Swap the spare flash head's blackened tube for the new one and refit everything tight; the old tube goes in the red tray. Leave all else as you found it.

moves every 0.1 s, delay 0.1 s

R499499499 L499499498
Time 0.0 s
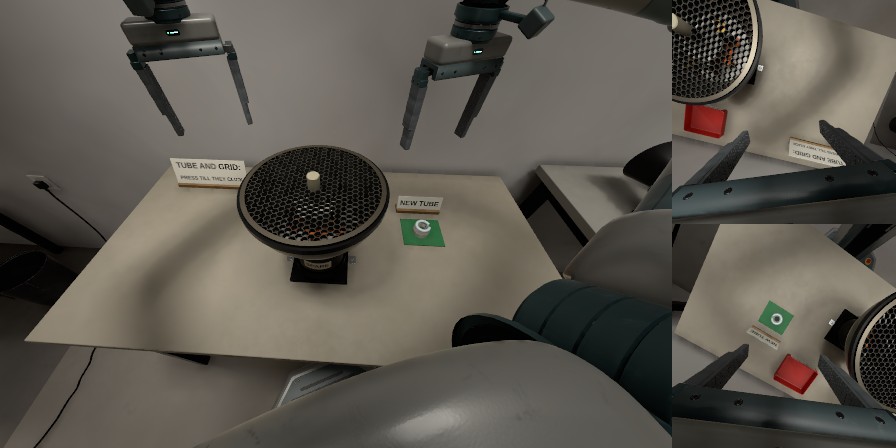C551 R551567359500600500406500467128e626513322 L434562365500600500406500467128e386508296 E480551

E510499
E534496
R500499498 L500499499 E560493
E574491
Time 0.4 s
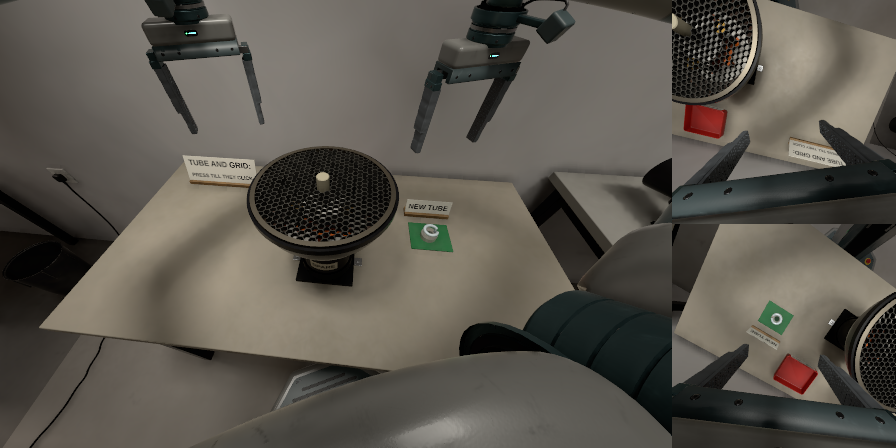C550 R570567349500600500402500482128e639513300 L456563373500600500402500482128e398508312 E489550

E566492
hold
hold
hold
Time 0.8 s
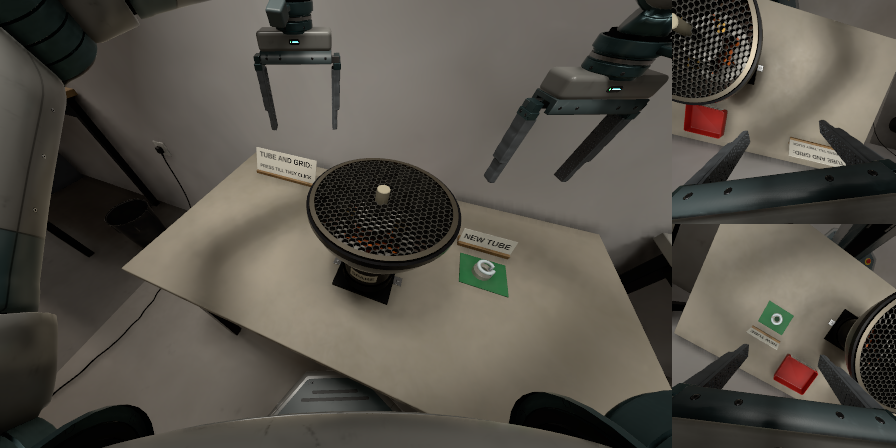C549 R591568334500600500400500500128e649514274 L483563378500600500400500500128e415508328 E500549

hold
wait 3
R499497499 L499498499
R499493499e499494502 L499493499e501496501
R499485499e499486502 L499485499e501488501
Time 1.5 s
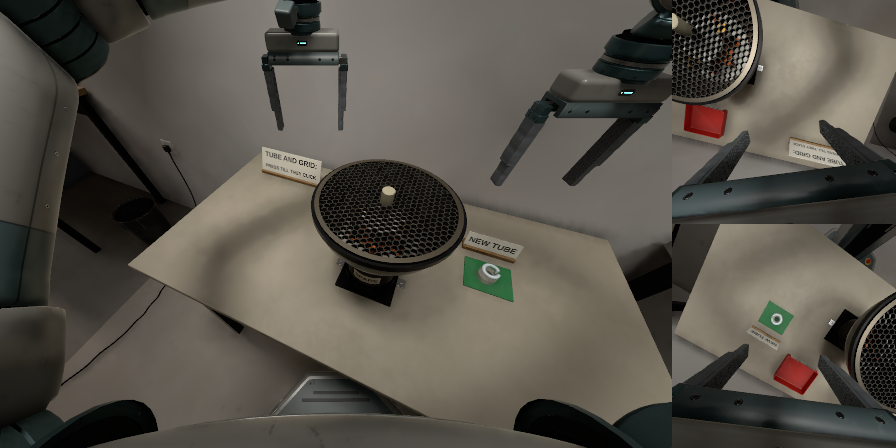C549 R592568333500600500400500500128e649513272 L484563379500600500400500500128e415508329 E500549

R498477499e499478502 L499477498e501479501
R498470499e498473502 L498470498e502475500
R499469499e498473502 L498470498e503474500
R499471499e499475502 L499472499e503476501
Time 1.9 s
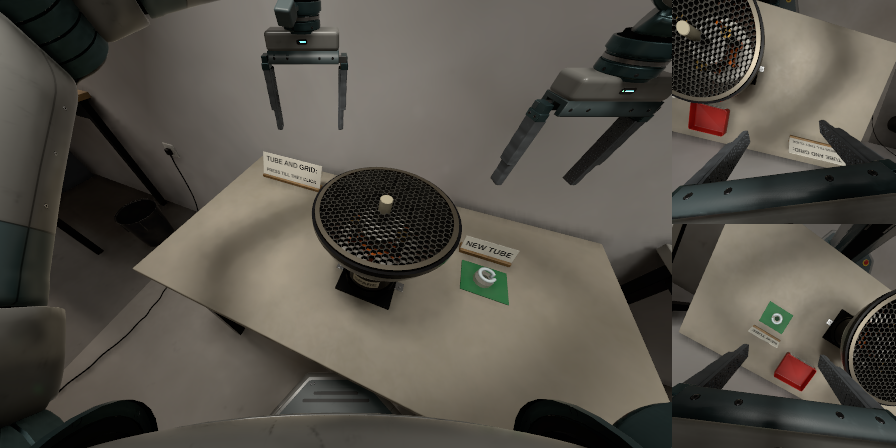C549 R591567333500600500400500500128e649512272 L484562378500600500400500500128e415507329 E500549

R499473499e499475502 L499474499e503477502
R499474499e499475502 L499474499e502477502
R499474499e499475502 L499474499e502477501
R499474499e499475502 L499475499e502477501
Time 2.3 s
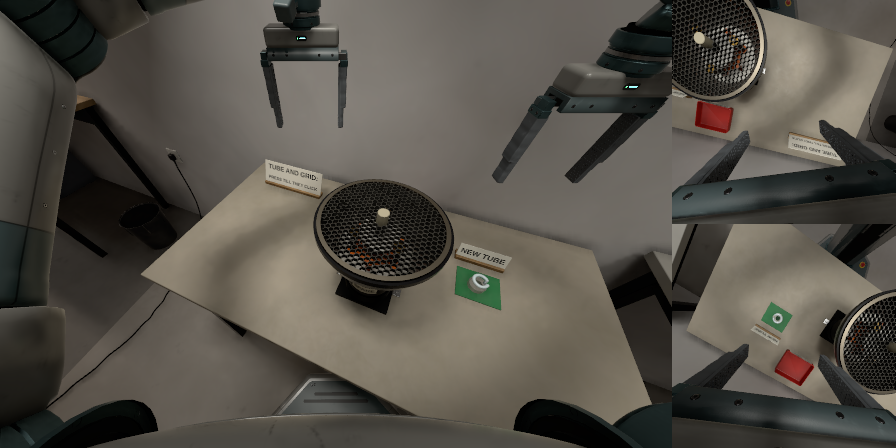C549 R591566333500600500400500500128e649512272 L484562378500600500400500500128e416507328 E500549

R499475499e499475502 L499475499e502477501
R499478499e500476502 L499479499e501478502
R499485499e500482502 L499486499e500484502
R499493498
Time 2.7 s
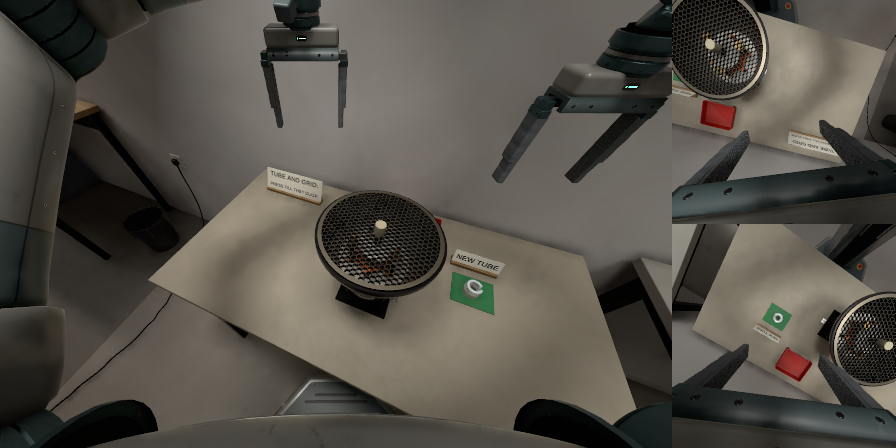C549 R591567333500600500400500500128e649513272 L484562378500600500400500500128e415507329 E500549

hold
hold
hold
hold
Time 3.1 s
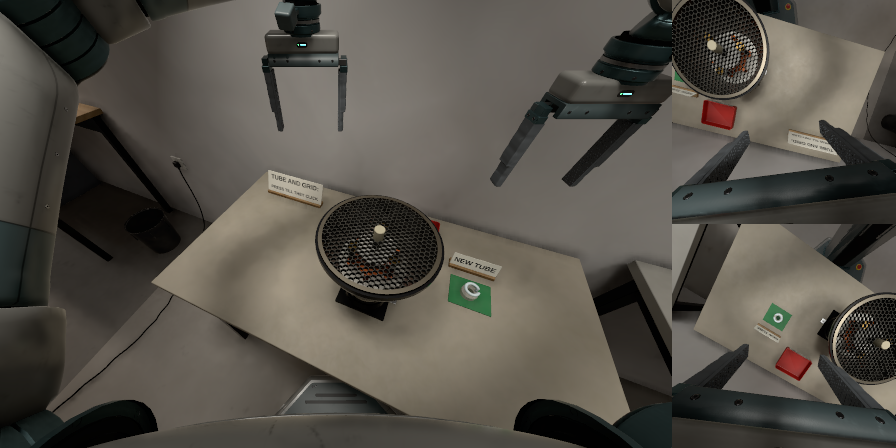C549 R591568333500600500400500500128e649514272 L484564378500600500400500500128e415508329 E500549

hold
B499502496
B497506485
B494513469
B491520454
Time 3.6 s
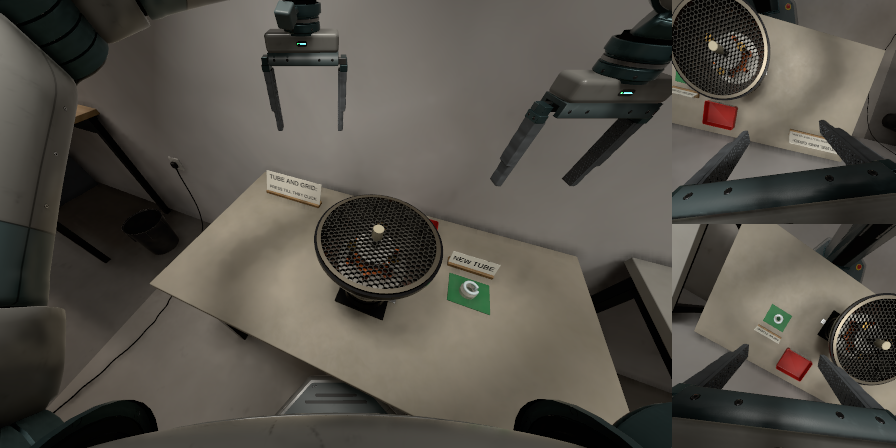C549 R591568333500600500400500500128e649514269 L484564378500600500400500500128e416508329 E500549

L498497496 B488525442
B487528435
B487530432
L499500500 B488529433
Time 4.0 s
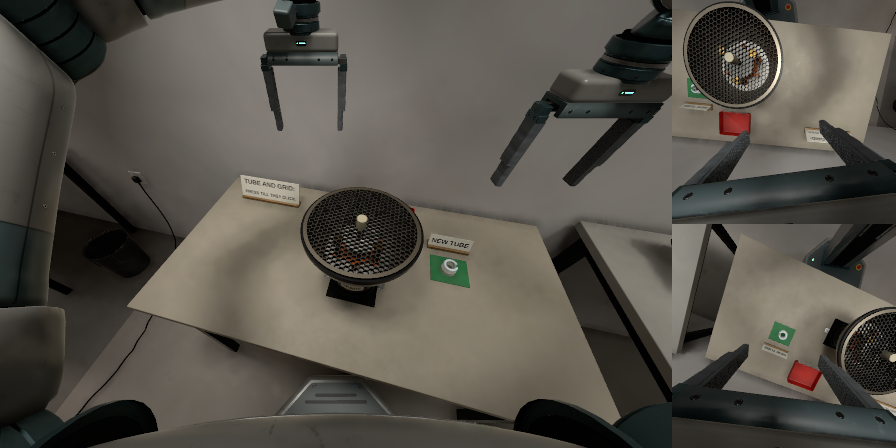C549 R591568333500600500400500500128e649514268 L483563378500600500400500500128e416508330 E500549

B489526439
B491521450
B493515463
B496508479
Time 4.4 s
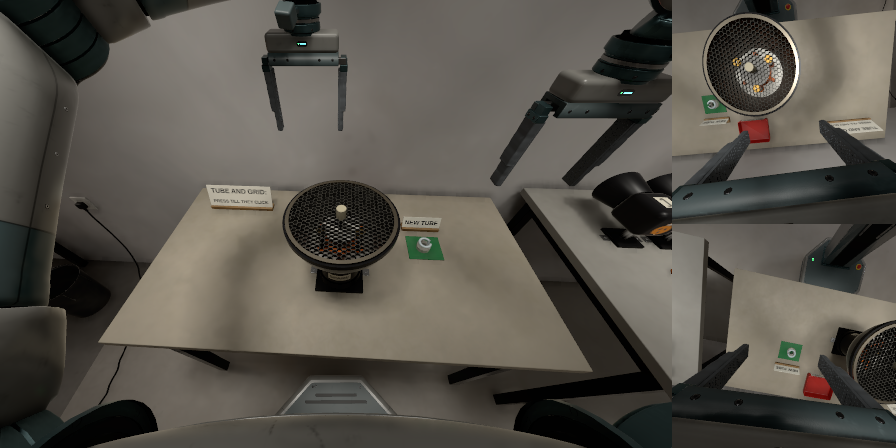C549 R592568333500600500400500500128e650514271 L484563379500600500400500500128e416509330 E500549

hold
hold
hold
hold
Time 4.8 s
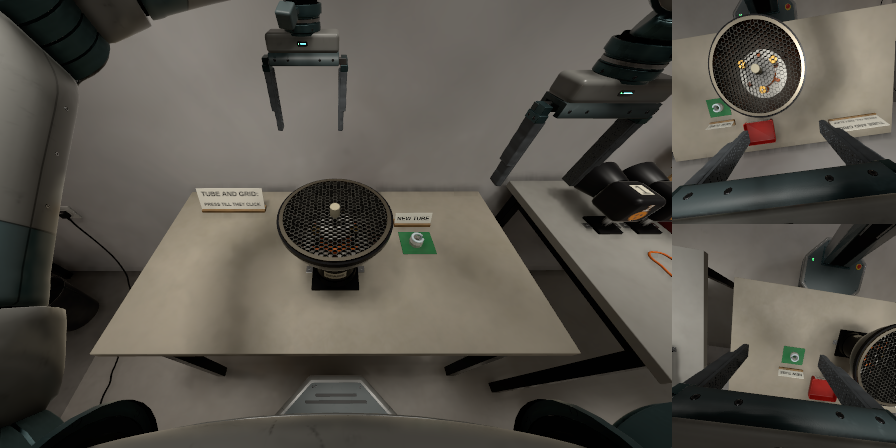C549 R592568333500600500400500500128e649514272 L484564379500600500400500500128e415508329 E500549

hold
hold
hold
hold
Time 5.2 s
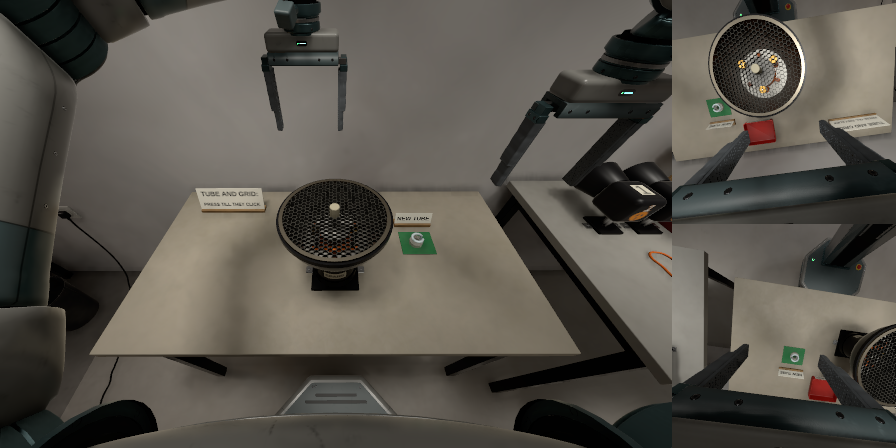C549 R591568333500600500400500500128e650514272 L484563378500600500400500500128e415508329 E500549

R498501500500504500500 L502505490
R496503501500508500500 L506512480
R494506503500514500500 L512521466
R493507504500518500500 L516528457
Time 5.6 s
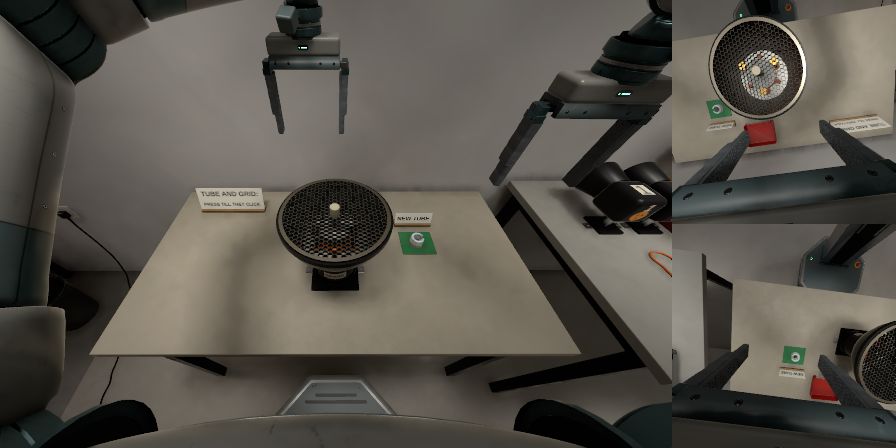C549 R591569334500600500400500507128e649514273 L485566374500600500400500500128e413509329 E500549

R493509506500520500500 L518533451
R493510506500521500500 L519534449e498506502
R493510506500522500500 L519534449
R492510506501522500500e494494507 L518532451
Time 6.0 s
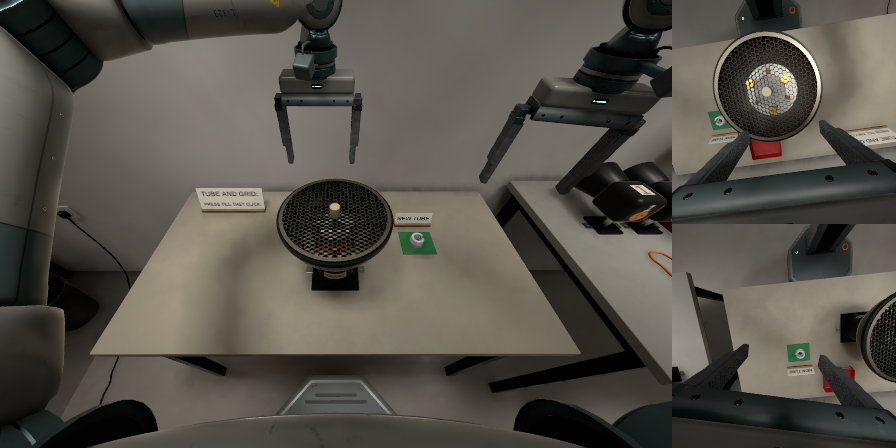C549 R589573336500600499405500531128e648513276 L492578358500600501400500500128e412511329 E500549

R492510506501522500500 L515527459
R492509506501522500500 L510519469
R493510506500522500500 L505510482
R492510506500522500500
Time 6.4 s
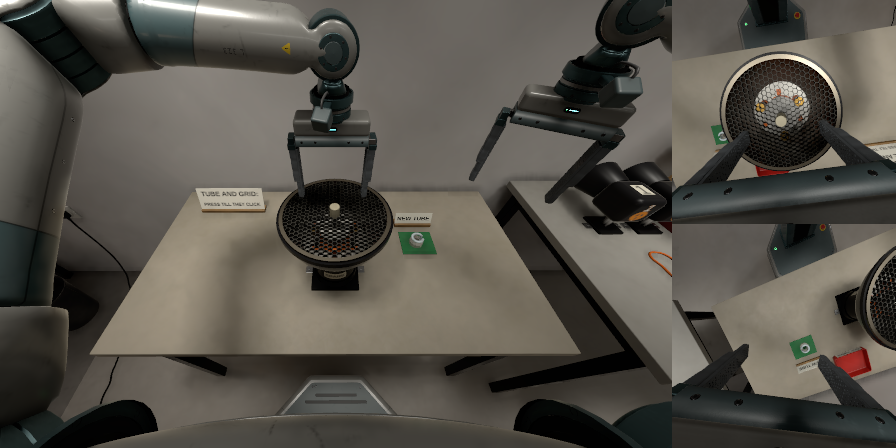C549 R586577339500600500417500556128e646512278 L497587344500600500400500500128e414513330 E500549

R492510506500522500500
R492510506500522500500e493496509
R493510505500522500500e493496509 L499499499
R492509505500522500500e493495509
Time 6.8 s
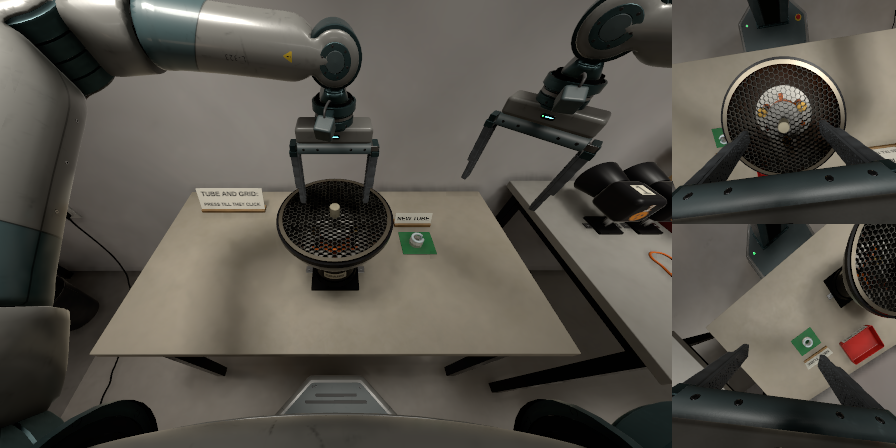C549 R584581341500600500436500577128e644510281 L498588343500600500400500500128e414513330 E500549

R492509506500522500500
R492510506501522500500
R493510506501522500500e495504511
R493510506500522500500e496508512
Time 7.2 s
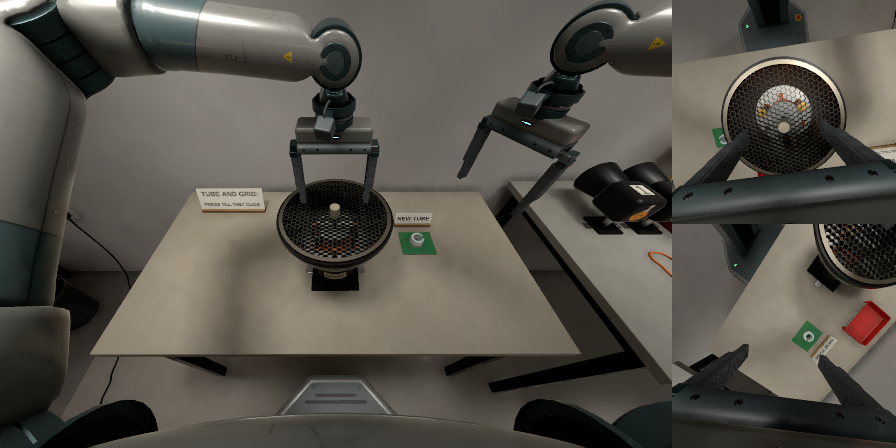C549 R582585344500600500460500591128e642510284 L498588343500600500400500500128e414513330 E500549

R493510506500521500500e496508512
R493509505500520500500
R494507504500517500500
R495505503500512500500
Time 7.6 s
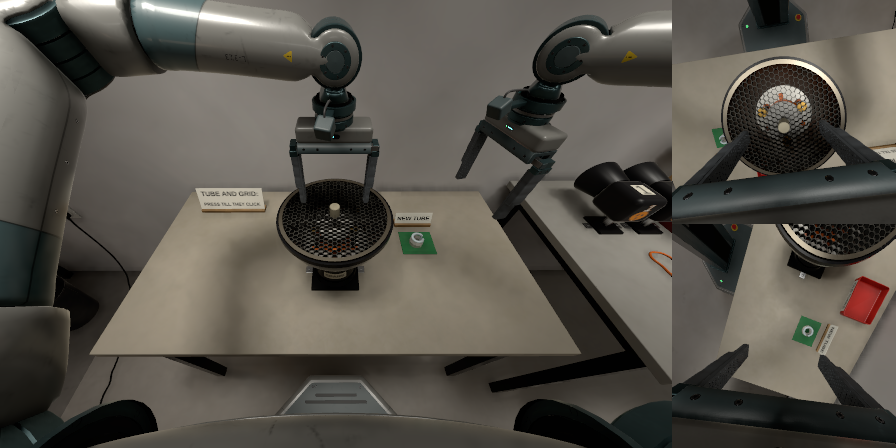C549 R580588346500600500485500599128e640512287 L498588343500600500400500500128e414513330 E500549

R497502501501507500500
R498500500
hold
hold
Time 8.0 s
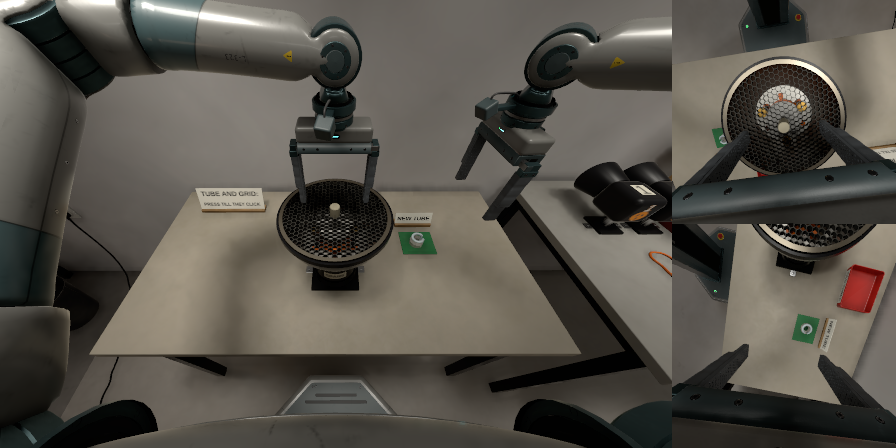C549 R579590347500600500494500600128e640512288 L498588343500600500400500500128e414513330 E500549

hold
hold
R498498498
L498499498
R498498498
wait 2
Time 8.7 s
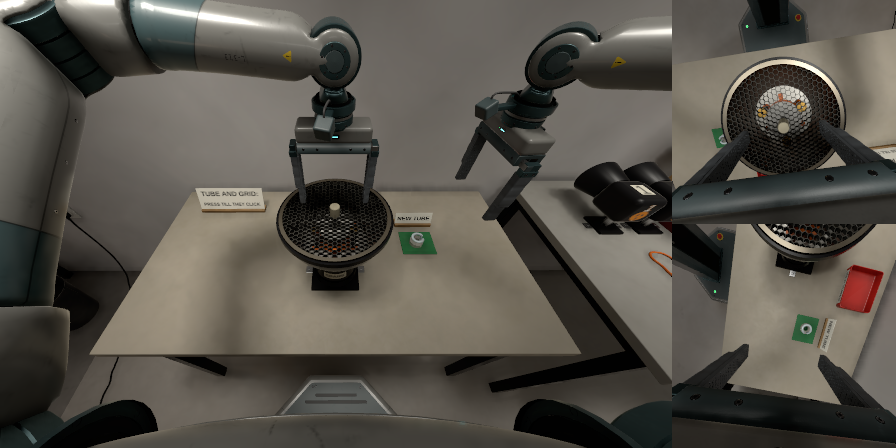C549 R579589347500600500493500600128e640511288 L497588343500600500400500500128e414513330 E500549

hold
L499506499500500500460
L499513499500500500460
L500521499500500500460
L500523500500500500460
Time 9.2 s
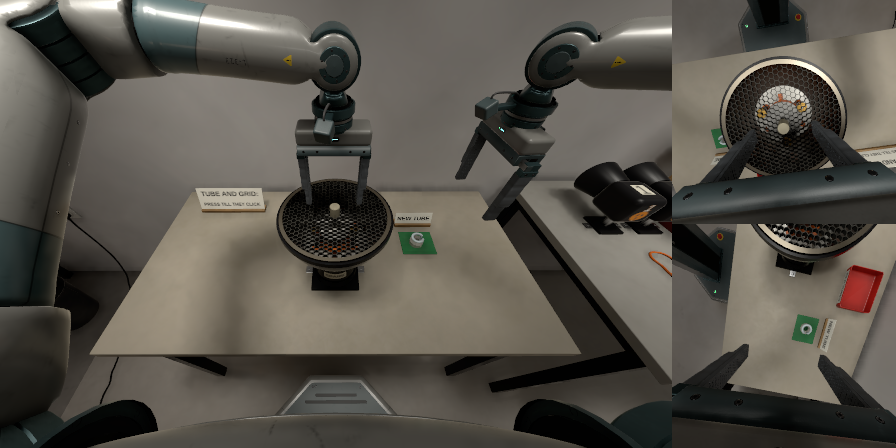C549 R579589347500600500493500600128e640512288 L497591343500600500400500500087e414515331 E500549

L500522500500500500462
L499518499
L499511499
hold
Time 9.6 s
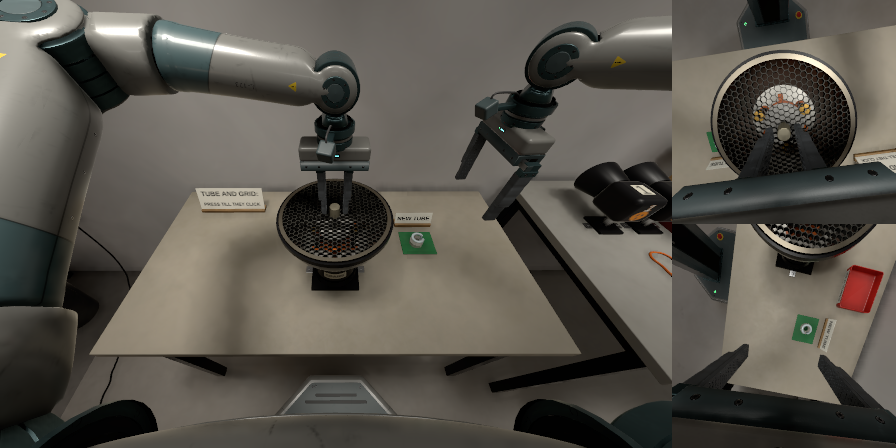C549 R579589347500600500493500600128e640511288 L498598343500600499400500500038e414520333 E500549

hold
hold
R499499499500522500500 L499500499500500500462
R499499499500545500500e495493502
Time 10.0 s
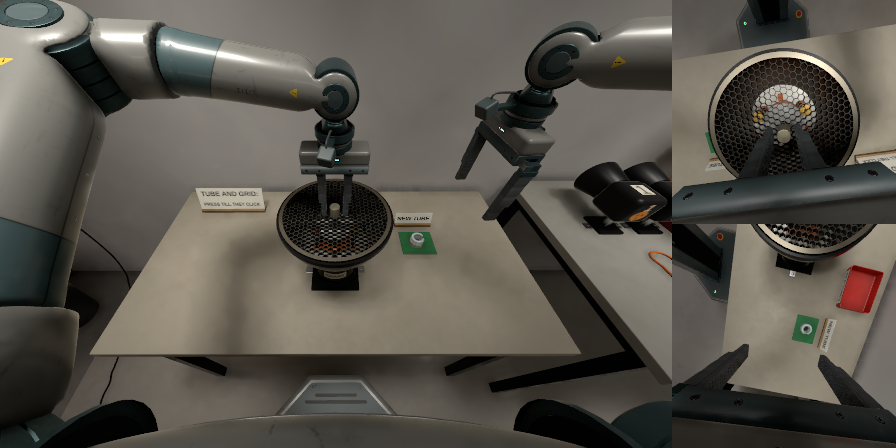C549 R579589347500600500495500600128e640511288 L498599343500600499400500500038e414520333 E500549

R499499499500560500500
R499498499500564500500e493486500
R499498499500565500500
R499499499500565500500e491485500 L499499499
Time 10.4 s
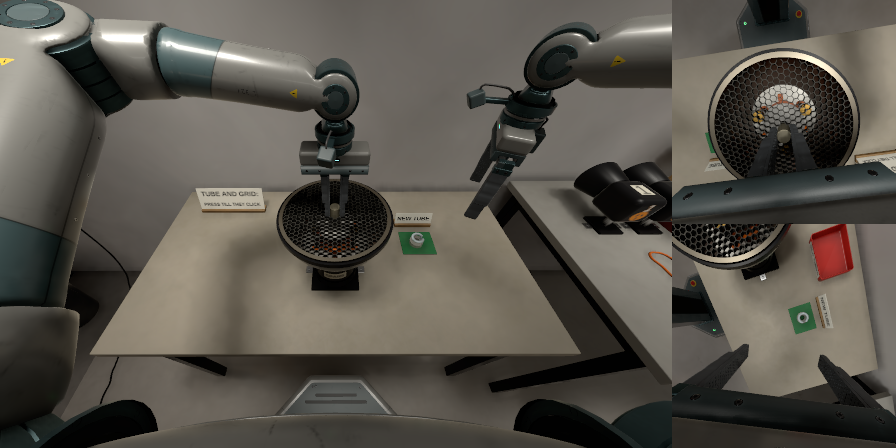C549 R579590347500600500562500579128e638507287 L498599343500600499400500500023e414520333 E500549

R499499499500565500500 L499495499
R499499499500565500500 L499492499e500494498
R499498499500565500500 L499488499
R499498498500564500500e490483499 L499483499
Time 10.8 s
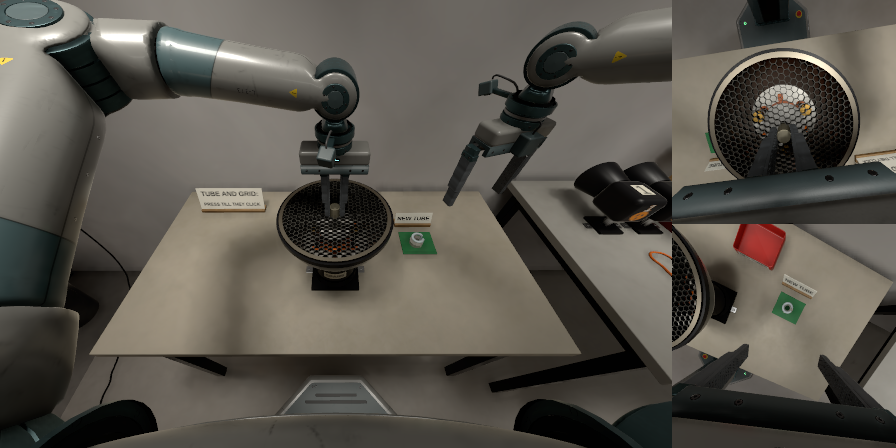C549 R579589347500600500600500510128e636502286 L498599343500600499400500500023e414519332 E500549

R498498498500563500500 L499476499
R499498498500563500500e491489501 L497476498
R499499499500562500500e495497503 L490470497
R500500499500560499500e497499503 L479462497
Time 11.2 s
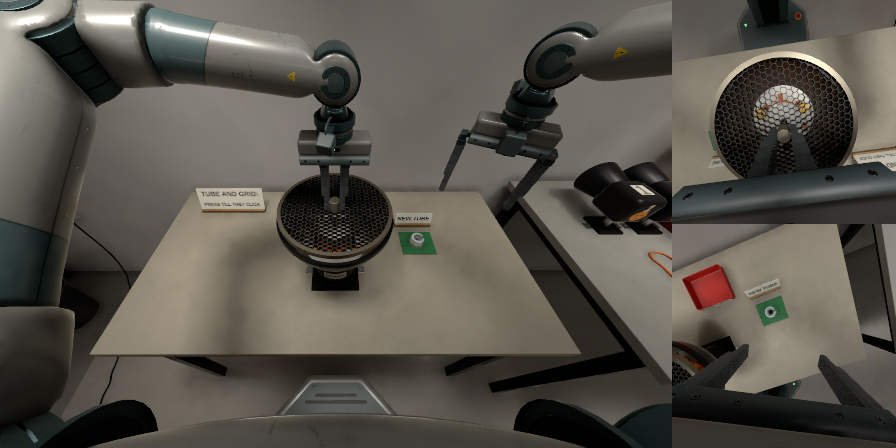C549 R579589347499600500577500436128e634498286 L497592343500600499400500500023e413514331 E500549

R499499499500544500500 L463468494
R498499498500524500500 L447482491
L437497489500499500500e442506479
L433503489e440509475
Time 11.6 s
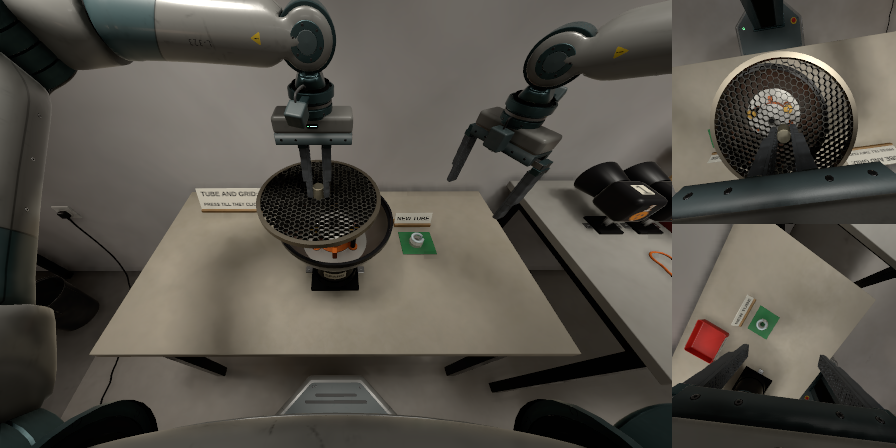C549 R578589347499600500538500407128e633497285 L483582341500600500400500500023e397512324 E500549

L433505489500499500500e441511472
R500499499 L434506489e442513469
L435506489500499501500e444516467
L434506489e446519464
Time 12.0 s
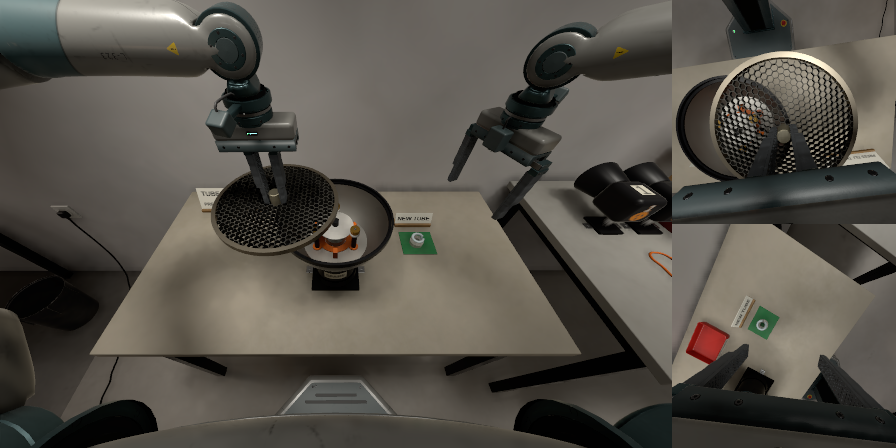C549 R579589347499600500537500407128e634498285 L460585338501600500400501499023e375516313 E500549

L434506489e448519460
L434507489500499500500e451520457
L436511489e454521455
L438517489
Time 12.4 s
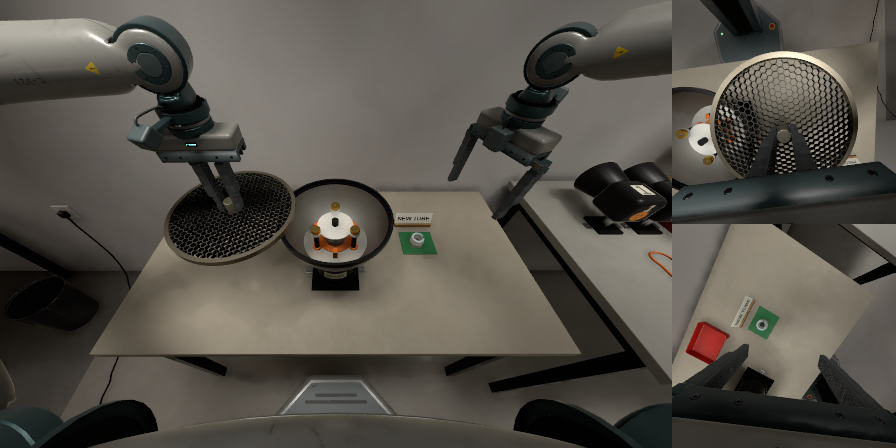C549 R579589347499600500538500407128e634497285 L437587335501600500400501498023e357523297 E500549

L441525489499499501500
L444531491
L447537491500499501500
L450541491
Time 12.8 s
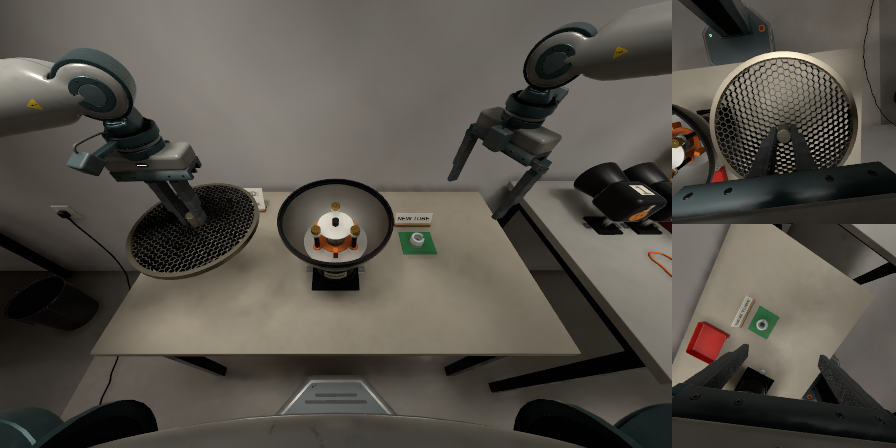C549 R579589347500600500538500407128e634498286 L415597332501600499400501497023e344535282 E500549

L452543491
L452543492500499500500e482523462
L452544492
L453544492
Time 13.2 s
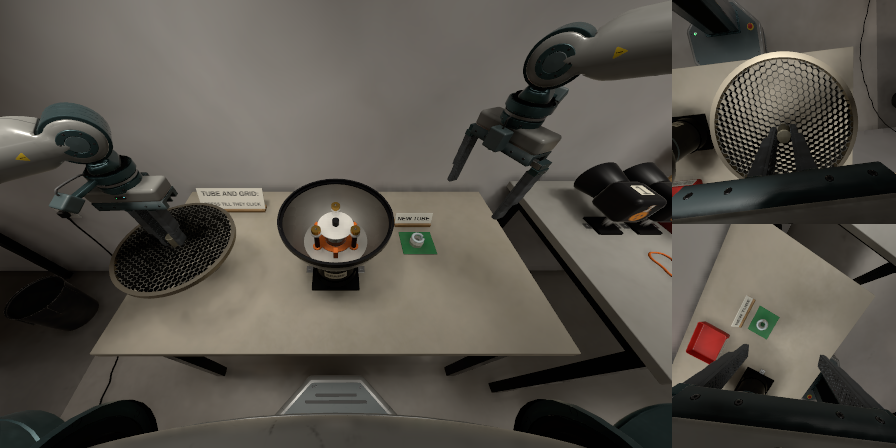C549 R579589347500600500538500407128e634498286 L398613329501600500400501497023e337544267 E500549

L454545492500499501500
L456546492
L463551493501499501500
L472556495
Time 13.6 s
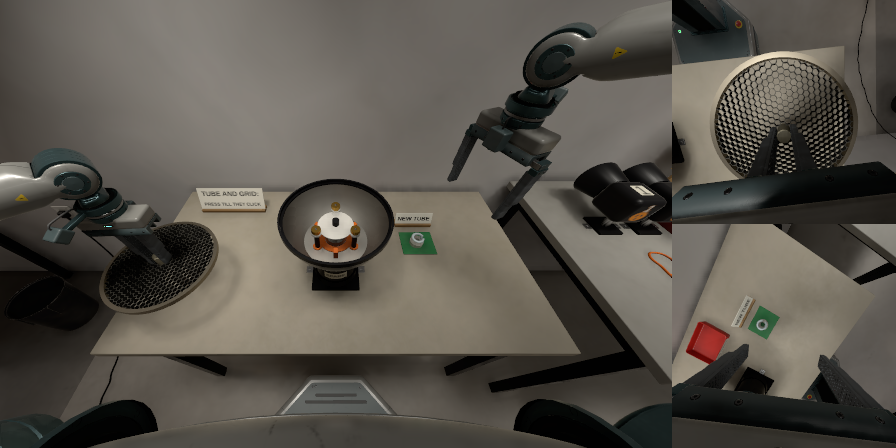C549 R579589347500600500538500407128e634498286 L381631327501600499400500496023e333551257 E500549

L483560496
L492561498
L498554499e504508518
L501544499e505506519
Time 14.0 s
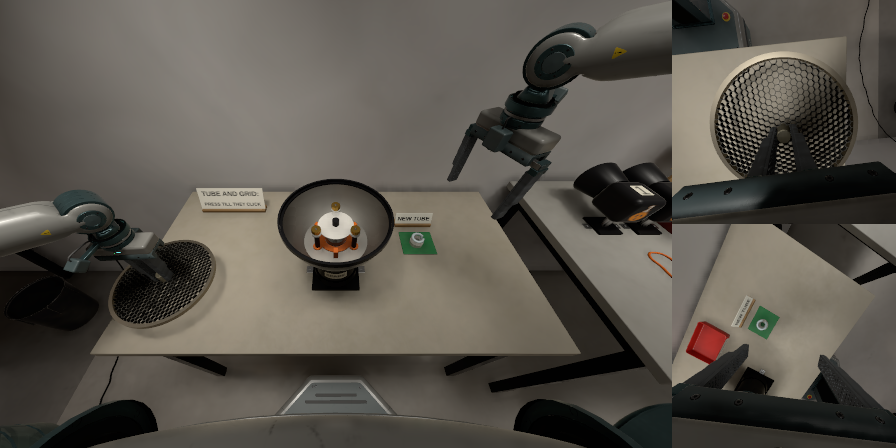C549 R579589347500600500538500407128e634498286 L375653326500600500400500495023e334555259 E500549

L502530499
L501521498
L501511499500499500500
hold
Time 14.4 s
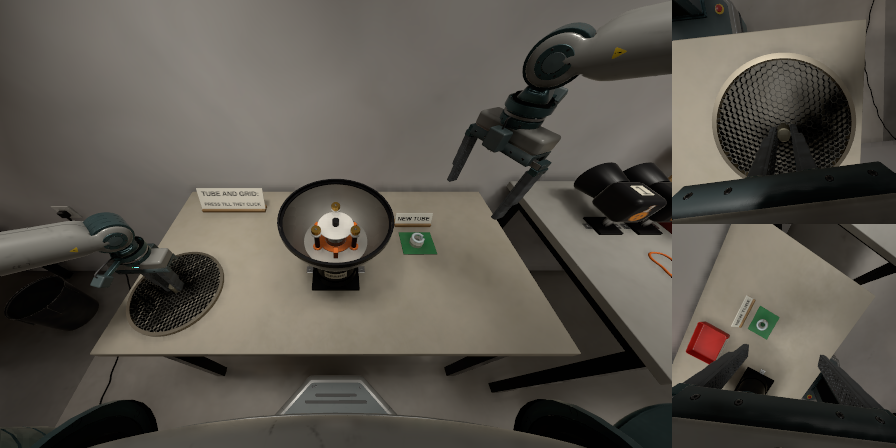C549 R579589347500600500538500407128e634498286 L375663326500600500400500496023e335556262 E500549

hold
hold
hold
hold
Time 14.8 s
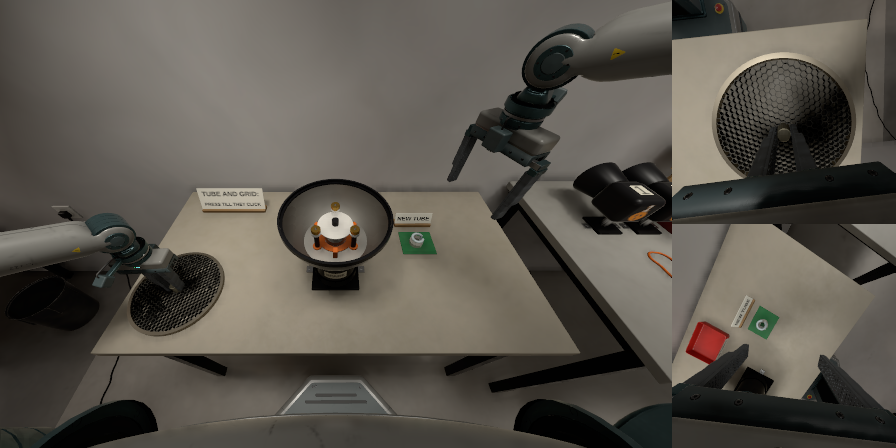C549 R579590347500600500538500407128e633498287 L375663326500600500400500495023e335556263 E500549

hold
hold
R501499500
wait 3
L501506499500500500515
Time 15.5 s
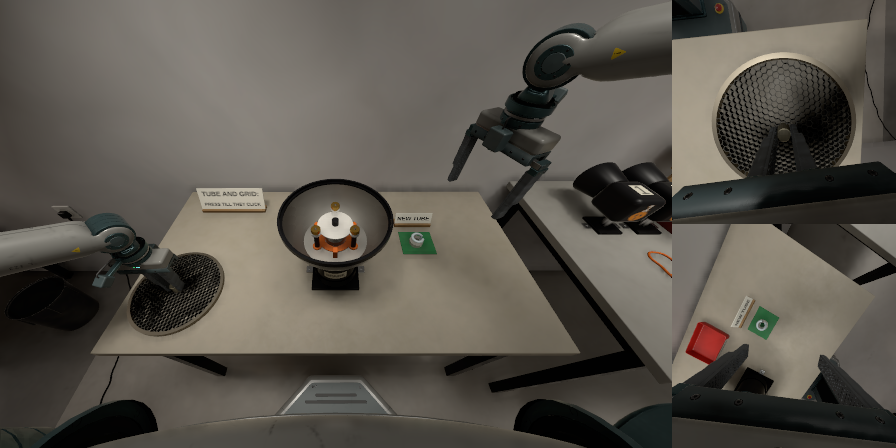C549 R579589347500600500538500407128e634498287 L375663326500600500400500495023e335556263 E500549

hold
hold
hold
hold
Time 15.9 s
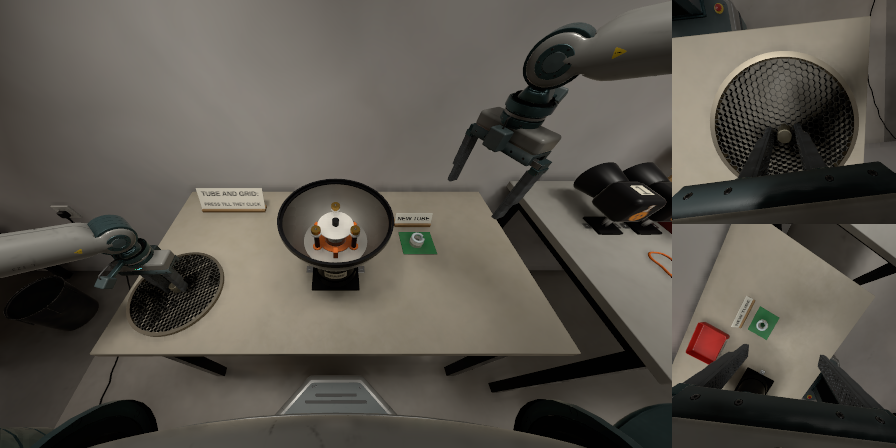C549 R579589347500600500538500407128e634498286 L375665326500600500400500495038e335557263 E500549

hold
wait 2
L500498499
L500491499
L500479499
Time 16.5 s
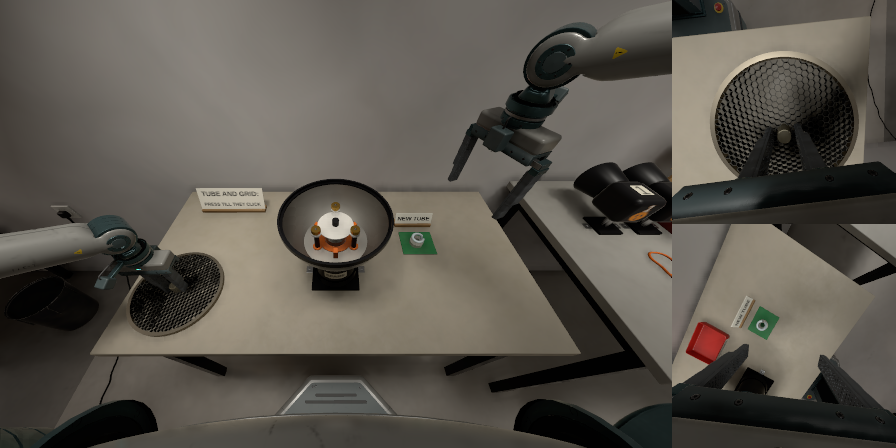C549 R579589347500600500538500407128e634498286 L375664326500600500400500495038e335557262 E500549

L501463499
L502449500
L507442500
L514440501
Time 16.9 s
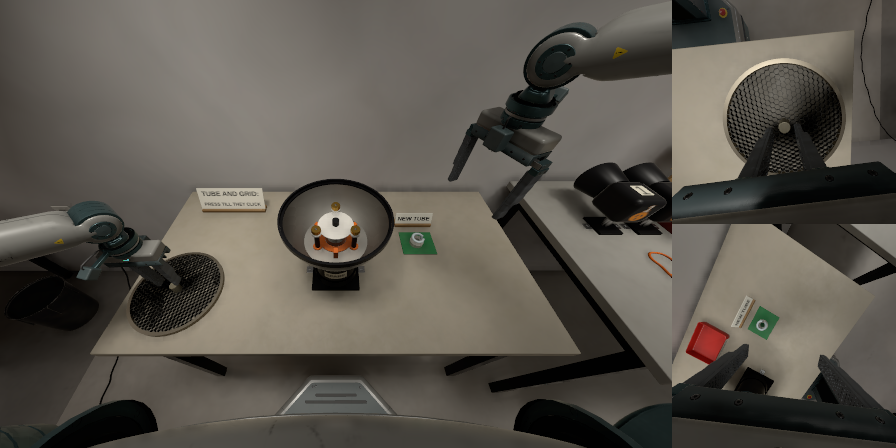C549 R579589347500600500538500407128e634498286 L376649326500600500400500495038e333554257 E500549

L524446503499504500500
L531454504499508500500
L540462505499512500500e508485528
L547465506500515500500
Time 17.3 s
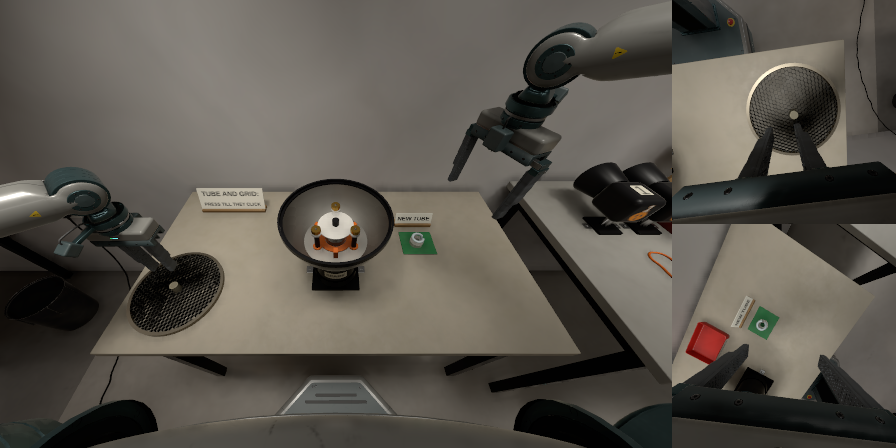C549 R579589347500600500538500407128e634498286 L386631328500600500400500503038e335550261 E500549

L551466507500515500500
L553466507500515500500
L554466506500514500500
L555466507500515499500
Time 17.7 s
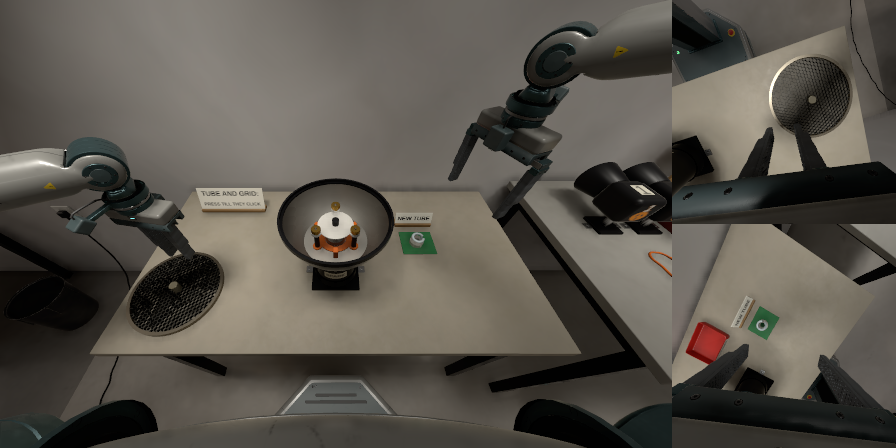C549 R579589347500600500538500407128e634498286 L404619330499600500402499522038e340543276 E500549

L554466507499515499500e525477546
L554466507499515499500e529473546
L554466507500514500500e532472545
L554467507500514500500e535475544
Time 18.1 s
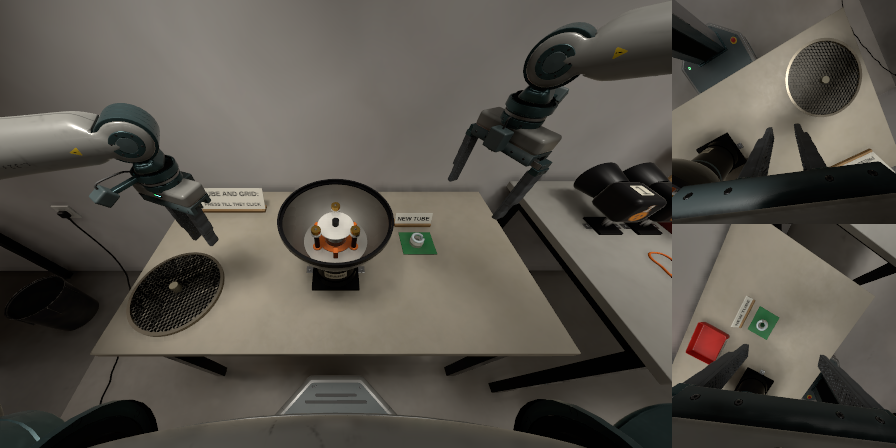C549 R579589347500600500538500407128e634498286 L424607333500600500408500539038e350535292 E500549

L555468507500516500500e538476543
L556470507500518499500e541477541
L558476507500517499500e546478541
L560482508500514499500e549483541
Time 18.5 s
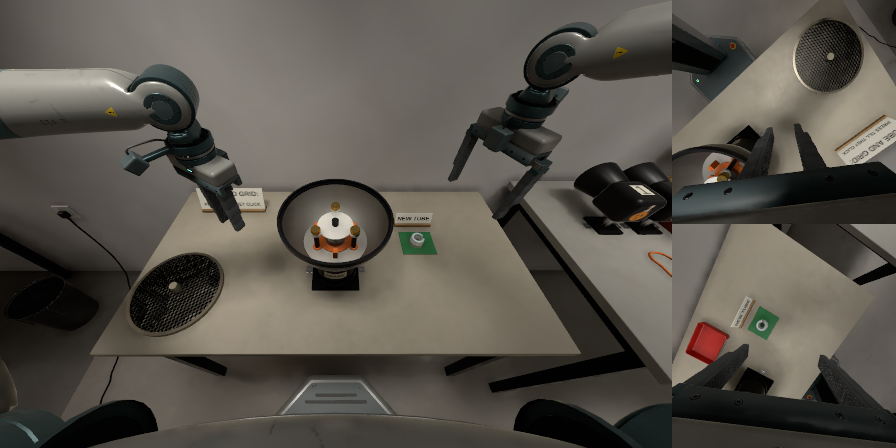C549 R579589347500600500538500407128e634498286 L443597336500600500418500557038e364526307 E500549

L562488509500513500500e552486541
L563494509500512499500e555491539
L563498509500513499500e556494536
L562500509500513499500e557498533
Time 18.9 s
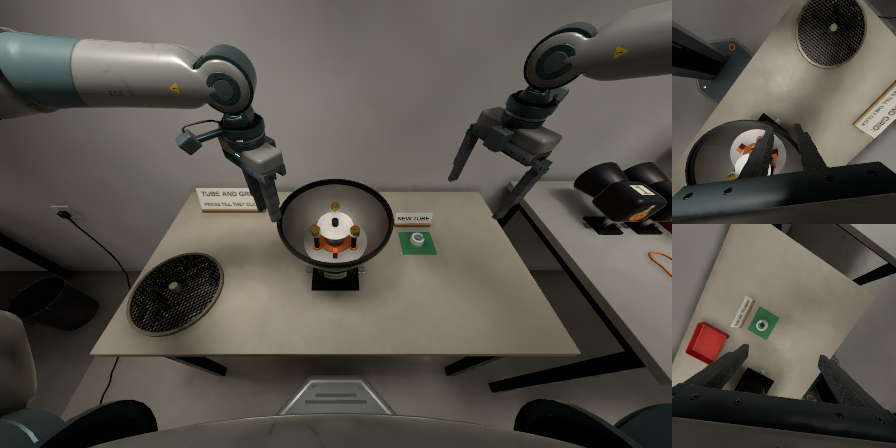C549 R579589347500600500538500407128e634498285 L466594339499600499428500570038e383521320 E500549

L561501509501514499500e557500530
L559502508501514499500e556502526
L550501507501512499500
L537501505500508499500
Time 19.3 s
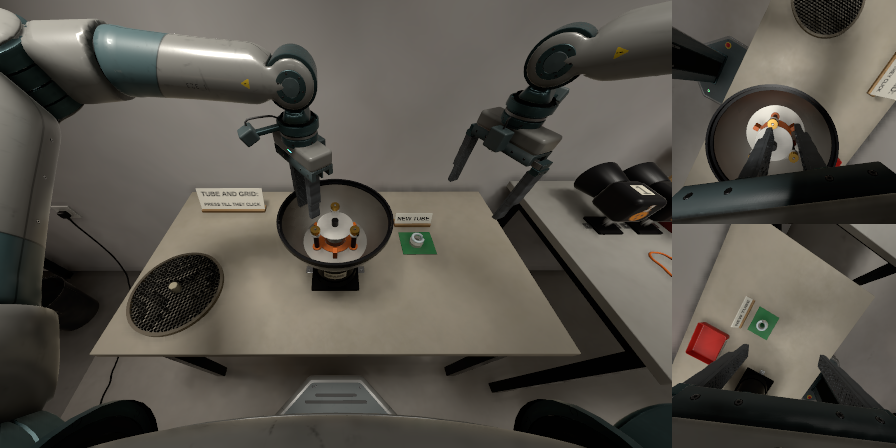C549 R579589347500600500538500407128e633498285 L487595342500600500441500581038e403521330 E500549

L521500502500505499500
hold
L501499499
L499499499501500500500
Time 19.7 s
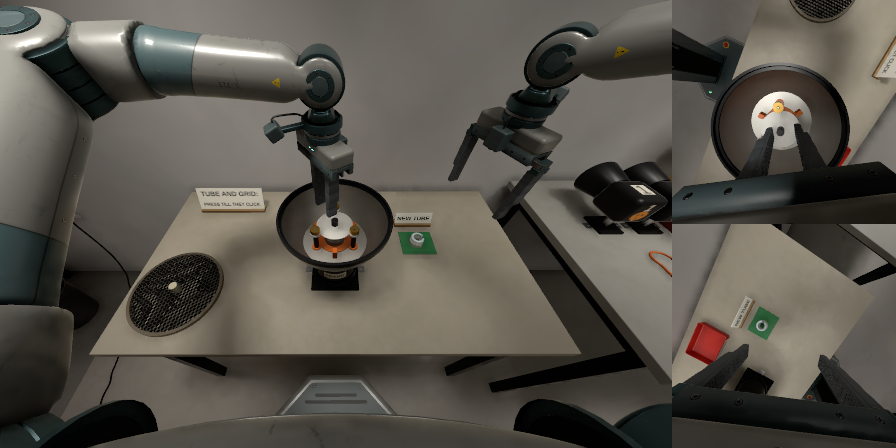C549 R579589347500600500538500407128e633497285 L493595343500600499445501583038e408521332 E500549

hold
hold
hold
hold
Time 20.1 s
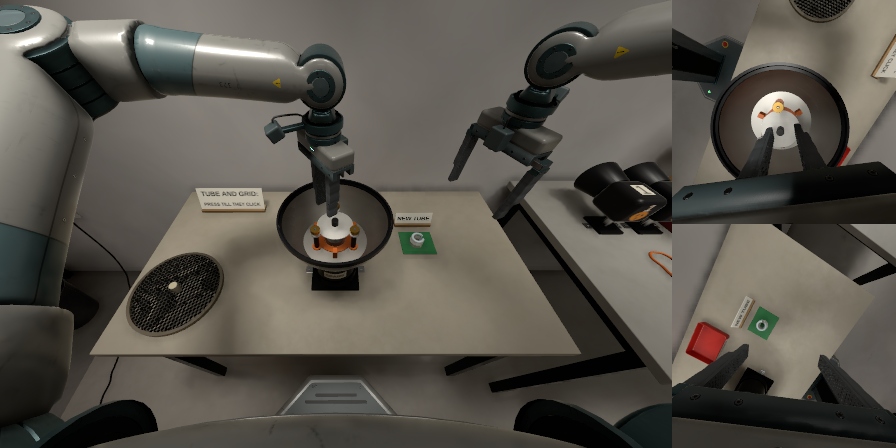C549 R579589347499600500538500407128e633498285 L493595343500600500445500583038e409521332 E500549

hold
L502502507500500500497
L505506516500500500497
L509513527
L511517532500501500500
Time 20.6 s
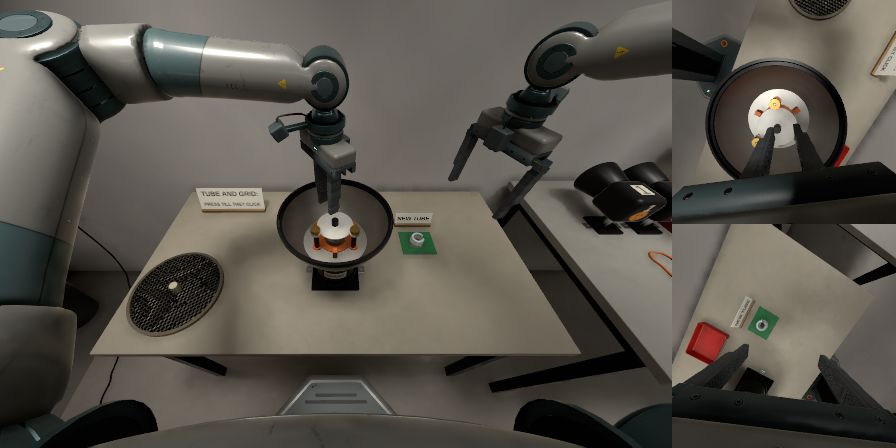C549 R579589347500600500538500407128e634498285 L495597348500600499445500583035e411523333 E500549

L509521529e515516508
L507523521
L503523511
L501521504
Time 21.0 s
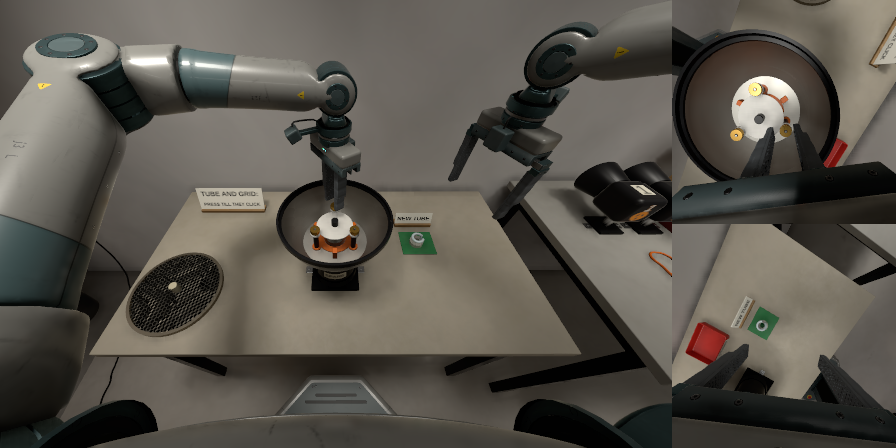C549 R579589347500600500538500407128e633497285 L498605357499600499445501584035e416529336 E500549

L500513500501500499500
L499506499
hold
hold
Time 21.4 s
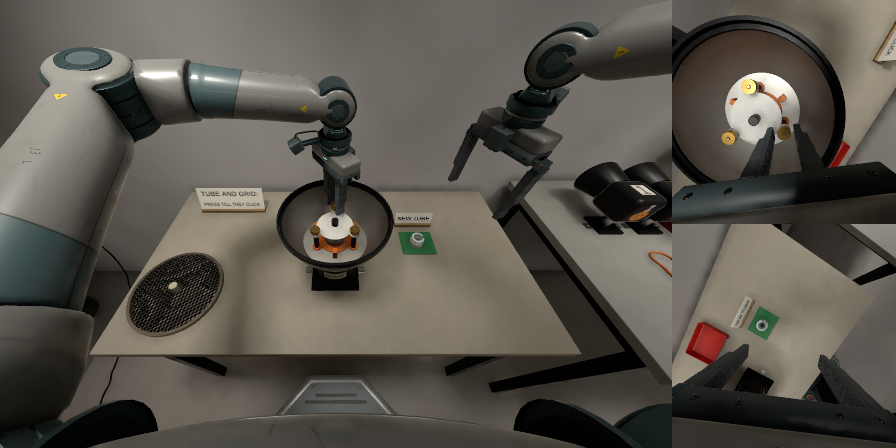C549 R579589347500600500538500407128e633497285 L498609357500600500445500584035e416531336 E500549

L499499499
L499499499500500500465
hold
hold
hold
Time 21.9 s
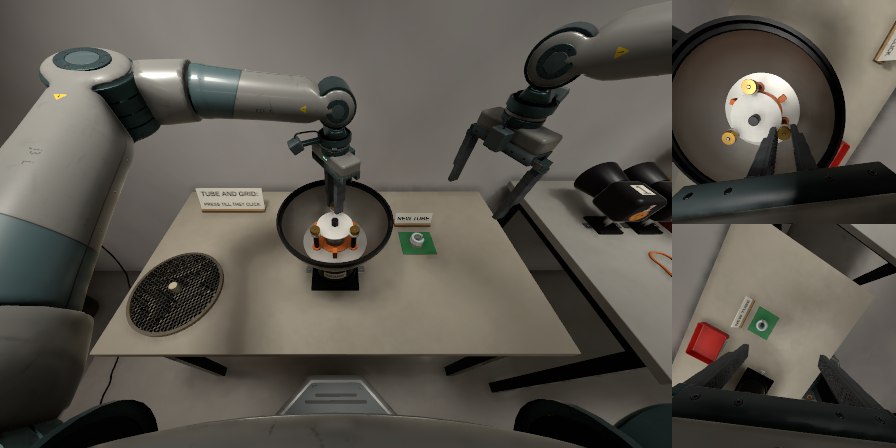C549 R579589347499600500538500407128e633498285 L498609357500600500445500584024e416531336 E500549

L499499499500496500500
L499499499500478500500
L499499499500457500500
L499499499500442500500e504491499
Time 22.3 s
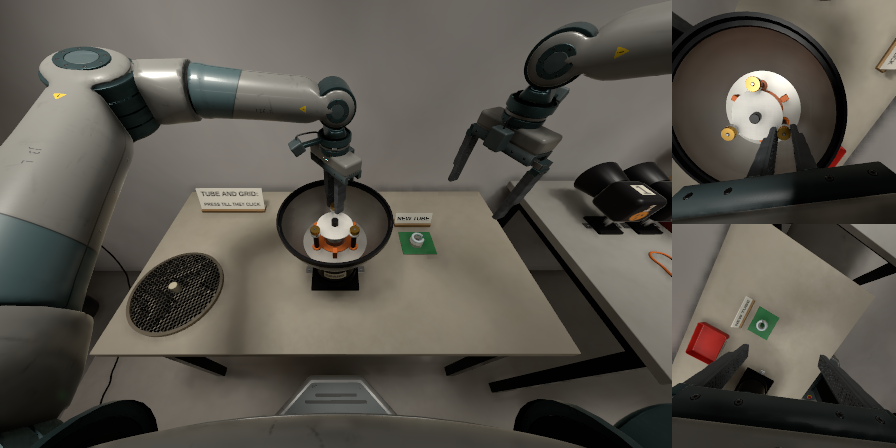C549 R579589347499600500538500407128e633498285 L498609357500600500427500569024e416531336 E500549

L499499499500436500500
L499499499500435500500
L499499499500435500500e504489498
L499499499500435501500
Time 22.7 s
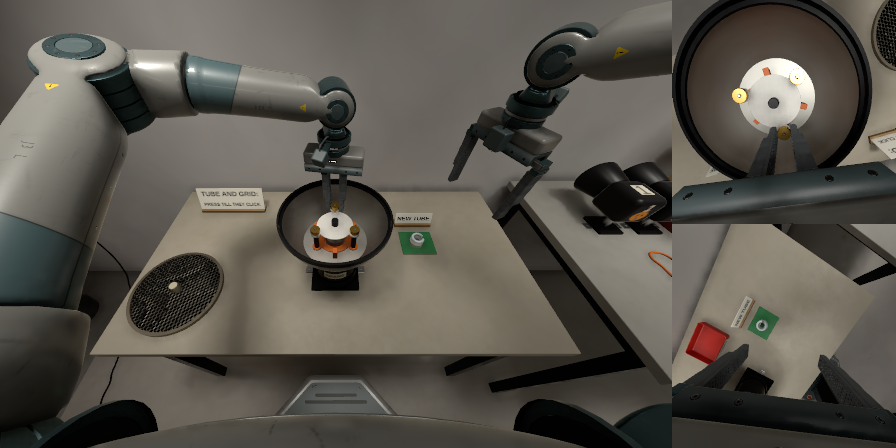C549 R579589347500600500538500407128e633498285 L498609357500600500400500496024e417526335 E500549

L499499499500435501500
L499499499500435501500
L499499499500436500500e507488498
L499499499500436500500
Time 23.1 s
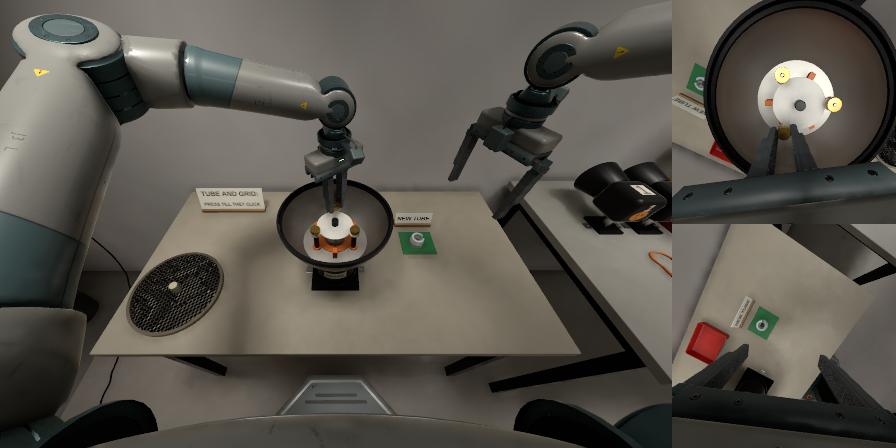C549 R579589347500600500538500407128e634498285 L498609357500600500433500426024e418522334 E500549

L499499499500435500500
L499499499500435500500e508486497
L499499499500435500500
L499499499500435500500
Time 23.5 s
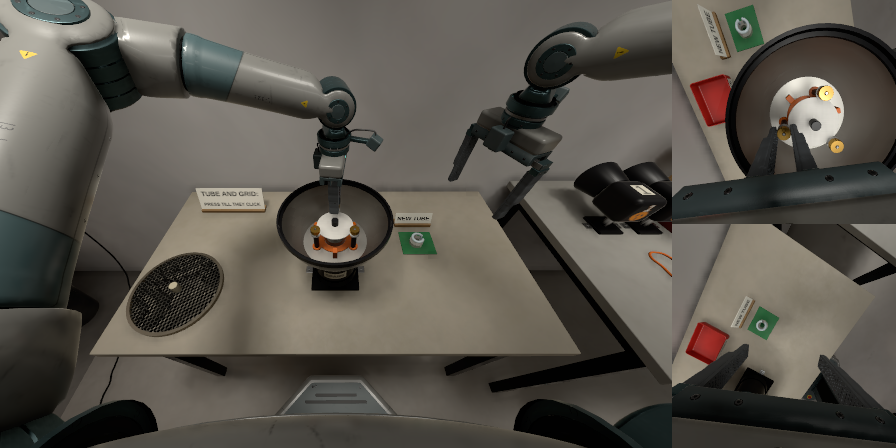C549 R579589347500600500538500407128e633498285 L498609357500600500517500401024e420516333 E500549

L499499499500435500500e510485496
L499499499499436500500
L499499499499436500500
L499499499500435500500e513484495
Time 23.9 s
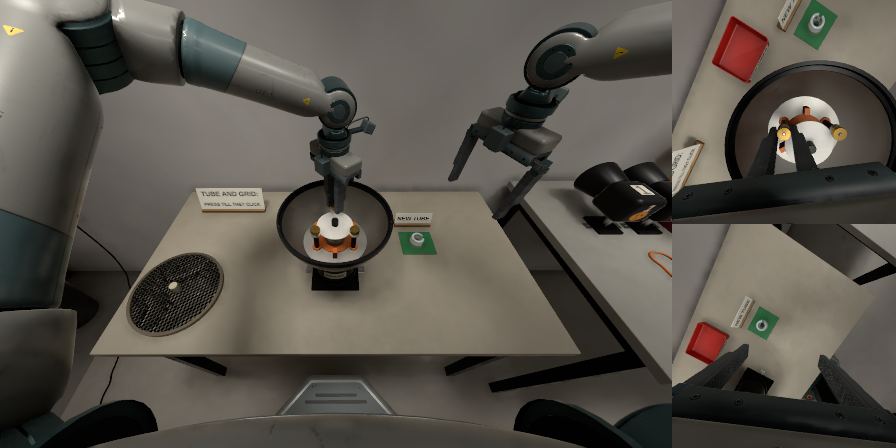C549 R579589347500600500538500407128e633498286 L498609357500600500576500435024e422510331 E500549

L499499499500435500500
L499499499500435500500
L499499499500436500500e516481492
L499499499500435500500
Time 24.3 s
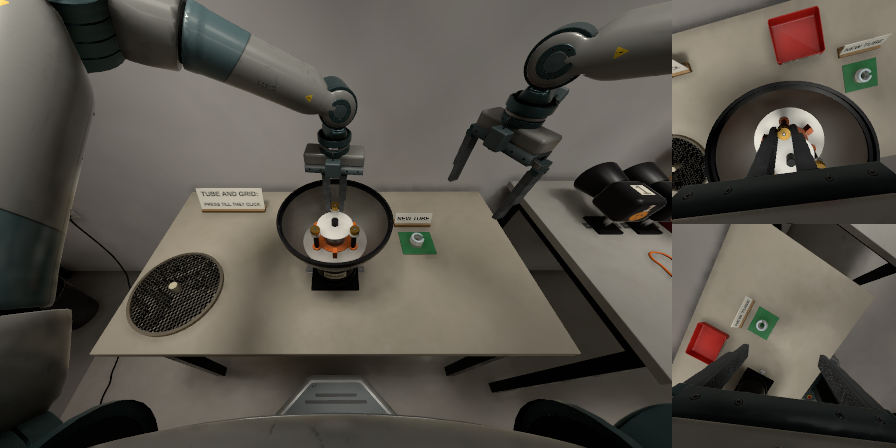C549 R579589347500600500538500407128e633498285 L498609357500600500599500510024e427503328 E500549

L499499499500435500500
L499499499500435500500
L499499499500436500500
L499499499500436501500
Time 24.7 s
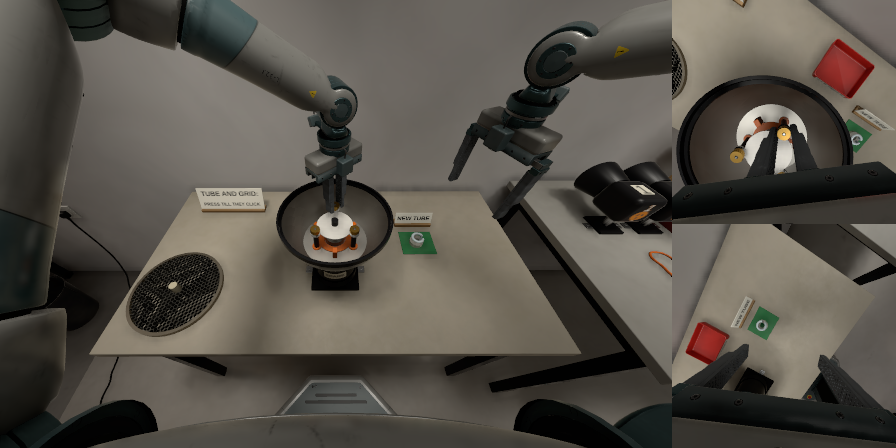C549 R579589347500600500538500407128e633497285 L498608357500600500561500579024e433495324 E500549

L499499499500439501500
L499499499500458501500
L499499499500479500500
hold
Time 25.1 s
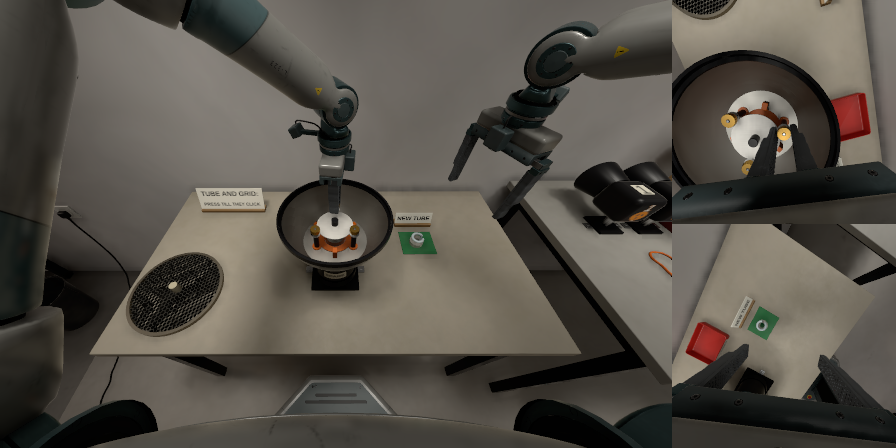C549 R579589347499600500538500407128e633497285 L498608357500600500510500600024e439490321 E500549

L499499499500499500500
hold
L499499499500503500510
L499499499500522500500
L499499499500543500500e477524516
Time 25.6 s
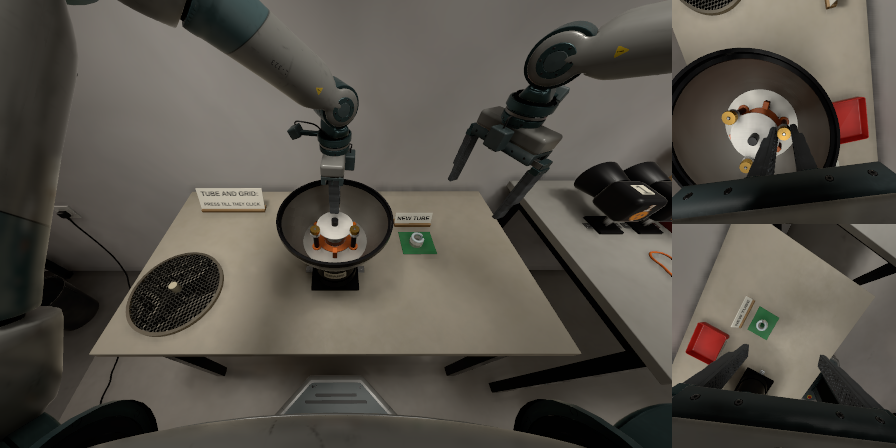C549 R579589347500600500538500407128e633497285 L498608357500600500511500599034e438491321 E500549

L498500499500557500500
L498500500500562500500
L498499499500563500500
L500498499500563500500
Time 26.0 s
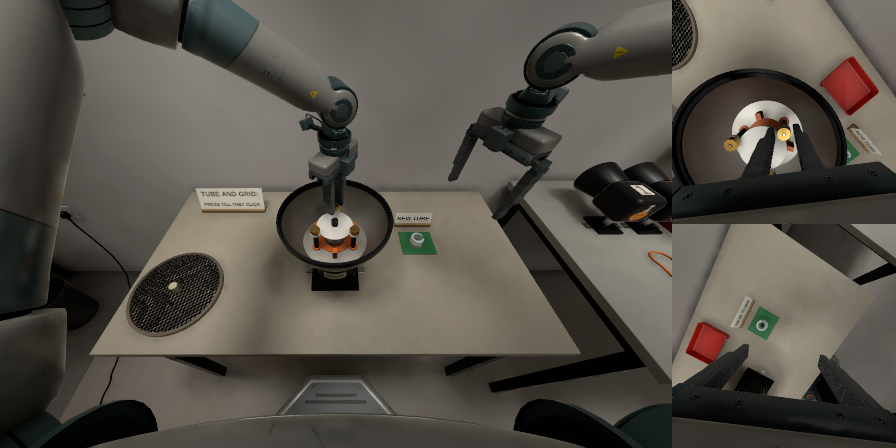C549 R579589347500600500538500407128e634498285 L498609357500600500578500562034e429500327 E500549

L500499499500563500500
L500500499500563499500
L499500499500563499500
L498499499500563499500e490520507
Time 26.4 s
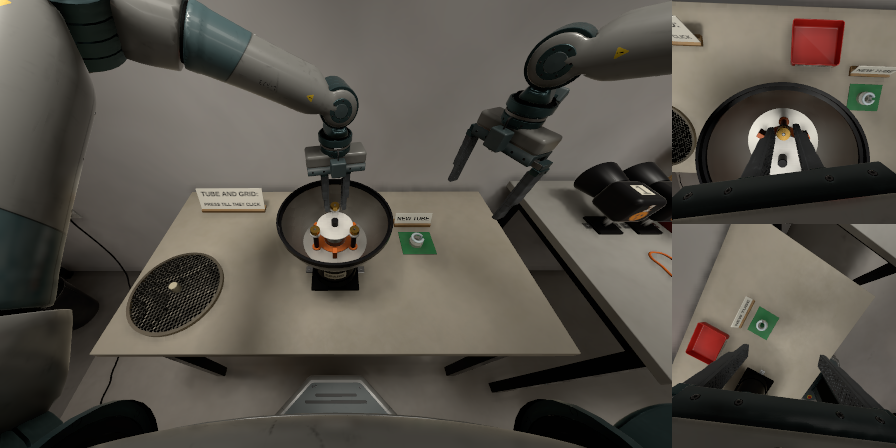C549 R579590347499600500538500407128e633498285 L498609358500600500600500498034e424508330 E500549

L498499499500563500500
L499499498500564500500
L500499499500564500500
L499499499500563500500e494518506
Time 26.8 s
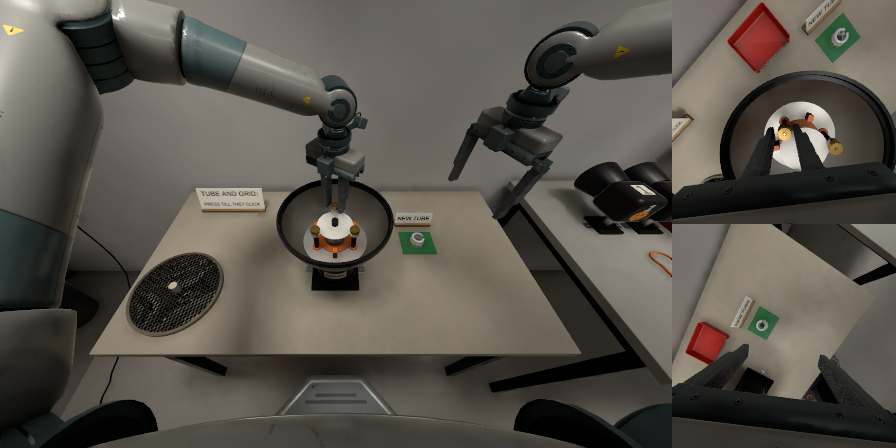C549 R579589347499600500538500407128e633497285 L498608357500600500569500428034e421514332 E500549

L499499499500563500500
L499499499500563499500
L499500499500563499500e496515504
L499500499500563500500
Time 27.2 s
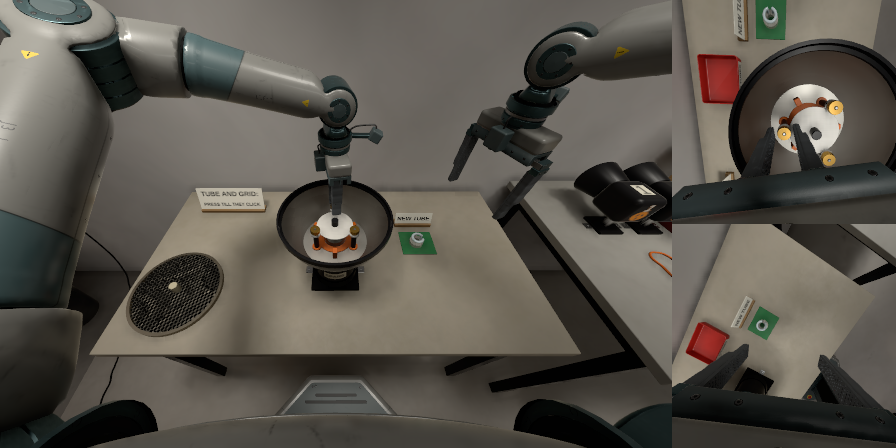C549 R579589347499600500538500407128e633498285 L498609357500600500498500400034e418520334 E500549

L499499499500564500500
L499499498500564500500
L499499499500563500500e498515504
L499499499500563500500
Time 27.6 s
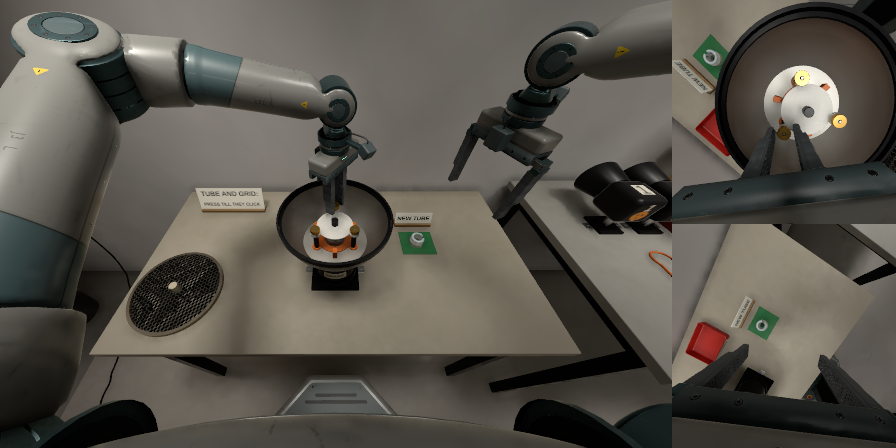C549 R579589347499600500538500407128e633497285 L498608357500600500428500431034e417525335 E500549

L499500499500563500500e499512503
L499499499500564500500
L499499499500564500500
L499499499500563500500e499511502
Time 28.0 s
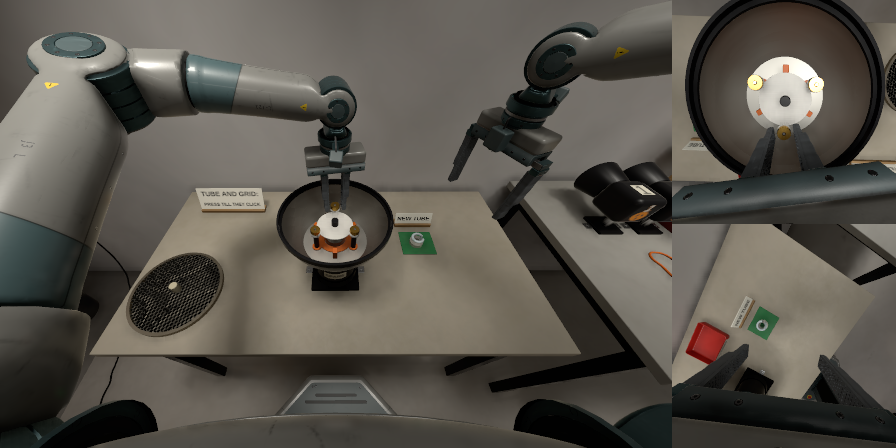C549 R579589347499600500538500407128e633498285 L498609357500600500400500502034e416529336 E500549

L499499499500563500500
L499500498500560500500
L499499498500542500500
L499499499
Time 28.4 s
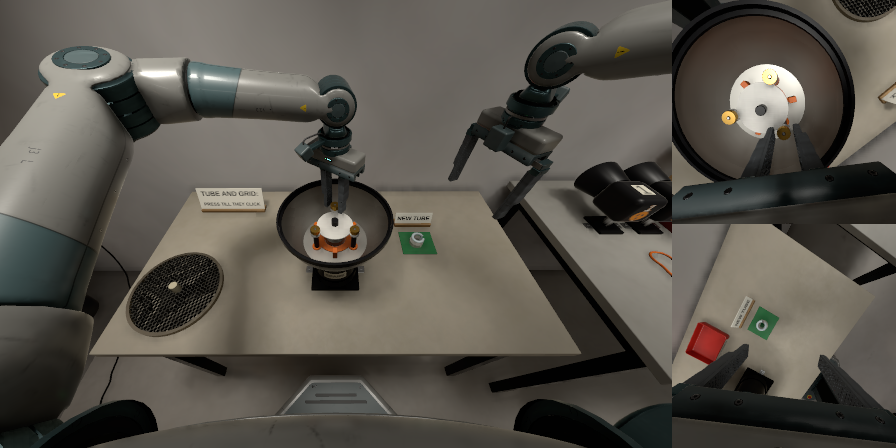C549 R579589347499600500538500407128e633497285 L498609357500600500429500570034e416532336 E500549

hold
hold
hold
L499499499500478500466e500495499
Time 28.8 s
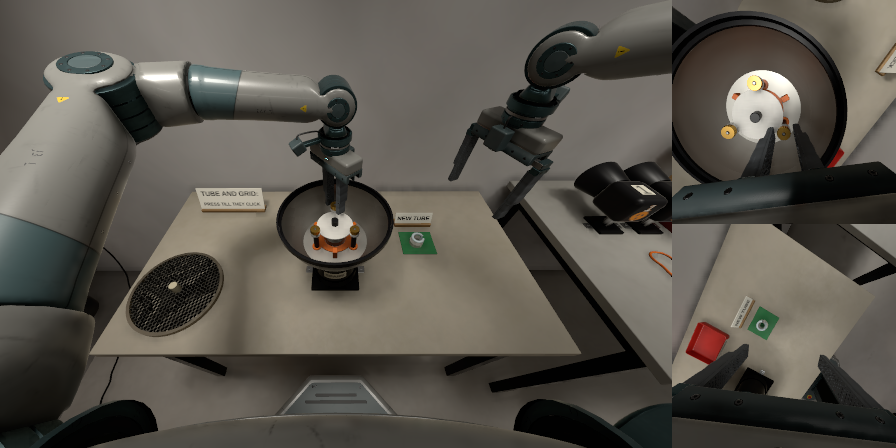C549 R579589347499600500538500407128e633497285 L498608357500600500436500577034e416532336 E500549

L499499499500457500500
L499499499500441500500
L499499499500438500500
L499499499500437500500e502489498
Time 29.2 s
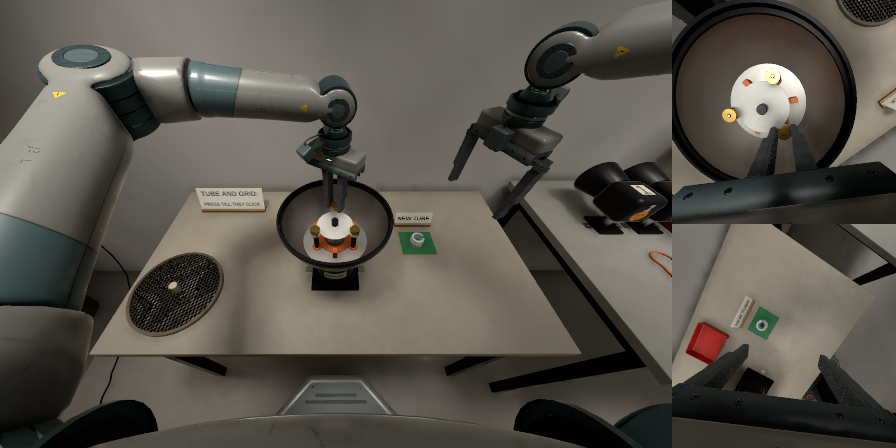C549 R579589347500600500538500407128e633497285 L498609357500600499404500527024e416530336 E500549

L499499499500437500500
L499499499500436500500
L499499499500436500500
L499499499500436500500
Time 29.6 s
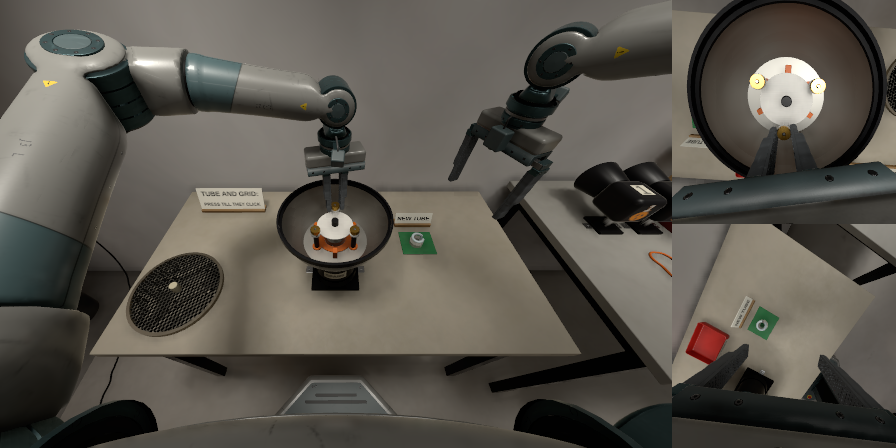C549 R579589347500600500538500407128e633498285 L498609357500600500409500459024e417526335 E500549

L499499499500437500500e505488498
L499499499500437501500
L499499499500437501500
L499499499500437501500
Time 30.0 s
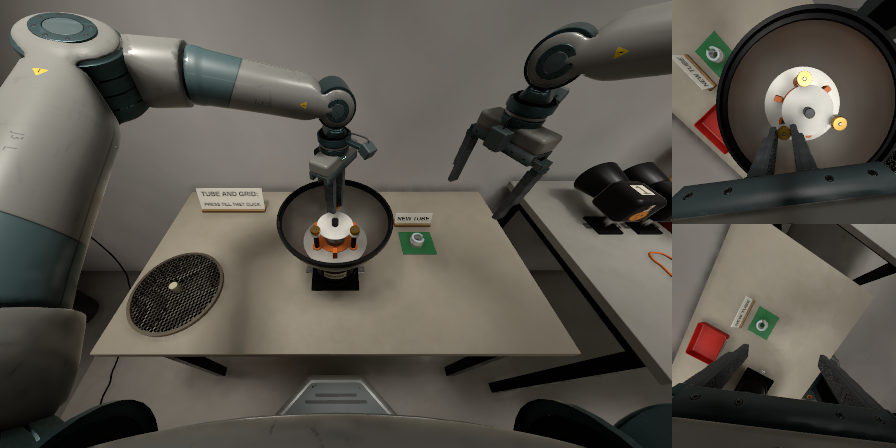C549 R579590347500600500538500407128e634498285 L498609357500600500464500407024e418521334 E500549

L499499499500436500500e508487497
L499499499500436500500
L499499499500437500500
L499499499500437500500e508485496
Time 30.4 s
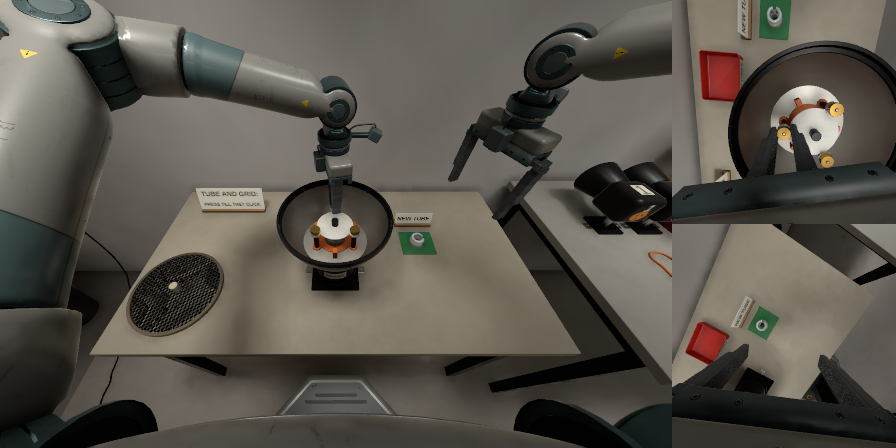C549 R579589347500600500538500407128e633498285 L498609357500600500541500409024e420516333 E500549

L499499499500437500500
L499499499500436500500
L499499499500436500500
L499499499500437500500e513483494
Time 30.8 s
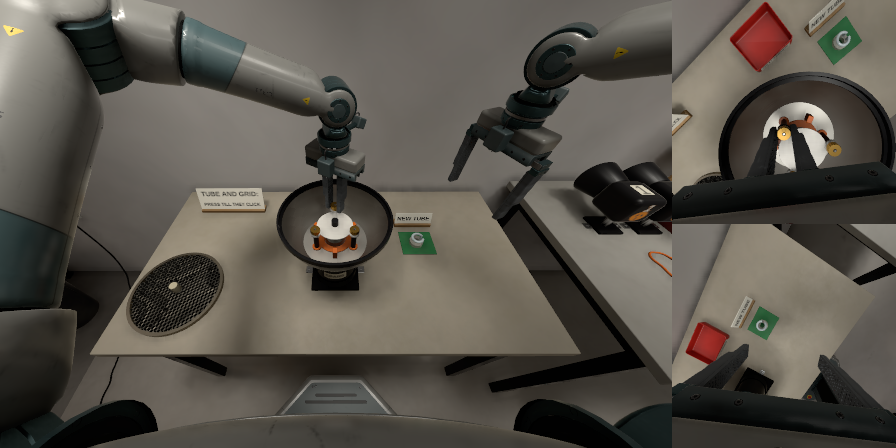C549 R579589347499600500538500407128e633498286 L498609357500600500593500464024e423510331 E500549

L499499499500437500500
L499499499500437500500
L499499499500436500500
L499499499500436500500
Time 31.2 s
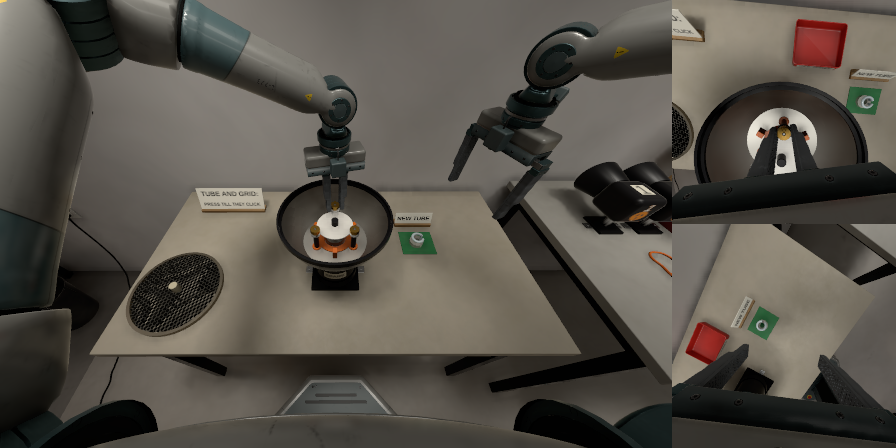C549 R579589347500600500538500407128e633497285 L498608357500600500591500541024e427502328 E500549

L499499499500437501500
L499499499500437501500e522480490
L499499499500440501500
L499499499500458501500
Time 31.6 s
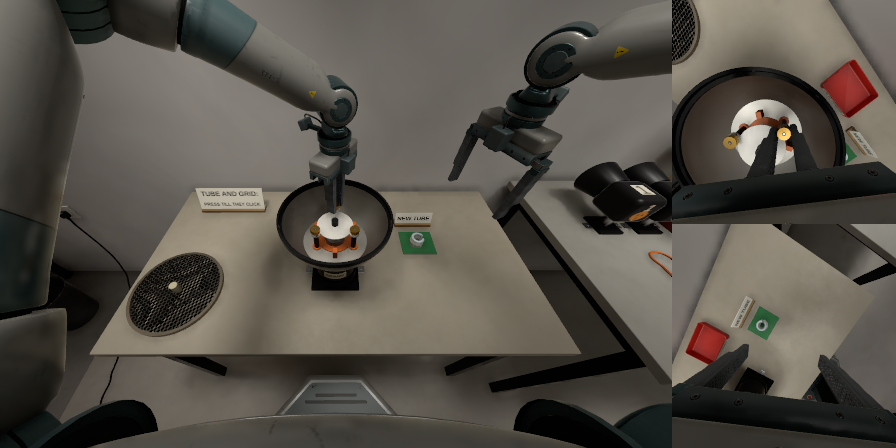C549 R579589347500600500538500407128e633497285 L498608357500600500536500593024e434495324 E500549

hold
L499499499500494500500
hold
hold
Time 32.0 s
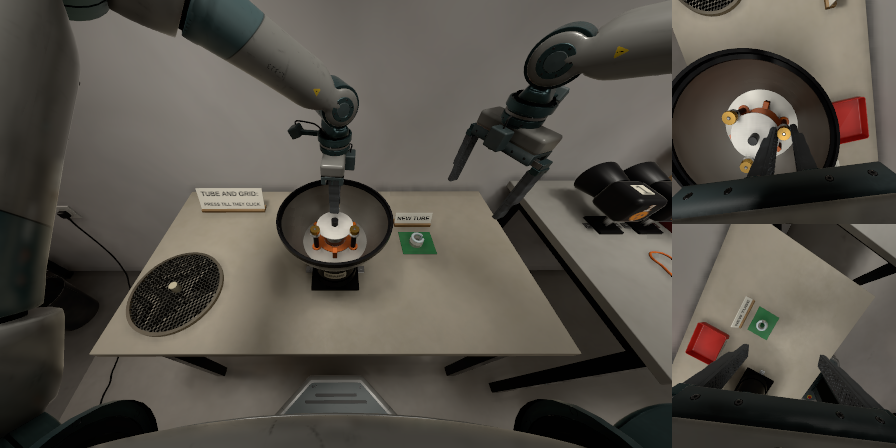C549 R579589347500600500538500407128e633497285 L498608357500600500509500600024e436493323 E500549

L499499499500522500510
L499499499500545500500
L498499499500560500500
L498499499500563500500
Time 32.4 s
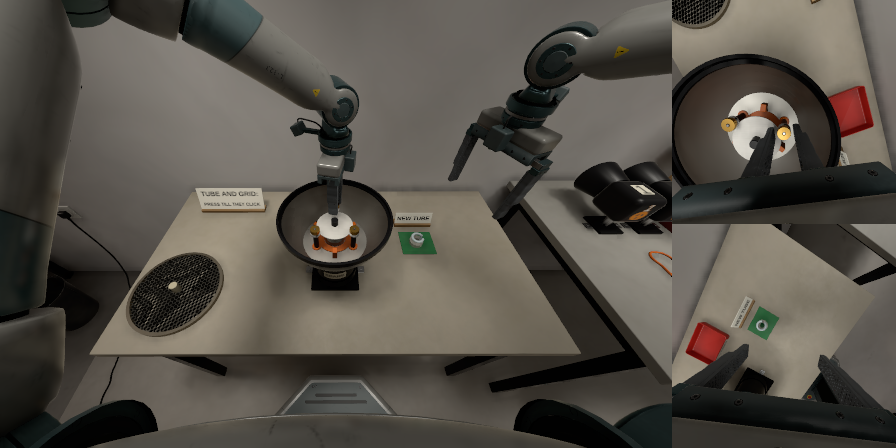C549 R579589347499600500538500407128e633497285 L498608357500600500541500591034e431497325 E500549

L499499499500563500500
L500500499500564500500
L499499499500564499500e487523510
L499499499500564499500
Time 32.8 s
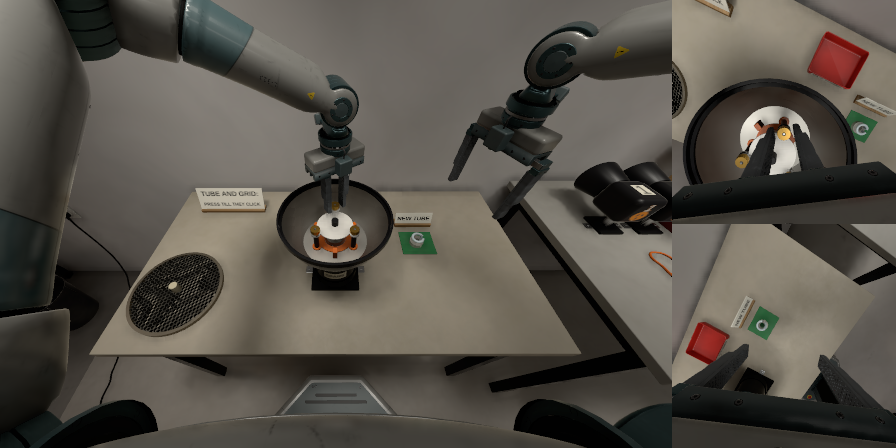C549 R579589347499600500538500407128e633497285 L498608357499600500594500535034e426505329 E500549

L498499499500564500500
L499500499500564500500
L499500499500564500500e492519507
L499499499500564500500
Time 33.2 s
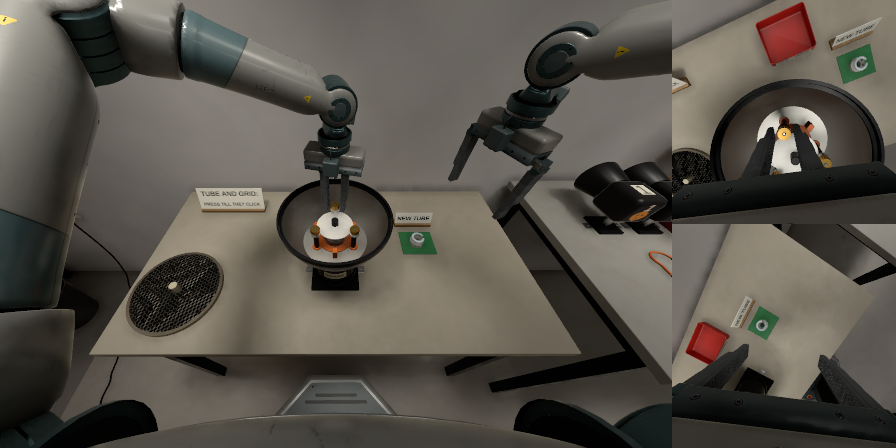C549 R579589347499600500538500407128e633497285 L498608357500600500586500449034e422512331 E500549

L499499499500564500500
L500499499500564500500
L499499499500564500500e495517505
L499499499500564500500
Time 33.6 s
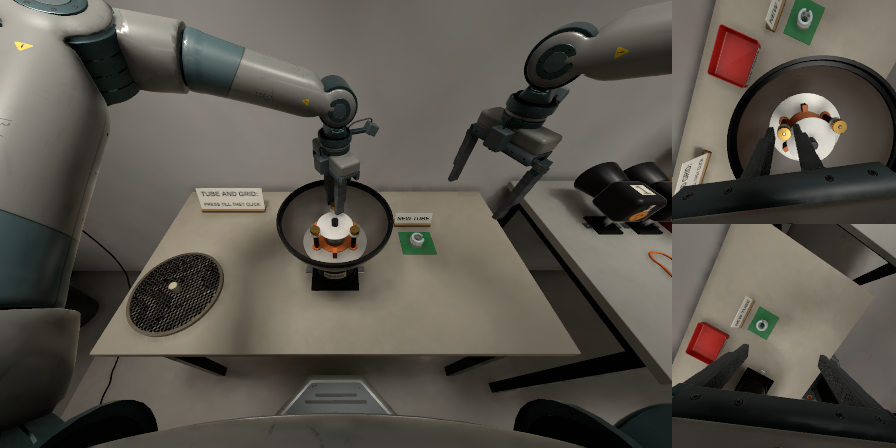C549 R579589347499600500538500407128e633498285 L498608357500600500524500403034e419518333 E500549

L499500499500564500500
L499500499500564500500e497515504
L499499499499564500500
L499499499500564500500
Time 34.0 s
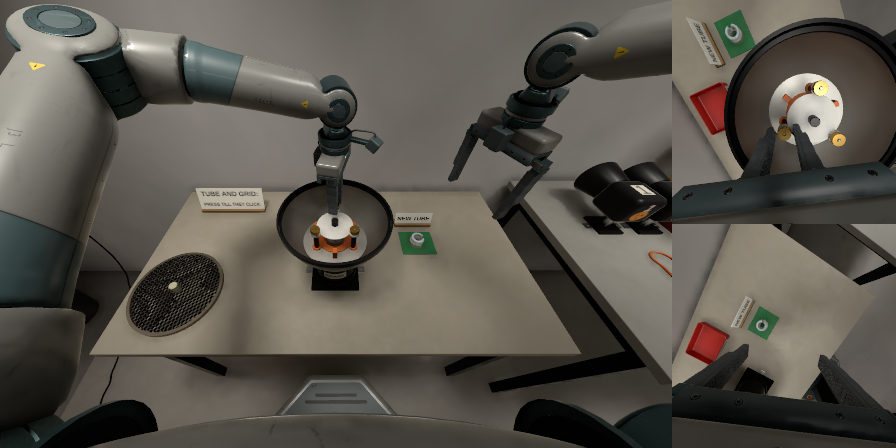C549 R579589347499600500538500407128e633498285 L498608357500600500456500410034e418523334 E500549

L499499499500564500500
L499499498500564500500e498513503
L499499499500564500500
L499499499500564500500
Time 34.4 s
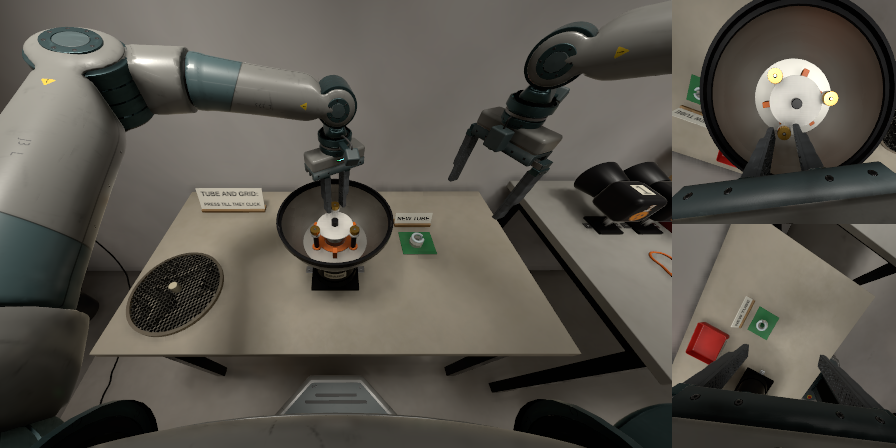C549 R579589347499600500538500407128e633497285 L498608357500600500405500469034e417527335 E500549

L499500499500564500500e498511502
L499499499500564500500
L499499499500564500500
L500499499500560500500
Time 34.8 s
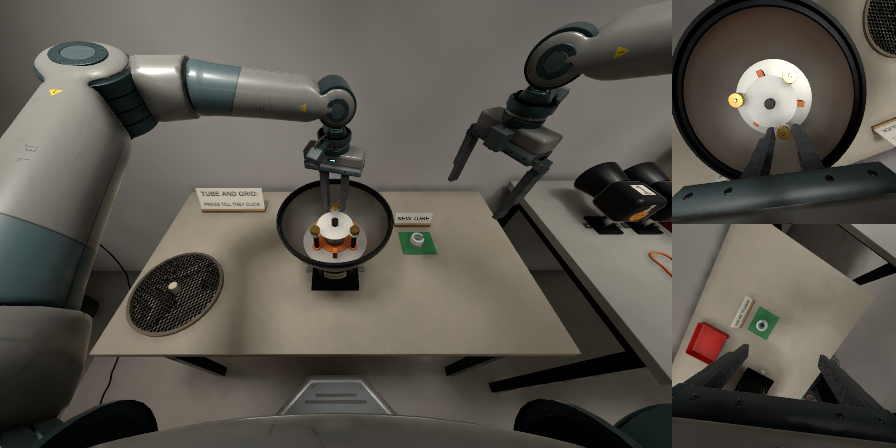C549 R579589347499600500538500407128e633498285 L498608357500600500411500546034e416531336 E500549

L499500499500542500500
hold
hold
hold
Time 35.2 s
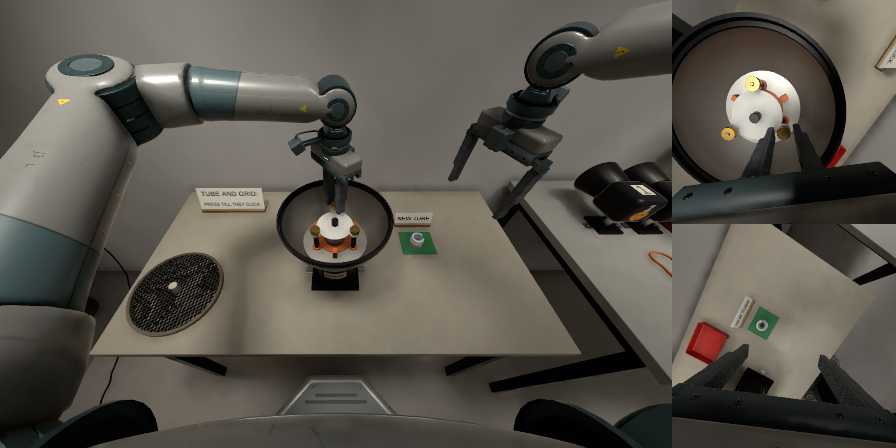C549 R579589347499600500538500407128e633497285 L498608357500600500441500581034e416533336 E500549

hold
L499499499500478500466e501494499
L499499499500456500500
L499498499500440500500
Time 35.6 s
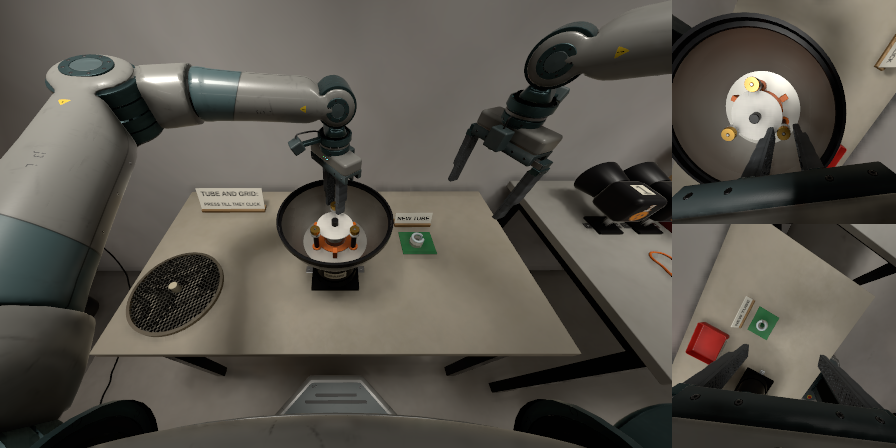C549 R579589347500600500538500407128e633497285 L498608357500600500431500572024e416531336 E500549

L499498499500437500500
L499498499500436500500e504491499
L499498499500436500500
L499498499500436500500
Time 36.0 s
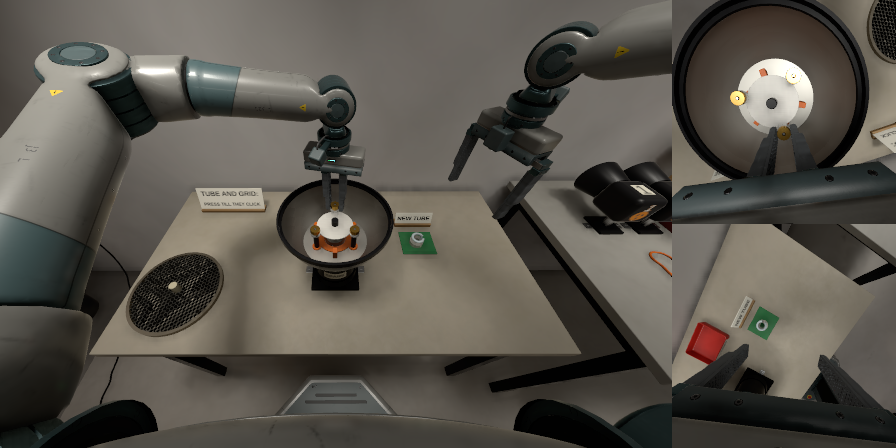C549 R579589347500600500538500407128e633497285 L498608357500600500400500503024e416528336 E500549

L499498499500436501500e505488498
L499498499500436501500
L499498499500436500500
L500498499500436500500e505488498
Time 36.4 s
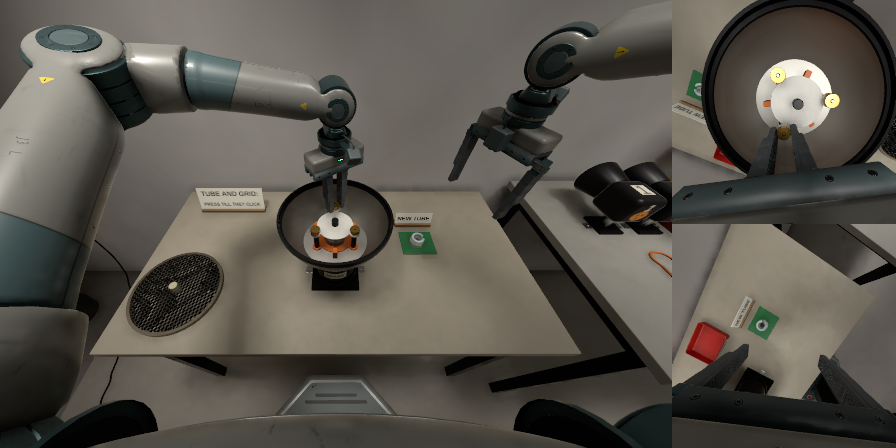C549 R579589347500600500538500407128e634498285 L498608357500600500428500431024e417524335 E500549

L500498499500436500500
L500498499500436500500
L500498499500436500500e507487497
R499499499 L500498499500435500500
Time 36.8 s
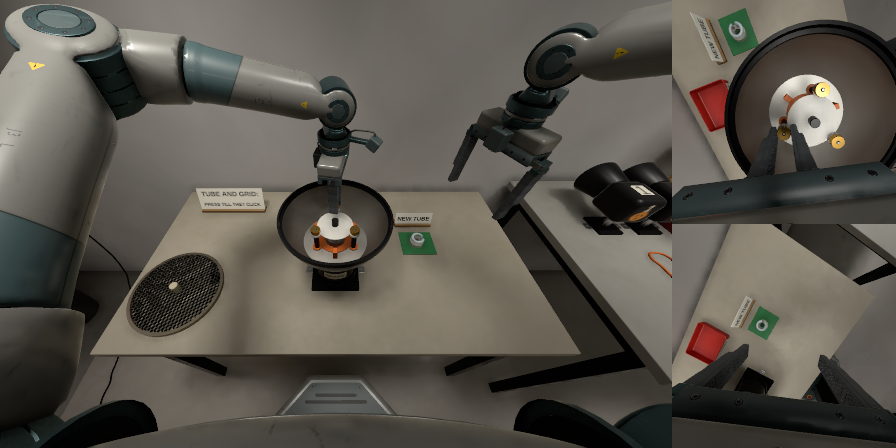C549 R579590347500600500538500407128e634498285 L498609357500600500499500400024e419519334 E500549

L500498499500435500500
L500498499500436500500e509485496
L500498499500436500500
L500498500500436500500
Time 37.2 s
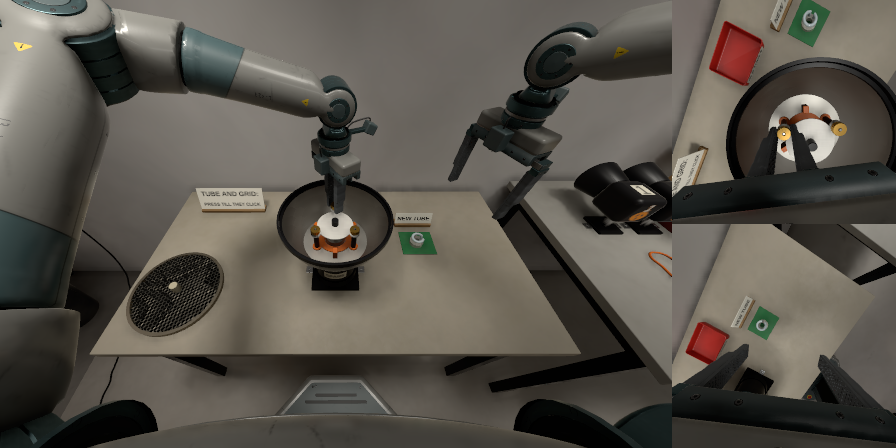C549 R579589347500600500538500407128e634498285 L498608357500600500571500430024e421513332 E500549

L500498500500436500500e511484495
L500498500500436500500
L499498500500436500500
L499498500500436500500
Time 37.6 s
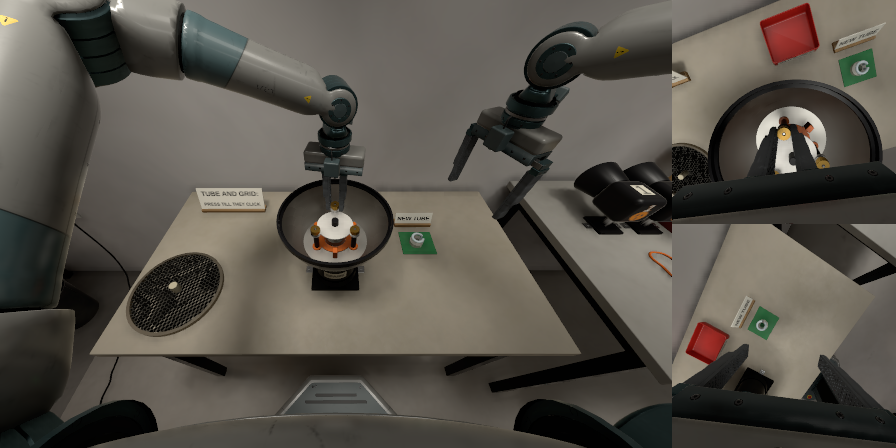C549 R579589347500600500538500407128e634498285 L498608357500600500600500501024e424507330 E500549

L499498500500436500500e515480492
L499498500500436500500
L499498500500436501500
L499498500500436501500
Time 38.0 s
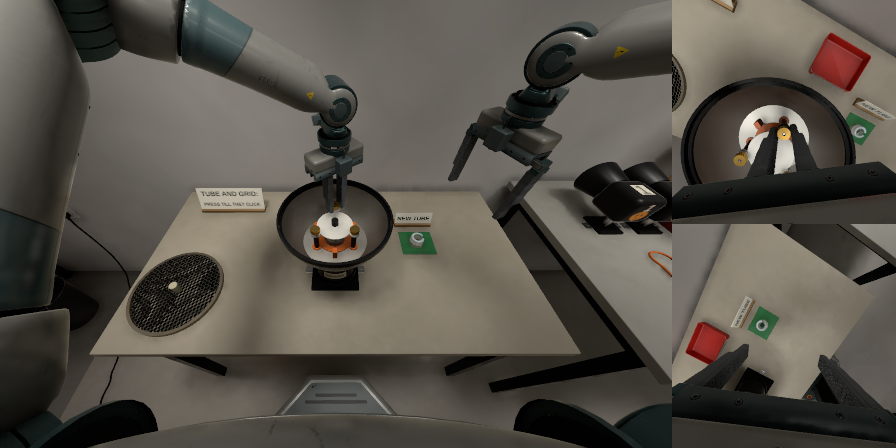C549 R579589347500600500538500407128e633498286 L498608357500600499569500572024e429500327 E500549

L499498500500439501500
L499498500500458501500
L499498499500479501500
hold
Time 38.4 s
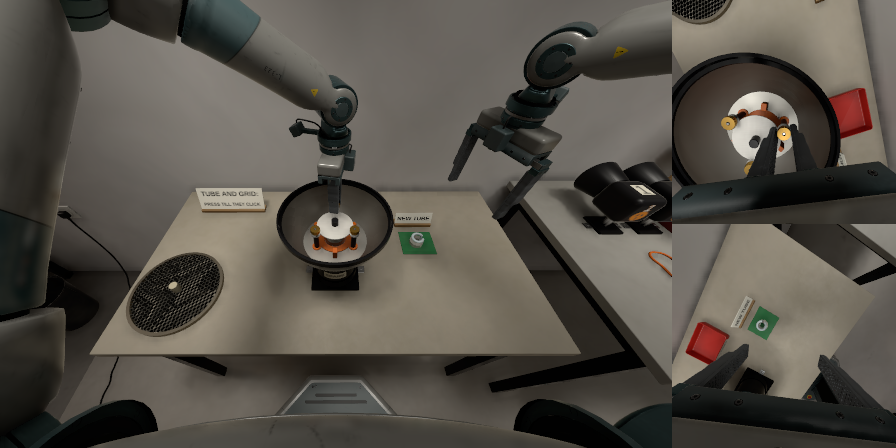C549 R579589347500600500538500407128e633497286 L498608357500600500512500599024e434494324 E500549

hold
hold
L499499499500522500510
L499499499500544500500
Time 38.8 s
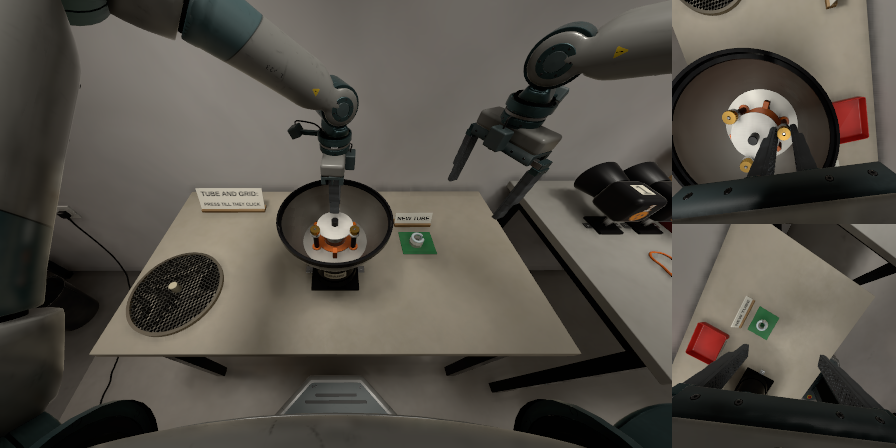C549 R579589347500600500538500407128e633497285 L498608357500600500515500599034e434494324 E500549

L498500499500560500500
L498500499500563500500
L499499499500564500500
L499499499500564500500
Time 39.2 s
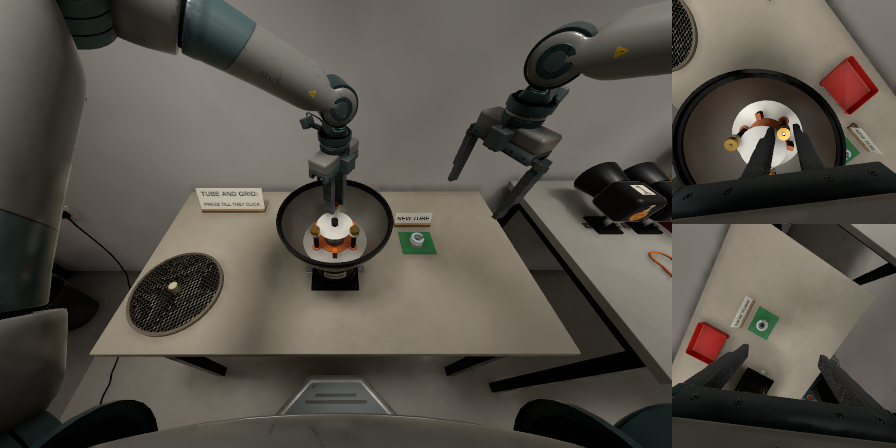C549 R579589347500600500538500407128e633497285 L498608357500600500572500569034e428502328 E500549

L499499499500564500500e488521509
L499499499500564499500
L499499499500564499500
L499500499500564499500
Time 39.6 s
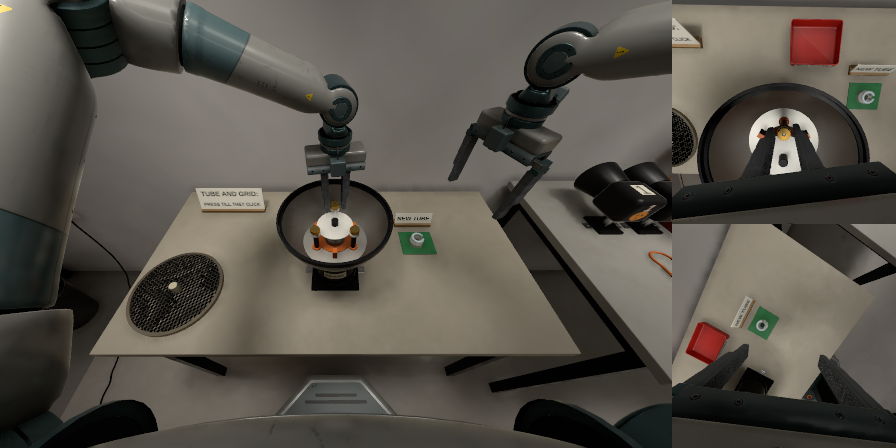C549 R579589347499600500538500407128e633498285 L498608357500600500600500496034e423510331 E500549

L499500499500564500500e493518506
L499499499500564500500
L500499499500564500500
L499499499500564500500
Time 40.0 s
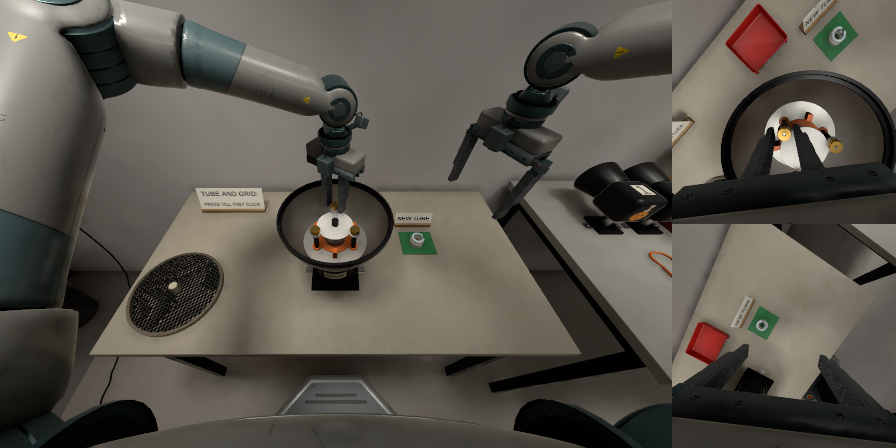C549 R579589347500600500538500407128e633497285 L498608357500600500567500426034e420515333 E500549

L499499499500564499500e495516505
L499499499500564499500
L499499499500564500500
L499500498500564500500
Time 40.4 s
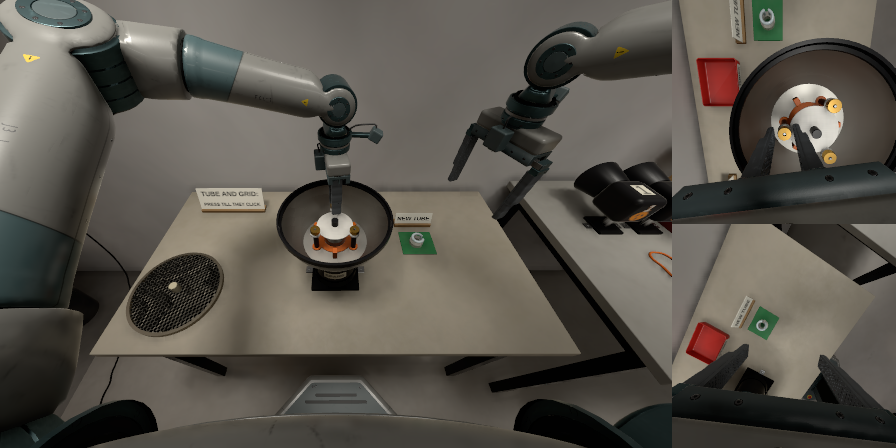C549 R579589347499600500538500407128e633498285 L498608358500600500494500400034e418521334 E500549

L499500498500564500500e497513503
L499499499500564500500
L499499499500564500500
L499499499500564500500
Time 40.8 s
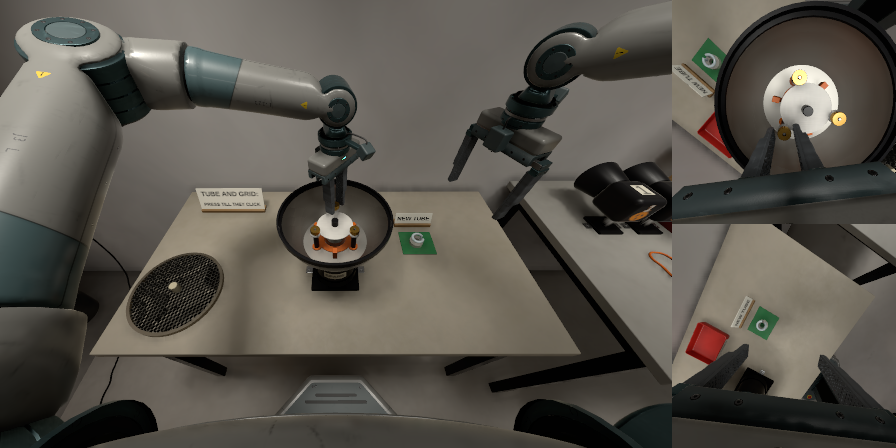C549 R579589347499600500538500407128e633498285 L498608357500600500425500434034e417525335 E500549

L499499499500564500500
L499499499500564500500e498511502
L499499499500564500500
L499499499500564500500
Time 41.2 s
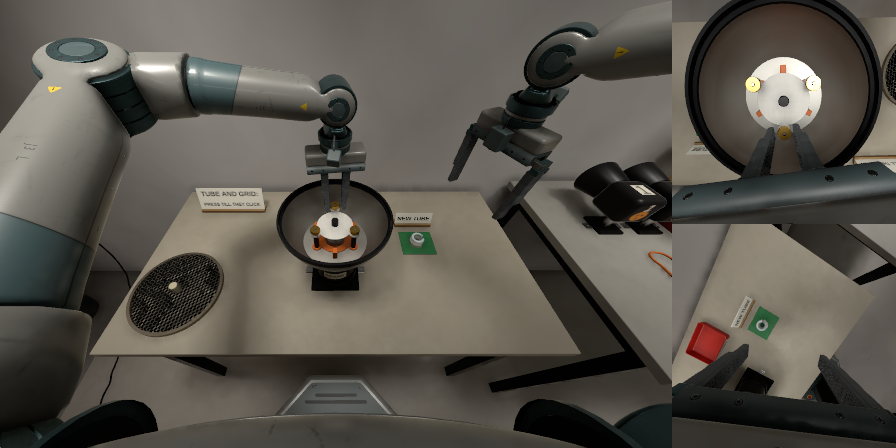C549 R579589347499600500538500407128e633498285 L498608357500600500400500508034e416529336 E500549

L499499499500564500500e500510502
L499500499500560500500
L499499499500542500500
L499499499500521500500
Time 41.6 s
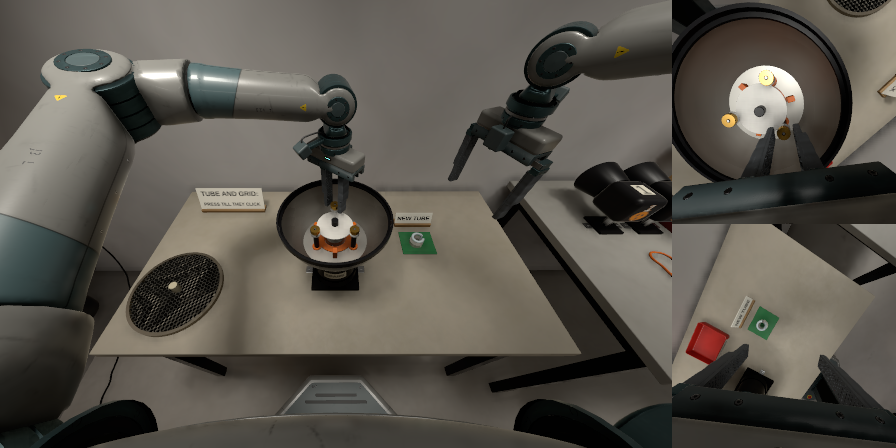C549 R579589347499600500538500407128e633497285 L498608357500600500433500574034e416532336 E500549

hold
hold
hold
L499499499500478500467
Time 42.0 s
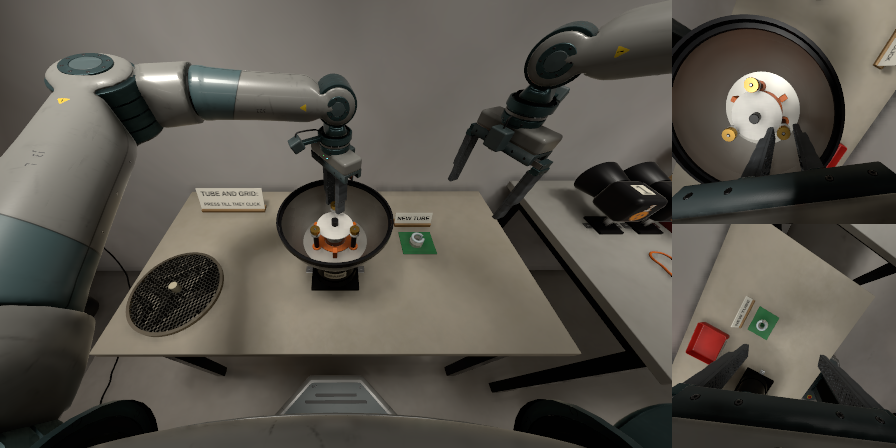C549 R579589347499600500538500407128e633497285 L498608357500600500442500581034e416533336 E500549

L499499499500456500500
L499499498500440500500e503491499
L499499499501437500500
L499499499500436500500
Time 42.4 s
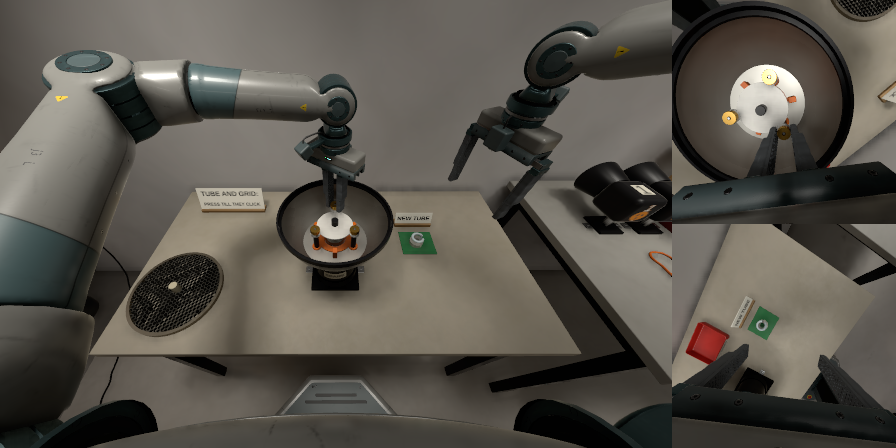C549 R579589347499600500538500407128e633497285 L498608357500600500409500541024e416530336 E500549

L499499499500436500500
L499499499500436500500e503489498
L499499499500436500500
L499499499500436500500
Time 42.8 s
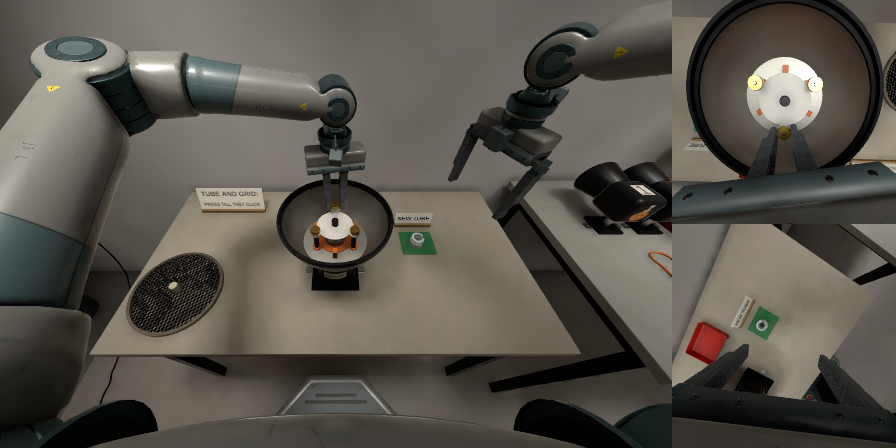C549 R579589347500600500538500407128e633498285 L498608357500600500411500455024e417526335 E500549

L499499499500435500500
L500499499500435500500e505489498
L500499499500436500500
L500499499500436500500
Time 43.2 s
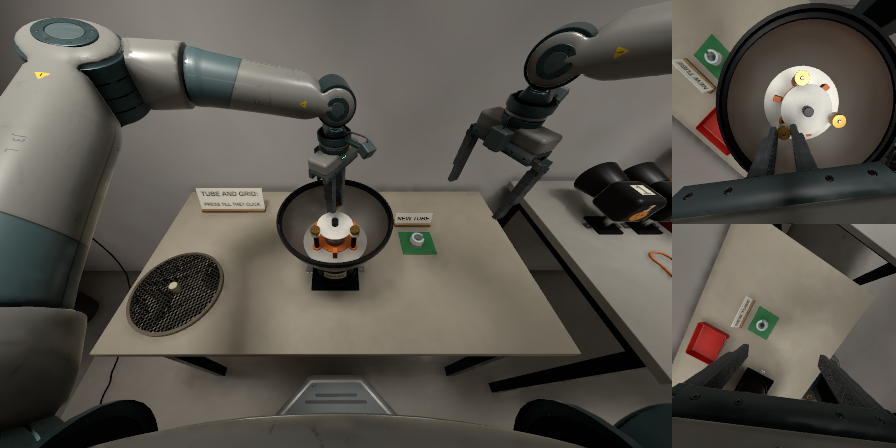C549 R579589347500600500538500407128e634498285 L498608357500600500461500408024e418522334 E500549

L500499499500436500500e507487497
L500499499500436500500
L500499499500436500500
L500499499500436500500
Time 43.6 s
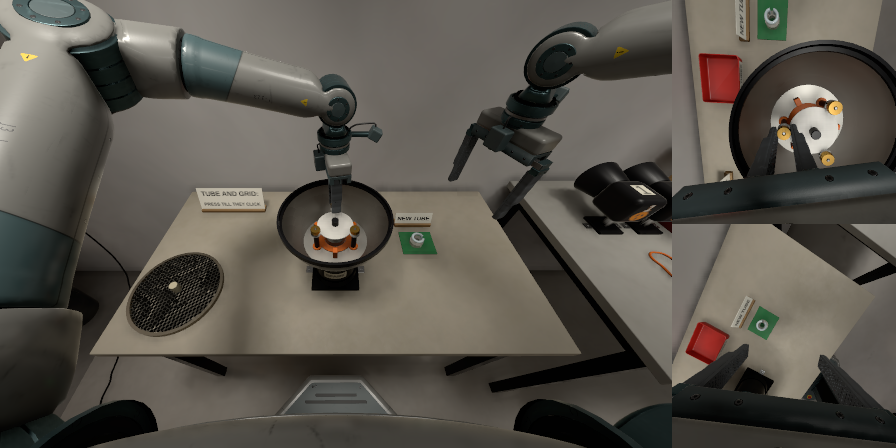C549 R579589347500600500538500407128e634497285 L498608357500600500538500408024e419517333 E500549

L500499499500436500500e510484496
L500499500500436500500
L500499500500436500500
L500499500500436500500
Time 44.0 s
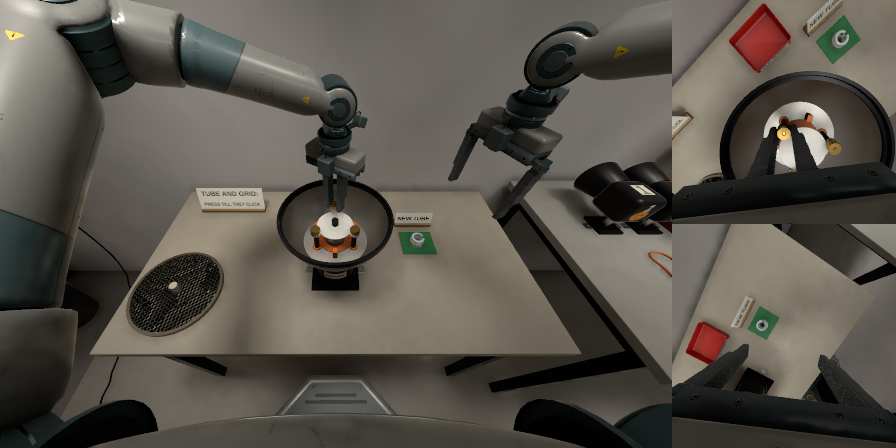C549 R579589347500600500538500407128e633498286 L498608357500600500593500462024e422511331 E500549

L499499500500435500500e512483494
L499499500500435500500
L499499500500436500500
L499499500500436500500
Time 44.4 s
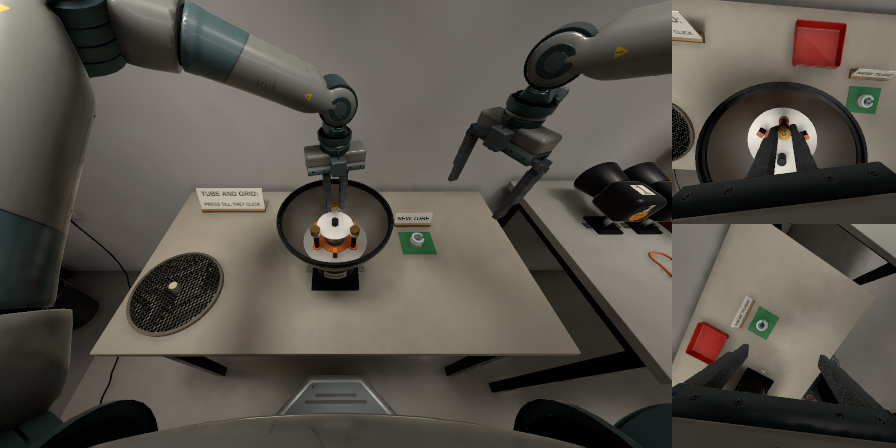C549 R579589347500600500538500407128e633498286 L498608357500600500591500540024e426504329 E500549

L499499500500436500500e518480491
L499499500500436500500
L499499500500439501500
L499499500500458501500
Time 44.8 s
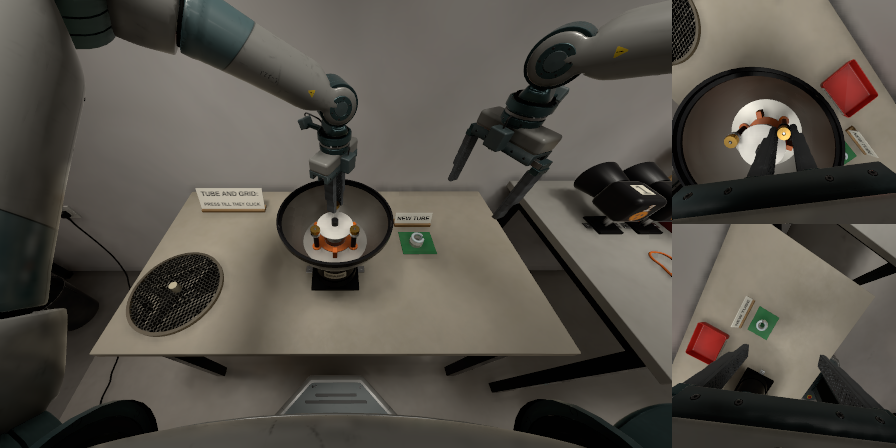C549 R579589347500600500538500407128e633497286 L498608358500600500536500593024e432496325 E500549

L499499499500479500500
hold
L499499499500499500500
hold
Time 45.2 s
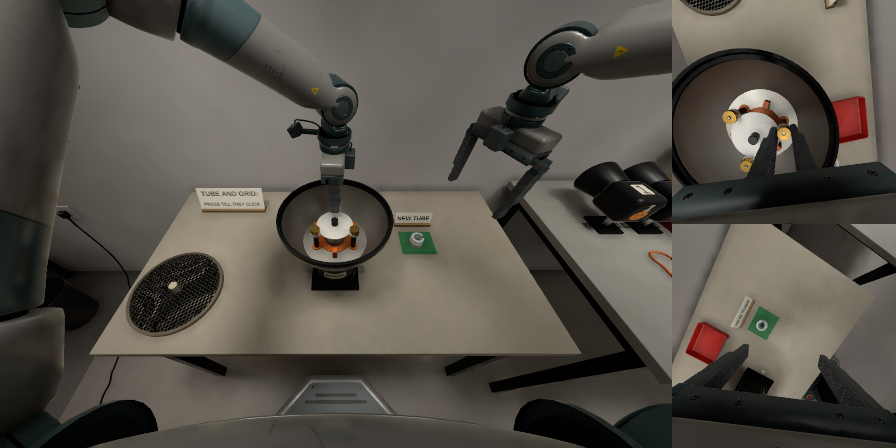C549 R579589347500600500538500407128e633497285 L498608357500600500509500600024e434494324 E500549

L499499499500504500510
L499499499500523500500
L499499499500544500500
L499500499500559500500
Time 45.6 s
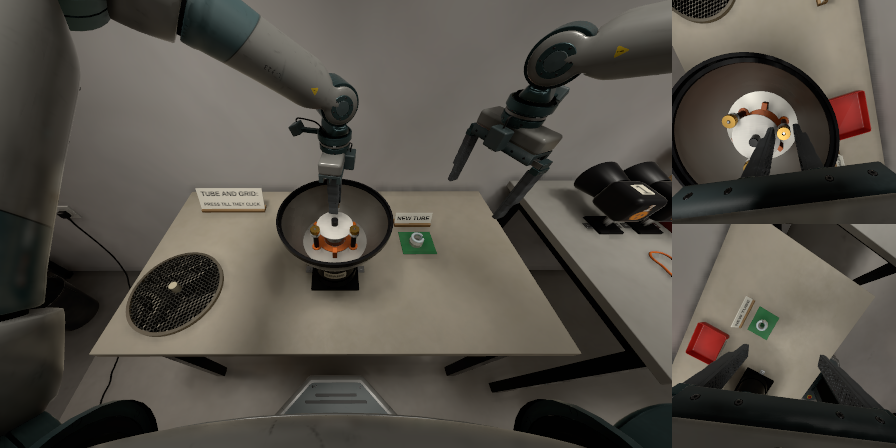C549 R579589347499600500538500407128e633497285 L498608357500600500532500595034e431497325 E500549

L498500499500564500500
L499500499500565500500
L499499499500566500500
L499499499500566500500e488522509
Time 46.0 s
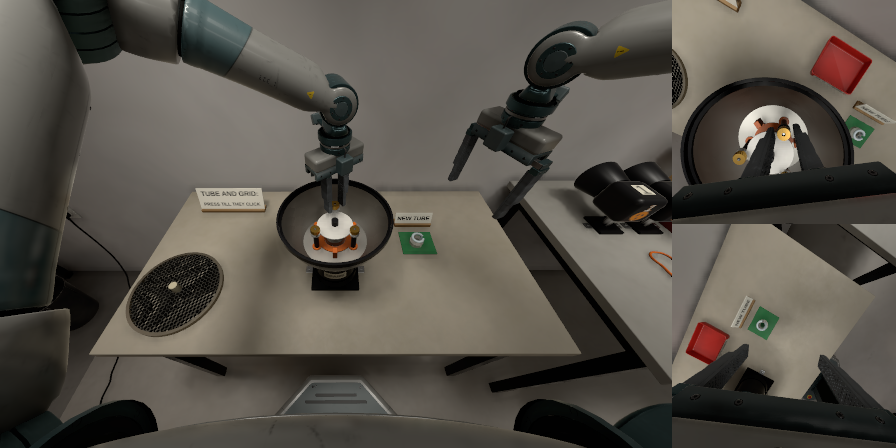C549 R579589347499600500538500407128e633497285 L498608357500600500591500542034e426505329 E500549

L499499499500566499500
L499499499500565499500
L499499499500565499500e492519507
L499500499500566500500
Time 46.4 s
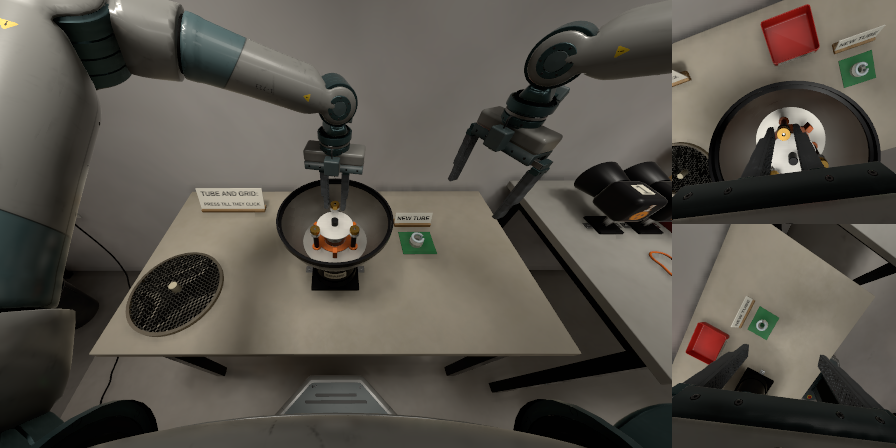C549 R579589347499600500538500407128e633497285 L498608358500600500593500463034e421512331 E500549

L499499498500566500500
L499500498500566500500
L499499499500566500500
L499500499500566500500e496517505
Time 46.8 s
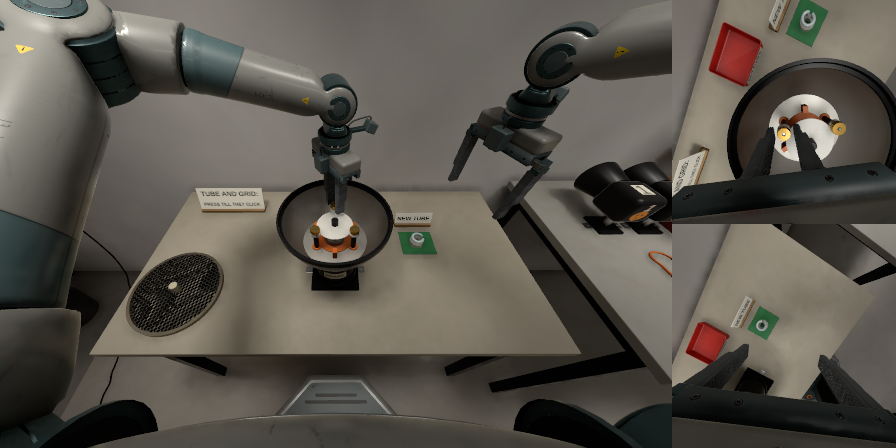C549 R579589347499600500538500407128e633497285 L498608357500600500536500407034e419518333 E500549

L499499499500565500500
L499499499500565499500
L499499499500566500500e498515504
L499500499500566500500
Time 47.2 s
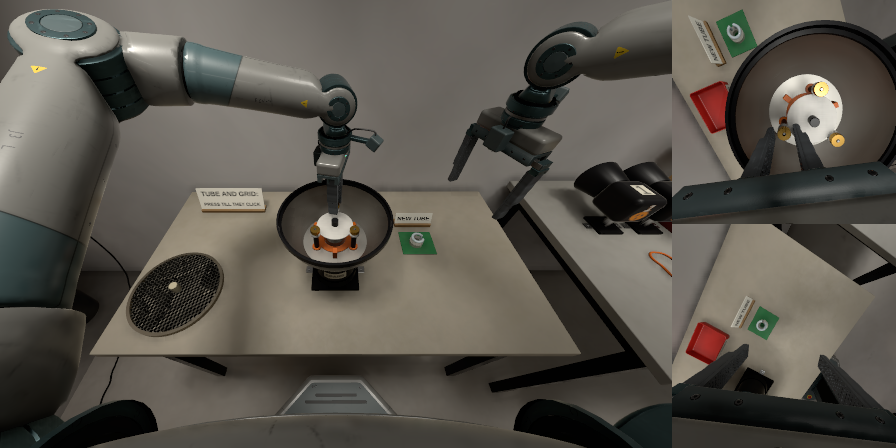C549 R579589347499600500538500407128e633498285 L498608357500600500457500410034e417524335 E500549

L499499499500566500500
L499499499500566500500e498513503
L499499499500562500500
L499499498500543500500
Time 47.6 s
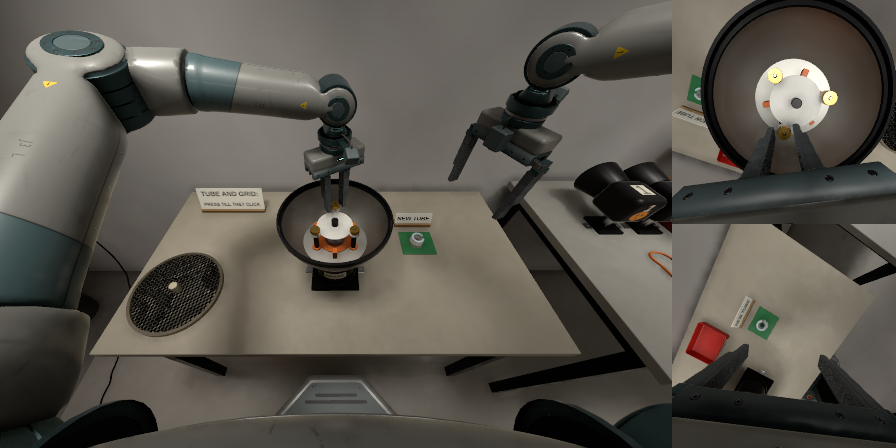C549 R579589347499600500538500407128e633498285 L498608357500600500405500468034e416528336 E500549

hold
L499499499500506500500
hold
hold
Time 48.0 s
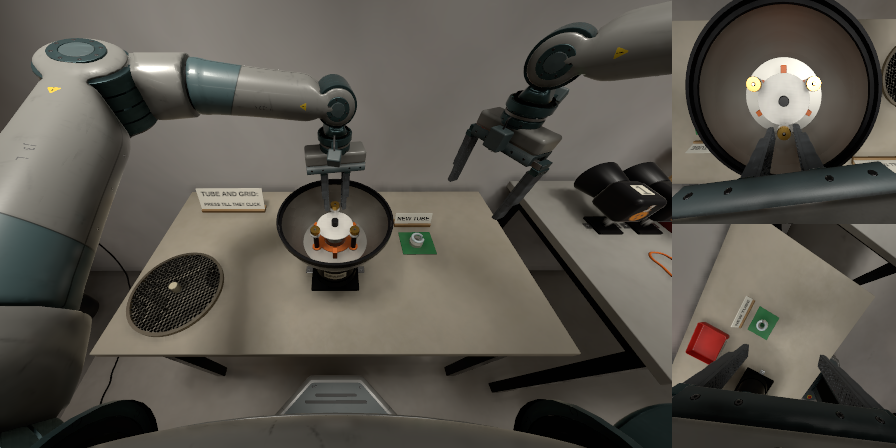C549 R579590347499600500538500407128e633498285 L498608357500600500401500487034e416529336 E500549

L499499499500478500466
L499499499500456500500e504493499
L499499499500440500500
L499499499500437500500
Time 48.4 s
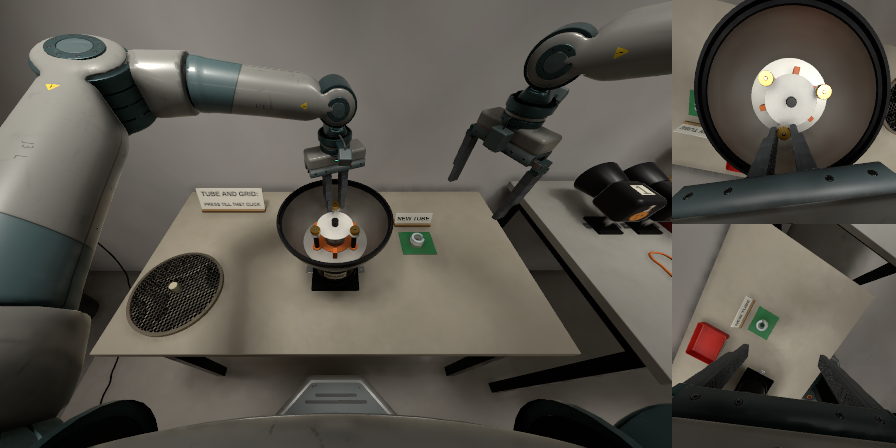C549 R579589347500600500538500407128e634498285 L498608357500600500415500447023e417526335 E500549

L499499499500436500500e504489498
L499499499500436500500
L499499499500436500500
L499499499500436500500e506486497
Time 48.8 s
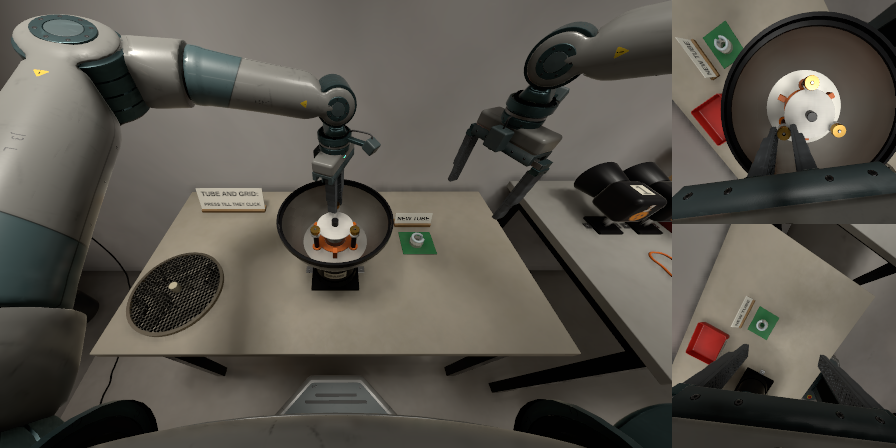C549 R579589347499600500538500407128e633498285 L498608357500600500478500402023e418522334 E500549

L499499499500436500500
L499499499500435501500
L499498499500435501500
L499498499500436500500
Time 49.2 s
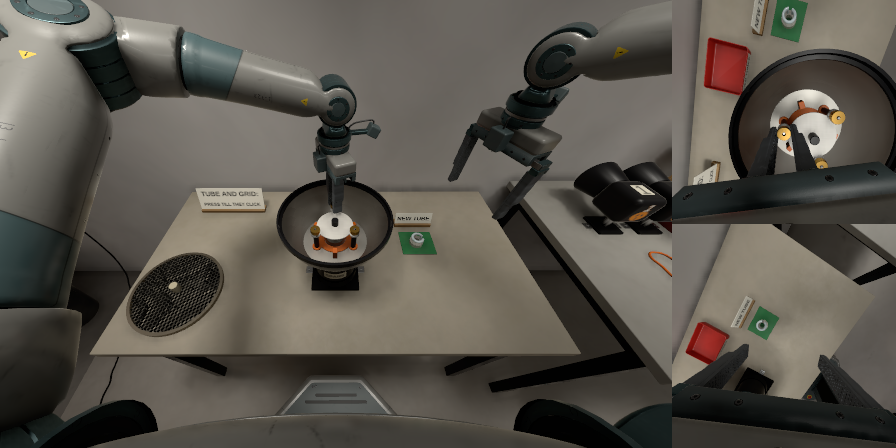C549 R579589347500600500538500407128e633498285 L498608357500600500555500416023e420517333 E500549

L500498499500436500500e509485496
L499498499500436500500
L499498499500436500500
L499498499500436500500e512482494
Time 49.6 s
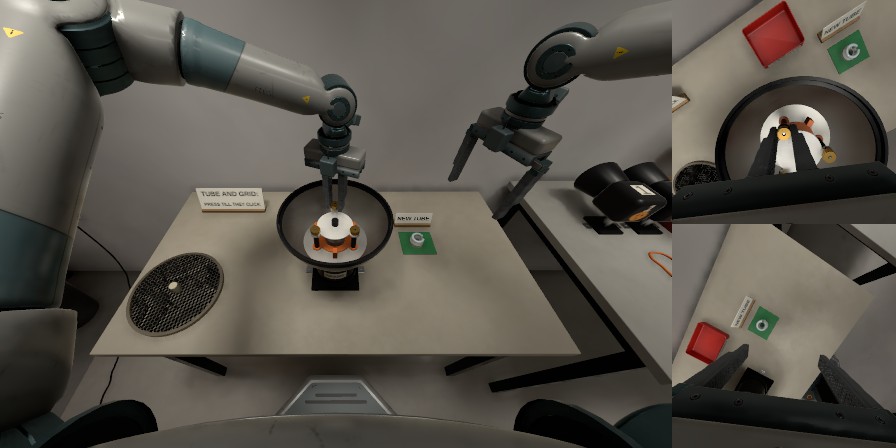C549 R579589347500600500538500407128e633498285 L498608357500600500598500480023e422511331 E500549

L499498499500436500500
L499498499500436500500
L499498499500436501500
L499498499500436501500
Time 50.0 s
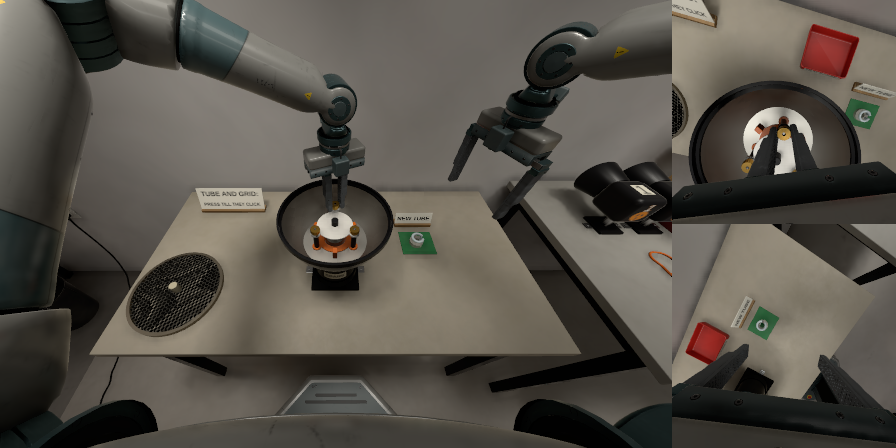C549 R579589347500600500538500407128e633497285 L498608357500600500583500556023e426503328 E500549

L499499499500436500500
L499498499500439500500
L499497499500458500500
L499496499500479500500
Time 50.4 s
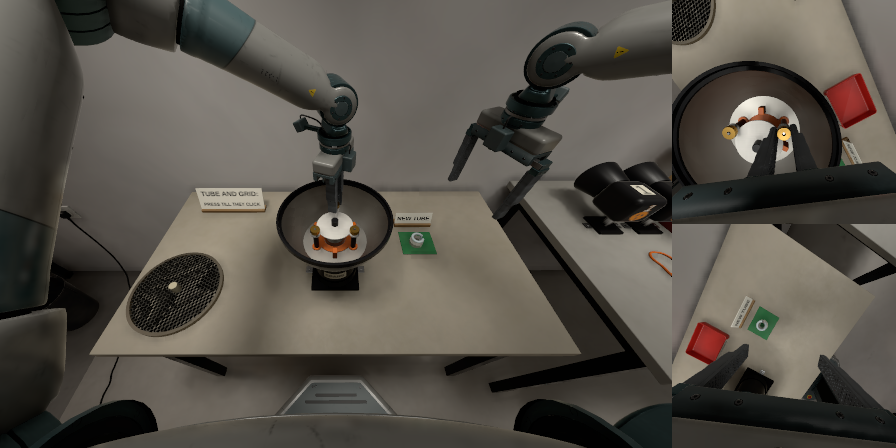C549 R579589347500600500538500407128e633497285 L498607357500600500525500597023e431497325 E500549

L499497499
hold
L499498499
hold
hold
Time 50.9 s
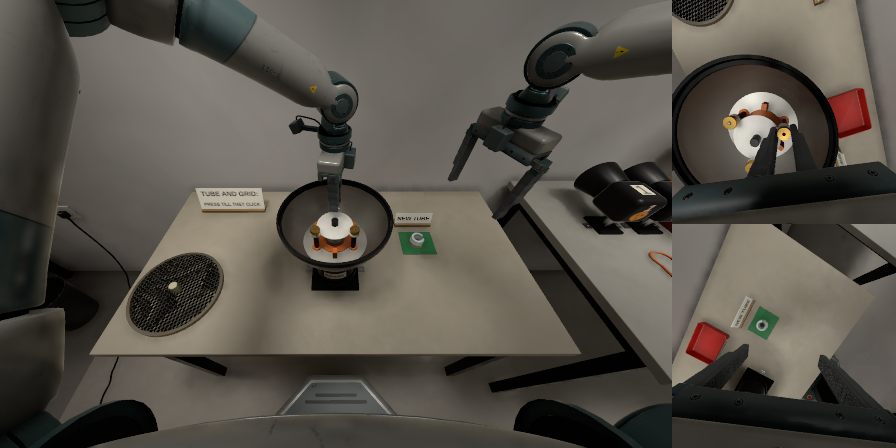C549 R579589347500600500538500407128e633497285 L498607357500600500520500598023e431496325 E500549

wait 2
L499492499
R497499499e499504505 L499482499
R489500498e498506509 L498465499
R477500497500501500500e494509517 L495454497
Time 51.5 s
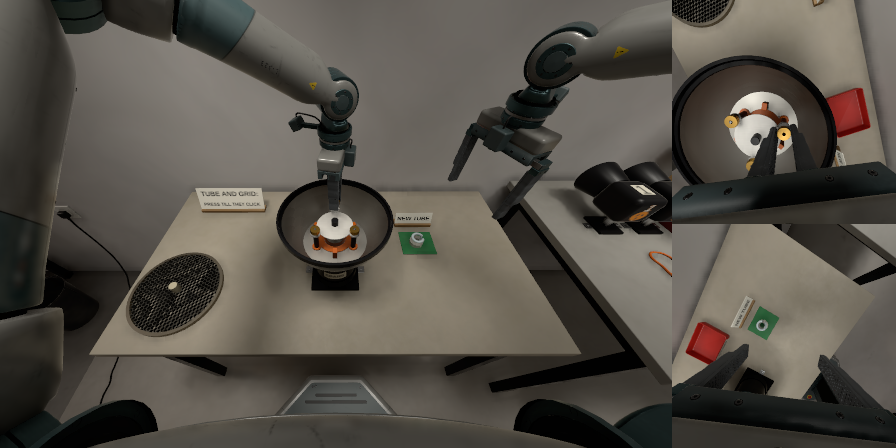C549 R578589347499600500538500407128e633498286 L498603357500600500520500598023e430494323 E500549

R462501497500502499500e489513527 L486456492500504500500
R449502496500502499500e482516535 L475468486500509500500
R440503496500502500500e473509538 L463485479500514500500
R437504496500503500500e463497536 L455496475500518500500
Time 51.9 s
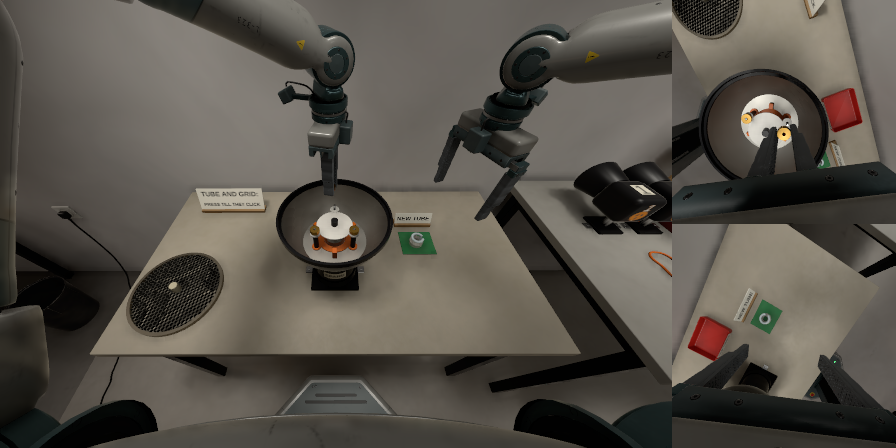C549 R564590346500600500536500407128e627502297 L492589355500600500527500596023e420487317 E500549

R436503496500503501500 L449502471499521500500
R436503495500503501500 L446504469499522500500
R436503495500503501500 L445504469500522500500e446505481
R437503495 L446505469500522501500
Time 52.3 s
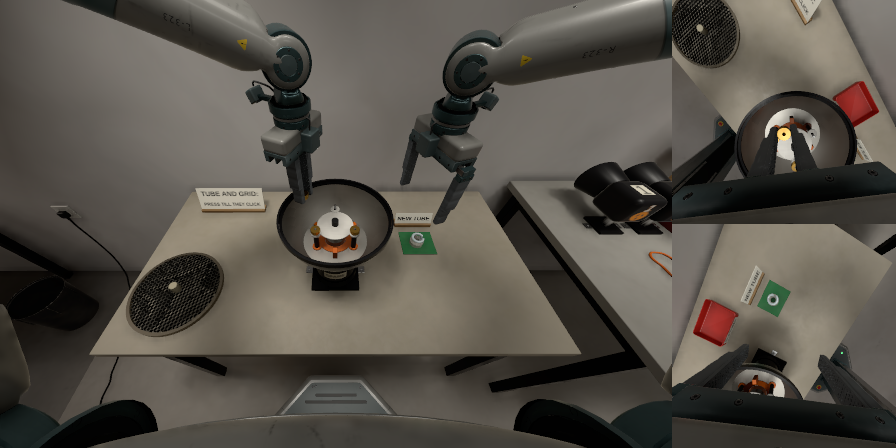C549 R543592345500600500532500405128e611498308 L475590345501600500550500587023e401488311 E500549

R437504495500503500500 L448508471500522501500
R438504496 L451512473499522501500e444528486
R439504496500503501500e443493520 L454519476499522500500e446536489
R442503496500503501500e444491514 L457526479499522500500e451539491
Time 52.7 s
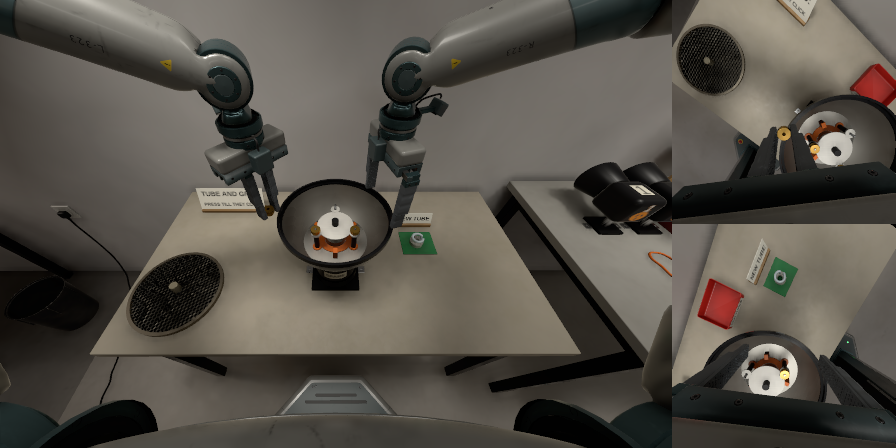C549 R520593344501600500529499404128e591495317 L456594335500600500572500569023e381495305 E500549

R453502496e453493510 L462536483500522500500e456546495
R466501497 L466543486500522501500e463549498
R482500498501501501500 L470550489500522501500e467556501
L473552491500522500500e472554499
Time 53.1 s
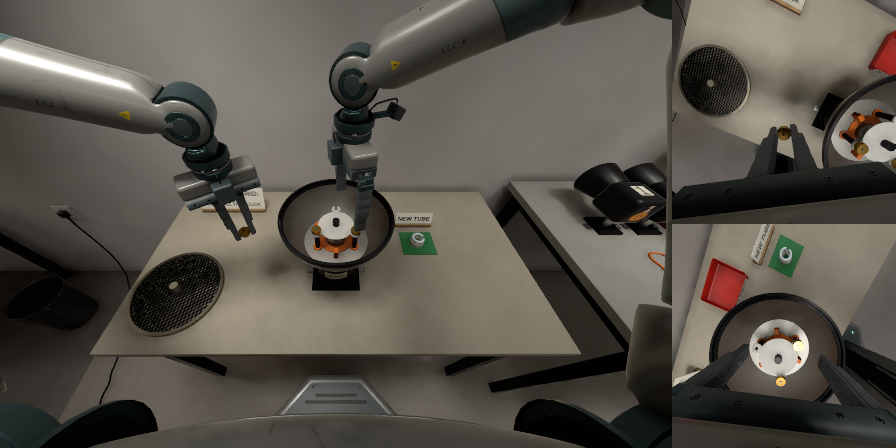C549 R504594343501600500527499404128e578493320 L443607330500600499588500547023e367512303 E500549

L475551492500522500500e473551496
L477549492501522500500e476551494
R501499499 L479546493501521500500e481545494
L483546494501518500500
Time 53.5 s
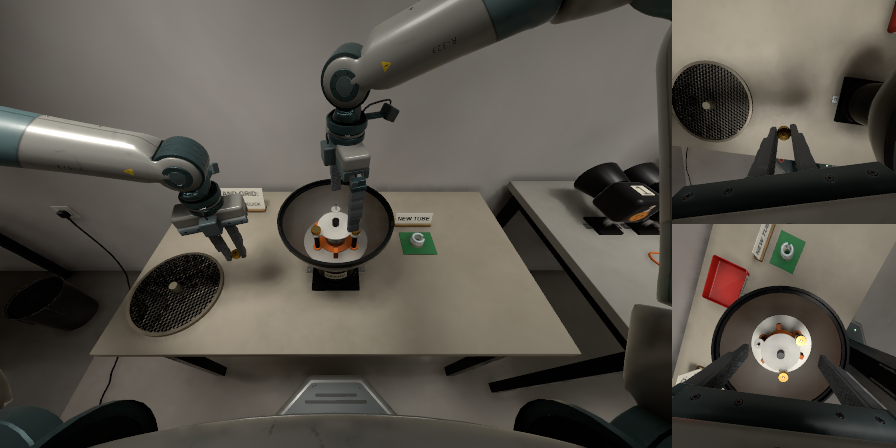C549 R503595343500600500526500403128e578492320 L433626327500600499598500521023e358530301 E500549

L487550495501512500500e490540498
L490557496e494546501
L493561497e499545505
L497560498e504538509
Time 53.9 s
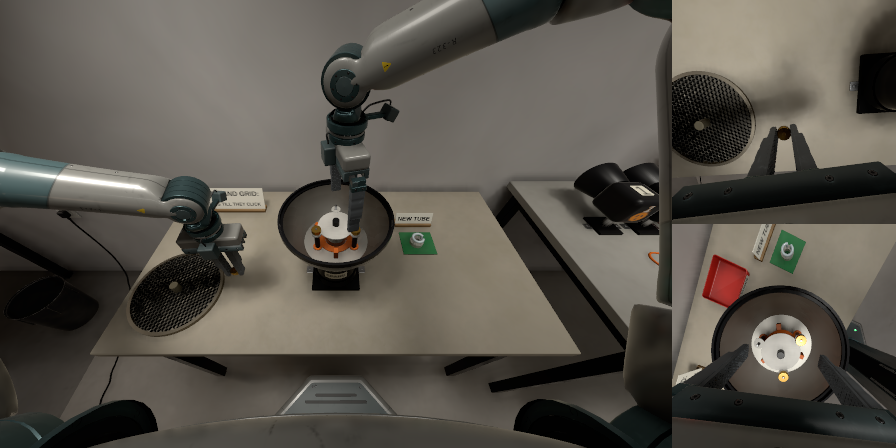C549 R503594343500600500526500403128e578492320 L428645326500600500600500507023e355545301 E500549

Re499502502 L500551498500500500500e507532510
L501540498e505529506
L501527499e503526502
L501519499e500521499
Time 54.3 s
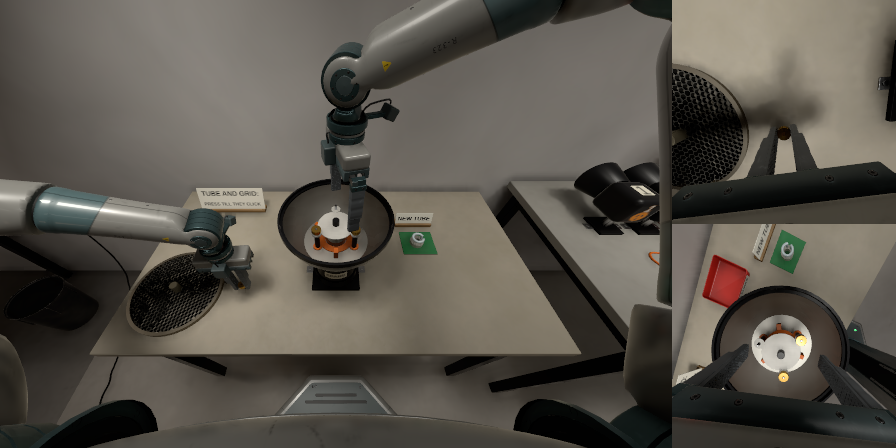C549 R503595343500600500526500403128e578493320 L428664325500600499600500507023e357556303 E500549

L501510499
hold
hold
hold
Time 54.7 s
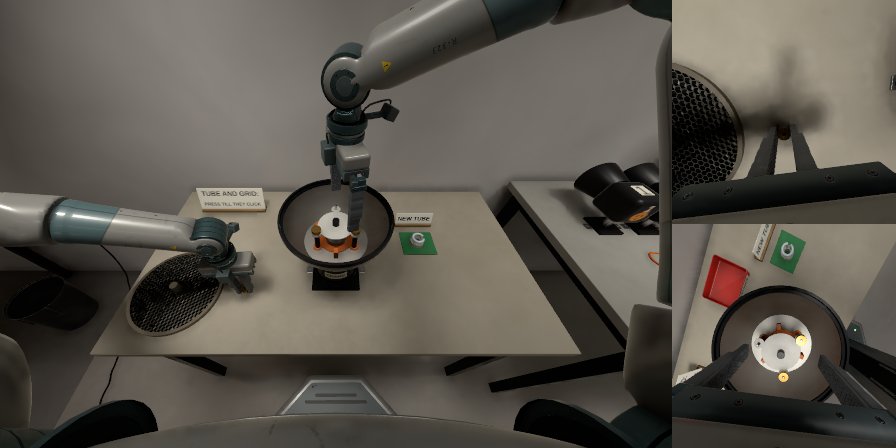C549 R503595343500600500526500403128e578493320 L428667325500600499600500507023e357559303 E500549

hold
hold
R502500499
hold
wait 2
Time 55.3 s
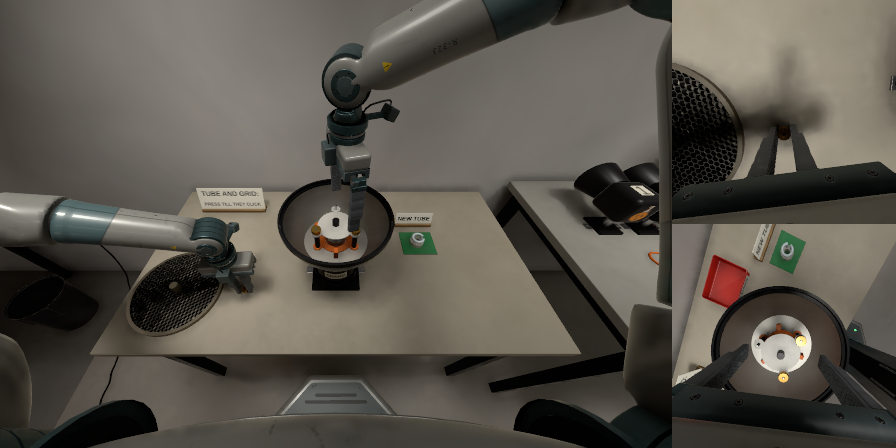C549 R503595343500600500526500403128e578493320 L428667325500600499600500507023e357559303 E500549

R506503494500499500460
R511508489500497500460
R517514484500495500460
R519519482500495500460
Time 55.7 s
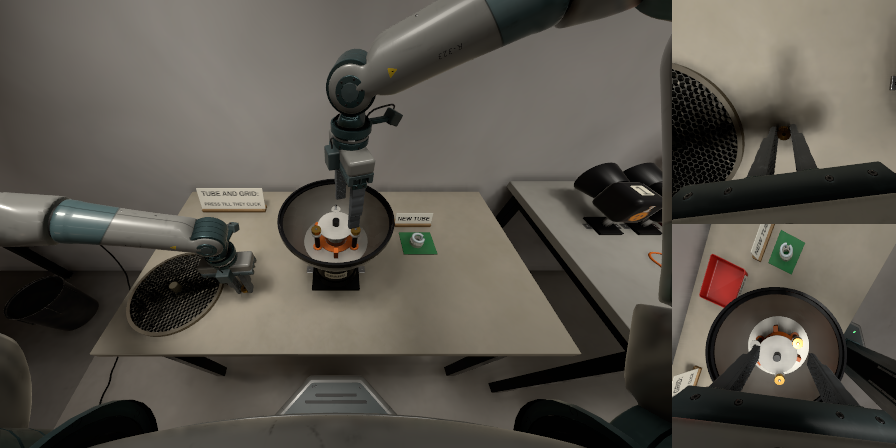C549 R506597341500600500529500404073e581493320 L428667325500600499600500507023e357559303 E500549

R517523484500496500463
R512524488
R506523494
R503519497
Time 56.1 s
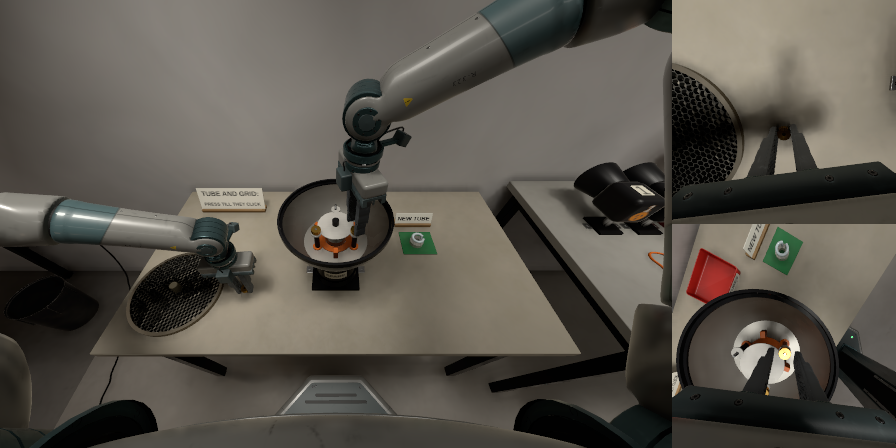C549 R511606336500600500532500405036e583496321 L428667325500600499600500507023e357559303 E500549

R502512498
hold
R501500499
hold
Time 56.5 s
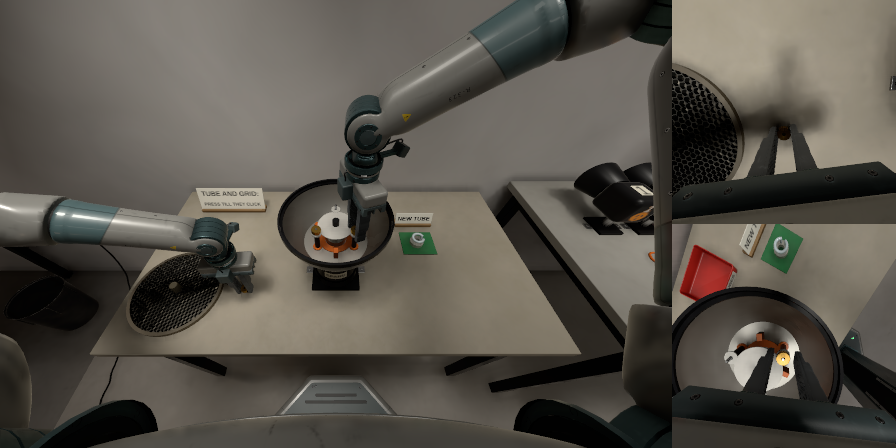C549 R511609336500600500532500405036e583498322 L428667326500600500600500507023e357559303 E500549

hold
R501499499500500500464 L500500499500500500513
hold
hold
hold
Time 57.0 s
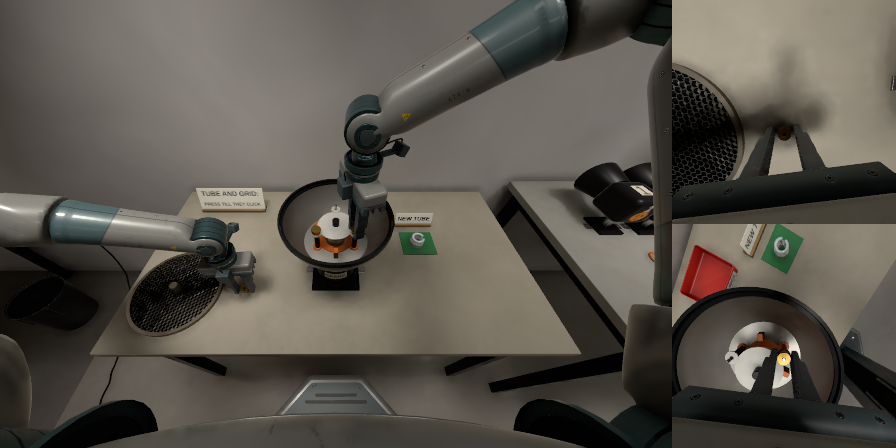C549 R511609336500600500532500405023e583498322 L428667325500600499600500507036e357559302 E500549

R501499498500488500500
R501499498500467500500
R501499498500448500500 L501493499
R501499498500438500500e511521508 L501482499
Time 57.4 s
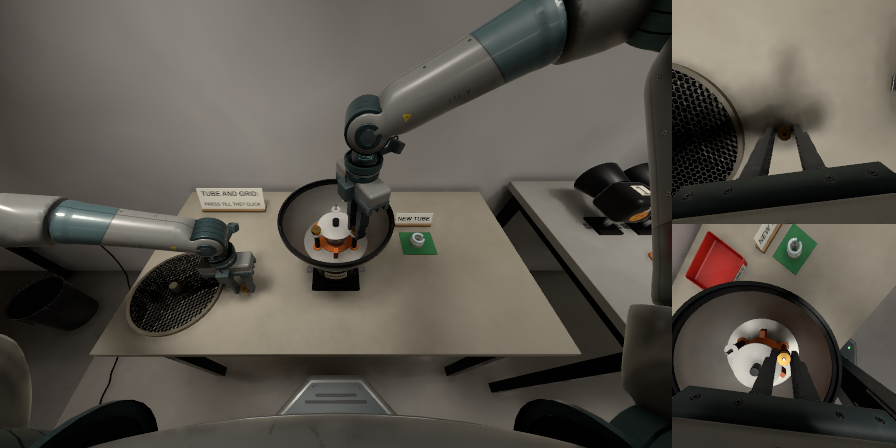C549 R511609336500600500561500421023e585501323 L428667325500600499600500507036e357559302 E500549

R501499498500435500500 L501467499
R501499497500434500500 L501453499
R502499497500434500500e509520507 L501442501e493469492
R502499497500434500500 L499437502e493466490
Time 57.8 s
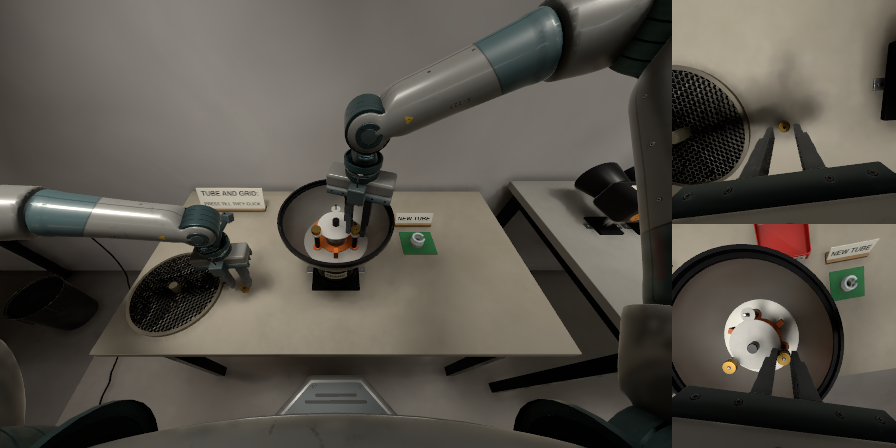C549 R511609336500600500599500488023e588507325 L428652325500600500600500507036e354551299 E500549

R502499497499434500500 L498440504500503501500e494467491
R502499497499434500500 L497449506500507501500e497474493
R503499497500434500500 L497461507500513500500e498480494
R503499497500434500500 L498471507500517500500
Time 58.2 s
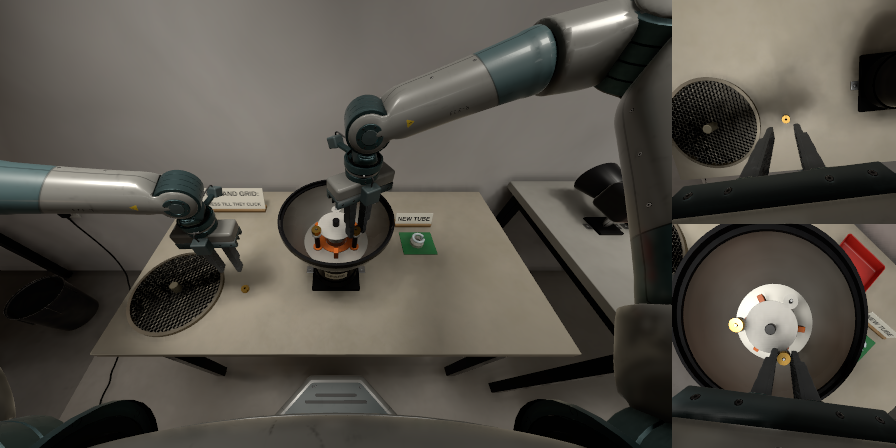C549 R511609336500600500577500564023e591513327 L427634328500600500600500500036e352541296 E500549

R503499497500435500500 L498478506500520500500
R503499498500435499500e504514504 L498480506500521501500
R503499498500435499500 L497481506500522500500
R504499498500434499500 L496479507500522500500
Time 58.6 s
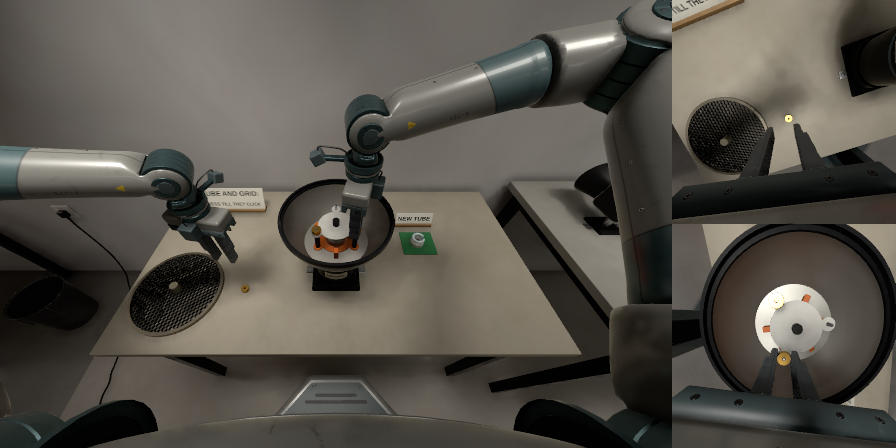C549 R510609336499600500507500600023e593518329 L425626331500600500597500474036e351538294 E500549

R504499498500434499500e504512503 L496477508500522500500
R504499499500434499500e502512503 L496475510500522501500
R504499499500435499500e502511503 L496474511500522501500
R504499499501435500500e502513503 L496475510500522500500
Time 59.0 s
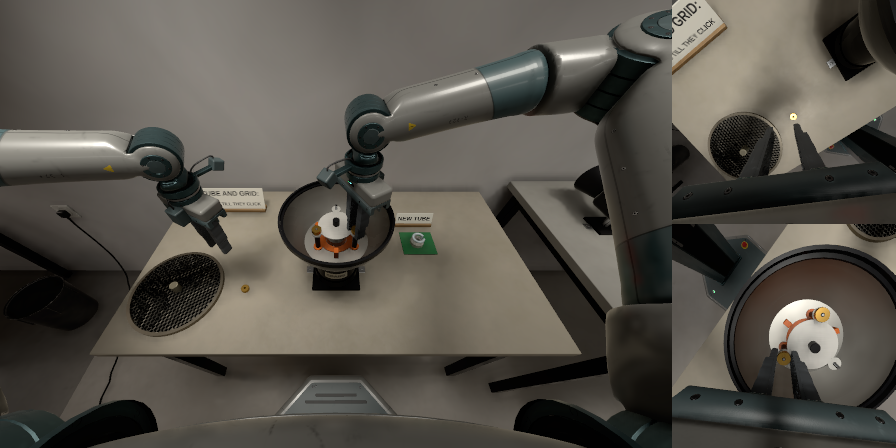C549 R511609336499600500433500574023e594523330 L423618334500600500586500449036e351534293 E500549

R503499499501435500500e502512503 L496475510500522500500
R503499500501434500500 L496475510500521500500
R503499500501434500500 L496475510500521500500
R503499500501434500500e501511502 L496475510500522500500
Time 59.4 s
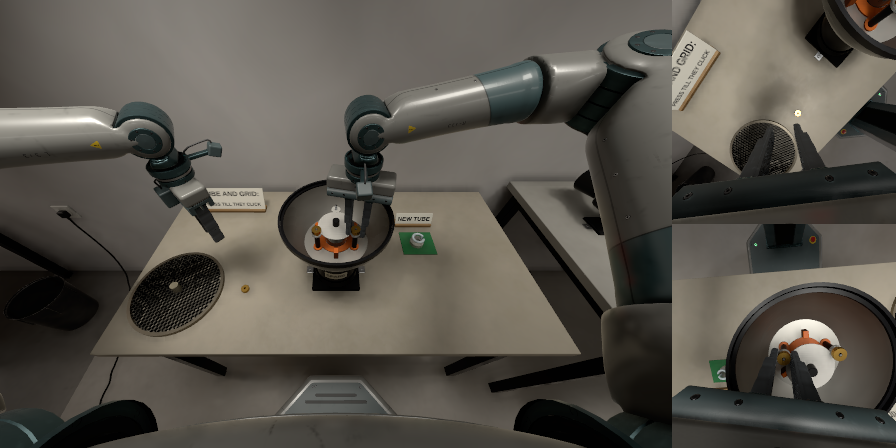C549 R511609336500600500400500502023e595527331 L421610338500600500569499428036e351532292 E500549

R503499500501435500500 L496475510500522500500
R502499500500435500500 L495474509500522501500
R502499500500435500500e501510502 L495474510500522501500e503491501
R502499500500435500500 L496475510500522500500e503491501
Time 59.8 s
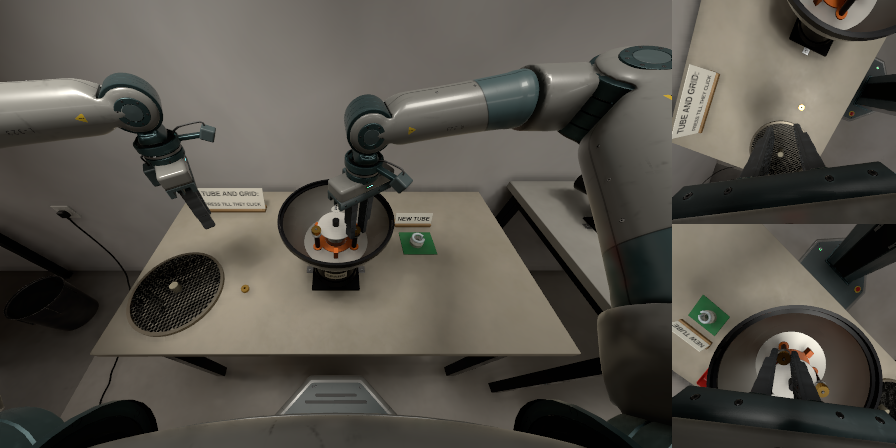C549 R511609336500600500429500429023e595531331 L419601342500600500547500412036e351529292 E500549

R502499499500447500500 L496475510500521500500e504490502
R501499499500468500500 L496476509500521500500
L496478508501518501500
L497483506501514501500
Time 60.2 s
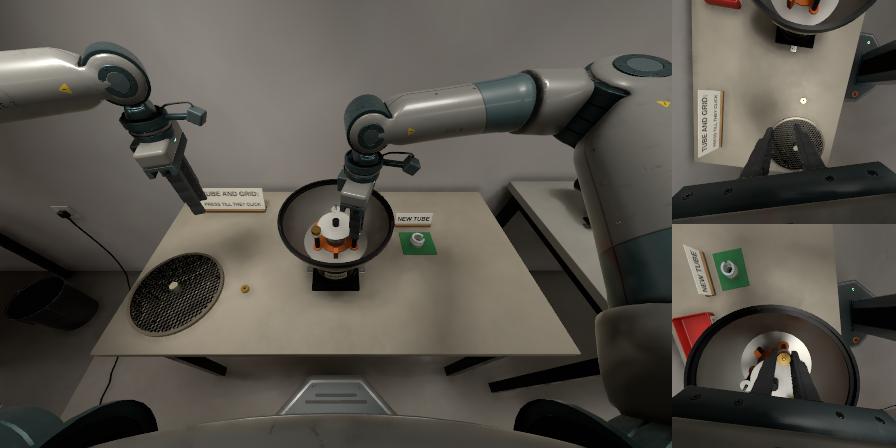C549 R511609336500600500470500405023e595532332 L417593346500600500522499403036e352526291 E500549

L499488504500509500500
L500494501500505500500
hold
hold
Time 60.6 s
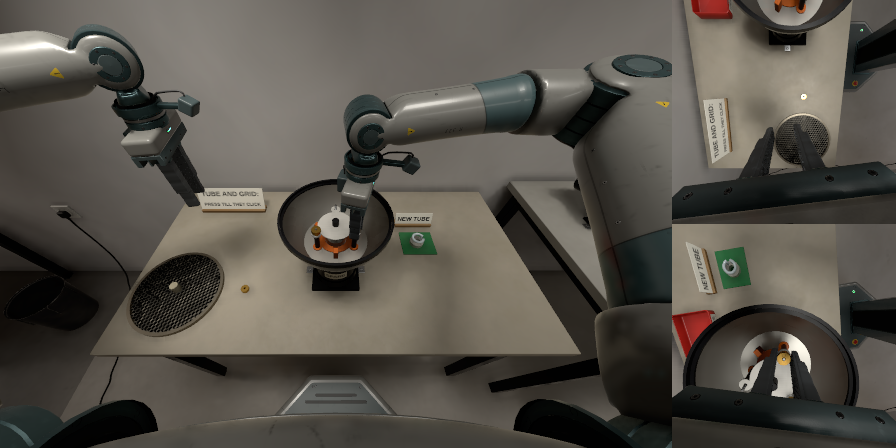C549 R511609336500600500470500405023e595532332 L417590347500600500514500401036e352525292 E500549

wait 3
L502498499
L503498499
hold
hold
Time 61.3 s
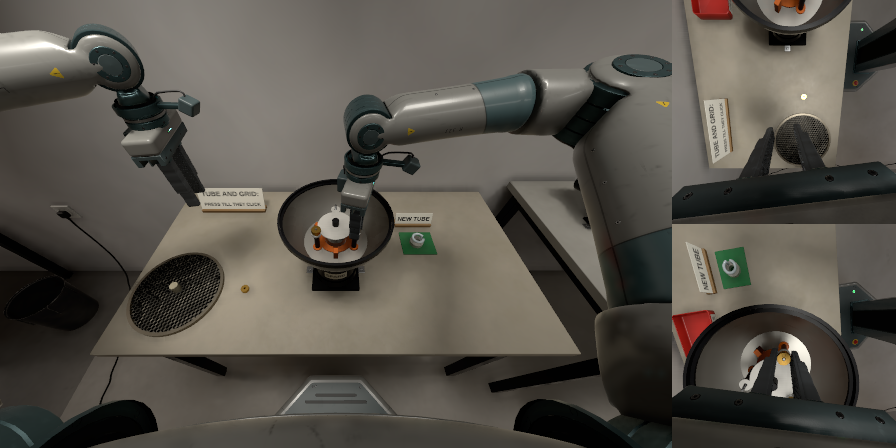C549 R511609336500600500470500405023e595532332 L417590347500600500514500401036e353525292 E500549

hold
R501499498500522500510 L501499499500521500500
R501499498500545500500 L501499499500542500500e501504503
R501499498500561500500 L501499499500556500500
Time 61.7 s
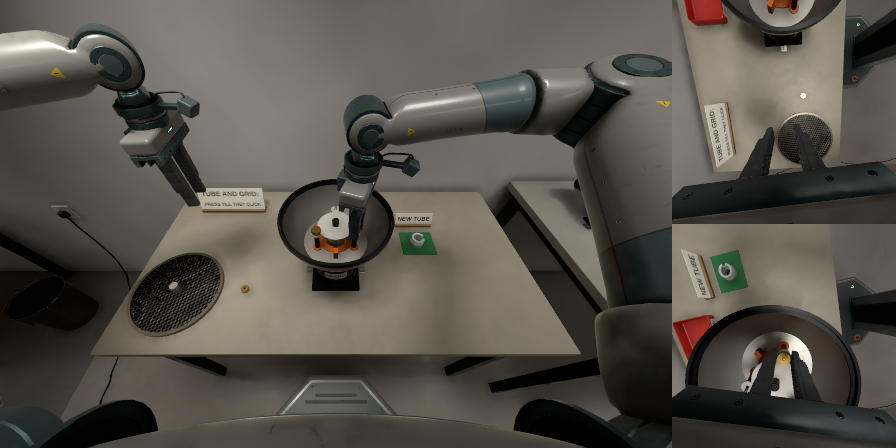C549 R511609336500600500449500414033e595532331 L417590347500600500492500400036e353526292 E500549

R501499499500565500500e500490498 L501499499500559500500
R501500499500565500500 L501499499500560500500
R501499499500565500500 L501499499500561500500e501506504
R501499499500565500500 L501499499500561500500
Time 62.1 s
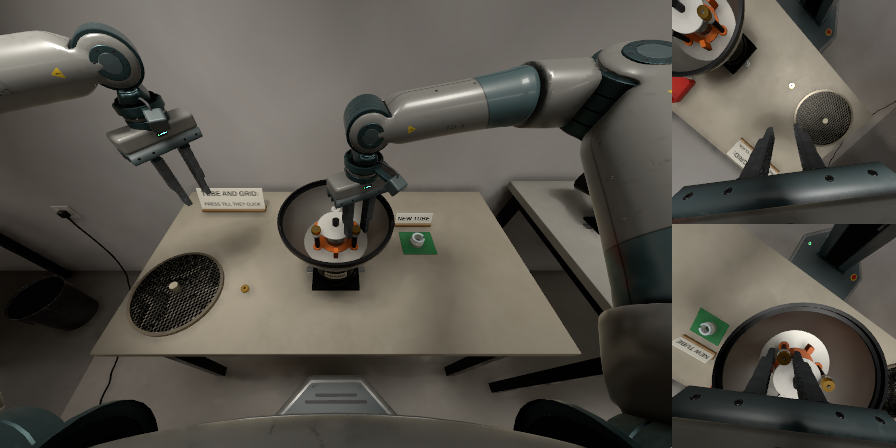C549 R511609336500600500403500477033e594528331 L417590347500600500427500432036e352528293 E500549

R501499499500566500500e499491498 L501499499500561500500e501503503
R501499499500566501500 L501499498500561500500
R501499499500566500500e498489498 L501498498501561500500
R501499498500565500500 L501499498501560500500
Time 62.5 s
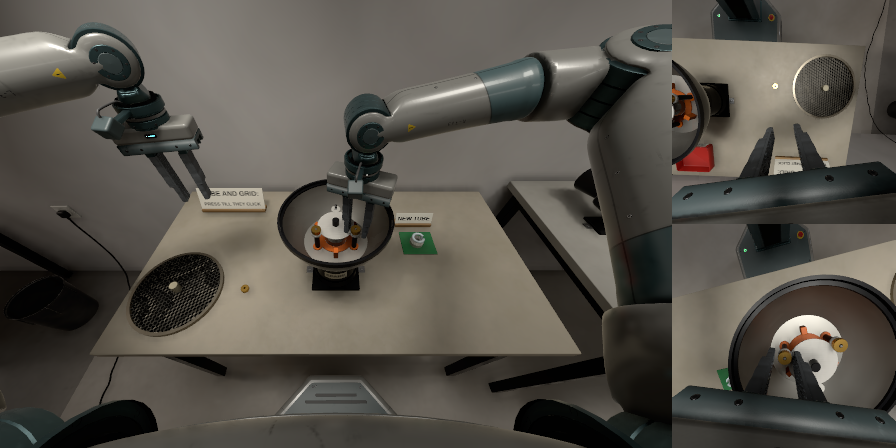C549 R511609336500600500417500556033e594524330 L417589347500600500400500501036e352529293 E500549

R501499499500565500500 L501499499500557500500
R501500499500565500500e498488497 L501499499500540501500
R501500499500566500500
R501499499500566500500
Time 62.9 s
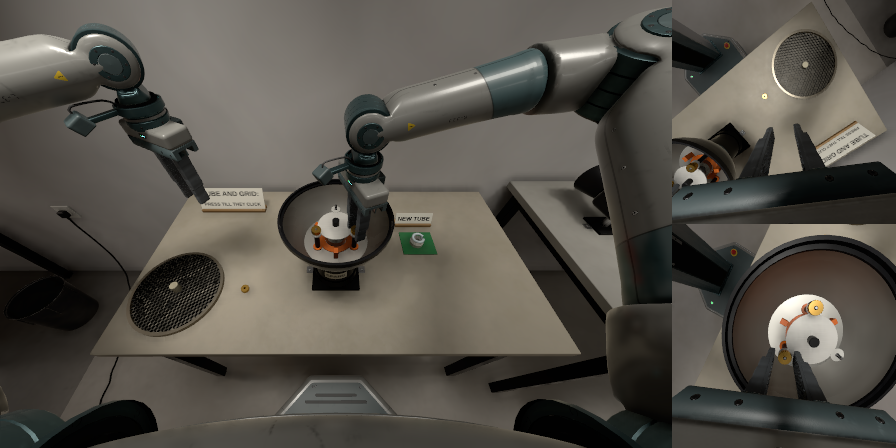C549 R511609336500600499493501600033e593519329 L417590347500600500414500552036e352531294 E500549

R500498499501566500500
R501499499501565500500e496487497 L501499499500500500500
R501499499500565500500
R501500499500565500500
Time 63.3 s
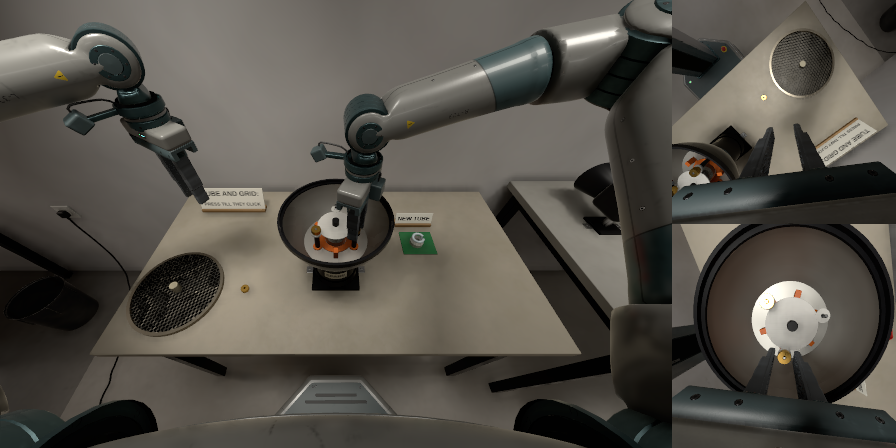C549 R511609336500600500560500580033e591515328 L417590347500600500415500552036e352532294 E500549

R501499499500565500500e494485496
R501499499500566500500
R501499499500566500500
R501499499500566500500e492484495
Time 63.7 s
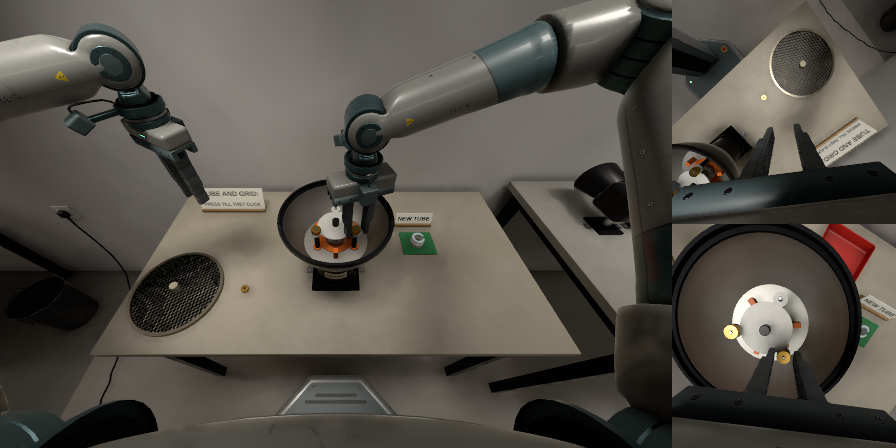C549 R511609336500600499600500501033e589509326 L417590347500600500415500552036e352532294 E500549

R501499499500565500500
R501499499501565500500
R501499498501565500500
R501499498500565500500e488482494
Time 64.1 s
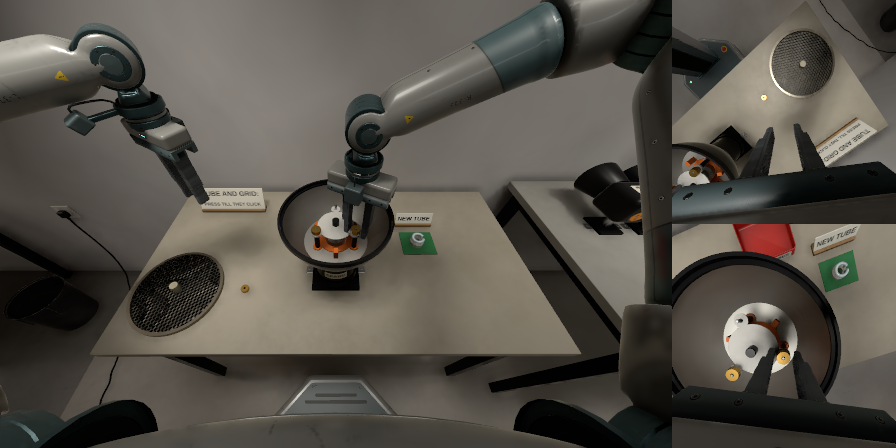C549 R511609336500600500577500436033e586503324 L417590347500600500415500552036e352531294 E500549

R501499499500562500500
R501499499500543500500
R501499499500522500500
hold
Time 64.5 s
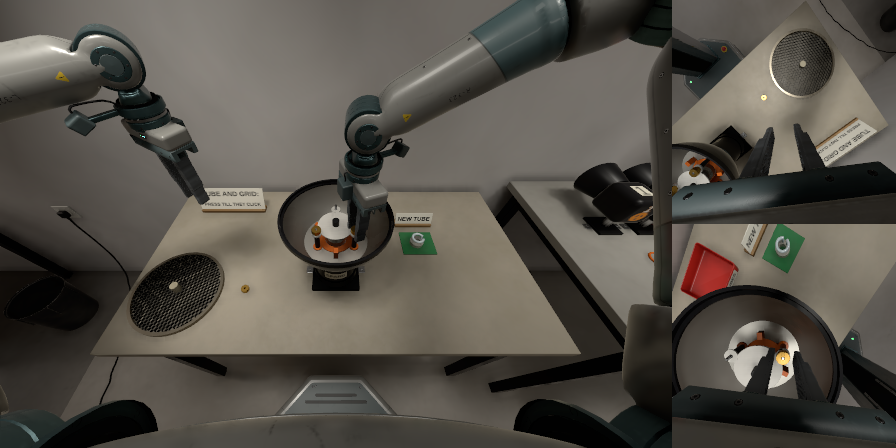C549 R511609336500600500529500404033e583498322 L417590347500600500415500552036e352532294 E500549

hold
hold
R501499499500477500467
R500499499500454500500
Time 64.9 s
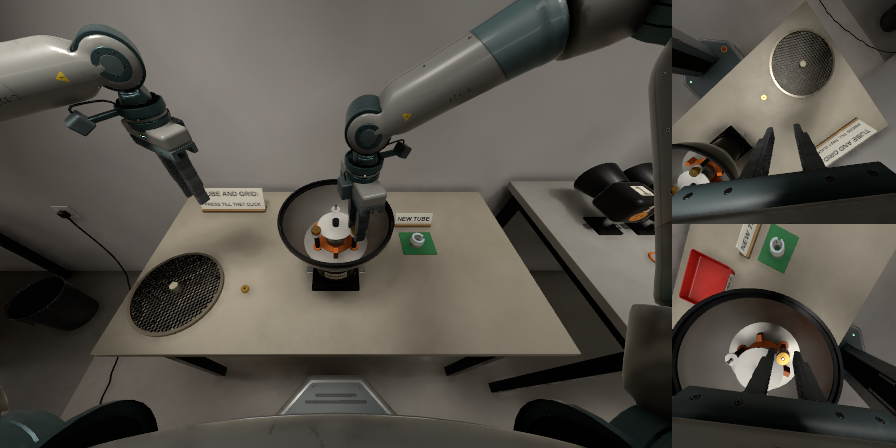C549 R511609336500600500534500406024e583498322 L417590347500600500415500552036e352532294 E500549

R501500497500439500500
R501500497500435500500e510521508
R501500497500434500500
R501500497500433500500
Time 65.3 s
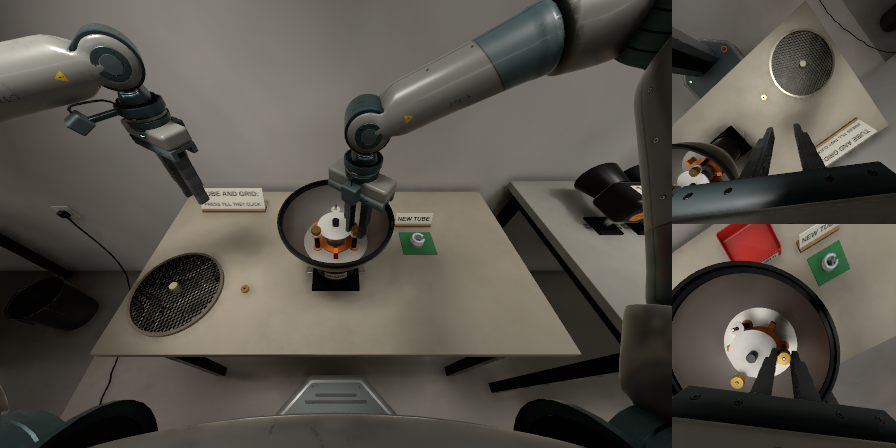C549 R511609336500600500590500456024e587505324 L417590347500600500415500552036e352531293 E500549

R501499497500434500500e509520507
R502499497500434500500
R502499497500434500500
R502500497500433500500e506517505
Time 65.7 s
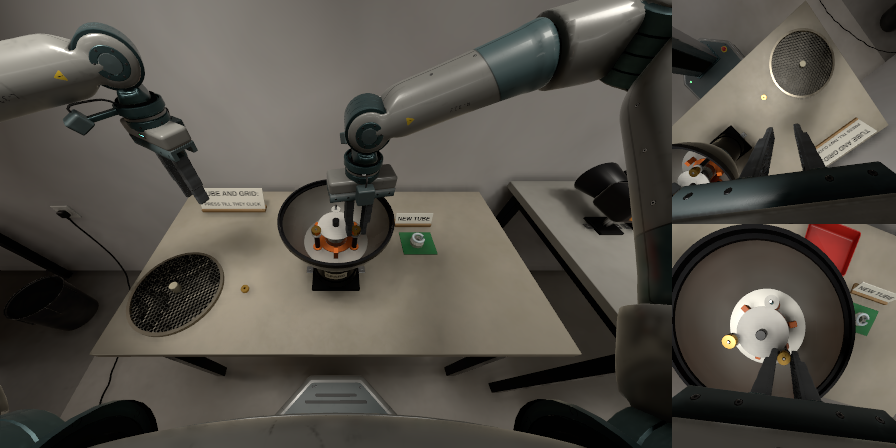C549 R511609336500600500594500535024e590511326 L417590347500600500415500552036e352531293 E500549

R502500497500433500500
R502499497500434500500
R503499497500434500500
R503499497500434500500e504515504
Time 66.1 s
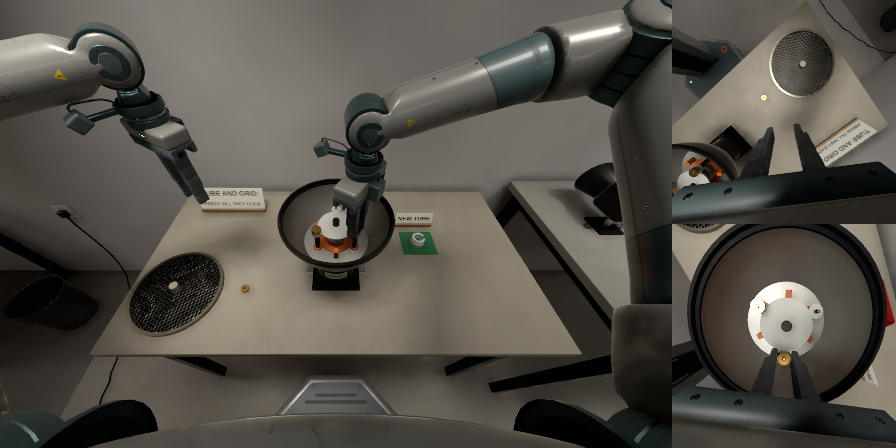C549 R511608336500600500538500592024e592517328 L418590347500600500415500552036e352531293 E500549

R503499497500434500500
R503500498500434500500
R503500498500434500500e501515504
R503499498500434500500
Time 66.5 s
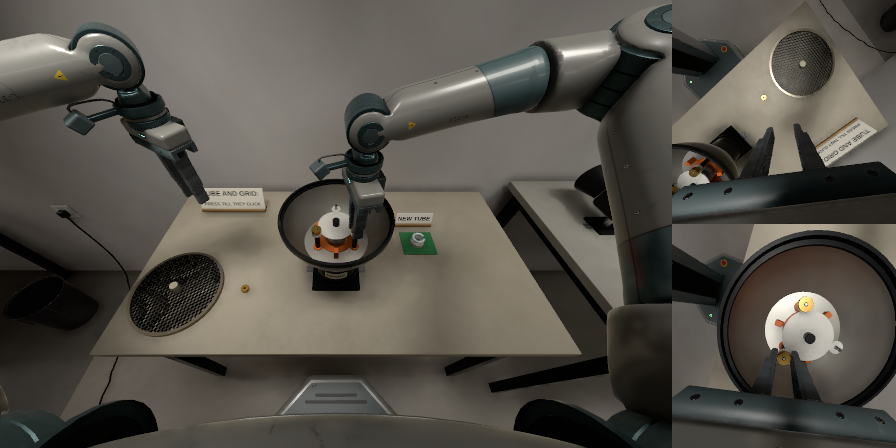C549 R511609336500600500459500591024e594522329 L418590347500600500415500552036e352531294 E500549

R503500498500434500500
R503500498501434500500e501513503
R503500499501433500500
R503500499501433500500
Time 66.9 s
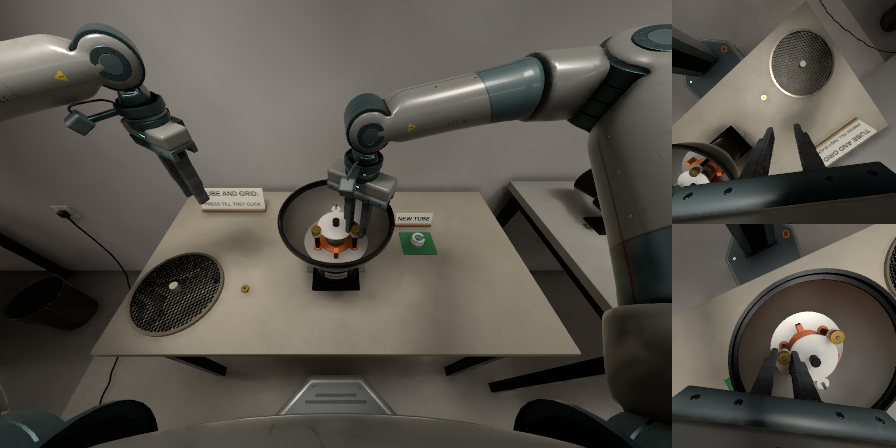C549 R511609336500600500406500533024e595526330 L418590347500600500415500552036e352531294 E500549

R502499499500434500500e502510502
R502499499500434500500
R502500499500434500500 L501498499
R502500499500434500500e501511502
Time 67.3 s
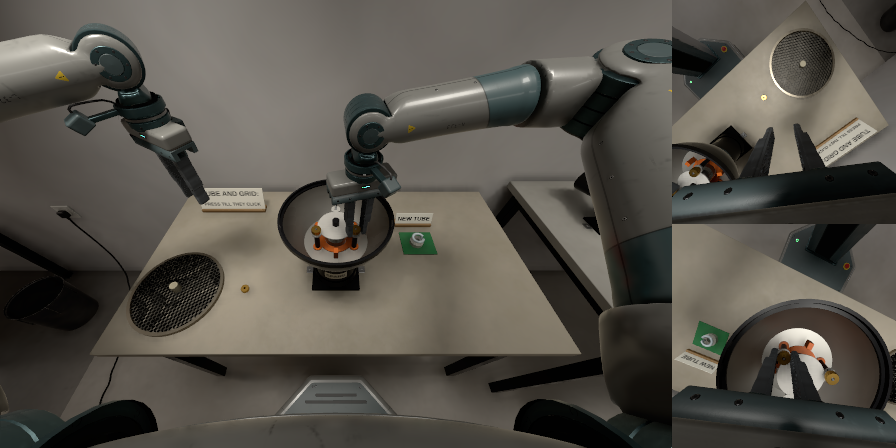C549 R511609336500600500411500453024e595529331 L417590347500600500415500552036e352531294 E500549

R502500499500435500500
R502500499500438500500
R501500498500457500500
R501500498500478500500
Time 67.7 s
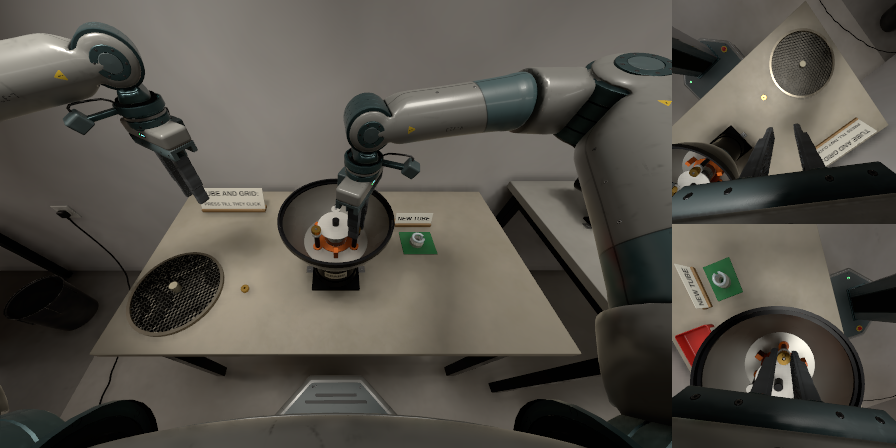C549 R511608336500600500465500406024e595533332 L417590347500600500415500552036e352531294 E500549

hold
hold
hold
R501500498500523500510e501495499
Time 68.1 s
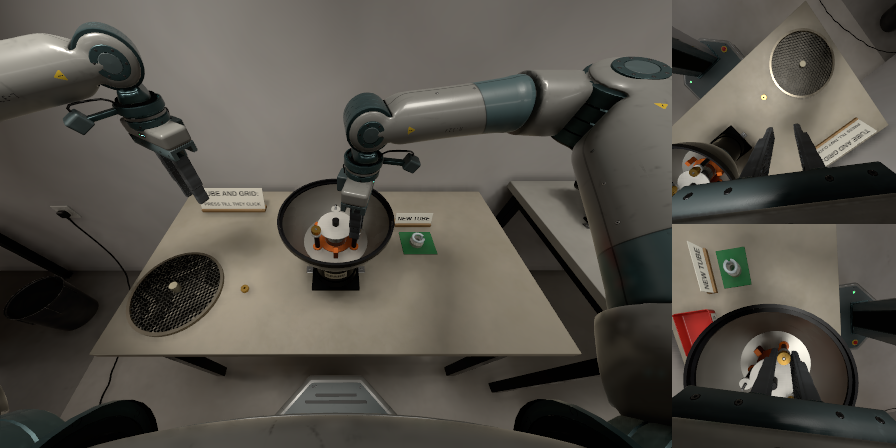C549 R511608336500600500471500404024e595533332 L417590347500600500415500552036e352531294 E500549

R501500498500546500500 Le501497501
R501500498500561500500
R501498499500565500500
R501499499500565500500
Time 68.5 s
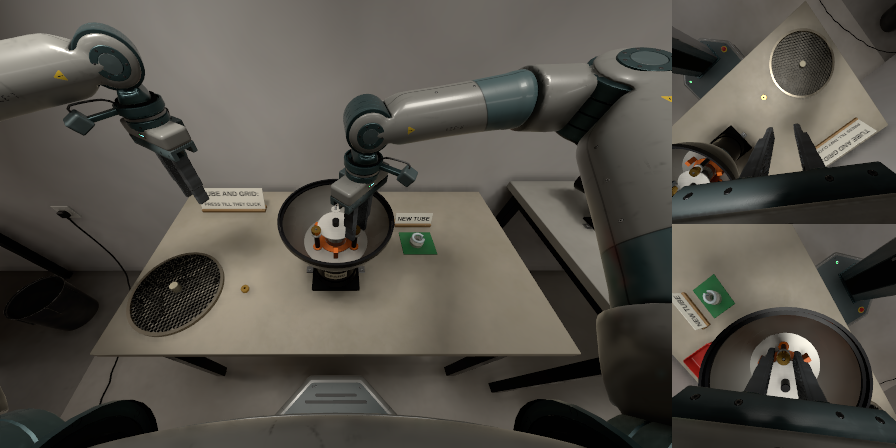C549 R511609336500600500420500440034e595530331 L417590347500600500415500552036e352531294 E500549

R500499500500566500500e500490498
R500499500500566500500
R501499499500566500500
R501499499500565500500
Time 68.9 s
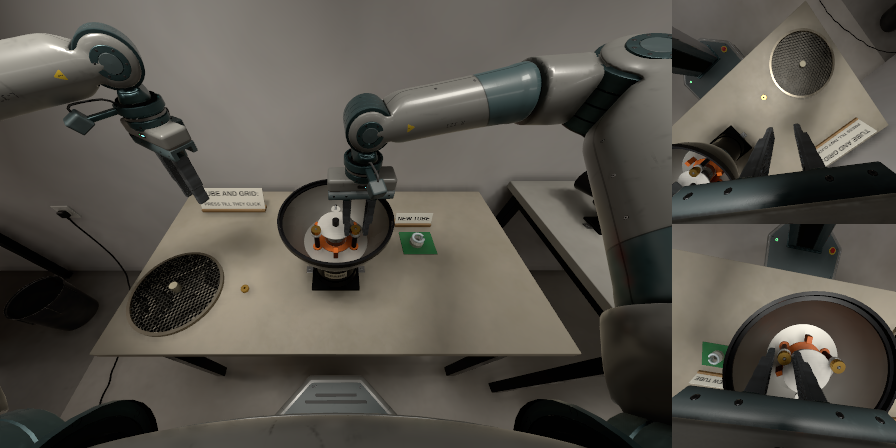C549 R511609336500600500402500518034e594526331 L417589347500600500415500552036e352531294 E500549

R501499499501565500500e498489498
R501499499501565500500
R500499499500566500500e497488498
R501499499500566501500
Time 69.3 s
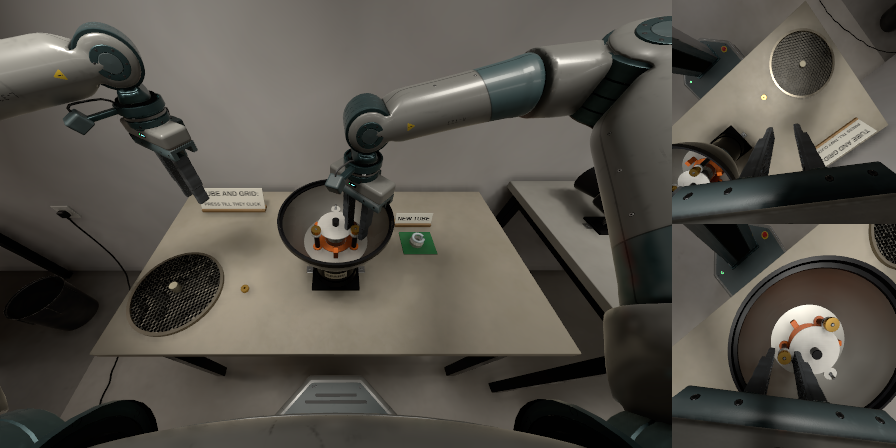C549 R511609336500600500445500584034e593522330 L417590347500600500415500552036e352531294 E500549

R501499499500566501500e497488497
R501499499500565500500
R501499499500565500500
R501499499500565500500e495488497
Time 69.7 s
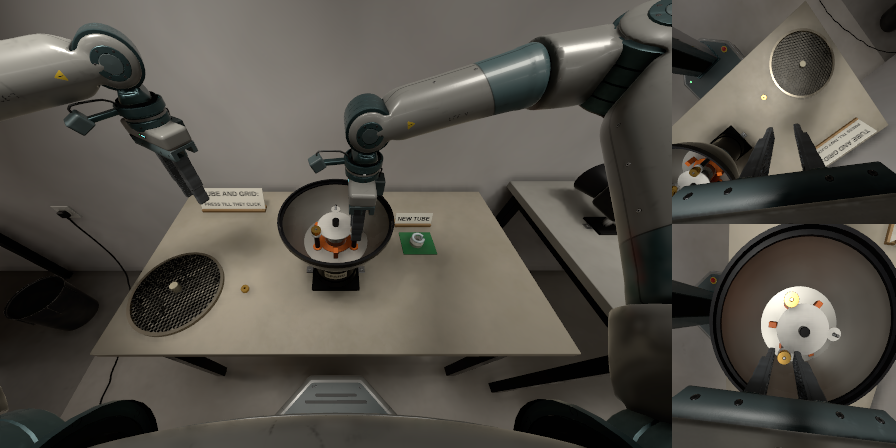C549 R511609336500600500523500597034e592518329 L417590347500600500415500552036e352531294 E500549

R501499499500566500500
R501499499500566500500
R501499499500566500500e494486496
R501499499500565500500
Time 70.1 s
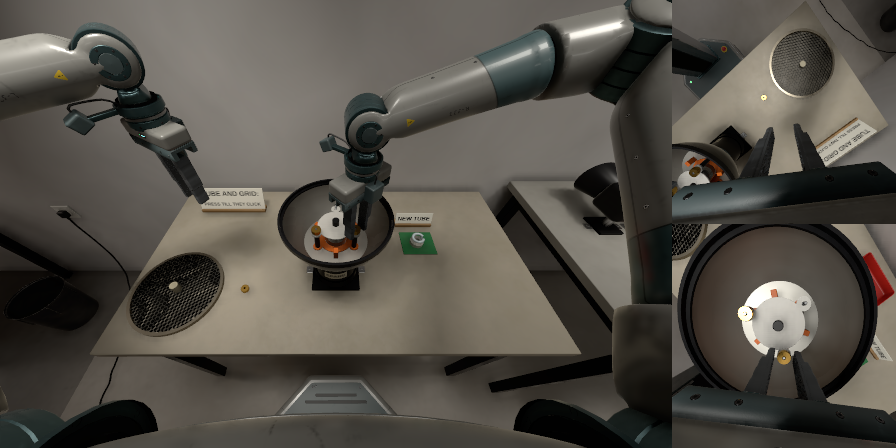C549 R511609336500600499587500550034e591513327 L417590347500600500415500552036e352531294 E500549

R500499499501565500500
R501499499500565500500e491483495
R501499499500566500500
R501499499500566500500
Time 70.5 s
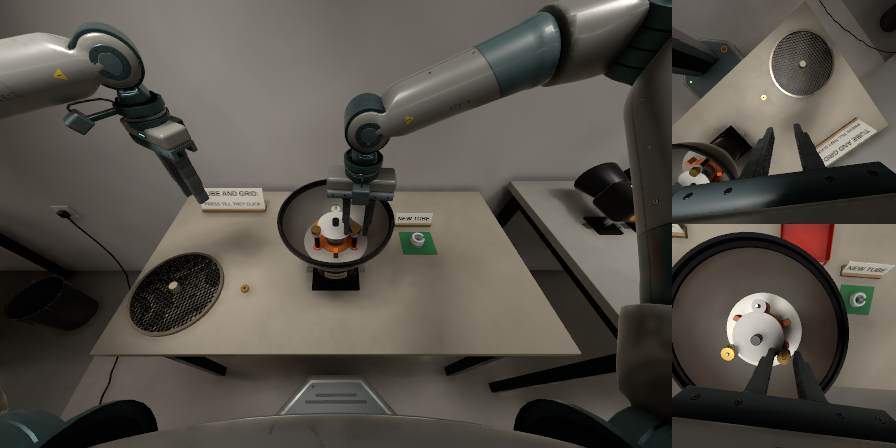C549 R511609336500600500596500471034e588506325 L417590347500600500415500552036e352531294 E500549

R501499499500566500500
R501500499500565500500
R501499499500562500500
R501499498500543500500
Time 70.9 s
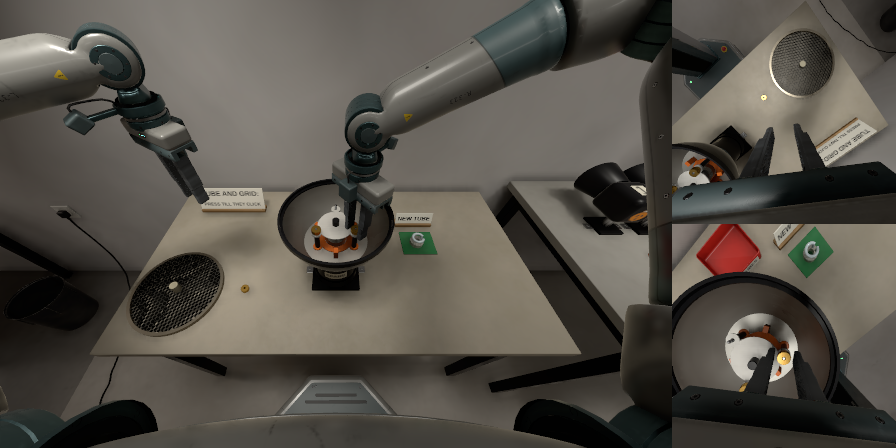C549 R511609336500600500546500411034e584500323 L417590347500600500415500552036e352531294 E500549

hold
R501499499500506500500
hold
hold
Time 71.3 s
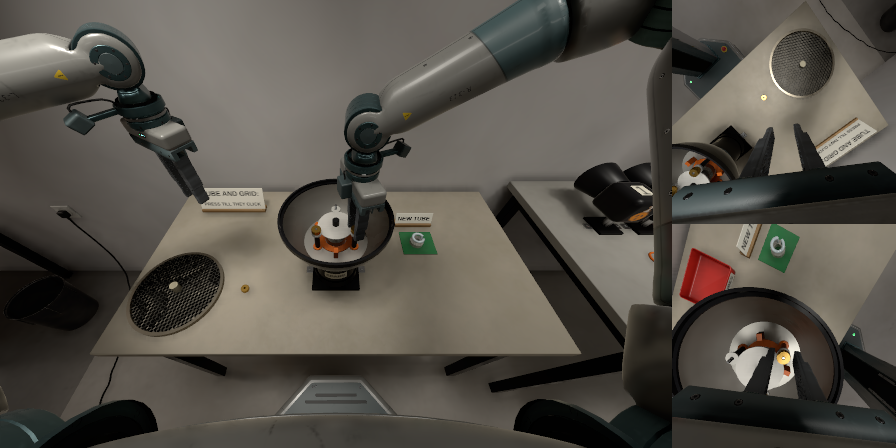C549 R511608336500600500528500404034e583498322 L417590347500600500415500552036e352531294 E500549

R501499499500477500466e502506503
R501499499500455500500
R501499498500439500500
R501500498500435500500
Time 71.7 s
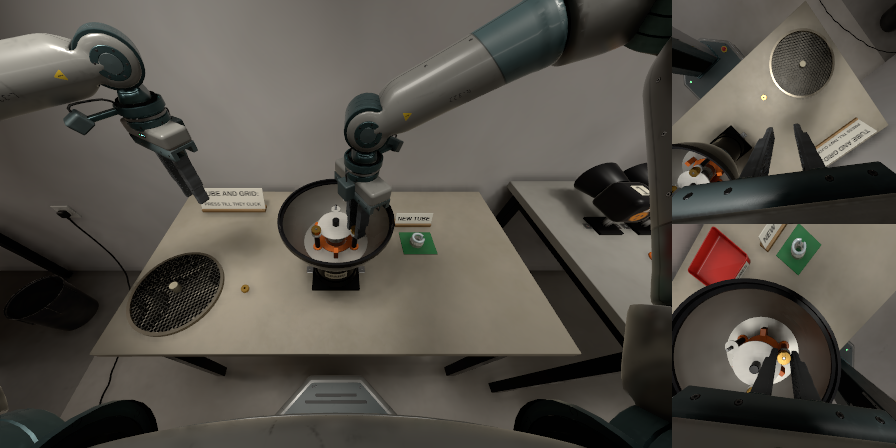C549 R511608336500600500566500425024e585502324 L417590347500600500415500552036e352531294 E500549

R501499498500435500500
R501499498500435500500e508519507
R501499498500435500500
R501499498500434500500
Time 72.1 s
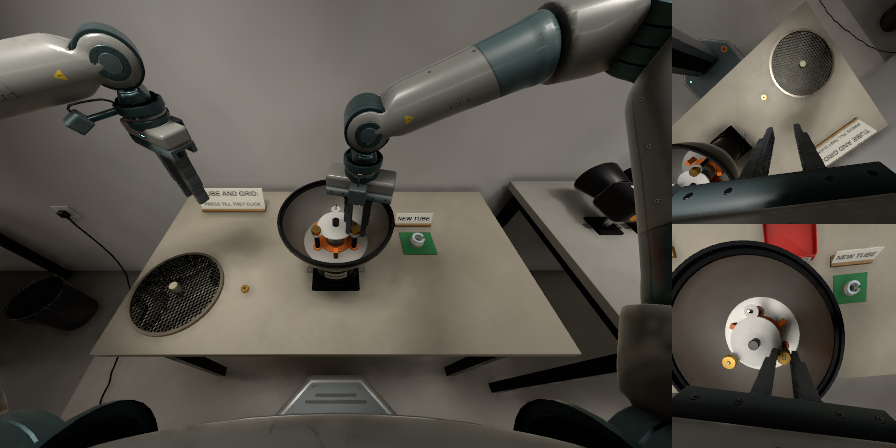C549 R511608336500600500600500496024e589508326 L417590347500600500415500552036e352531293 E500549

R501499498500434500500e506518506
R501499498500434500500
R501499498500434500500
R501499498500434500500e505517505
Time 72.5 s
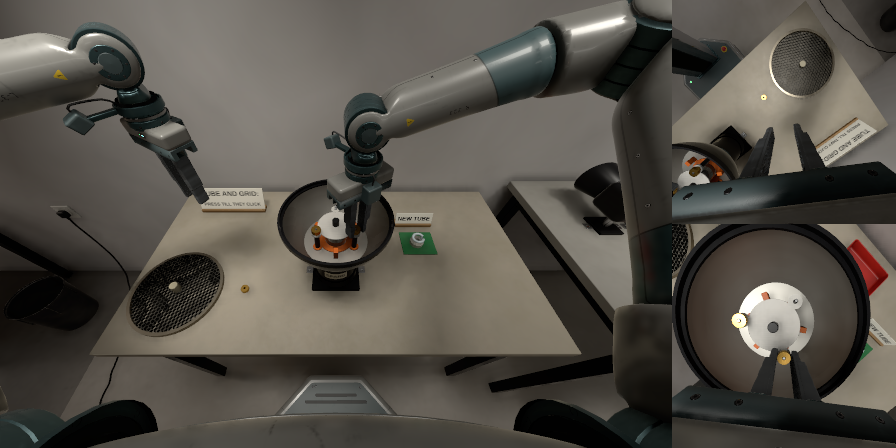C549 R511608336500600500571500570024e591515328 L417590347500600500415500552036e352531293 E500549

R501499498500435500500
R501499498500435500500e502514504
R501499499500435500500
R501499499500434500500e503513503
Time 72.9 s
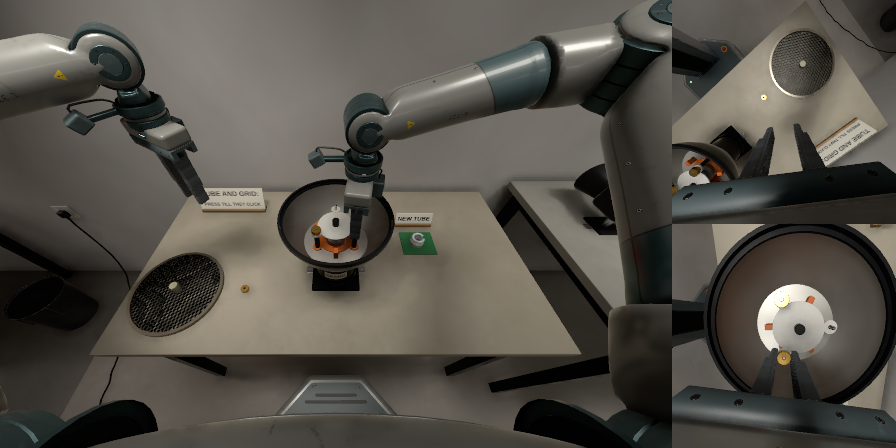C549 R511608336500600500499500600024e593519329 L417590347500600500415500552036e352531293 E500549

R501499499500434500500
R501499499500434500500
R501499499500435500500e502512503
R501500499500435500500
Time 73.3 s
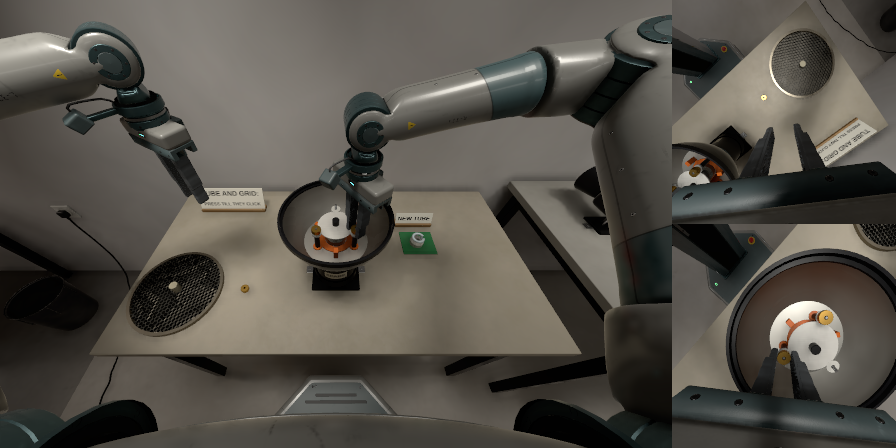C549 R511608336500600500426500567024e594524330 L417589347500600500415500552036e352531294 E500549

R501500499500434500500
R501499499500434500500e501512503
R501499499500434500500
R501499499500435500500
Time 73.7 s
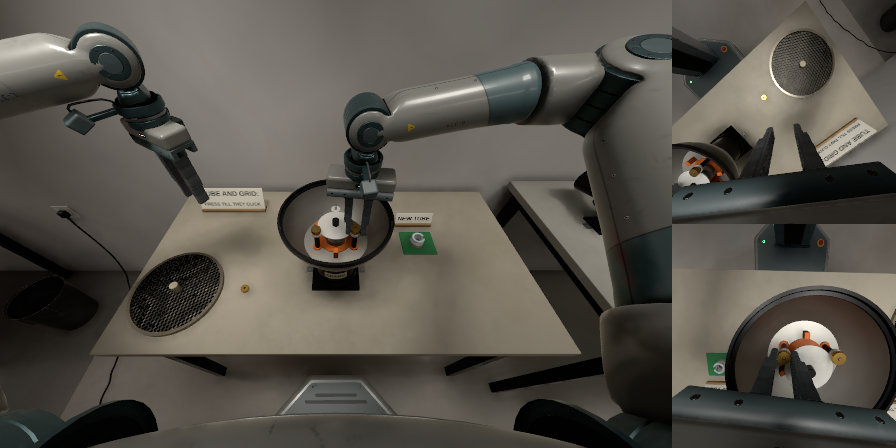C549 R511608336500600500400500493024e595528331 L417590347500600500415500552036e352531294 E500549

R501499499500435500500e501510502
R501500499500434500500
R501499499500434500500
R501499499500438500500e500510502
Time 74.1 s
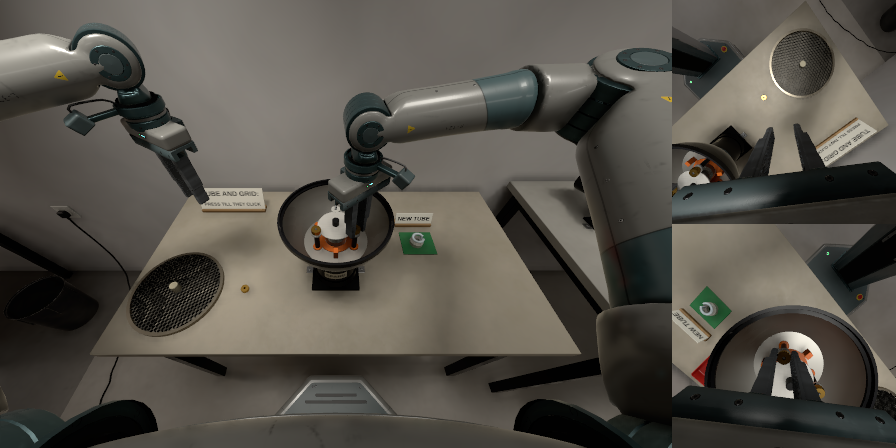C549 R511608336500600500437500422024e595532332 L417590347500600500415500552036e352531294 E500549

R501500499500457500500
hold
hold
R501500499500499500500
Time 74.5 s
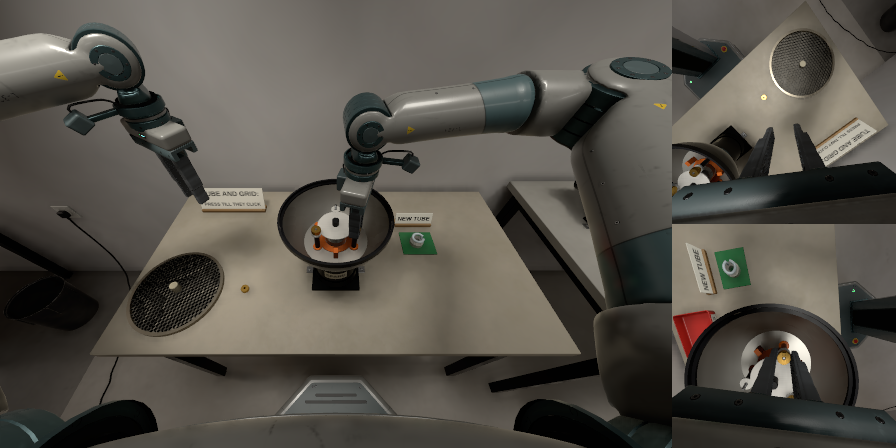C549 R511608336500600500470500405024e595533332 L417590347500600500415500552036e352531294 E500549

hold
R501500499500503500510
R501500499500522500500
R501499499500544500500e499493499
R501499499500559500500
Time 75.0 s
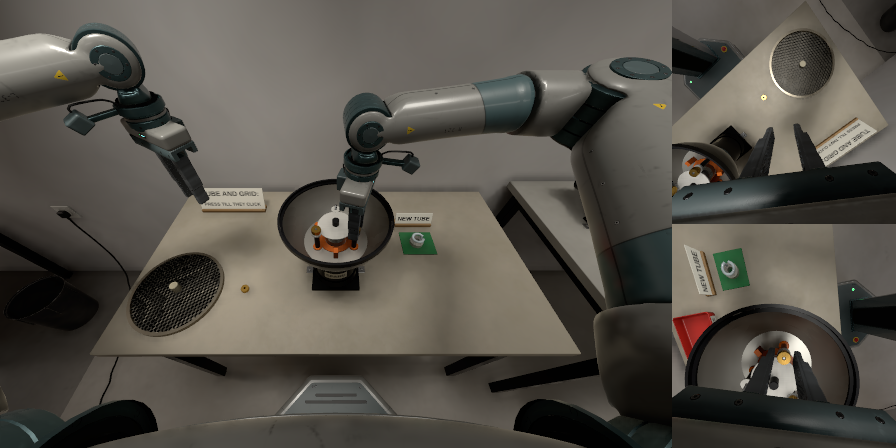C549 R511609336500600500456500410034e595532332 L417590347500600500415500552036e352531294 E500549

R501498498500564500500
R501499498500565500500e500490498
R501499499500566500500
R500499499500566500500
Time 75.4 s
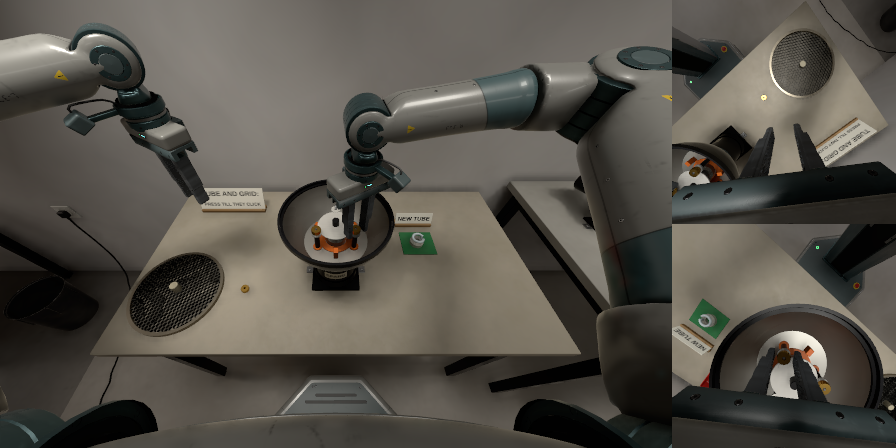C549 R511608336500600500405500467034e594528331 L417590347500600500415500552036e352531294 E500549

R501499499500566500500
R501499499500565500500e498490498
R501499499500565500500
R501499499500565500500
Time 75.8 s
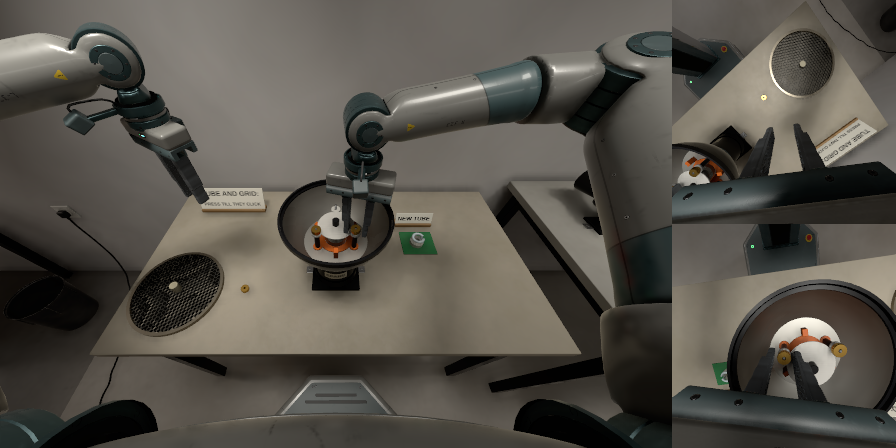C549 R511608336500600500411500546034e594524330 L417590347500600500415500552036e352531294 E500549

R500499499500566500500e497489498
R501499499501566500500
R501499499501566500500
R501500498500565500500e497490498
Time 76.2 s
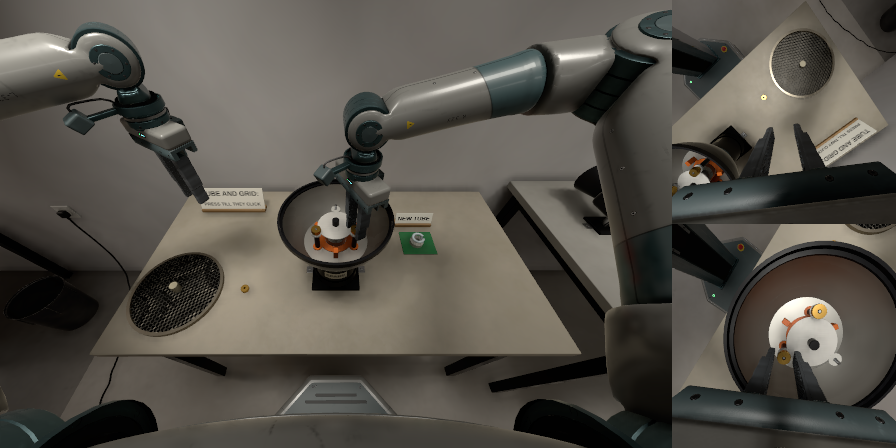C549 R511608336500600500473500596034e593520329 L417590347500600500415500552036e352531294 E500549

R501499499500565500500
R501499499500565500500e496486497
R501499499500566500500
R501499499501566500500
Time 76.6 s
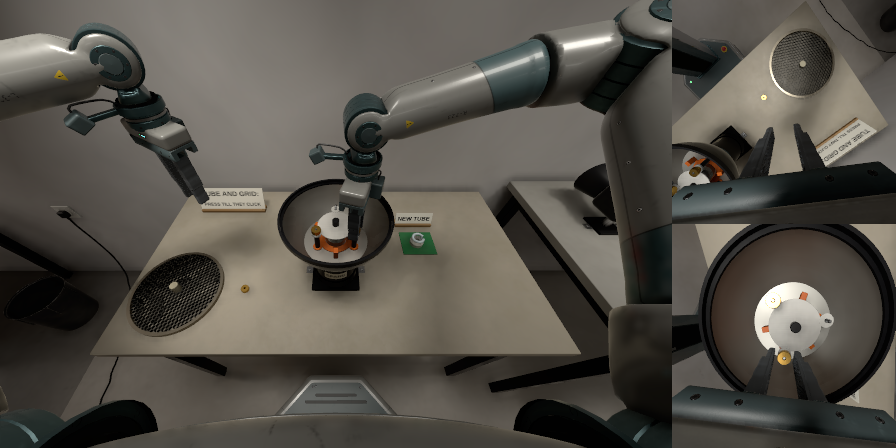C549 R511609336500600500551500586034e591515328 L417590347500600500415500552036e352531294 E500549

R501499499500565500500e495486496
R501499499500565500500
R501499499500565500500
R501499499501566500500
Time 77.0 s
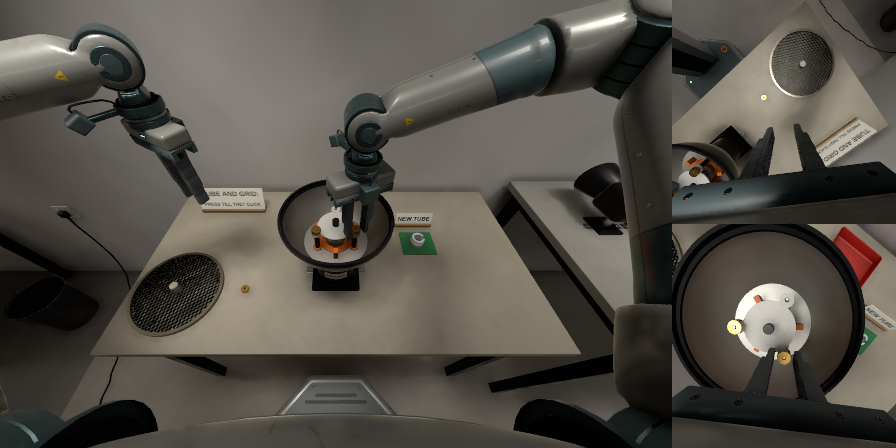C549 R511609336500600499598500522034e589510327 L417590347500600500415500552036e352531294 E500549

R501499499501566500500e491482494
R501499499500566500500
R501499499500565500500
R501499498500565500500
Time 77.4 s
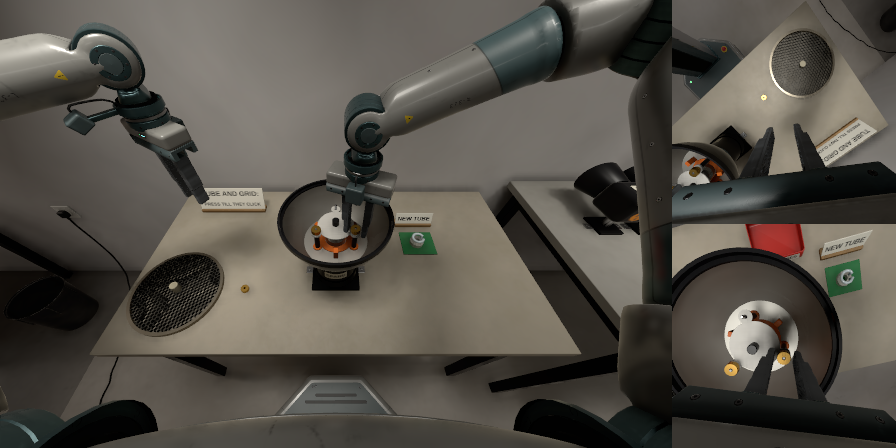C549 R511608336500600500583500444034e586503324 L417590347500600500415500552036e352531294 E500549

R501499499500561500500e488482493
R501499499500543500500
R501499499500522500500
hold
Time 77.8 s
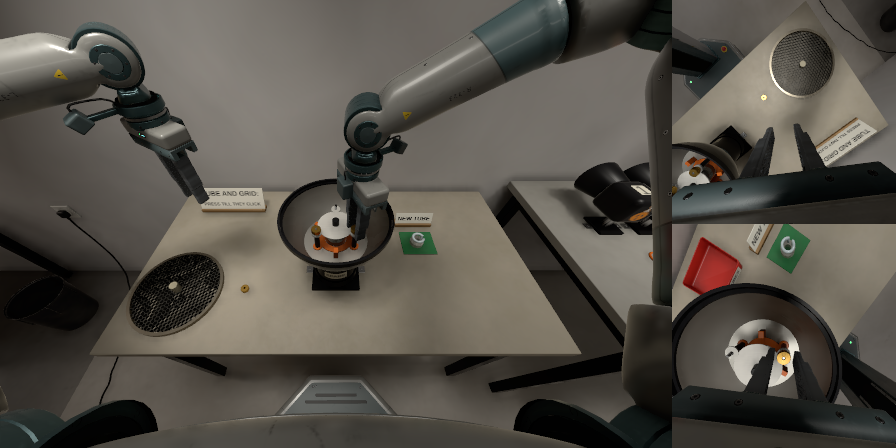C549 R511608336500600500531500405034e583498322 L417589347500600500415500552036e352531294 E500549

hold
hold
R501499499500477500466
R501499499500454500500
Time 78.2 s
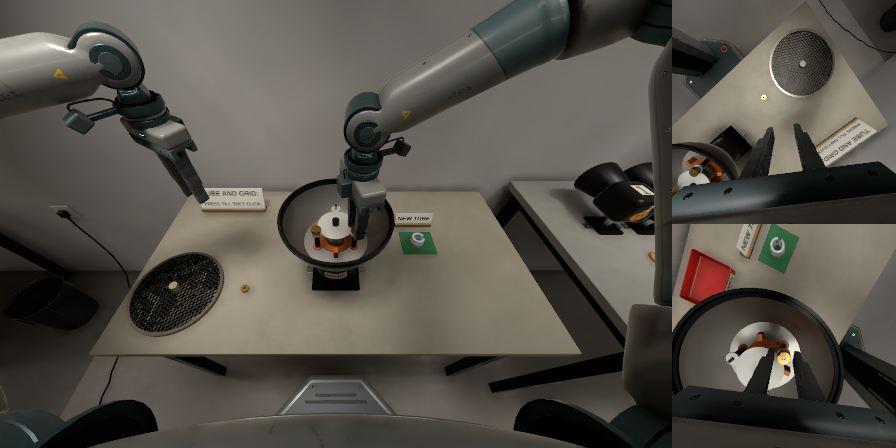C549 R511608336500600500530500404034e583498322 L417589347500600500415500552036e352531294 E500549

R501499499500439500500
R501499499500435500500
R501499499500435500500e509520508
R501499499500434500500
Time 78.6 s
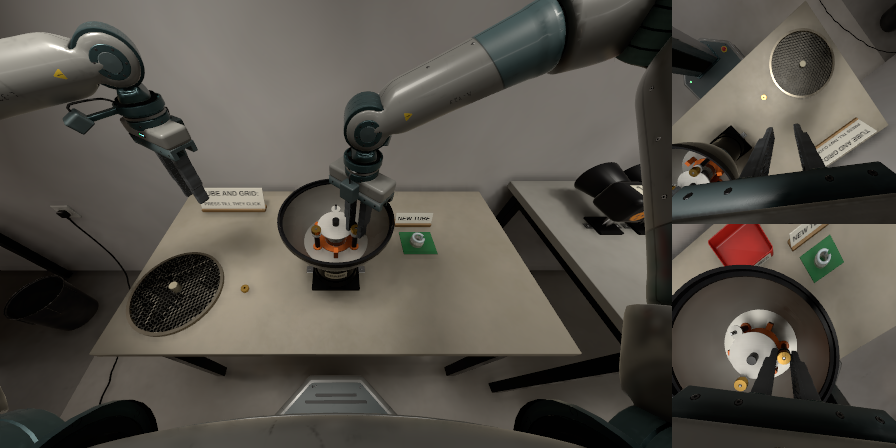C549 R511608336500600500590500457023e587506325 L417589347500600500415500552036e352531294 E500549

R501499499500434500500
R501499499500434501500e507518506
R501499498500435500500
R501499498500435500500
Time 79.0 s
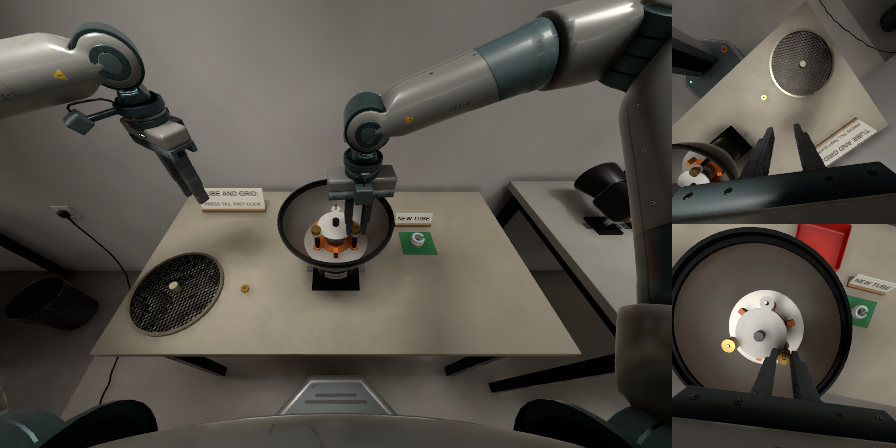C549 R511608336500600500596500527023e590512327 L417590347500600500415500552036e352531294 E500549

R501499498500435500500
R501499498500434500500e505516504
R501499499500434500500
R501499499500434500500
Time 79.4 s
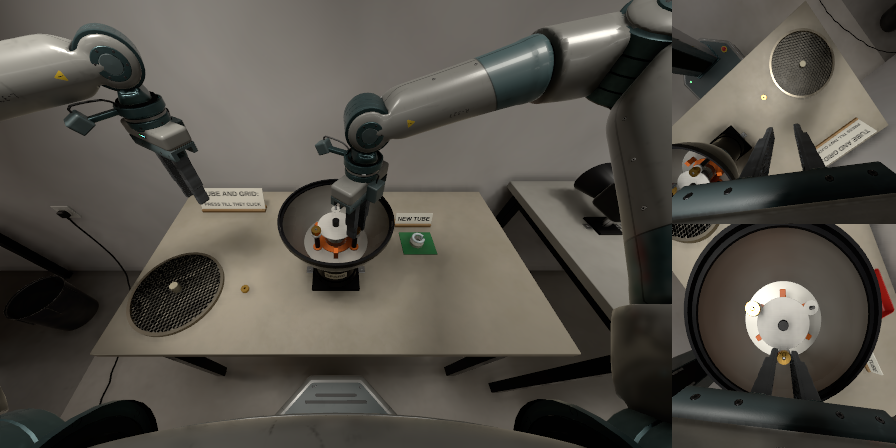C549 R511608336500600500547500588023e592517328 L417590347500600500415500552036e352531293 E500549

R501499499500435500500e503514504
R501499499500435500500
R501499499500435500500
R501499499500434500500e502513503
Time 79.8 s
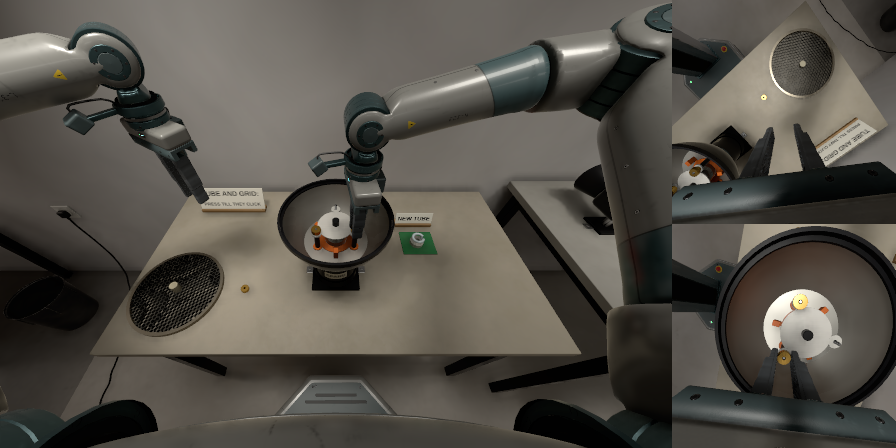C549 R511608336500600500468500595023e594522330 L417590347500600500415500552036e352531294 E500549

R501499499500434500500
R501499499500434500500
R501499499500435500500e501512503
R501499499500435500500
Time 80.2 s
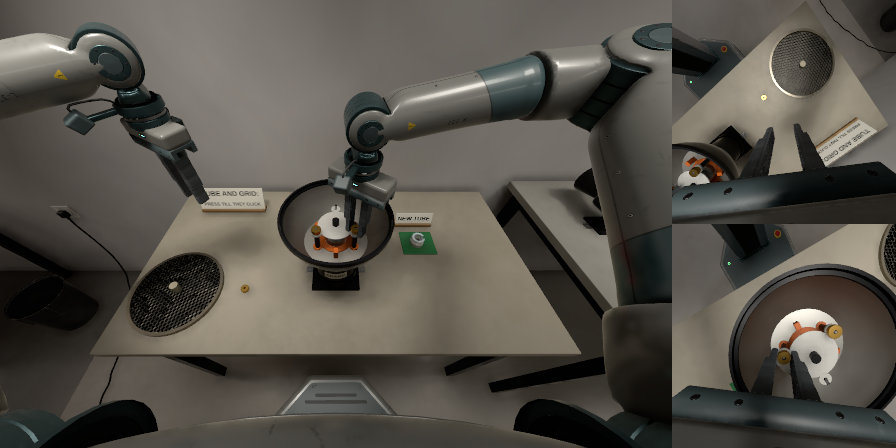C549 R511608336500600500409500542023e594526330 L417590347500600500415500552036e352531294 E500549

R501499499500435500500
R501499499500434500500e501510502
R501499499500434500500
R501499499500434500500
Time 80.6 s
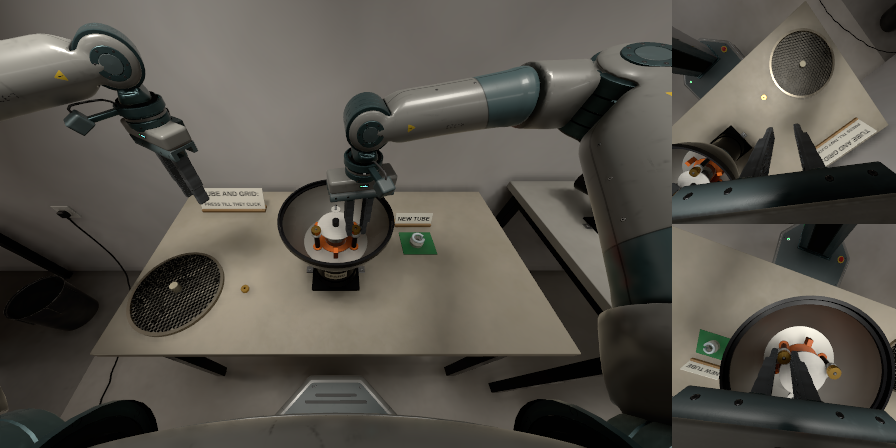C549 R511608336500600500407500463023e595530331 L417590347500600500415500552036e352531294 E500549

R501499499500435500500e501510502
R501499499500438500500
R501499499500457500500
hold
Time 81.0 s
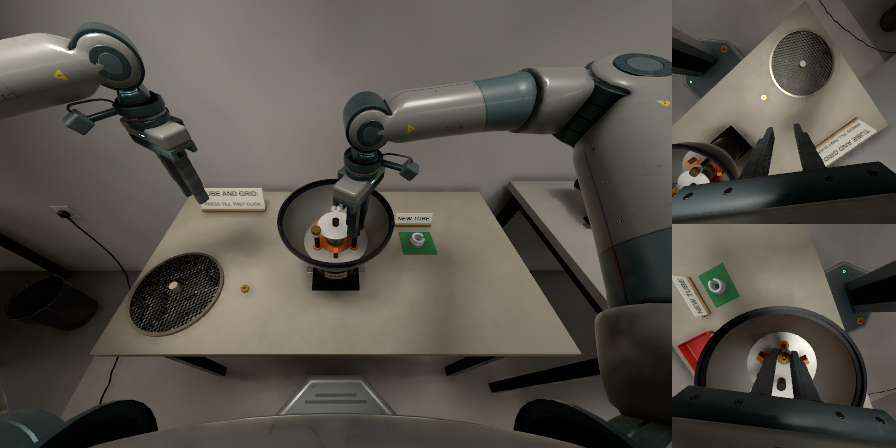C549 R511608336500600500460500408023e595533332 L417590347500600500415500552036e352531294 E500549

hold
R501500499500499500500
hold
R501500499500503500510
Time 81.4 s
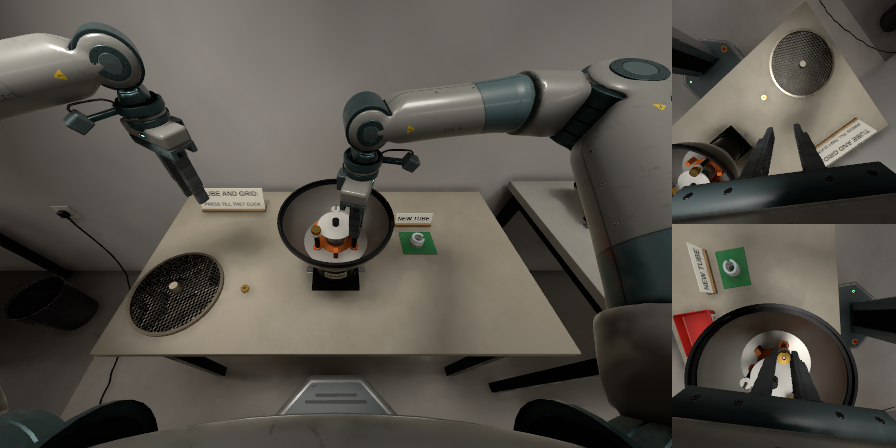C549 R511608336500600500470500405023e595533332 L417590347500600500415500552036e352531294 E500549

R501500499500523500500
R501499499500545500500e499493499
R501499498500560500500
R501499498500565500500
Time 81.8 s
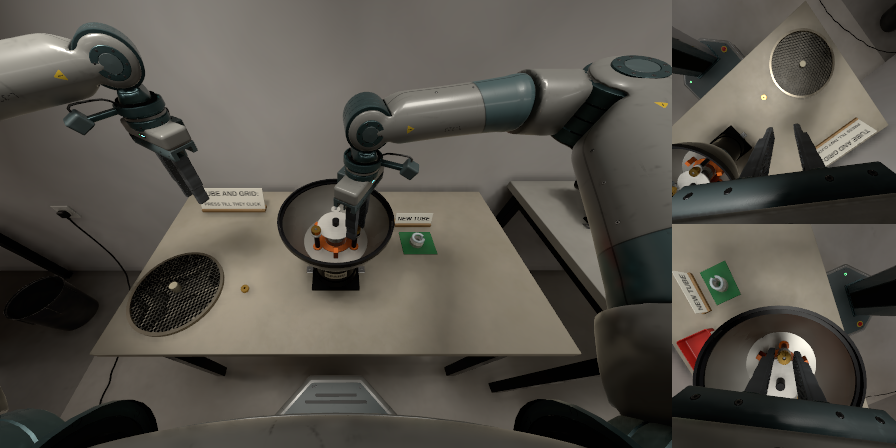C549 R511608336500600500432500426033e595531331 L417590347500600500415500552036e352531294 E500549

R501499498500566500500e499490498
R501499499500567500500
R501499499500567500500
R501499499500566500500e498490498
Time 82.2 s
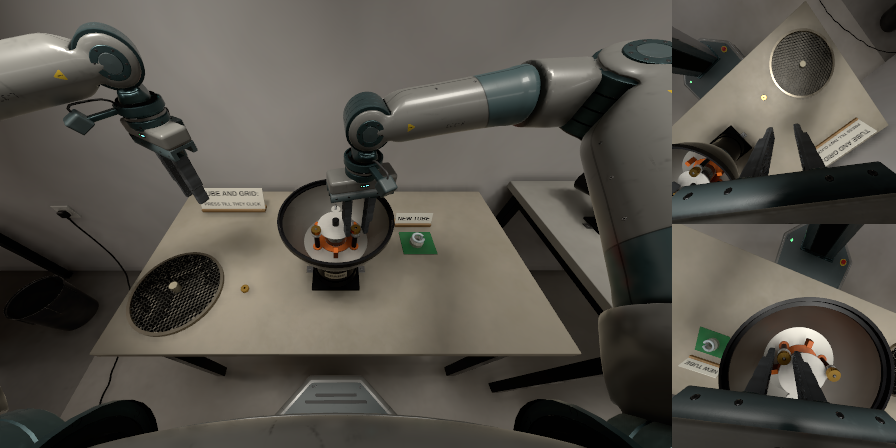C549 R511608336500600500400500500033e594528331 L417589347500600500415500552036e352531294 E500549

R501499499500566500500
R501499499501566500500
R501499499500567500500e497490498
R501499499500567500500
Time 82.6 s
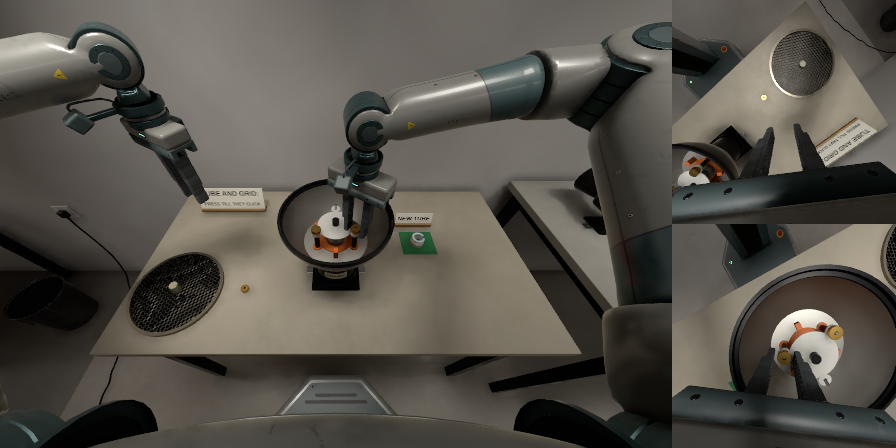C549 R511608336500600500432500573033e594523330 L417589347500600500415500552036e352531294 E500549

R500499499500567500500
R501499499500566500500e496489498
R501499499500566500500
R501499499501567500500
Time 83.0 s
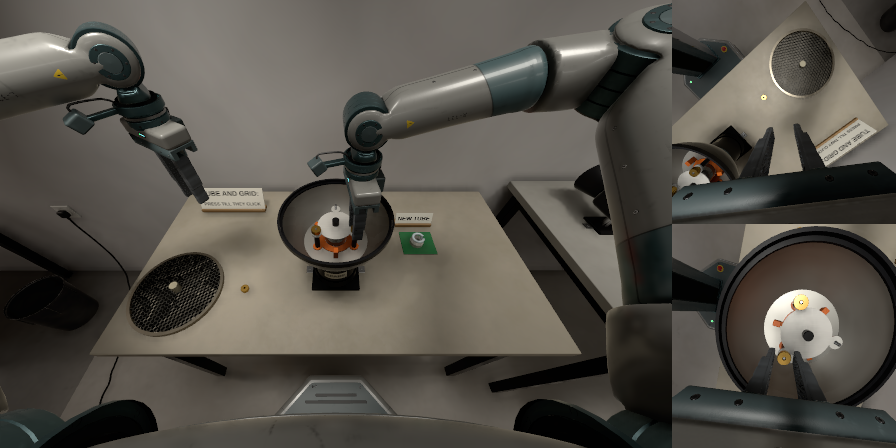C549 R511608336500600499508501600033e592519329 L417590347500600500415500552036e352531294 E500549

R501499499501567500500e496487497
R501499499500567500500
R501499499500566501500e495484495
R501500499500563500500
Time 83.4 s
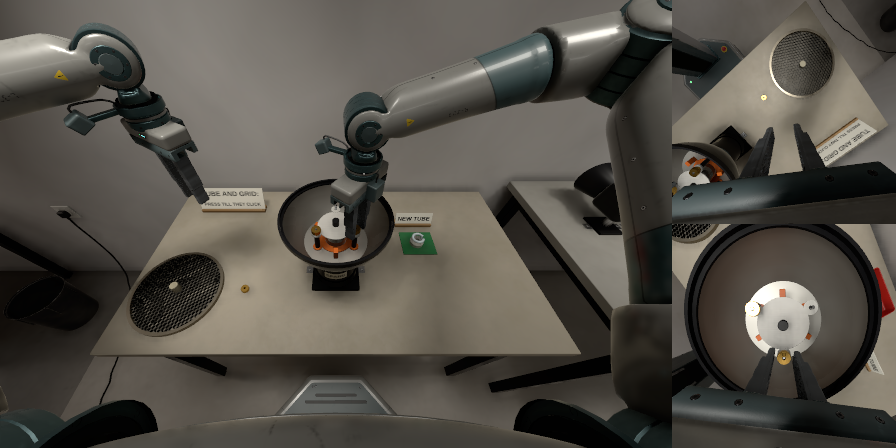C549 R511608336500600500579500562033e591514328 L417590347500600500415500552036e352531294 E500549

R501499499500544500500
hold
hold
hold
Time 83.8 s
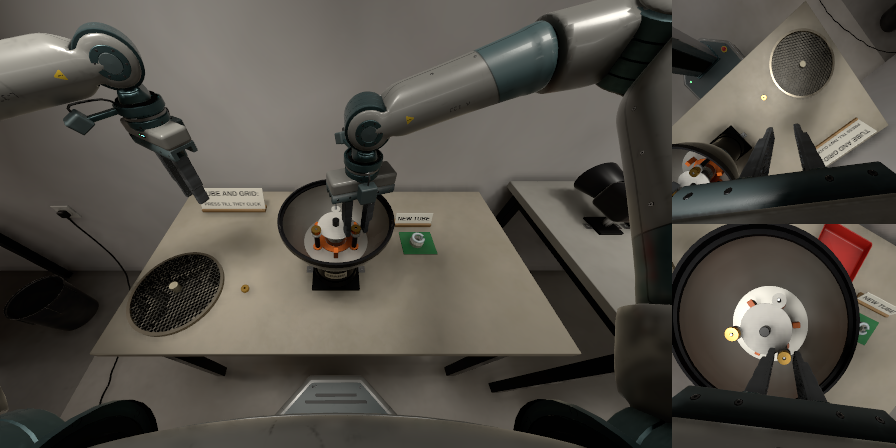C549 R511608336500600499596500527033e590511327 L417590347500600500415500552036e352531294 E500549

hold
R501499498501478500467
R501499498501457500500
R501499499500442500500
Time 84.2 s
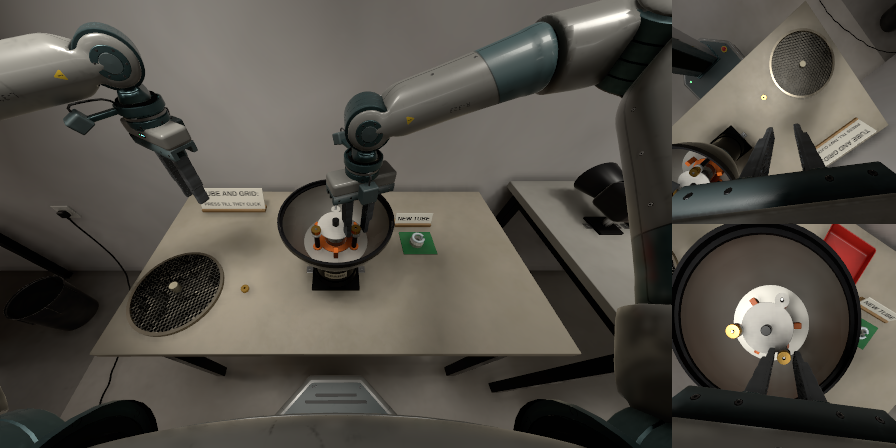C549 R511608336500600500588500548024e591513327 L417590347500600500415500552036e352531294 E500549

R501499499500438500500e504516505
R501499499500437500500
R501499499500436500500e503513504
R501499499500437500500
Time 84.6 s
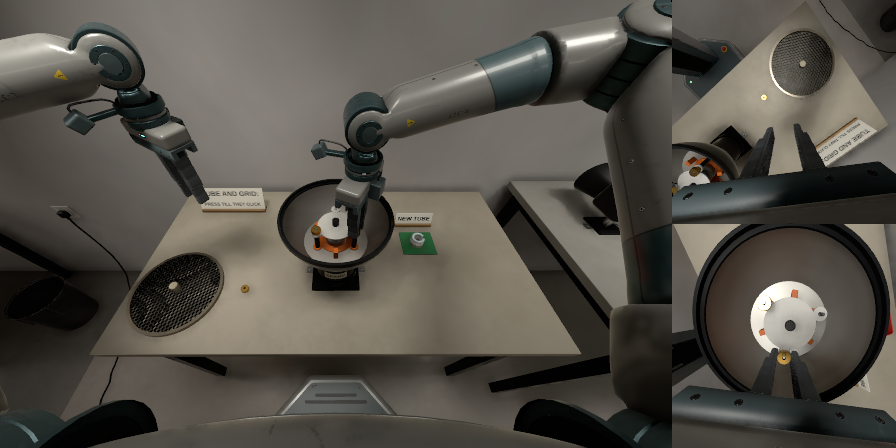C549 R511608336500600500529500596024e592518329 L417590347500600500415500552036e352531294 E500549

R500499499500437500500
R500499499500437500500e503513503
R500499499500437500500
R500499498500437500500
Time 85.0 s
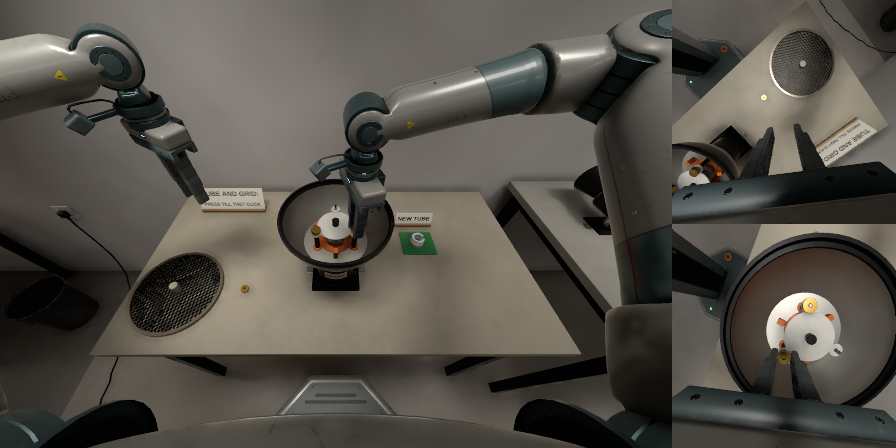C549 R511608336500600500445500583024e593522330 L417589347500600500415500552036e352531293 E500549

R501499498500437500500e503512503
R501499498500437500500
R501499498500437500500
R501499498500437500500e501511502
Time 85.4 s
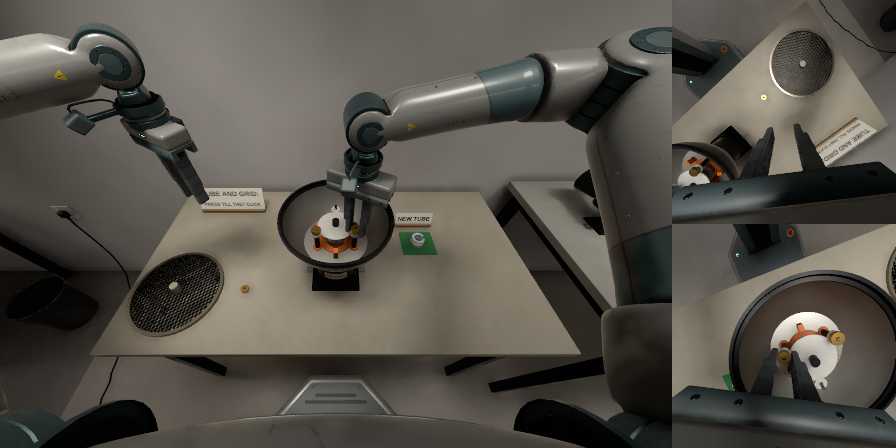C549 R511608336500600500402500520024e594527330 L417590347500600500415500552036e352531293 E500549

R501499498500437500500
R501499498500437500500
R501499498500437500500e501510502
R501499498500437500500
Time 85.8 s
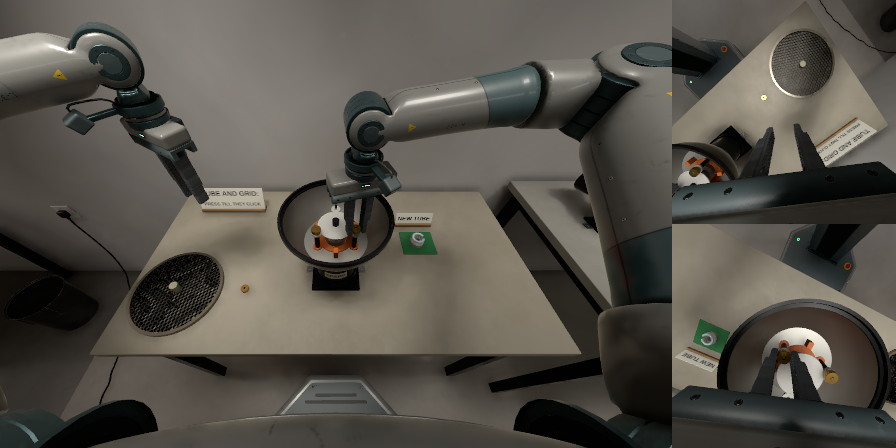C549 R511608336500600500411500454024e595530331 L417589347500600500415500552036e352531293 E500549

R501499499500440500500
R501498499500458500500
R501496499
R501496499500494500500
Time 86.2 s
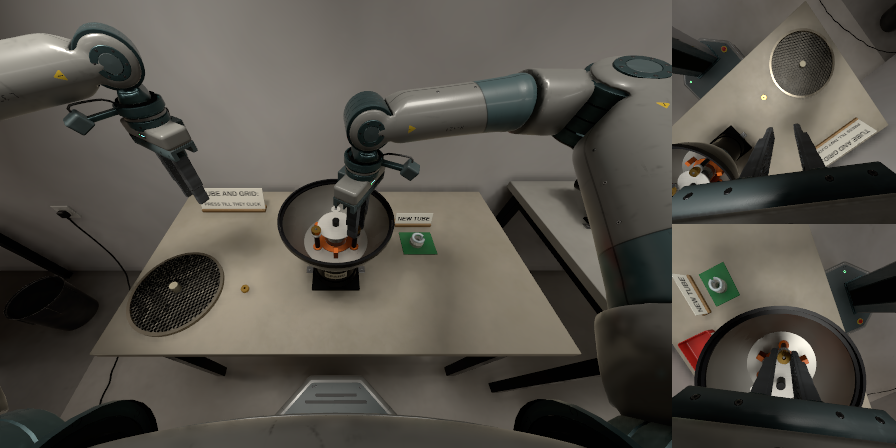C549 R511607336500600500450500413024e595533332 L417590347500600500415500552036e352531294 E500549

hold
hold
hold
R501491499 L511499497500503500500
R502482499 L522499496500506500500
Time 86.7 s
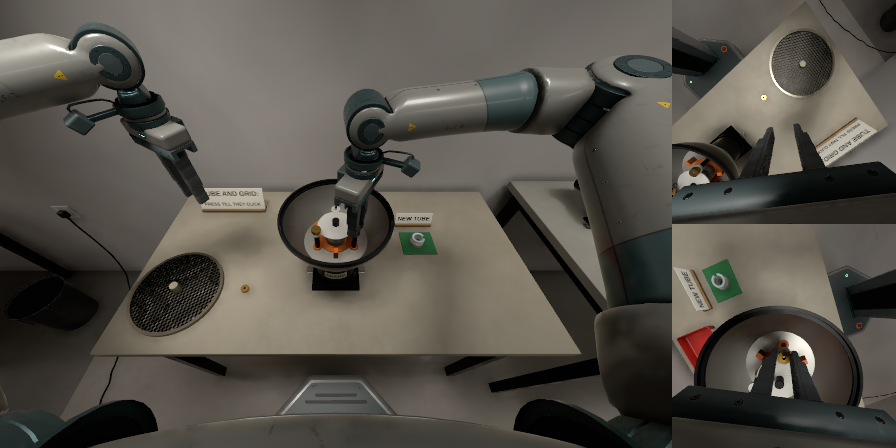C549 R511607336500600500450500413024e595532331 L418590347500600500415500553036e353531294 E500549

R502465499e500479495 L538500493500510500500
R505455498500501500500e502472492 L549500492500513500500
R514457497500505500500e511473488 L558500490500515500500
R525469495500509500500 L560500490500516500500
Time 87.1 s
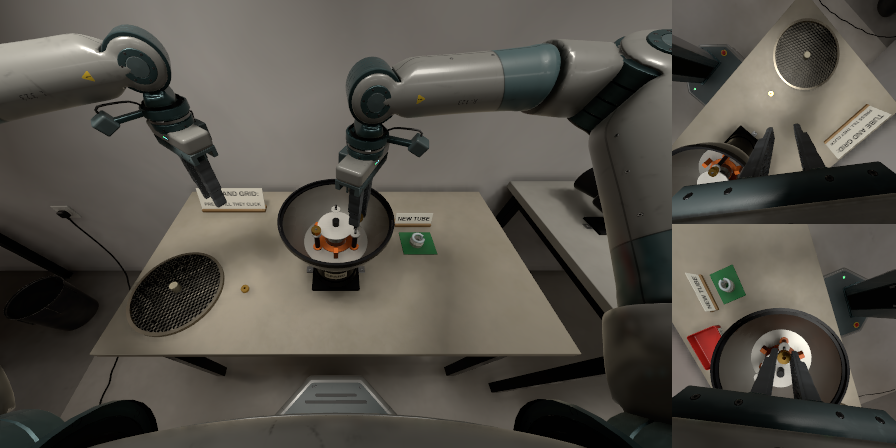C549 R512593336500600500448500414024e597523329 L434590345500600500424500564036e360528303 E500549

R535485494500515500500 L562500489500516500500e538490535
R542496493500519500500 L562500490500516499500e541491534
R547504492500521500500 L561500490500516499500e543492533
R550507491500522500500 L561501489500516499500e547494533
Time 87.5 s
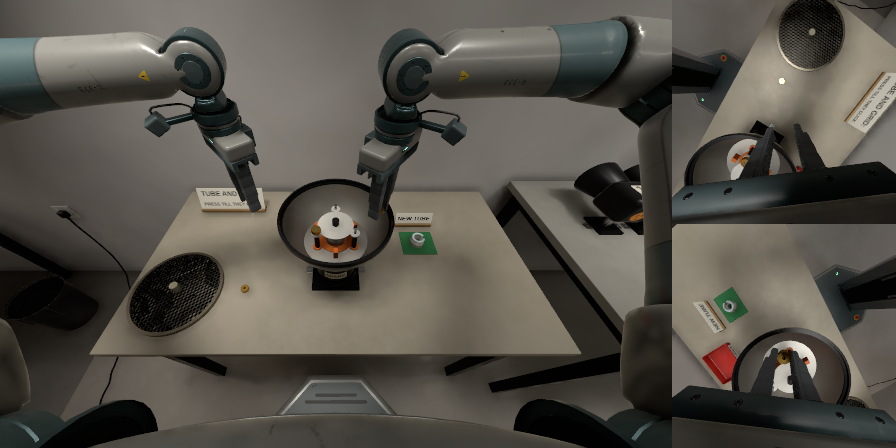C549 R526590334499600500432500427024e610521321 L455590342500600500438500578036e375524315 E500549

R551511491500522499500 L561501489500516500500e549495532
R549515491499522499500 L560501489500516500500e551497530
R544521492499522499500 L554502490500516499500e547499525
R537525492500522500500 L545506492500515499500
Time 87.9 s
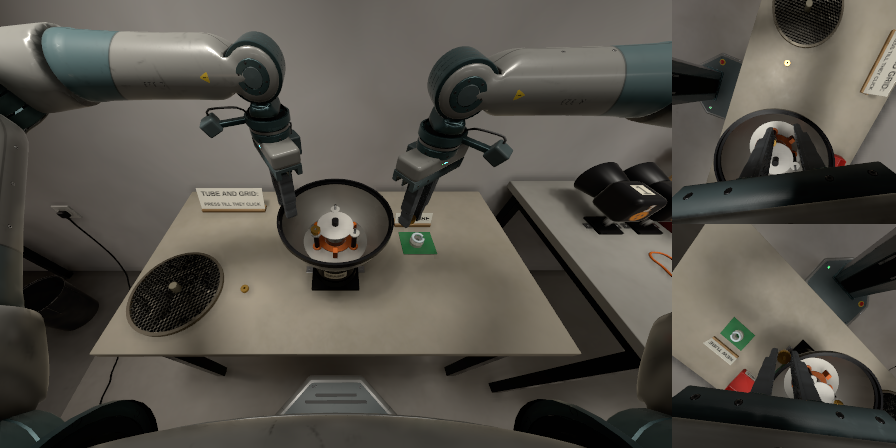C549 R543595331500600500414500448024e625526312 L476591338499600500455500589036e392522326 E500549

R530528493500522500500 L533520494500511499500
R525531493500522500500 L523535495
R522535494500522499500 L512539497
R521539494500522499500 L505534498
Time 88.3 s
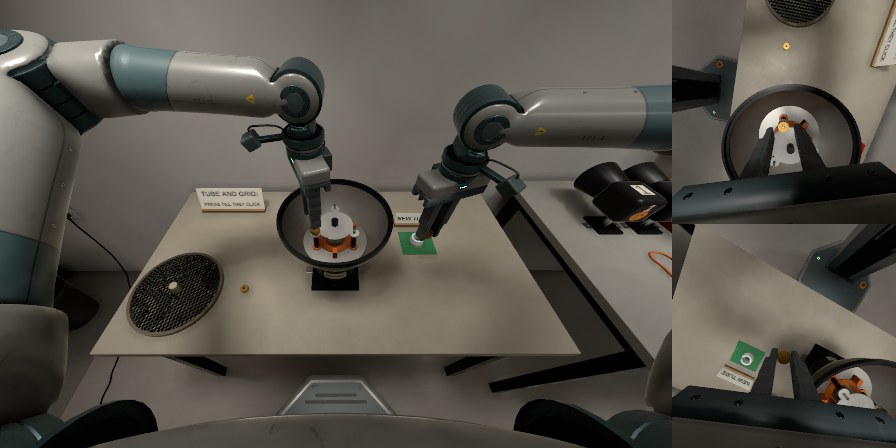C549 R553607329500600500403500474024e634533305 L486601336500600499464500593036e402528332 E500549

R520542493500522500500e515524488 L500524499
R520543493500522500500e516524487 L499517498
R519541493500522500500e515522487 L499509499
R518539494500521500500
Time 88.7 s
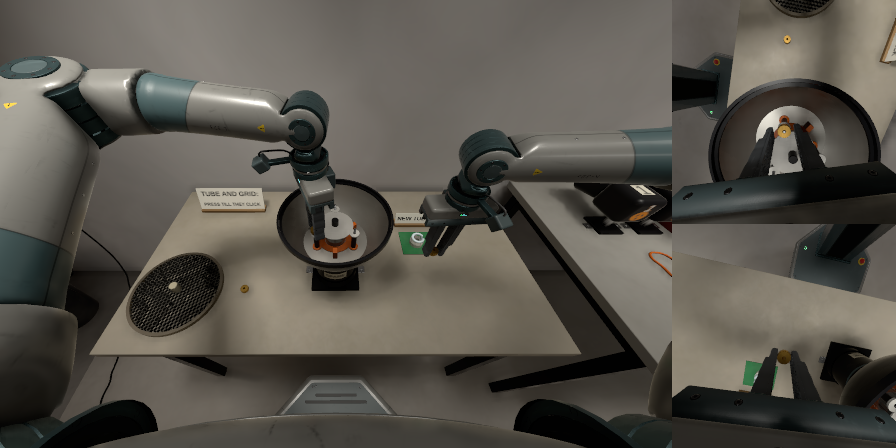C549 R561623327500600499400500501024e640542301 L486609336500600500464500593036e402533333 E500549

R515537495501520500500
R513538496501518500500
R511546496500512500500
R510554496500506500500e501528498
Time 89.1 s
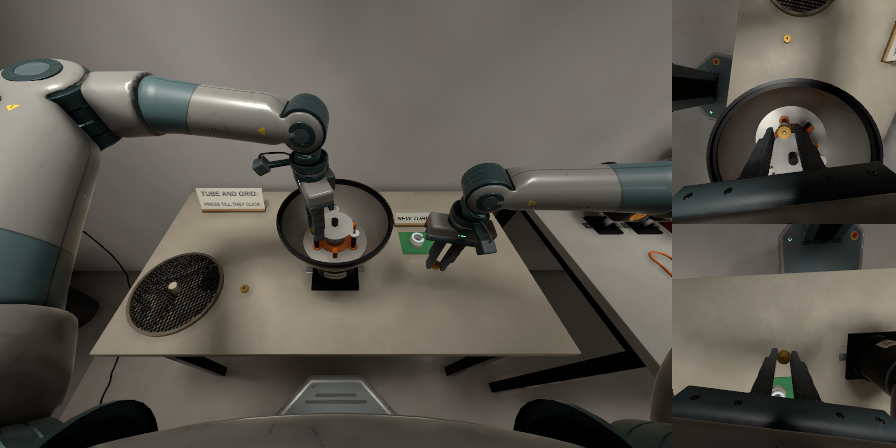C549 R566637326500600500403500523024e643550297 L486609336500600500464500593036e402533333 E500549

R506560498e497530503 Le501498500
R503560498e494531505
R500551499e493527506
R499540498
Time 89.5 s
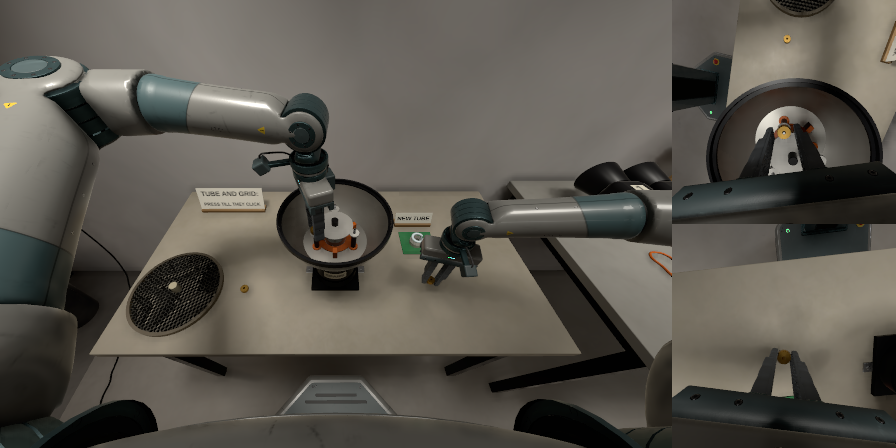C549 R568659325500600499403500525024e642561298 L486609336500600500464500593036e402533332 E500549

R499527499
R499518499
R499510499
hold
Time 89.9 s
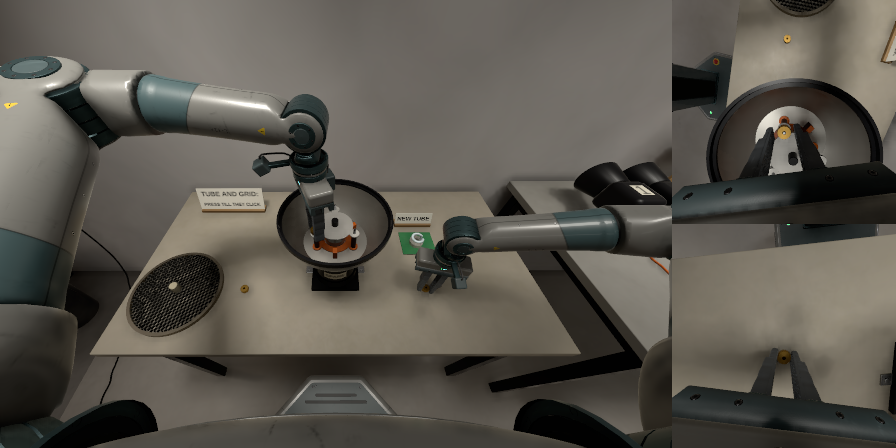C549 R568667325499600500403500525024e641566299 L486609336500600500464500593036e402533333 E500549

hold
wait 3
L498499499
L497499499
hold
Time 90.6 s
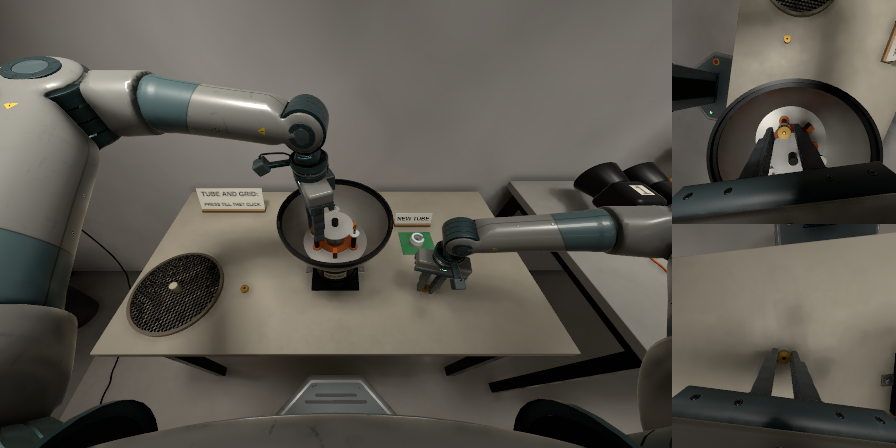C549 R568667325500600500403500525024e641566299 L486609337500600500464500593036e402533333 E500549

hold
hold
R500500499500500500512 L499500499500500500464
hold
hold
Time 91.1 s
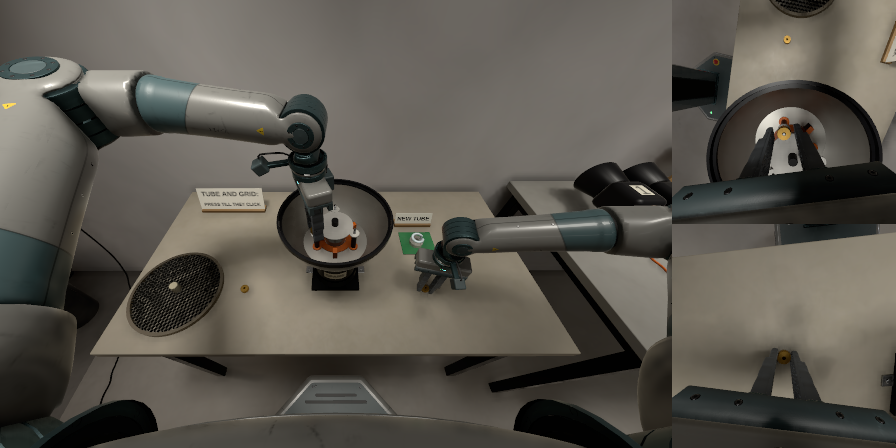C549 R568667325500600500403500525035e641566299 L486609337500600500464500593024e401533332 E500549

hold
L499499499500496500500
L499499499500478500500
R499497499 L499499499500456500500
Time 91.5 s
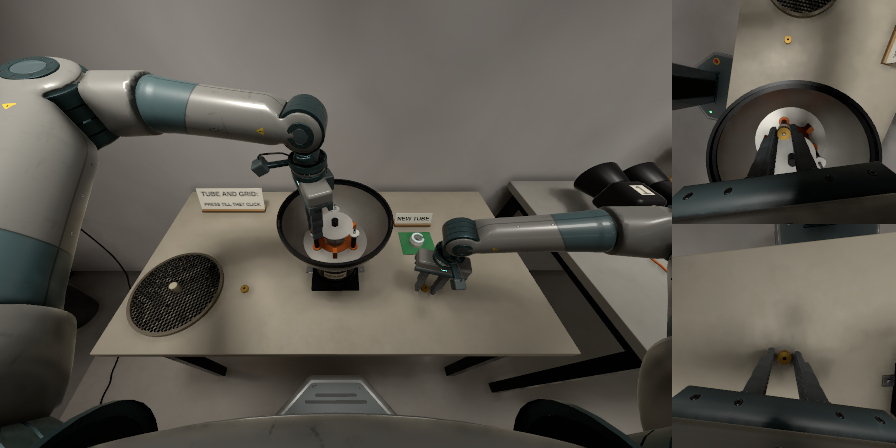C549 R568668325500600500403500525036e641566299 L486609336500600500456500590024e401533332 E500549

R499487499 L499499499500442500500e503493499
R499475499 L499499499500437500500
R499457499 L499499499500436500500e503489498
R500444500 L499499499500435500500
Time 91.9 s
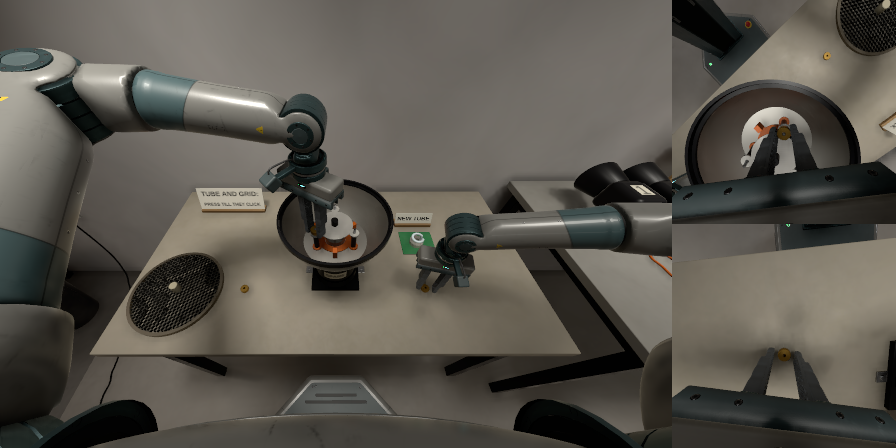C549 R568660325500600500403500525036e642562298 L486609336500600500407500536024e401529332 E500549

R500435503e506466495 L499499499500435500500
R503434506e505463494 L499499499500435501500
R505434511 L500499499500435501500
R508436516 L500499499500435501500e504490499
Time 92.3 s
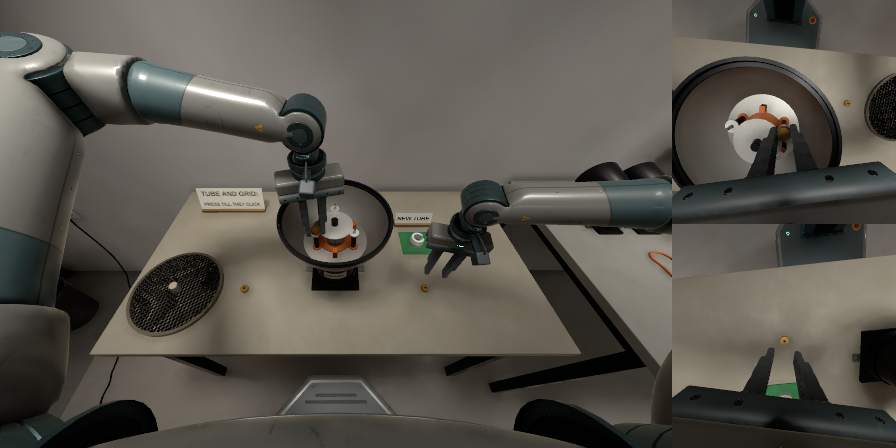C549 R569637327500600500403499525036e645549295 L486609337500600500409500458024e402526331 E500549

R511437521 L500499499500435500500
R513438524 L500499499500435500500e504488498
R514439525 L500499499500435500500
R514440526 L500499499500435500500
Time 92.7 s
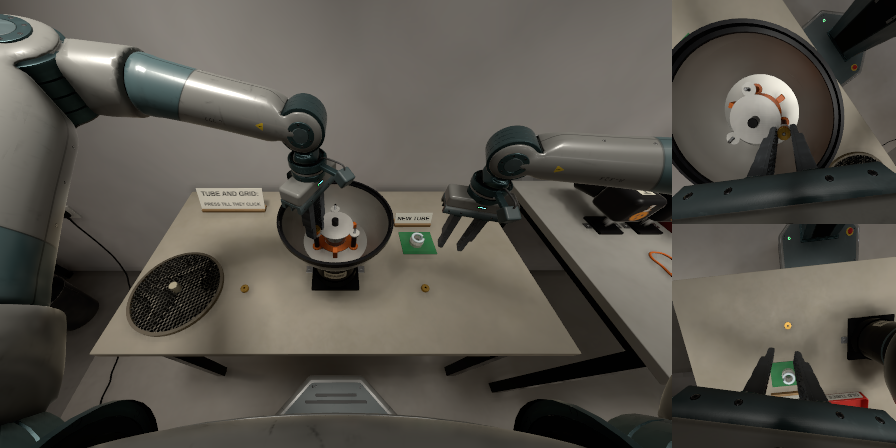C549 R573615336499600500403499525036e646539292 L486609337500600500467500405024e403521330 E500549

R514441526e495475501 L500499499500436500500e506489498
R513443524 L500499499500436500500
R510453519 L500499499500435500500e505486497
R507465514 L500499499500435500500
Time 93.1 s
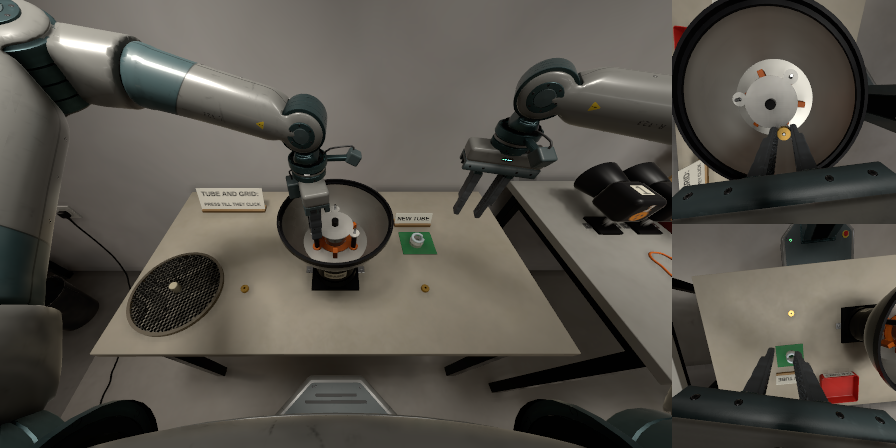C549 R578595345499600500403499525036e645531292 L486609336500600500545500411024e405517329 E500549

R504480508 L500499499500435500500
L500499500500435500500e506486496
L500499500500435500500
L500500500500435500500
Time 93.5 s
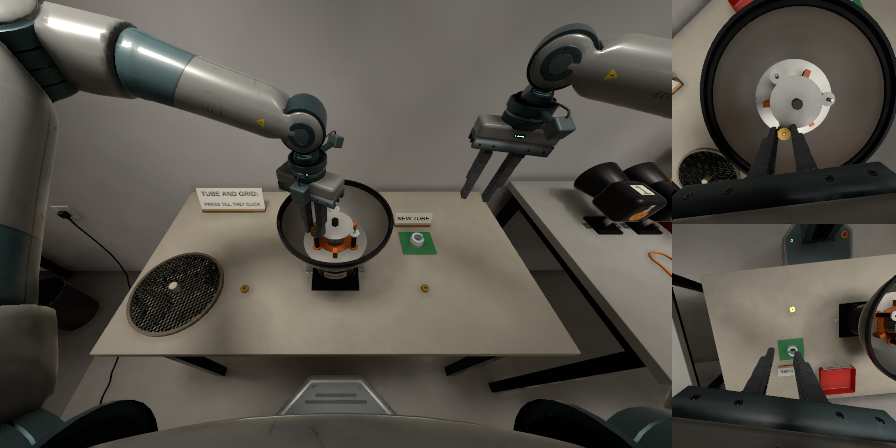C549 R580590347500600500403500525036e644529292 L486609337500600500596500471024e407511328 E500549

L500500500500436500500e508485496
L500500500500435500500
L500500500500435500500
L500500500500435500500
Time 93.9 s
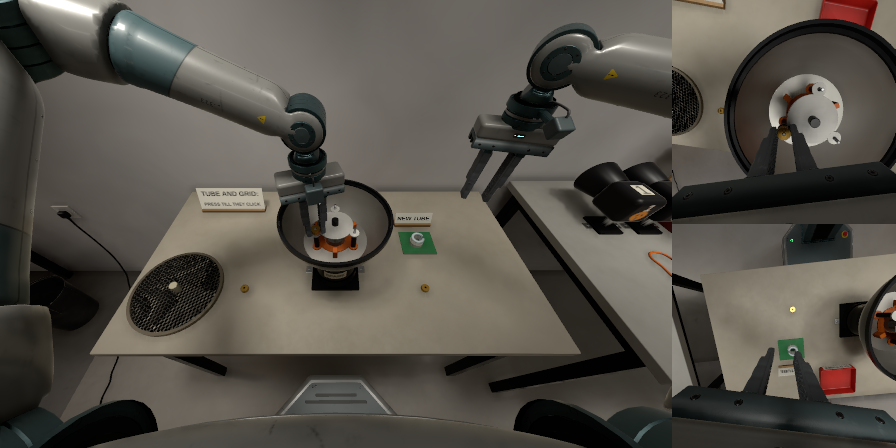C549 R580590347500600500403500525036e644530292 L486609337500600500582500557024e409506326 E500549

L499500499500436500500e512482494
L499500499500439501500
L499500499500457501500
hold
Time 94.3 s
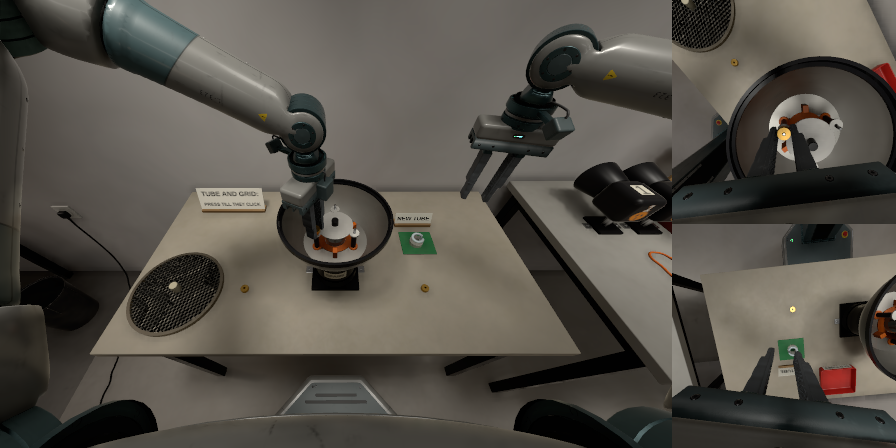C549 R579590347500600500403500525036e644530292 L486609337500600500534500594024e413499323 E500549

hold
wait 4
R498499499
hold
hold
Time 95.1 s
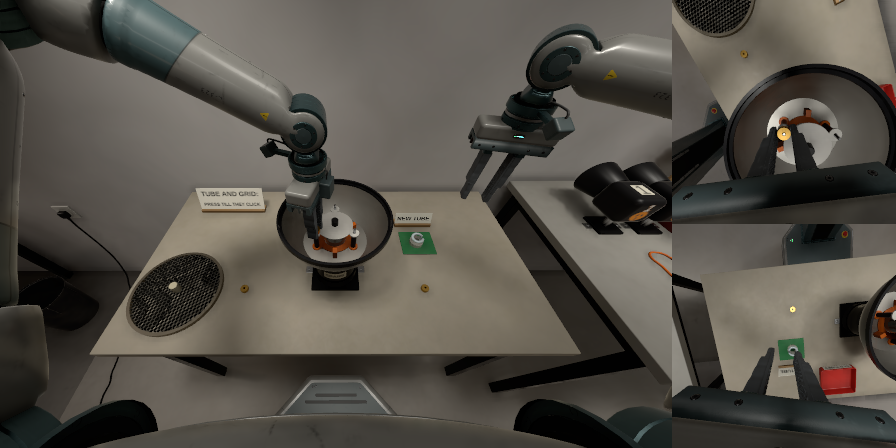C549 R579590347500600500403500525036e644530292 L486609337500600500528500596023e413499323 E500549

R498499499
hold
hold
L499500499500522500510
L499500499500545500500
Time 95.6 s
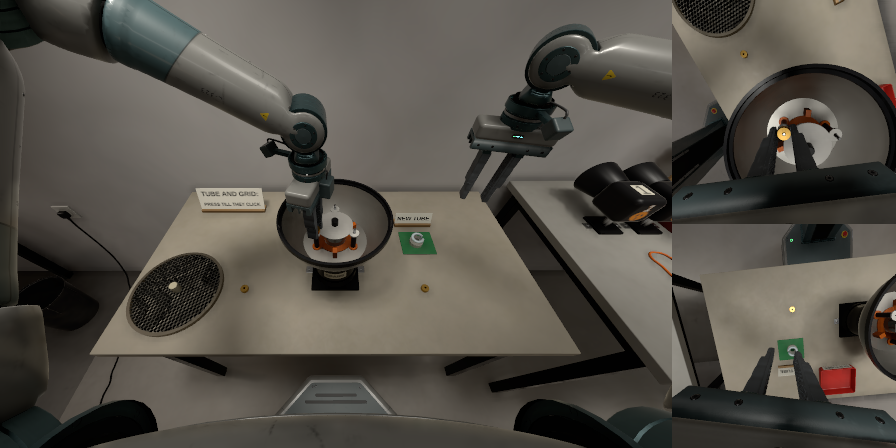C549 R579590347500600500403500525036e644530292 L486609337500600500535500594034e413499323 E500549

L499500499500561500500
L499499499500565500500
L499499499500566500500e491520507
L499499499500566500500
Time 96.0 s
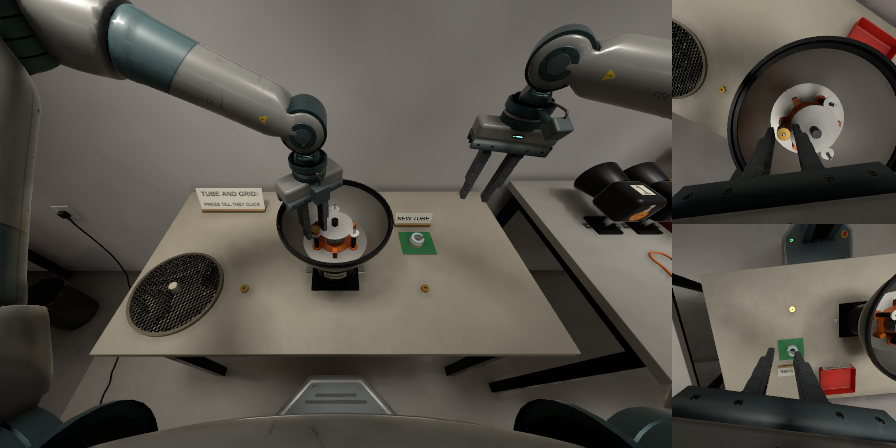C549 R579590347500600500403500525036e644529292 L486609336500600500590500543033e409506326 E500549

L499499499500565500500
L500499499499565500500e492517506
L499499499500565500500
L499499499500566499500
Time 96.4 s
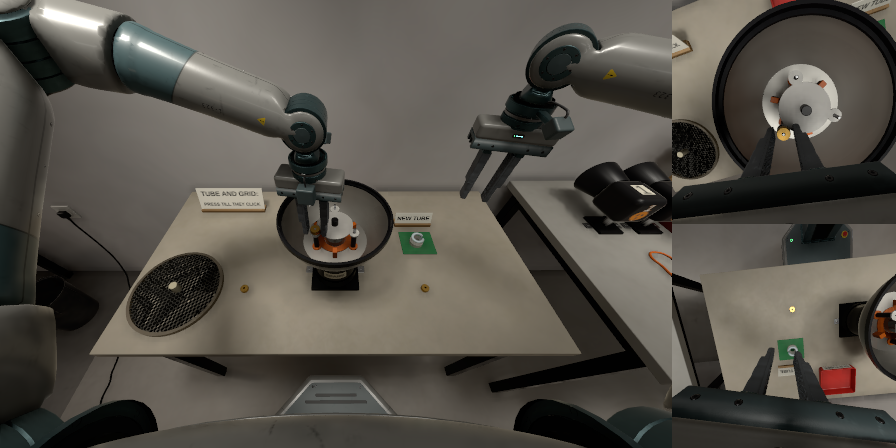C549 R579590347500600500403500525036e644529292 L486609336500600500593500464033e406512328 E500549

R499499499 L499500499500566499500e494515504
L499500499500566500500
L499499499500566500500
L499499499500565500500
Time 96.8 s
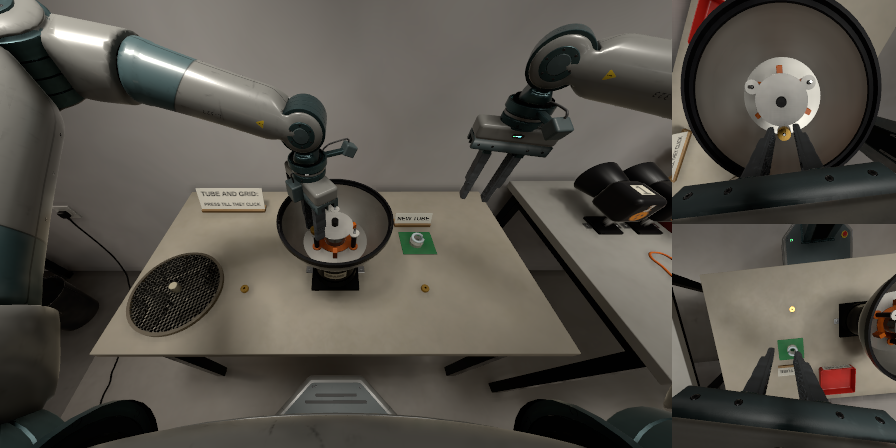C549 R579590347500600500403500525036e644529292 L486609337500600500537500407033e404517329 E500549

L499499499500565500500e496515504
L499500499500565500500
L499500499500566500500
L499499499500566500500e498513503
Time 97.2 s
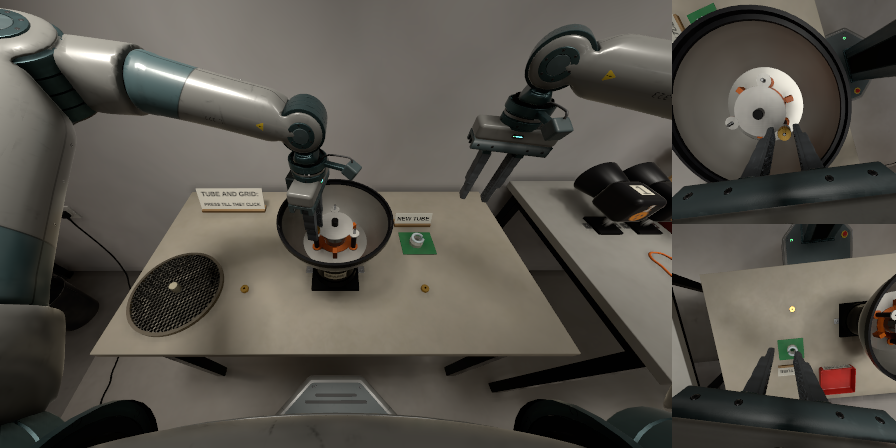C549 R579590347500600500403500525036e644530292 L486609337500600500458500409033e403523331 E500549

L499499499500566500500
L499499499500566500500e499510502
L499500498500566500500
L499499499500565500500
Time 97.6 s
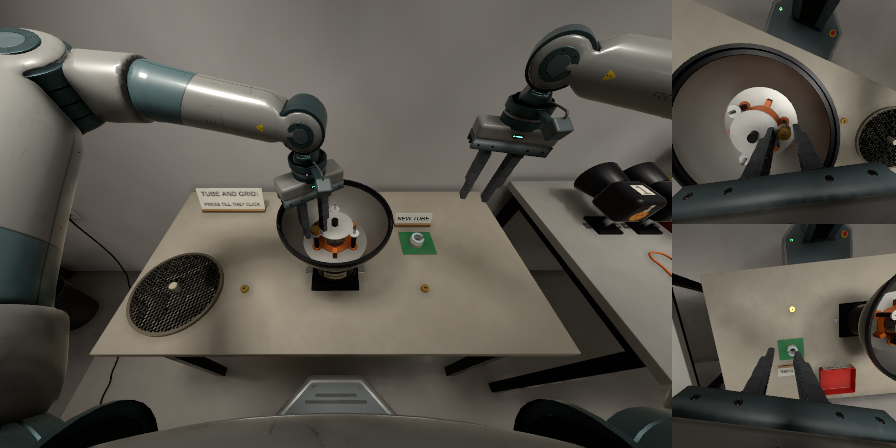C549 R579590347500600500403500525036e644529292 L486609336500600500405500468033e402526331 E500549

L499499499500565500500e498510502
L500499499500565500500
L499500499500566500500
L499500499500566500500e499510502
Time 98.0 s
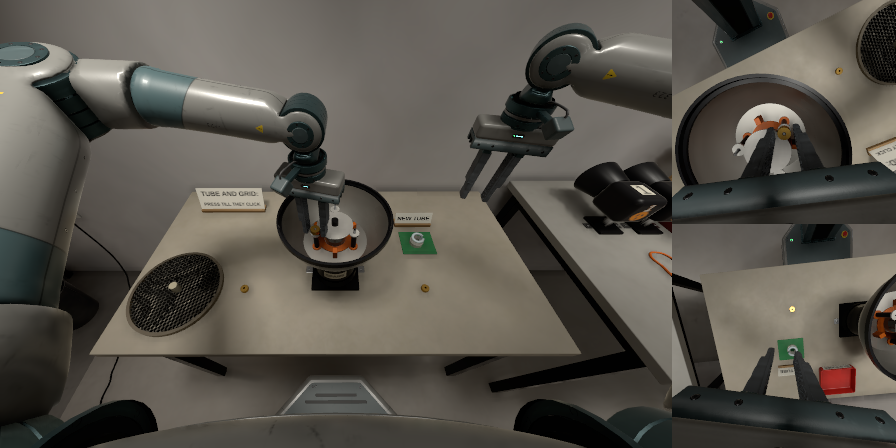C549 R579590347500600500403500525036e644529292 L486609336500600500412500547033e402530332 E500549

L499499499500566500500
L499499499500562500500
L499499499500543500500
hold
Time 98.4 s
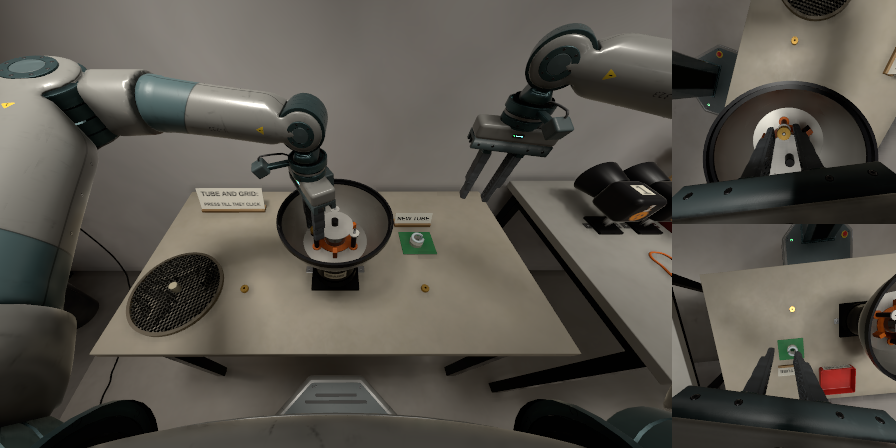C549 R579590347500600500403500525036e644529292 L486609336500600500466500594033e401533332 E500549

hold
hold
hold
L499500499500478500467
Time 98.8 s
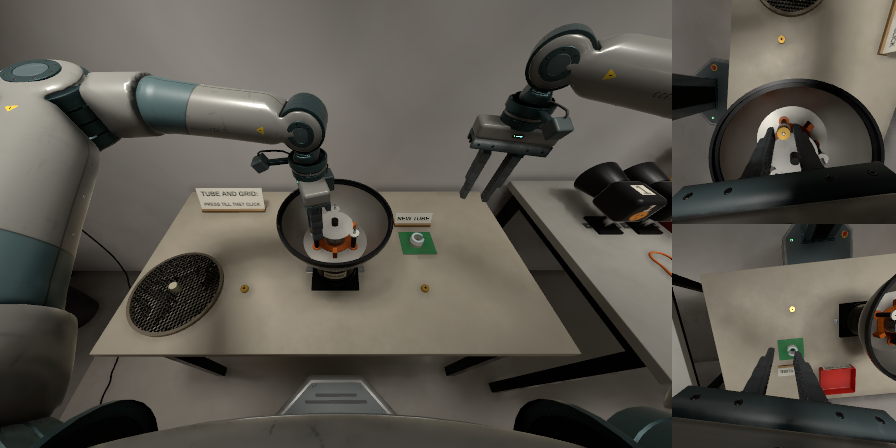C549 R579590347500600500403500525036e644529292 L486609337500600500471500596033e401534333 E500549

L499499499500455500500e501493499
L499499499500439500500
L499499499500435500500
L499499499500435500500e502489498
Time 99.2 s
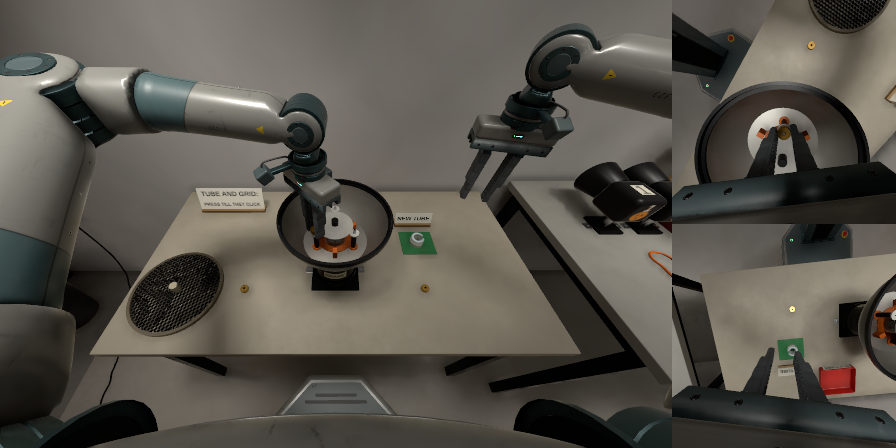C549 R579590347500600500403500525036e644529292 L486609337500600499420500560024e401531332 E500549

L499499499500434500500
L499499499500434501500
L499499499500434501500
L499499499500435501500e504490499
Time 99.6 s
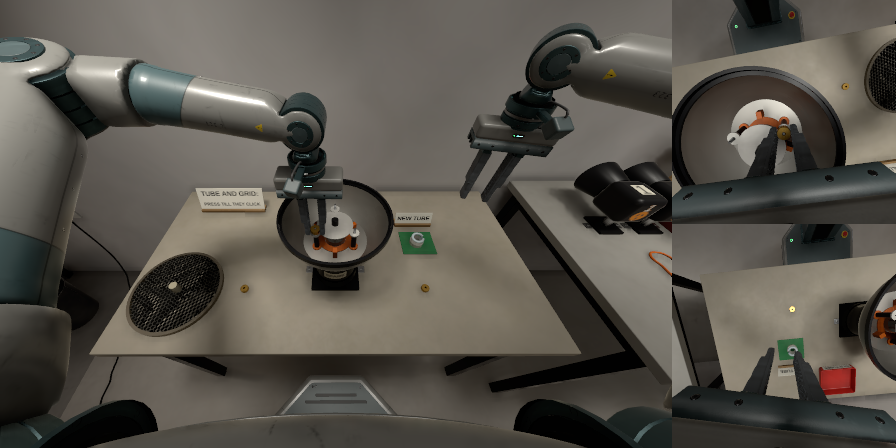C549 R579590347500600500403500525036e644529292 L486608337500600500401500483024e402527331 E500549

L500499499500435500500
L500499499500435500500
L500499499500434501500e505489499
L500499499500434501500
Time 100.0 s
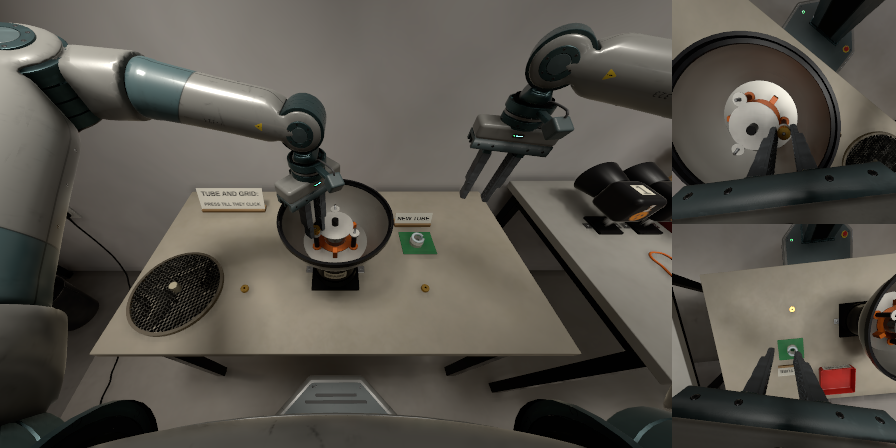C549 R579590347500600500403500525036e644529292 L486609337500600500444500417024e403523331 E500549

L500499499500434500500e506488498
L500499499500434500500
L500499499500434500500e505487497
L500499499500435500500
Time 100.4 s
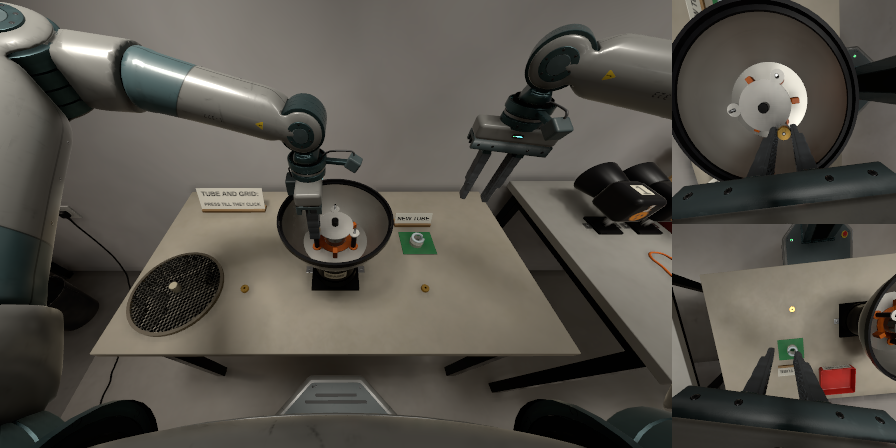C549 R579590347500600500403500525036e644529292 L486609336500600500523500403024e404519330 E500549

L500499500500435500500
L500499500500434500500e506486497
L500499500500434500500
L500499500500434500500
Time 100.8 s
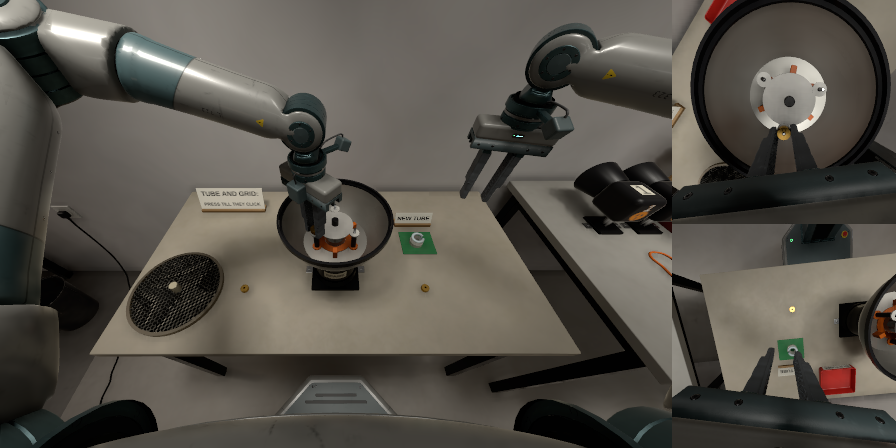C549 R579590347500600500403500525036e644530293 L486609336500600500586500450024e406514328 E500549

L500499500500435500500e507485496
L500499500500434500500
L500499500500434500500
L500499500500434500500
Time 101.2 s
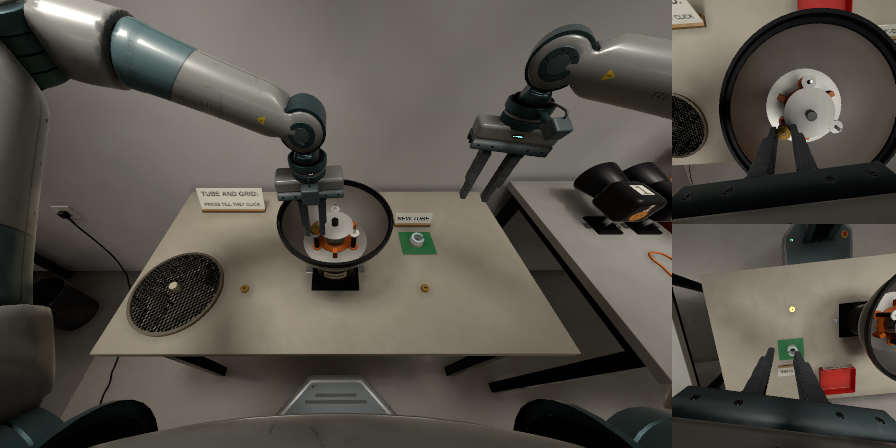C549 R579590347500600500403500525036e644530293 L486609336500600500596500528024e408508327 E500549

L499499500500435500500e511482494
L499499500500435500500
L499499500500438501500
L499499500500457501500
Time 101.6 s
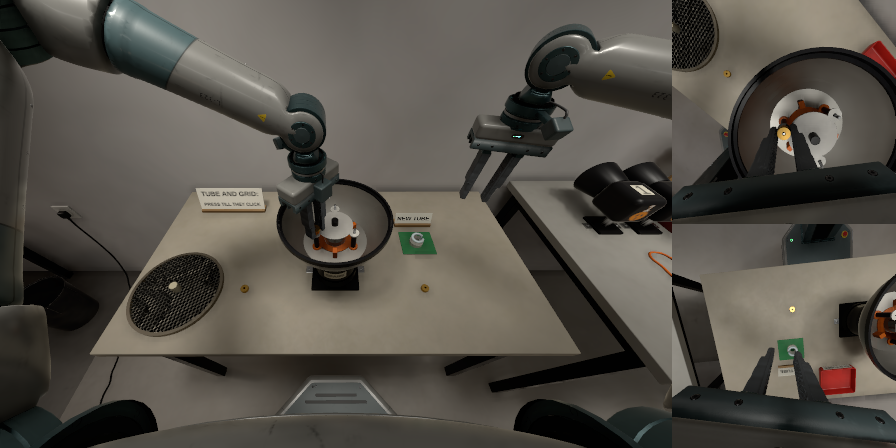C549 R579590347500600500403500525036e644530293 L486609337500600500547500588024e411501324 E500549

L499499500500478500500
hold
hold
hold
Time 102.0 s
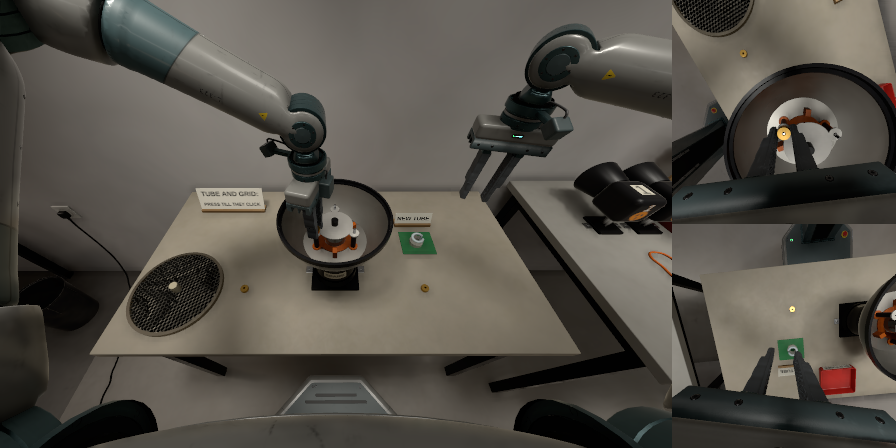C549 R579590347500600500403500525036e644529292 L486608337500600500529500596024e412499323 E500549

L499499500500523500510
L499499500500546500509
L499500499500562500500
L499500499500565500500e492518507
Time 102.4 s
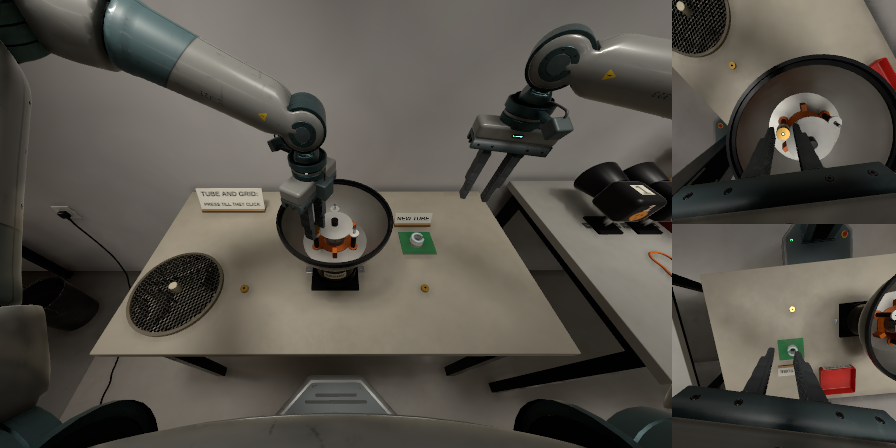C549 R579590347500600500403500525036e644529292 L486608337500600500567500575033e410504325 E500549

L499499498500565500500
L499499498500565500500
L499499499500566500500
L499500499500566500500e493520507
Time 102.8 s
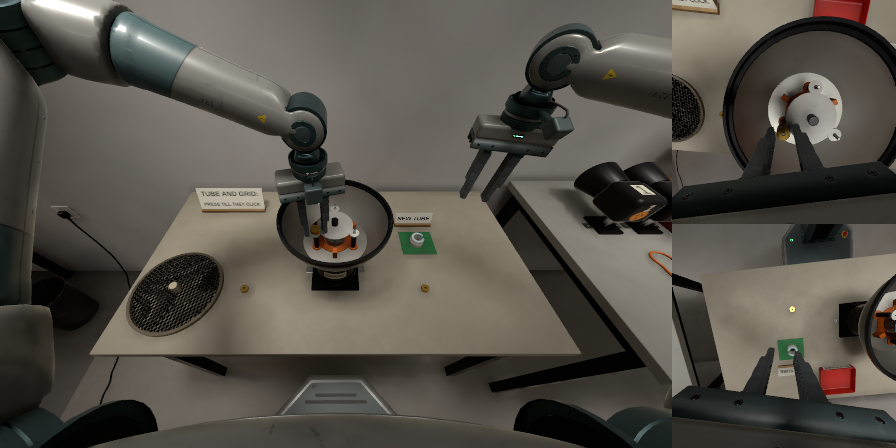C549 R579590347500600500403500525036e644529292 L486608337500600500600500503033e407510327 E500549

L499499499500566499500
L499499499500565499500e494515504
L499499499500565499500
L499500499500566500500
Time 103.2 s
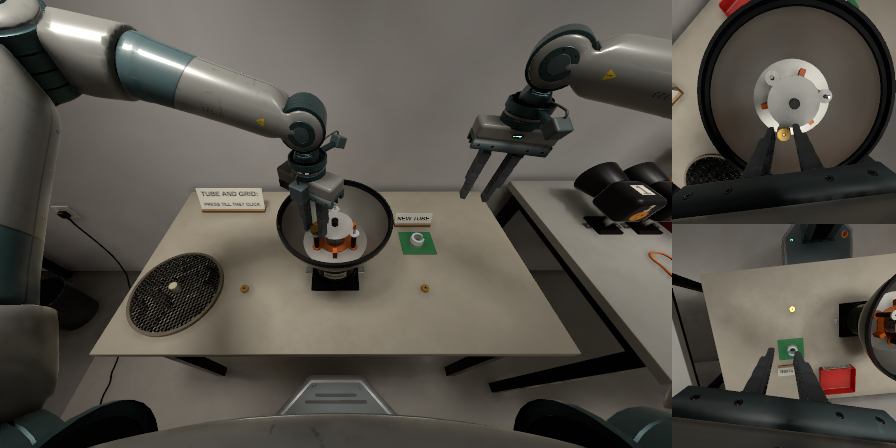C549 R579590347500600500403500525036e644529292 L486608336500600500571500430033e405515329 E500549

L499500499500566500500e496514504
L499500499500566500500
L499499499500565500500
L499499499500565500500
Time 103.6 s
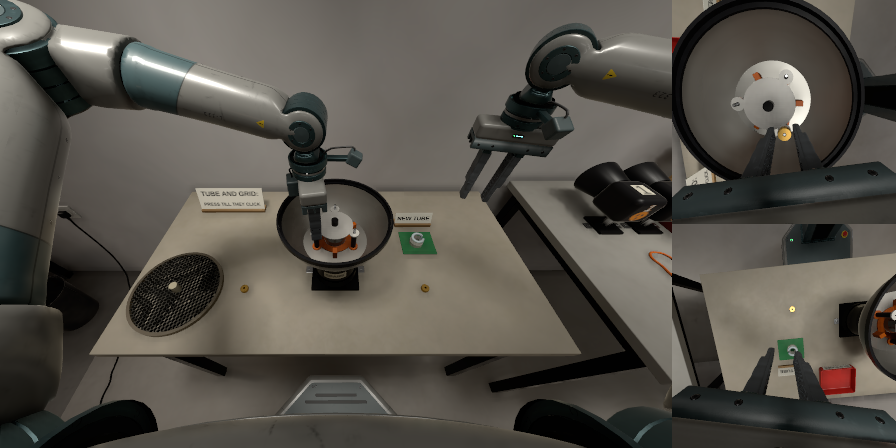C549 R579590347500600500403500525036e644529292 L486608337500600500497500400033e404520330 E500549

L499499499500566499500e497513503
L499499499500566499500
L499499499500566500500
L499500499500565500500e499512503
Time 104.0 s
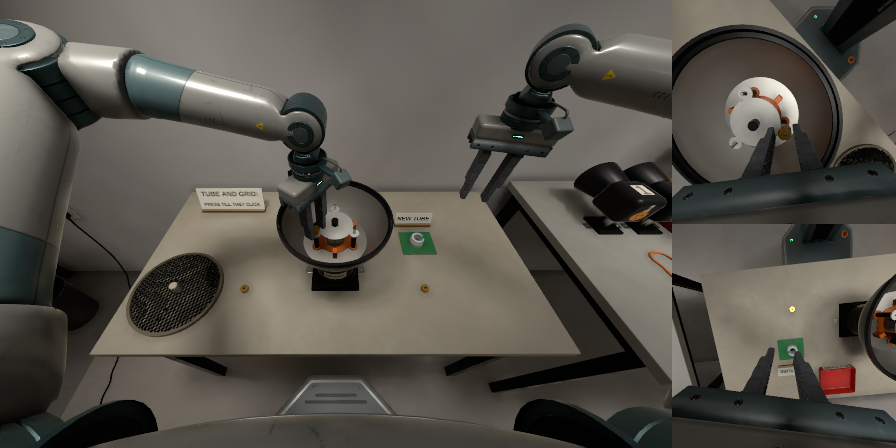C549 R579590347500600500403500525036e644530292 L486608337500600500425500434033e402525331 E500549

L499500499500565500500
L499499499500566500500
L499499498500566500500e499510502
L499499499500566500500
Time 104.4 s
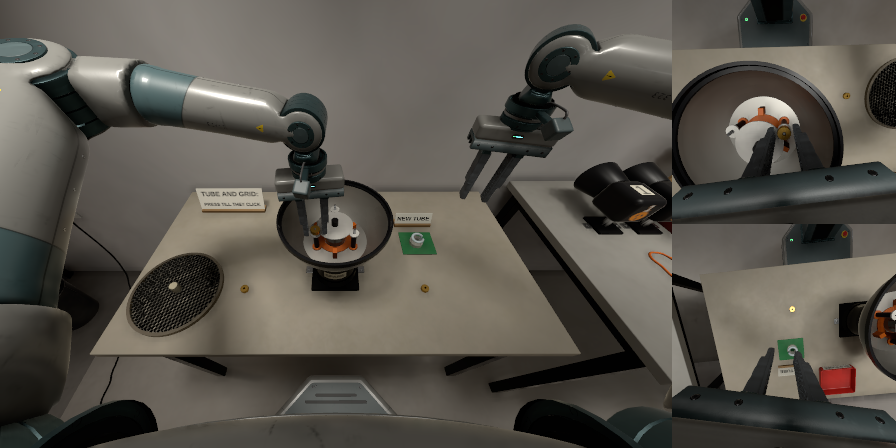C549 R579590347500600500403500525036e644530292 L486609336500600500400500509033e402529332 E500549

L499499499500565500500
L499499499500565500500e499511502
L499500499500566500500
L499500499500562500500
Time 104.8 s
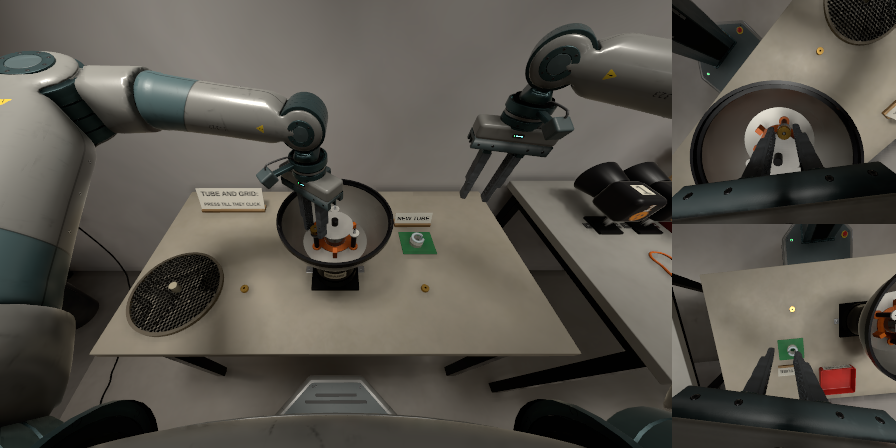C549 R579590347500600500403500525036e644529292 L486608337500600500438500578033e401532332 E500549

L499499499500543499500e500507501
L499499499500521500500
hold
hold
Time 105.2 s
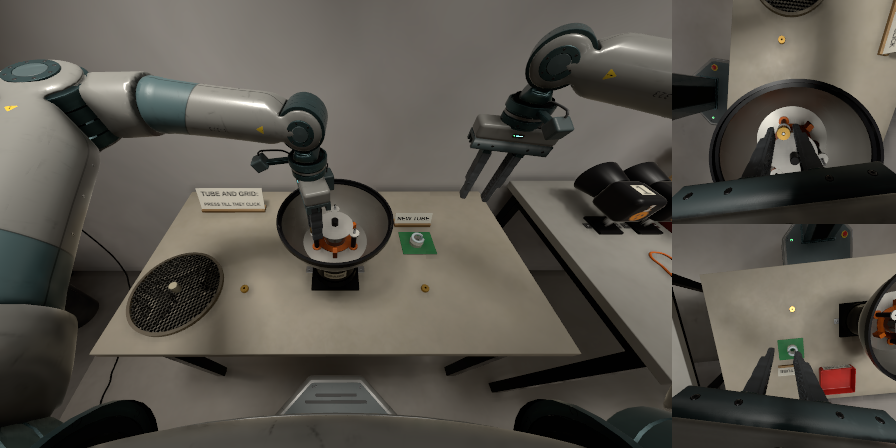C549 R579590347500600500403500525036e644529292 L486608337500600499472500596033e402533333 E500549

hold
L499500499500478500467
L499499499500455500500e500494499
L499499499501439500500
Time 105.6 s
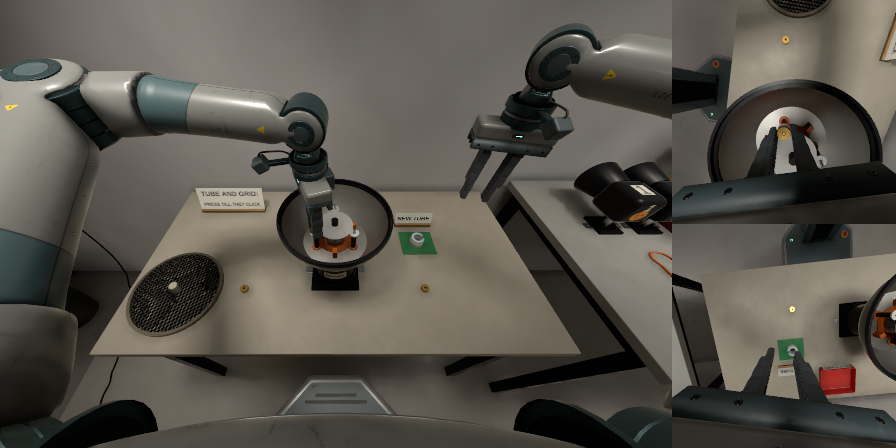C549 R579590347500600500403500525036e644529292 L486608337500600499450500587024e402533332 E500549

L499499499501435500500
L499499499501434500500e500490498
L499499499500434500500
L499499499500434500500
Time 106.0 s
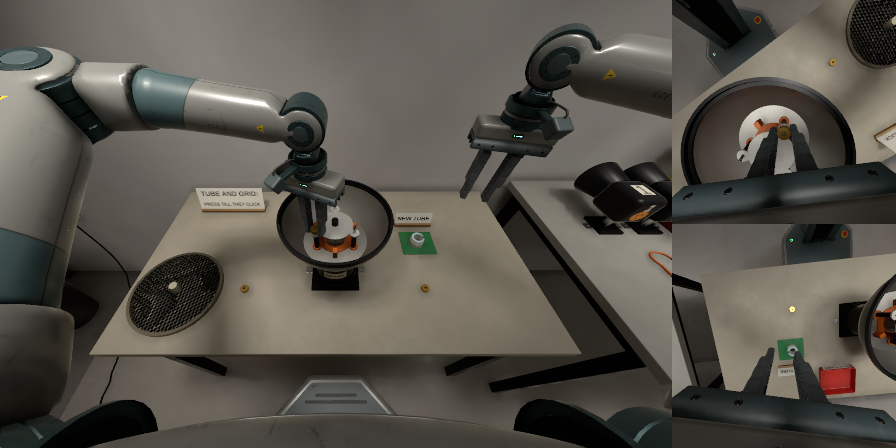C549 R579590347500600500403500525036e644529292 L486608337500600500403500524024e402529332 E500549

L499499498500435500500e503492499
L499499498500435500500
L500499498500434500500e503488498
L500499498500434500500
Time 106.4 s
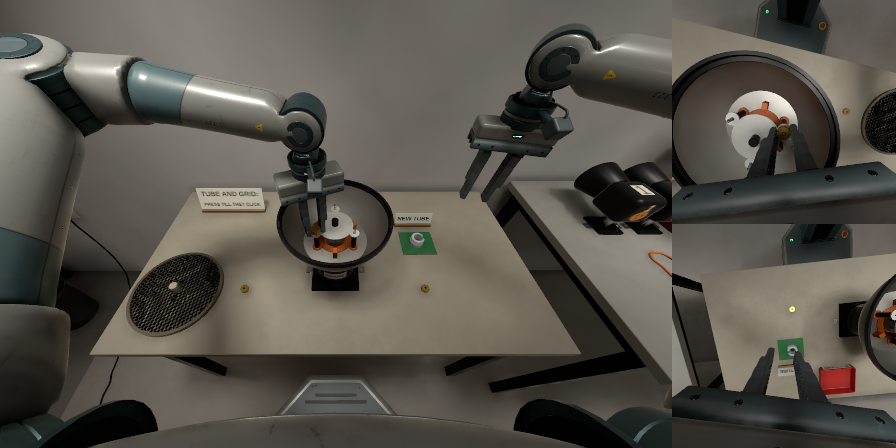C549 R579590347500600500403500525036e644530292 L486608337500600500416500446024e402526331 E500549

L500499499500434500500
L500499499500435500500e505488498
L500499499500434501500
L500499499500434500500
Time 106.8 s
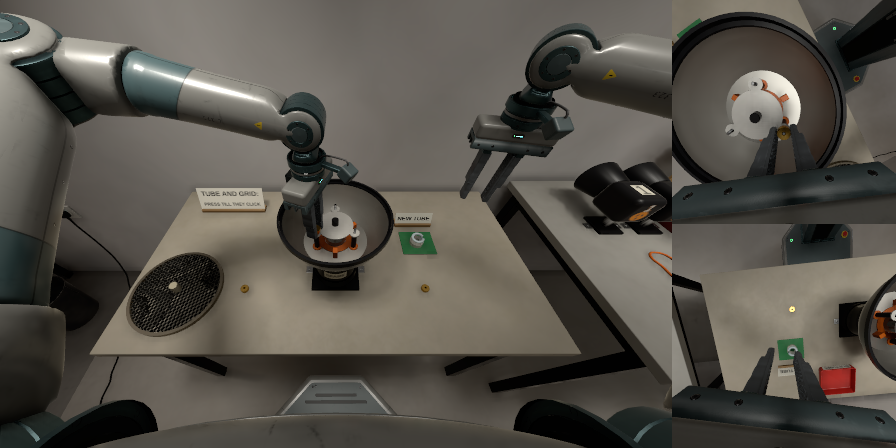C549 R579590347500600500403500525036e644529292 L486608337500600500482500402024e403521330 E500549

L500499499500434500500
L501499499500435500500e505488498
L500499500500435500500
L500499500500434500500
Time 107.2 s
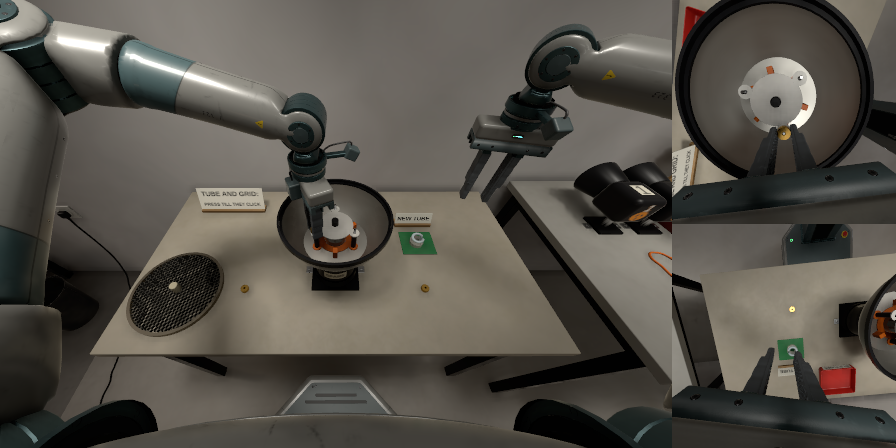C549 R579590347500600500403500525036e644530292 L486609336500600500559500419024e405517329 E500549

L500499500500434500500e506486496
L500499500500434500500
L500499500500434500500
L500499500500434500500e508484496
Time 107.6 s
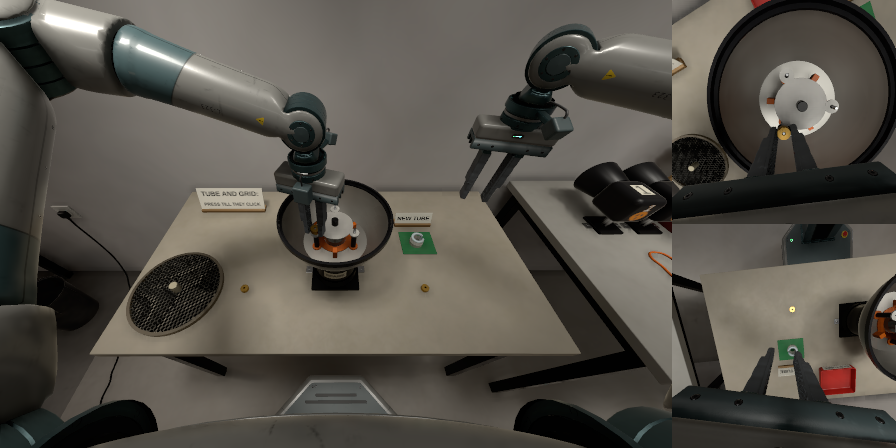C549 R579590347500600500403500525036e644529292 L486608336500600500599500488024e406511328 E500549

L500499500500434500500
L500499500500434500500
L499499500500434500500
L499499500500435501500e512482494
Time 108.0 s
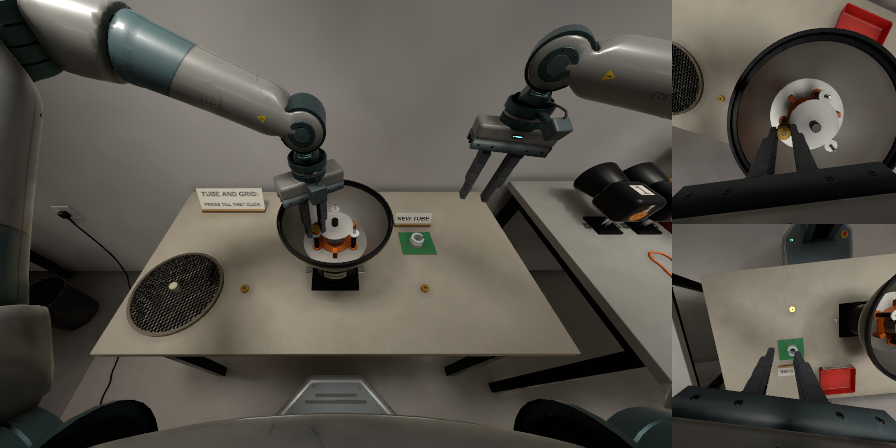C549 R579590347500600500403500525036e644530292 L486608336500600500577500564024e409505326 E500549

L499499500500438501500
L499499500500457501500
L499499500500478501500
hold
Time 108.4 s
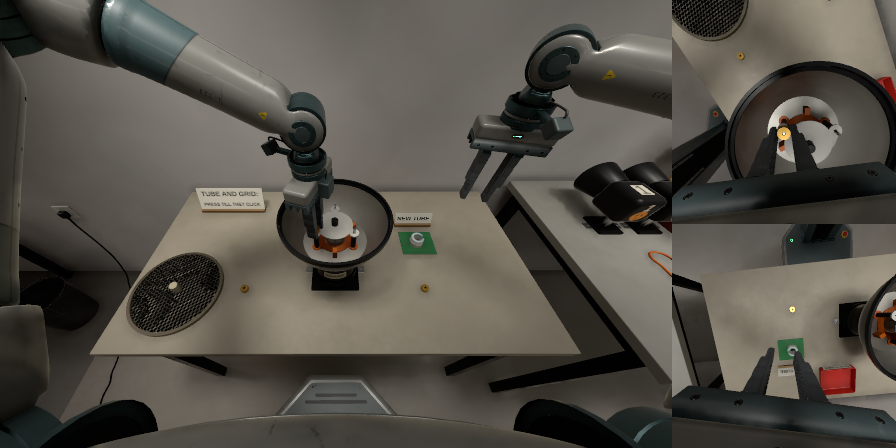C549 R579590347500600500403500525036e644529292 L486608337500600500529500596024e412500324 E500549

hold
hold
L499499500500523500510
L499499500500546500500
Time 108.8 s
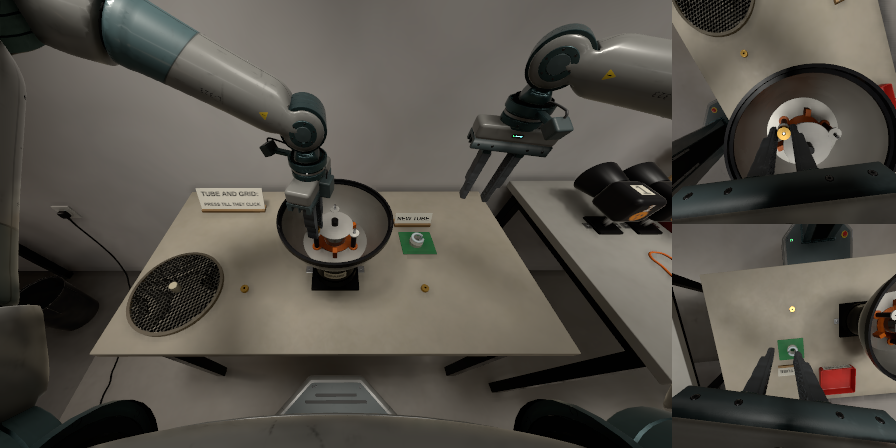C549 R579590347500600500403500525036e644529292 L486608337500600500535500594034e412500324 E500549

L498500499500562500500
L498500499500565500500e492519507
L499499499500565500500
L499499498500565500500
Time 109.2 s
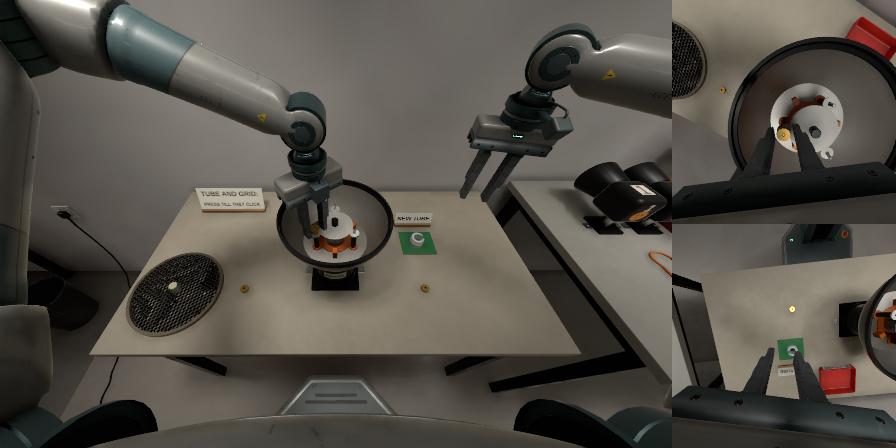C549 R579590347500600500403500525036e644529292 L486608337500600500594500533034e408507326 E500549

L499499498500566500500
L499500499500566500500e493518506
L499500499500566499500
L499499499500565499500
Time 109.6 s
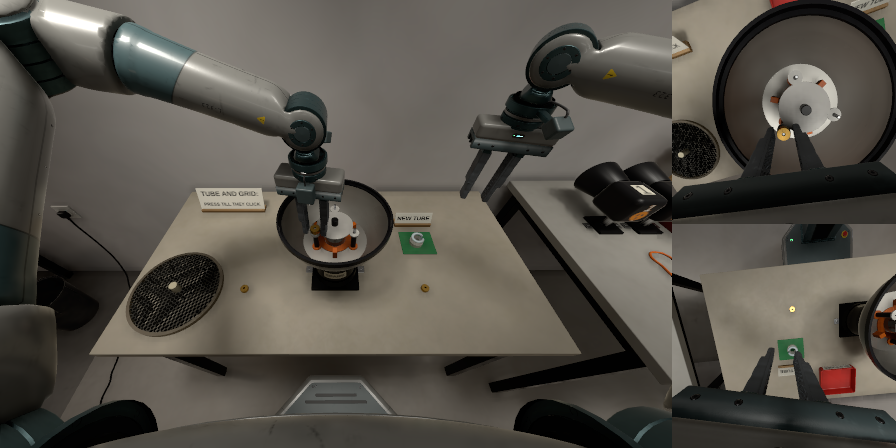C549 R579590347500600500403500525036e644529292 L486608337500600500593500463034e406513328 E500549

L499499499500565499500e495515504
L499499499500566500500
L499499499500566500500
L499500499500566500500e496514504
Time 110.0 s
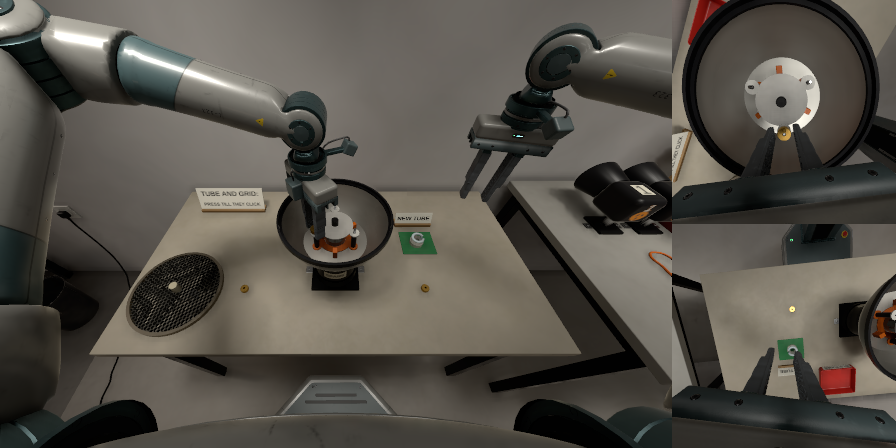C549 R579590347500600500403500525036e644529292 L486608336500600500537500407034e404518329 E500549

L499500499500565500500
L499500499500565500500
L499499499500566500500
L499499499500566499500e498514503
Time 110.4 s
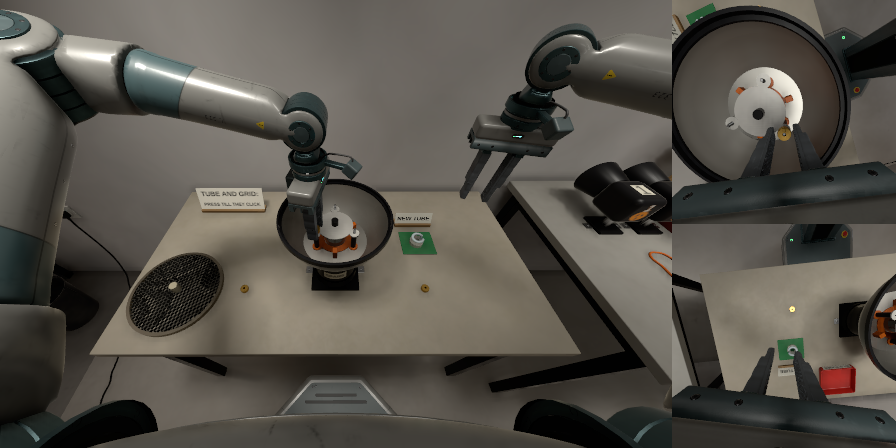C549 R579590347500600500403500525036e644529292 L486608337500600500458500409034e403523331 E500549

L499499499500566499500
L499499499500565500500
L499500498500565500500e501512503
L499500499500566500500
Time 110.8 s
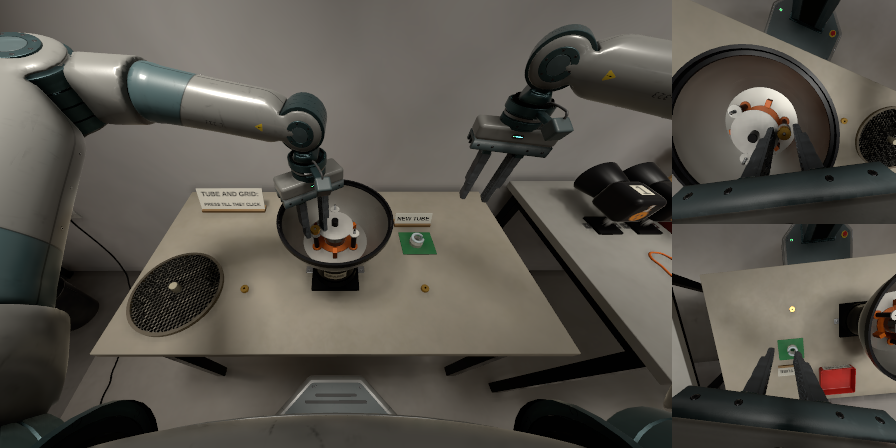C549 R579590347500600500403500525036e644530292 L486608337500600500405500468034e402528331 E500549

L500499499500566500500e499509502
L499499499500566500500
L499499499500565500500
L499499499500565500500e499510502
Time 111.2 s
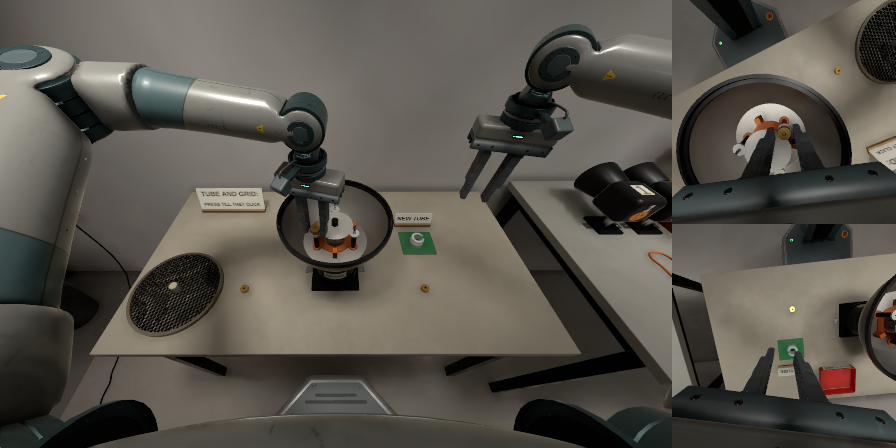C549 R579590347500600500403500525036e644530292 L486608337500600500412500547034e401531332 E500549

L499500499500565500500
L499499499500562500500
L499499499500543500500
L499499499500522500500
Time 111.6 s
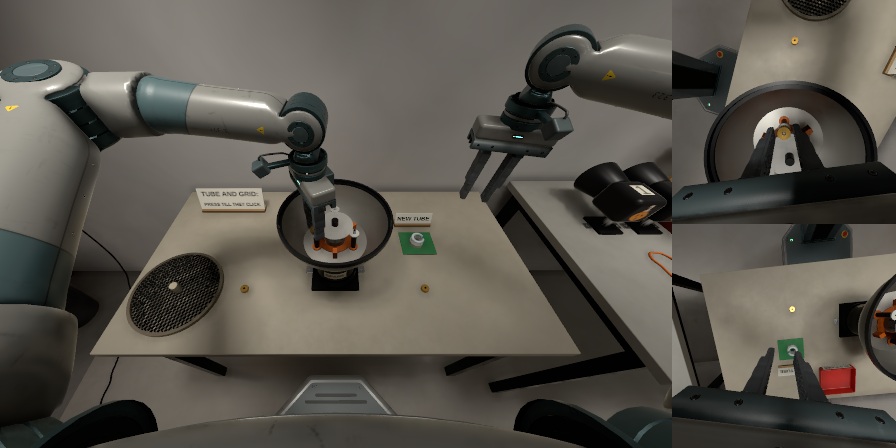C549 R579590347500600500403500525036e644530292 L486608336500600499466500594034e401534333 E500549

L499499499
hold
hold
L499499499501477500466e500495499
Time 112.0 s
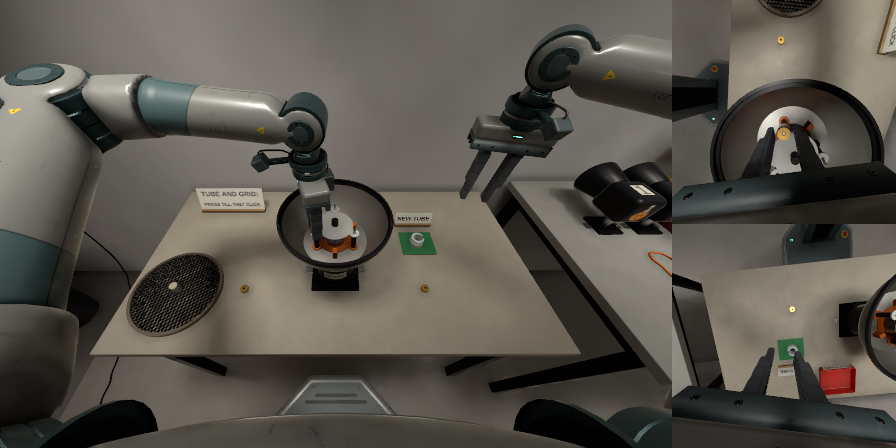C549 R579590347500600500403500525036e644530292 L486608336500600499472500596034e401535333 E500549

L499499499501454500500
L499499499500439500500e500489498
L499499499500435500500
L499499499500435500500
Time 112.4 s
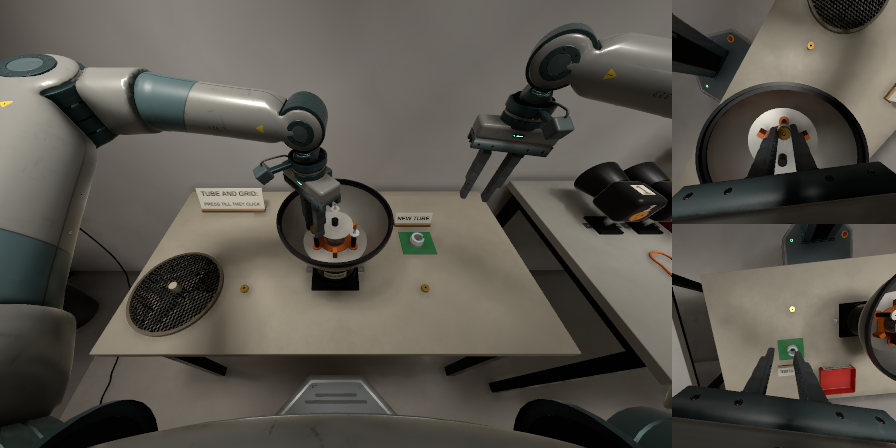C549 R579590347500600500403500525036e644529292 L486608337500600500420500560023e401531332 E500549

L499499499500434500500
L499499499500434500500e503492499
L499499499500434500500
L500499499500434500500e503488498
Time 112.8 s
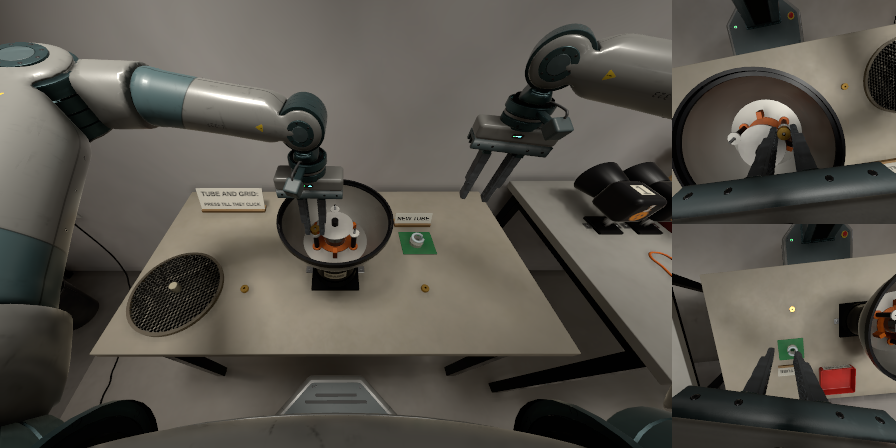C549 R579590347500600500403500525036e644530292 L486608337500600500401500483023e402528332 E500549

L500499499500434500500
L500499499500435500500
L500499499500435500500e504489498
L500499499500434500500
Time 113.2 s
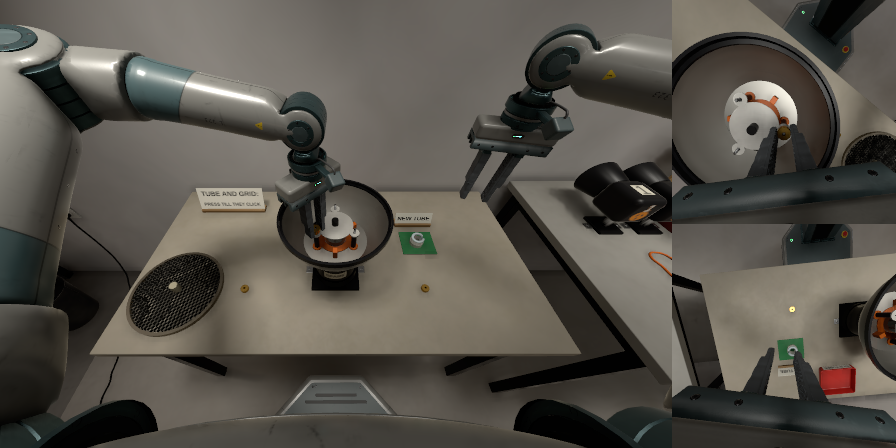C549 R579590347500600500403500525036e644529292 L486608337500600500444500417023e402524331 E500549

L500499499500434500500
L500499499500434500500e505488498
L500499499500434500500
L500499499500434500500
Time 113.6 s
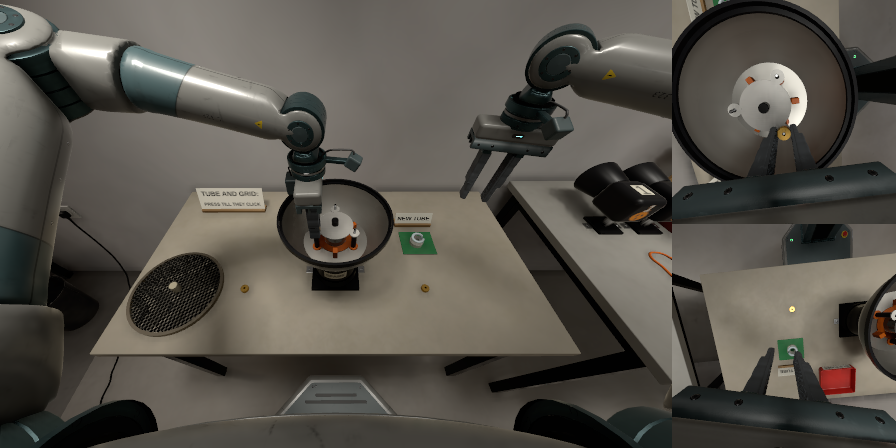C549 R579590347500600500403500525036e644530292 L486608337500600500523500403023e404519330 E500549

L500499499500435500500e506488497
L500499499500435500500
L500499500500434500500
L500499500500434500500e507486497
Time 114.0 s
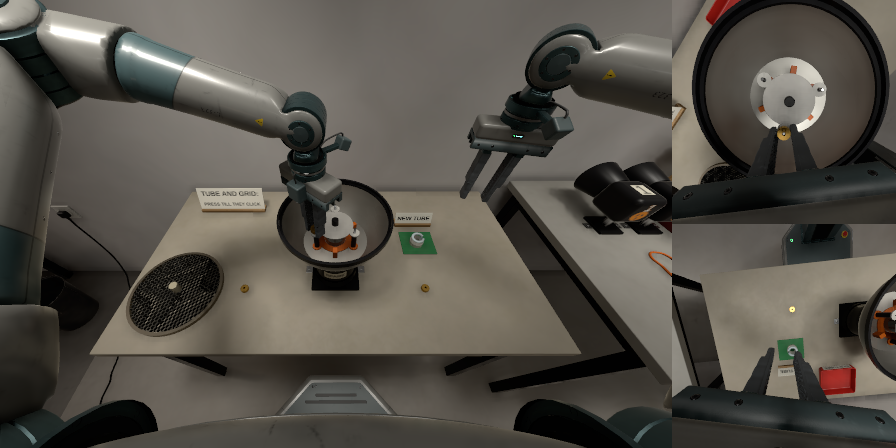C549 R579590347500600500403500525036e644529292 L486608336500600500586500449023e405514328 E500549

L500499500500434500500
L500499500500434500500e508483496
L500499500500434500500
L500499500500434500500
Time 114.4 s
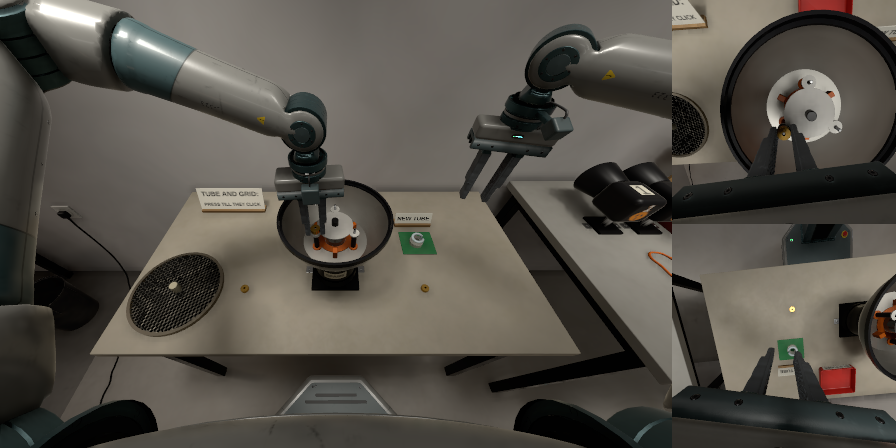C549 R579590347500600500403500525036e644530293 L486608337500600500596500528023e408508327 E500549

L500499500500434500500e509483494
L499499500500435500500
L499499500500438500500
L499499500500457500500
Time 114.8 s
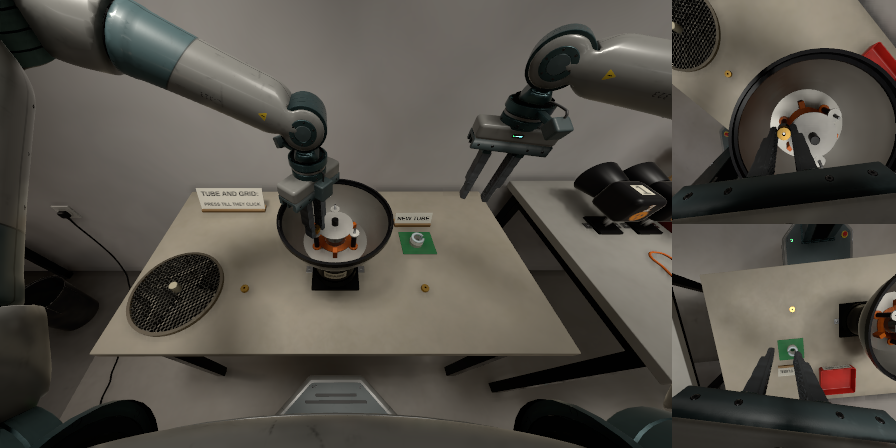C549 R579590347500600500403500525036e644529292 L486608337500600500546500589023e411502324 E500549

L499499500500478500500
hold
hold
hold
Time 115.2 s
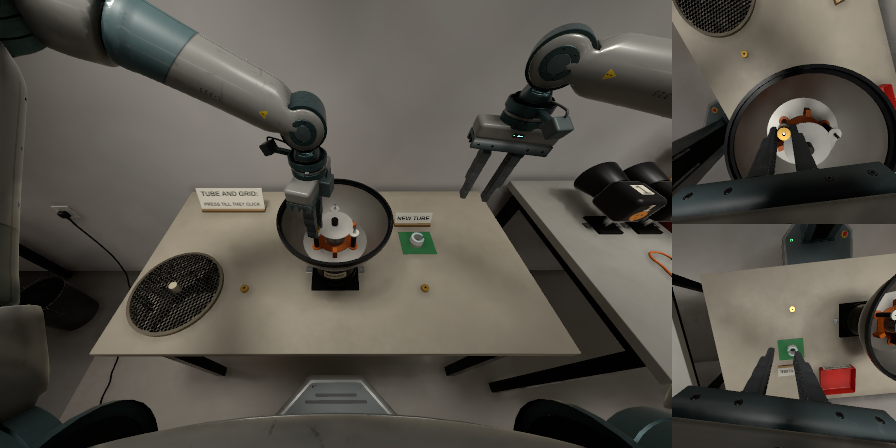C549 R579590347500600500403500525036e644529292 L486608337500600500528500596023e412500324 E500549

L499499499500524500510
L499499499500547500500e493514506
L499499499500563500500
L499499500500566500500
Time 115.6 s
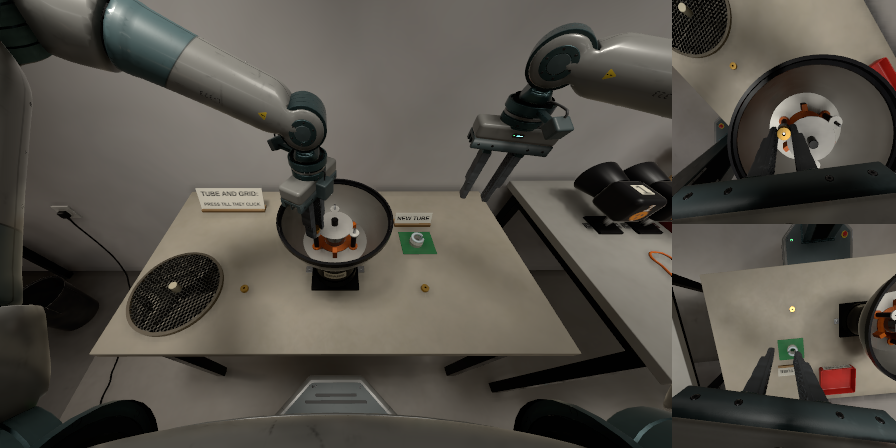C549 R579590347500600500403500525036e644529292 L486608336500600500567500574023e410504325 E500549

L499499500500567500500e491520507
L499500499500567500500
L499500499500567499500
L499500498500567499500e494519506
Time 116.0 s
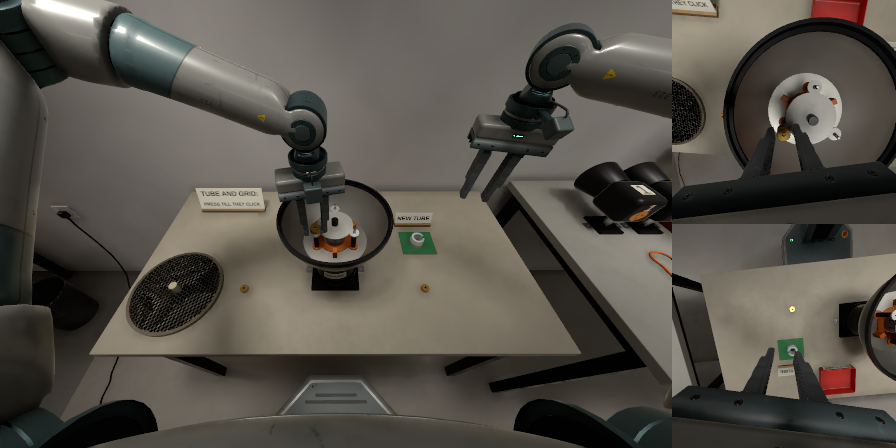C549 R579590347500600500403500525036e644529292 L486608337500600500600500501033e407510327 E500549

L499499499500566500500
L499499499500567500500
L499499498500567500500e496517505
L499500499500567500500
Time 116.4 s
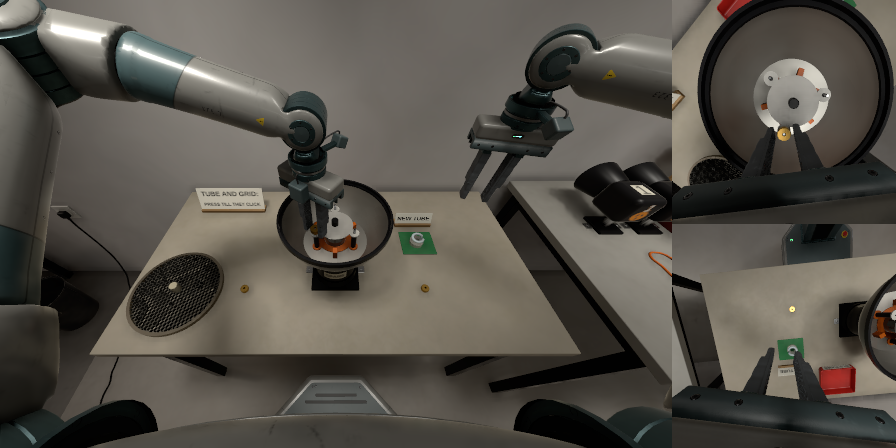C549 R579590347500600500403500525036e644529292 L486608337500600500568500427033e404516329 E500549

L499500499500567500500e497514504
L499500499500567500500
L499499499500566500500
L499499499500566500500e497514503
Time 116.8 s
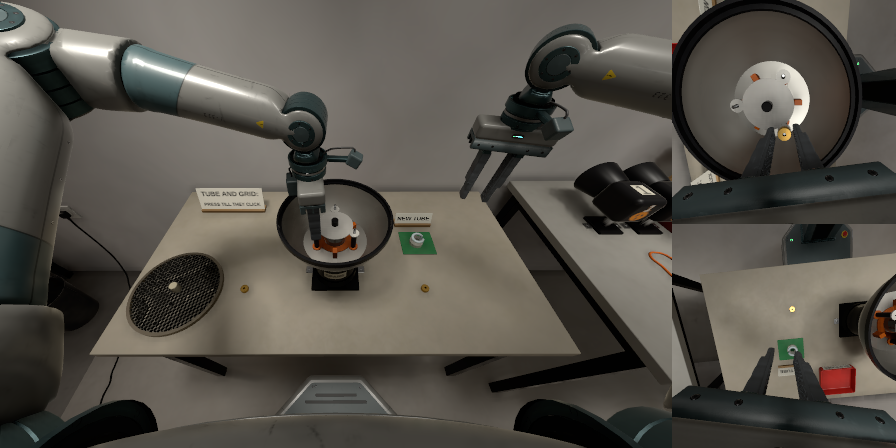C549 R579590347500600500403500525036e644529292 L486608337500600500492500400033e403521330 E500549

L499499499500567500500
L499499499500567500500e498513503
L499499499499567500500
L499499498499563500500e499511503
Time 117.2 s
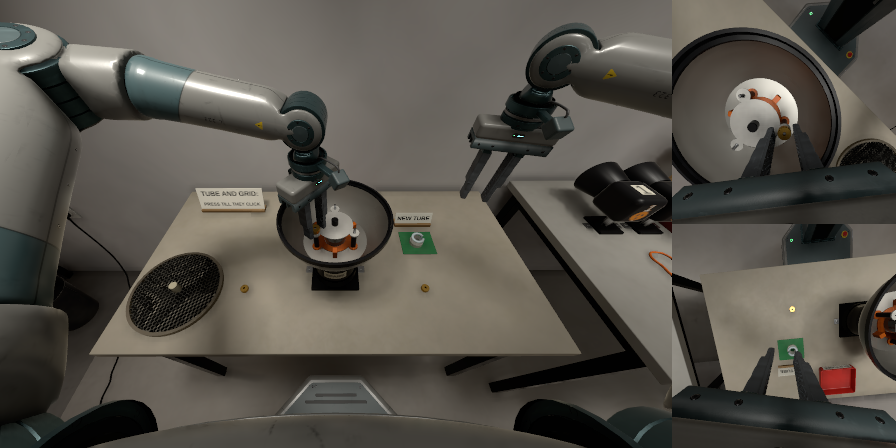C549 R579590347500600500403500525036e644529292 L486608337500600500421500438033e402526331 E500549

L499500498500544500500
hold
hold
L499499499500501500500
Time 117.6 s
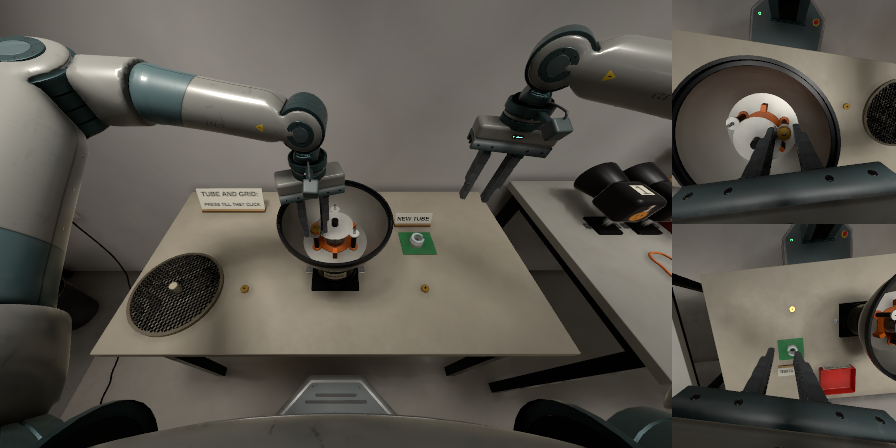C549 R579590347500600500403500525036e644530292 L486608336500600500404500473033e402528331 E500549

hold
hold
L499500499500478500467
L499499499500457500500e502494499
L500499499500441500500
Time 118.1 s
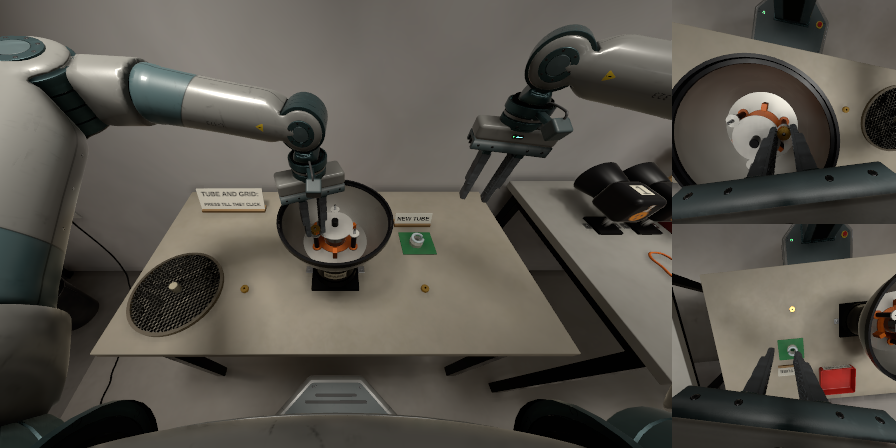C549 R579590347500600500403500525036e644530292 L486608336500600500412500452023e402527331 E500549

L500499499500438500500
L500499499500437500500e503489498
L500499499500437500500
L499499499500437500500
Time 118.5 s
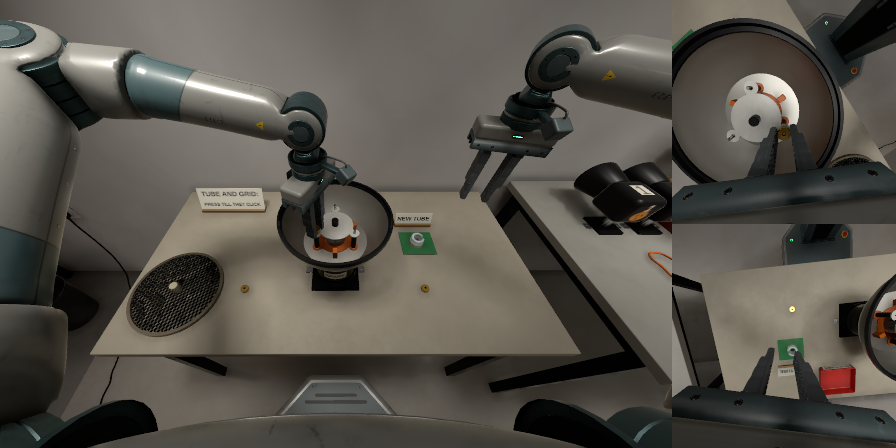C549 R579590347500600500403500525036e644530292 L486608336500600500471500404023e403523330 E500549

L499499499500437500500e504488497
L499499499500437500500
L500499499500437500500
L500499499500437500500
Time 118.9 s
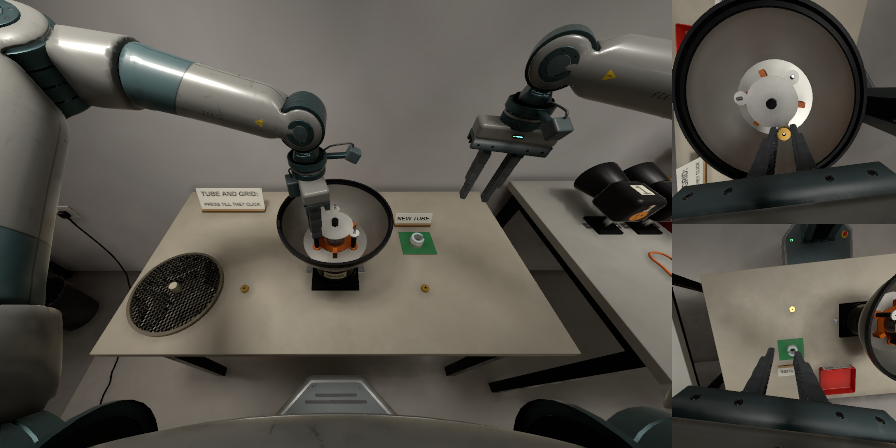C549 R579590347500600500403500525036e644530292 L486608336500600500547500412023e404518329 E500549

L500499499500437500500e506486497
L500499499500437500500
L500499499500437501500
L499499499500437501500
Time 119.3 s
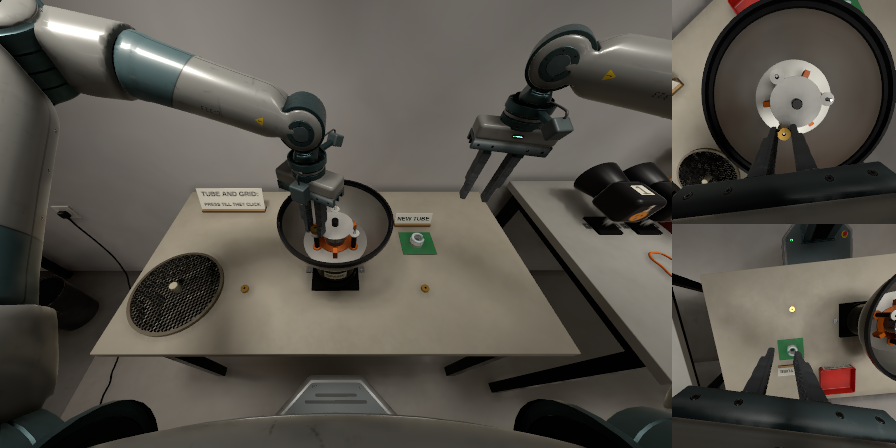C549 R579590347500600500403500525036e644530292 L486608337500600500595500470023e406513328 E500549

L500499499500437500500e508485496
L500499499500437500500
L500499499500437500500
L500499499500437501500
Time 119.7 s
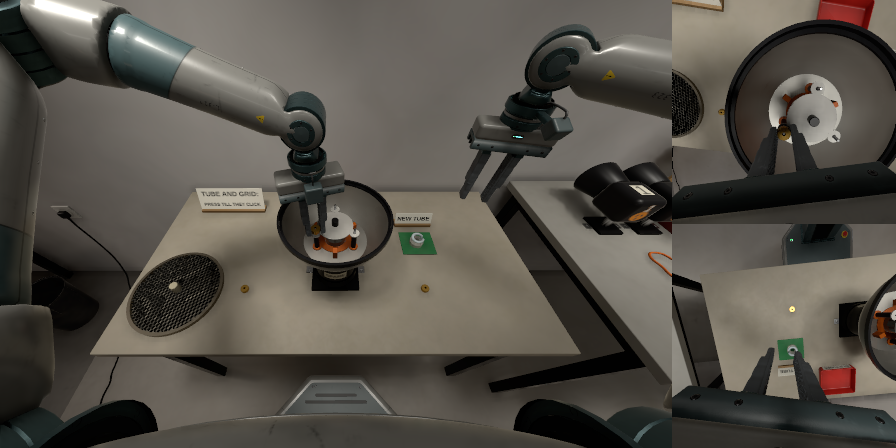C549 R579590347500600500403500525036e644530292 L486608336500600500589500546023e408507326 E500549

L499499499500440501500e510484495
L499497499500458500500
L499496499
L499496499
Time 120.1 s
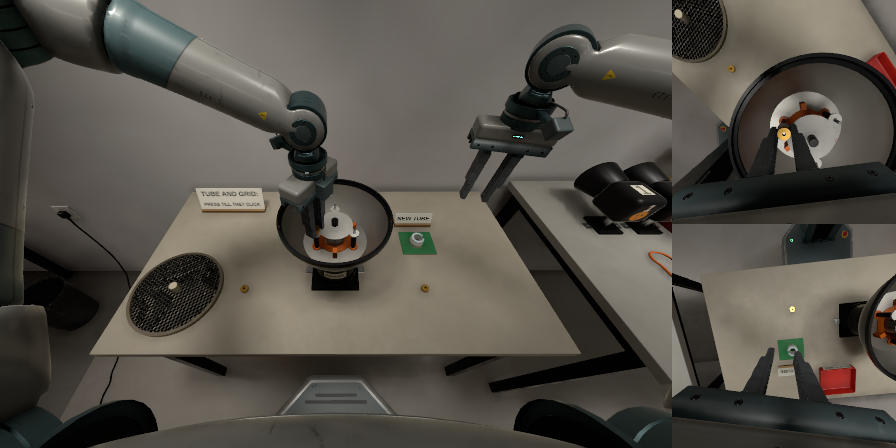C549 R579590347500600500403500525036e644529292 L486607336500600500551500586023e410502324 E500549

hold
hold
hold
R488499498 L499491499
R475499497 L499481499
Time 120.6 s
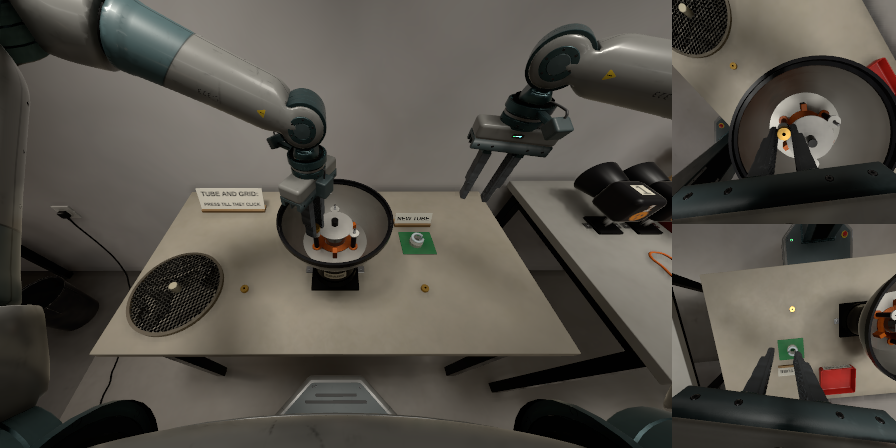C549 R578590347500600500403500525036e643529293 L486606336500600500551500586023e410502324 E500549

R458499497 L498464500
R446500496e469488533 L494454500
R437500496e462485537 L484457502500505500500
R434500495 L471470504500510500500
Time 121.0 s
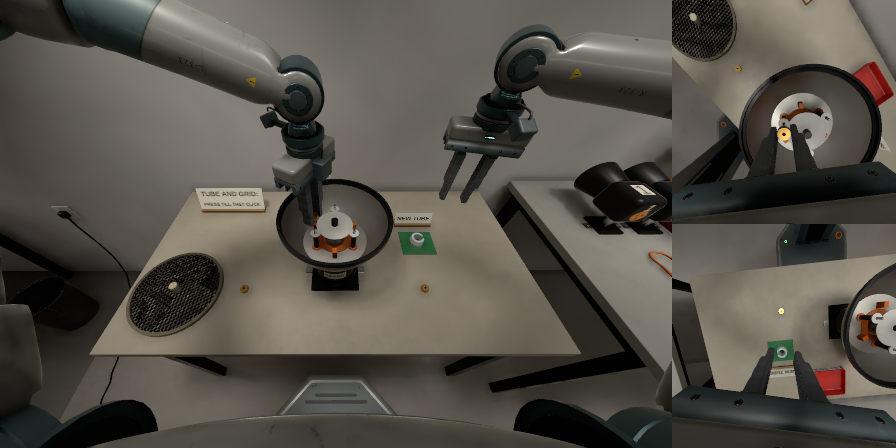C549 R561590346500600500403500525036e634525303 L484593337500600500552500585023e405496319 E500549

R433500496 L455488508500516500500
R433501496 L444499512500519500500e450516486
R433500496 L437508513500521500500e447522484
R434500495 L437512512500522500500
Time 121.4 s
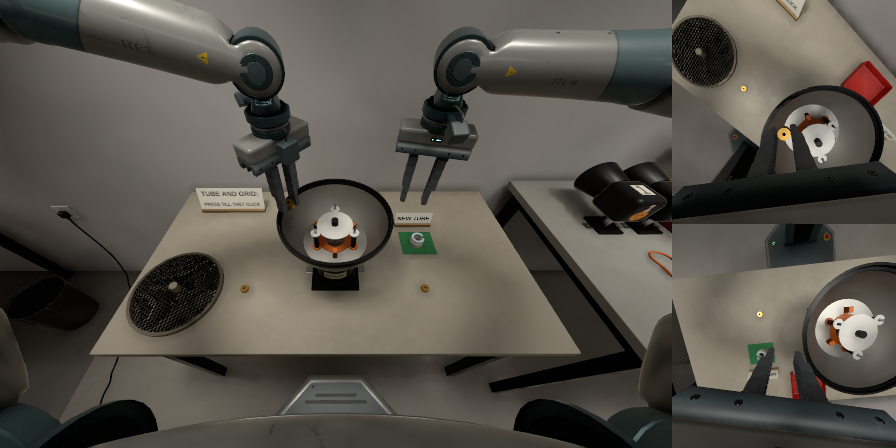C549 R538591345500600500403500525036e617521316 L466591341501600500569500572023e389500313 E500549

R435500495e445490529 L440520509500522501500
R435501495 L447527507500522501500
R435501496 L455534505501522501500
R437504495 L463540503501523500500
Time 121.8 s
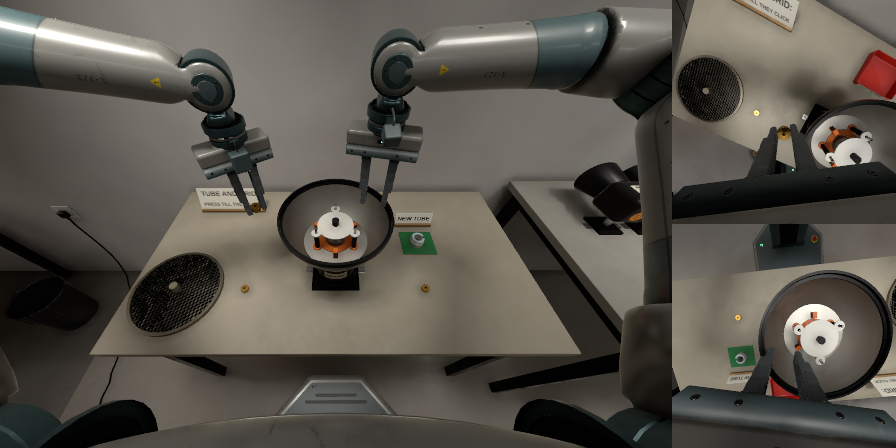C549 R514591344500600500403501525036e597518327 L447600345500600499586500551023e373511308 E500549

R447517496 L468546502501523500500e477533495
R461531496 L470552500500523500500e481533497
R479538498 L472554500500522501500
R492536498 L474553500500522501500
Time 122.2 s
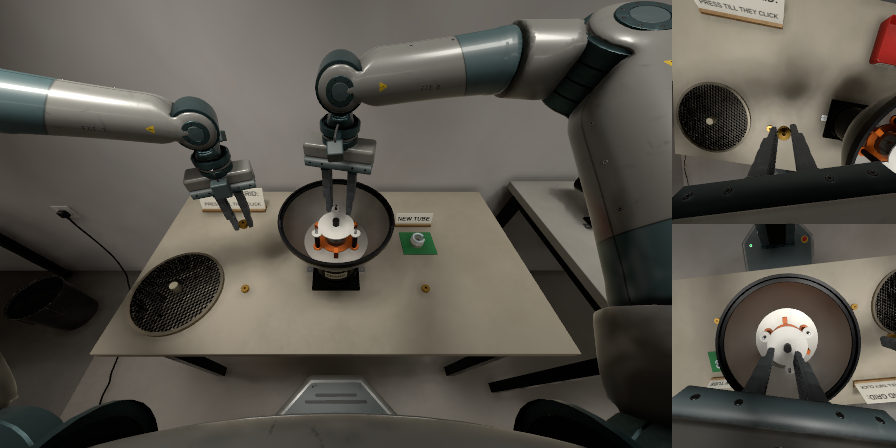C549 R498602343501600500403501525036e582522333 L434621345500600499598500521023e365523306 E500549

R499528499 L477549500501521500500
R501519499 L480547499501520500500
R501510499 L484551499501514500500
L488557499e497542505
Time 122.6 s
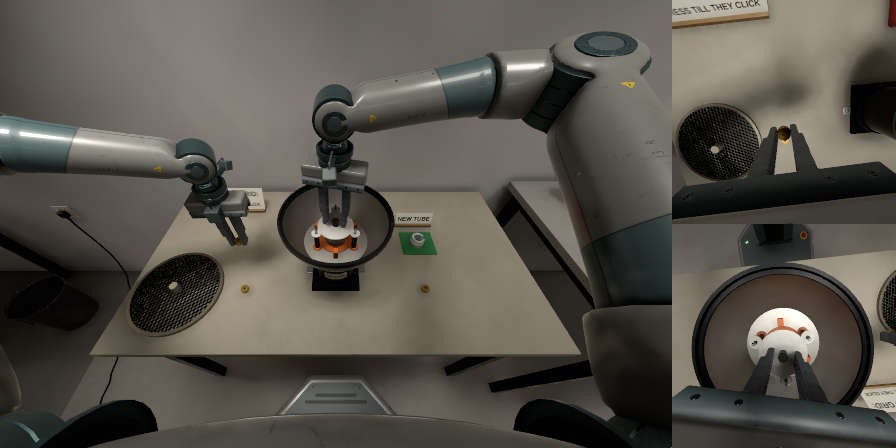C549 R498609343500600500403500525036e582528335 L427637346500600500600500500023e361535305 E500549

L493562499
L497562499
L500553499
L501541499
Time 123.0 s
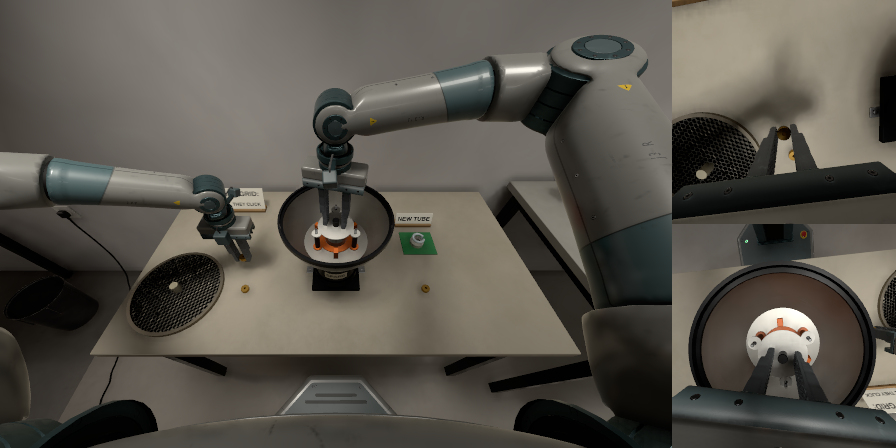C549 R498609343500600500403500525036e582528334 L425659345500600499600500498023e362549308 E500549

L501528499e507517507
L501519498e505511505
Re498498500 L501510499e503505505
hold
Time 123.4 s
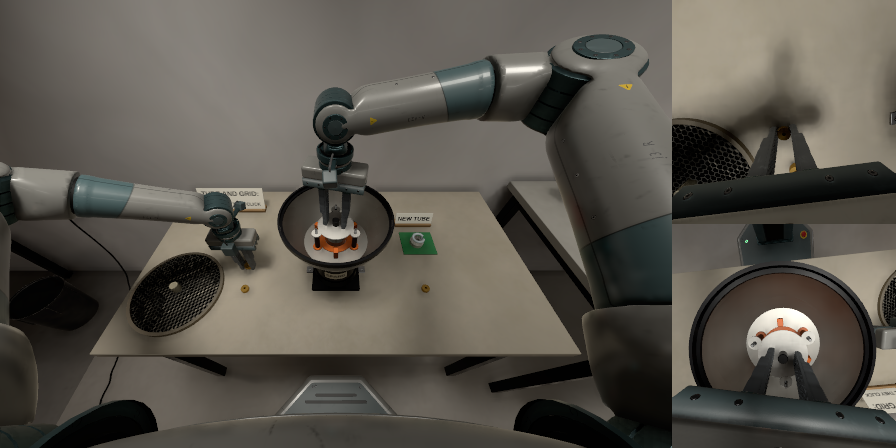C549 R498609343500600500403500525036e582527334 L425667345500600500600500498023e363554310 E500549

hold
hold
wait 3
R503500499
hold
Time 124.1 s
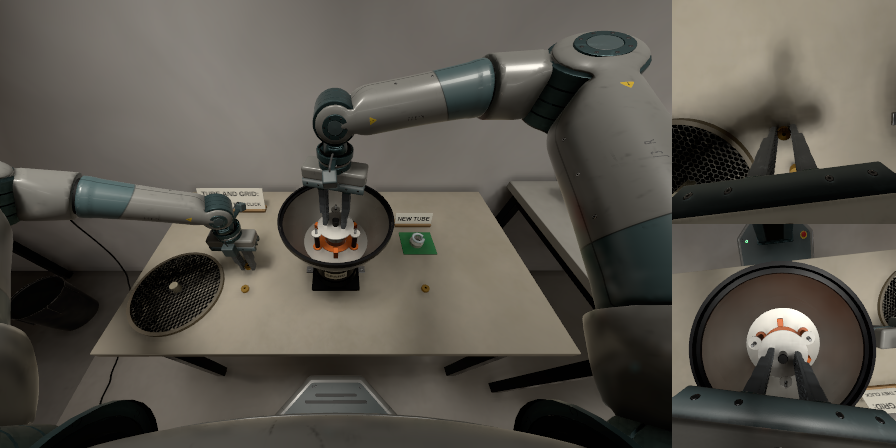C549 R498609343500600500403500525036e582527335 L425667346500600500600500498023e363554310 E500549

hold
hold
hold
R501499499500500500464 L501500499500500500513
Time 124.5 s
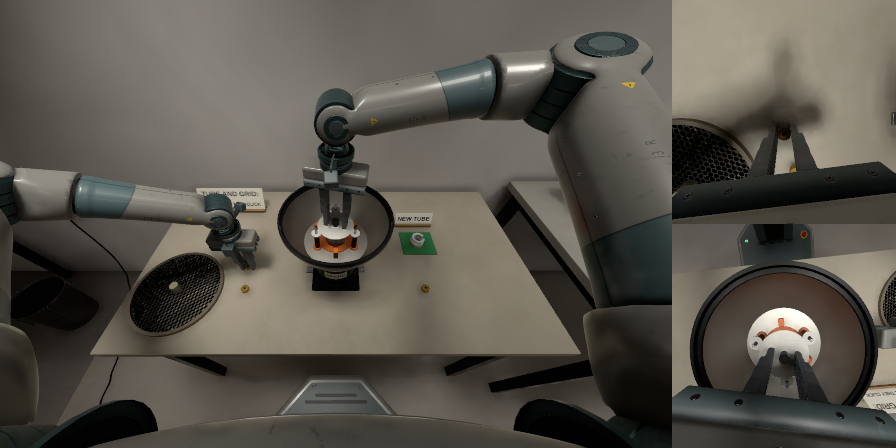C549 R498609343500600500403500525036e582527335 L425667346500600500600500498023e363554310 E500549

hold
hold
hold
hold
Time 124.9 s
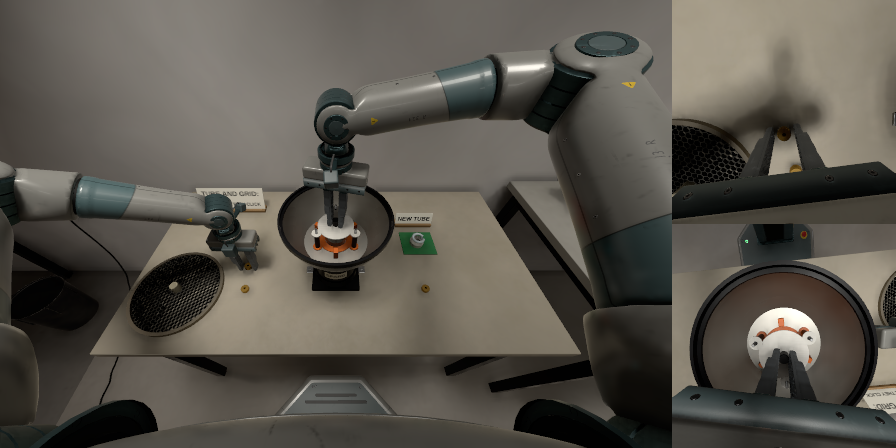C549 R499609343500600500403500525016e582527334 L425668345500600500600500498036e363554310 E500549

hold
L500494499
L500483499
R501495499 L501467500
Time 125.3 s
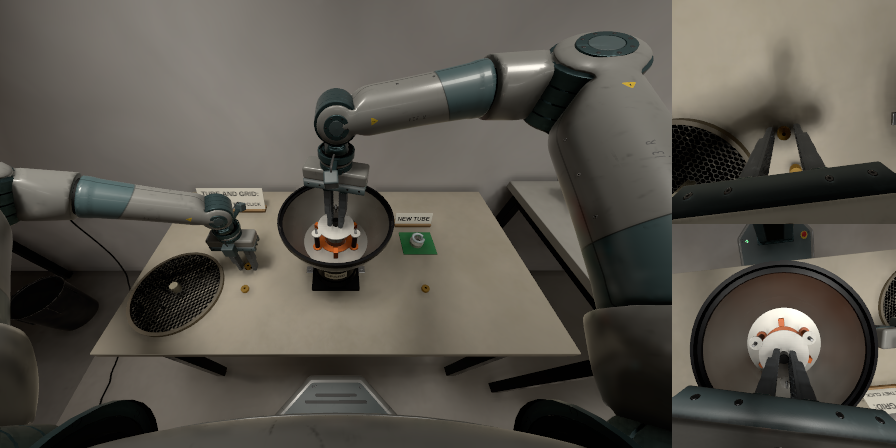C549 R499609343500600500403500525016e582527334 L425666345500600500600500498036e363553309 E500549

R501488499 L501451500
R501477499 L502440499e495468492
R501464499 L505434499e496465492
R506455497 L510433498e499465494
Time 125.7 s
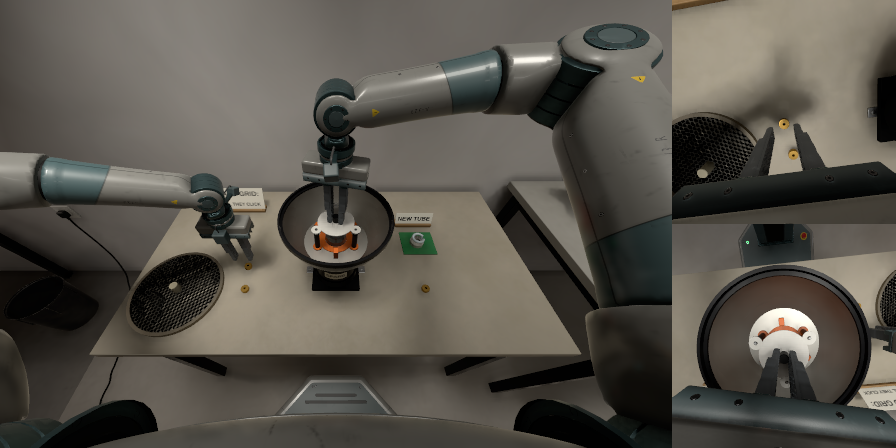C549 R499602343500600500403500525016e582523333 L426646346500600500600500499036e360542305 E500549

R516452495500501500500 L516434498e504466498
R530460491500504500500 L521436498
R545477487500508500500 L526437498
R557493484500511500500e552496479 L529438499
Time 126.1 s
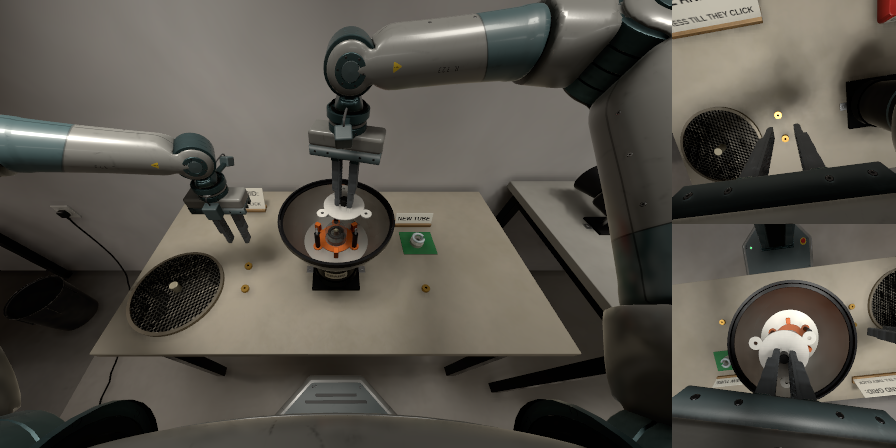C549 R507588341500600500404500529016e592515328 L433623345500600500600500498036e362530305 E500549

R562503482500512500500e557502476 L530439499
R564505481499511499500e558505473 L533441500
R563505481499511499500e556509471 L538446501
R563505481499511499500e557511467 L547455504
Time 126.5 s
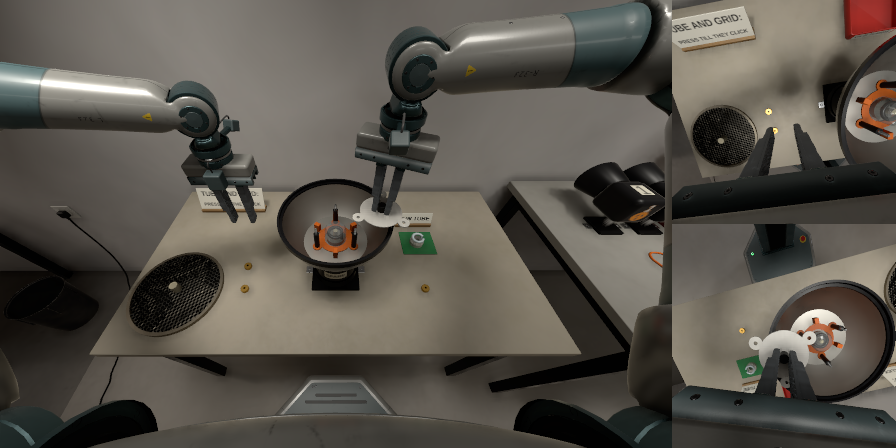C549 R529590335500600500409500542016e613517318 L444602346500600500600500499036e369518308 E500549

R563507482500511500500e555513463 L555467508
R562511482500511500500e555517460 L561478511
R561517482500511500500e550521459 L564488513
R558523482500511499500e547525459 L565494514
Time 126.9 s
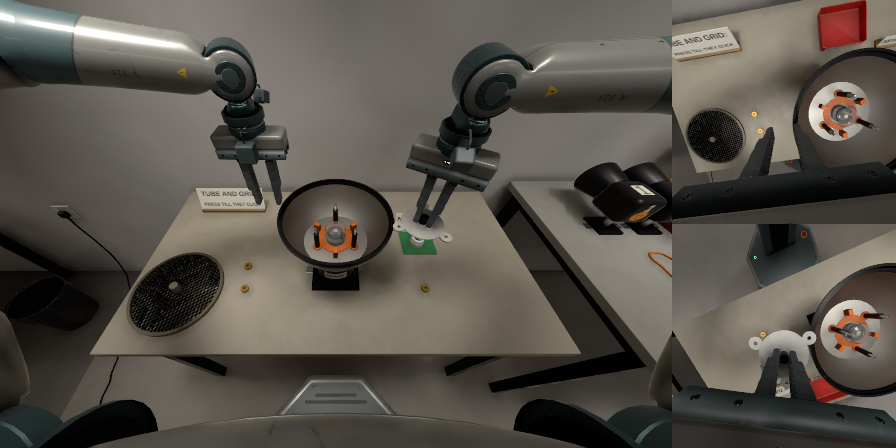C549 R551594328499600500416499555016e633522303 L464593349500600500600500498036e387511318 E500549

R554529483500511499500e543528459 L565497515
R551535484499512499500e539531460 L564500515
R549538485499512500500e534531459 L563504514
R548540485500511500500 L554517512
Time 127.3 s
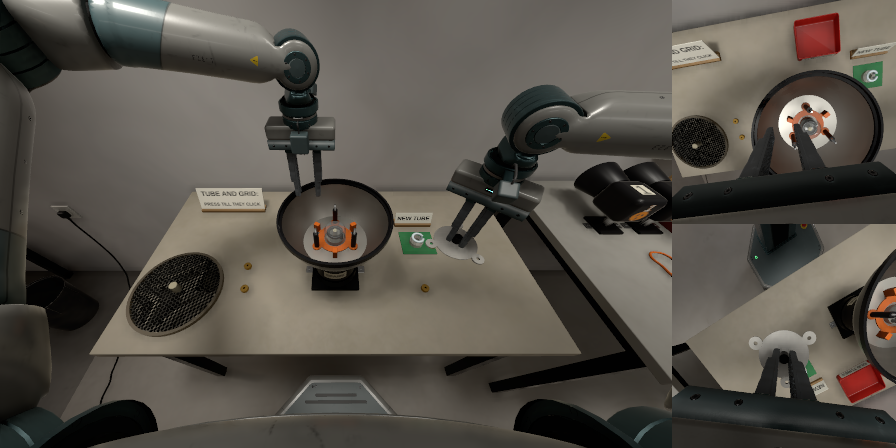C549 R570606323499600499425500566016e648533288 L487593355499600499600501499036e409510327 E500549

R548540485500511499500 L538536508
R547540485501511499500 L519548504
R546540486500511499500 L506548501
R545541486500511499500 L500538500
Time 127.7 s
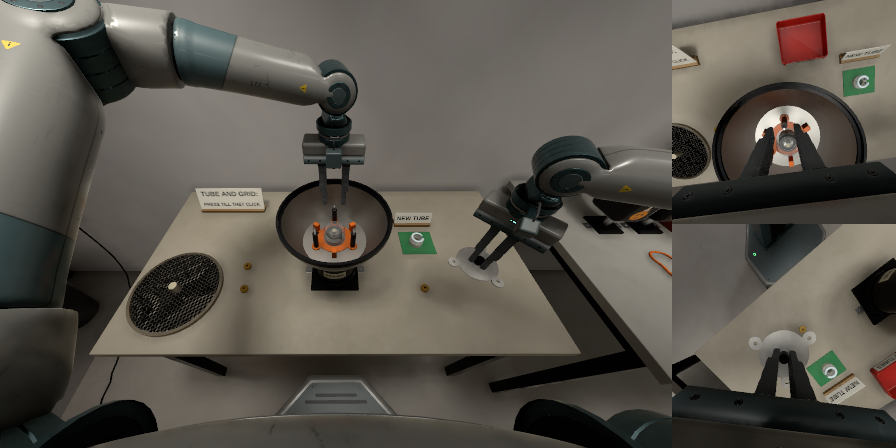C549 R587621318499600500435500576016e657544270 L497607357499600499600501499036e419518333 E500549

R544543486500513499500 L499526499e504513505
R540548487501511499500 L499516499
R531553490501507500500
R521558493 L499503499
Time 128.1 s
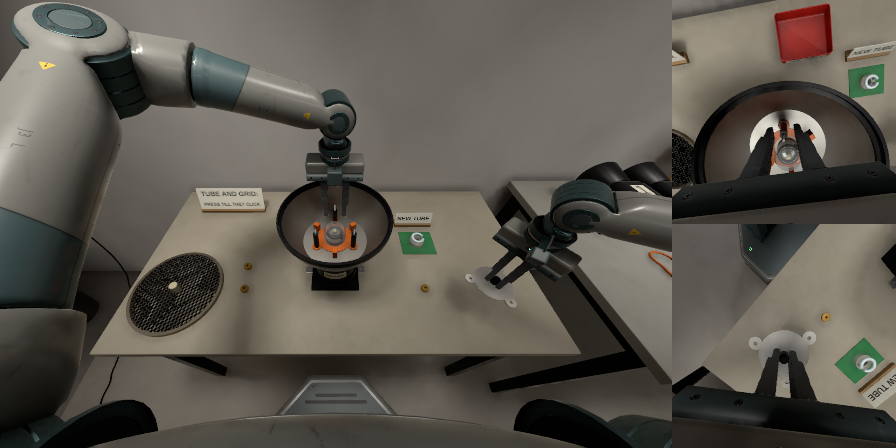C549 R602639314500600500445500584016e662552256 L498615358500600500600500498036e420521335 E500549

R510560496e498511508
R504557498500500499500e495510518
R500547499e495508520
R499535499
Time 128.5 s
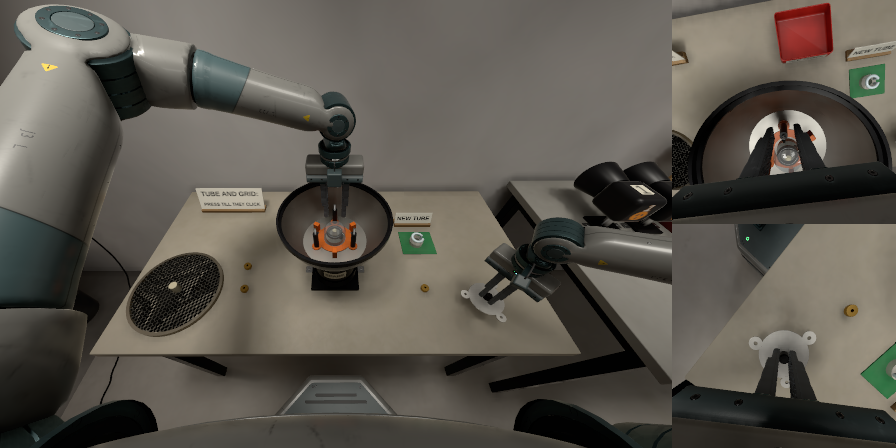C549 R605659313500600499446501584016e661556260 L498615358500600500600500498036e420522335 E500549

R499524499
R499515499 L499498498
R499506499
hold
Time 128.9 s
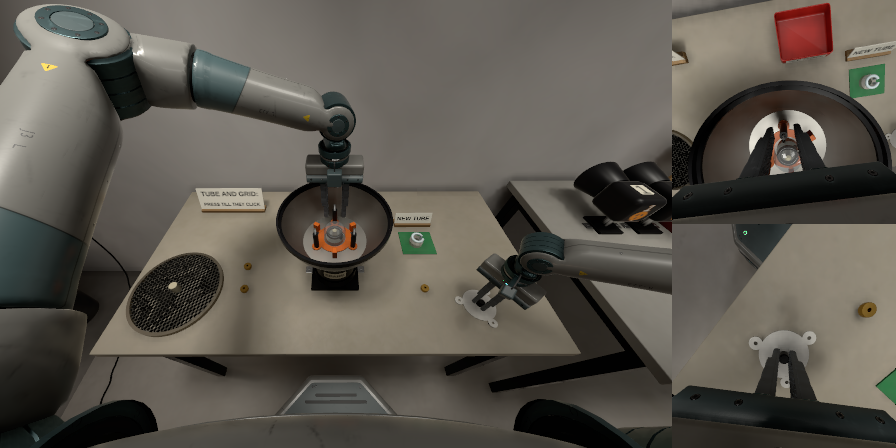C549 R605666313500600500446500584016e660558263 L498615357500600500600500498036e420521335 E500549

hold
R499500499500500500518 L499499499500500500464
hold
hold
hold
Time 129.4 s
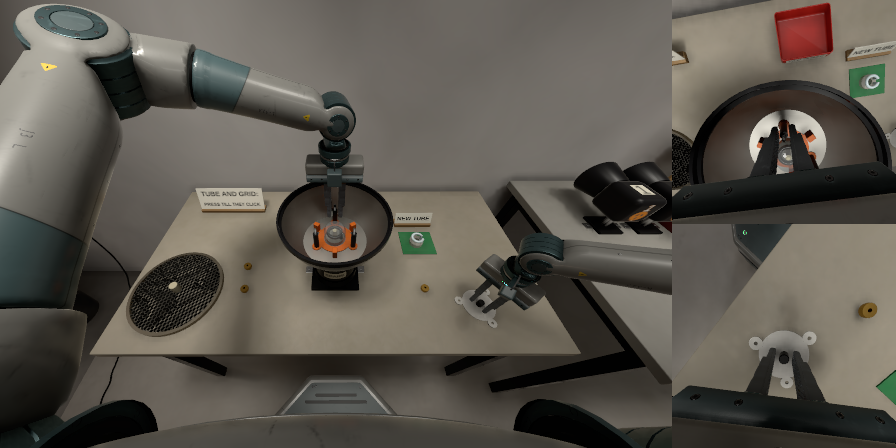C549 R605667313500600500446500584034e660558263 L498615357500600500600500498013e420521335 E500549

hold
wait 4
L499494499
L499489499
L499489499
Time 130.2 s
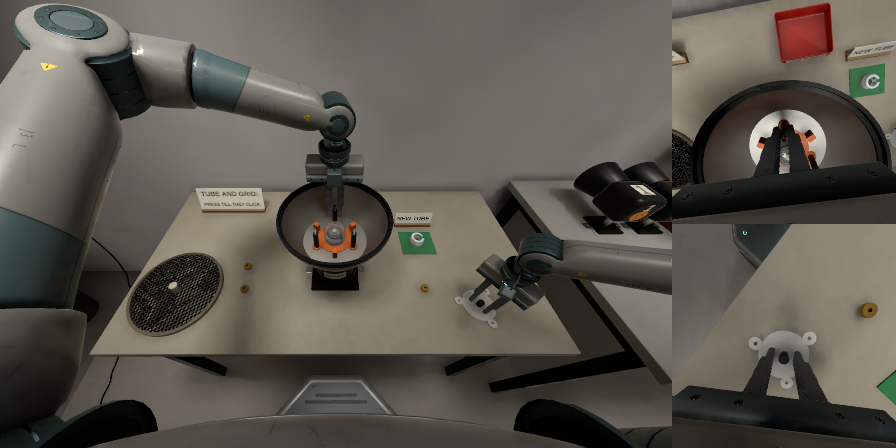C549 R605667313500600500446500584034e660558263 L498614357500600500600500498013e419521334 E500549

hold
hold
hold
hold
hold
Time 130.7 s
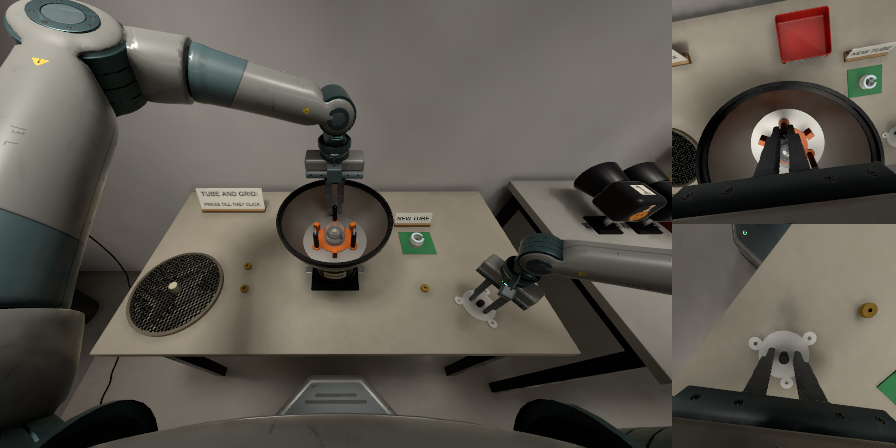C549 R605667313500600500446500584034e660558263 L498612357500600500600500498013e419520334 E500549

R499498499
R498498500
hold
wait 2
R499487499500500500497 L499491499
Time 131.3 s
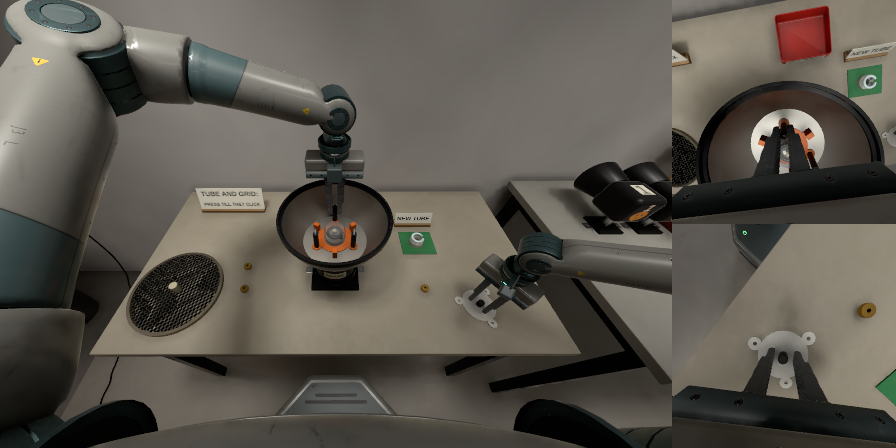C549 R605666313500600500446500584034e660558263 L498612357500600500600500498013e419520334 E500549

R499474499 L499483499
R498456499 L499472499
R498445498 L499465499
R492438500 L499461499
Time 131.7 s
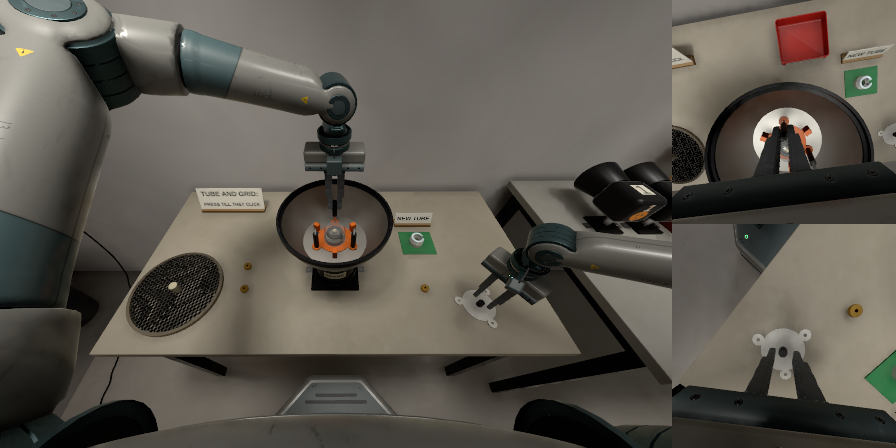C549 R604654313500600500446500584031e661555258 L498604357500600500600500499013e419516333 E500549

R485437503500501500500 L499458499
R473442507500505500500e495482518 L496452499e500489496
R464448509500510500500 L490448499e492475487
R455453512499513500500 L472460498
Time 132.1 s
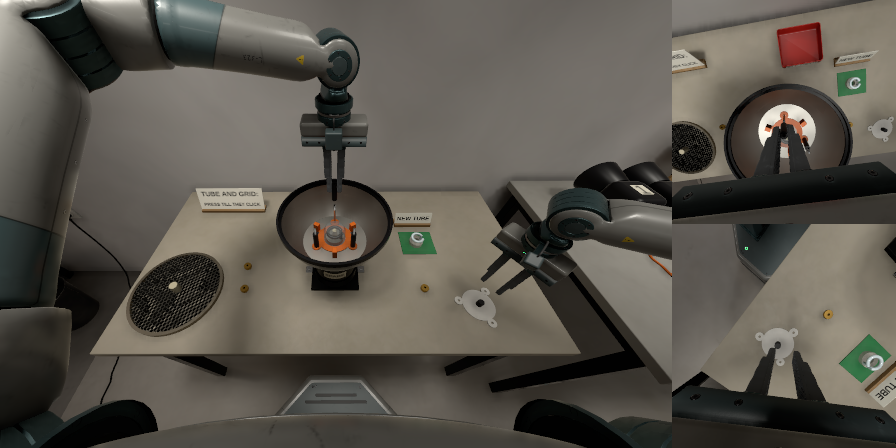C549 R597633315500600501450499587031e660549261 L497588358500600500600500498013e417509330 E500549

R450457512499513500500 L454476496
R447459513499513500500 L441492494
R446459513500513500500 L436501494
R447460513500513500500e467469553 L435505495
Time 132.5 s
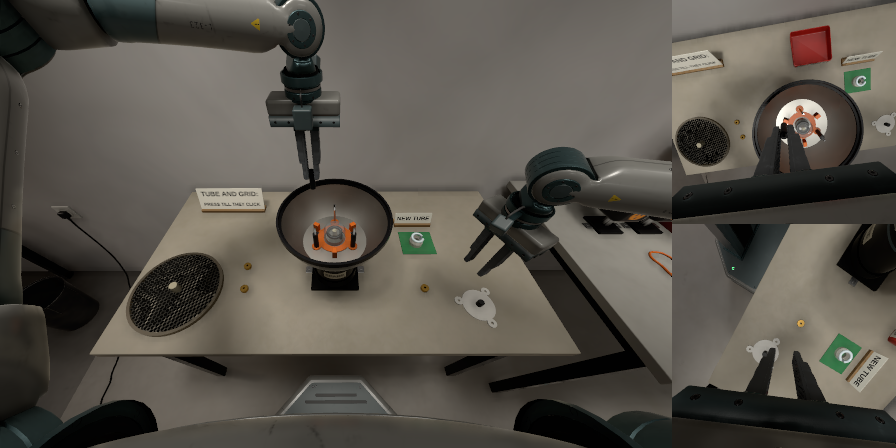C549 R579618320500600500466500594031e653541280 L479582356500600500600500498013e400506323 E500549

R448460513500513500500e465468550 L436506495
R448460513500513500500e462466547 L437510495
R447461513500514501500e458467544 L438515497
R445463513500515501500 L440523499
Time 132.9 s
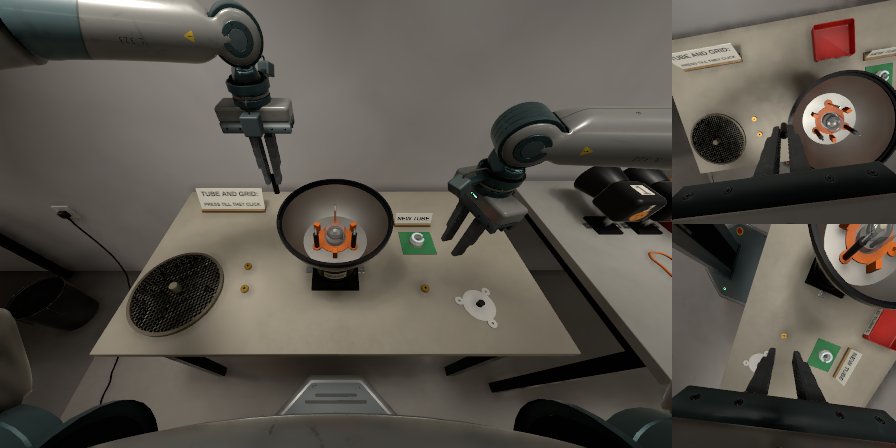C549 R561604326500600500482500598031e640529297 L456586355500600500600500498013e381511315 E500549

R443468513500515500500 L444530502
R440474513500513500500 L449538505e468525485
R438481512500511500500 L454542507
R436487512500511501500e442480536 L457545508
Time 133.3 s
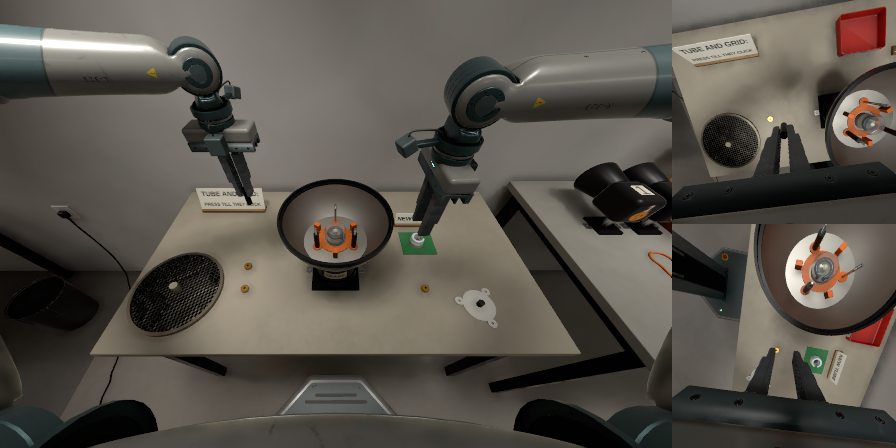C549 R540594331501600499499501600031e622519312 L438599357500600499600500498013e369520308 E500549

R436493511501511501500e440484533 L458546507
R437500510501512501500e439488530 L458546508
R441510509501512501500 L458547508
R456528507500509501500 L461548508
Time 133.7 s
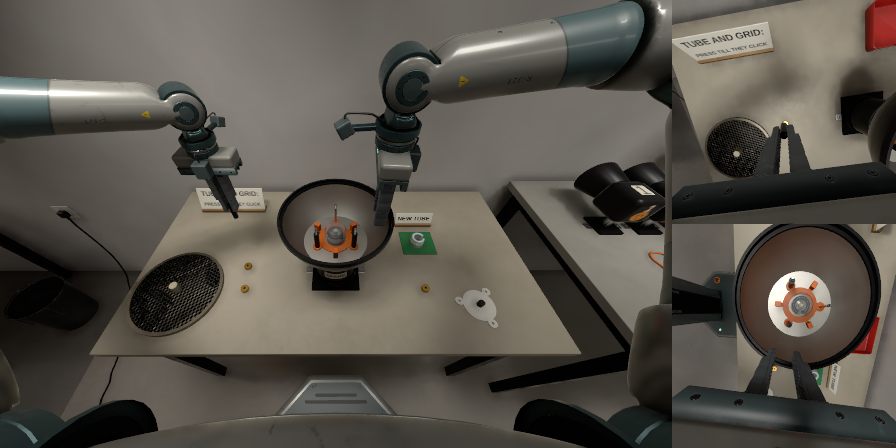C549 R517594335501600500513500599031e600513324 L423616360500600499600500498013e361530304 E500549

R474545505 L465551507
R490549502 L474554505e494526499
R498542500 L482557503
R501530498 L490559501
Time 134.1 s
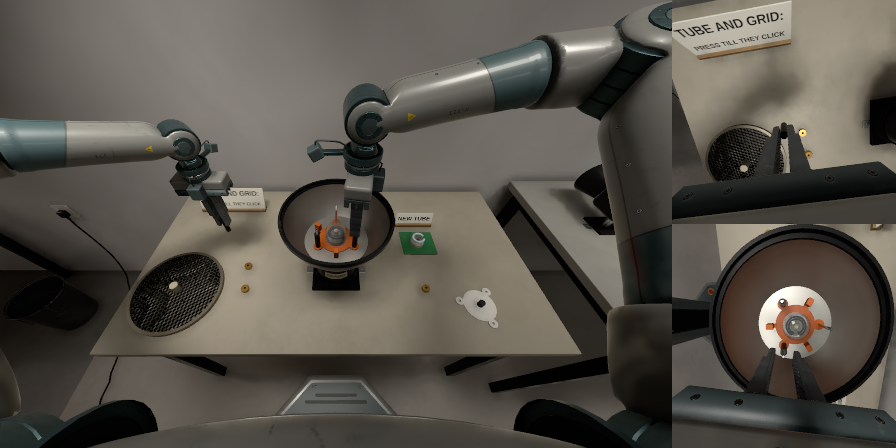C549 R510609336500600499517501598031e593522330 L412635363500600499600500499013e358539303 E500549

R501520498 L495558500
R501511498 L499550499
L501539499
L501527499e506512507
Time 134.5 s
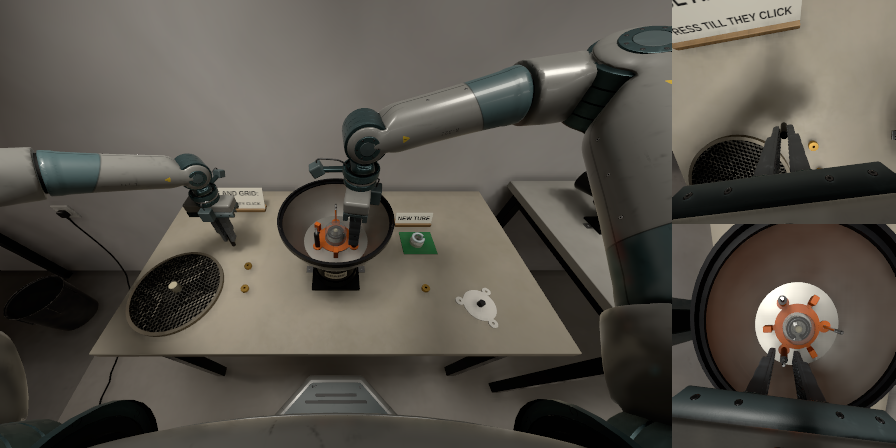C549 R510614336500600500517500599031e593526331 L410654363500600499600500498013e360549306 E500549

L501518499
R501499499 L501509499
hold
hold
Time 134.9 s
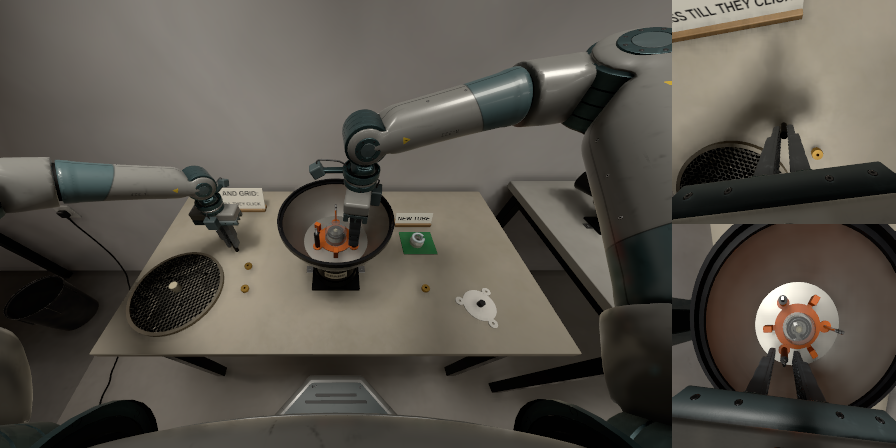C549 R510615336500600500517500599031e592526331 L410659363500600500600500498013e360551307 E500549

hold
hold
R502500499
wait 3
R501499500500500500468 L501500499500500500519
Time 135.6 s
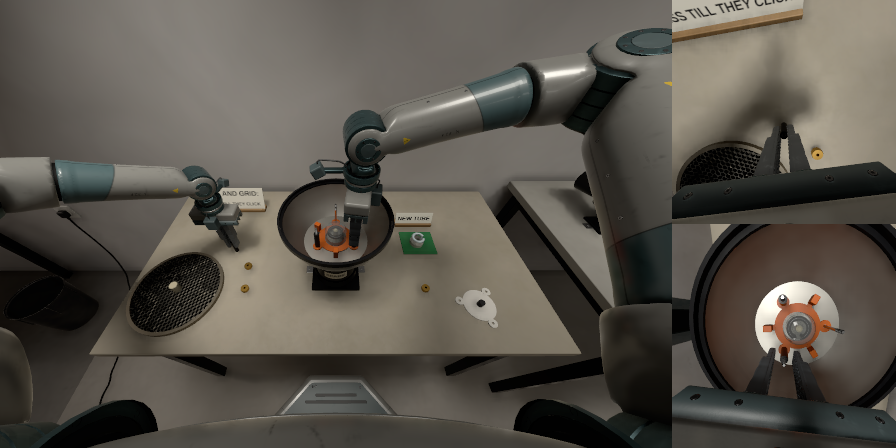C549 R510615336500600500517500599031e593526331 L410659363500600500600500498013e360551307 E500549

hold
hold
hold
hold
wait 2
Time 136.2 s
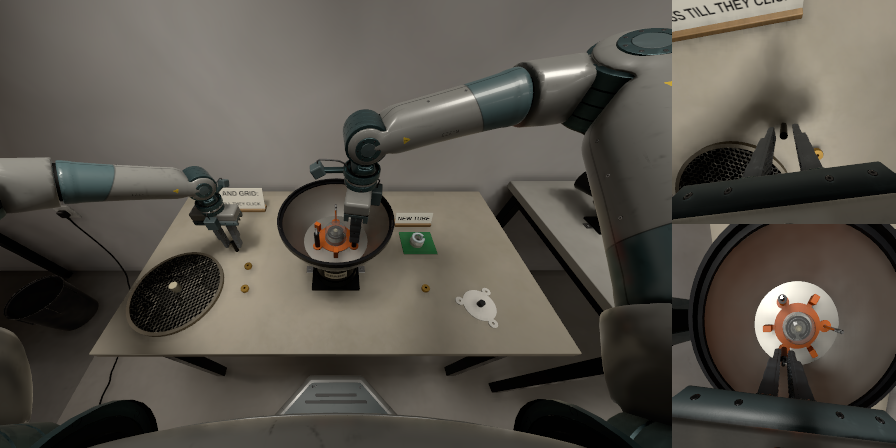C549 R511615336500600499517501599012e593526331 L410659363500600500600500498032e361551307 E500549

hold
R501498499
R501494499e499494499
R501489498
R501490498
hold
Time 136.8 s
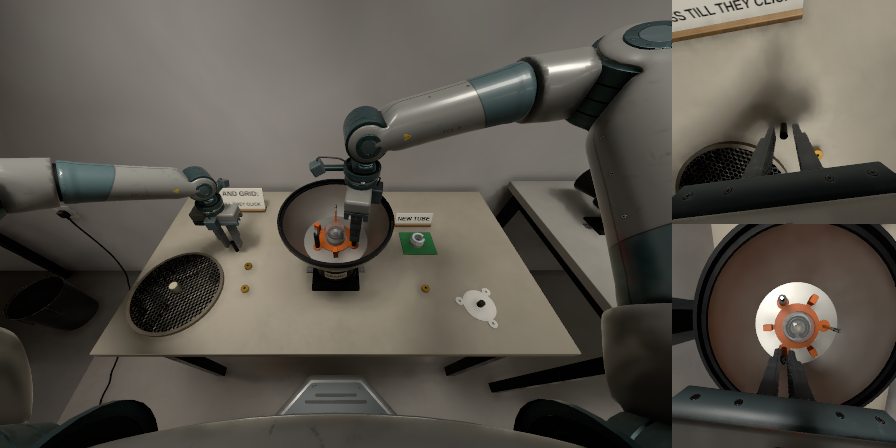C549 R510613336500600500517500599012e593524330 L410660363500600500600500498032e361551307 E500549

R501497499
hold
hold
hold
hold
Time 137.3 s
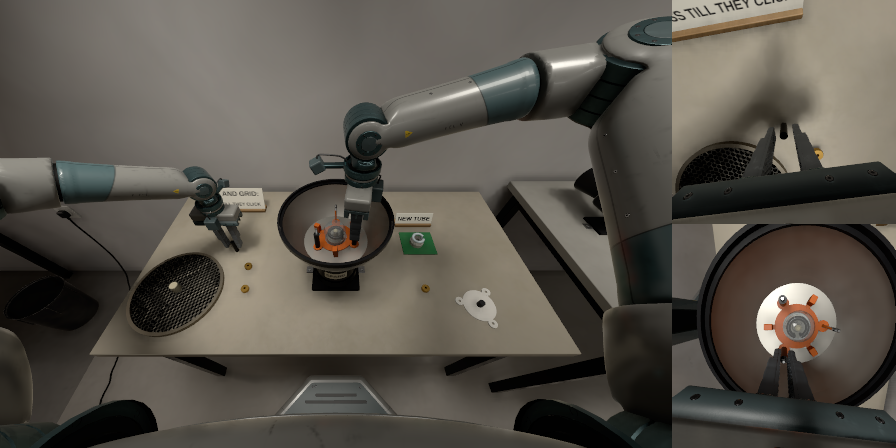C549 R510612336500600499517501599012e593523330 L410660363500600500600500498032e361551307 E500549

L502498499
hold
hold
hold
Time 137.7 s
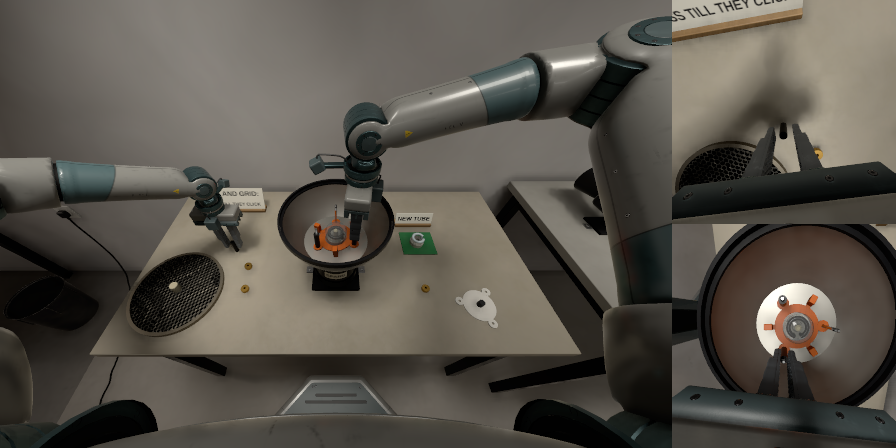C549 R510612336500600500517501599012e593523330 L411660363500600500600500498032e361551307 E500549

R501502499501493500500
R501504499501485500500
R501502499500479500500
R501497499500479500500
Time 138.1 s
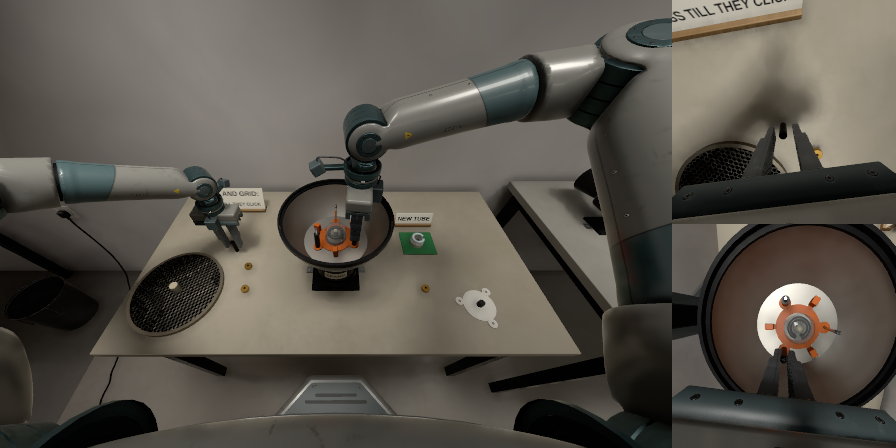C549 R510613336500600500503500600012e593525330 L411660363500600500600500498032e361551307 E500549

R501495499500485500500
hold
hold
hold
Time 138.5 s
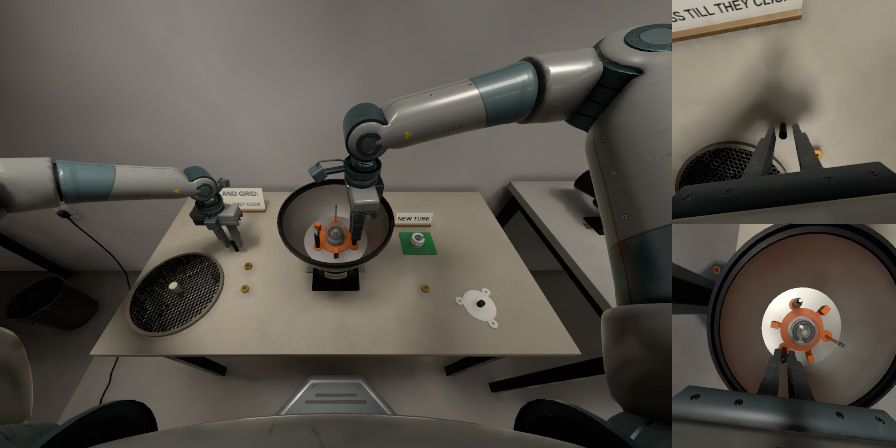C549 R510612336500600500489500599012e593525330 L411660363500600500600500498032e361551307 E500549

R501492499 L501488499
R501482499 L502476499
R501470499 L503458499
R501462499 L506447498
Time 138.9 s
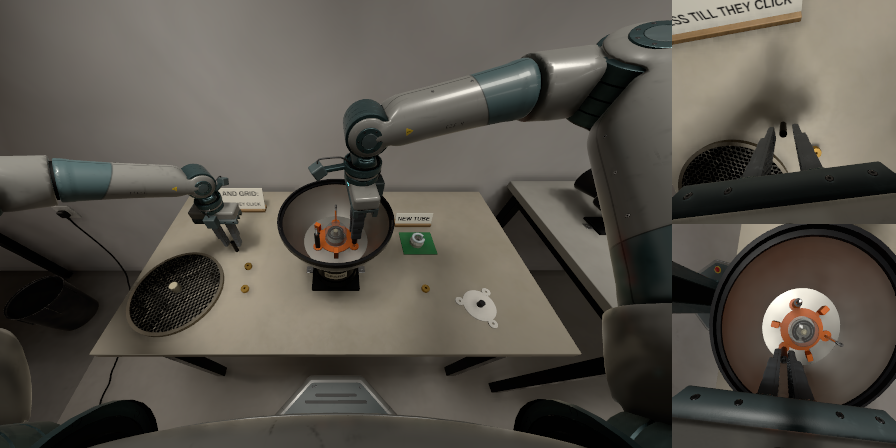C549 R510607336500600500489500599012e594522329 L411653363500600500600500498032e360548306 E500549

R502458499e502476491 L512440497
R502455499 L519440495500502500500
R508450500 L527444493500507500500e508472504
R517449501 L534448492500513500500
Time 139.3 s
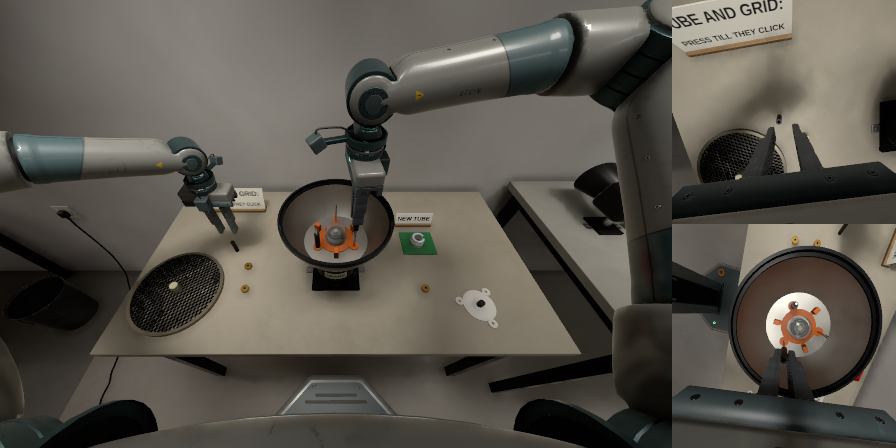C549 R511593336500600500489500599012e595513326 L415634362500600500600500497032e359538304 E500549

R536463504 L539450491499515500500
R553484506 L541451490499514500500
R564501508e553513476 L542451490499513500500
R567509509e554517474 L543451489500513500500e523472513
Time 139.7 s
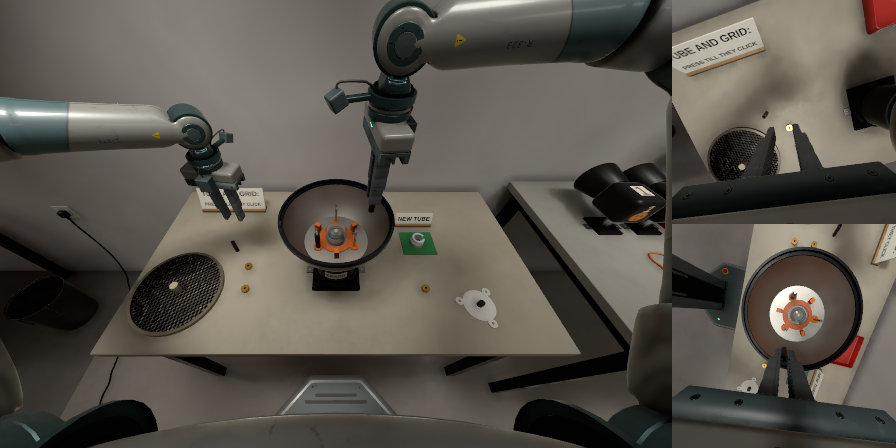C549 R524582338499600500489500599012e610512318 L429617359500600500598500480032e365529308 E500549

R565515507e551521474 L543452488500514500500
R562522505e548525474 L545455486500514500500
R558532503e543529475 L548462484500514500500
R553540501 L552470481499513500500
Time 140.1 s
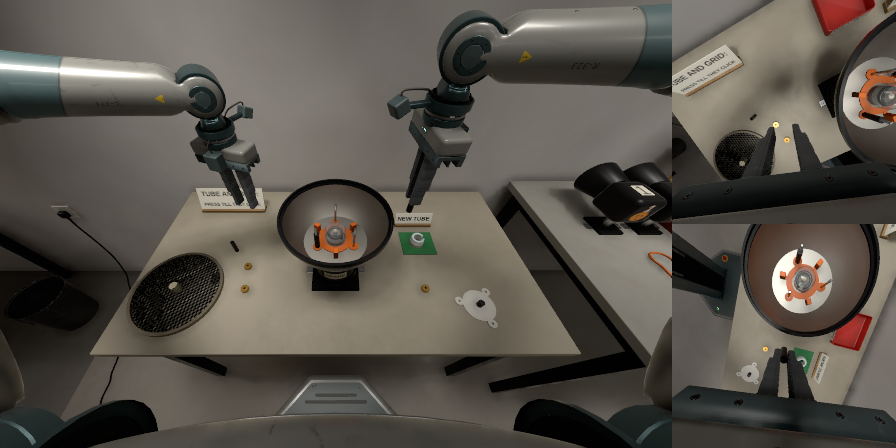C549 R547589341499600500489500599012e628520308 L444600355500600500593500464032e373519312 E500549

R548546500 L555479478499513500500
R544549498 L557486474499512500500
R542551498 L557492472500512500500e542487521
R541552498 L557496472500512499500e544488520
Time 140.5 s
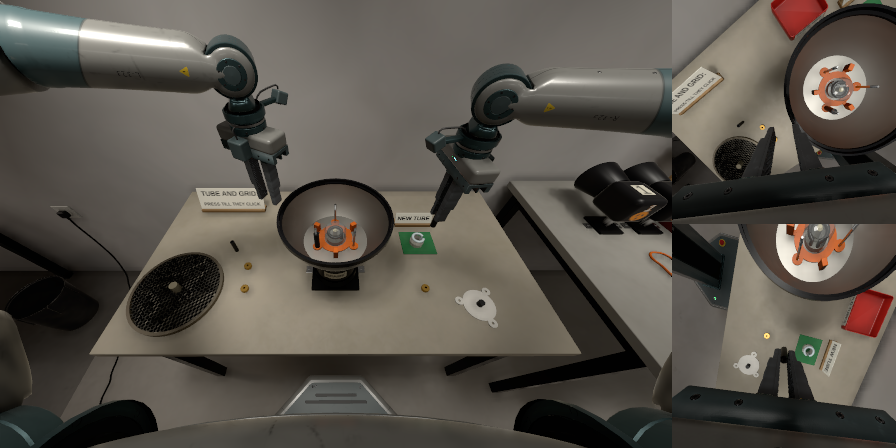C549 R564605341500600500489500599012e639532299 L464592347499600500586500449032e387512319 E500549

R540553497 L554504473500512499500
R537554497e519527480 L550514475500512499500
R530557498e512526487 L535532481
R522560499e506526494 L519546489
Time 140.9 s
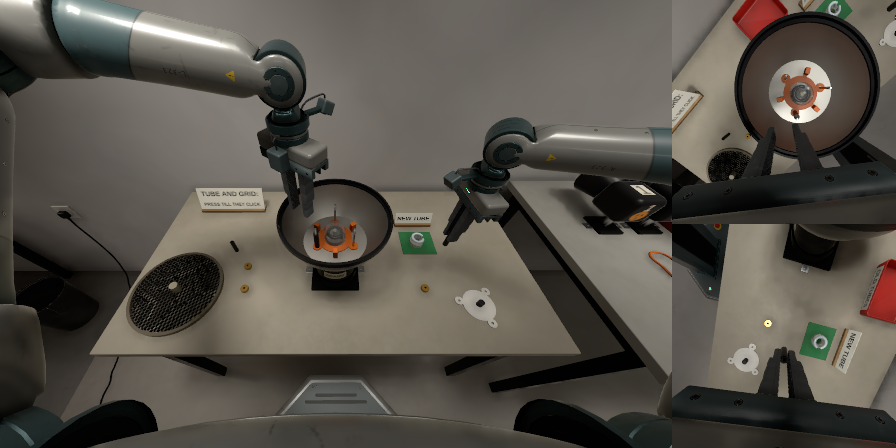C549 R578625341500600500489500599012e646543292 L483595338499600500578501437032e402512326 E500549

R512563499e501528501 L506547495e507522511
R505562499e497528507 L500539498e505525511
R501554499 L499527499e503519509
R500544498 L499519498
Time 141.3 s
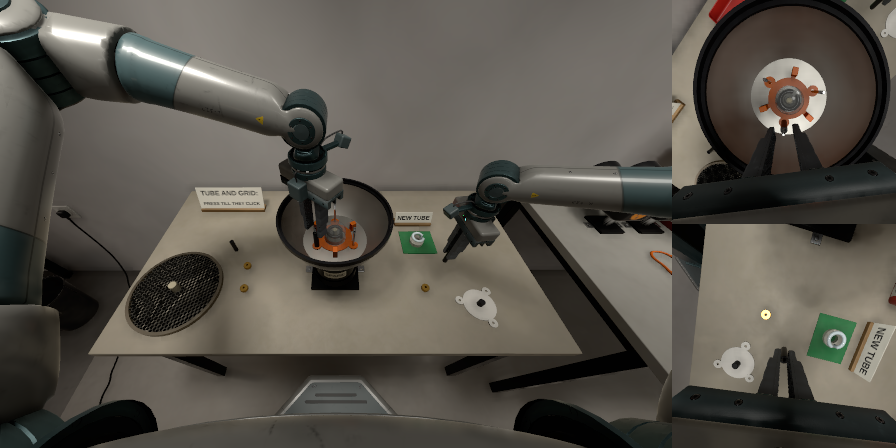C549 R583647340500600499489501599012e646552293 L486610336500600500577500436032e405519330 E500549

R500531499 L499510499500501500500
R499520499
R499510499 L499500499
hold
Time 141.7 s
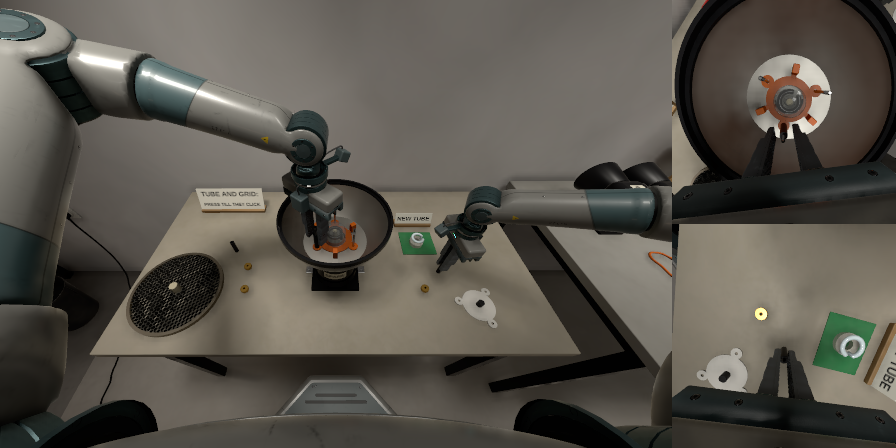C549 R583659340500600500489500599012e645557294 L486615336500600500576500435032e405522331 E500549

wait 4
L499500499
L498500500
hold
hold
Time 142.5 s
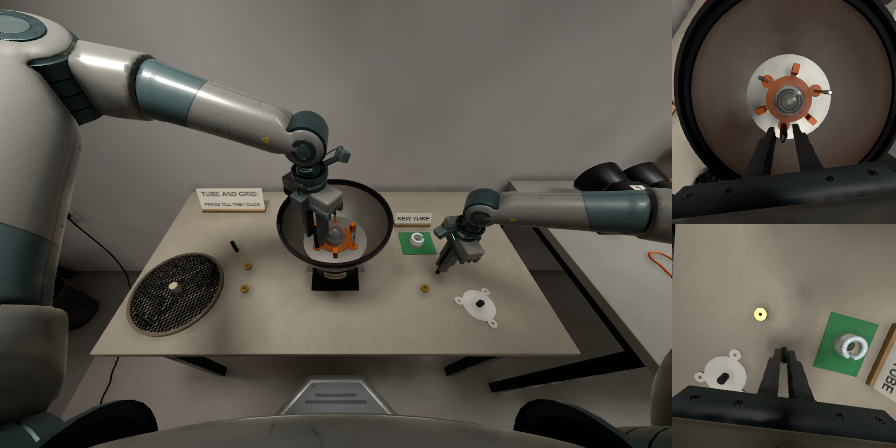C549 R583660340500600500489500599012e645557295 L486615337500600500576500435032e405522331 E500549

hold
R499500499500500500520 L499499499500500500468
hold
hold
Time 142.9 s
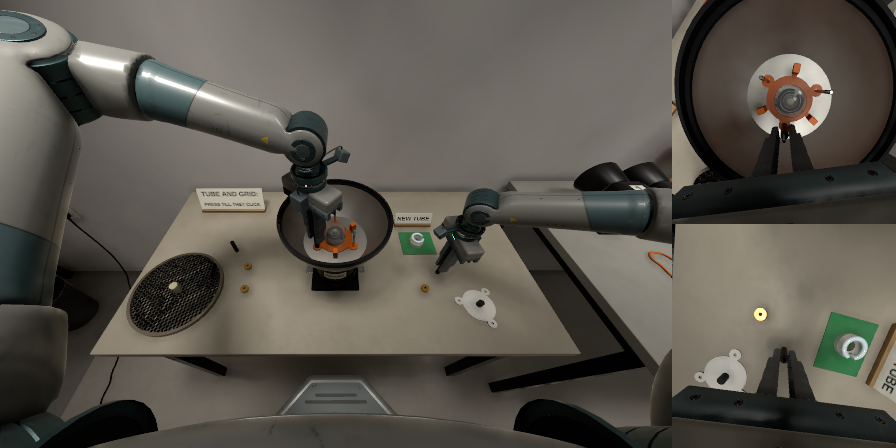C549 R583660340500600500489500599032e645557295 L486615337500600500576500435013e405522331 E500549

hold
hold
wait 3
L499498499
L499494499
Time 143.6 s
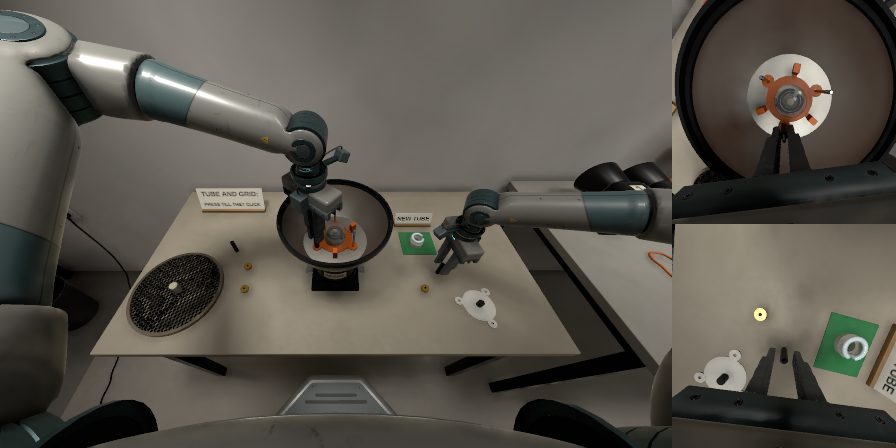C549 R583660340500600500489500599032e645557294 L486615337500600500576500435013e405522331 E500549

L499489498
L499490498
hold
L499497499
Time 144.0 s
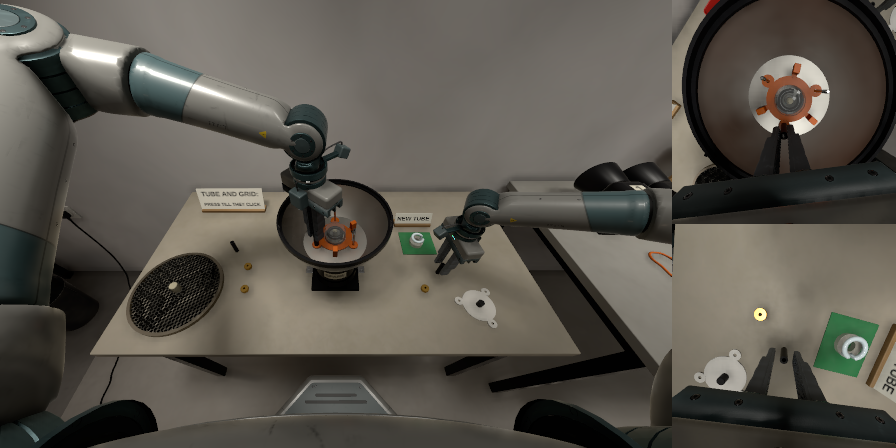C549 R583660340500600500489500599032e645557295 L486612336500600500576500435013e405520330 E500549

hold
hold
hold
hold
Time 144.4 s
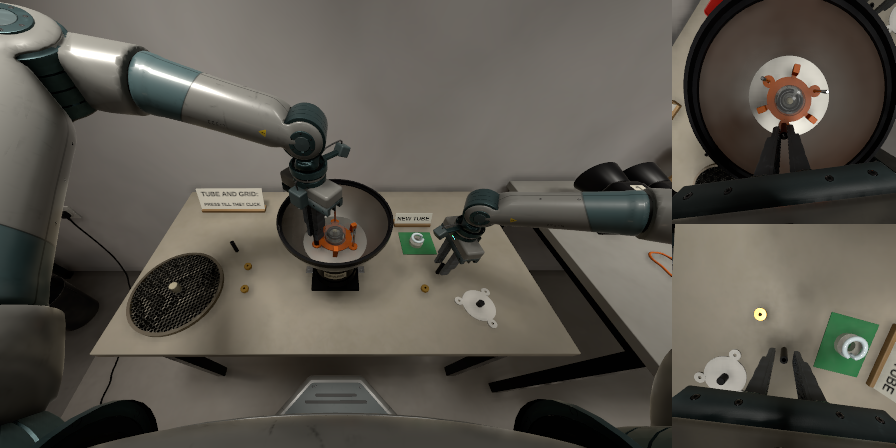C549 R583660340500600500489500599032e645557294 L486612336500600500576500435013e404520330 E500549

R498499499
hold
hold
hold
L499502499500492500500
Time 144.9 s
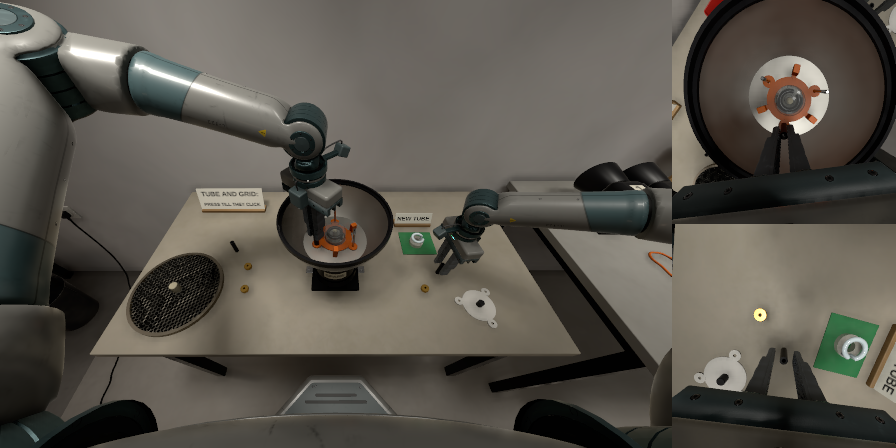C549 R582660340500600500489500599032e645557295 L486612336500600500576500435013e404520330 E500549

L499504499500484500500
L499502499500479500500
L499497499500479500500
L499495499500485500500
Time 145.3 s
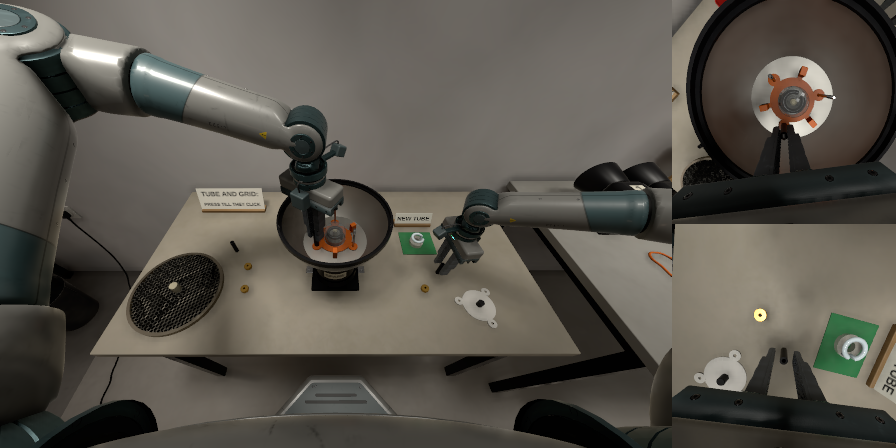C549 R582660340500600500489500599032e645557295 L486613336500600499587500451013e405520330 E500549

R499498499
hold
hold
hold
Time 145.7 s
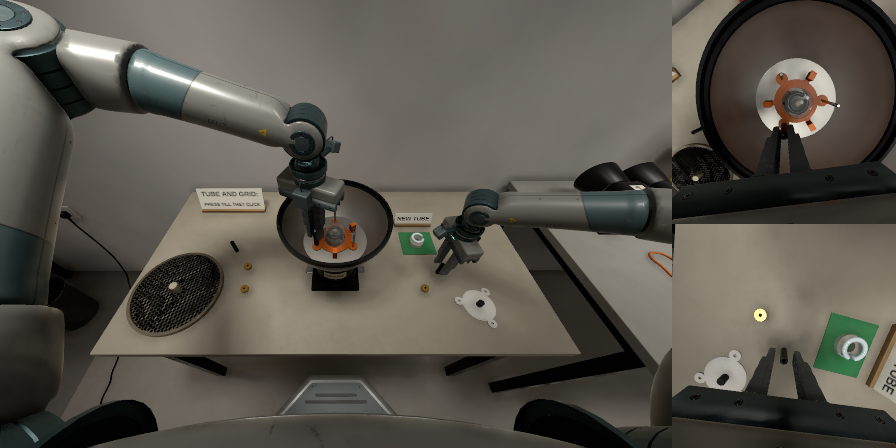C549 R582660340500600500489500599032e645557295 L486612336500600499591500459013e405519330 E500549

R499488499 L499491499
R499476499 L499482499
R497459499 L499470499e499483493
R495447499 L499464498e499479491
R489440500 L499458499
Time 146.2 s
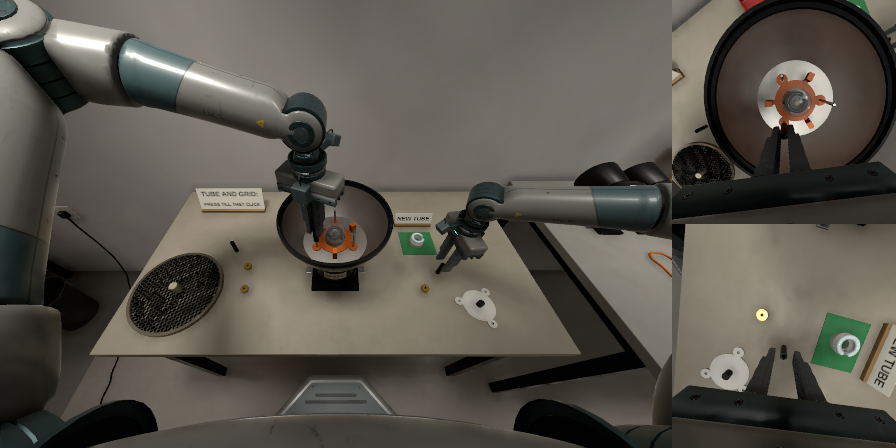C549 R582650340500600500490500599032e646552292 L486605336500600500591500459013e404514328 E500549

R482439500500498500500e494472506 L498455500
R474442500500495500500e490472512 L494450503
R467444500500492500500e483473519 L488448509
R463446500499491500500e480472522 L474462521
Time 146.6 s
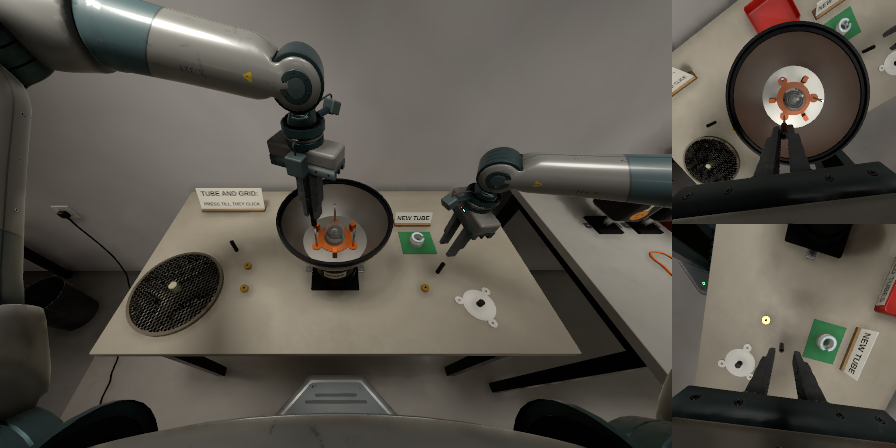C549 R575629341499600501486499599032e644542295 L485589337500600500591500459013e401505323 E500549

R461448500499491500500 L461483532
R460448500500491499500 L451499540
R459449501500491499500 L449506543
R457452501500491500500 L449510542
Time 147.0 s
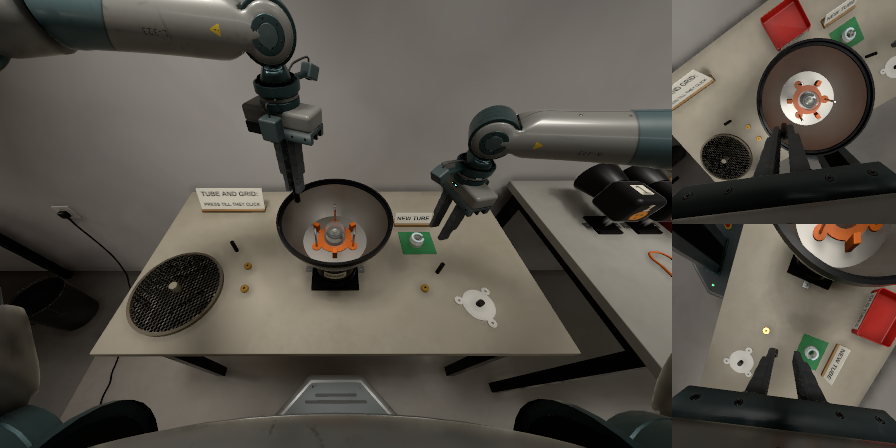C549 R562610341500600500475500597032e635531304 L471582349500600499591499459013e390509320 E500549

R454456503500491500500e464472526 L451515540e476519495
R449464505500491500500e457474530 L453525536
R443473508500491500500e452477532 L456536531
R439483510499492501500 L461547524
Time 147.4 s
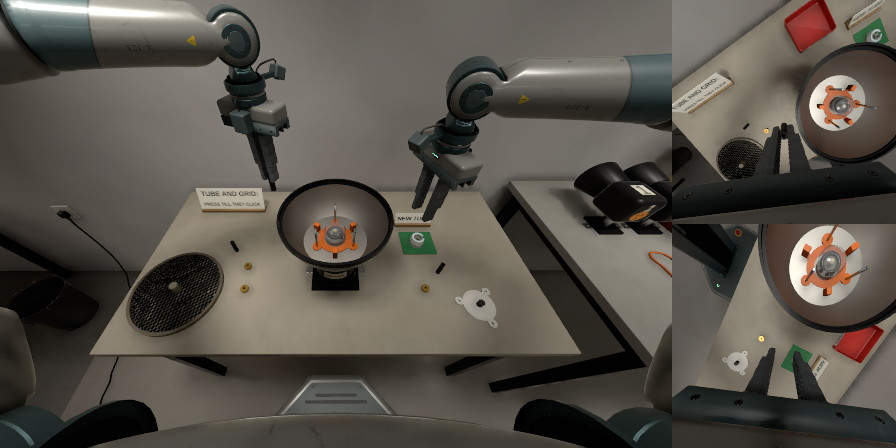C549 R545596343500600500464500593032e621522314 L455589364500600499591499459013e382517318 E500549

R438490512500492501500 L466553519
R438497512500492501500 L471556515
R440503512500491500500 L472557513
R450520510500493500500e453509525 L474558511
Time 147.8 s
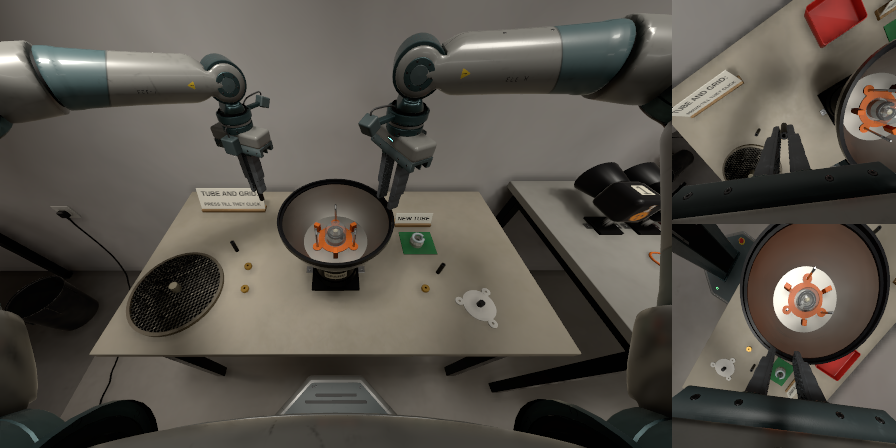C549 R523593347500600500455501589032e602520325 L443608371500600499591499459013e377529318 E500549

R463537507 L476560510
R480552504 L481562508501500500500e497533504
R492557501 L487563506e501533506
R500551500 L493563503e504534507
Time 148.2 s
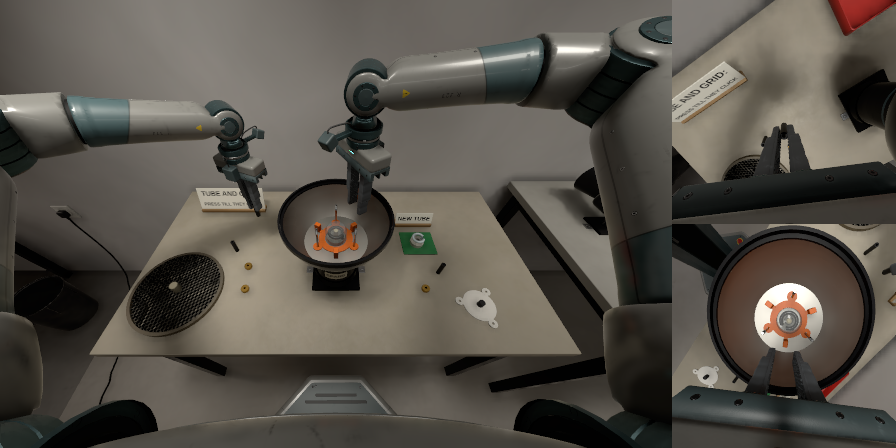C549 R511609350501600499450501587032e592528331 L434634375500600499591499459013e375541319 E500549

R502540499 L497562501e506534507
R501528498 L499554499e509530508
R500518498501499501500 L500543499
R501509498 L501529499
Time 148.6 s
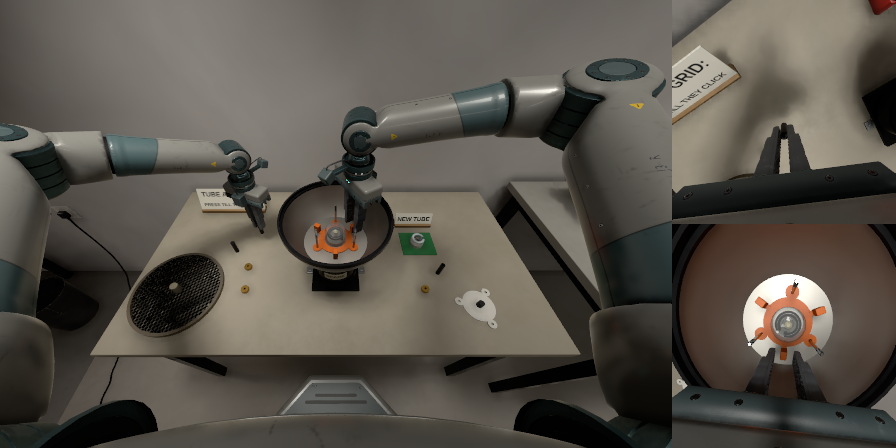C549 R510621350500600499450501587032e591535333 L433653375500600499591500459013e377552321 E500549

L501519499
R501500499 L501510499
hold
L501500499
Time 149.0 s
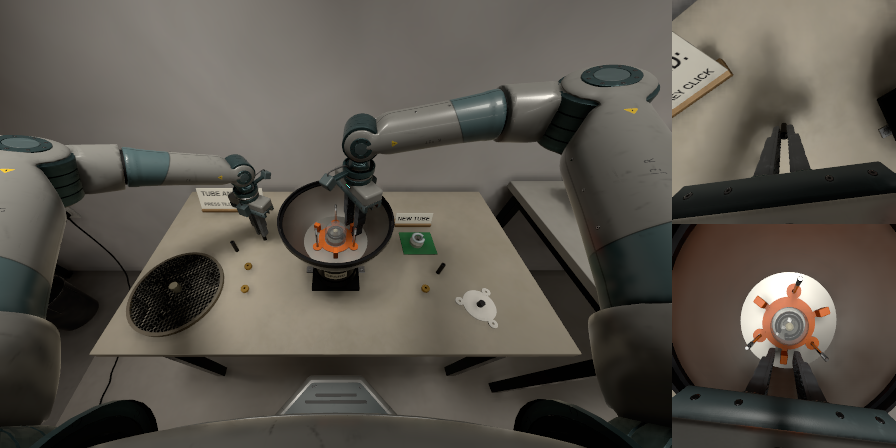C549 R511622350500600500450500586032e592535333 L433659375500600500591500459013e378554322 E500549

hold
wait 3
R502500500
hold
hold
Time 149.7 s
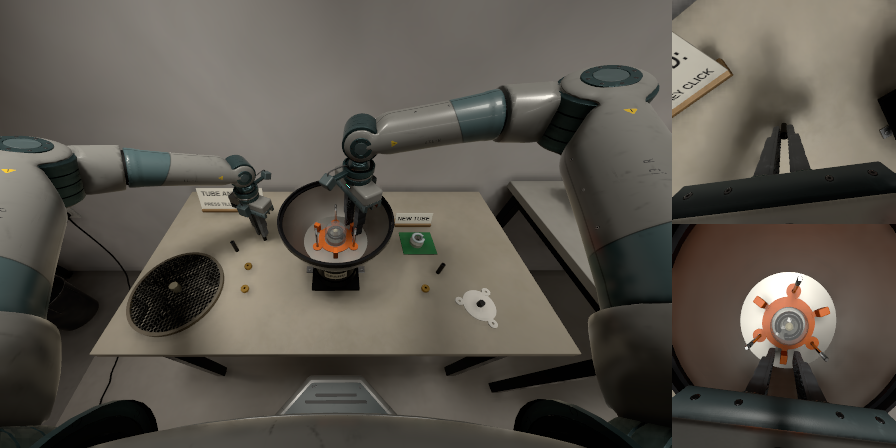C549 R511622350500600500450500586032e592536333 L433659376500600500591500459013e378554322 E500549

hold
R501499499
hold
R501499499500500500468 L501500499500500500540
L501500499500500500540
L501499499500500500540
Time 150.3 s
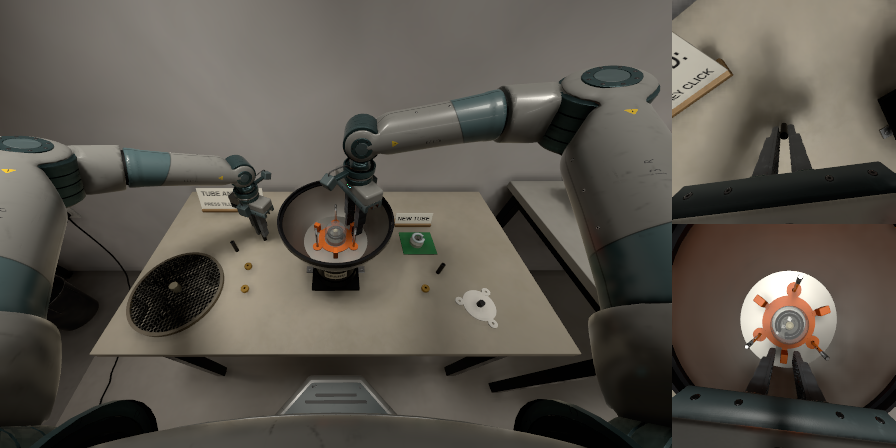C549 R511622350500600500450500586011e592536333 L433660375500600500591500459046e378555322 E500549

L501498499500500500525
hold
hold
hold
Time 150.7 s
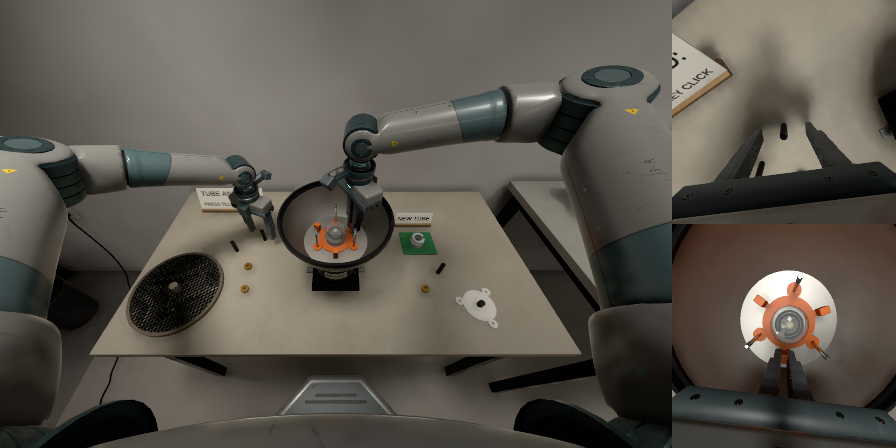C549 R511622350500600500450500586011e592536333 L433660375500600499591500459078e378555322 E500549

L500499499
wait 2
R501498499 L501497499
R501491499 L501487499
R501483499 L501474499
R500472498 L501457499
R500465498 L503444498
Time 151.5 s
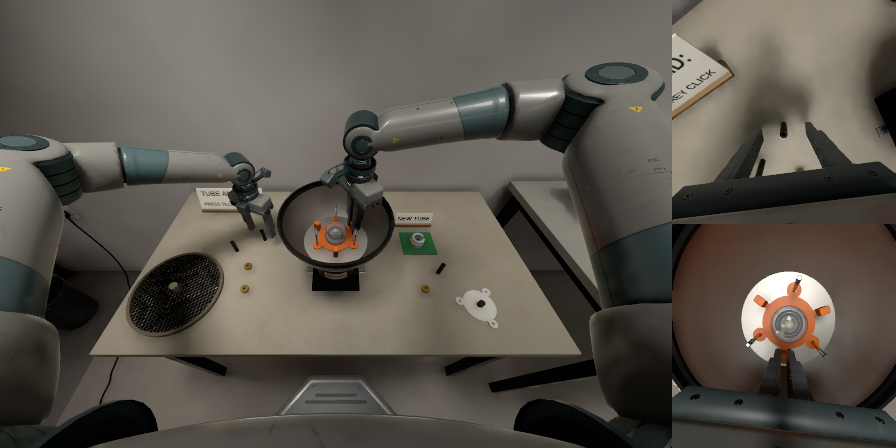C549 R511619350500600500450500586011e593533332 L433654375500600499591500459078e377551321 E500549

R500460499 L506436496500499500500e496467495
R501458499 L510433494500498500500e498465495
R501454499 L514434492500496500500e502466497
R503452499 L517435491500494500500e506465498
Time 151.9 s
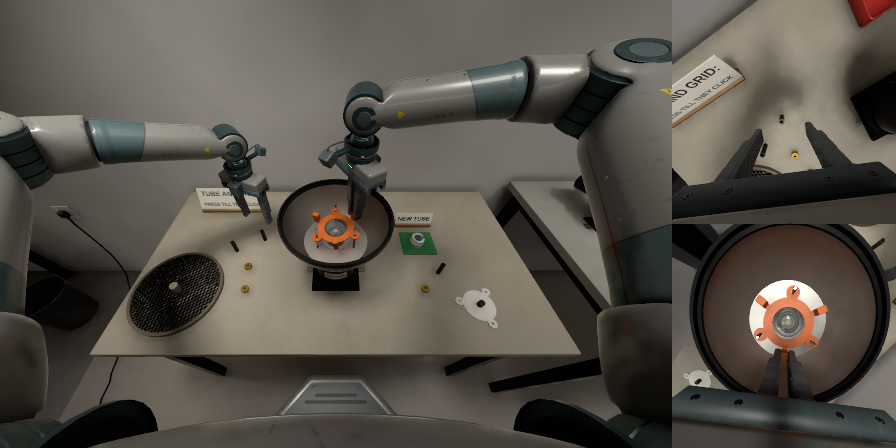C549 R511605350500600500450500587012e593525330 L435632374500600500592500461078e375538319 E500549

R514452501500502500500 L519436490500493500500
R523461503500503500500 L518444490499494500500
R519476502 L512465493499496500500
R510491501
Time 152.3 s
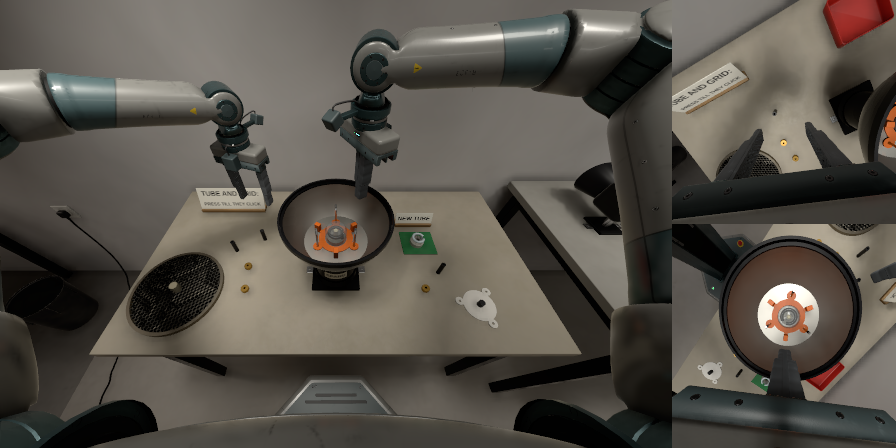C549 R516589351500600500452500588000e598518326 L441611371500600500595500468078e377527317 E500549

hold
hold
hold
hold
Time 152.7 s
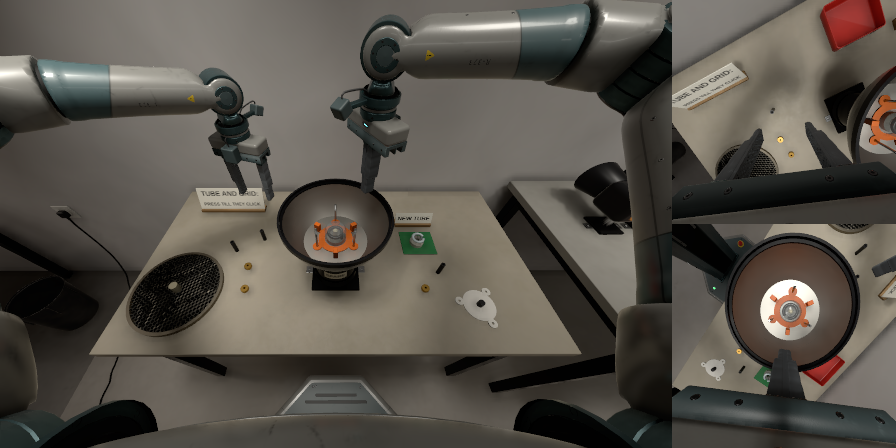C549 R517588352500600500452500588000e598518326 L442609371500600500595499469078e377527317 E500549

R500500498500500500532 L500498497
R495507497 L495494493500498500500
R489518496500499500500 L488489487500496501500
R485534495 L479482478501493500500
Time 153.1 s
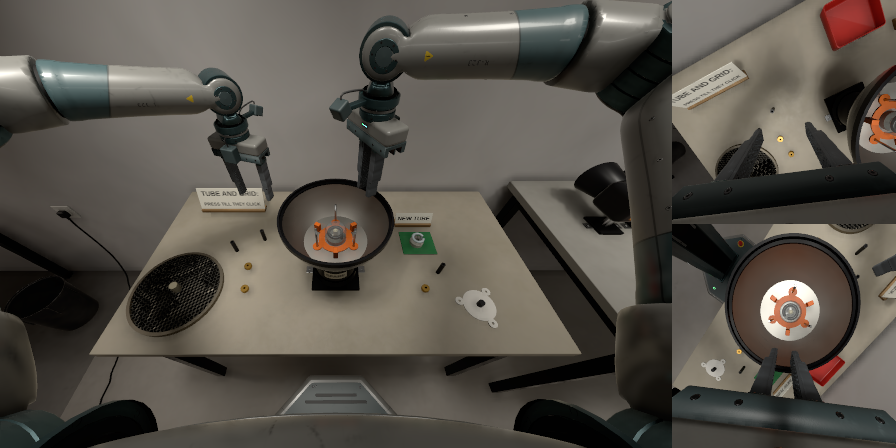C549 R516590351500600500452500588032e597519327 L440608370500600500595500470078e375526316 E500549

R484546495501498500500 L471476471501491500500
R489555496 L466472465500490500500
R495556497e495532510 L465470463499490500500
R500550498e496529508 L466470464499490500500
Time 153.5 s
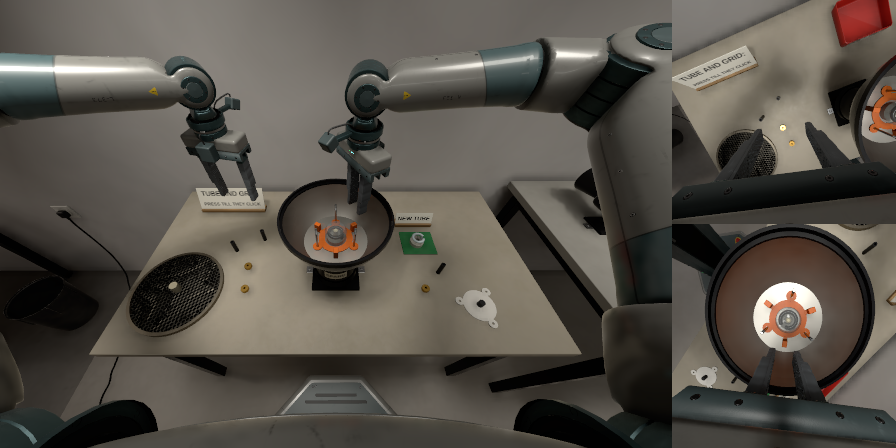C549 R511606350500600500450500587032e593529331 L430600360500600501598500481078e363523304 E500549

R501539499e499522505 L468472466499490501500
R501527499 L474477471499492501500
R501518499 L481484479500494501500
R501509500 L490490488
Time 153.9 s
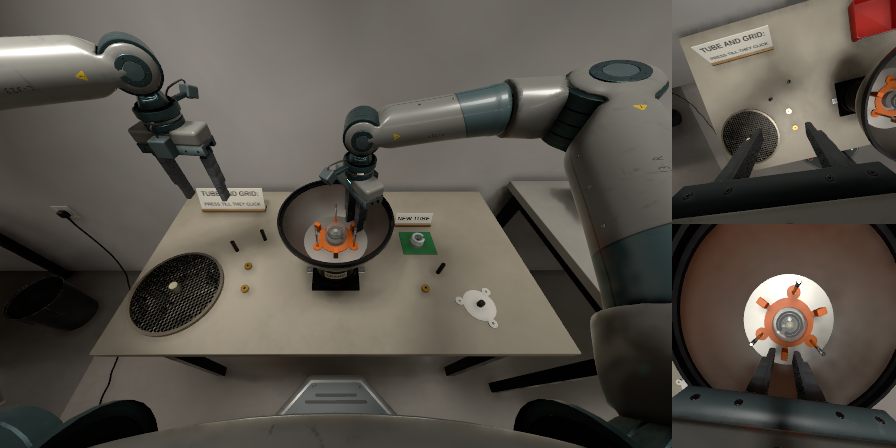C549 R511620350500600500450500587032e593535333 L419591349500600501600500492078e354522292 E500549

L497496494499498500500
L500498498
hold
hold
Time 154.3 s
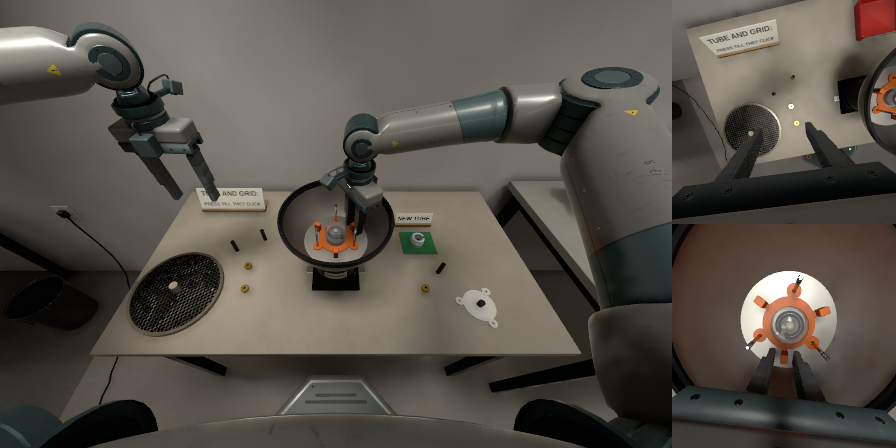C549 R511622350500600500450500587032e593536333 L417589347500600500600500494078e353522291 E500549

hold
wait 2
L503498499
hold
hold
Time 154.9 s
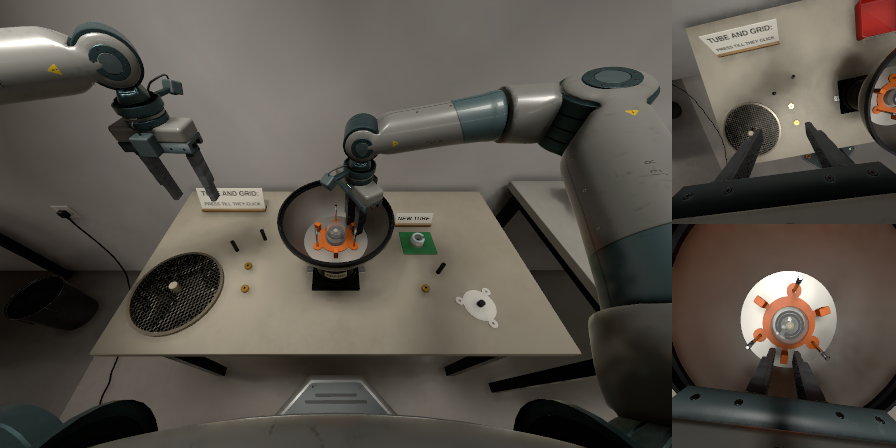C549 R511622350500600500450500587032e593536333 L418589347500600500600500494078e353522291 E500549

hold
L501499498
hold
R501500499500500500468
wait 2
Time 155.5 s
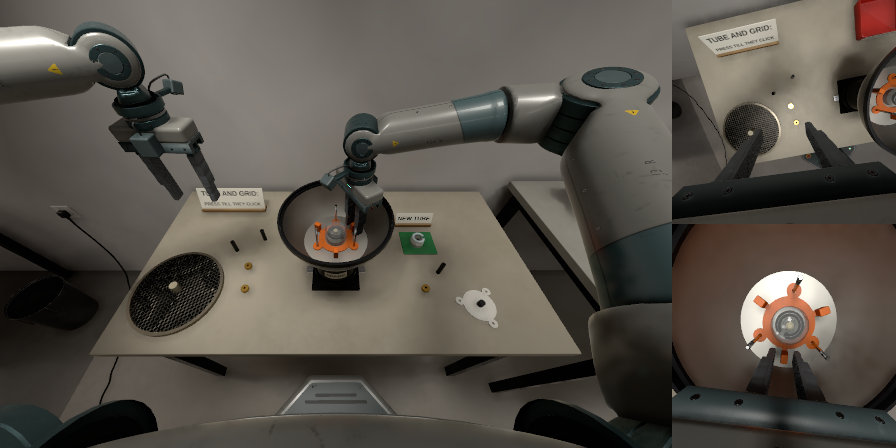C549 R511622350500600500450500587011e593536333 L418589347500600500600500494078e353522291 E500549

R501500499
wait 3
R501495499
R501490499
R500484499
R500481498
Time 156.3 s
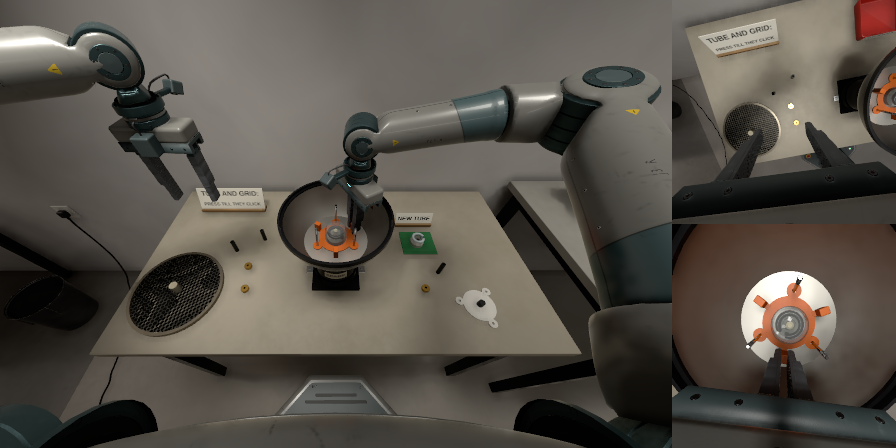C549 R511619350500600500450500587011e593535333 L418589347500600500600500494078e353522291 E500549

R501481498
R501483499
R501488499
hold
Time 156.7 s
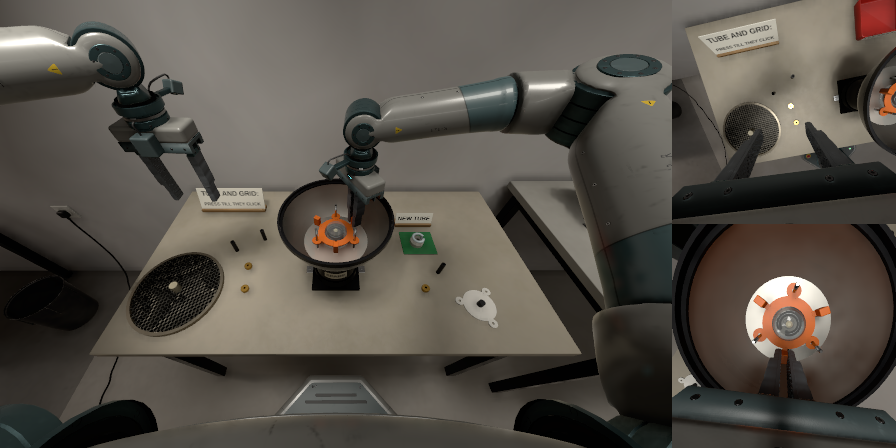C549 R511614350500600500450500587011e593531332 L418589347500600500600500494078e353522291 E500549

hold
hold
R501492499
R501483499 L503499499
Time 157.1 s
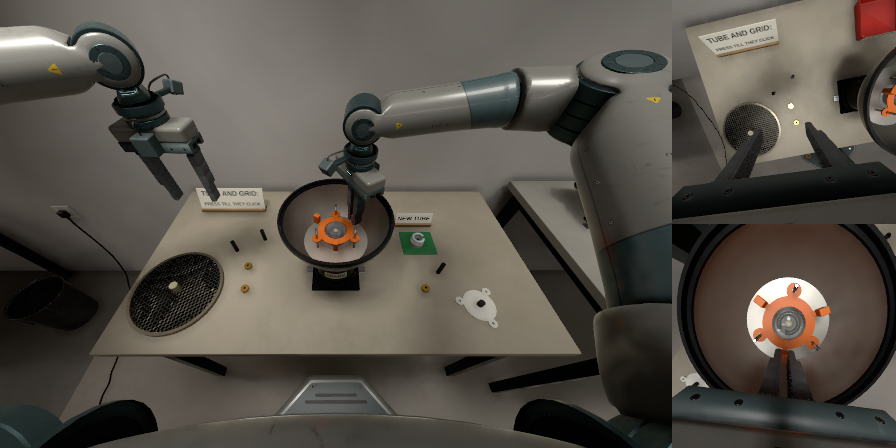C549 R511613350500600500450500587011e593531332 L418589347500600500600500494078e353522291 E500549

R501472499 L512499498
R501464499 L525499498e514491515
R502455499 L541499497e523487524
R505449499 L554500497e532484532
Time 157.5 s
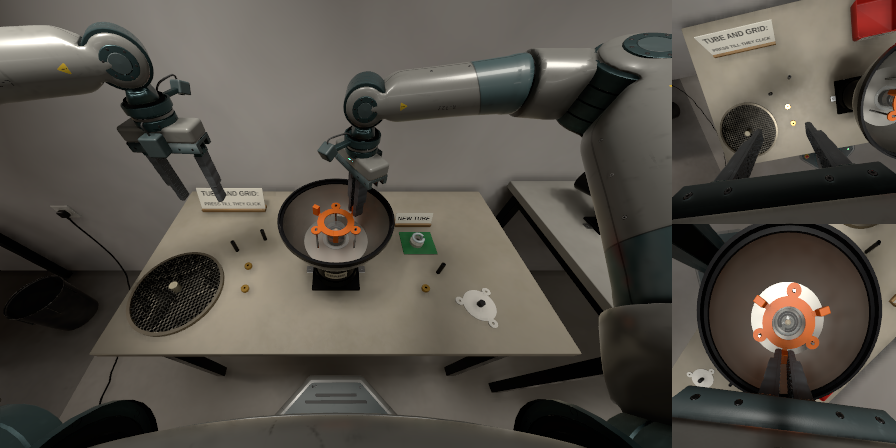C549 R511601350500600501450499587011e594525330 L425589347500600500600500494078e357519295 E500549

R520454502499502500500 L563500496
R537464505499504500500 L566500496
R552481508500506500500e541495480 L567500496
R560493510500507500500e546502478 L567501496
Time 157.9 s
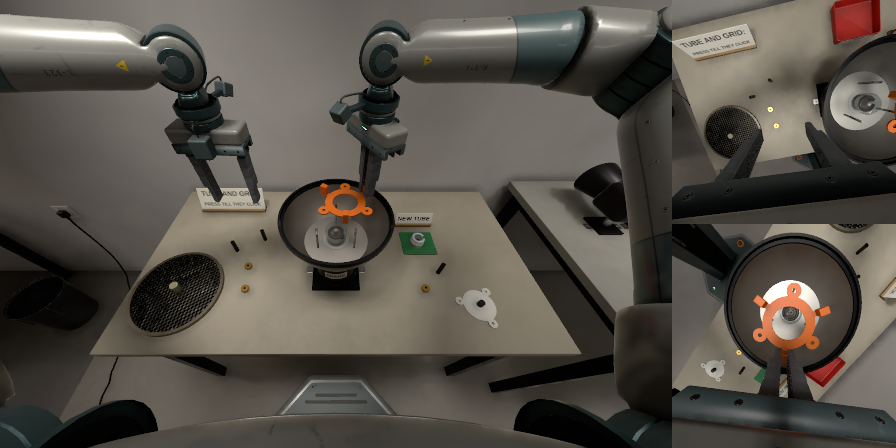C549 R522588352500600500454500589011e602519325 L447590346500600500600500494078e372514308 E500549

R563500510500507500500e547507476 L566501496
R564502510500507500500e545511476 L565501496
R564503510500507500500e543512475 L565500496
R564503510500508499500e540513475 L565500495
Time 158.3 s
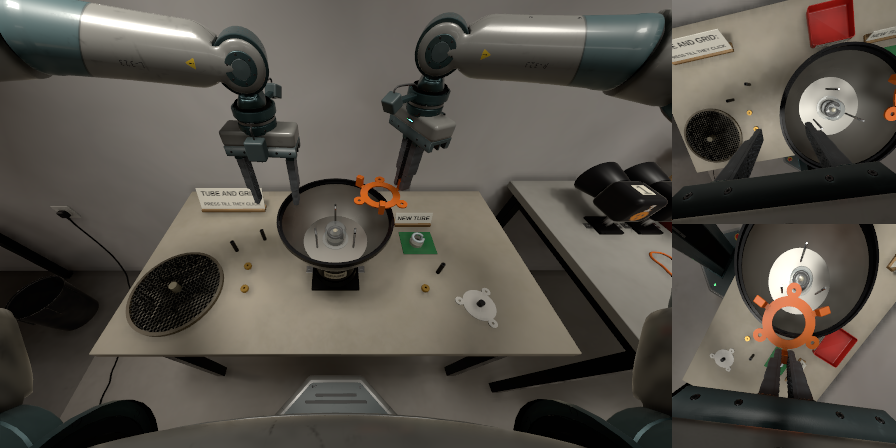C549 R544588356499600500462500592011e619521315 L470590344499600500600501494078e391509319 E500549

R563505511500507499500e536512475 L565503496
R562508511500507499500e533515476 L562508496
R561514512500507500500e530516477 L553522497
R559519512501508500500e527519479 L540537497
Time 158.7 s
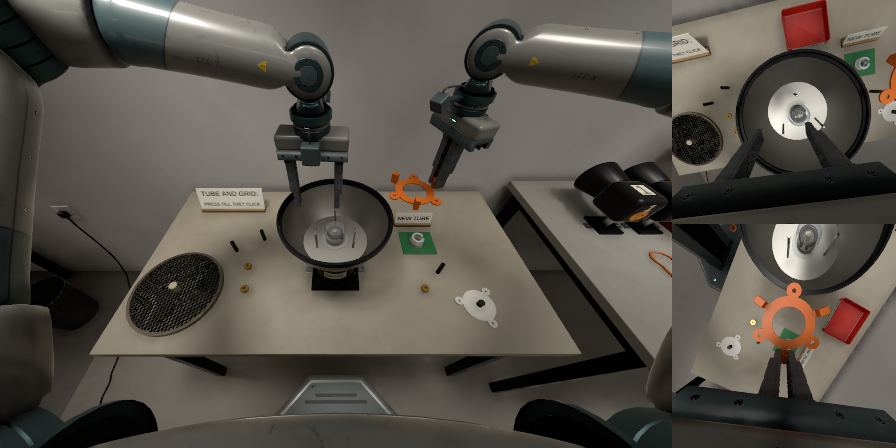C549 R566592360499600500470500595011e632526306 L493594343499600500600501494078e411509328 E500549

R556525512501508499500e524518480 L523552498
R553530512500508499500 L509557499
R551532512500508499500 L500552499
R550534512500508499500 L498541499
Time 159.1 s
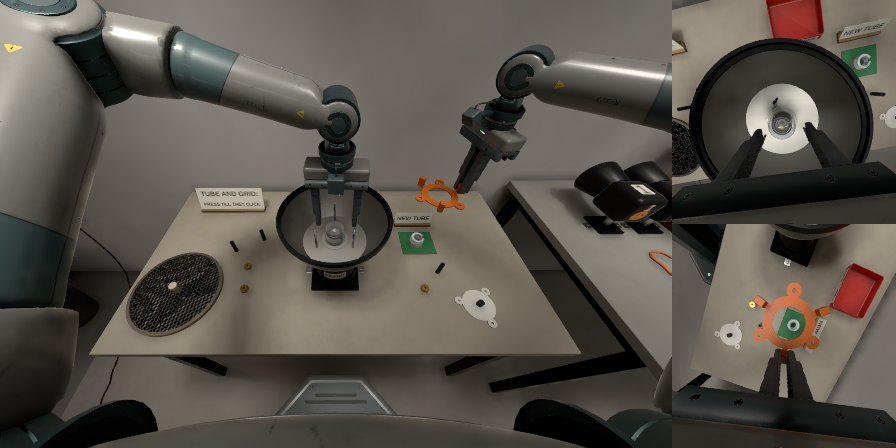C549 R586602365499600499480501598011e640533299 L499613343500600499600500494078e418519333 E500549

R550534511501508500500 L499528498
R551535511501507500500 L499519498e505511504
R551534512501507500500 L500510499
R551535512500507499500
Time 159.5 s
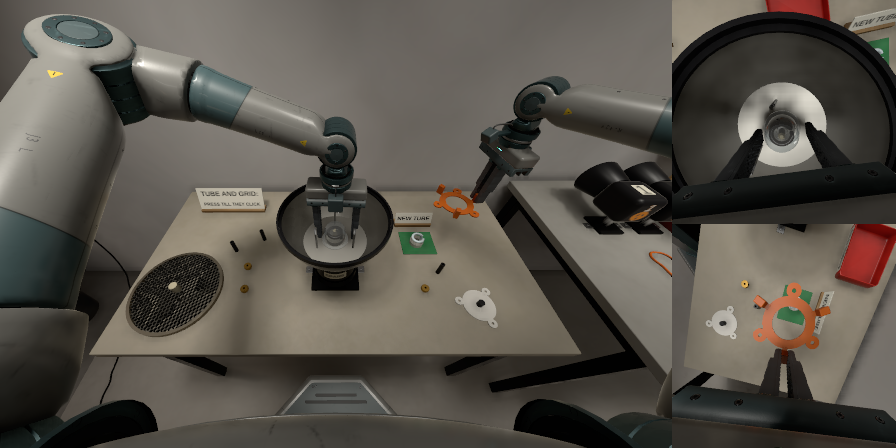C549 R605615370499600500489500599011e644541294 L499621343500600500600500494078e419524335 E500549

R551535512501508499500e503516499 L498500499
R551535512501508499500e502514499
R548536512501508499500
R545540511501508499500
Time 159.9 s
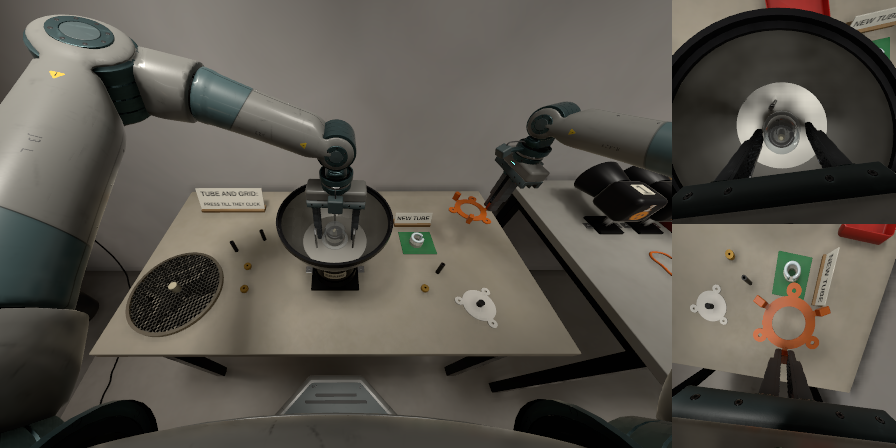C549 R623628374499600499499501600011e646546293 L498622343500600500600500494078e419524335 E500549

R536547509501506499500
R526553506
R514558503
R505558501
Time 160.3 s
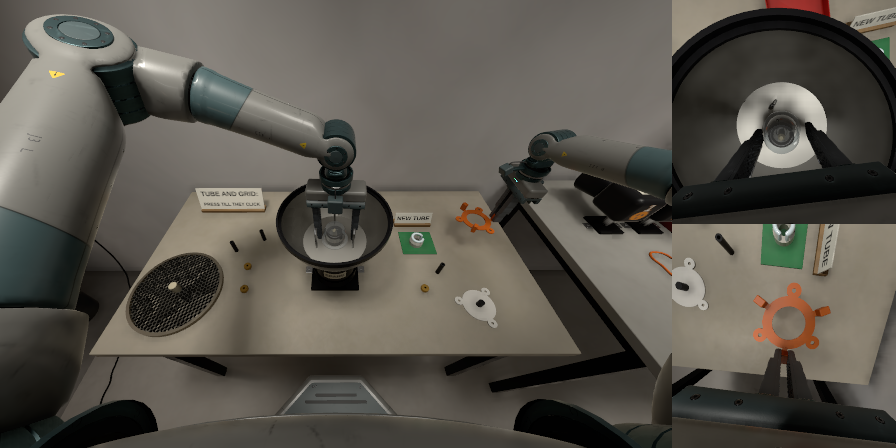C549 R634647377500600500504500600011e644555295 L498622343500600500600500494078e419524335 E500549

R500550500 L499499499
R499539500
R499527499
R499518498
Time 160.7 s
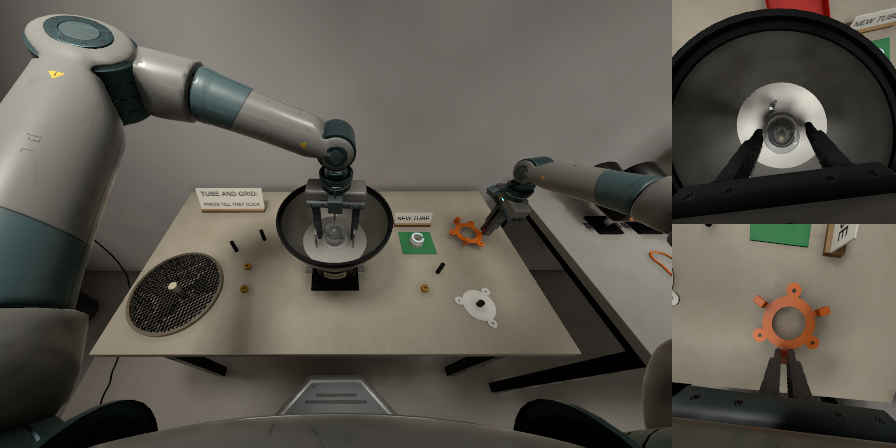C549 R635663377500600500504500600011e642563298 L498622343500600500600500494078e419524335 E500549

R498509499
hold
hold
hold
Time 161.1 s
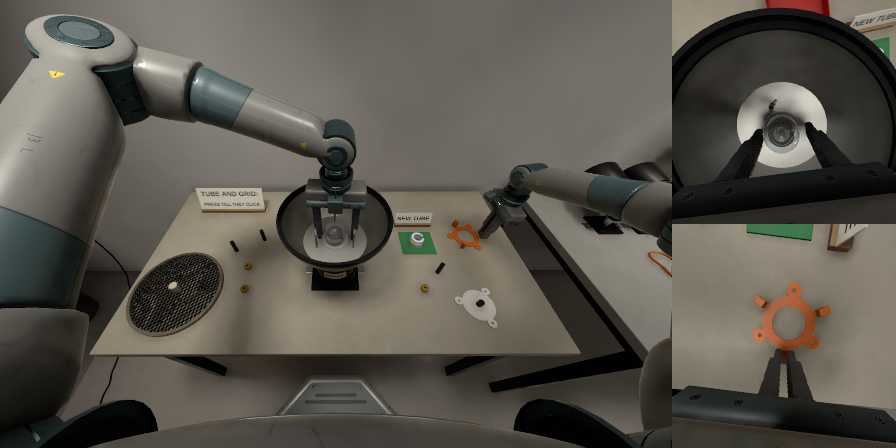C549 R635666377500600500504500600011e641564299 L499622343500600500600500494078e419524335 E500549

hold
hold
L498500500
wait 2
L498499499
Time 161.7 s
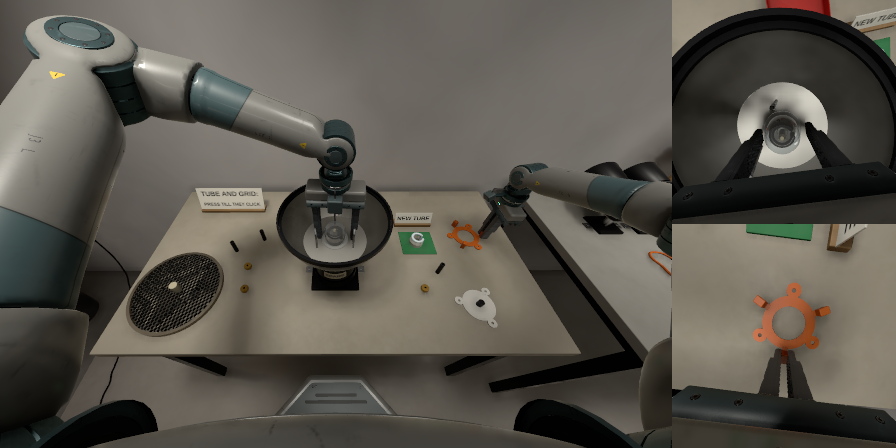C549 R635666377500600500504500600011e641564299 L498622343500600500600500494078e419524335 E500549

hold
L499499499
hold
R499501499500500501540 L500499499500500500475
R499501499500500500540e497500503
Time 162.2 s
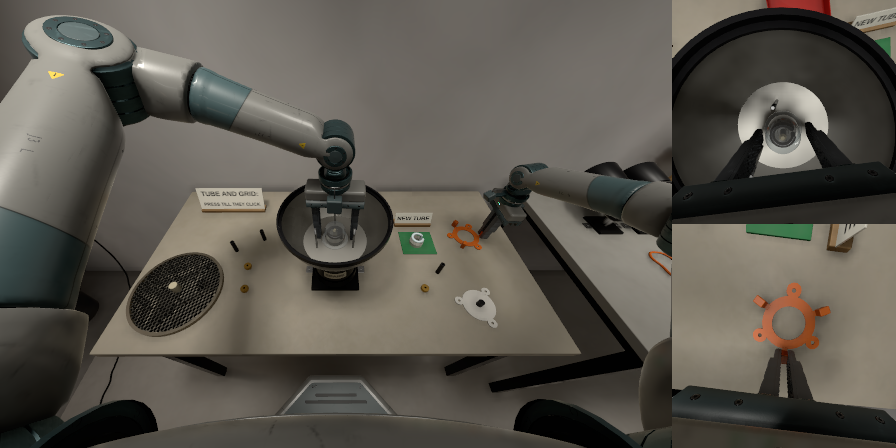C549 R635666377500600500504500600011e641564299 L498622343500600500600500494078e419524335 E500549

R499500499500500500540e497499503 L499499499
R499497499500500500515e497498504
hold
hold
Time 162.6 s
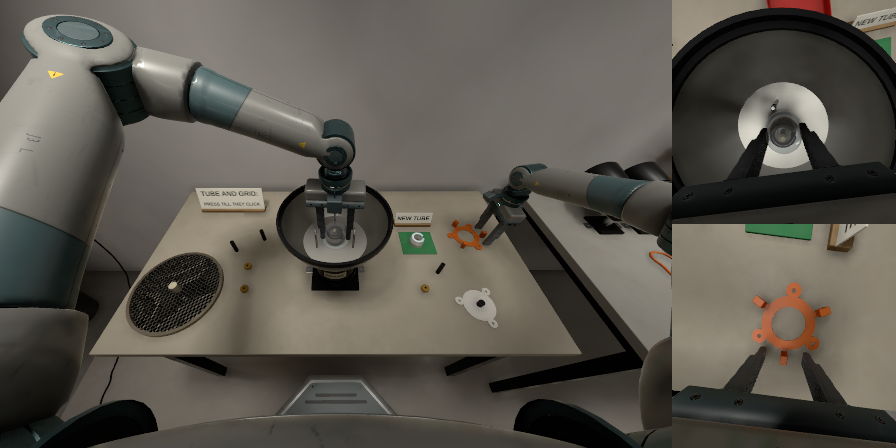C549 R635666377500600500504500600066e641563299 L498622343500600500600500494057e419524335 E500549

hold
hold
R499494499
R499483499
R499468499 L500496499
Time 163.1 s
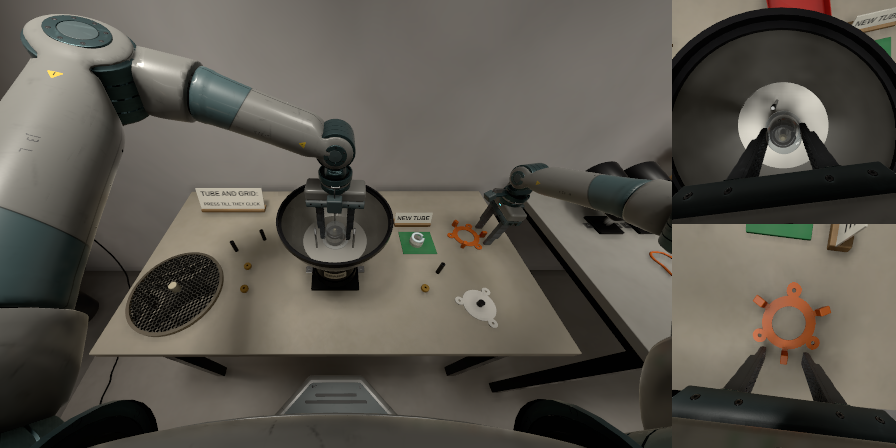C549 R635665377500600500504500600066e641562299 L498621343500600500600500494057e419523335 E500549

R498451499 L500488499
R495441498 L500478499
R488437495 L500468499
R476441492500501500500 L499462499
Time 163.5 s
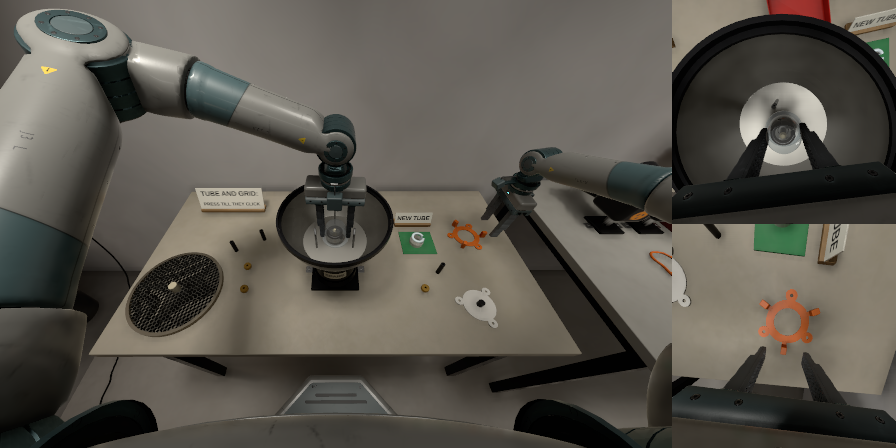C549 R634648377500600500504500600066e645554295 L498617343500600500600500494057e418520334 E500549

R463448489500503500500 L499459499
R453456487500505500500e499479501 L499457499
R446463486499506500500 L498453499
R443467485499506500500 L493451499
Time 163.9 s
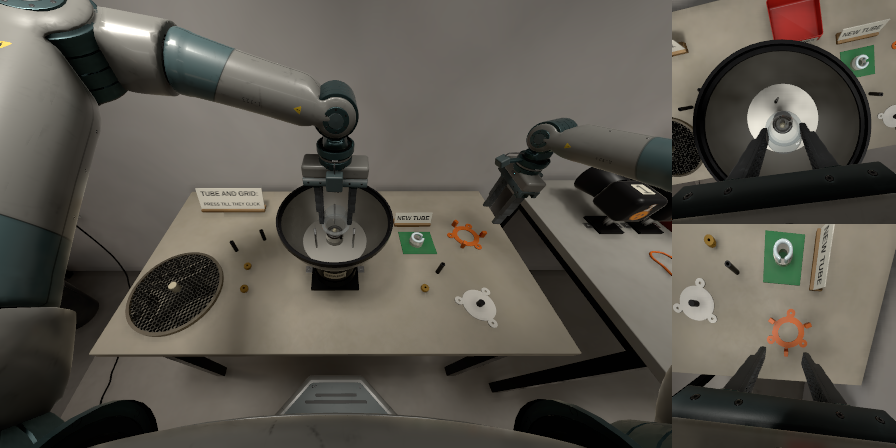C549 R621631374500600501509499600066e646546293 L498602343500600500600500494057e416512331 E500549

R442468484499505500500 L482451500e484475485
R442468484500505501500 L467459500
R442468484500505501500 L450475501
R442469484499505501500 L439490501
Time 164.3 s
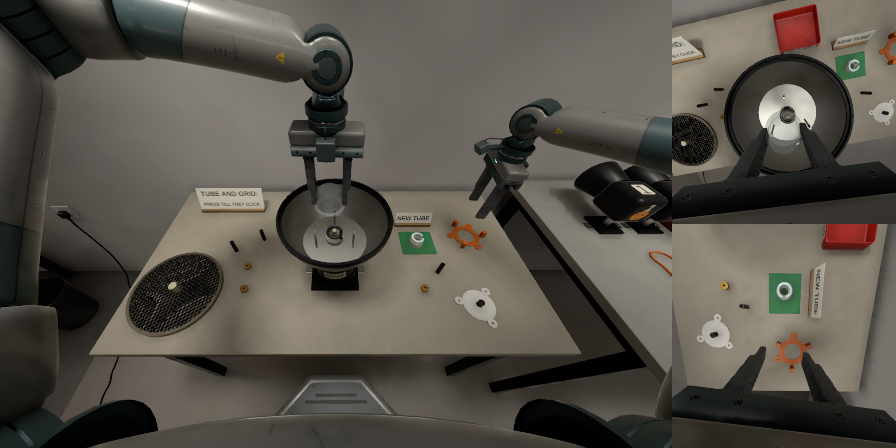C549 R598618368500600501516499599066e643541296 L488586344500600500600500494057e406505324 E500549

R441468485499505500500e482481519 L434498502
R442468485499505500500e480480520 L433500502
R443469484500505500500e477478521 L434501501
R443469484500506501500 L434500501
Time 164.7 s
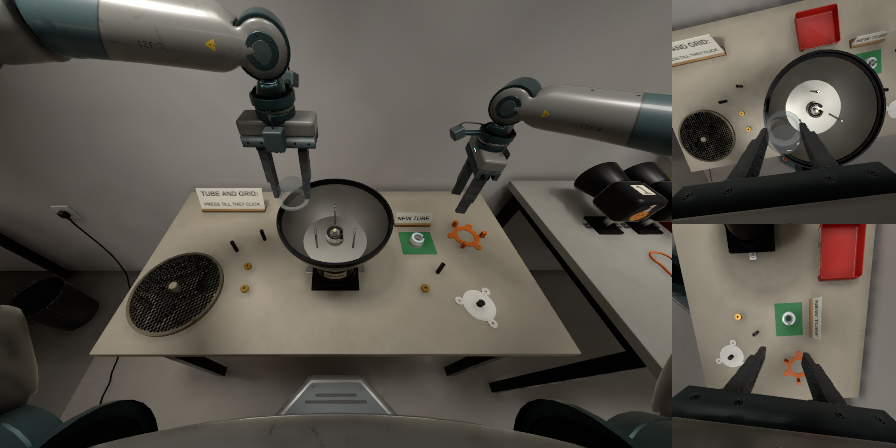C549 R580608363500600500522500598066e638534302 L468586345501600500600499494057e385509316 E500549

R442469484500506501500 L434500501
R441471484500506501500 L433500502e453514468
R440475483499506500500 L433501502e456514467
R439480483499505500500 L434500502e459515466
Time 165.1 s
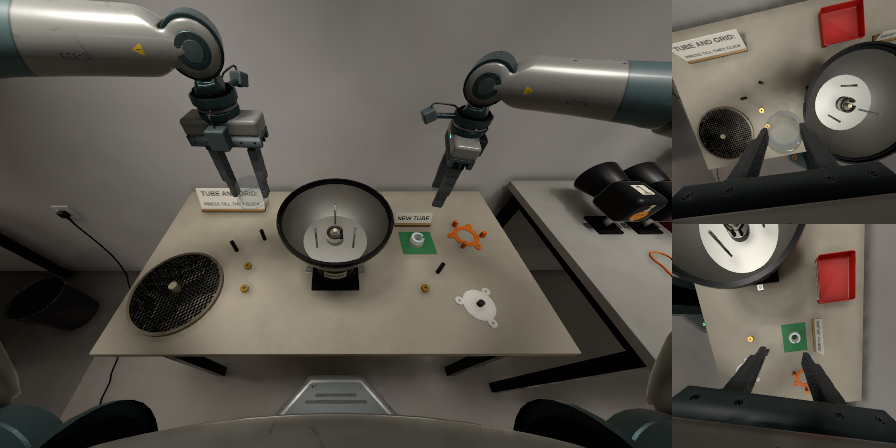C549 R560598358500600501529499596066e628526310 L445586346501600500600499494057e367514304 E500549

R438485483500505500500 L436499502e463517467
R436490483500504501500 L443500501e469516470
R436493483500505501500 L455500501e478511477
R437495483500505501500 L470499500e487508486
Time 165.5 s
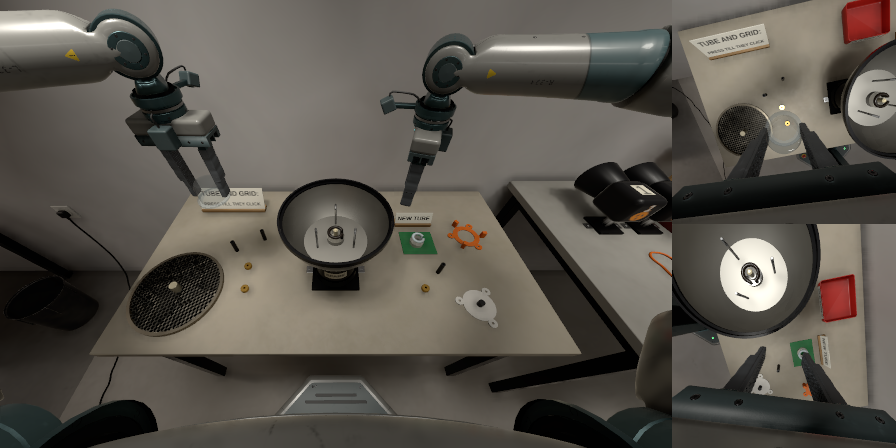C549 R537593353500600500535499594066e613520319 L423586347501600500600499494057e355519293 E500549

R437497483500505501500 L485499500
R437499483500505501500
R438501483500506501500e444492520
R444512484500506500500
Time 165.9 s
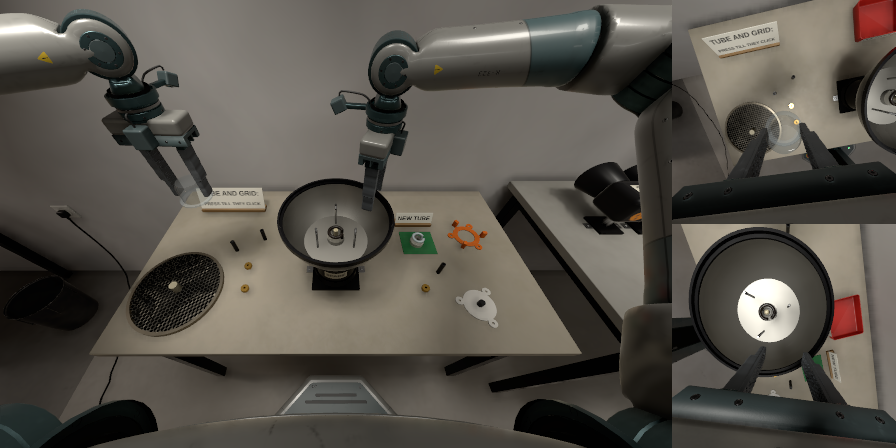C549 R514592347500600500541500591066e594516327 L417586347500600500600500494057e353520291 E500549

R456529486
R471547490
R486558495
R496558498
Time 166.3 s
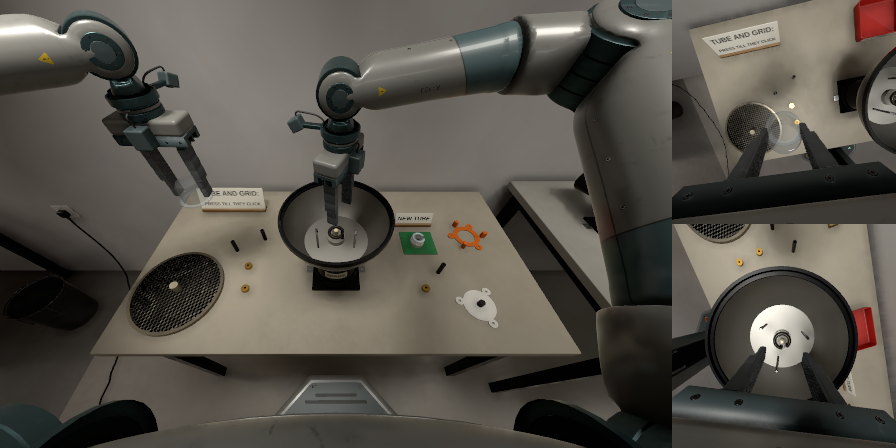C549 R499604343501600500545499589066e582522333 L417586347500600500600500494057e354520291 E500549

R501549499e498529508
R501537499
R501525499
R500515499
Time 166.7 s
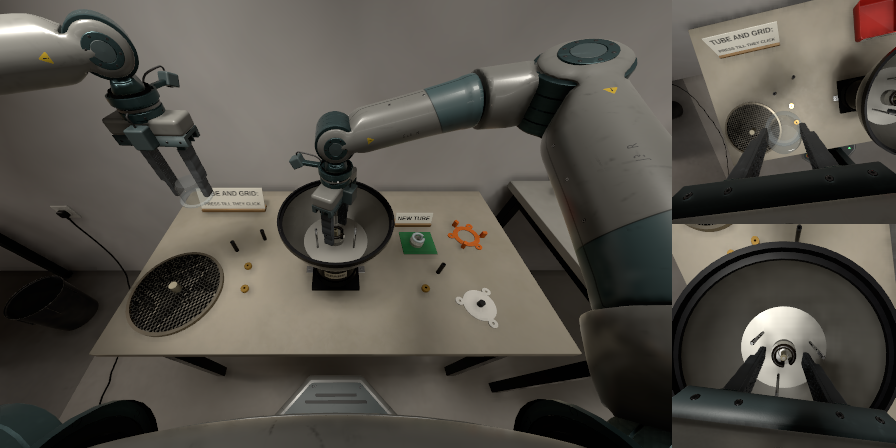C549 R498621343501600500545500589066e580531336 L417586347500600500600500494057e353520291 E500549

R501508499500500501500
hold
hold
hold
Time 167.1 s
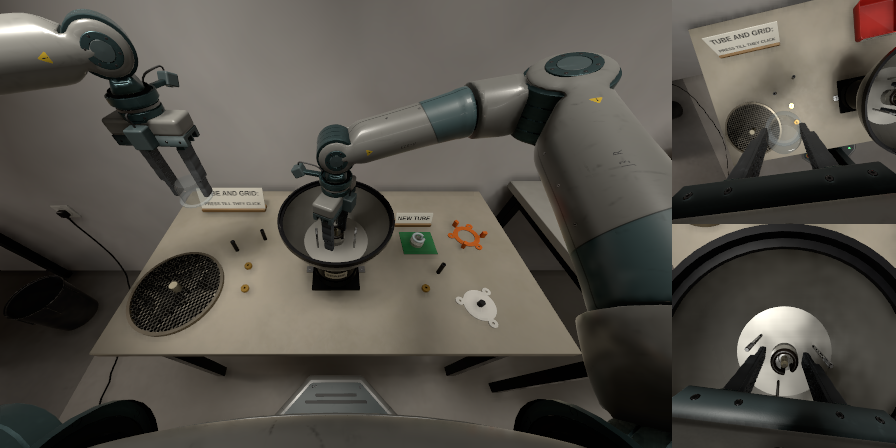C549 R499624343500600500545500589066e580533336 L417586347500600500600500494057e354520291 E500549

hold
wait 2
L503498498
hold
hold
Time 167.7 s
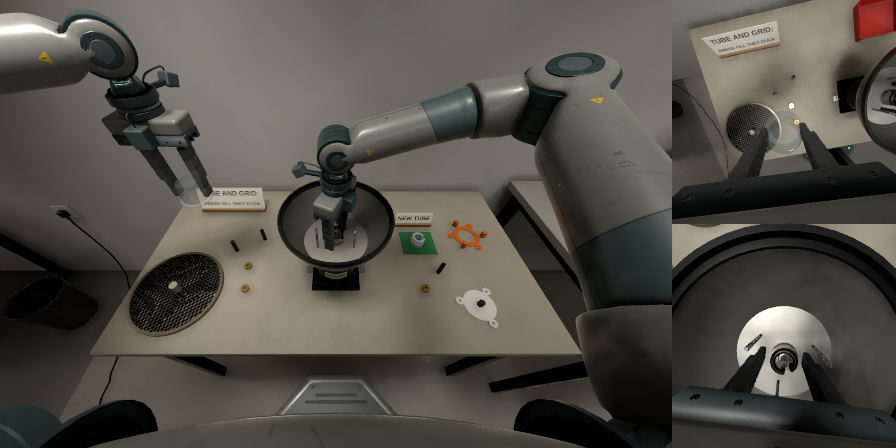C549 R499624343500600500545500589066e580533336 L417586347500600500600500494057e354520291 E500549

hold
hold
R501499499500500500460
R501499499500500500460
R501499499500500500460
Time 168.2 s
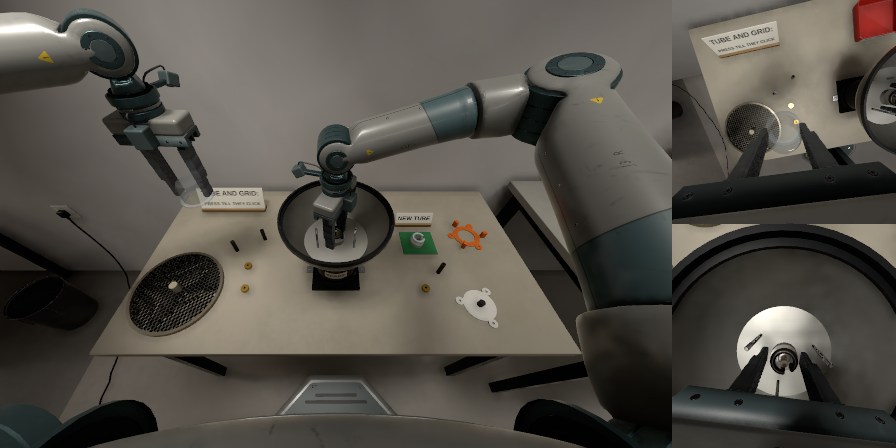C549 R499624343500600500545500589047e580533336 L417586347500600500600500494057e354520291 E500549

R501499498500500500490
R501499499500500500490
R501499499500500500490
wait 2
R501497499
R501493499
R501490499
R501486499
R501484498
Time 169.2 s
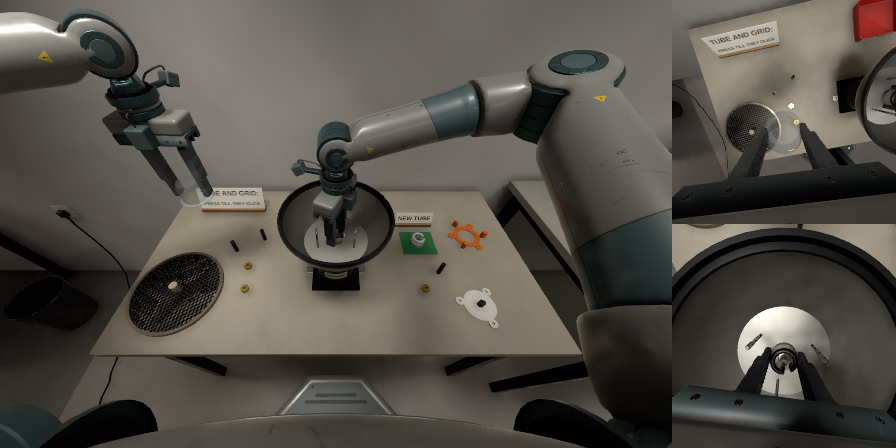C549 R499621343500600500545500589046e580531336 L417586347500600500600500494057e354520291 E500549

R501483498
R501476499
R501468499
R501462499
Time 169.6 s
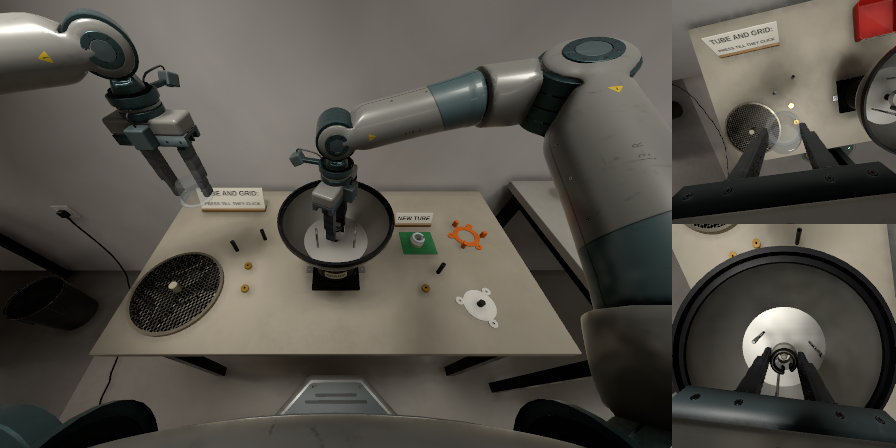C549 R499613343500600500545500589046e581527334 L417586347500600500600500494057e354520291 E500549

R501459498e501476493
R501455500
R502448502
R506450513
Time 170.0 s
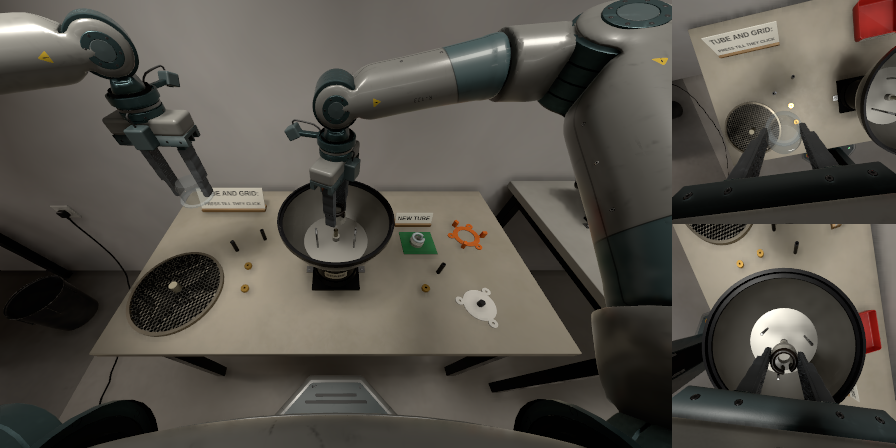C549 R499598344500600500545500589046e582517331 L417586347500600500600500494057e354520291 E500549

R513464530
R519482547
R522497557
R523503561e500513505
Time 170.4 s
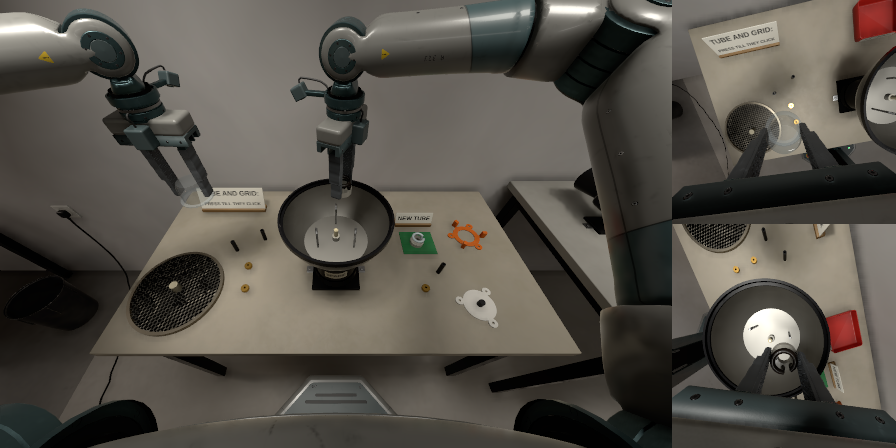C549 R505589361500600499545501589046e585517331 L417586347500600500600500494057e354520291 E500549

R523506561
R524509560
R523514558
R522523555
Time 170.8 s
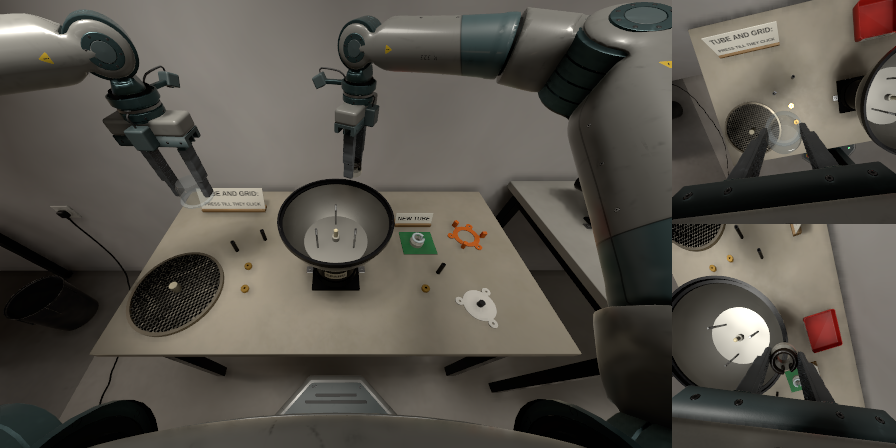C549 R512592380500600499545501589046e583522333 L417586347500600500600500494057e354520291 E500549

R519534550
R517544544
R514551536
R512556531
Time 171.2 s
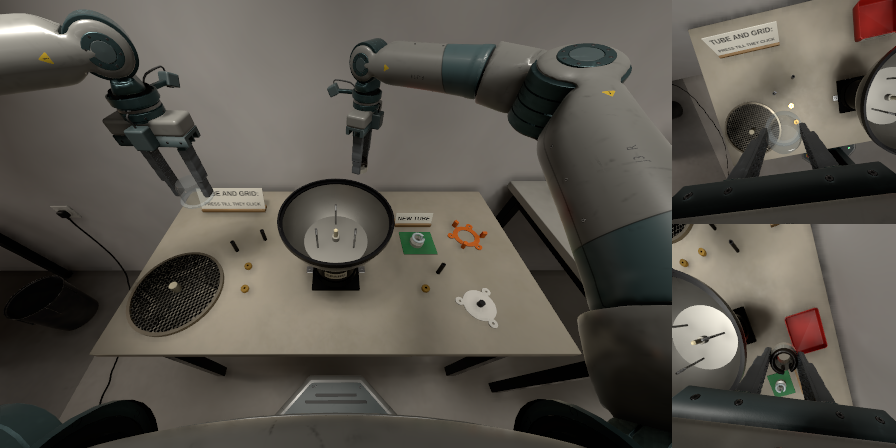C549 R518606396500600499545501589046e579533336 L417586347500600500600500494057e354520291 E500549

R511558528
R510560527
R509561524
R508561520
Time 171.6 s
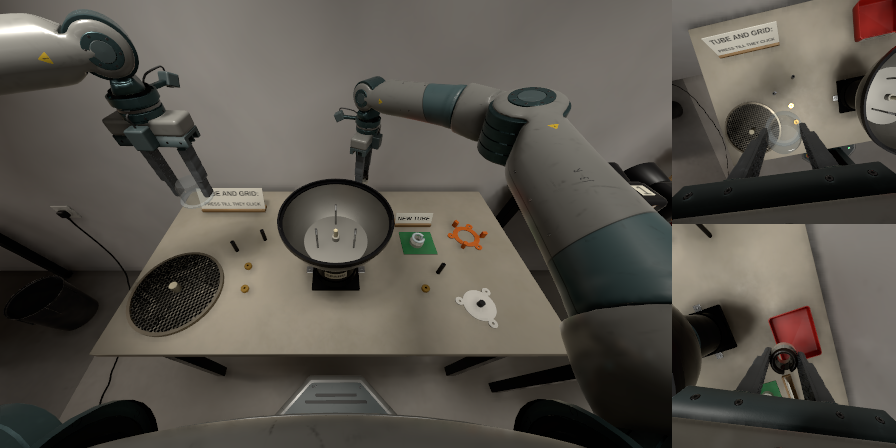C549 R522627406500600499545501589046e573548339 L417586347500600500600500494057e354520291 E500549

R506561515
R504556509
R502546504
R501531501
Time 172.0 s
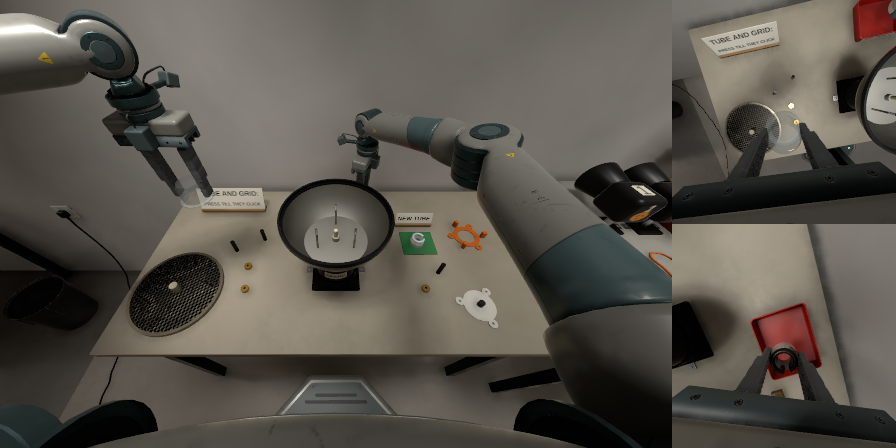C549 R523648411500600499545501589046e566561339 L417586347500600500600500494057e354520290 E500549

R501515499
hold
hold
hold
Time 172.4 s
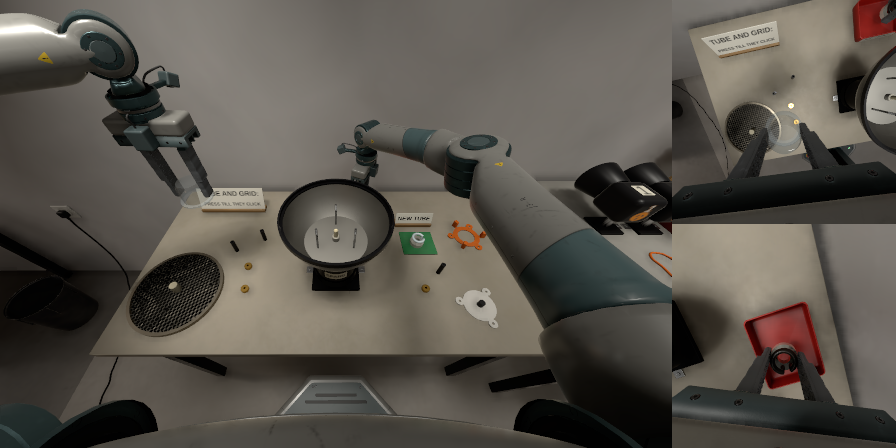C549 R523652411500600500545500589046e566563339 L417586347500600500600500494057e354520290 E500549

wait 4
R500508500
R499518503
R499528503
R499531501
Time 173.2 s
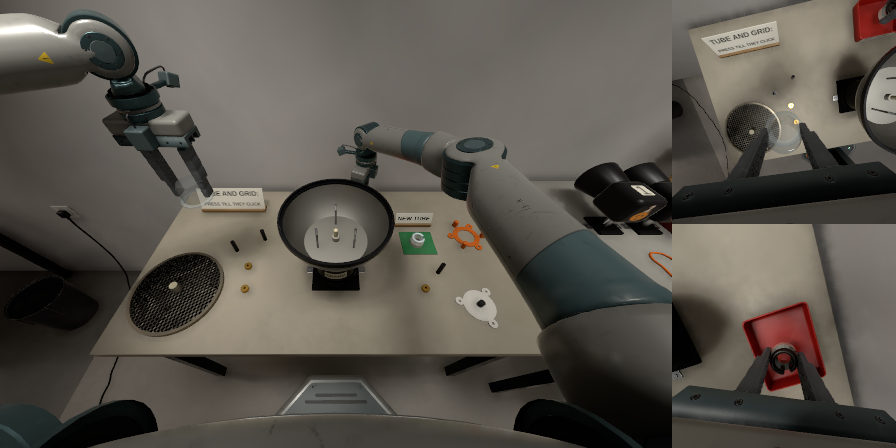C549 R523656412500600499545501589046e561568339 L417586347500600500600500494057e354520291 E500549

R500527499
R500519498
R501509498
hold
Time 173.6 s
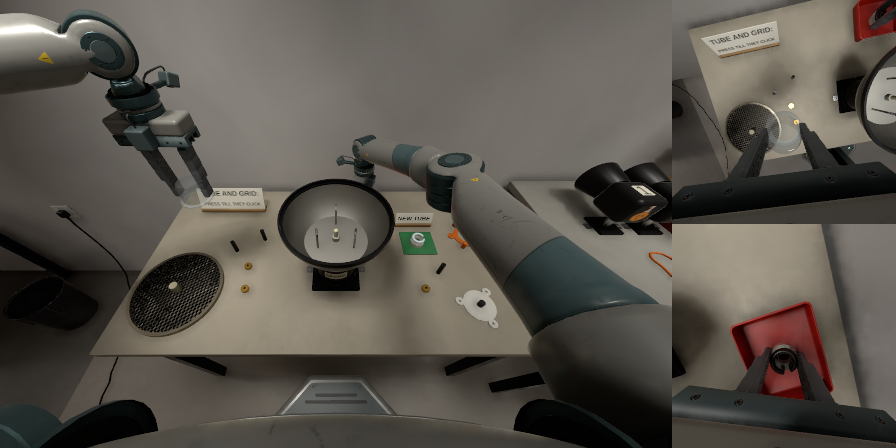C549 R523665412500600500545500589046e558573338 L417586347500600500600500494057e354520290 E500549

hold
R501499498
hold
R501499498500500500519
hold
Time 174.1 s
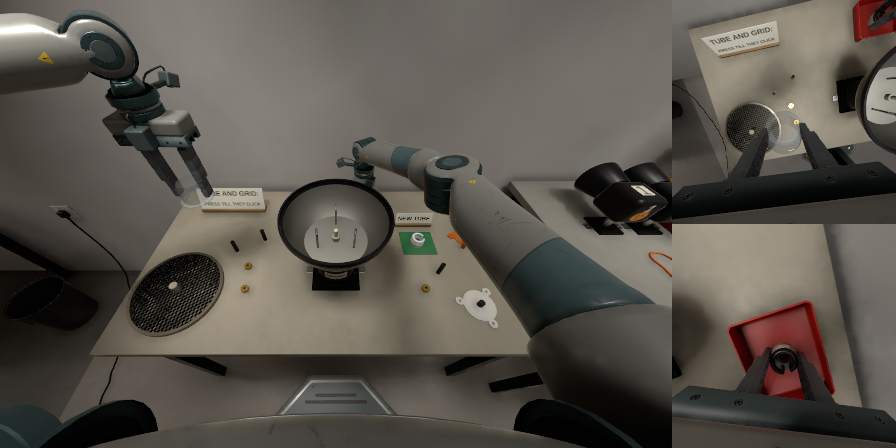C549 R523666412500600500545500589055e558573338 L417586347500600500600500494057e354520291 E500549

hold
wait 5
R501497498
R501488498
R501477498
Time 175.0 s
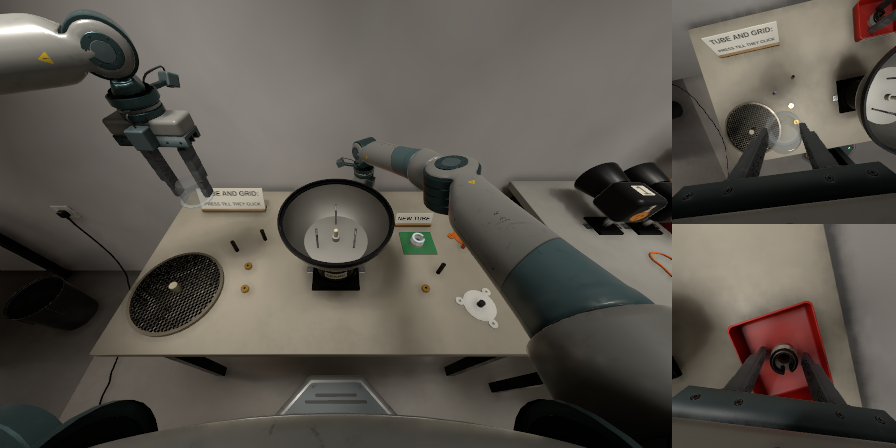C549 R523665412500600500545500589065e558573338 L417586347500600500600500494057e354520290 E500549

R501460498
R503449497
R509443492e527462502
R517445485e538461499
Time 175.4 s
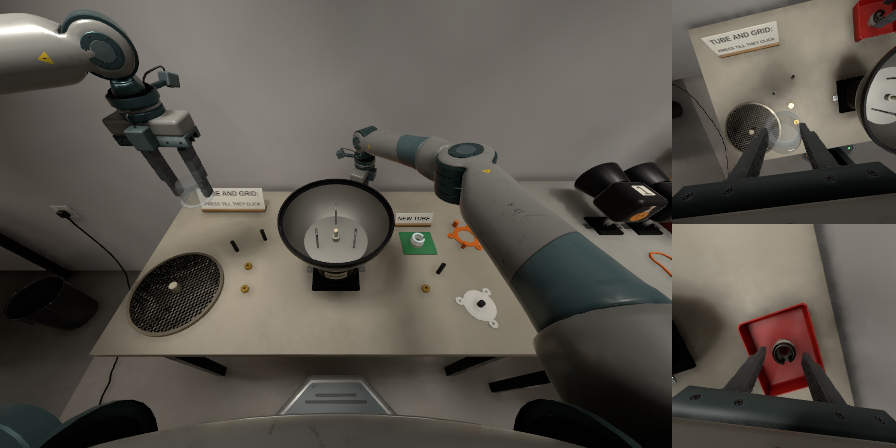C549 R523652412500600500545500589065e566562339 L417586347500600500600500494057e354520290 E500549

R529458475e552466495
R539474466
R546488460
R548495458
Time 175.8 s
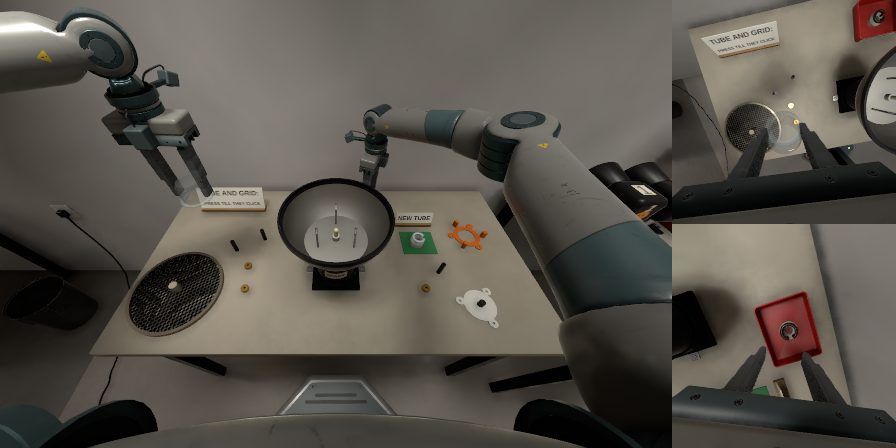C549 R533637403500600501545499589065e588550336 L417586347500600500600500494057e354520290 E500549

R549499458
R549500458
R549500457
R549500457
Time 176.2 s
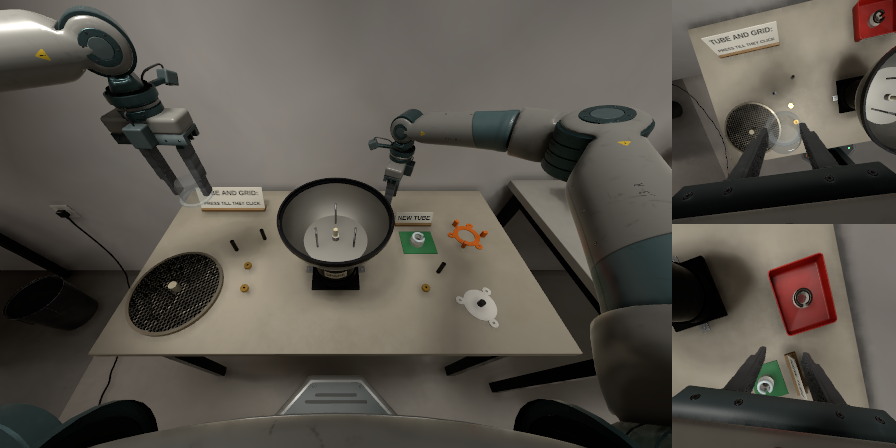C549 R550637389500600501545499589065e609547327 L417585347500600500600500494057e353520290 E500549

R549500458e550494468
R547503460
R539517466
R528531474
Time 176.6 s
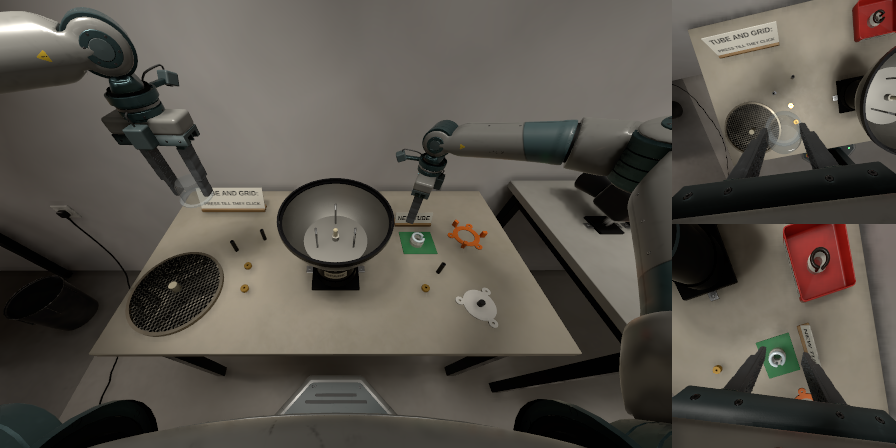C549 R567638374500600501545500589065e626546315 L417586347500600500600500494057e353520291 E500549

R516537486
R507534494
R501526498
R500518498
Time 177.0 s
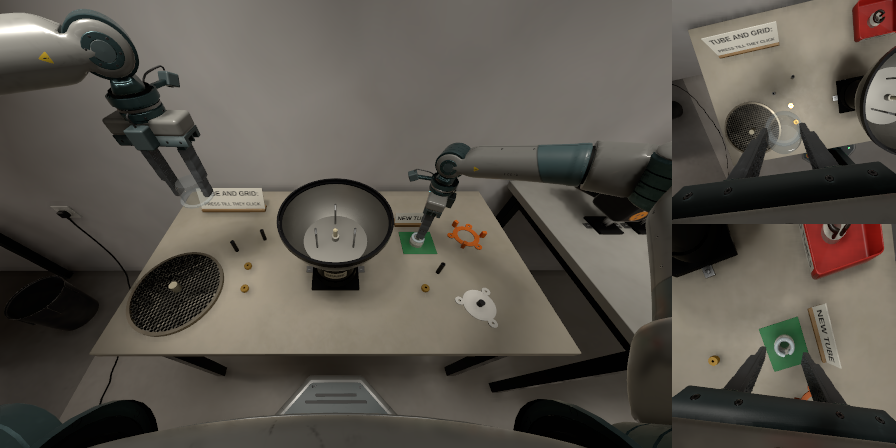C549 R572650370500600500545500589065e629553313 L417586347500600500600500494057e353520291 E500549

R500509499
hold
hold
hold
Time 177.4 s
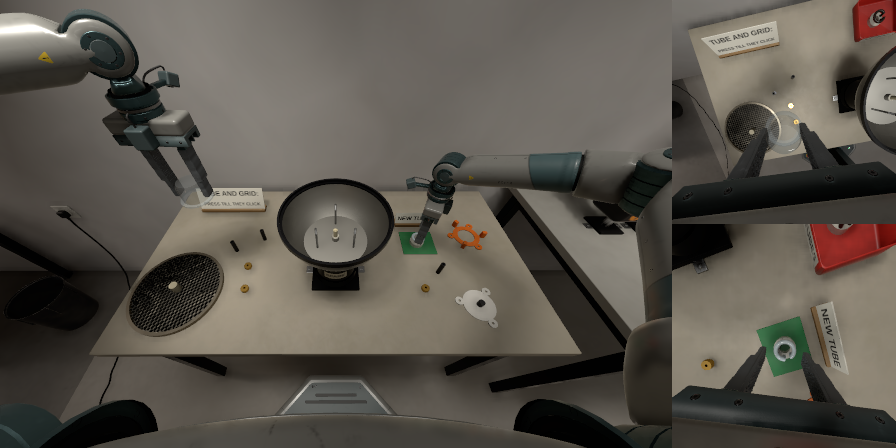C549 R572654370500600500545500589065e628554314 L417586347500600500600500494057e353520291 E500549

hold
hold
R499499499
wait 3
R500506500
R499513501
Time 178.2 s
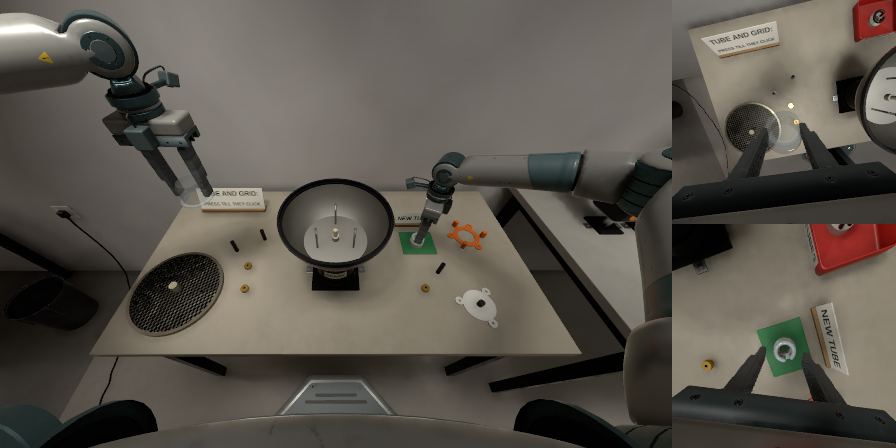C549 R572654370500600500545500589065e628555314 L417586347500600500600500494057e353520291 E500549

R499521501
R499523500
R500522500
R500518499
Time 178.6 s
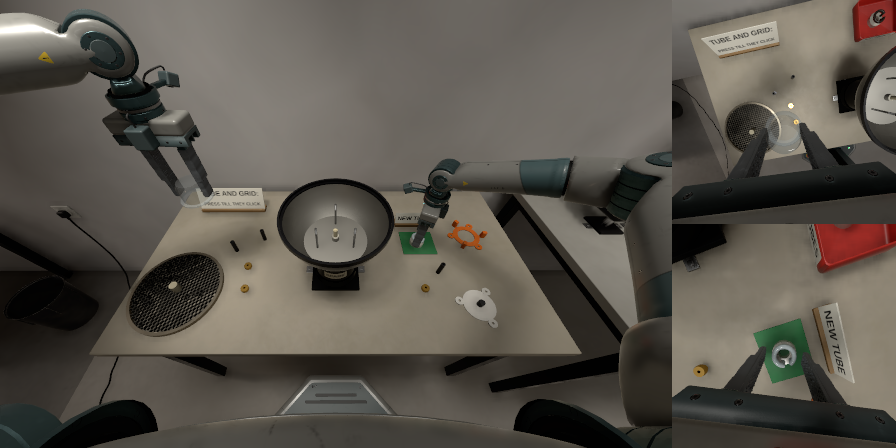C549 R572661370500600500545500589065e626559315 L417586347500600500600500494057e353520291 E500549

R500510499e496503503
Re497502502
hold
hold
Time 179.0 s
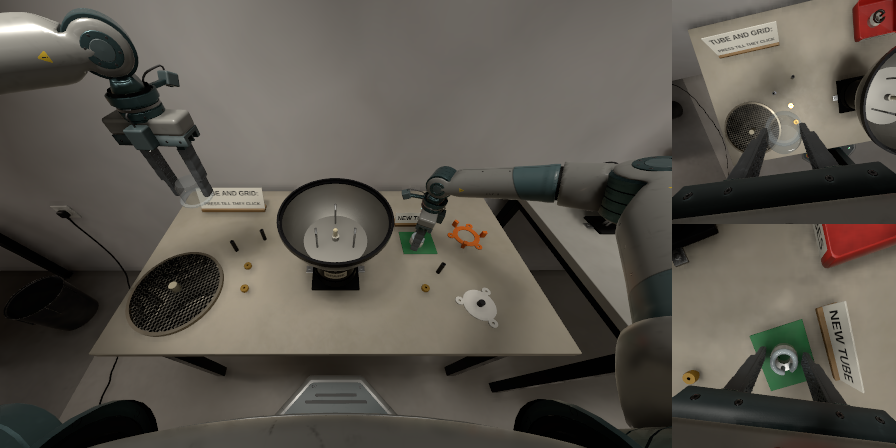C549 R571665370500600500545500589065e626560316 L417586347500600500600500494057e353520291 E500549

R501500499
hold
hold
R500499499501500500460
R500499499501500500460
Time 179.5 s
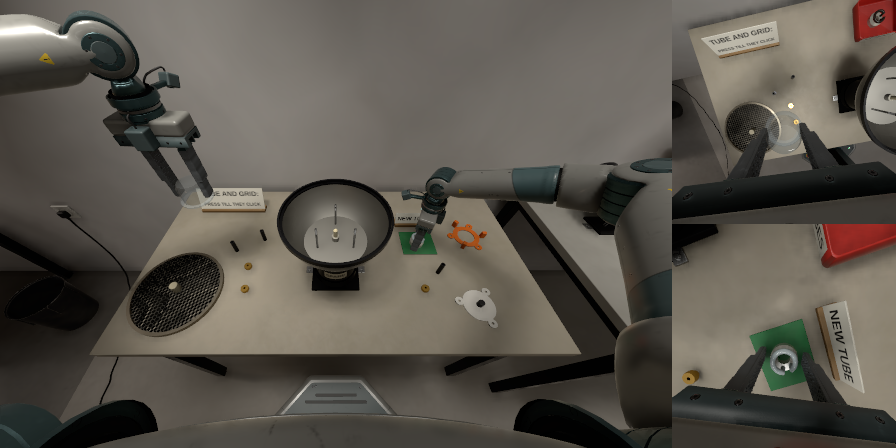C549 R572666370500600500545500589065e626561315 L417586347500600500600500494057e353520291 E500549

R500499499500500500460
R500499499500500500490
R500499499500500500490
R500499499500500500490
hold
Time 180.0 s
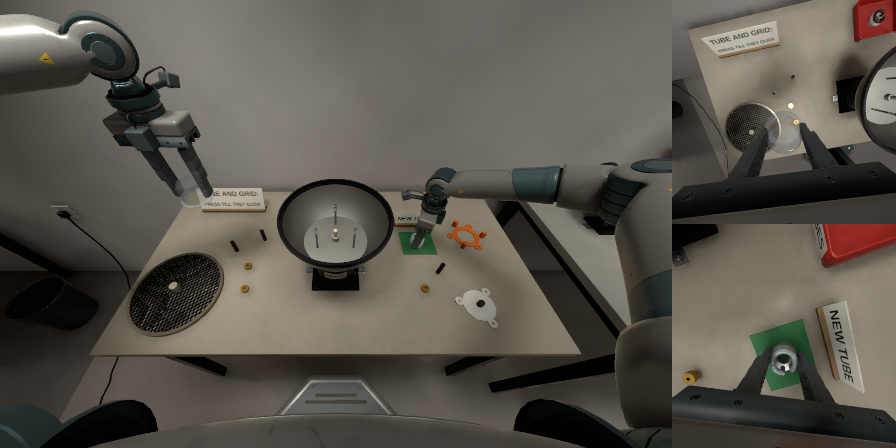C549 R572666370500600500545500589047e626561315 L417586347500600500600500494057e353520291 E500549

hold
R500495499
R500488499
R500474499
R500459499
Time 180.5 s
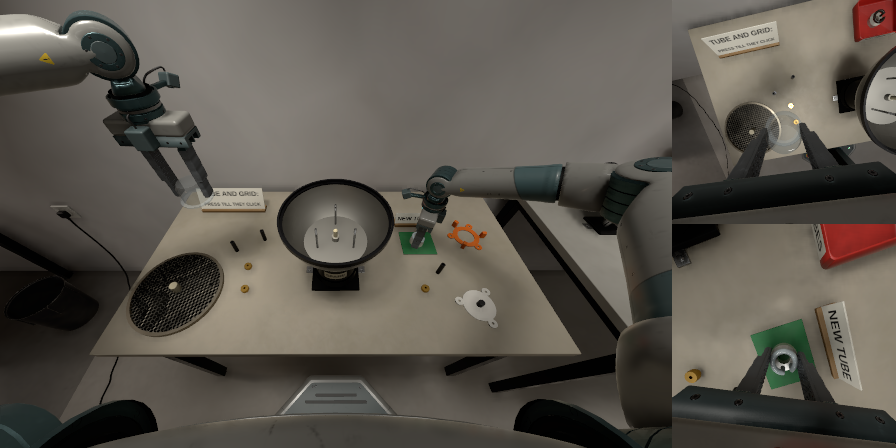C549 R572662370500600500545500589047e626559315 L417586347500600500600500494057e353520291 E500549

R499446499e506472497
R498439498e506467495
R493437496e502466497
R487437493
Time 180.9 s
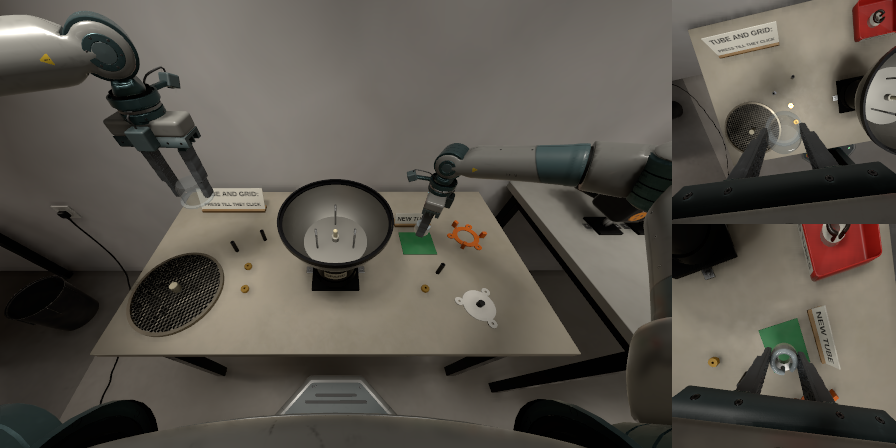C549 R571642370500600501545499589047e629548313 L417586347500600500600500494057e353520291 E500549

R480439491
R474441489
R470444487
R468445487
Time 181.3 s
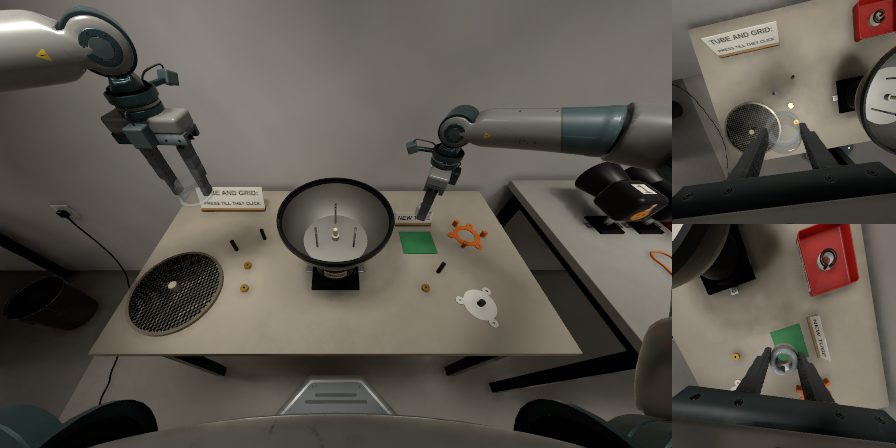C549 R562620367500600500545500589047e627536313 L417585347500600500600500494057e353520291 E500549

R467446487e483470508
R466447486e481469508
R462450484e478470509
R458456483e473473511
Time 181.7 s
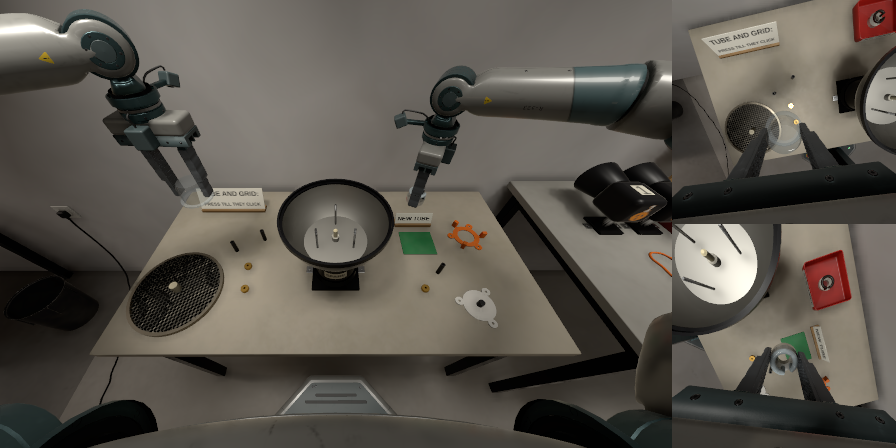C549 R550602362500600500545500589047e621526316 L417586347500600500600500494057e353520291 E500549

R452464481
R447473479
R443481478
R441488477
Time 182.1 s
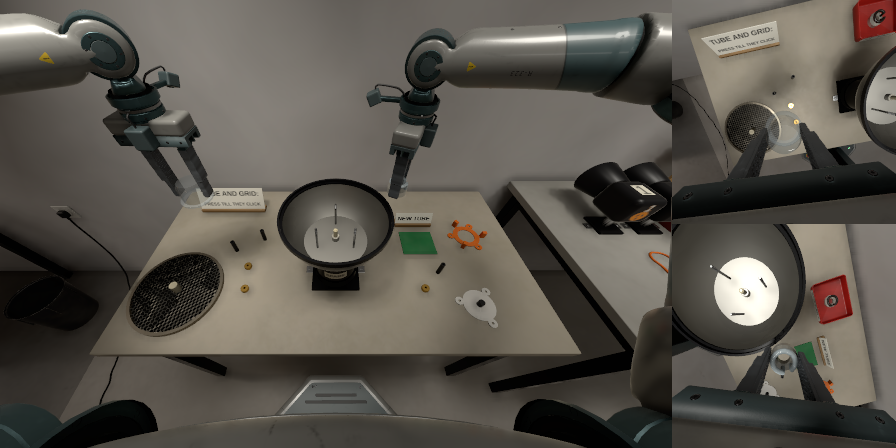C549 R531591355501600500545500589047e609518321 L417586347500600500600500494057e353520291 E500549

R441492477e454487518
R441493477e452487516
R443499478e451491515
R445509479
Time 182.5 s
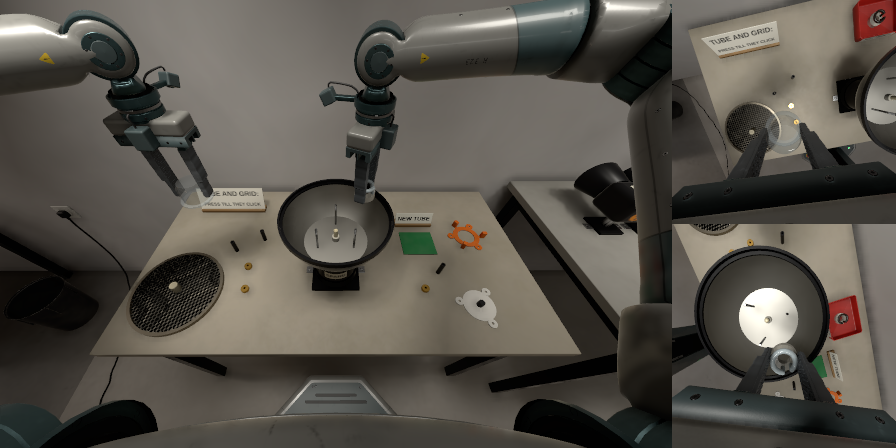C549 R510589348501600500545500589047e592513327 L417586347500600500600500494057e354520291 E500549

R456525482
R473542489
R489549494
R498545498
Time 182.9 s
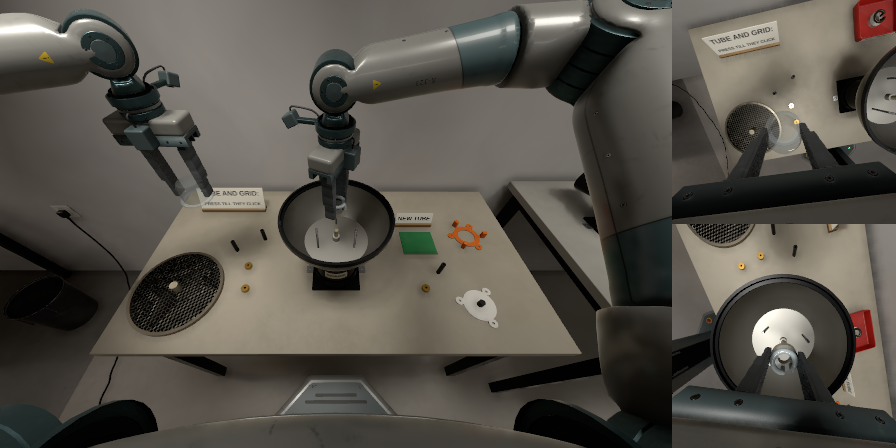C549 R498601344501600500545500589047e581519332 L418586347500600500600500494057e354520291 E500549

R501533498
R501523498
R501514499
hold
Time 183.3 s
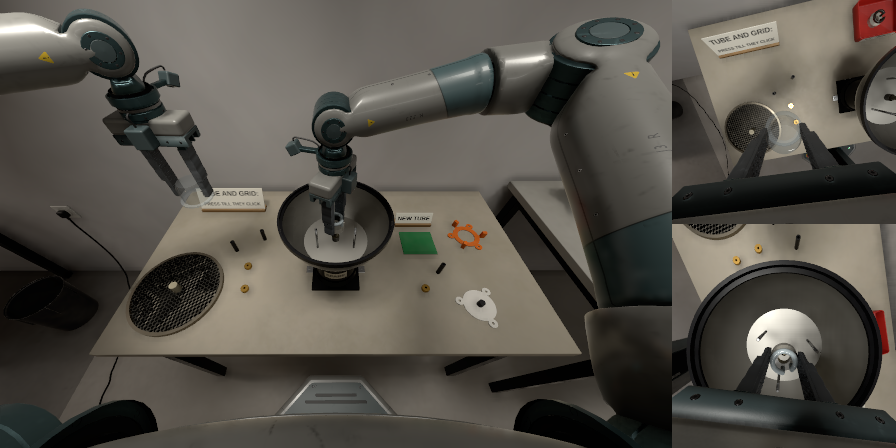C549 R498612343500600500545500589047e580525334 L417586347500600500600500494057e354520291 E500549

hold
hold
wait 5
R502499499
hold
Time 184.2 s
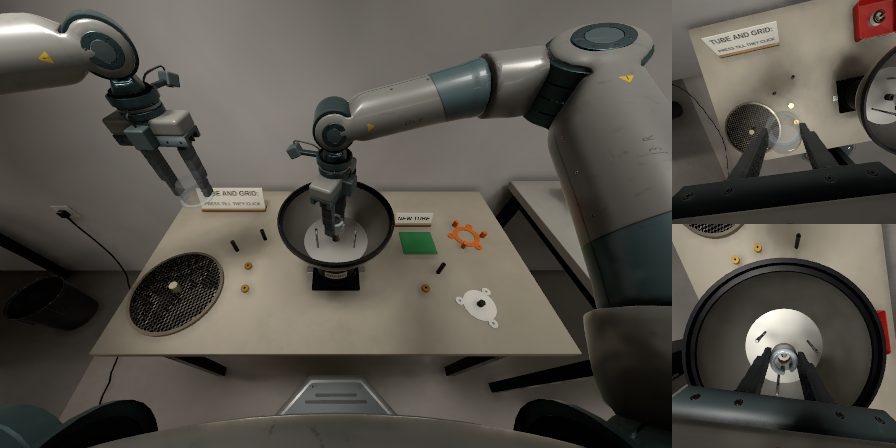C549 R498612343500600500545500589047e580525334 L417586347500600500600500494057e354520291 E500549

hold
hold
R501500498
R501502498
R502507498e499503501
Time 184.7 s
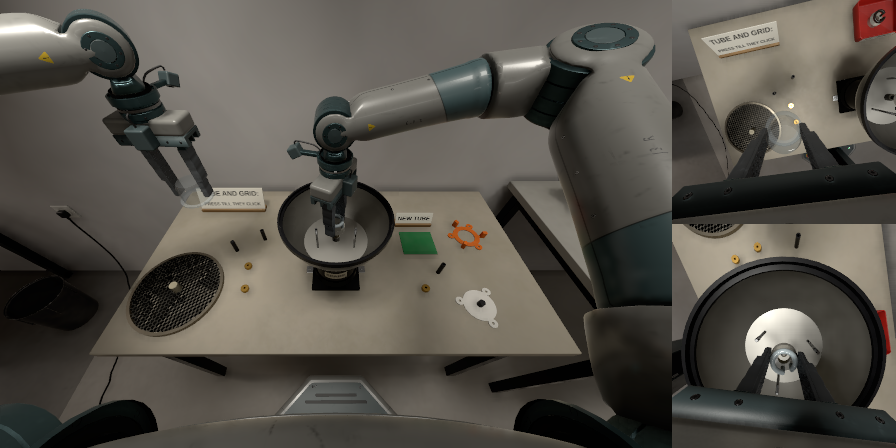C549 R498613343500600500545500589047e580525334 L417586347500600500600500494057e354520291 E500549

R502512499e498506502
R501515499
R501516499
R501515499
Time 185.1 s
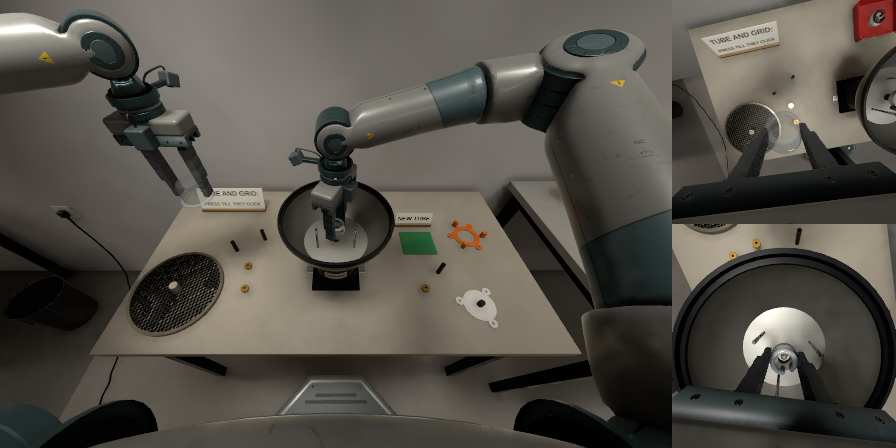C549 R498618343500600500545500589047e580528335 L417586347500600500600500494057e354520291 E500549

R501515499
R501510498
hold
hold
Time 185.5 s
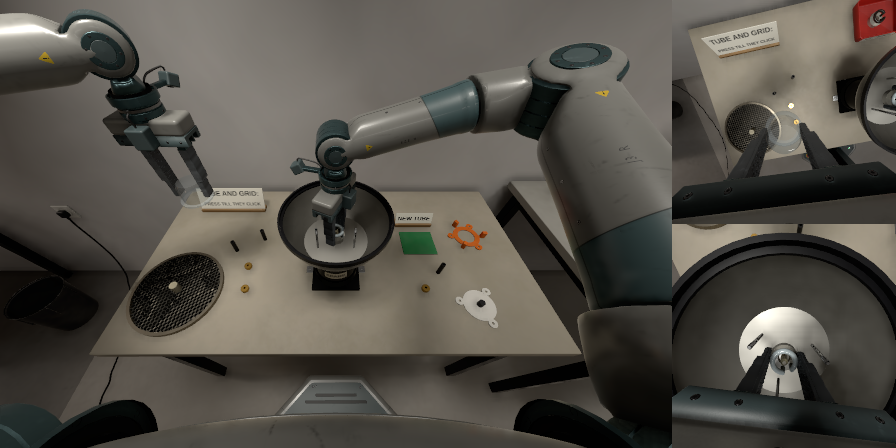C549 R498622343500600500545500589047e580530336 L417586347500600500600500494057e354520291 E500549

hold
R501503499
R501507499
R501510499
R501511499
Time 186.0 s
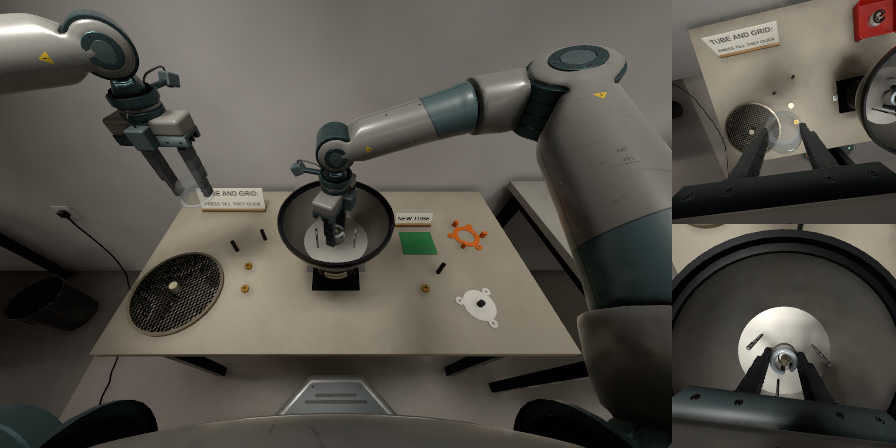C549 R498624343500600500545500589047e579531336 L417586347500600500600500494057e354520291 E500549

R501513499
R501516499
R501517499
hold
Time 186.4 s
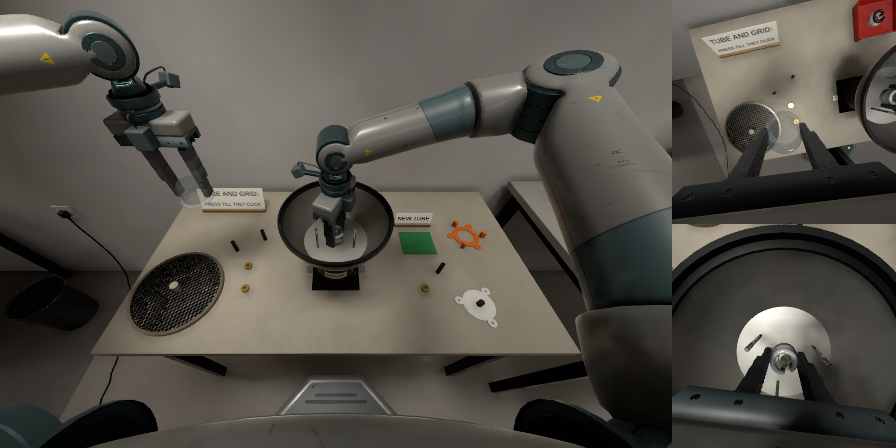C549 R498624344500600501545499589047e579532337 L417586348500600500600500494057e354520292 E500549

hold
hold
hold
hold
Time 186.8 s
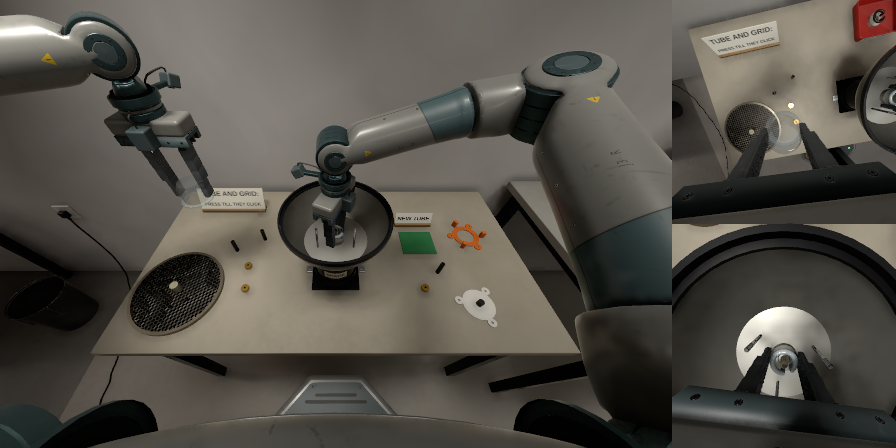C549 R498624344500600501545499589047e579532337 L417586348500600500600500494057e354520292 E500549

R501510498
R501506498
R501501498
R501498498
R501497498
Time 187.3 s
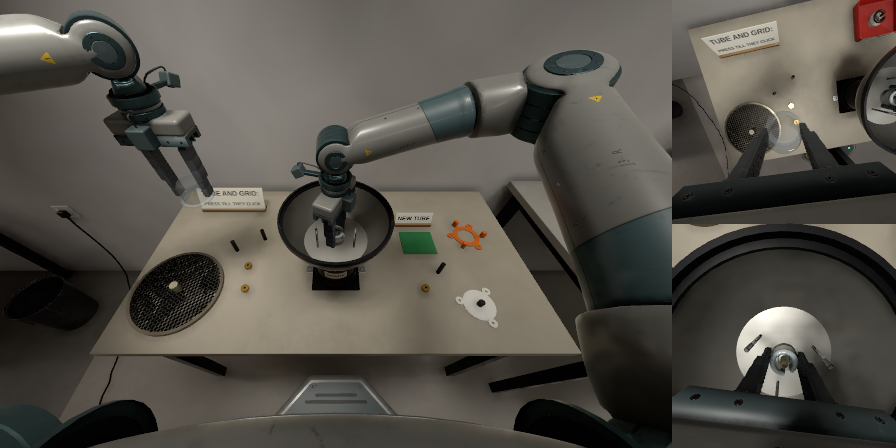C549 R498624343500600500545500589047e579532336 L417586347500600500600500494057e354520291 E500549

hold
hold
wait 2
R500497498500500500519
hold
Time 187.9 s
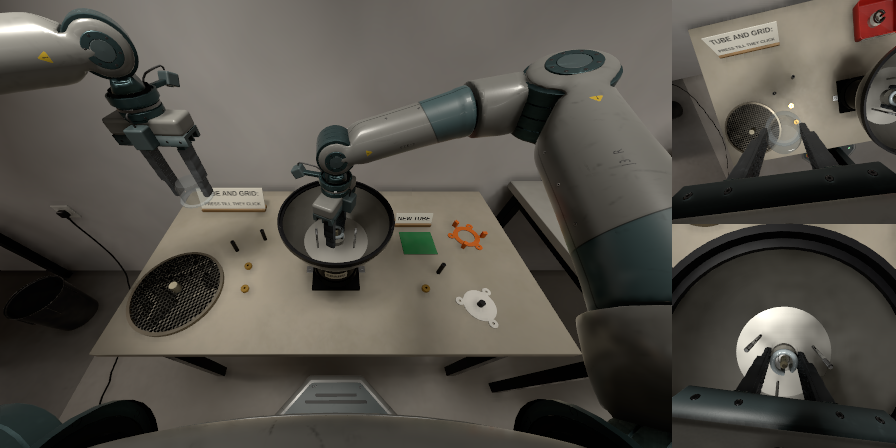C549 R498624343500600500545500589047e580532336 L417586347500600500600500494057e354520290 E500549

hold
hold
hold
hold
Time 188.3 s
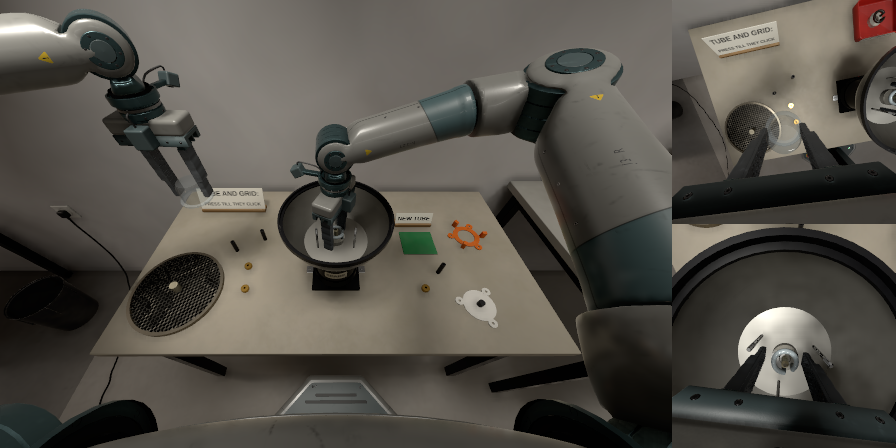C549 R498624343500600500545500590066e579532336 L417586347500600500600500494057e354520291 E500549

hold
hold
R501493499 L505498499
R501482499 L512498499
R502466499e502480495 L525498498
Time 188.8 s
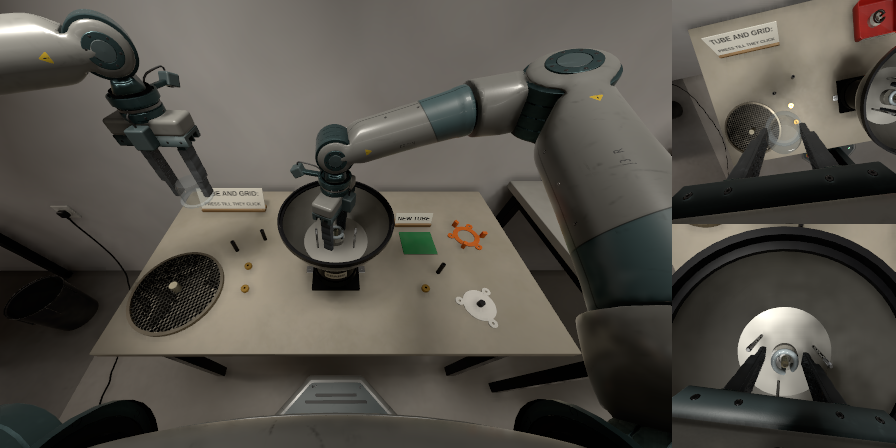C549 R498623343500600500545500589066e580530336 L418586347500600500600500494057e354520292 E500549

R502450499e504470492 L541499497
R505439500e507465489 L553498496
R509436501e511466487 L561498496
R523445504499499500500e522474485 L564498496
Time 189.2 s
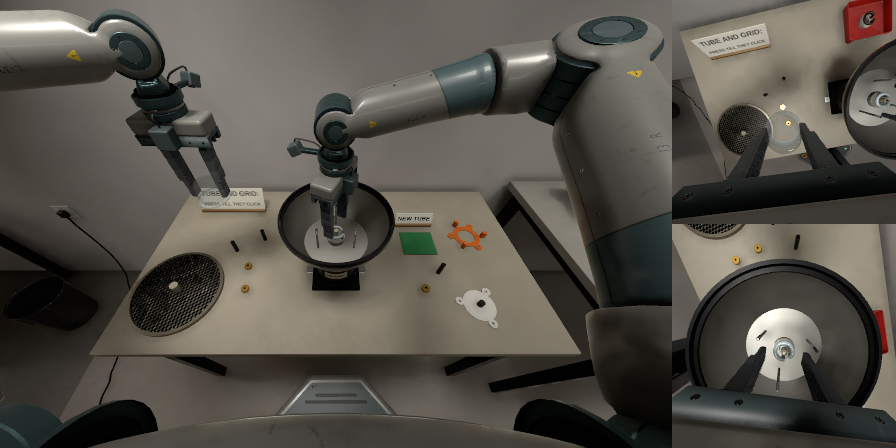C549 R499605343500600501545499589066e582519332 L432586346500600500600500494057e364515301 E500549

R540461508499497500500e537486484 L564499496
R555479512500495500500e549498483 L564498496
R564493514500495500500e554507482 L565498496
R566499515500495500500e554513481 L565498496
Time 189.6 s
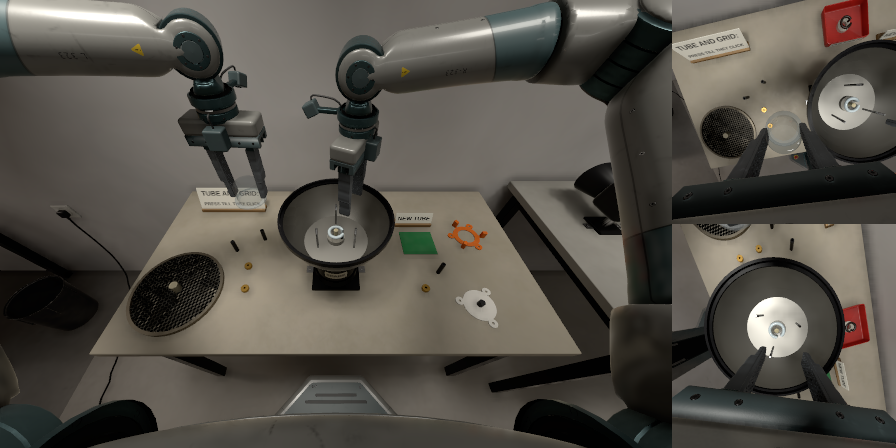C549 R513592347500600500541500591066e598515325 L455586345500600500600500494057e380509313 E500549

R566502515500495500500e552514479 L564498496
R566503515500495499500e549513477 L564498496
R566505515500495499500 L564498495
R565507515500495499500 L561504495
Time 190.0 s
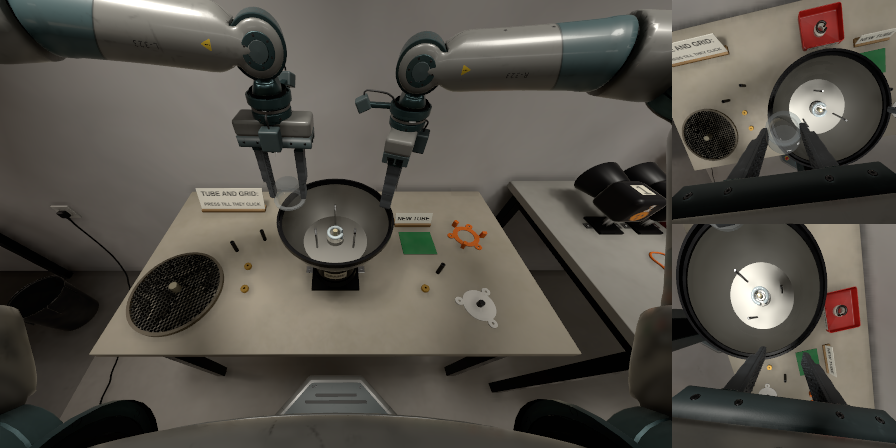C549 R536593352499600500535500594066e616520317 L478585344499600500600501494057e400506322 E500549

R564512515500495500500 L558513496
R562517515500495500500 L546527497
R560522515501494499500e532521478 L528542498
R558526514501494499500e527520480 L512548499
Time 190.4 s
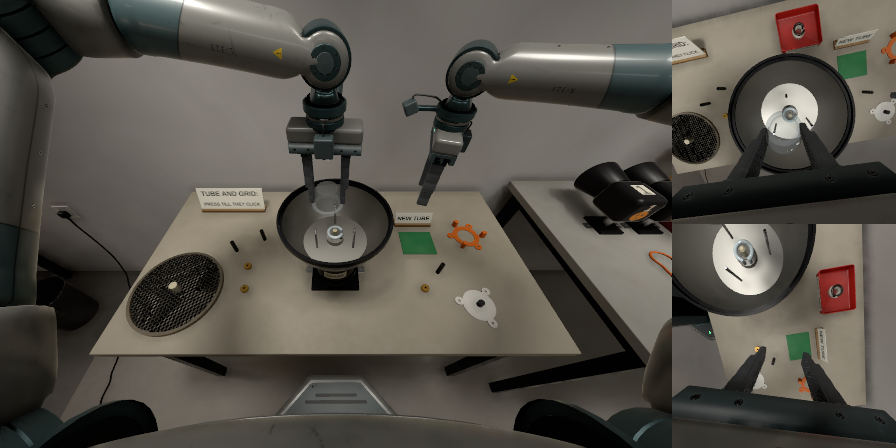C549 R559598358499600500529501596066e630528308 L497592343499600499600501494057e416509329 E500549

R556528513501494499500e524520481 L501544499
R556529513500495499500e522521482 L498532499
R557530513500495499500e519522484 L498522498
R558530514501495499500e517519484 L500513498
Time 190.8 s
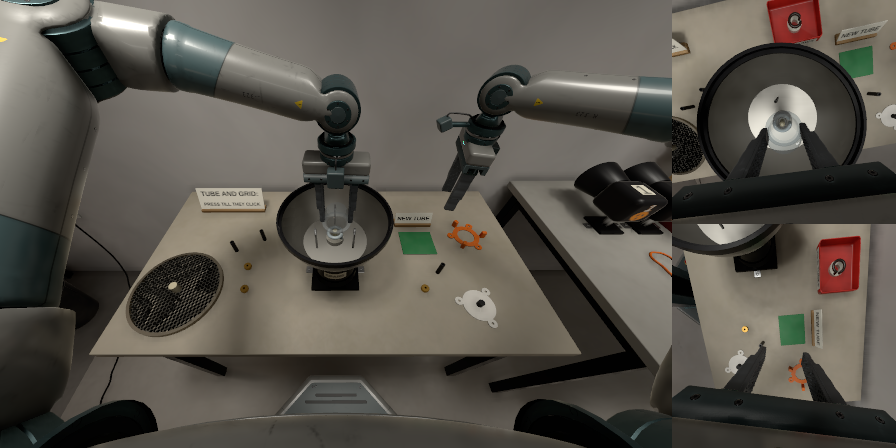C549 R580609363499600500522500598066e639535300 L499607343500600500600500494057e418516332 E500549

R558530513501494499500
R557530514501494499500 L499502499
R556529514500495500500
R557529514500495500500
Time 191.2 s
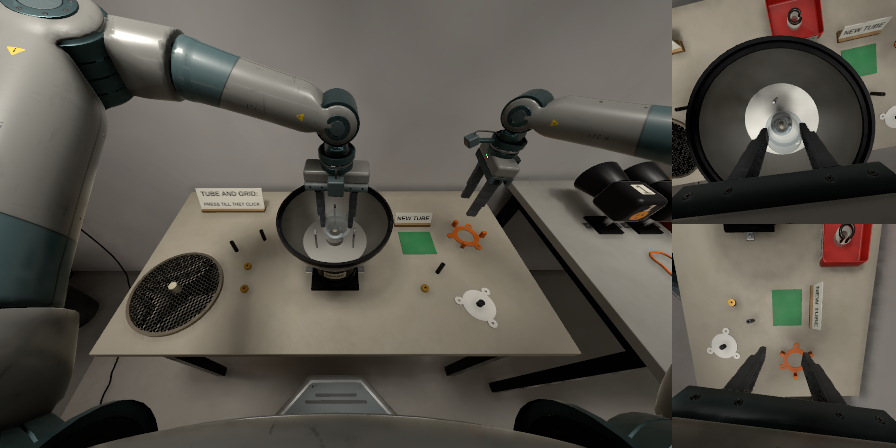C549 R601620369499600500515500599066e644542295 L499609343500600500600500494057e418517333 E500549

R557529514501495499500
R557530513501494499500
R556531513501494499500e499515503
R549536512501495499500e496516507
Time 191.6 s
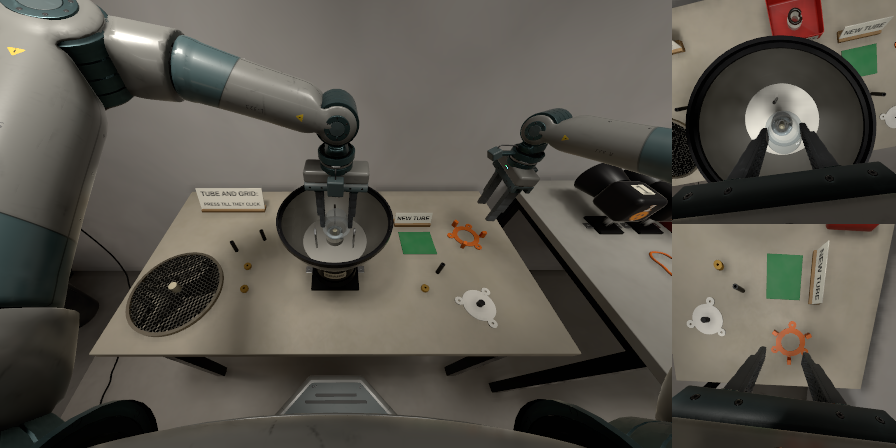C549 R622631374499600500508500600066e646548293 L499609343500600500600500494057e418517333 E500549

R536546509501497499500
R522550505
R509546502
R502535500
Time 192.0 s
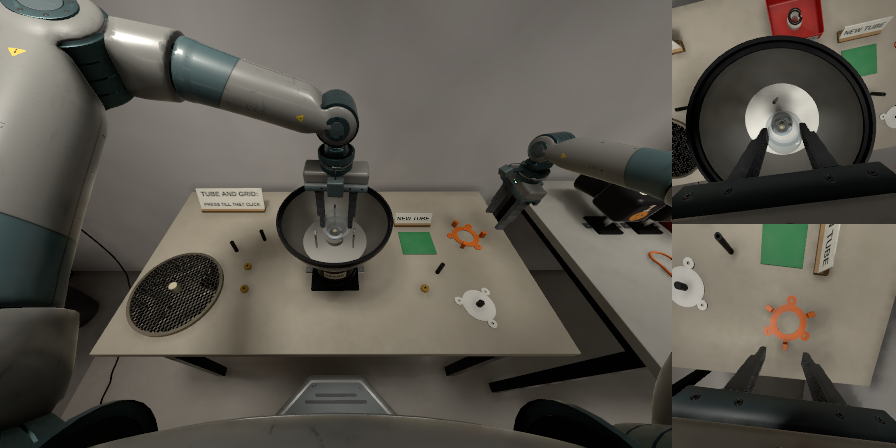C549 R635648377499600500504500600066e644555296 L498610343500600500600500494057e417517333 E500549

R499525499
R498515499
hold
hold
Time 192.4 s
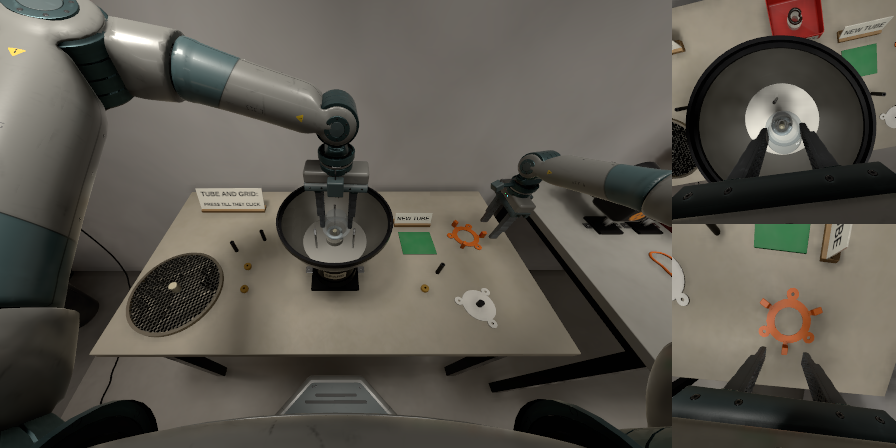C549 R635657377500600500504500600066e643559297 L499610343500600500600500494057e417517333 E500549

hold
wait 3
R498498499 L497499499
hold
R498498499
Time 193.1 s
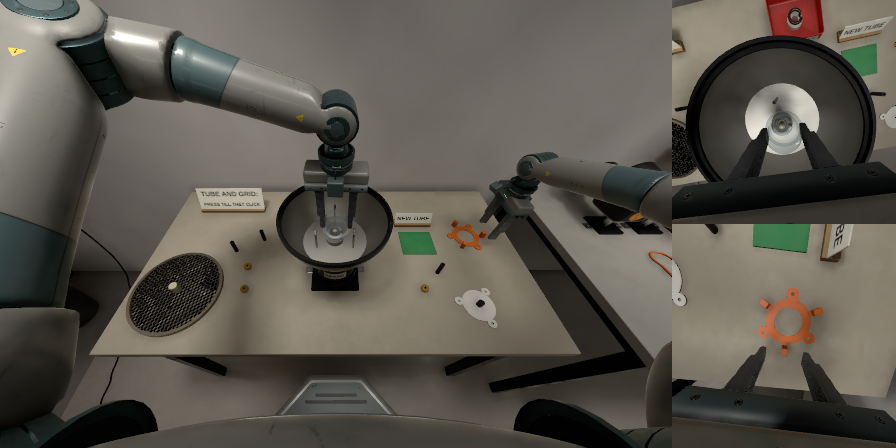C549 R635657377500600500504500600066e643559297 L498610343500600500600500494057e417517333 E500549

R498498499
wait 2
L498500500
L498501500
L497505500
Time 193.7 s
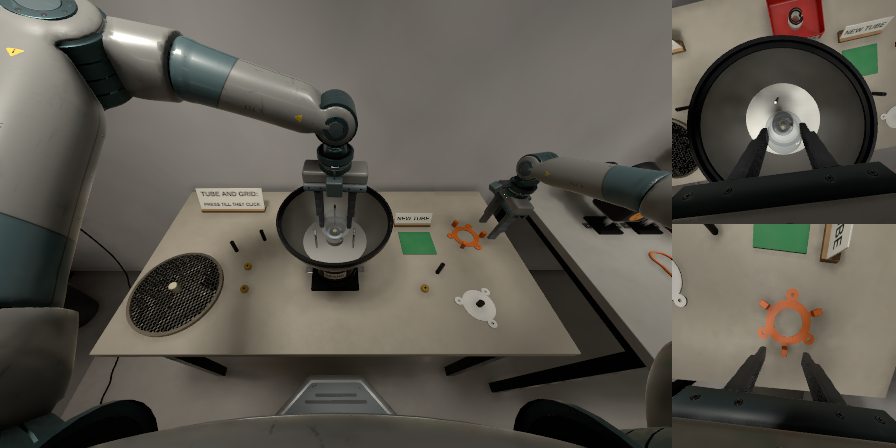C549 R634657377500600500504500600066e643559297 L498610343500600500600500494057e417517333 E500549

L498508499
L499510499
L499510499
L499510499
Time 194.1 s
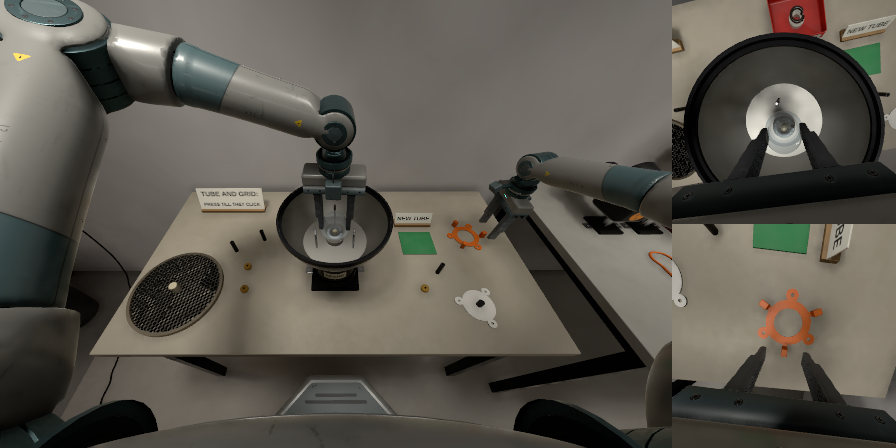C549 R634657377500600500504500600066e643559297 L498613343500600500600500494057e417520333 E500549

L499509499e504504502
L499506498
hold
hold
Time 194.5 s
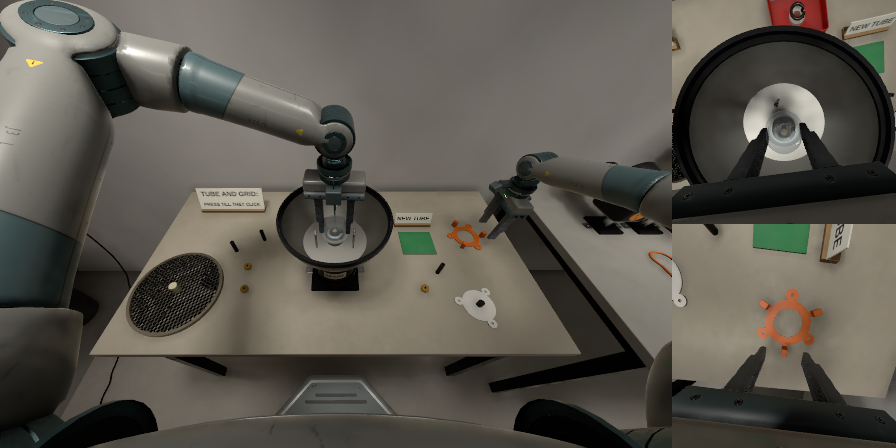C549 R634657377500600500504500600066e643559297 L497616343500600500600500494057e418520334 E500549

hold
R500507499500500500466 L499507499
R501517500 L499514498
R501523500 L500517498
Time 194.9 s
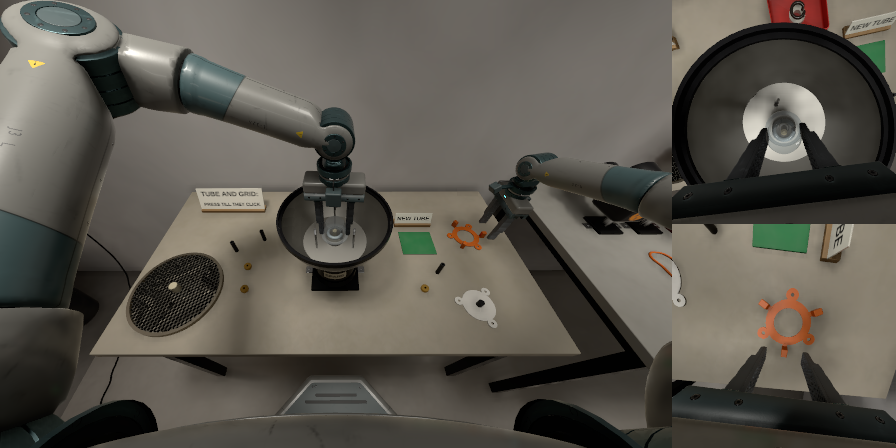C549 R635660377500600500504500600033e642560298 L497618343500600500600500494057e418522334 E500549

R500522500 L500514499
R499514499 L499508499
hold
hold
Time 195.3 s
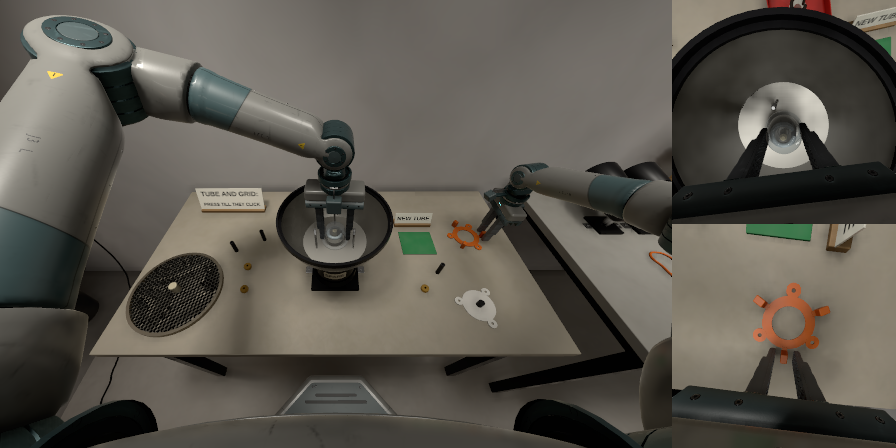C549 R635666377500600500504500600032e641563299 L498622343500600500600500494057e418524335 E500549

hold
hold
R499499499500500500468 L499500499501500500521
hold
R499498499
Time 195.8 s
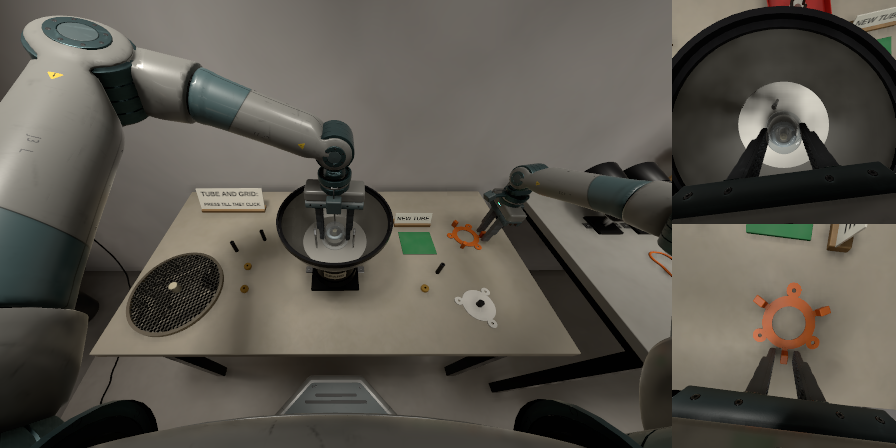C549 R635666377500600500504500600011e641564299 L498622343500600500600500494075e418524335 E500549

hold
hold
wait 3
R499494499 L499493499
R499486499 L499483499
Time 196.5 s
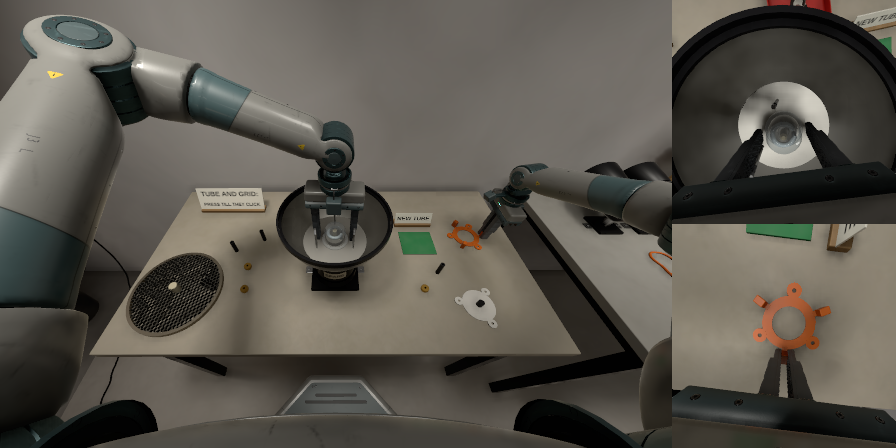C549 R635666377500600500504500600011e641563299 L498622343500600500600500494078e418523335 E500549

R499471499 L499467499
R499455499e505477495 L499452499
R497442498 L496442500
R493435496 L490438503
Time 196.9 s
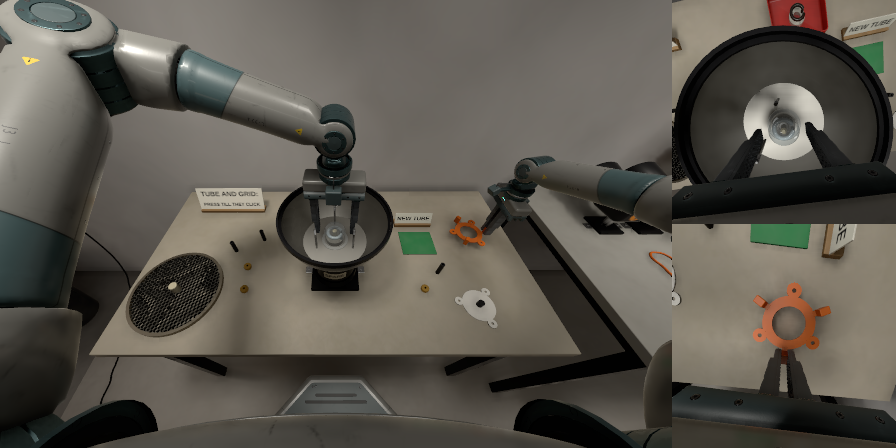C549 R635655377500600501504499600011e644556296 L498610343500600501600500494078e416515331 E500549

R484436494499498500500 L477447509500502500500
R472440492499496500500 L462464517499504500500e468489486
R461447490499494500500 L449482524499505500500
R451453488500493500500 L442494527500506500500
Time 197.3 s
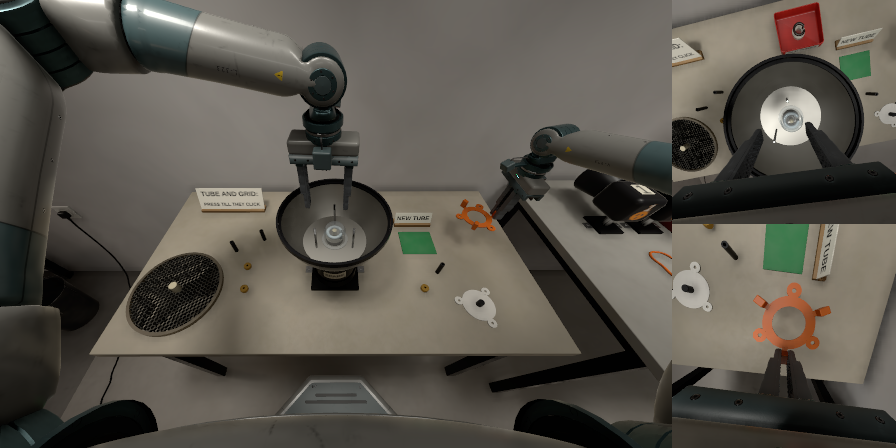C549 R628633376500600500501500600011e646547293 L489593348500600500600500491078e405509326 E500549

R447458486500492500500 L440499528500506500500
R445461485500492501500e494481506 L440501528500506500500
R445461485499492501500 L441503527500506501500
R444462484499492501500 L441506527501506501500
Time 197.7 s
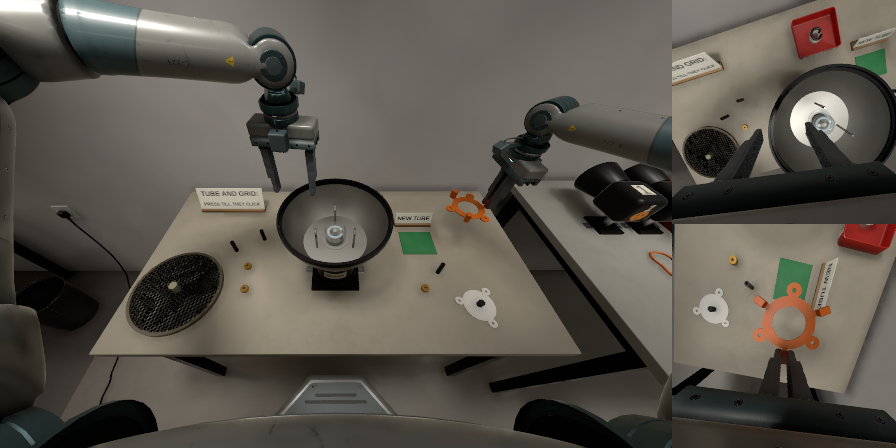C549 R610618371500600501492499600011e645540293 L468592358501600500599499484078e389515321 E500549

R444462485499492500500 L444514526501506501500
R444462485500493500500 L448524525501506500500e474521491
R444461485500492500500 L455537520500507500500
R445462485500492501500e480478518 L464548516500506500500
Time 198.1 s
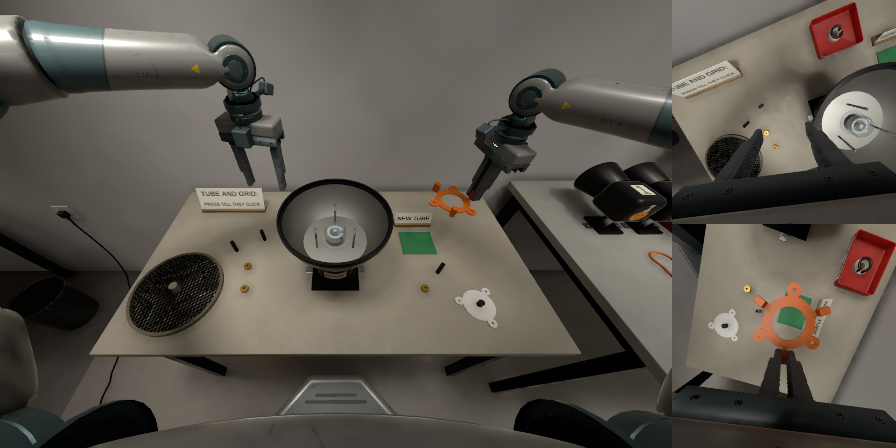C549 R591605366501600501483499598011e641533298 L449598368500600500597500476078e379522318 E500549

R444464485499492501500e477477520 L472555512500506501500
R441469485499492501500e473478523 L478559510501506501500
R439475485499492500500e469481526 L481561508501506500500
R436481485500492500500e466485528 L482562508501506500500
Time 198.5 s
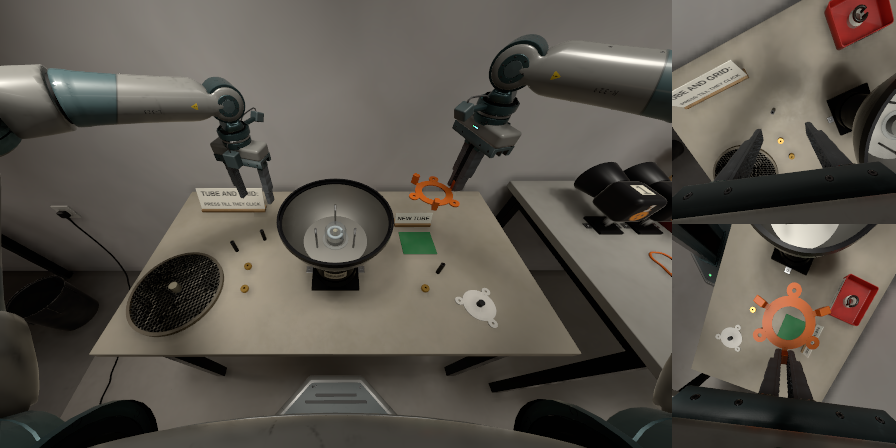C549 R570593361500600500473500596011e632525305 L439618373500600499595500469078e376534319 E500549

R435486486500493500500e464486528 L484561506501506500500
R434491486500493501500e460488529 L488560505
R434494487500493501500e457489529 L493554502
R434496487500492501500e453491529 L497543501
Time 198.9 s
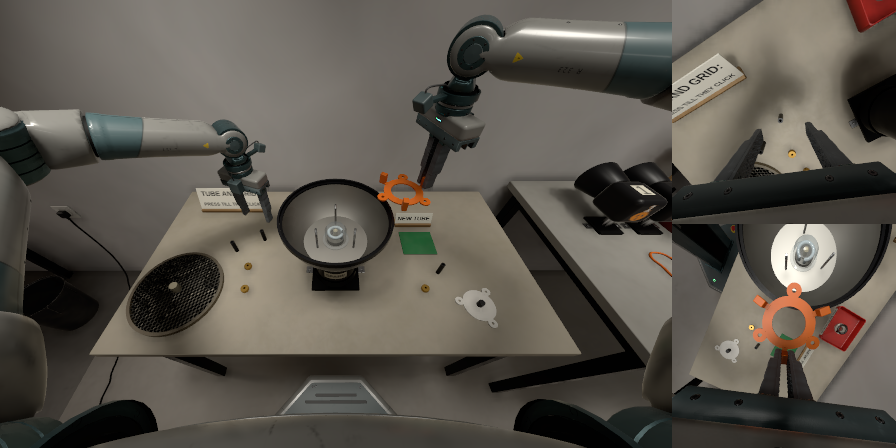C549 R547588357501600500464500593011e619520315 L434641375500600500593500463078e376545320 E500549

R434496487500491501500e451492528 L499527500
R434497486500490501500e449493526 L499513499
R438506487500491501500e450500525
R447521489500494501500e455509523
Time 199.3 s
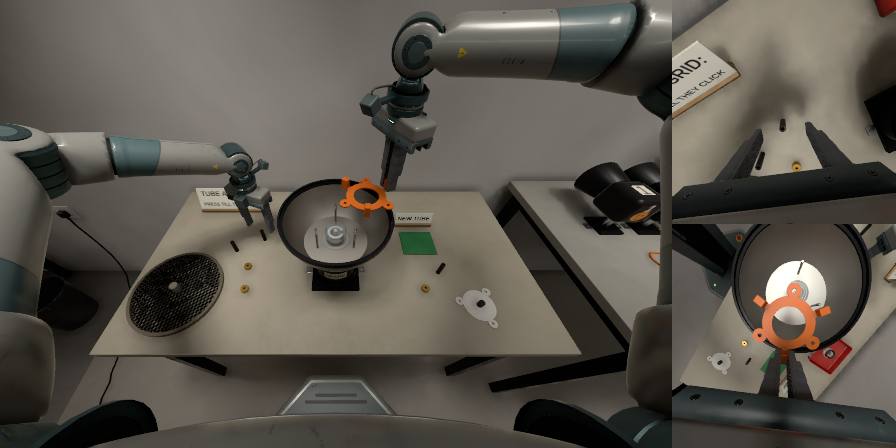C549 R521588352500600500452500588011e601517324 L433651375500600500593500463078e377549321 E500549

R462531492e468517519
R480533495e482518513
R493525497
R500513498
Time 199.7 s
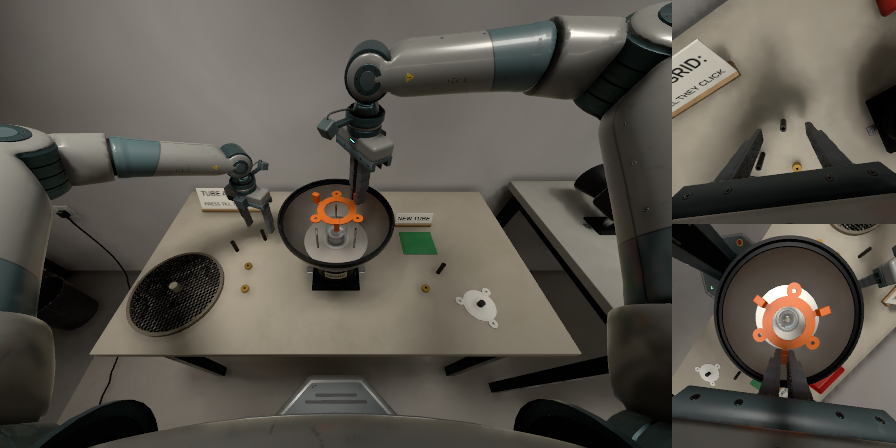C549 R511599350500600500450500587011e593522329 L433651375500600500593500463078e377549321 E500549

hold
R501500499
hold
hold
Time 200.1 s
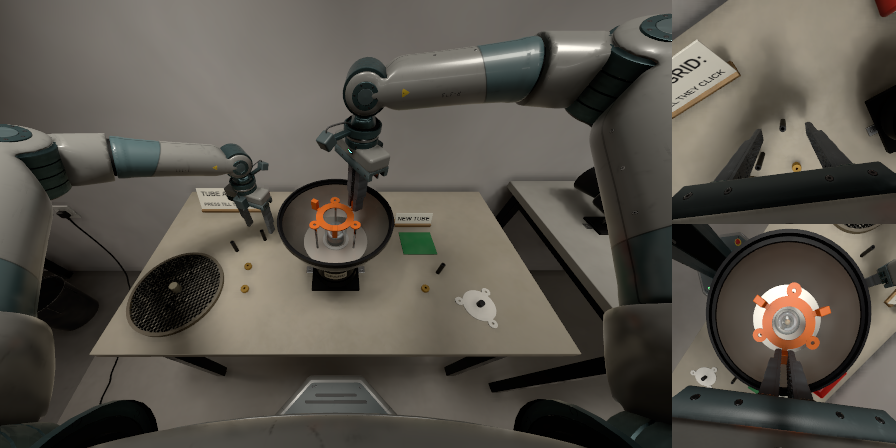C549 R511600350500600500450500587011e593523330 L433651375500600500593500463078e376549321 E500549

hold
hold
R502499499 L502498499
L503498499
hold
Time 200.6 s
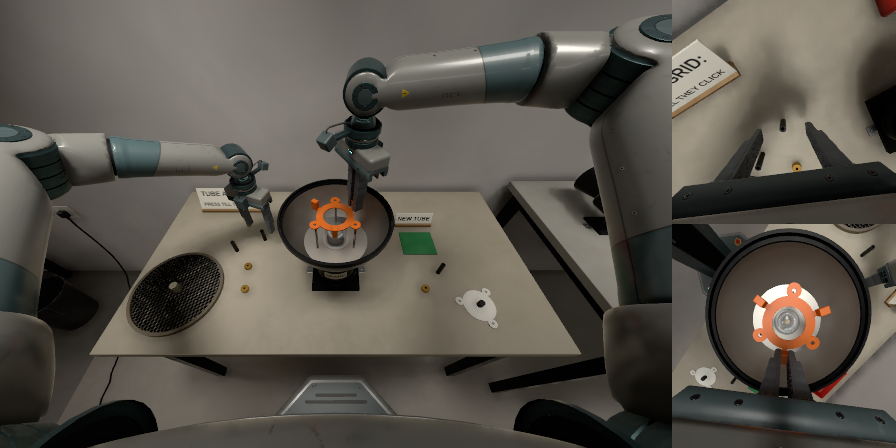C549 R511600350500600500450500587011e593523330 L434651375500600500593500463078e377549321 E500549

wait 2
L500499499
R501500498
R501505498
R501510498
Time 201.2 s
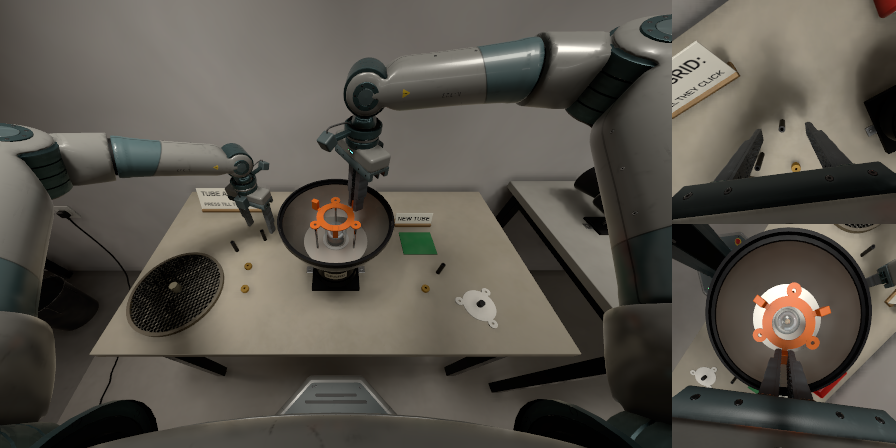C549 R511601350500600500450500587011e593523330 L434651375500600500593500463078e377549321 E500549

R501514499
R500514499
R501510499
hold
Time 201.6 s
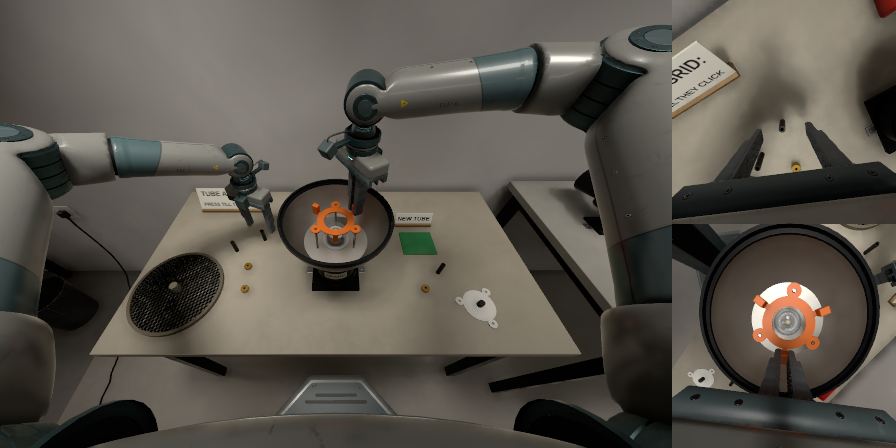C549 R511606350500600500450500587011e593526331 L434651375500600500593500463078e377549321 E500549

R501500499
hold
hold
R501502499
R501505500
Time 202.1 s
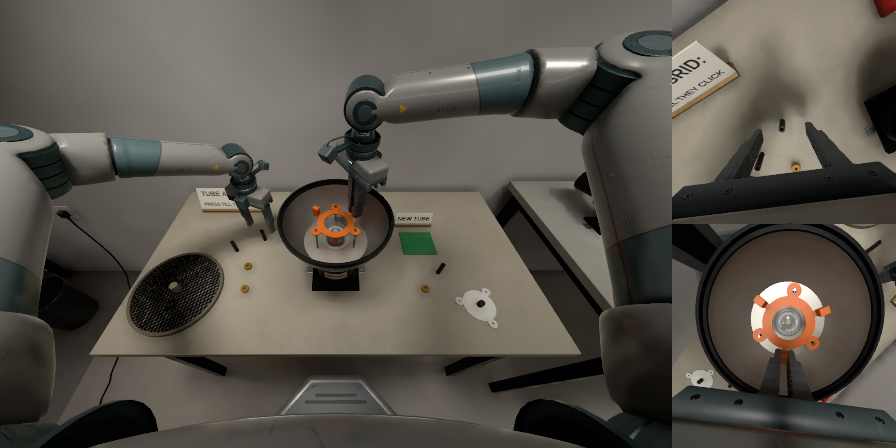C549 R511607350500600500450500587011e593526331 L434651375500600500593500463078e377549321 E500549

R501508500
R501509499
R500506498500499500500
hold
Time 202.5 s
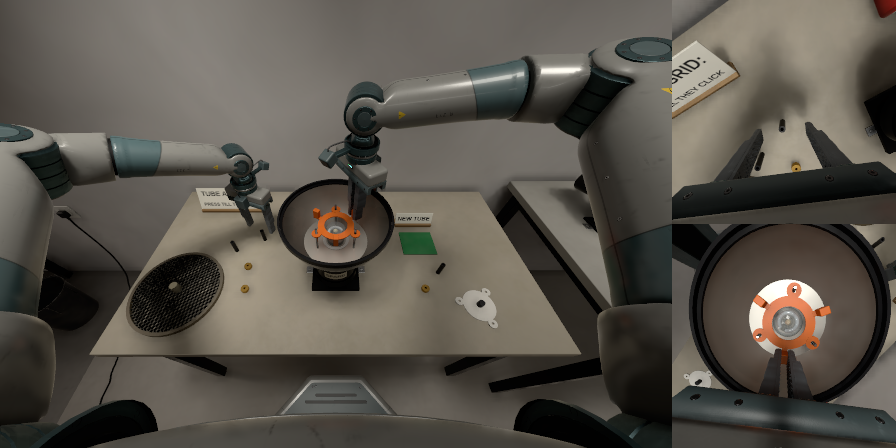C549 R511610350500600500450500587011e593528331 L434651375500600500593500463078e377549321 E500549

R500500499
hold
R501499499
R501499499
R501502499
R501506499
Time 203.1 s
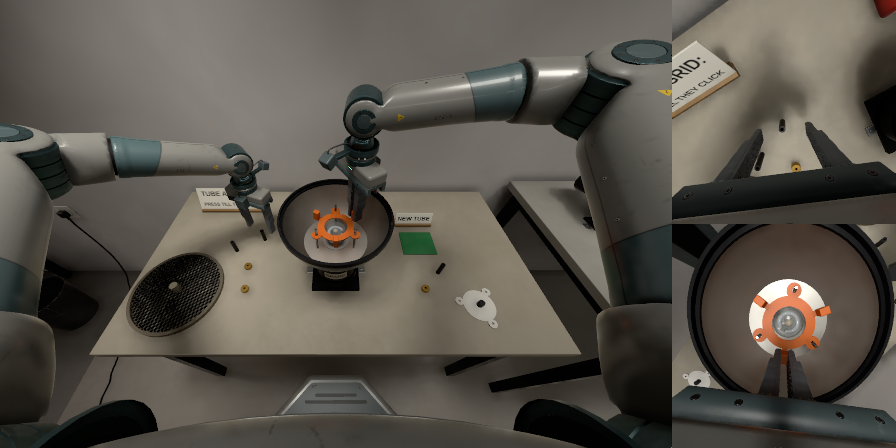C549 R511610350500600500450500586011e593529331 L434651375500600500593500463078e377549321 E500549

R501510499
R501510499
hold
R500502498
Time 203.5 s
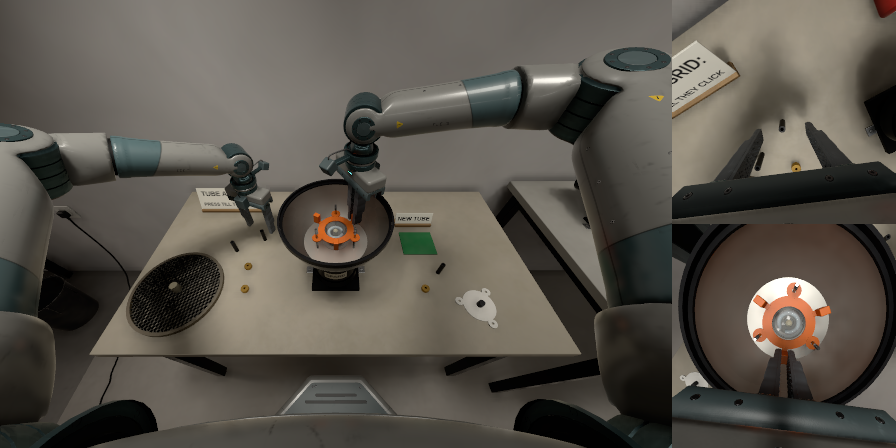C549 R511614350500600500450500586011e593531332 L434651375500600500593500463078e377549321 E500549

hold
hold
hold
R501506499 L498507499500500500460
R501513499 L497516499500500500460
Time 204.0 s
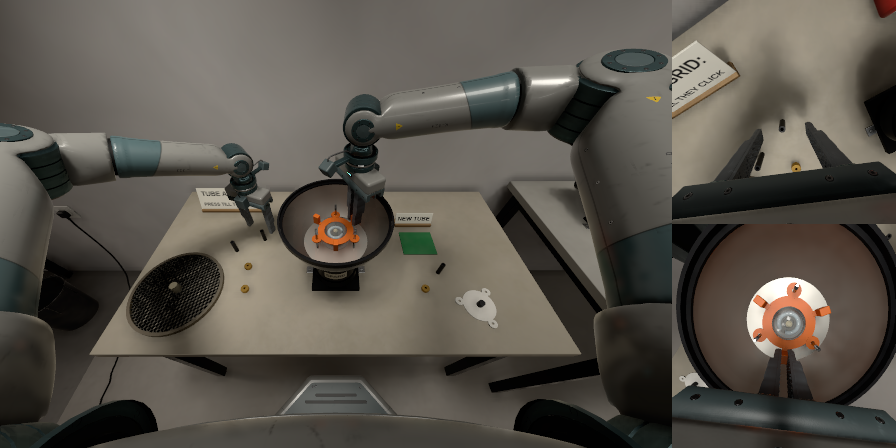C549 R511614350500600500450500586011e593531332 L434651375500600500593500463077e377550321 E500549

R501519499 L497522499500500500469
R501519499500500500500e496511503 L499521500
R501515499e498508502 L500514499
R501510499
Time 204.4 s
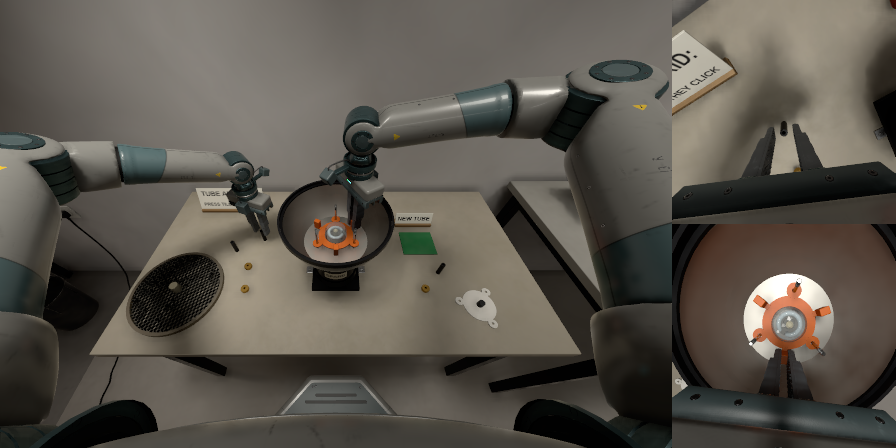C549 R511620350500600500450500587011e592534333 L433658375500600500593500463032e377554321 E500549

R501505499
hold
R500500499
hold
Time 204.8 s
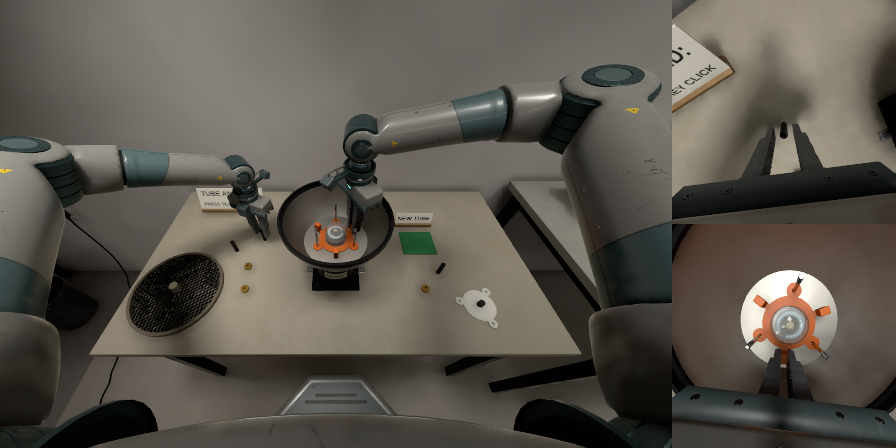C549 R511622350500600500450500587011e592535333 L433659375500600500593500463032e377554321 E500549

hold
R501500499500500500521 L501499499500500500468
hold
hold
hold
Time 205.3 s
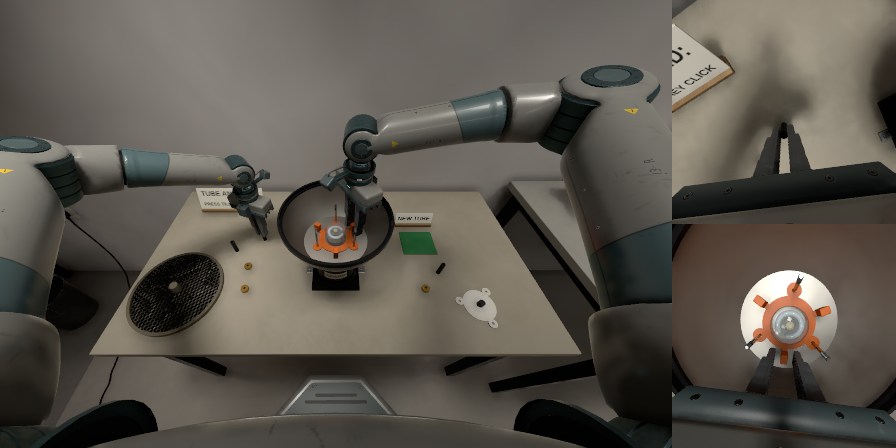C549 R511623350500600500450500587032e592536333 L433659375500600500593500463013e377554321 E500549

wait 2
R500492499
R500481499
R501465499 L500495499
R501450499 L500488499
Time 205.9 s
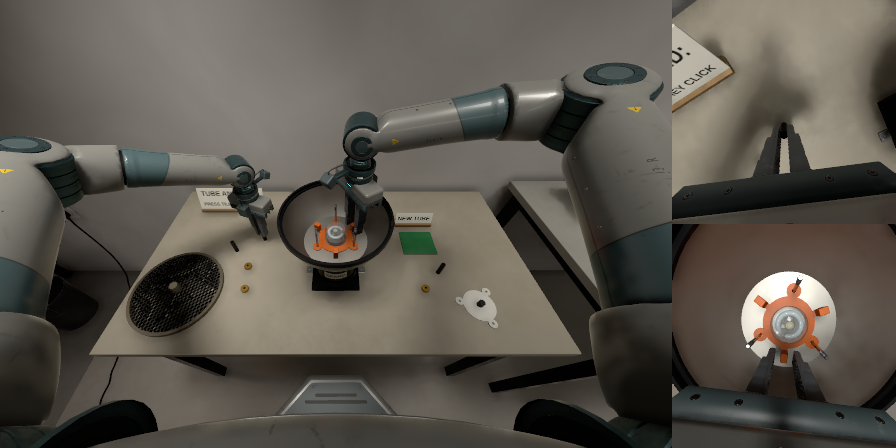C549 R511619350500600500450500587032e593532332 L433659375500600500593500463013e377554321 E500549

R505440498e505467490 L500475499
R512437495e511464486 L501460499
R526447492500502500500 L502448498
R544466488500505500500 L503440498
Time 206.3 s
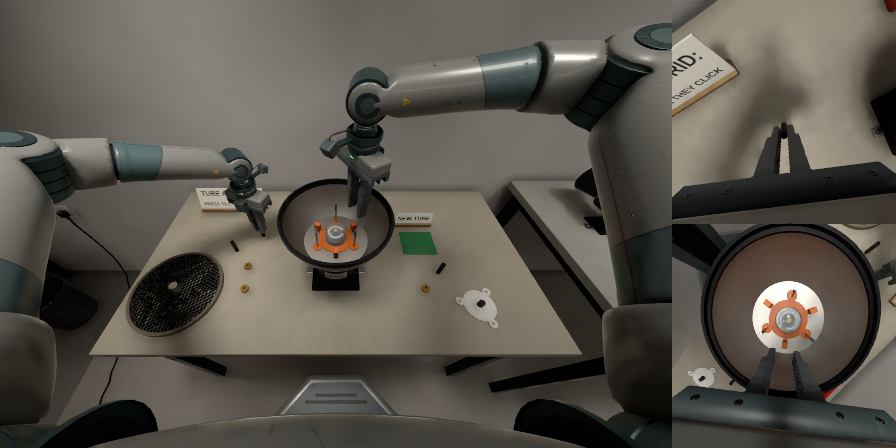C549 R514598350500600500450500587032e597520327 L433649375500600500593500463013e375548320 E500549

R559485486500507500500 L506438496e499467496
R566497485500508500500 L510437495500501500500
R566505485500507500500 L515439492499503500500
R564513486499507500500e553515467 L520441490499505501500
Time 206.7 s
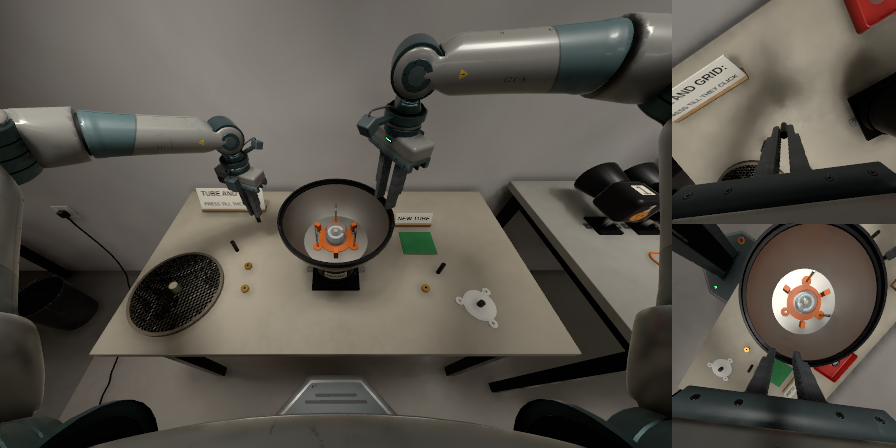C549 R533593345499600501457499590032e617521316 L435628374500600501593500462013e374536318 E500549

R561523488499507499500 L524442488499506501500
R557532491500508499500 L526443487500506500500
R551541493500508499500 L527444486500506500500
R546547496500508500500 L527445484500507500500e515470501
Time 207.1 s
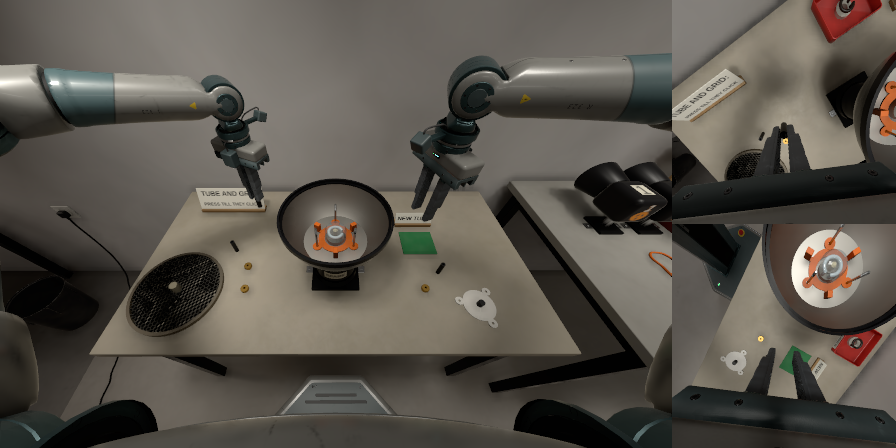C549 R555602342499600500466499594032e634529305 L443607370500600500590500456013e377525318 E500549

R542551497500507500500 L530448481499507500500e518470502
R541553498500507500500 L534453477499507500500e519472502
R540554498500508499500 L539462471499507500500e522476504
R539554498500509499500 L542471466500507500500
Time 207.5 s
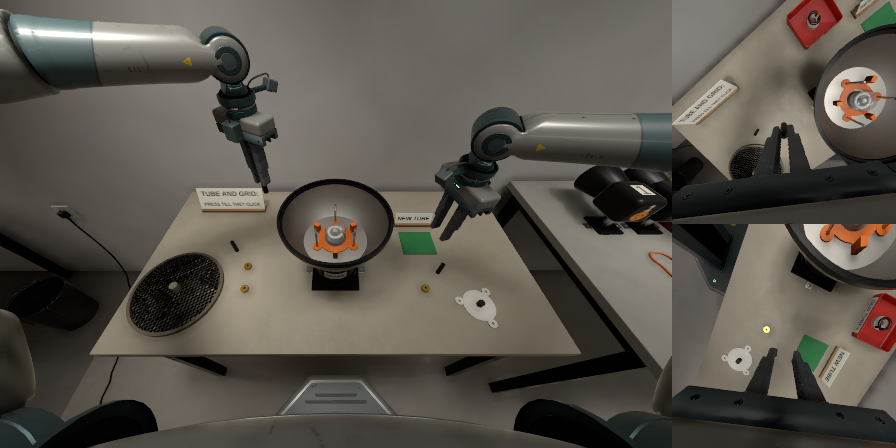C549 R570620341499600500475500597032e643540296 L454589364500600500585500448013e383515318 E500549

R534555498500508499500e514524485 L544480462500506500500
R527557498 L546487460500506500500
R517553498 L546493459499506499500
R509544499501500500500 L546498458499508499500
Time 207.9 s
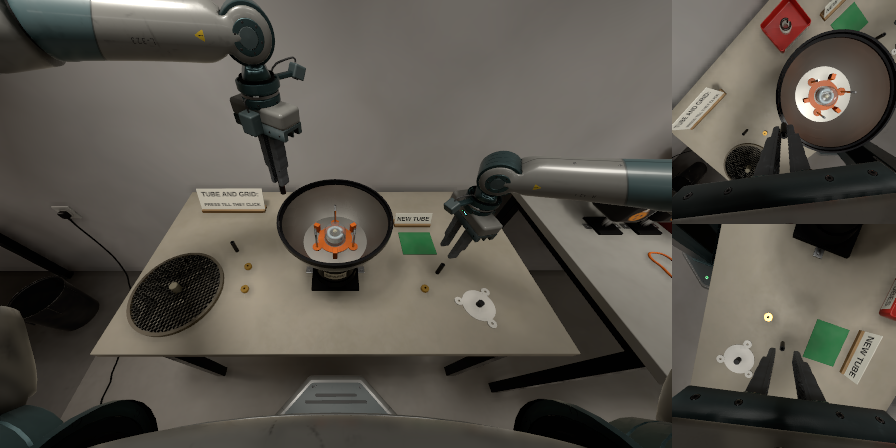C549 R582642340500600499483501598032e647551292 L470583351499600501581501441013e393509321 E500549

R503528500 L541508462499507499500
R500513500 L533524469
L521534479
R499499499 L509534489
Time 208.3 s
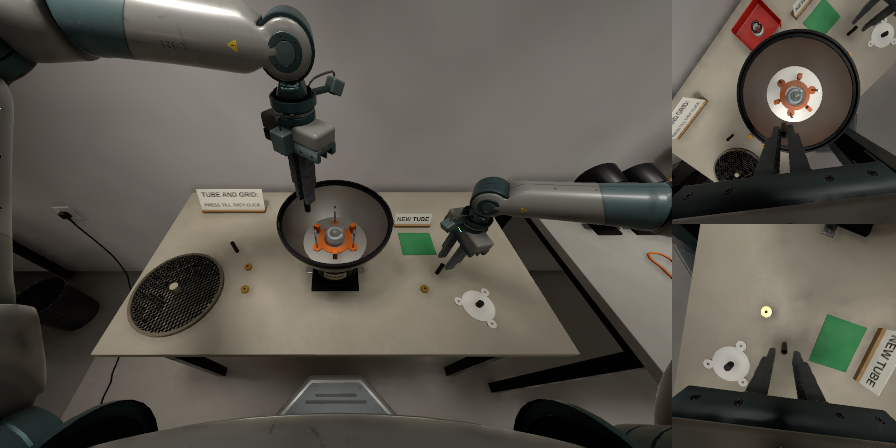C549 R583652340500600500483500598032e646554292 L484588338499600500577501436013e402509325 E500549

L502524496e505512505
Re499498502
hold
hold
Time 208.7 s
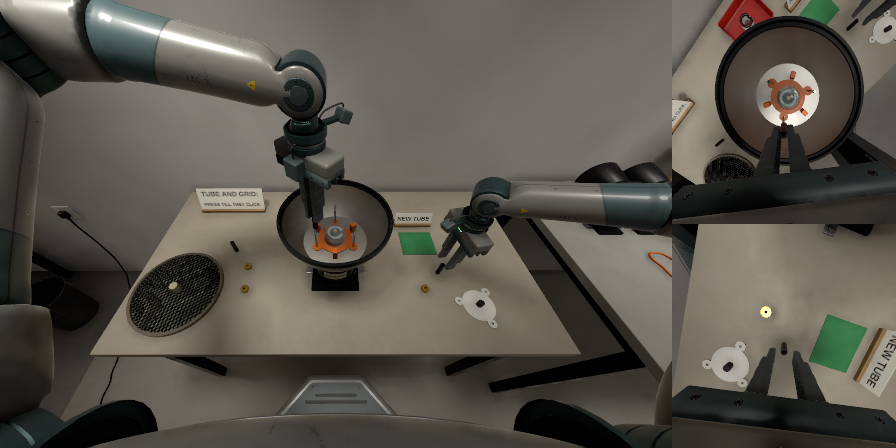C549 R583651340500600500483500598032e647553292 L486595336500600500577500436013e403511326 E500549

hold
hold
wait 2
R498499500 L498499499
L498500499
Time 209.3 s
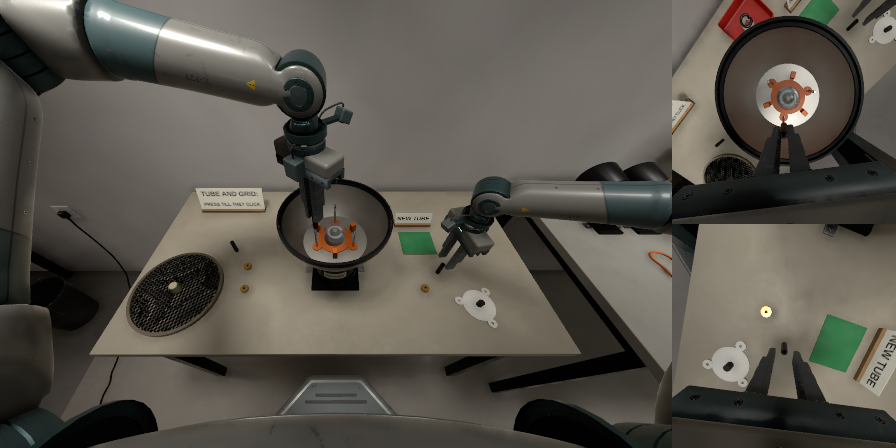C549 R583651340500600500483500598032e647553292 L486595336500600500577500436013e403511326 E500549

L498500499
R498498499
hold
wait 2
L498502499
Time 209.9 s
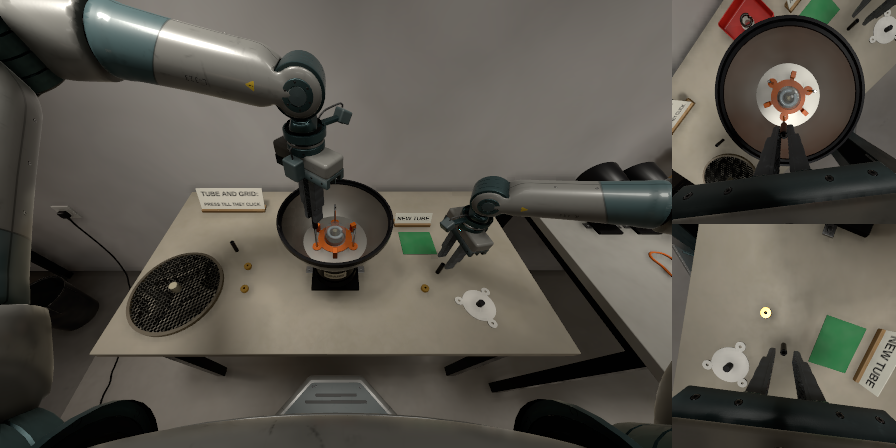C549 R583651340500600500483500598032e646553293 L486595336500600500577500436013e403511326 E500549

L498506499
L498509498
L499508498
L499505498
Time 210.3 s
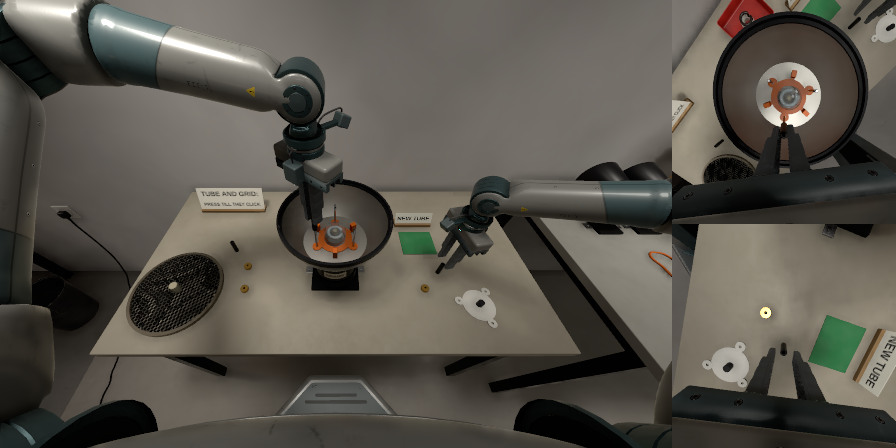C549 R583651340500600500483500598032e646553293 L486598336500600500577500436013e403513327 E500549

hold
hold
L499500499
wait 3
L499503499
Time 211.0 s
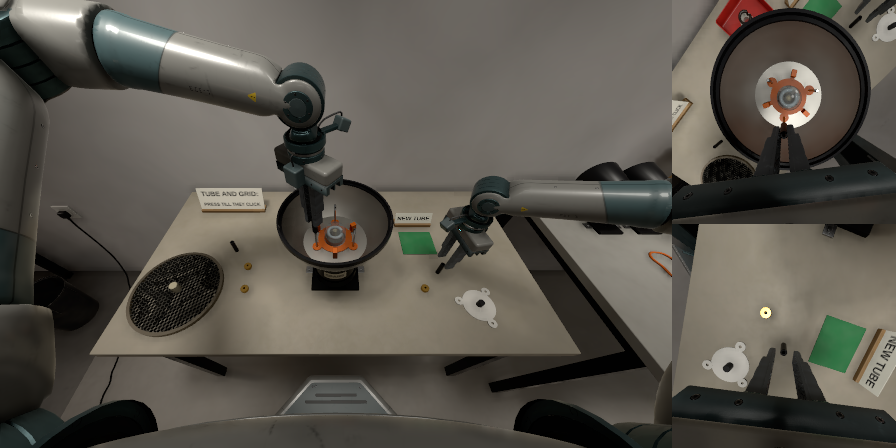C549 R583651340500600500483500598032e646553293 L486599336500600500577500436013e403513327 E500549

L499508499
L499511499
L499510499
L499506499
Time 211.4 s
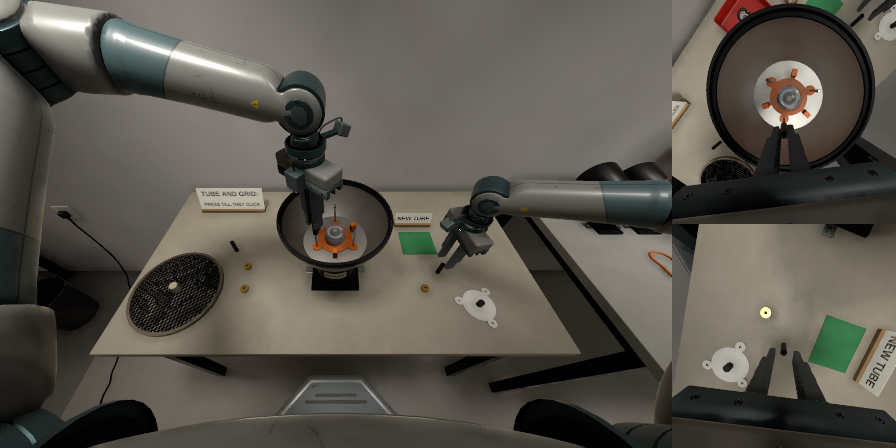C549 R583651340500600500483500598032e646553293 L486602336500600500577500436013e403515328 E500549

hold
hold
hold
R500508499 L499508499
R500517499 L499517499
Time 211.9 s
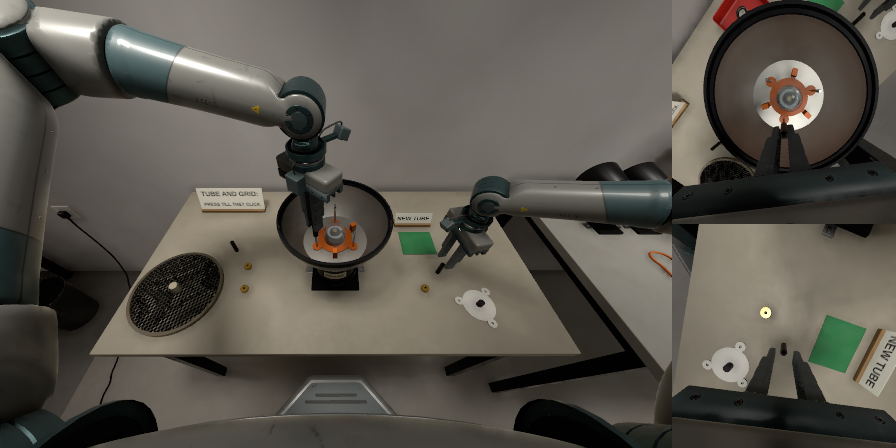C549 R583651341500600500483500598032e646553293 L486604336500600500577500436013e403516328 E500549

R500523499 L499525499
R499521499 L499526499
R499513499 L499522499
L499515499
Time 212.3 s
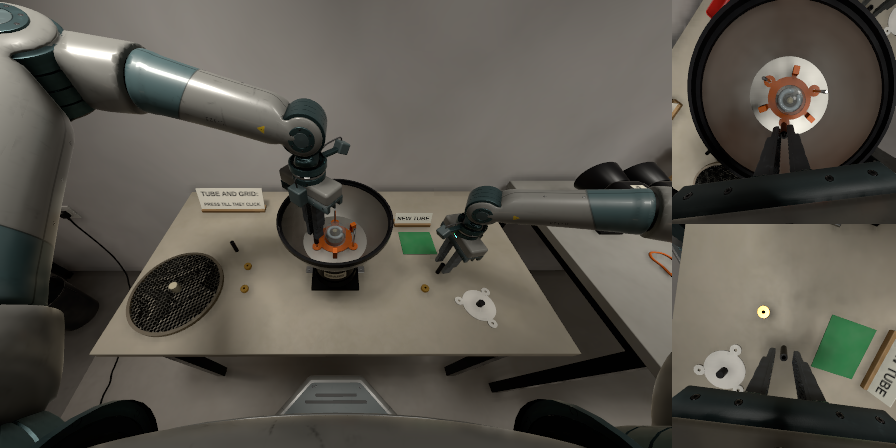C549 R583659340500600500483500598032e645557294 L485613336500600500577500436013e404521330 E500549

L499508499
hold
hold
hold
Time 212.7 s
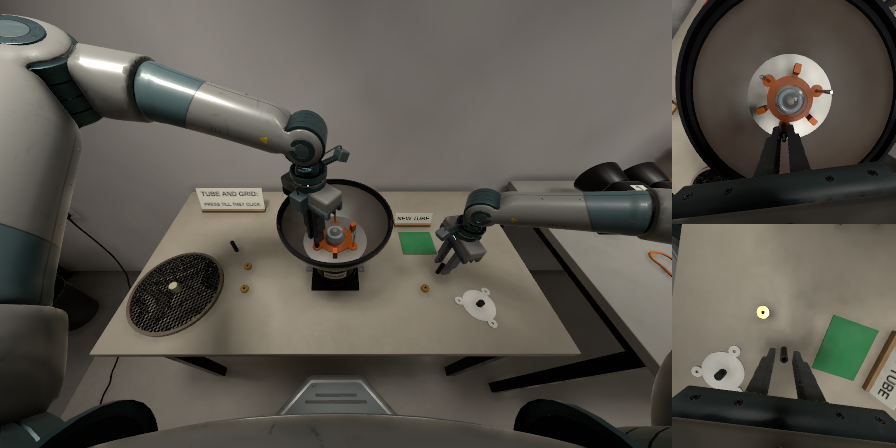C549 R583659340500600500483500598032e645557294 L486615336500600500577500436013e404523331 E500549

R500499499500500500468 L499499499500500500519
hold
hold
R499499499
hold
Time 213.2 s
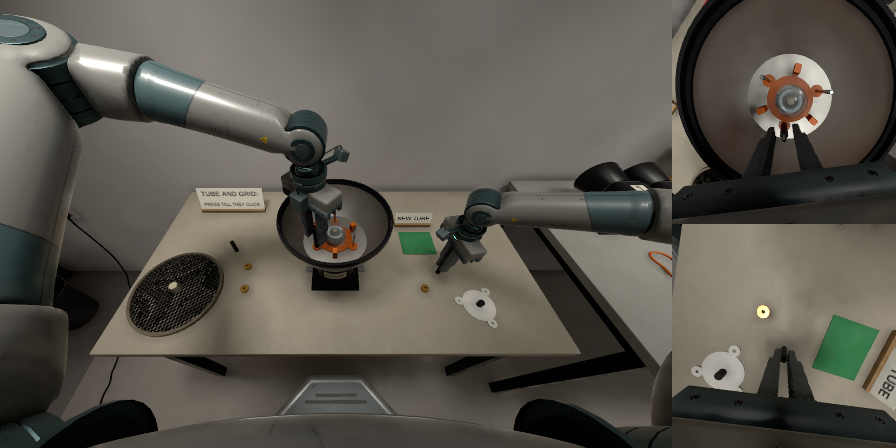C549 R583659340500600500483500598013e646557294 L486615336500600500577500436032e404523331 E500549

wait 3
R499498499 L499498499
R499492499 L499488499
R499482499 L499475499e498484494
R499466499 L497458499
R499452499e504479495 L493447501e496482491
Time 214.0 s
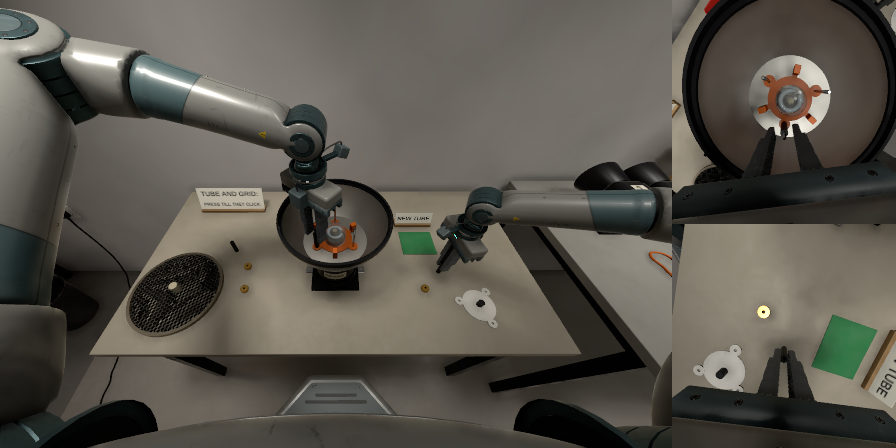C549 R583656340499600500483500598013e646554292 L485610336500600500577500436032e403518329 E500549

R497443499e503474495 L479449508500499500500e479478483
R494439499e501473497 L464460516500498500500e468483479
R487438499499501499500e496474503 L449478522500497500500
R480439500499502499500e493474508 L442492525500497500500
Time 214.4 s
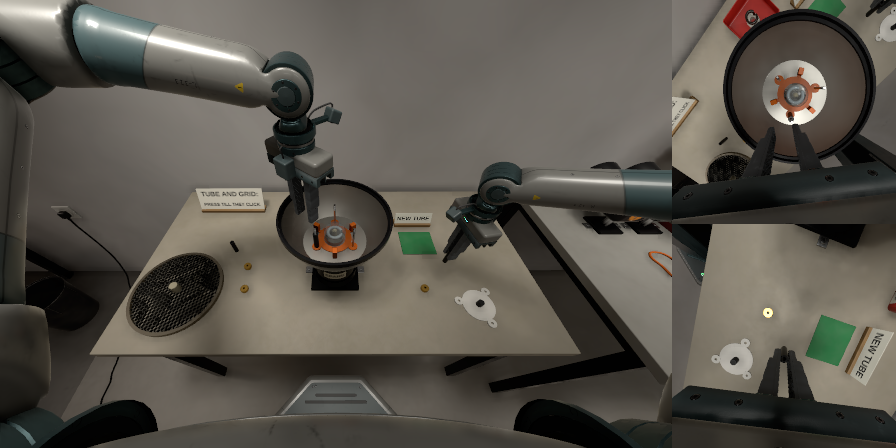C549 R581633341499600501483499599013e647545291 L475592342500600500578500437032e393511322 E500549

R472443500499505499500e488475515 L439502527500497500500
R466446501500507500500e482473520 L440507527500497500500
R462449500500507500500e478472523 L441514524500497500500
R461449499500507500500e476471523 L443522521500497501500
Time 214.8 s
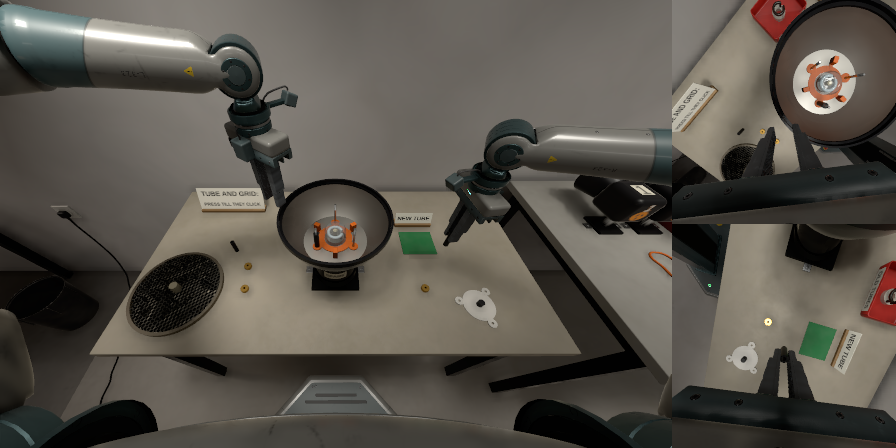C549 R572616341500600500489500599013e642535296 L457594350501600500580499440032e377517315 E500549

R460449499500507500500e474471523 L446531517501496501500
R459450499500507500500e471469523 L450539514501496501500
R457453499500507500500e467467523 L454545511501496500500
R454456499500508501500 L456548510501496500500
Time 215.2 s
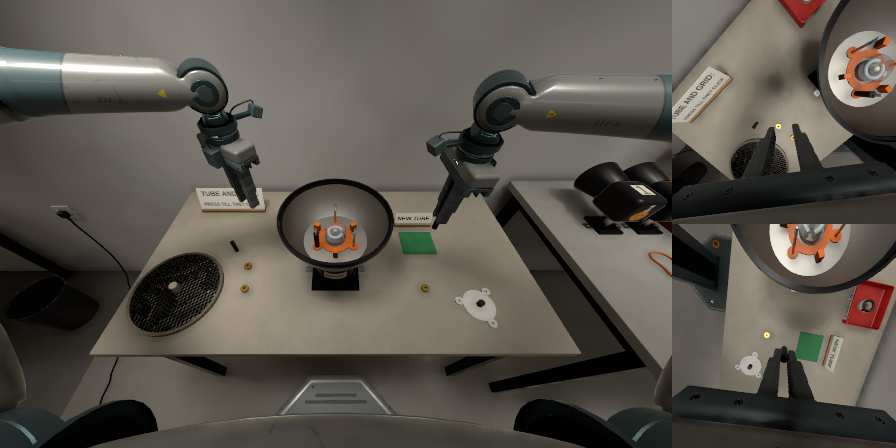C549 R558598341500600501498499600013e633524304 L438606357500600500583500444032e367526309 E500549

R449463497499508501500 L457549509501497500500
R445469494499507500500 L458549508500497501500
R442478492500506500500e451476527 L460550508500496501500
R439485491500506500500e450477525 L462552507501496500500
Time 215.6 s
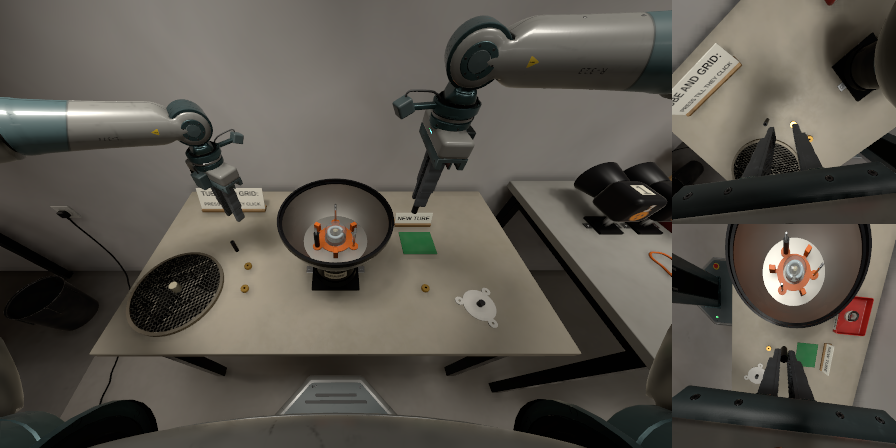C549 R540585340500600500507500600013e617514313 L423623361500600499585500447032e360537305 E500549

R439491491500507501500 L469554506501497500500
R440498490500508501500 L476554504
R449514492 L487547502e503520505
R462530493e464510521 L494536501e504515506
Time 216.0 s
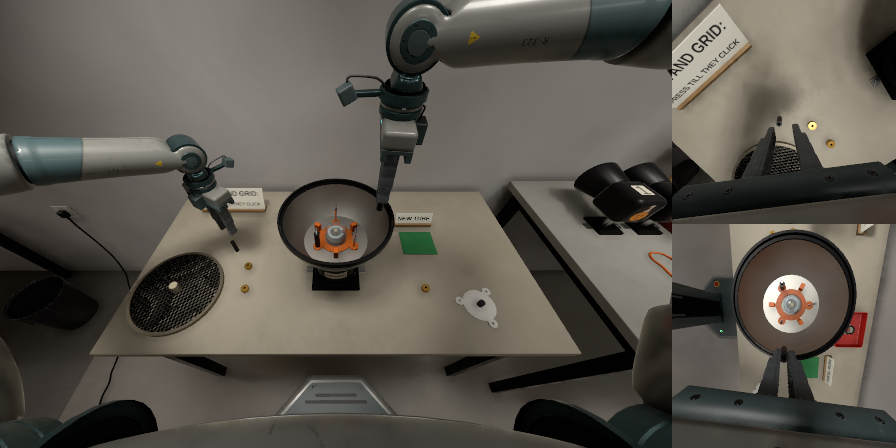C549 R518582337501600500516500599013e599508322 L412643363500600500587499450032e358547304 E500549

R479535496500501501500 L500519500
R492530497
R499518498
R501508498
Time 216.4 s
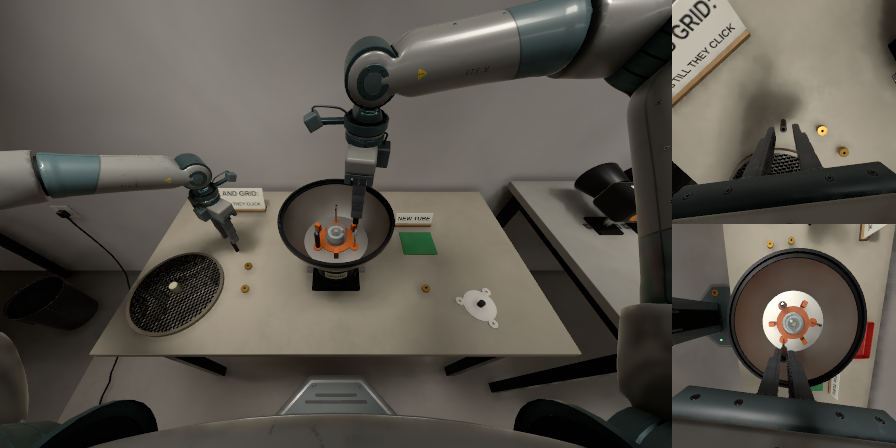C549 R510594336500600500518500598013e594513326 L411651363500600500587500450032e359549305 E500549

hold
hold
hold
hold
hold
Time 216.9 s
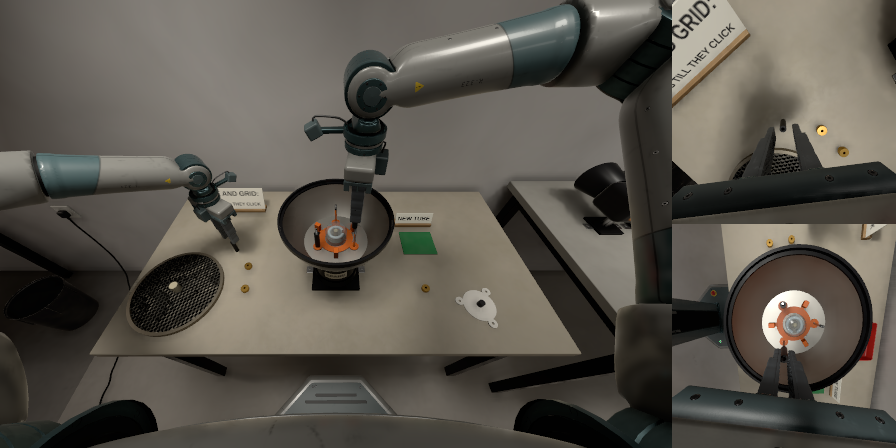C549 R510595336500600500517500598013e593513326 L411651363500600500587500450032e358549305 E500549

hold
R502499499 L502499499
R503499498 L503498499
hold
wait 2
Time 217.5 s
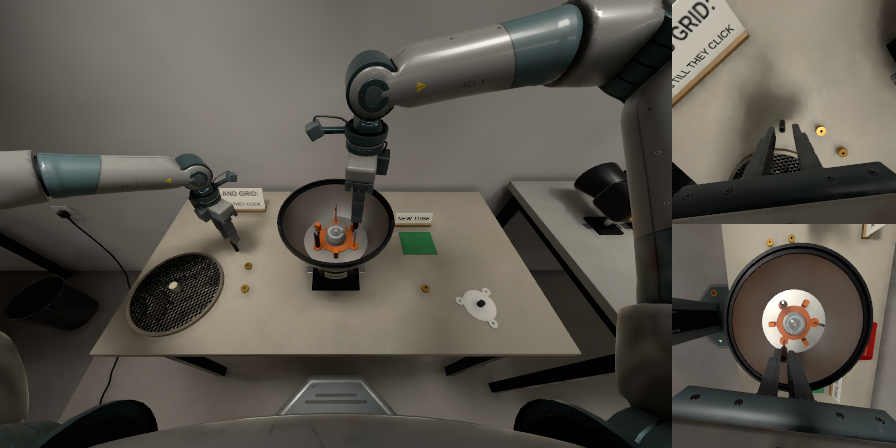C549 R511595336500600500517500598013e594513326 L411650363500600500587500450032e359549305 E500549

hold
R502500499
R502502499
R502504498
R501506498
R501507499
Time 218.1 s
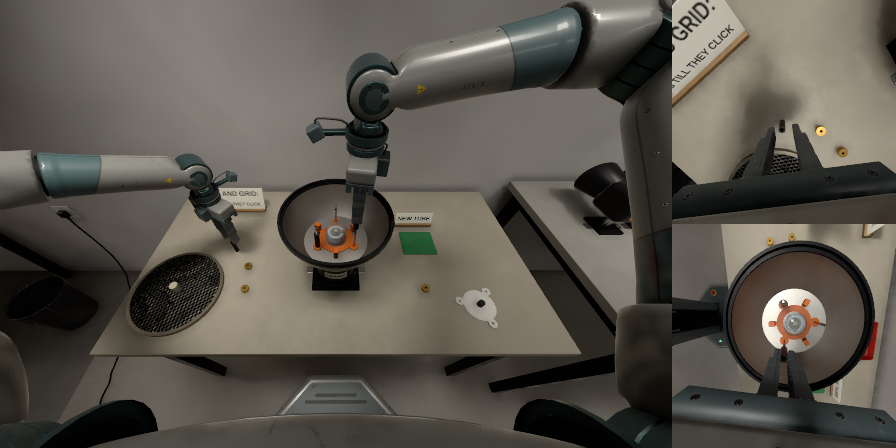C549 R511597336500600500517500598013e594514326 L411650363500600500587500450032e359549305 E500549

R501507499
R501505499
hold
hold
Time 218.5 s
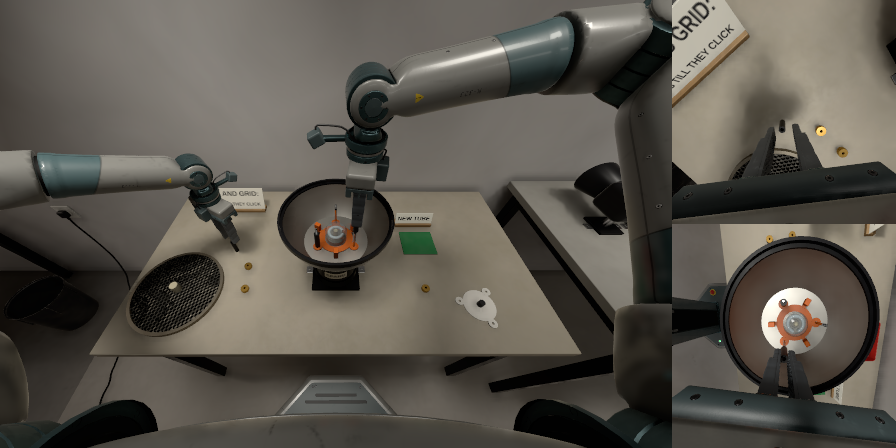C549 R511599336500600500517500598013e594516327 L411650363500600500587500450032e359549305 E500549

hold
R501503499
R501508499
R501511499
R501511499
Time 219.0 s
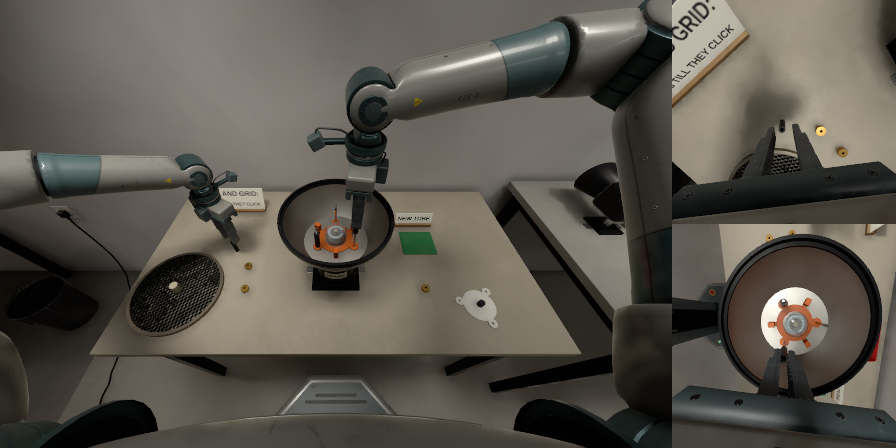C549 R511601336500600500517500598013e594517328 L411650363500600500587500450032e359549305 E500549

hold
hold
hold
R501508499 L498507499
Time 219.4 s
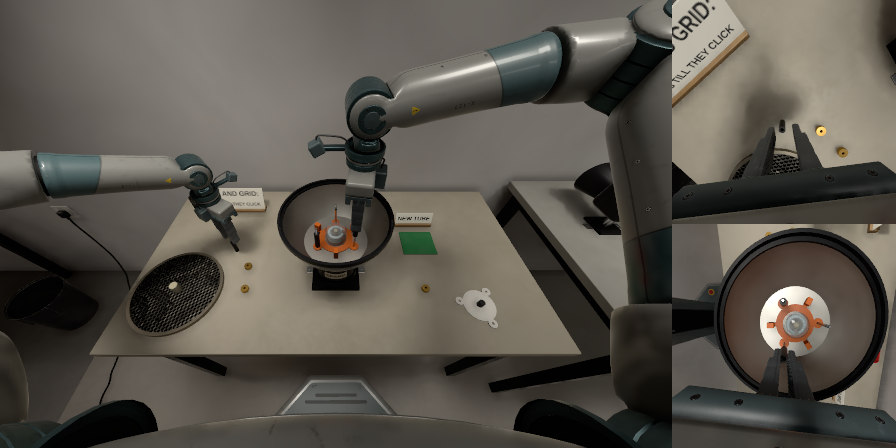C549 R511603336500600500517500598013e594518328 L411650363500600500587500450032e359549305 E500549

R501517499 L496516499
R501525499e496515506 L497522499
R501526499e497513505 L499521500
R501522499e496513505 L500514500
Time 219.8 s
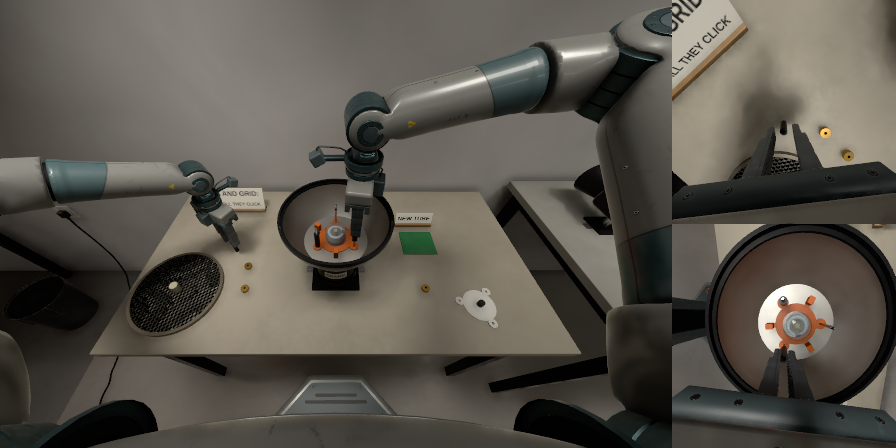C549 R511610336500600500517500598013e593522330 L410657363500600500587500450032e359552306 E500549

R501516499e499512504
R501508498e500506502 L501500499
Re500503501
hold
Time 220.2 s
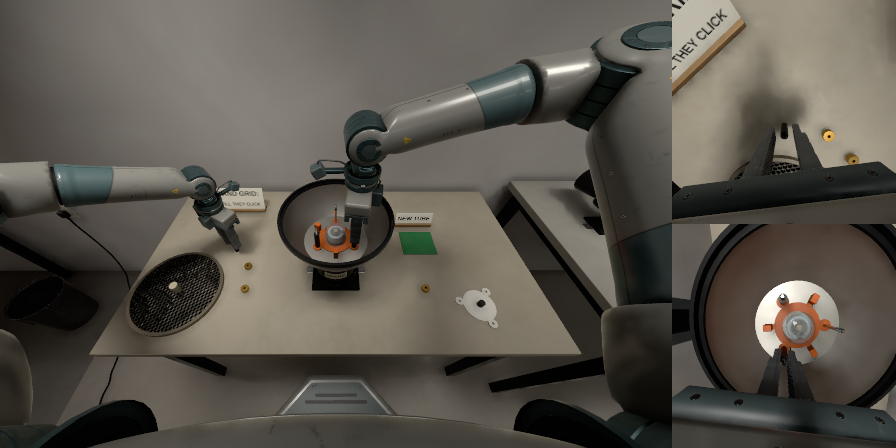C549 R511615336500600500517500598013e593524330 L410659363500600500587500450032e359553306 E500549

hold
hold
R501499499500500500521 L501499499500500500468
hold
hold
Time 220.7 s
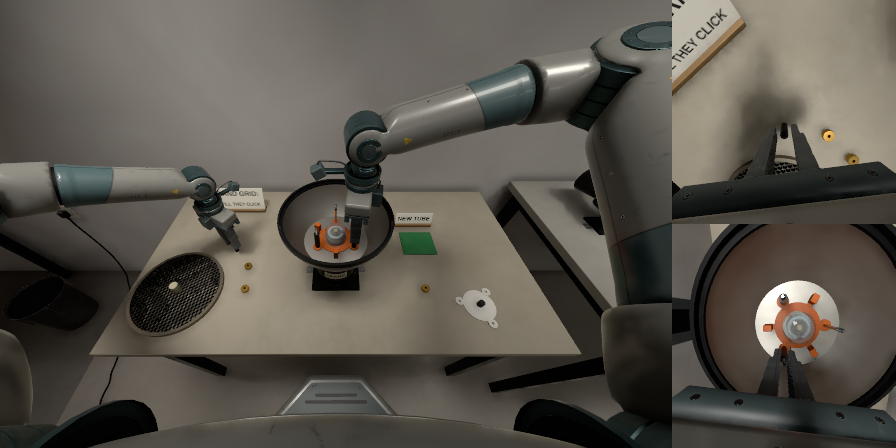C549 R511615336500600500517500598030e593524330 L410659363500600500587500450012e359553306 E500549

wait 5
R501498499 L501497499
R501489499 L501491499
R501477499 L501482499
R502460499 L501466499
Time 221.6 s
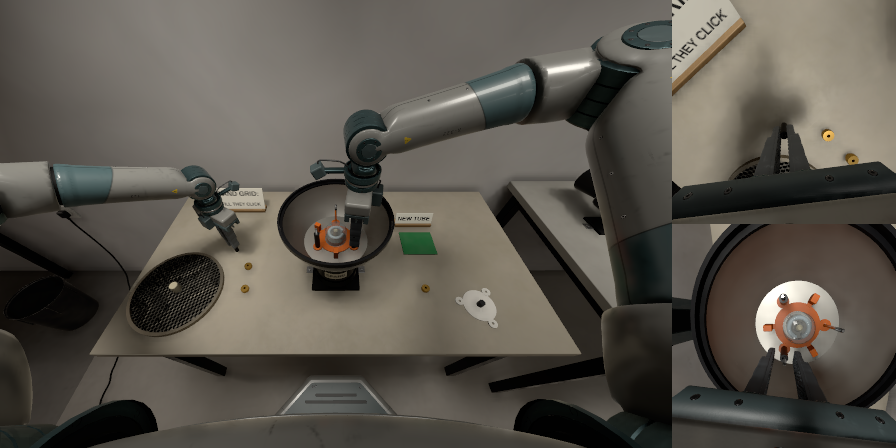C549 R511613336500600500517500598034e593522330 L410658363500600500587500450012e359552305 E500549

R506449498 L501451499
R520449495501497500500 L503441499e497474495
R536459492500493500500 L507437497e499471496
R551476490500490500500 L515437496e503470499
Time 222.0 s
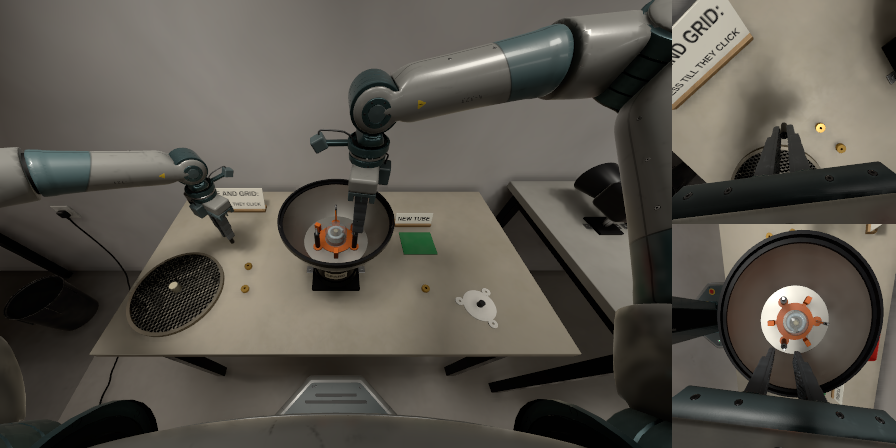C549 R515597335500600501515500599034e601514324 L411641363500600501587500450012e357544302 E500549

R560491489500489500500e555506471 L523439494499499501500
R563502487500489500500e557511468 L531444493499498501500
R563507487500489499500 L537448491500497500500
R561512486499489499500 L541451490500497500500
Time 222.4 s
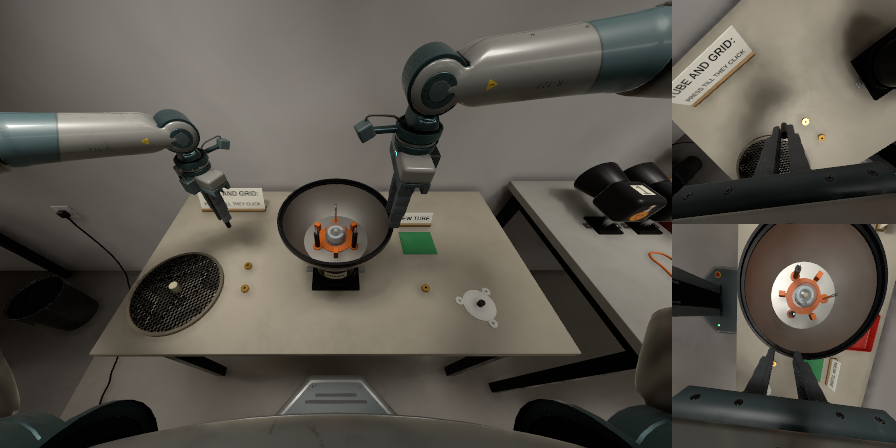C549 R538593331499600501500499600034e621516312 L420617361500600500588500452012e359533304 E500549

R560518486499489499500 L543451489500497500500
R557525486500488500500 L544452490499497500500
R555530486500486500500e543530462 L544452490499497500500
R552534485500485499500e541531461 L545454490500497500500
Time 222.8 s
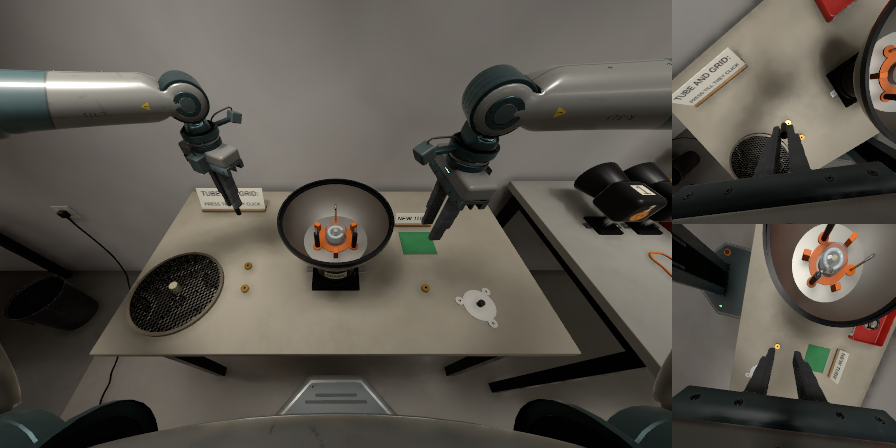C549 R556600327499600500487500599034e639527298 L434602358500600500589500455012e367523308 E500549

R550536485500486499500e536530460 L547457491500497500500e531470515
R549537484500487499500e534531458 L551463493500497500500e537472518
R549537485500488499500e531530455 L555469496500497499500e543475521
R550537485500488500500e527528453 L559477499500497499500
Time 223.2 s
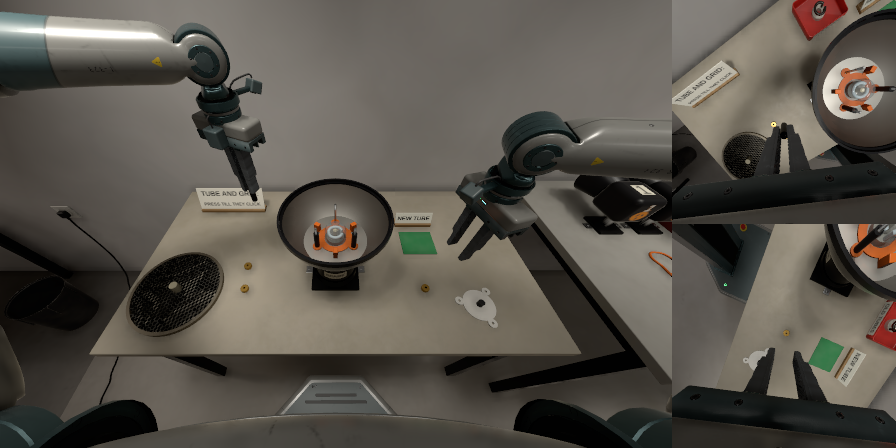C549 R574613322499600500470500595034e652538283 L451588355499600500591501458012e380513314 E500549

R550537486500488500500 L562485501500497500500
R549537486500488499500 L563490502500497500500
R548537486500488499500 L563492503500497500500
R544537487501489499500 L563495504500496499500
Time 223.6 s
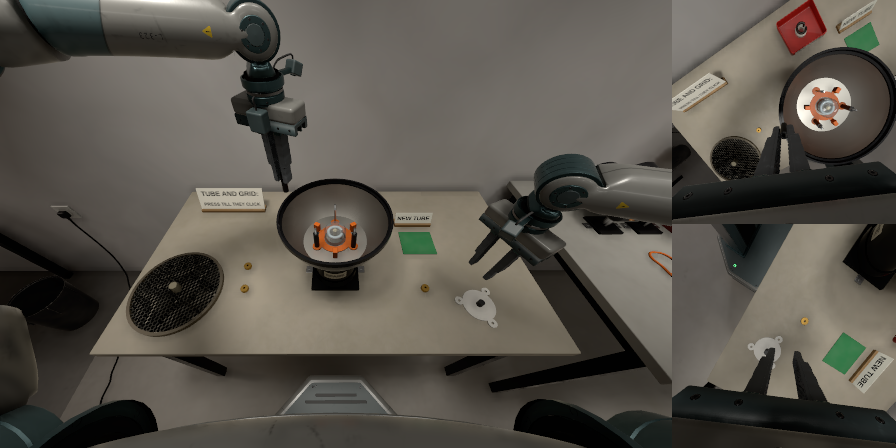C549 R592627317499600500456500590034e660548264 L473582356499600500592501462012e398508323 E500549

R538539488501490500500 L561500503500496499500
R527546491500493499500 L551516502e548505517
R516551494500496499500 L539530502
R506547497 L521536502
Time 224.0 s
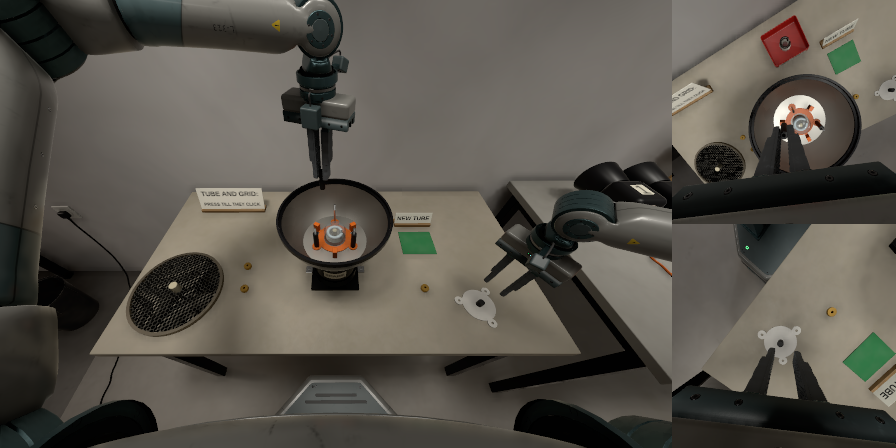C549 R604643314499600500446500584034e662553256 L494585357499600499594501465012e416509330 E500549

R501538499 L508531501
R499527499 L500518499
R499518499 L499507498
R499509499
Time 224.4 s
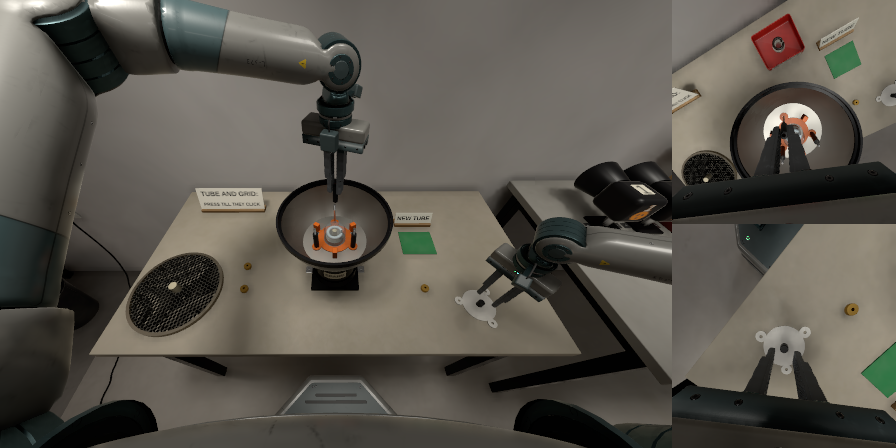C549 R606657313500600500446500584034e661556258 L498595358500600500594500465012e418513331 E500549

hold
R499500499
L499500499
hold
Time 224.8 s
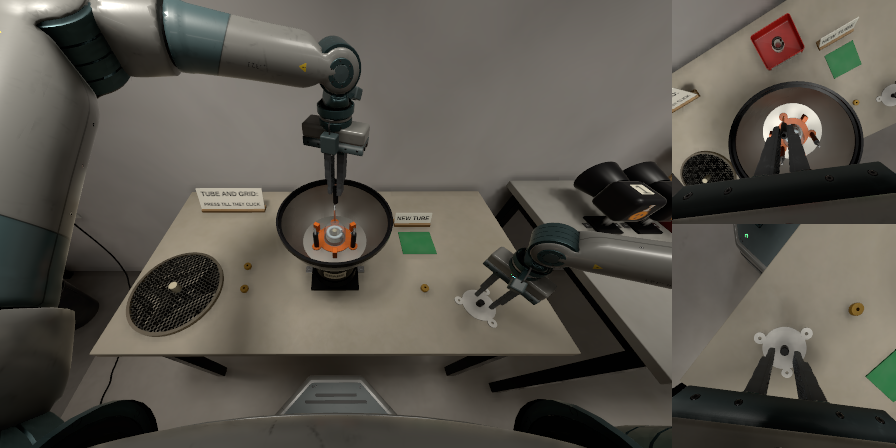C549 R606659313500600500446500584034e661556259 L498595358500600500594500465012e418513331 E500549

hold
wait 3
R498498500 L497499499
R497498500
L497499499
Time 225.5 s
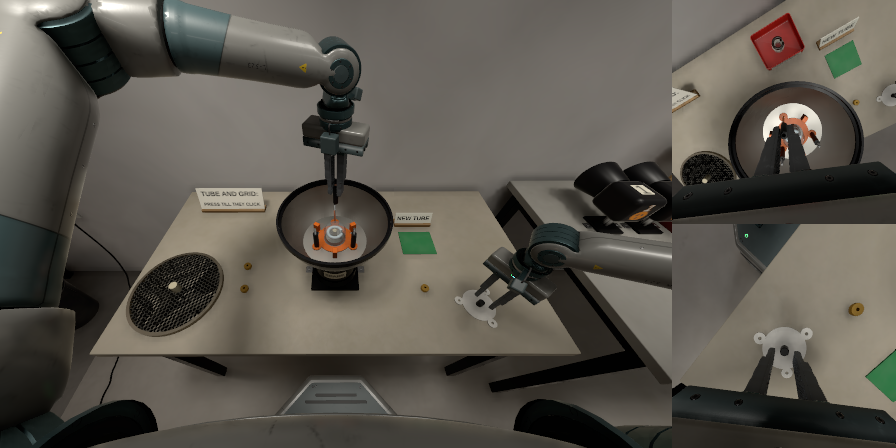C549 R605658313500600500446500584034e661556259 L498595358500600500594500465012e418513331 E500549

hold
hold
hold
L499503498
L499506498
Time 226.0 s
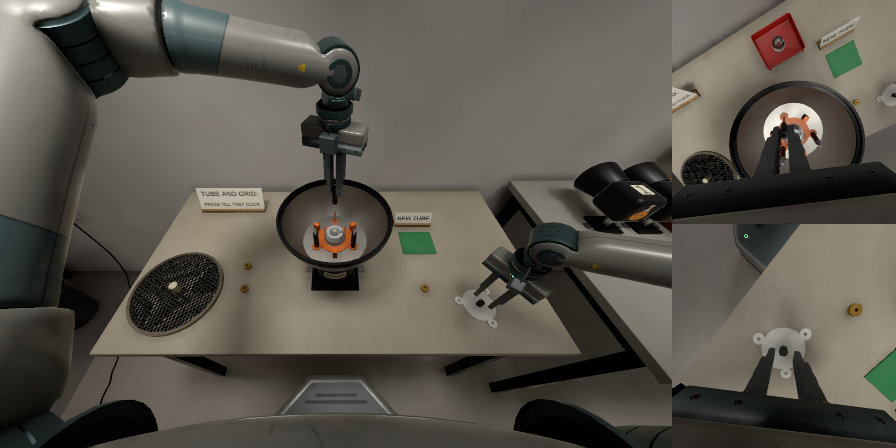C549 R605658313500600500446500584034e661556259 L498595358500600500594500465012e418513331 E500549

L498509498
L499508499
L499506499
hold
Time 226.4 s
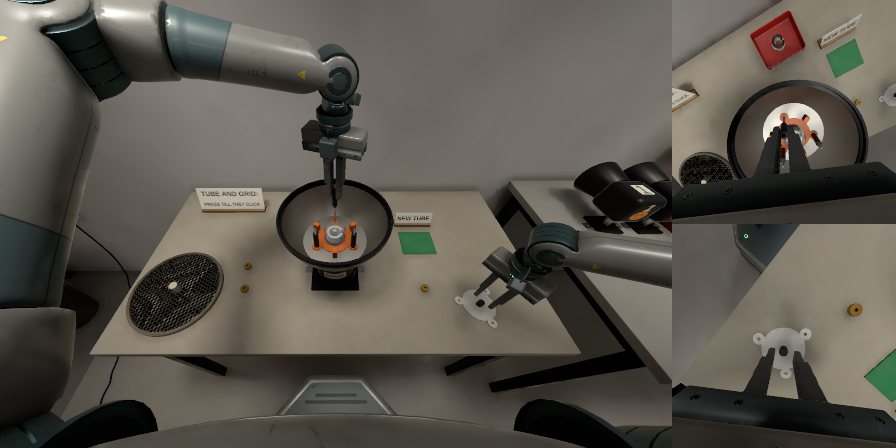C549 R605658313500600500446500584034e661556259 L498598358500600500594500465012e418515332 E500549

hold
hold
L498503498
L499507499
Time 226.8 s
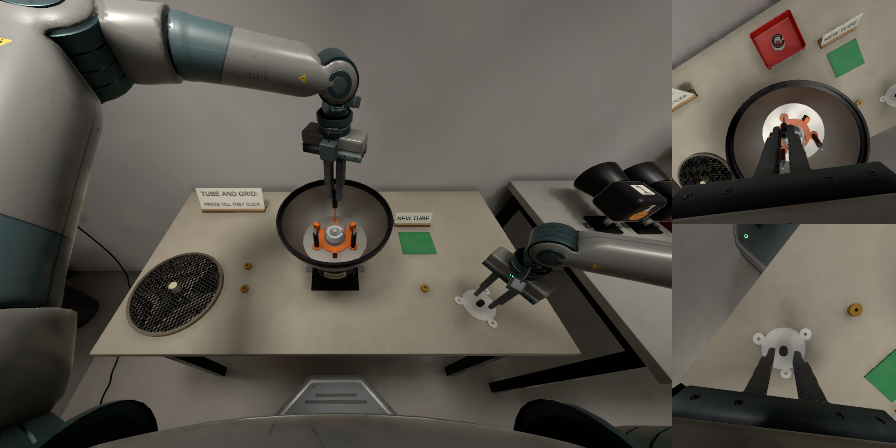C549 R605658313500600500446500584034e661556259 L498599358500600500594500465012e418515332 E500549

L499510499
L499510499
L499507499
hold
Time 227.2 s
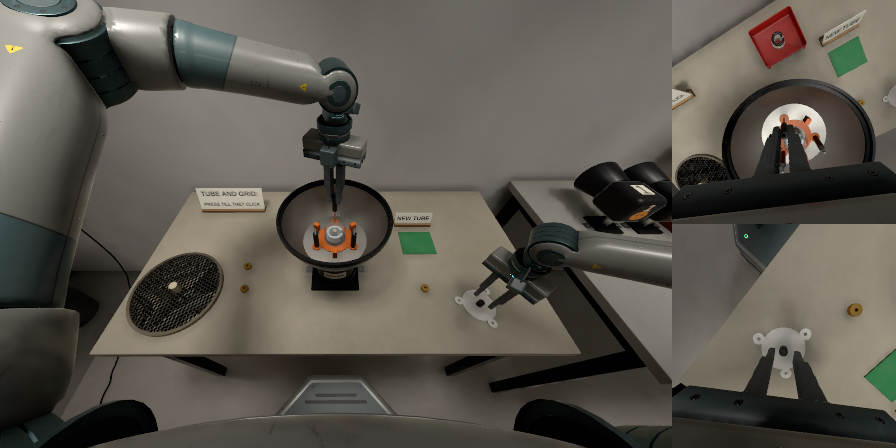C549 R605658313500600500446500584034e661556259 L497603357500600500594500465012e418517333 E500549

hold
hold
R500507499e499498506 L499508499
R500515499 L499517499
R500520499 L499525499
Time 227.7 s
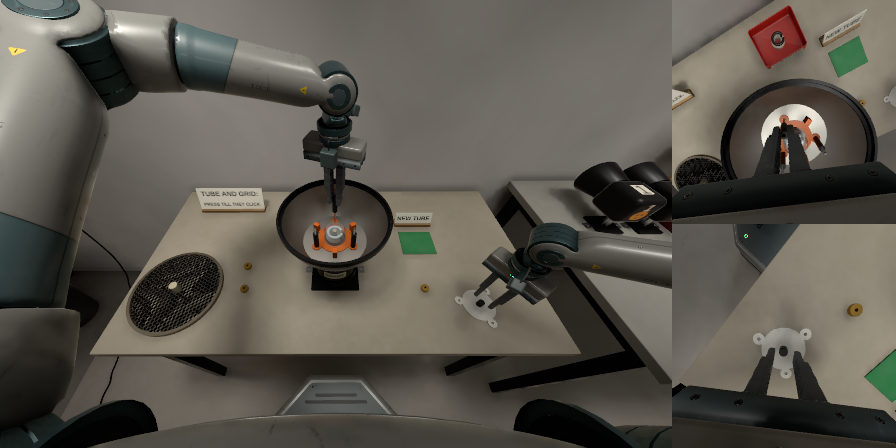C549 R605660313500600500446500584034e661556261 L498605358500600500594500465012e418519334 E500549

R500519499 L499526499
R500513499 L499521499
L499515498
L499507499
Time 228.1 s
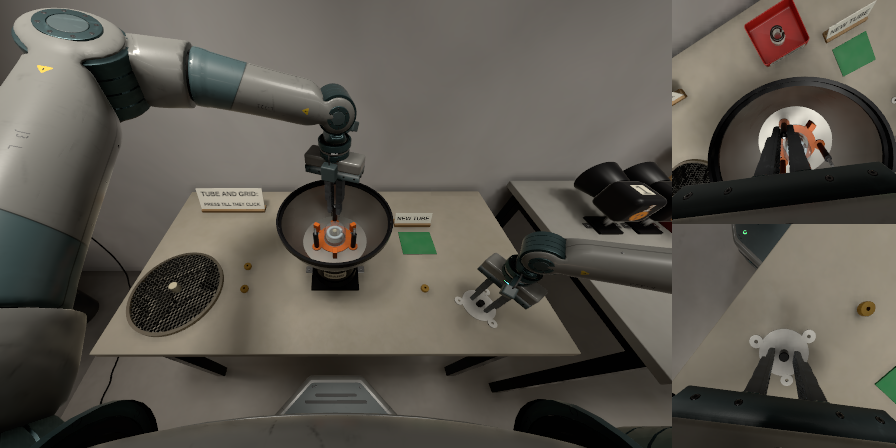C549 R605666313500600500446500584034e660557263 L498613357500600500594500466012e419523335 E500549

hold
L499500499
hold
hold
R499499499500500500466 L499499499500500500524
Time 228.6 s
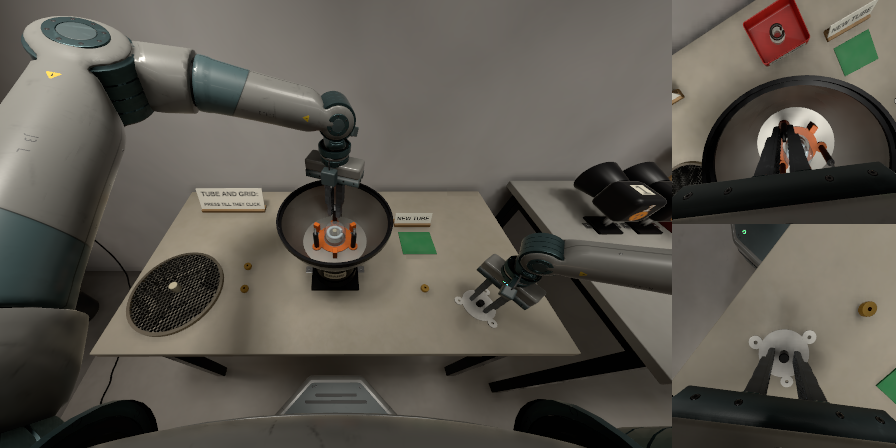C549 R605666313500600500446500584034e660557263 L498615358500600500594500465012e419524335 E500549

hold
hold
hold
hold
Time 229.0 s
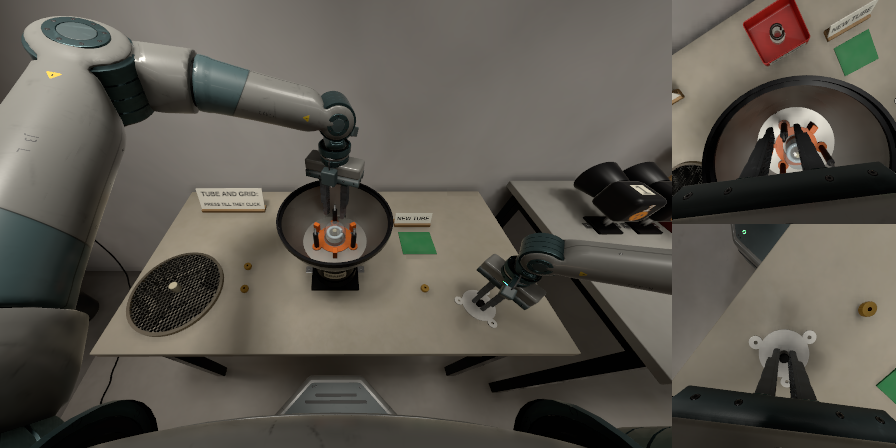C549 R605667313500600500446500584016e660557263 L498615358500600500594500465036e419524335 E500549

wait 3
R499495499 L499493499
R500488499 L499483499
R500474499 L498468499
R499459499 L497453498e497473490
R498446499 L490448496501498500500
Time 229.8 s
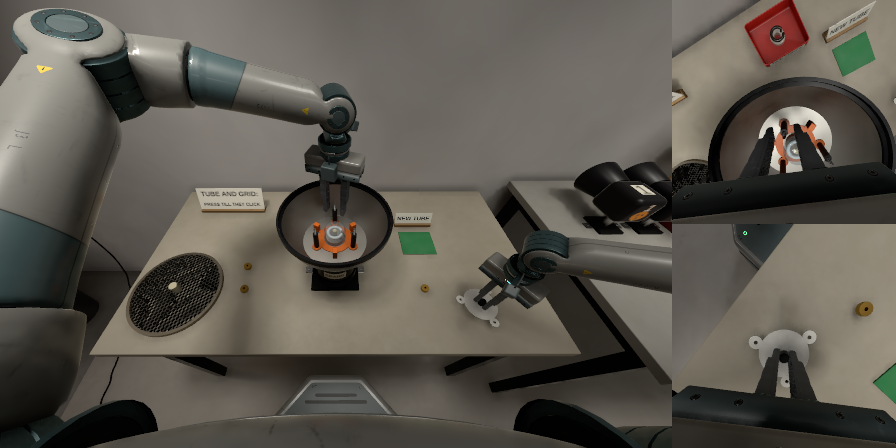C549 R605661313500600500446500584016e661556259 L497608357500600500594500465036e418519333 E500549

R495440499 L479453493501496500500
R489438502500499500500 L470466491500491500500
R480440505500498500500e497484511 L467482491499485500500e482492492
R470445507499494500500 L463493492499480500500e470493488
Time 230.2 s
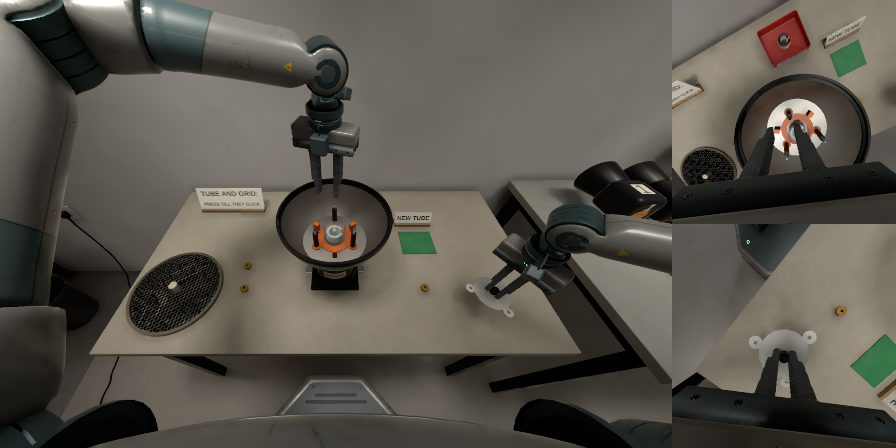C549 R603640314499600501445499584018e662551256 L490592356500600501596500472036e409510328 E500549

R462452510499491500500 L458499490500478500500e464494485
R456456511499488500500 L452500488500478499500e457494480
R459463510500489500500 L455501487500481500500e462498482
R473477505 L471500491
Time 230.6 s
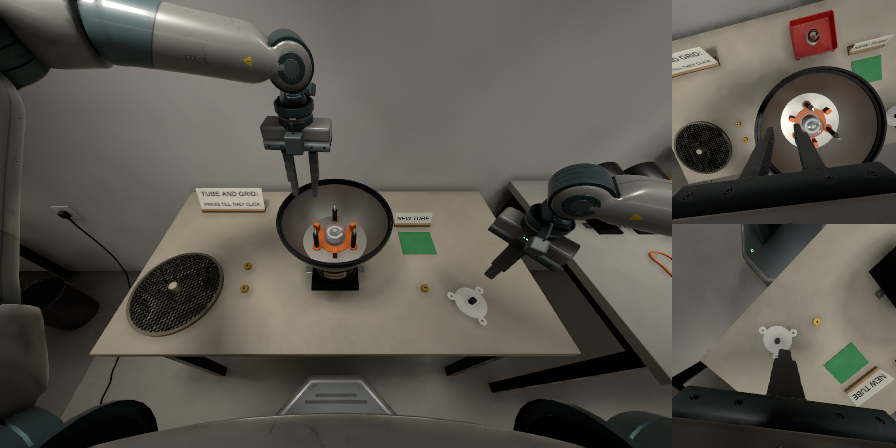C549 R590623317500600500436500577000e658544270 L475592352500600500600500499036e395508321 E500549

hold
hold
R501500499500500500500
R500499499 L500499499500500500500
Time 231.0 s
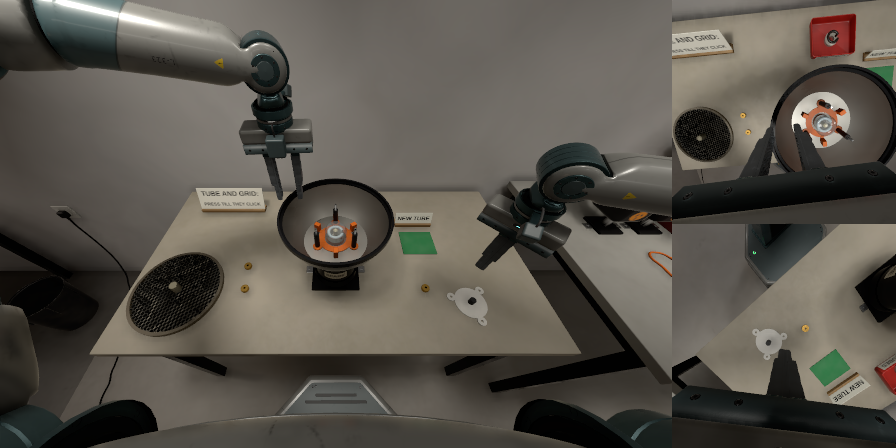C549 R586619318500600500433500575000e657542272 L471592351500600500600500505036e393508321 E500549

hold
R498499499500500500534
R502504498500501500500 L494500497500498500500
R509511497500503500500 L486500495500494500500
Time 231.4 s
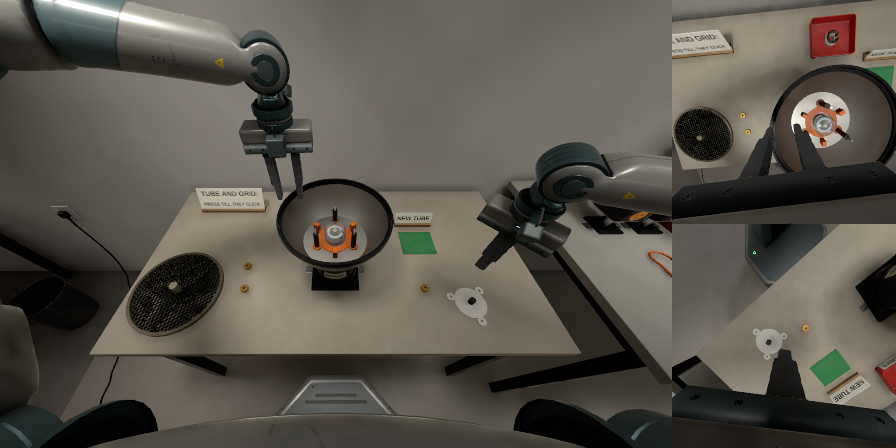C549 R586619318500600500433500575028e657542272 L471592351500600500600500505036e393508320 E500549

R518522494500506500500 L472501493500489500500
R526532492500508499500 L458502490500484500500
R529541491500509499500 L449507488500480500500
R527547492501509499500 L446514488500478500500
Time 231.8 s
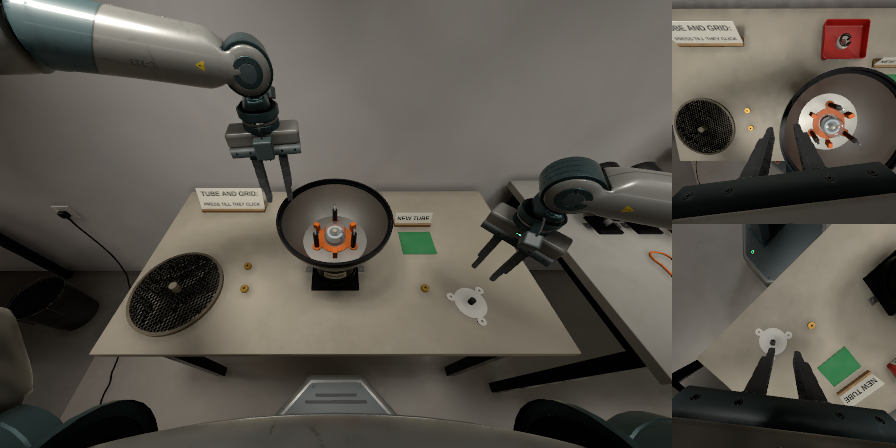C549 R594630316500600500440500580034e660548265 L458593348500600500597500523036e381509314 E500549

R521551494501507500500 L451520490500478500500e463512477
R513553496 L460525493500478500500e470513482
R506548497500502500500 L469527496500478500500e480513489
R502539498 L476529497500478500500e486514494
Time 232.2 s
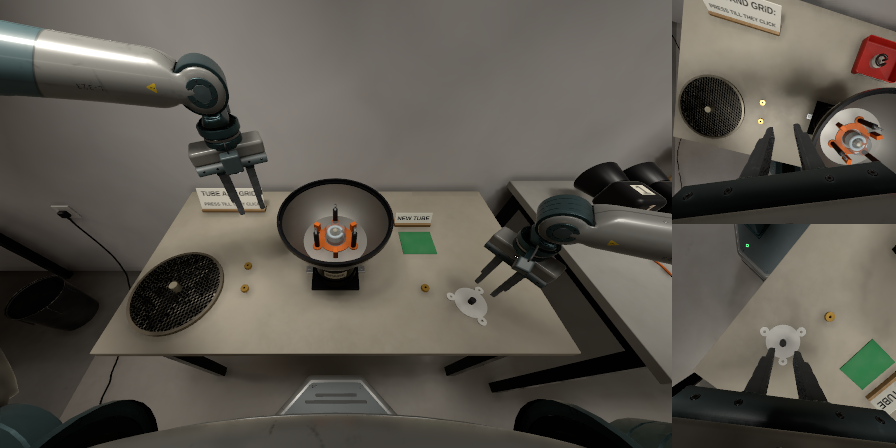C549 R600649315500600500446500584034e661554262 L443602346500600500587499549036e369514307 E500549

R500527499 L479533498500478500500
R499519499 L479538498500478500500
R499511499 L478543499500478500500
L478545500500478500500
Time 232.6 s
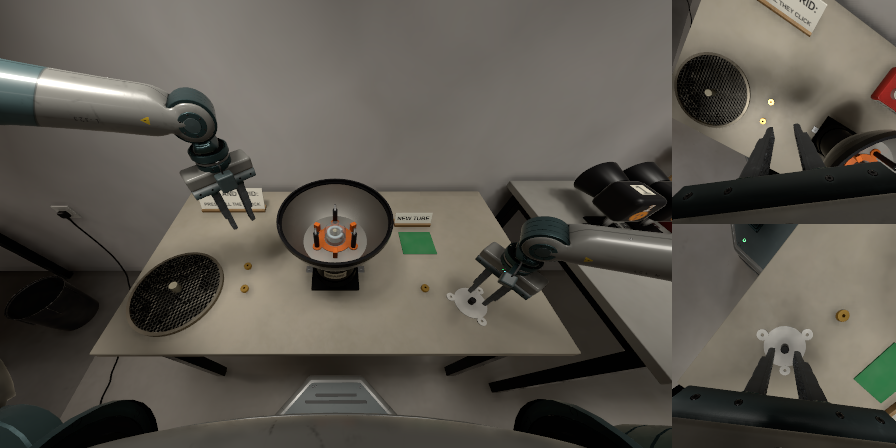C549 R600657315500600500446500584034e660556265 L436613346500600500573500569036e365521306 E500549

L478545500500478501500
L481541500500478500500e488533499
L483540499500480500500
L485541499501484500500
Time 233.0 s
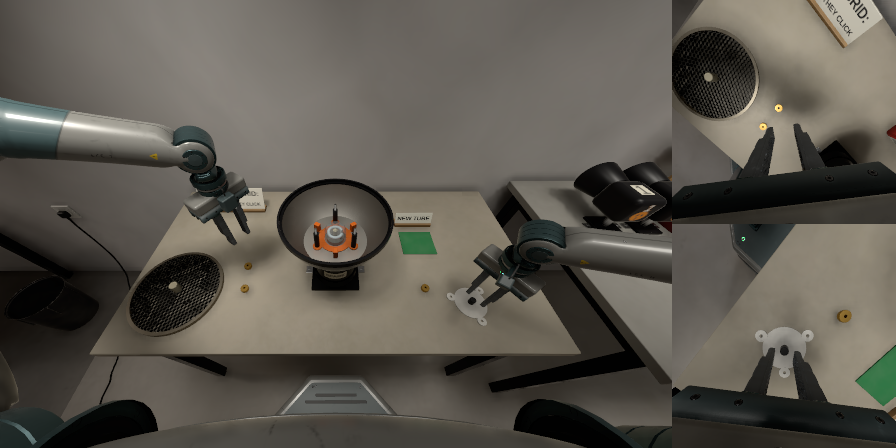C549 R600658315500600500446500584034e660556265 L429629346500600500551500586036e361531305 E500549

L488547500501490500500
L492554500e499540506
L495553499500498500500e501540507
L497545499
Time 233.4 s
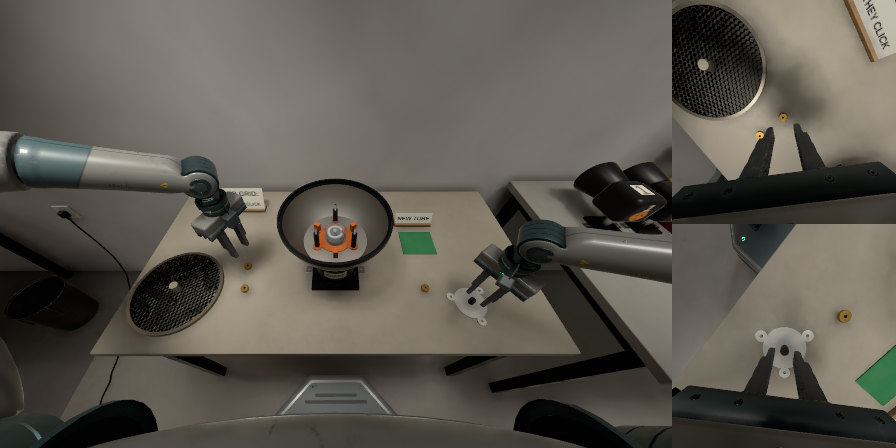C549 R600658315500600500446500584034e660556265 L425647346500600500541500591036e360544307 E500549

L499532499501500500500
L500522499
L500513499
hold
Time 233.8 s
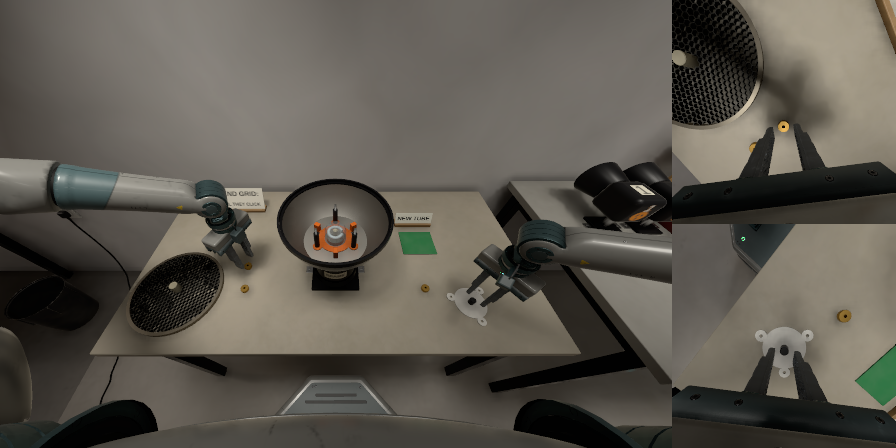C549 R600658315500600500446500584034e660556265 L425659346500600500540500591036e361550308 E500549

hold
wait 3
L500499500
hold
hold
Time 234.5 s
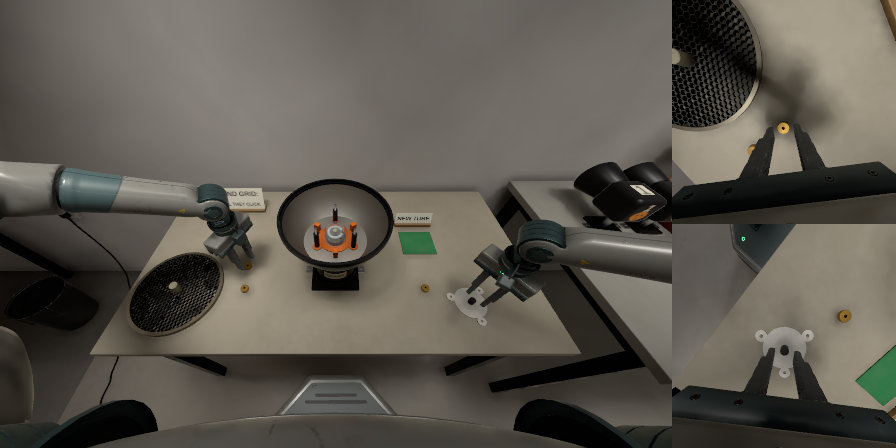C549 R600658315500600500446500584034e660556265 L425660346500600500540500591036e361550308 E500549

L501500499
hold
hold
R500501499 L499500499
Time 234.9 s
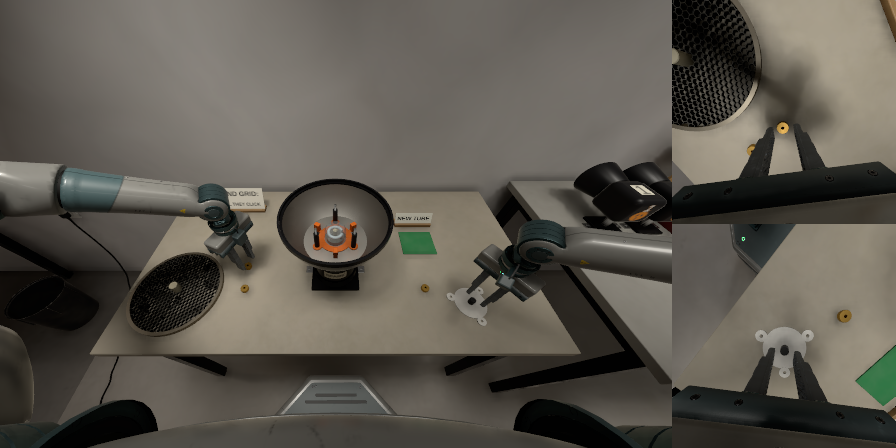C549 R600658315500600500446500584034e660556265 L425660346500600500540500591036e361551308 E500549

R499507499 L499507498
R498515500 L498514497
R498519500e496504512 L498519497
R499519500e495503513 L499518499
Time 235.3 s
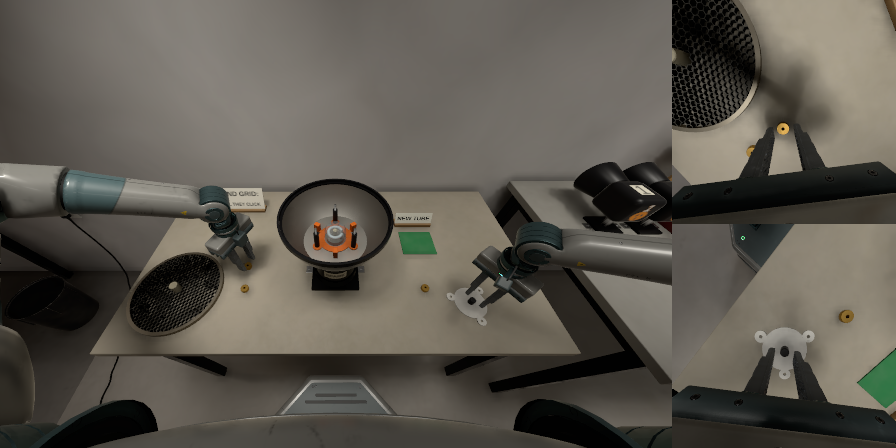C549 R600661315500600500446500584034e659557267 L425663346500600500540500591036e361553309 E500549

R500512499 L500512500
L500505499
R500501499
hold
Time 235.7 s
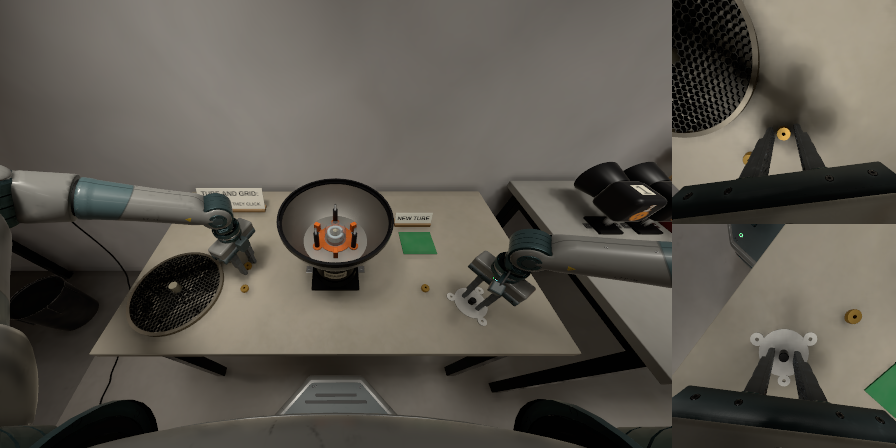C549 R600666315500600500446500584034e659557268 L425667346500600500540500591036e362555309 E500549

hold
R499499499500500500466
hold
hold
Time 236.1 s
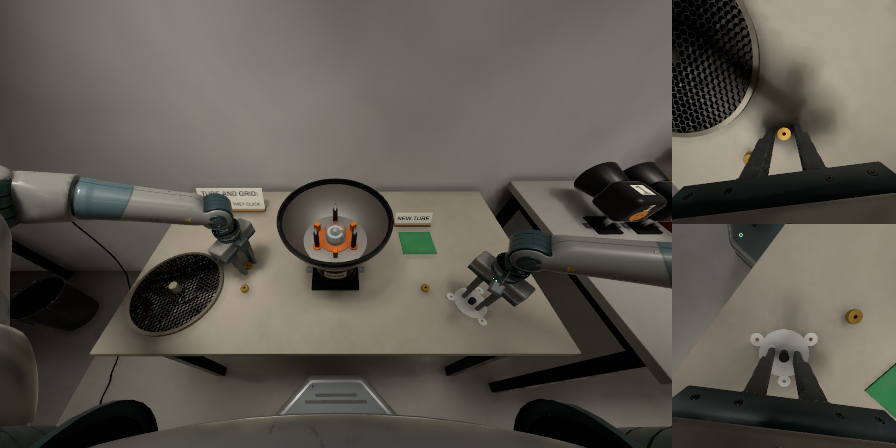C549 R600666315500600500446500584018e659558269 L425667346500600500540500591036e362555309 E500549

hold
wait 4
R500498499
R500491499
R499481499
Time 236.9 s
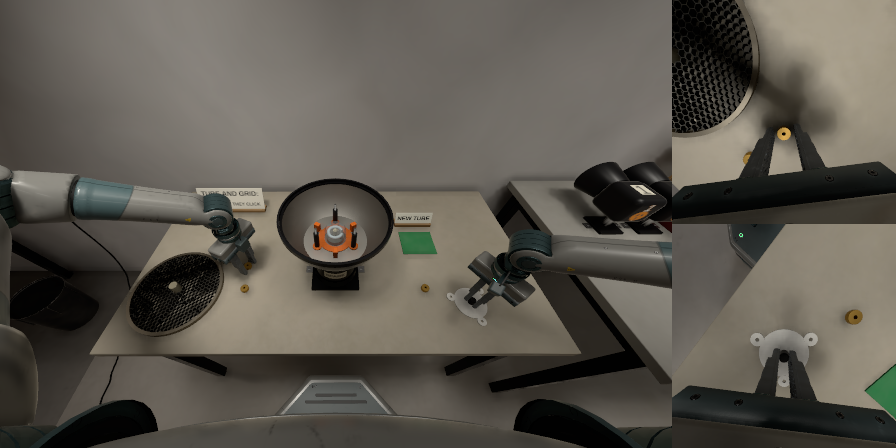C549 R600665315500600500446500584016e659557268 L425667346500600500540500591036e362555309 E500549

R499464500
R499449500
R496439500
R492436501500499500500
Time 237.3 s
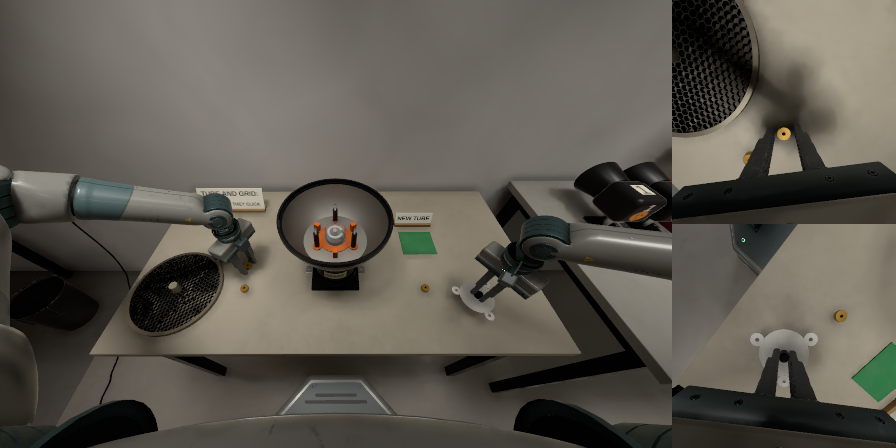C549 R600649315500600500446500584016e661554263 L425667346500600500540500591036e362555309 E500549

R483437503500496500500
R473440506500493500500e492478521
R463445509499489499500 Le503498503
R457450511499487499500
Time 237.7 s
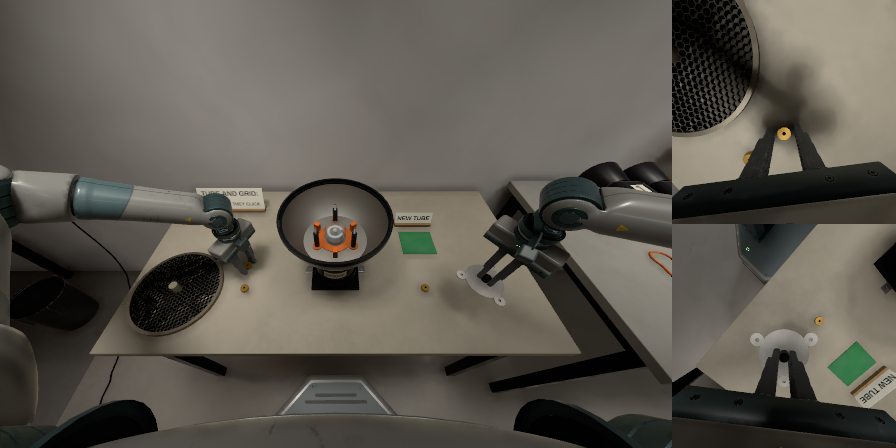C549 R591628317500600501440500580016e659546268 L425667346500600500540500591036e362554310 E500549

R454453511499486500500
R452454511500487501500
R452454511500487500500
R452454512500487500500
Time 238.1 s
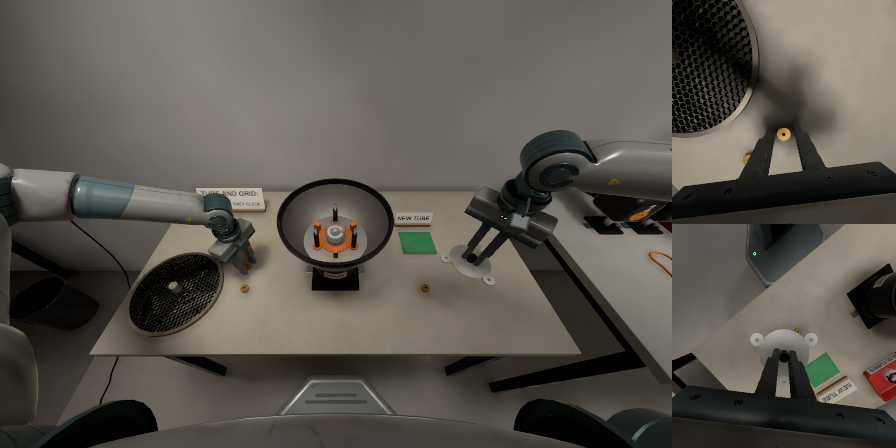C549 R575611322500600500427500569016e650536284 L425667346500600500540500591036e362554310 E500549

R451456512500486500500
R450458513500486501500e462467540
R447463513500486501500
R443469514500487501500
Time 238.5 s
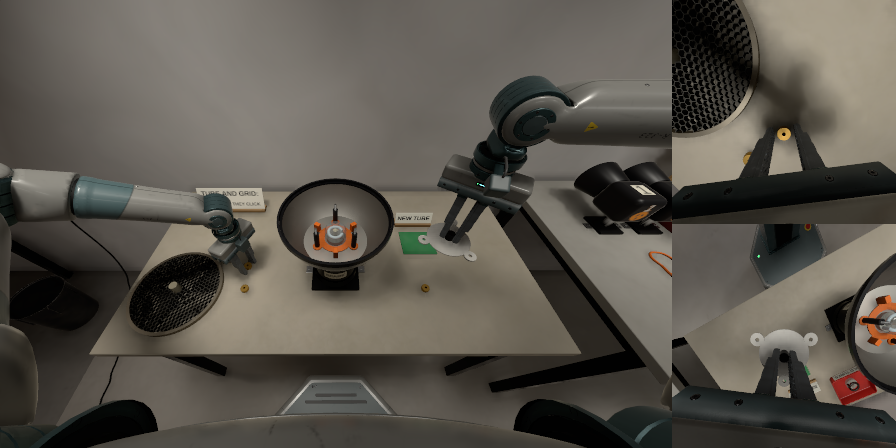C549 R557597327500600500417500555016e637524299 L425667346500600500540500591036e362554309 E500549

R440478515500487500500
R438484516500487500500e444484543
R437489516500487501500e442486539
R436492516501487501500e441489536
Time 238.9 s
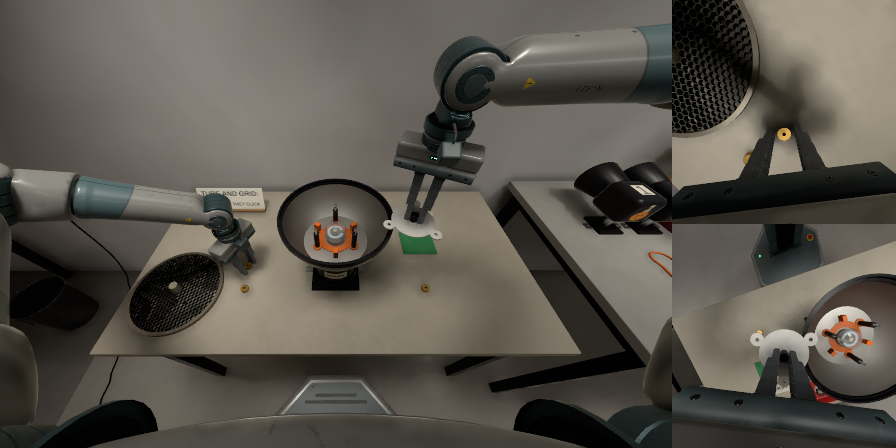C549 R535590333501600499409501541016e617517315 L425667345500600500540500591036e363554309 E500549

R436494516501487501500e440493533
R437495516501487501500e440497530
R441496515500485501500e443500525
R447500514501485501500
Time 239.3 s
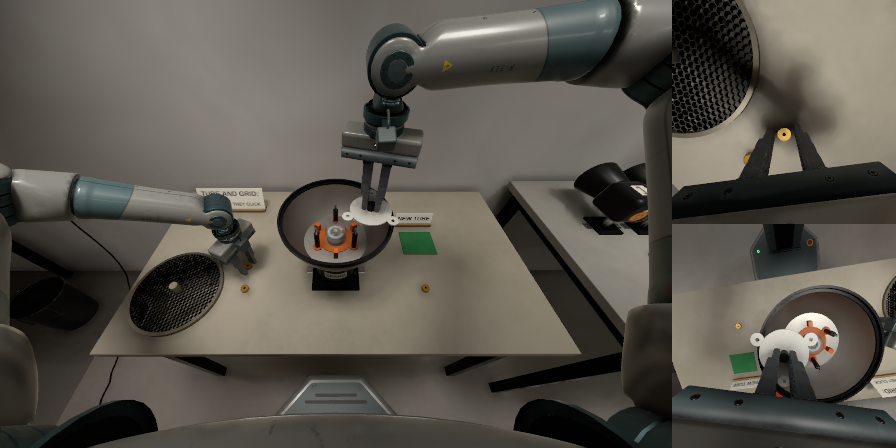C549 R513588339501600499403501525016e596514326 L425667345500600500540500591036e363554309 E500549

R455515512501489501500
R463529509
R478536506
R490531503
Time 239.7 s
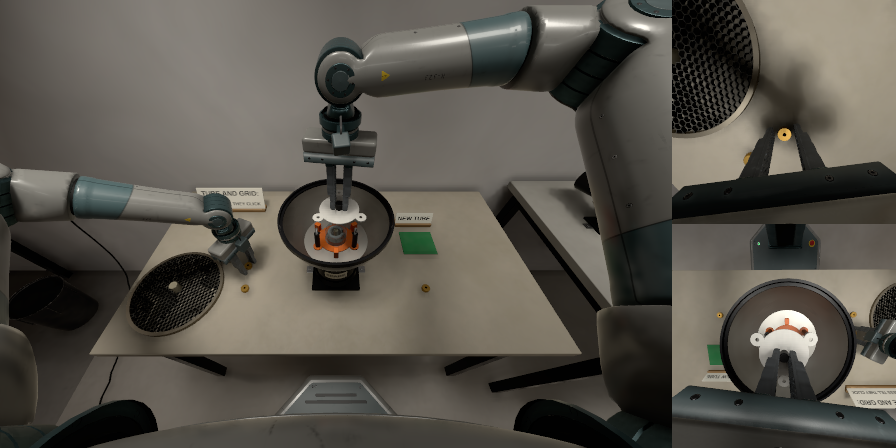C549 R498596343500600500401501515016e582520332 L425667345500600500540500591036e363554309 E500549

R499519500
R501508498
R501501498500500500500
hold
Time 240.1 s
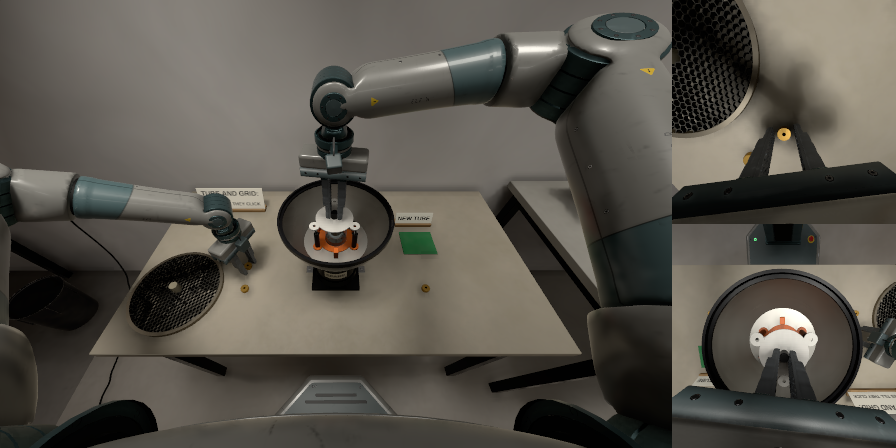C549 R498602343500600500401500515016e581523333 L425667345500600500541500591036e363554309 E500549

hold
hold
hold
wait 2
R502499499
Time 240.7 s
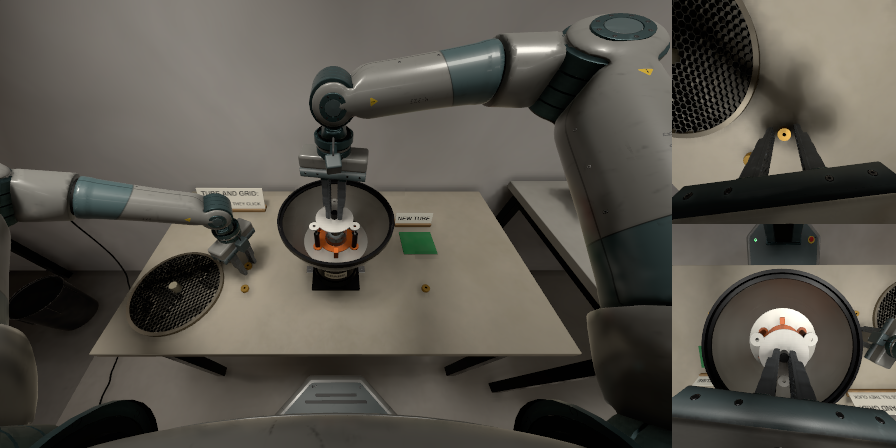C549 R498602343500600500401500515016e581523333 L425667345500600500540500591036e363554309 E500549

R503499498
hold
hold
hold
R502500500
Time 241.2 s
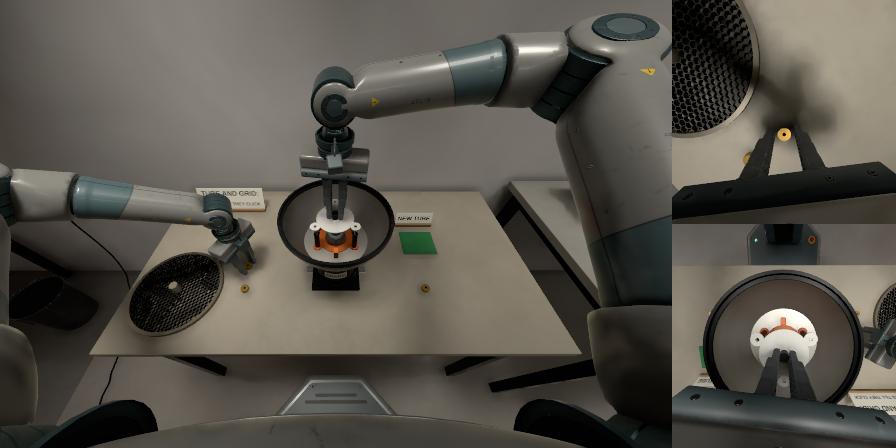C549 R498602343500600500401500515016e582523333 L425667345500600500540500591036e363554309 E500549

R503501501
R503503501
R502505500
R501507499
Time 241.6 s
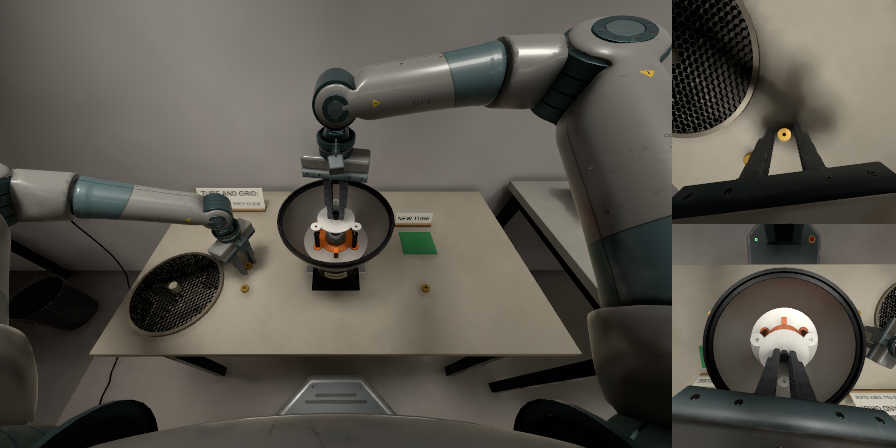C549 R499603344500600500401500515016e582524333 L425667345500600500540500591036e363554309 E500549

R501507498
R501505498
hold
hold
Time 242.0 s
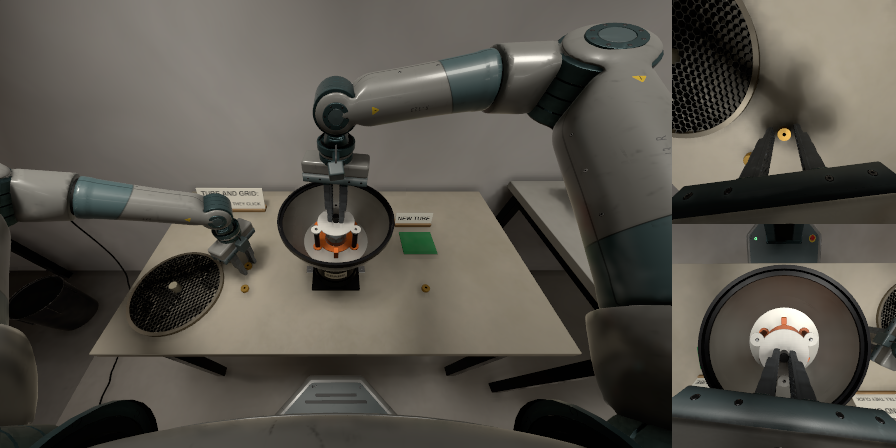C549 R499605343500600500401500515016e582525334 L425667345500600500540500591036e363554309 E500549

hold
R501503499
R501506499
R501509499e499503501
R501508499e498503501
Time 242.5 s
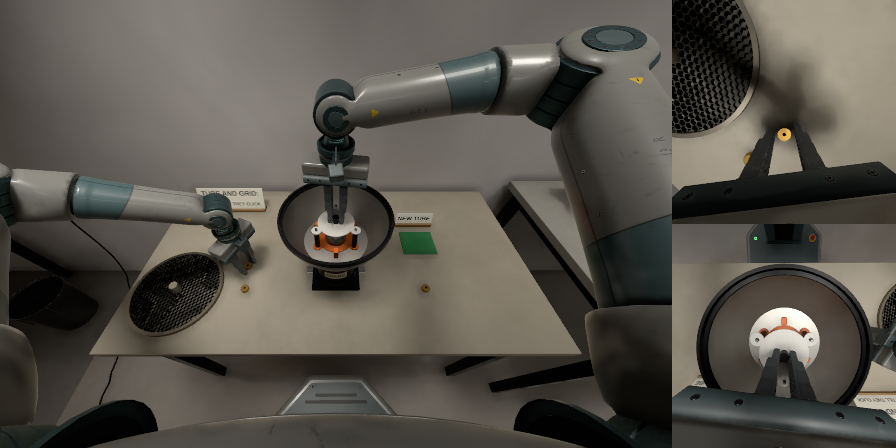C549 R499607343500600500401500515016e582526334 L425667345500600500540500591036e363554309 E500549

R501505499
hold
hold
R501500499500500500519 L501499499500500500464
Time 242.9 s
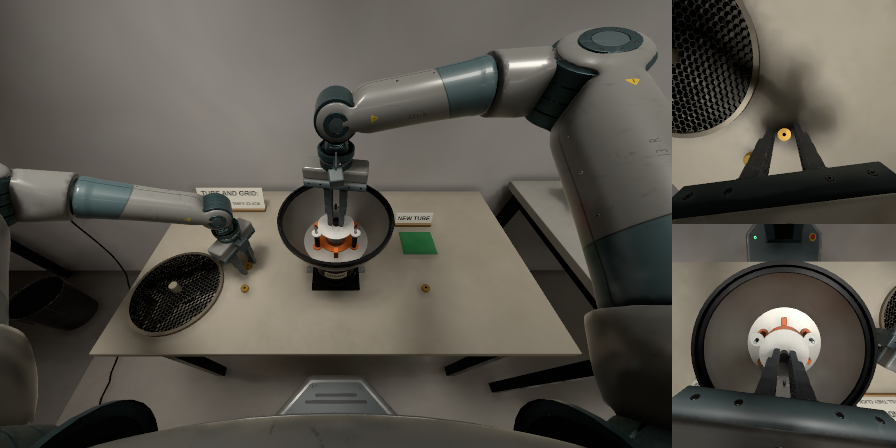C549 R499608343500600500401500515016e582526334 L425667345500600500540500591036e363554309 E500549

hold
hold
hold
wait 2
R501493499
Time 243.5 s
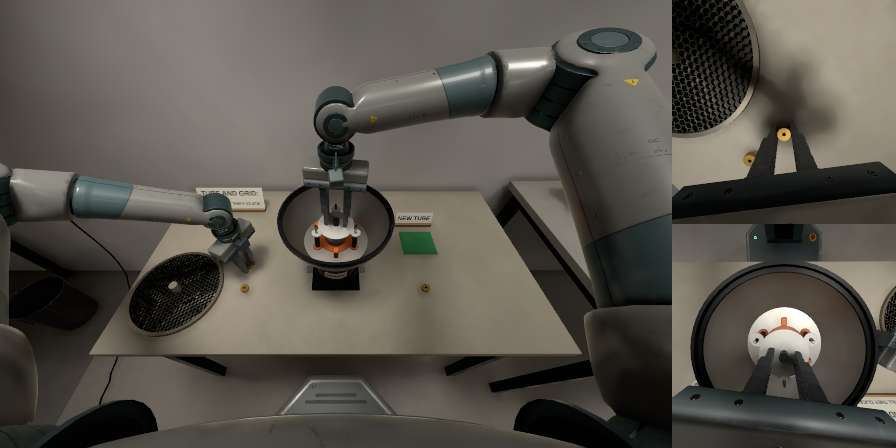C549 R499608343500600500401500515035e582526334 L425667345500600500540500591024e363554309 E500549

R501482499
R506468498 L501495499
R515455495 L501487499
R528457492500497500500 L501473499
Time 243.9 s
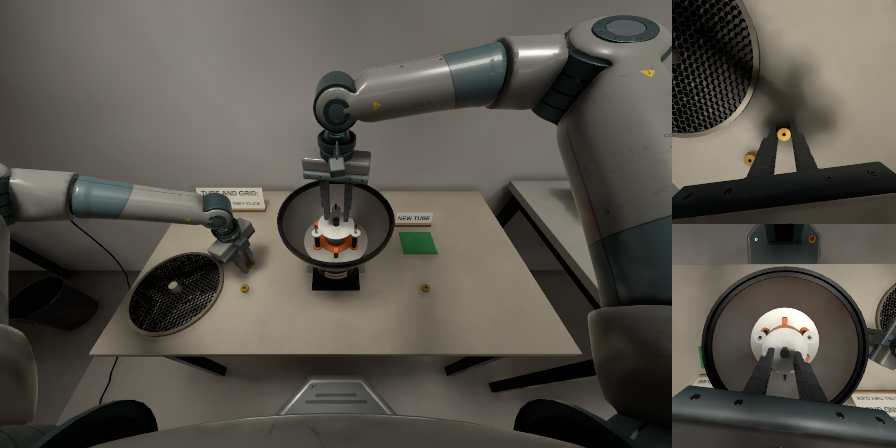C549 R501599343500600500401500515035e584521332 L425665345501600500541500591024e362553309 E500549

R538470489500490500500 L501457499
R549486486500485500500e546498483 L502444499e494471492
R557496484500483500500e554504480 L503437499e496467491
R564500483500483500500e559508475 L507435499e498466494
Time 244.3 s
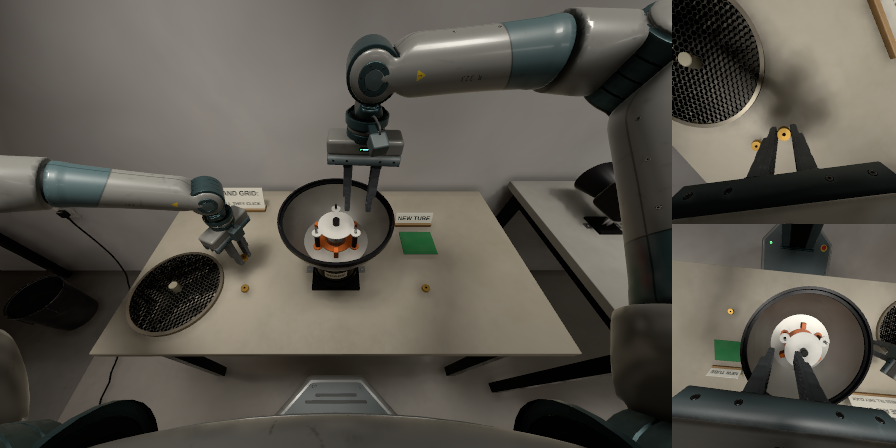C549 R516592339500600500400500500035e600518326 L426648345501600501540499591024e359544305 E500549

R566502482500483499500e561512471 L512435498e502468497
R566506482500482499500e560516468 L519437498e508468502
R564513482499481499500e558521466 L525439498
R559524484499481499500e553526467 L529440499
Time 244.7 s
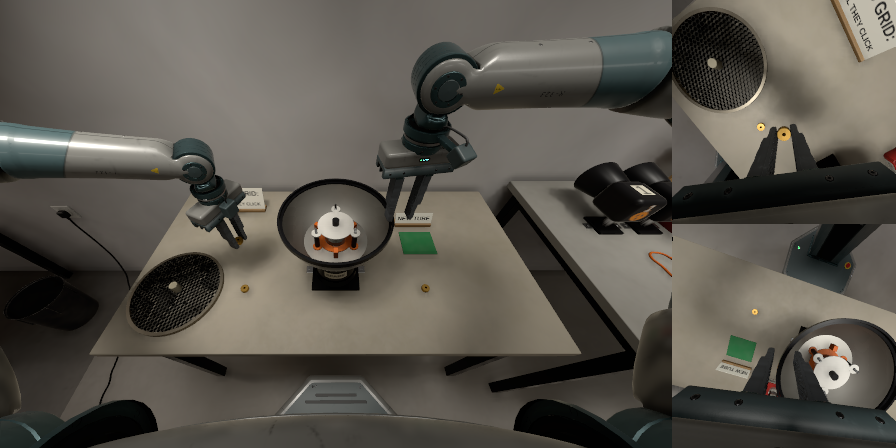C549 R539594333500600501402500478035e622524314 L431626345501600501540499591024e360532305 E500549

R552536486499482499500 L530441499499501500500
R543546488500482499500 L532442498
R535554490500483500500 L534444497500501500500
R530559491500483500500e524537481 L539449495500501500500
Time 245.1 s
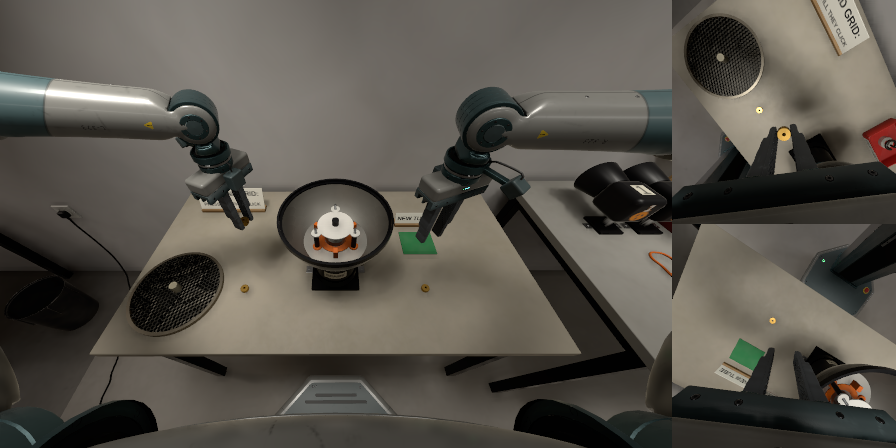C549 R556609329500600500410500457035e637536304 L442605345500600500541500591024e367521308 E500549

R528560492500483500500e520535482 L546456493
R526559493500484499500e516531485 L553466490
R522557494501485500500 L559476488500501500500
R517558495501488500500 L562485486
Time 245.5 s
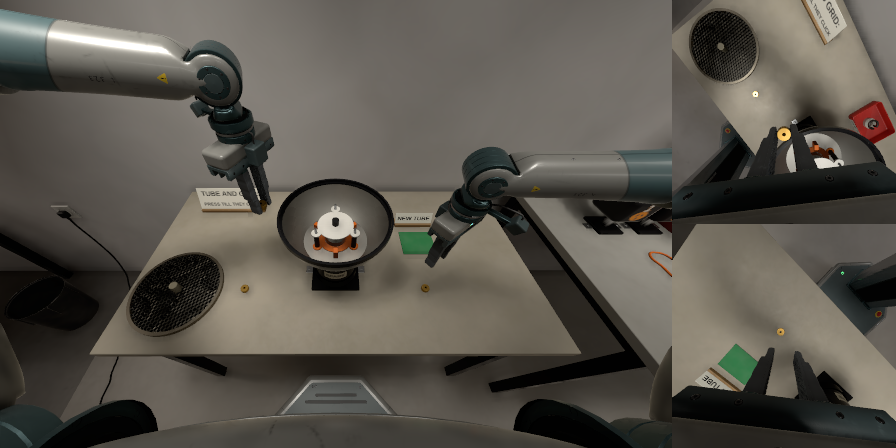C549 R565632326500600500421500439035e643549298 L460592342500600500542500591024e381511315 E500549

R512561496 L563491486500501500500e555483523
R506558497 L557504487
R502549498e494524505 L547522489
R499536499 L531534491
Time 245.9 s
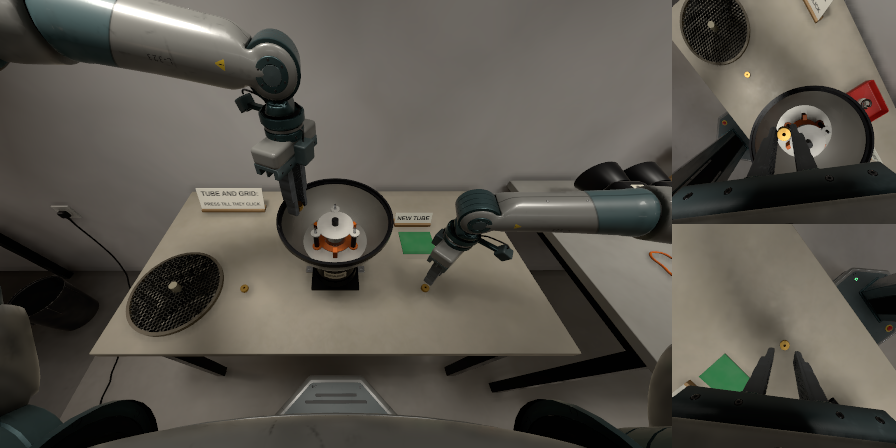C549 R568652325500600500424500435035e643559297 L481592338499600500543500590024e400506323 E500549

R498525499 L516534494
R499515499 L505525497
R499506499 L500513498
hold
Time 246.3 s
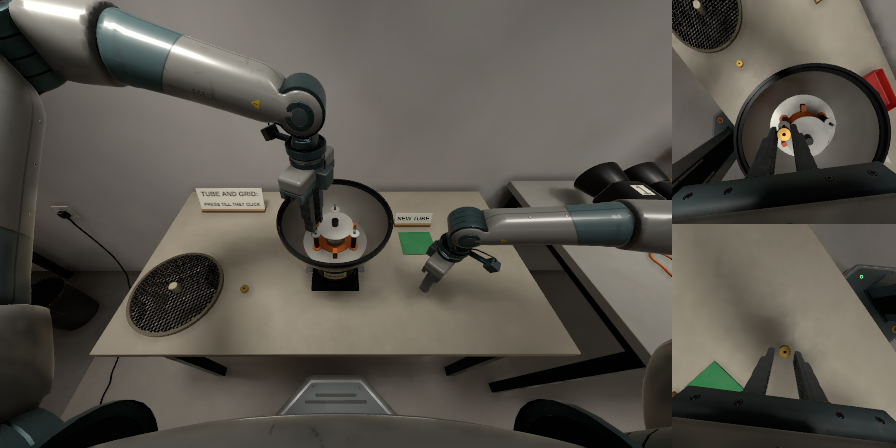C549 R568660325500600500424500435035e643563297 L486603336500600500543500590024e405511327 E500549

hold
hold
hold
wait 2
R498499500 L498499499
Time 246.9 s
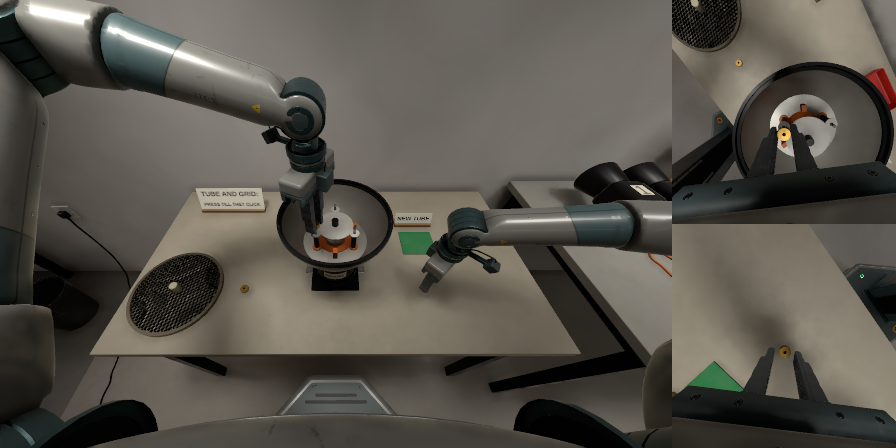C549 R568660325500600500424500435035e643563297 L486603336500600500543500590024e405511327 E500549

R497499500
hold
L498499499
hold
hold
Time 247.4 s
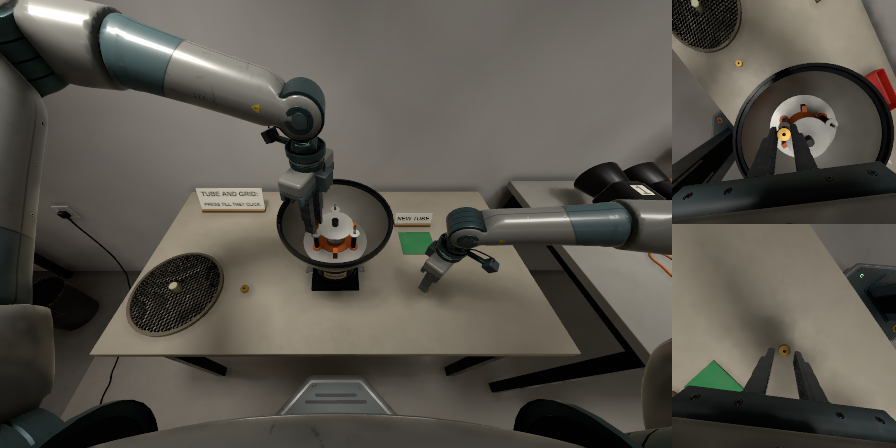C549 R567660326500600500424500435035e642563298 L485603336500600500543500590024e404511327 E500549

L500500499
L501501500
L501503500
L500505499
L499506498
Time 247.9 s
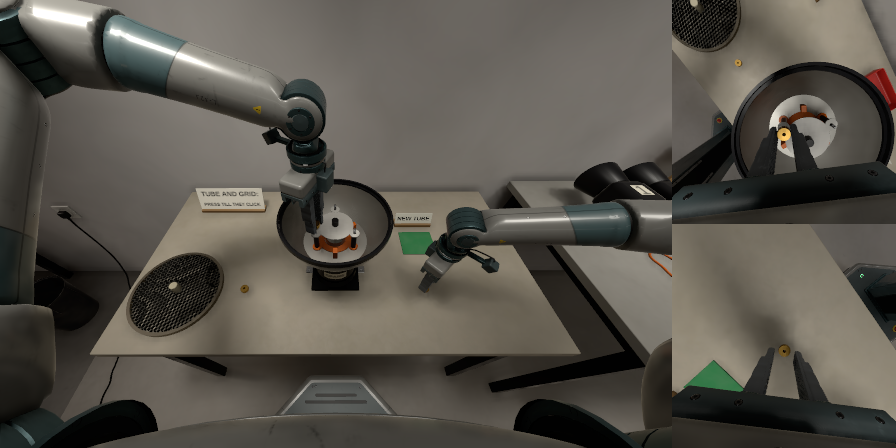C549 R567660326500600500424500435035e642563298 L486604337500600500543500590024e405512327 E500549

L499506498
L499504499
hold
hold
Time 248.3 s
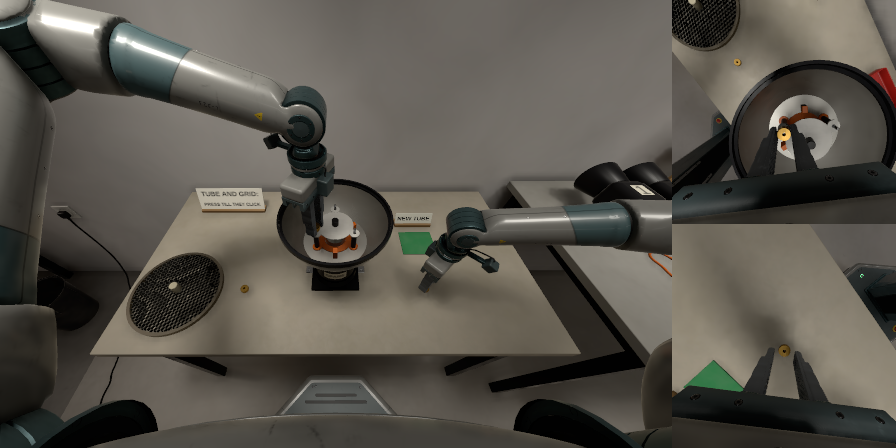C549 R567660326500600500424500435035e642563298 L486606337500600500543500590024e405513328 E500549

hold
R500506498500502500500 L499503499500508500500
R500514497500503500500 L499506499500518500500
R500519497500503500500 L499506499500535500500
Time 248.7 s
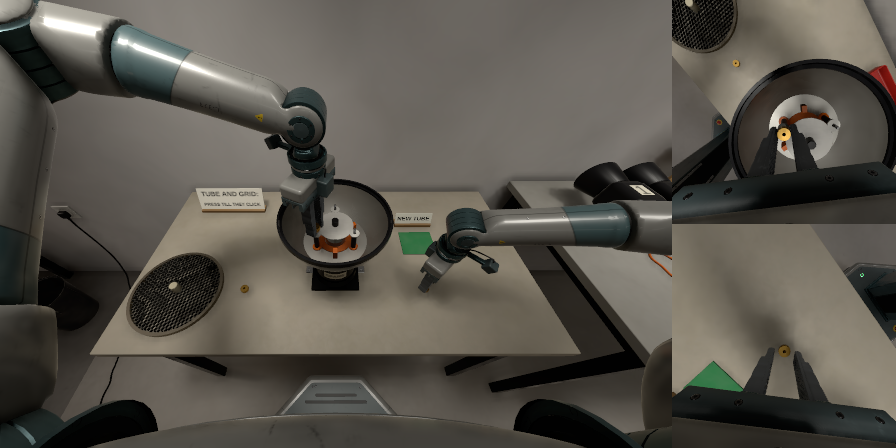C549 R568662325500600500423500436035e642564298 L486607337500600500551500586024e405515329 E500549

R500518499 L499503499500549499500
R500512499 L499500499500559499500e496513503
L499500499500562500500
R499500499 L499500499500563500500
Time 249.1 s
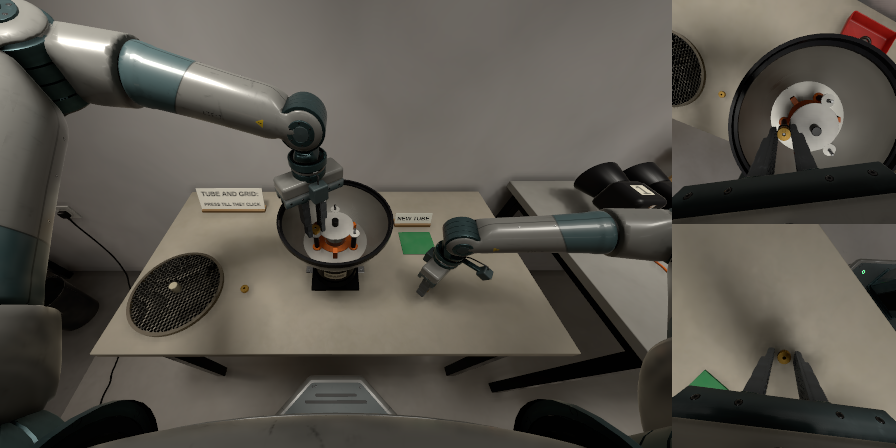C549 R568667325500600500422500437035e641567298 L486608337500600500593500536024e404519330 E500549

L499500499500563499500
L499500499500563500500
L499500499500563500500e497513503
L499500499500563500500
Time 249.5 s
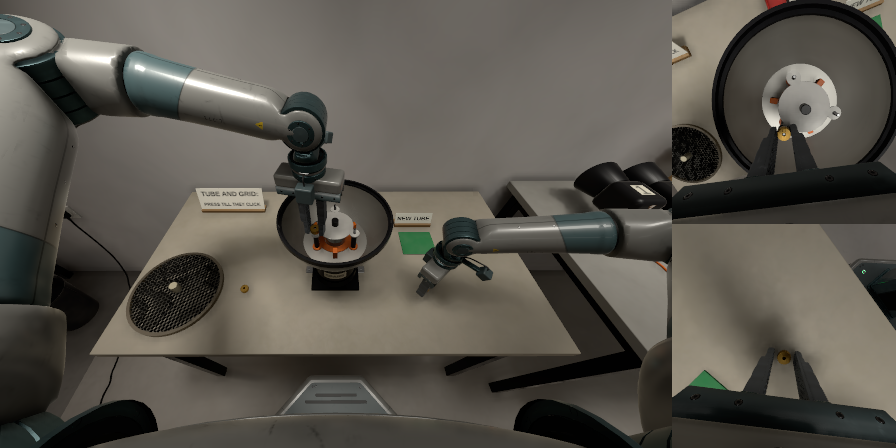C549 R568667325500600500422500437035e641567298 L486608337500600500592500460024e403524331 E500549

L499500499500563500500
L499500499500563500500e498511502
L499500499500563500500
L499500499500563500500
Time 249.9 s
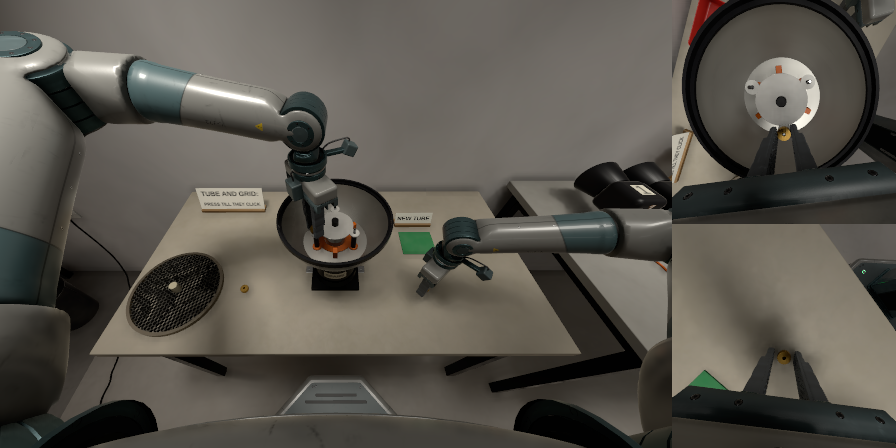C549 R568667325500600500422500437035e641567298 L486608337500600500537500407024e402527331 E500549

L498500499500563500500e498511502
L498500499500563500500
L498500500500563500500
L498500500500563500500e500510502
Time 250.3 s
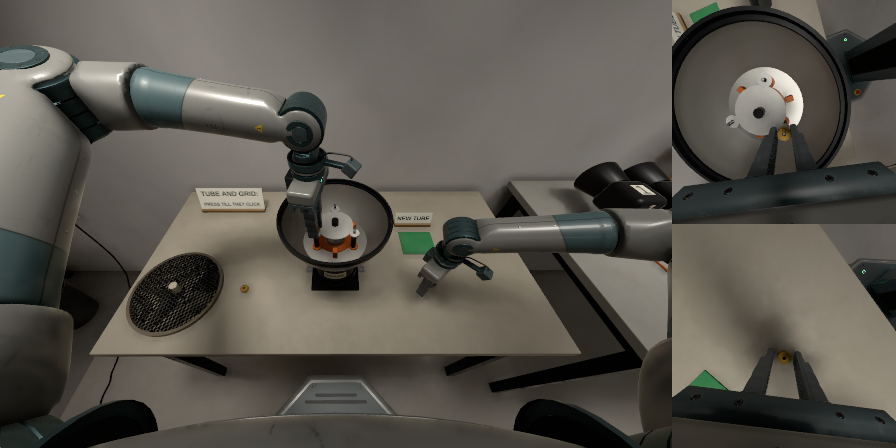C549 R568667325500600500422500437035e641567298 L486608336500600500461500408024e401531332 E500549

L498500500500563500500
L498500500500563500500
L499500500500563500500e499507501
L499500500500563500500
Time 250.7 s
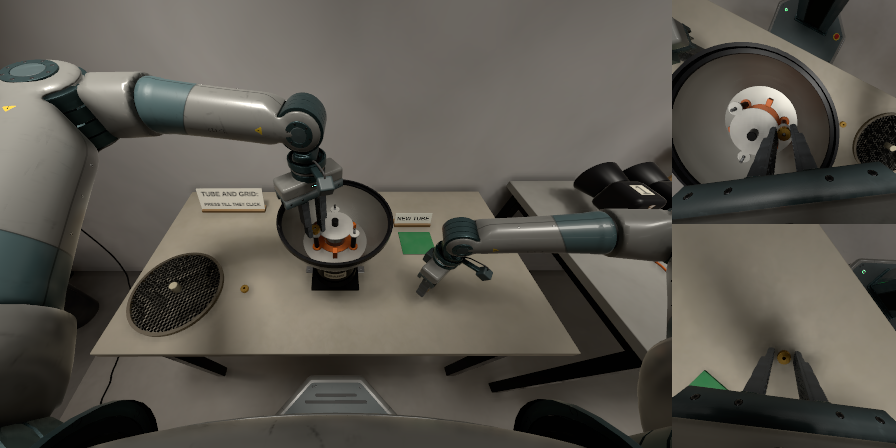C549 R568667325500600500422500437035e641567298 L486608337500600500407500462024e401534333 E500549

L499500500501563500500
L499499500501563500500
L499499500501563500500
L499499500501563500500e500507501
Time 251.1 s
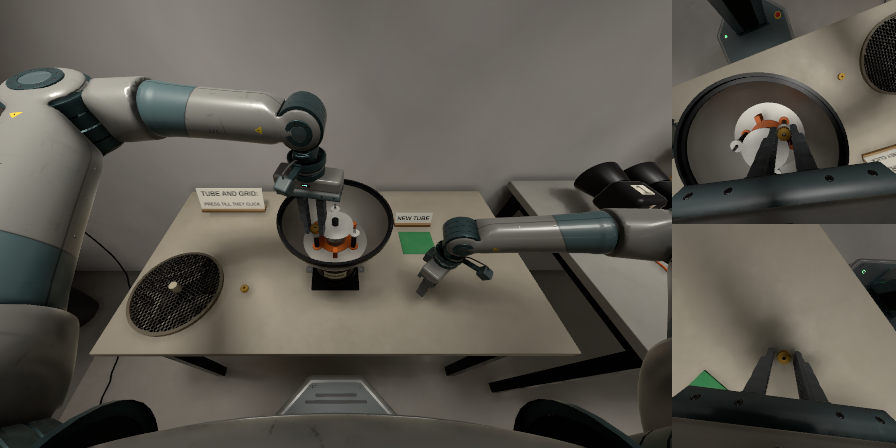C549 R568667325500600500422500437035e641567298 L486608336500600500408500538024e401537333 E500549

L499499500501563500500
L499499500501563500500
L499499500501559500500
L499499500501541500500e501505501
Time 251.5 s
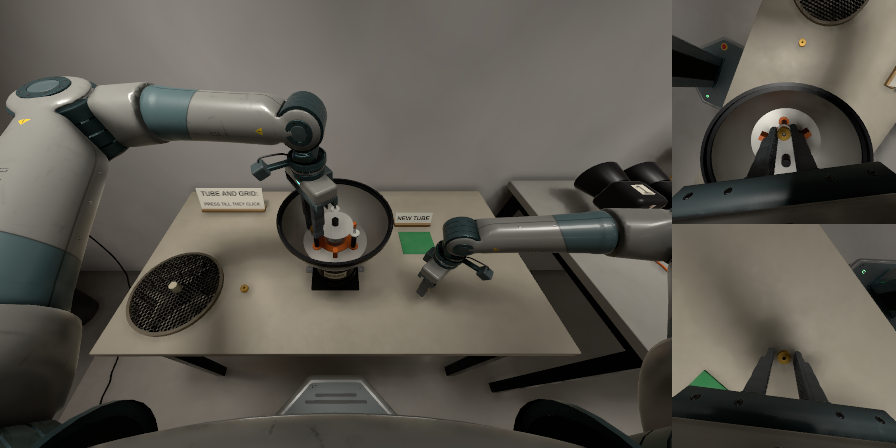C549 R568667325500600500422500437035e641567298 L486608336500600500460500592024e401539333 E500549

L499499500501521500500
hold
hold
hold
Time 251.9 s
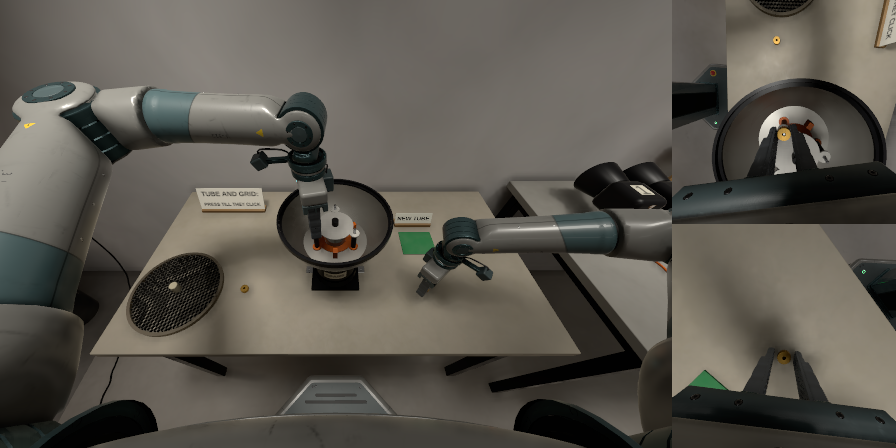C549 R568667325500600500422500437035e641567298 L486608336500600499478501598024e401540333 E500549

R499499499500500499464 L499499500501477500510
L499499500501454500500e500493499
L499499499501438500500
L499499498500435500500
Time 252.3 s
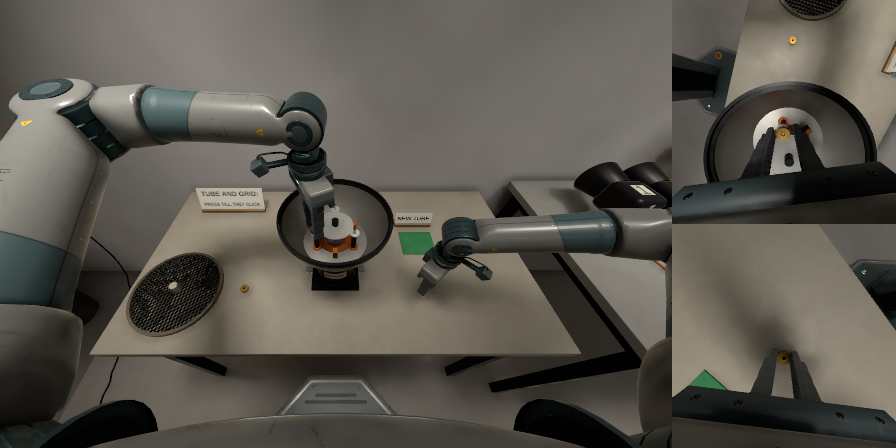C549 R568667325501600500422501437023e641567298 L486608337500600500439500579034e401538333 E500549

L499499498500434500500
R500498499 L499500499500434500500e500492499
R500492499 L500500499500433500500
R500483499 L500499499500433499500
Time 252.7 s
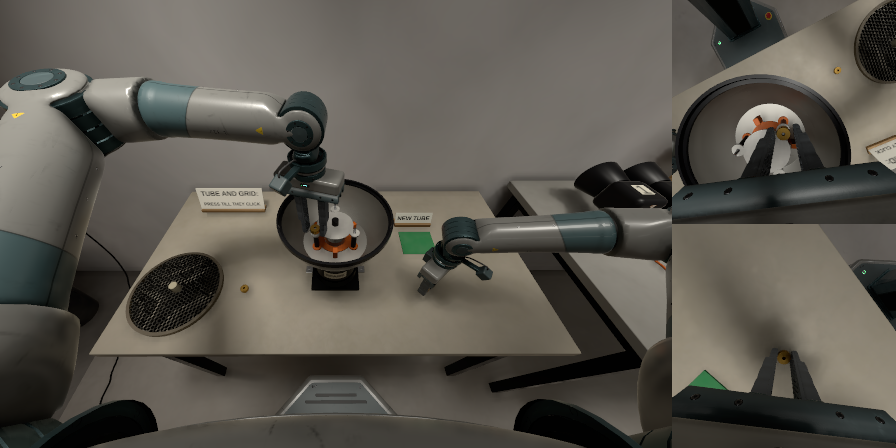C549 R568666325501600500422500437023e641567298 L486608337500600500400500509034e401535333 E500549

R499468500 L499499498500433499500
R499455500 L499499499500434499500e499491498
R499445500 L499499499500434500500
R500440501e506468496 L499499499500434500500
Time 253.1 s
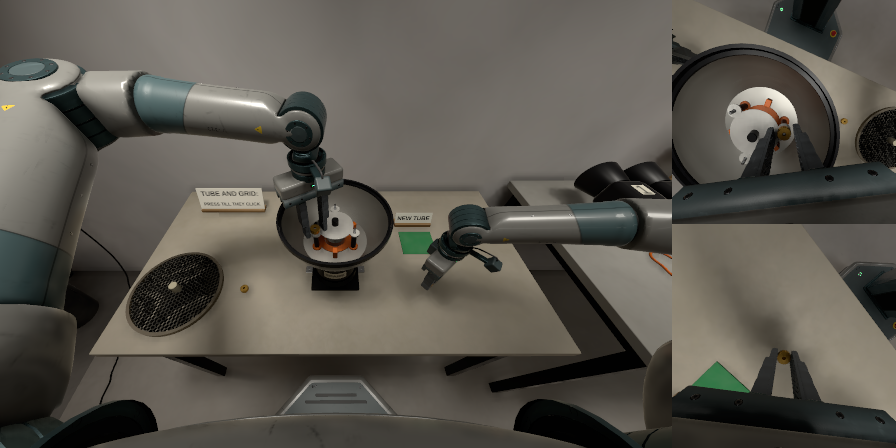C549 R568652325500600501422501437023e644560296 L486608337500600500426500433034e401532332 E500549

R502439505e505467496 L499499498500434500500
R504439509499501500500e504468495 L499499499500434500500
R507441515499503500500e503470495 L499499499500434500500
R510443519500505500500e501472495 L499499499500433500500
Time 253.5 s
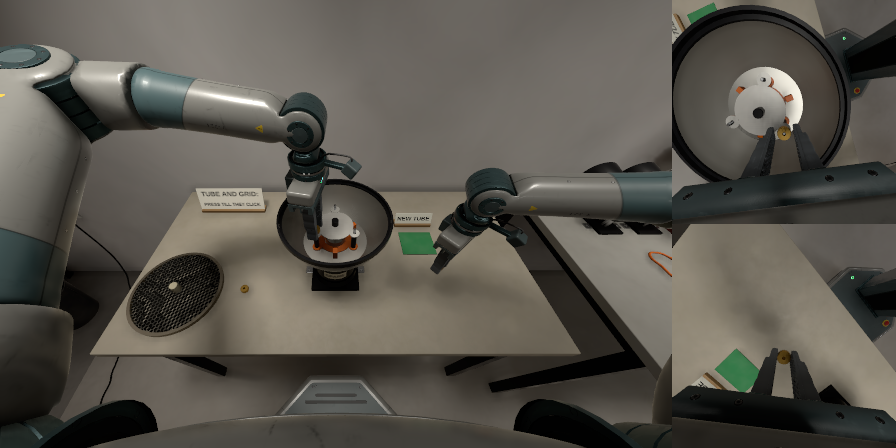C549 R569631329500600500421500438023e646548294 L486608337500600500498500400034e402529332 E500549

R511443522500505500500 L499498499501433500500
R511444523500505500500 L499499499500434500500
R511444524500504500500 L500499499500434499500e502490498
R512444524500504499500 L499499499500434499500
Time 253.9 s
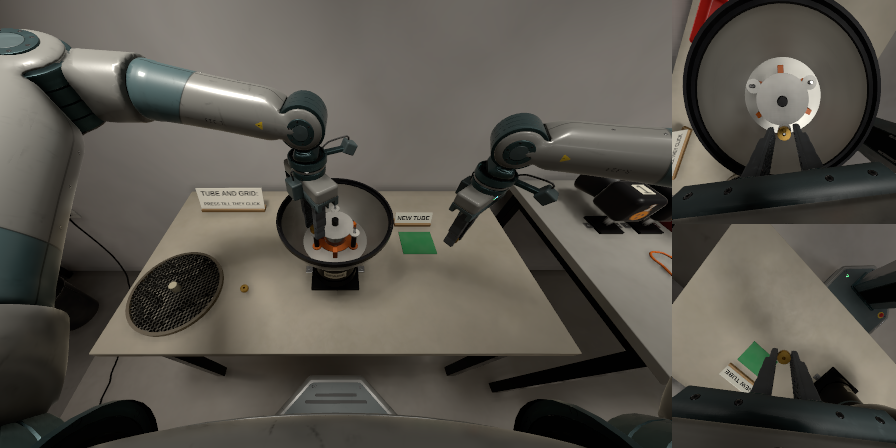C549 R574611337499600500418499443023e646539292 L486608337500600500572500431034e402525331 E500549

R512446524500504499500 L499499498500434500500
R511449522500504499500 L499499498500434500500
R508458518500504500500 L499499499500434500500e505488498
R506469513 L499499499500433500500
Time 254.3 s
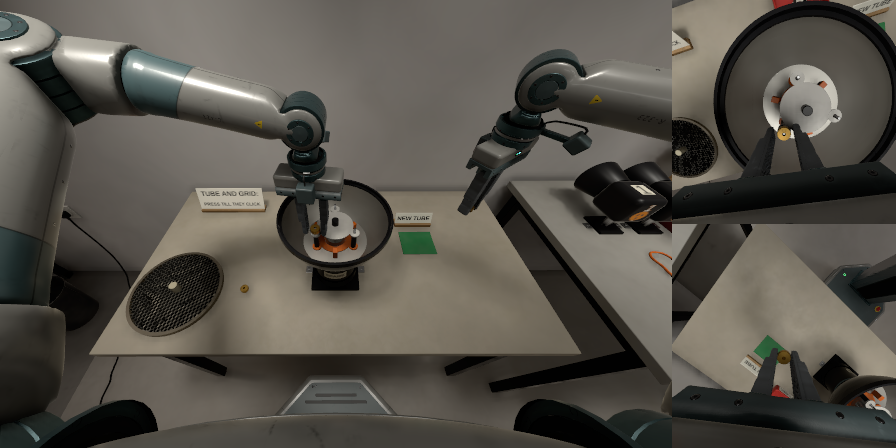C549 R578593345500600499415500447023e644532293 L486608336500600500600500506034e403521330 E500549

R503482507 L499499499500433500500
L499499499500433500500
L499500499500434500500e507487497
L499499499500438500500
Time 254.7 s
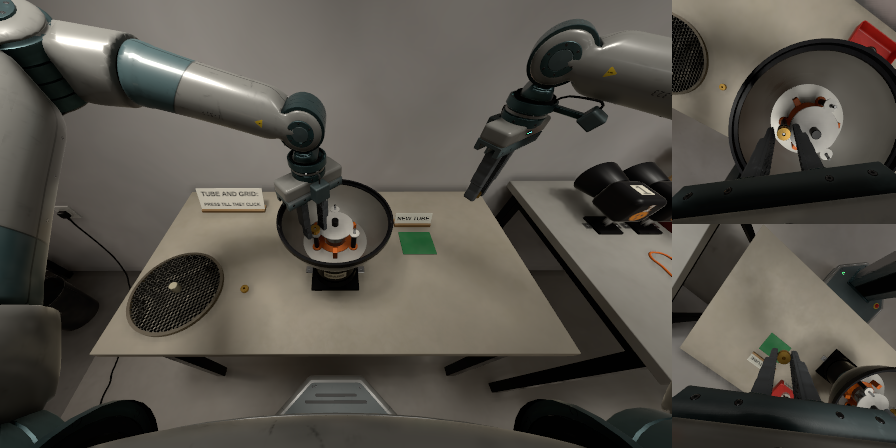C549 R579589347500600500414500448023e644531293 L486608336500600500563500578034e404516329 E500549

L499499499500457500500
L499499499500478500500
hold
L499499499
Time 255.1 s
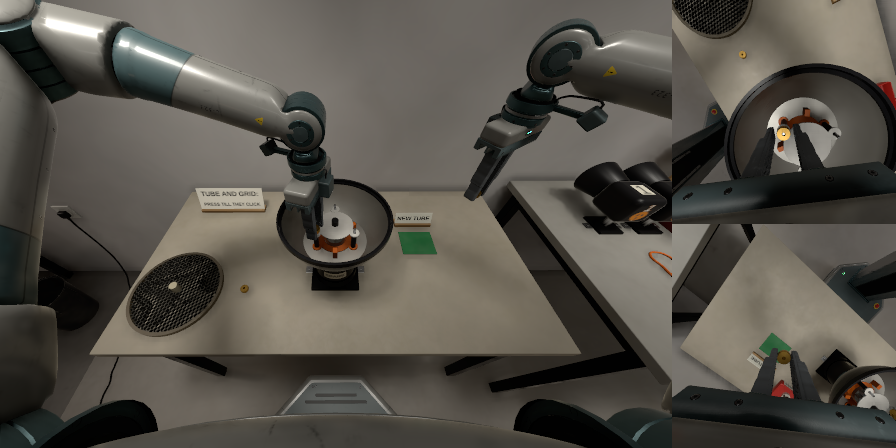C549 R579589347500600500414500448023e644531293 L486608337500600500529500596034e405513328 E500549

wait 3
R499499498 L499499498
hold
L500500498
hold
hold
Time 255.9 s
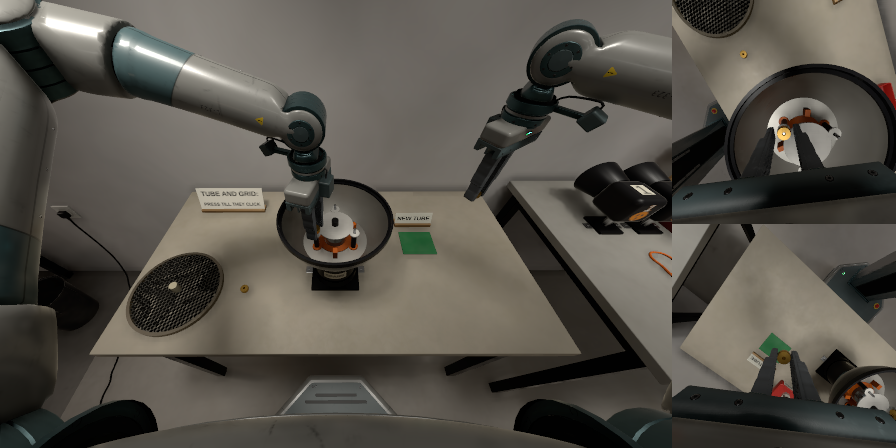C549 R579589347500600500414500448023e644531293 L486608336500600500529500596034e406513328 E500549

L499499499
hold
L499499499500512500466
L499499499500534500500
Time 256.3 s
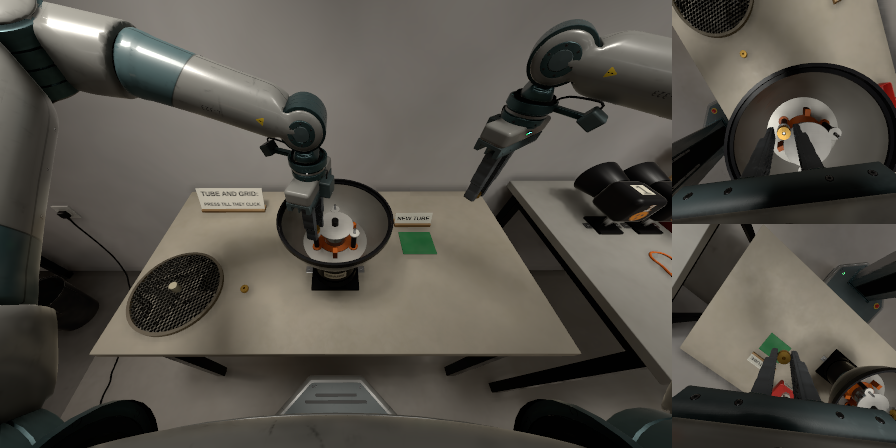C549 R579589347500600500414500448023e644531293 L486608336500600500533500595024e405514328 E500549

L499499499500554500500
L499499499500563500500e496514504
L499499499500566500500
L499499499500566500500
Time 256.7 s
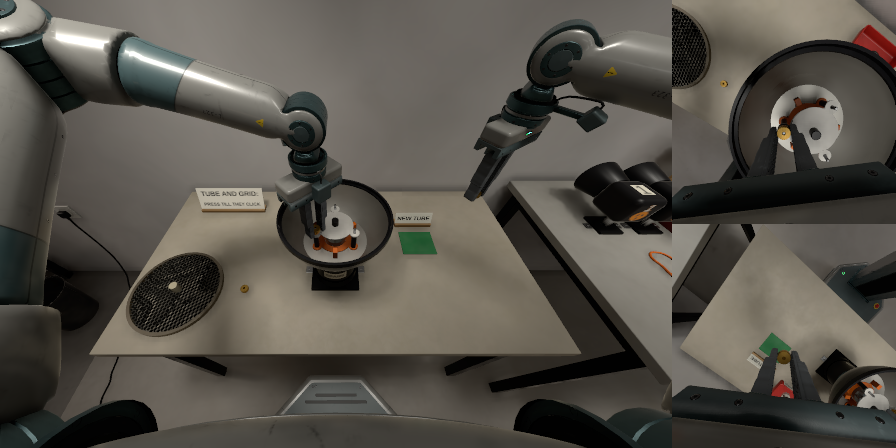C549 R579589347500600500414500448023e644531293 L486608336500600500586500550024e404518329 E500549

L499499500500566500500e497515504
L499499500500566500500
L500499500500567500500e498512503
L500499500500567500500
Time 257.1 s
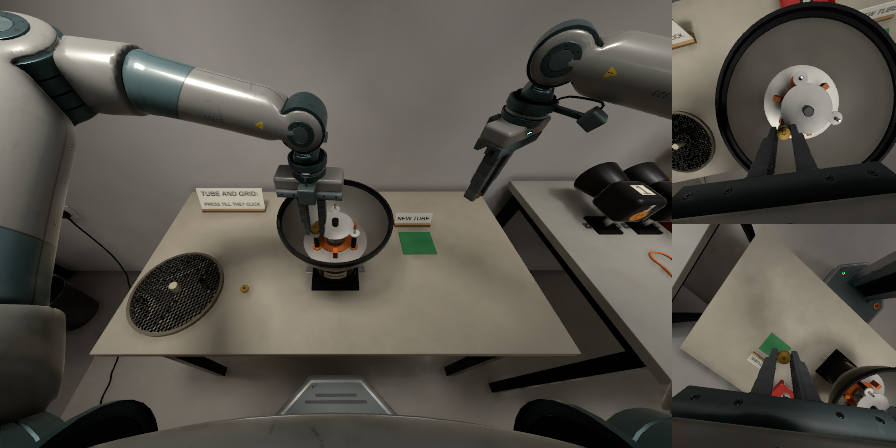C549 R579589347500600500414500448023e644531293 L486608336500600500596500471024e403523331 E500549

L500499500500567500500
L501499500500566500500e498512503
L501499500500566499500
L501499499500566499500
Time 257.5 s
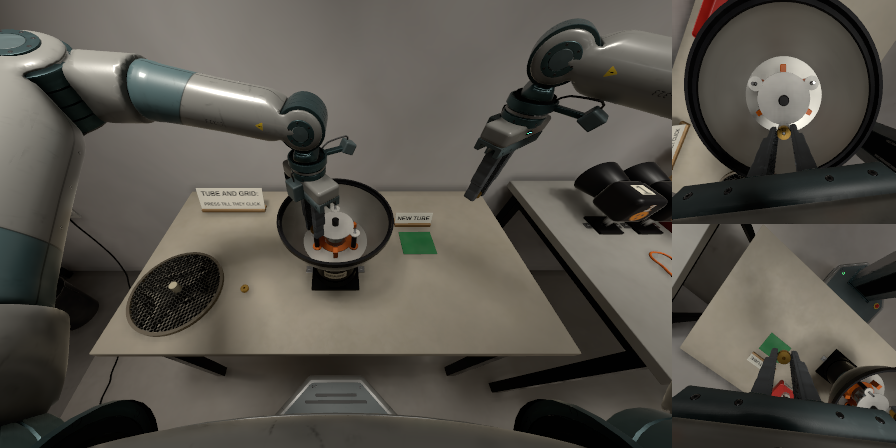C549 R579589347500600500414500448023e644531293 L486608336500600500544500410023e402527331 E500549

L501499499500567499500e499511502
L501499499500567499500
L501499499500567499500
L501499498500566500500e499510502
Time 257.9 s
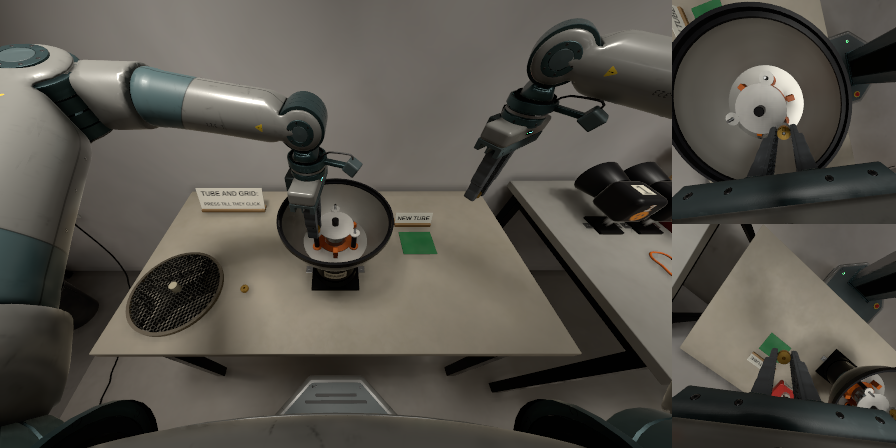C549 R579589347500600500414500448023e644531293 L485608336500600500463500407023e402530332 E500549

Re499497501 L501499498500566500500
L501499498500566500500
L501499498500567500500
L501499497499567500500
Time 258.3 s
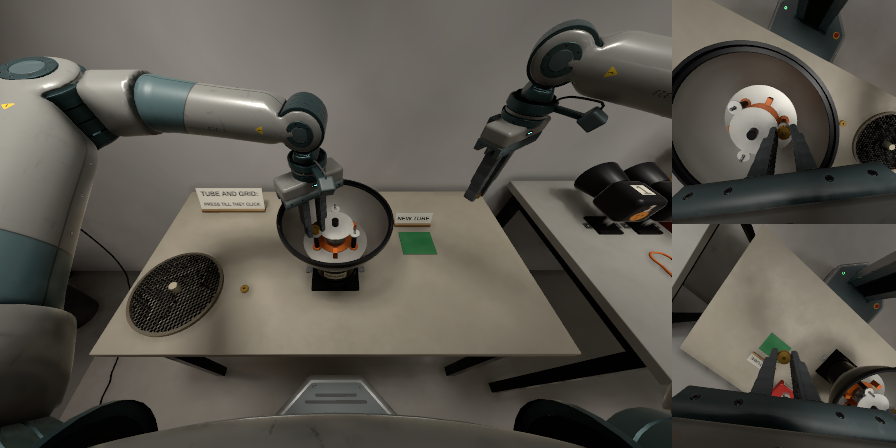C549 R579589347500600500414500448023e644530292 L486608336500600501407500463023e401534332 E500549

L501499497499567500500e500510502
L500499497499566500500
L500499497500566500500
L500499497500566500500e501508501
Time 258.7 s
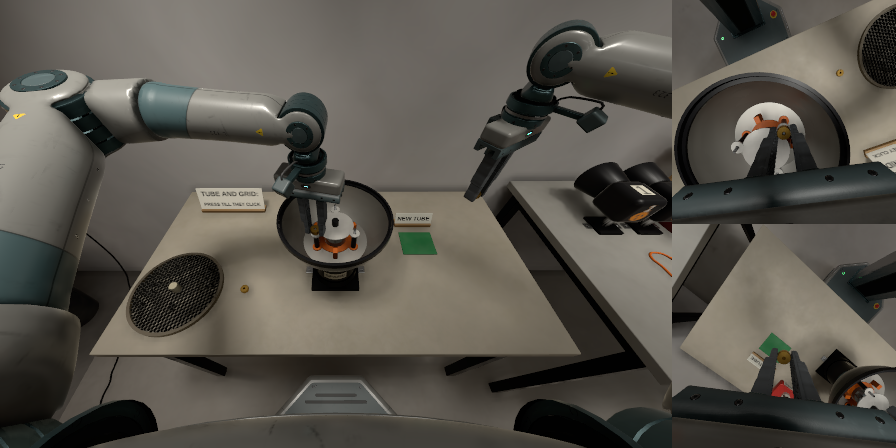C549 R579589347500600500414500448023e644530292 L486608336500600500410500543023e401537333 E500549

L499499497500567500500
L499499498500567500500
L499499498500554501500e500505501
L499499498500532500500
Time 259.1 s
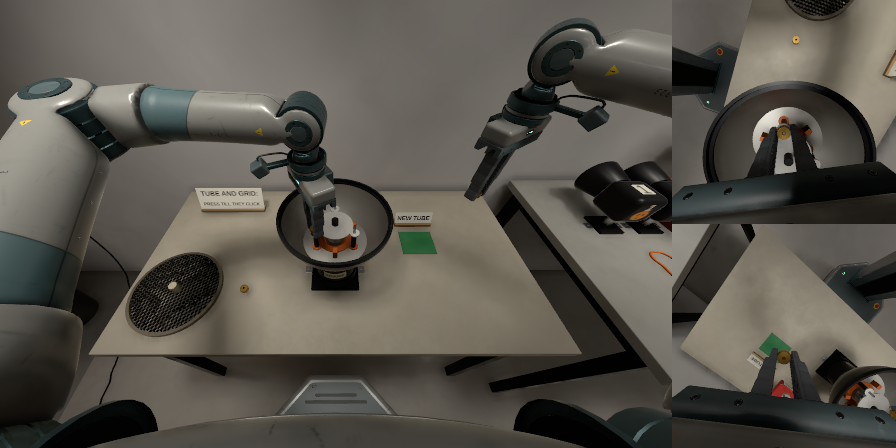C549 R579588347500600500414500448023e644530292 L486608336500600500467500594023e401539333 E500549

L499499498500513500500
hold
hold
hold
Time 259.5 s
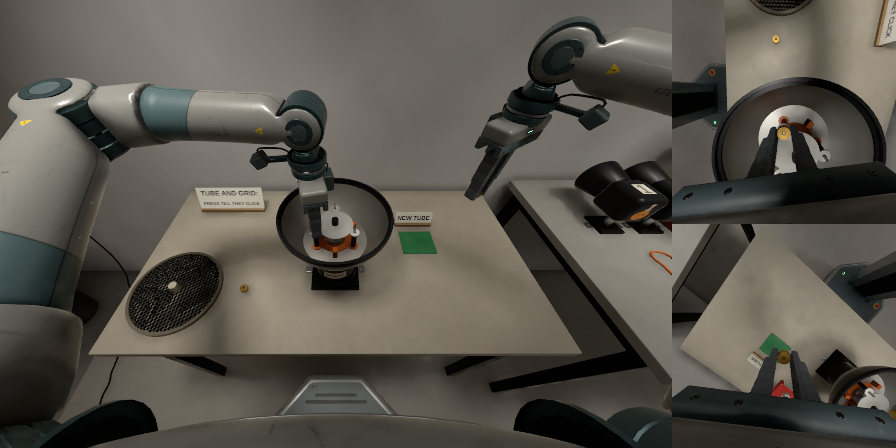C549 R579588347500600500414500448023e644530293 L486608336500600500478500598023e401539333 E500549

L499499498500477500510
L499499498500454500500
L499499498500438500500e501494500
L499499499500435500500
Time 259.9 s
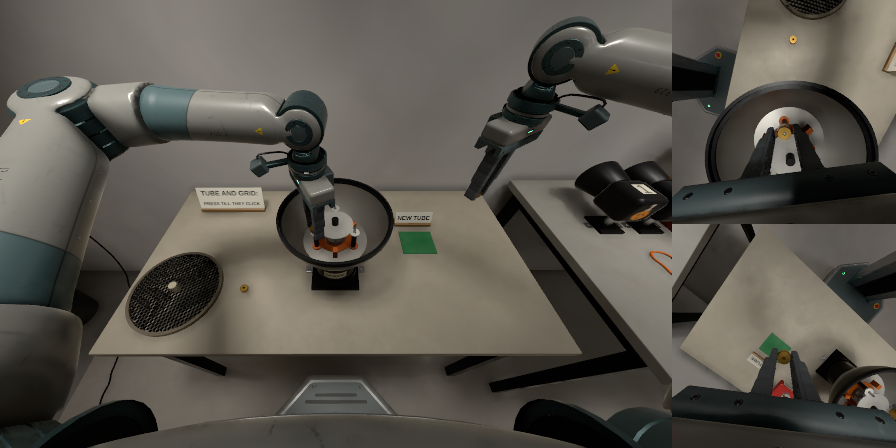C549 R579588347500600500414500448023e644530293 L486608336500600500439500579033e401538333 E500549

L499499499500434500500
L499500499500434500500e500492499
L499499499500433500500
L499499499500434500500
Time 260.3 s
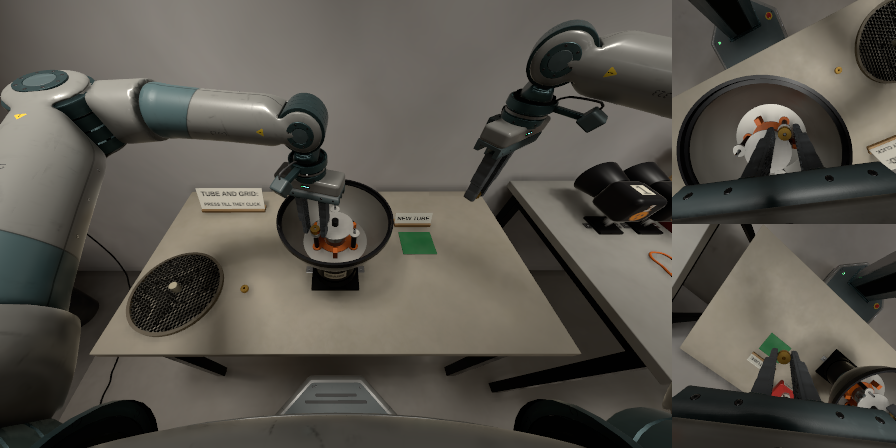C549 R579589347500600500414500448023e644530293 L486608336500600500400500509033e401535333 E500549

L499499499500434500500
L499499499500434499500e501494499
L499499499500433499500
L499499499500433499500e500490498
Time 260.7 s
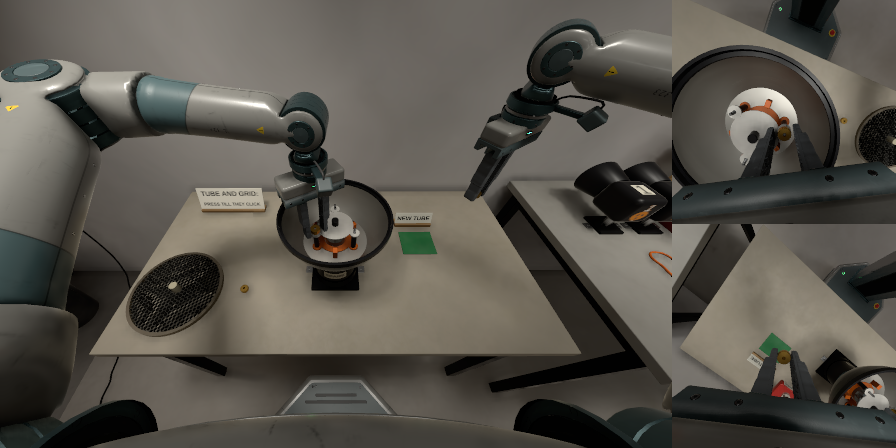C549 R579589347500600500414500448023e644530293 L486608336500600500425500433033e401533332 E500549

L498500499500434500500
L499499499500434500500
L499499499500434500500
L499499499500434500500e500490498
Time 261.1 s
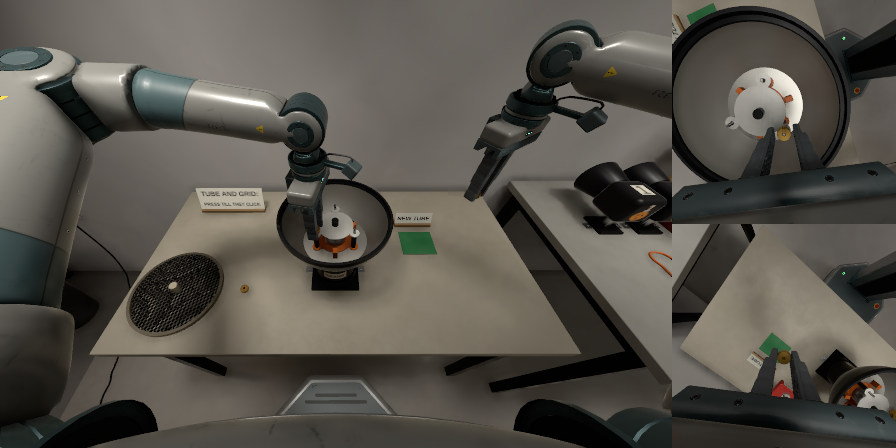C549 R579589347500600500414500448023e644530293 L486608336500600500498500400033e402530332 E500549

L499499499500434500500
L499499499501434500500
L499499499501433500500
L499499499501433500500e502489498
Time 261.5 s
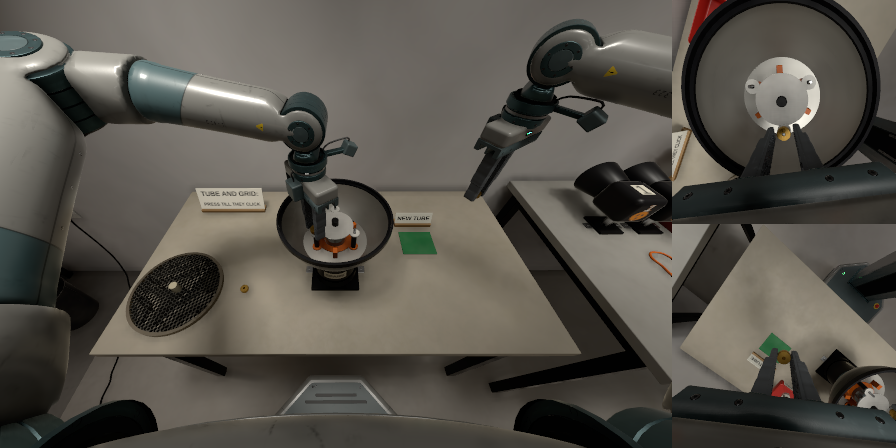C549 R579589347500600500414500448023e644530293 L486608336500600500572500431033e402526331 E500549

L499499499500434500500
L499499498500434499500
L499499499500434499500e503489497
L499499499500434500500
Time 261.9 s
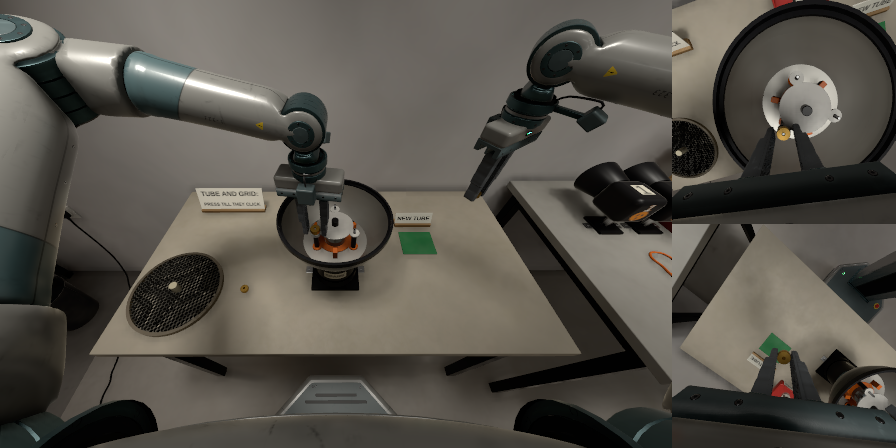C549 R579589347500600500414500448023e644530293 L486608336500600500600500506033e403521330 E500549

L499499499500434500500
L499499499500434500500
L499499499500433500500e505487497
L499499499500437500500
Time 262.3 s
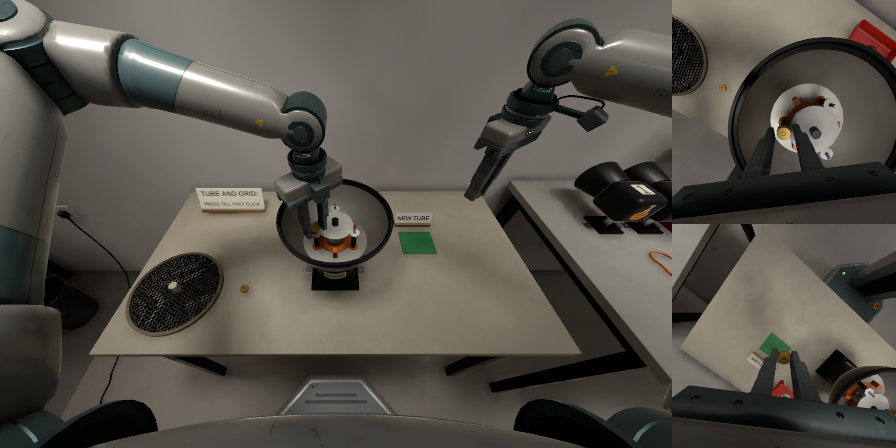C549 R579589347500600500414500448023e644530293 L486608336500600500564500577033e404517329 E500549

L499499499500456500500
hold
hold
hold
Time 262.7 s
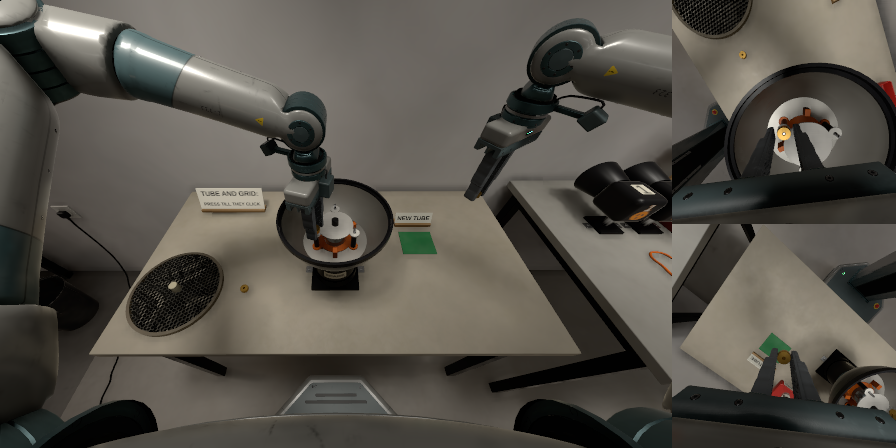C549 R579589347500600500414500448023e644530293 L486608336500600500530500595033e405514328 E500549

hold
L499499499500523500467
L499499499500546500500
L499500499500561500500e496513504
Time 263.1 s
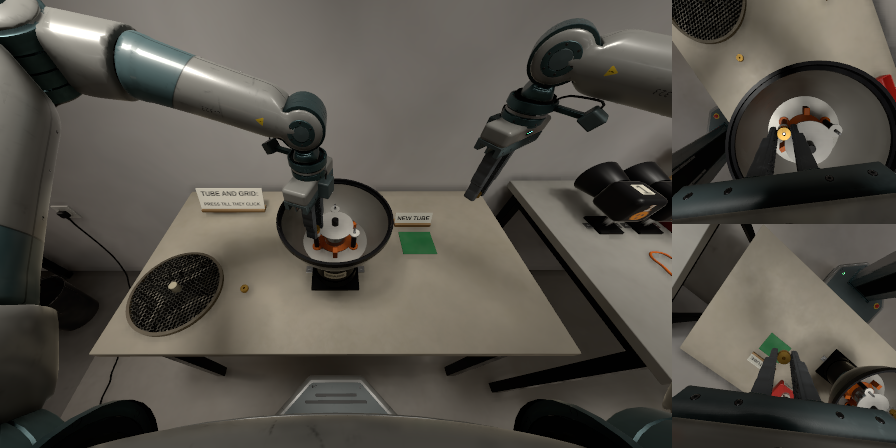C549 R579589347500600500414500448023e644530293 L486608336500600500552500585023e405516329 E500549

L499500499500565500500
L499500499500566500500
L499500499500566500500
L499500499500566500500e497513503
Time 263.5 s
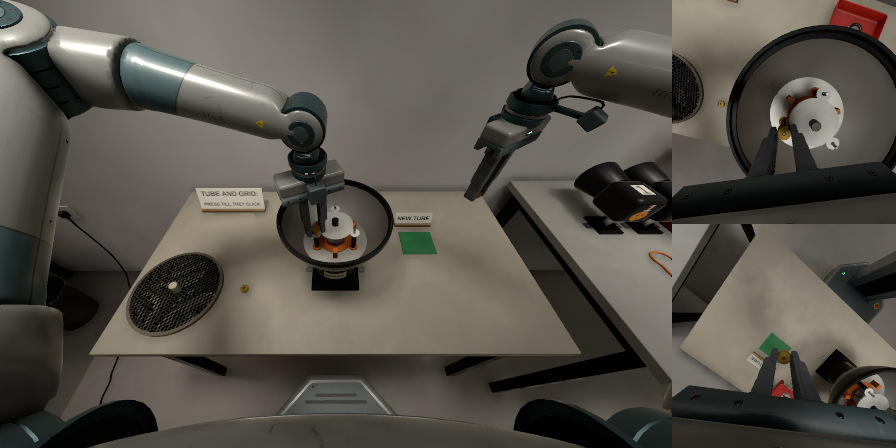C549 R579589347500600500414500448023e644530293 L486608336500600500598500521023e403521330 E500549

L499500499500567500500
L499500499500567500500
L500500499500567500500
L500500499500566500500e498512503
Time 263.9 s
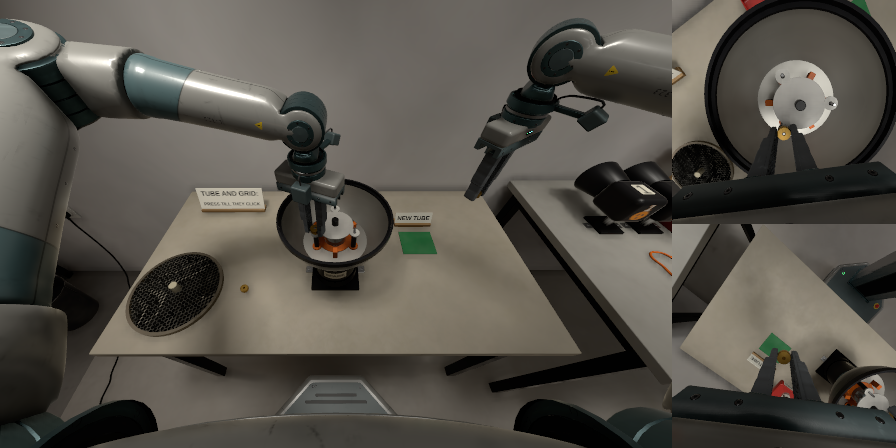C549 R579589347500600500414500448023e644530293 L486608336500600500582500443023e402525331 E500549

L500500499500566500500
L500500499500566500500
L500500499500566500500e498510502
L500500499500567500500
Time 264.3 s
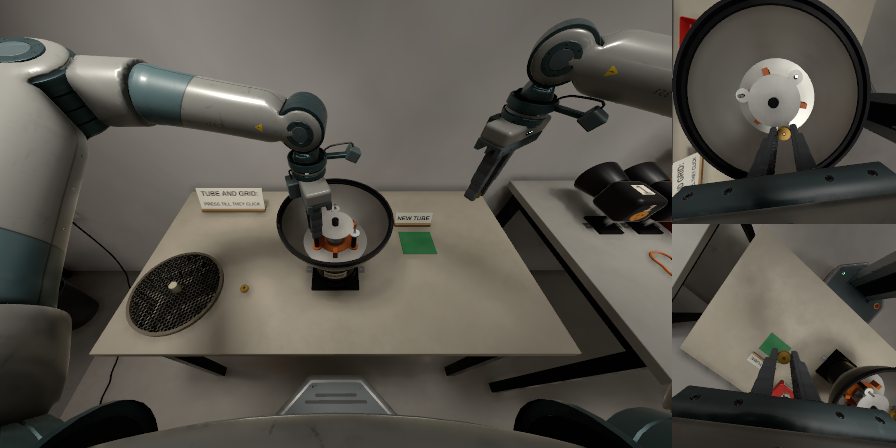C549 R579589347500600500414500448023e644530293 L486608336500600500514500401023e402529332 E500549

L500500499500567500500
L500500499500566500500
L500500499500566500500e500509502
L500500499500566500500
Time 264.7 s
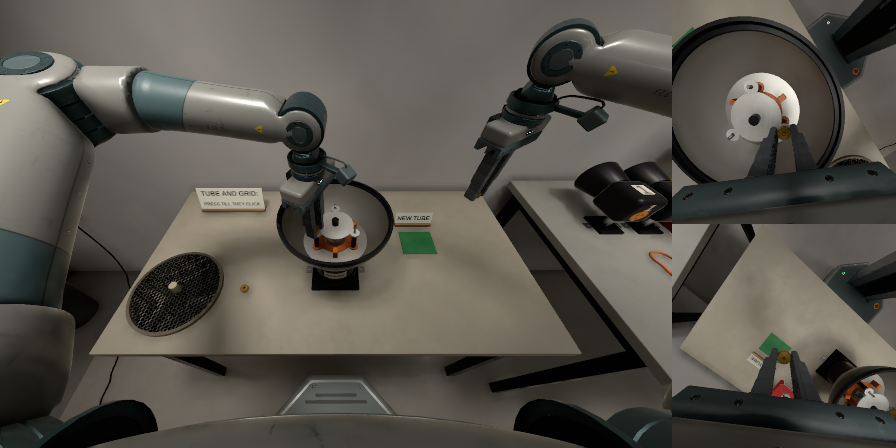C549 R579589347500600500414500448023e644530293 L486608336500600500437500422023e401532332 E500549

L500500498500567500500
L500500498500566500500
L500500498500566500500e501510502
L500500498500566500500
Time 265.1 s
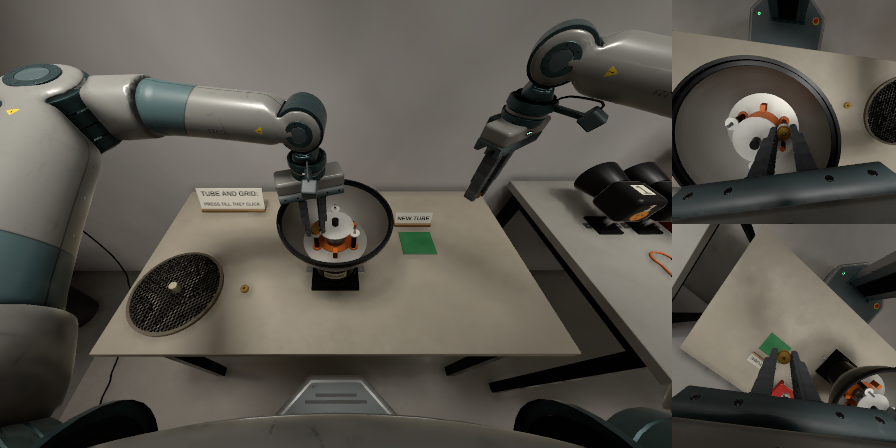C549 R579589347500600500414500448023e644530293 L486608336500600500400500493023e401536332 E500549

L499500498500567501500
L499500498500567501500e502509502
L499500498500566500500
L499500498500566500500e501506501
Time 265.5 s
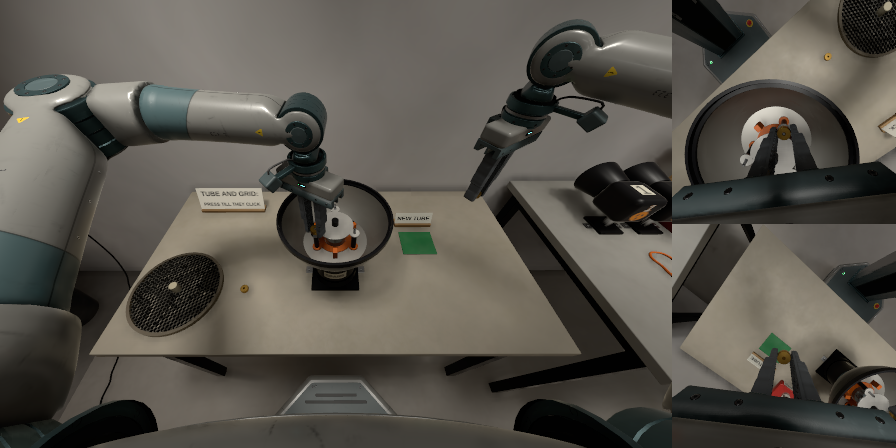C549 R579589347500600500414500448023e644530293 L486608336500600500427500569023e401538333 E500549

L499500499501563500500
L499499499501544500500
hold
hold
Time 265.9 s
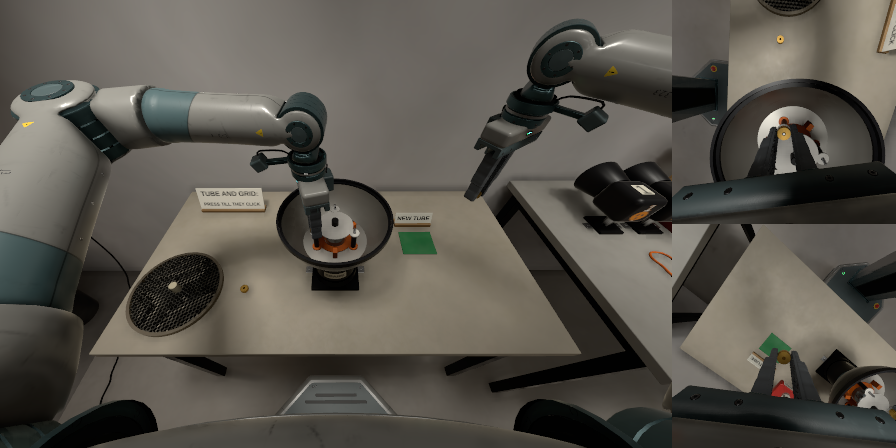C549 R579589347500600500414500448023e644530293 L486608336500600500477500597023e401540333 E500549

L499499499501501500500
hold
L499499499501497500510
L499499499501477500500
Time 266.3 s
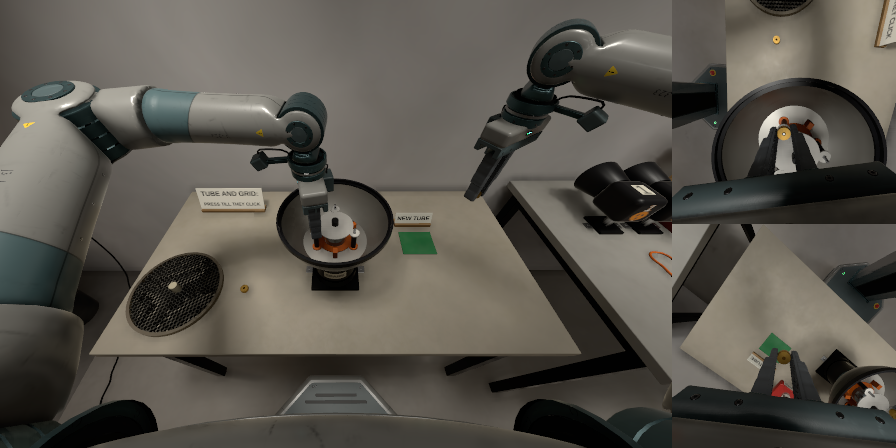C549 R579589347500600500414500448023e644530293 L486608336500600500477500597034e401540333 E500549

L499499499500456500500
L499500499500440500500e500493499
L499500499500435500500
L499499499500434500500
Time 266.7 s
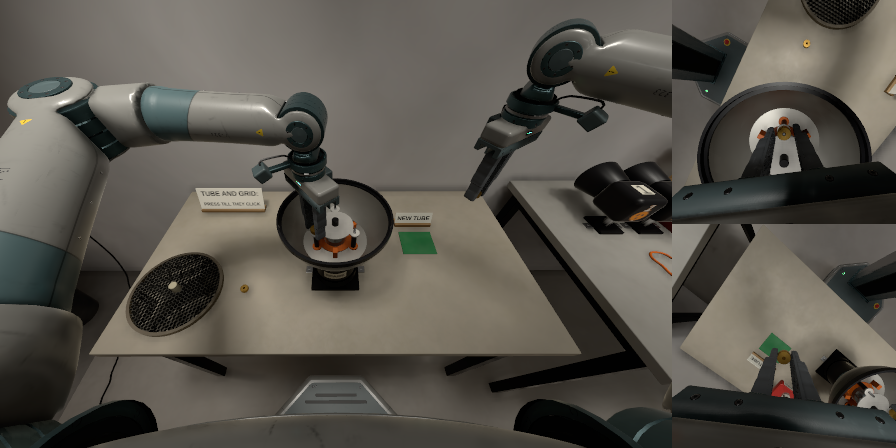C549 R579588347500600500414500448023e644530293 L486608336500600500424500565033e401537333 E500549

L499499498500434500500
L499499499500434500500e499492499
L499499499500434500500
L499499499500434500500
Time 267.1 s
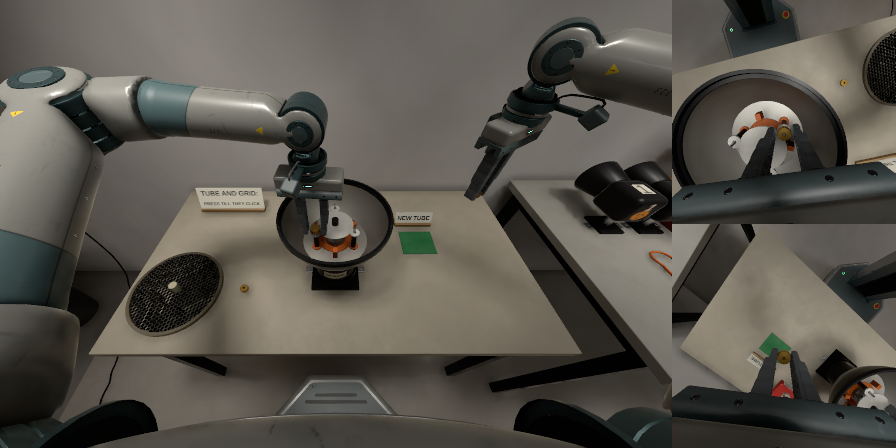C549 R579588347500600500414500448023e644530293 L486608336500600500401500489033e401535333 E500549

L499499499500433499500
L499499499501433499500e501493499
L499499499500434500500
L499499499500434500500
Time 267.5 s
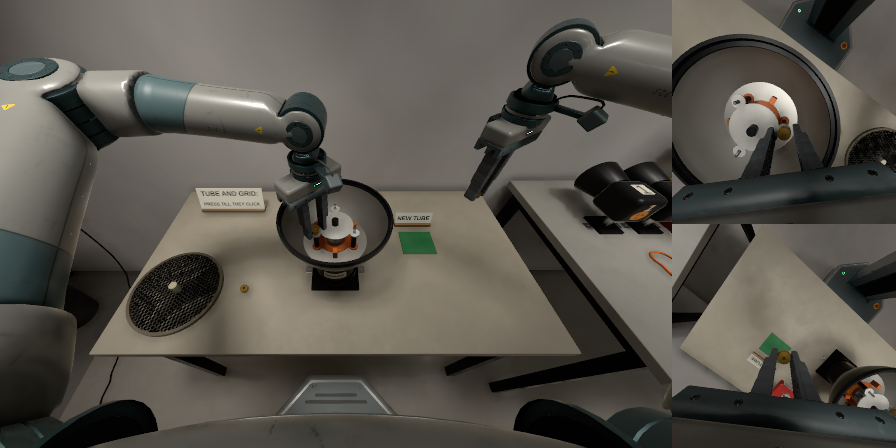C549 R579589347500600500414500448023e644530293 L486609336500600500441500419033e401532332 E500549

L500499499500434500500e501492499
L499499499500434500500
L499499499500434500500e501489498
L499500498500434499500
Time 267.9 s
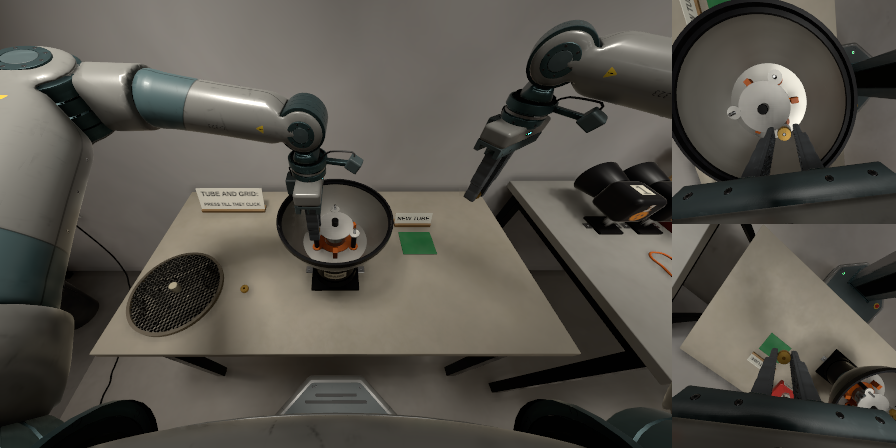C549 R579589347500600500414500448023e644530293 L486609336500600500518500402033e402529332 E500549

L499499499501434500500
L499499499500433500500e502490498
L499499499500433500500
L499499499500434500500
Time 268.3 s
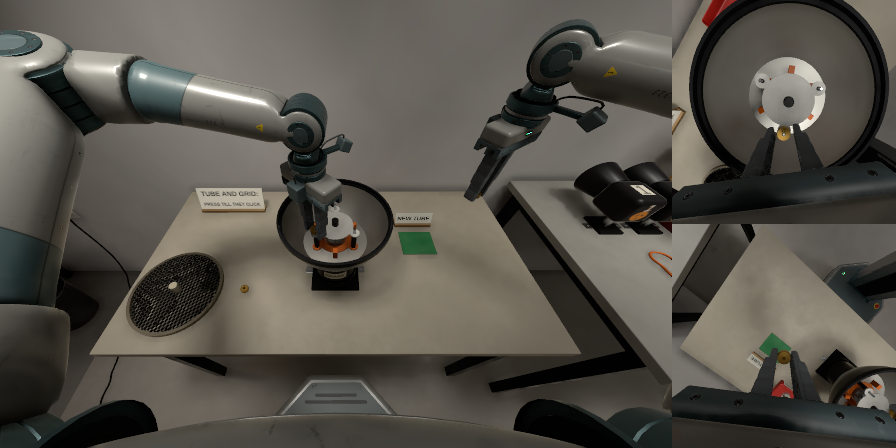C549 R579589347500600500414500448023e644530293 L486608336500600500585500447033e402525331 E500549

L499499498500434500500
L499499498500434500500e504488498
L499499499500434500500
L500499499501434500500
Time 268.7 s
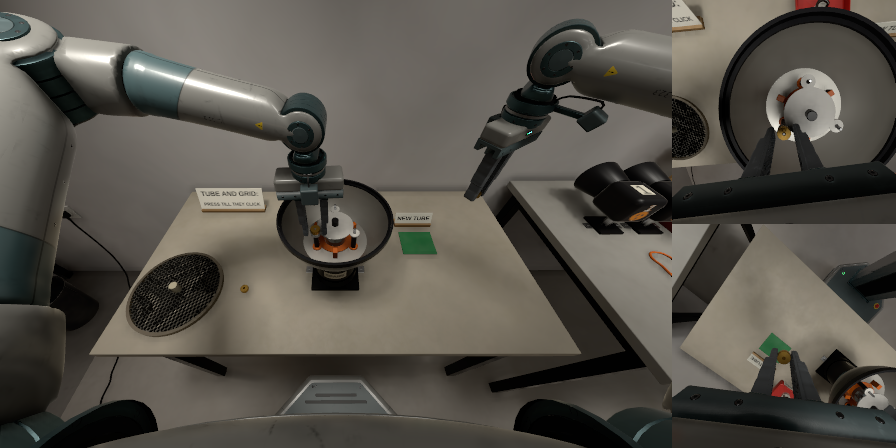C549 R579589347500600500414500448023e644530293 L486609336500600500597500526033e403521330 E500549

L499500499500434500500
L499499499500434500500e505487497
L498499499500437500500
L499499499500456500500
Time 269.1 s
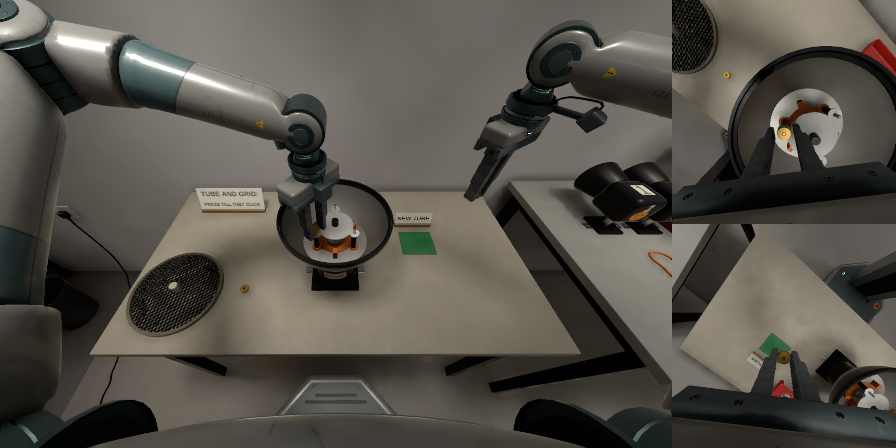C549 R579589347500600500414500448023e644530293 L486609336500600500548500588033e405516329 E500549

L499499499500478500500
hold
hold
hold
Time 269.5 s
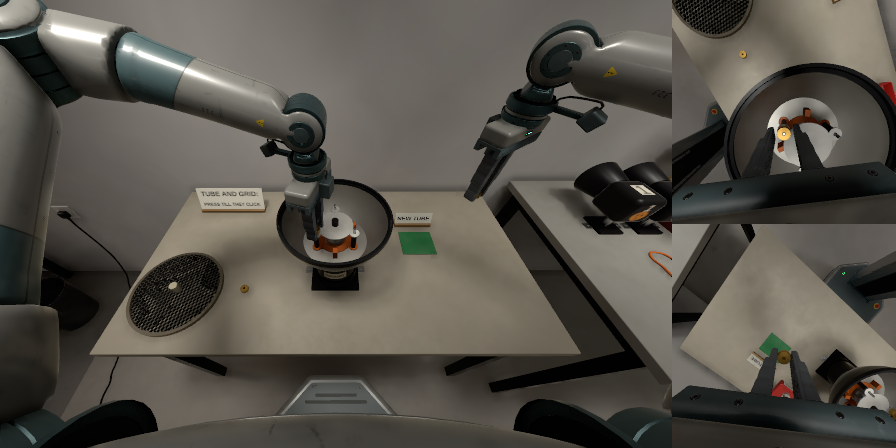C549 R579589347500600500414500448023e644530293 L486609336500600500530500595033e405515328 E500549

L499499499500523500467
L499499499500546500500
L499500499500562500500e496514504
L499500499500565500500
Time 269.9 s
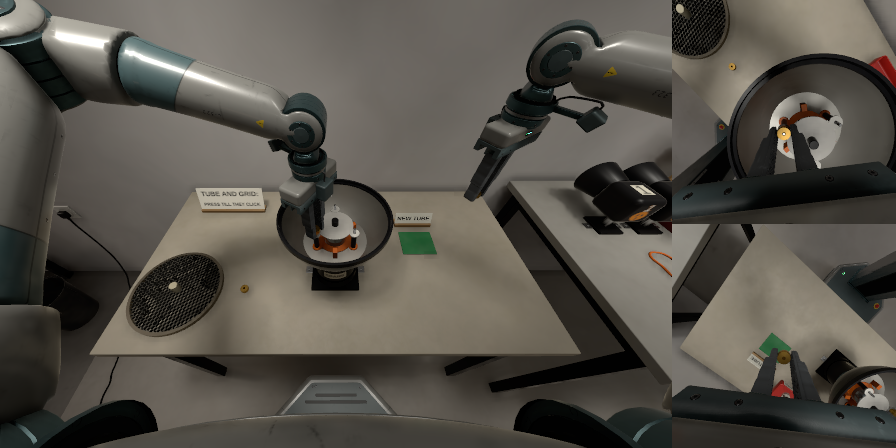C549 R579589347500600500414500448023e644530293 L486608336500600500568500573024e404518329 E500549

L499500499500566500500
L499500499500566500500
L499500499500567500500e497513503
L499500499500567500500
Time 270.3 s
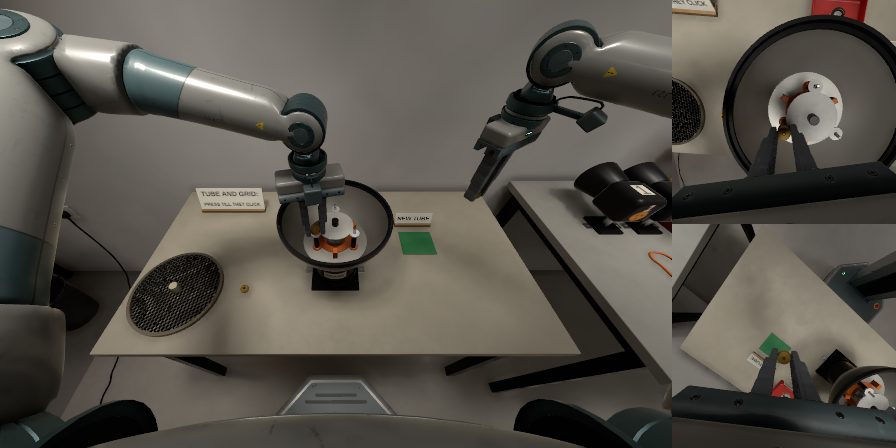C549 R579589347500600500414500448023e644530293 L486609336500600500600500501024e403523330 E500549

L499500499500567500500
L500500499500566500500
L500500499500566500500e497510502
L500500499500566500500
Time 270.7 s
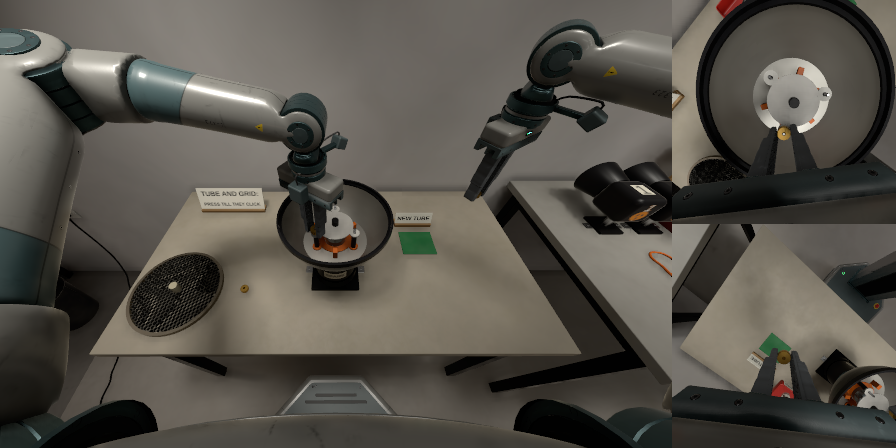C549 R579589347500600500414500448023e644530293 L486608336500600500568500427024e402526331 E500549

L500500499500567500500
L500500499500567500500
L500500499500566500500e498510502
L500500499500566500500
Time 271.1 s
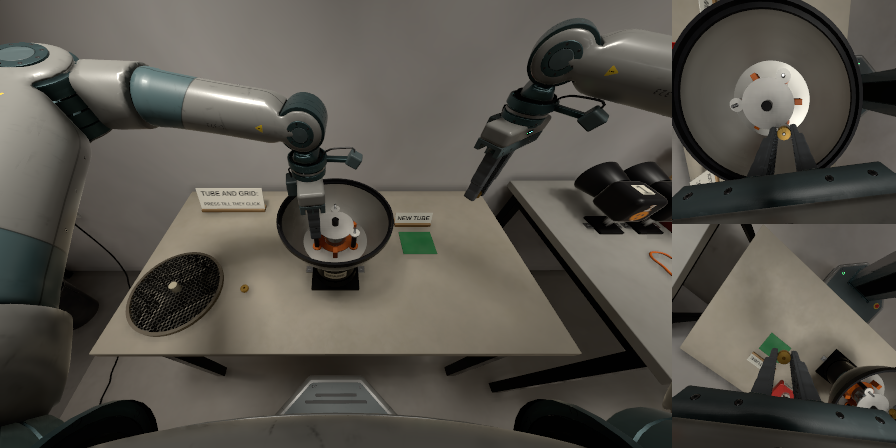C549 R579589347500600500414500448023e644530293 L486608336500600500493500400024e402530332 E500549

L500500499500566500500
L500500499500567500500
L500500499500567500500e500510502
L500500498500566500500
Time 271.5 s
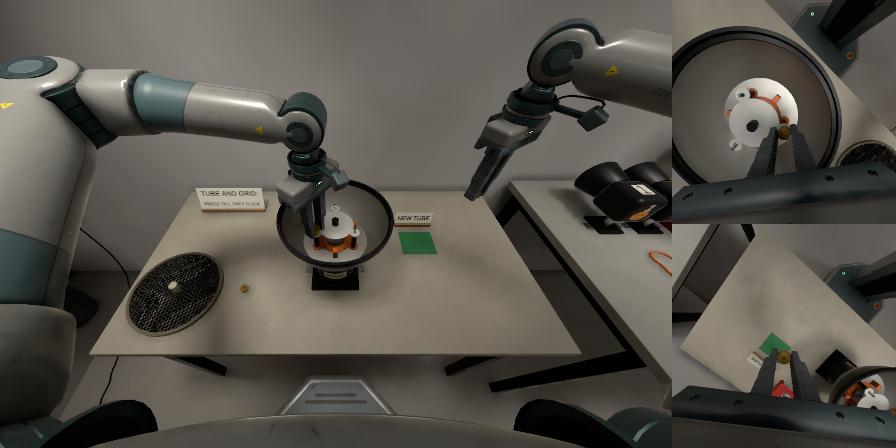C549 R579589347500600500414500448023e644530293 L486608336500600500422500438024e401533332 E500549

L500500498500566500500
L500500498500566500500e501510502
L500500498500567500500
L499500498500567500500
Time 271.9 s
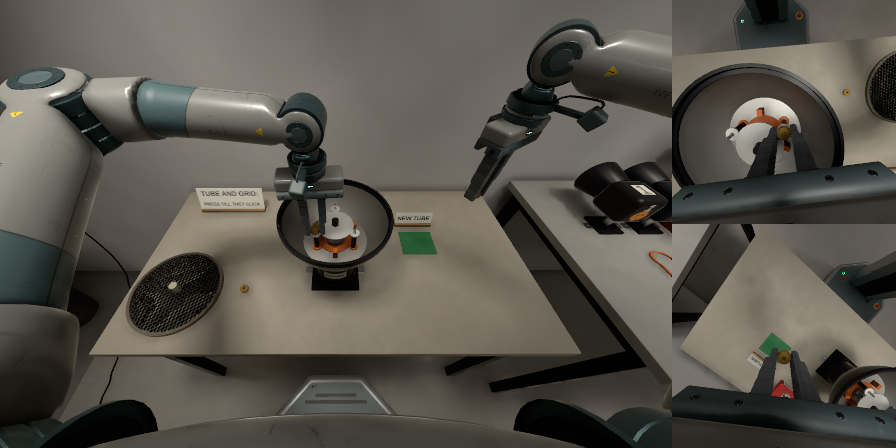C549 R579589347500600500414500448023e644530293 L486609336500600500403500525024e401537333 E500549

L499500498500567500500e501507501
L499500498500566500500
L499500498500566500500
L499500499500563500500
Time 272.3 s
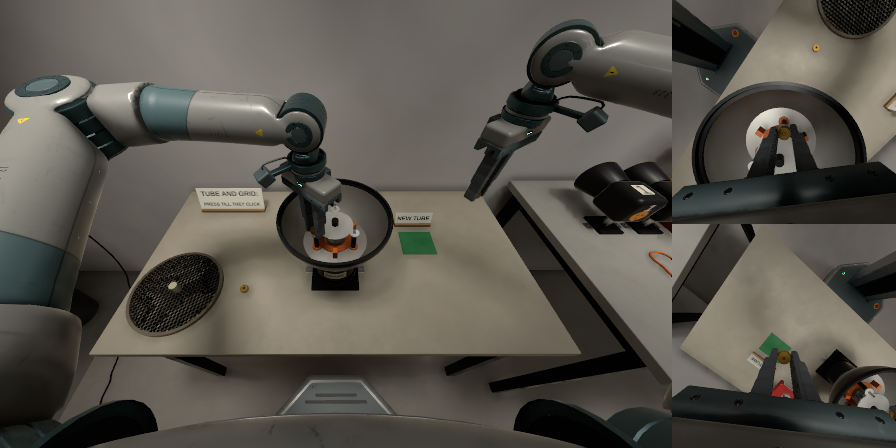C549 R579589347500600500414500448023e644530293 L486608336500600500443500582024e401539333 E500549

L499500499500544500500
hold
hold
hold
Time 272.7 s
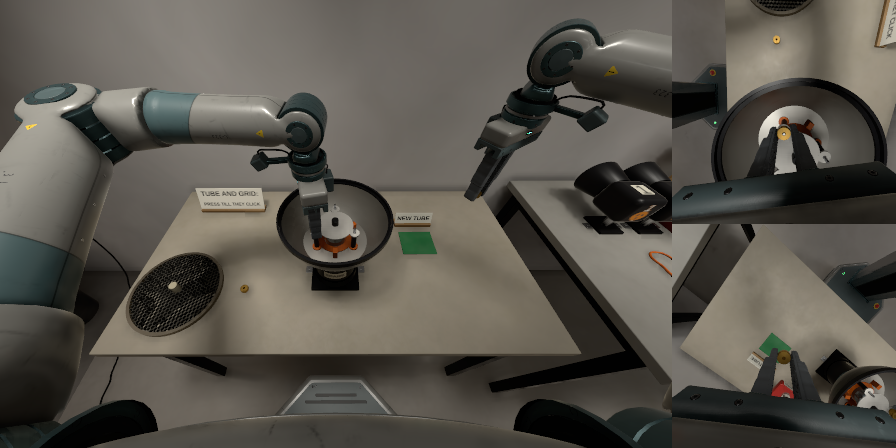C549 R579589347500600500414500448023e644530293 L486608336500600500478500598024e401541333 E500549

hold
L499500499501500500512
hold
hold
L499499498500500500500
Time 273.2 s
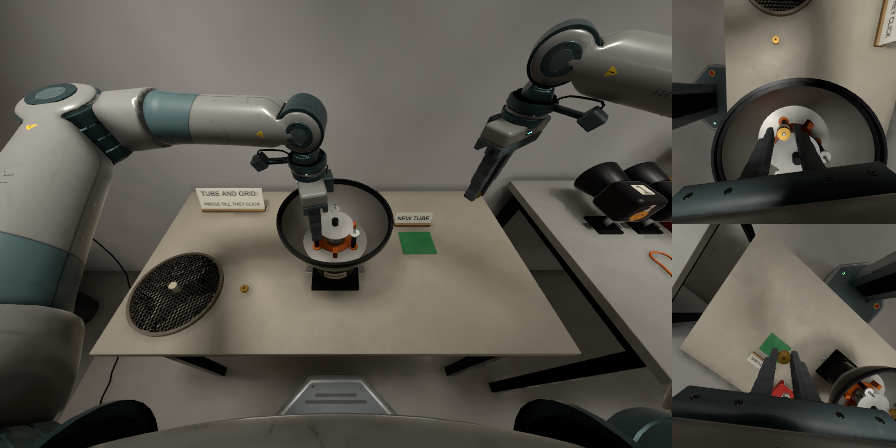C549 R579589347500600500414500448023e644530293 L486609336500600500479500598036e401541333 E500549

R495499498501499499500
R488498497501497499500
R475498495500494500500 L499493499
R461498493500490500500 L499482499e502488499
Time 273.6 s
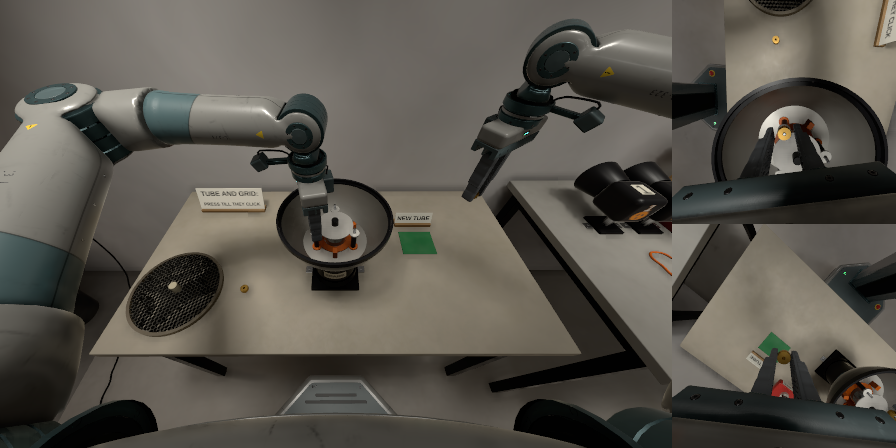C549 R575589347500600500416500445023e642530295 L486608336500600500479500598036e401540333 E500549

R449498491500487500500 L494468499e494478495
R441498489500485500500 L484456497
R437498489500484501500e463489535 L476458495500496500500
R436498488500483501500e459489535 L473471494500489500500
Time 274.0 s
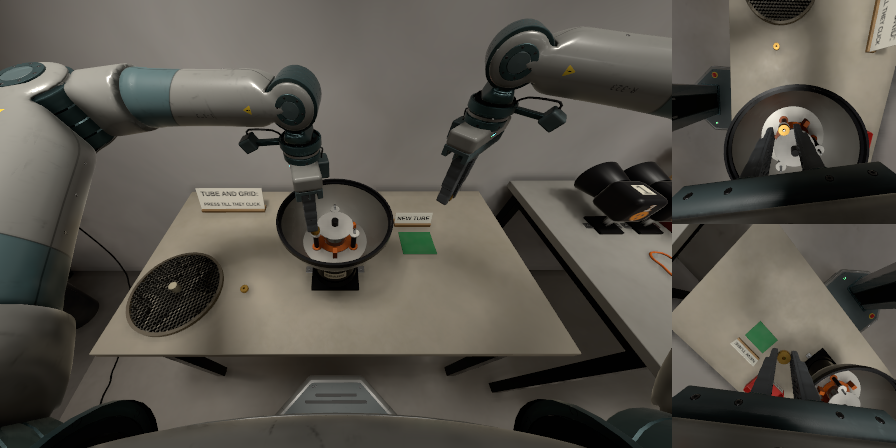C549 R556588343501600500427501432023e631526306 L481595336500600500477500597036e397532330 E500549

R436498489500483501500e455489535 L472486495500483500500
R437499489500483500500e453492535 L469495495500479500500
R438499489500484500500e451493533 L464500494499477500500
R439499489500484500500e450494530 L458502492499477500500
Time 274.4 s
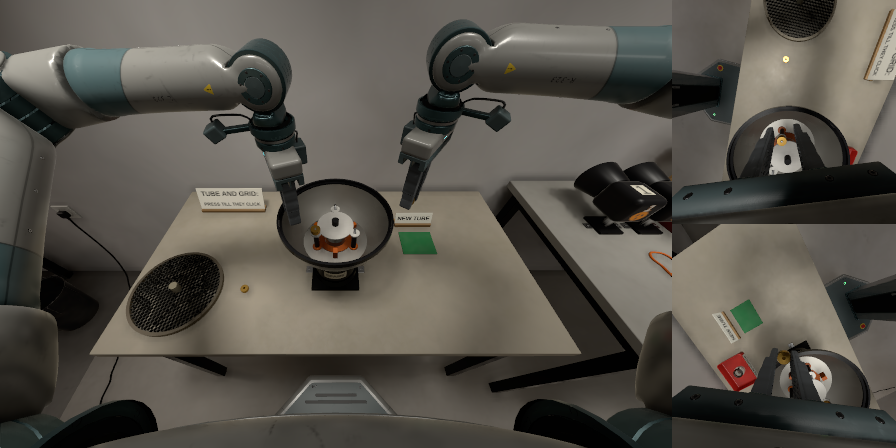C549 R534588340501600500443501418023e615522318 L471592334500600500455500589036e386530325 E500549

R445499490500484501500e452498526 L455504492500477500500
R453502491500483501500e459500521 L454506491500478500500
R462513492500487501500 L457511491500478500500
R469528494 L462516492500477501500
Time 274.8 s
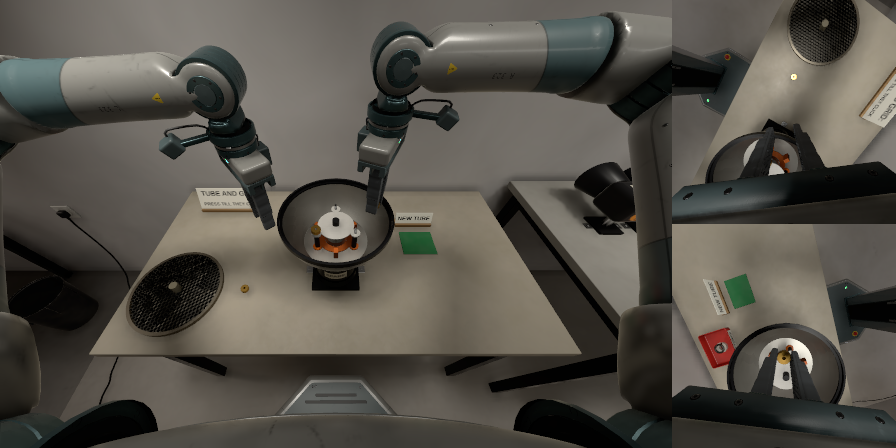C549 R516590337501600500460500408023e600521327 L455594332501600500432500573036e372532315 E500549

R478537496 L467521493500477501500
R488535497500499500500 L472524495500477501500
R496524498 L477528494499478500500
R500512498 L480531494500478500500e483516485
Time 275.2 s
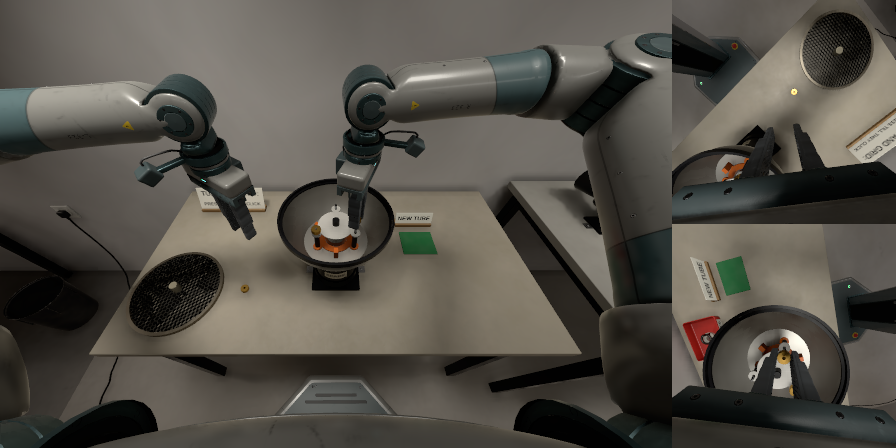C549 R510602336501600500462500407023e594528331 L444603330500600500414500551036e362538307 E500549

L482534494500478500500
L482537494500477500500
L482540494500477500500
L482541494500477500500
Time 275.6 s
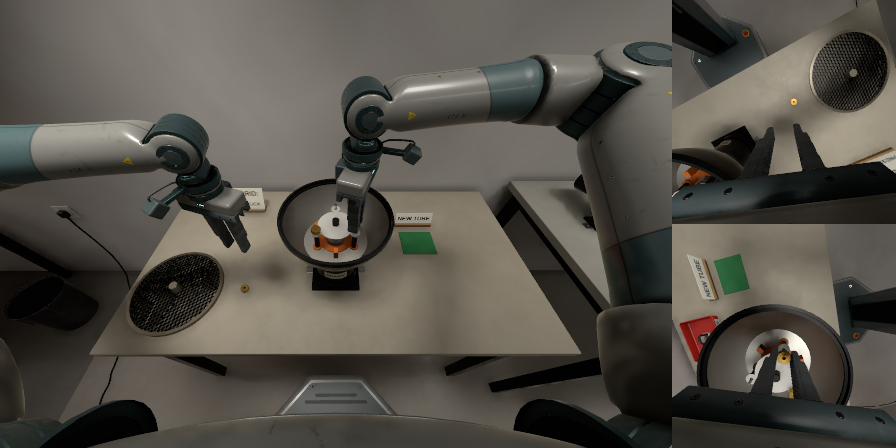C549 R510603336501600500462500407023e594529331 L437617328501600500403501525036e356545302 E500549

L483539495500478500500
L485535495500478501500
L487534495500479501500e491515490
L488536496501482500500
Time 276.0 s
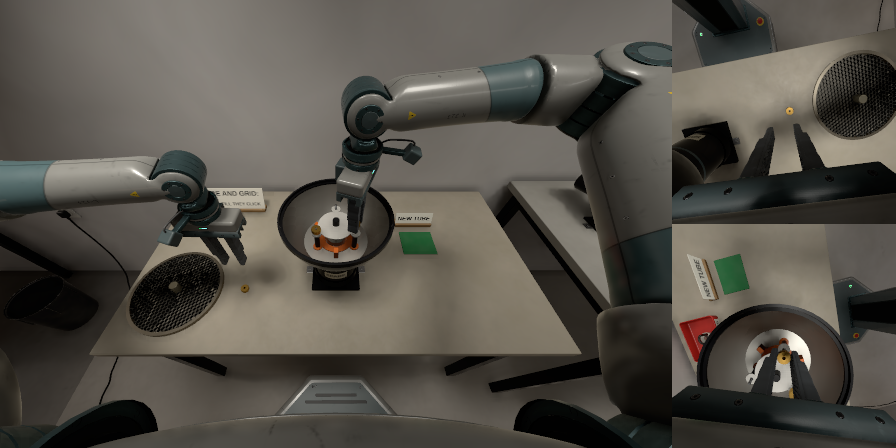C549 R510603336501600500462500407023e594529331 L431631327500600499400500497036e352552298 E500549

L490542497501487500500
R501499499 L493552497
L496554498
L499548498
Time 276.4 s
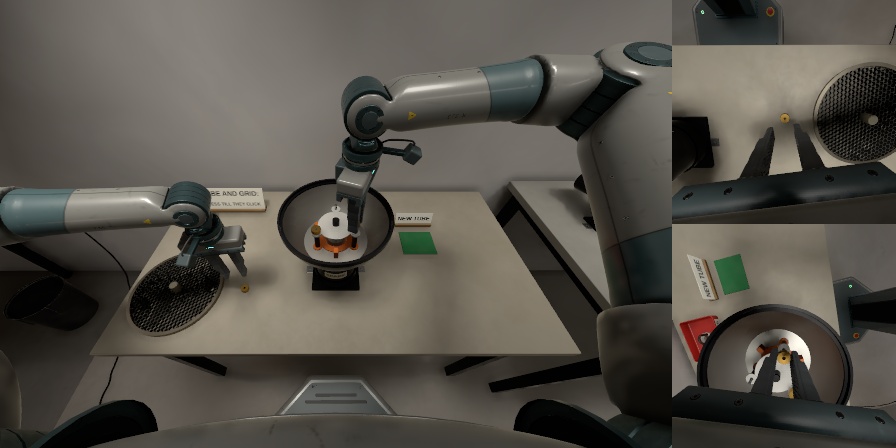C549 R510603336501600500462500407023e594529331 L428648326500600500401500486036e351561296 E500549

L500536499
L501524499
L501514499
L501507499
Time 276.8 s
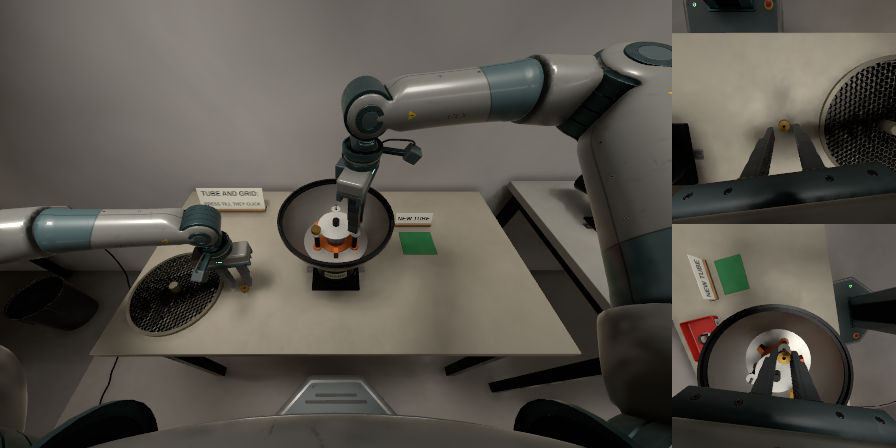C549 R510603336501600500462500407023e594529331 L428659326500600500401500486036e352567296 E500549

hold
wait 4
R502499499 L502498499
R503499499
hold
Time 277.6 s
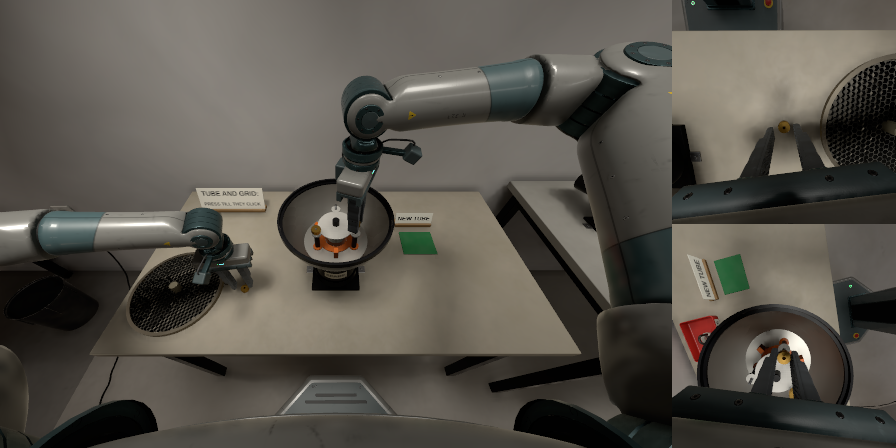C549 R510603336501600500462500407023e595529331 L428660326500600500401500486036e353567296 E500549

hold
hold
R501503499
R501506499
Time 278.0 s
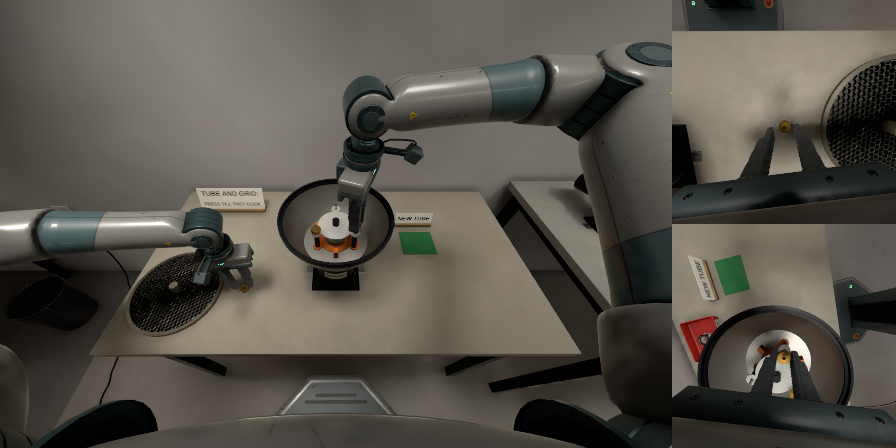C549 R511603336501600500462500407023e595529331 L428660326500600500401500486036e353567296 E500549

R501508499
R501508499
hold
hold
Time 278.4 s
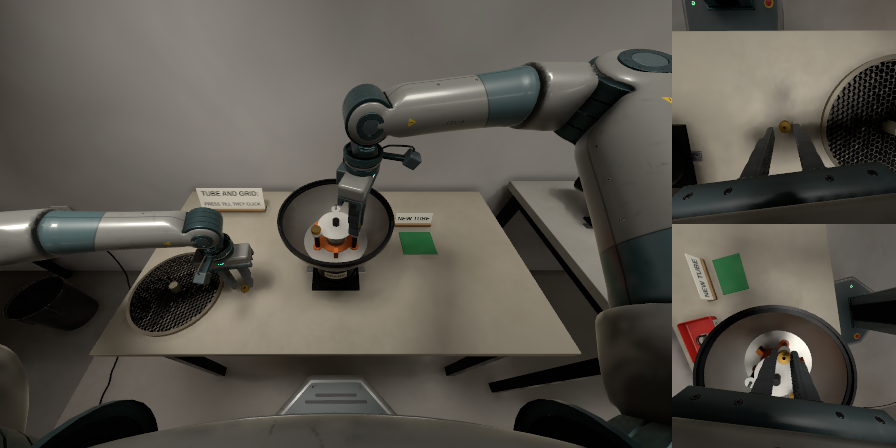C549 R511606336501600500462500407023e595531332 L428660326500600500401500486036e353567296 E500549

hold
hold
R501503499500508500500e501500500 L501507499e502501503
R501506499500518500500 L500514498
R501506499500535500500 L500519498
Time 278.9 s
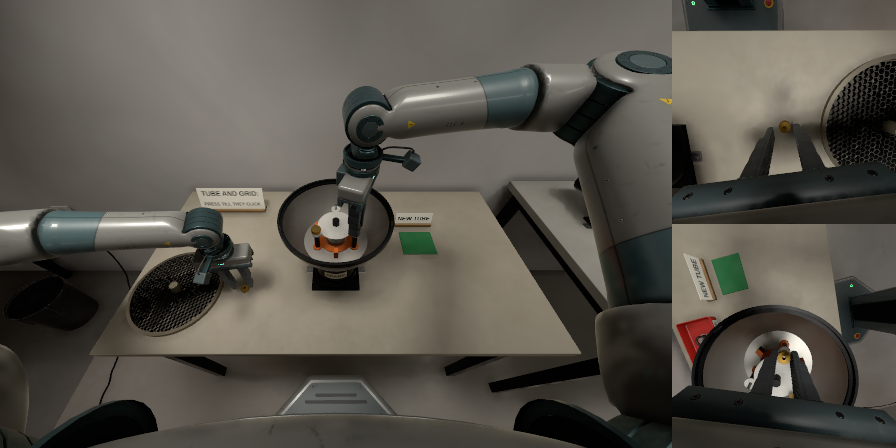C549 R511607336501600500458500409023e595531332 L428661326500600500401500486036e353568297 E500549

R501503499501549500500e501494499 L500517499
R501502500501559500500 L500512499
R502502500501562500500
R502502500501563500500e500491498
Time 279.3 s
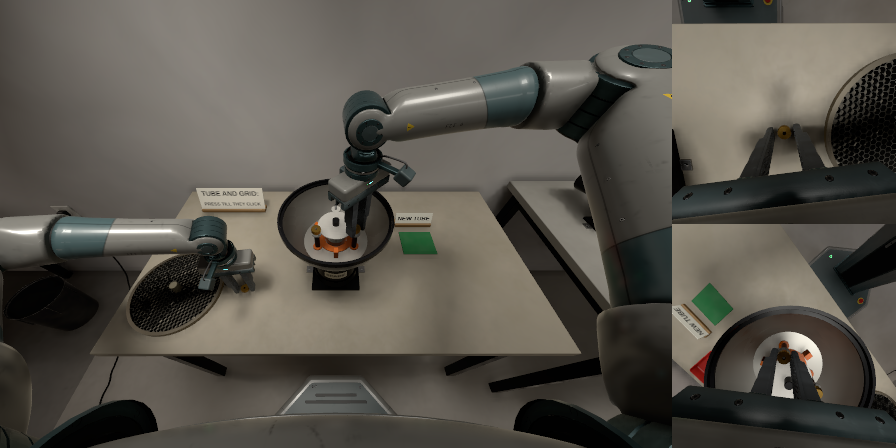C549 R511608336500600500414500449023e594529331 L428667326500600500401500486036e354570297 E500549

R502501500501564500500
R502501500501564500500
R502501500500564500500
R502501500501563500500e497489498
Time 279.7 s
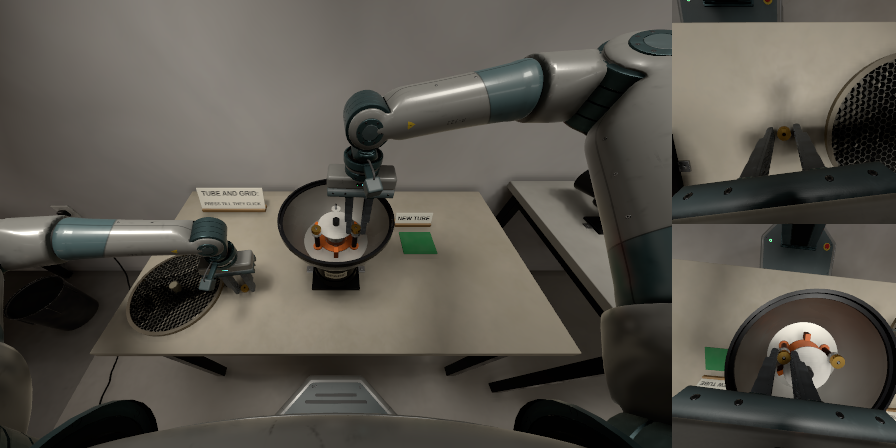C549 R511607337500600500403500525023e594525331 L428667326500600500401500486036e354570297 E500549

R502501500501563500500
R502501500501563500500
R502501500500564500500e496490498
R502501500500564500500
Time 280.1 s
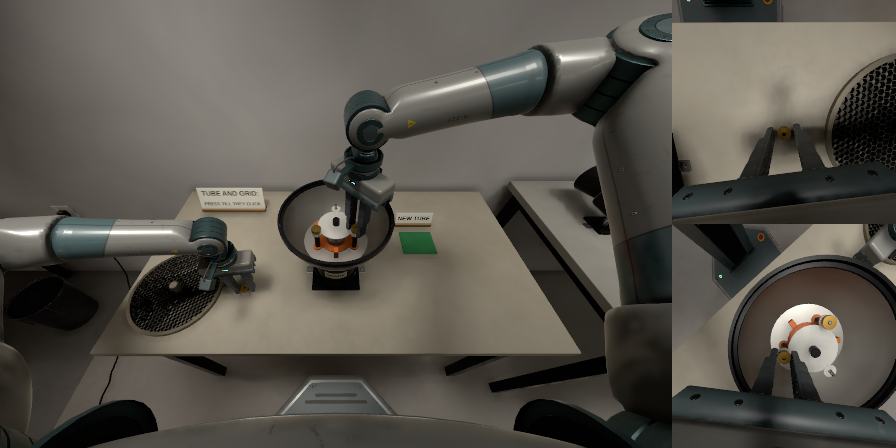C549 R511608337500600500448500586023e594521330 L428667326500600500401500486036e354570297 E500549

R502501500501564500500
R502501500501563500500e494489498
R502501500500563500500
R502501499500563500500e493486497
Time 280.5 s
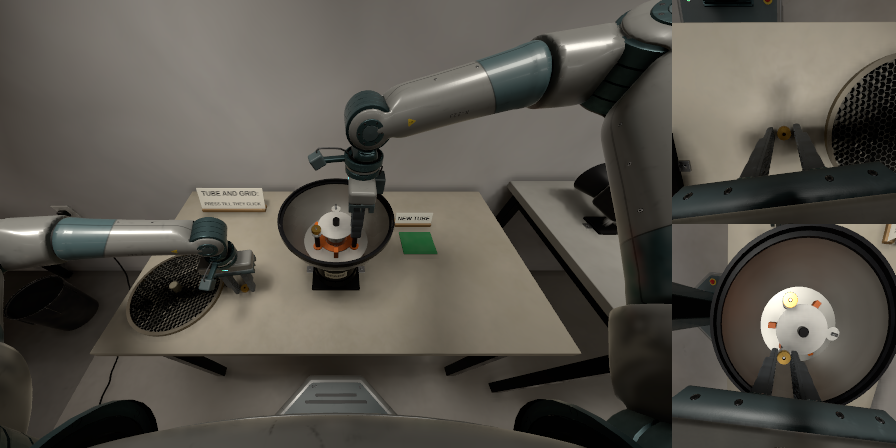C549 R511608337500600500524500597023e592517329 L428667326500600500401500486036e354570297 E500549

R502501499500564499500
R502501499500564499500
R502501499500564500500
R502501499500563500500e492485496
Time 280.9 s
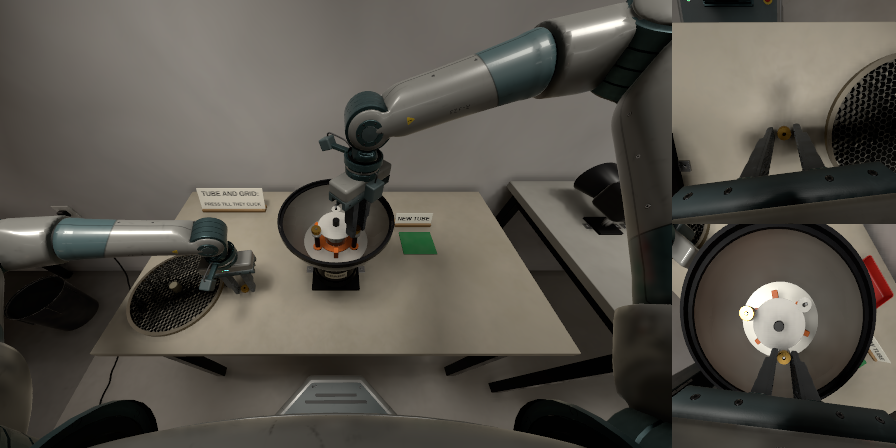C549 R511608337500600500585500552023e591512327 L428667326500600500401500486036e354570297 E500549

R502501499500563500500
R502501499500563500500
R502501499500564500500
R502501499500564500500e489483494
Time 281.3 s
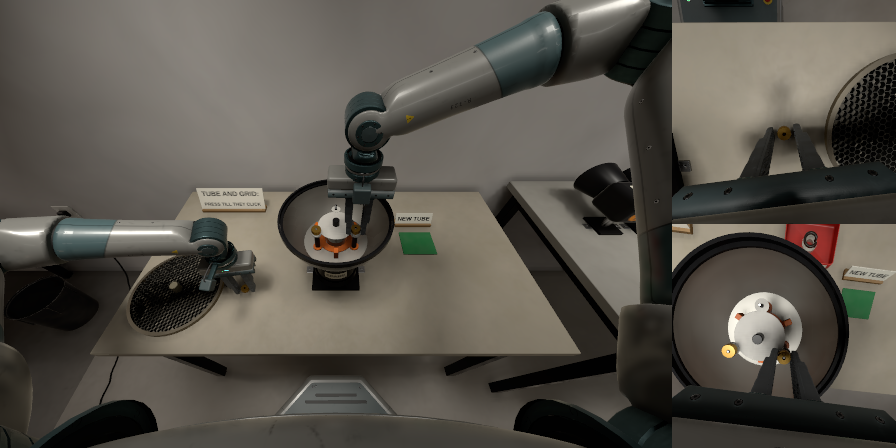C549 R511608337500600500597500477023e588506325 L428667326500600500401500486036e354570297 E500549

R502501499500563500500
R501501499500563500500
R501501499500560500500
R502501499500542500500
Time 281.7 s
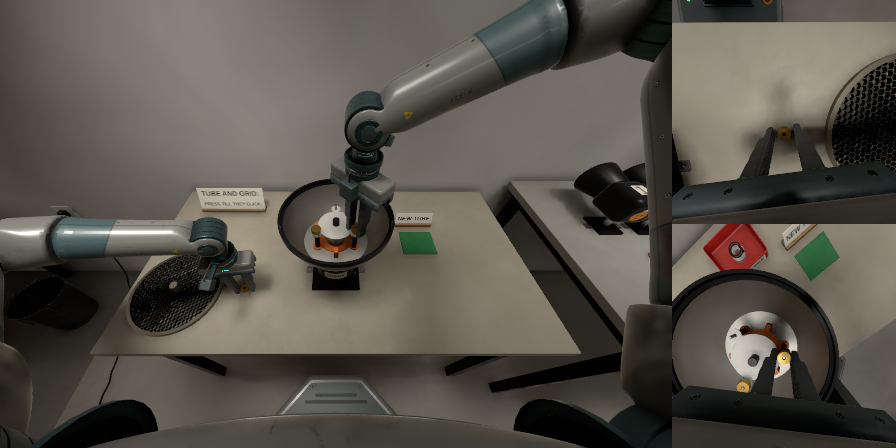C549 R511608337500600500553500415023e584499323 L428667326500600500401500486036e354570297 E500549

R502501499500521500500
hold
hold
hold
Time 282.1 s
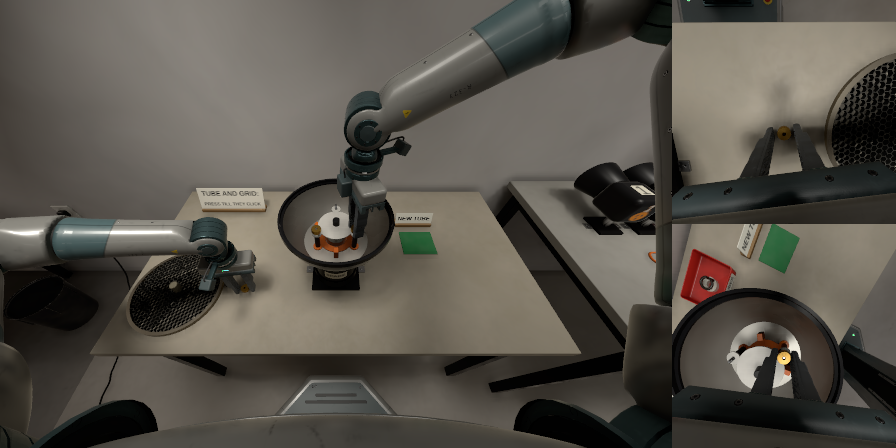C549 R511608336500600500528500404023e583498322 L428667326500600500401500486036e354570297 E500549

R501501499500478500510 L501499499500500500464
R501501499500455500500e506514507
R501500499500439500500
R501499499500435500500
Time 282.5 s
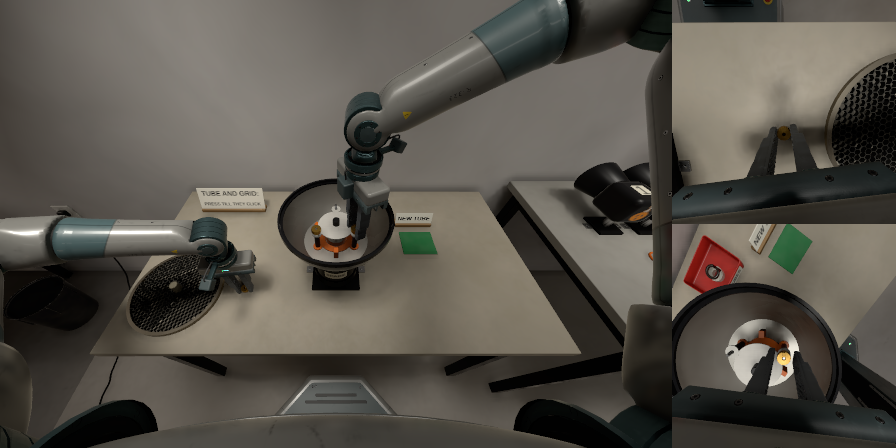C549 R511608336500600500558500418033e585501323 L428667326500600500401500486023e354570297 E500549

R501499499500435500500
R501499499500435500500 L500498499
R501499499500435500500e508518506 L501491499
R501499499500434500500 L501482500
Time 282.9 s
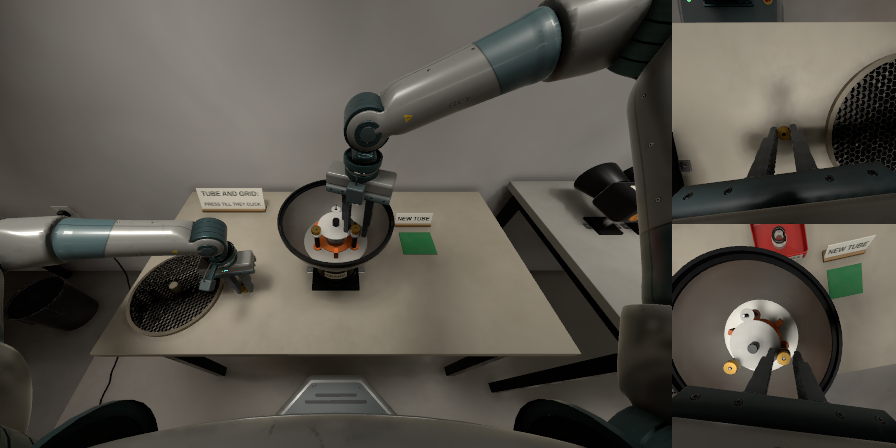C549 R511608336501600500599499485033e589508326 L428667326500600500401500486023e353570296 E500549

R501500499500434500500 L501465500
R501500499500435501500e507517505 L500451499
R501500499500435501500 L500440500
R501499499500435500500 L499437502
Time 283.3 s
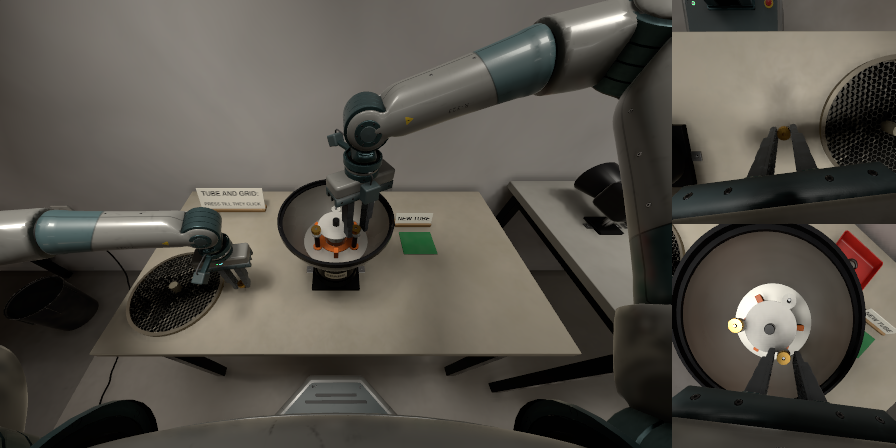C549 R511608337500600500572500569033e591514328 L428651326500600501401500486023e351563295 E500549

R501499498500434500500e504515504 L498441505499496500500e497470498
R501499499500435500500 L497449507499492500500
R501499499500435500500 L497461508500487500500
R501499499500435500500e503514504 L497472507500482501500
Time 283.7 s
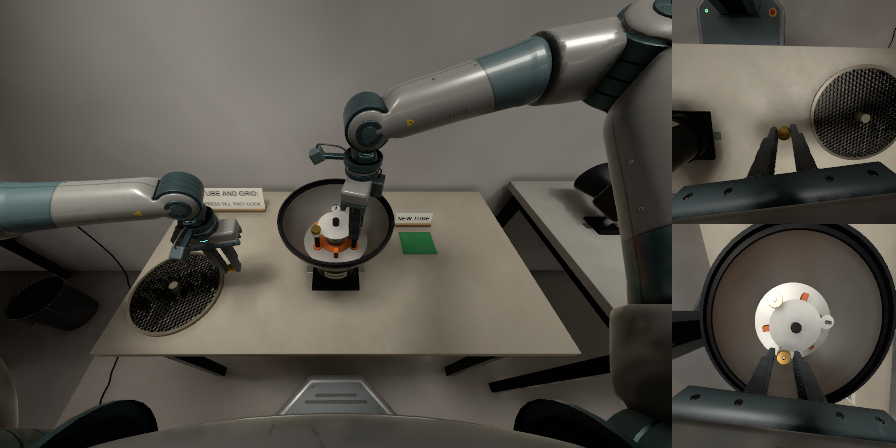C549 R511608336500600500509500600033e592519329 L427634328501600500402501480023e350553294 E500549

R501499499500434500500 L497479506500479501500
R501500499500434500500 L497481506500478500500
R501500499500434500500e502513503 L497480507500478500500
R501500499500435500500 L497478508500478500500
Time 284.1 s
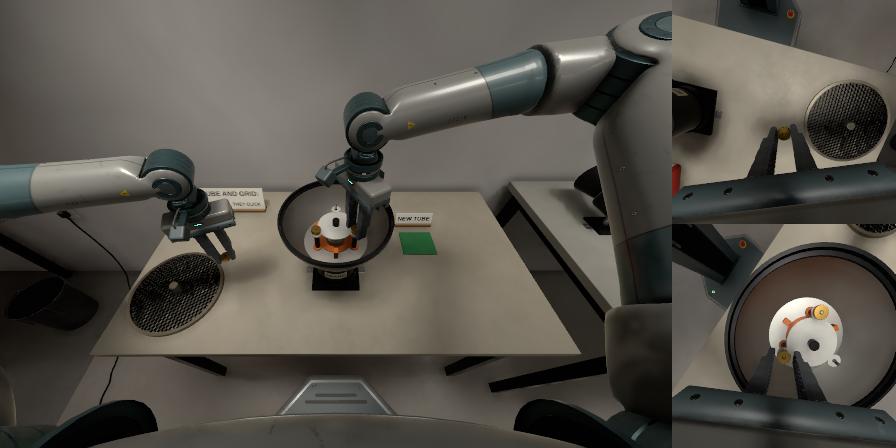C549 R511608336500600500434500575033e594524330 L425626331500600500410500456023e349550293 E500549

R501499499500435500500 L496476509500478500500
R501499499500435500500e501511502 L496475510500478500500
R501499499500435500500 L495474510500478500500
R501499499500434500500 L495474510500478500500
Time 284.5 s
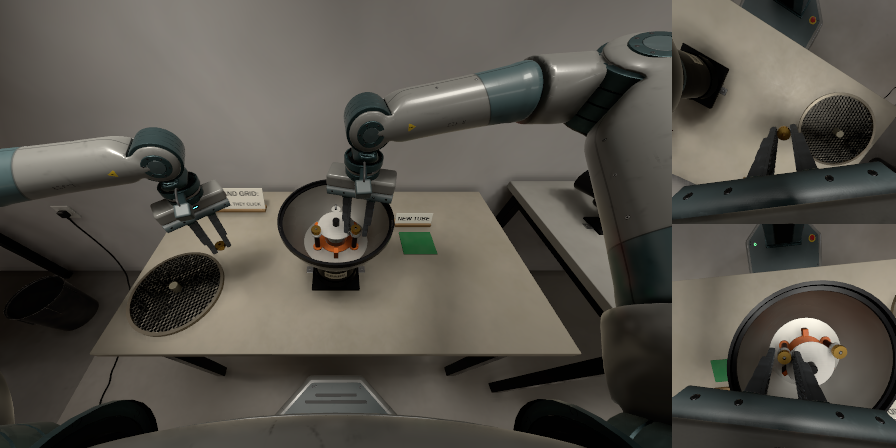C549 R511608336500600500400500504033e595527331 L424618334500600500426500433023e349547293 E500549

R501499499500434500500e500511503 L495474510500478500500e503486501
R501500499500434499500 L496474510500478500500
R501499499500435500500 L496474510500478501500
R501500498500439500500e499510502 L496474510500478501500
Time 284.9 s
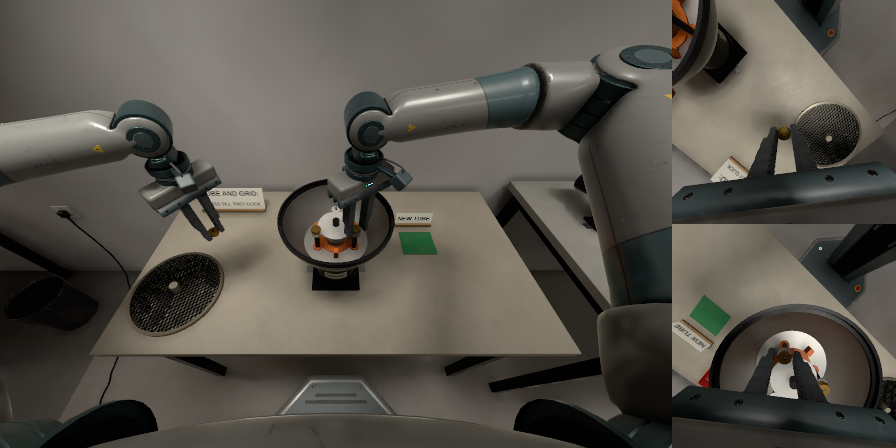C549 R511608337500600500429500430033e595531332 L422609338501600500447500415023e350542293 E500549

R501499499500457500500 L495475511500478500500
L495474510500478500500
L495474510501478500500
L496474510501478501500
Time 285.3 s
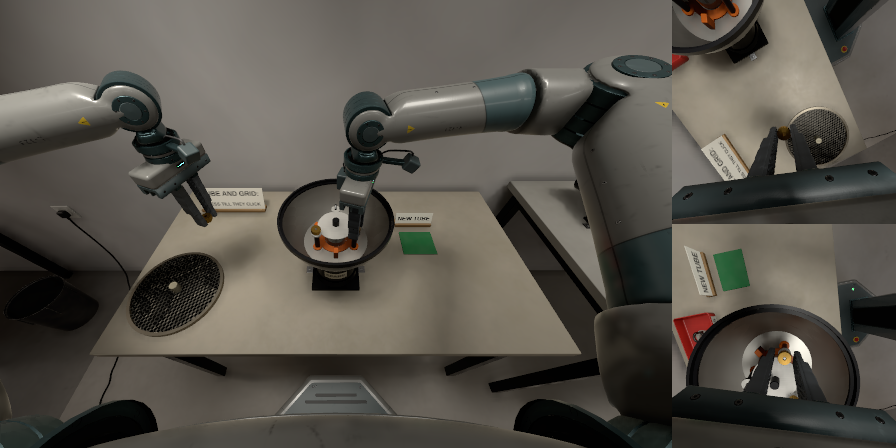C549 R511608336500600500469500405033e595532332 L420600342501600500472500404023e350538293 E500549

L496475510500478501500
L497476509500480500500
L497480507500483500500
L498485505500488500500
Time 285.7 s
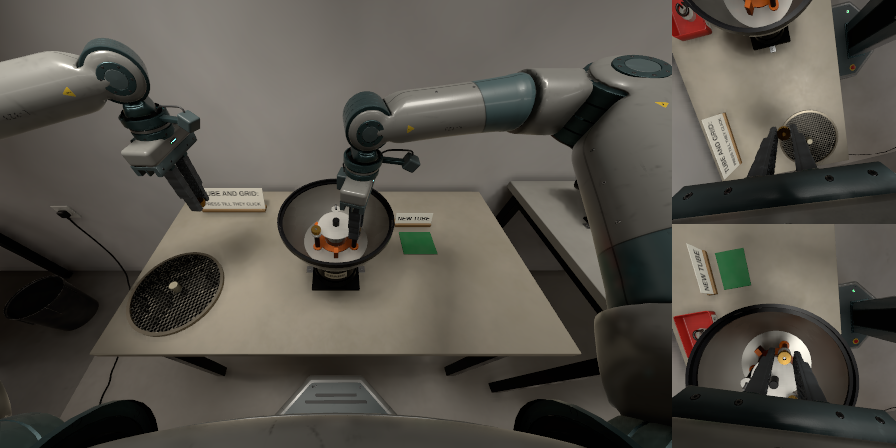C549 R511608336500600500469500405033e595532332 L418592346500600500498500400023e351535294 E500549

L499491502500493500500
hold
hold
hold
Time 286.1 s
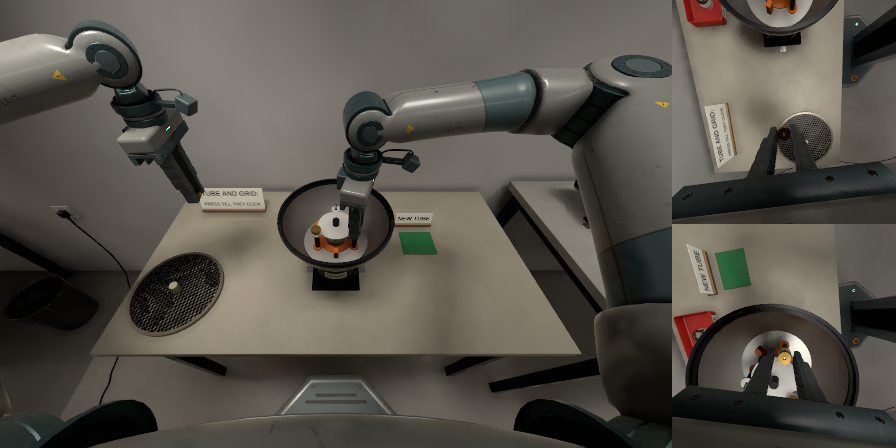C549 R511608336500600500469500405033e595532332 L417589347500600500507500400023e352534294 E500549

R501500499500522500467 L501499499500478500500e501495500
R501500499500545500500 L501499499500456500500
R501499500501561500500e499492499 L501498499500440500500
R501499500501565500500 L501498499500437500500
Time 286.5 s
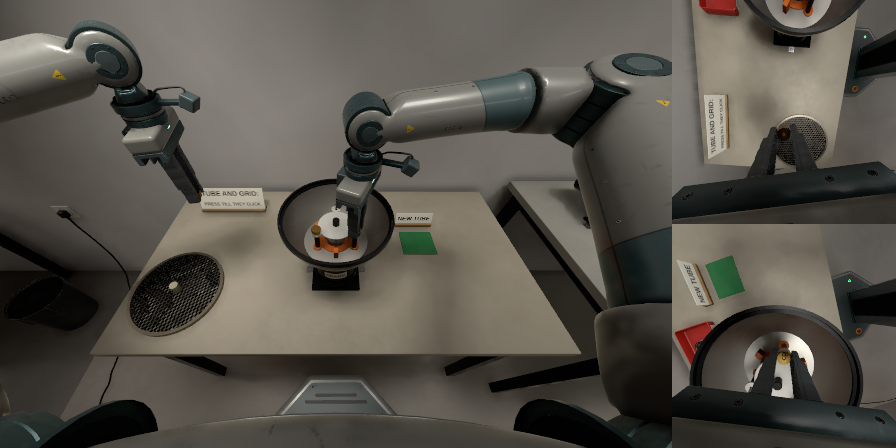C549 R511608336500600500440500420023e595531332 L417589347501600500539500408023e352533294 E500549

R501499500501565500500e500489498 L501499499500436500500
R502499500501565500500 L501499499500436500500
R502499500501565500500 L501499499500436501500e502492500
R502499500500566500500 L501498499500436501500
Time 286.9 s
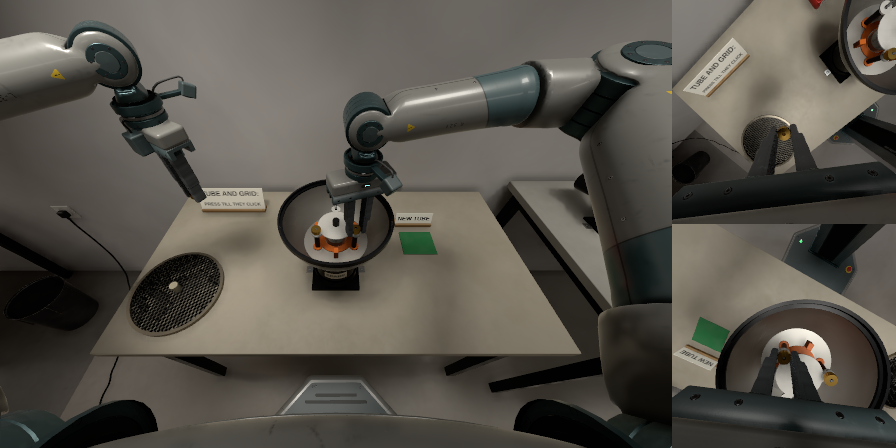C549 R511608336500600500401500488023e595527331 L417589347501600500593499463023e352531293 E500549

R502499500500566500500e497489498 L502498499500436500500
R502499500501566500500 L502499499500436500500
R502499500501565500500 L501499499500436500500
R502499500500565500500e496488498 L501499499500436500500e502494500
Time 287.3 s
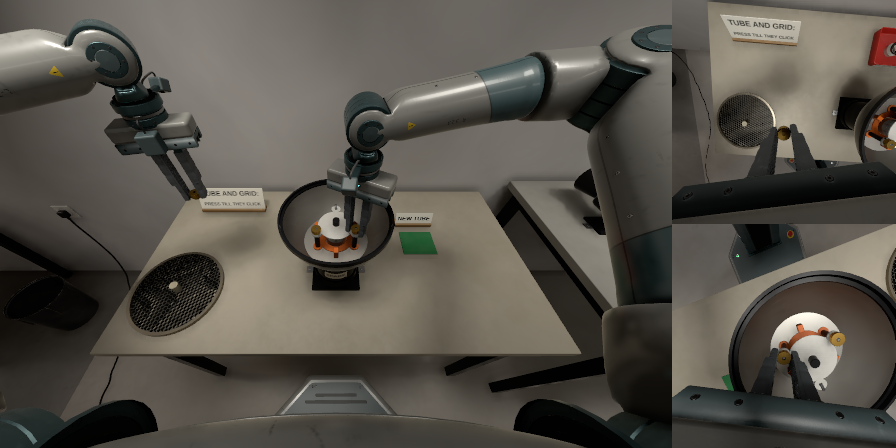C549 R511608336500600500423500564023e594524330 L417589347500600500592500540023e352529293 E500549

R502499500500565500500 L502498499500436500500
R502499500500566499500 L502498499500440500500
R502499500500566499500e493488498 L501499499500458500500
R502499500500566499500 L501499500500479500500
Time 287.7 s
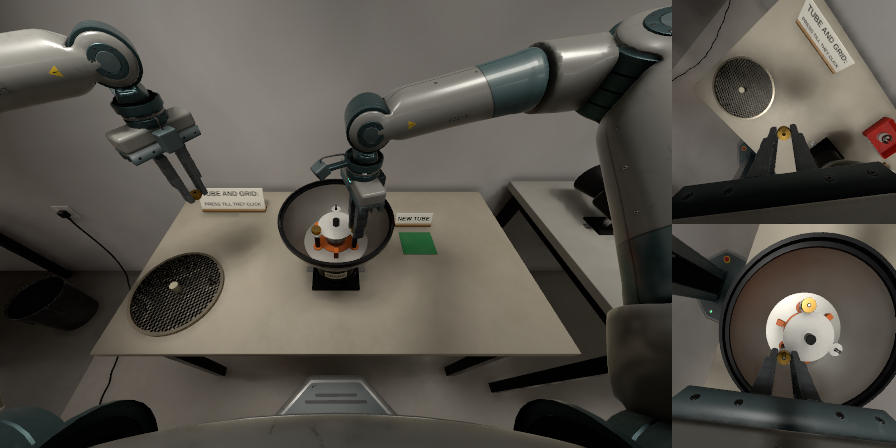C549 R511608336500600500504500600023e593519329 L417589347500600500534500594023e352527293 E500549

R502499500500565500500
R502499499501565500500e495485496
R502499499501565500500
R502499499500566500500
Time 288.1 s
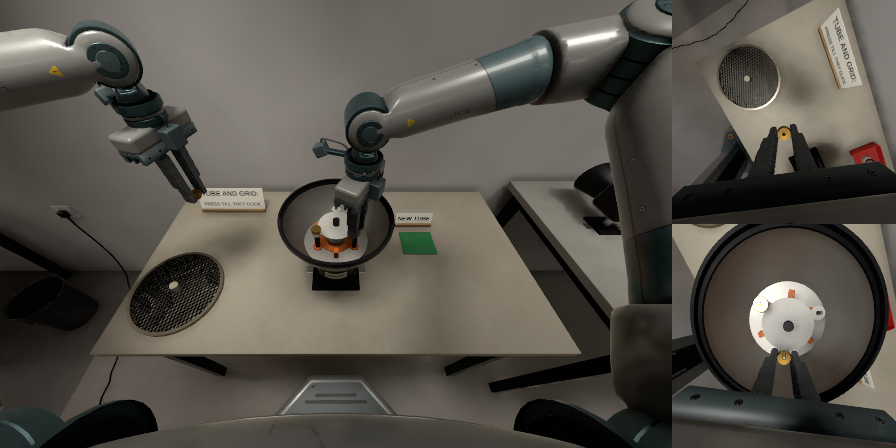C549 R511608336500600500568500574023e591514328 L417589348500600500528500596023e353527292 E500549

R502499499500566500500e492484496
R502499499500566500500
R502499499500565500500 L501499499500499500500
R502499499500565500500
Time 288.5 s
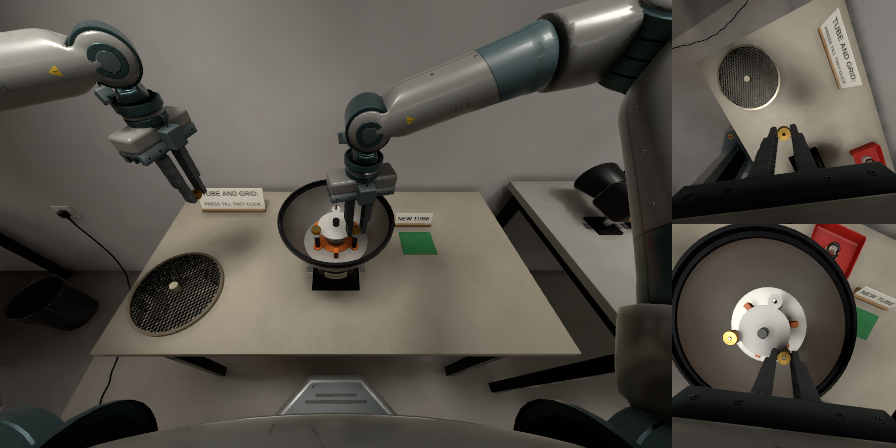C549 R511608336500600500600500501023e589509326 L417589348500600500528500596023e353527292 E500549

R502499499500565500500e489482494
R502499499500566500500
R502499499500566500500
R502499499500562499500
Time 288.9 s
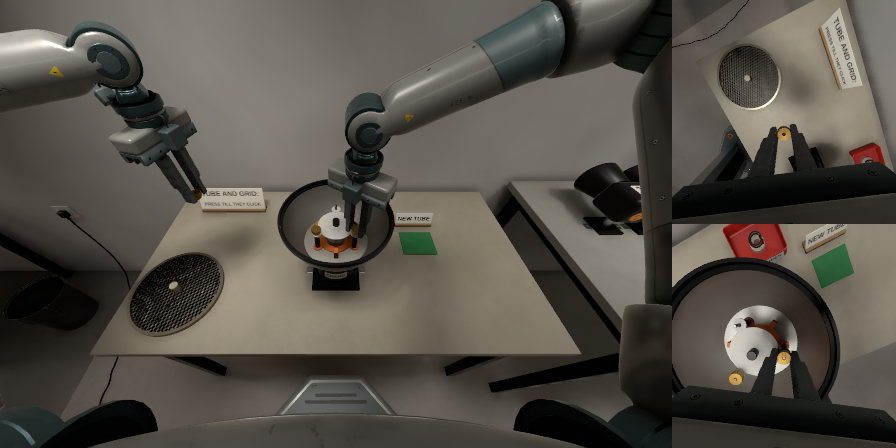C549 R511608336500600500570500428023e586502324 L417589348501600500527500596023e352527292 E500549

R502499499500543499500
hold
hold
R502499499500501500500
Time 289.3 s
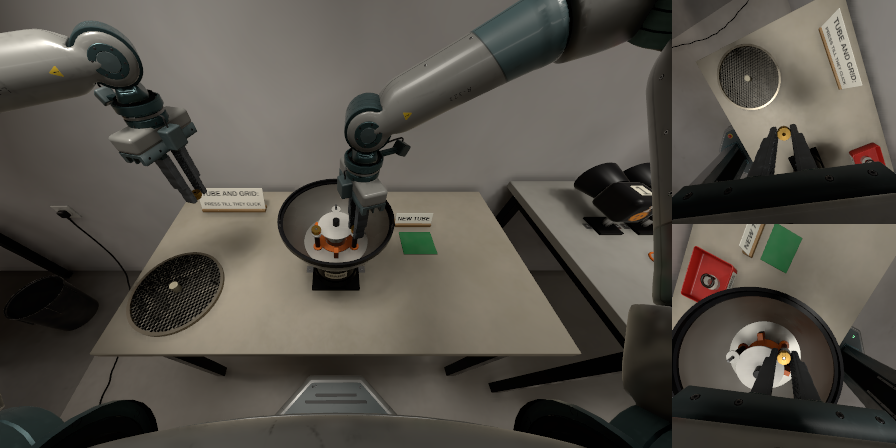C549 R511608336500600500529500404023e584499322 L417589348501600500528500596023e353527292 E500549

hold
hold
R501499499500477500510
R501499499500455500500e506514506
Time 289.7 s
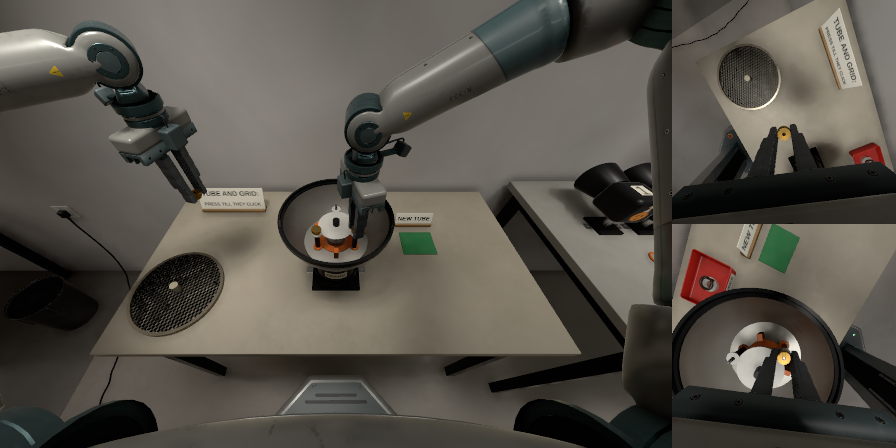C549 R511608336500600500534500406033e584499323 L417589348501600500528500596023e353527292 E500549

R501500499500439500500
R501500499500435500500
R501499499500434500500
R501499499500434500500e508519507 L501498498
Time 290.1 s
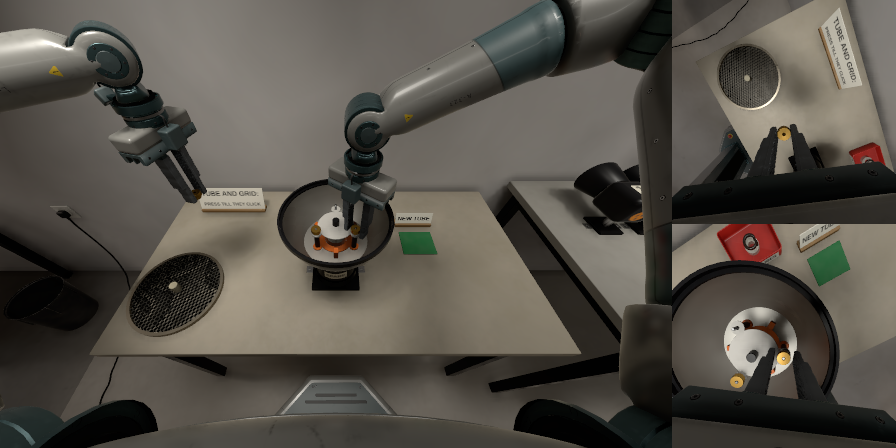C549 R511608336500600500590500457033e588506325 L417589347501600500528500596023e352527292 E500549

R501500499500435500500
R501500499500435500500
R501499499500435500500
R501499499500434500500e505516505
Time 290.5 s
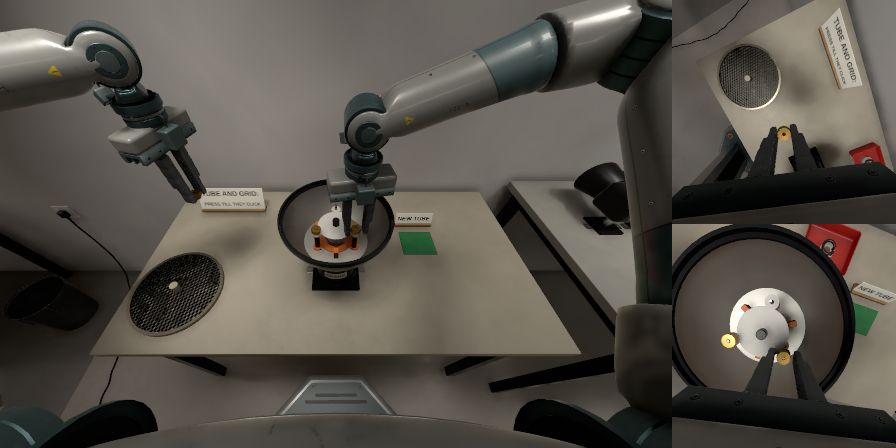C549 R511608336500600500593500536033e590512327 L417589347501600500528500596023e352527292 E500549

R501499499500434500500
R501499499500434500500 L501499499
R501500499500435500500e505515504
R501500499500435500500
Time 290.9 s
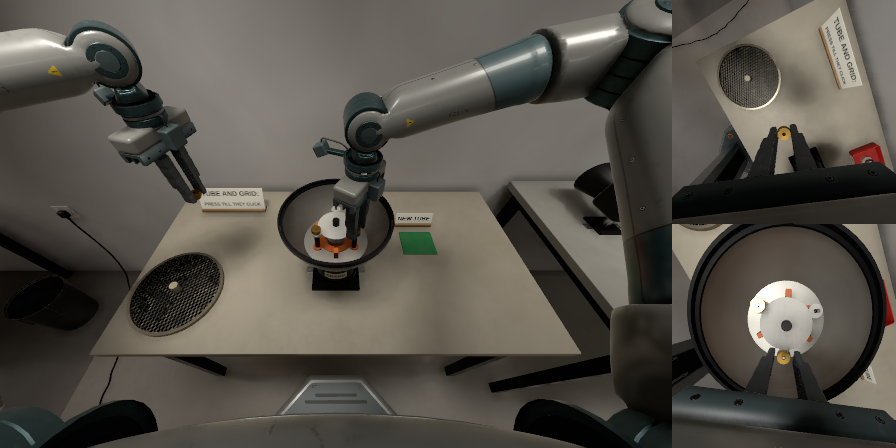C549 R511608336500600500538500593033e592517329 L417589347501600500528500596023e352527292 E500549

R501500499500435500500
R501499499500434500500e504513503
R501499499500434500500
R501499499500434500500
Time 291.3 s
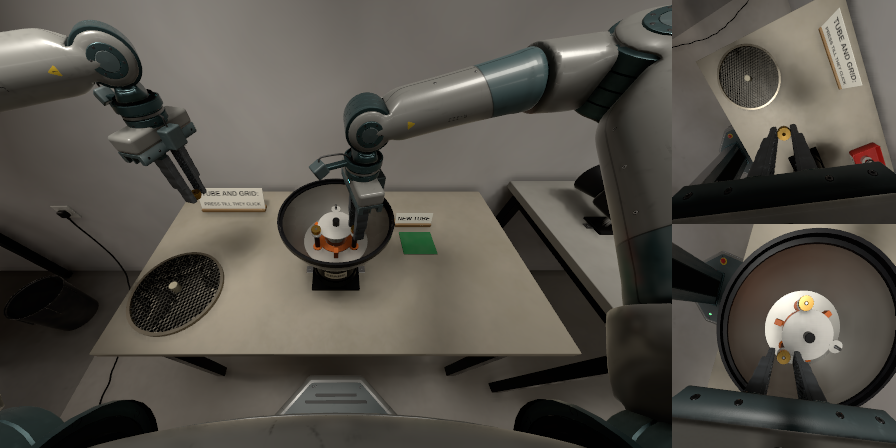C549 R511608336500600500458500591033e593521329 L417589347501600500528500596023e352527292 E500549

R501499498500435500500
R501499499500435500500e501512503
R501499499500435500500
R501500499500434499500
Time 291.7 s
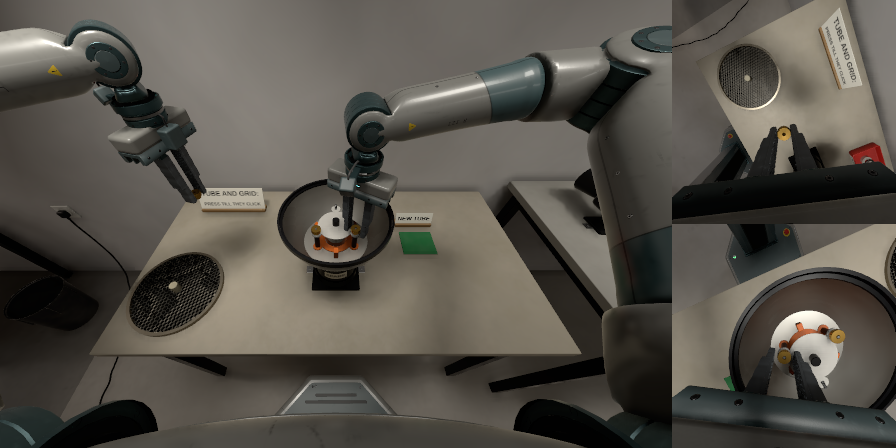C549 R511608336500600500405500533033e594526330 L417589347501600500528500596023e352527292 E500549

R501500499500434499500e500511503
R500499499500434500500
R501499499500435500500
R501499499500435500500e500511502
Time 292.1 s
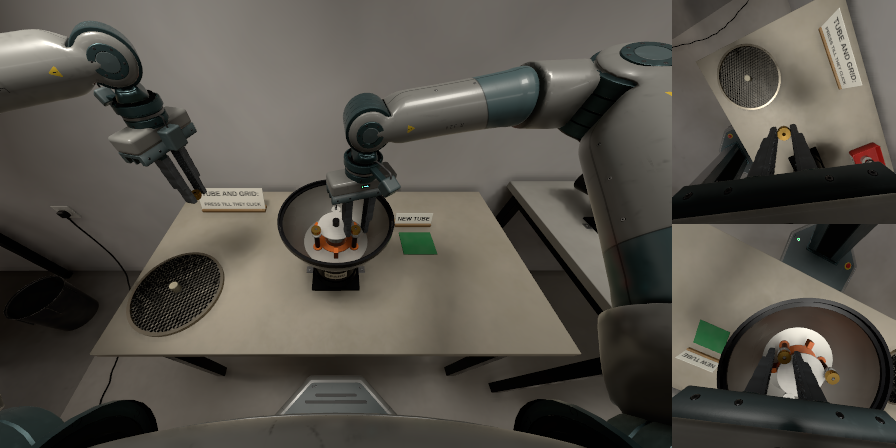C549 R511609336500600500412500453033e595530331 L417589347501600500528500596023e352527292 E500549

R501499499500435500500
R501500499500438500500
R501500499500457500500e500505501
R501499499500478500500
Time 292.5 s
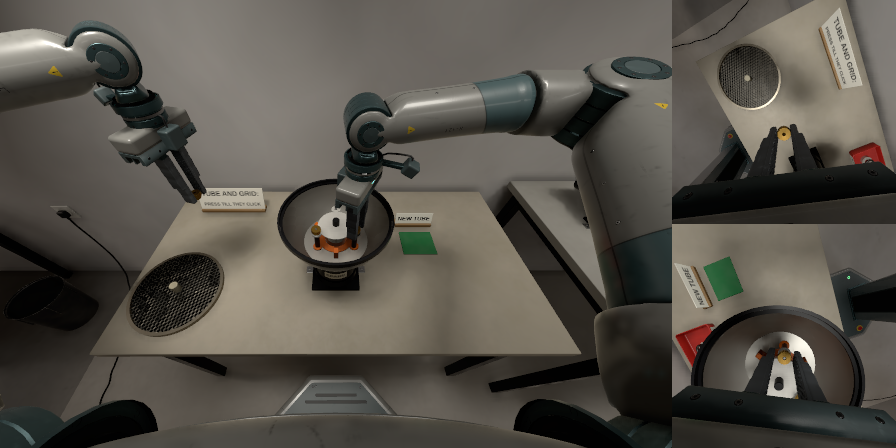C549 R511608336500600500465500406033e595533332 L417589347501600500528500596023e352527292 E500549

hold
hold
hold
R501500499500523500467
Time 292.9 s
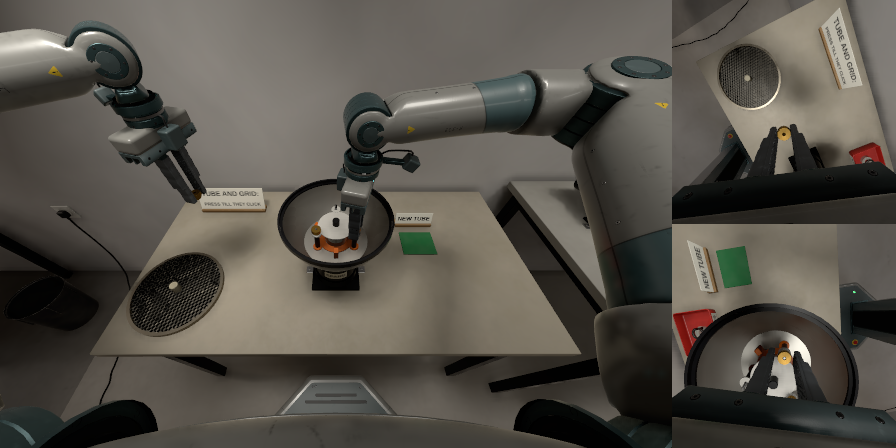C549 R511608336500600500471500404033e595533332 L417589347501600500528500596023e352527292 E500549

R501500499500546500500
R501499499500561500500e498493499
R502499500501565500500
R502499500501566500500
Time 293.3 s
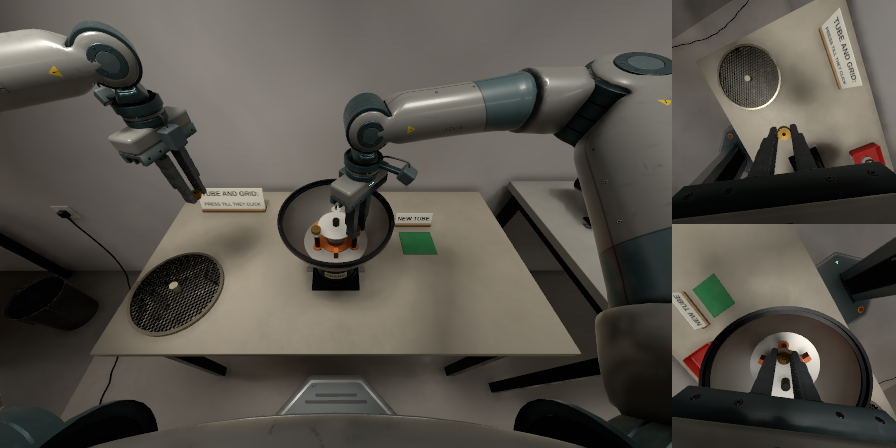C549 R511608336500600500420500440024e595531331 L417589347501600500528500596023e352527292 E500549

R502499500500566500500e497489498
R502499500500566500500
R502499500500566500500
R502499500500566499500
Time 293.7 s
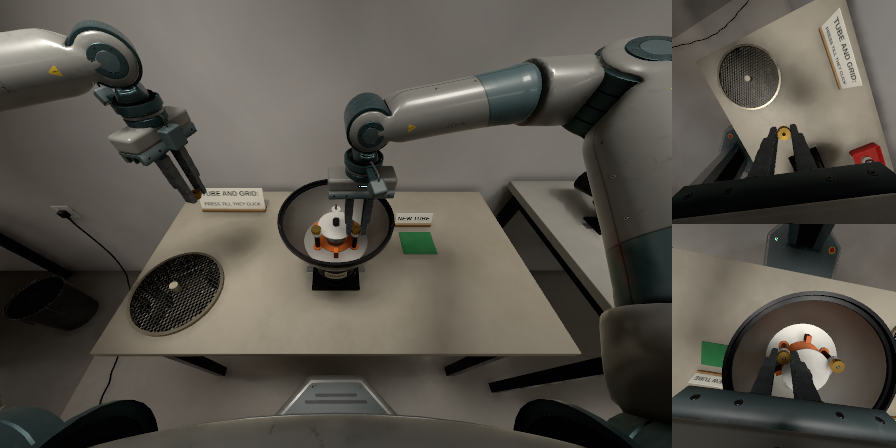C549 R511608336500600500402500518024e595527331 L417589347501600500528500596023e352527292 E500549

R502499500500566500500e496489498
R502499500500566500500
R502499500500565500500
R502499500500565500500e495488498
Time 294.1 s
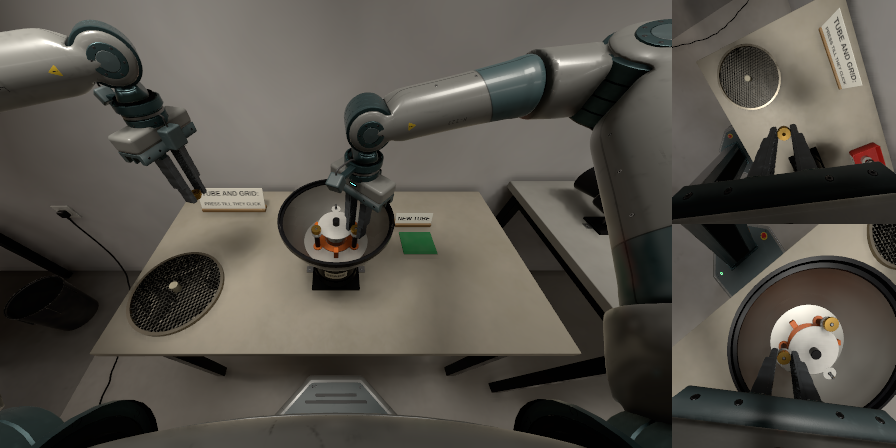C549 R511608336500600500445500584024e594523330 L417589347501600500528500596023e353527293 E500549

R502499500500566500500
R502499500500566500500
R502499499500566500500e495488497
R502499499500566500500
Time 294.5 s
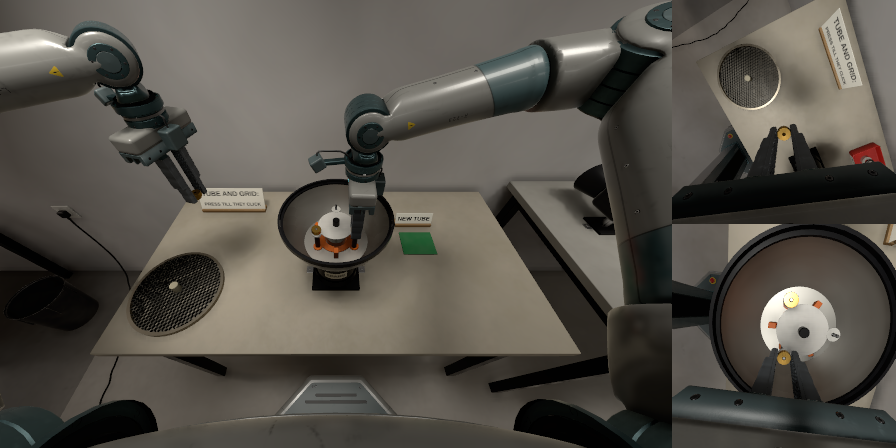C549 R511609336500600500523500597024e593519329 L417589347501600500528500596023e352527292 E500549

R502499499500566500500
R502499499500566500500e494486497
R502499499500566500500
R502499499500566500500
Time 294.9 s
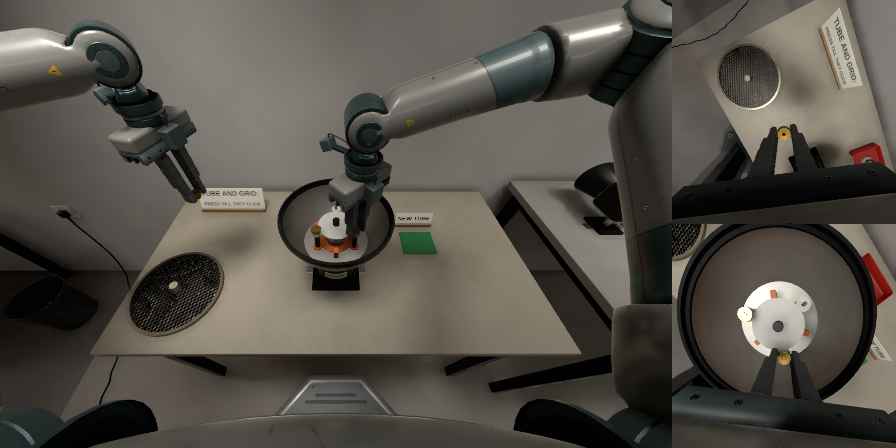C549 R511609336500600500587500549024e591513328 L417589347501600500528500596023e352527292 E500549

R502499499500565500500e492485496
R502499499500565500500
R502499499500566500500
R502499499500566500500e491483494
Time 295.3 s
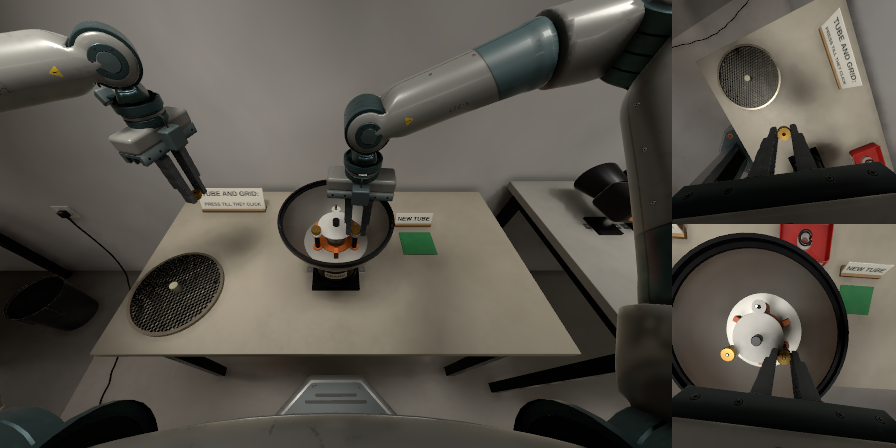C549 R511609336500600500596500471024e588508326 L417589347501600500528500596023e352527292 E500549

R502499499500566500500
R502499499500566500500
R502499499500562500500
R502499500500543500500
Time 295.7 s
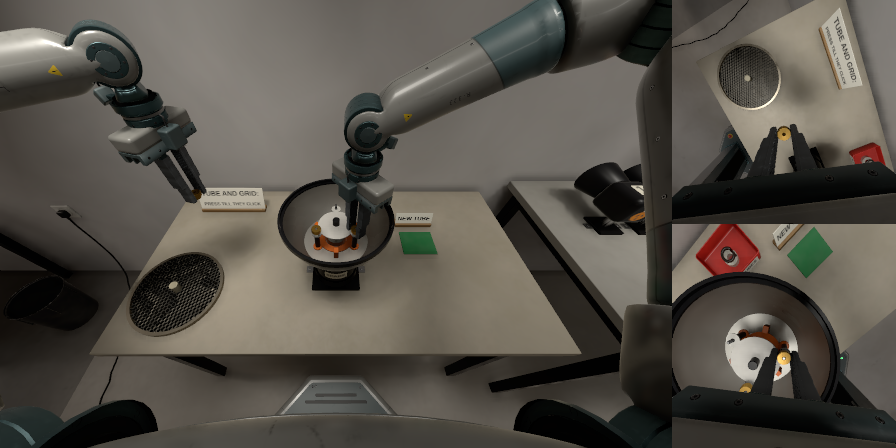C549 R511608336500600500545500411024e585501323 L417589347501600500528500596023e353527292 E500549

hold
R502499500501507500500
hold
hold
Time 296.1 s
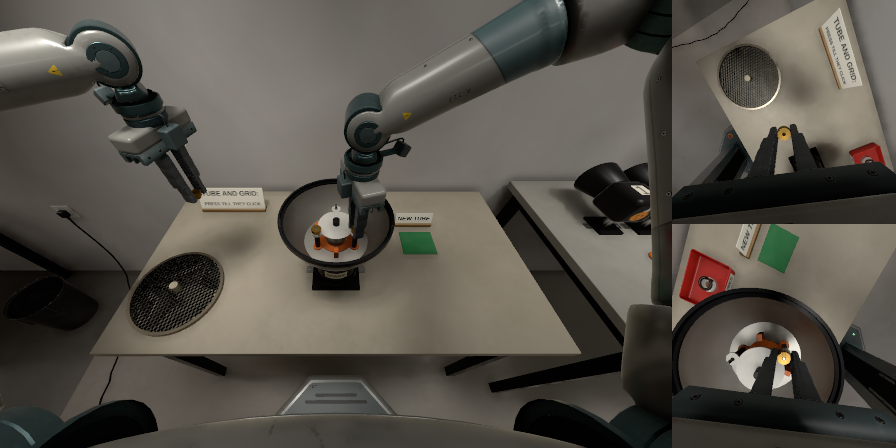C549 R511608336500600500527500404024e584500323 L417589347501600500528500596023e353527292 E500549

hold
R501499499500476500510e502506503
R501499499500454500500
R501499499500438500500
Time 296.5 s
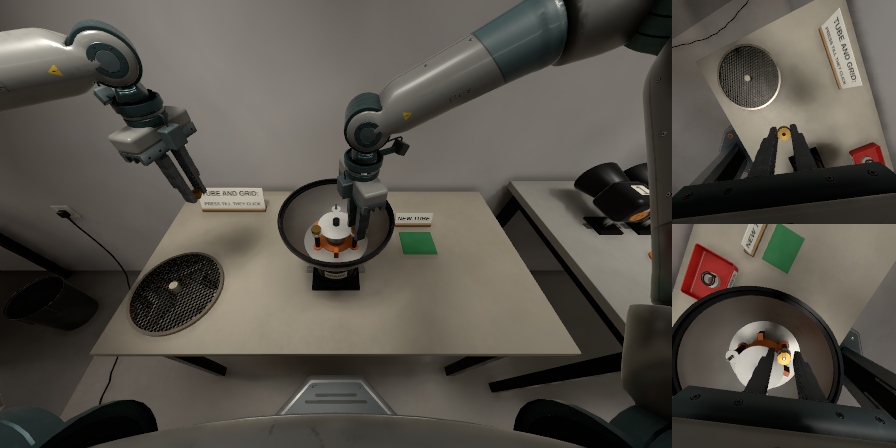C549 R511608336500600499549499413034e585501323 L417589347501600500528500596023e352527292 E500549

R501500499501435500500
R501500499501434500500e509519507
R501499499500434500500
R501499499500434500500
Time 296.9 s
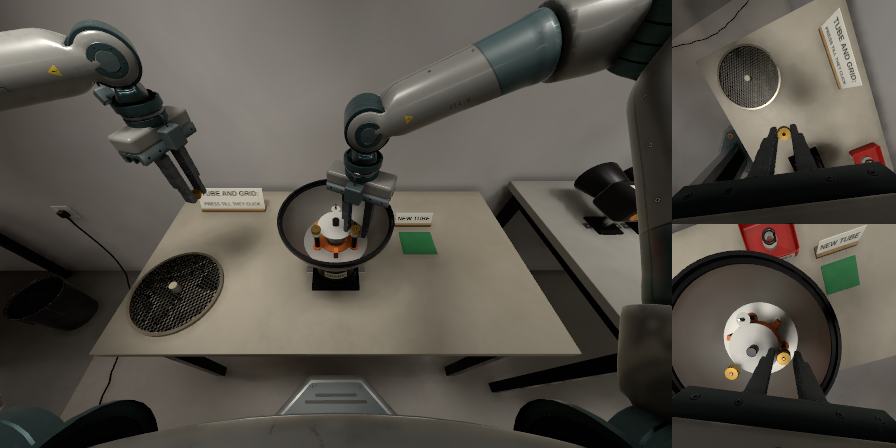C549 R511608336500600500599500486034e588508326 L417589347501600500528500596023e352527292 E500549

R501499499500435500500e507518506
R501500499500435500500
R501499499500434500500
R501500499500434500500e505516505
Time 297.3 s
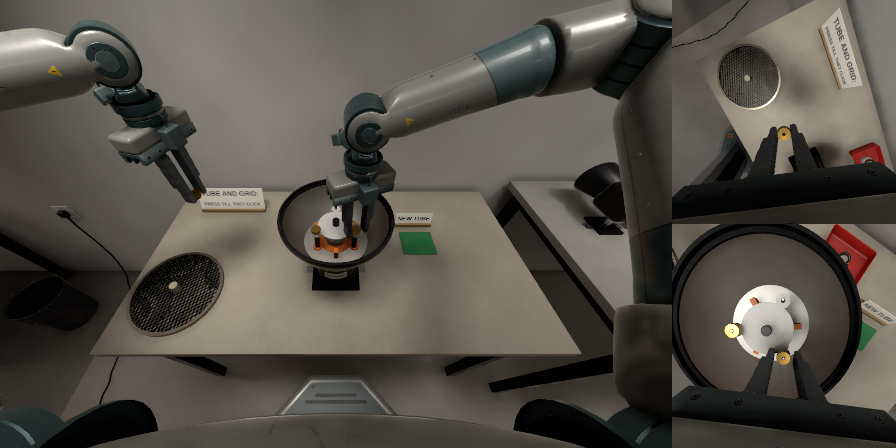C549 R511609336501600500584499554034e591514328 L417589347501600500528500596023e352527292 E500549

R501499499500434500500
R501499499500434500500
R501499498500435500500e502516504
R501500499499435500500
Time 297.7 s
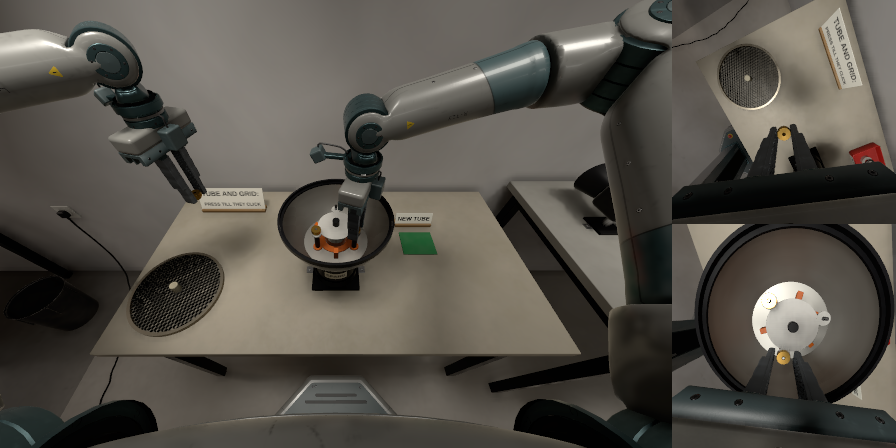C549 R511609336500600500518499598034e592519329 L417589347501600500528500596023e352527292 E500549

R501500499500434500500e502512503
R501499499500434500500
R501499499500434500500
R501499498500435500500
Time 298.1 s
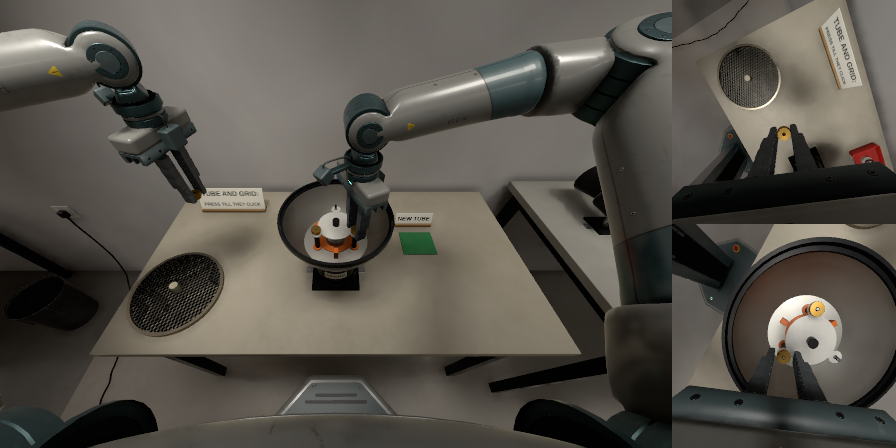C549 R511609336500600500441500581034e594524330 L417589347501600500528500596023e352527292 E500549

R501500499500434500500e500513503
R501499499500434500500
R501499499500434500500
R501499499500435500500e500510502
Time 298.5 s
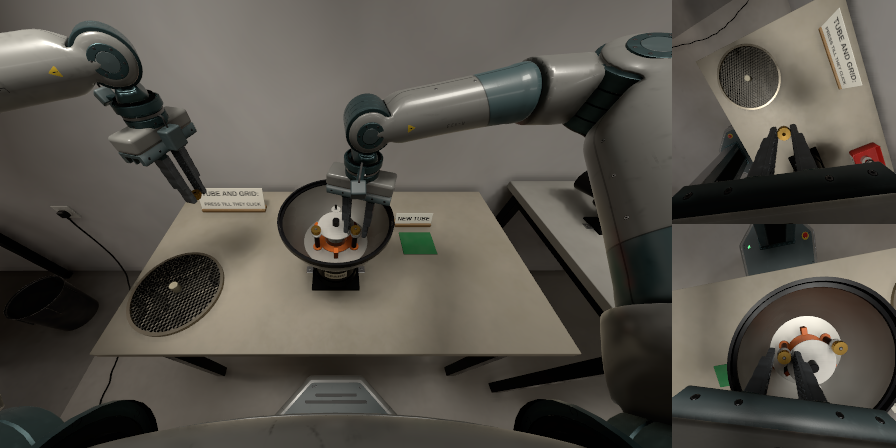C549 R511609336500600500401500512034e595528331 L417589347501600500528500596023e352527292 E500549

R501500499500435500500
R501500499500434499500
R501499499500434500500e500510502
R501499499500434500500
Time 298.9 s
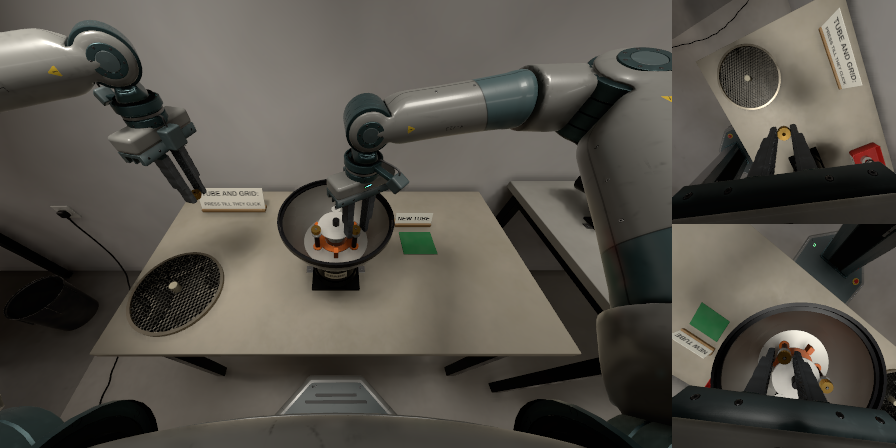C549 R511609336500600500423500436034e595531331 L417589347501600500528500596023e352527292 E500549

R501499499500438500500
R501499499500457500500
R501499499
R501500499500494500500
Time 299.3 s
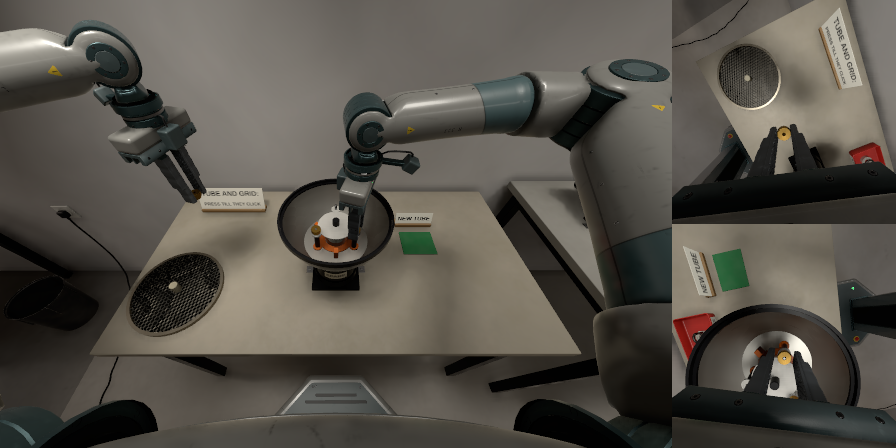C549 R511608336500600500470500404034e595534332 L417589347501600500528500596023e352527292 E500549

hold
hold
R501499499501523500466e499493499
R501499499501545500500
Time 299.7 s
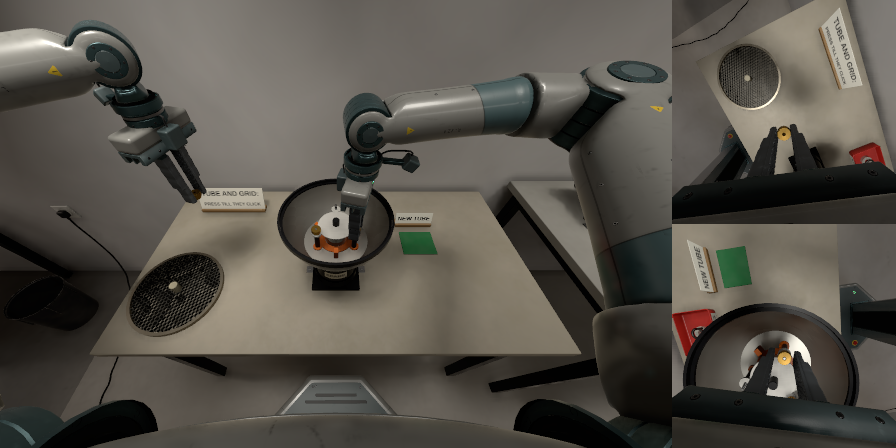C549 R511609336500600500465500406024e595533332 L417589347501600500528500596023e352527292 E500549

R501499499501561500500
R501499499500565500500
R501499499500566500500e497491499
R501499499501566500500
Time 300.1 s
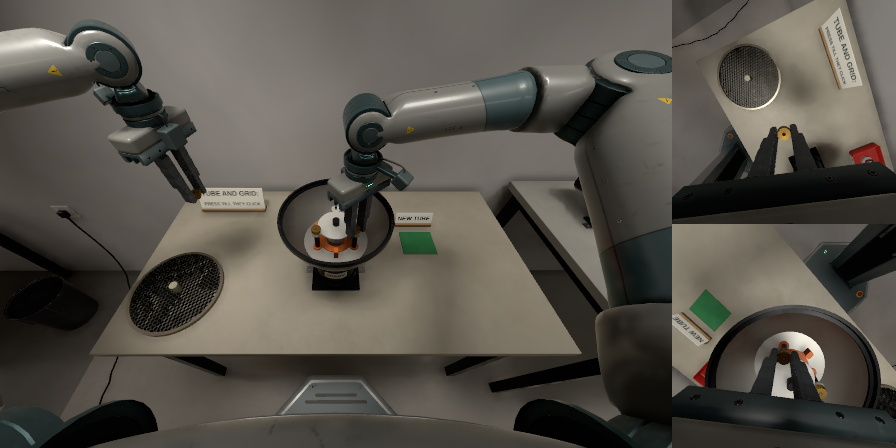C549 R511609336500600500410500457024e595530331 L417589347501600500528500596023e352527292 E500549

R501499499501566500500
R501499499500566500500e498490498
R501499499500565500500
R501499499500565500500
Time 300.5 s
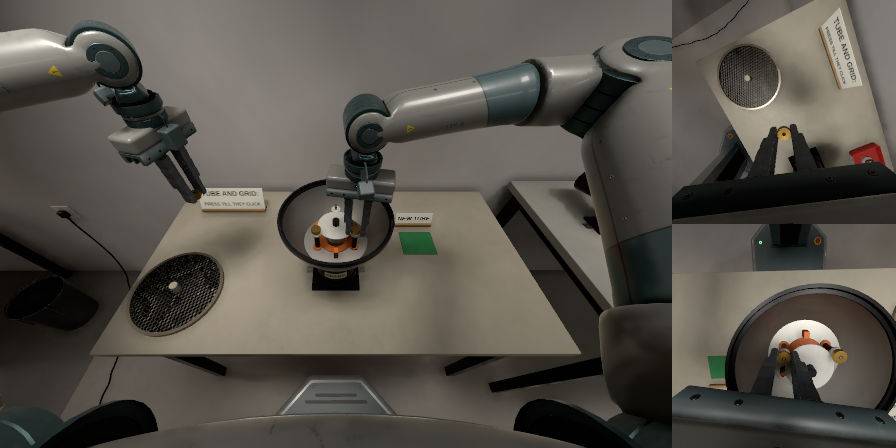C549 R511609336500600500407500537024e594526331 L417589347501600500528500596023e352527292 E500549

R501499499500566500500e497489498
R502499499500566500500
R502499499500566500500
R502499499500566500500e495489498
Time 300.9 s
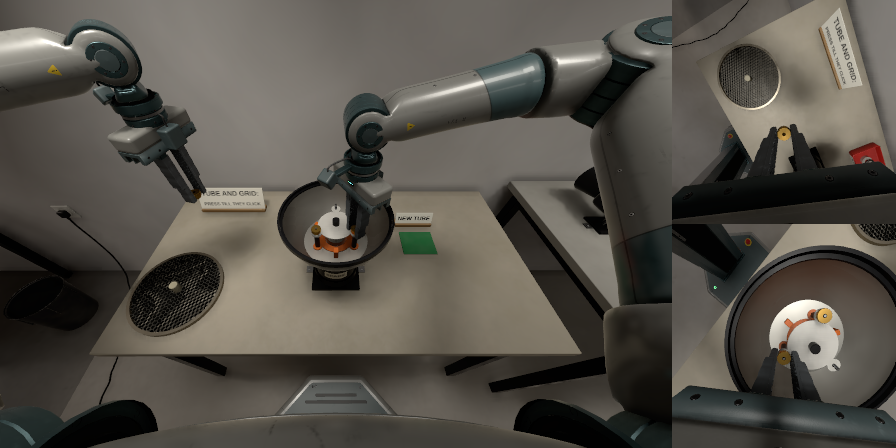C549 R511609336500600500463500593024e594522330 L417589347501600500528500596023e352527292 E500549

R502499499500566500500
R501499499500566500500
R501499499500565500500e495487497
R501499499500565500500
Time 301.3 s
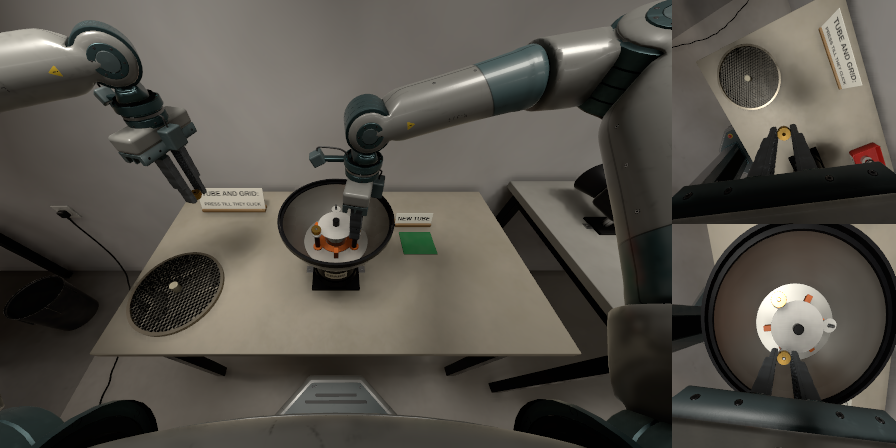C549 R511609336500600500542500591024e592518329 L417589347500600500528500596023e352527292 E500549

R502499499500566500500
R502499499500566500500
R502499499500566500500e493485496
R501499499500566500500
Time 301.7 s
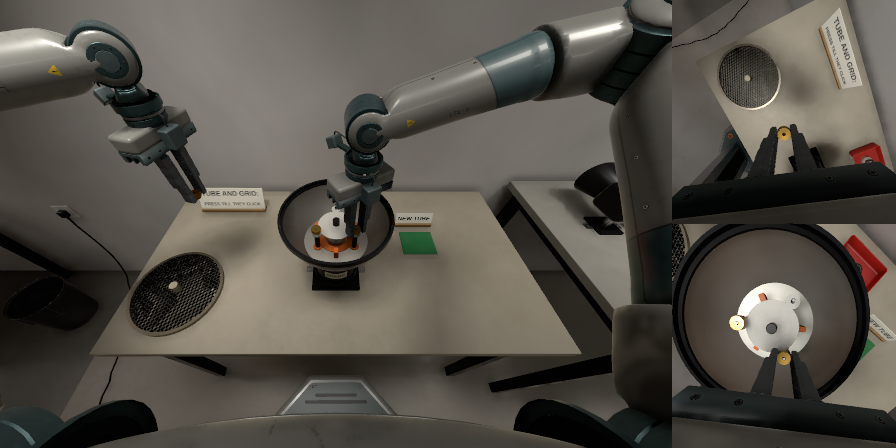C549 R511609336500600500595500532024e591513327 L417589347501600500528500596023e352527292 E500549

R501499499500566500500
R501499499500566500500
R501499499500565500500e490483495
R501499499500565500500
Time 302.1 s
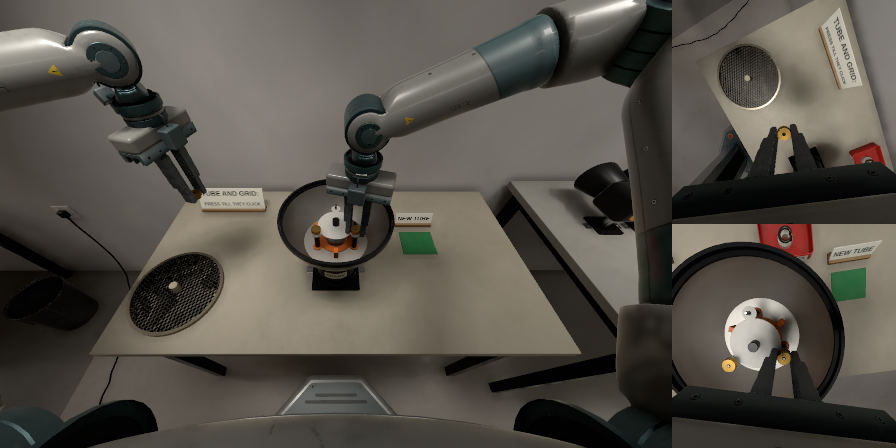C549 R511609336500600500583500444024e588507326 L417589347500600500528500596023e352527292 E500549

R501499499500566500500
R501499499500562500500
R501499499500543500500
R501499499500522500500
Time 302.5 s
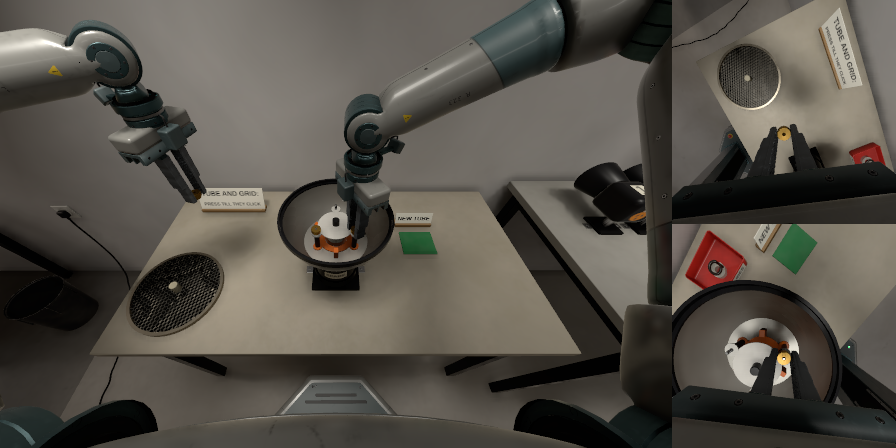C549 R511609336500600500534500406024e585501323 L417589347501600500528500596023e352527292 E500549

hold
hold
hold
R501499499500478500510
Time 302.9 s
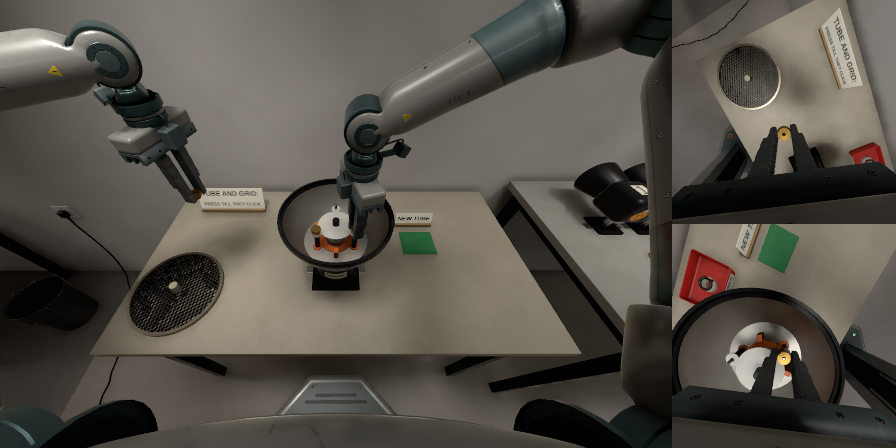C549 R511609336500600500528500404024e584500323 L417589347501600500528500596023e352527292 E500549

R501499499500456500500e506513505
R501499499500440500500
R501499499500437500500
R501499499500436500500
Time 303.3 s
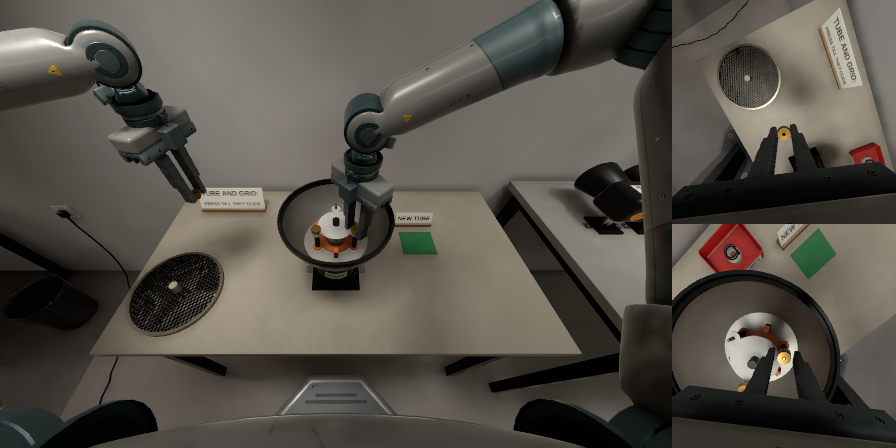C549 R511609336500600500579500438034e587505325 L417589347501600500528500596023e352527292 E500549

R501499499500437500500e507518507
R501499499500437500500
R501500499500437500500
R501500499500436500500e506516505
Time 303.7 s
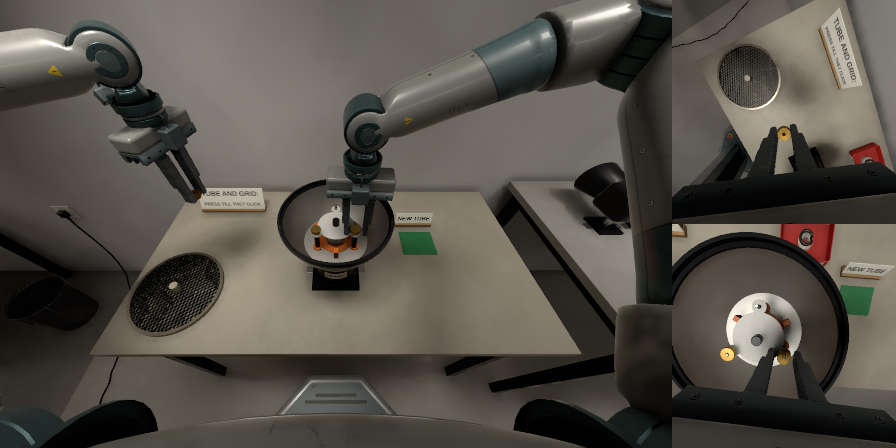C549 R511609336500600500599500512034e590512327 L417589347501600500528500596023e352527292 E500549

R501500499500436500500
R501499499500436500500
R501499499500437500500e505515504
R501499499500437500500
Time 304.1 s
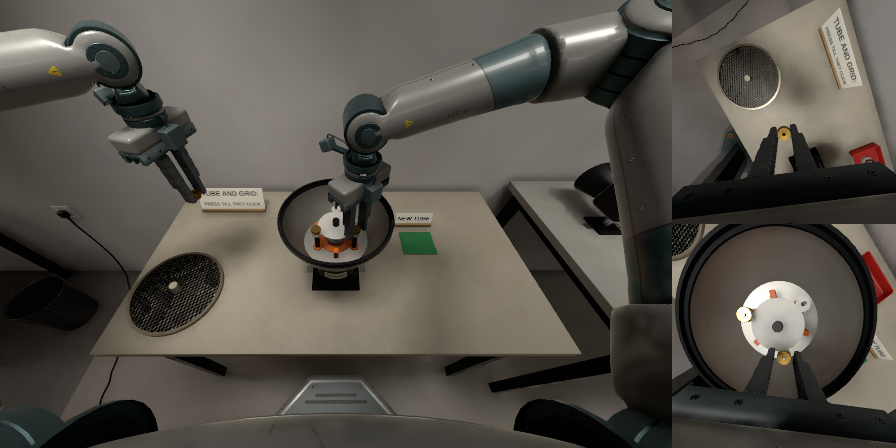C549 R511609336501600500561500579034e591517328 L417589347501600500528500596023e352527292 E500549

R501499499500437500500
R501499499500436500500e504513503
R501500499500436500500
R501500499500436500500
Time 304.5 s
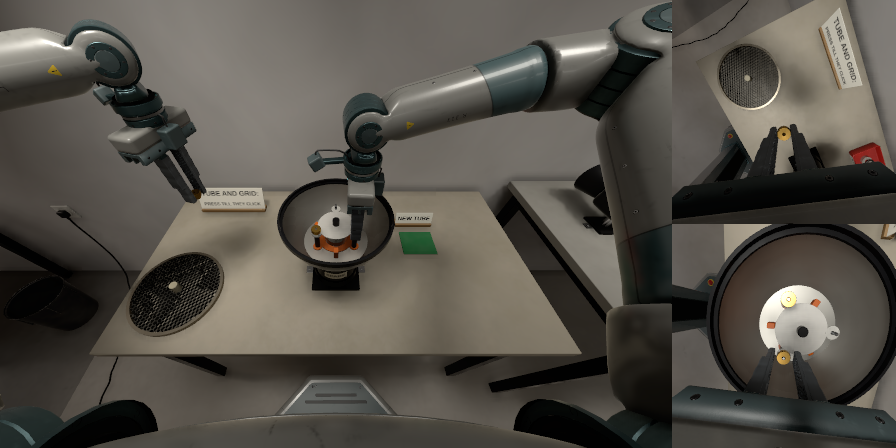C549 R511608336500600500487500599034e593521329 L417589347501600500528500596023e352527292 E500549

R501499499499437500500e503512503
R501499499499437500500
R501499499500437500500
R501500498500436500500e501512503
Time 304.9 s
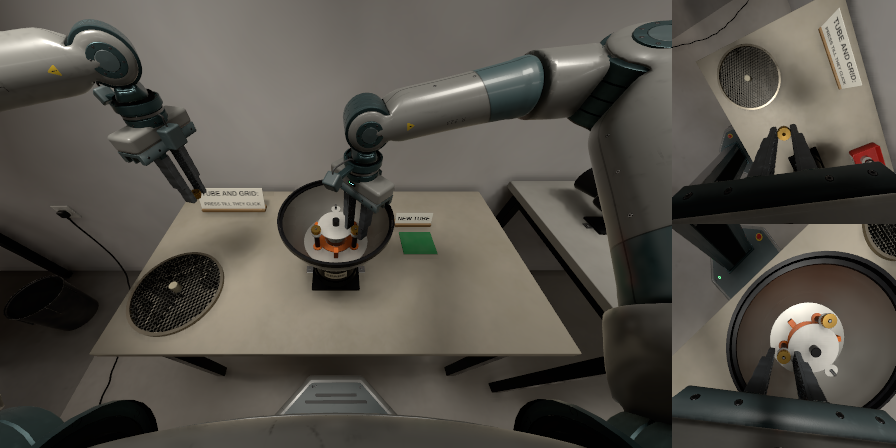C549 R511609336500600500421500561034e594525330 L417589347501600500528500596023e352527292 E500549

R501500498500436500500
R501499499500436500500
R501499499500440500500e500510502
R501499499500459500500
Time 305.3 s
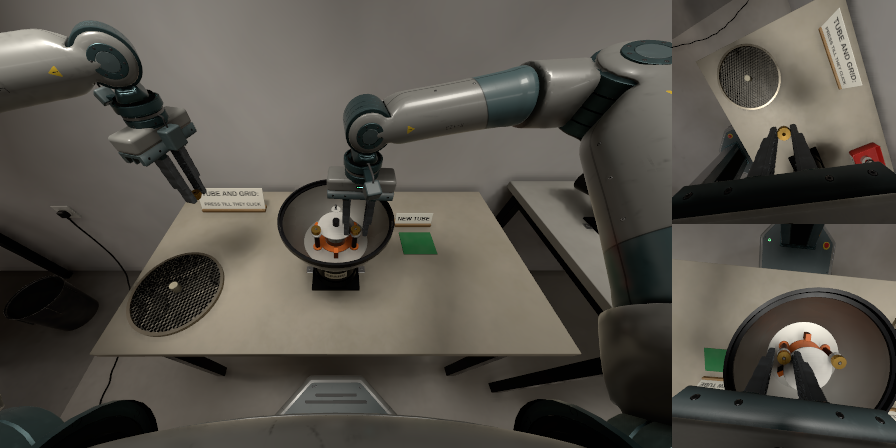C549 R511609336500600500401500487034e595529331 L417589347501600500528500596023e352527292 E500549

R501499499500479500500
hold
hold
hold
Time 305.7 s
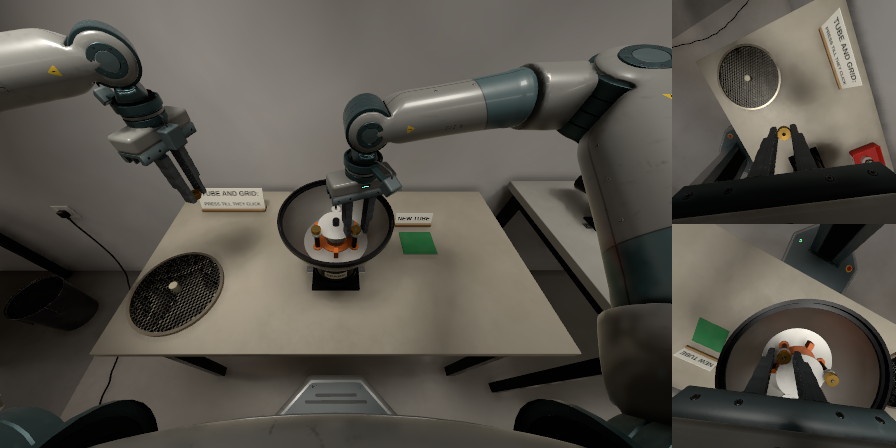C549 R511609336500600500405500469034e595530331 L417589347501600500528500596023e352527292 E500549

R501499499500523500466
R501499499500545500500e498493499
R501499499501561500500
R501499499501564500500
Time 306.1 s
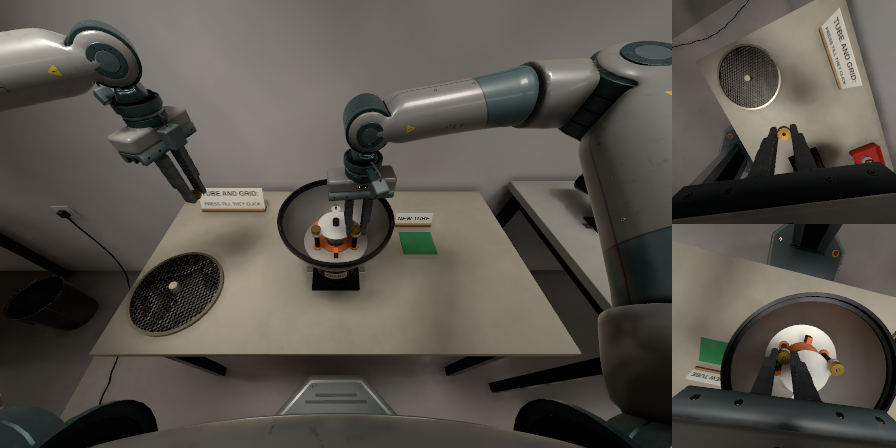C549 R511609336500600500401500512023e594528331 L417589347501600500528500596023e352527292 E500549

R501499499500565500500e498490498
R501499499500565500500
R501499499500565500500
R501499499500565500500
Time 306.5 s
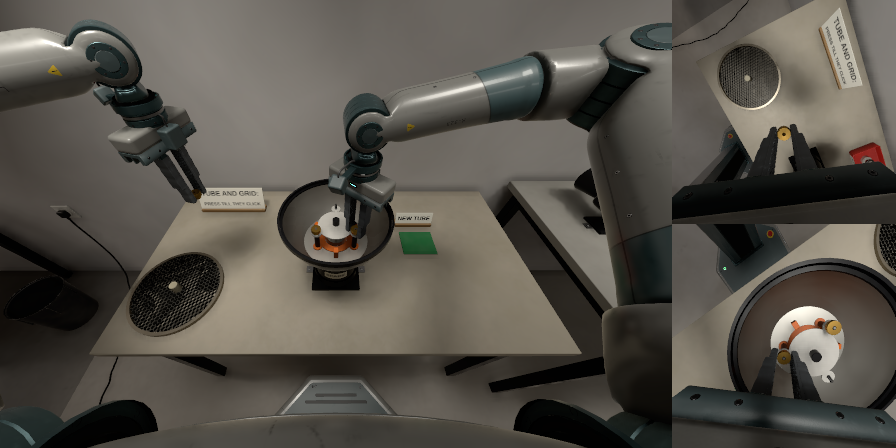C549 R511609336500600500440500580023e594524330 L417589347501600500528500596023e352527292 E500549

R501499499500565500500e497488498
R501499499500566500500
R501499499500566500500
R501499499500565500500e496488497
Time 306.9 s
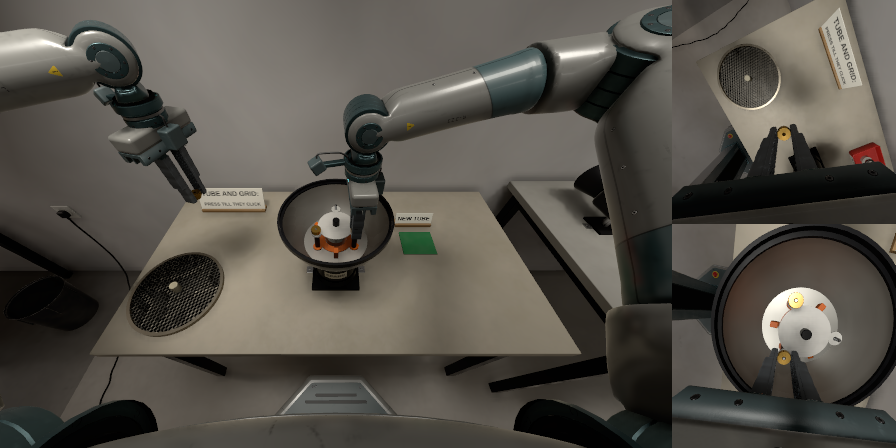C549 R511609336500600500516500599023e593520329 L417589347501600500528500596023e352527292 E500549

R501499499500565500500
R501499499500565500500
R501499499500566500500e495487497
R501499499501566500500
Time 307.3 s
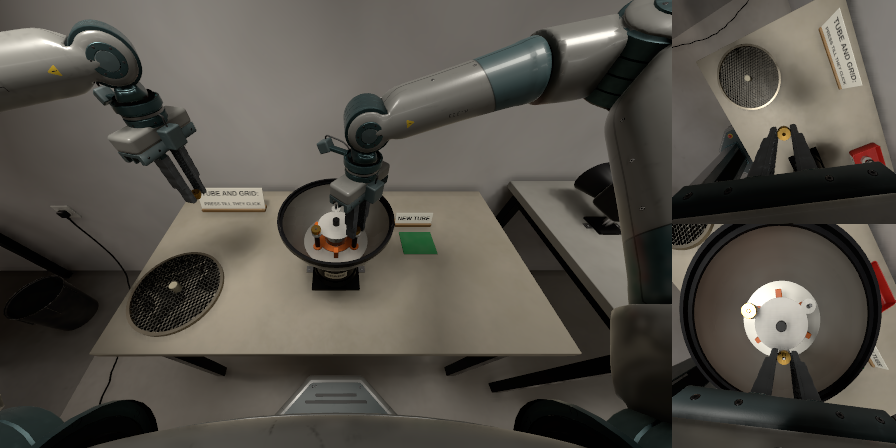C549 R511609336500600500582500557023e591515328 L417589347501600500528500596023e352527292 E500549

R501499499501566500500
R501499499500566500500e493485496
R501499499500566500500
R501499499500566500500
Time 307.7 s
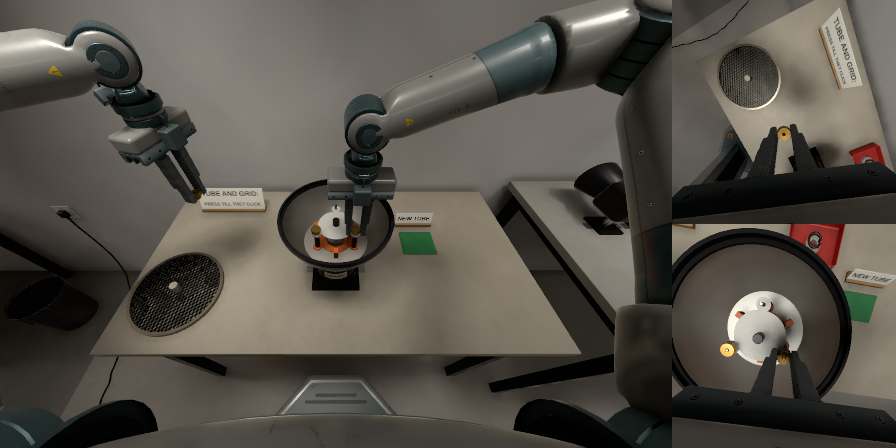C549 R511609336500600500598500481023e589509326 L417589347500600500528500596023e352527292 E500549

R501499499500566500500
R501499499500563500500e490482494
R501499499500545500500
hold
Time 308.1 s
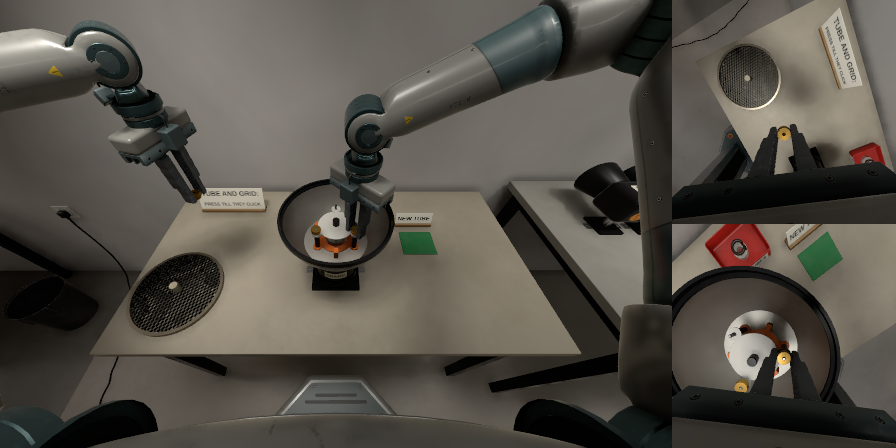C549 R511609336500600500561500420024e586503324 L417589347500600500528500596023e352527292 E500549

hold
hold
hold
R502499499500501500512
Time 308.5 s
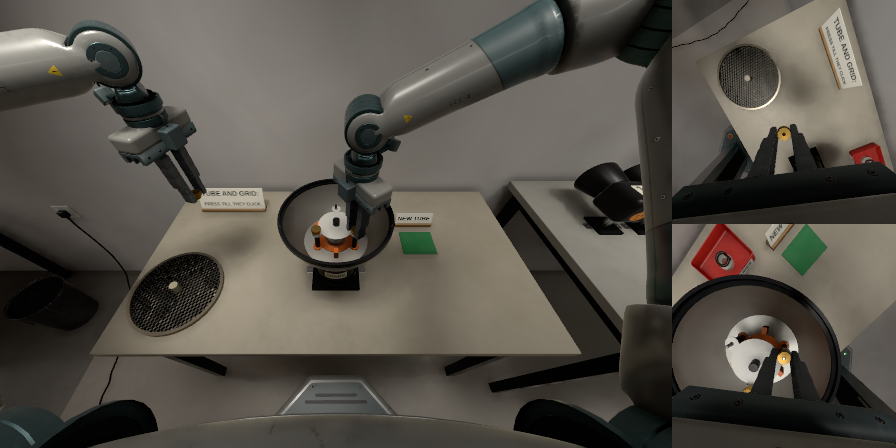C549 R511609336500600500556500417024e586503324 L417589347501600500528500596023e352527292 E500549

hold
hold
R501499499
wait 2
R501494499
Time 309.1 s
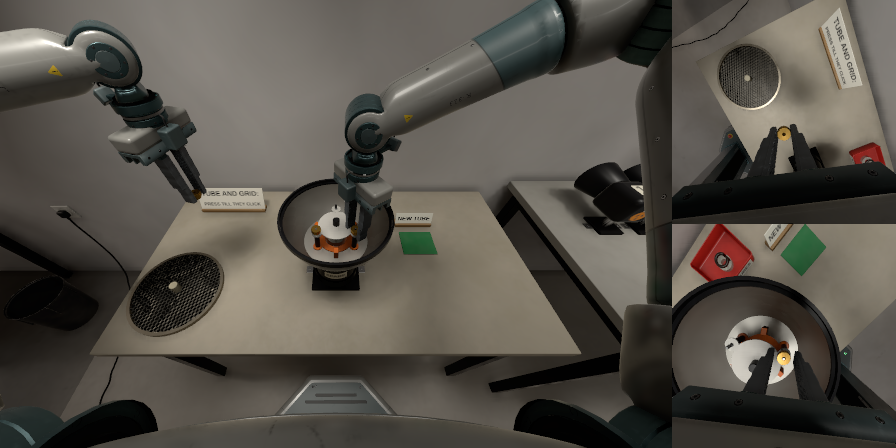C549 R511609336500600500555500416036e586503324 L417589347501600500528500596023e352527292 E500549

R501484499
R505470500
R512456500
R520456502500497500500 L506498499
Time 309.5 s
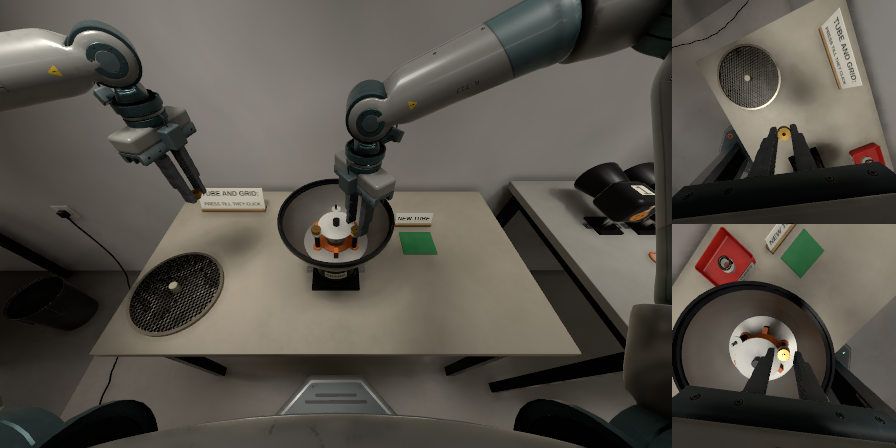C549 R512600336500600500555500416036e589499320 L417589347501600500528500596023e352527292 E500549

R525467502500493500500 L514498500
R525482503500487500500 L528498502e517491519
R521492503500482499500 L543499505e527487529
R520497503500480499500 L556498507
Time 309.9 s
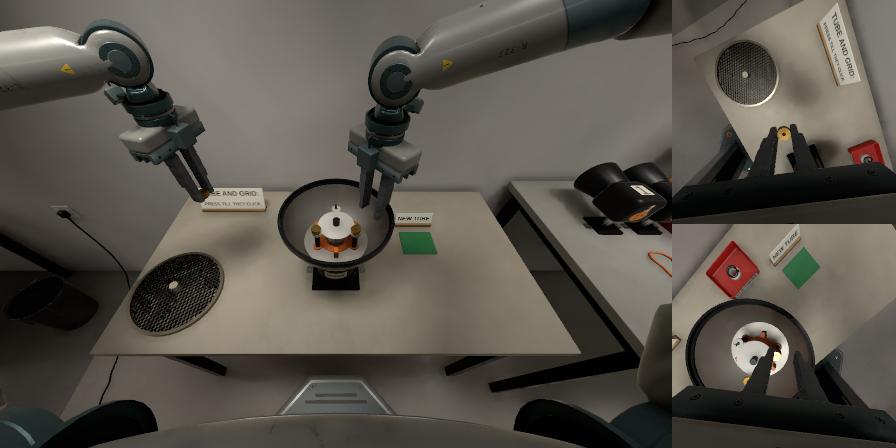C549 R520591338500600500566500425036e599497316 L425589349500600500528500596023e357524298 E500549

R523498502500479500500 L563498507
R529498503500478500500 L566498507
R533498503500478500500 L568498507500499500500
R535499504500478500500 L568498507e553488538
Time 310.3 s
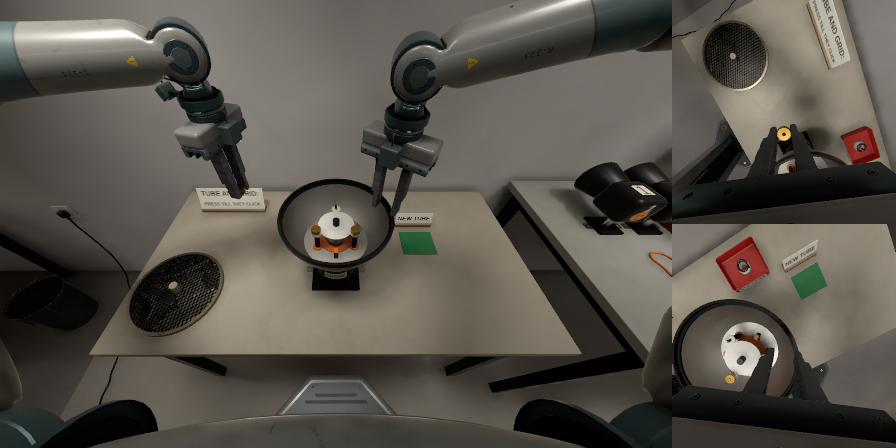C549 R529591339500600500584500445036e608502313 L448588351500600500527500596023e373520312 E500549

R536499504500478500500 L568498507e555489535
R536499504500478500500 L567498507e555491531
R535498504500479500500 L567498507501500499500
R534498504500479500500 L566499507501499499500
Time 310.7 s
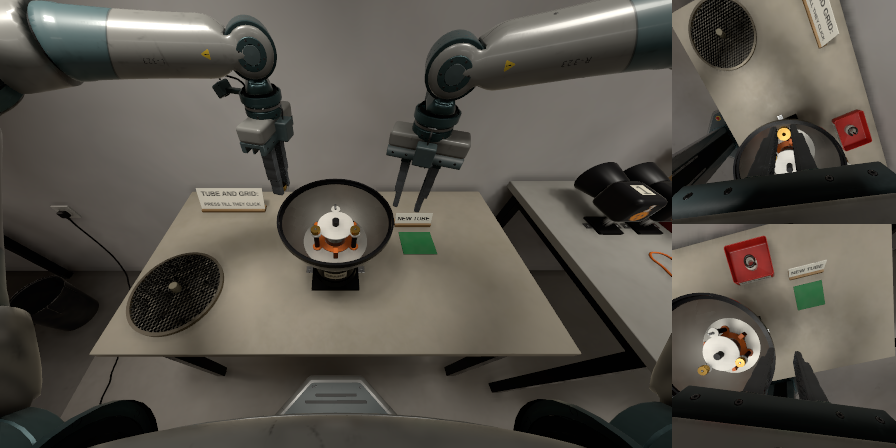C549 R542591341500600500595500470036e619507308 L472588354500600499527501596023e393516324 E500549

R534498504500479499500 L566500507
R534498504501478499500e524512485 L560510506
R535498505501478499500e523511484 L549526505
R535498505500478500500e523512484 L533537503
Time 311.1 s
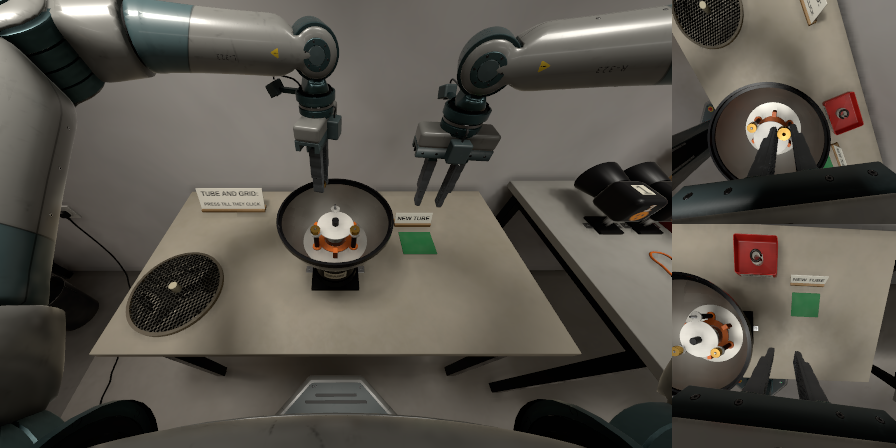C549 R556590343500600500600500500036e628511302 L495594357500600500526500597023e413517331 E500549

R534498504500478500500 L516536502
R533498504500478500500 L505526500
R533498504500478499500 L499514499
R533498504500479499500
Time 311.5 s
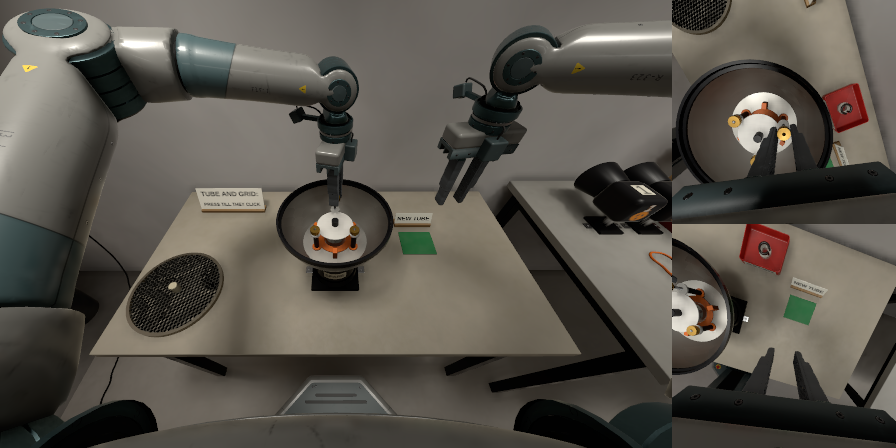C549 R567590345500600500597500523036e636517296 L498603357500600500526500597023e417523334 E500549

R533498504500479499500
R528498504500482500500
R522498503500486500500
R514499501500491499500
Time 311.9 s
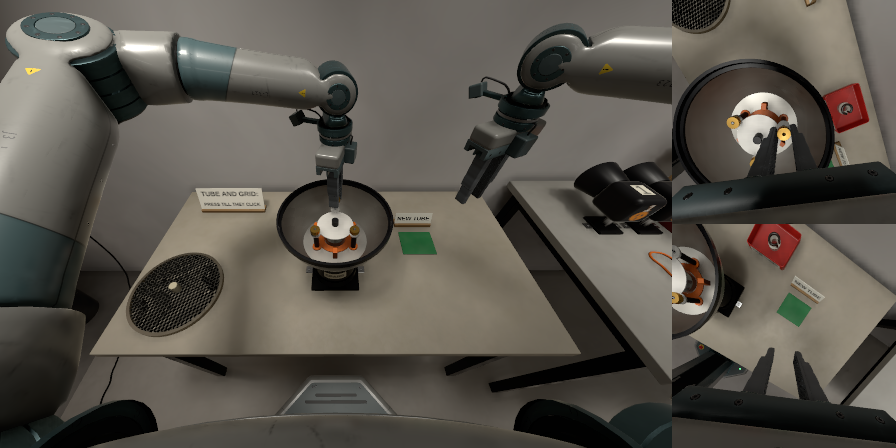C549 R577590347499600500589501545036e642521291 L498603357500600500526500597023e416523334 E500549

R506499500501495499500
hold
hold
hold
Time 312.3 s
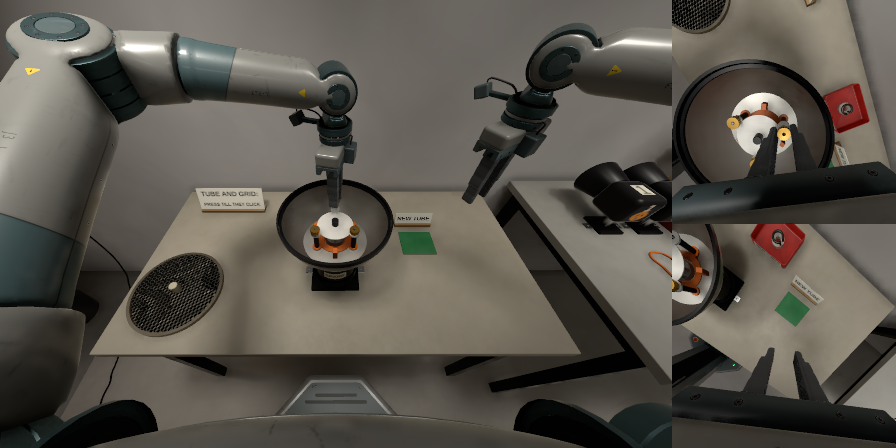C549 R579590347500600501587500549036e643522290 L498603357500600500526500597023e417523334 E500549

hold
hold
R498498499
R497498499 L498499499
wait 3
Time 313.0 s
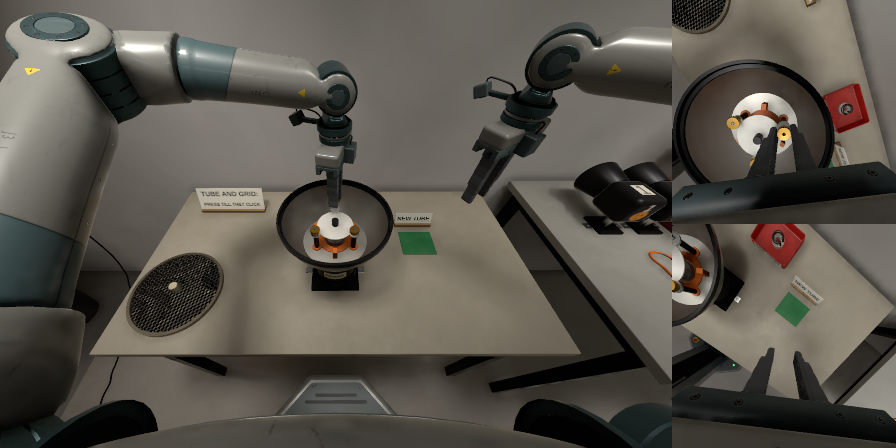C549 R579590347500600500587500549036e643521290 L498603357500600500526500597023e416523334 E500549

L499499498
hold
L499500499
L499503499
L499506499
L499508499
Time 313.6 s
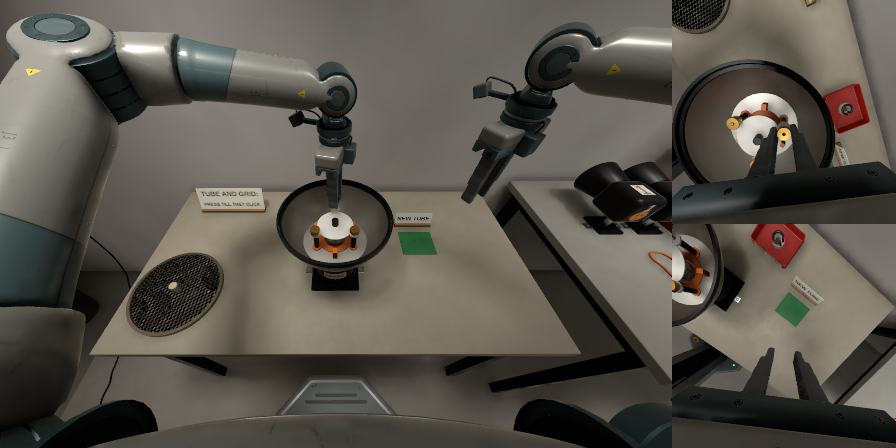C549 R579590347500600500587500549036e643521290 L498604357500600500526500597023e416523334 E500549

L499507499
hold
hold
hold
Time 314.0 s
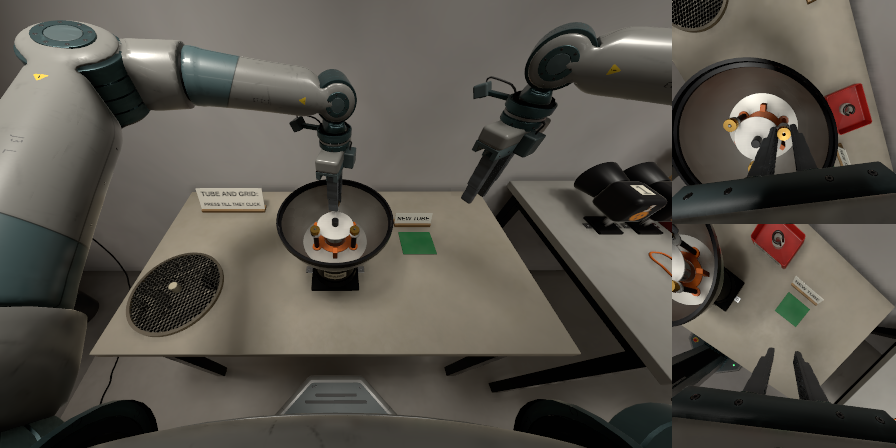C549 R579590347500600500587500549036e643521290 L498606357500600500526500597023e416525335 E500549

R499499499500478500500e498500502 L499503499500508500500
R499499499500457500500 L499507499500518500500
R499499499500442500500 L499506499500535500500
R499499499500438500500e499506504 L499502499500549500500
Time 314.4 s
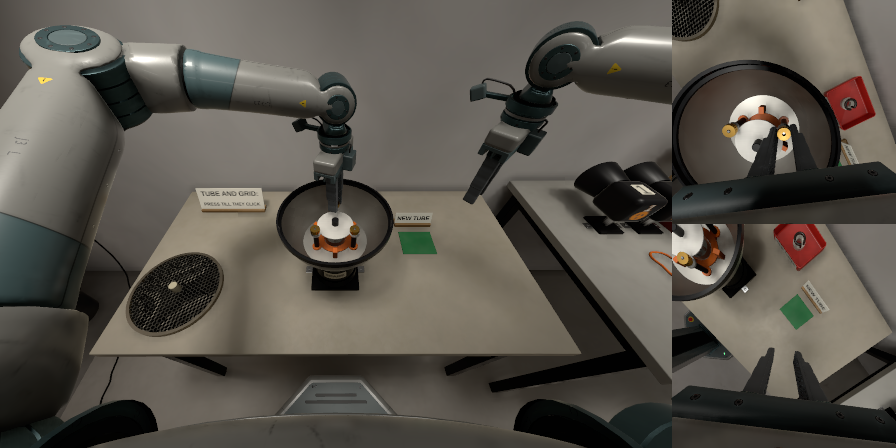C549 R579589347500600500560500580036e643522290 L498608357500600500545500589023e416526335 E500549

R499499499500437500500 L499501499500559500500
R499499499500437499500 L499501499501562500500e499509502
R499499499500437499500 L499500499500563500500
R499498499500437499500 L499500499500563500500
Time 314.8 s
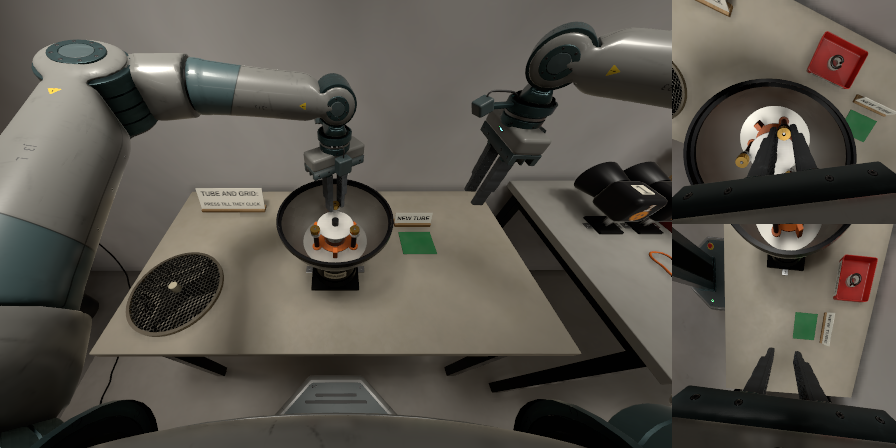C549 R579589347500600500487500599036e643524291 L498608357500600500593500536023e416530336 E500549

R499499499500437500500e499507504 L499500499500563500500
R499499499500437500500 L499500499500563500500
R499499499500437500500 L499500499500564500500
R499499499500437499500e499505504 L499500499500564500500
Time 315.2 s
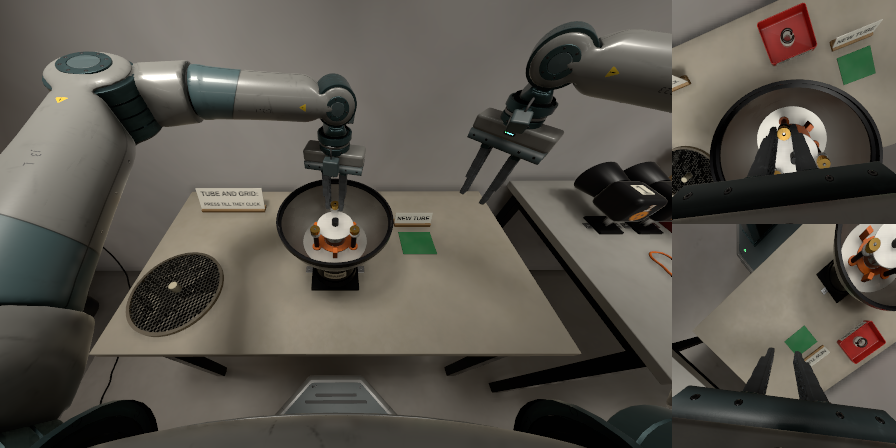C549 R579589347500600500421500561036e644527292 L498608357500600500591500459023e415533337 E500549

R499499499500437499500 L499500499500563500500
R498499499500437499500 L499500499500563500500
R498499499499437500500e499506504 L499500499500563500500
R499498499500440500500 L499500499500563500500
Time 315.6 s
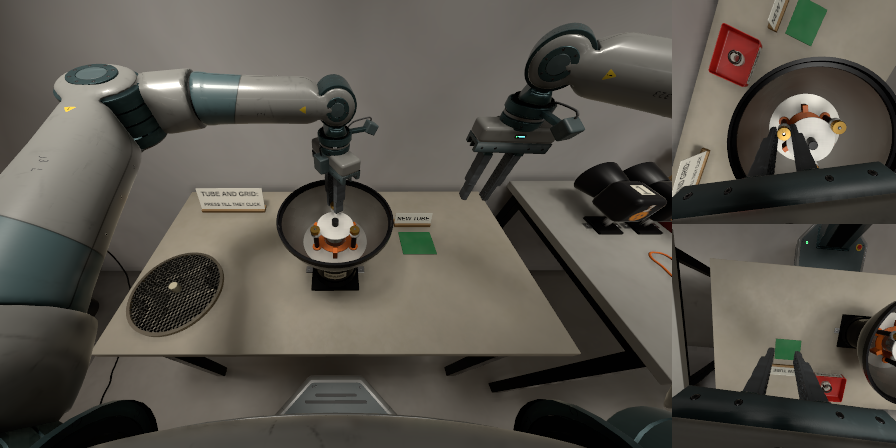C549 R579590347500600500401500487036e644529292 L498608357500600500536500407023e415537337 E500549

R499499499500458500500 L499500499500563500500e501506501
L499500499500563500500
L499500499500564500500
L499500499500564500500
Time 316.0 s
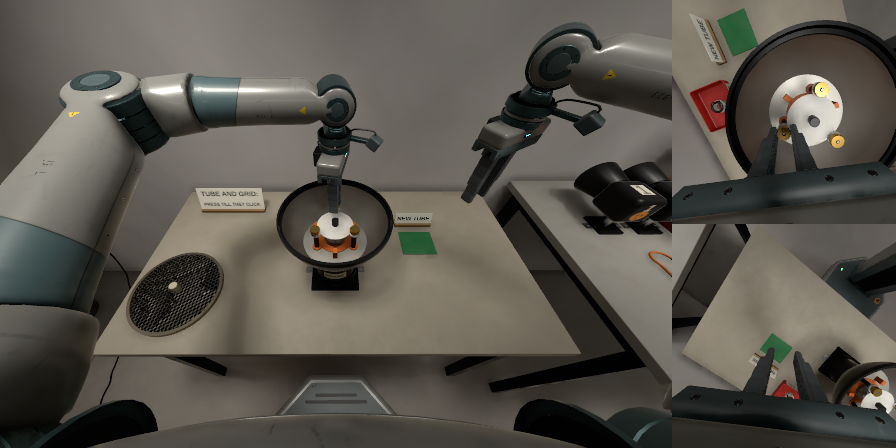C549 R579590347500600500412500452036e644530293 L498608357500600500460500409023e415538337 E500549

L499500499500563500500
L499500499500563500500
L499500499500563500500e502505501
L499500499500563500500
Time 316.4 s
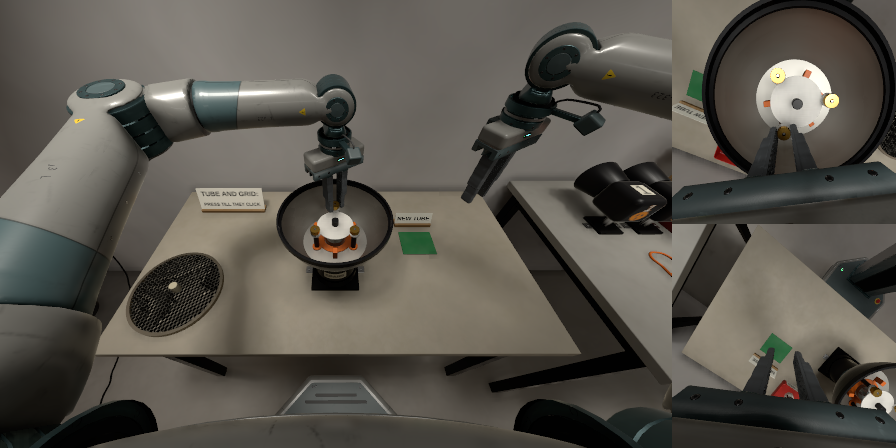C549 R579590347500600500412500452036e644530293 L498608357500600500407500464023e415541338 E500549

L499500499500563500500
L499500499500563500500
L499500499500563500500
L499500499500563500500
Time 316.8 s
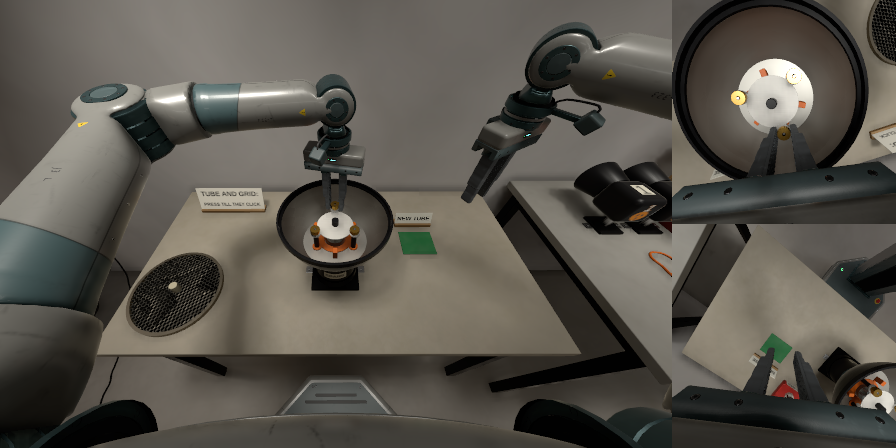C549 R579590347500600500412500452036e644530293 L498608357500600500408500540023e415543338 E500549

L499500499500564500500
L499500499500560500500e503504501
L499500499500542500500
hold
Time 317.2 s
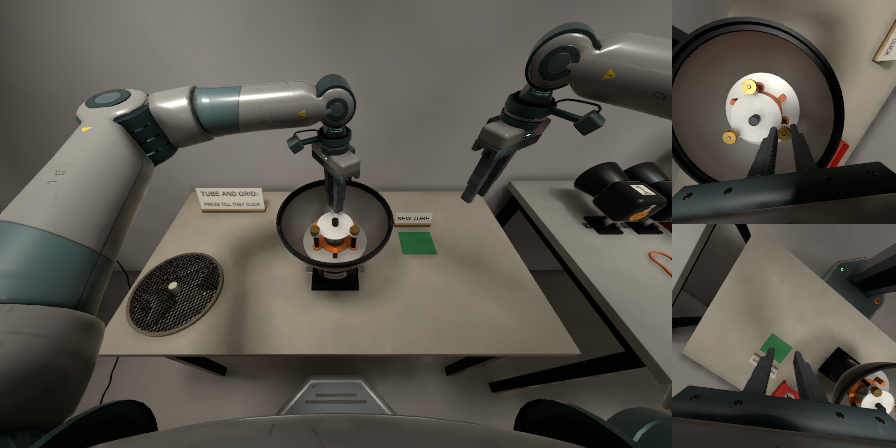C549 R579590347500600500412500452036e644530293 L498608357500600500456500590023e415544338 E500549

hold
hold
hold
L499500499500477500510
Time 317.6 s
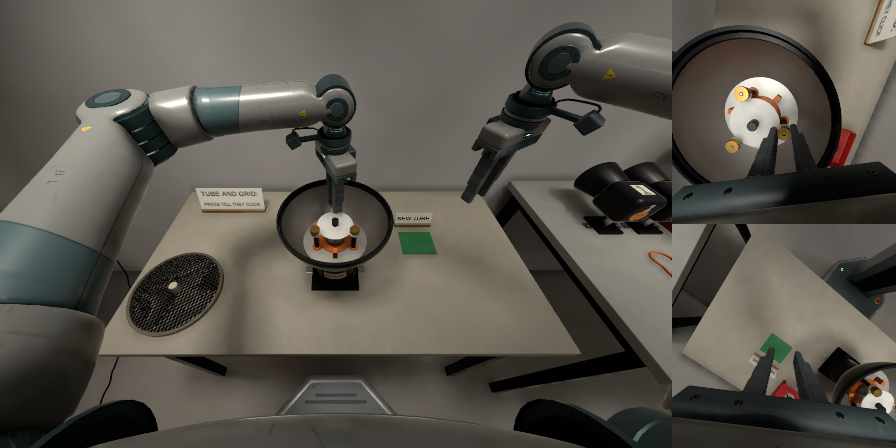C549 R579590347500600500412500452036e644530293 L498608357500600500461500592023e415544338 E500549

L499500499500455500500
L499499499500438500500
L499498499500435500500e502495500
L499499499500434500500
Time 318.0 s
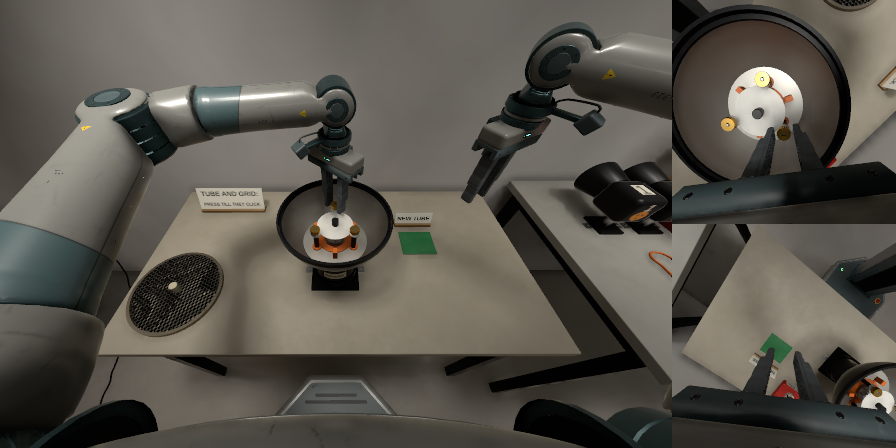C549 R579590347500600500412500452036e644530292 L498608357500600500414500551033e415543338 E500549

L499499499500434500500
L499499499500433500500
L499499499500433500500e502495500
L499499499500433500500
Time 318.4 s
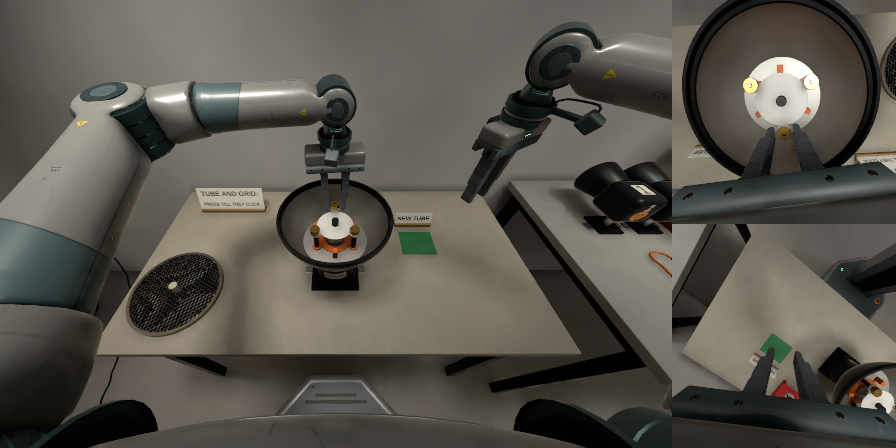C549 R579589347500600500412500452036e644530292 L498608357500600500404500471033e415541337 E500549

L499499498501434500500
L499499499501434499500
L499499499501434499500e500493499
L499499499500433499500
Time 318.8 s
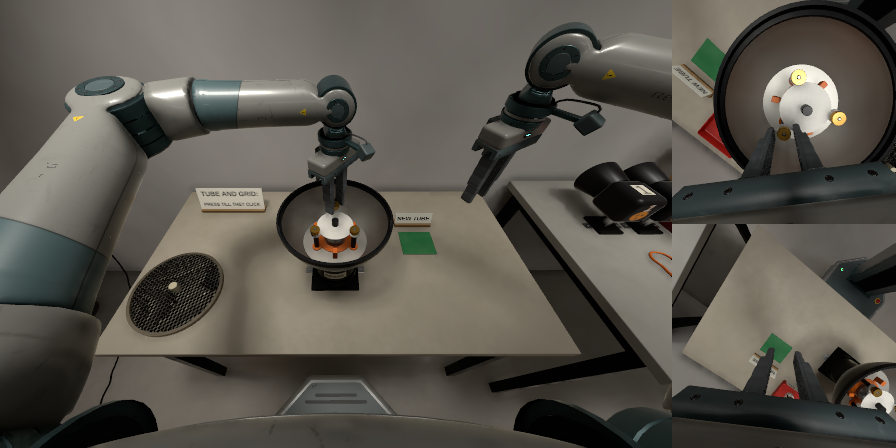C549 R579590347500600500412500452036e644530293 L498608357500600500456500410033e415539337 E500549

L499498499500433500500
L499499499500433500500
L499499499500434500500
L499499499500434499500
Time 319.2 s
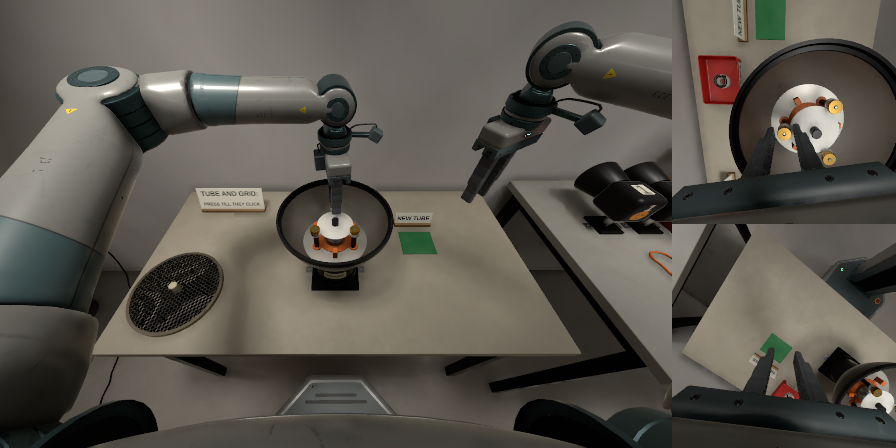C549 R579589347500600500412500452036e644530293 L498608357500600500536500407033e415536337 E500549

L499499499500434499500e501492499
L499499499500433500500
L499499498500433500500
L500499498500433500500
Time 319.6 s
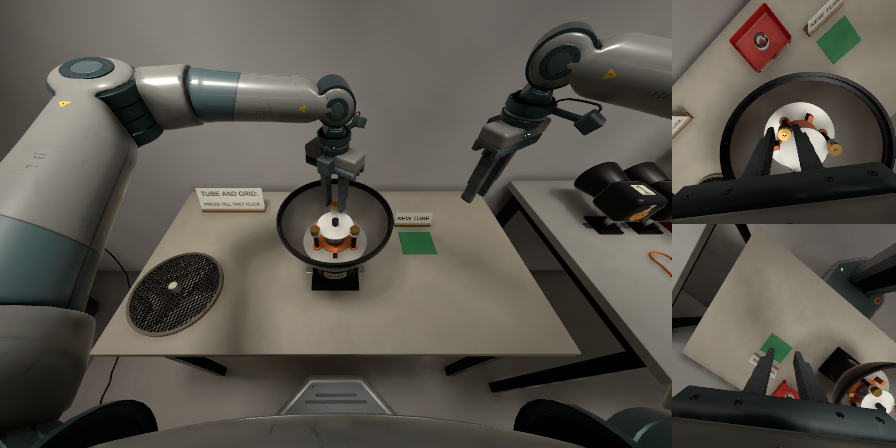C549 R579589347500600500412500452036e644530293 L498608357500600500593500464033e415533336 E500549

L499499499500434500500
L499499499500434500500
L499498499500434500500
L499499499500433500500e503489498
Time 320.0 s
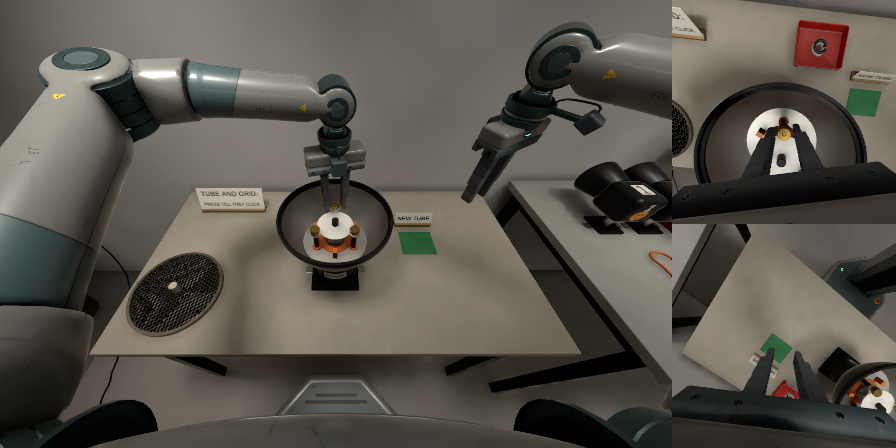C549 R579590347500600500412500452036e644530292 L498608357500600500590500544033e416530336 E500549

L499499499500433500500
L499499499500433500500
L499499499500437500500
L499499499500457500500
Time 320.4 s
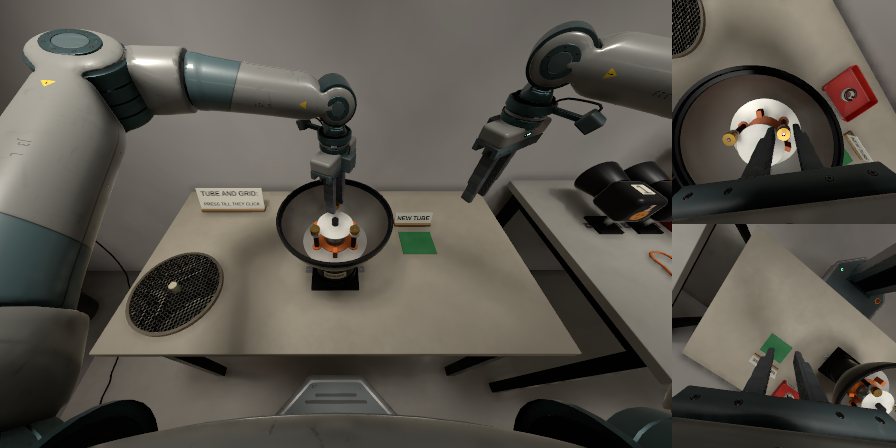C549 R579589347500600500412500452036e644530293 L498608357500600500530500596033e417526335 E500549

L499499499500479500500
hold
hold
hold
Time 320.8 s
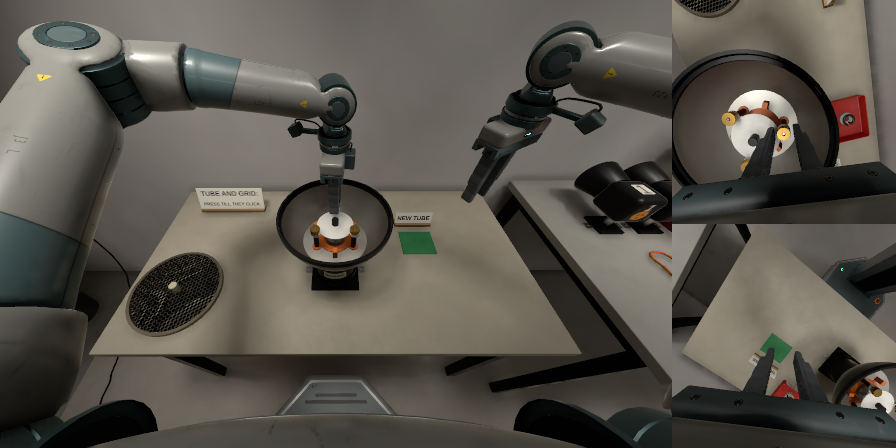C549 R579589347500600500412500452036e644530293 L498608357500600500511500599033e417525335 E500549

L499499499500523500467
L499499499501546500500
L498499499501561500500
L499499499500565500500
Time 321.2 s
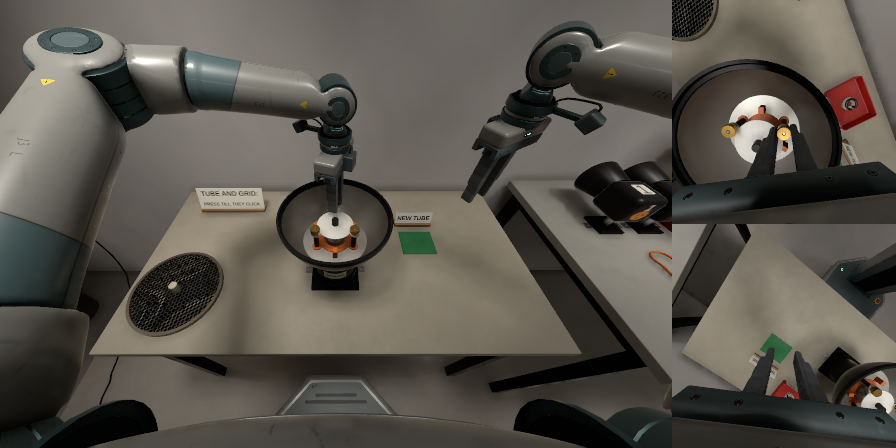C549 R579589347500600500412500452036e644530293 L498608357500600500552500585023e416527335 E500549

L499499499500566500500e498510502
L499499500500567500500
L499499500500567500500
L499499500500567500500
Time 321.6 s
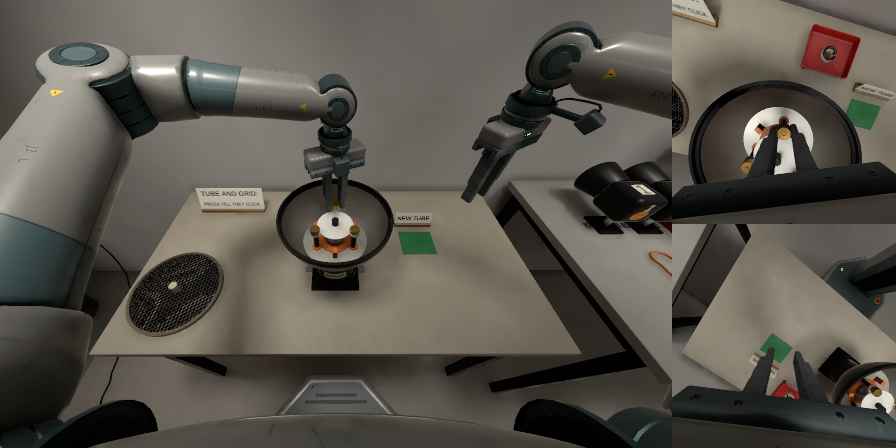C549 R579589347500600500412500452036e644530293 L498608357500600500598500519023e416531336 E500549

L499499500500566499500
L499499500500566499500
L499499500500566499500e499507501
L499499500500567499500
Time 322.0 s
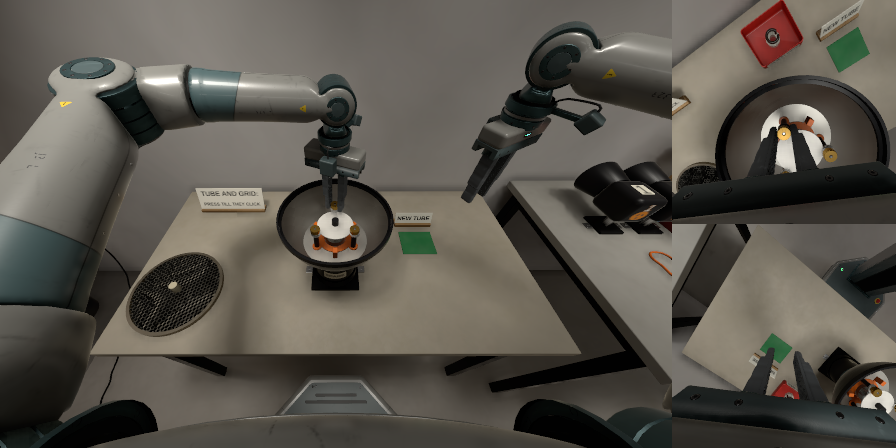C549 R579589347500600500412500452036e644530293 L498608357500600500581500441023e415534337 E500549

L500499500500567500500
L500499500500567500500
L500499499500566499500
L500499499500566499500
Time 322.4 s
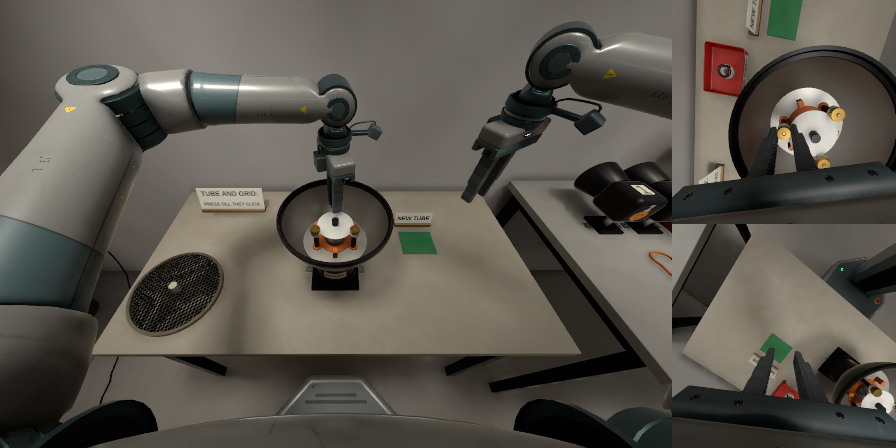C549 R579589347500600500412500452036e644530293 L498608357500600500512500401023e415537337 E500549

L500499499500567500500
L500499499500567500500e501506501
L500499499500567500500
L500499499500566500500
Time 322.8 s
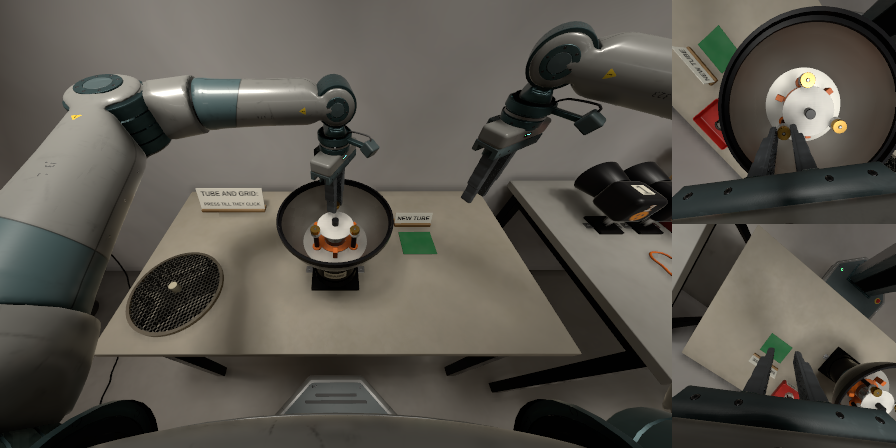C549 R579589347500600500412500452036e644530292 L498608357500600500435500424023e415539337 E500549

L500499499500566500500
L499499499500567500500
L499499499500567500500
L499499499500567500500e502505501
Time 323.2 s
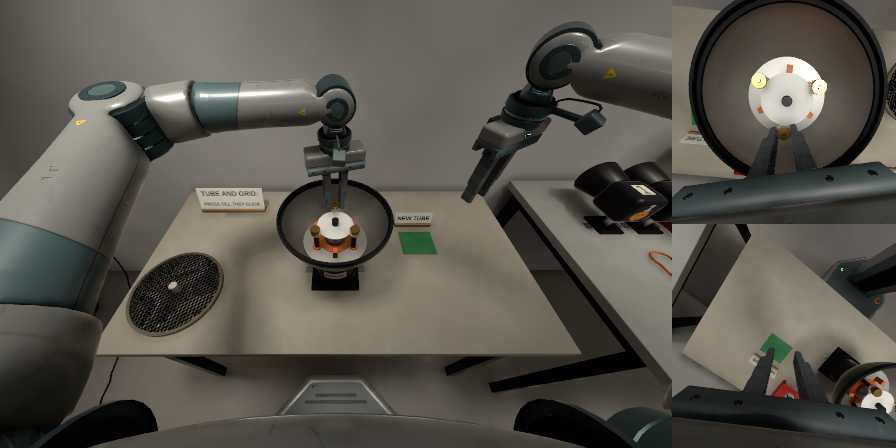C549 R579589347500600500412500452036e644530292 L498608357500600500400500496023e415542338 E500549

L499499499500566500500
L499499499500566500500
L499499499500566500500
L499499499500563500500
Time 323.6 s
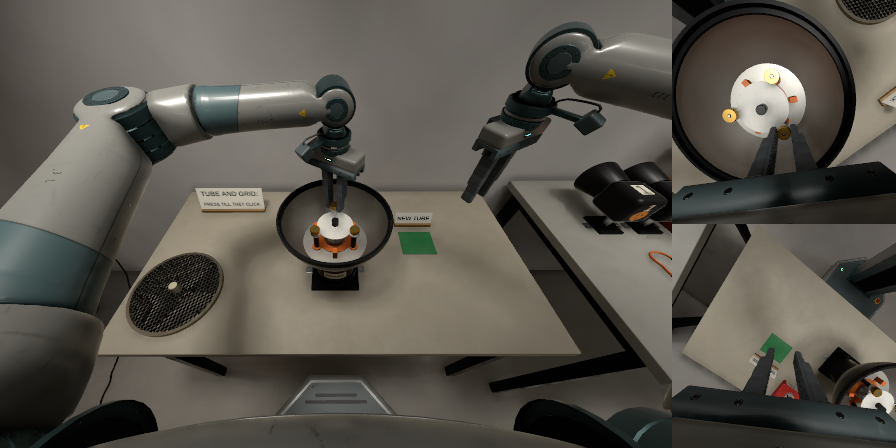C549 R579590347500600500412500452036e644530293 L498608357500600500429500571023e415544338 E500549

L499499499500544500500
L499499499500522500500
hold
hold
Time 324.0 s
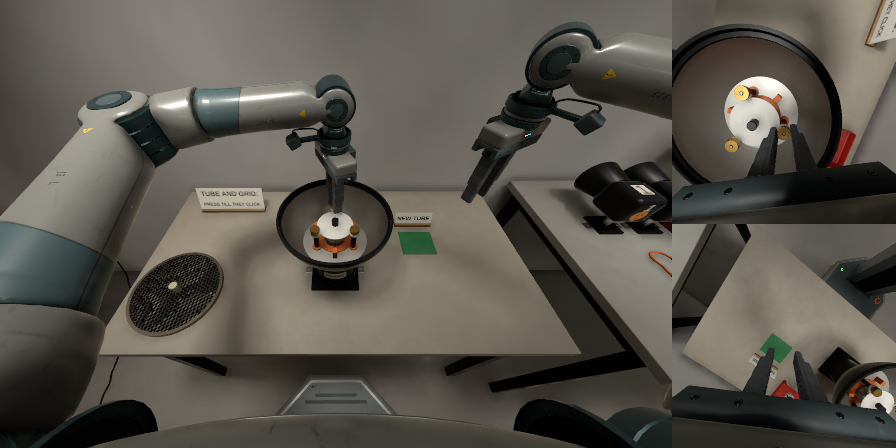C549 R579589347500600500412500452036e644530293 L498608357500600500461500592023e415545338 E500549

hold
L499499499500477500510e501497500
L499499499500454500500
L499499499500438500500
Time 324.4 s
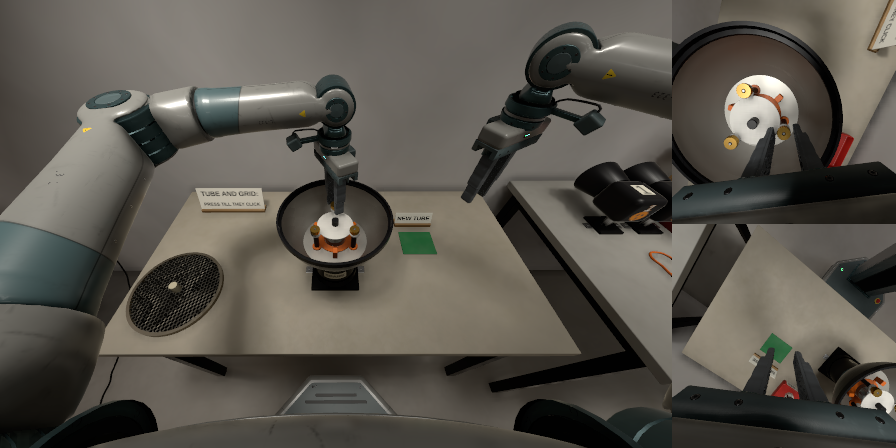C549 R579590347500600500412500452036e644530293 L498608357500600500440500580033e415544338 E500549

L499499498500435500500
L499499499500434500500
L499499499500434500500e502495500
L499499499500433500500
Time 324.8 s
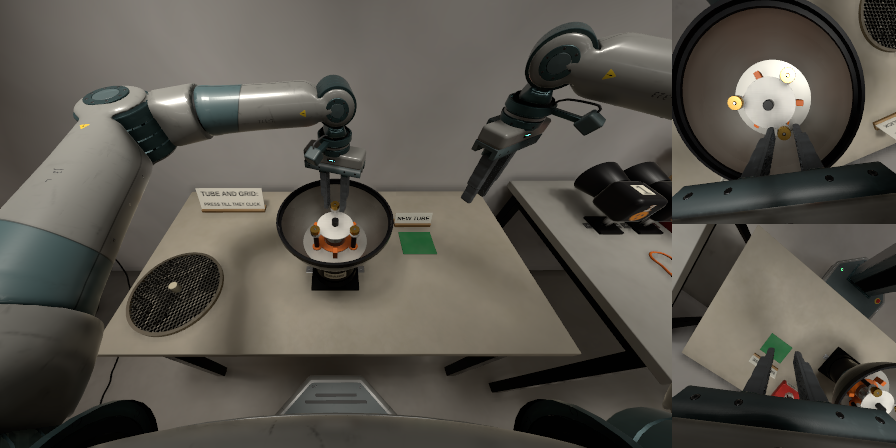C549 R579590347500600500412500452036e644530293 L498608357500600500401500512033e415542338 E500549

L499499499500433500500
L499500498500434499500
L499499499500434499500e499494499
L499499499500434499500
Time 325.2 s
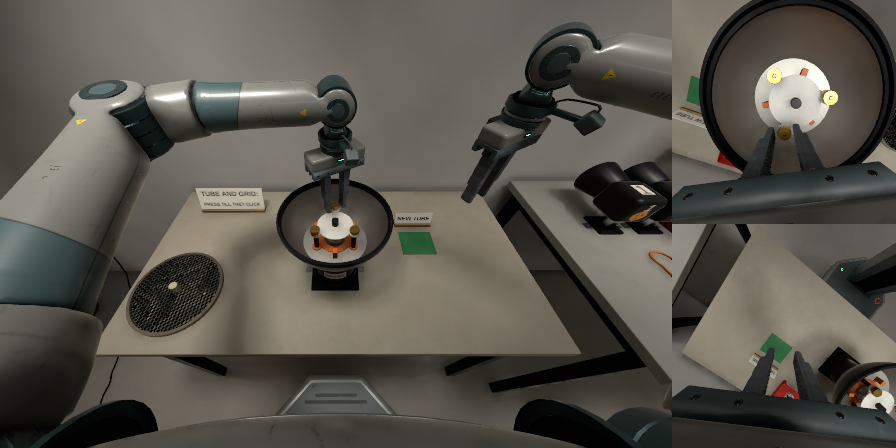C549 R579590347500600500412500452036e644530292 L498608357500600500424500435033e415540337 E500549

L499498499500433500500
L499499499500433500500
L499499499500433500500
L499499499500434500500
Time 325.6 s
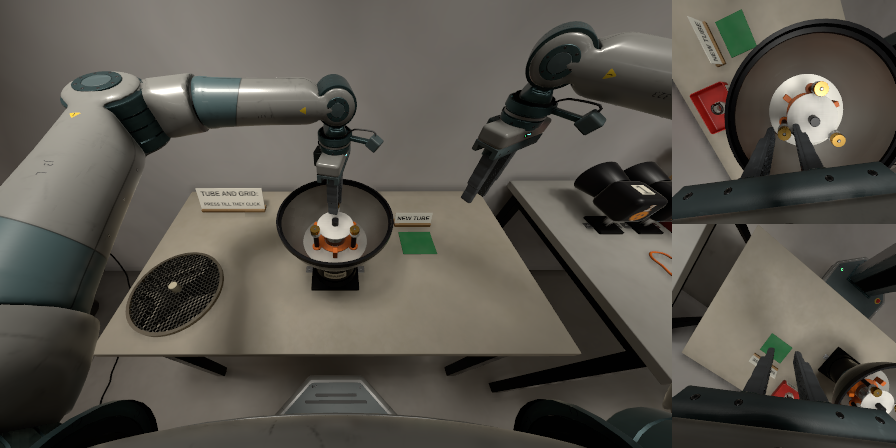C549 R579589347500600500412500452036e644530292 L498608357500600500497500400033e415538337 E500549

L499499498500434500500
L499499498500434500500e501492499
L499499499501433500500
L499499499501433500500
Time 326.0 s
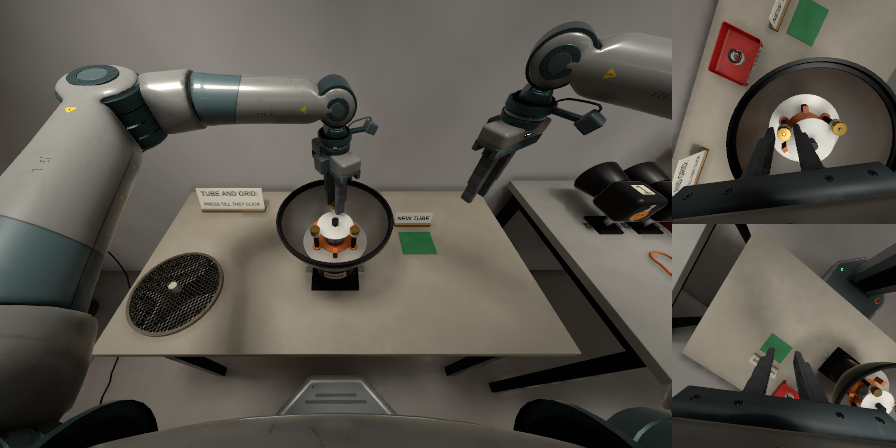C549 R579589347500600500412500452036e644530292 L498608357500600500571500429033e415535337 E500549

L499499499500434500500
L499499499500434499500
L499499499500434499500e502492499
L499499499500433500500
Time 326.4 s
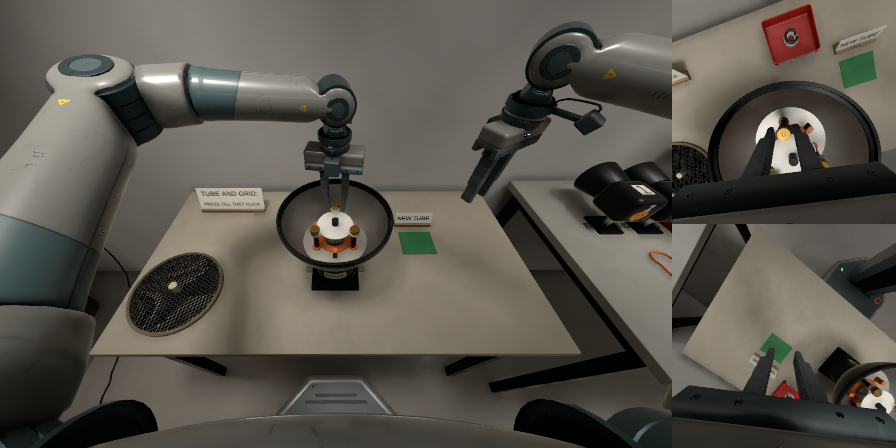C549 R579589347500600500412500452036e644530292 L498608357500600500600500504033e415532336 E500549

L499499499500433500500
L499499499500433500500
L499499498500434500500
L499499499500434500500
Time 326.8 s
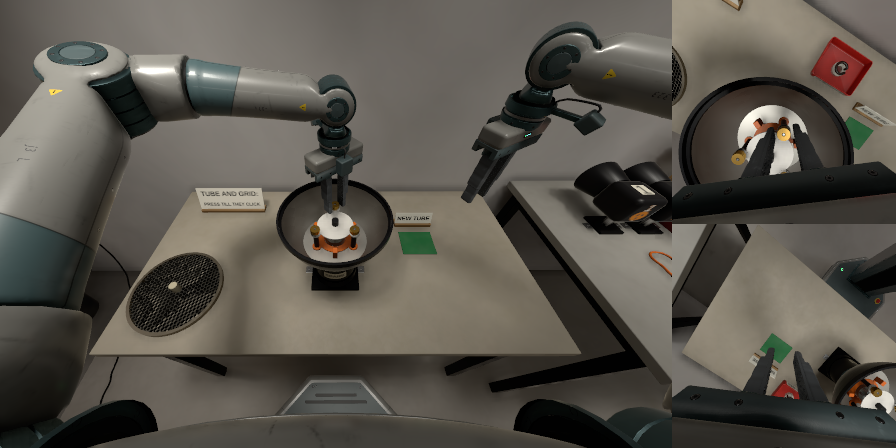C549 R579589347500600500412500452036e644530293 L498608357500600500565500576033e416529336 E500549

L499499499500437500500e504488498
L499499499500456500500
L499499499500478500500
hold
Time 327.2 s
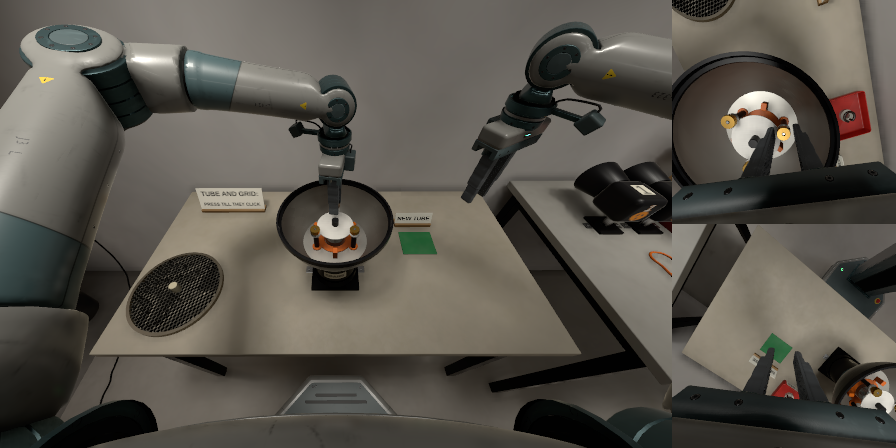C549 R579590347500600500412500452036e644530293 L498608357500600500512500599033e417525335 E500549

hold
L499499499
L499499499500504500467
L499499498500523500500
L499499499500545500500
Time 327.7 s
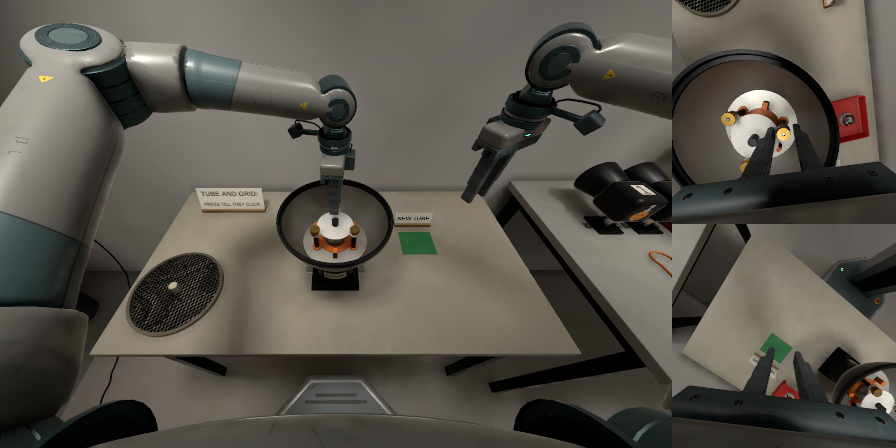C549 R579590347500600500412500452036e644530293 L498608357500600500519500598024e417526335 E500549

L499499499500560500500
L499499499500565500500
L499499499500566500500
L499499499500567499500
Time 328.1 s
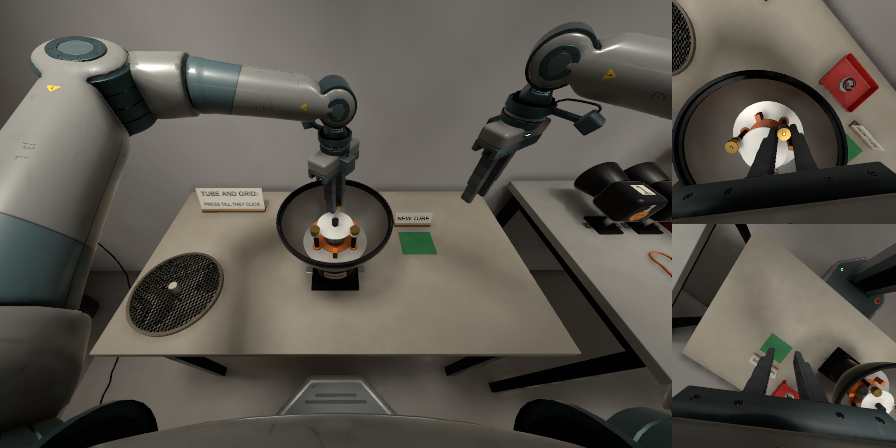C549 R579590347500600500412500452036e644530292 L498608357500600500575500566024e416530336 E500549

L499499499500567499500
L499499499500567500500e501509502
L499499499500567500500
L499499499500567500500
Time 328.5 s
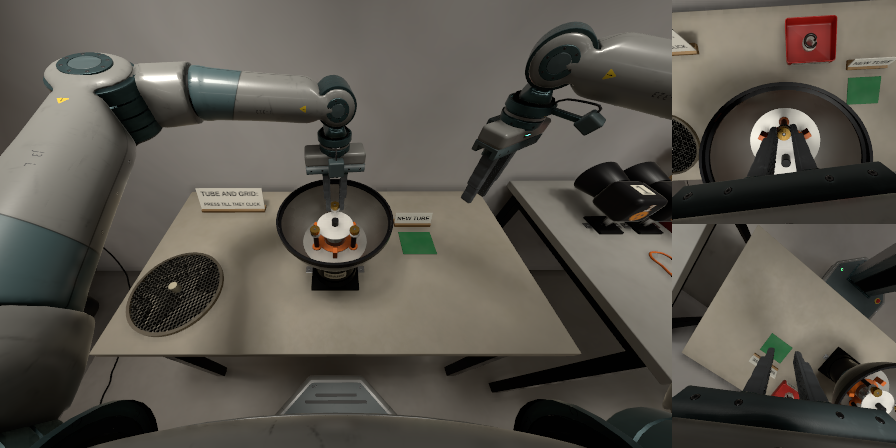C549 R579590347500600500412500452036e644530292 L498608357500600500599500489024e416533336 E500549

L499499499500566500500
L499499499500566500500
L499499499500567500500
L499499499500567500500e500507501
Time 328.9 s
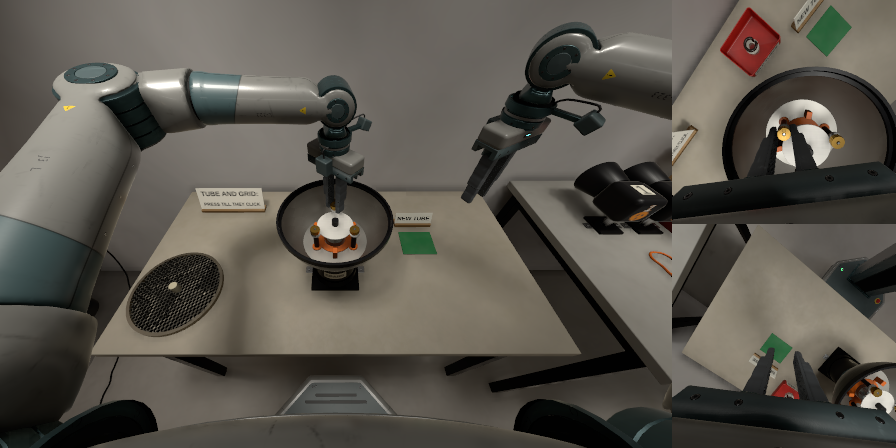C549 R579590347500600500412500452036e644530292 L498608357500600500559500419024e415537337 E500549

L499499499500567500500
L499499499500566500500
L499499499500566500500
L499499499500567500500
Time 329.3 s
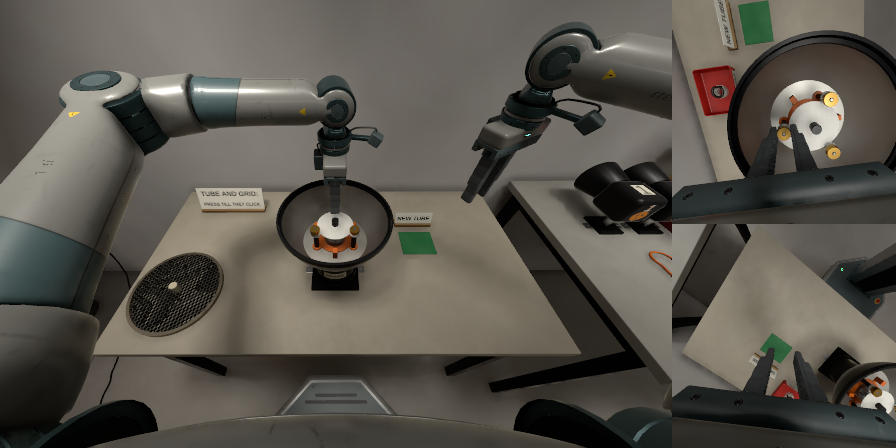C549 R579590347500600500412500452036e644530292 L498608357500600500481500402024e415539337 E500549

L499499499500567500500
L499499499500567500500e502505501
L499499499500566500500
L499499499500567500500
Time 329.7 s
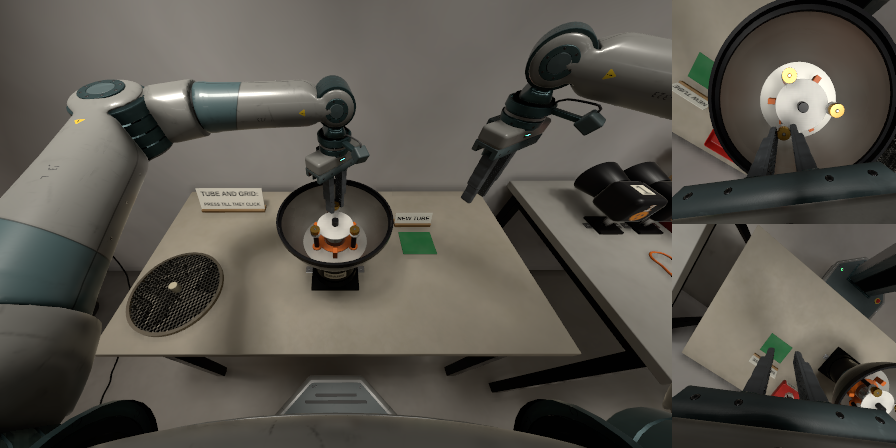C549 R579590347500600500412500452036e644530293 L498608357500600500415500448024e415541337 E500549

L499499499500567500500
L499499499500567500500
L499499499500566500500
L499499499500566500500e503504501
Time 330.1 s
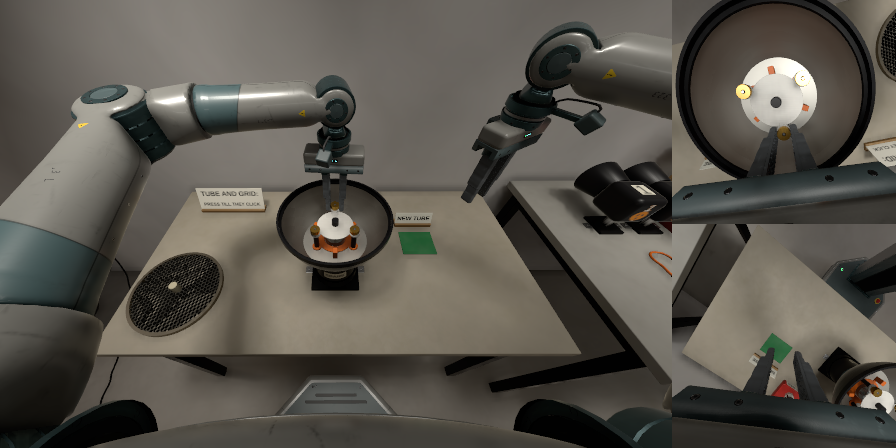C549 R579589347500600500412500452036e644530292 L498608357500600500404500527024e415543338 E500549

L499499499500567500500
L499499499500563500500
L499499499500544500500
hold
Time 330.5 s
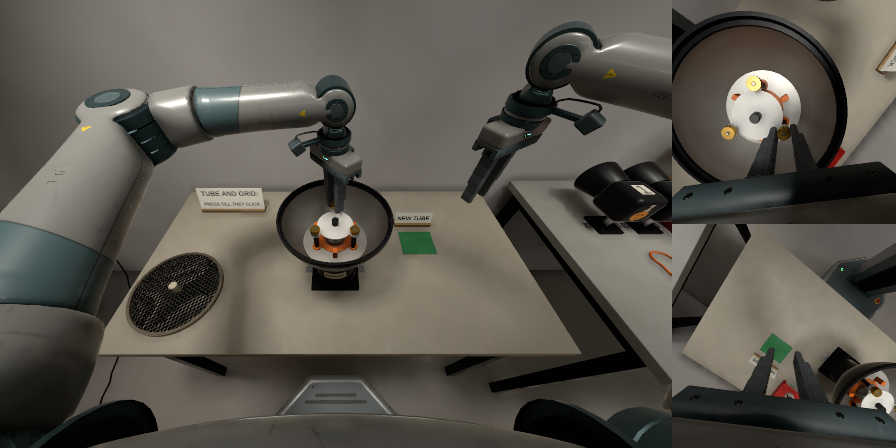C549 R579589347500600500412500452036e644530293 L498608357500600500452500588024e415544338 E500549

hold
hold
hold
L499499499500478500510
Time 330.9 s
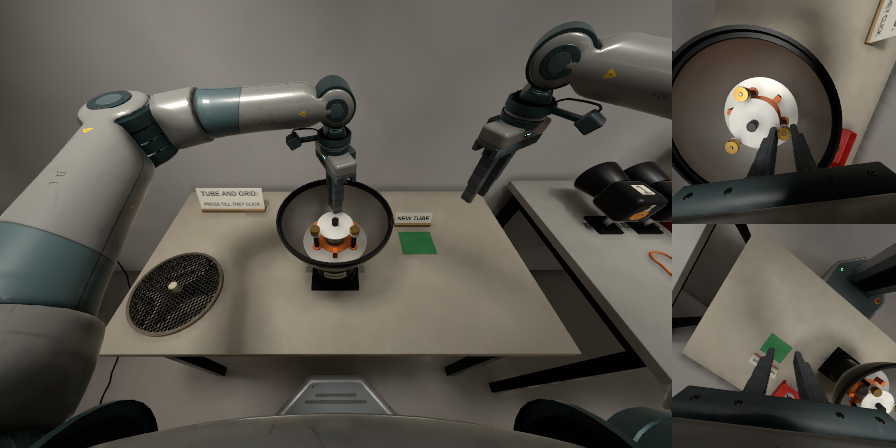C549 R579589347500600500412500452036e644530293 L498608357500600500462500592024e415545338 E500549

L499499499500455500500
L499499499500438500500e502494500
L499499499500434500500
L499499499500433500500
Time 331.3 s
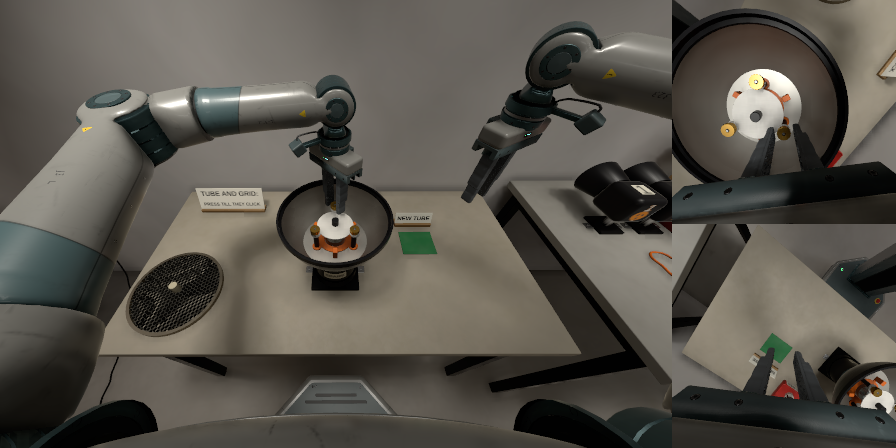C549 R579589347500600500412500452036e644530292 L498609357500600500420500560034e415543338 E500549

L499499499500434500500
L499499499500434500500
L499499499500434500500
L499499498500433500500
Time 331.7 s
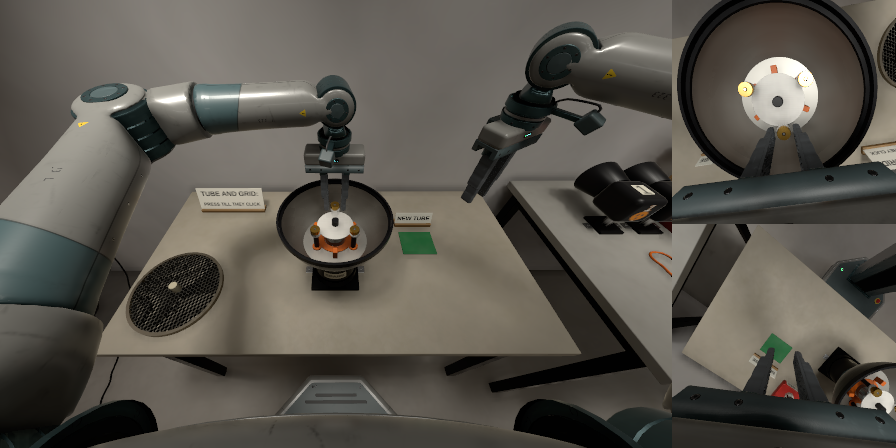C549 R579589347500600500412500452036e644530292 L498608357500600500402500482034e415541338 E500549

L499499498500433500500e502494500
L499499498500433500500
L499499499500434500500
L499499499501434499500
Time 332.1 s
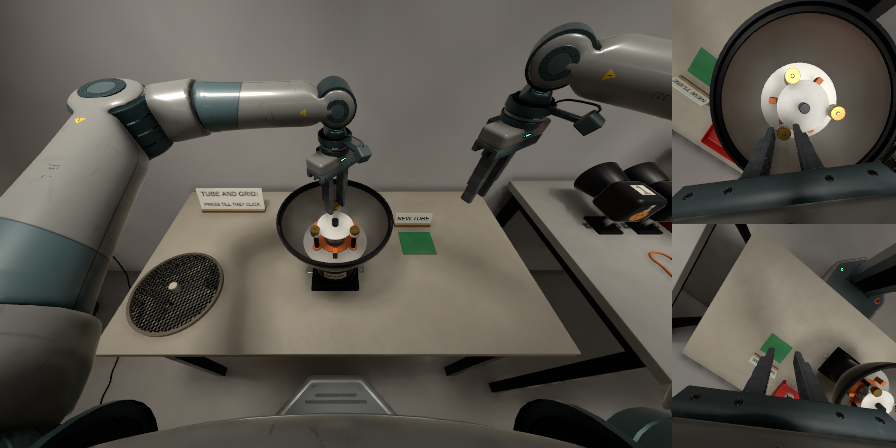C549 R579590347500600500412500452036e644530293 L498609357500600500447499415034e415540337 E500549

L499499500501433500500
L499499499500433500500e501493499
L499499499500433500500
L499499499500434499500
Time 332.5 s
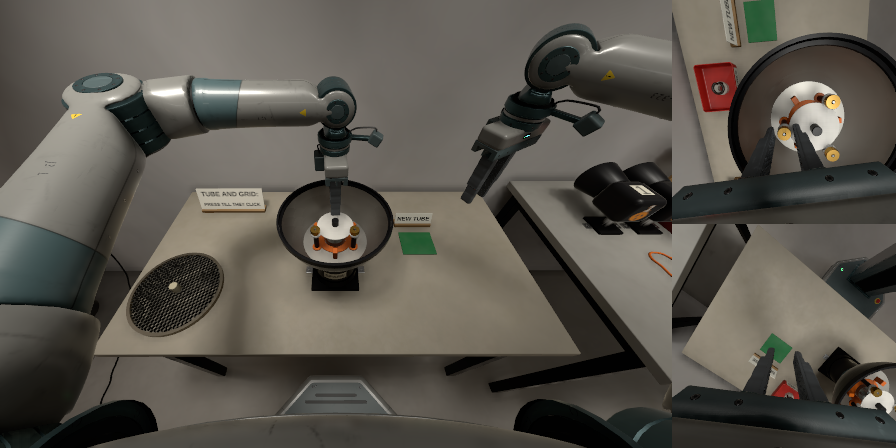C549 R579590347500600500412500452036e644530292 L498609357500600500527500404034e415537337 E500549

L499498499501434500500
L499499499500434500500
L499499499500433500500
L499499499500433500500e502491499
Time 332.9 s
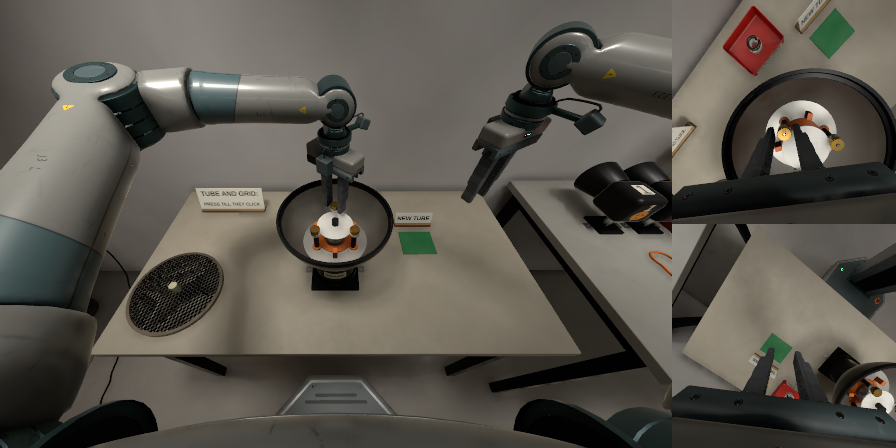C549 R579589347500600500412500452036e644530293 L498608357500600500589500454034e415535337 E500549

L499499499500433500500
L499499498500434500500
L499500498500434500500
L499499499501434500500
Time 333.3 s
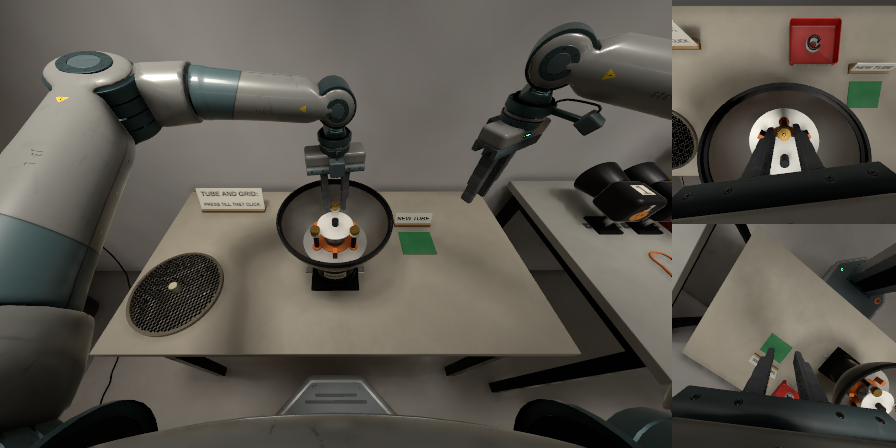C549 R579590347500600500412500452036e644530293 L498609357500600500594500534034e416531336 E500549

L499499499501433500500
L500498499500433500500e504489498
L499499499500437499500
L499499499500456500500
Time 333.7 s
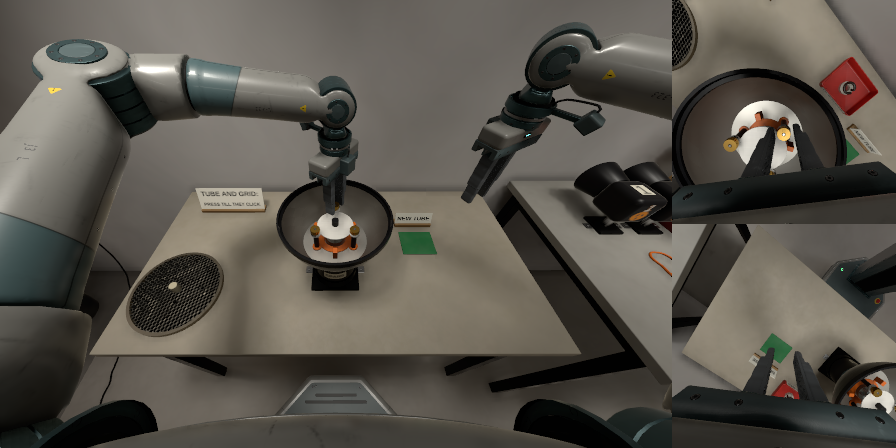C549 R579589347500600500412500452036e644530292 L498608357500600500539500592034e416527335 E500549

hold
hold
L499499499500499500500
hold
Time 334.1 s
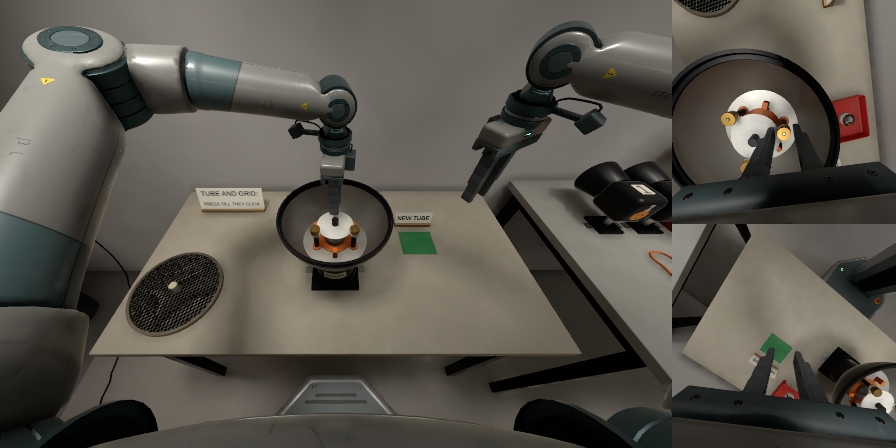C549 R579589347500600500412500452036e644530292 L498608357500600500511500599034e417526335 E500549

hold
L499499499500523500467
L499499499500546500500
L499499499500562500500
L499499499500566500500
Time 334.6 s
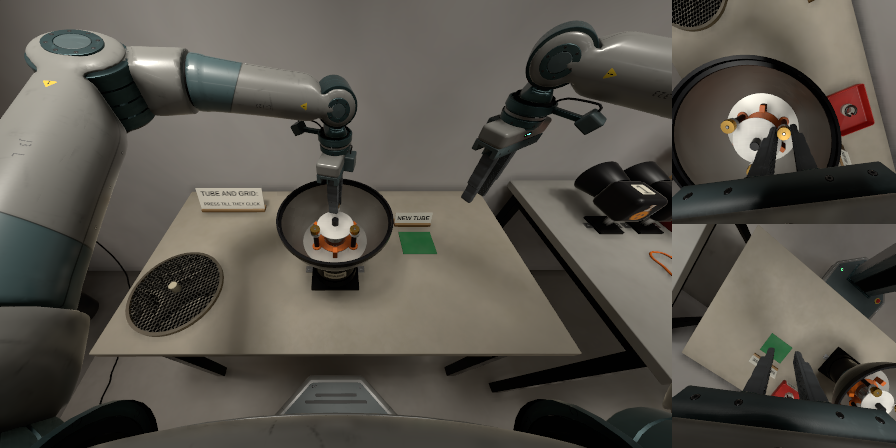C549 R579589347500600500412500452036e644530293 L498608357500600500543500590024e416528336 E500549

L499499499500567500500
L499499500500567500500e499509502
L499499500500566500500
L499499500500566500500
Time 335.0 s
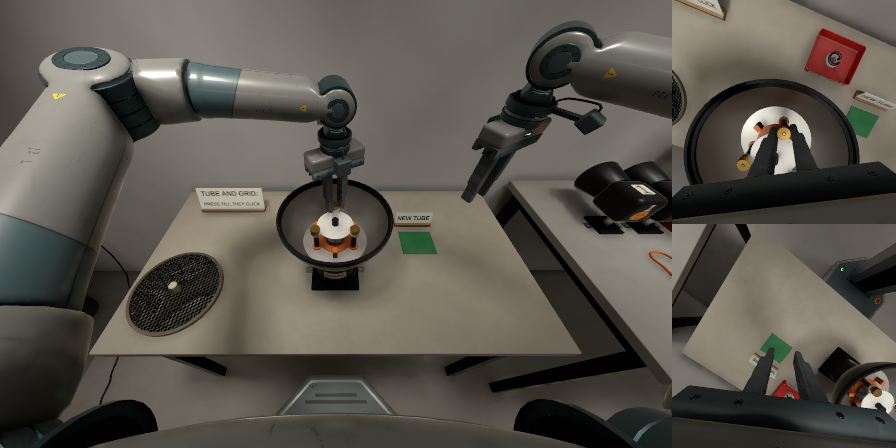C549 R579589347500600500412500452036e644530293 L498609357500600500596500529024e416532336 E500549

L499499500500567500500
L499499500500567500500
L499499500500567500500
L499499500500566500500
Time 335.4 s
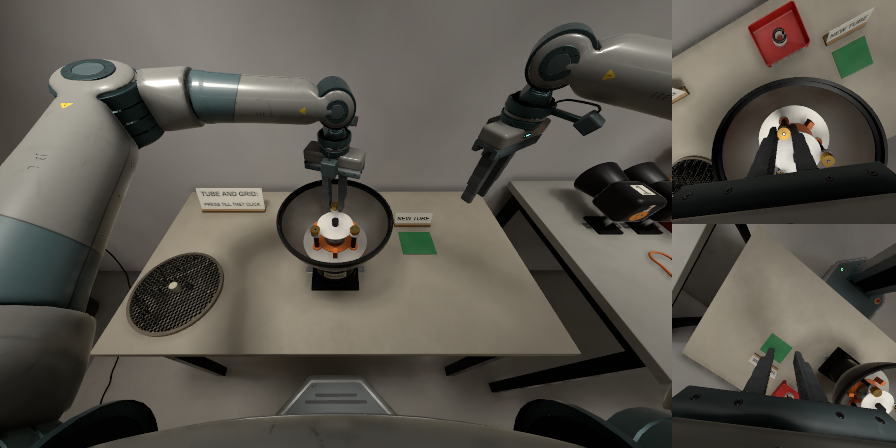C549 R579590347500600500412500452036e644530293 L498609357500600500586500449024e415536337 E500549

L499499500500566500500e501506501
L500499500500567500500
L500499499500567500500
L500499499500567500500
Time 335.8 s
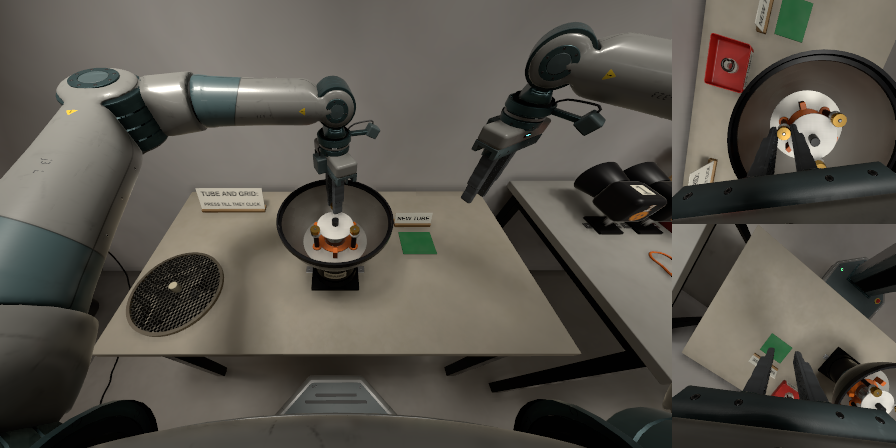C549 R579589347500600500412500452036e644530293 L498609357500600500521500402024e415538337 E500549

L500499499500567500500
L500499499500567500500
L500499499500566500500
L500499499500566500500e502505501
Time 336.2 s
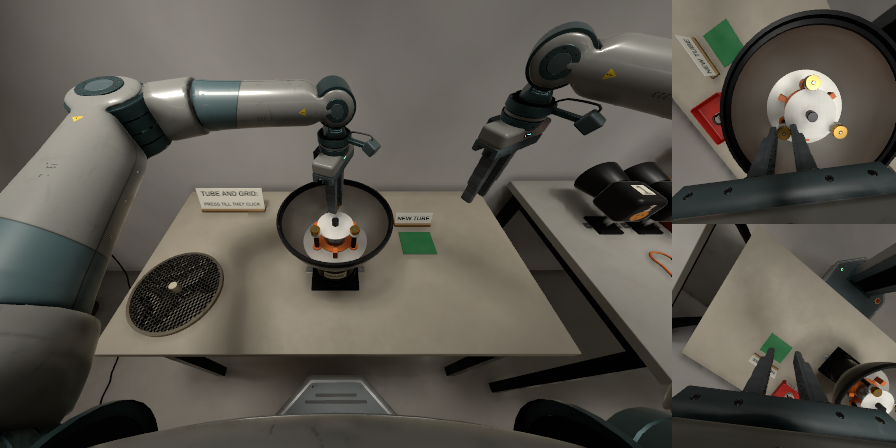C549 R579589347500600500412500452036e644530292 L498609357500600500442500418024e415541337 E500549

L500499499500567500500
L499499499500567500500
L499499499500567500500
L499499499500567500500
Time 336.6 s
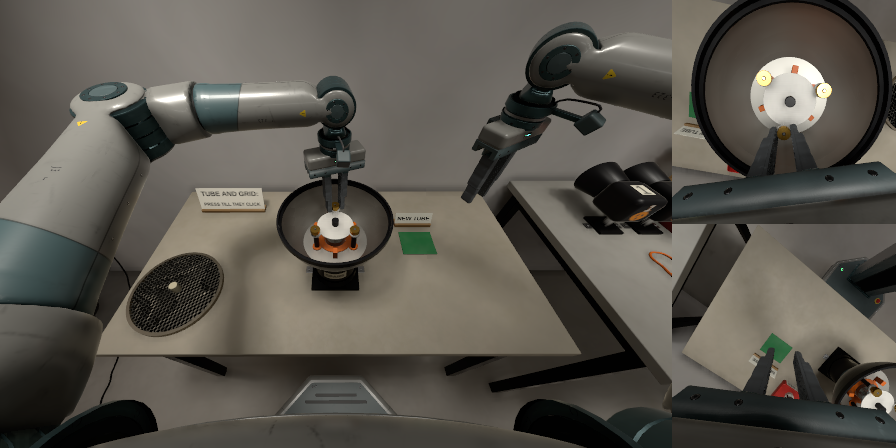C549 R579590347500600500412500452036e644530292 L498609357500600500401500487024e415542338 E500549

L499499499500567500500
L499499499500566500500e500502500
L499499499500566500500
L499499499500563500500
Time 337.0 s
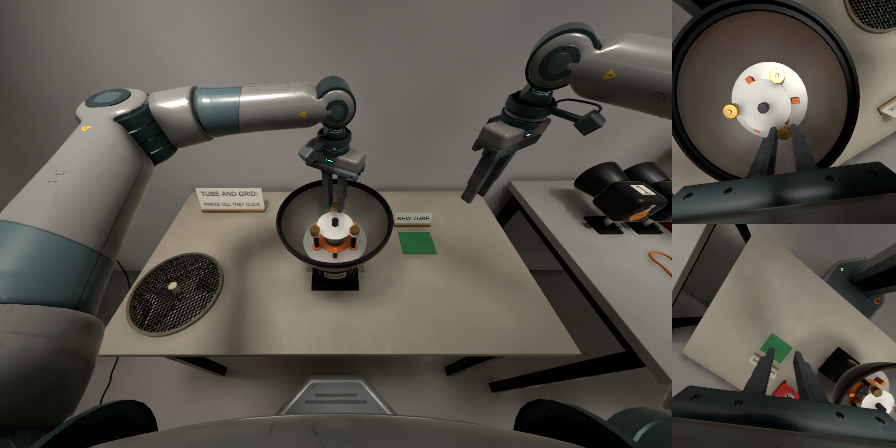C549 R579589347500600500412500452036e644530293 L498609357500600500423500564024e415543338 E500549

L499499499500544500500
L499499499500522500500
hold
hold
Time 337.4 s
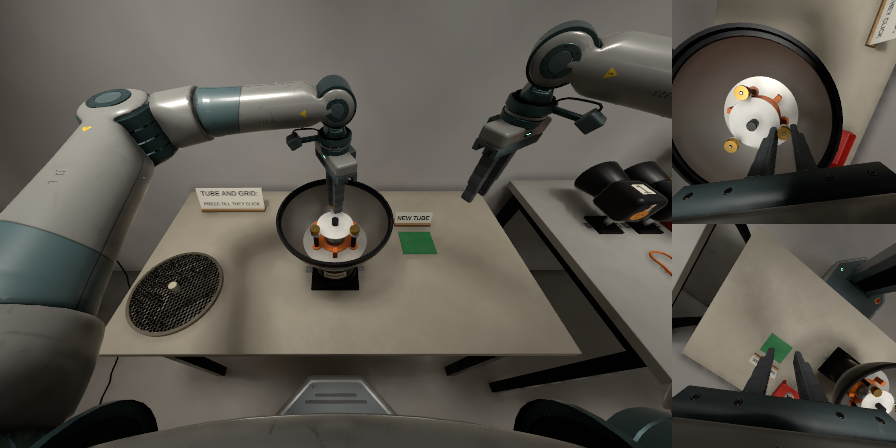C549 R579589347500600500412500452036e644530293 L498608357500600500462500592024e415544338 E500549

hold
L499499499500478500510
L499499499500455500500
L499499499500438500500
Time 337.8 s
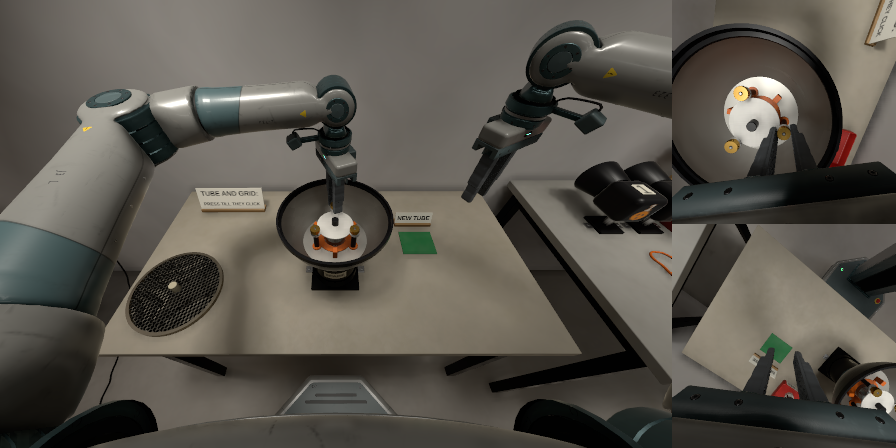C549 R579589347500600500412500452036e644530293 L498608357500600500449500586024e415544338 E500549

L499499499500434500500
L499499499500433500500
L499499499500434500500e501495500
L499499499500434500500
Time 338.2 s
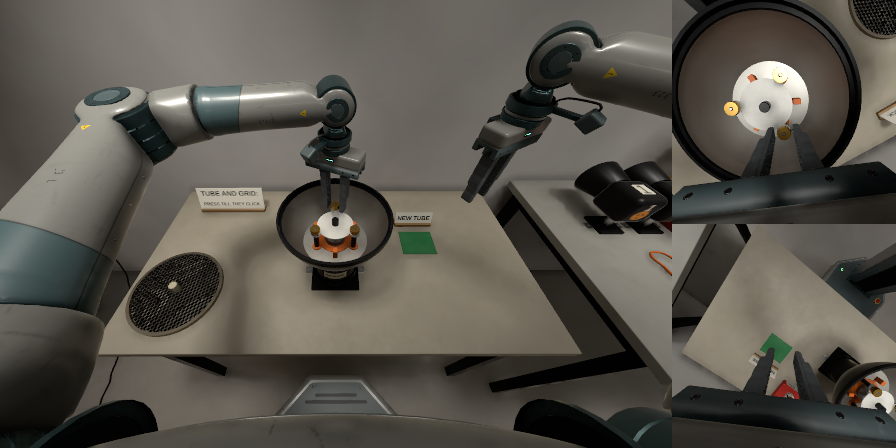C549 R579589347500600500412500452036e644530292 L498608357500600500403500523034e415543338 E500549

L499499499500434500500
L499499498500433500500
L499499498500433500500
L499499498500433500500e500493499
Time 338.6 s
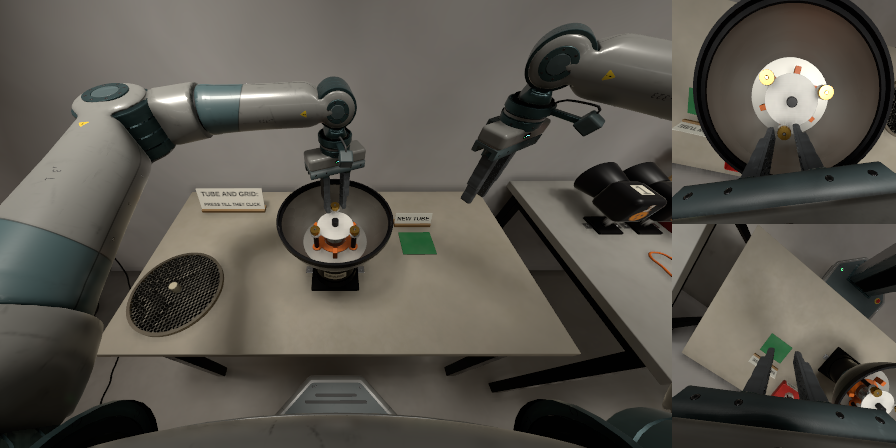C549 R579590347500600500412500452036e644530293 L498609357500600500417500444034e415541338 E500549

L499499499501434499500
L499499499501434500500
L499499499500434500500
L499499499500433500500
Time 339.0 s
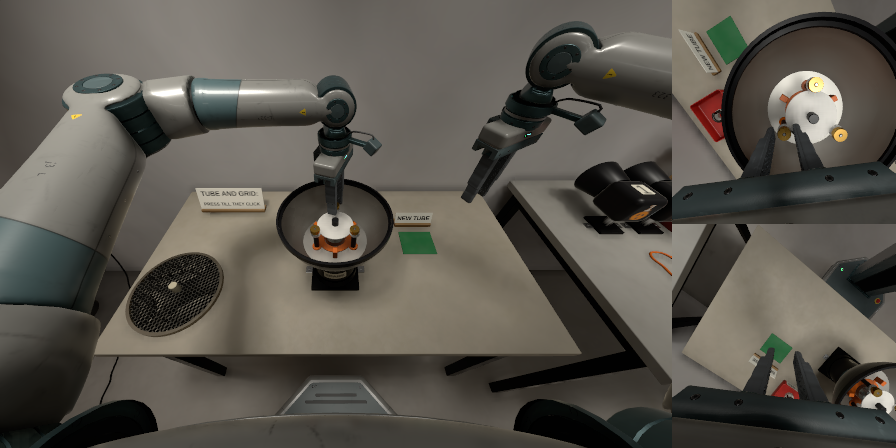C549 R579589347500600500412500452036e644530293 L498609357500600500484500401034e415538337 E500549

L499499499500433499500
L499499499500434499500
L499499499500434500500e501492499
L499499499500434500500
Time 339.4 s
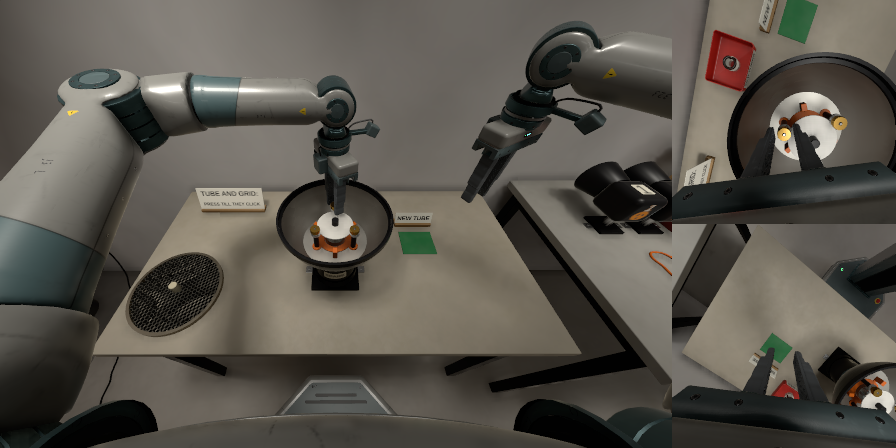C549 R579589347500600500412500452036e644530292 L498609357500600500562500422034e415536337 E500549

L499499499500433500500
L499499499500433500500
L499499499500437500500
L499499499500457500500
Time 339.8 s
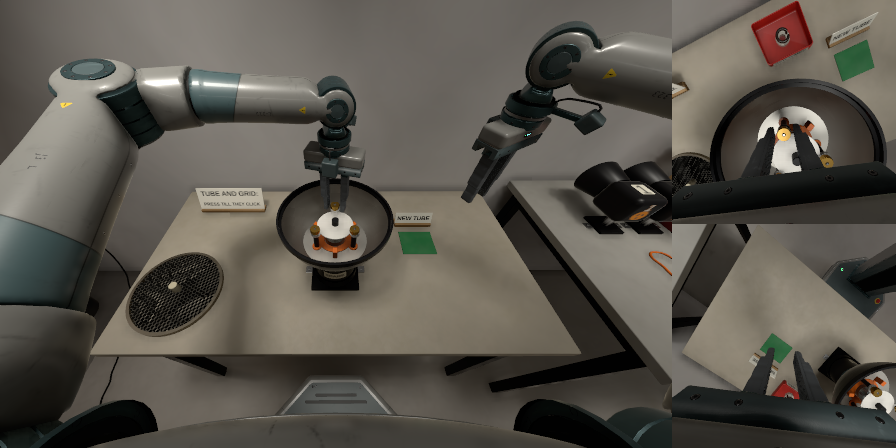C549 R579589347500600500412500452036e644530293 L498609357500600500600500492034e415533336 E500549

L499499498500478500500
hold
L499499499
hold
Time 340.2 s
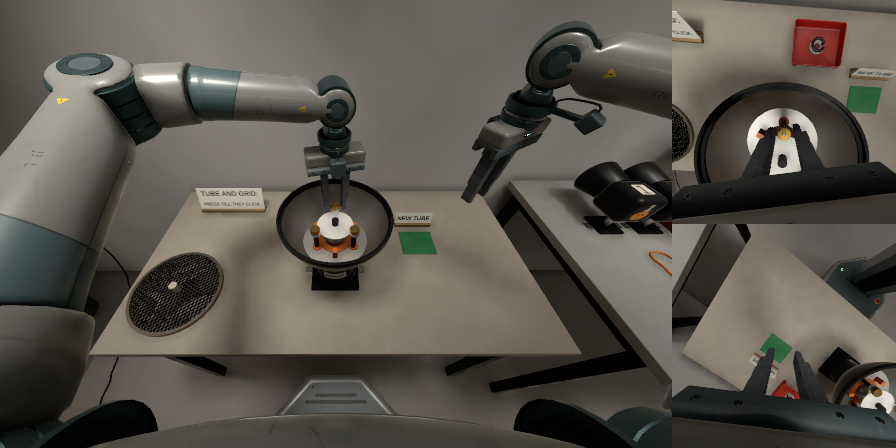C549 R579589347500600500412500452036e644530293 L498608357500600500598500521034e415533336 E500549

L499499499501504500466
L499499499501522500500
L499499499500541500500
L499499499500555500500e500505501
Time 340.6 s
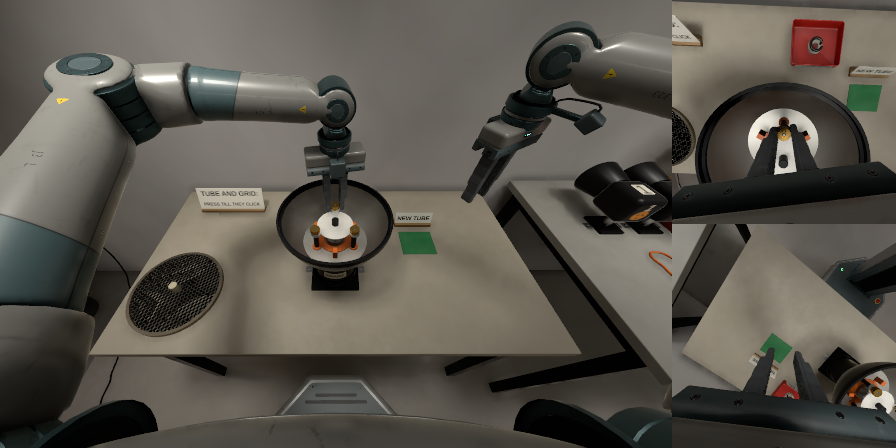C549 R579589347500600500412500452036e644530292 L498609357500600500600500506023e415534336 E500549

L499499499500560500500
L499499499500561500500
L499499499500561500500
L499499499500561500500
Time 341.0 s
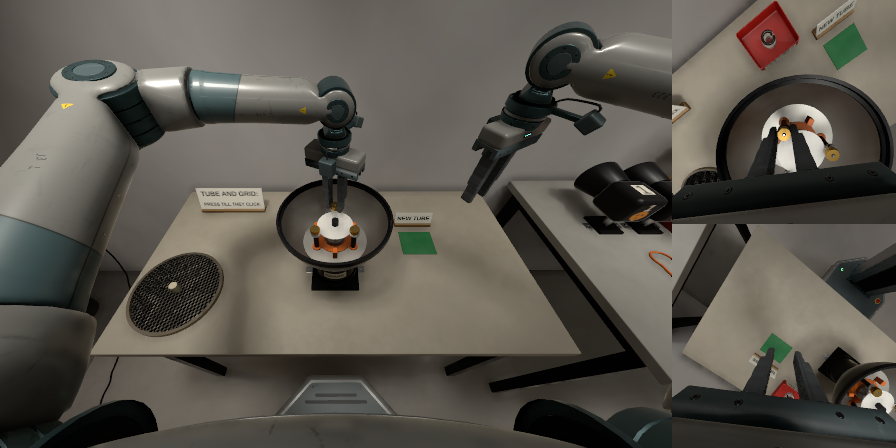C549 R579590347500600500412500452036e644530292 L498609357500600500573500431023e415536337 E500549

L499499499500562500500
L499499499500562500500
L499499499500562500500
L499499499500561500500
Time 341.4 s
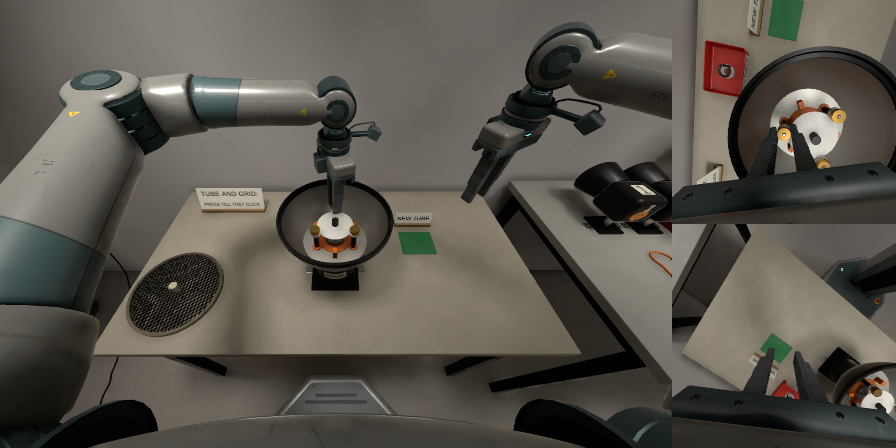C549 R579589347500600500412500452036e644530293 L498609357500600500515500401023e415539337 E500549

L499499499500561500500e501505501
L499499499500562500500
L499499499500562500500
L499499499500562500500
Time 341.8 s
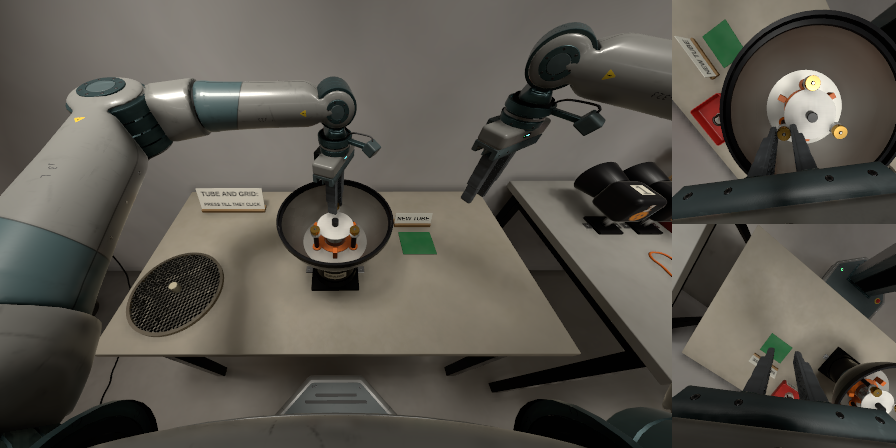C549 R579590347500600500412500452036e644530293 L498609357500600500443500418023e415541338 E500549

L499499499500562500500
L499499499500562500500
L499499499500563500500
L499499499500563500500e500502500
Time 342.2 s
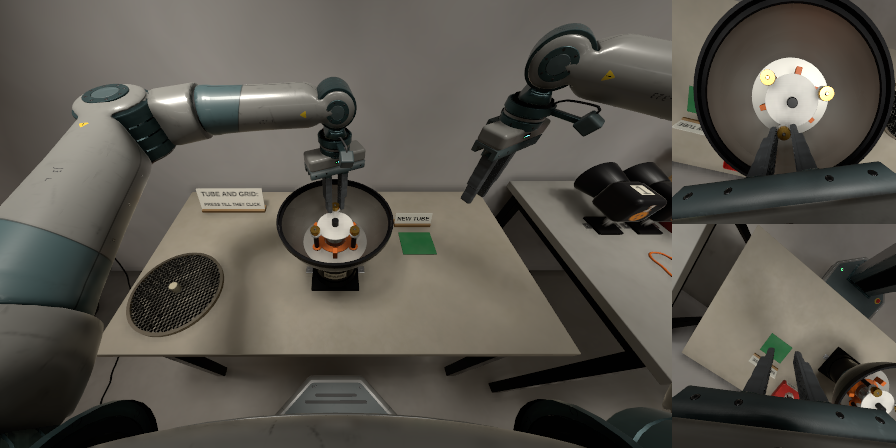C549 R579590347500600500412500452036e644530292 L498609357500600500402500479023e415543338 E500549

L499499499500563500500
L499499499500563500500
L499499499500559500500
L499499499500542500500
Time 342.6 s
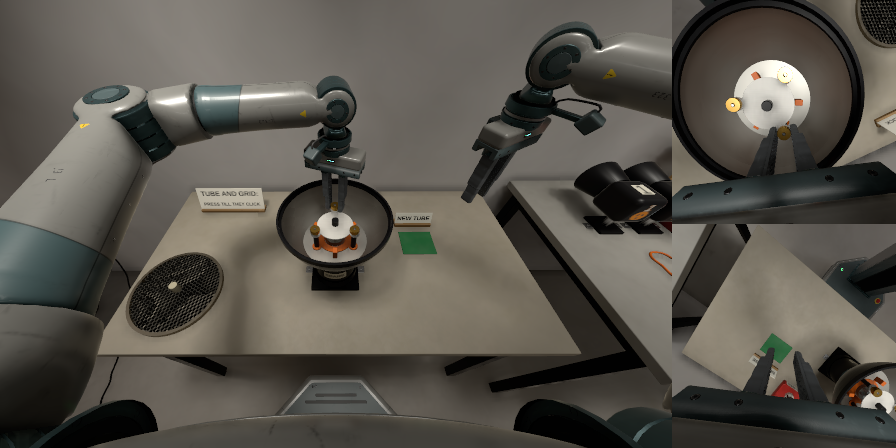C549 R579589347500600500412500452036e644530293 L498609357500600500414500552024e415543338 E500549

hold
hold
hold
hold
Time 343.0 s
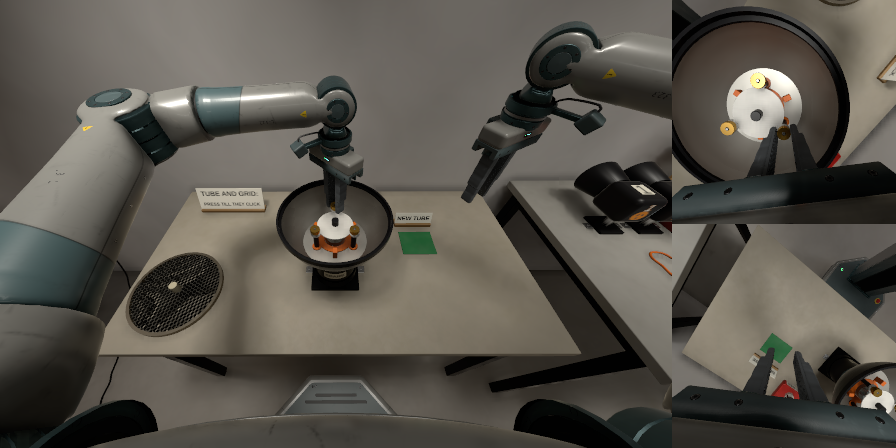C549 R579589347500600500412500452036e644530293 L498609357500600500432500573023e415544338 E500549

hold
hold
L498499499
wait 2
L498499499500511499500
L498499499500521499500
L498499499500520500500
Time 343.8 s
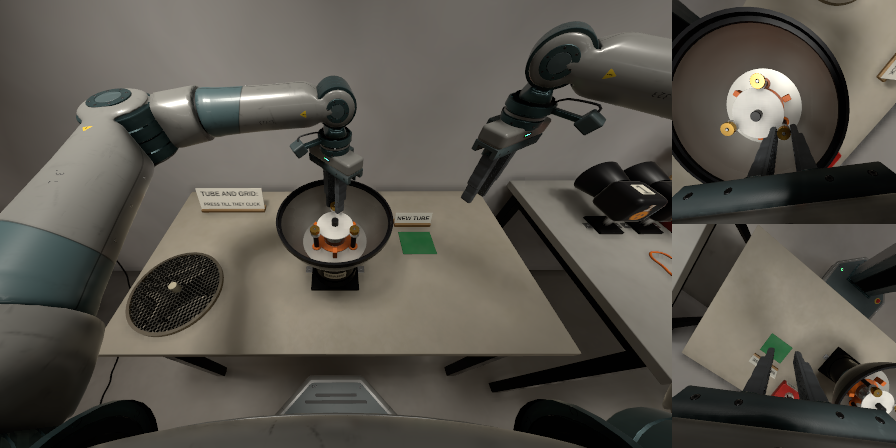C549 R579589347500600500412500452036e644530293 L498609357500600500436500577024e414544338 E500549

hold
hold
hold
hold
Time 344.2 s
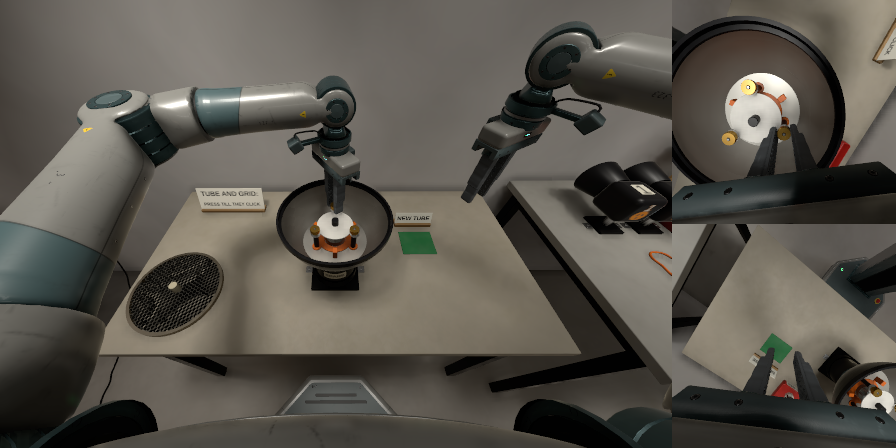C549 R579589347500600500412500452036e644530293 L498609357500600500446500584024e415544338 E500549

L498499499501502500515
hold
hold
hold
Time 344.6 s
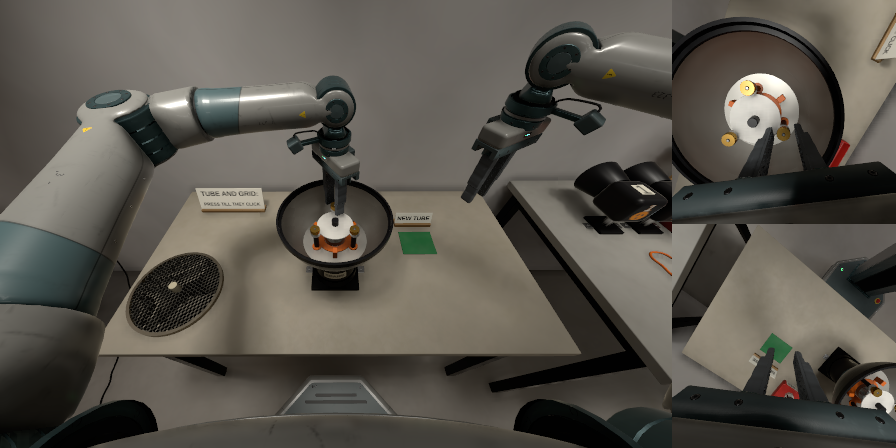C549 R579589347500600500412500452036e644530293 L497609357500600500448499585039e415544338 E500549

hold
hold
R493499498 L499493499
R482499496 L499482499
R467499495500499500500e482491520 L494468497
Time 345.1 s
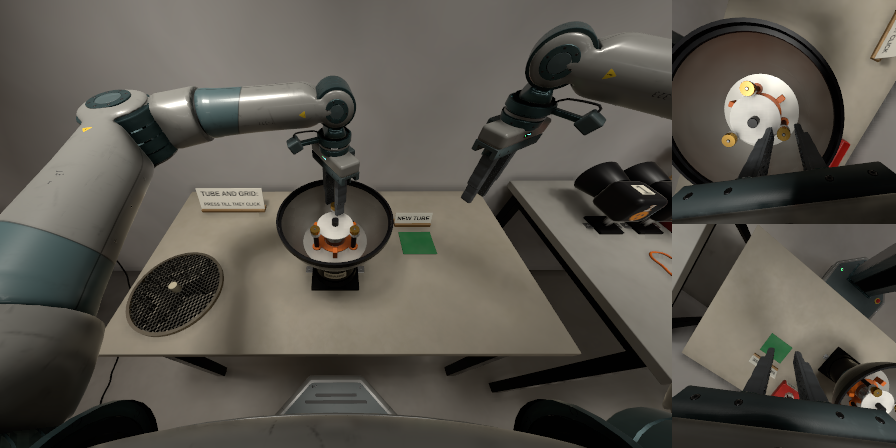C549 R578589347500600500412500452036e643530294 L497608357500600500448499585039e415543338 E500549

R451499493 L485455493
R440500492 L473457488500496499500
R435500491 L461470483500490499500
R434500491500499500500e457488538 L451486479499486500500e455491484
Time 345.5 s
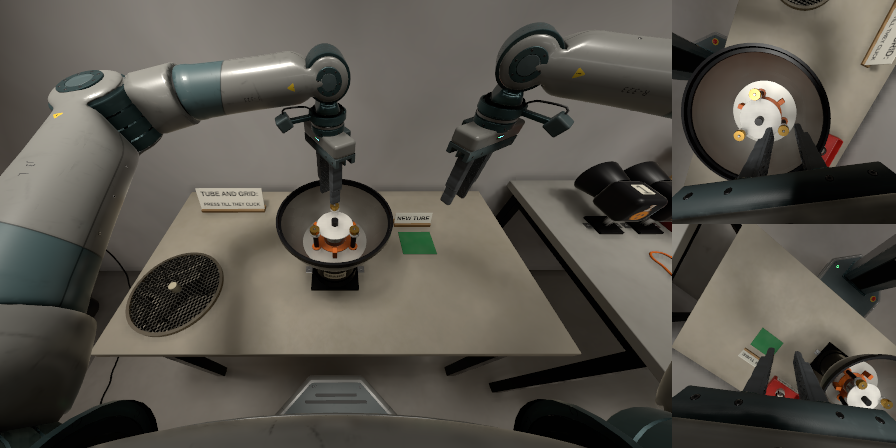C549 R561590345500600500412500452036e632526305 L492594355500600501446500584039e407536335 E500549

R434500491e455487536 L444496476499485500500
R434500491e449488536 L440500474499485500500
R434501490e448491534 L438502472499485500500
R433500491500499501500e445492532 L437503473499485501500
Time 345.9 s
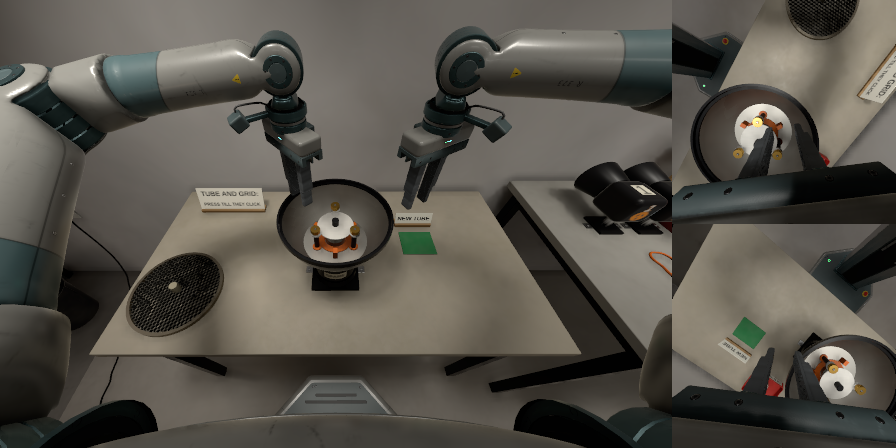C549 R538590342501600500413501451036e615521318 L472592347501600500431500572039e387535326 E500549

R434500491e442494530 L437505474500486501500
R434500491e441494527 L437509476500487501500
R435501491e440495524 L438514478500486500500
R435501490500499500500e438497521 L439520482499485500500
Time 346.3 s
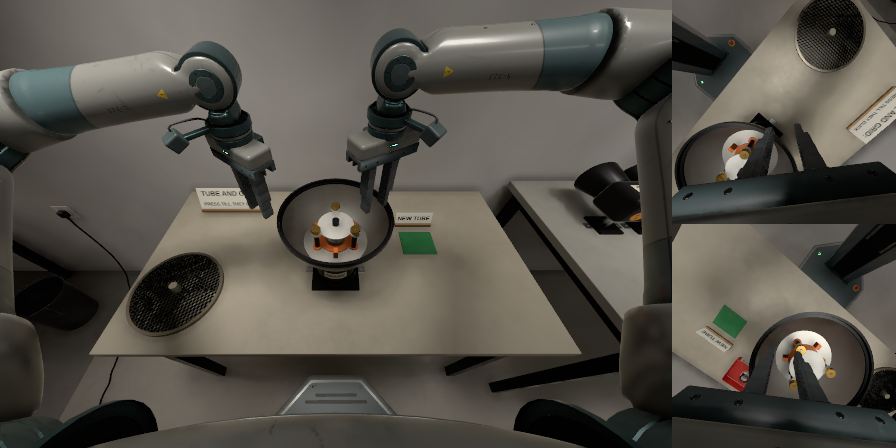C549 R514591340501600500413500450036e595518328 L450595338500600501420500559039e366538312 E500549

R435501491e437497517 L441526485499484500500
R442510492e443502514 L442531488499483501500
R453525493 L443533490500484501500
R470537495 L444534490500485501500
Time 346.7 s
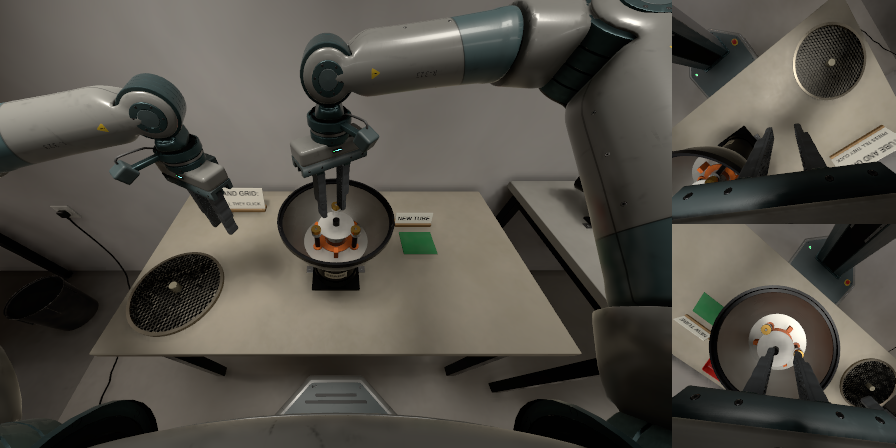C549 R492593337501600500414501450036e574518333 L428605334501600500409501542039e351545294 E500549

R486539497 L445534491500485500500
R497532499 L445534490500485500500
R501524499501499501500 L445534490500485501500
R502515499 L444534490500486501500
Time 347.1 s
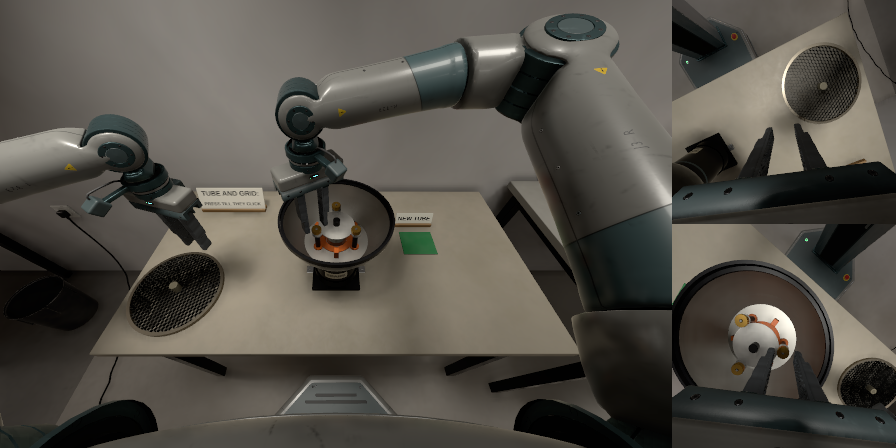C549 R486606336501600500414501450036e570525336 L408617331501600500403501524039e340552276 E500549

L444534491500486501500
L446533491500485501500
L449531492500484501500
R501499499 L457534493501486500500
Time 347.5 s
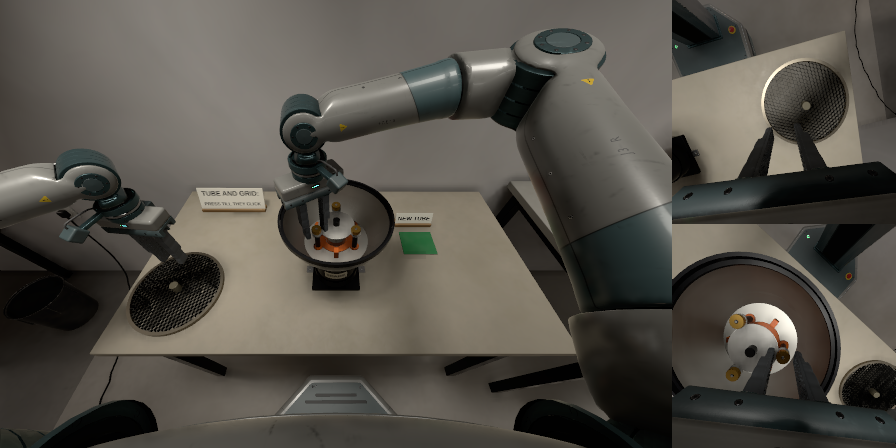C549 R486609336501600500414501449036e570527337 L388630328500600499400500506039e335555260 E500549

L465542494501491500500
L477546495
L488544497e501506504
L497535499
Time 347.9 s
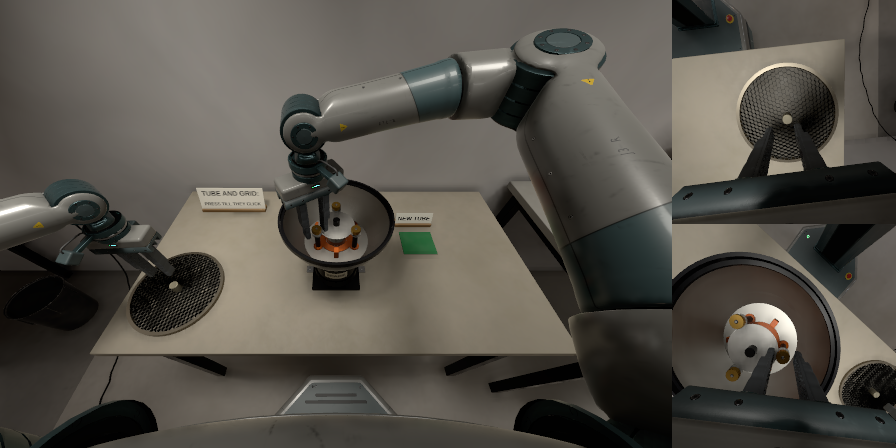C549 R486609337501600500414501449036e570527337 L376645326501600500400501496039e334557255 E500549

L500525500
L501515499
hold
hold
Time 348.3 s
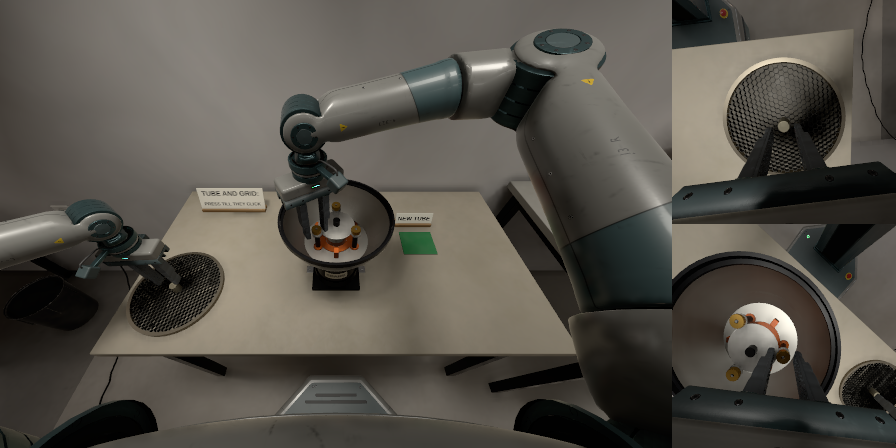C549 R486609336501600500414501449036e570527337 L375655326501600500400501496039e334559257 E500549

hold
hold
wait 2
R503500499 L502498500
L503498500
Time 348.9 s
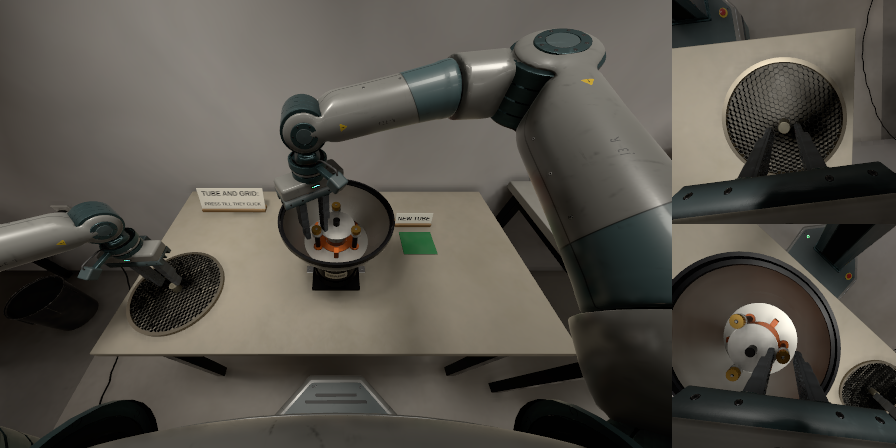C549 R486609336501600500414501449036e570527337 L376655326501600500400501496039e334559257 E500549

hold
hold
hold
R501499499500504500464 L501501499
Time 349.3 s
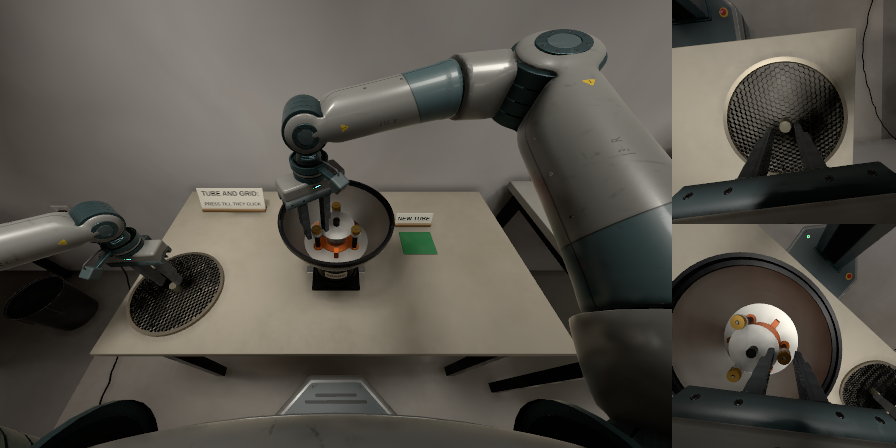C549 R487609337501600500414501449036e570527337 L376655326501600500400501496039e334559257 E500549

R501499499500523500500 L500509498
R501499499500544501500e498491498 L499519498
R501499499500558501500 L499524498
R501499499500563500500 L500524498
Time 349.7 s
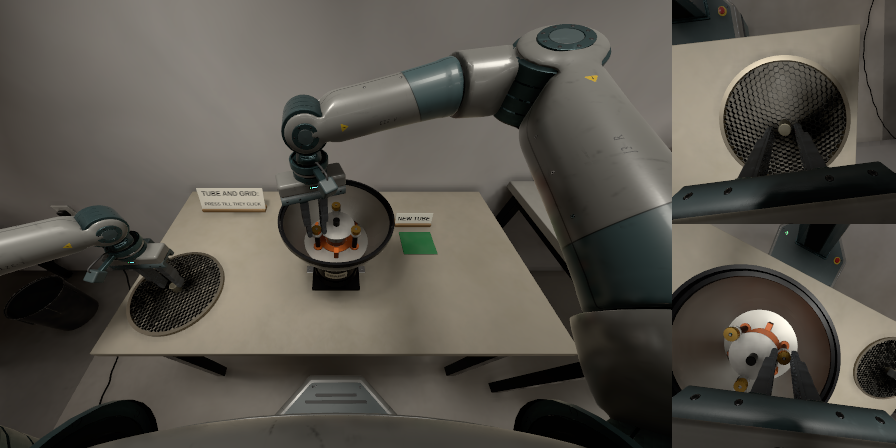C549 R487609337500600500401500490024e570524336 L376660326501600500400501496039e335560259 E500549

R501499499500565500500e496486496 L500516499
R501499499500565500500
R501499499501565500500
R501499499501565500500
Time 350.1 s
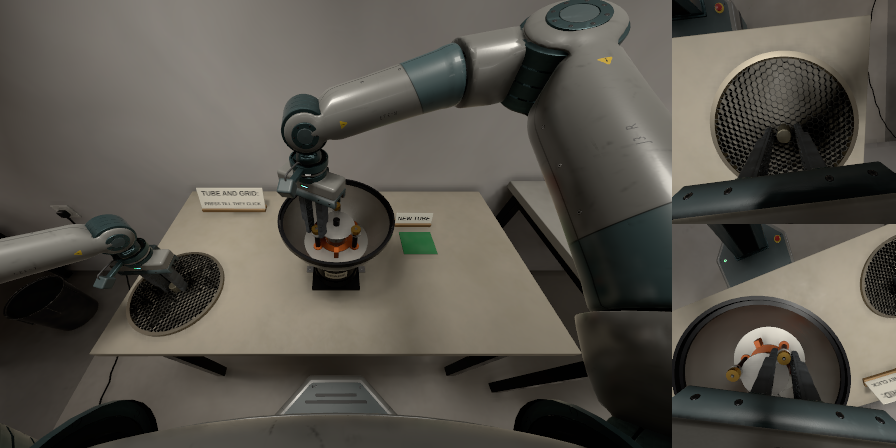C549 R487609337500600500430500572024e569519335 L375664326500600500400500496039e335561260 E500549

R501499499501565500500e494484495
R501498499501565500500
R501498499501565500500
R501498499501566500500e493482494
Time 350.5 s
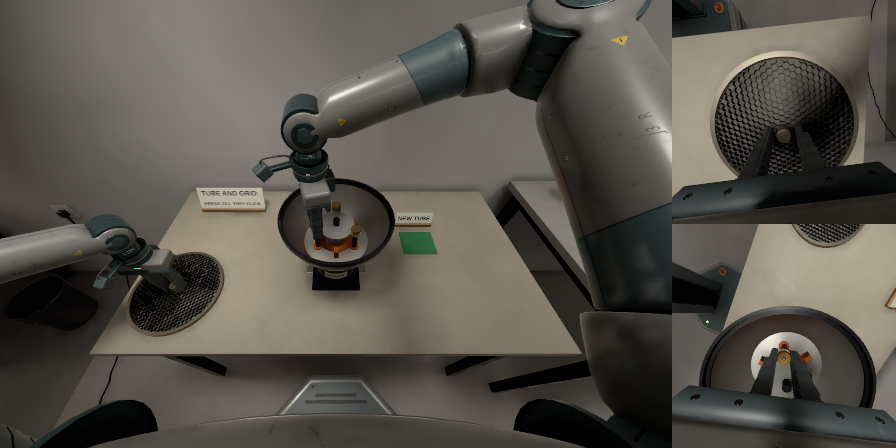C549 R487609336500600500493500600024e567513333 L376664326500600500400500496039e335561260 E500549

R501498499501566500500
R501498499500566500500e491480492
R501498499500565501500 L501499499
R501498499501566500500
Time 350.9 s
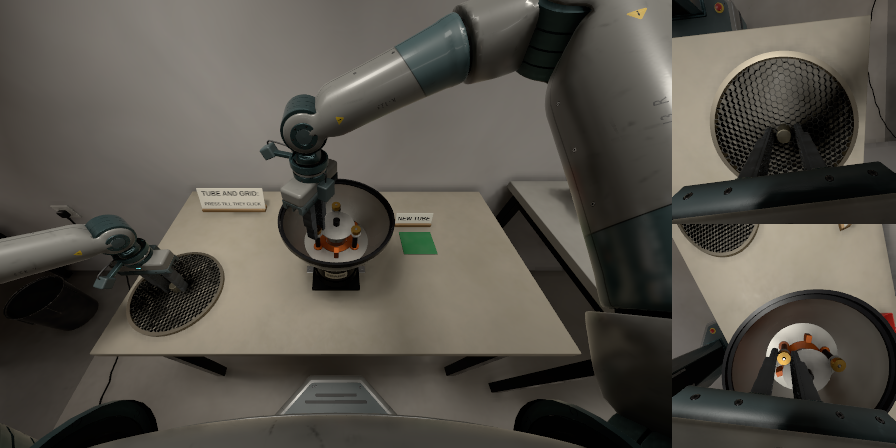C549 R487609337500600500567500574023e564506330 L376664326500600500400500496039e335561260 E500549

R501498499501566500500
R501498499500566500500e485477489
R501498499500566500500
R501498499500567500500
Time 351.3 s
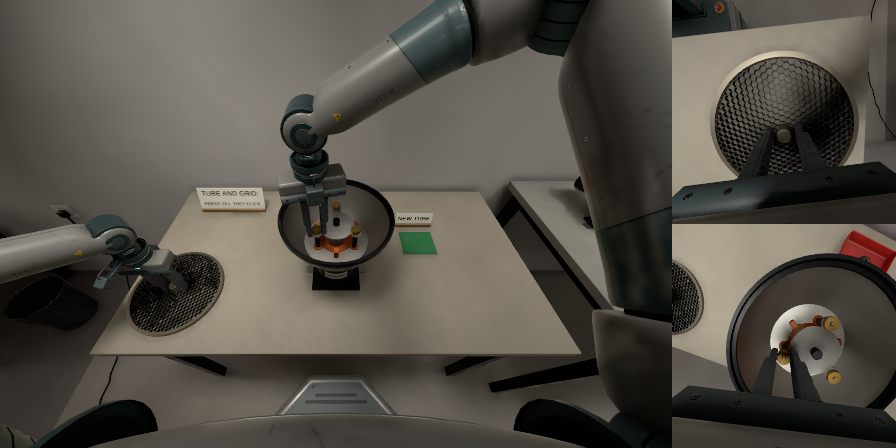C549 R487609336500600500600500504024e560499326 L376665326501600500400501496039e335561260 E500549

R501498499501567500500
R501498499501562499500
R501498499500544499500
R501498499500523500500
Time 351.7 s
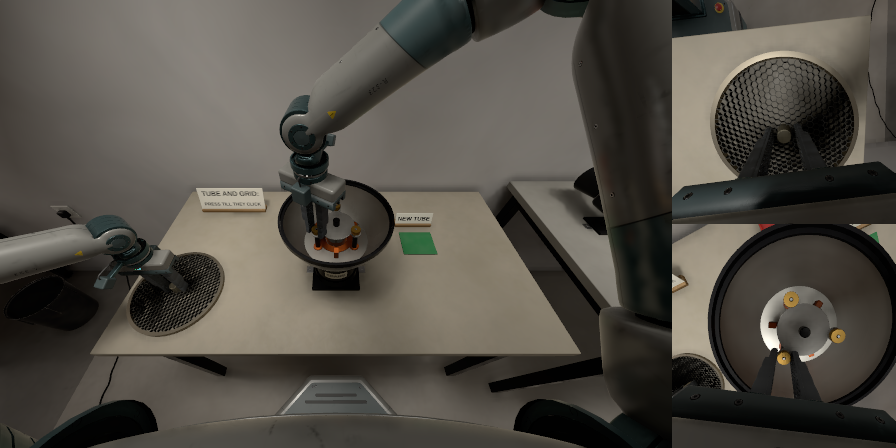C549 R487609337500600500577500436024e554491321 L376665326501600500400501496039e335561260 E500549

hold
hold
hold
hold
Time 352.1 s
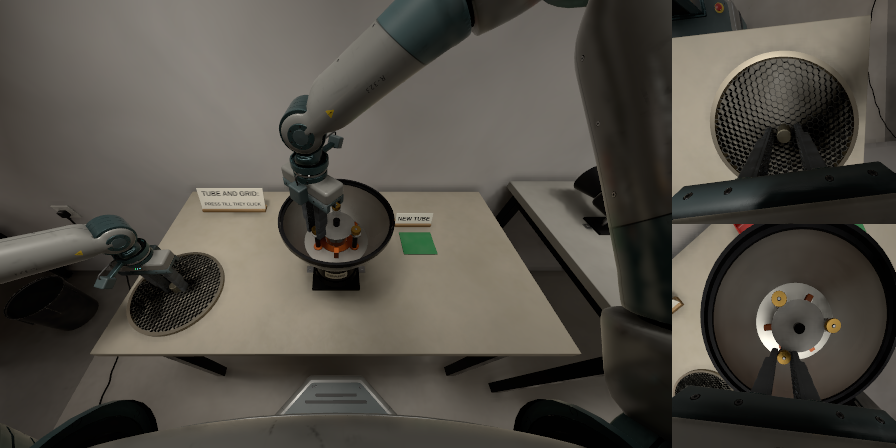C549 R487609336500600500573500431023e553491321 L376665326500600500400500496039e335561260 E500549

R502499500500511500500
R502499500500521500500
R502499499500520500500
hold
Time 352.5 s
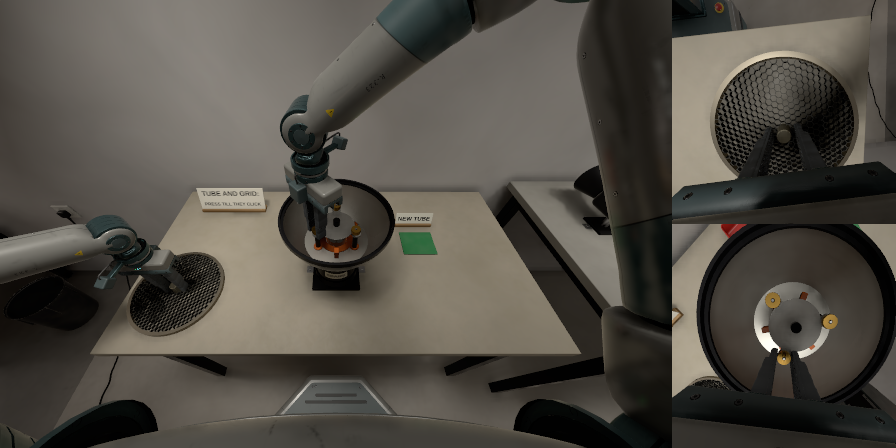C549 R487609337500600500561500420024e552489320 L376665326501600500400501496039e335561260 E500549

hold
R501499499500502499500
hold
hold
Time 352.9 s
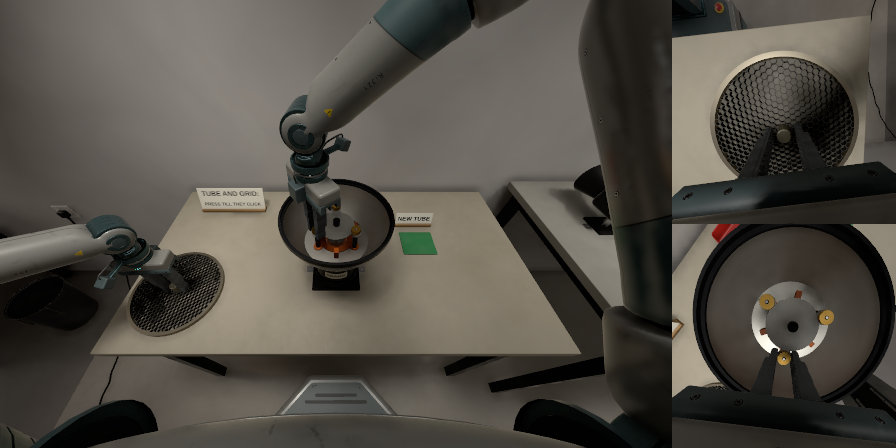C549 R487609337500600500558500419024e551488319 L376665326500600500400500496039e335561260 E500549

R501499499500501500512 L501499499500499500462
hold
hold
hold
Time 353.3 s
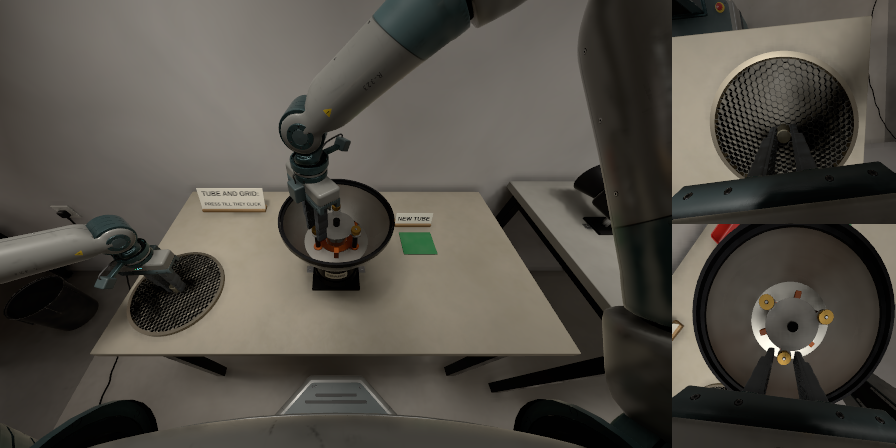C549 R487609337500600500557500418036e551488319 L376665326500600500400500495023e335561260 E500549

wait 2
R501497499
R501487499
R503475499 L501497499
R511460500 L501491499
R521453501 L501482499
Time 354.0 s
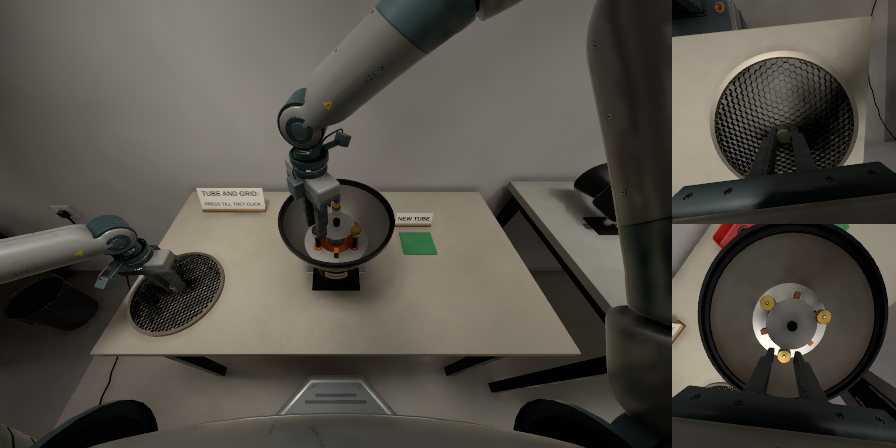C549 R487604337500600500557500418036e555485317 L376665326500600500400500495023e335561259 E500549

R539460503 L501465499
R555476504 L502450499
R565489506 L503440500
R568495507 L508437501
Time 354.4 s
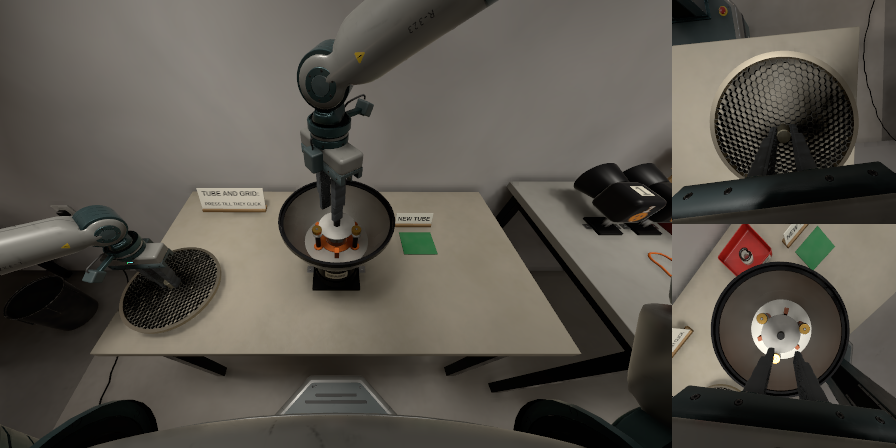C549 R504591339500600500557500418036e573480311 L376649326501600500400501495023e334558256 E500549

R568498507e564513493 L515438502
R567498506e570524495 L524441503
R567498507e572530493 L534446504500501500500
R568498507e570533489 L542450505e507489530
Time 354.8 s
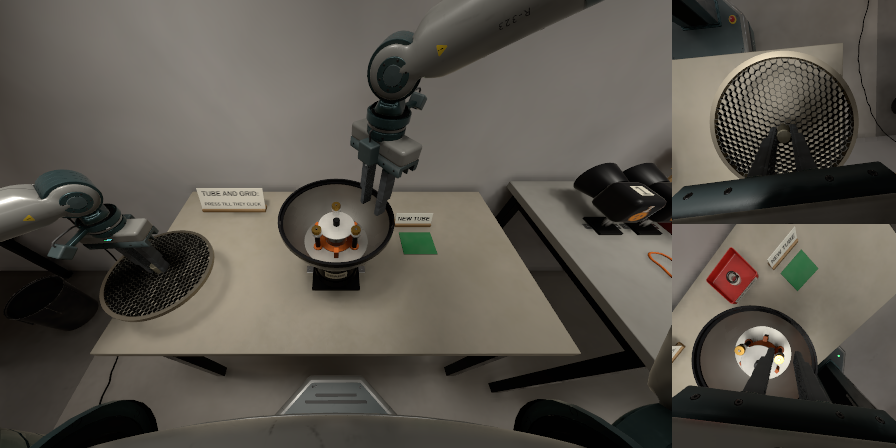C549 R525590341500600500557500418036e599487308 L382631327501600500400501495023e334554258 E500549

R568499507e566533484 L545453505
R567499506e563536482 L546454506500501500500
R568498507e559536478 L547456506
R568498507 L547456506500501500500
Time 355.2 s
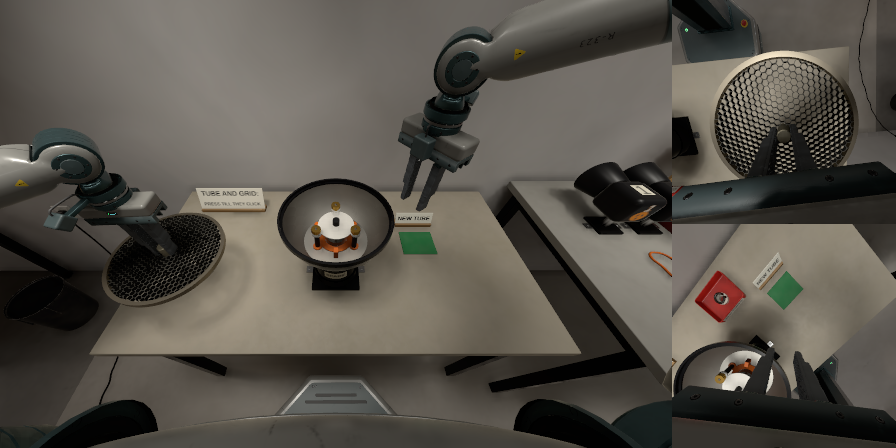C549 R549590344500600500557500418036e622499301 L397614329500600500400500496023e338549270 E500549

R566498507e547532474 L548455506
R563498506e542532475 L548456506500501500500
R552498504 L550459506
R539499503 L553463506
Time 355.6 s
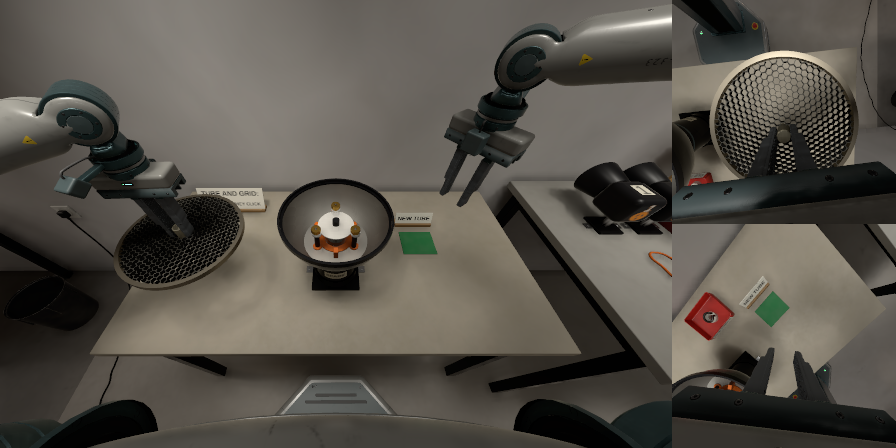C549 R572590346499600500557500418036e638510291 L414599331500600500400500497023e345543286 E500549

R522499501 L556469507500501500500
L558475508e540477549
R502499500 L560482508
L562487508500501499500
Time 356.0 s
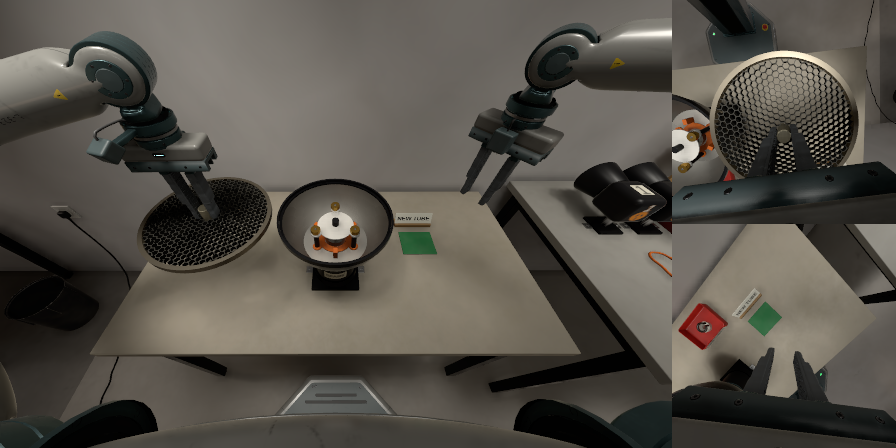C549 R580589347500600500557500418036e641512288 L434588334499600500400499498023e359534304 E500549

L563491508
L563492508e552487541
L563492508e554487538
L563491508e557488535
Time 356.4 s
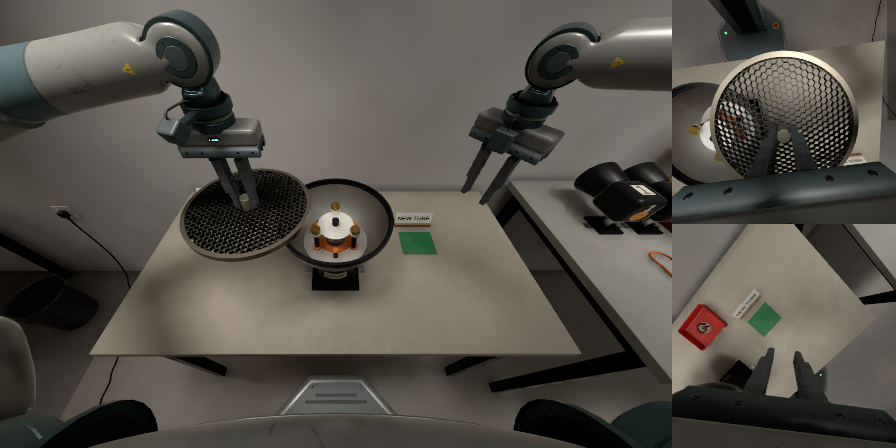C549 R580589347500600500557500418036e640512288 L456585337500600500400500498023e378529319 E500549

L563492508501501500500e558489532
L563493508e559490528
L562494508500502499500e559491524
L560498508
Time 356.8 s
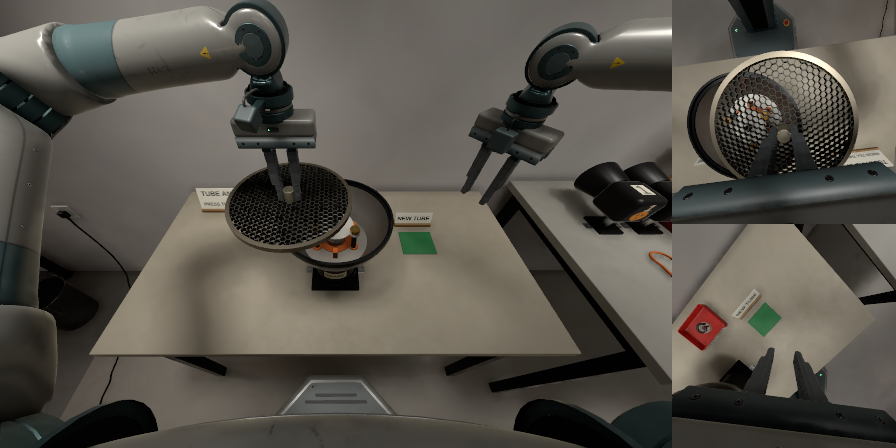C549 R580589347500600500557500418036e640512288 L479582341499600500400499499023e399525330 E500549

L551513507
L539529505
L522535502
L509530501
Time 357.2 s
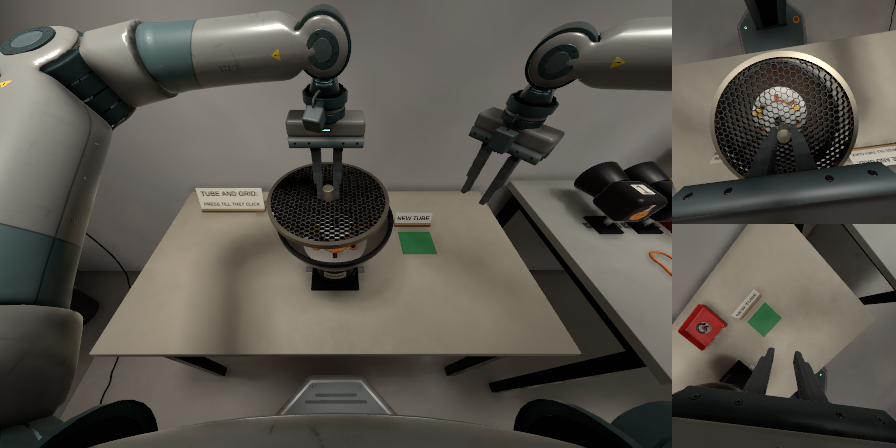C549 R579589347500600500557500418036e640512288 L497588343500600499400500500023e413529335 E500549

L501518499
hold
hold
L499499499
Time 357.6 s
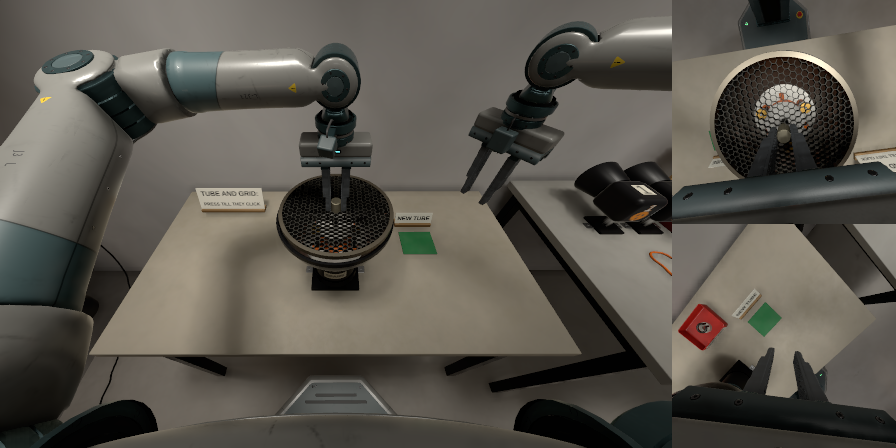C549 R579589347500600500557500418036e640512288 L498595343500600500400500500023e414532336 E500549

hold
hold
hold
hold
hold
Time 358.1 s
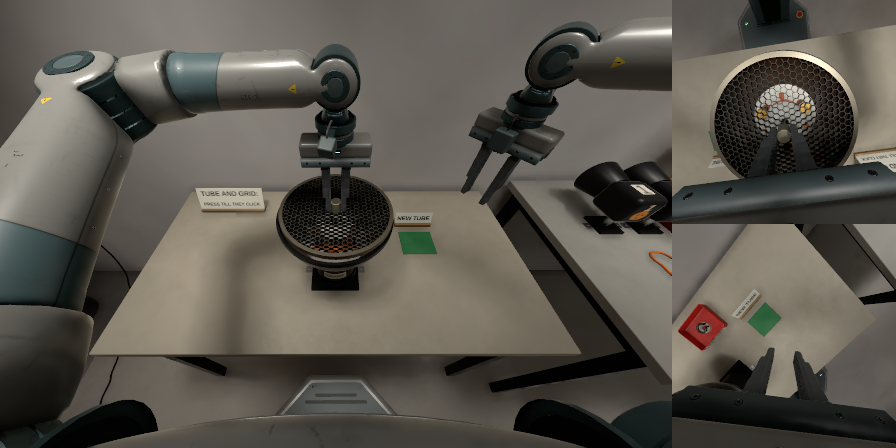C549 R579589347500600500557500418036e640512288 L498595343500600500400500500023e414532336 E500549

R498498498 L498498498
R497498498 L497499498
hold
hold
hold
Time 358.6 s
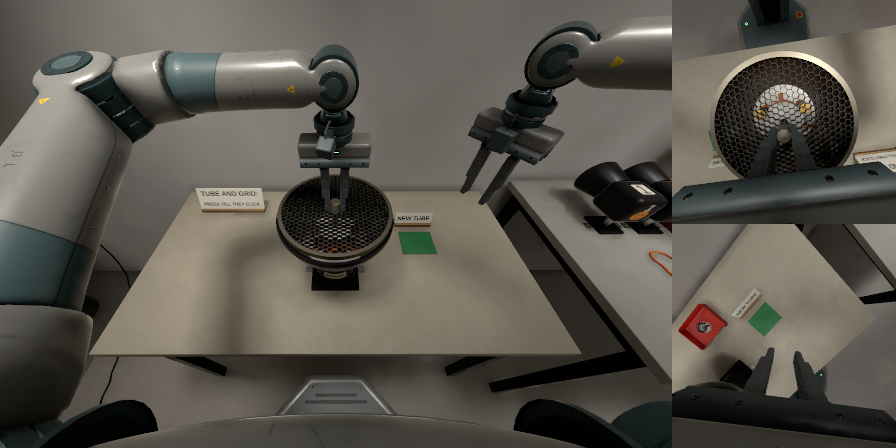C549 R579589347500600500557500418036e640512288 L498595343500600500400500500023e413532336 E500549

hold
L499502498
L498505499
L498508499
L498508499
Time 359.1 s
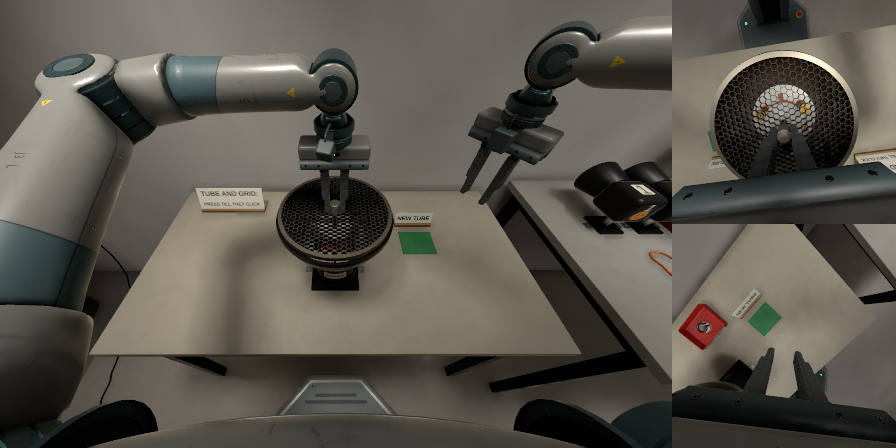C549 R579589347500600500557500418036e640512288 L498597343500600500400500500023e413533336 E500549

hold
hold
hold
hold
L499502499
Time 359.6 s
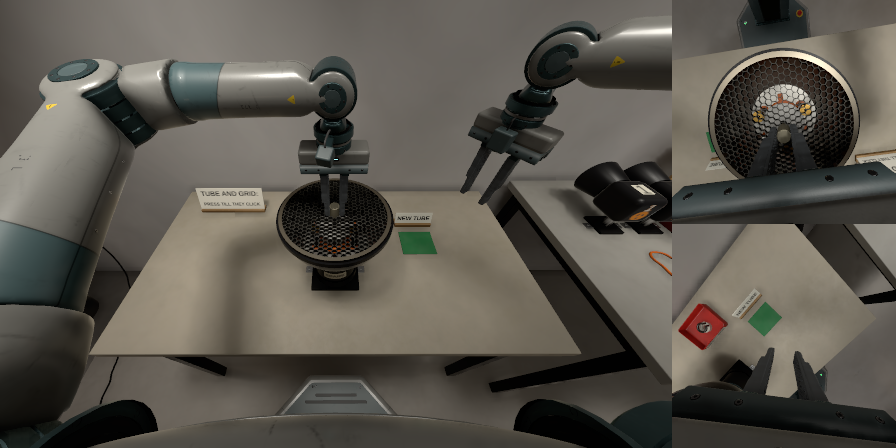C549 R579589347500600500557500418036e640512288 L498599343500600500400500500023e413534336 E500549

L499506499
L499509498
L499512499
L499515499
L499518499500500500500
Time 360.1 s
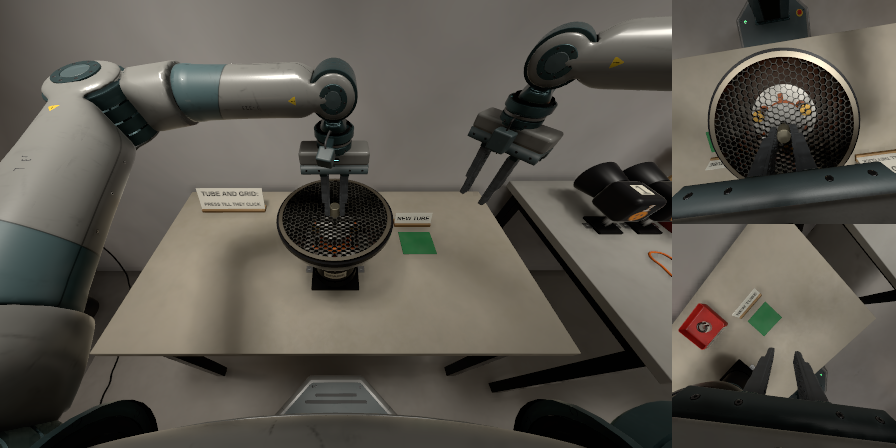C549 R579589347500600500557500418036e640512289 L498599344500600500400500500023e413535337 E500549

L499518499
hold
hold
L499513499
L499507498
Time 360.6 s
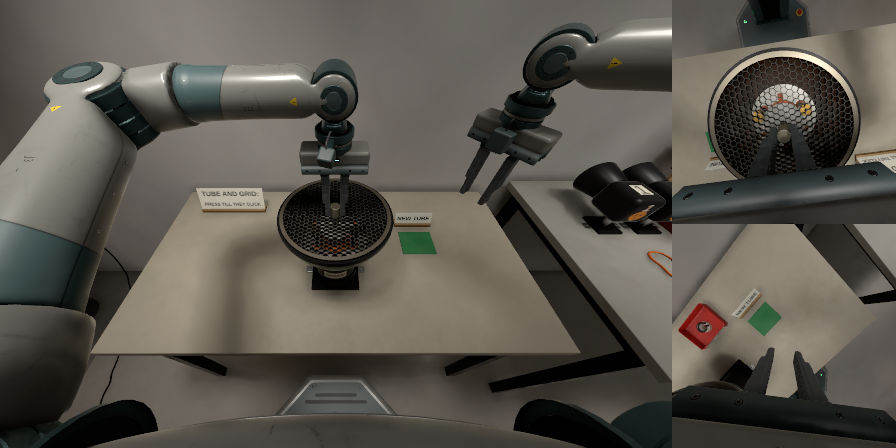C549 R579589348500600500557500418036e640512290 L498599344500600500400500500023e413535337 E500549

L499502498
L499497498
L499496498
hold
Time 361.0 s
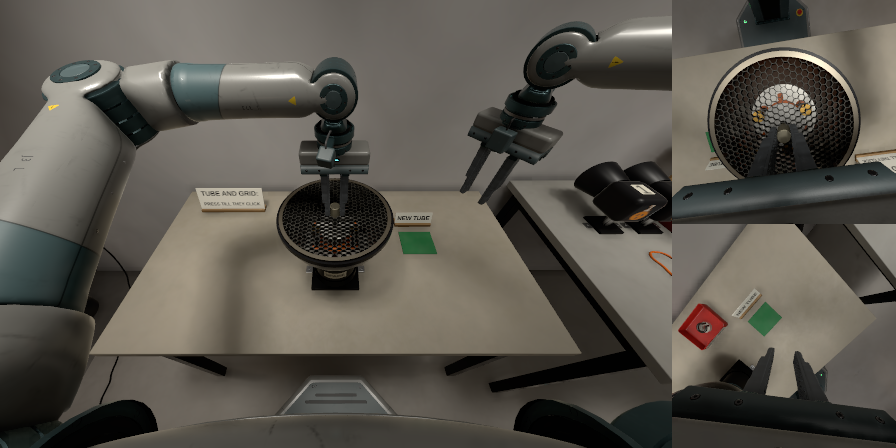C549 R579589347500600500557500418036e640512288 L498599343500600500400500500023e413534336 E500549

hold
hold
hold
L499497498500500500515
hold
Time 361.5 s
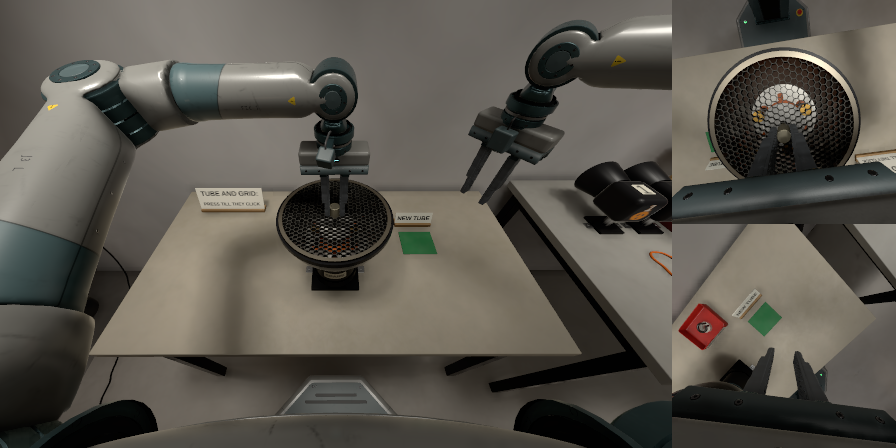C549 R579589347500600500557500418036e640512288 L498599343500600500400500500026e413534336 E500549

hold
hold
L499500500
hold
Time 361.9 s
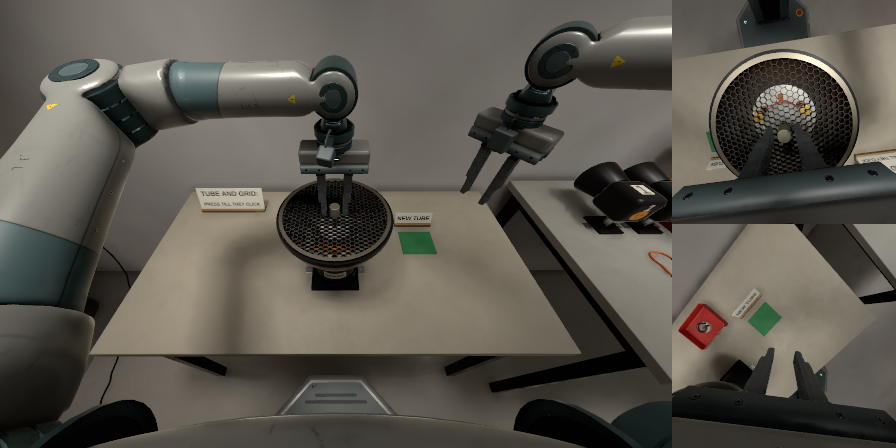C549 R579589347500600500557500418036e640512288 L498598343500600500400500500038e413534336 E500549

hold
hold
L499494499e500494499
L498484499
L498470499
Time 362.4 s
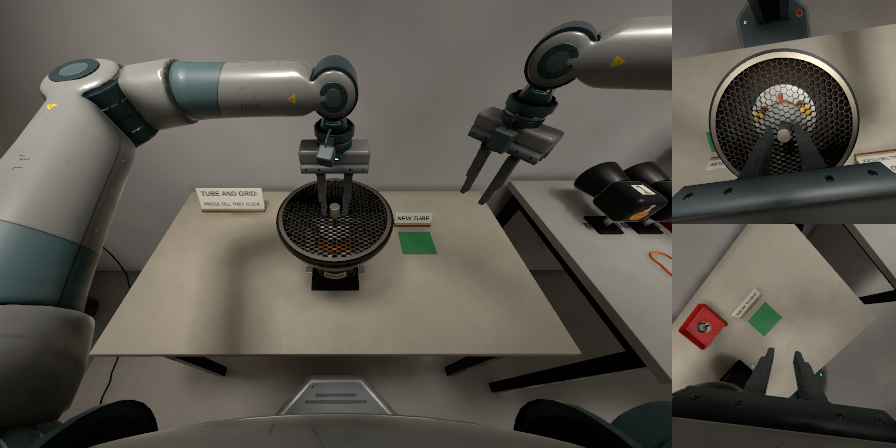C549 R579589347500600500557500418036e640512288 L498597343500600500400500500038e413532336 E500549

L499457498
L499454498
L499460499
L499473499
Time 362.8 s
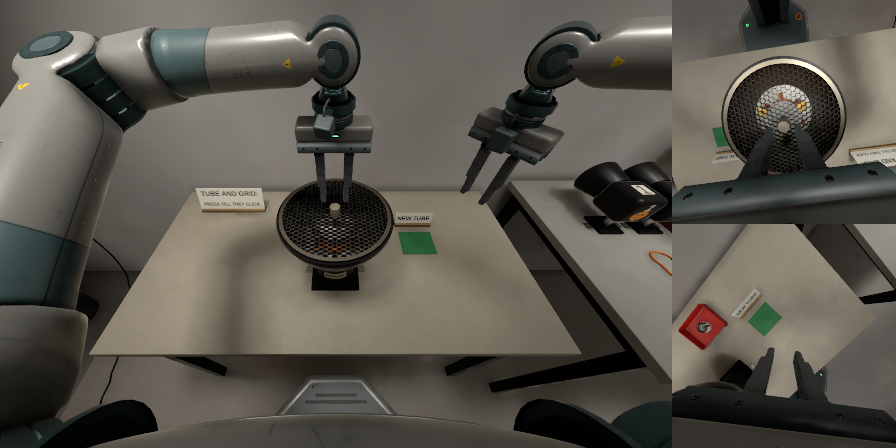C549 R579589347500600500557500418036e640512288 L498583343500600500400500500038e413524334 E500549

L499486499
hold
hold
hold
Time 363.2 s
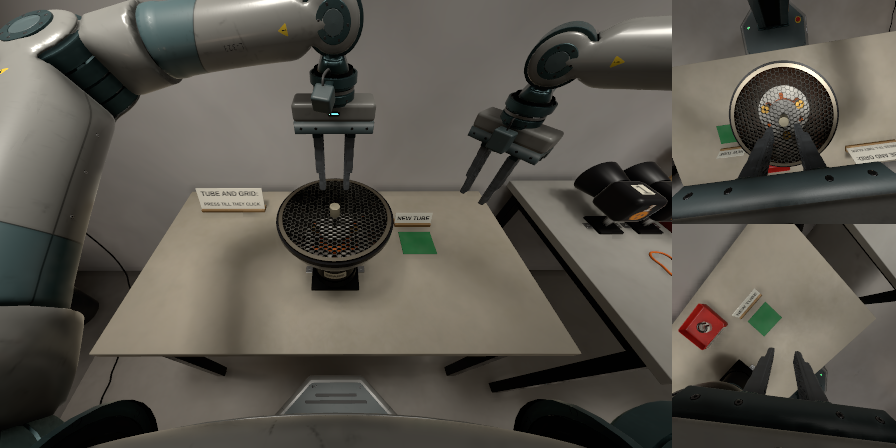C549 R579589347500600500557500418036e640512288 L498578343500600500400500500038e414522334 E500549

hold
hold
hold
hold
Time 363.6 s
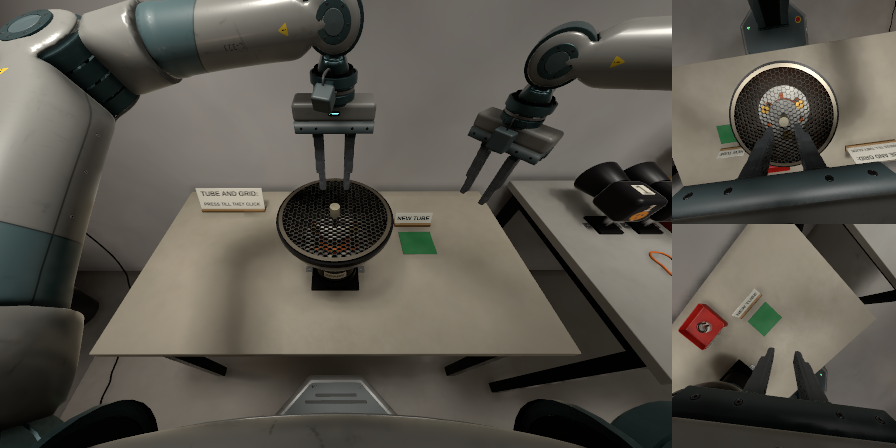C549 R579589347500600500557500418036e640512288 L498578343500600500400500500038e414522334 E500549

hold
hold
hold
hold
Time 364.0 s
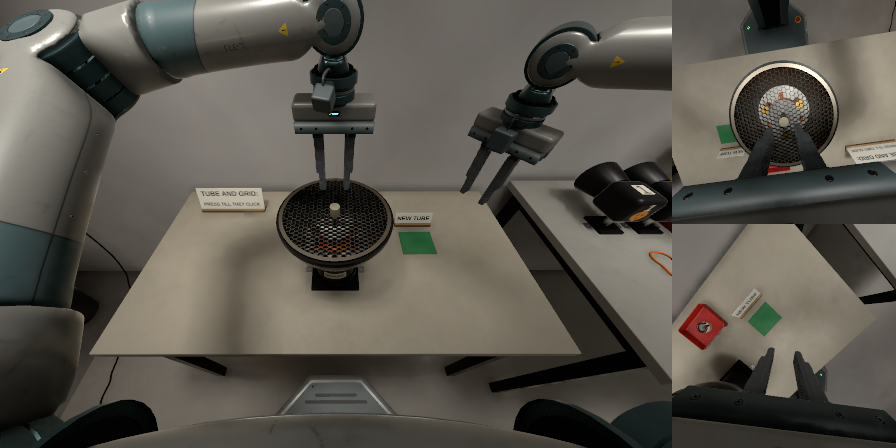C549 R579589347500600500557500418036e640512288 L498578343500600500400500500038e414522334 E500549

done
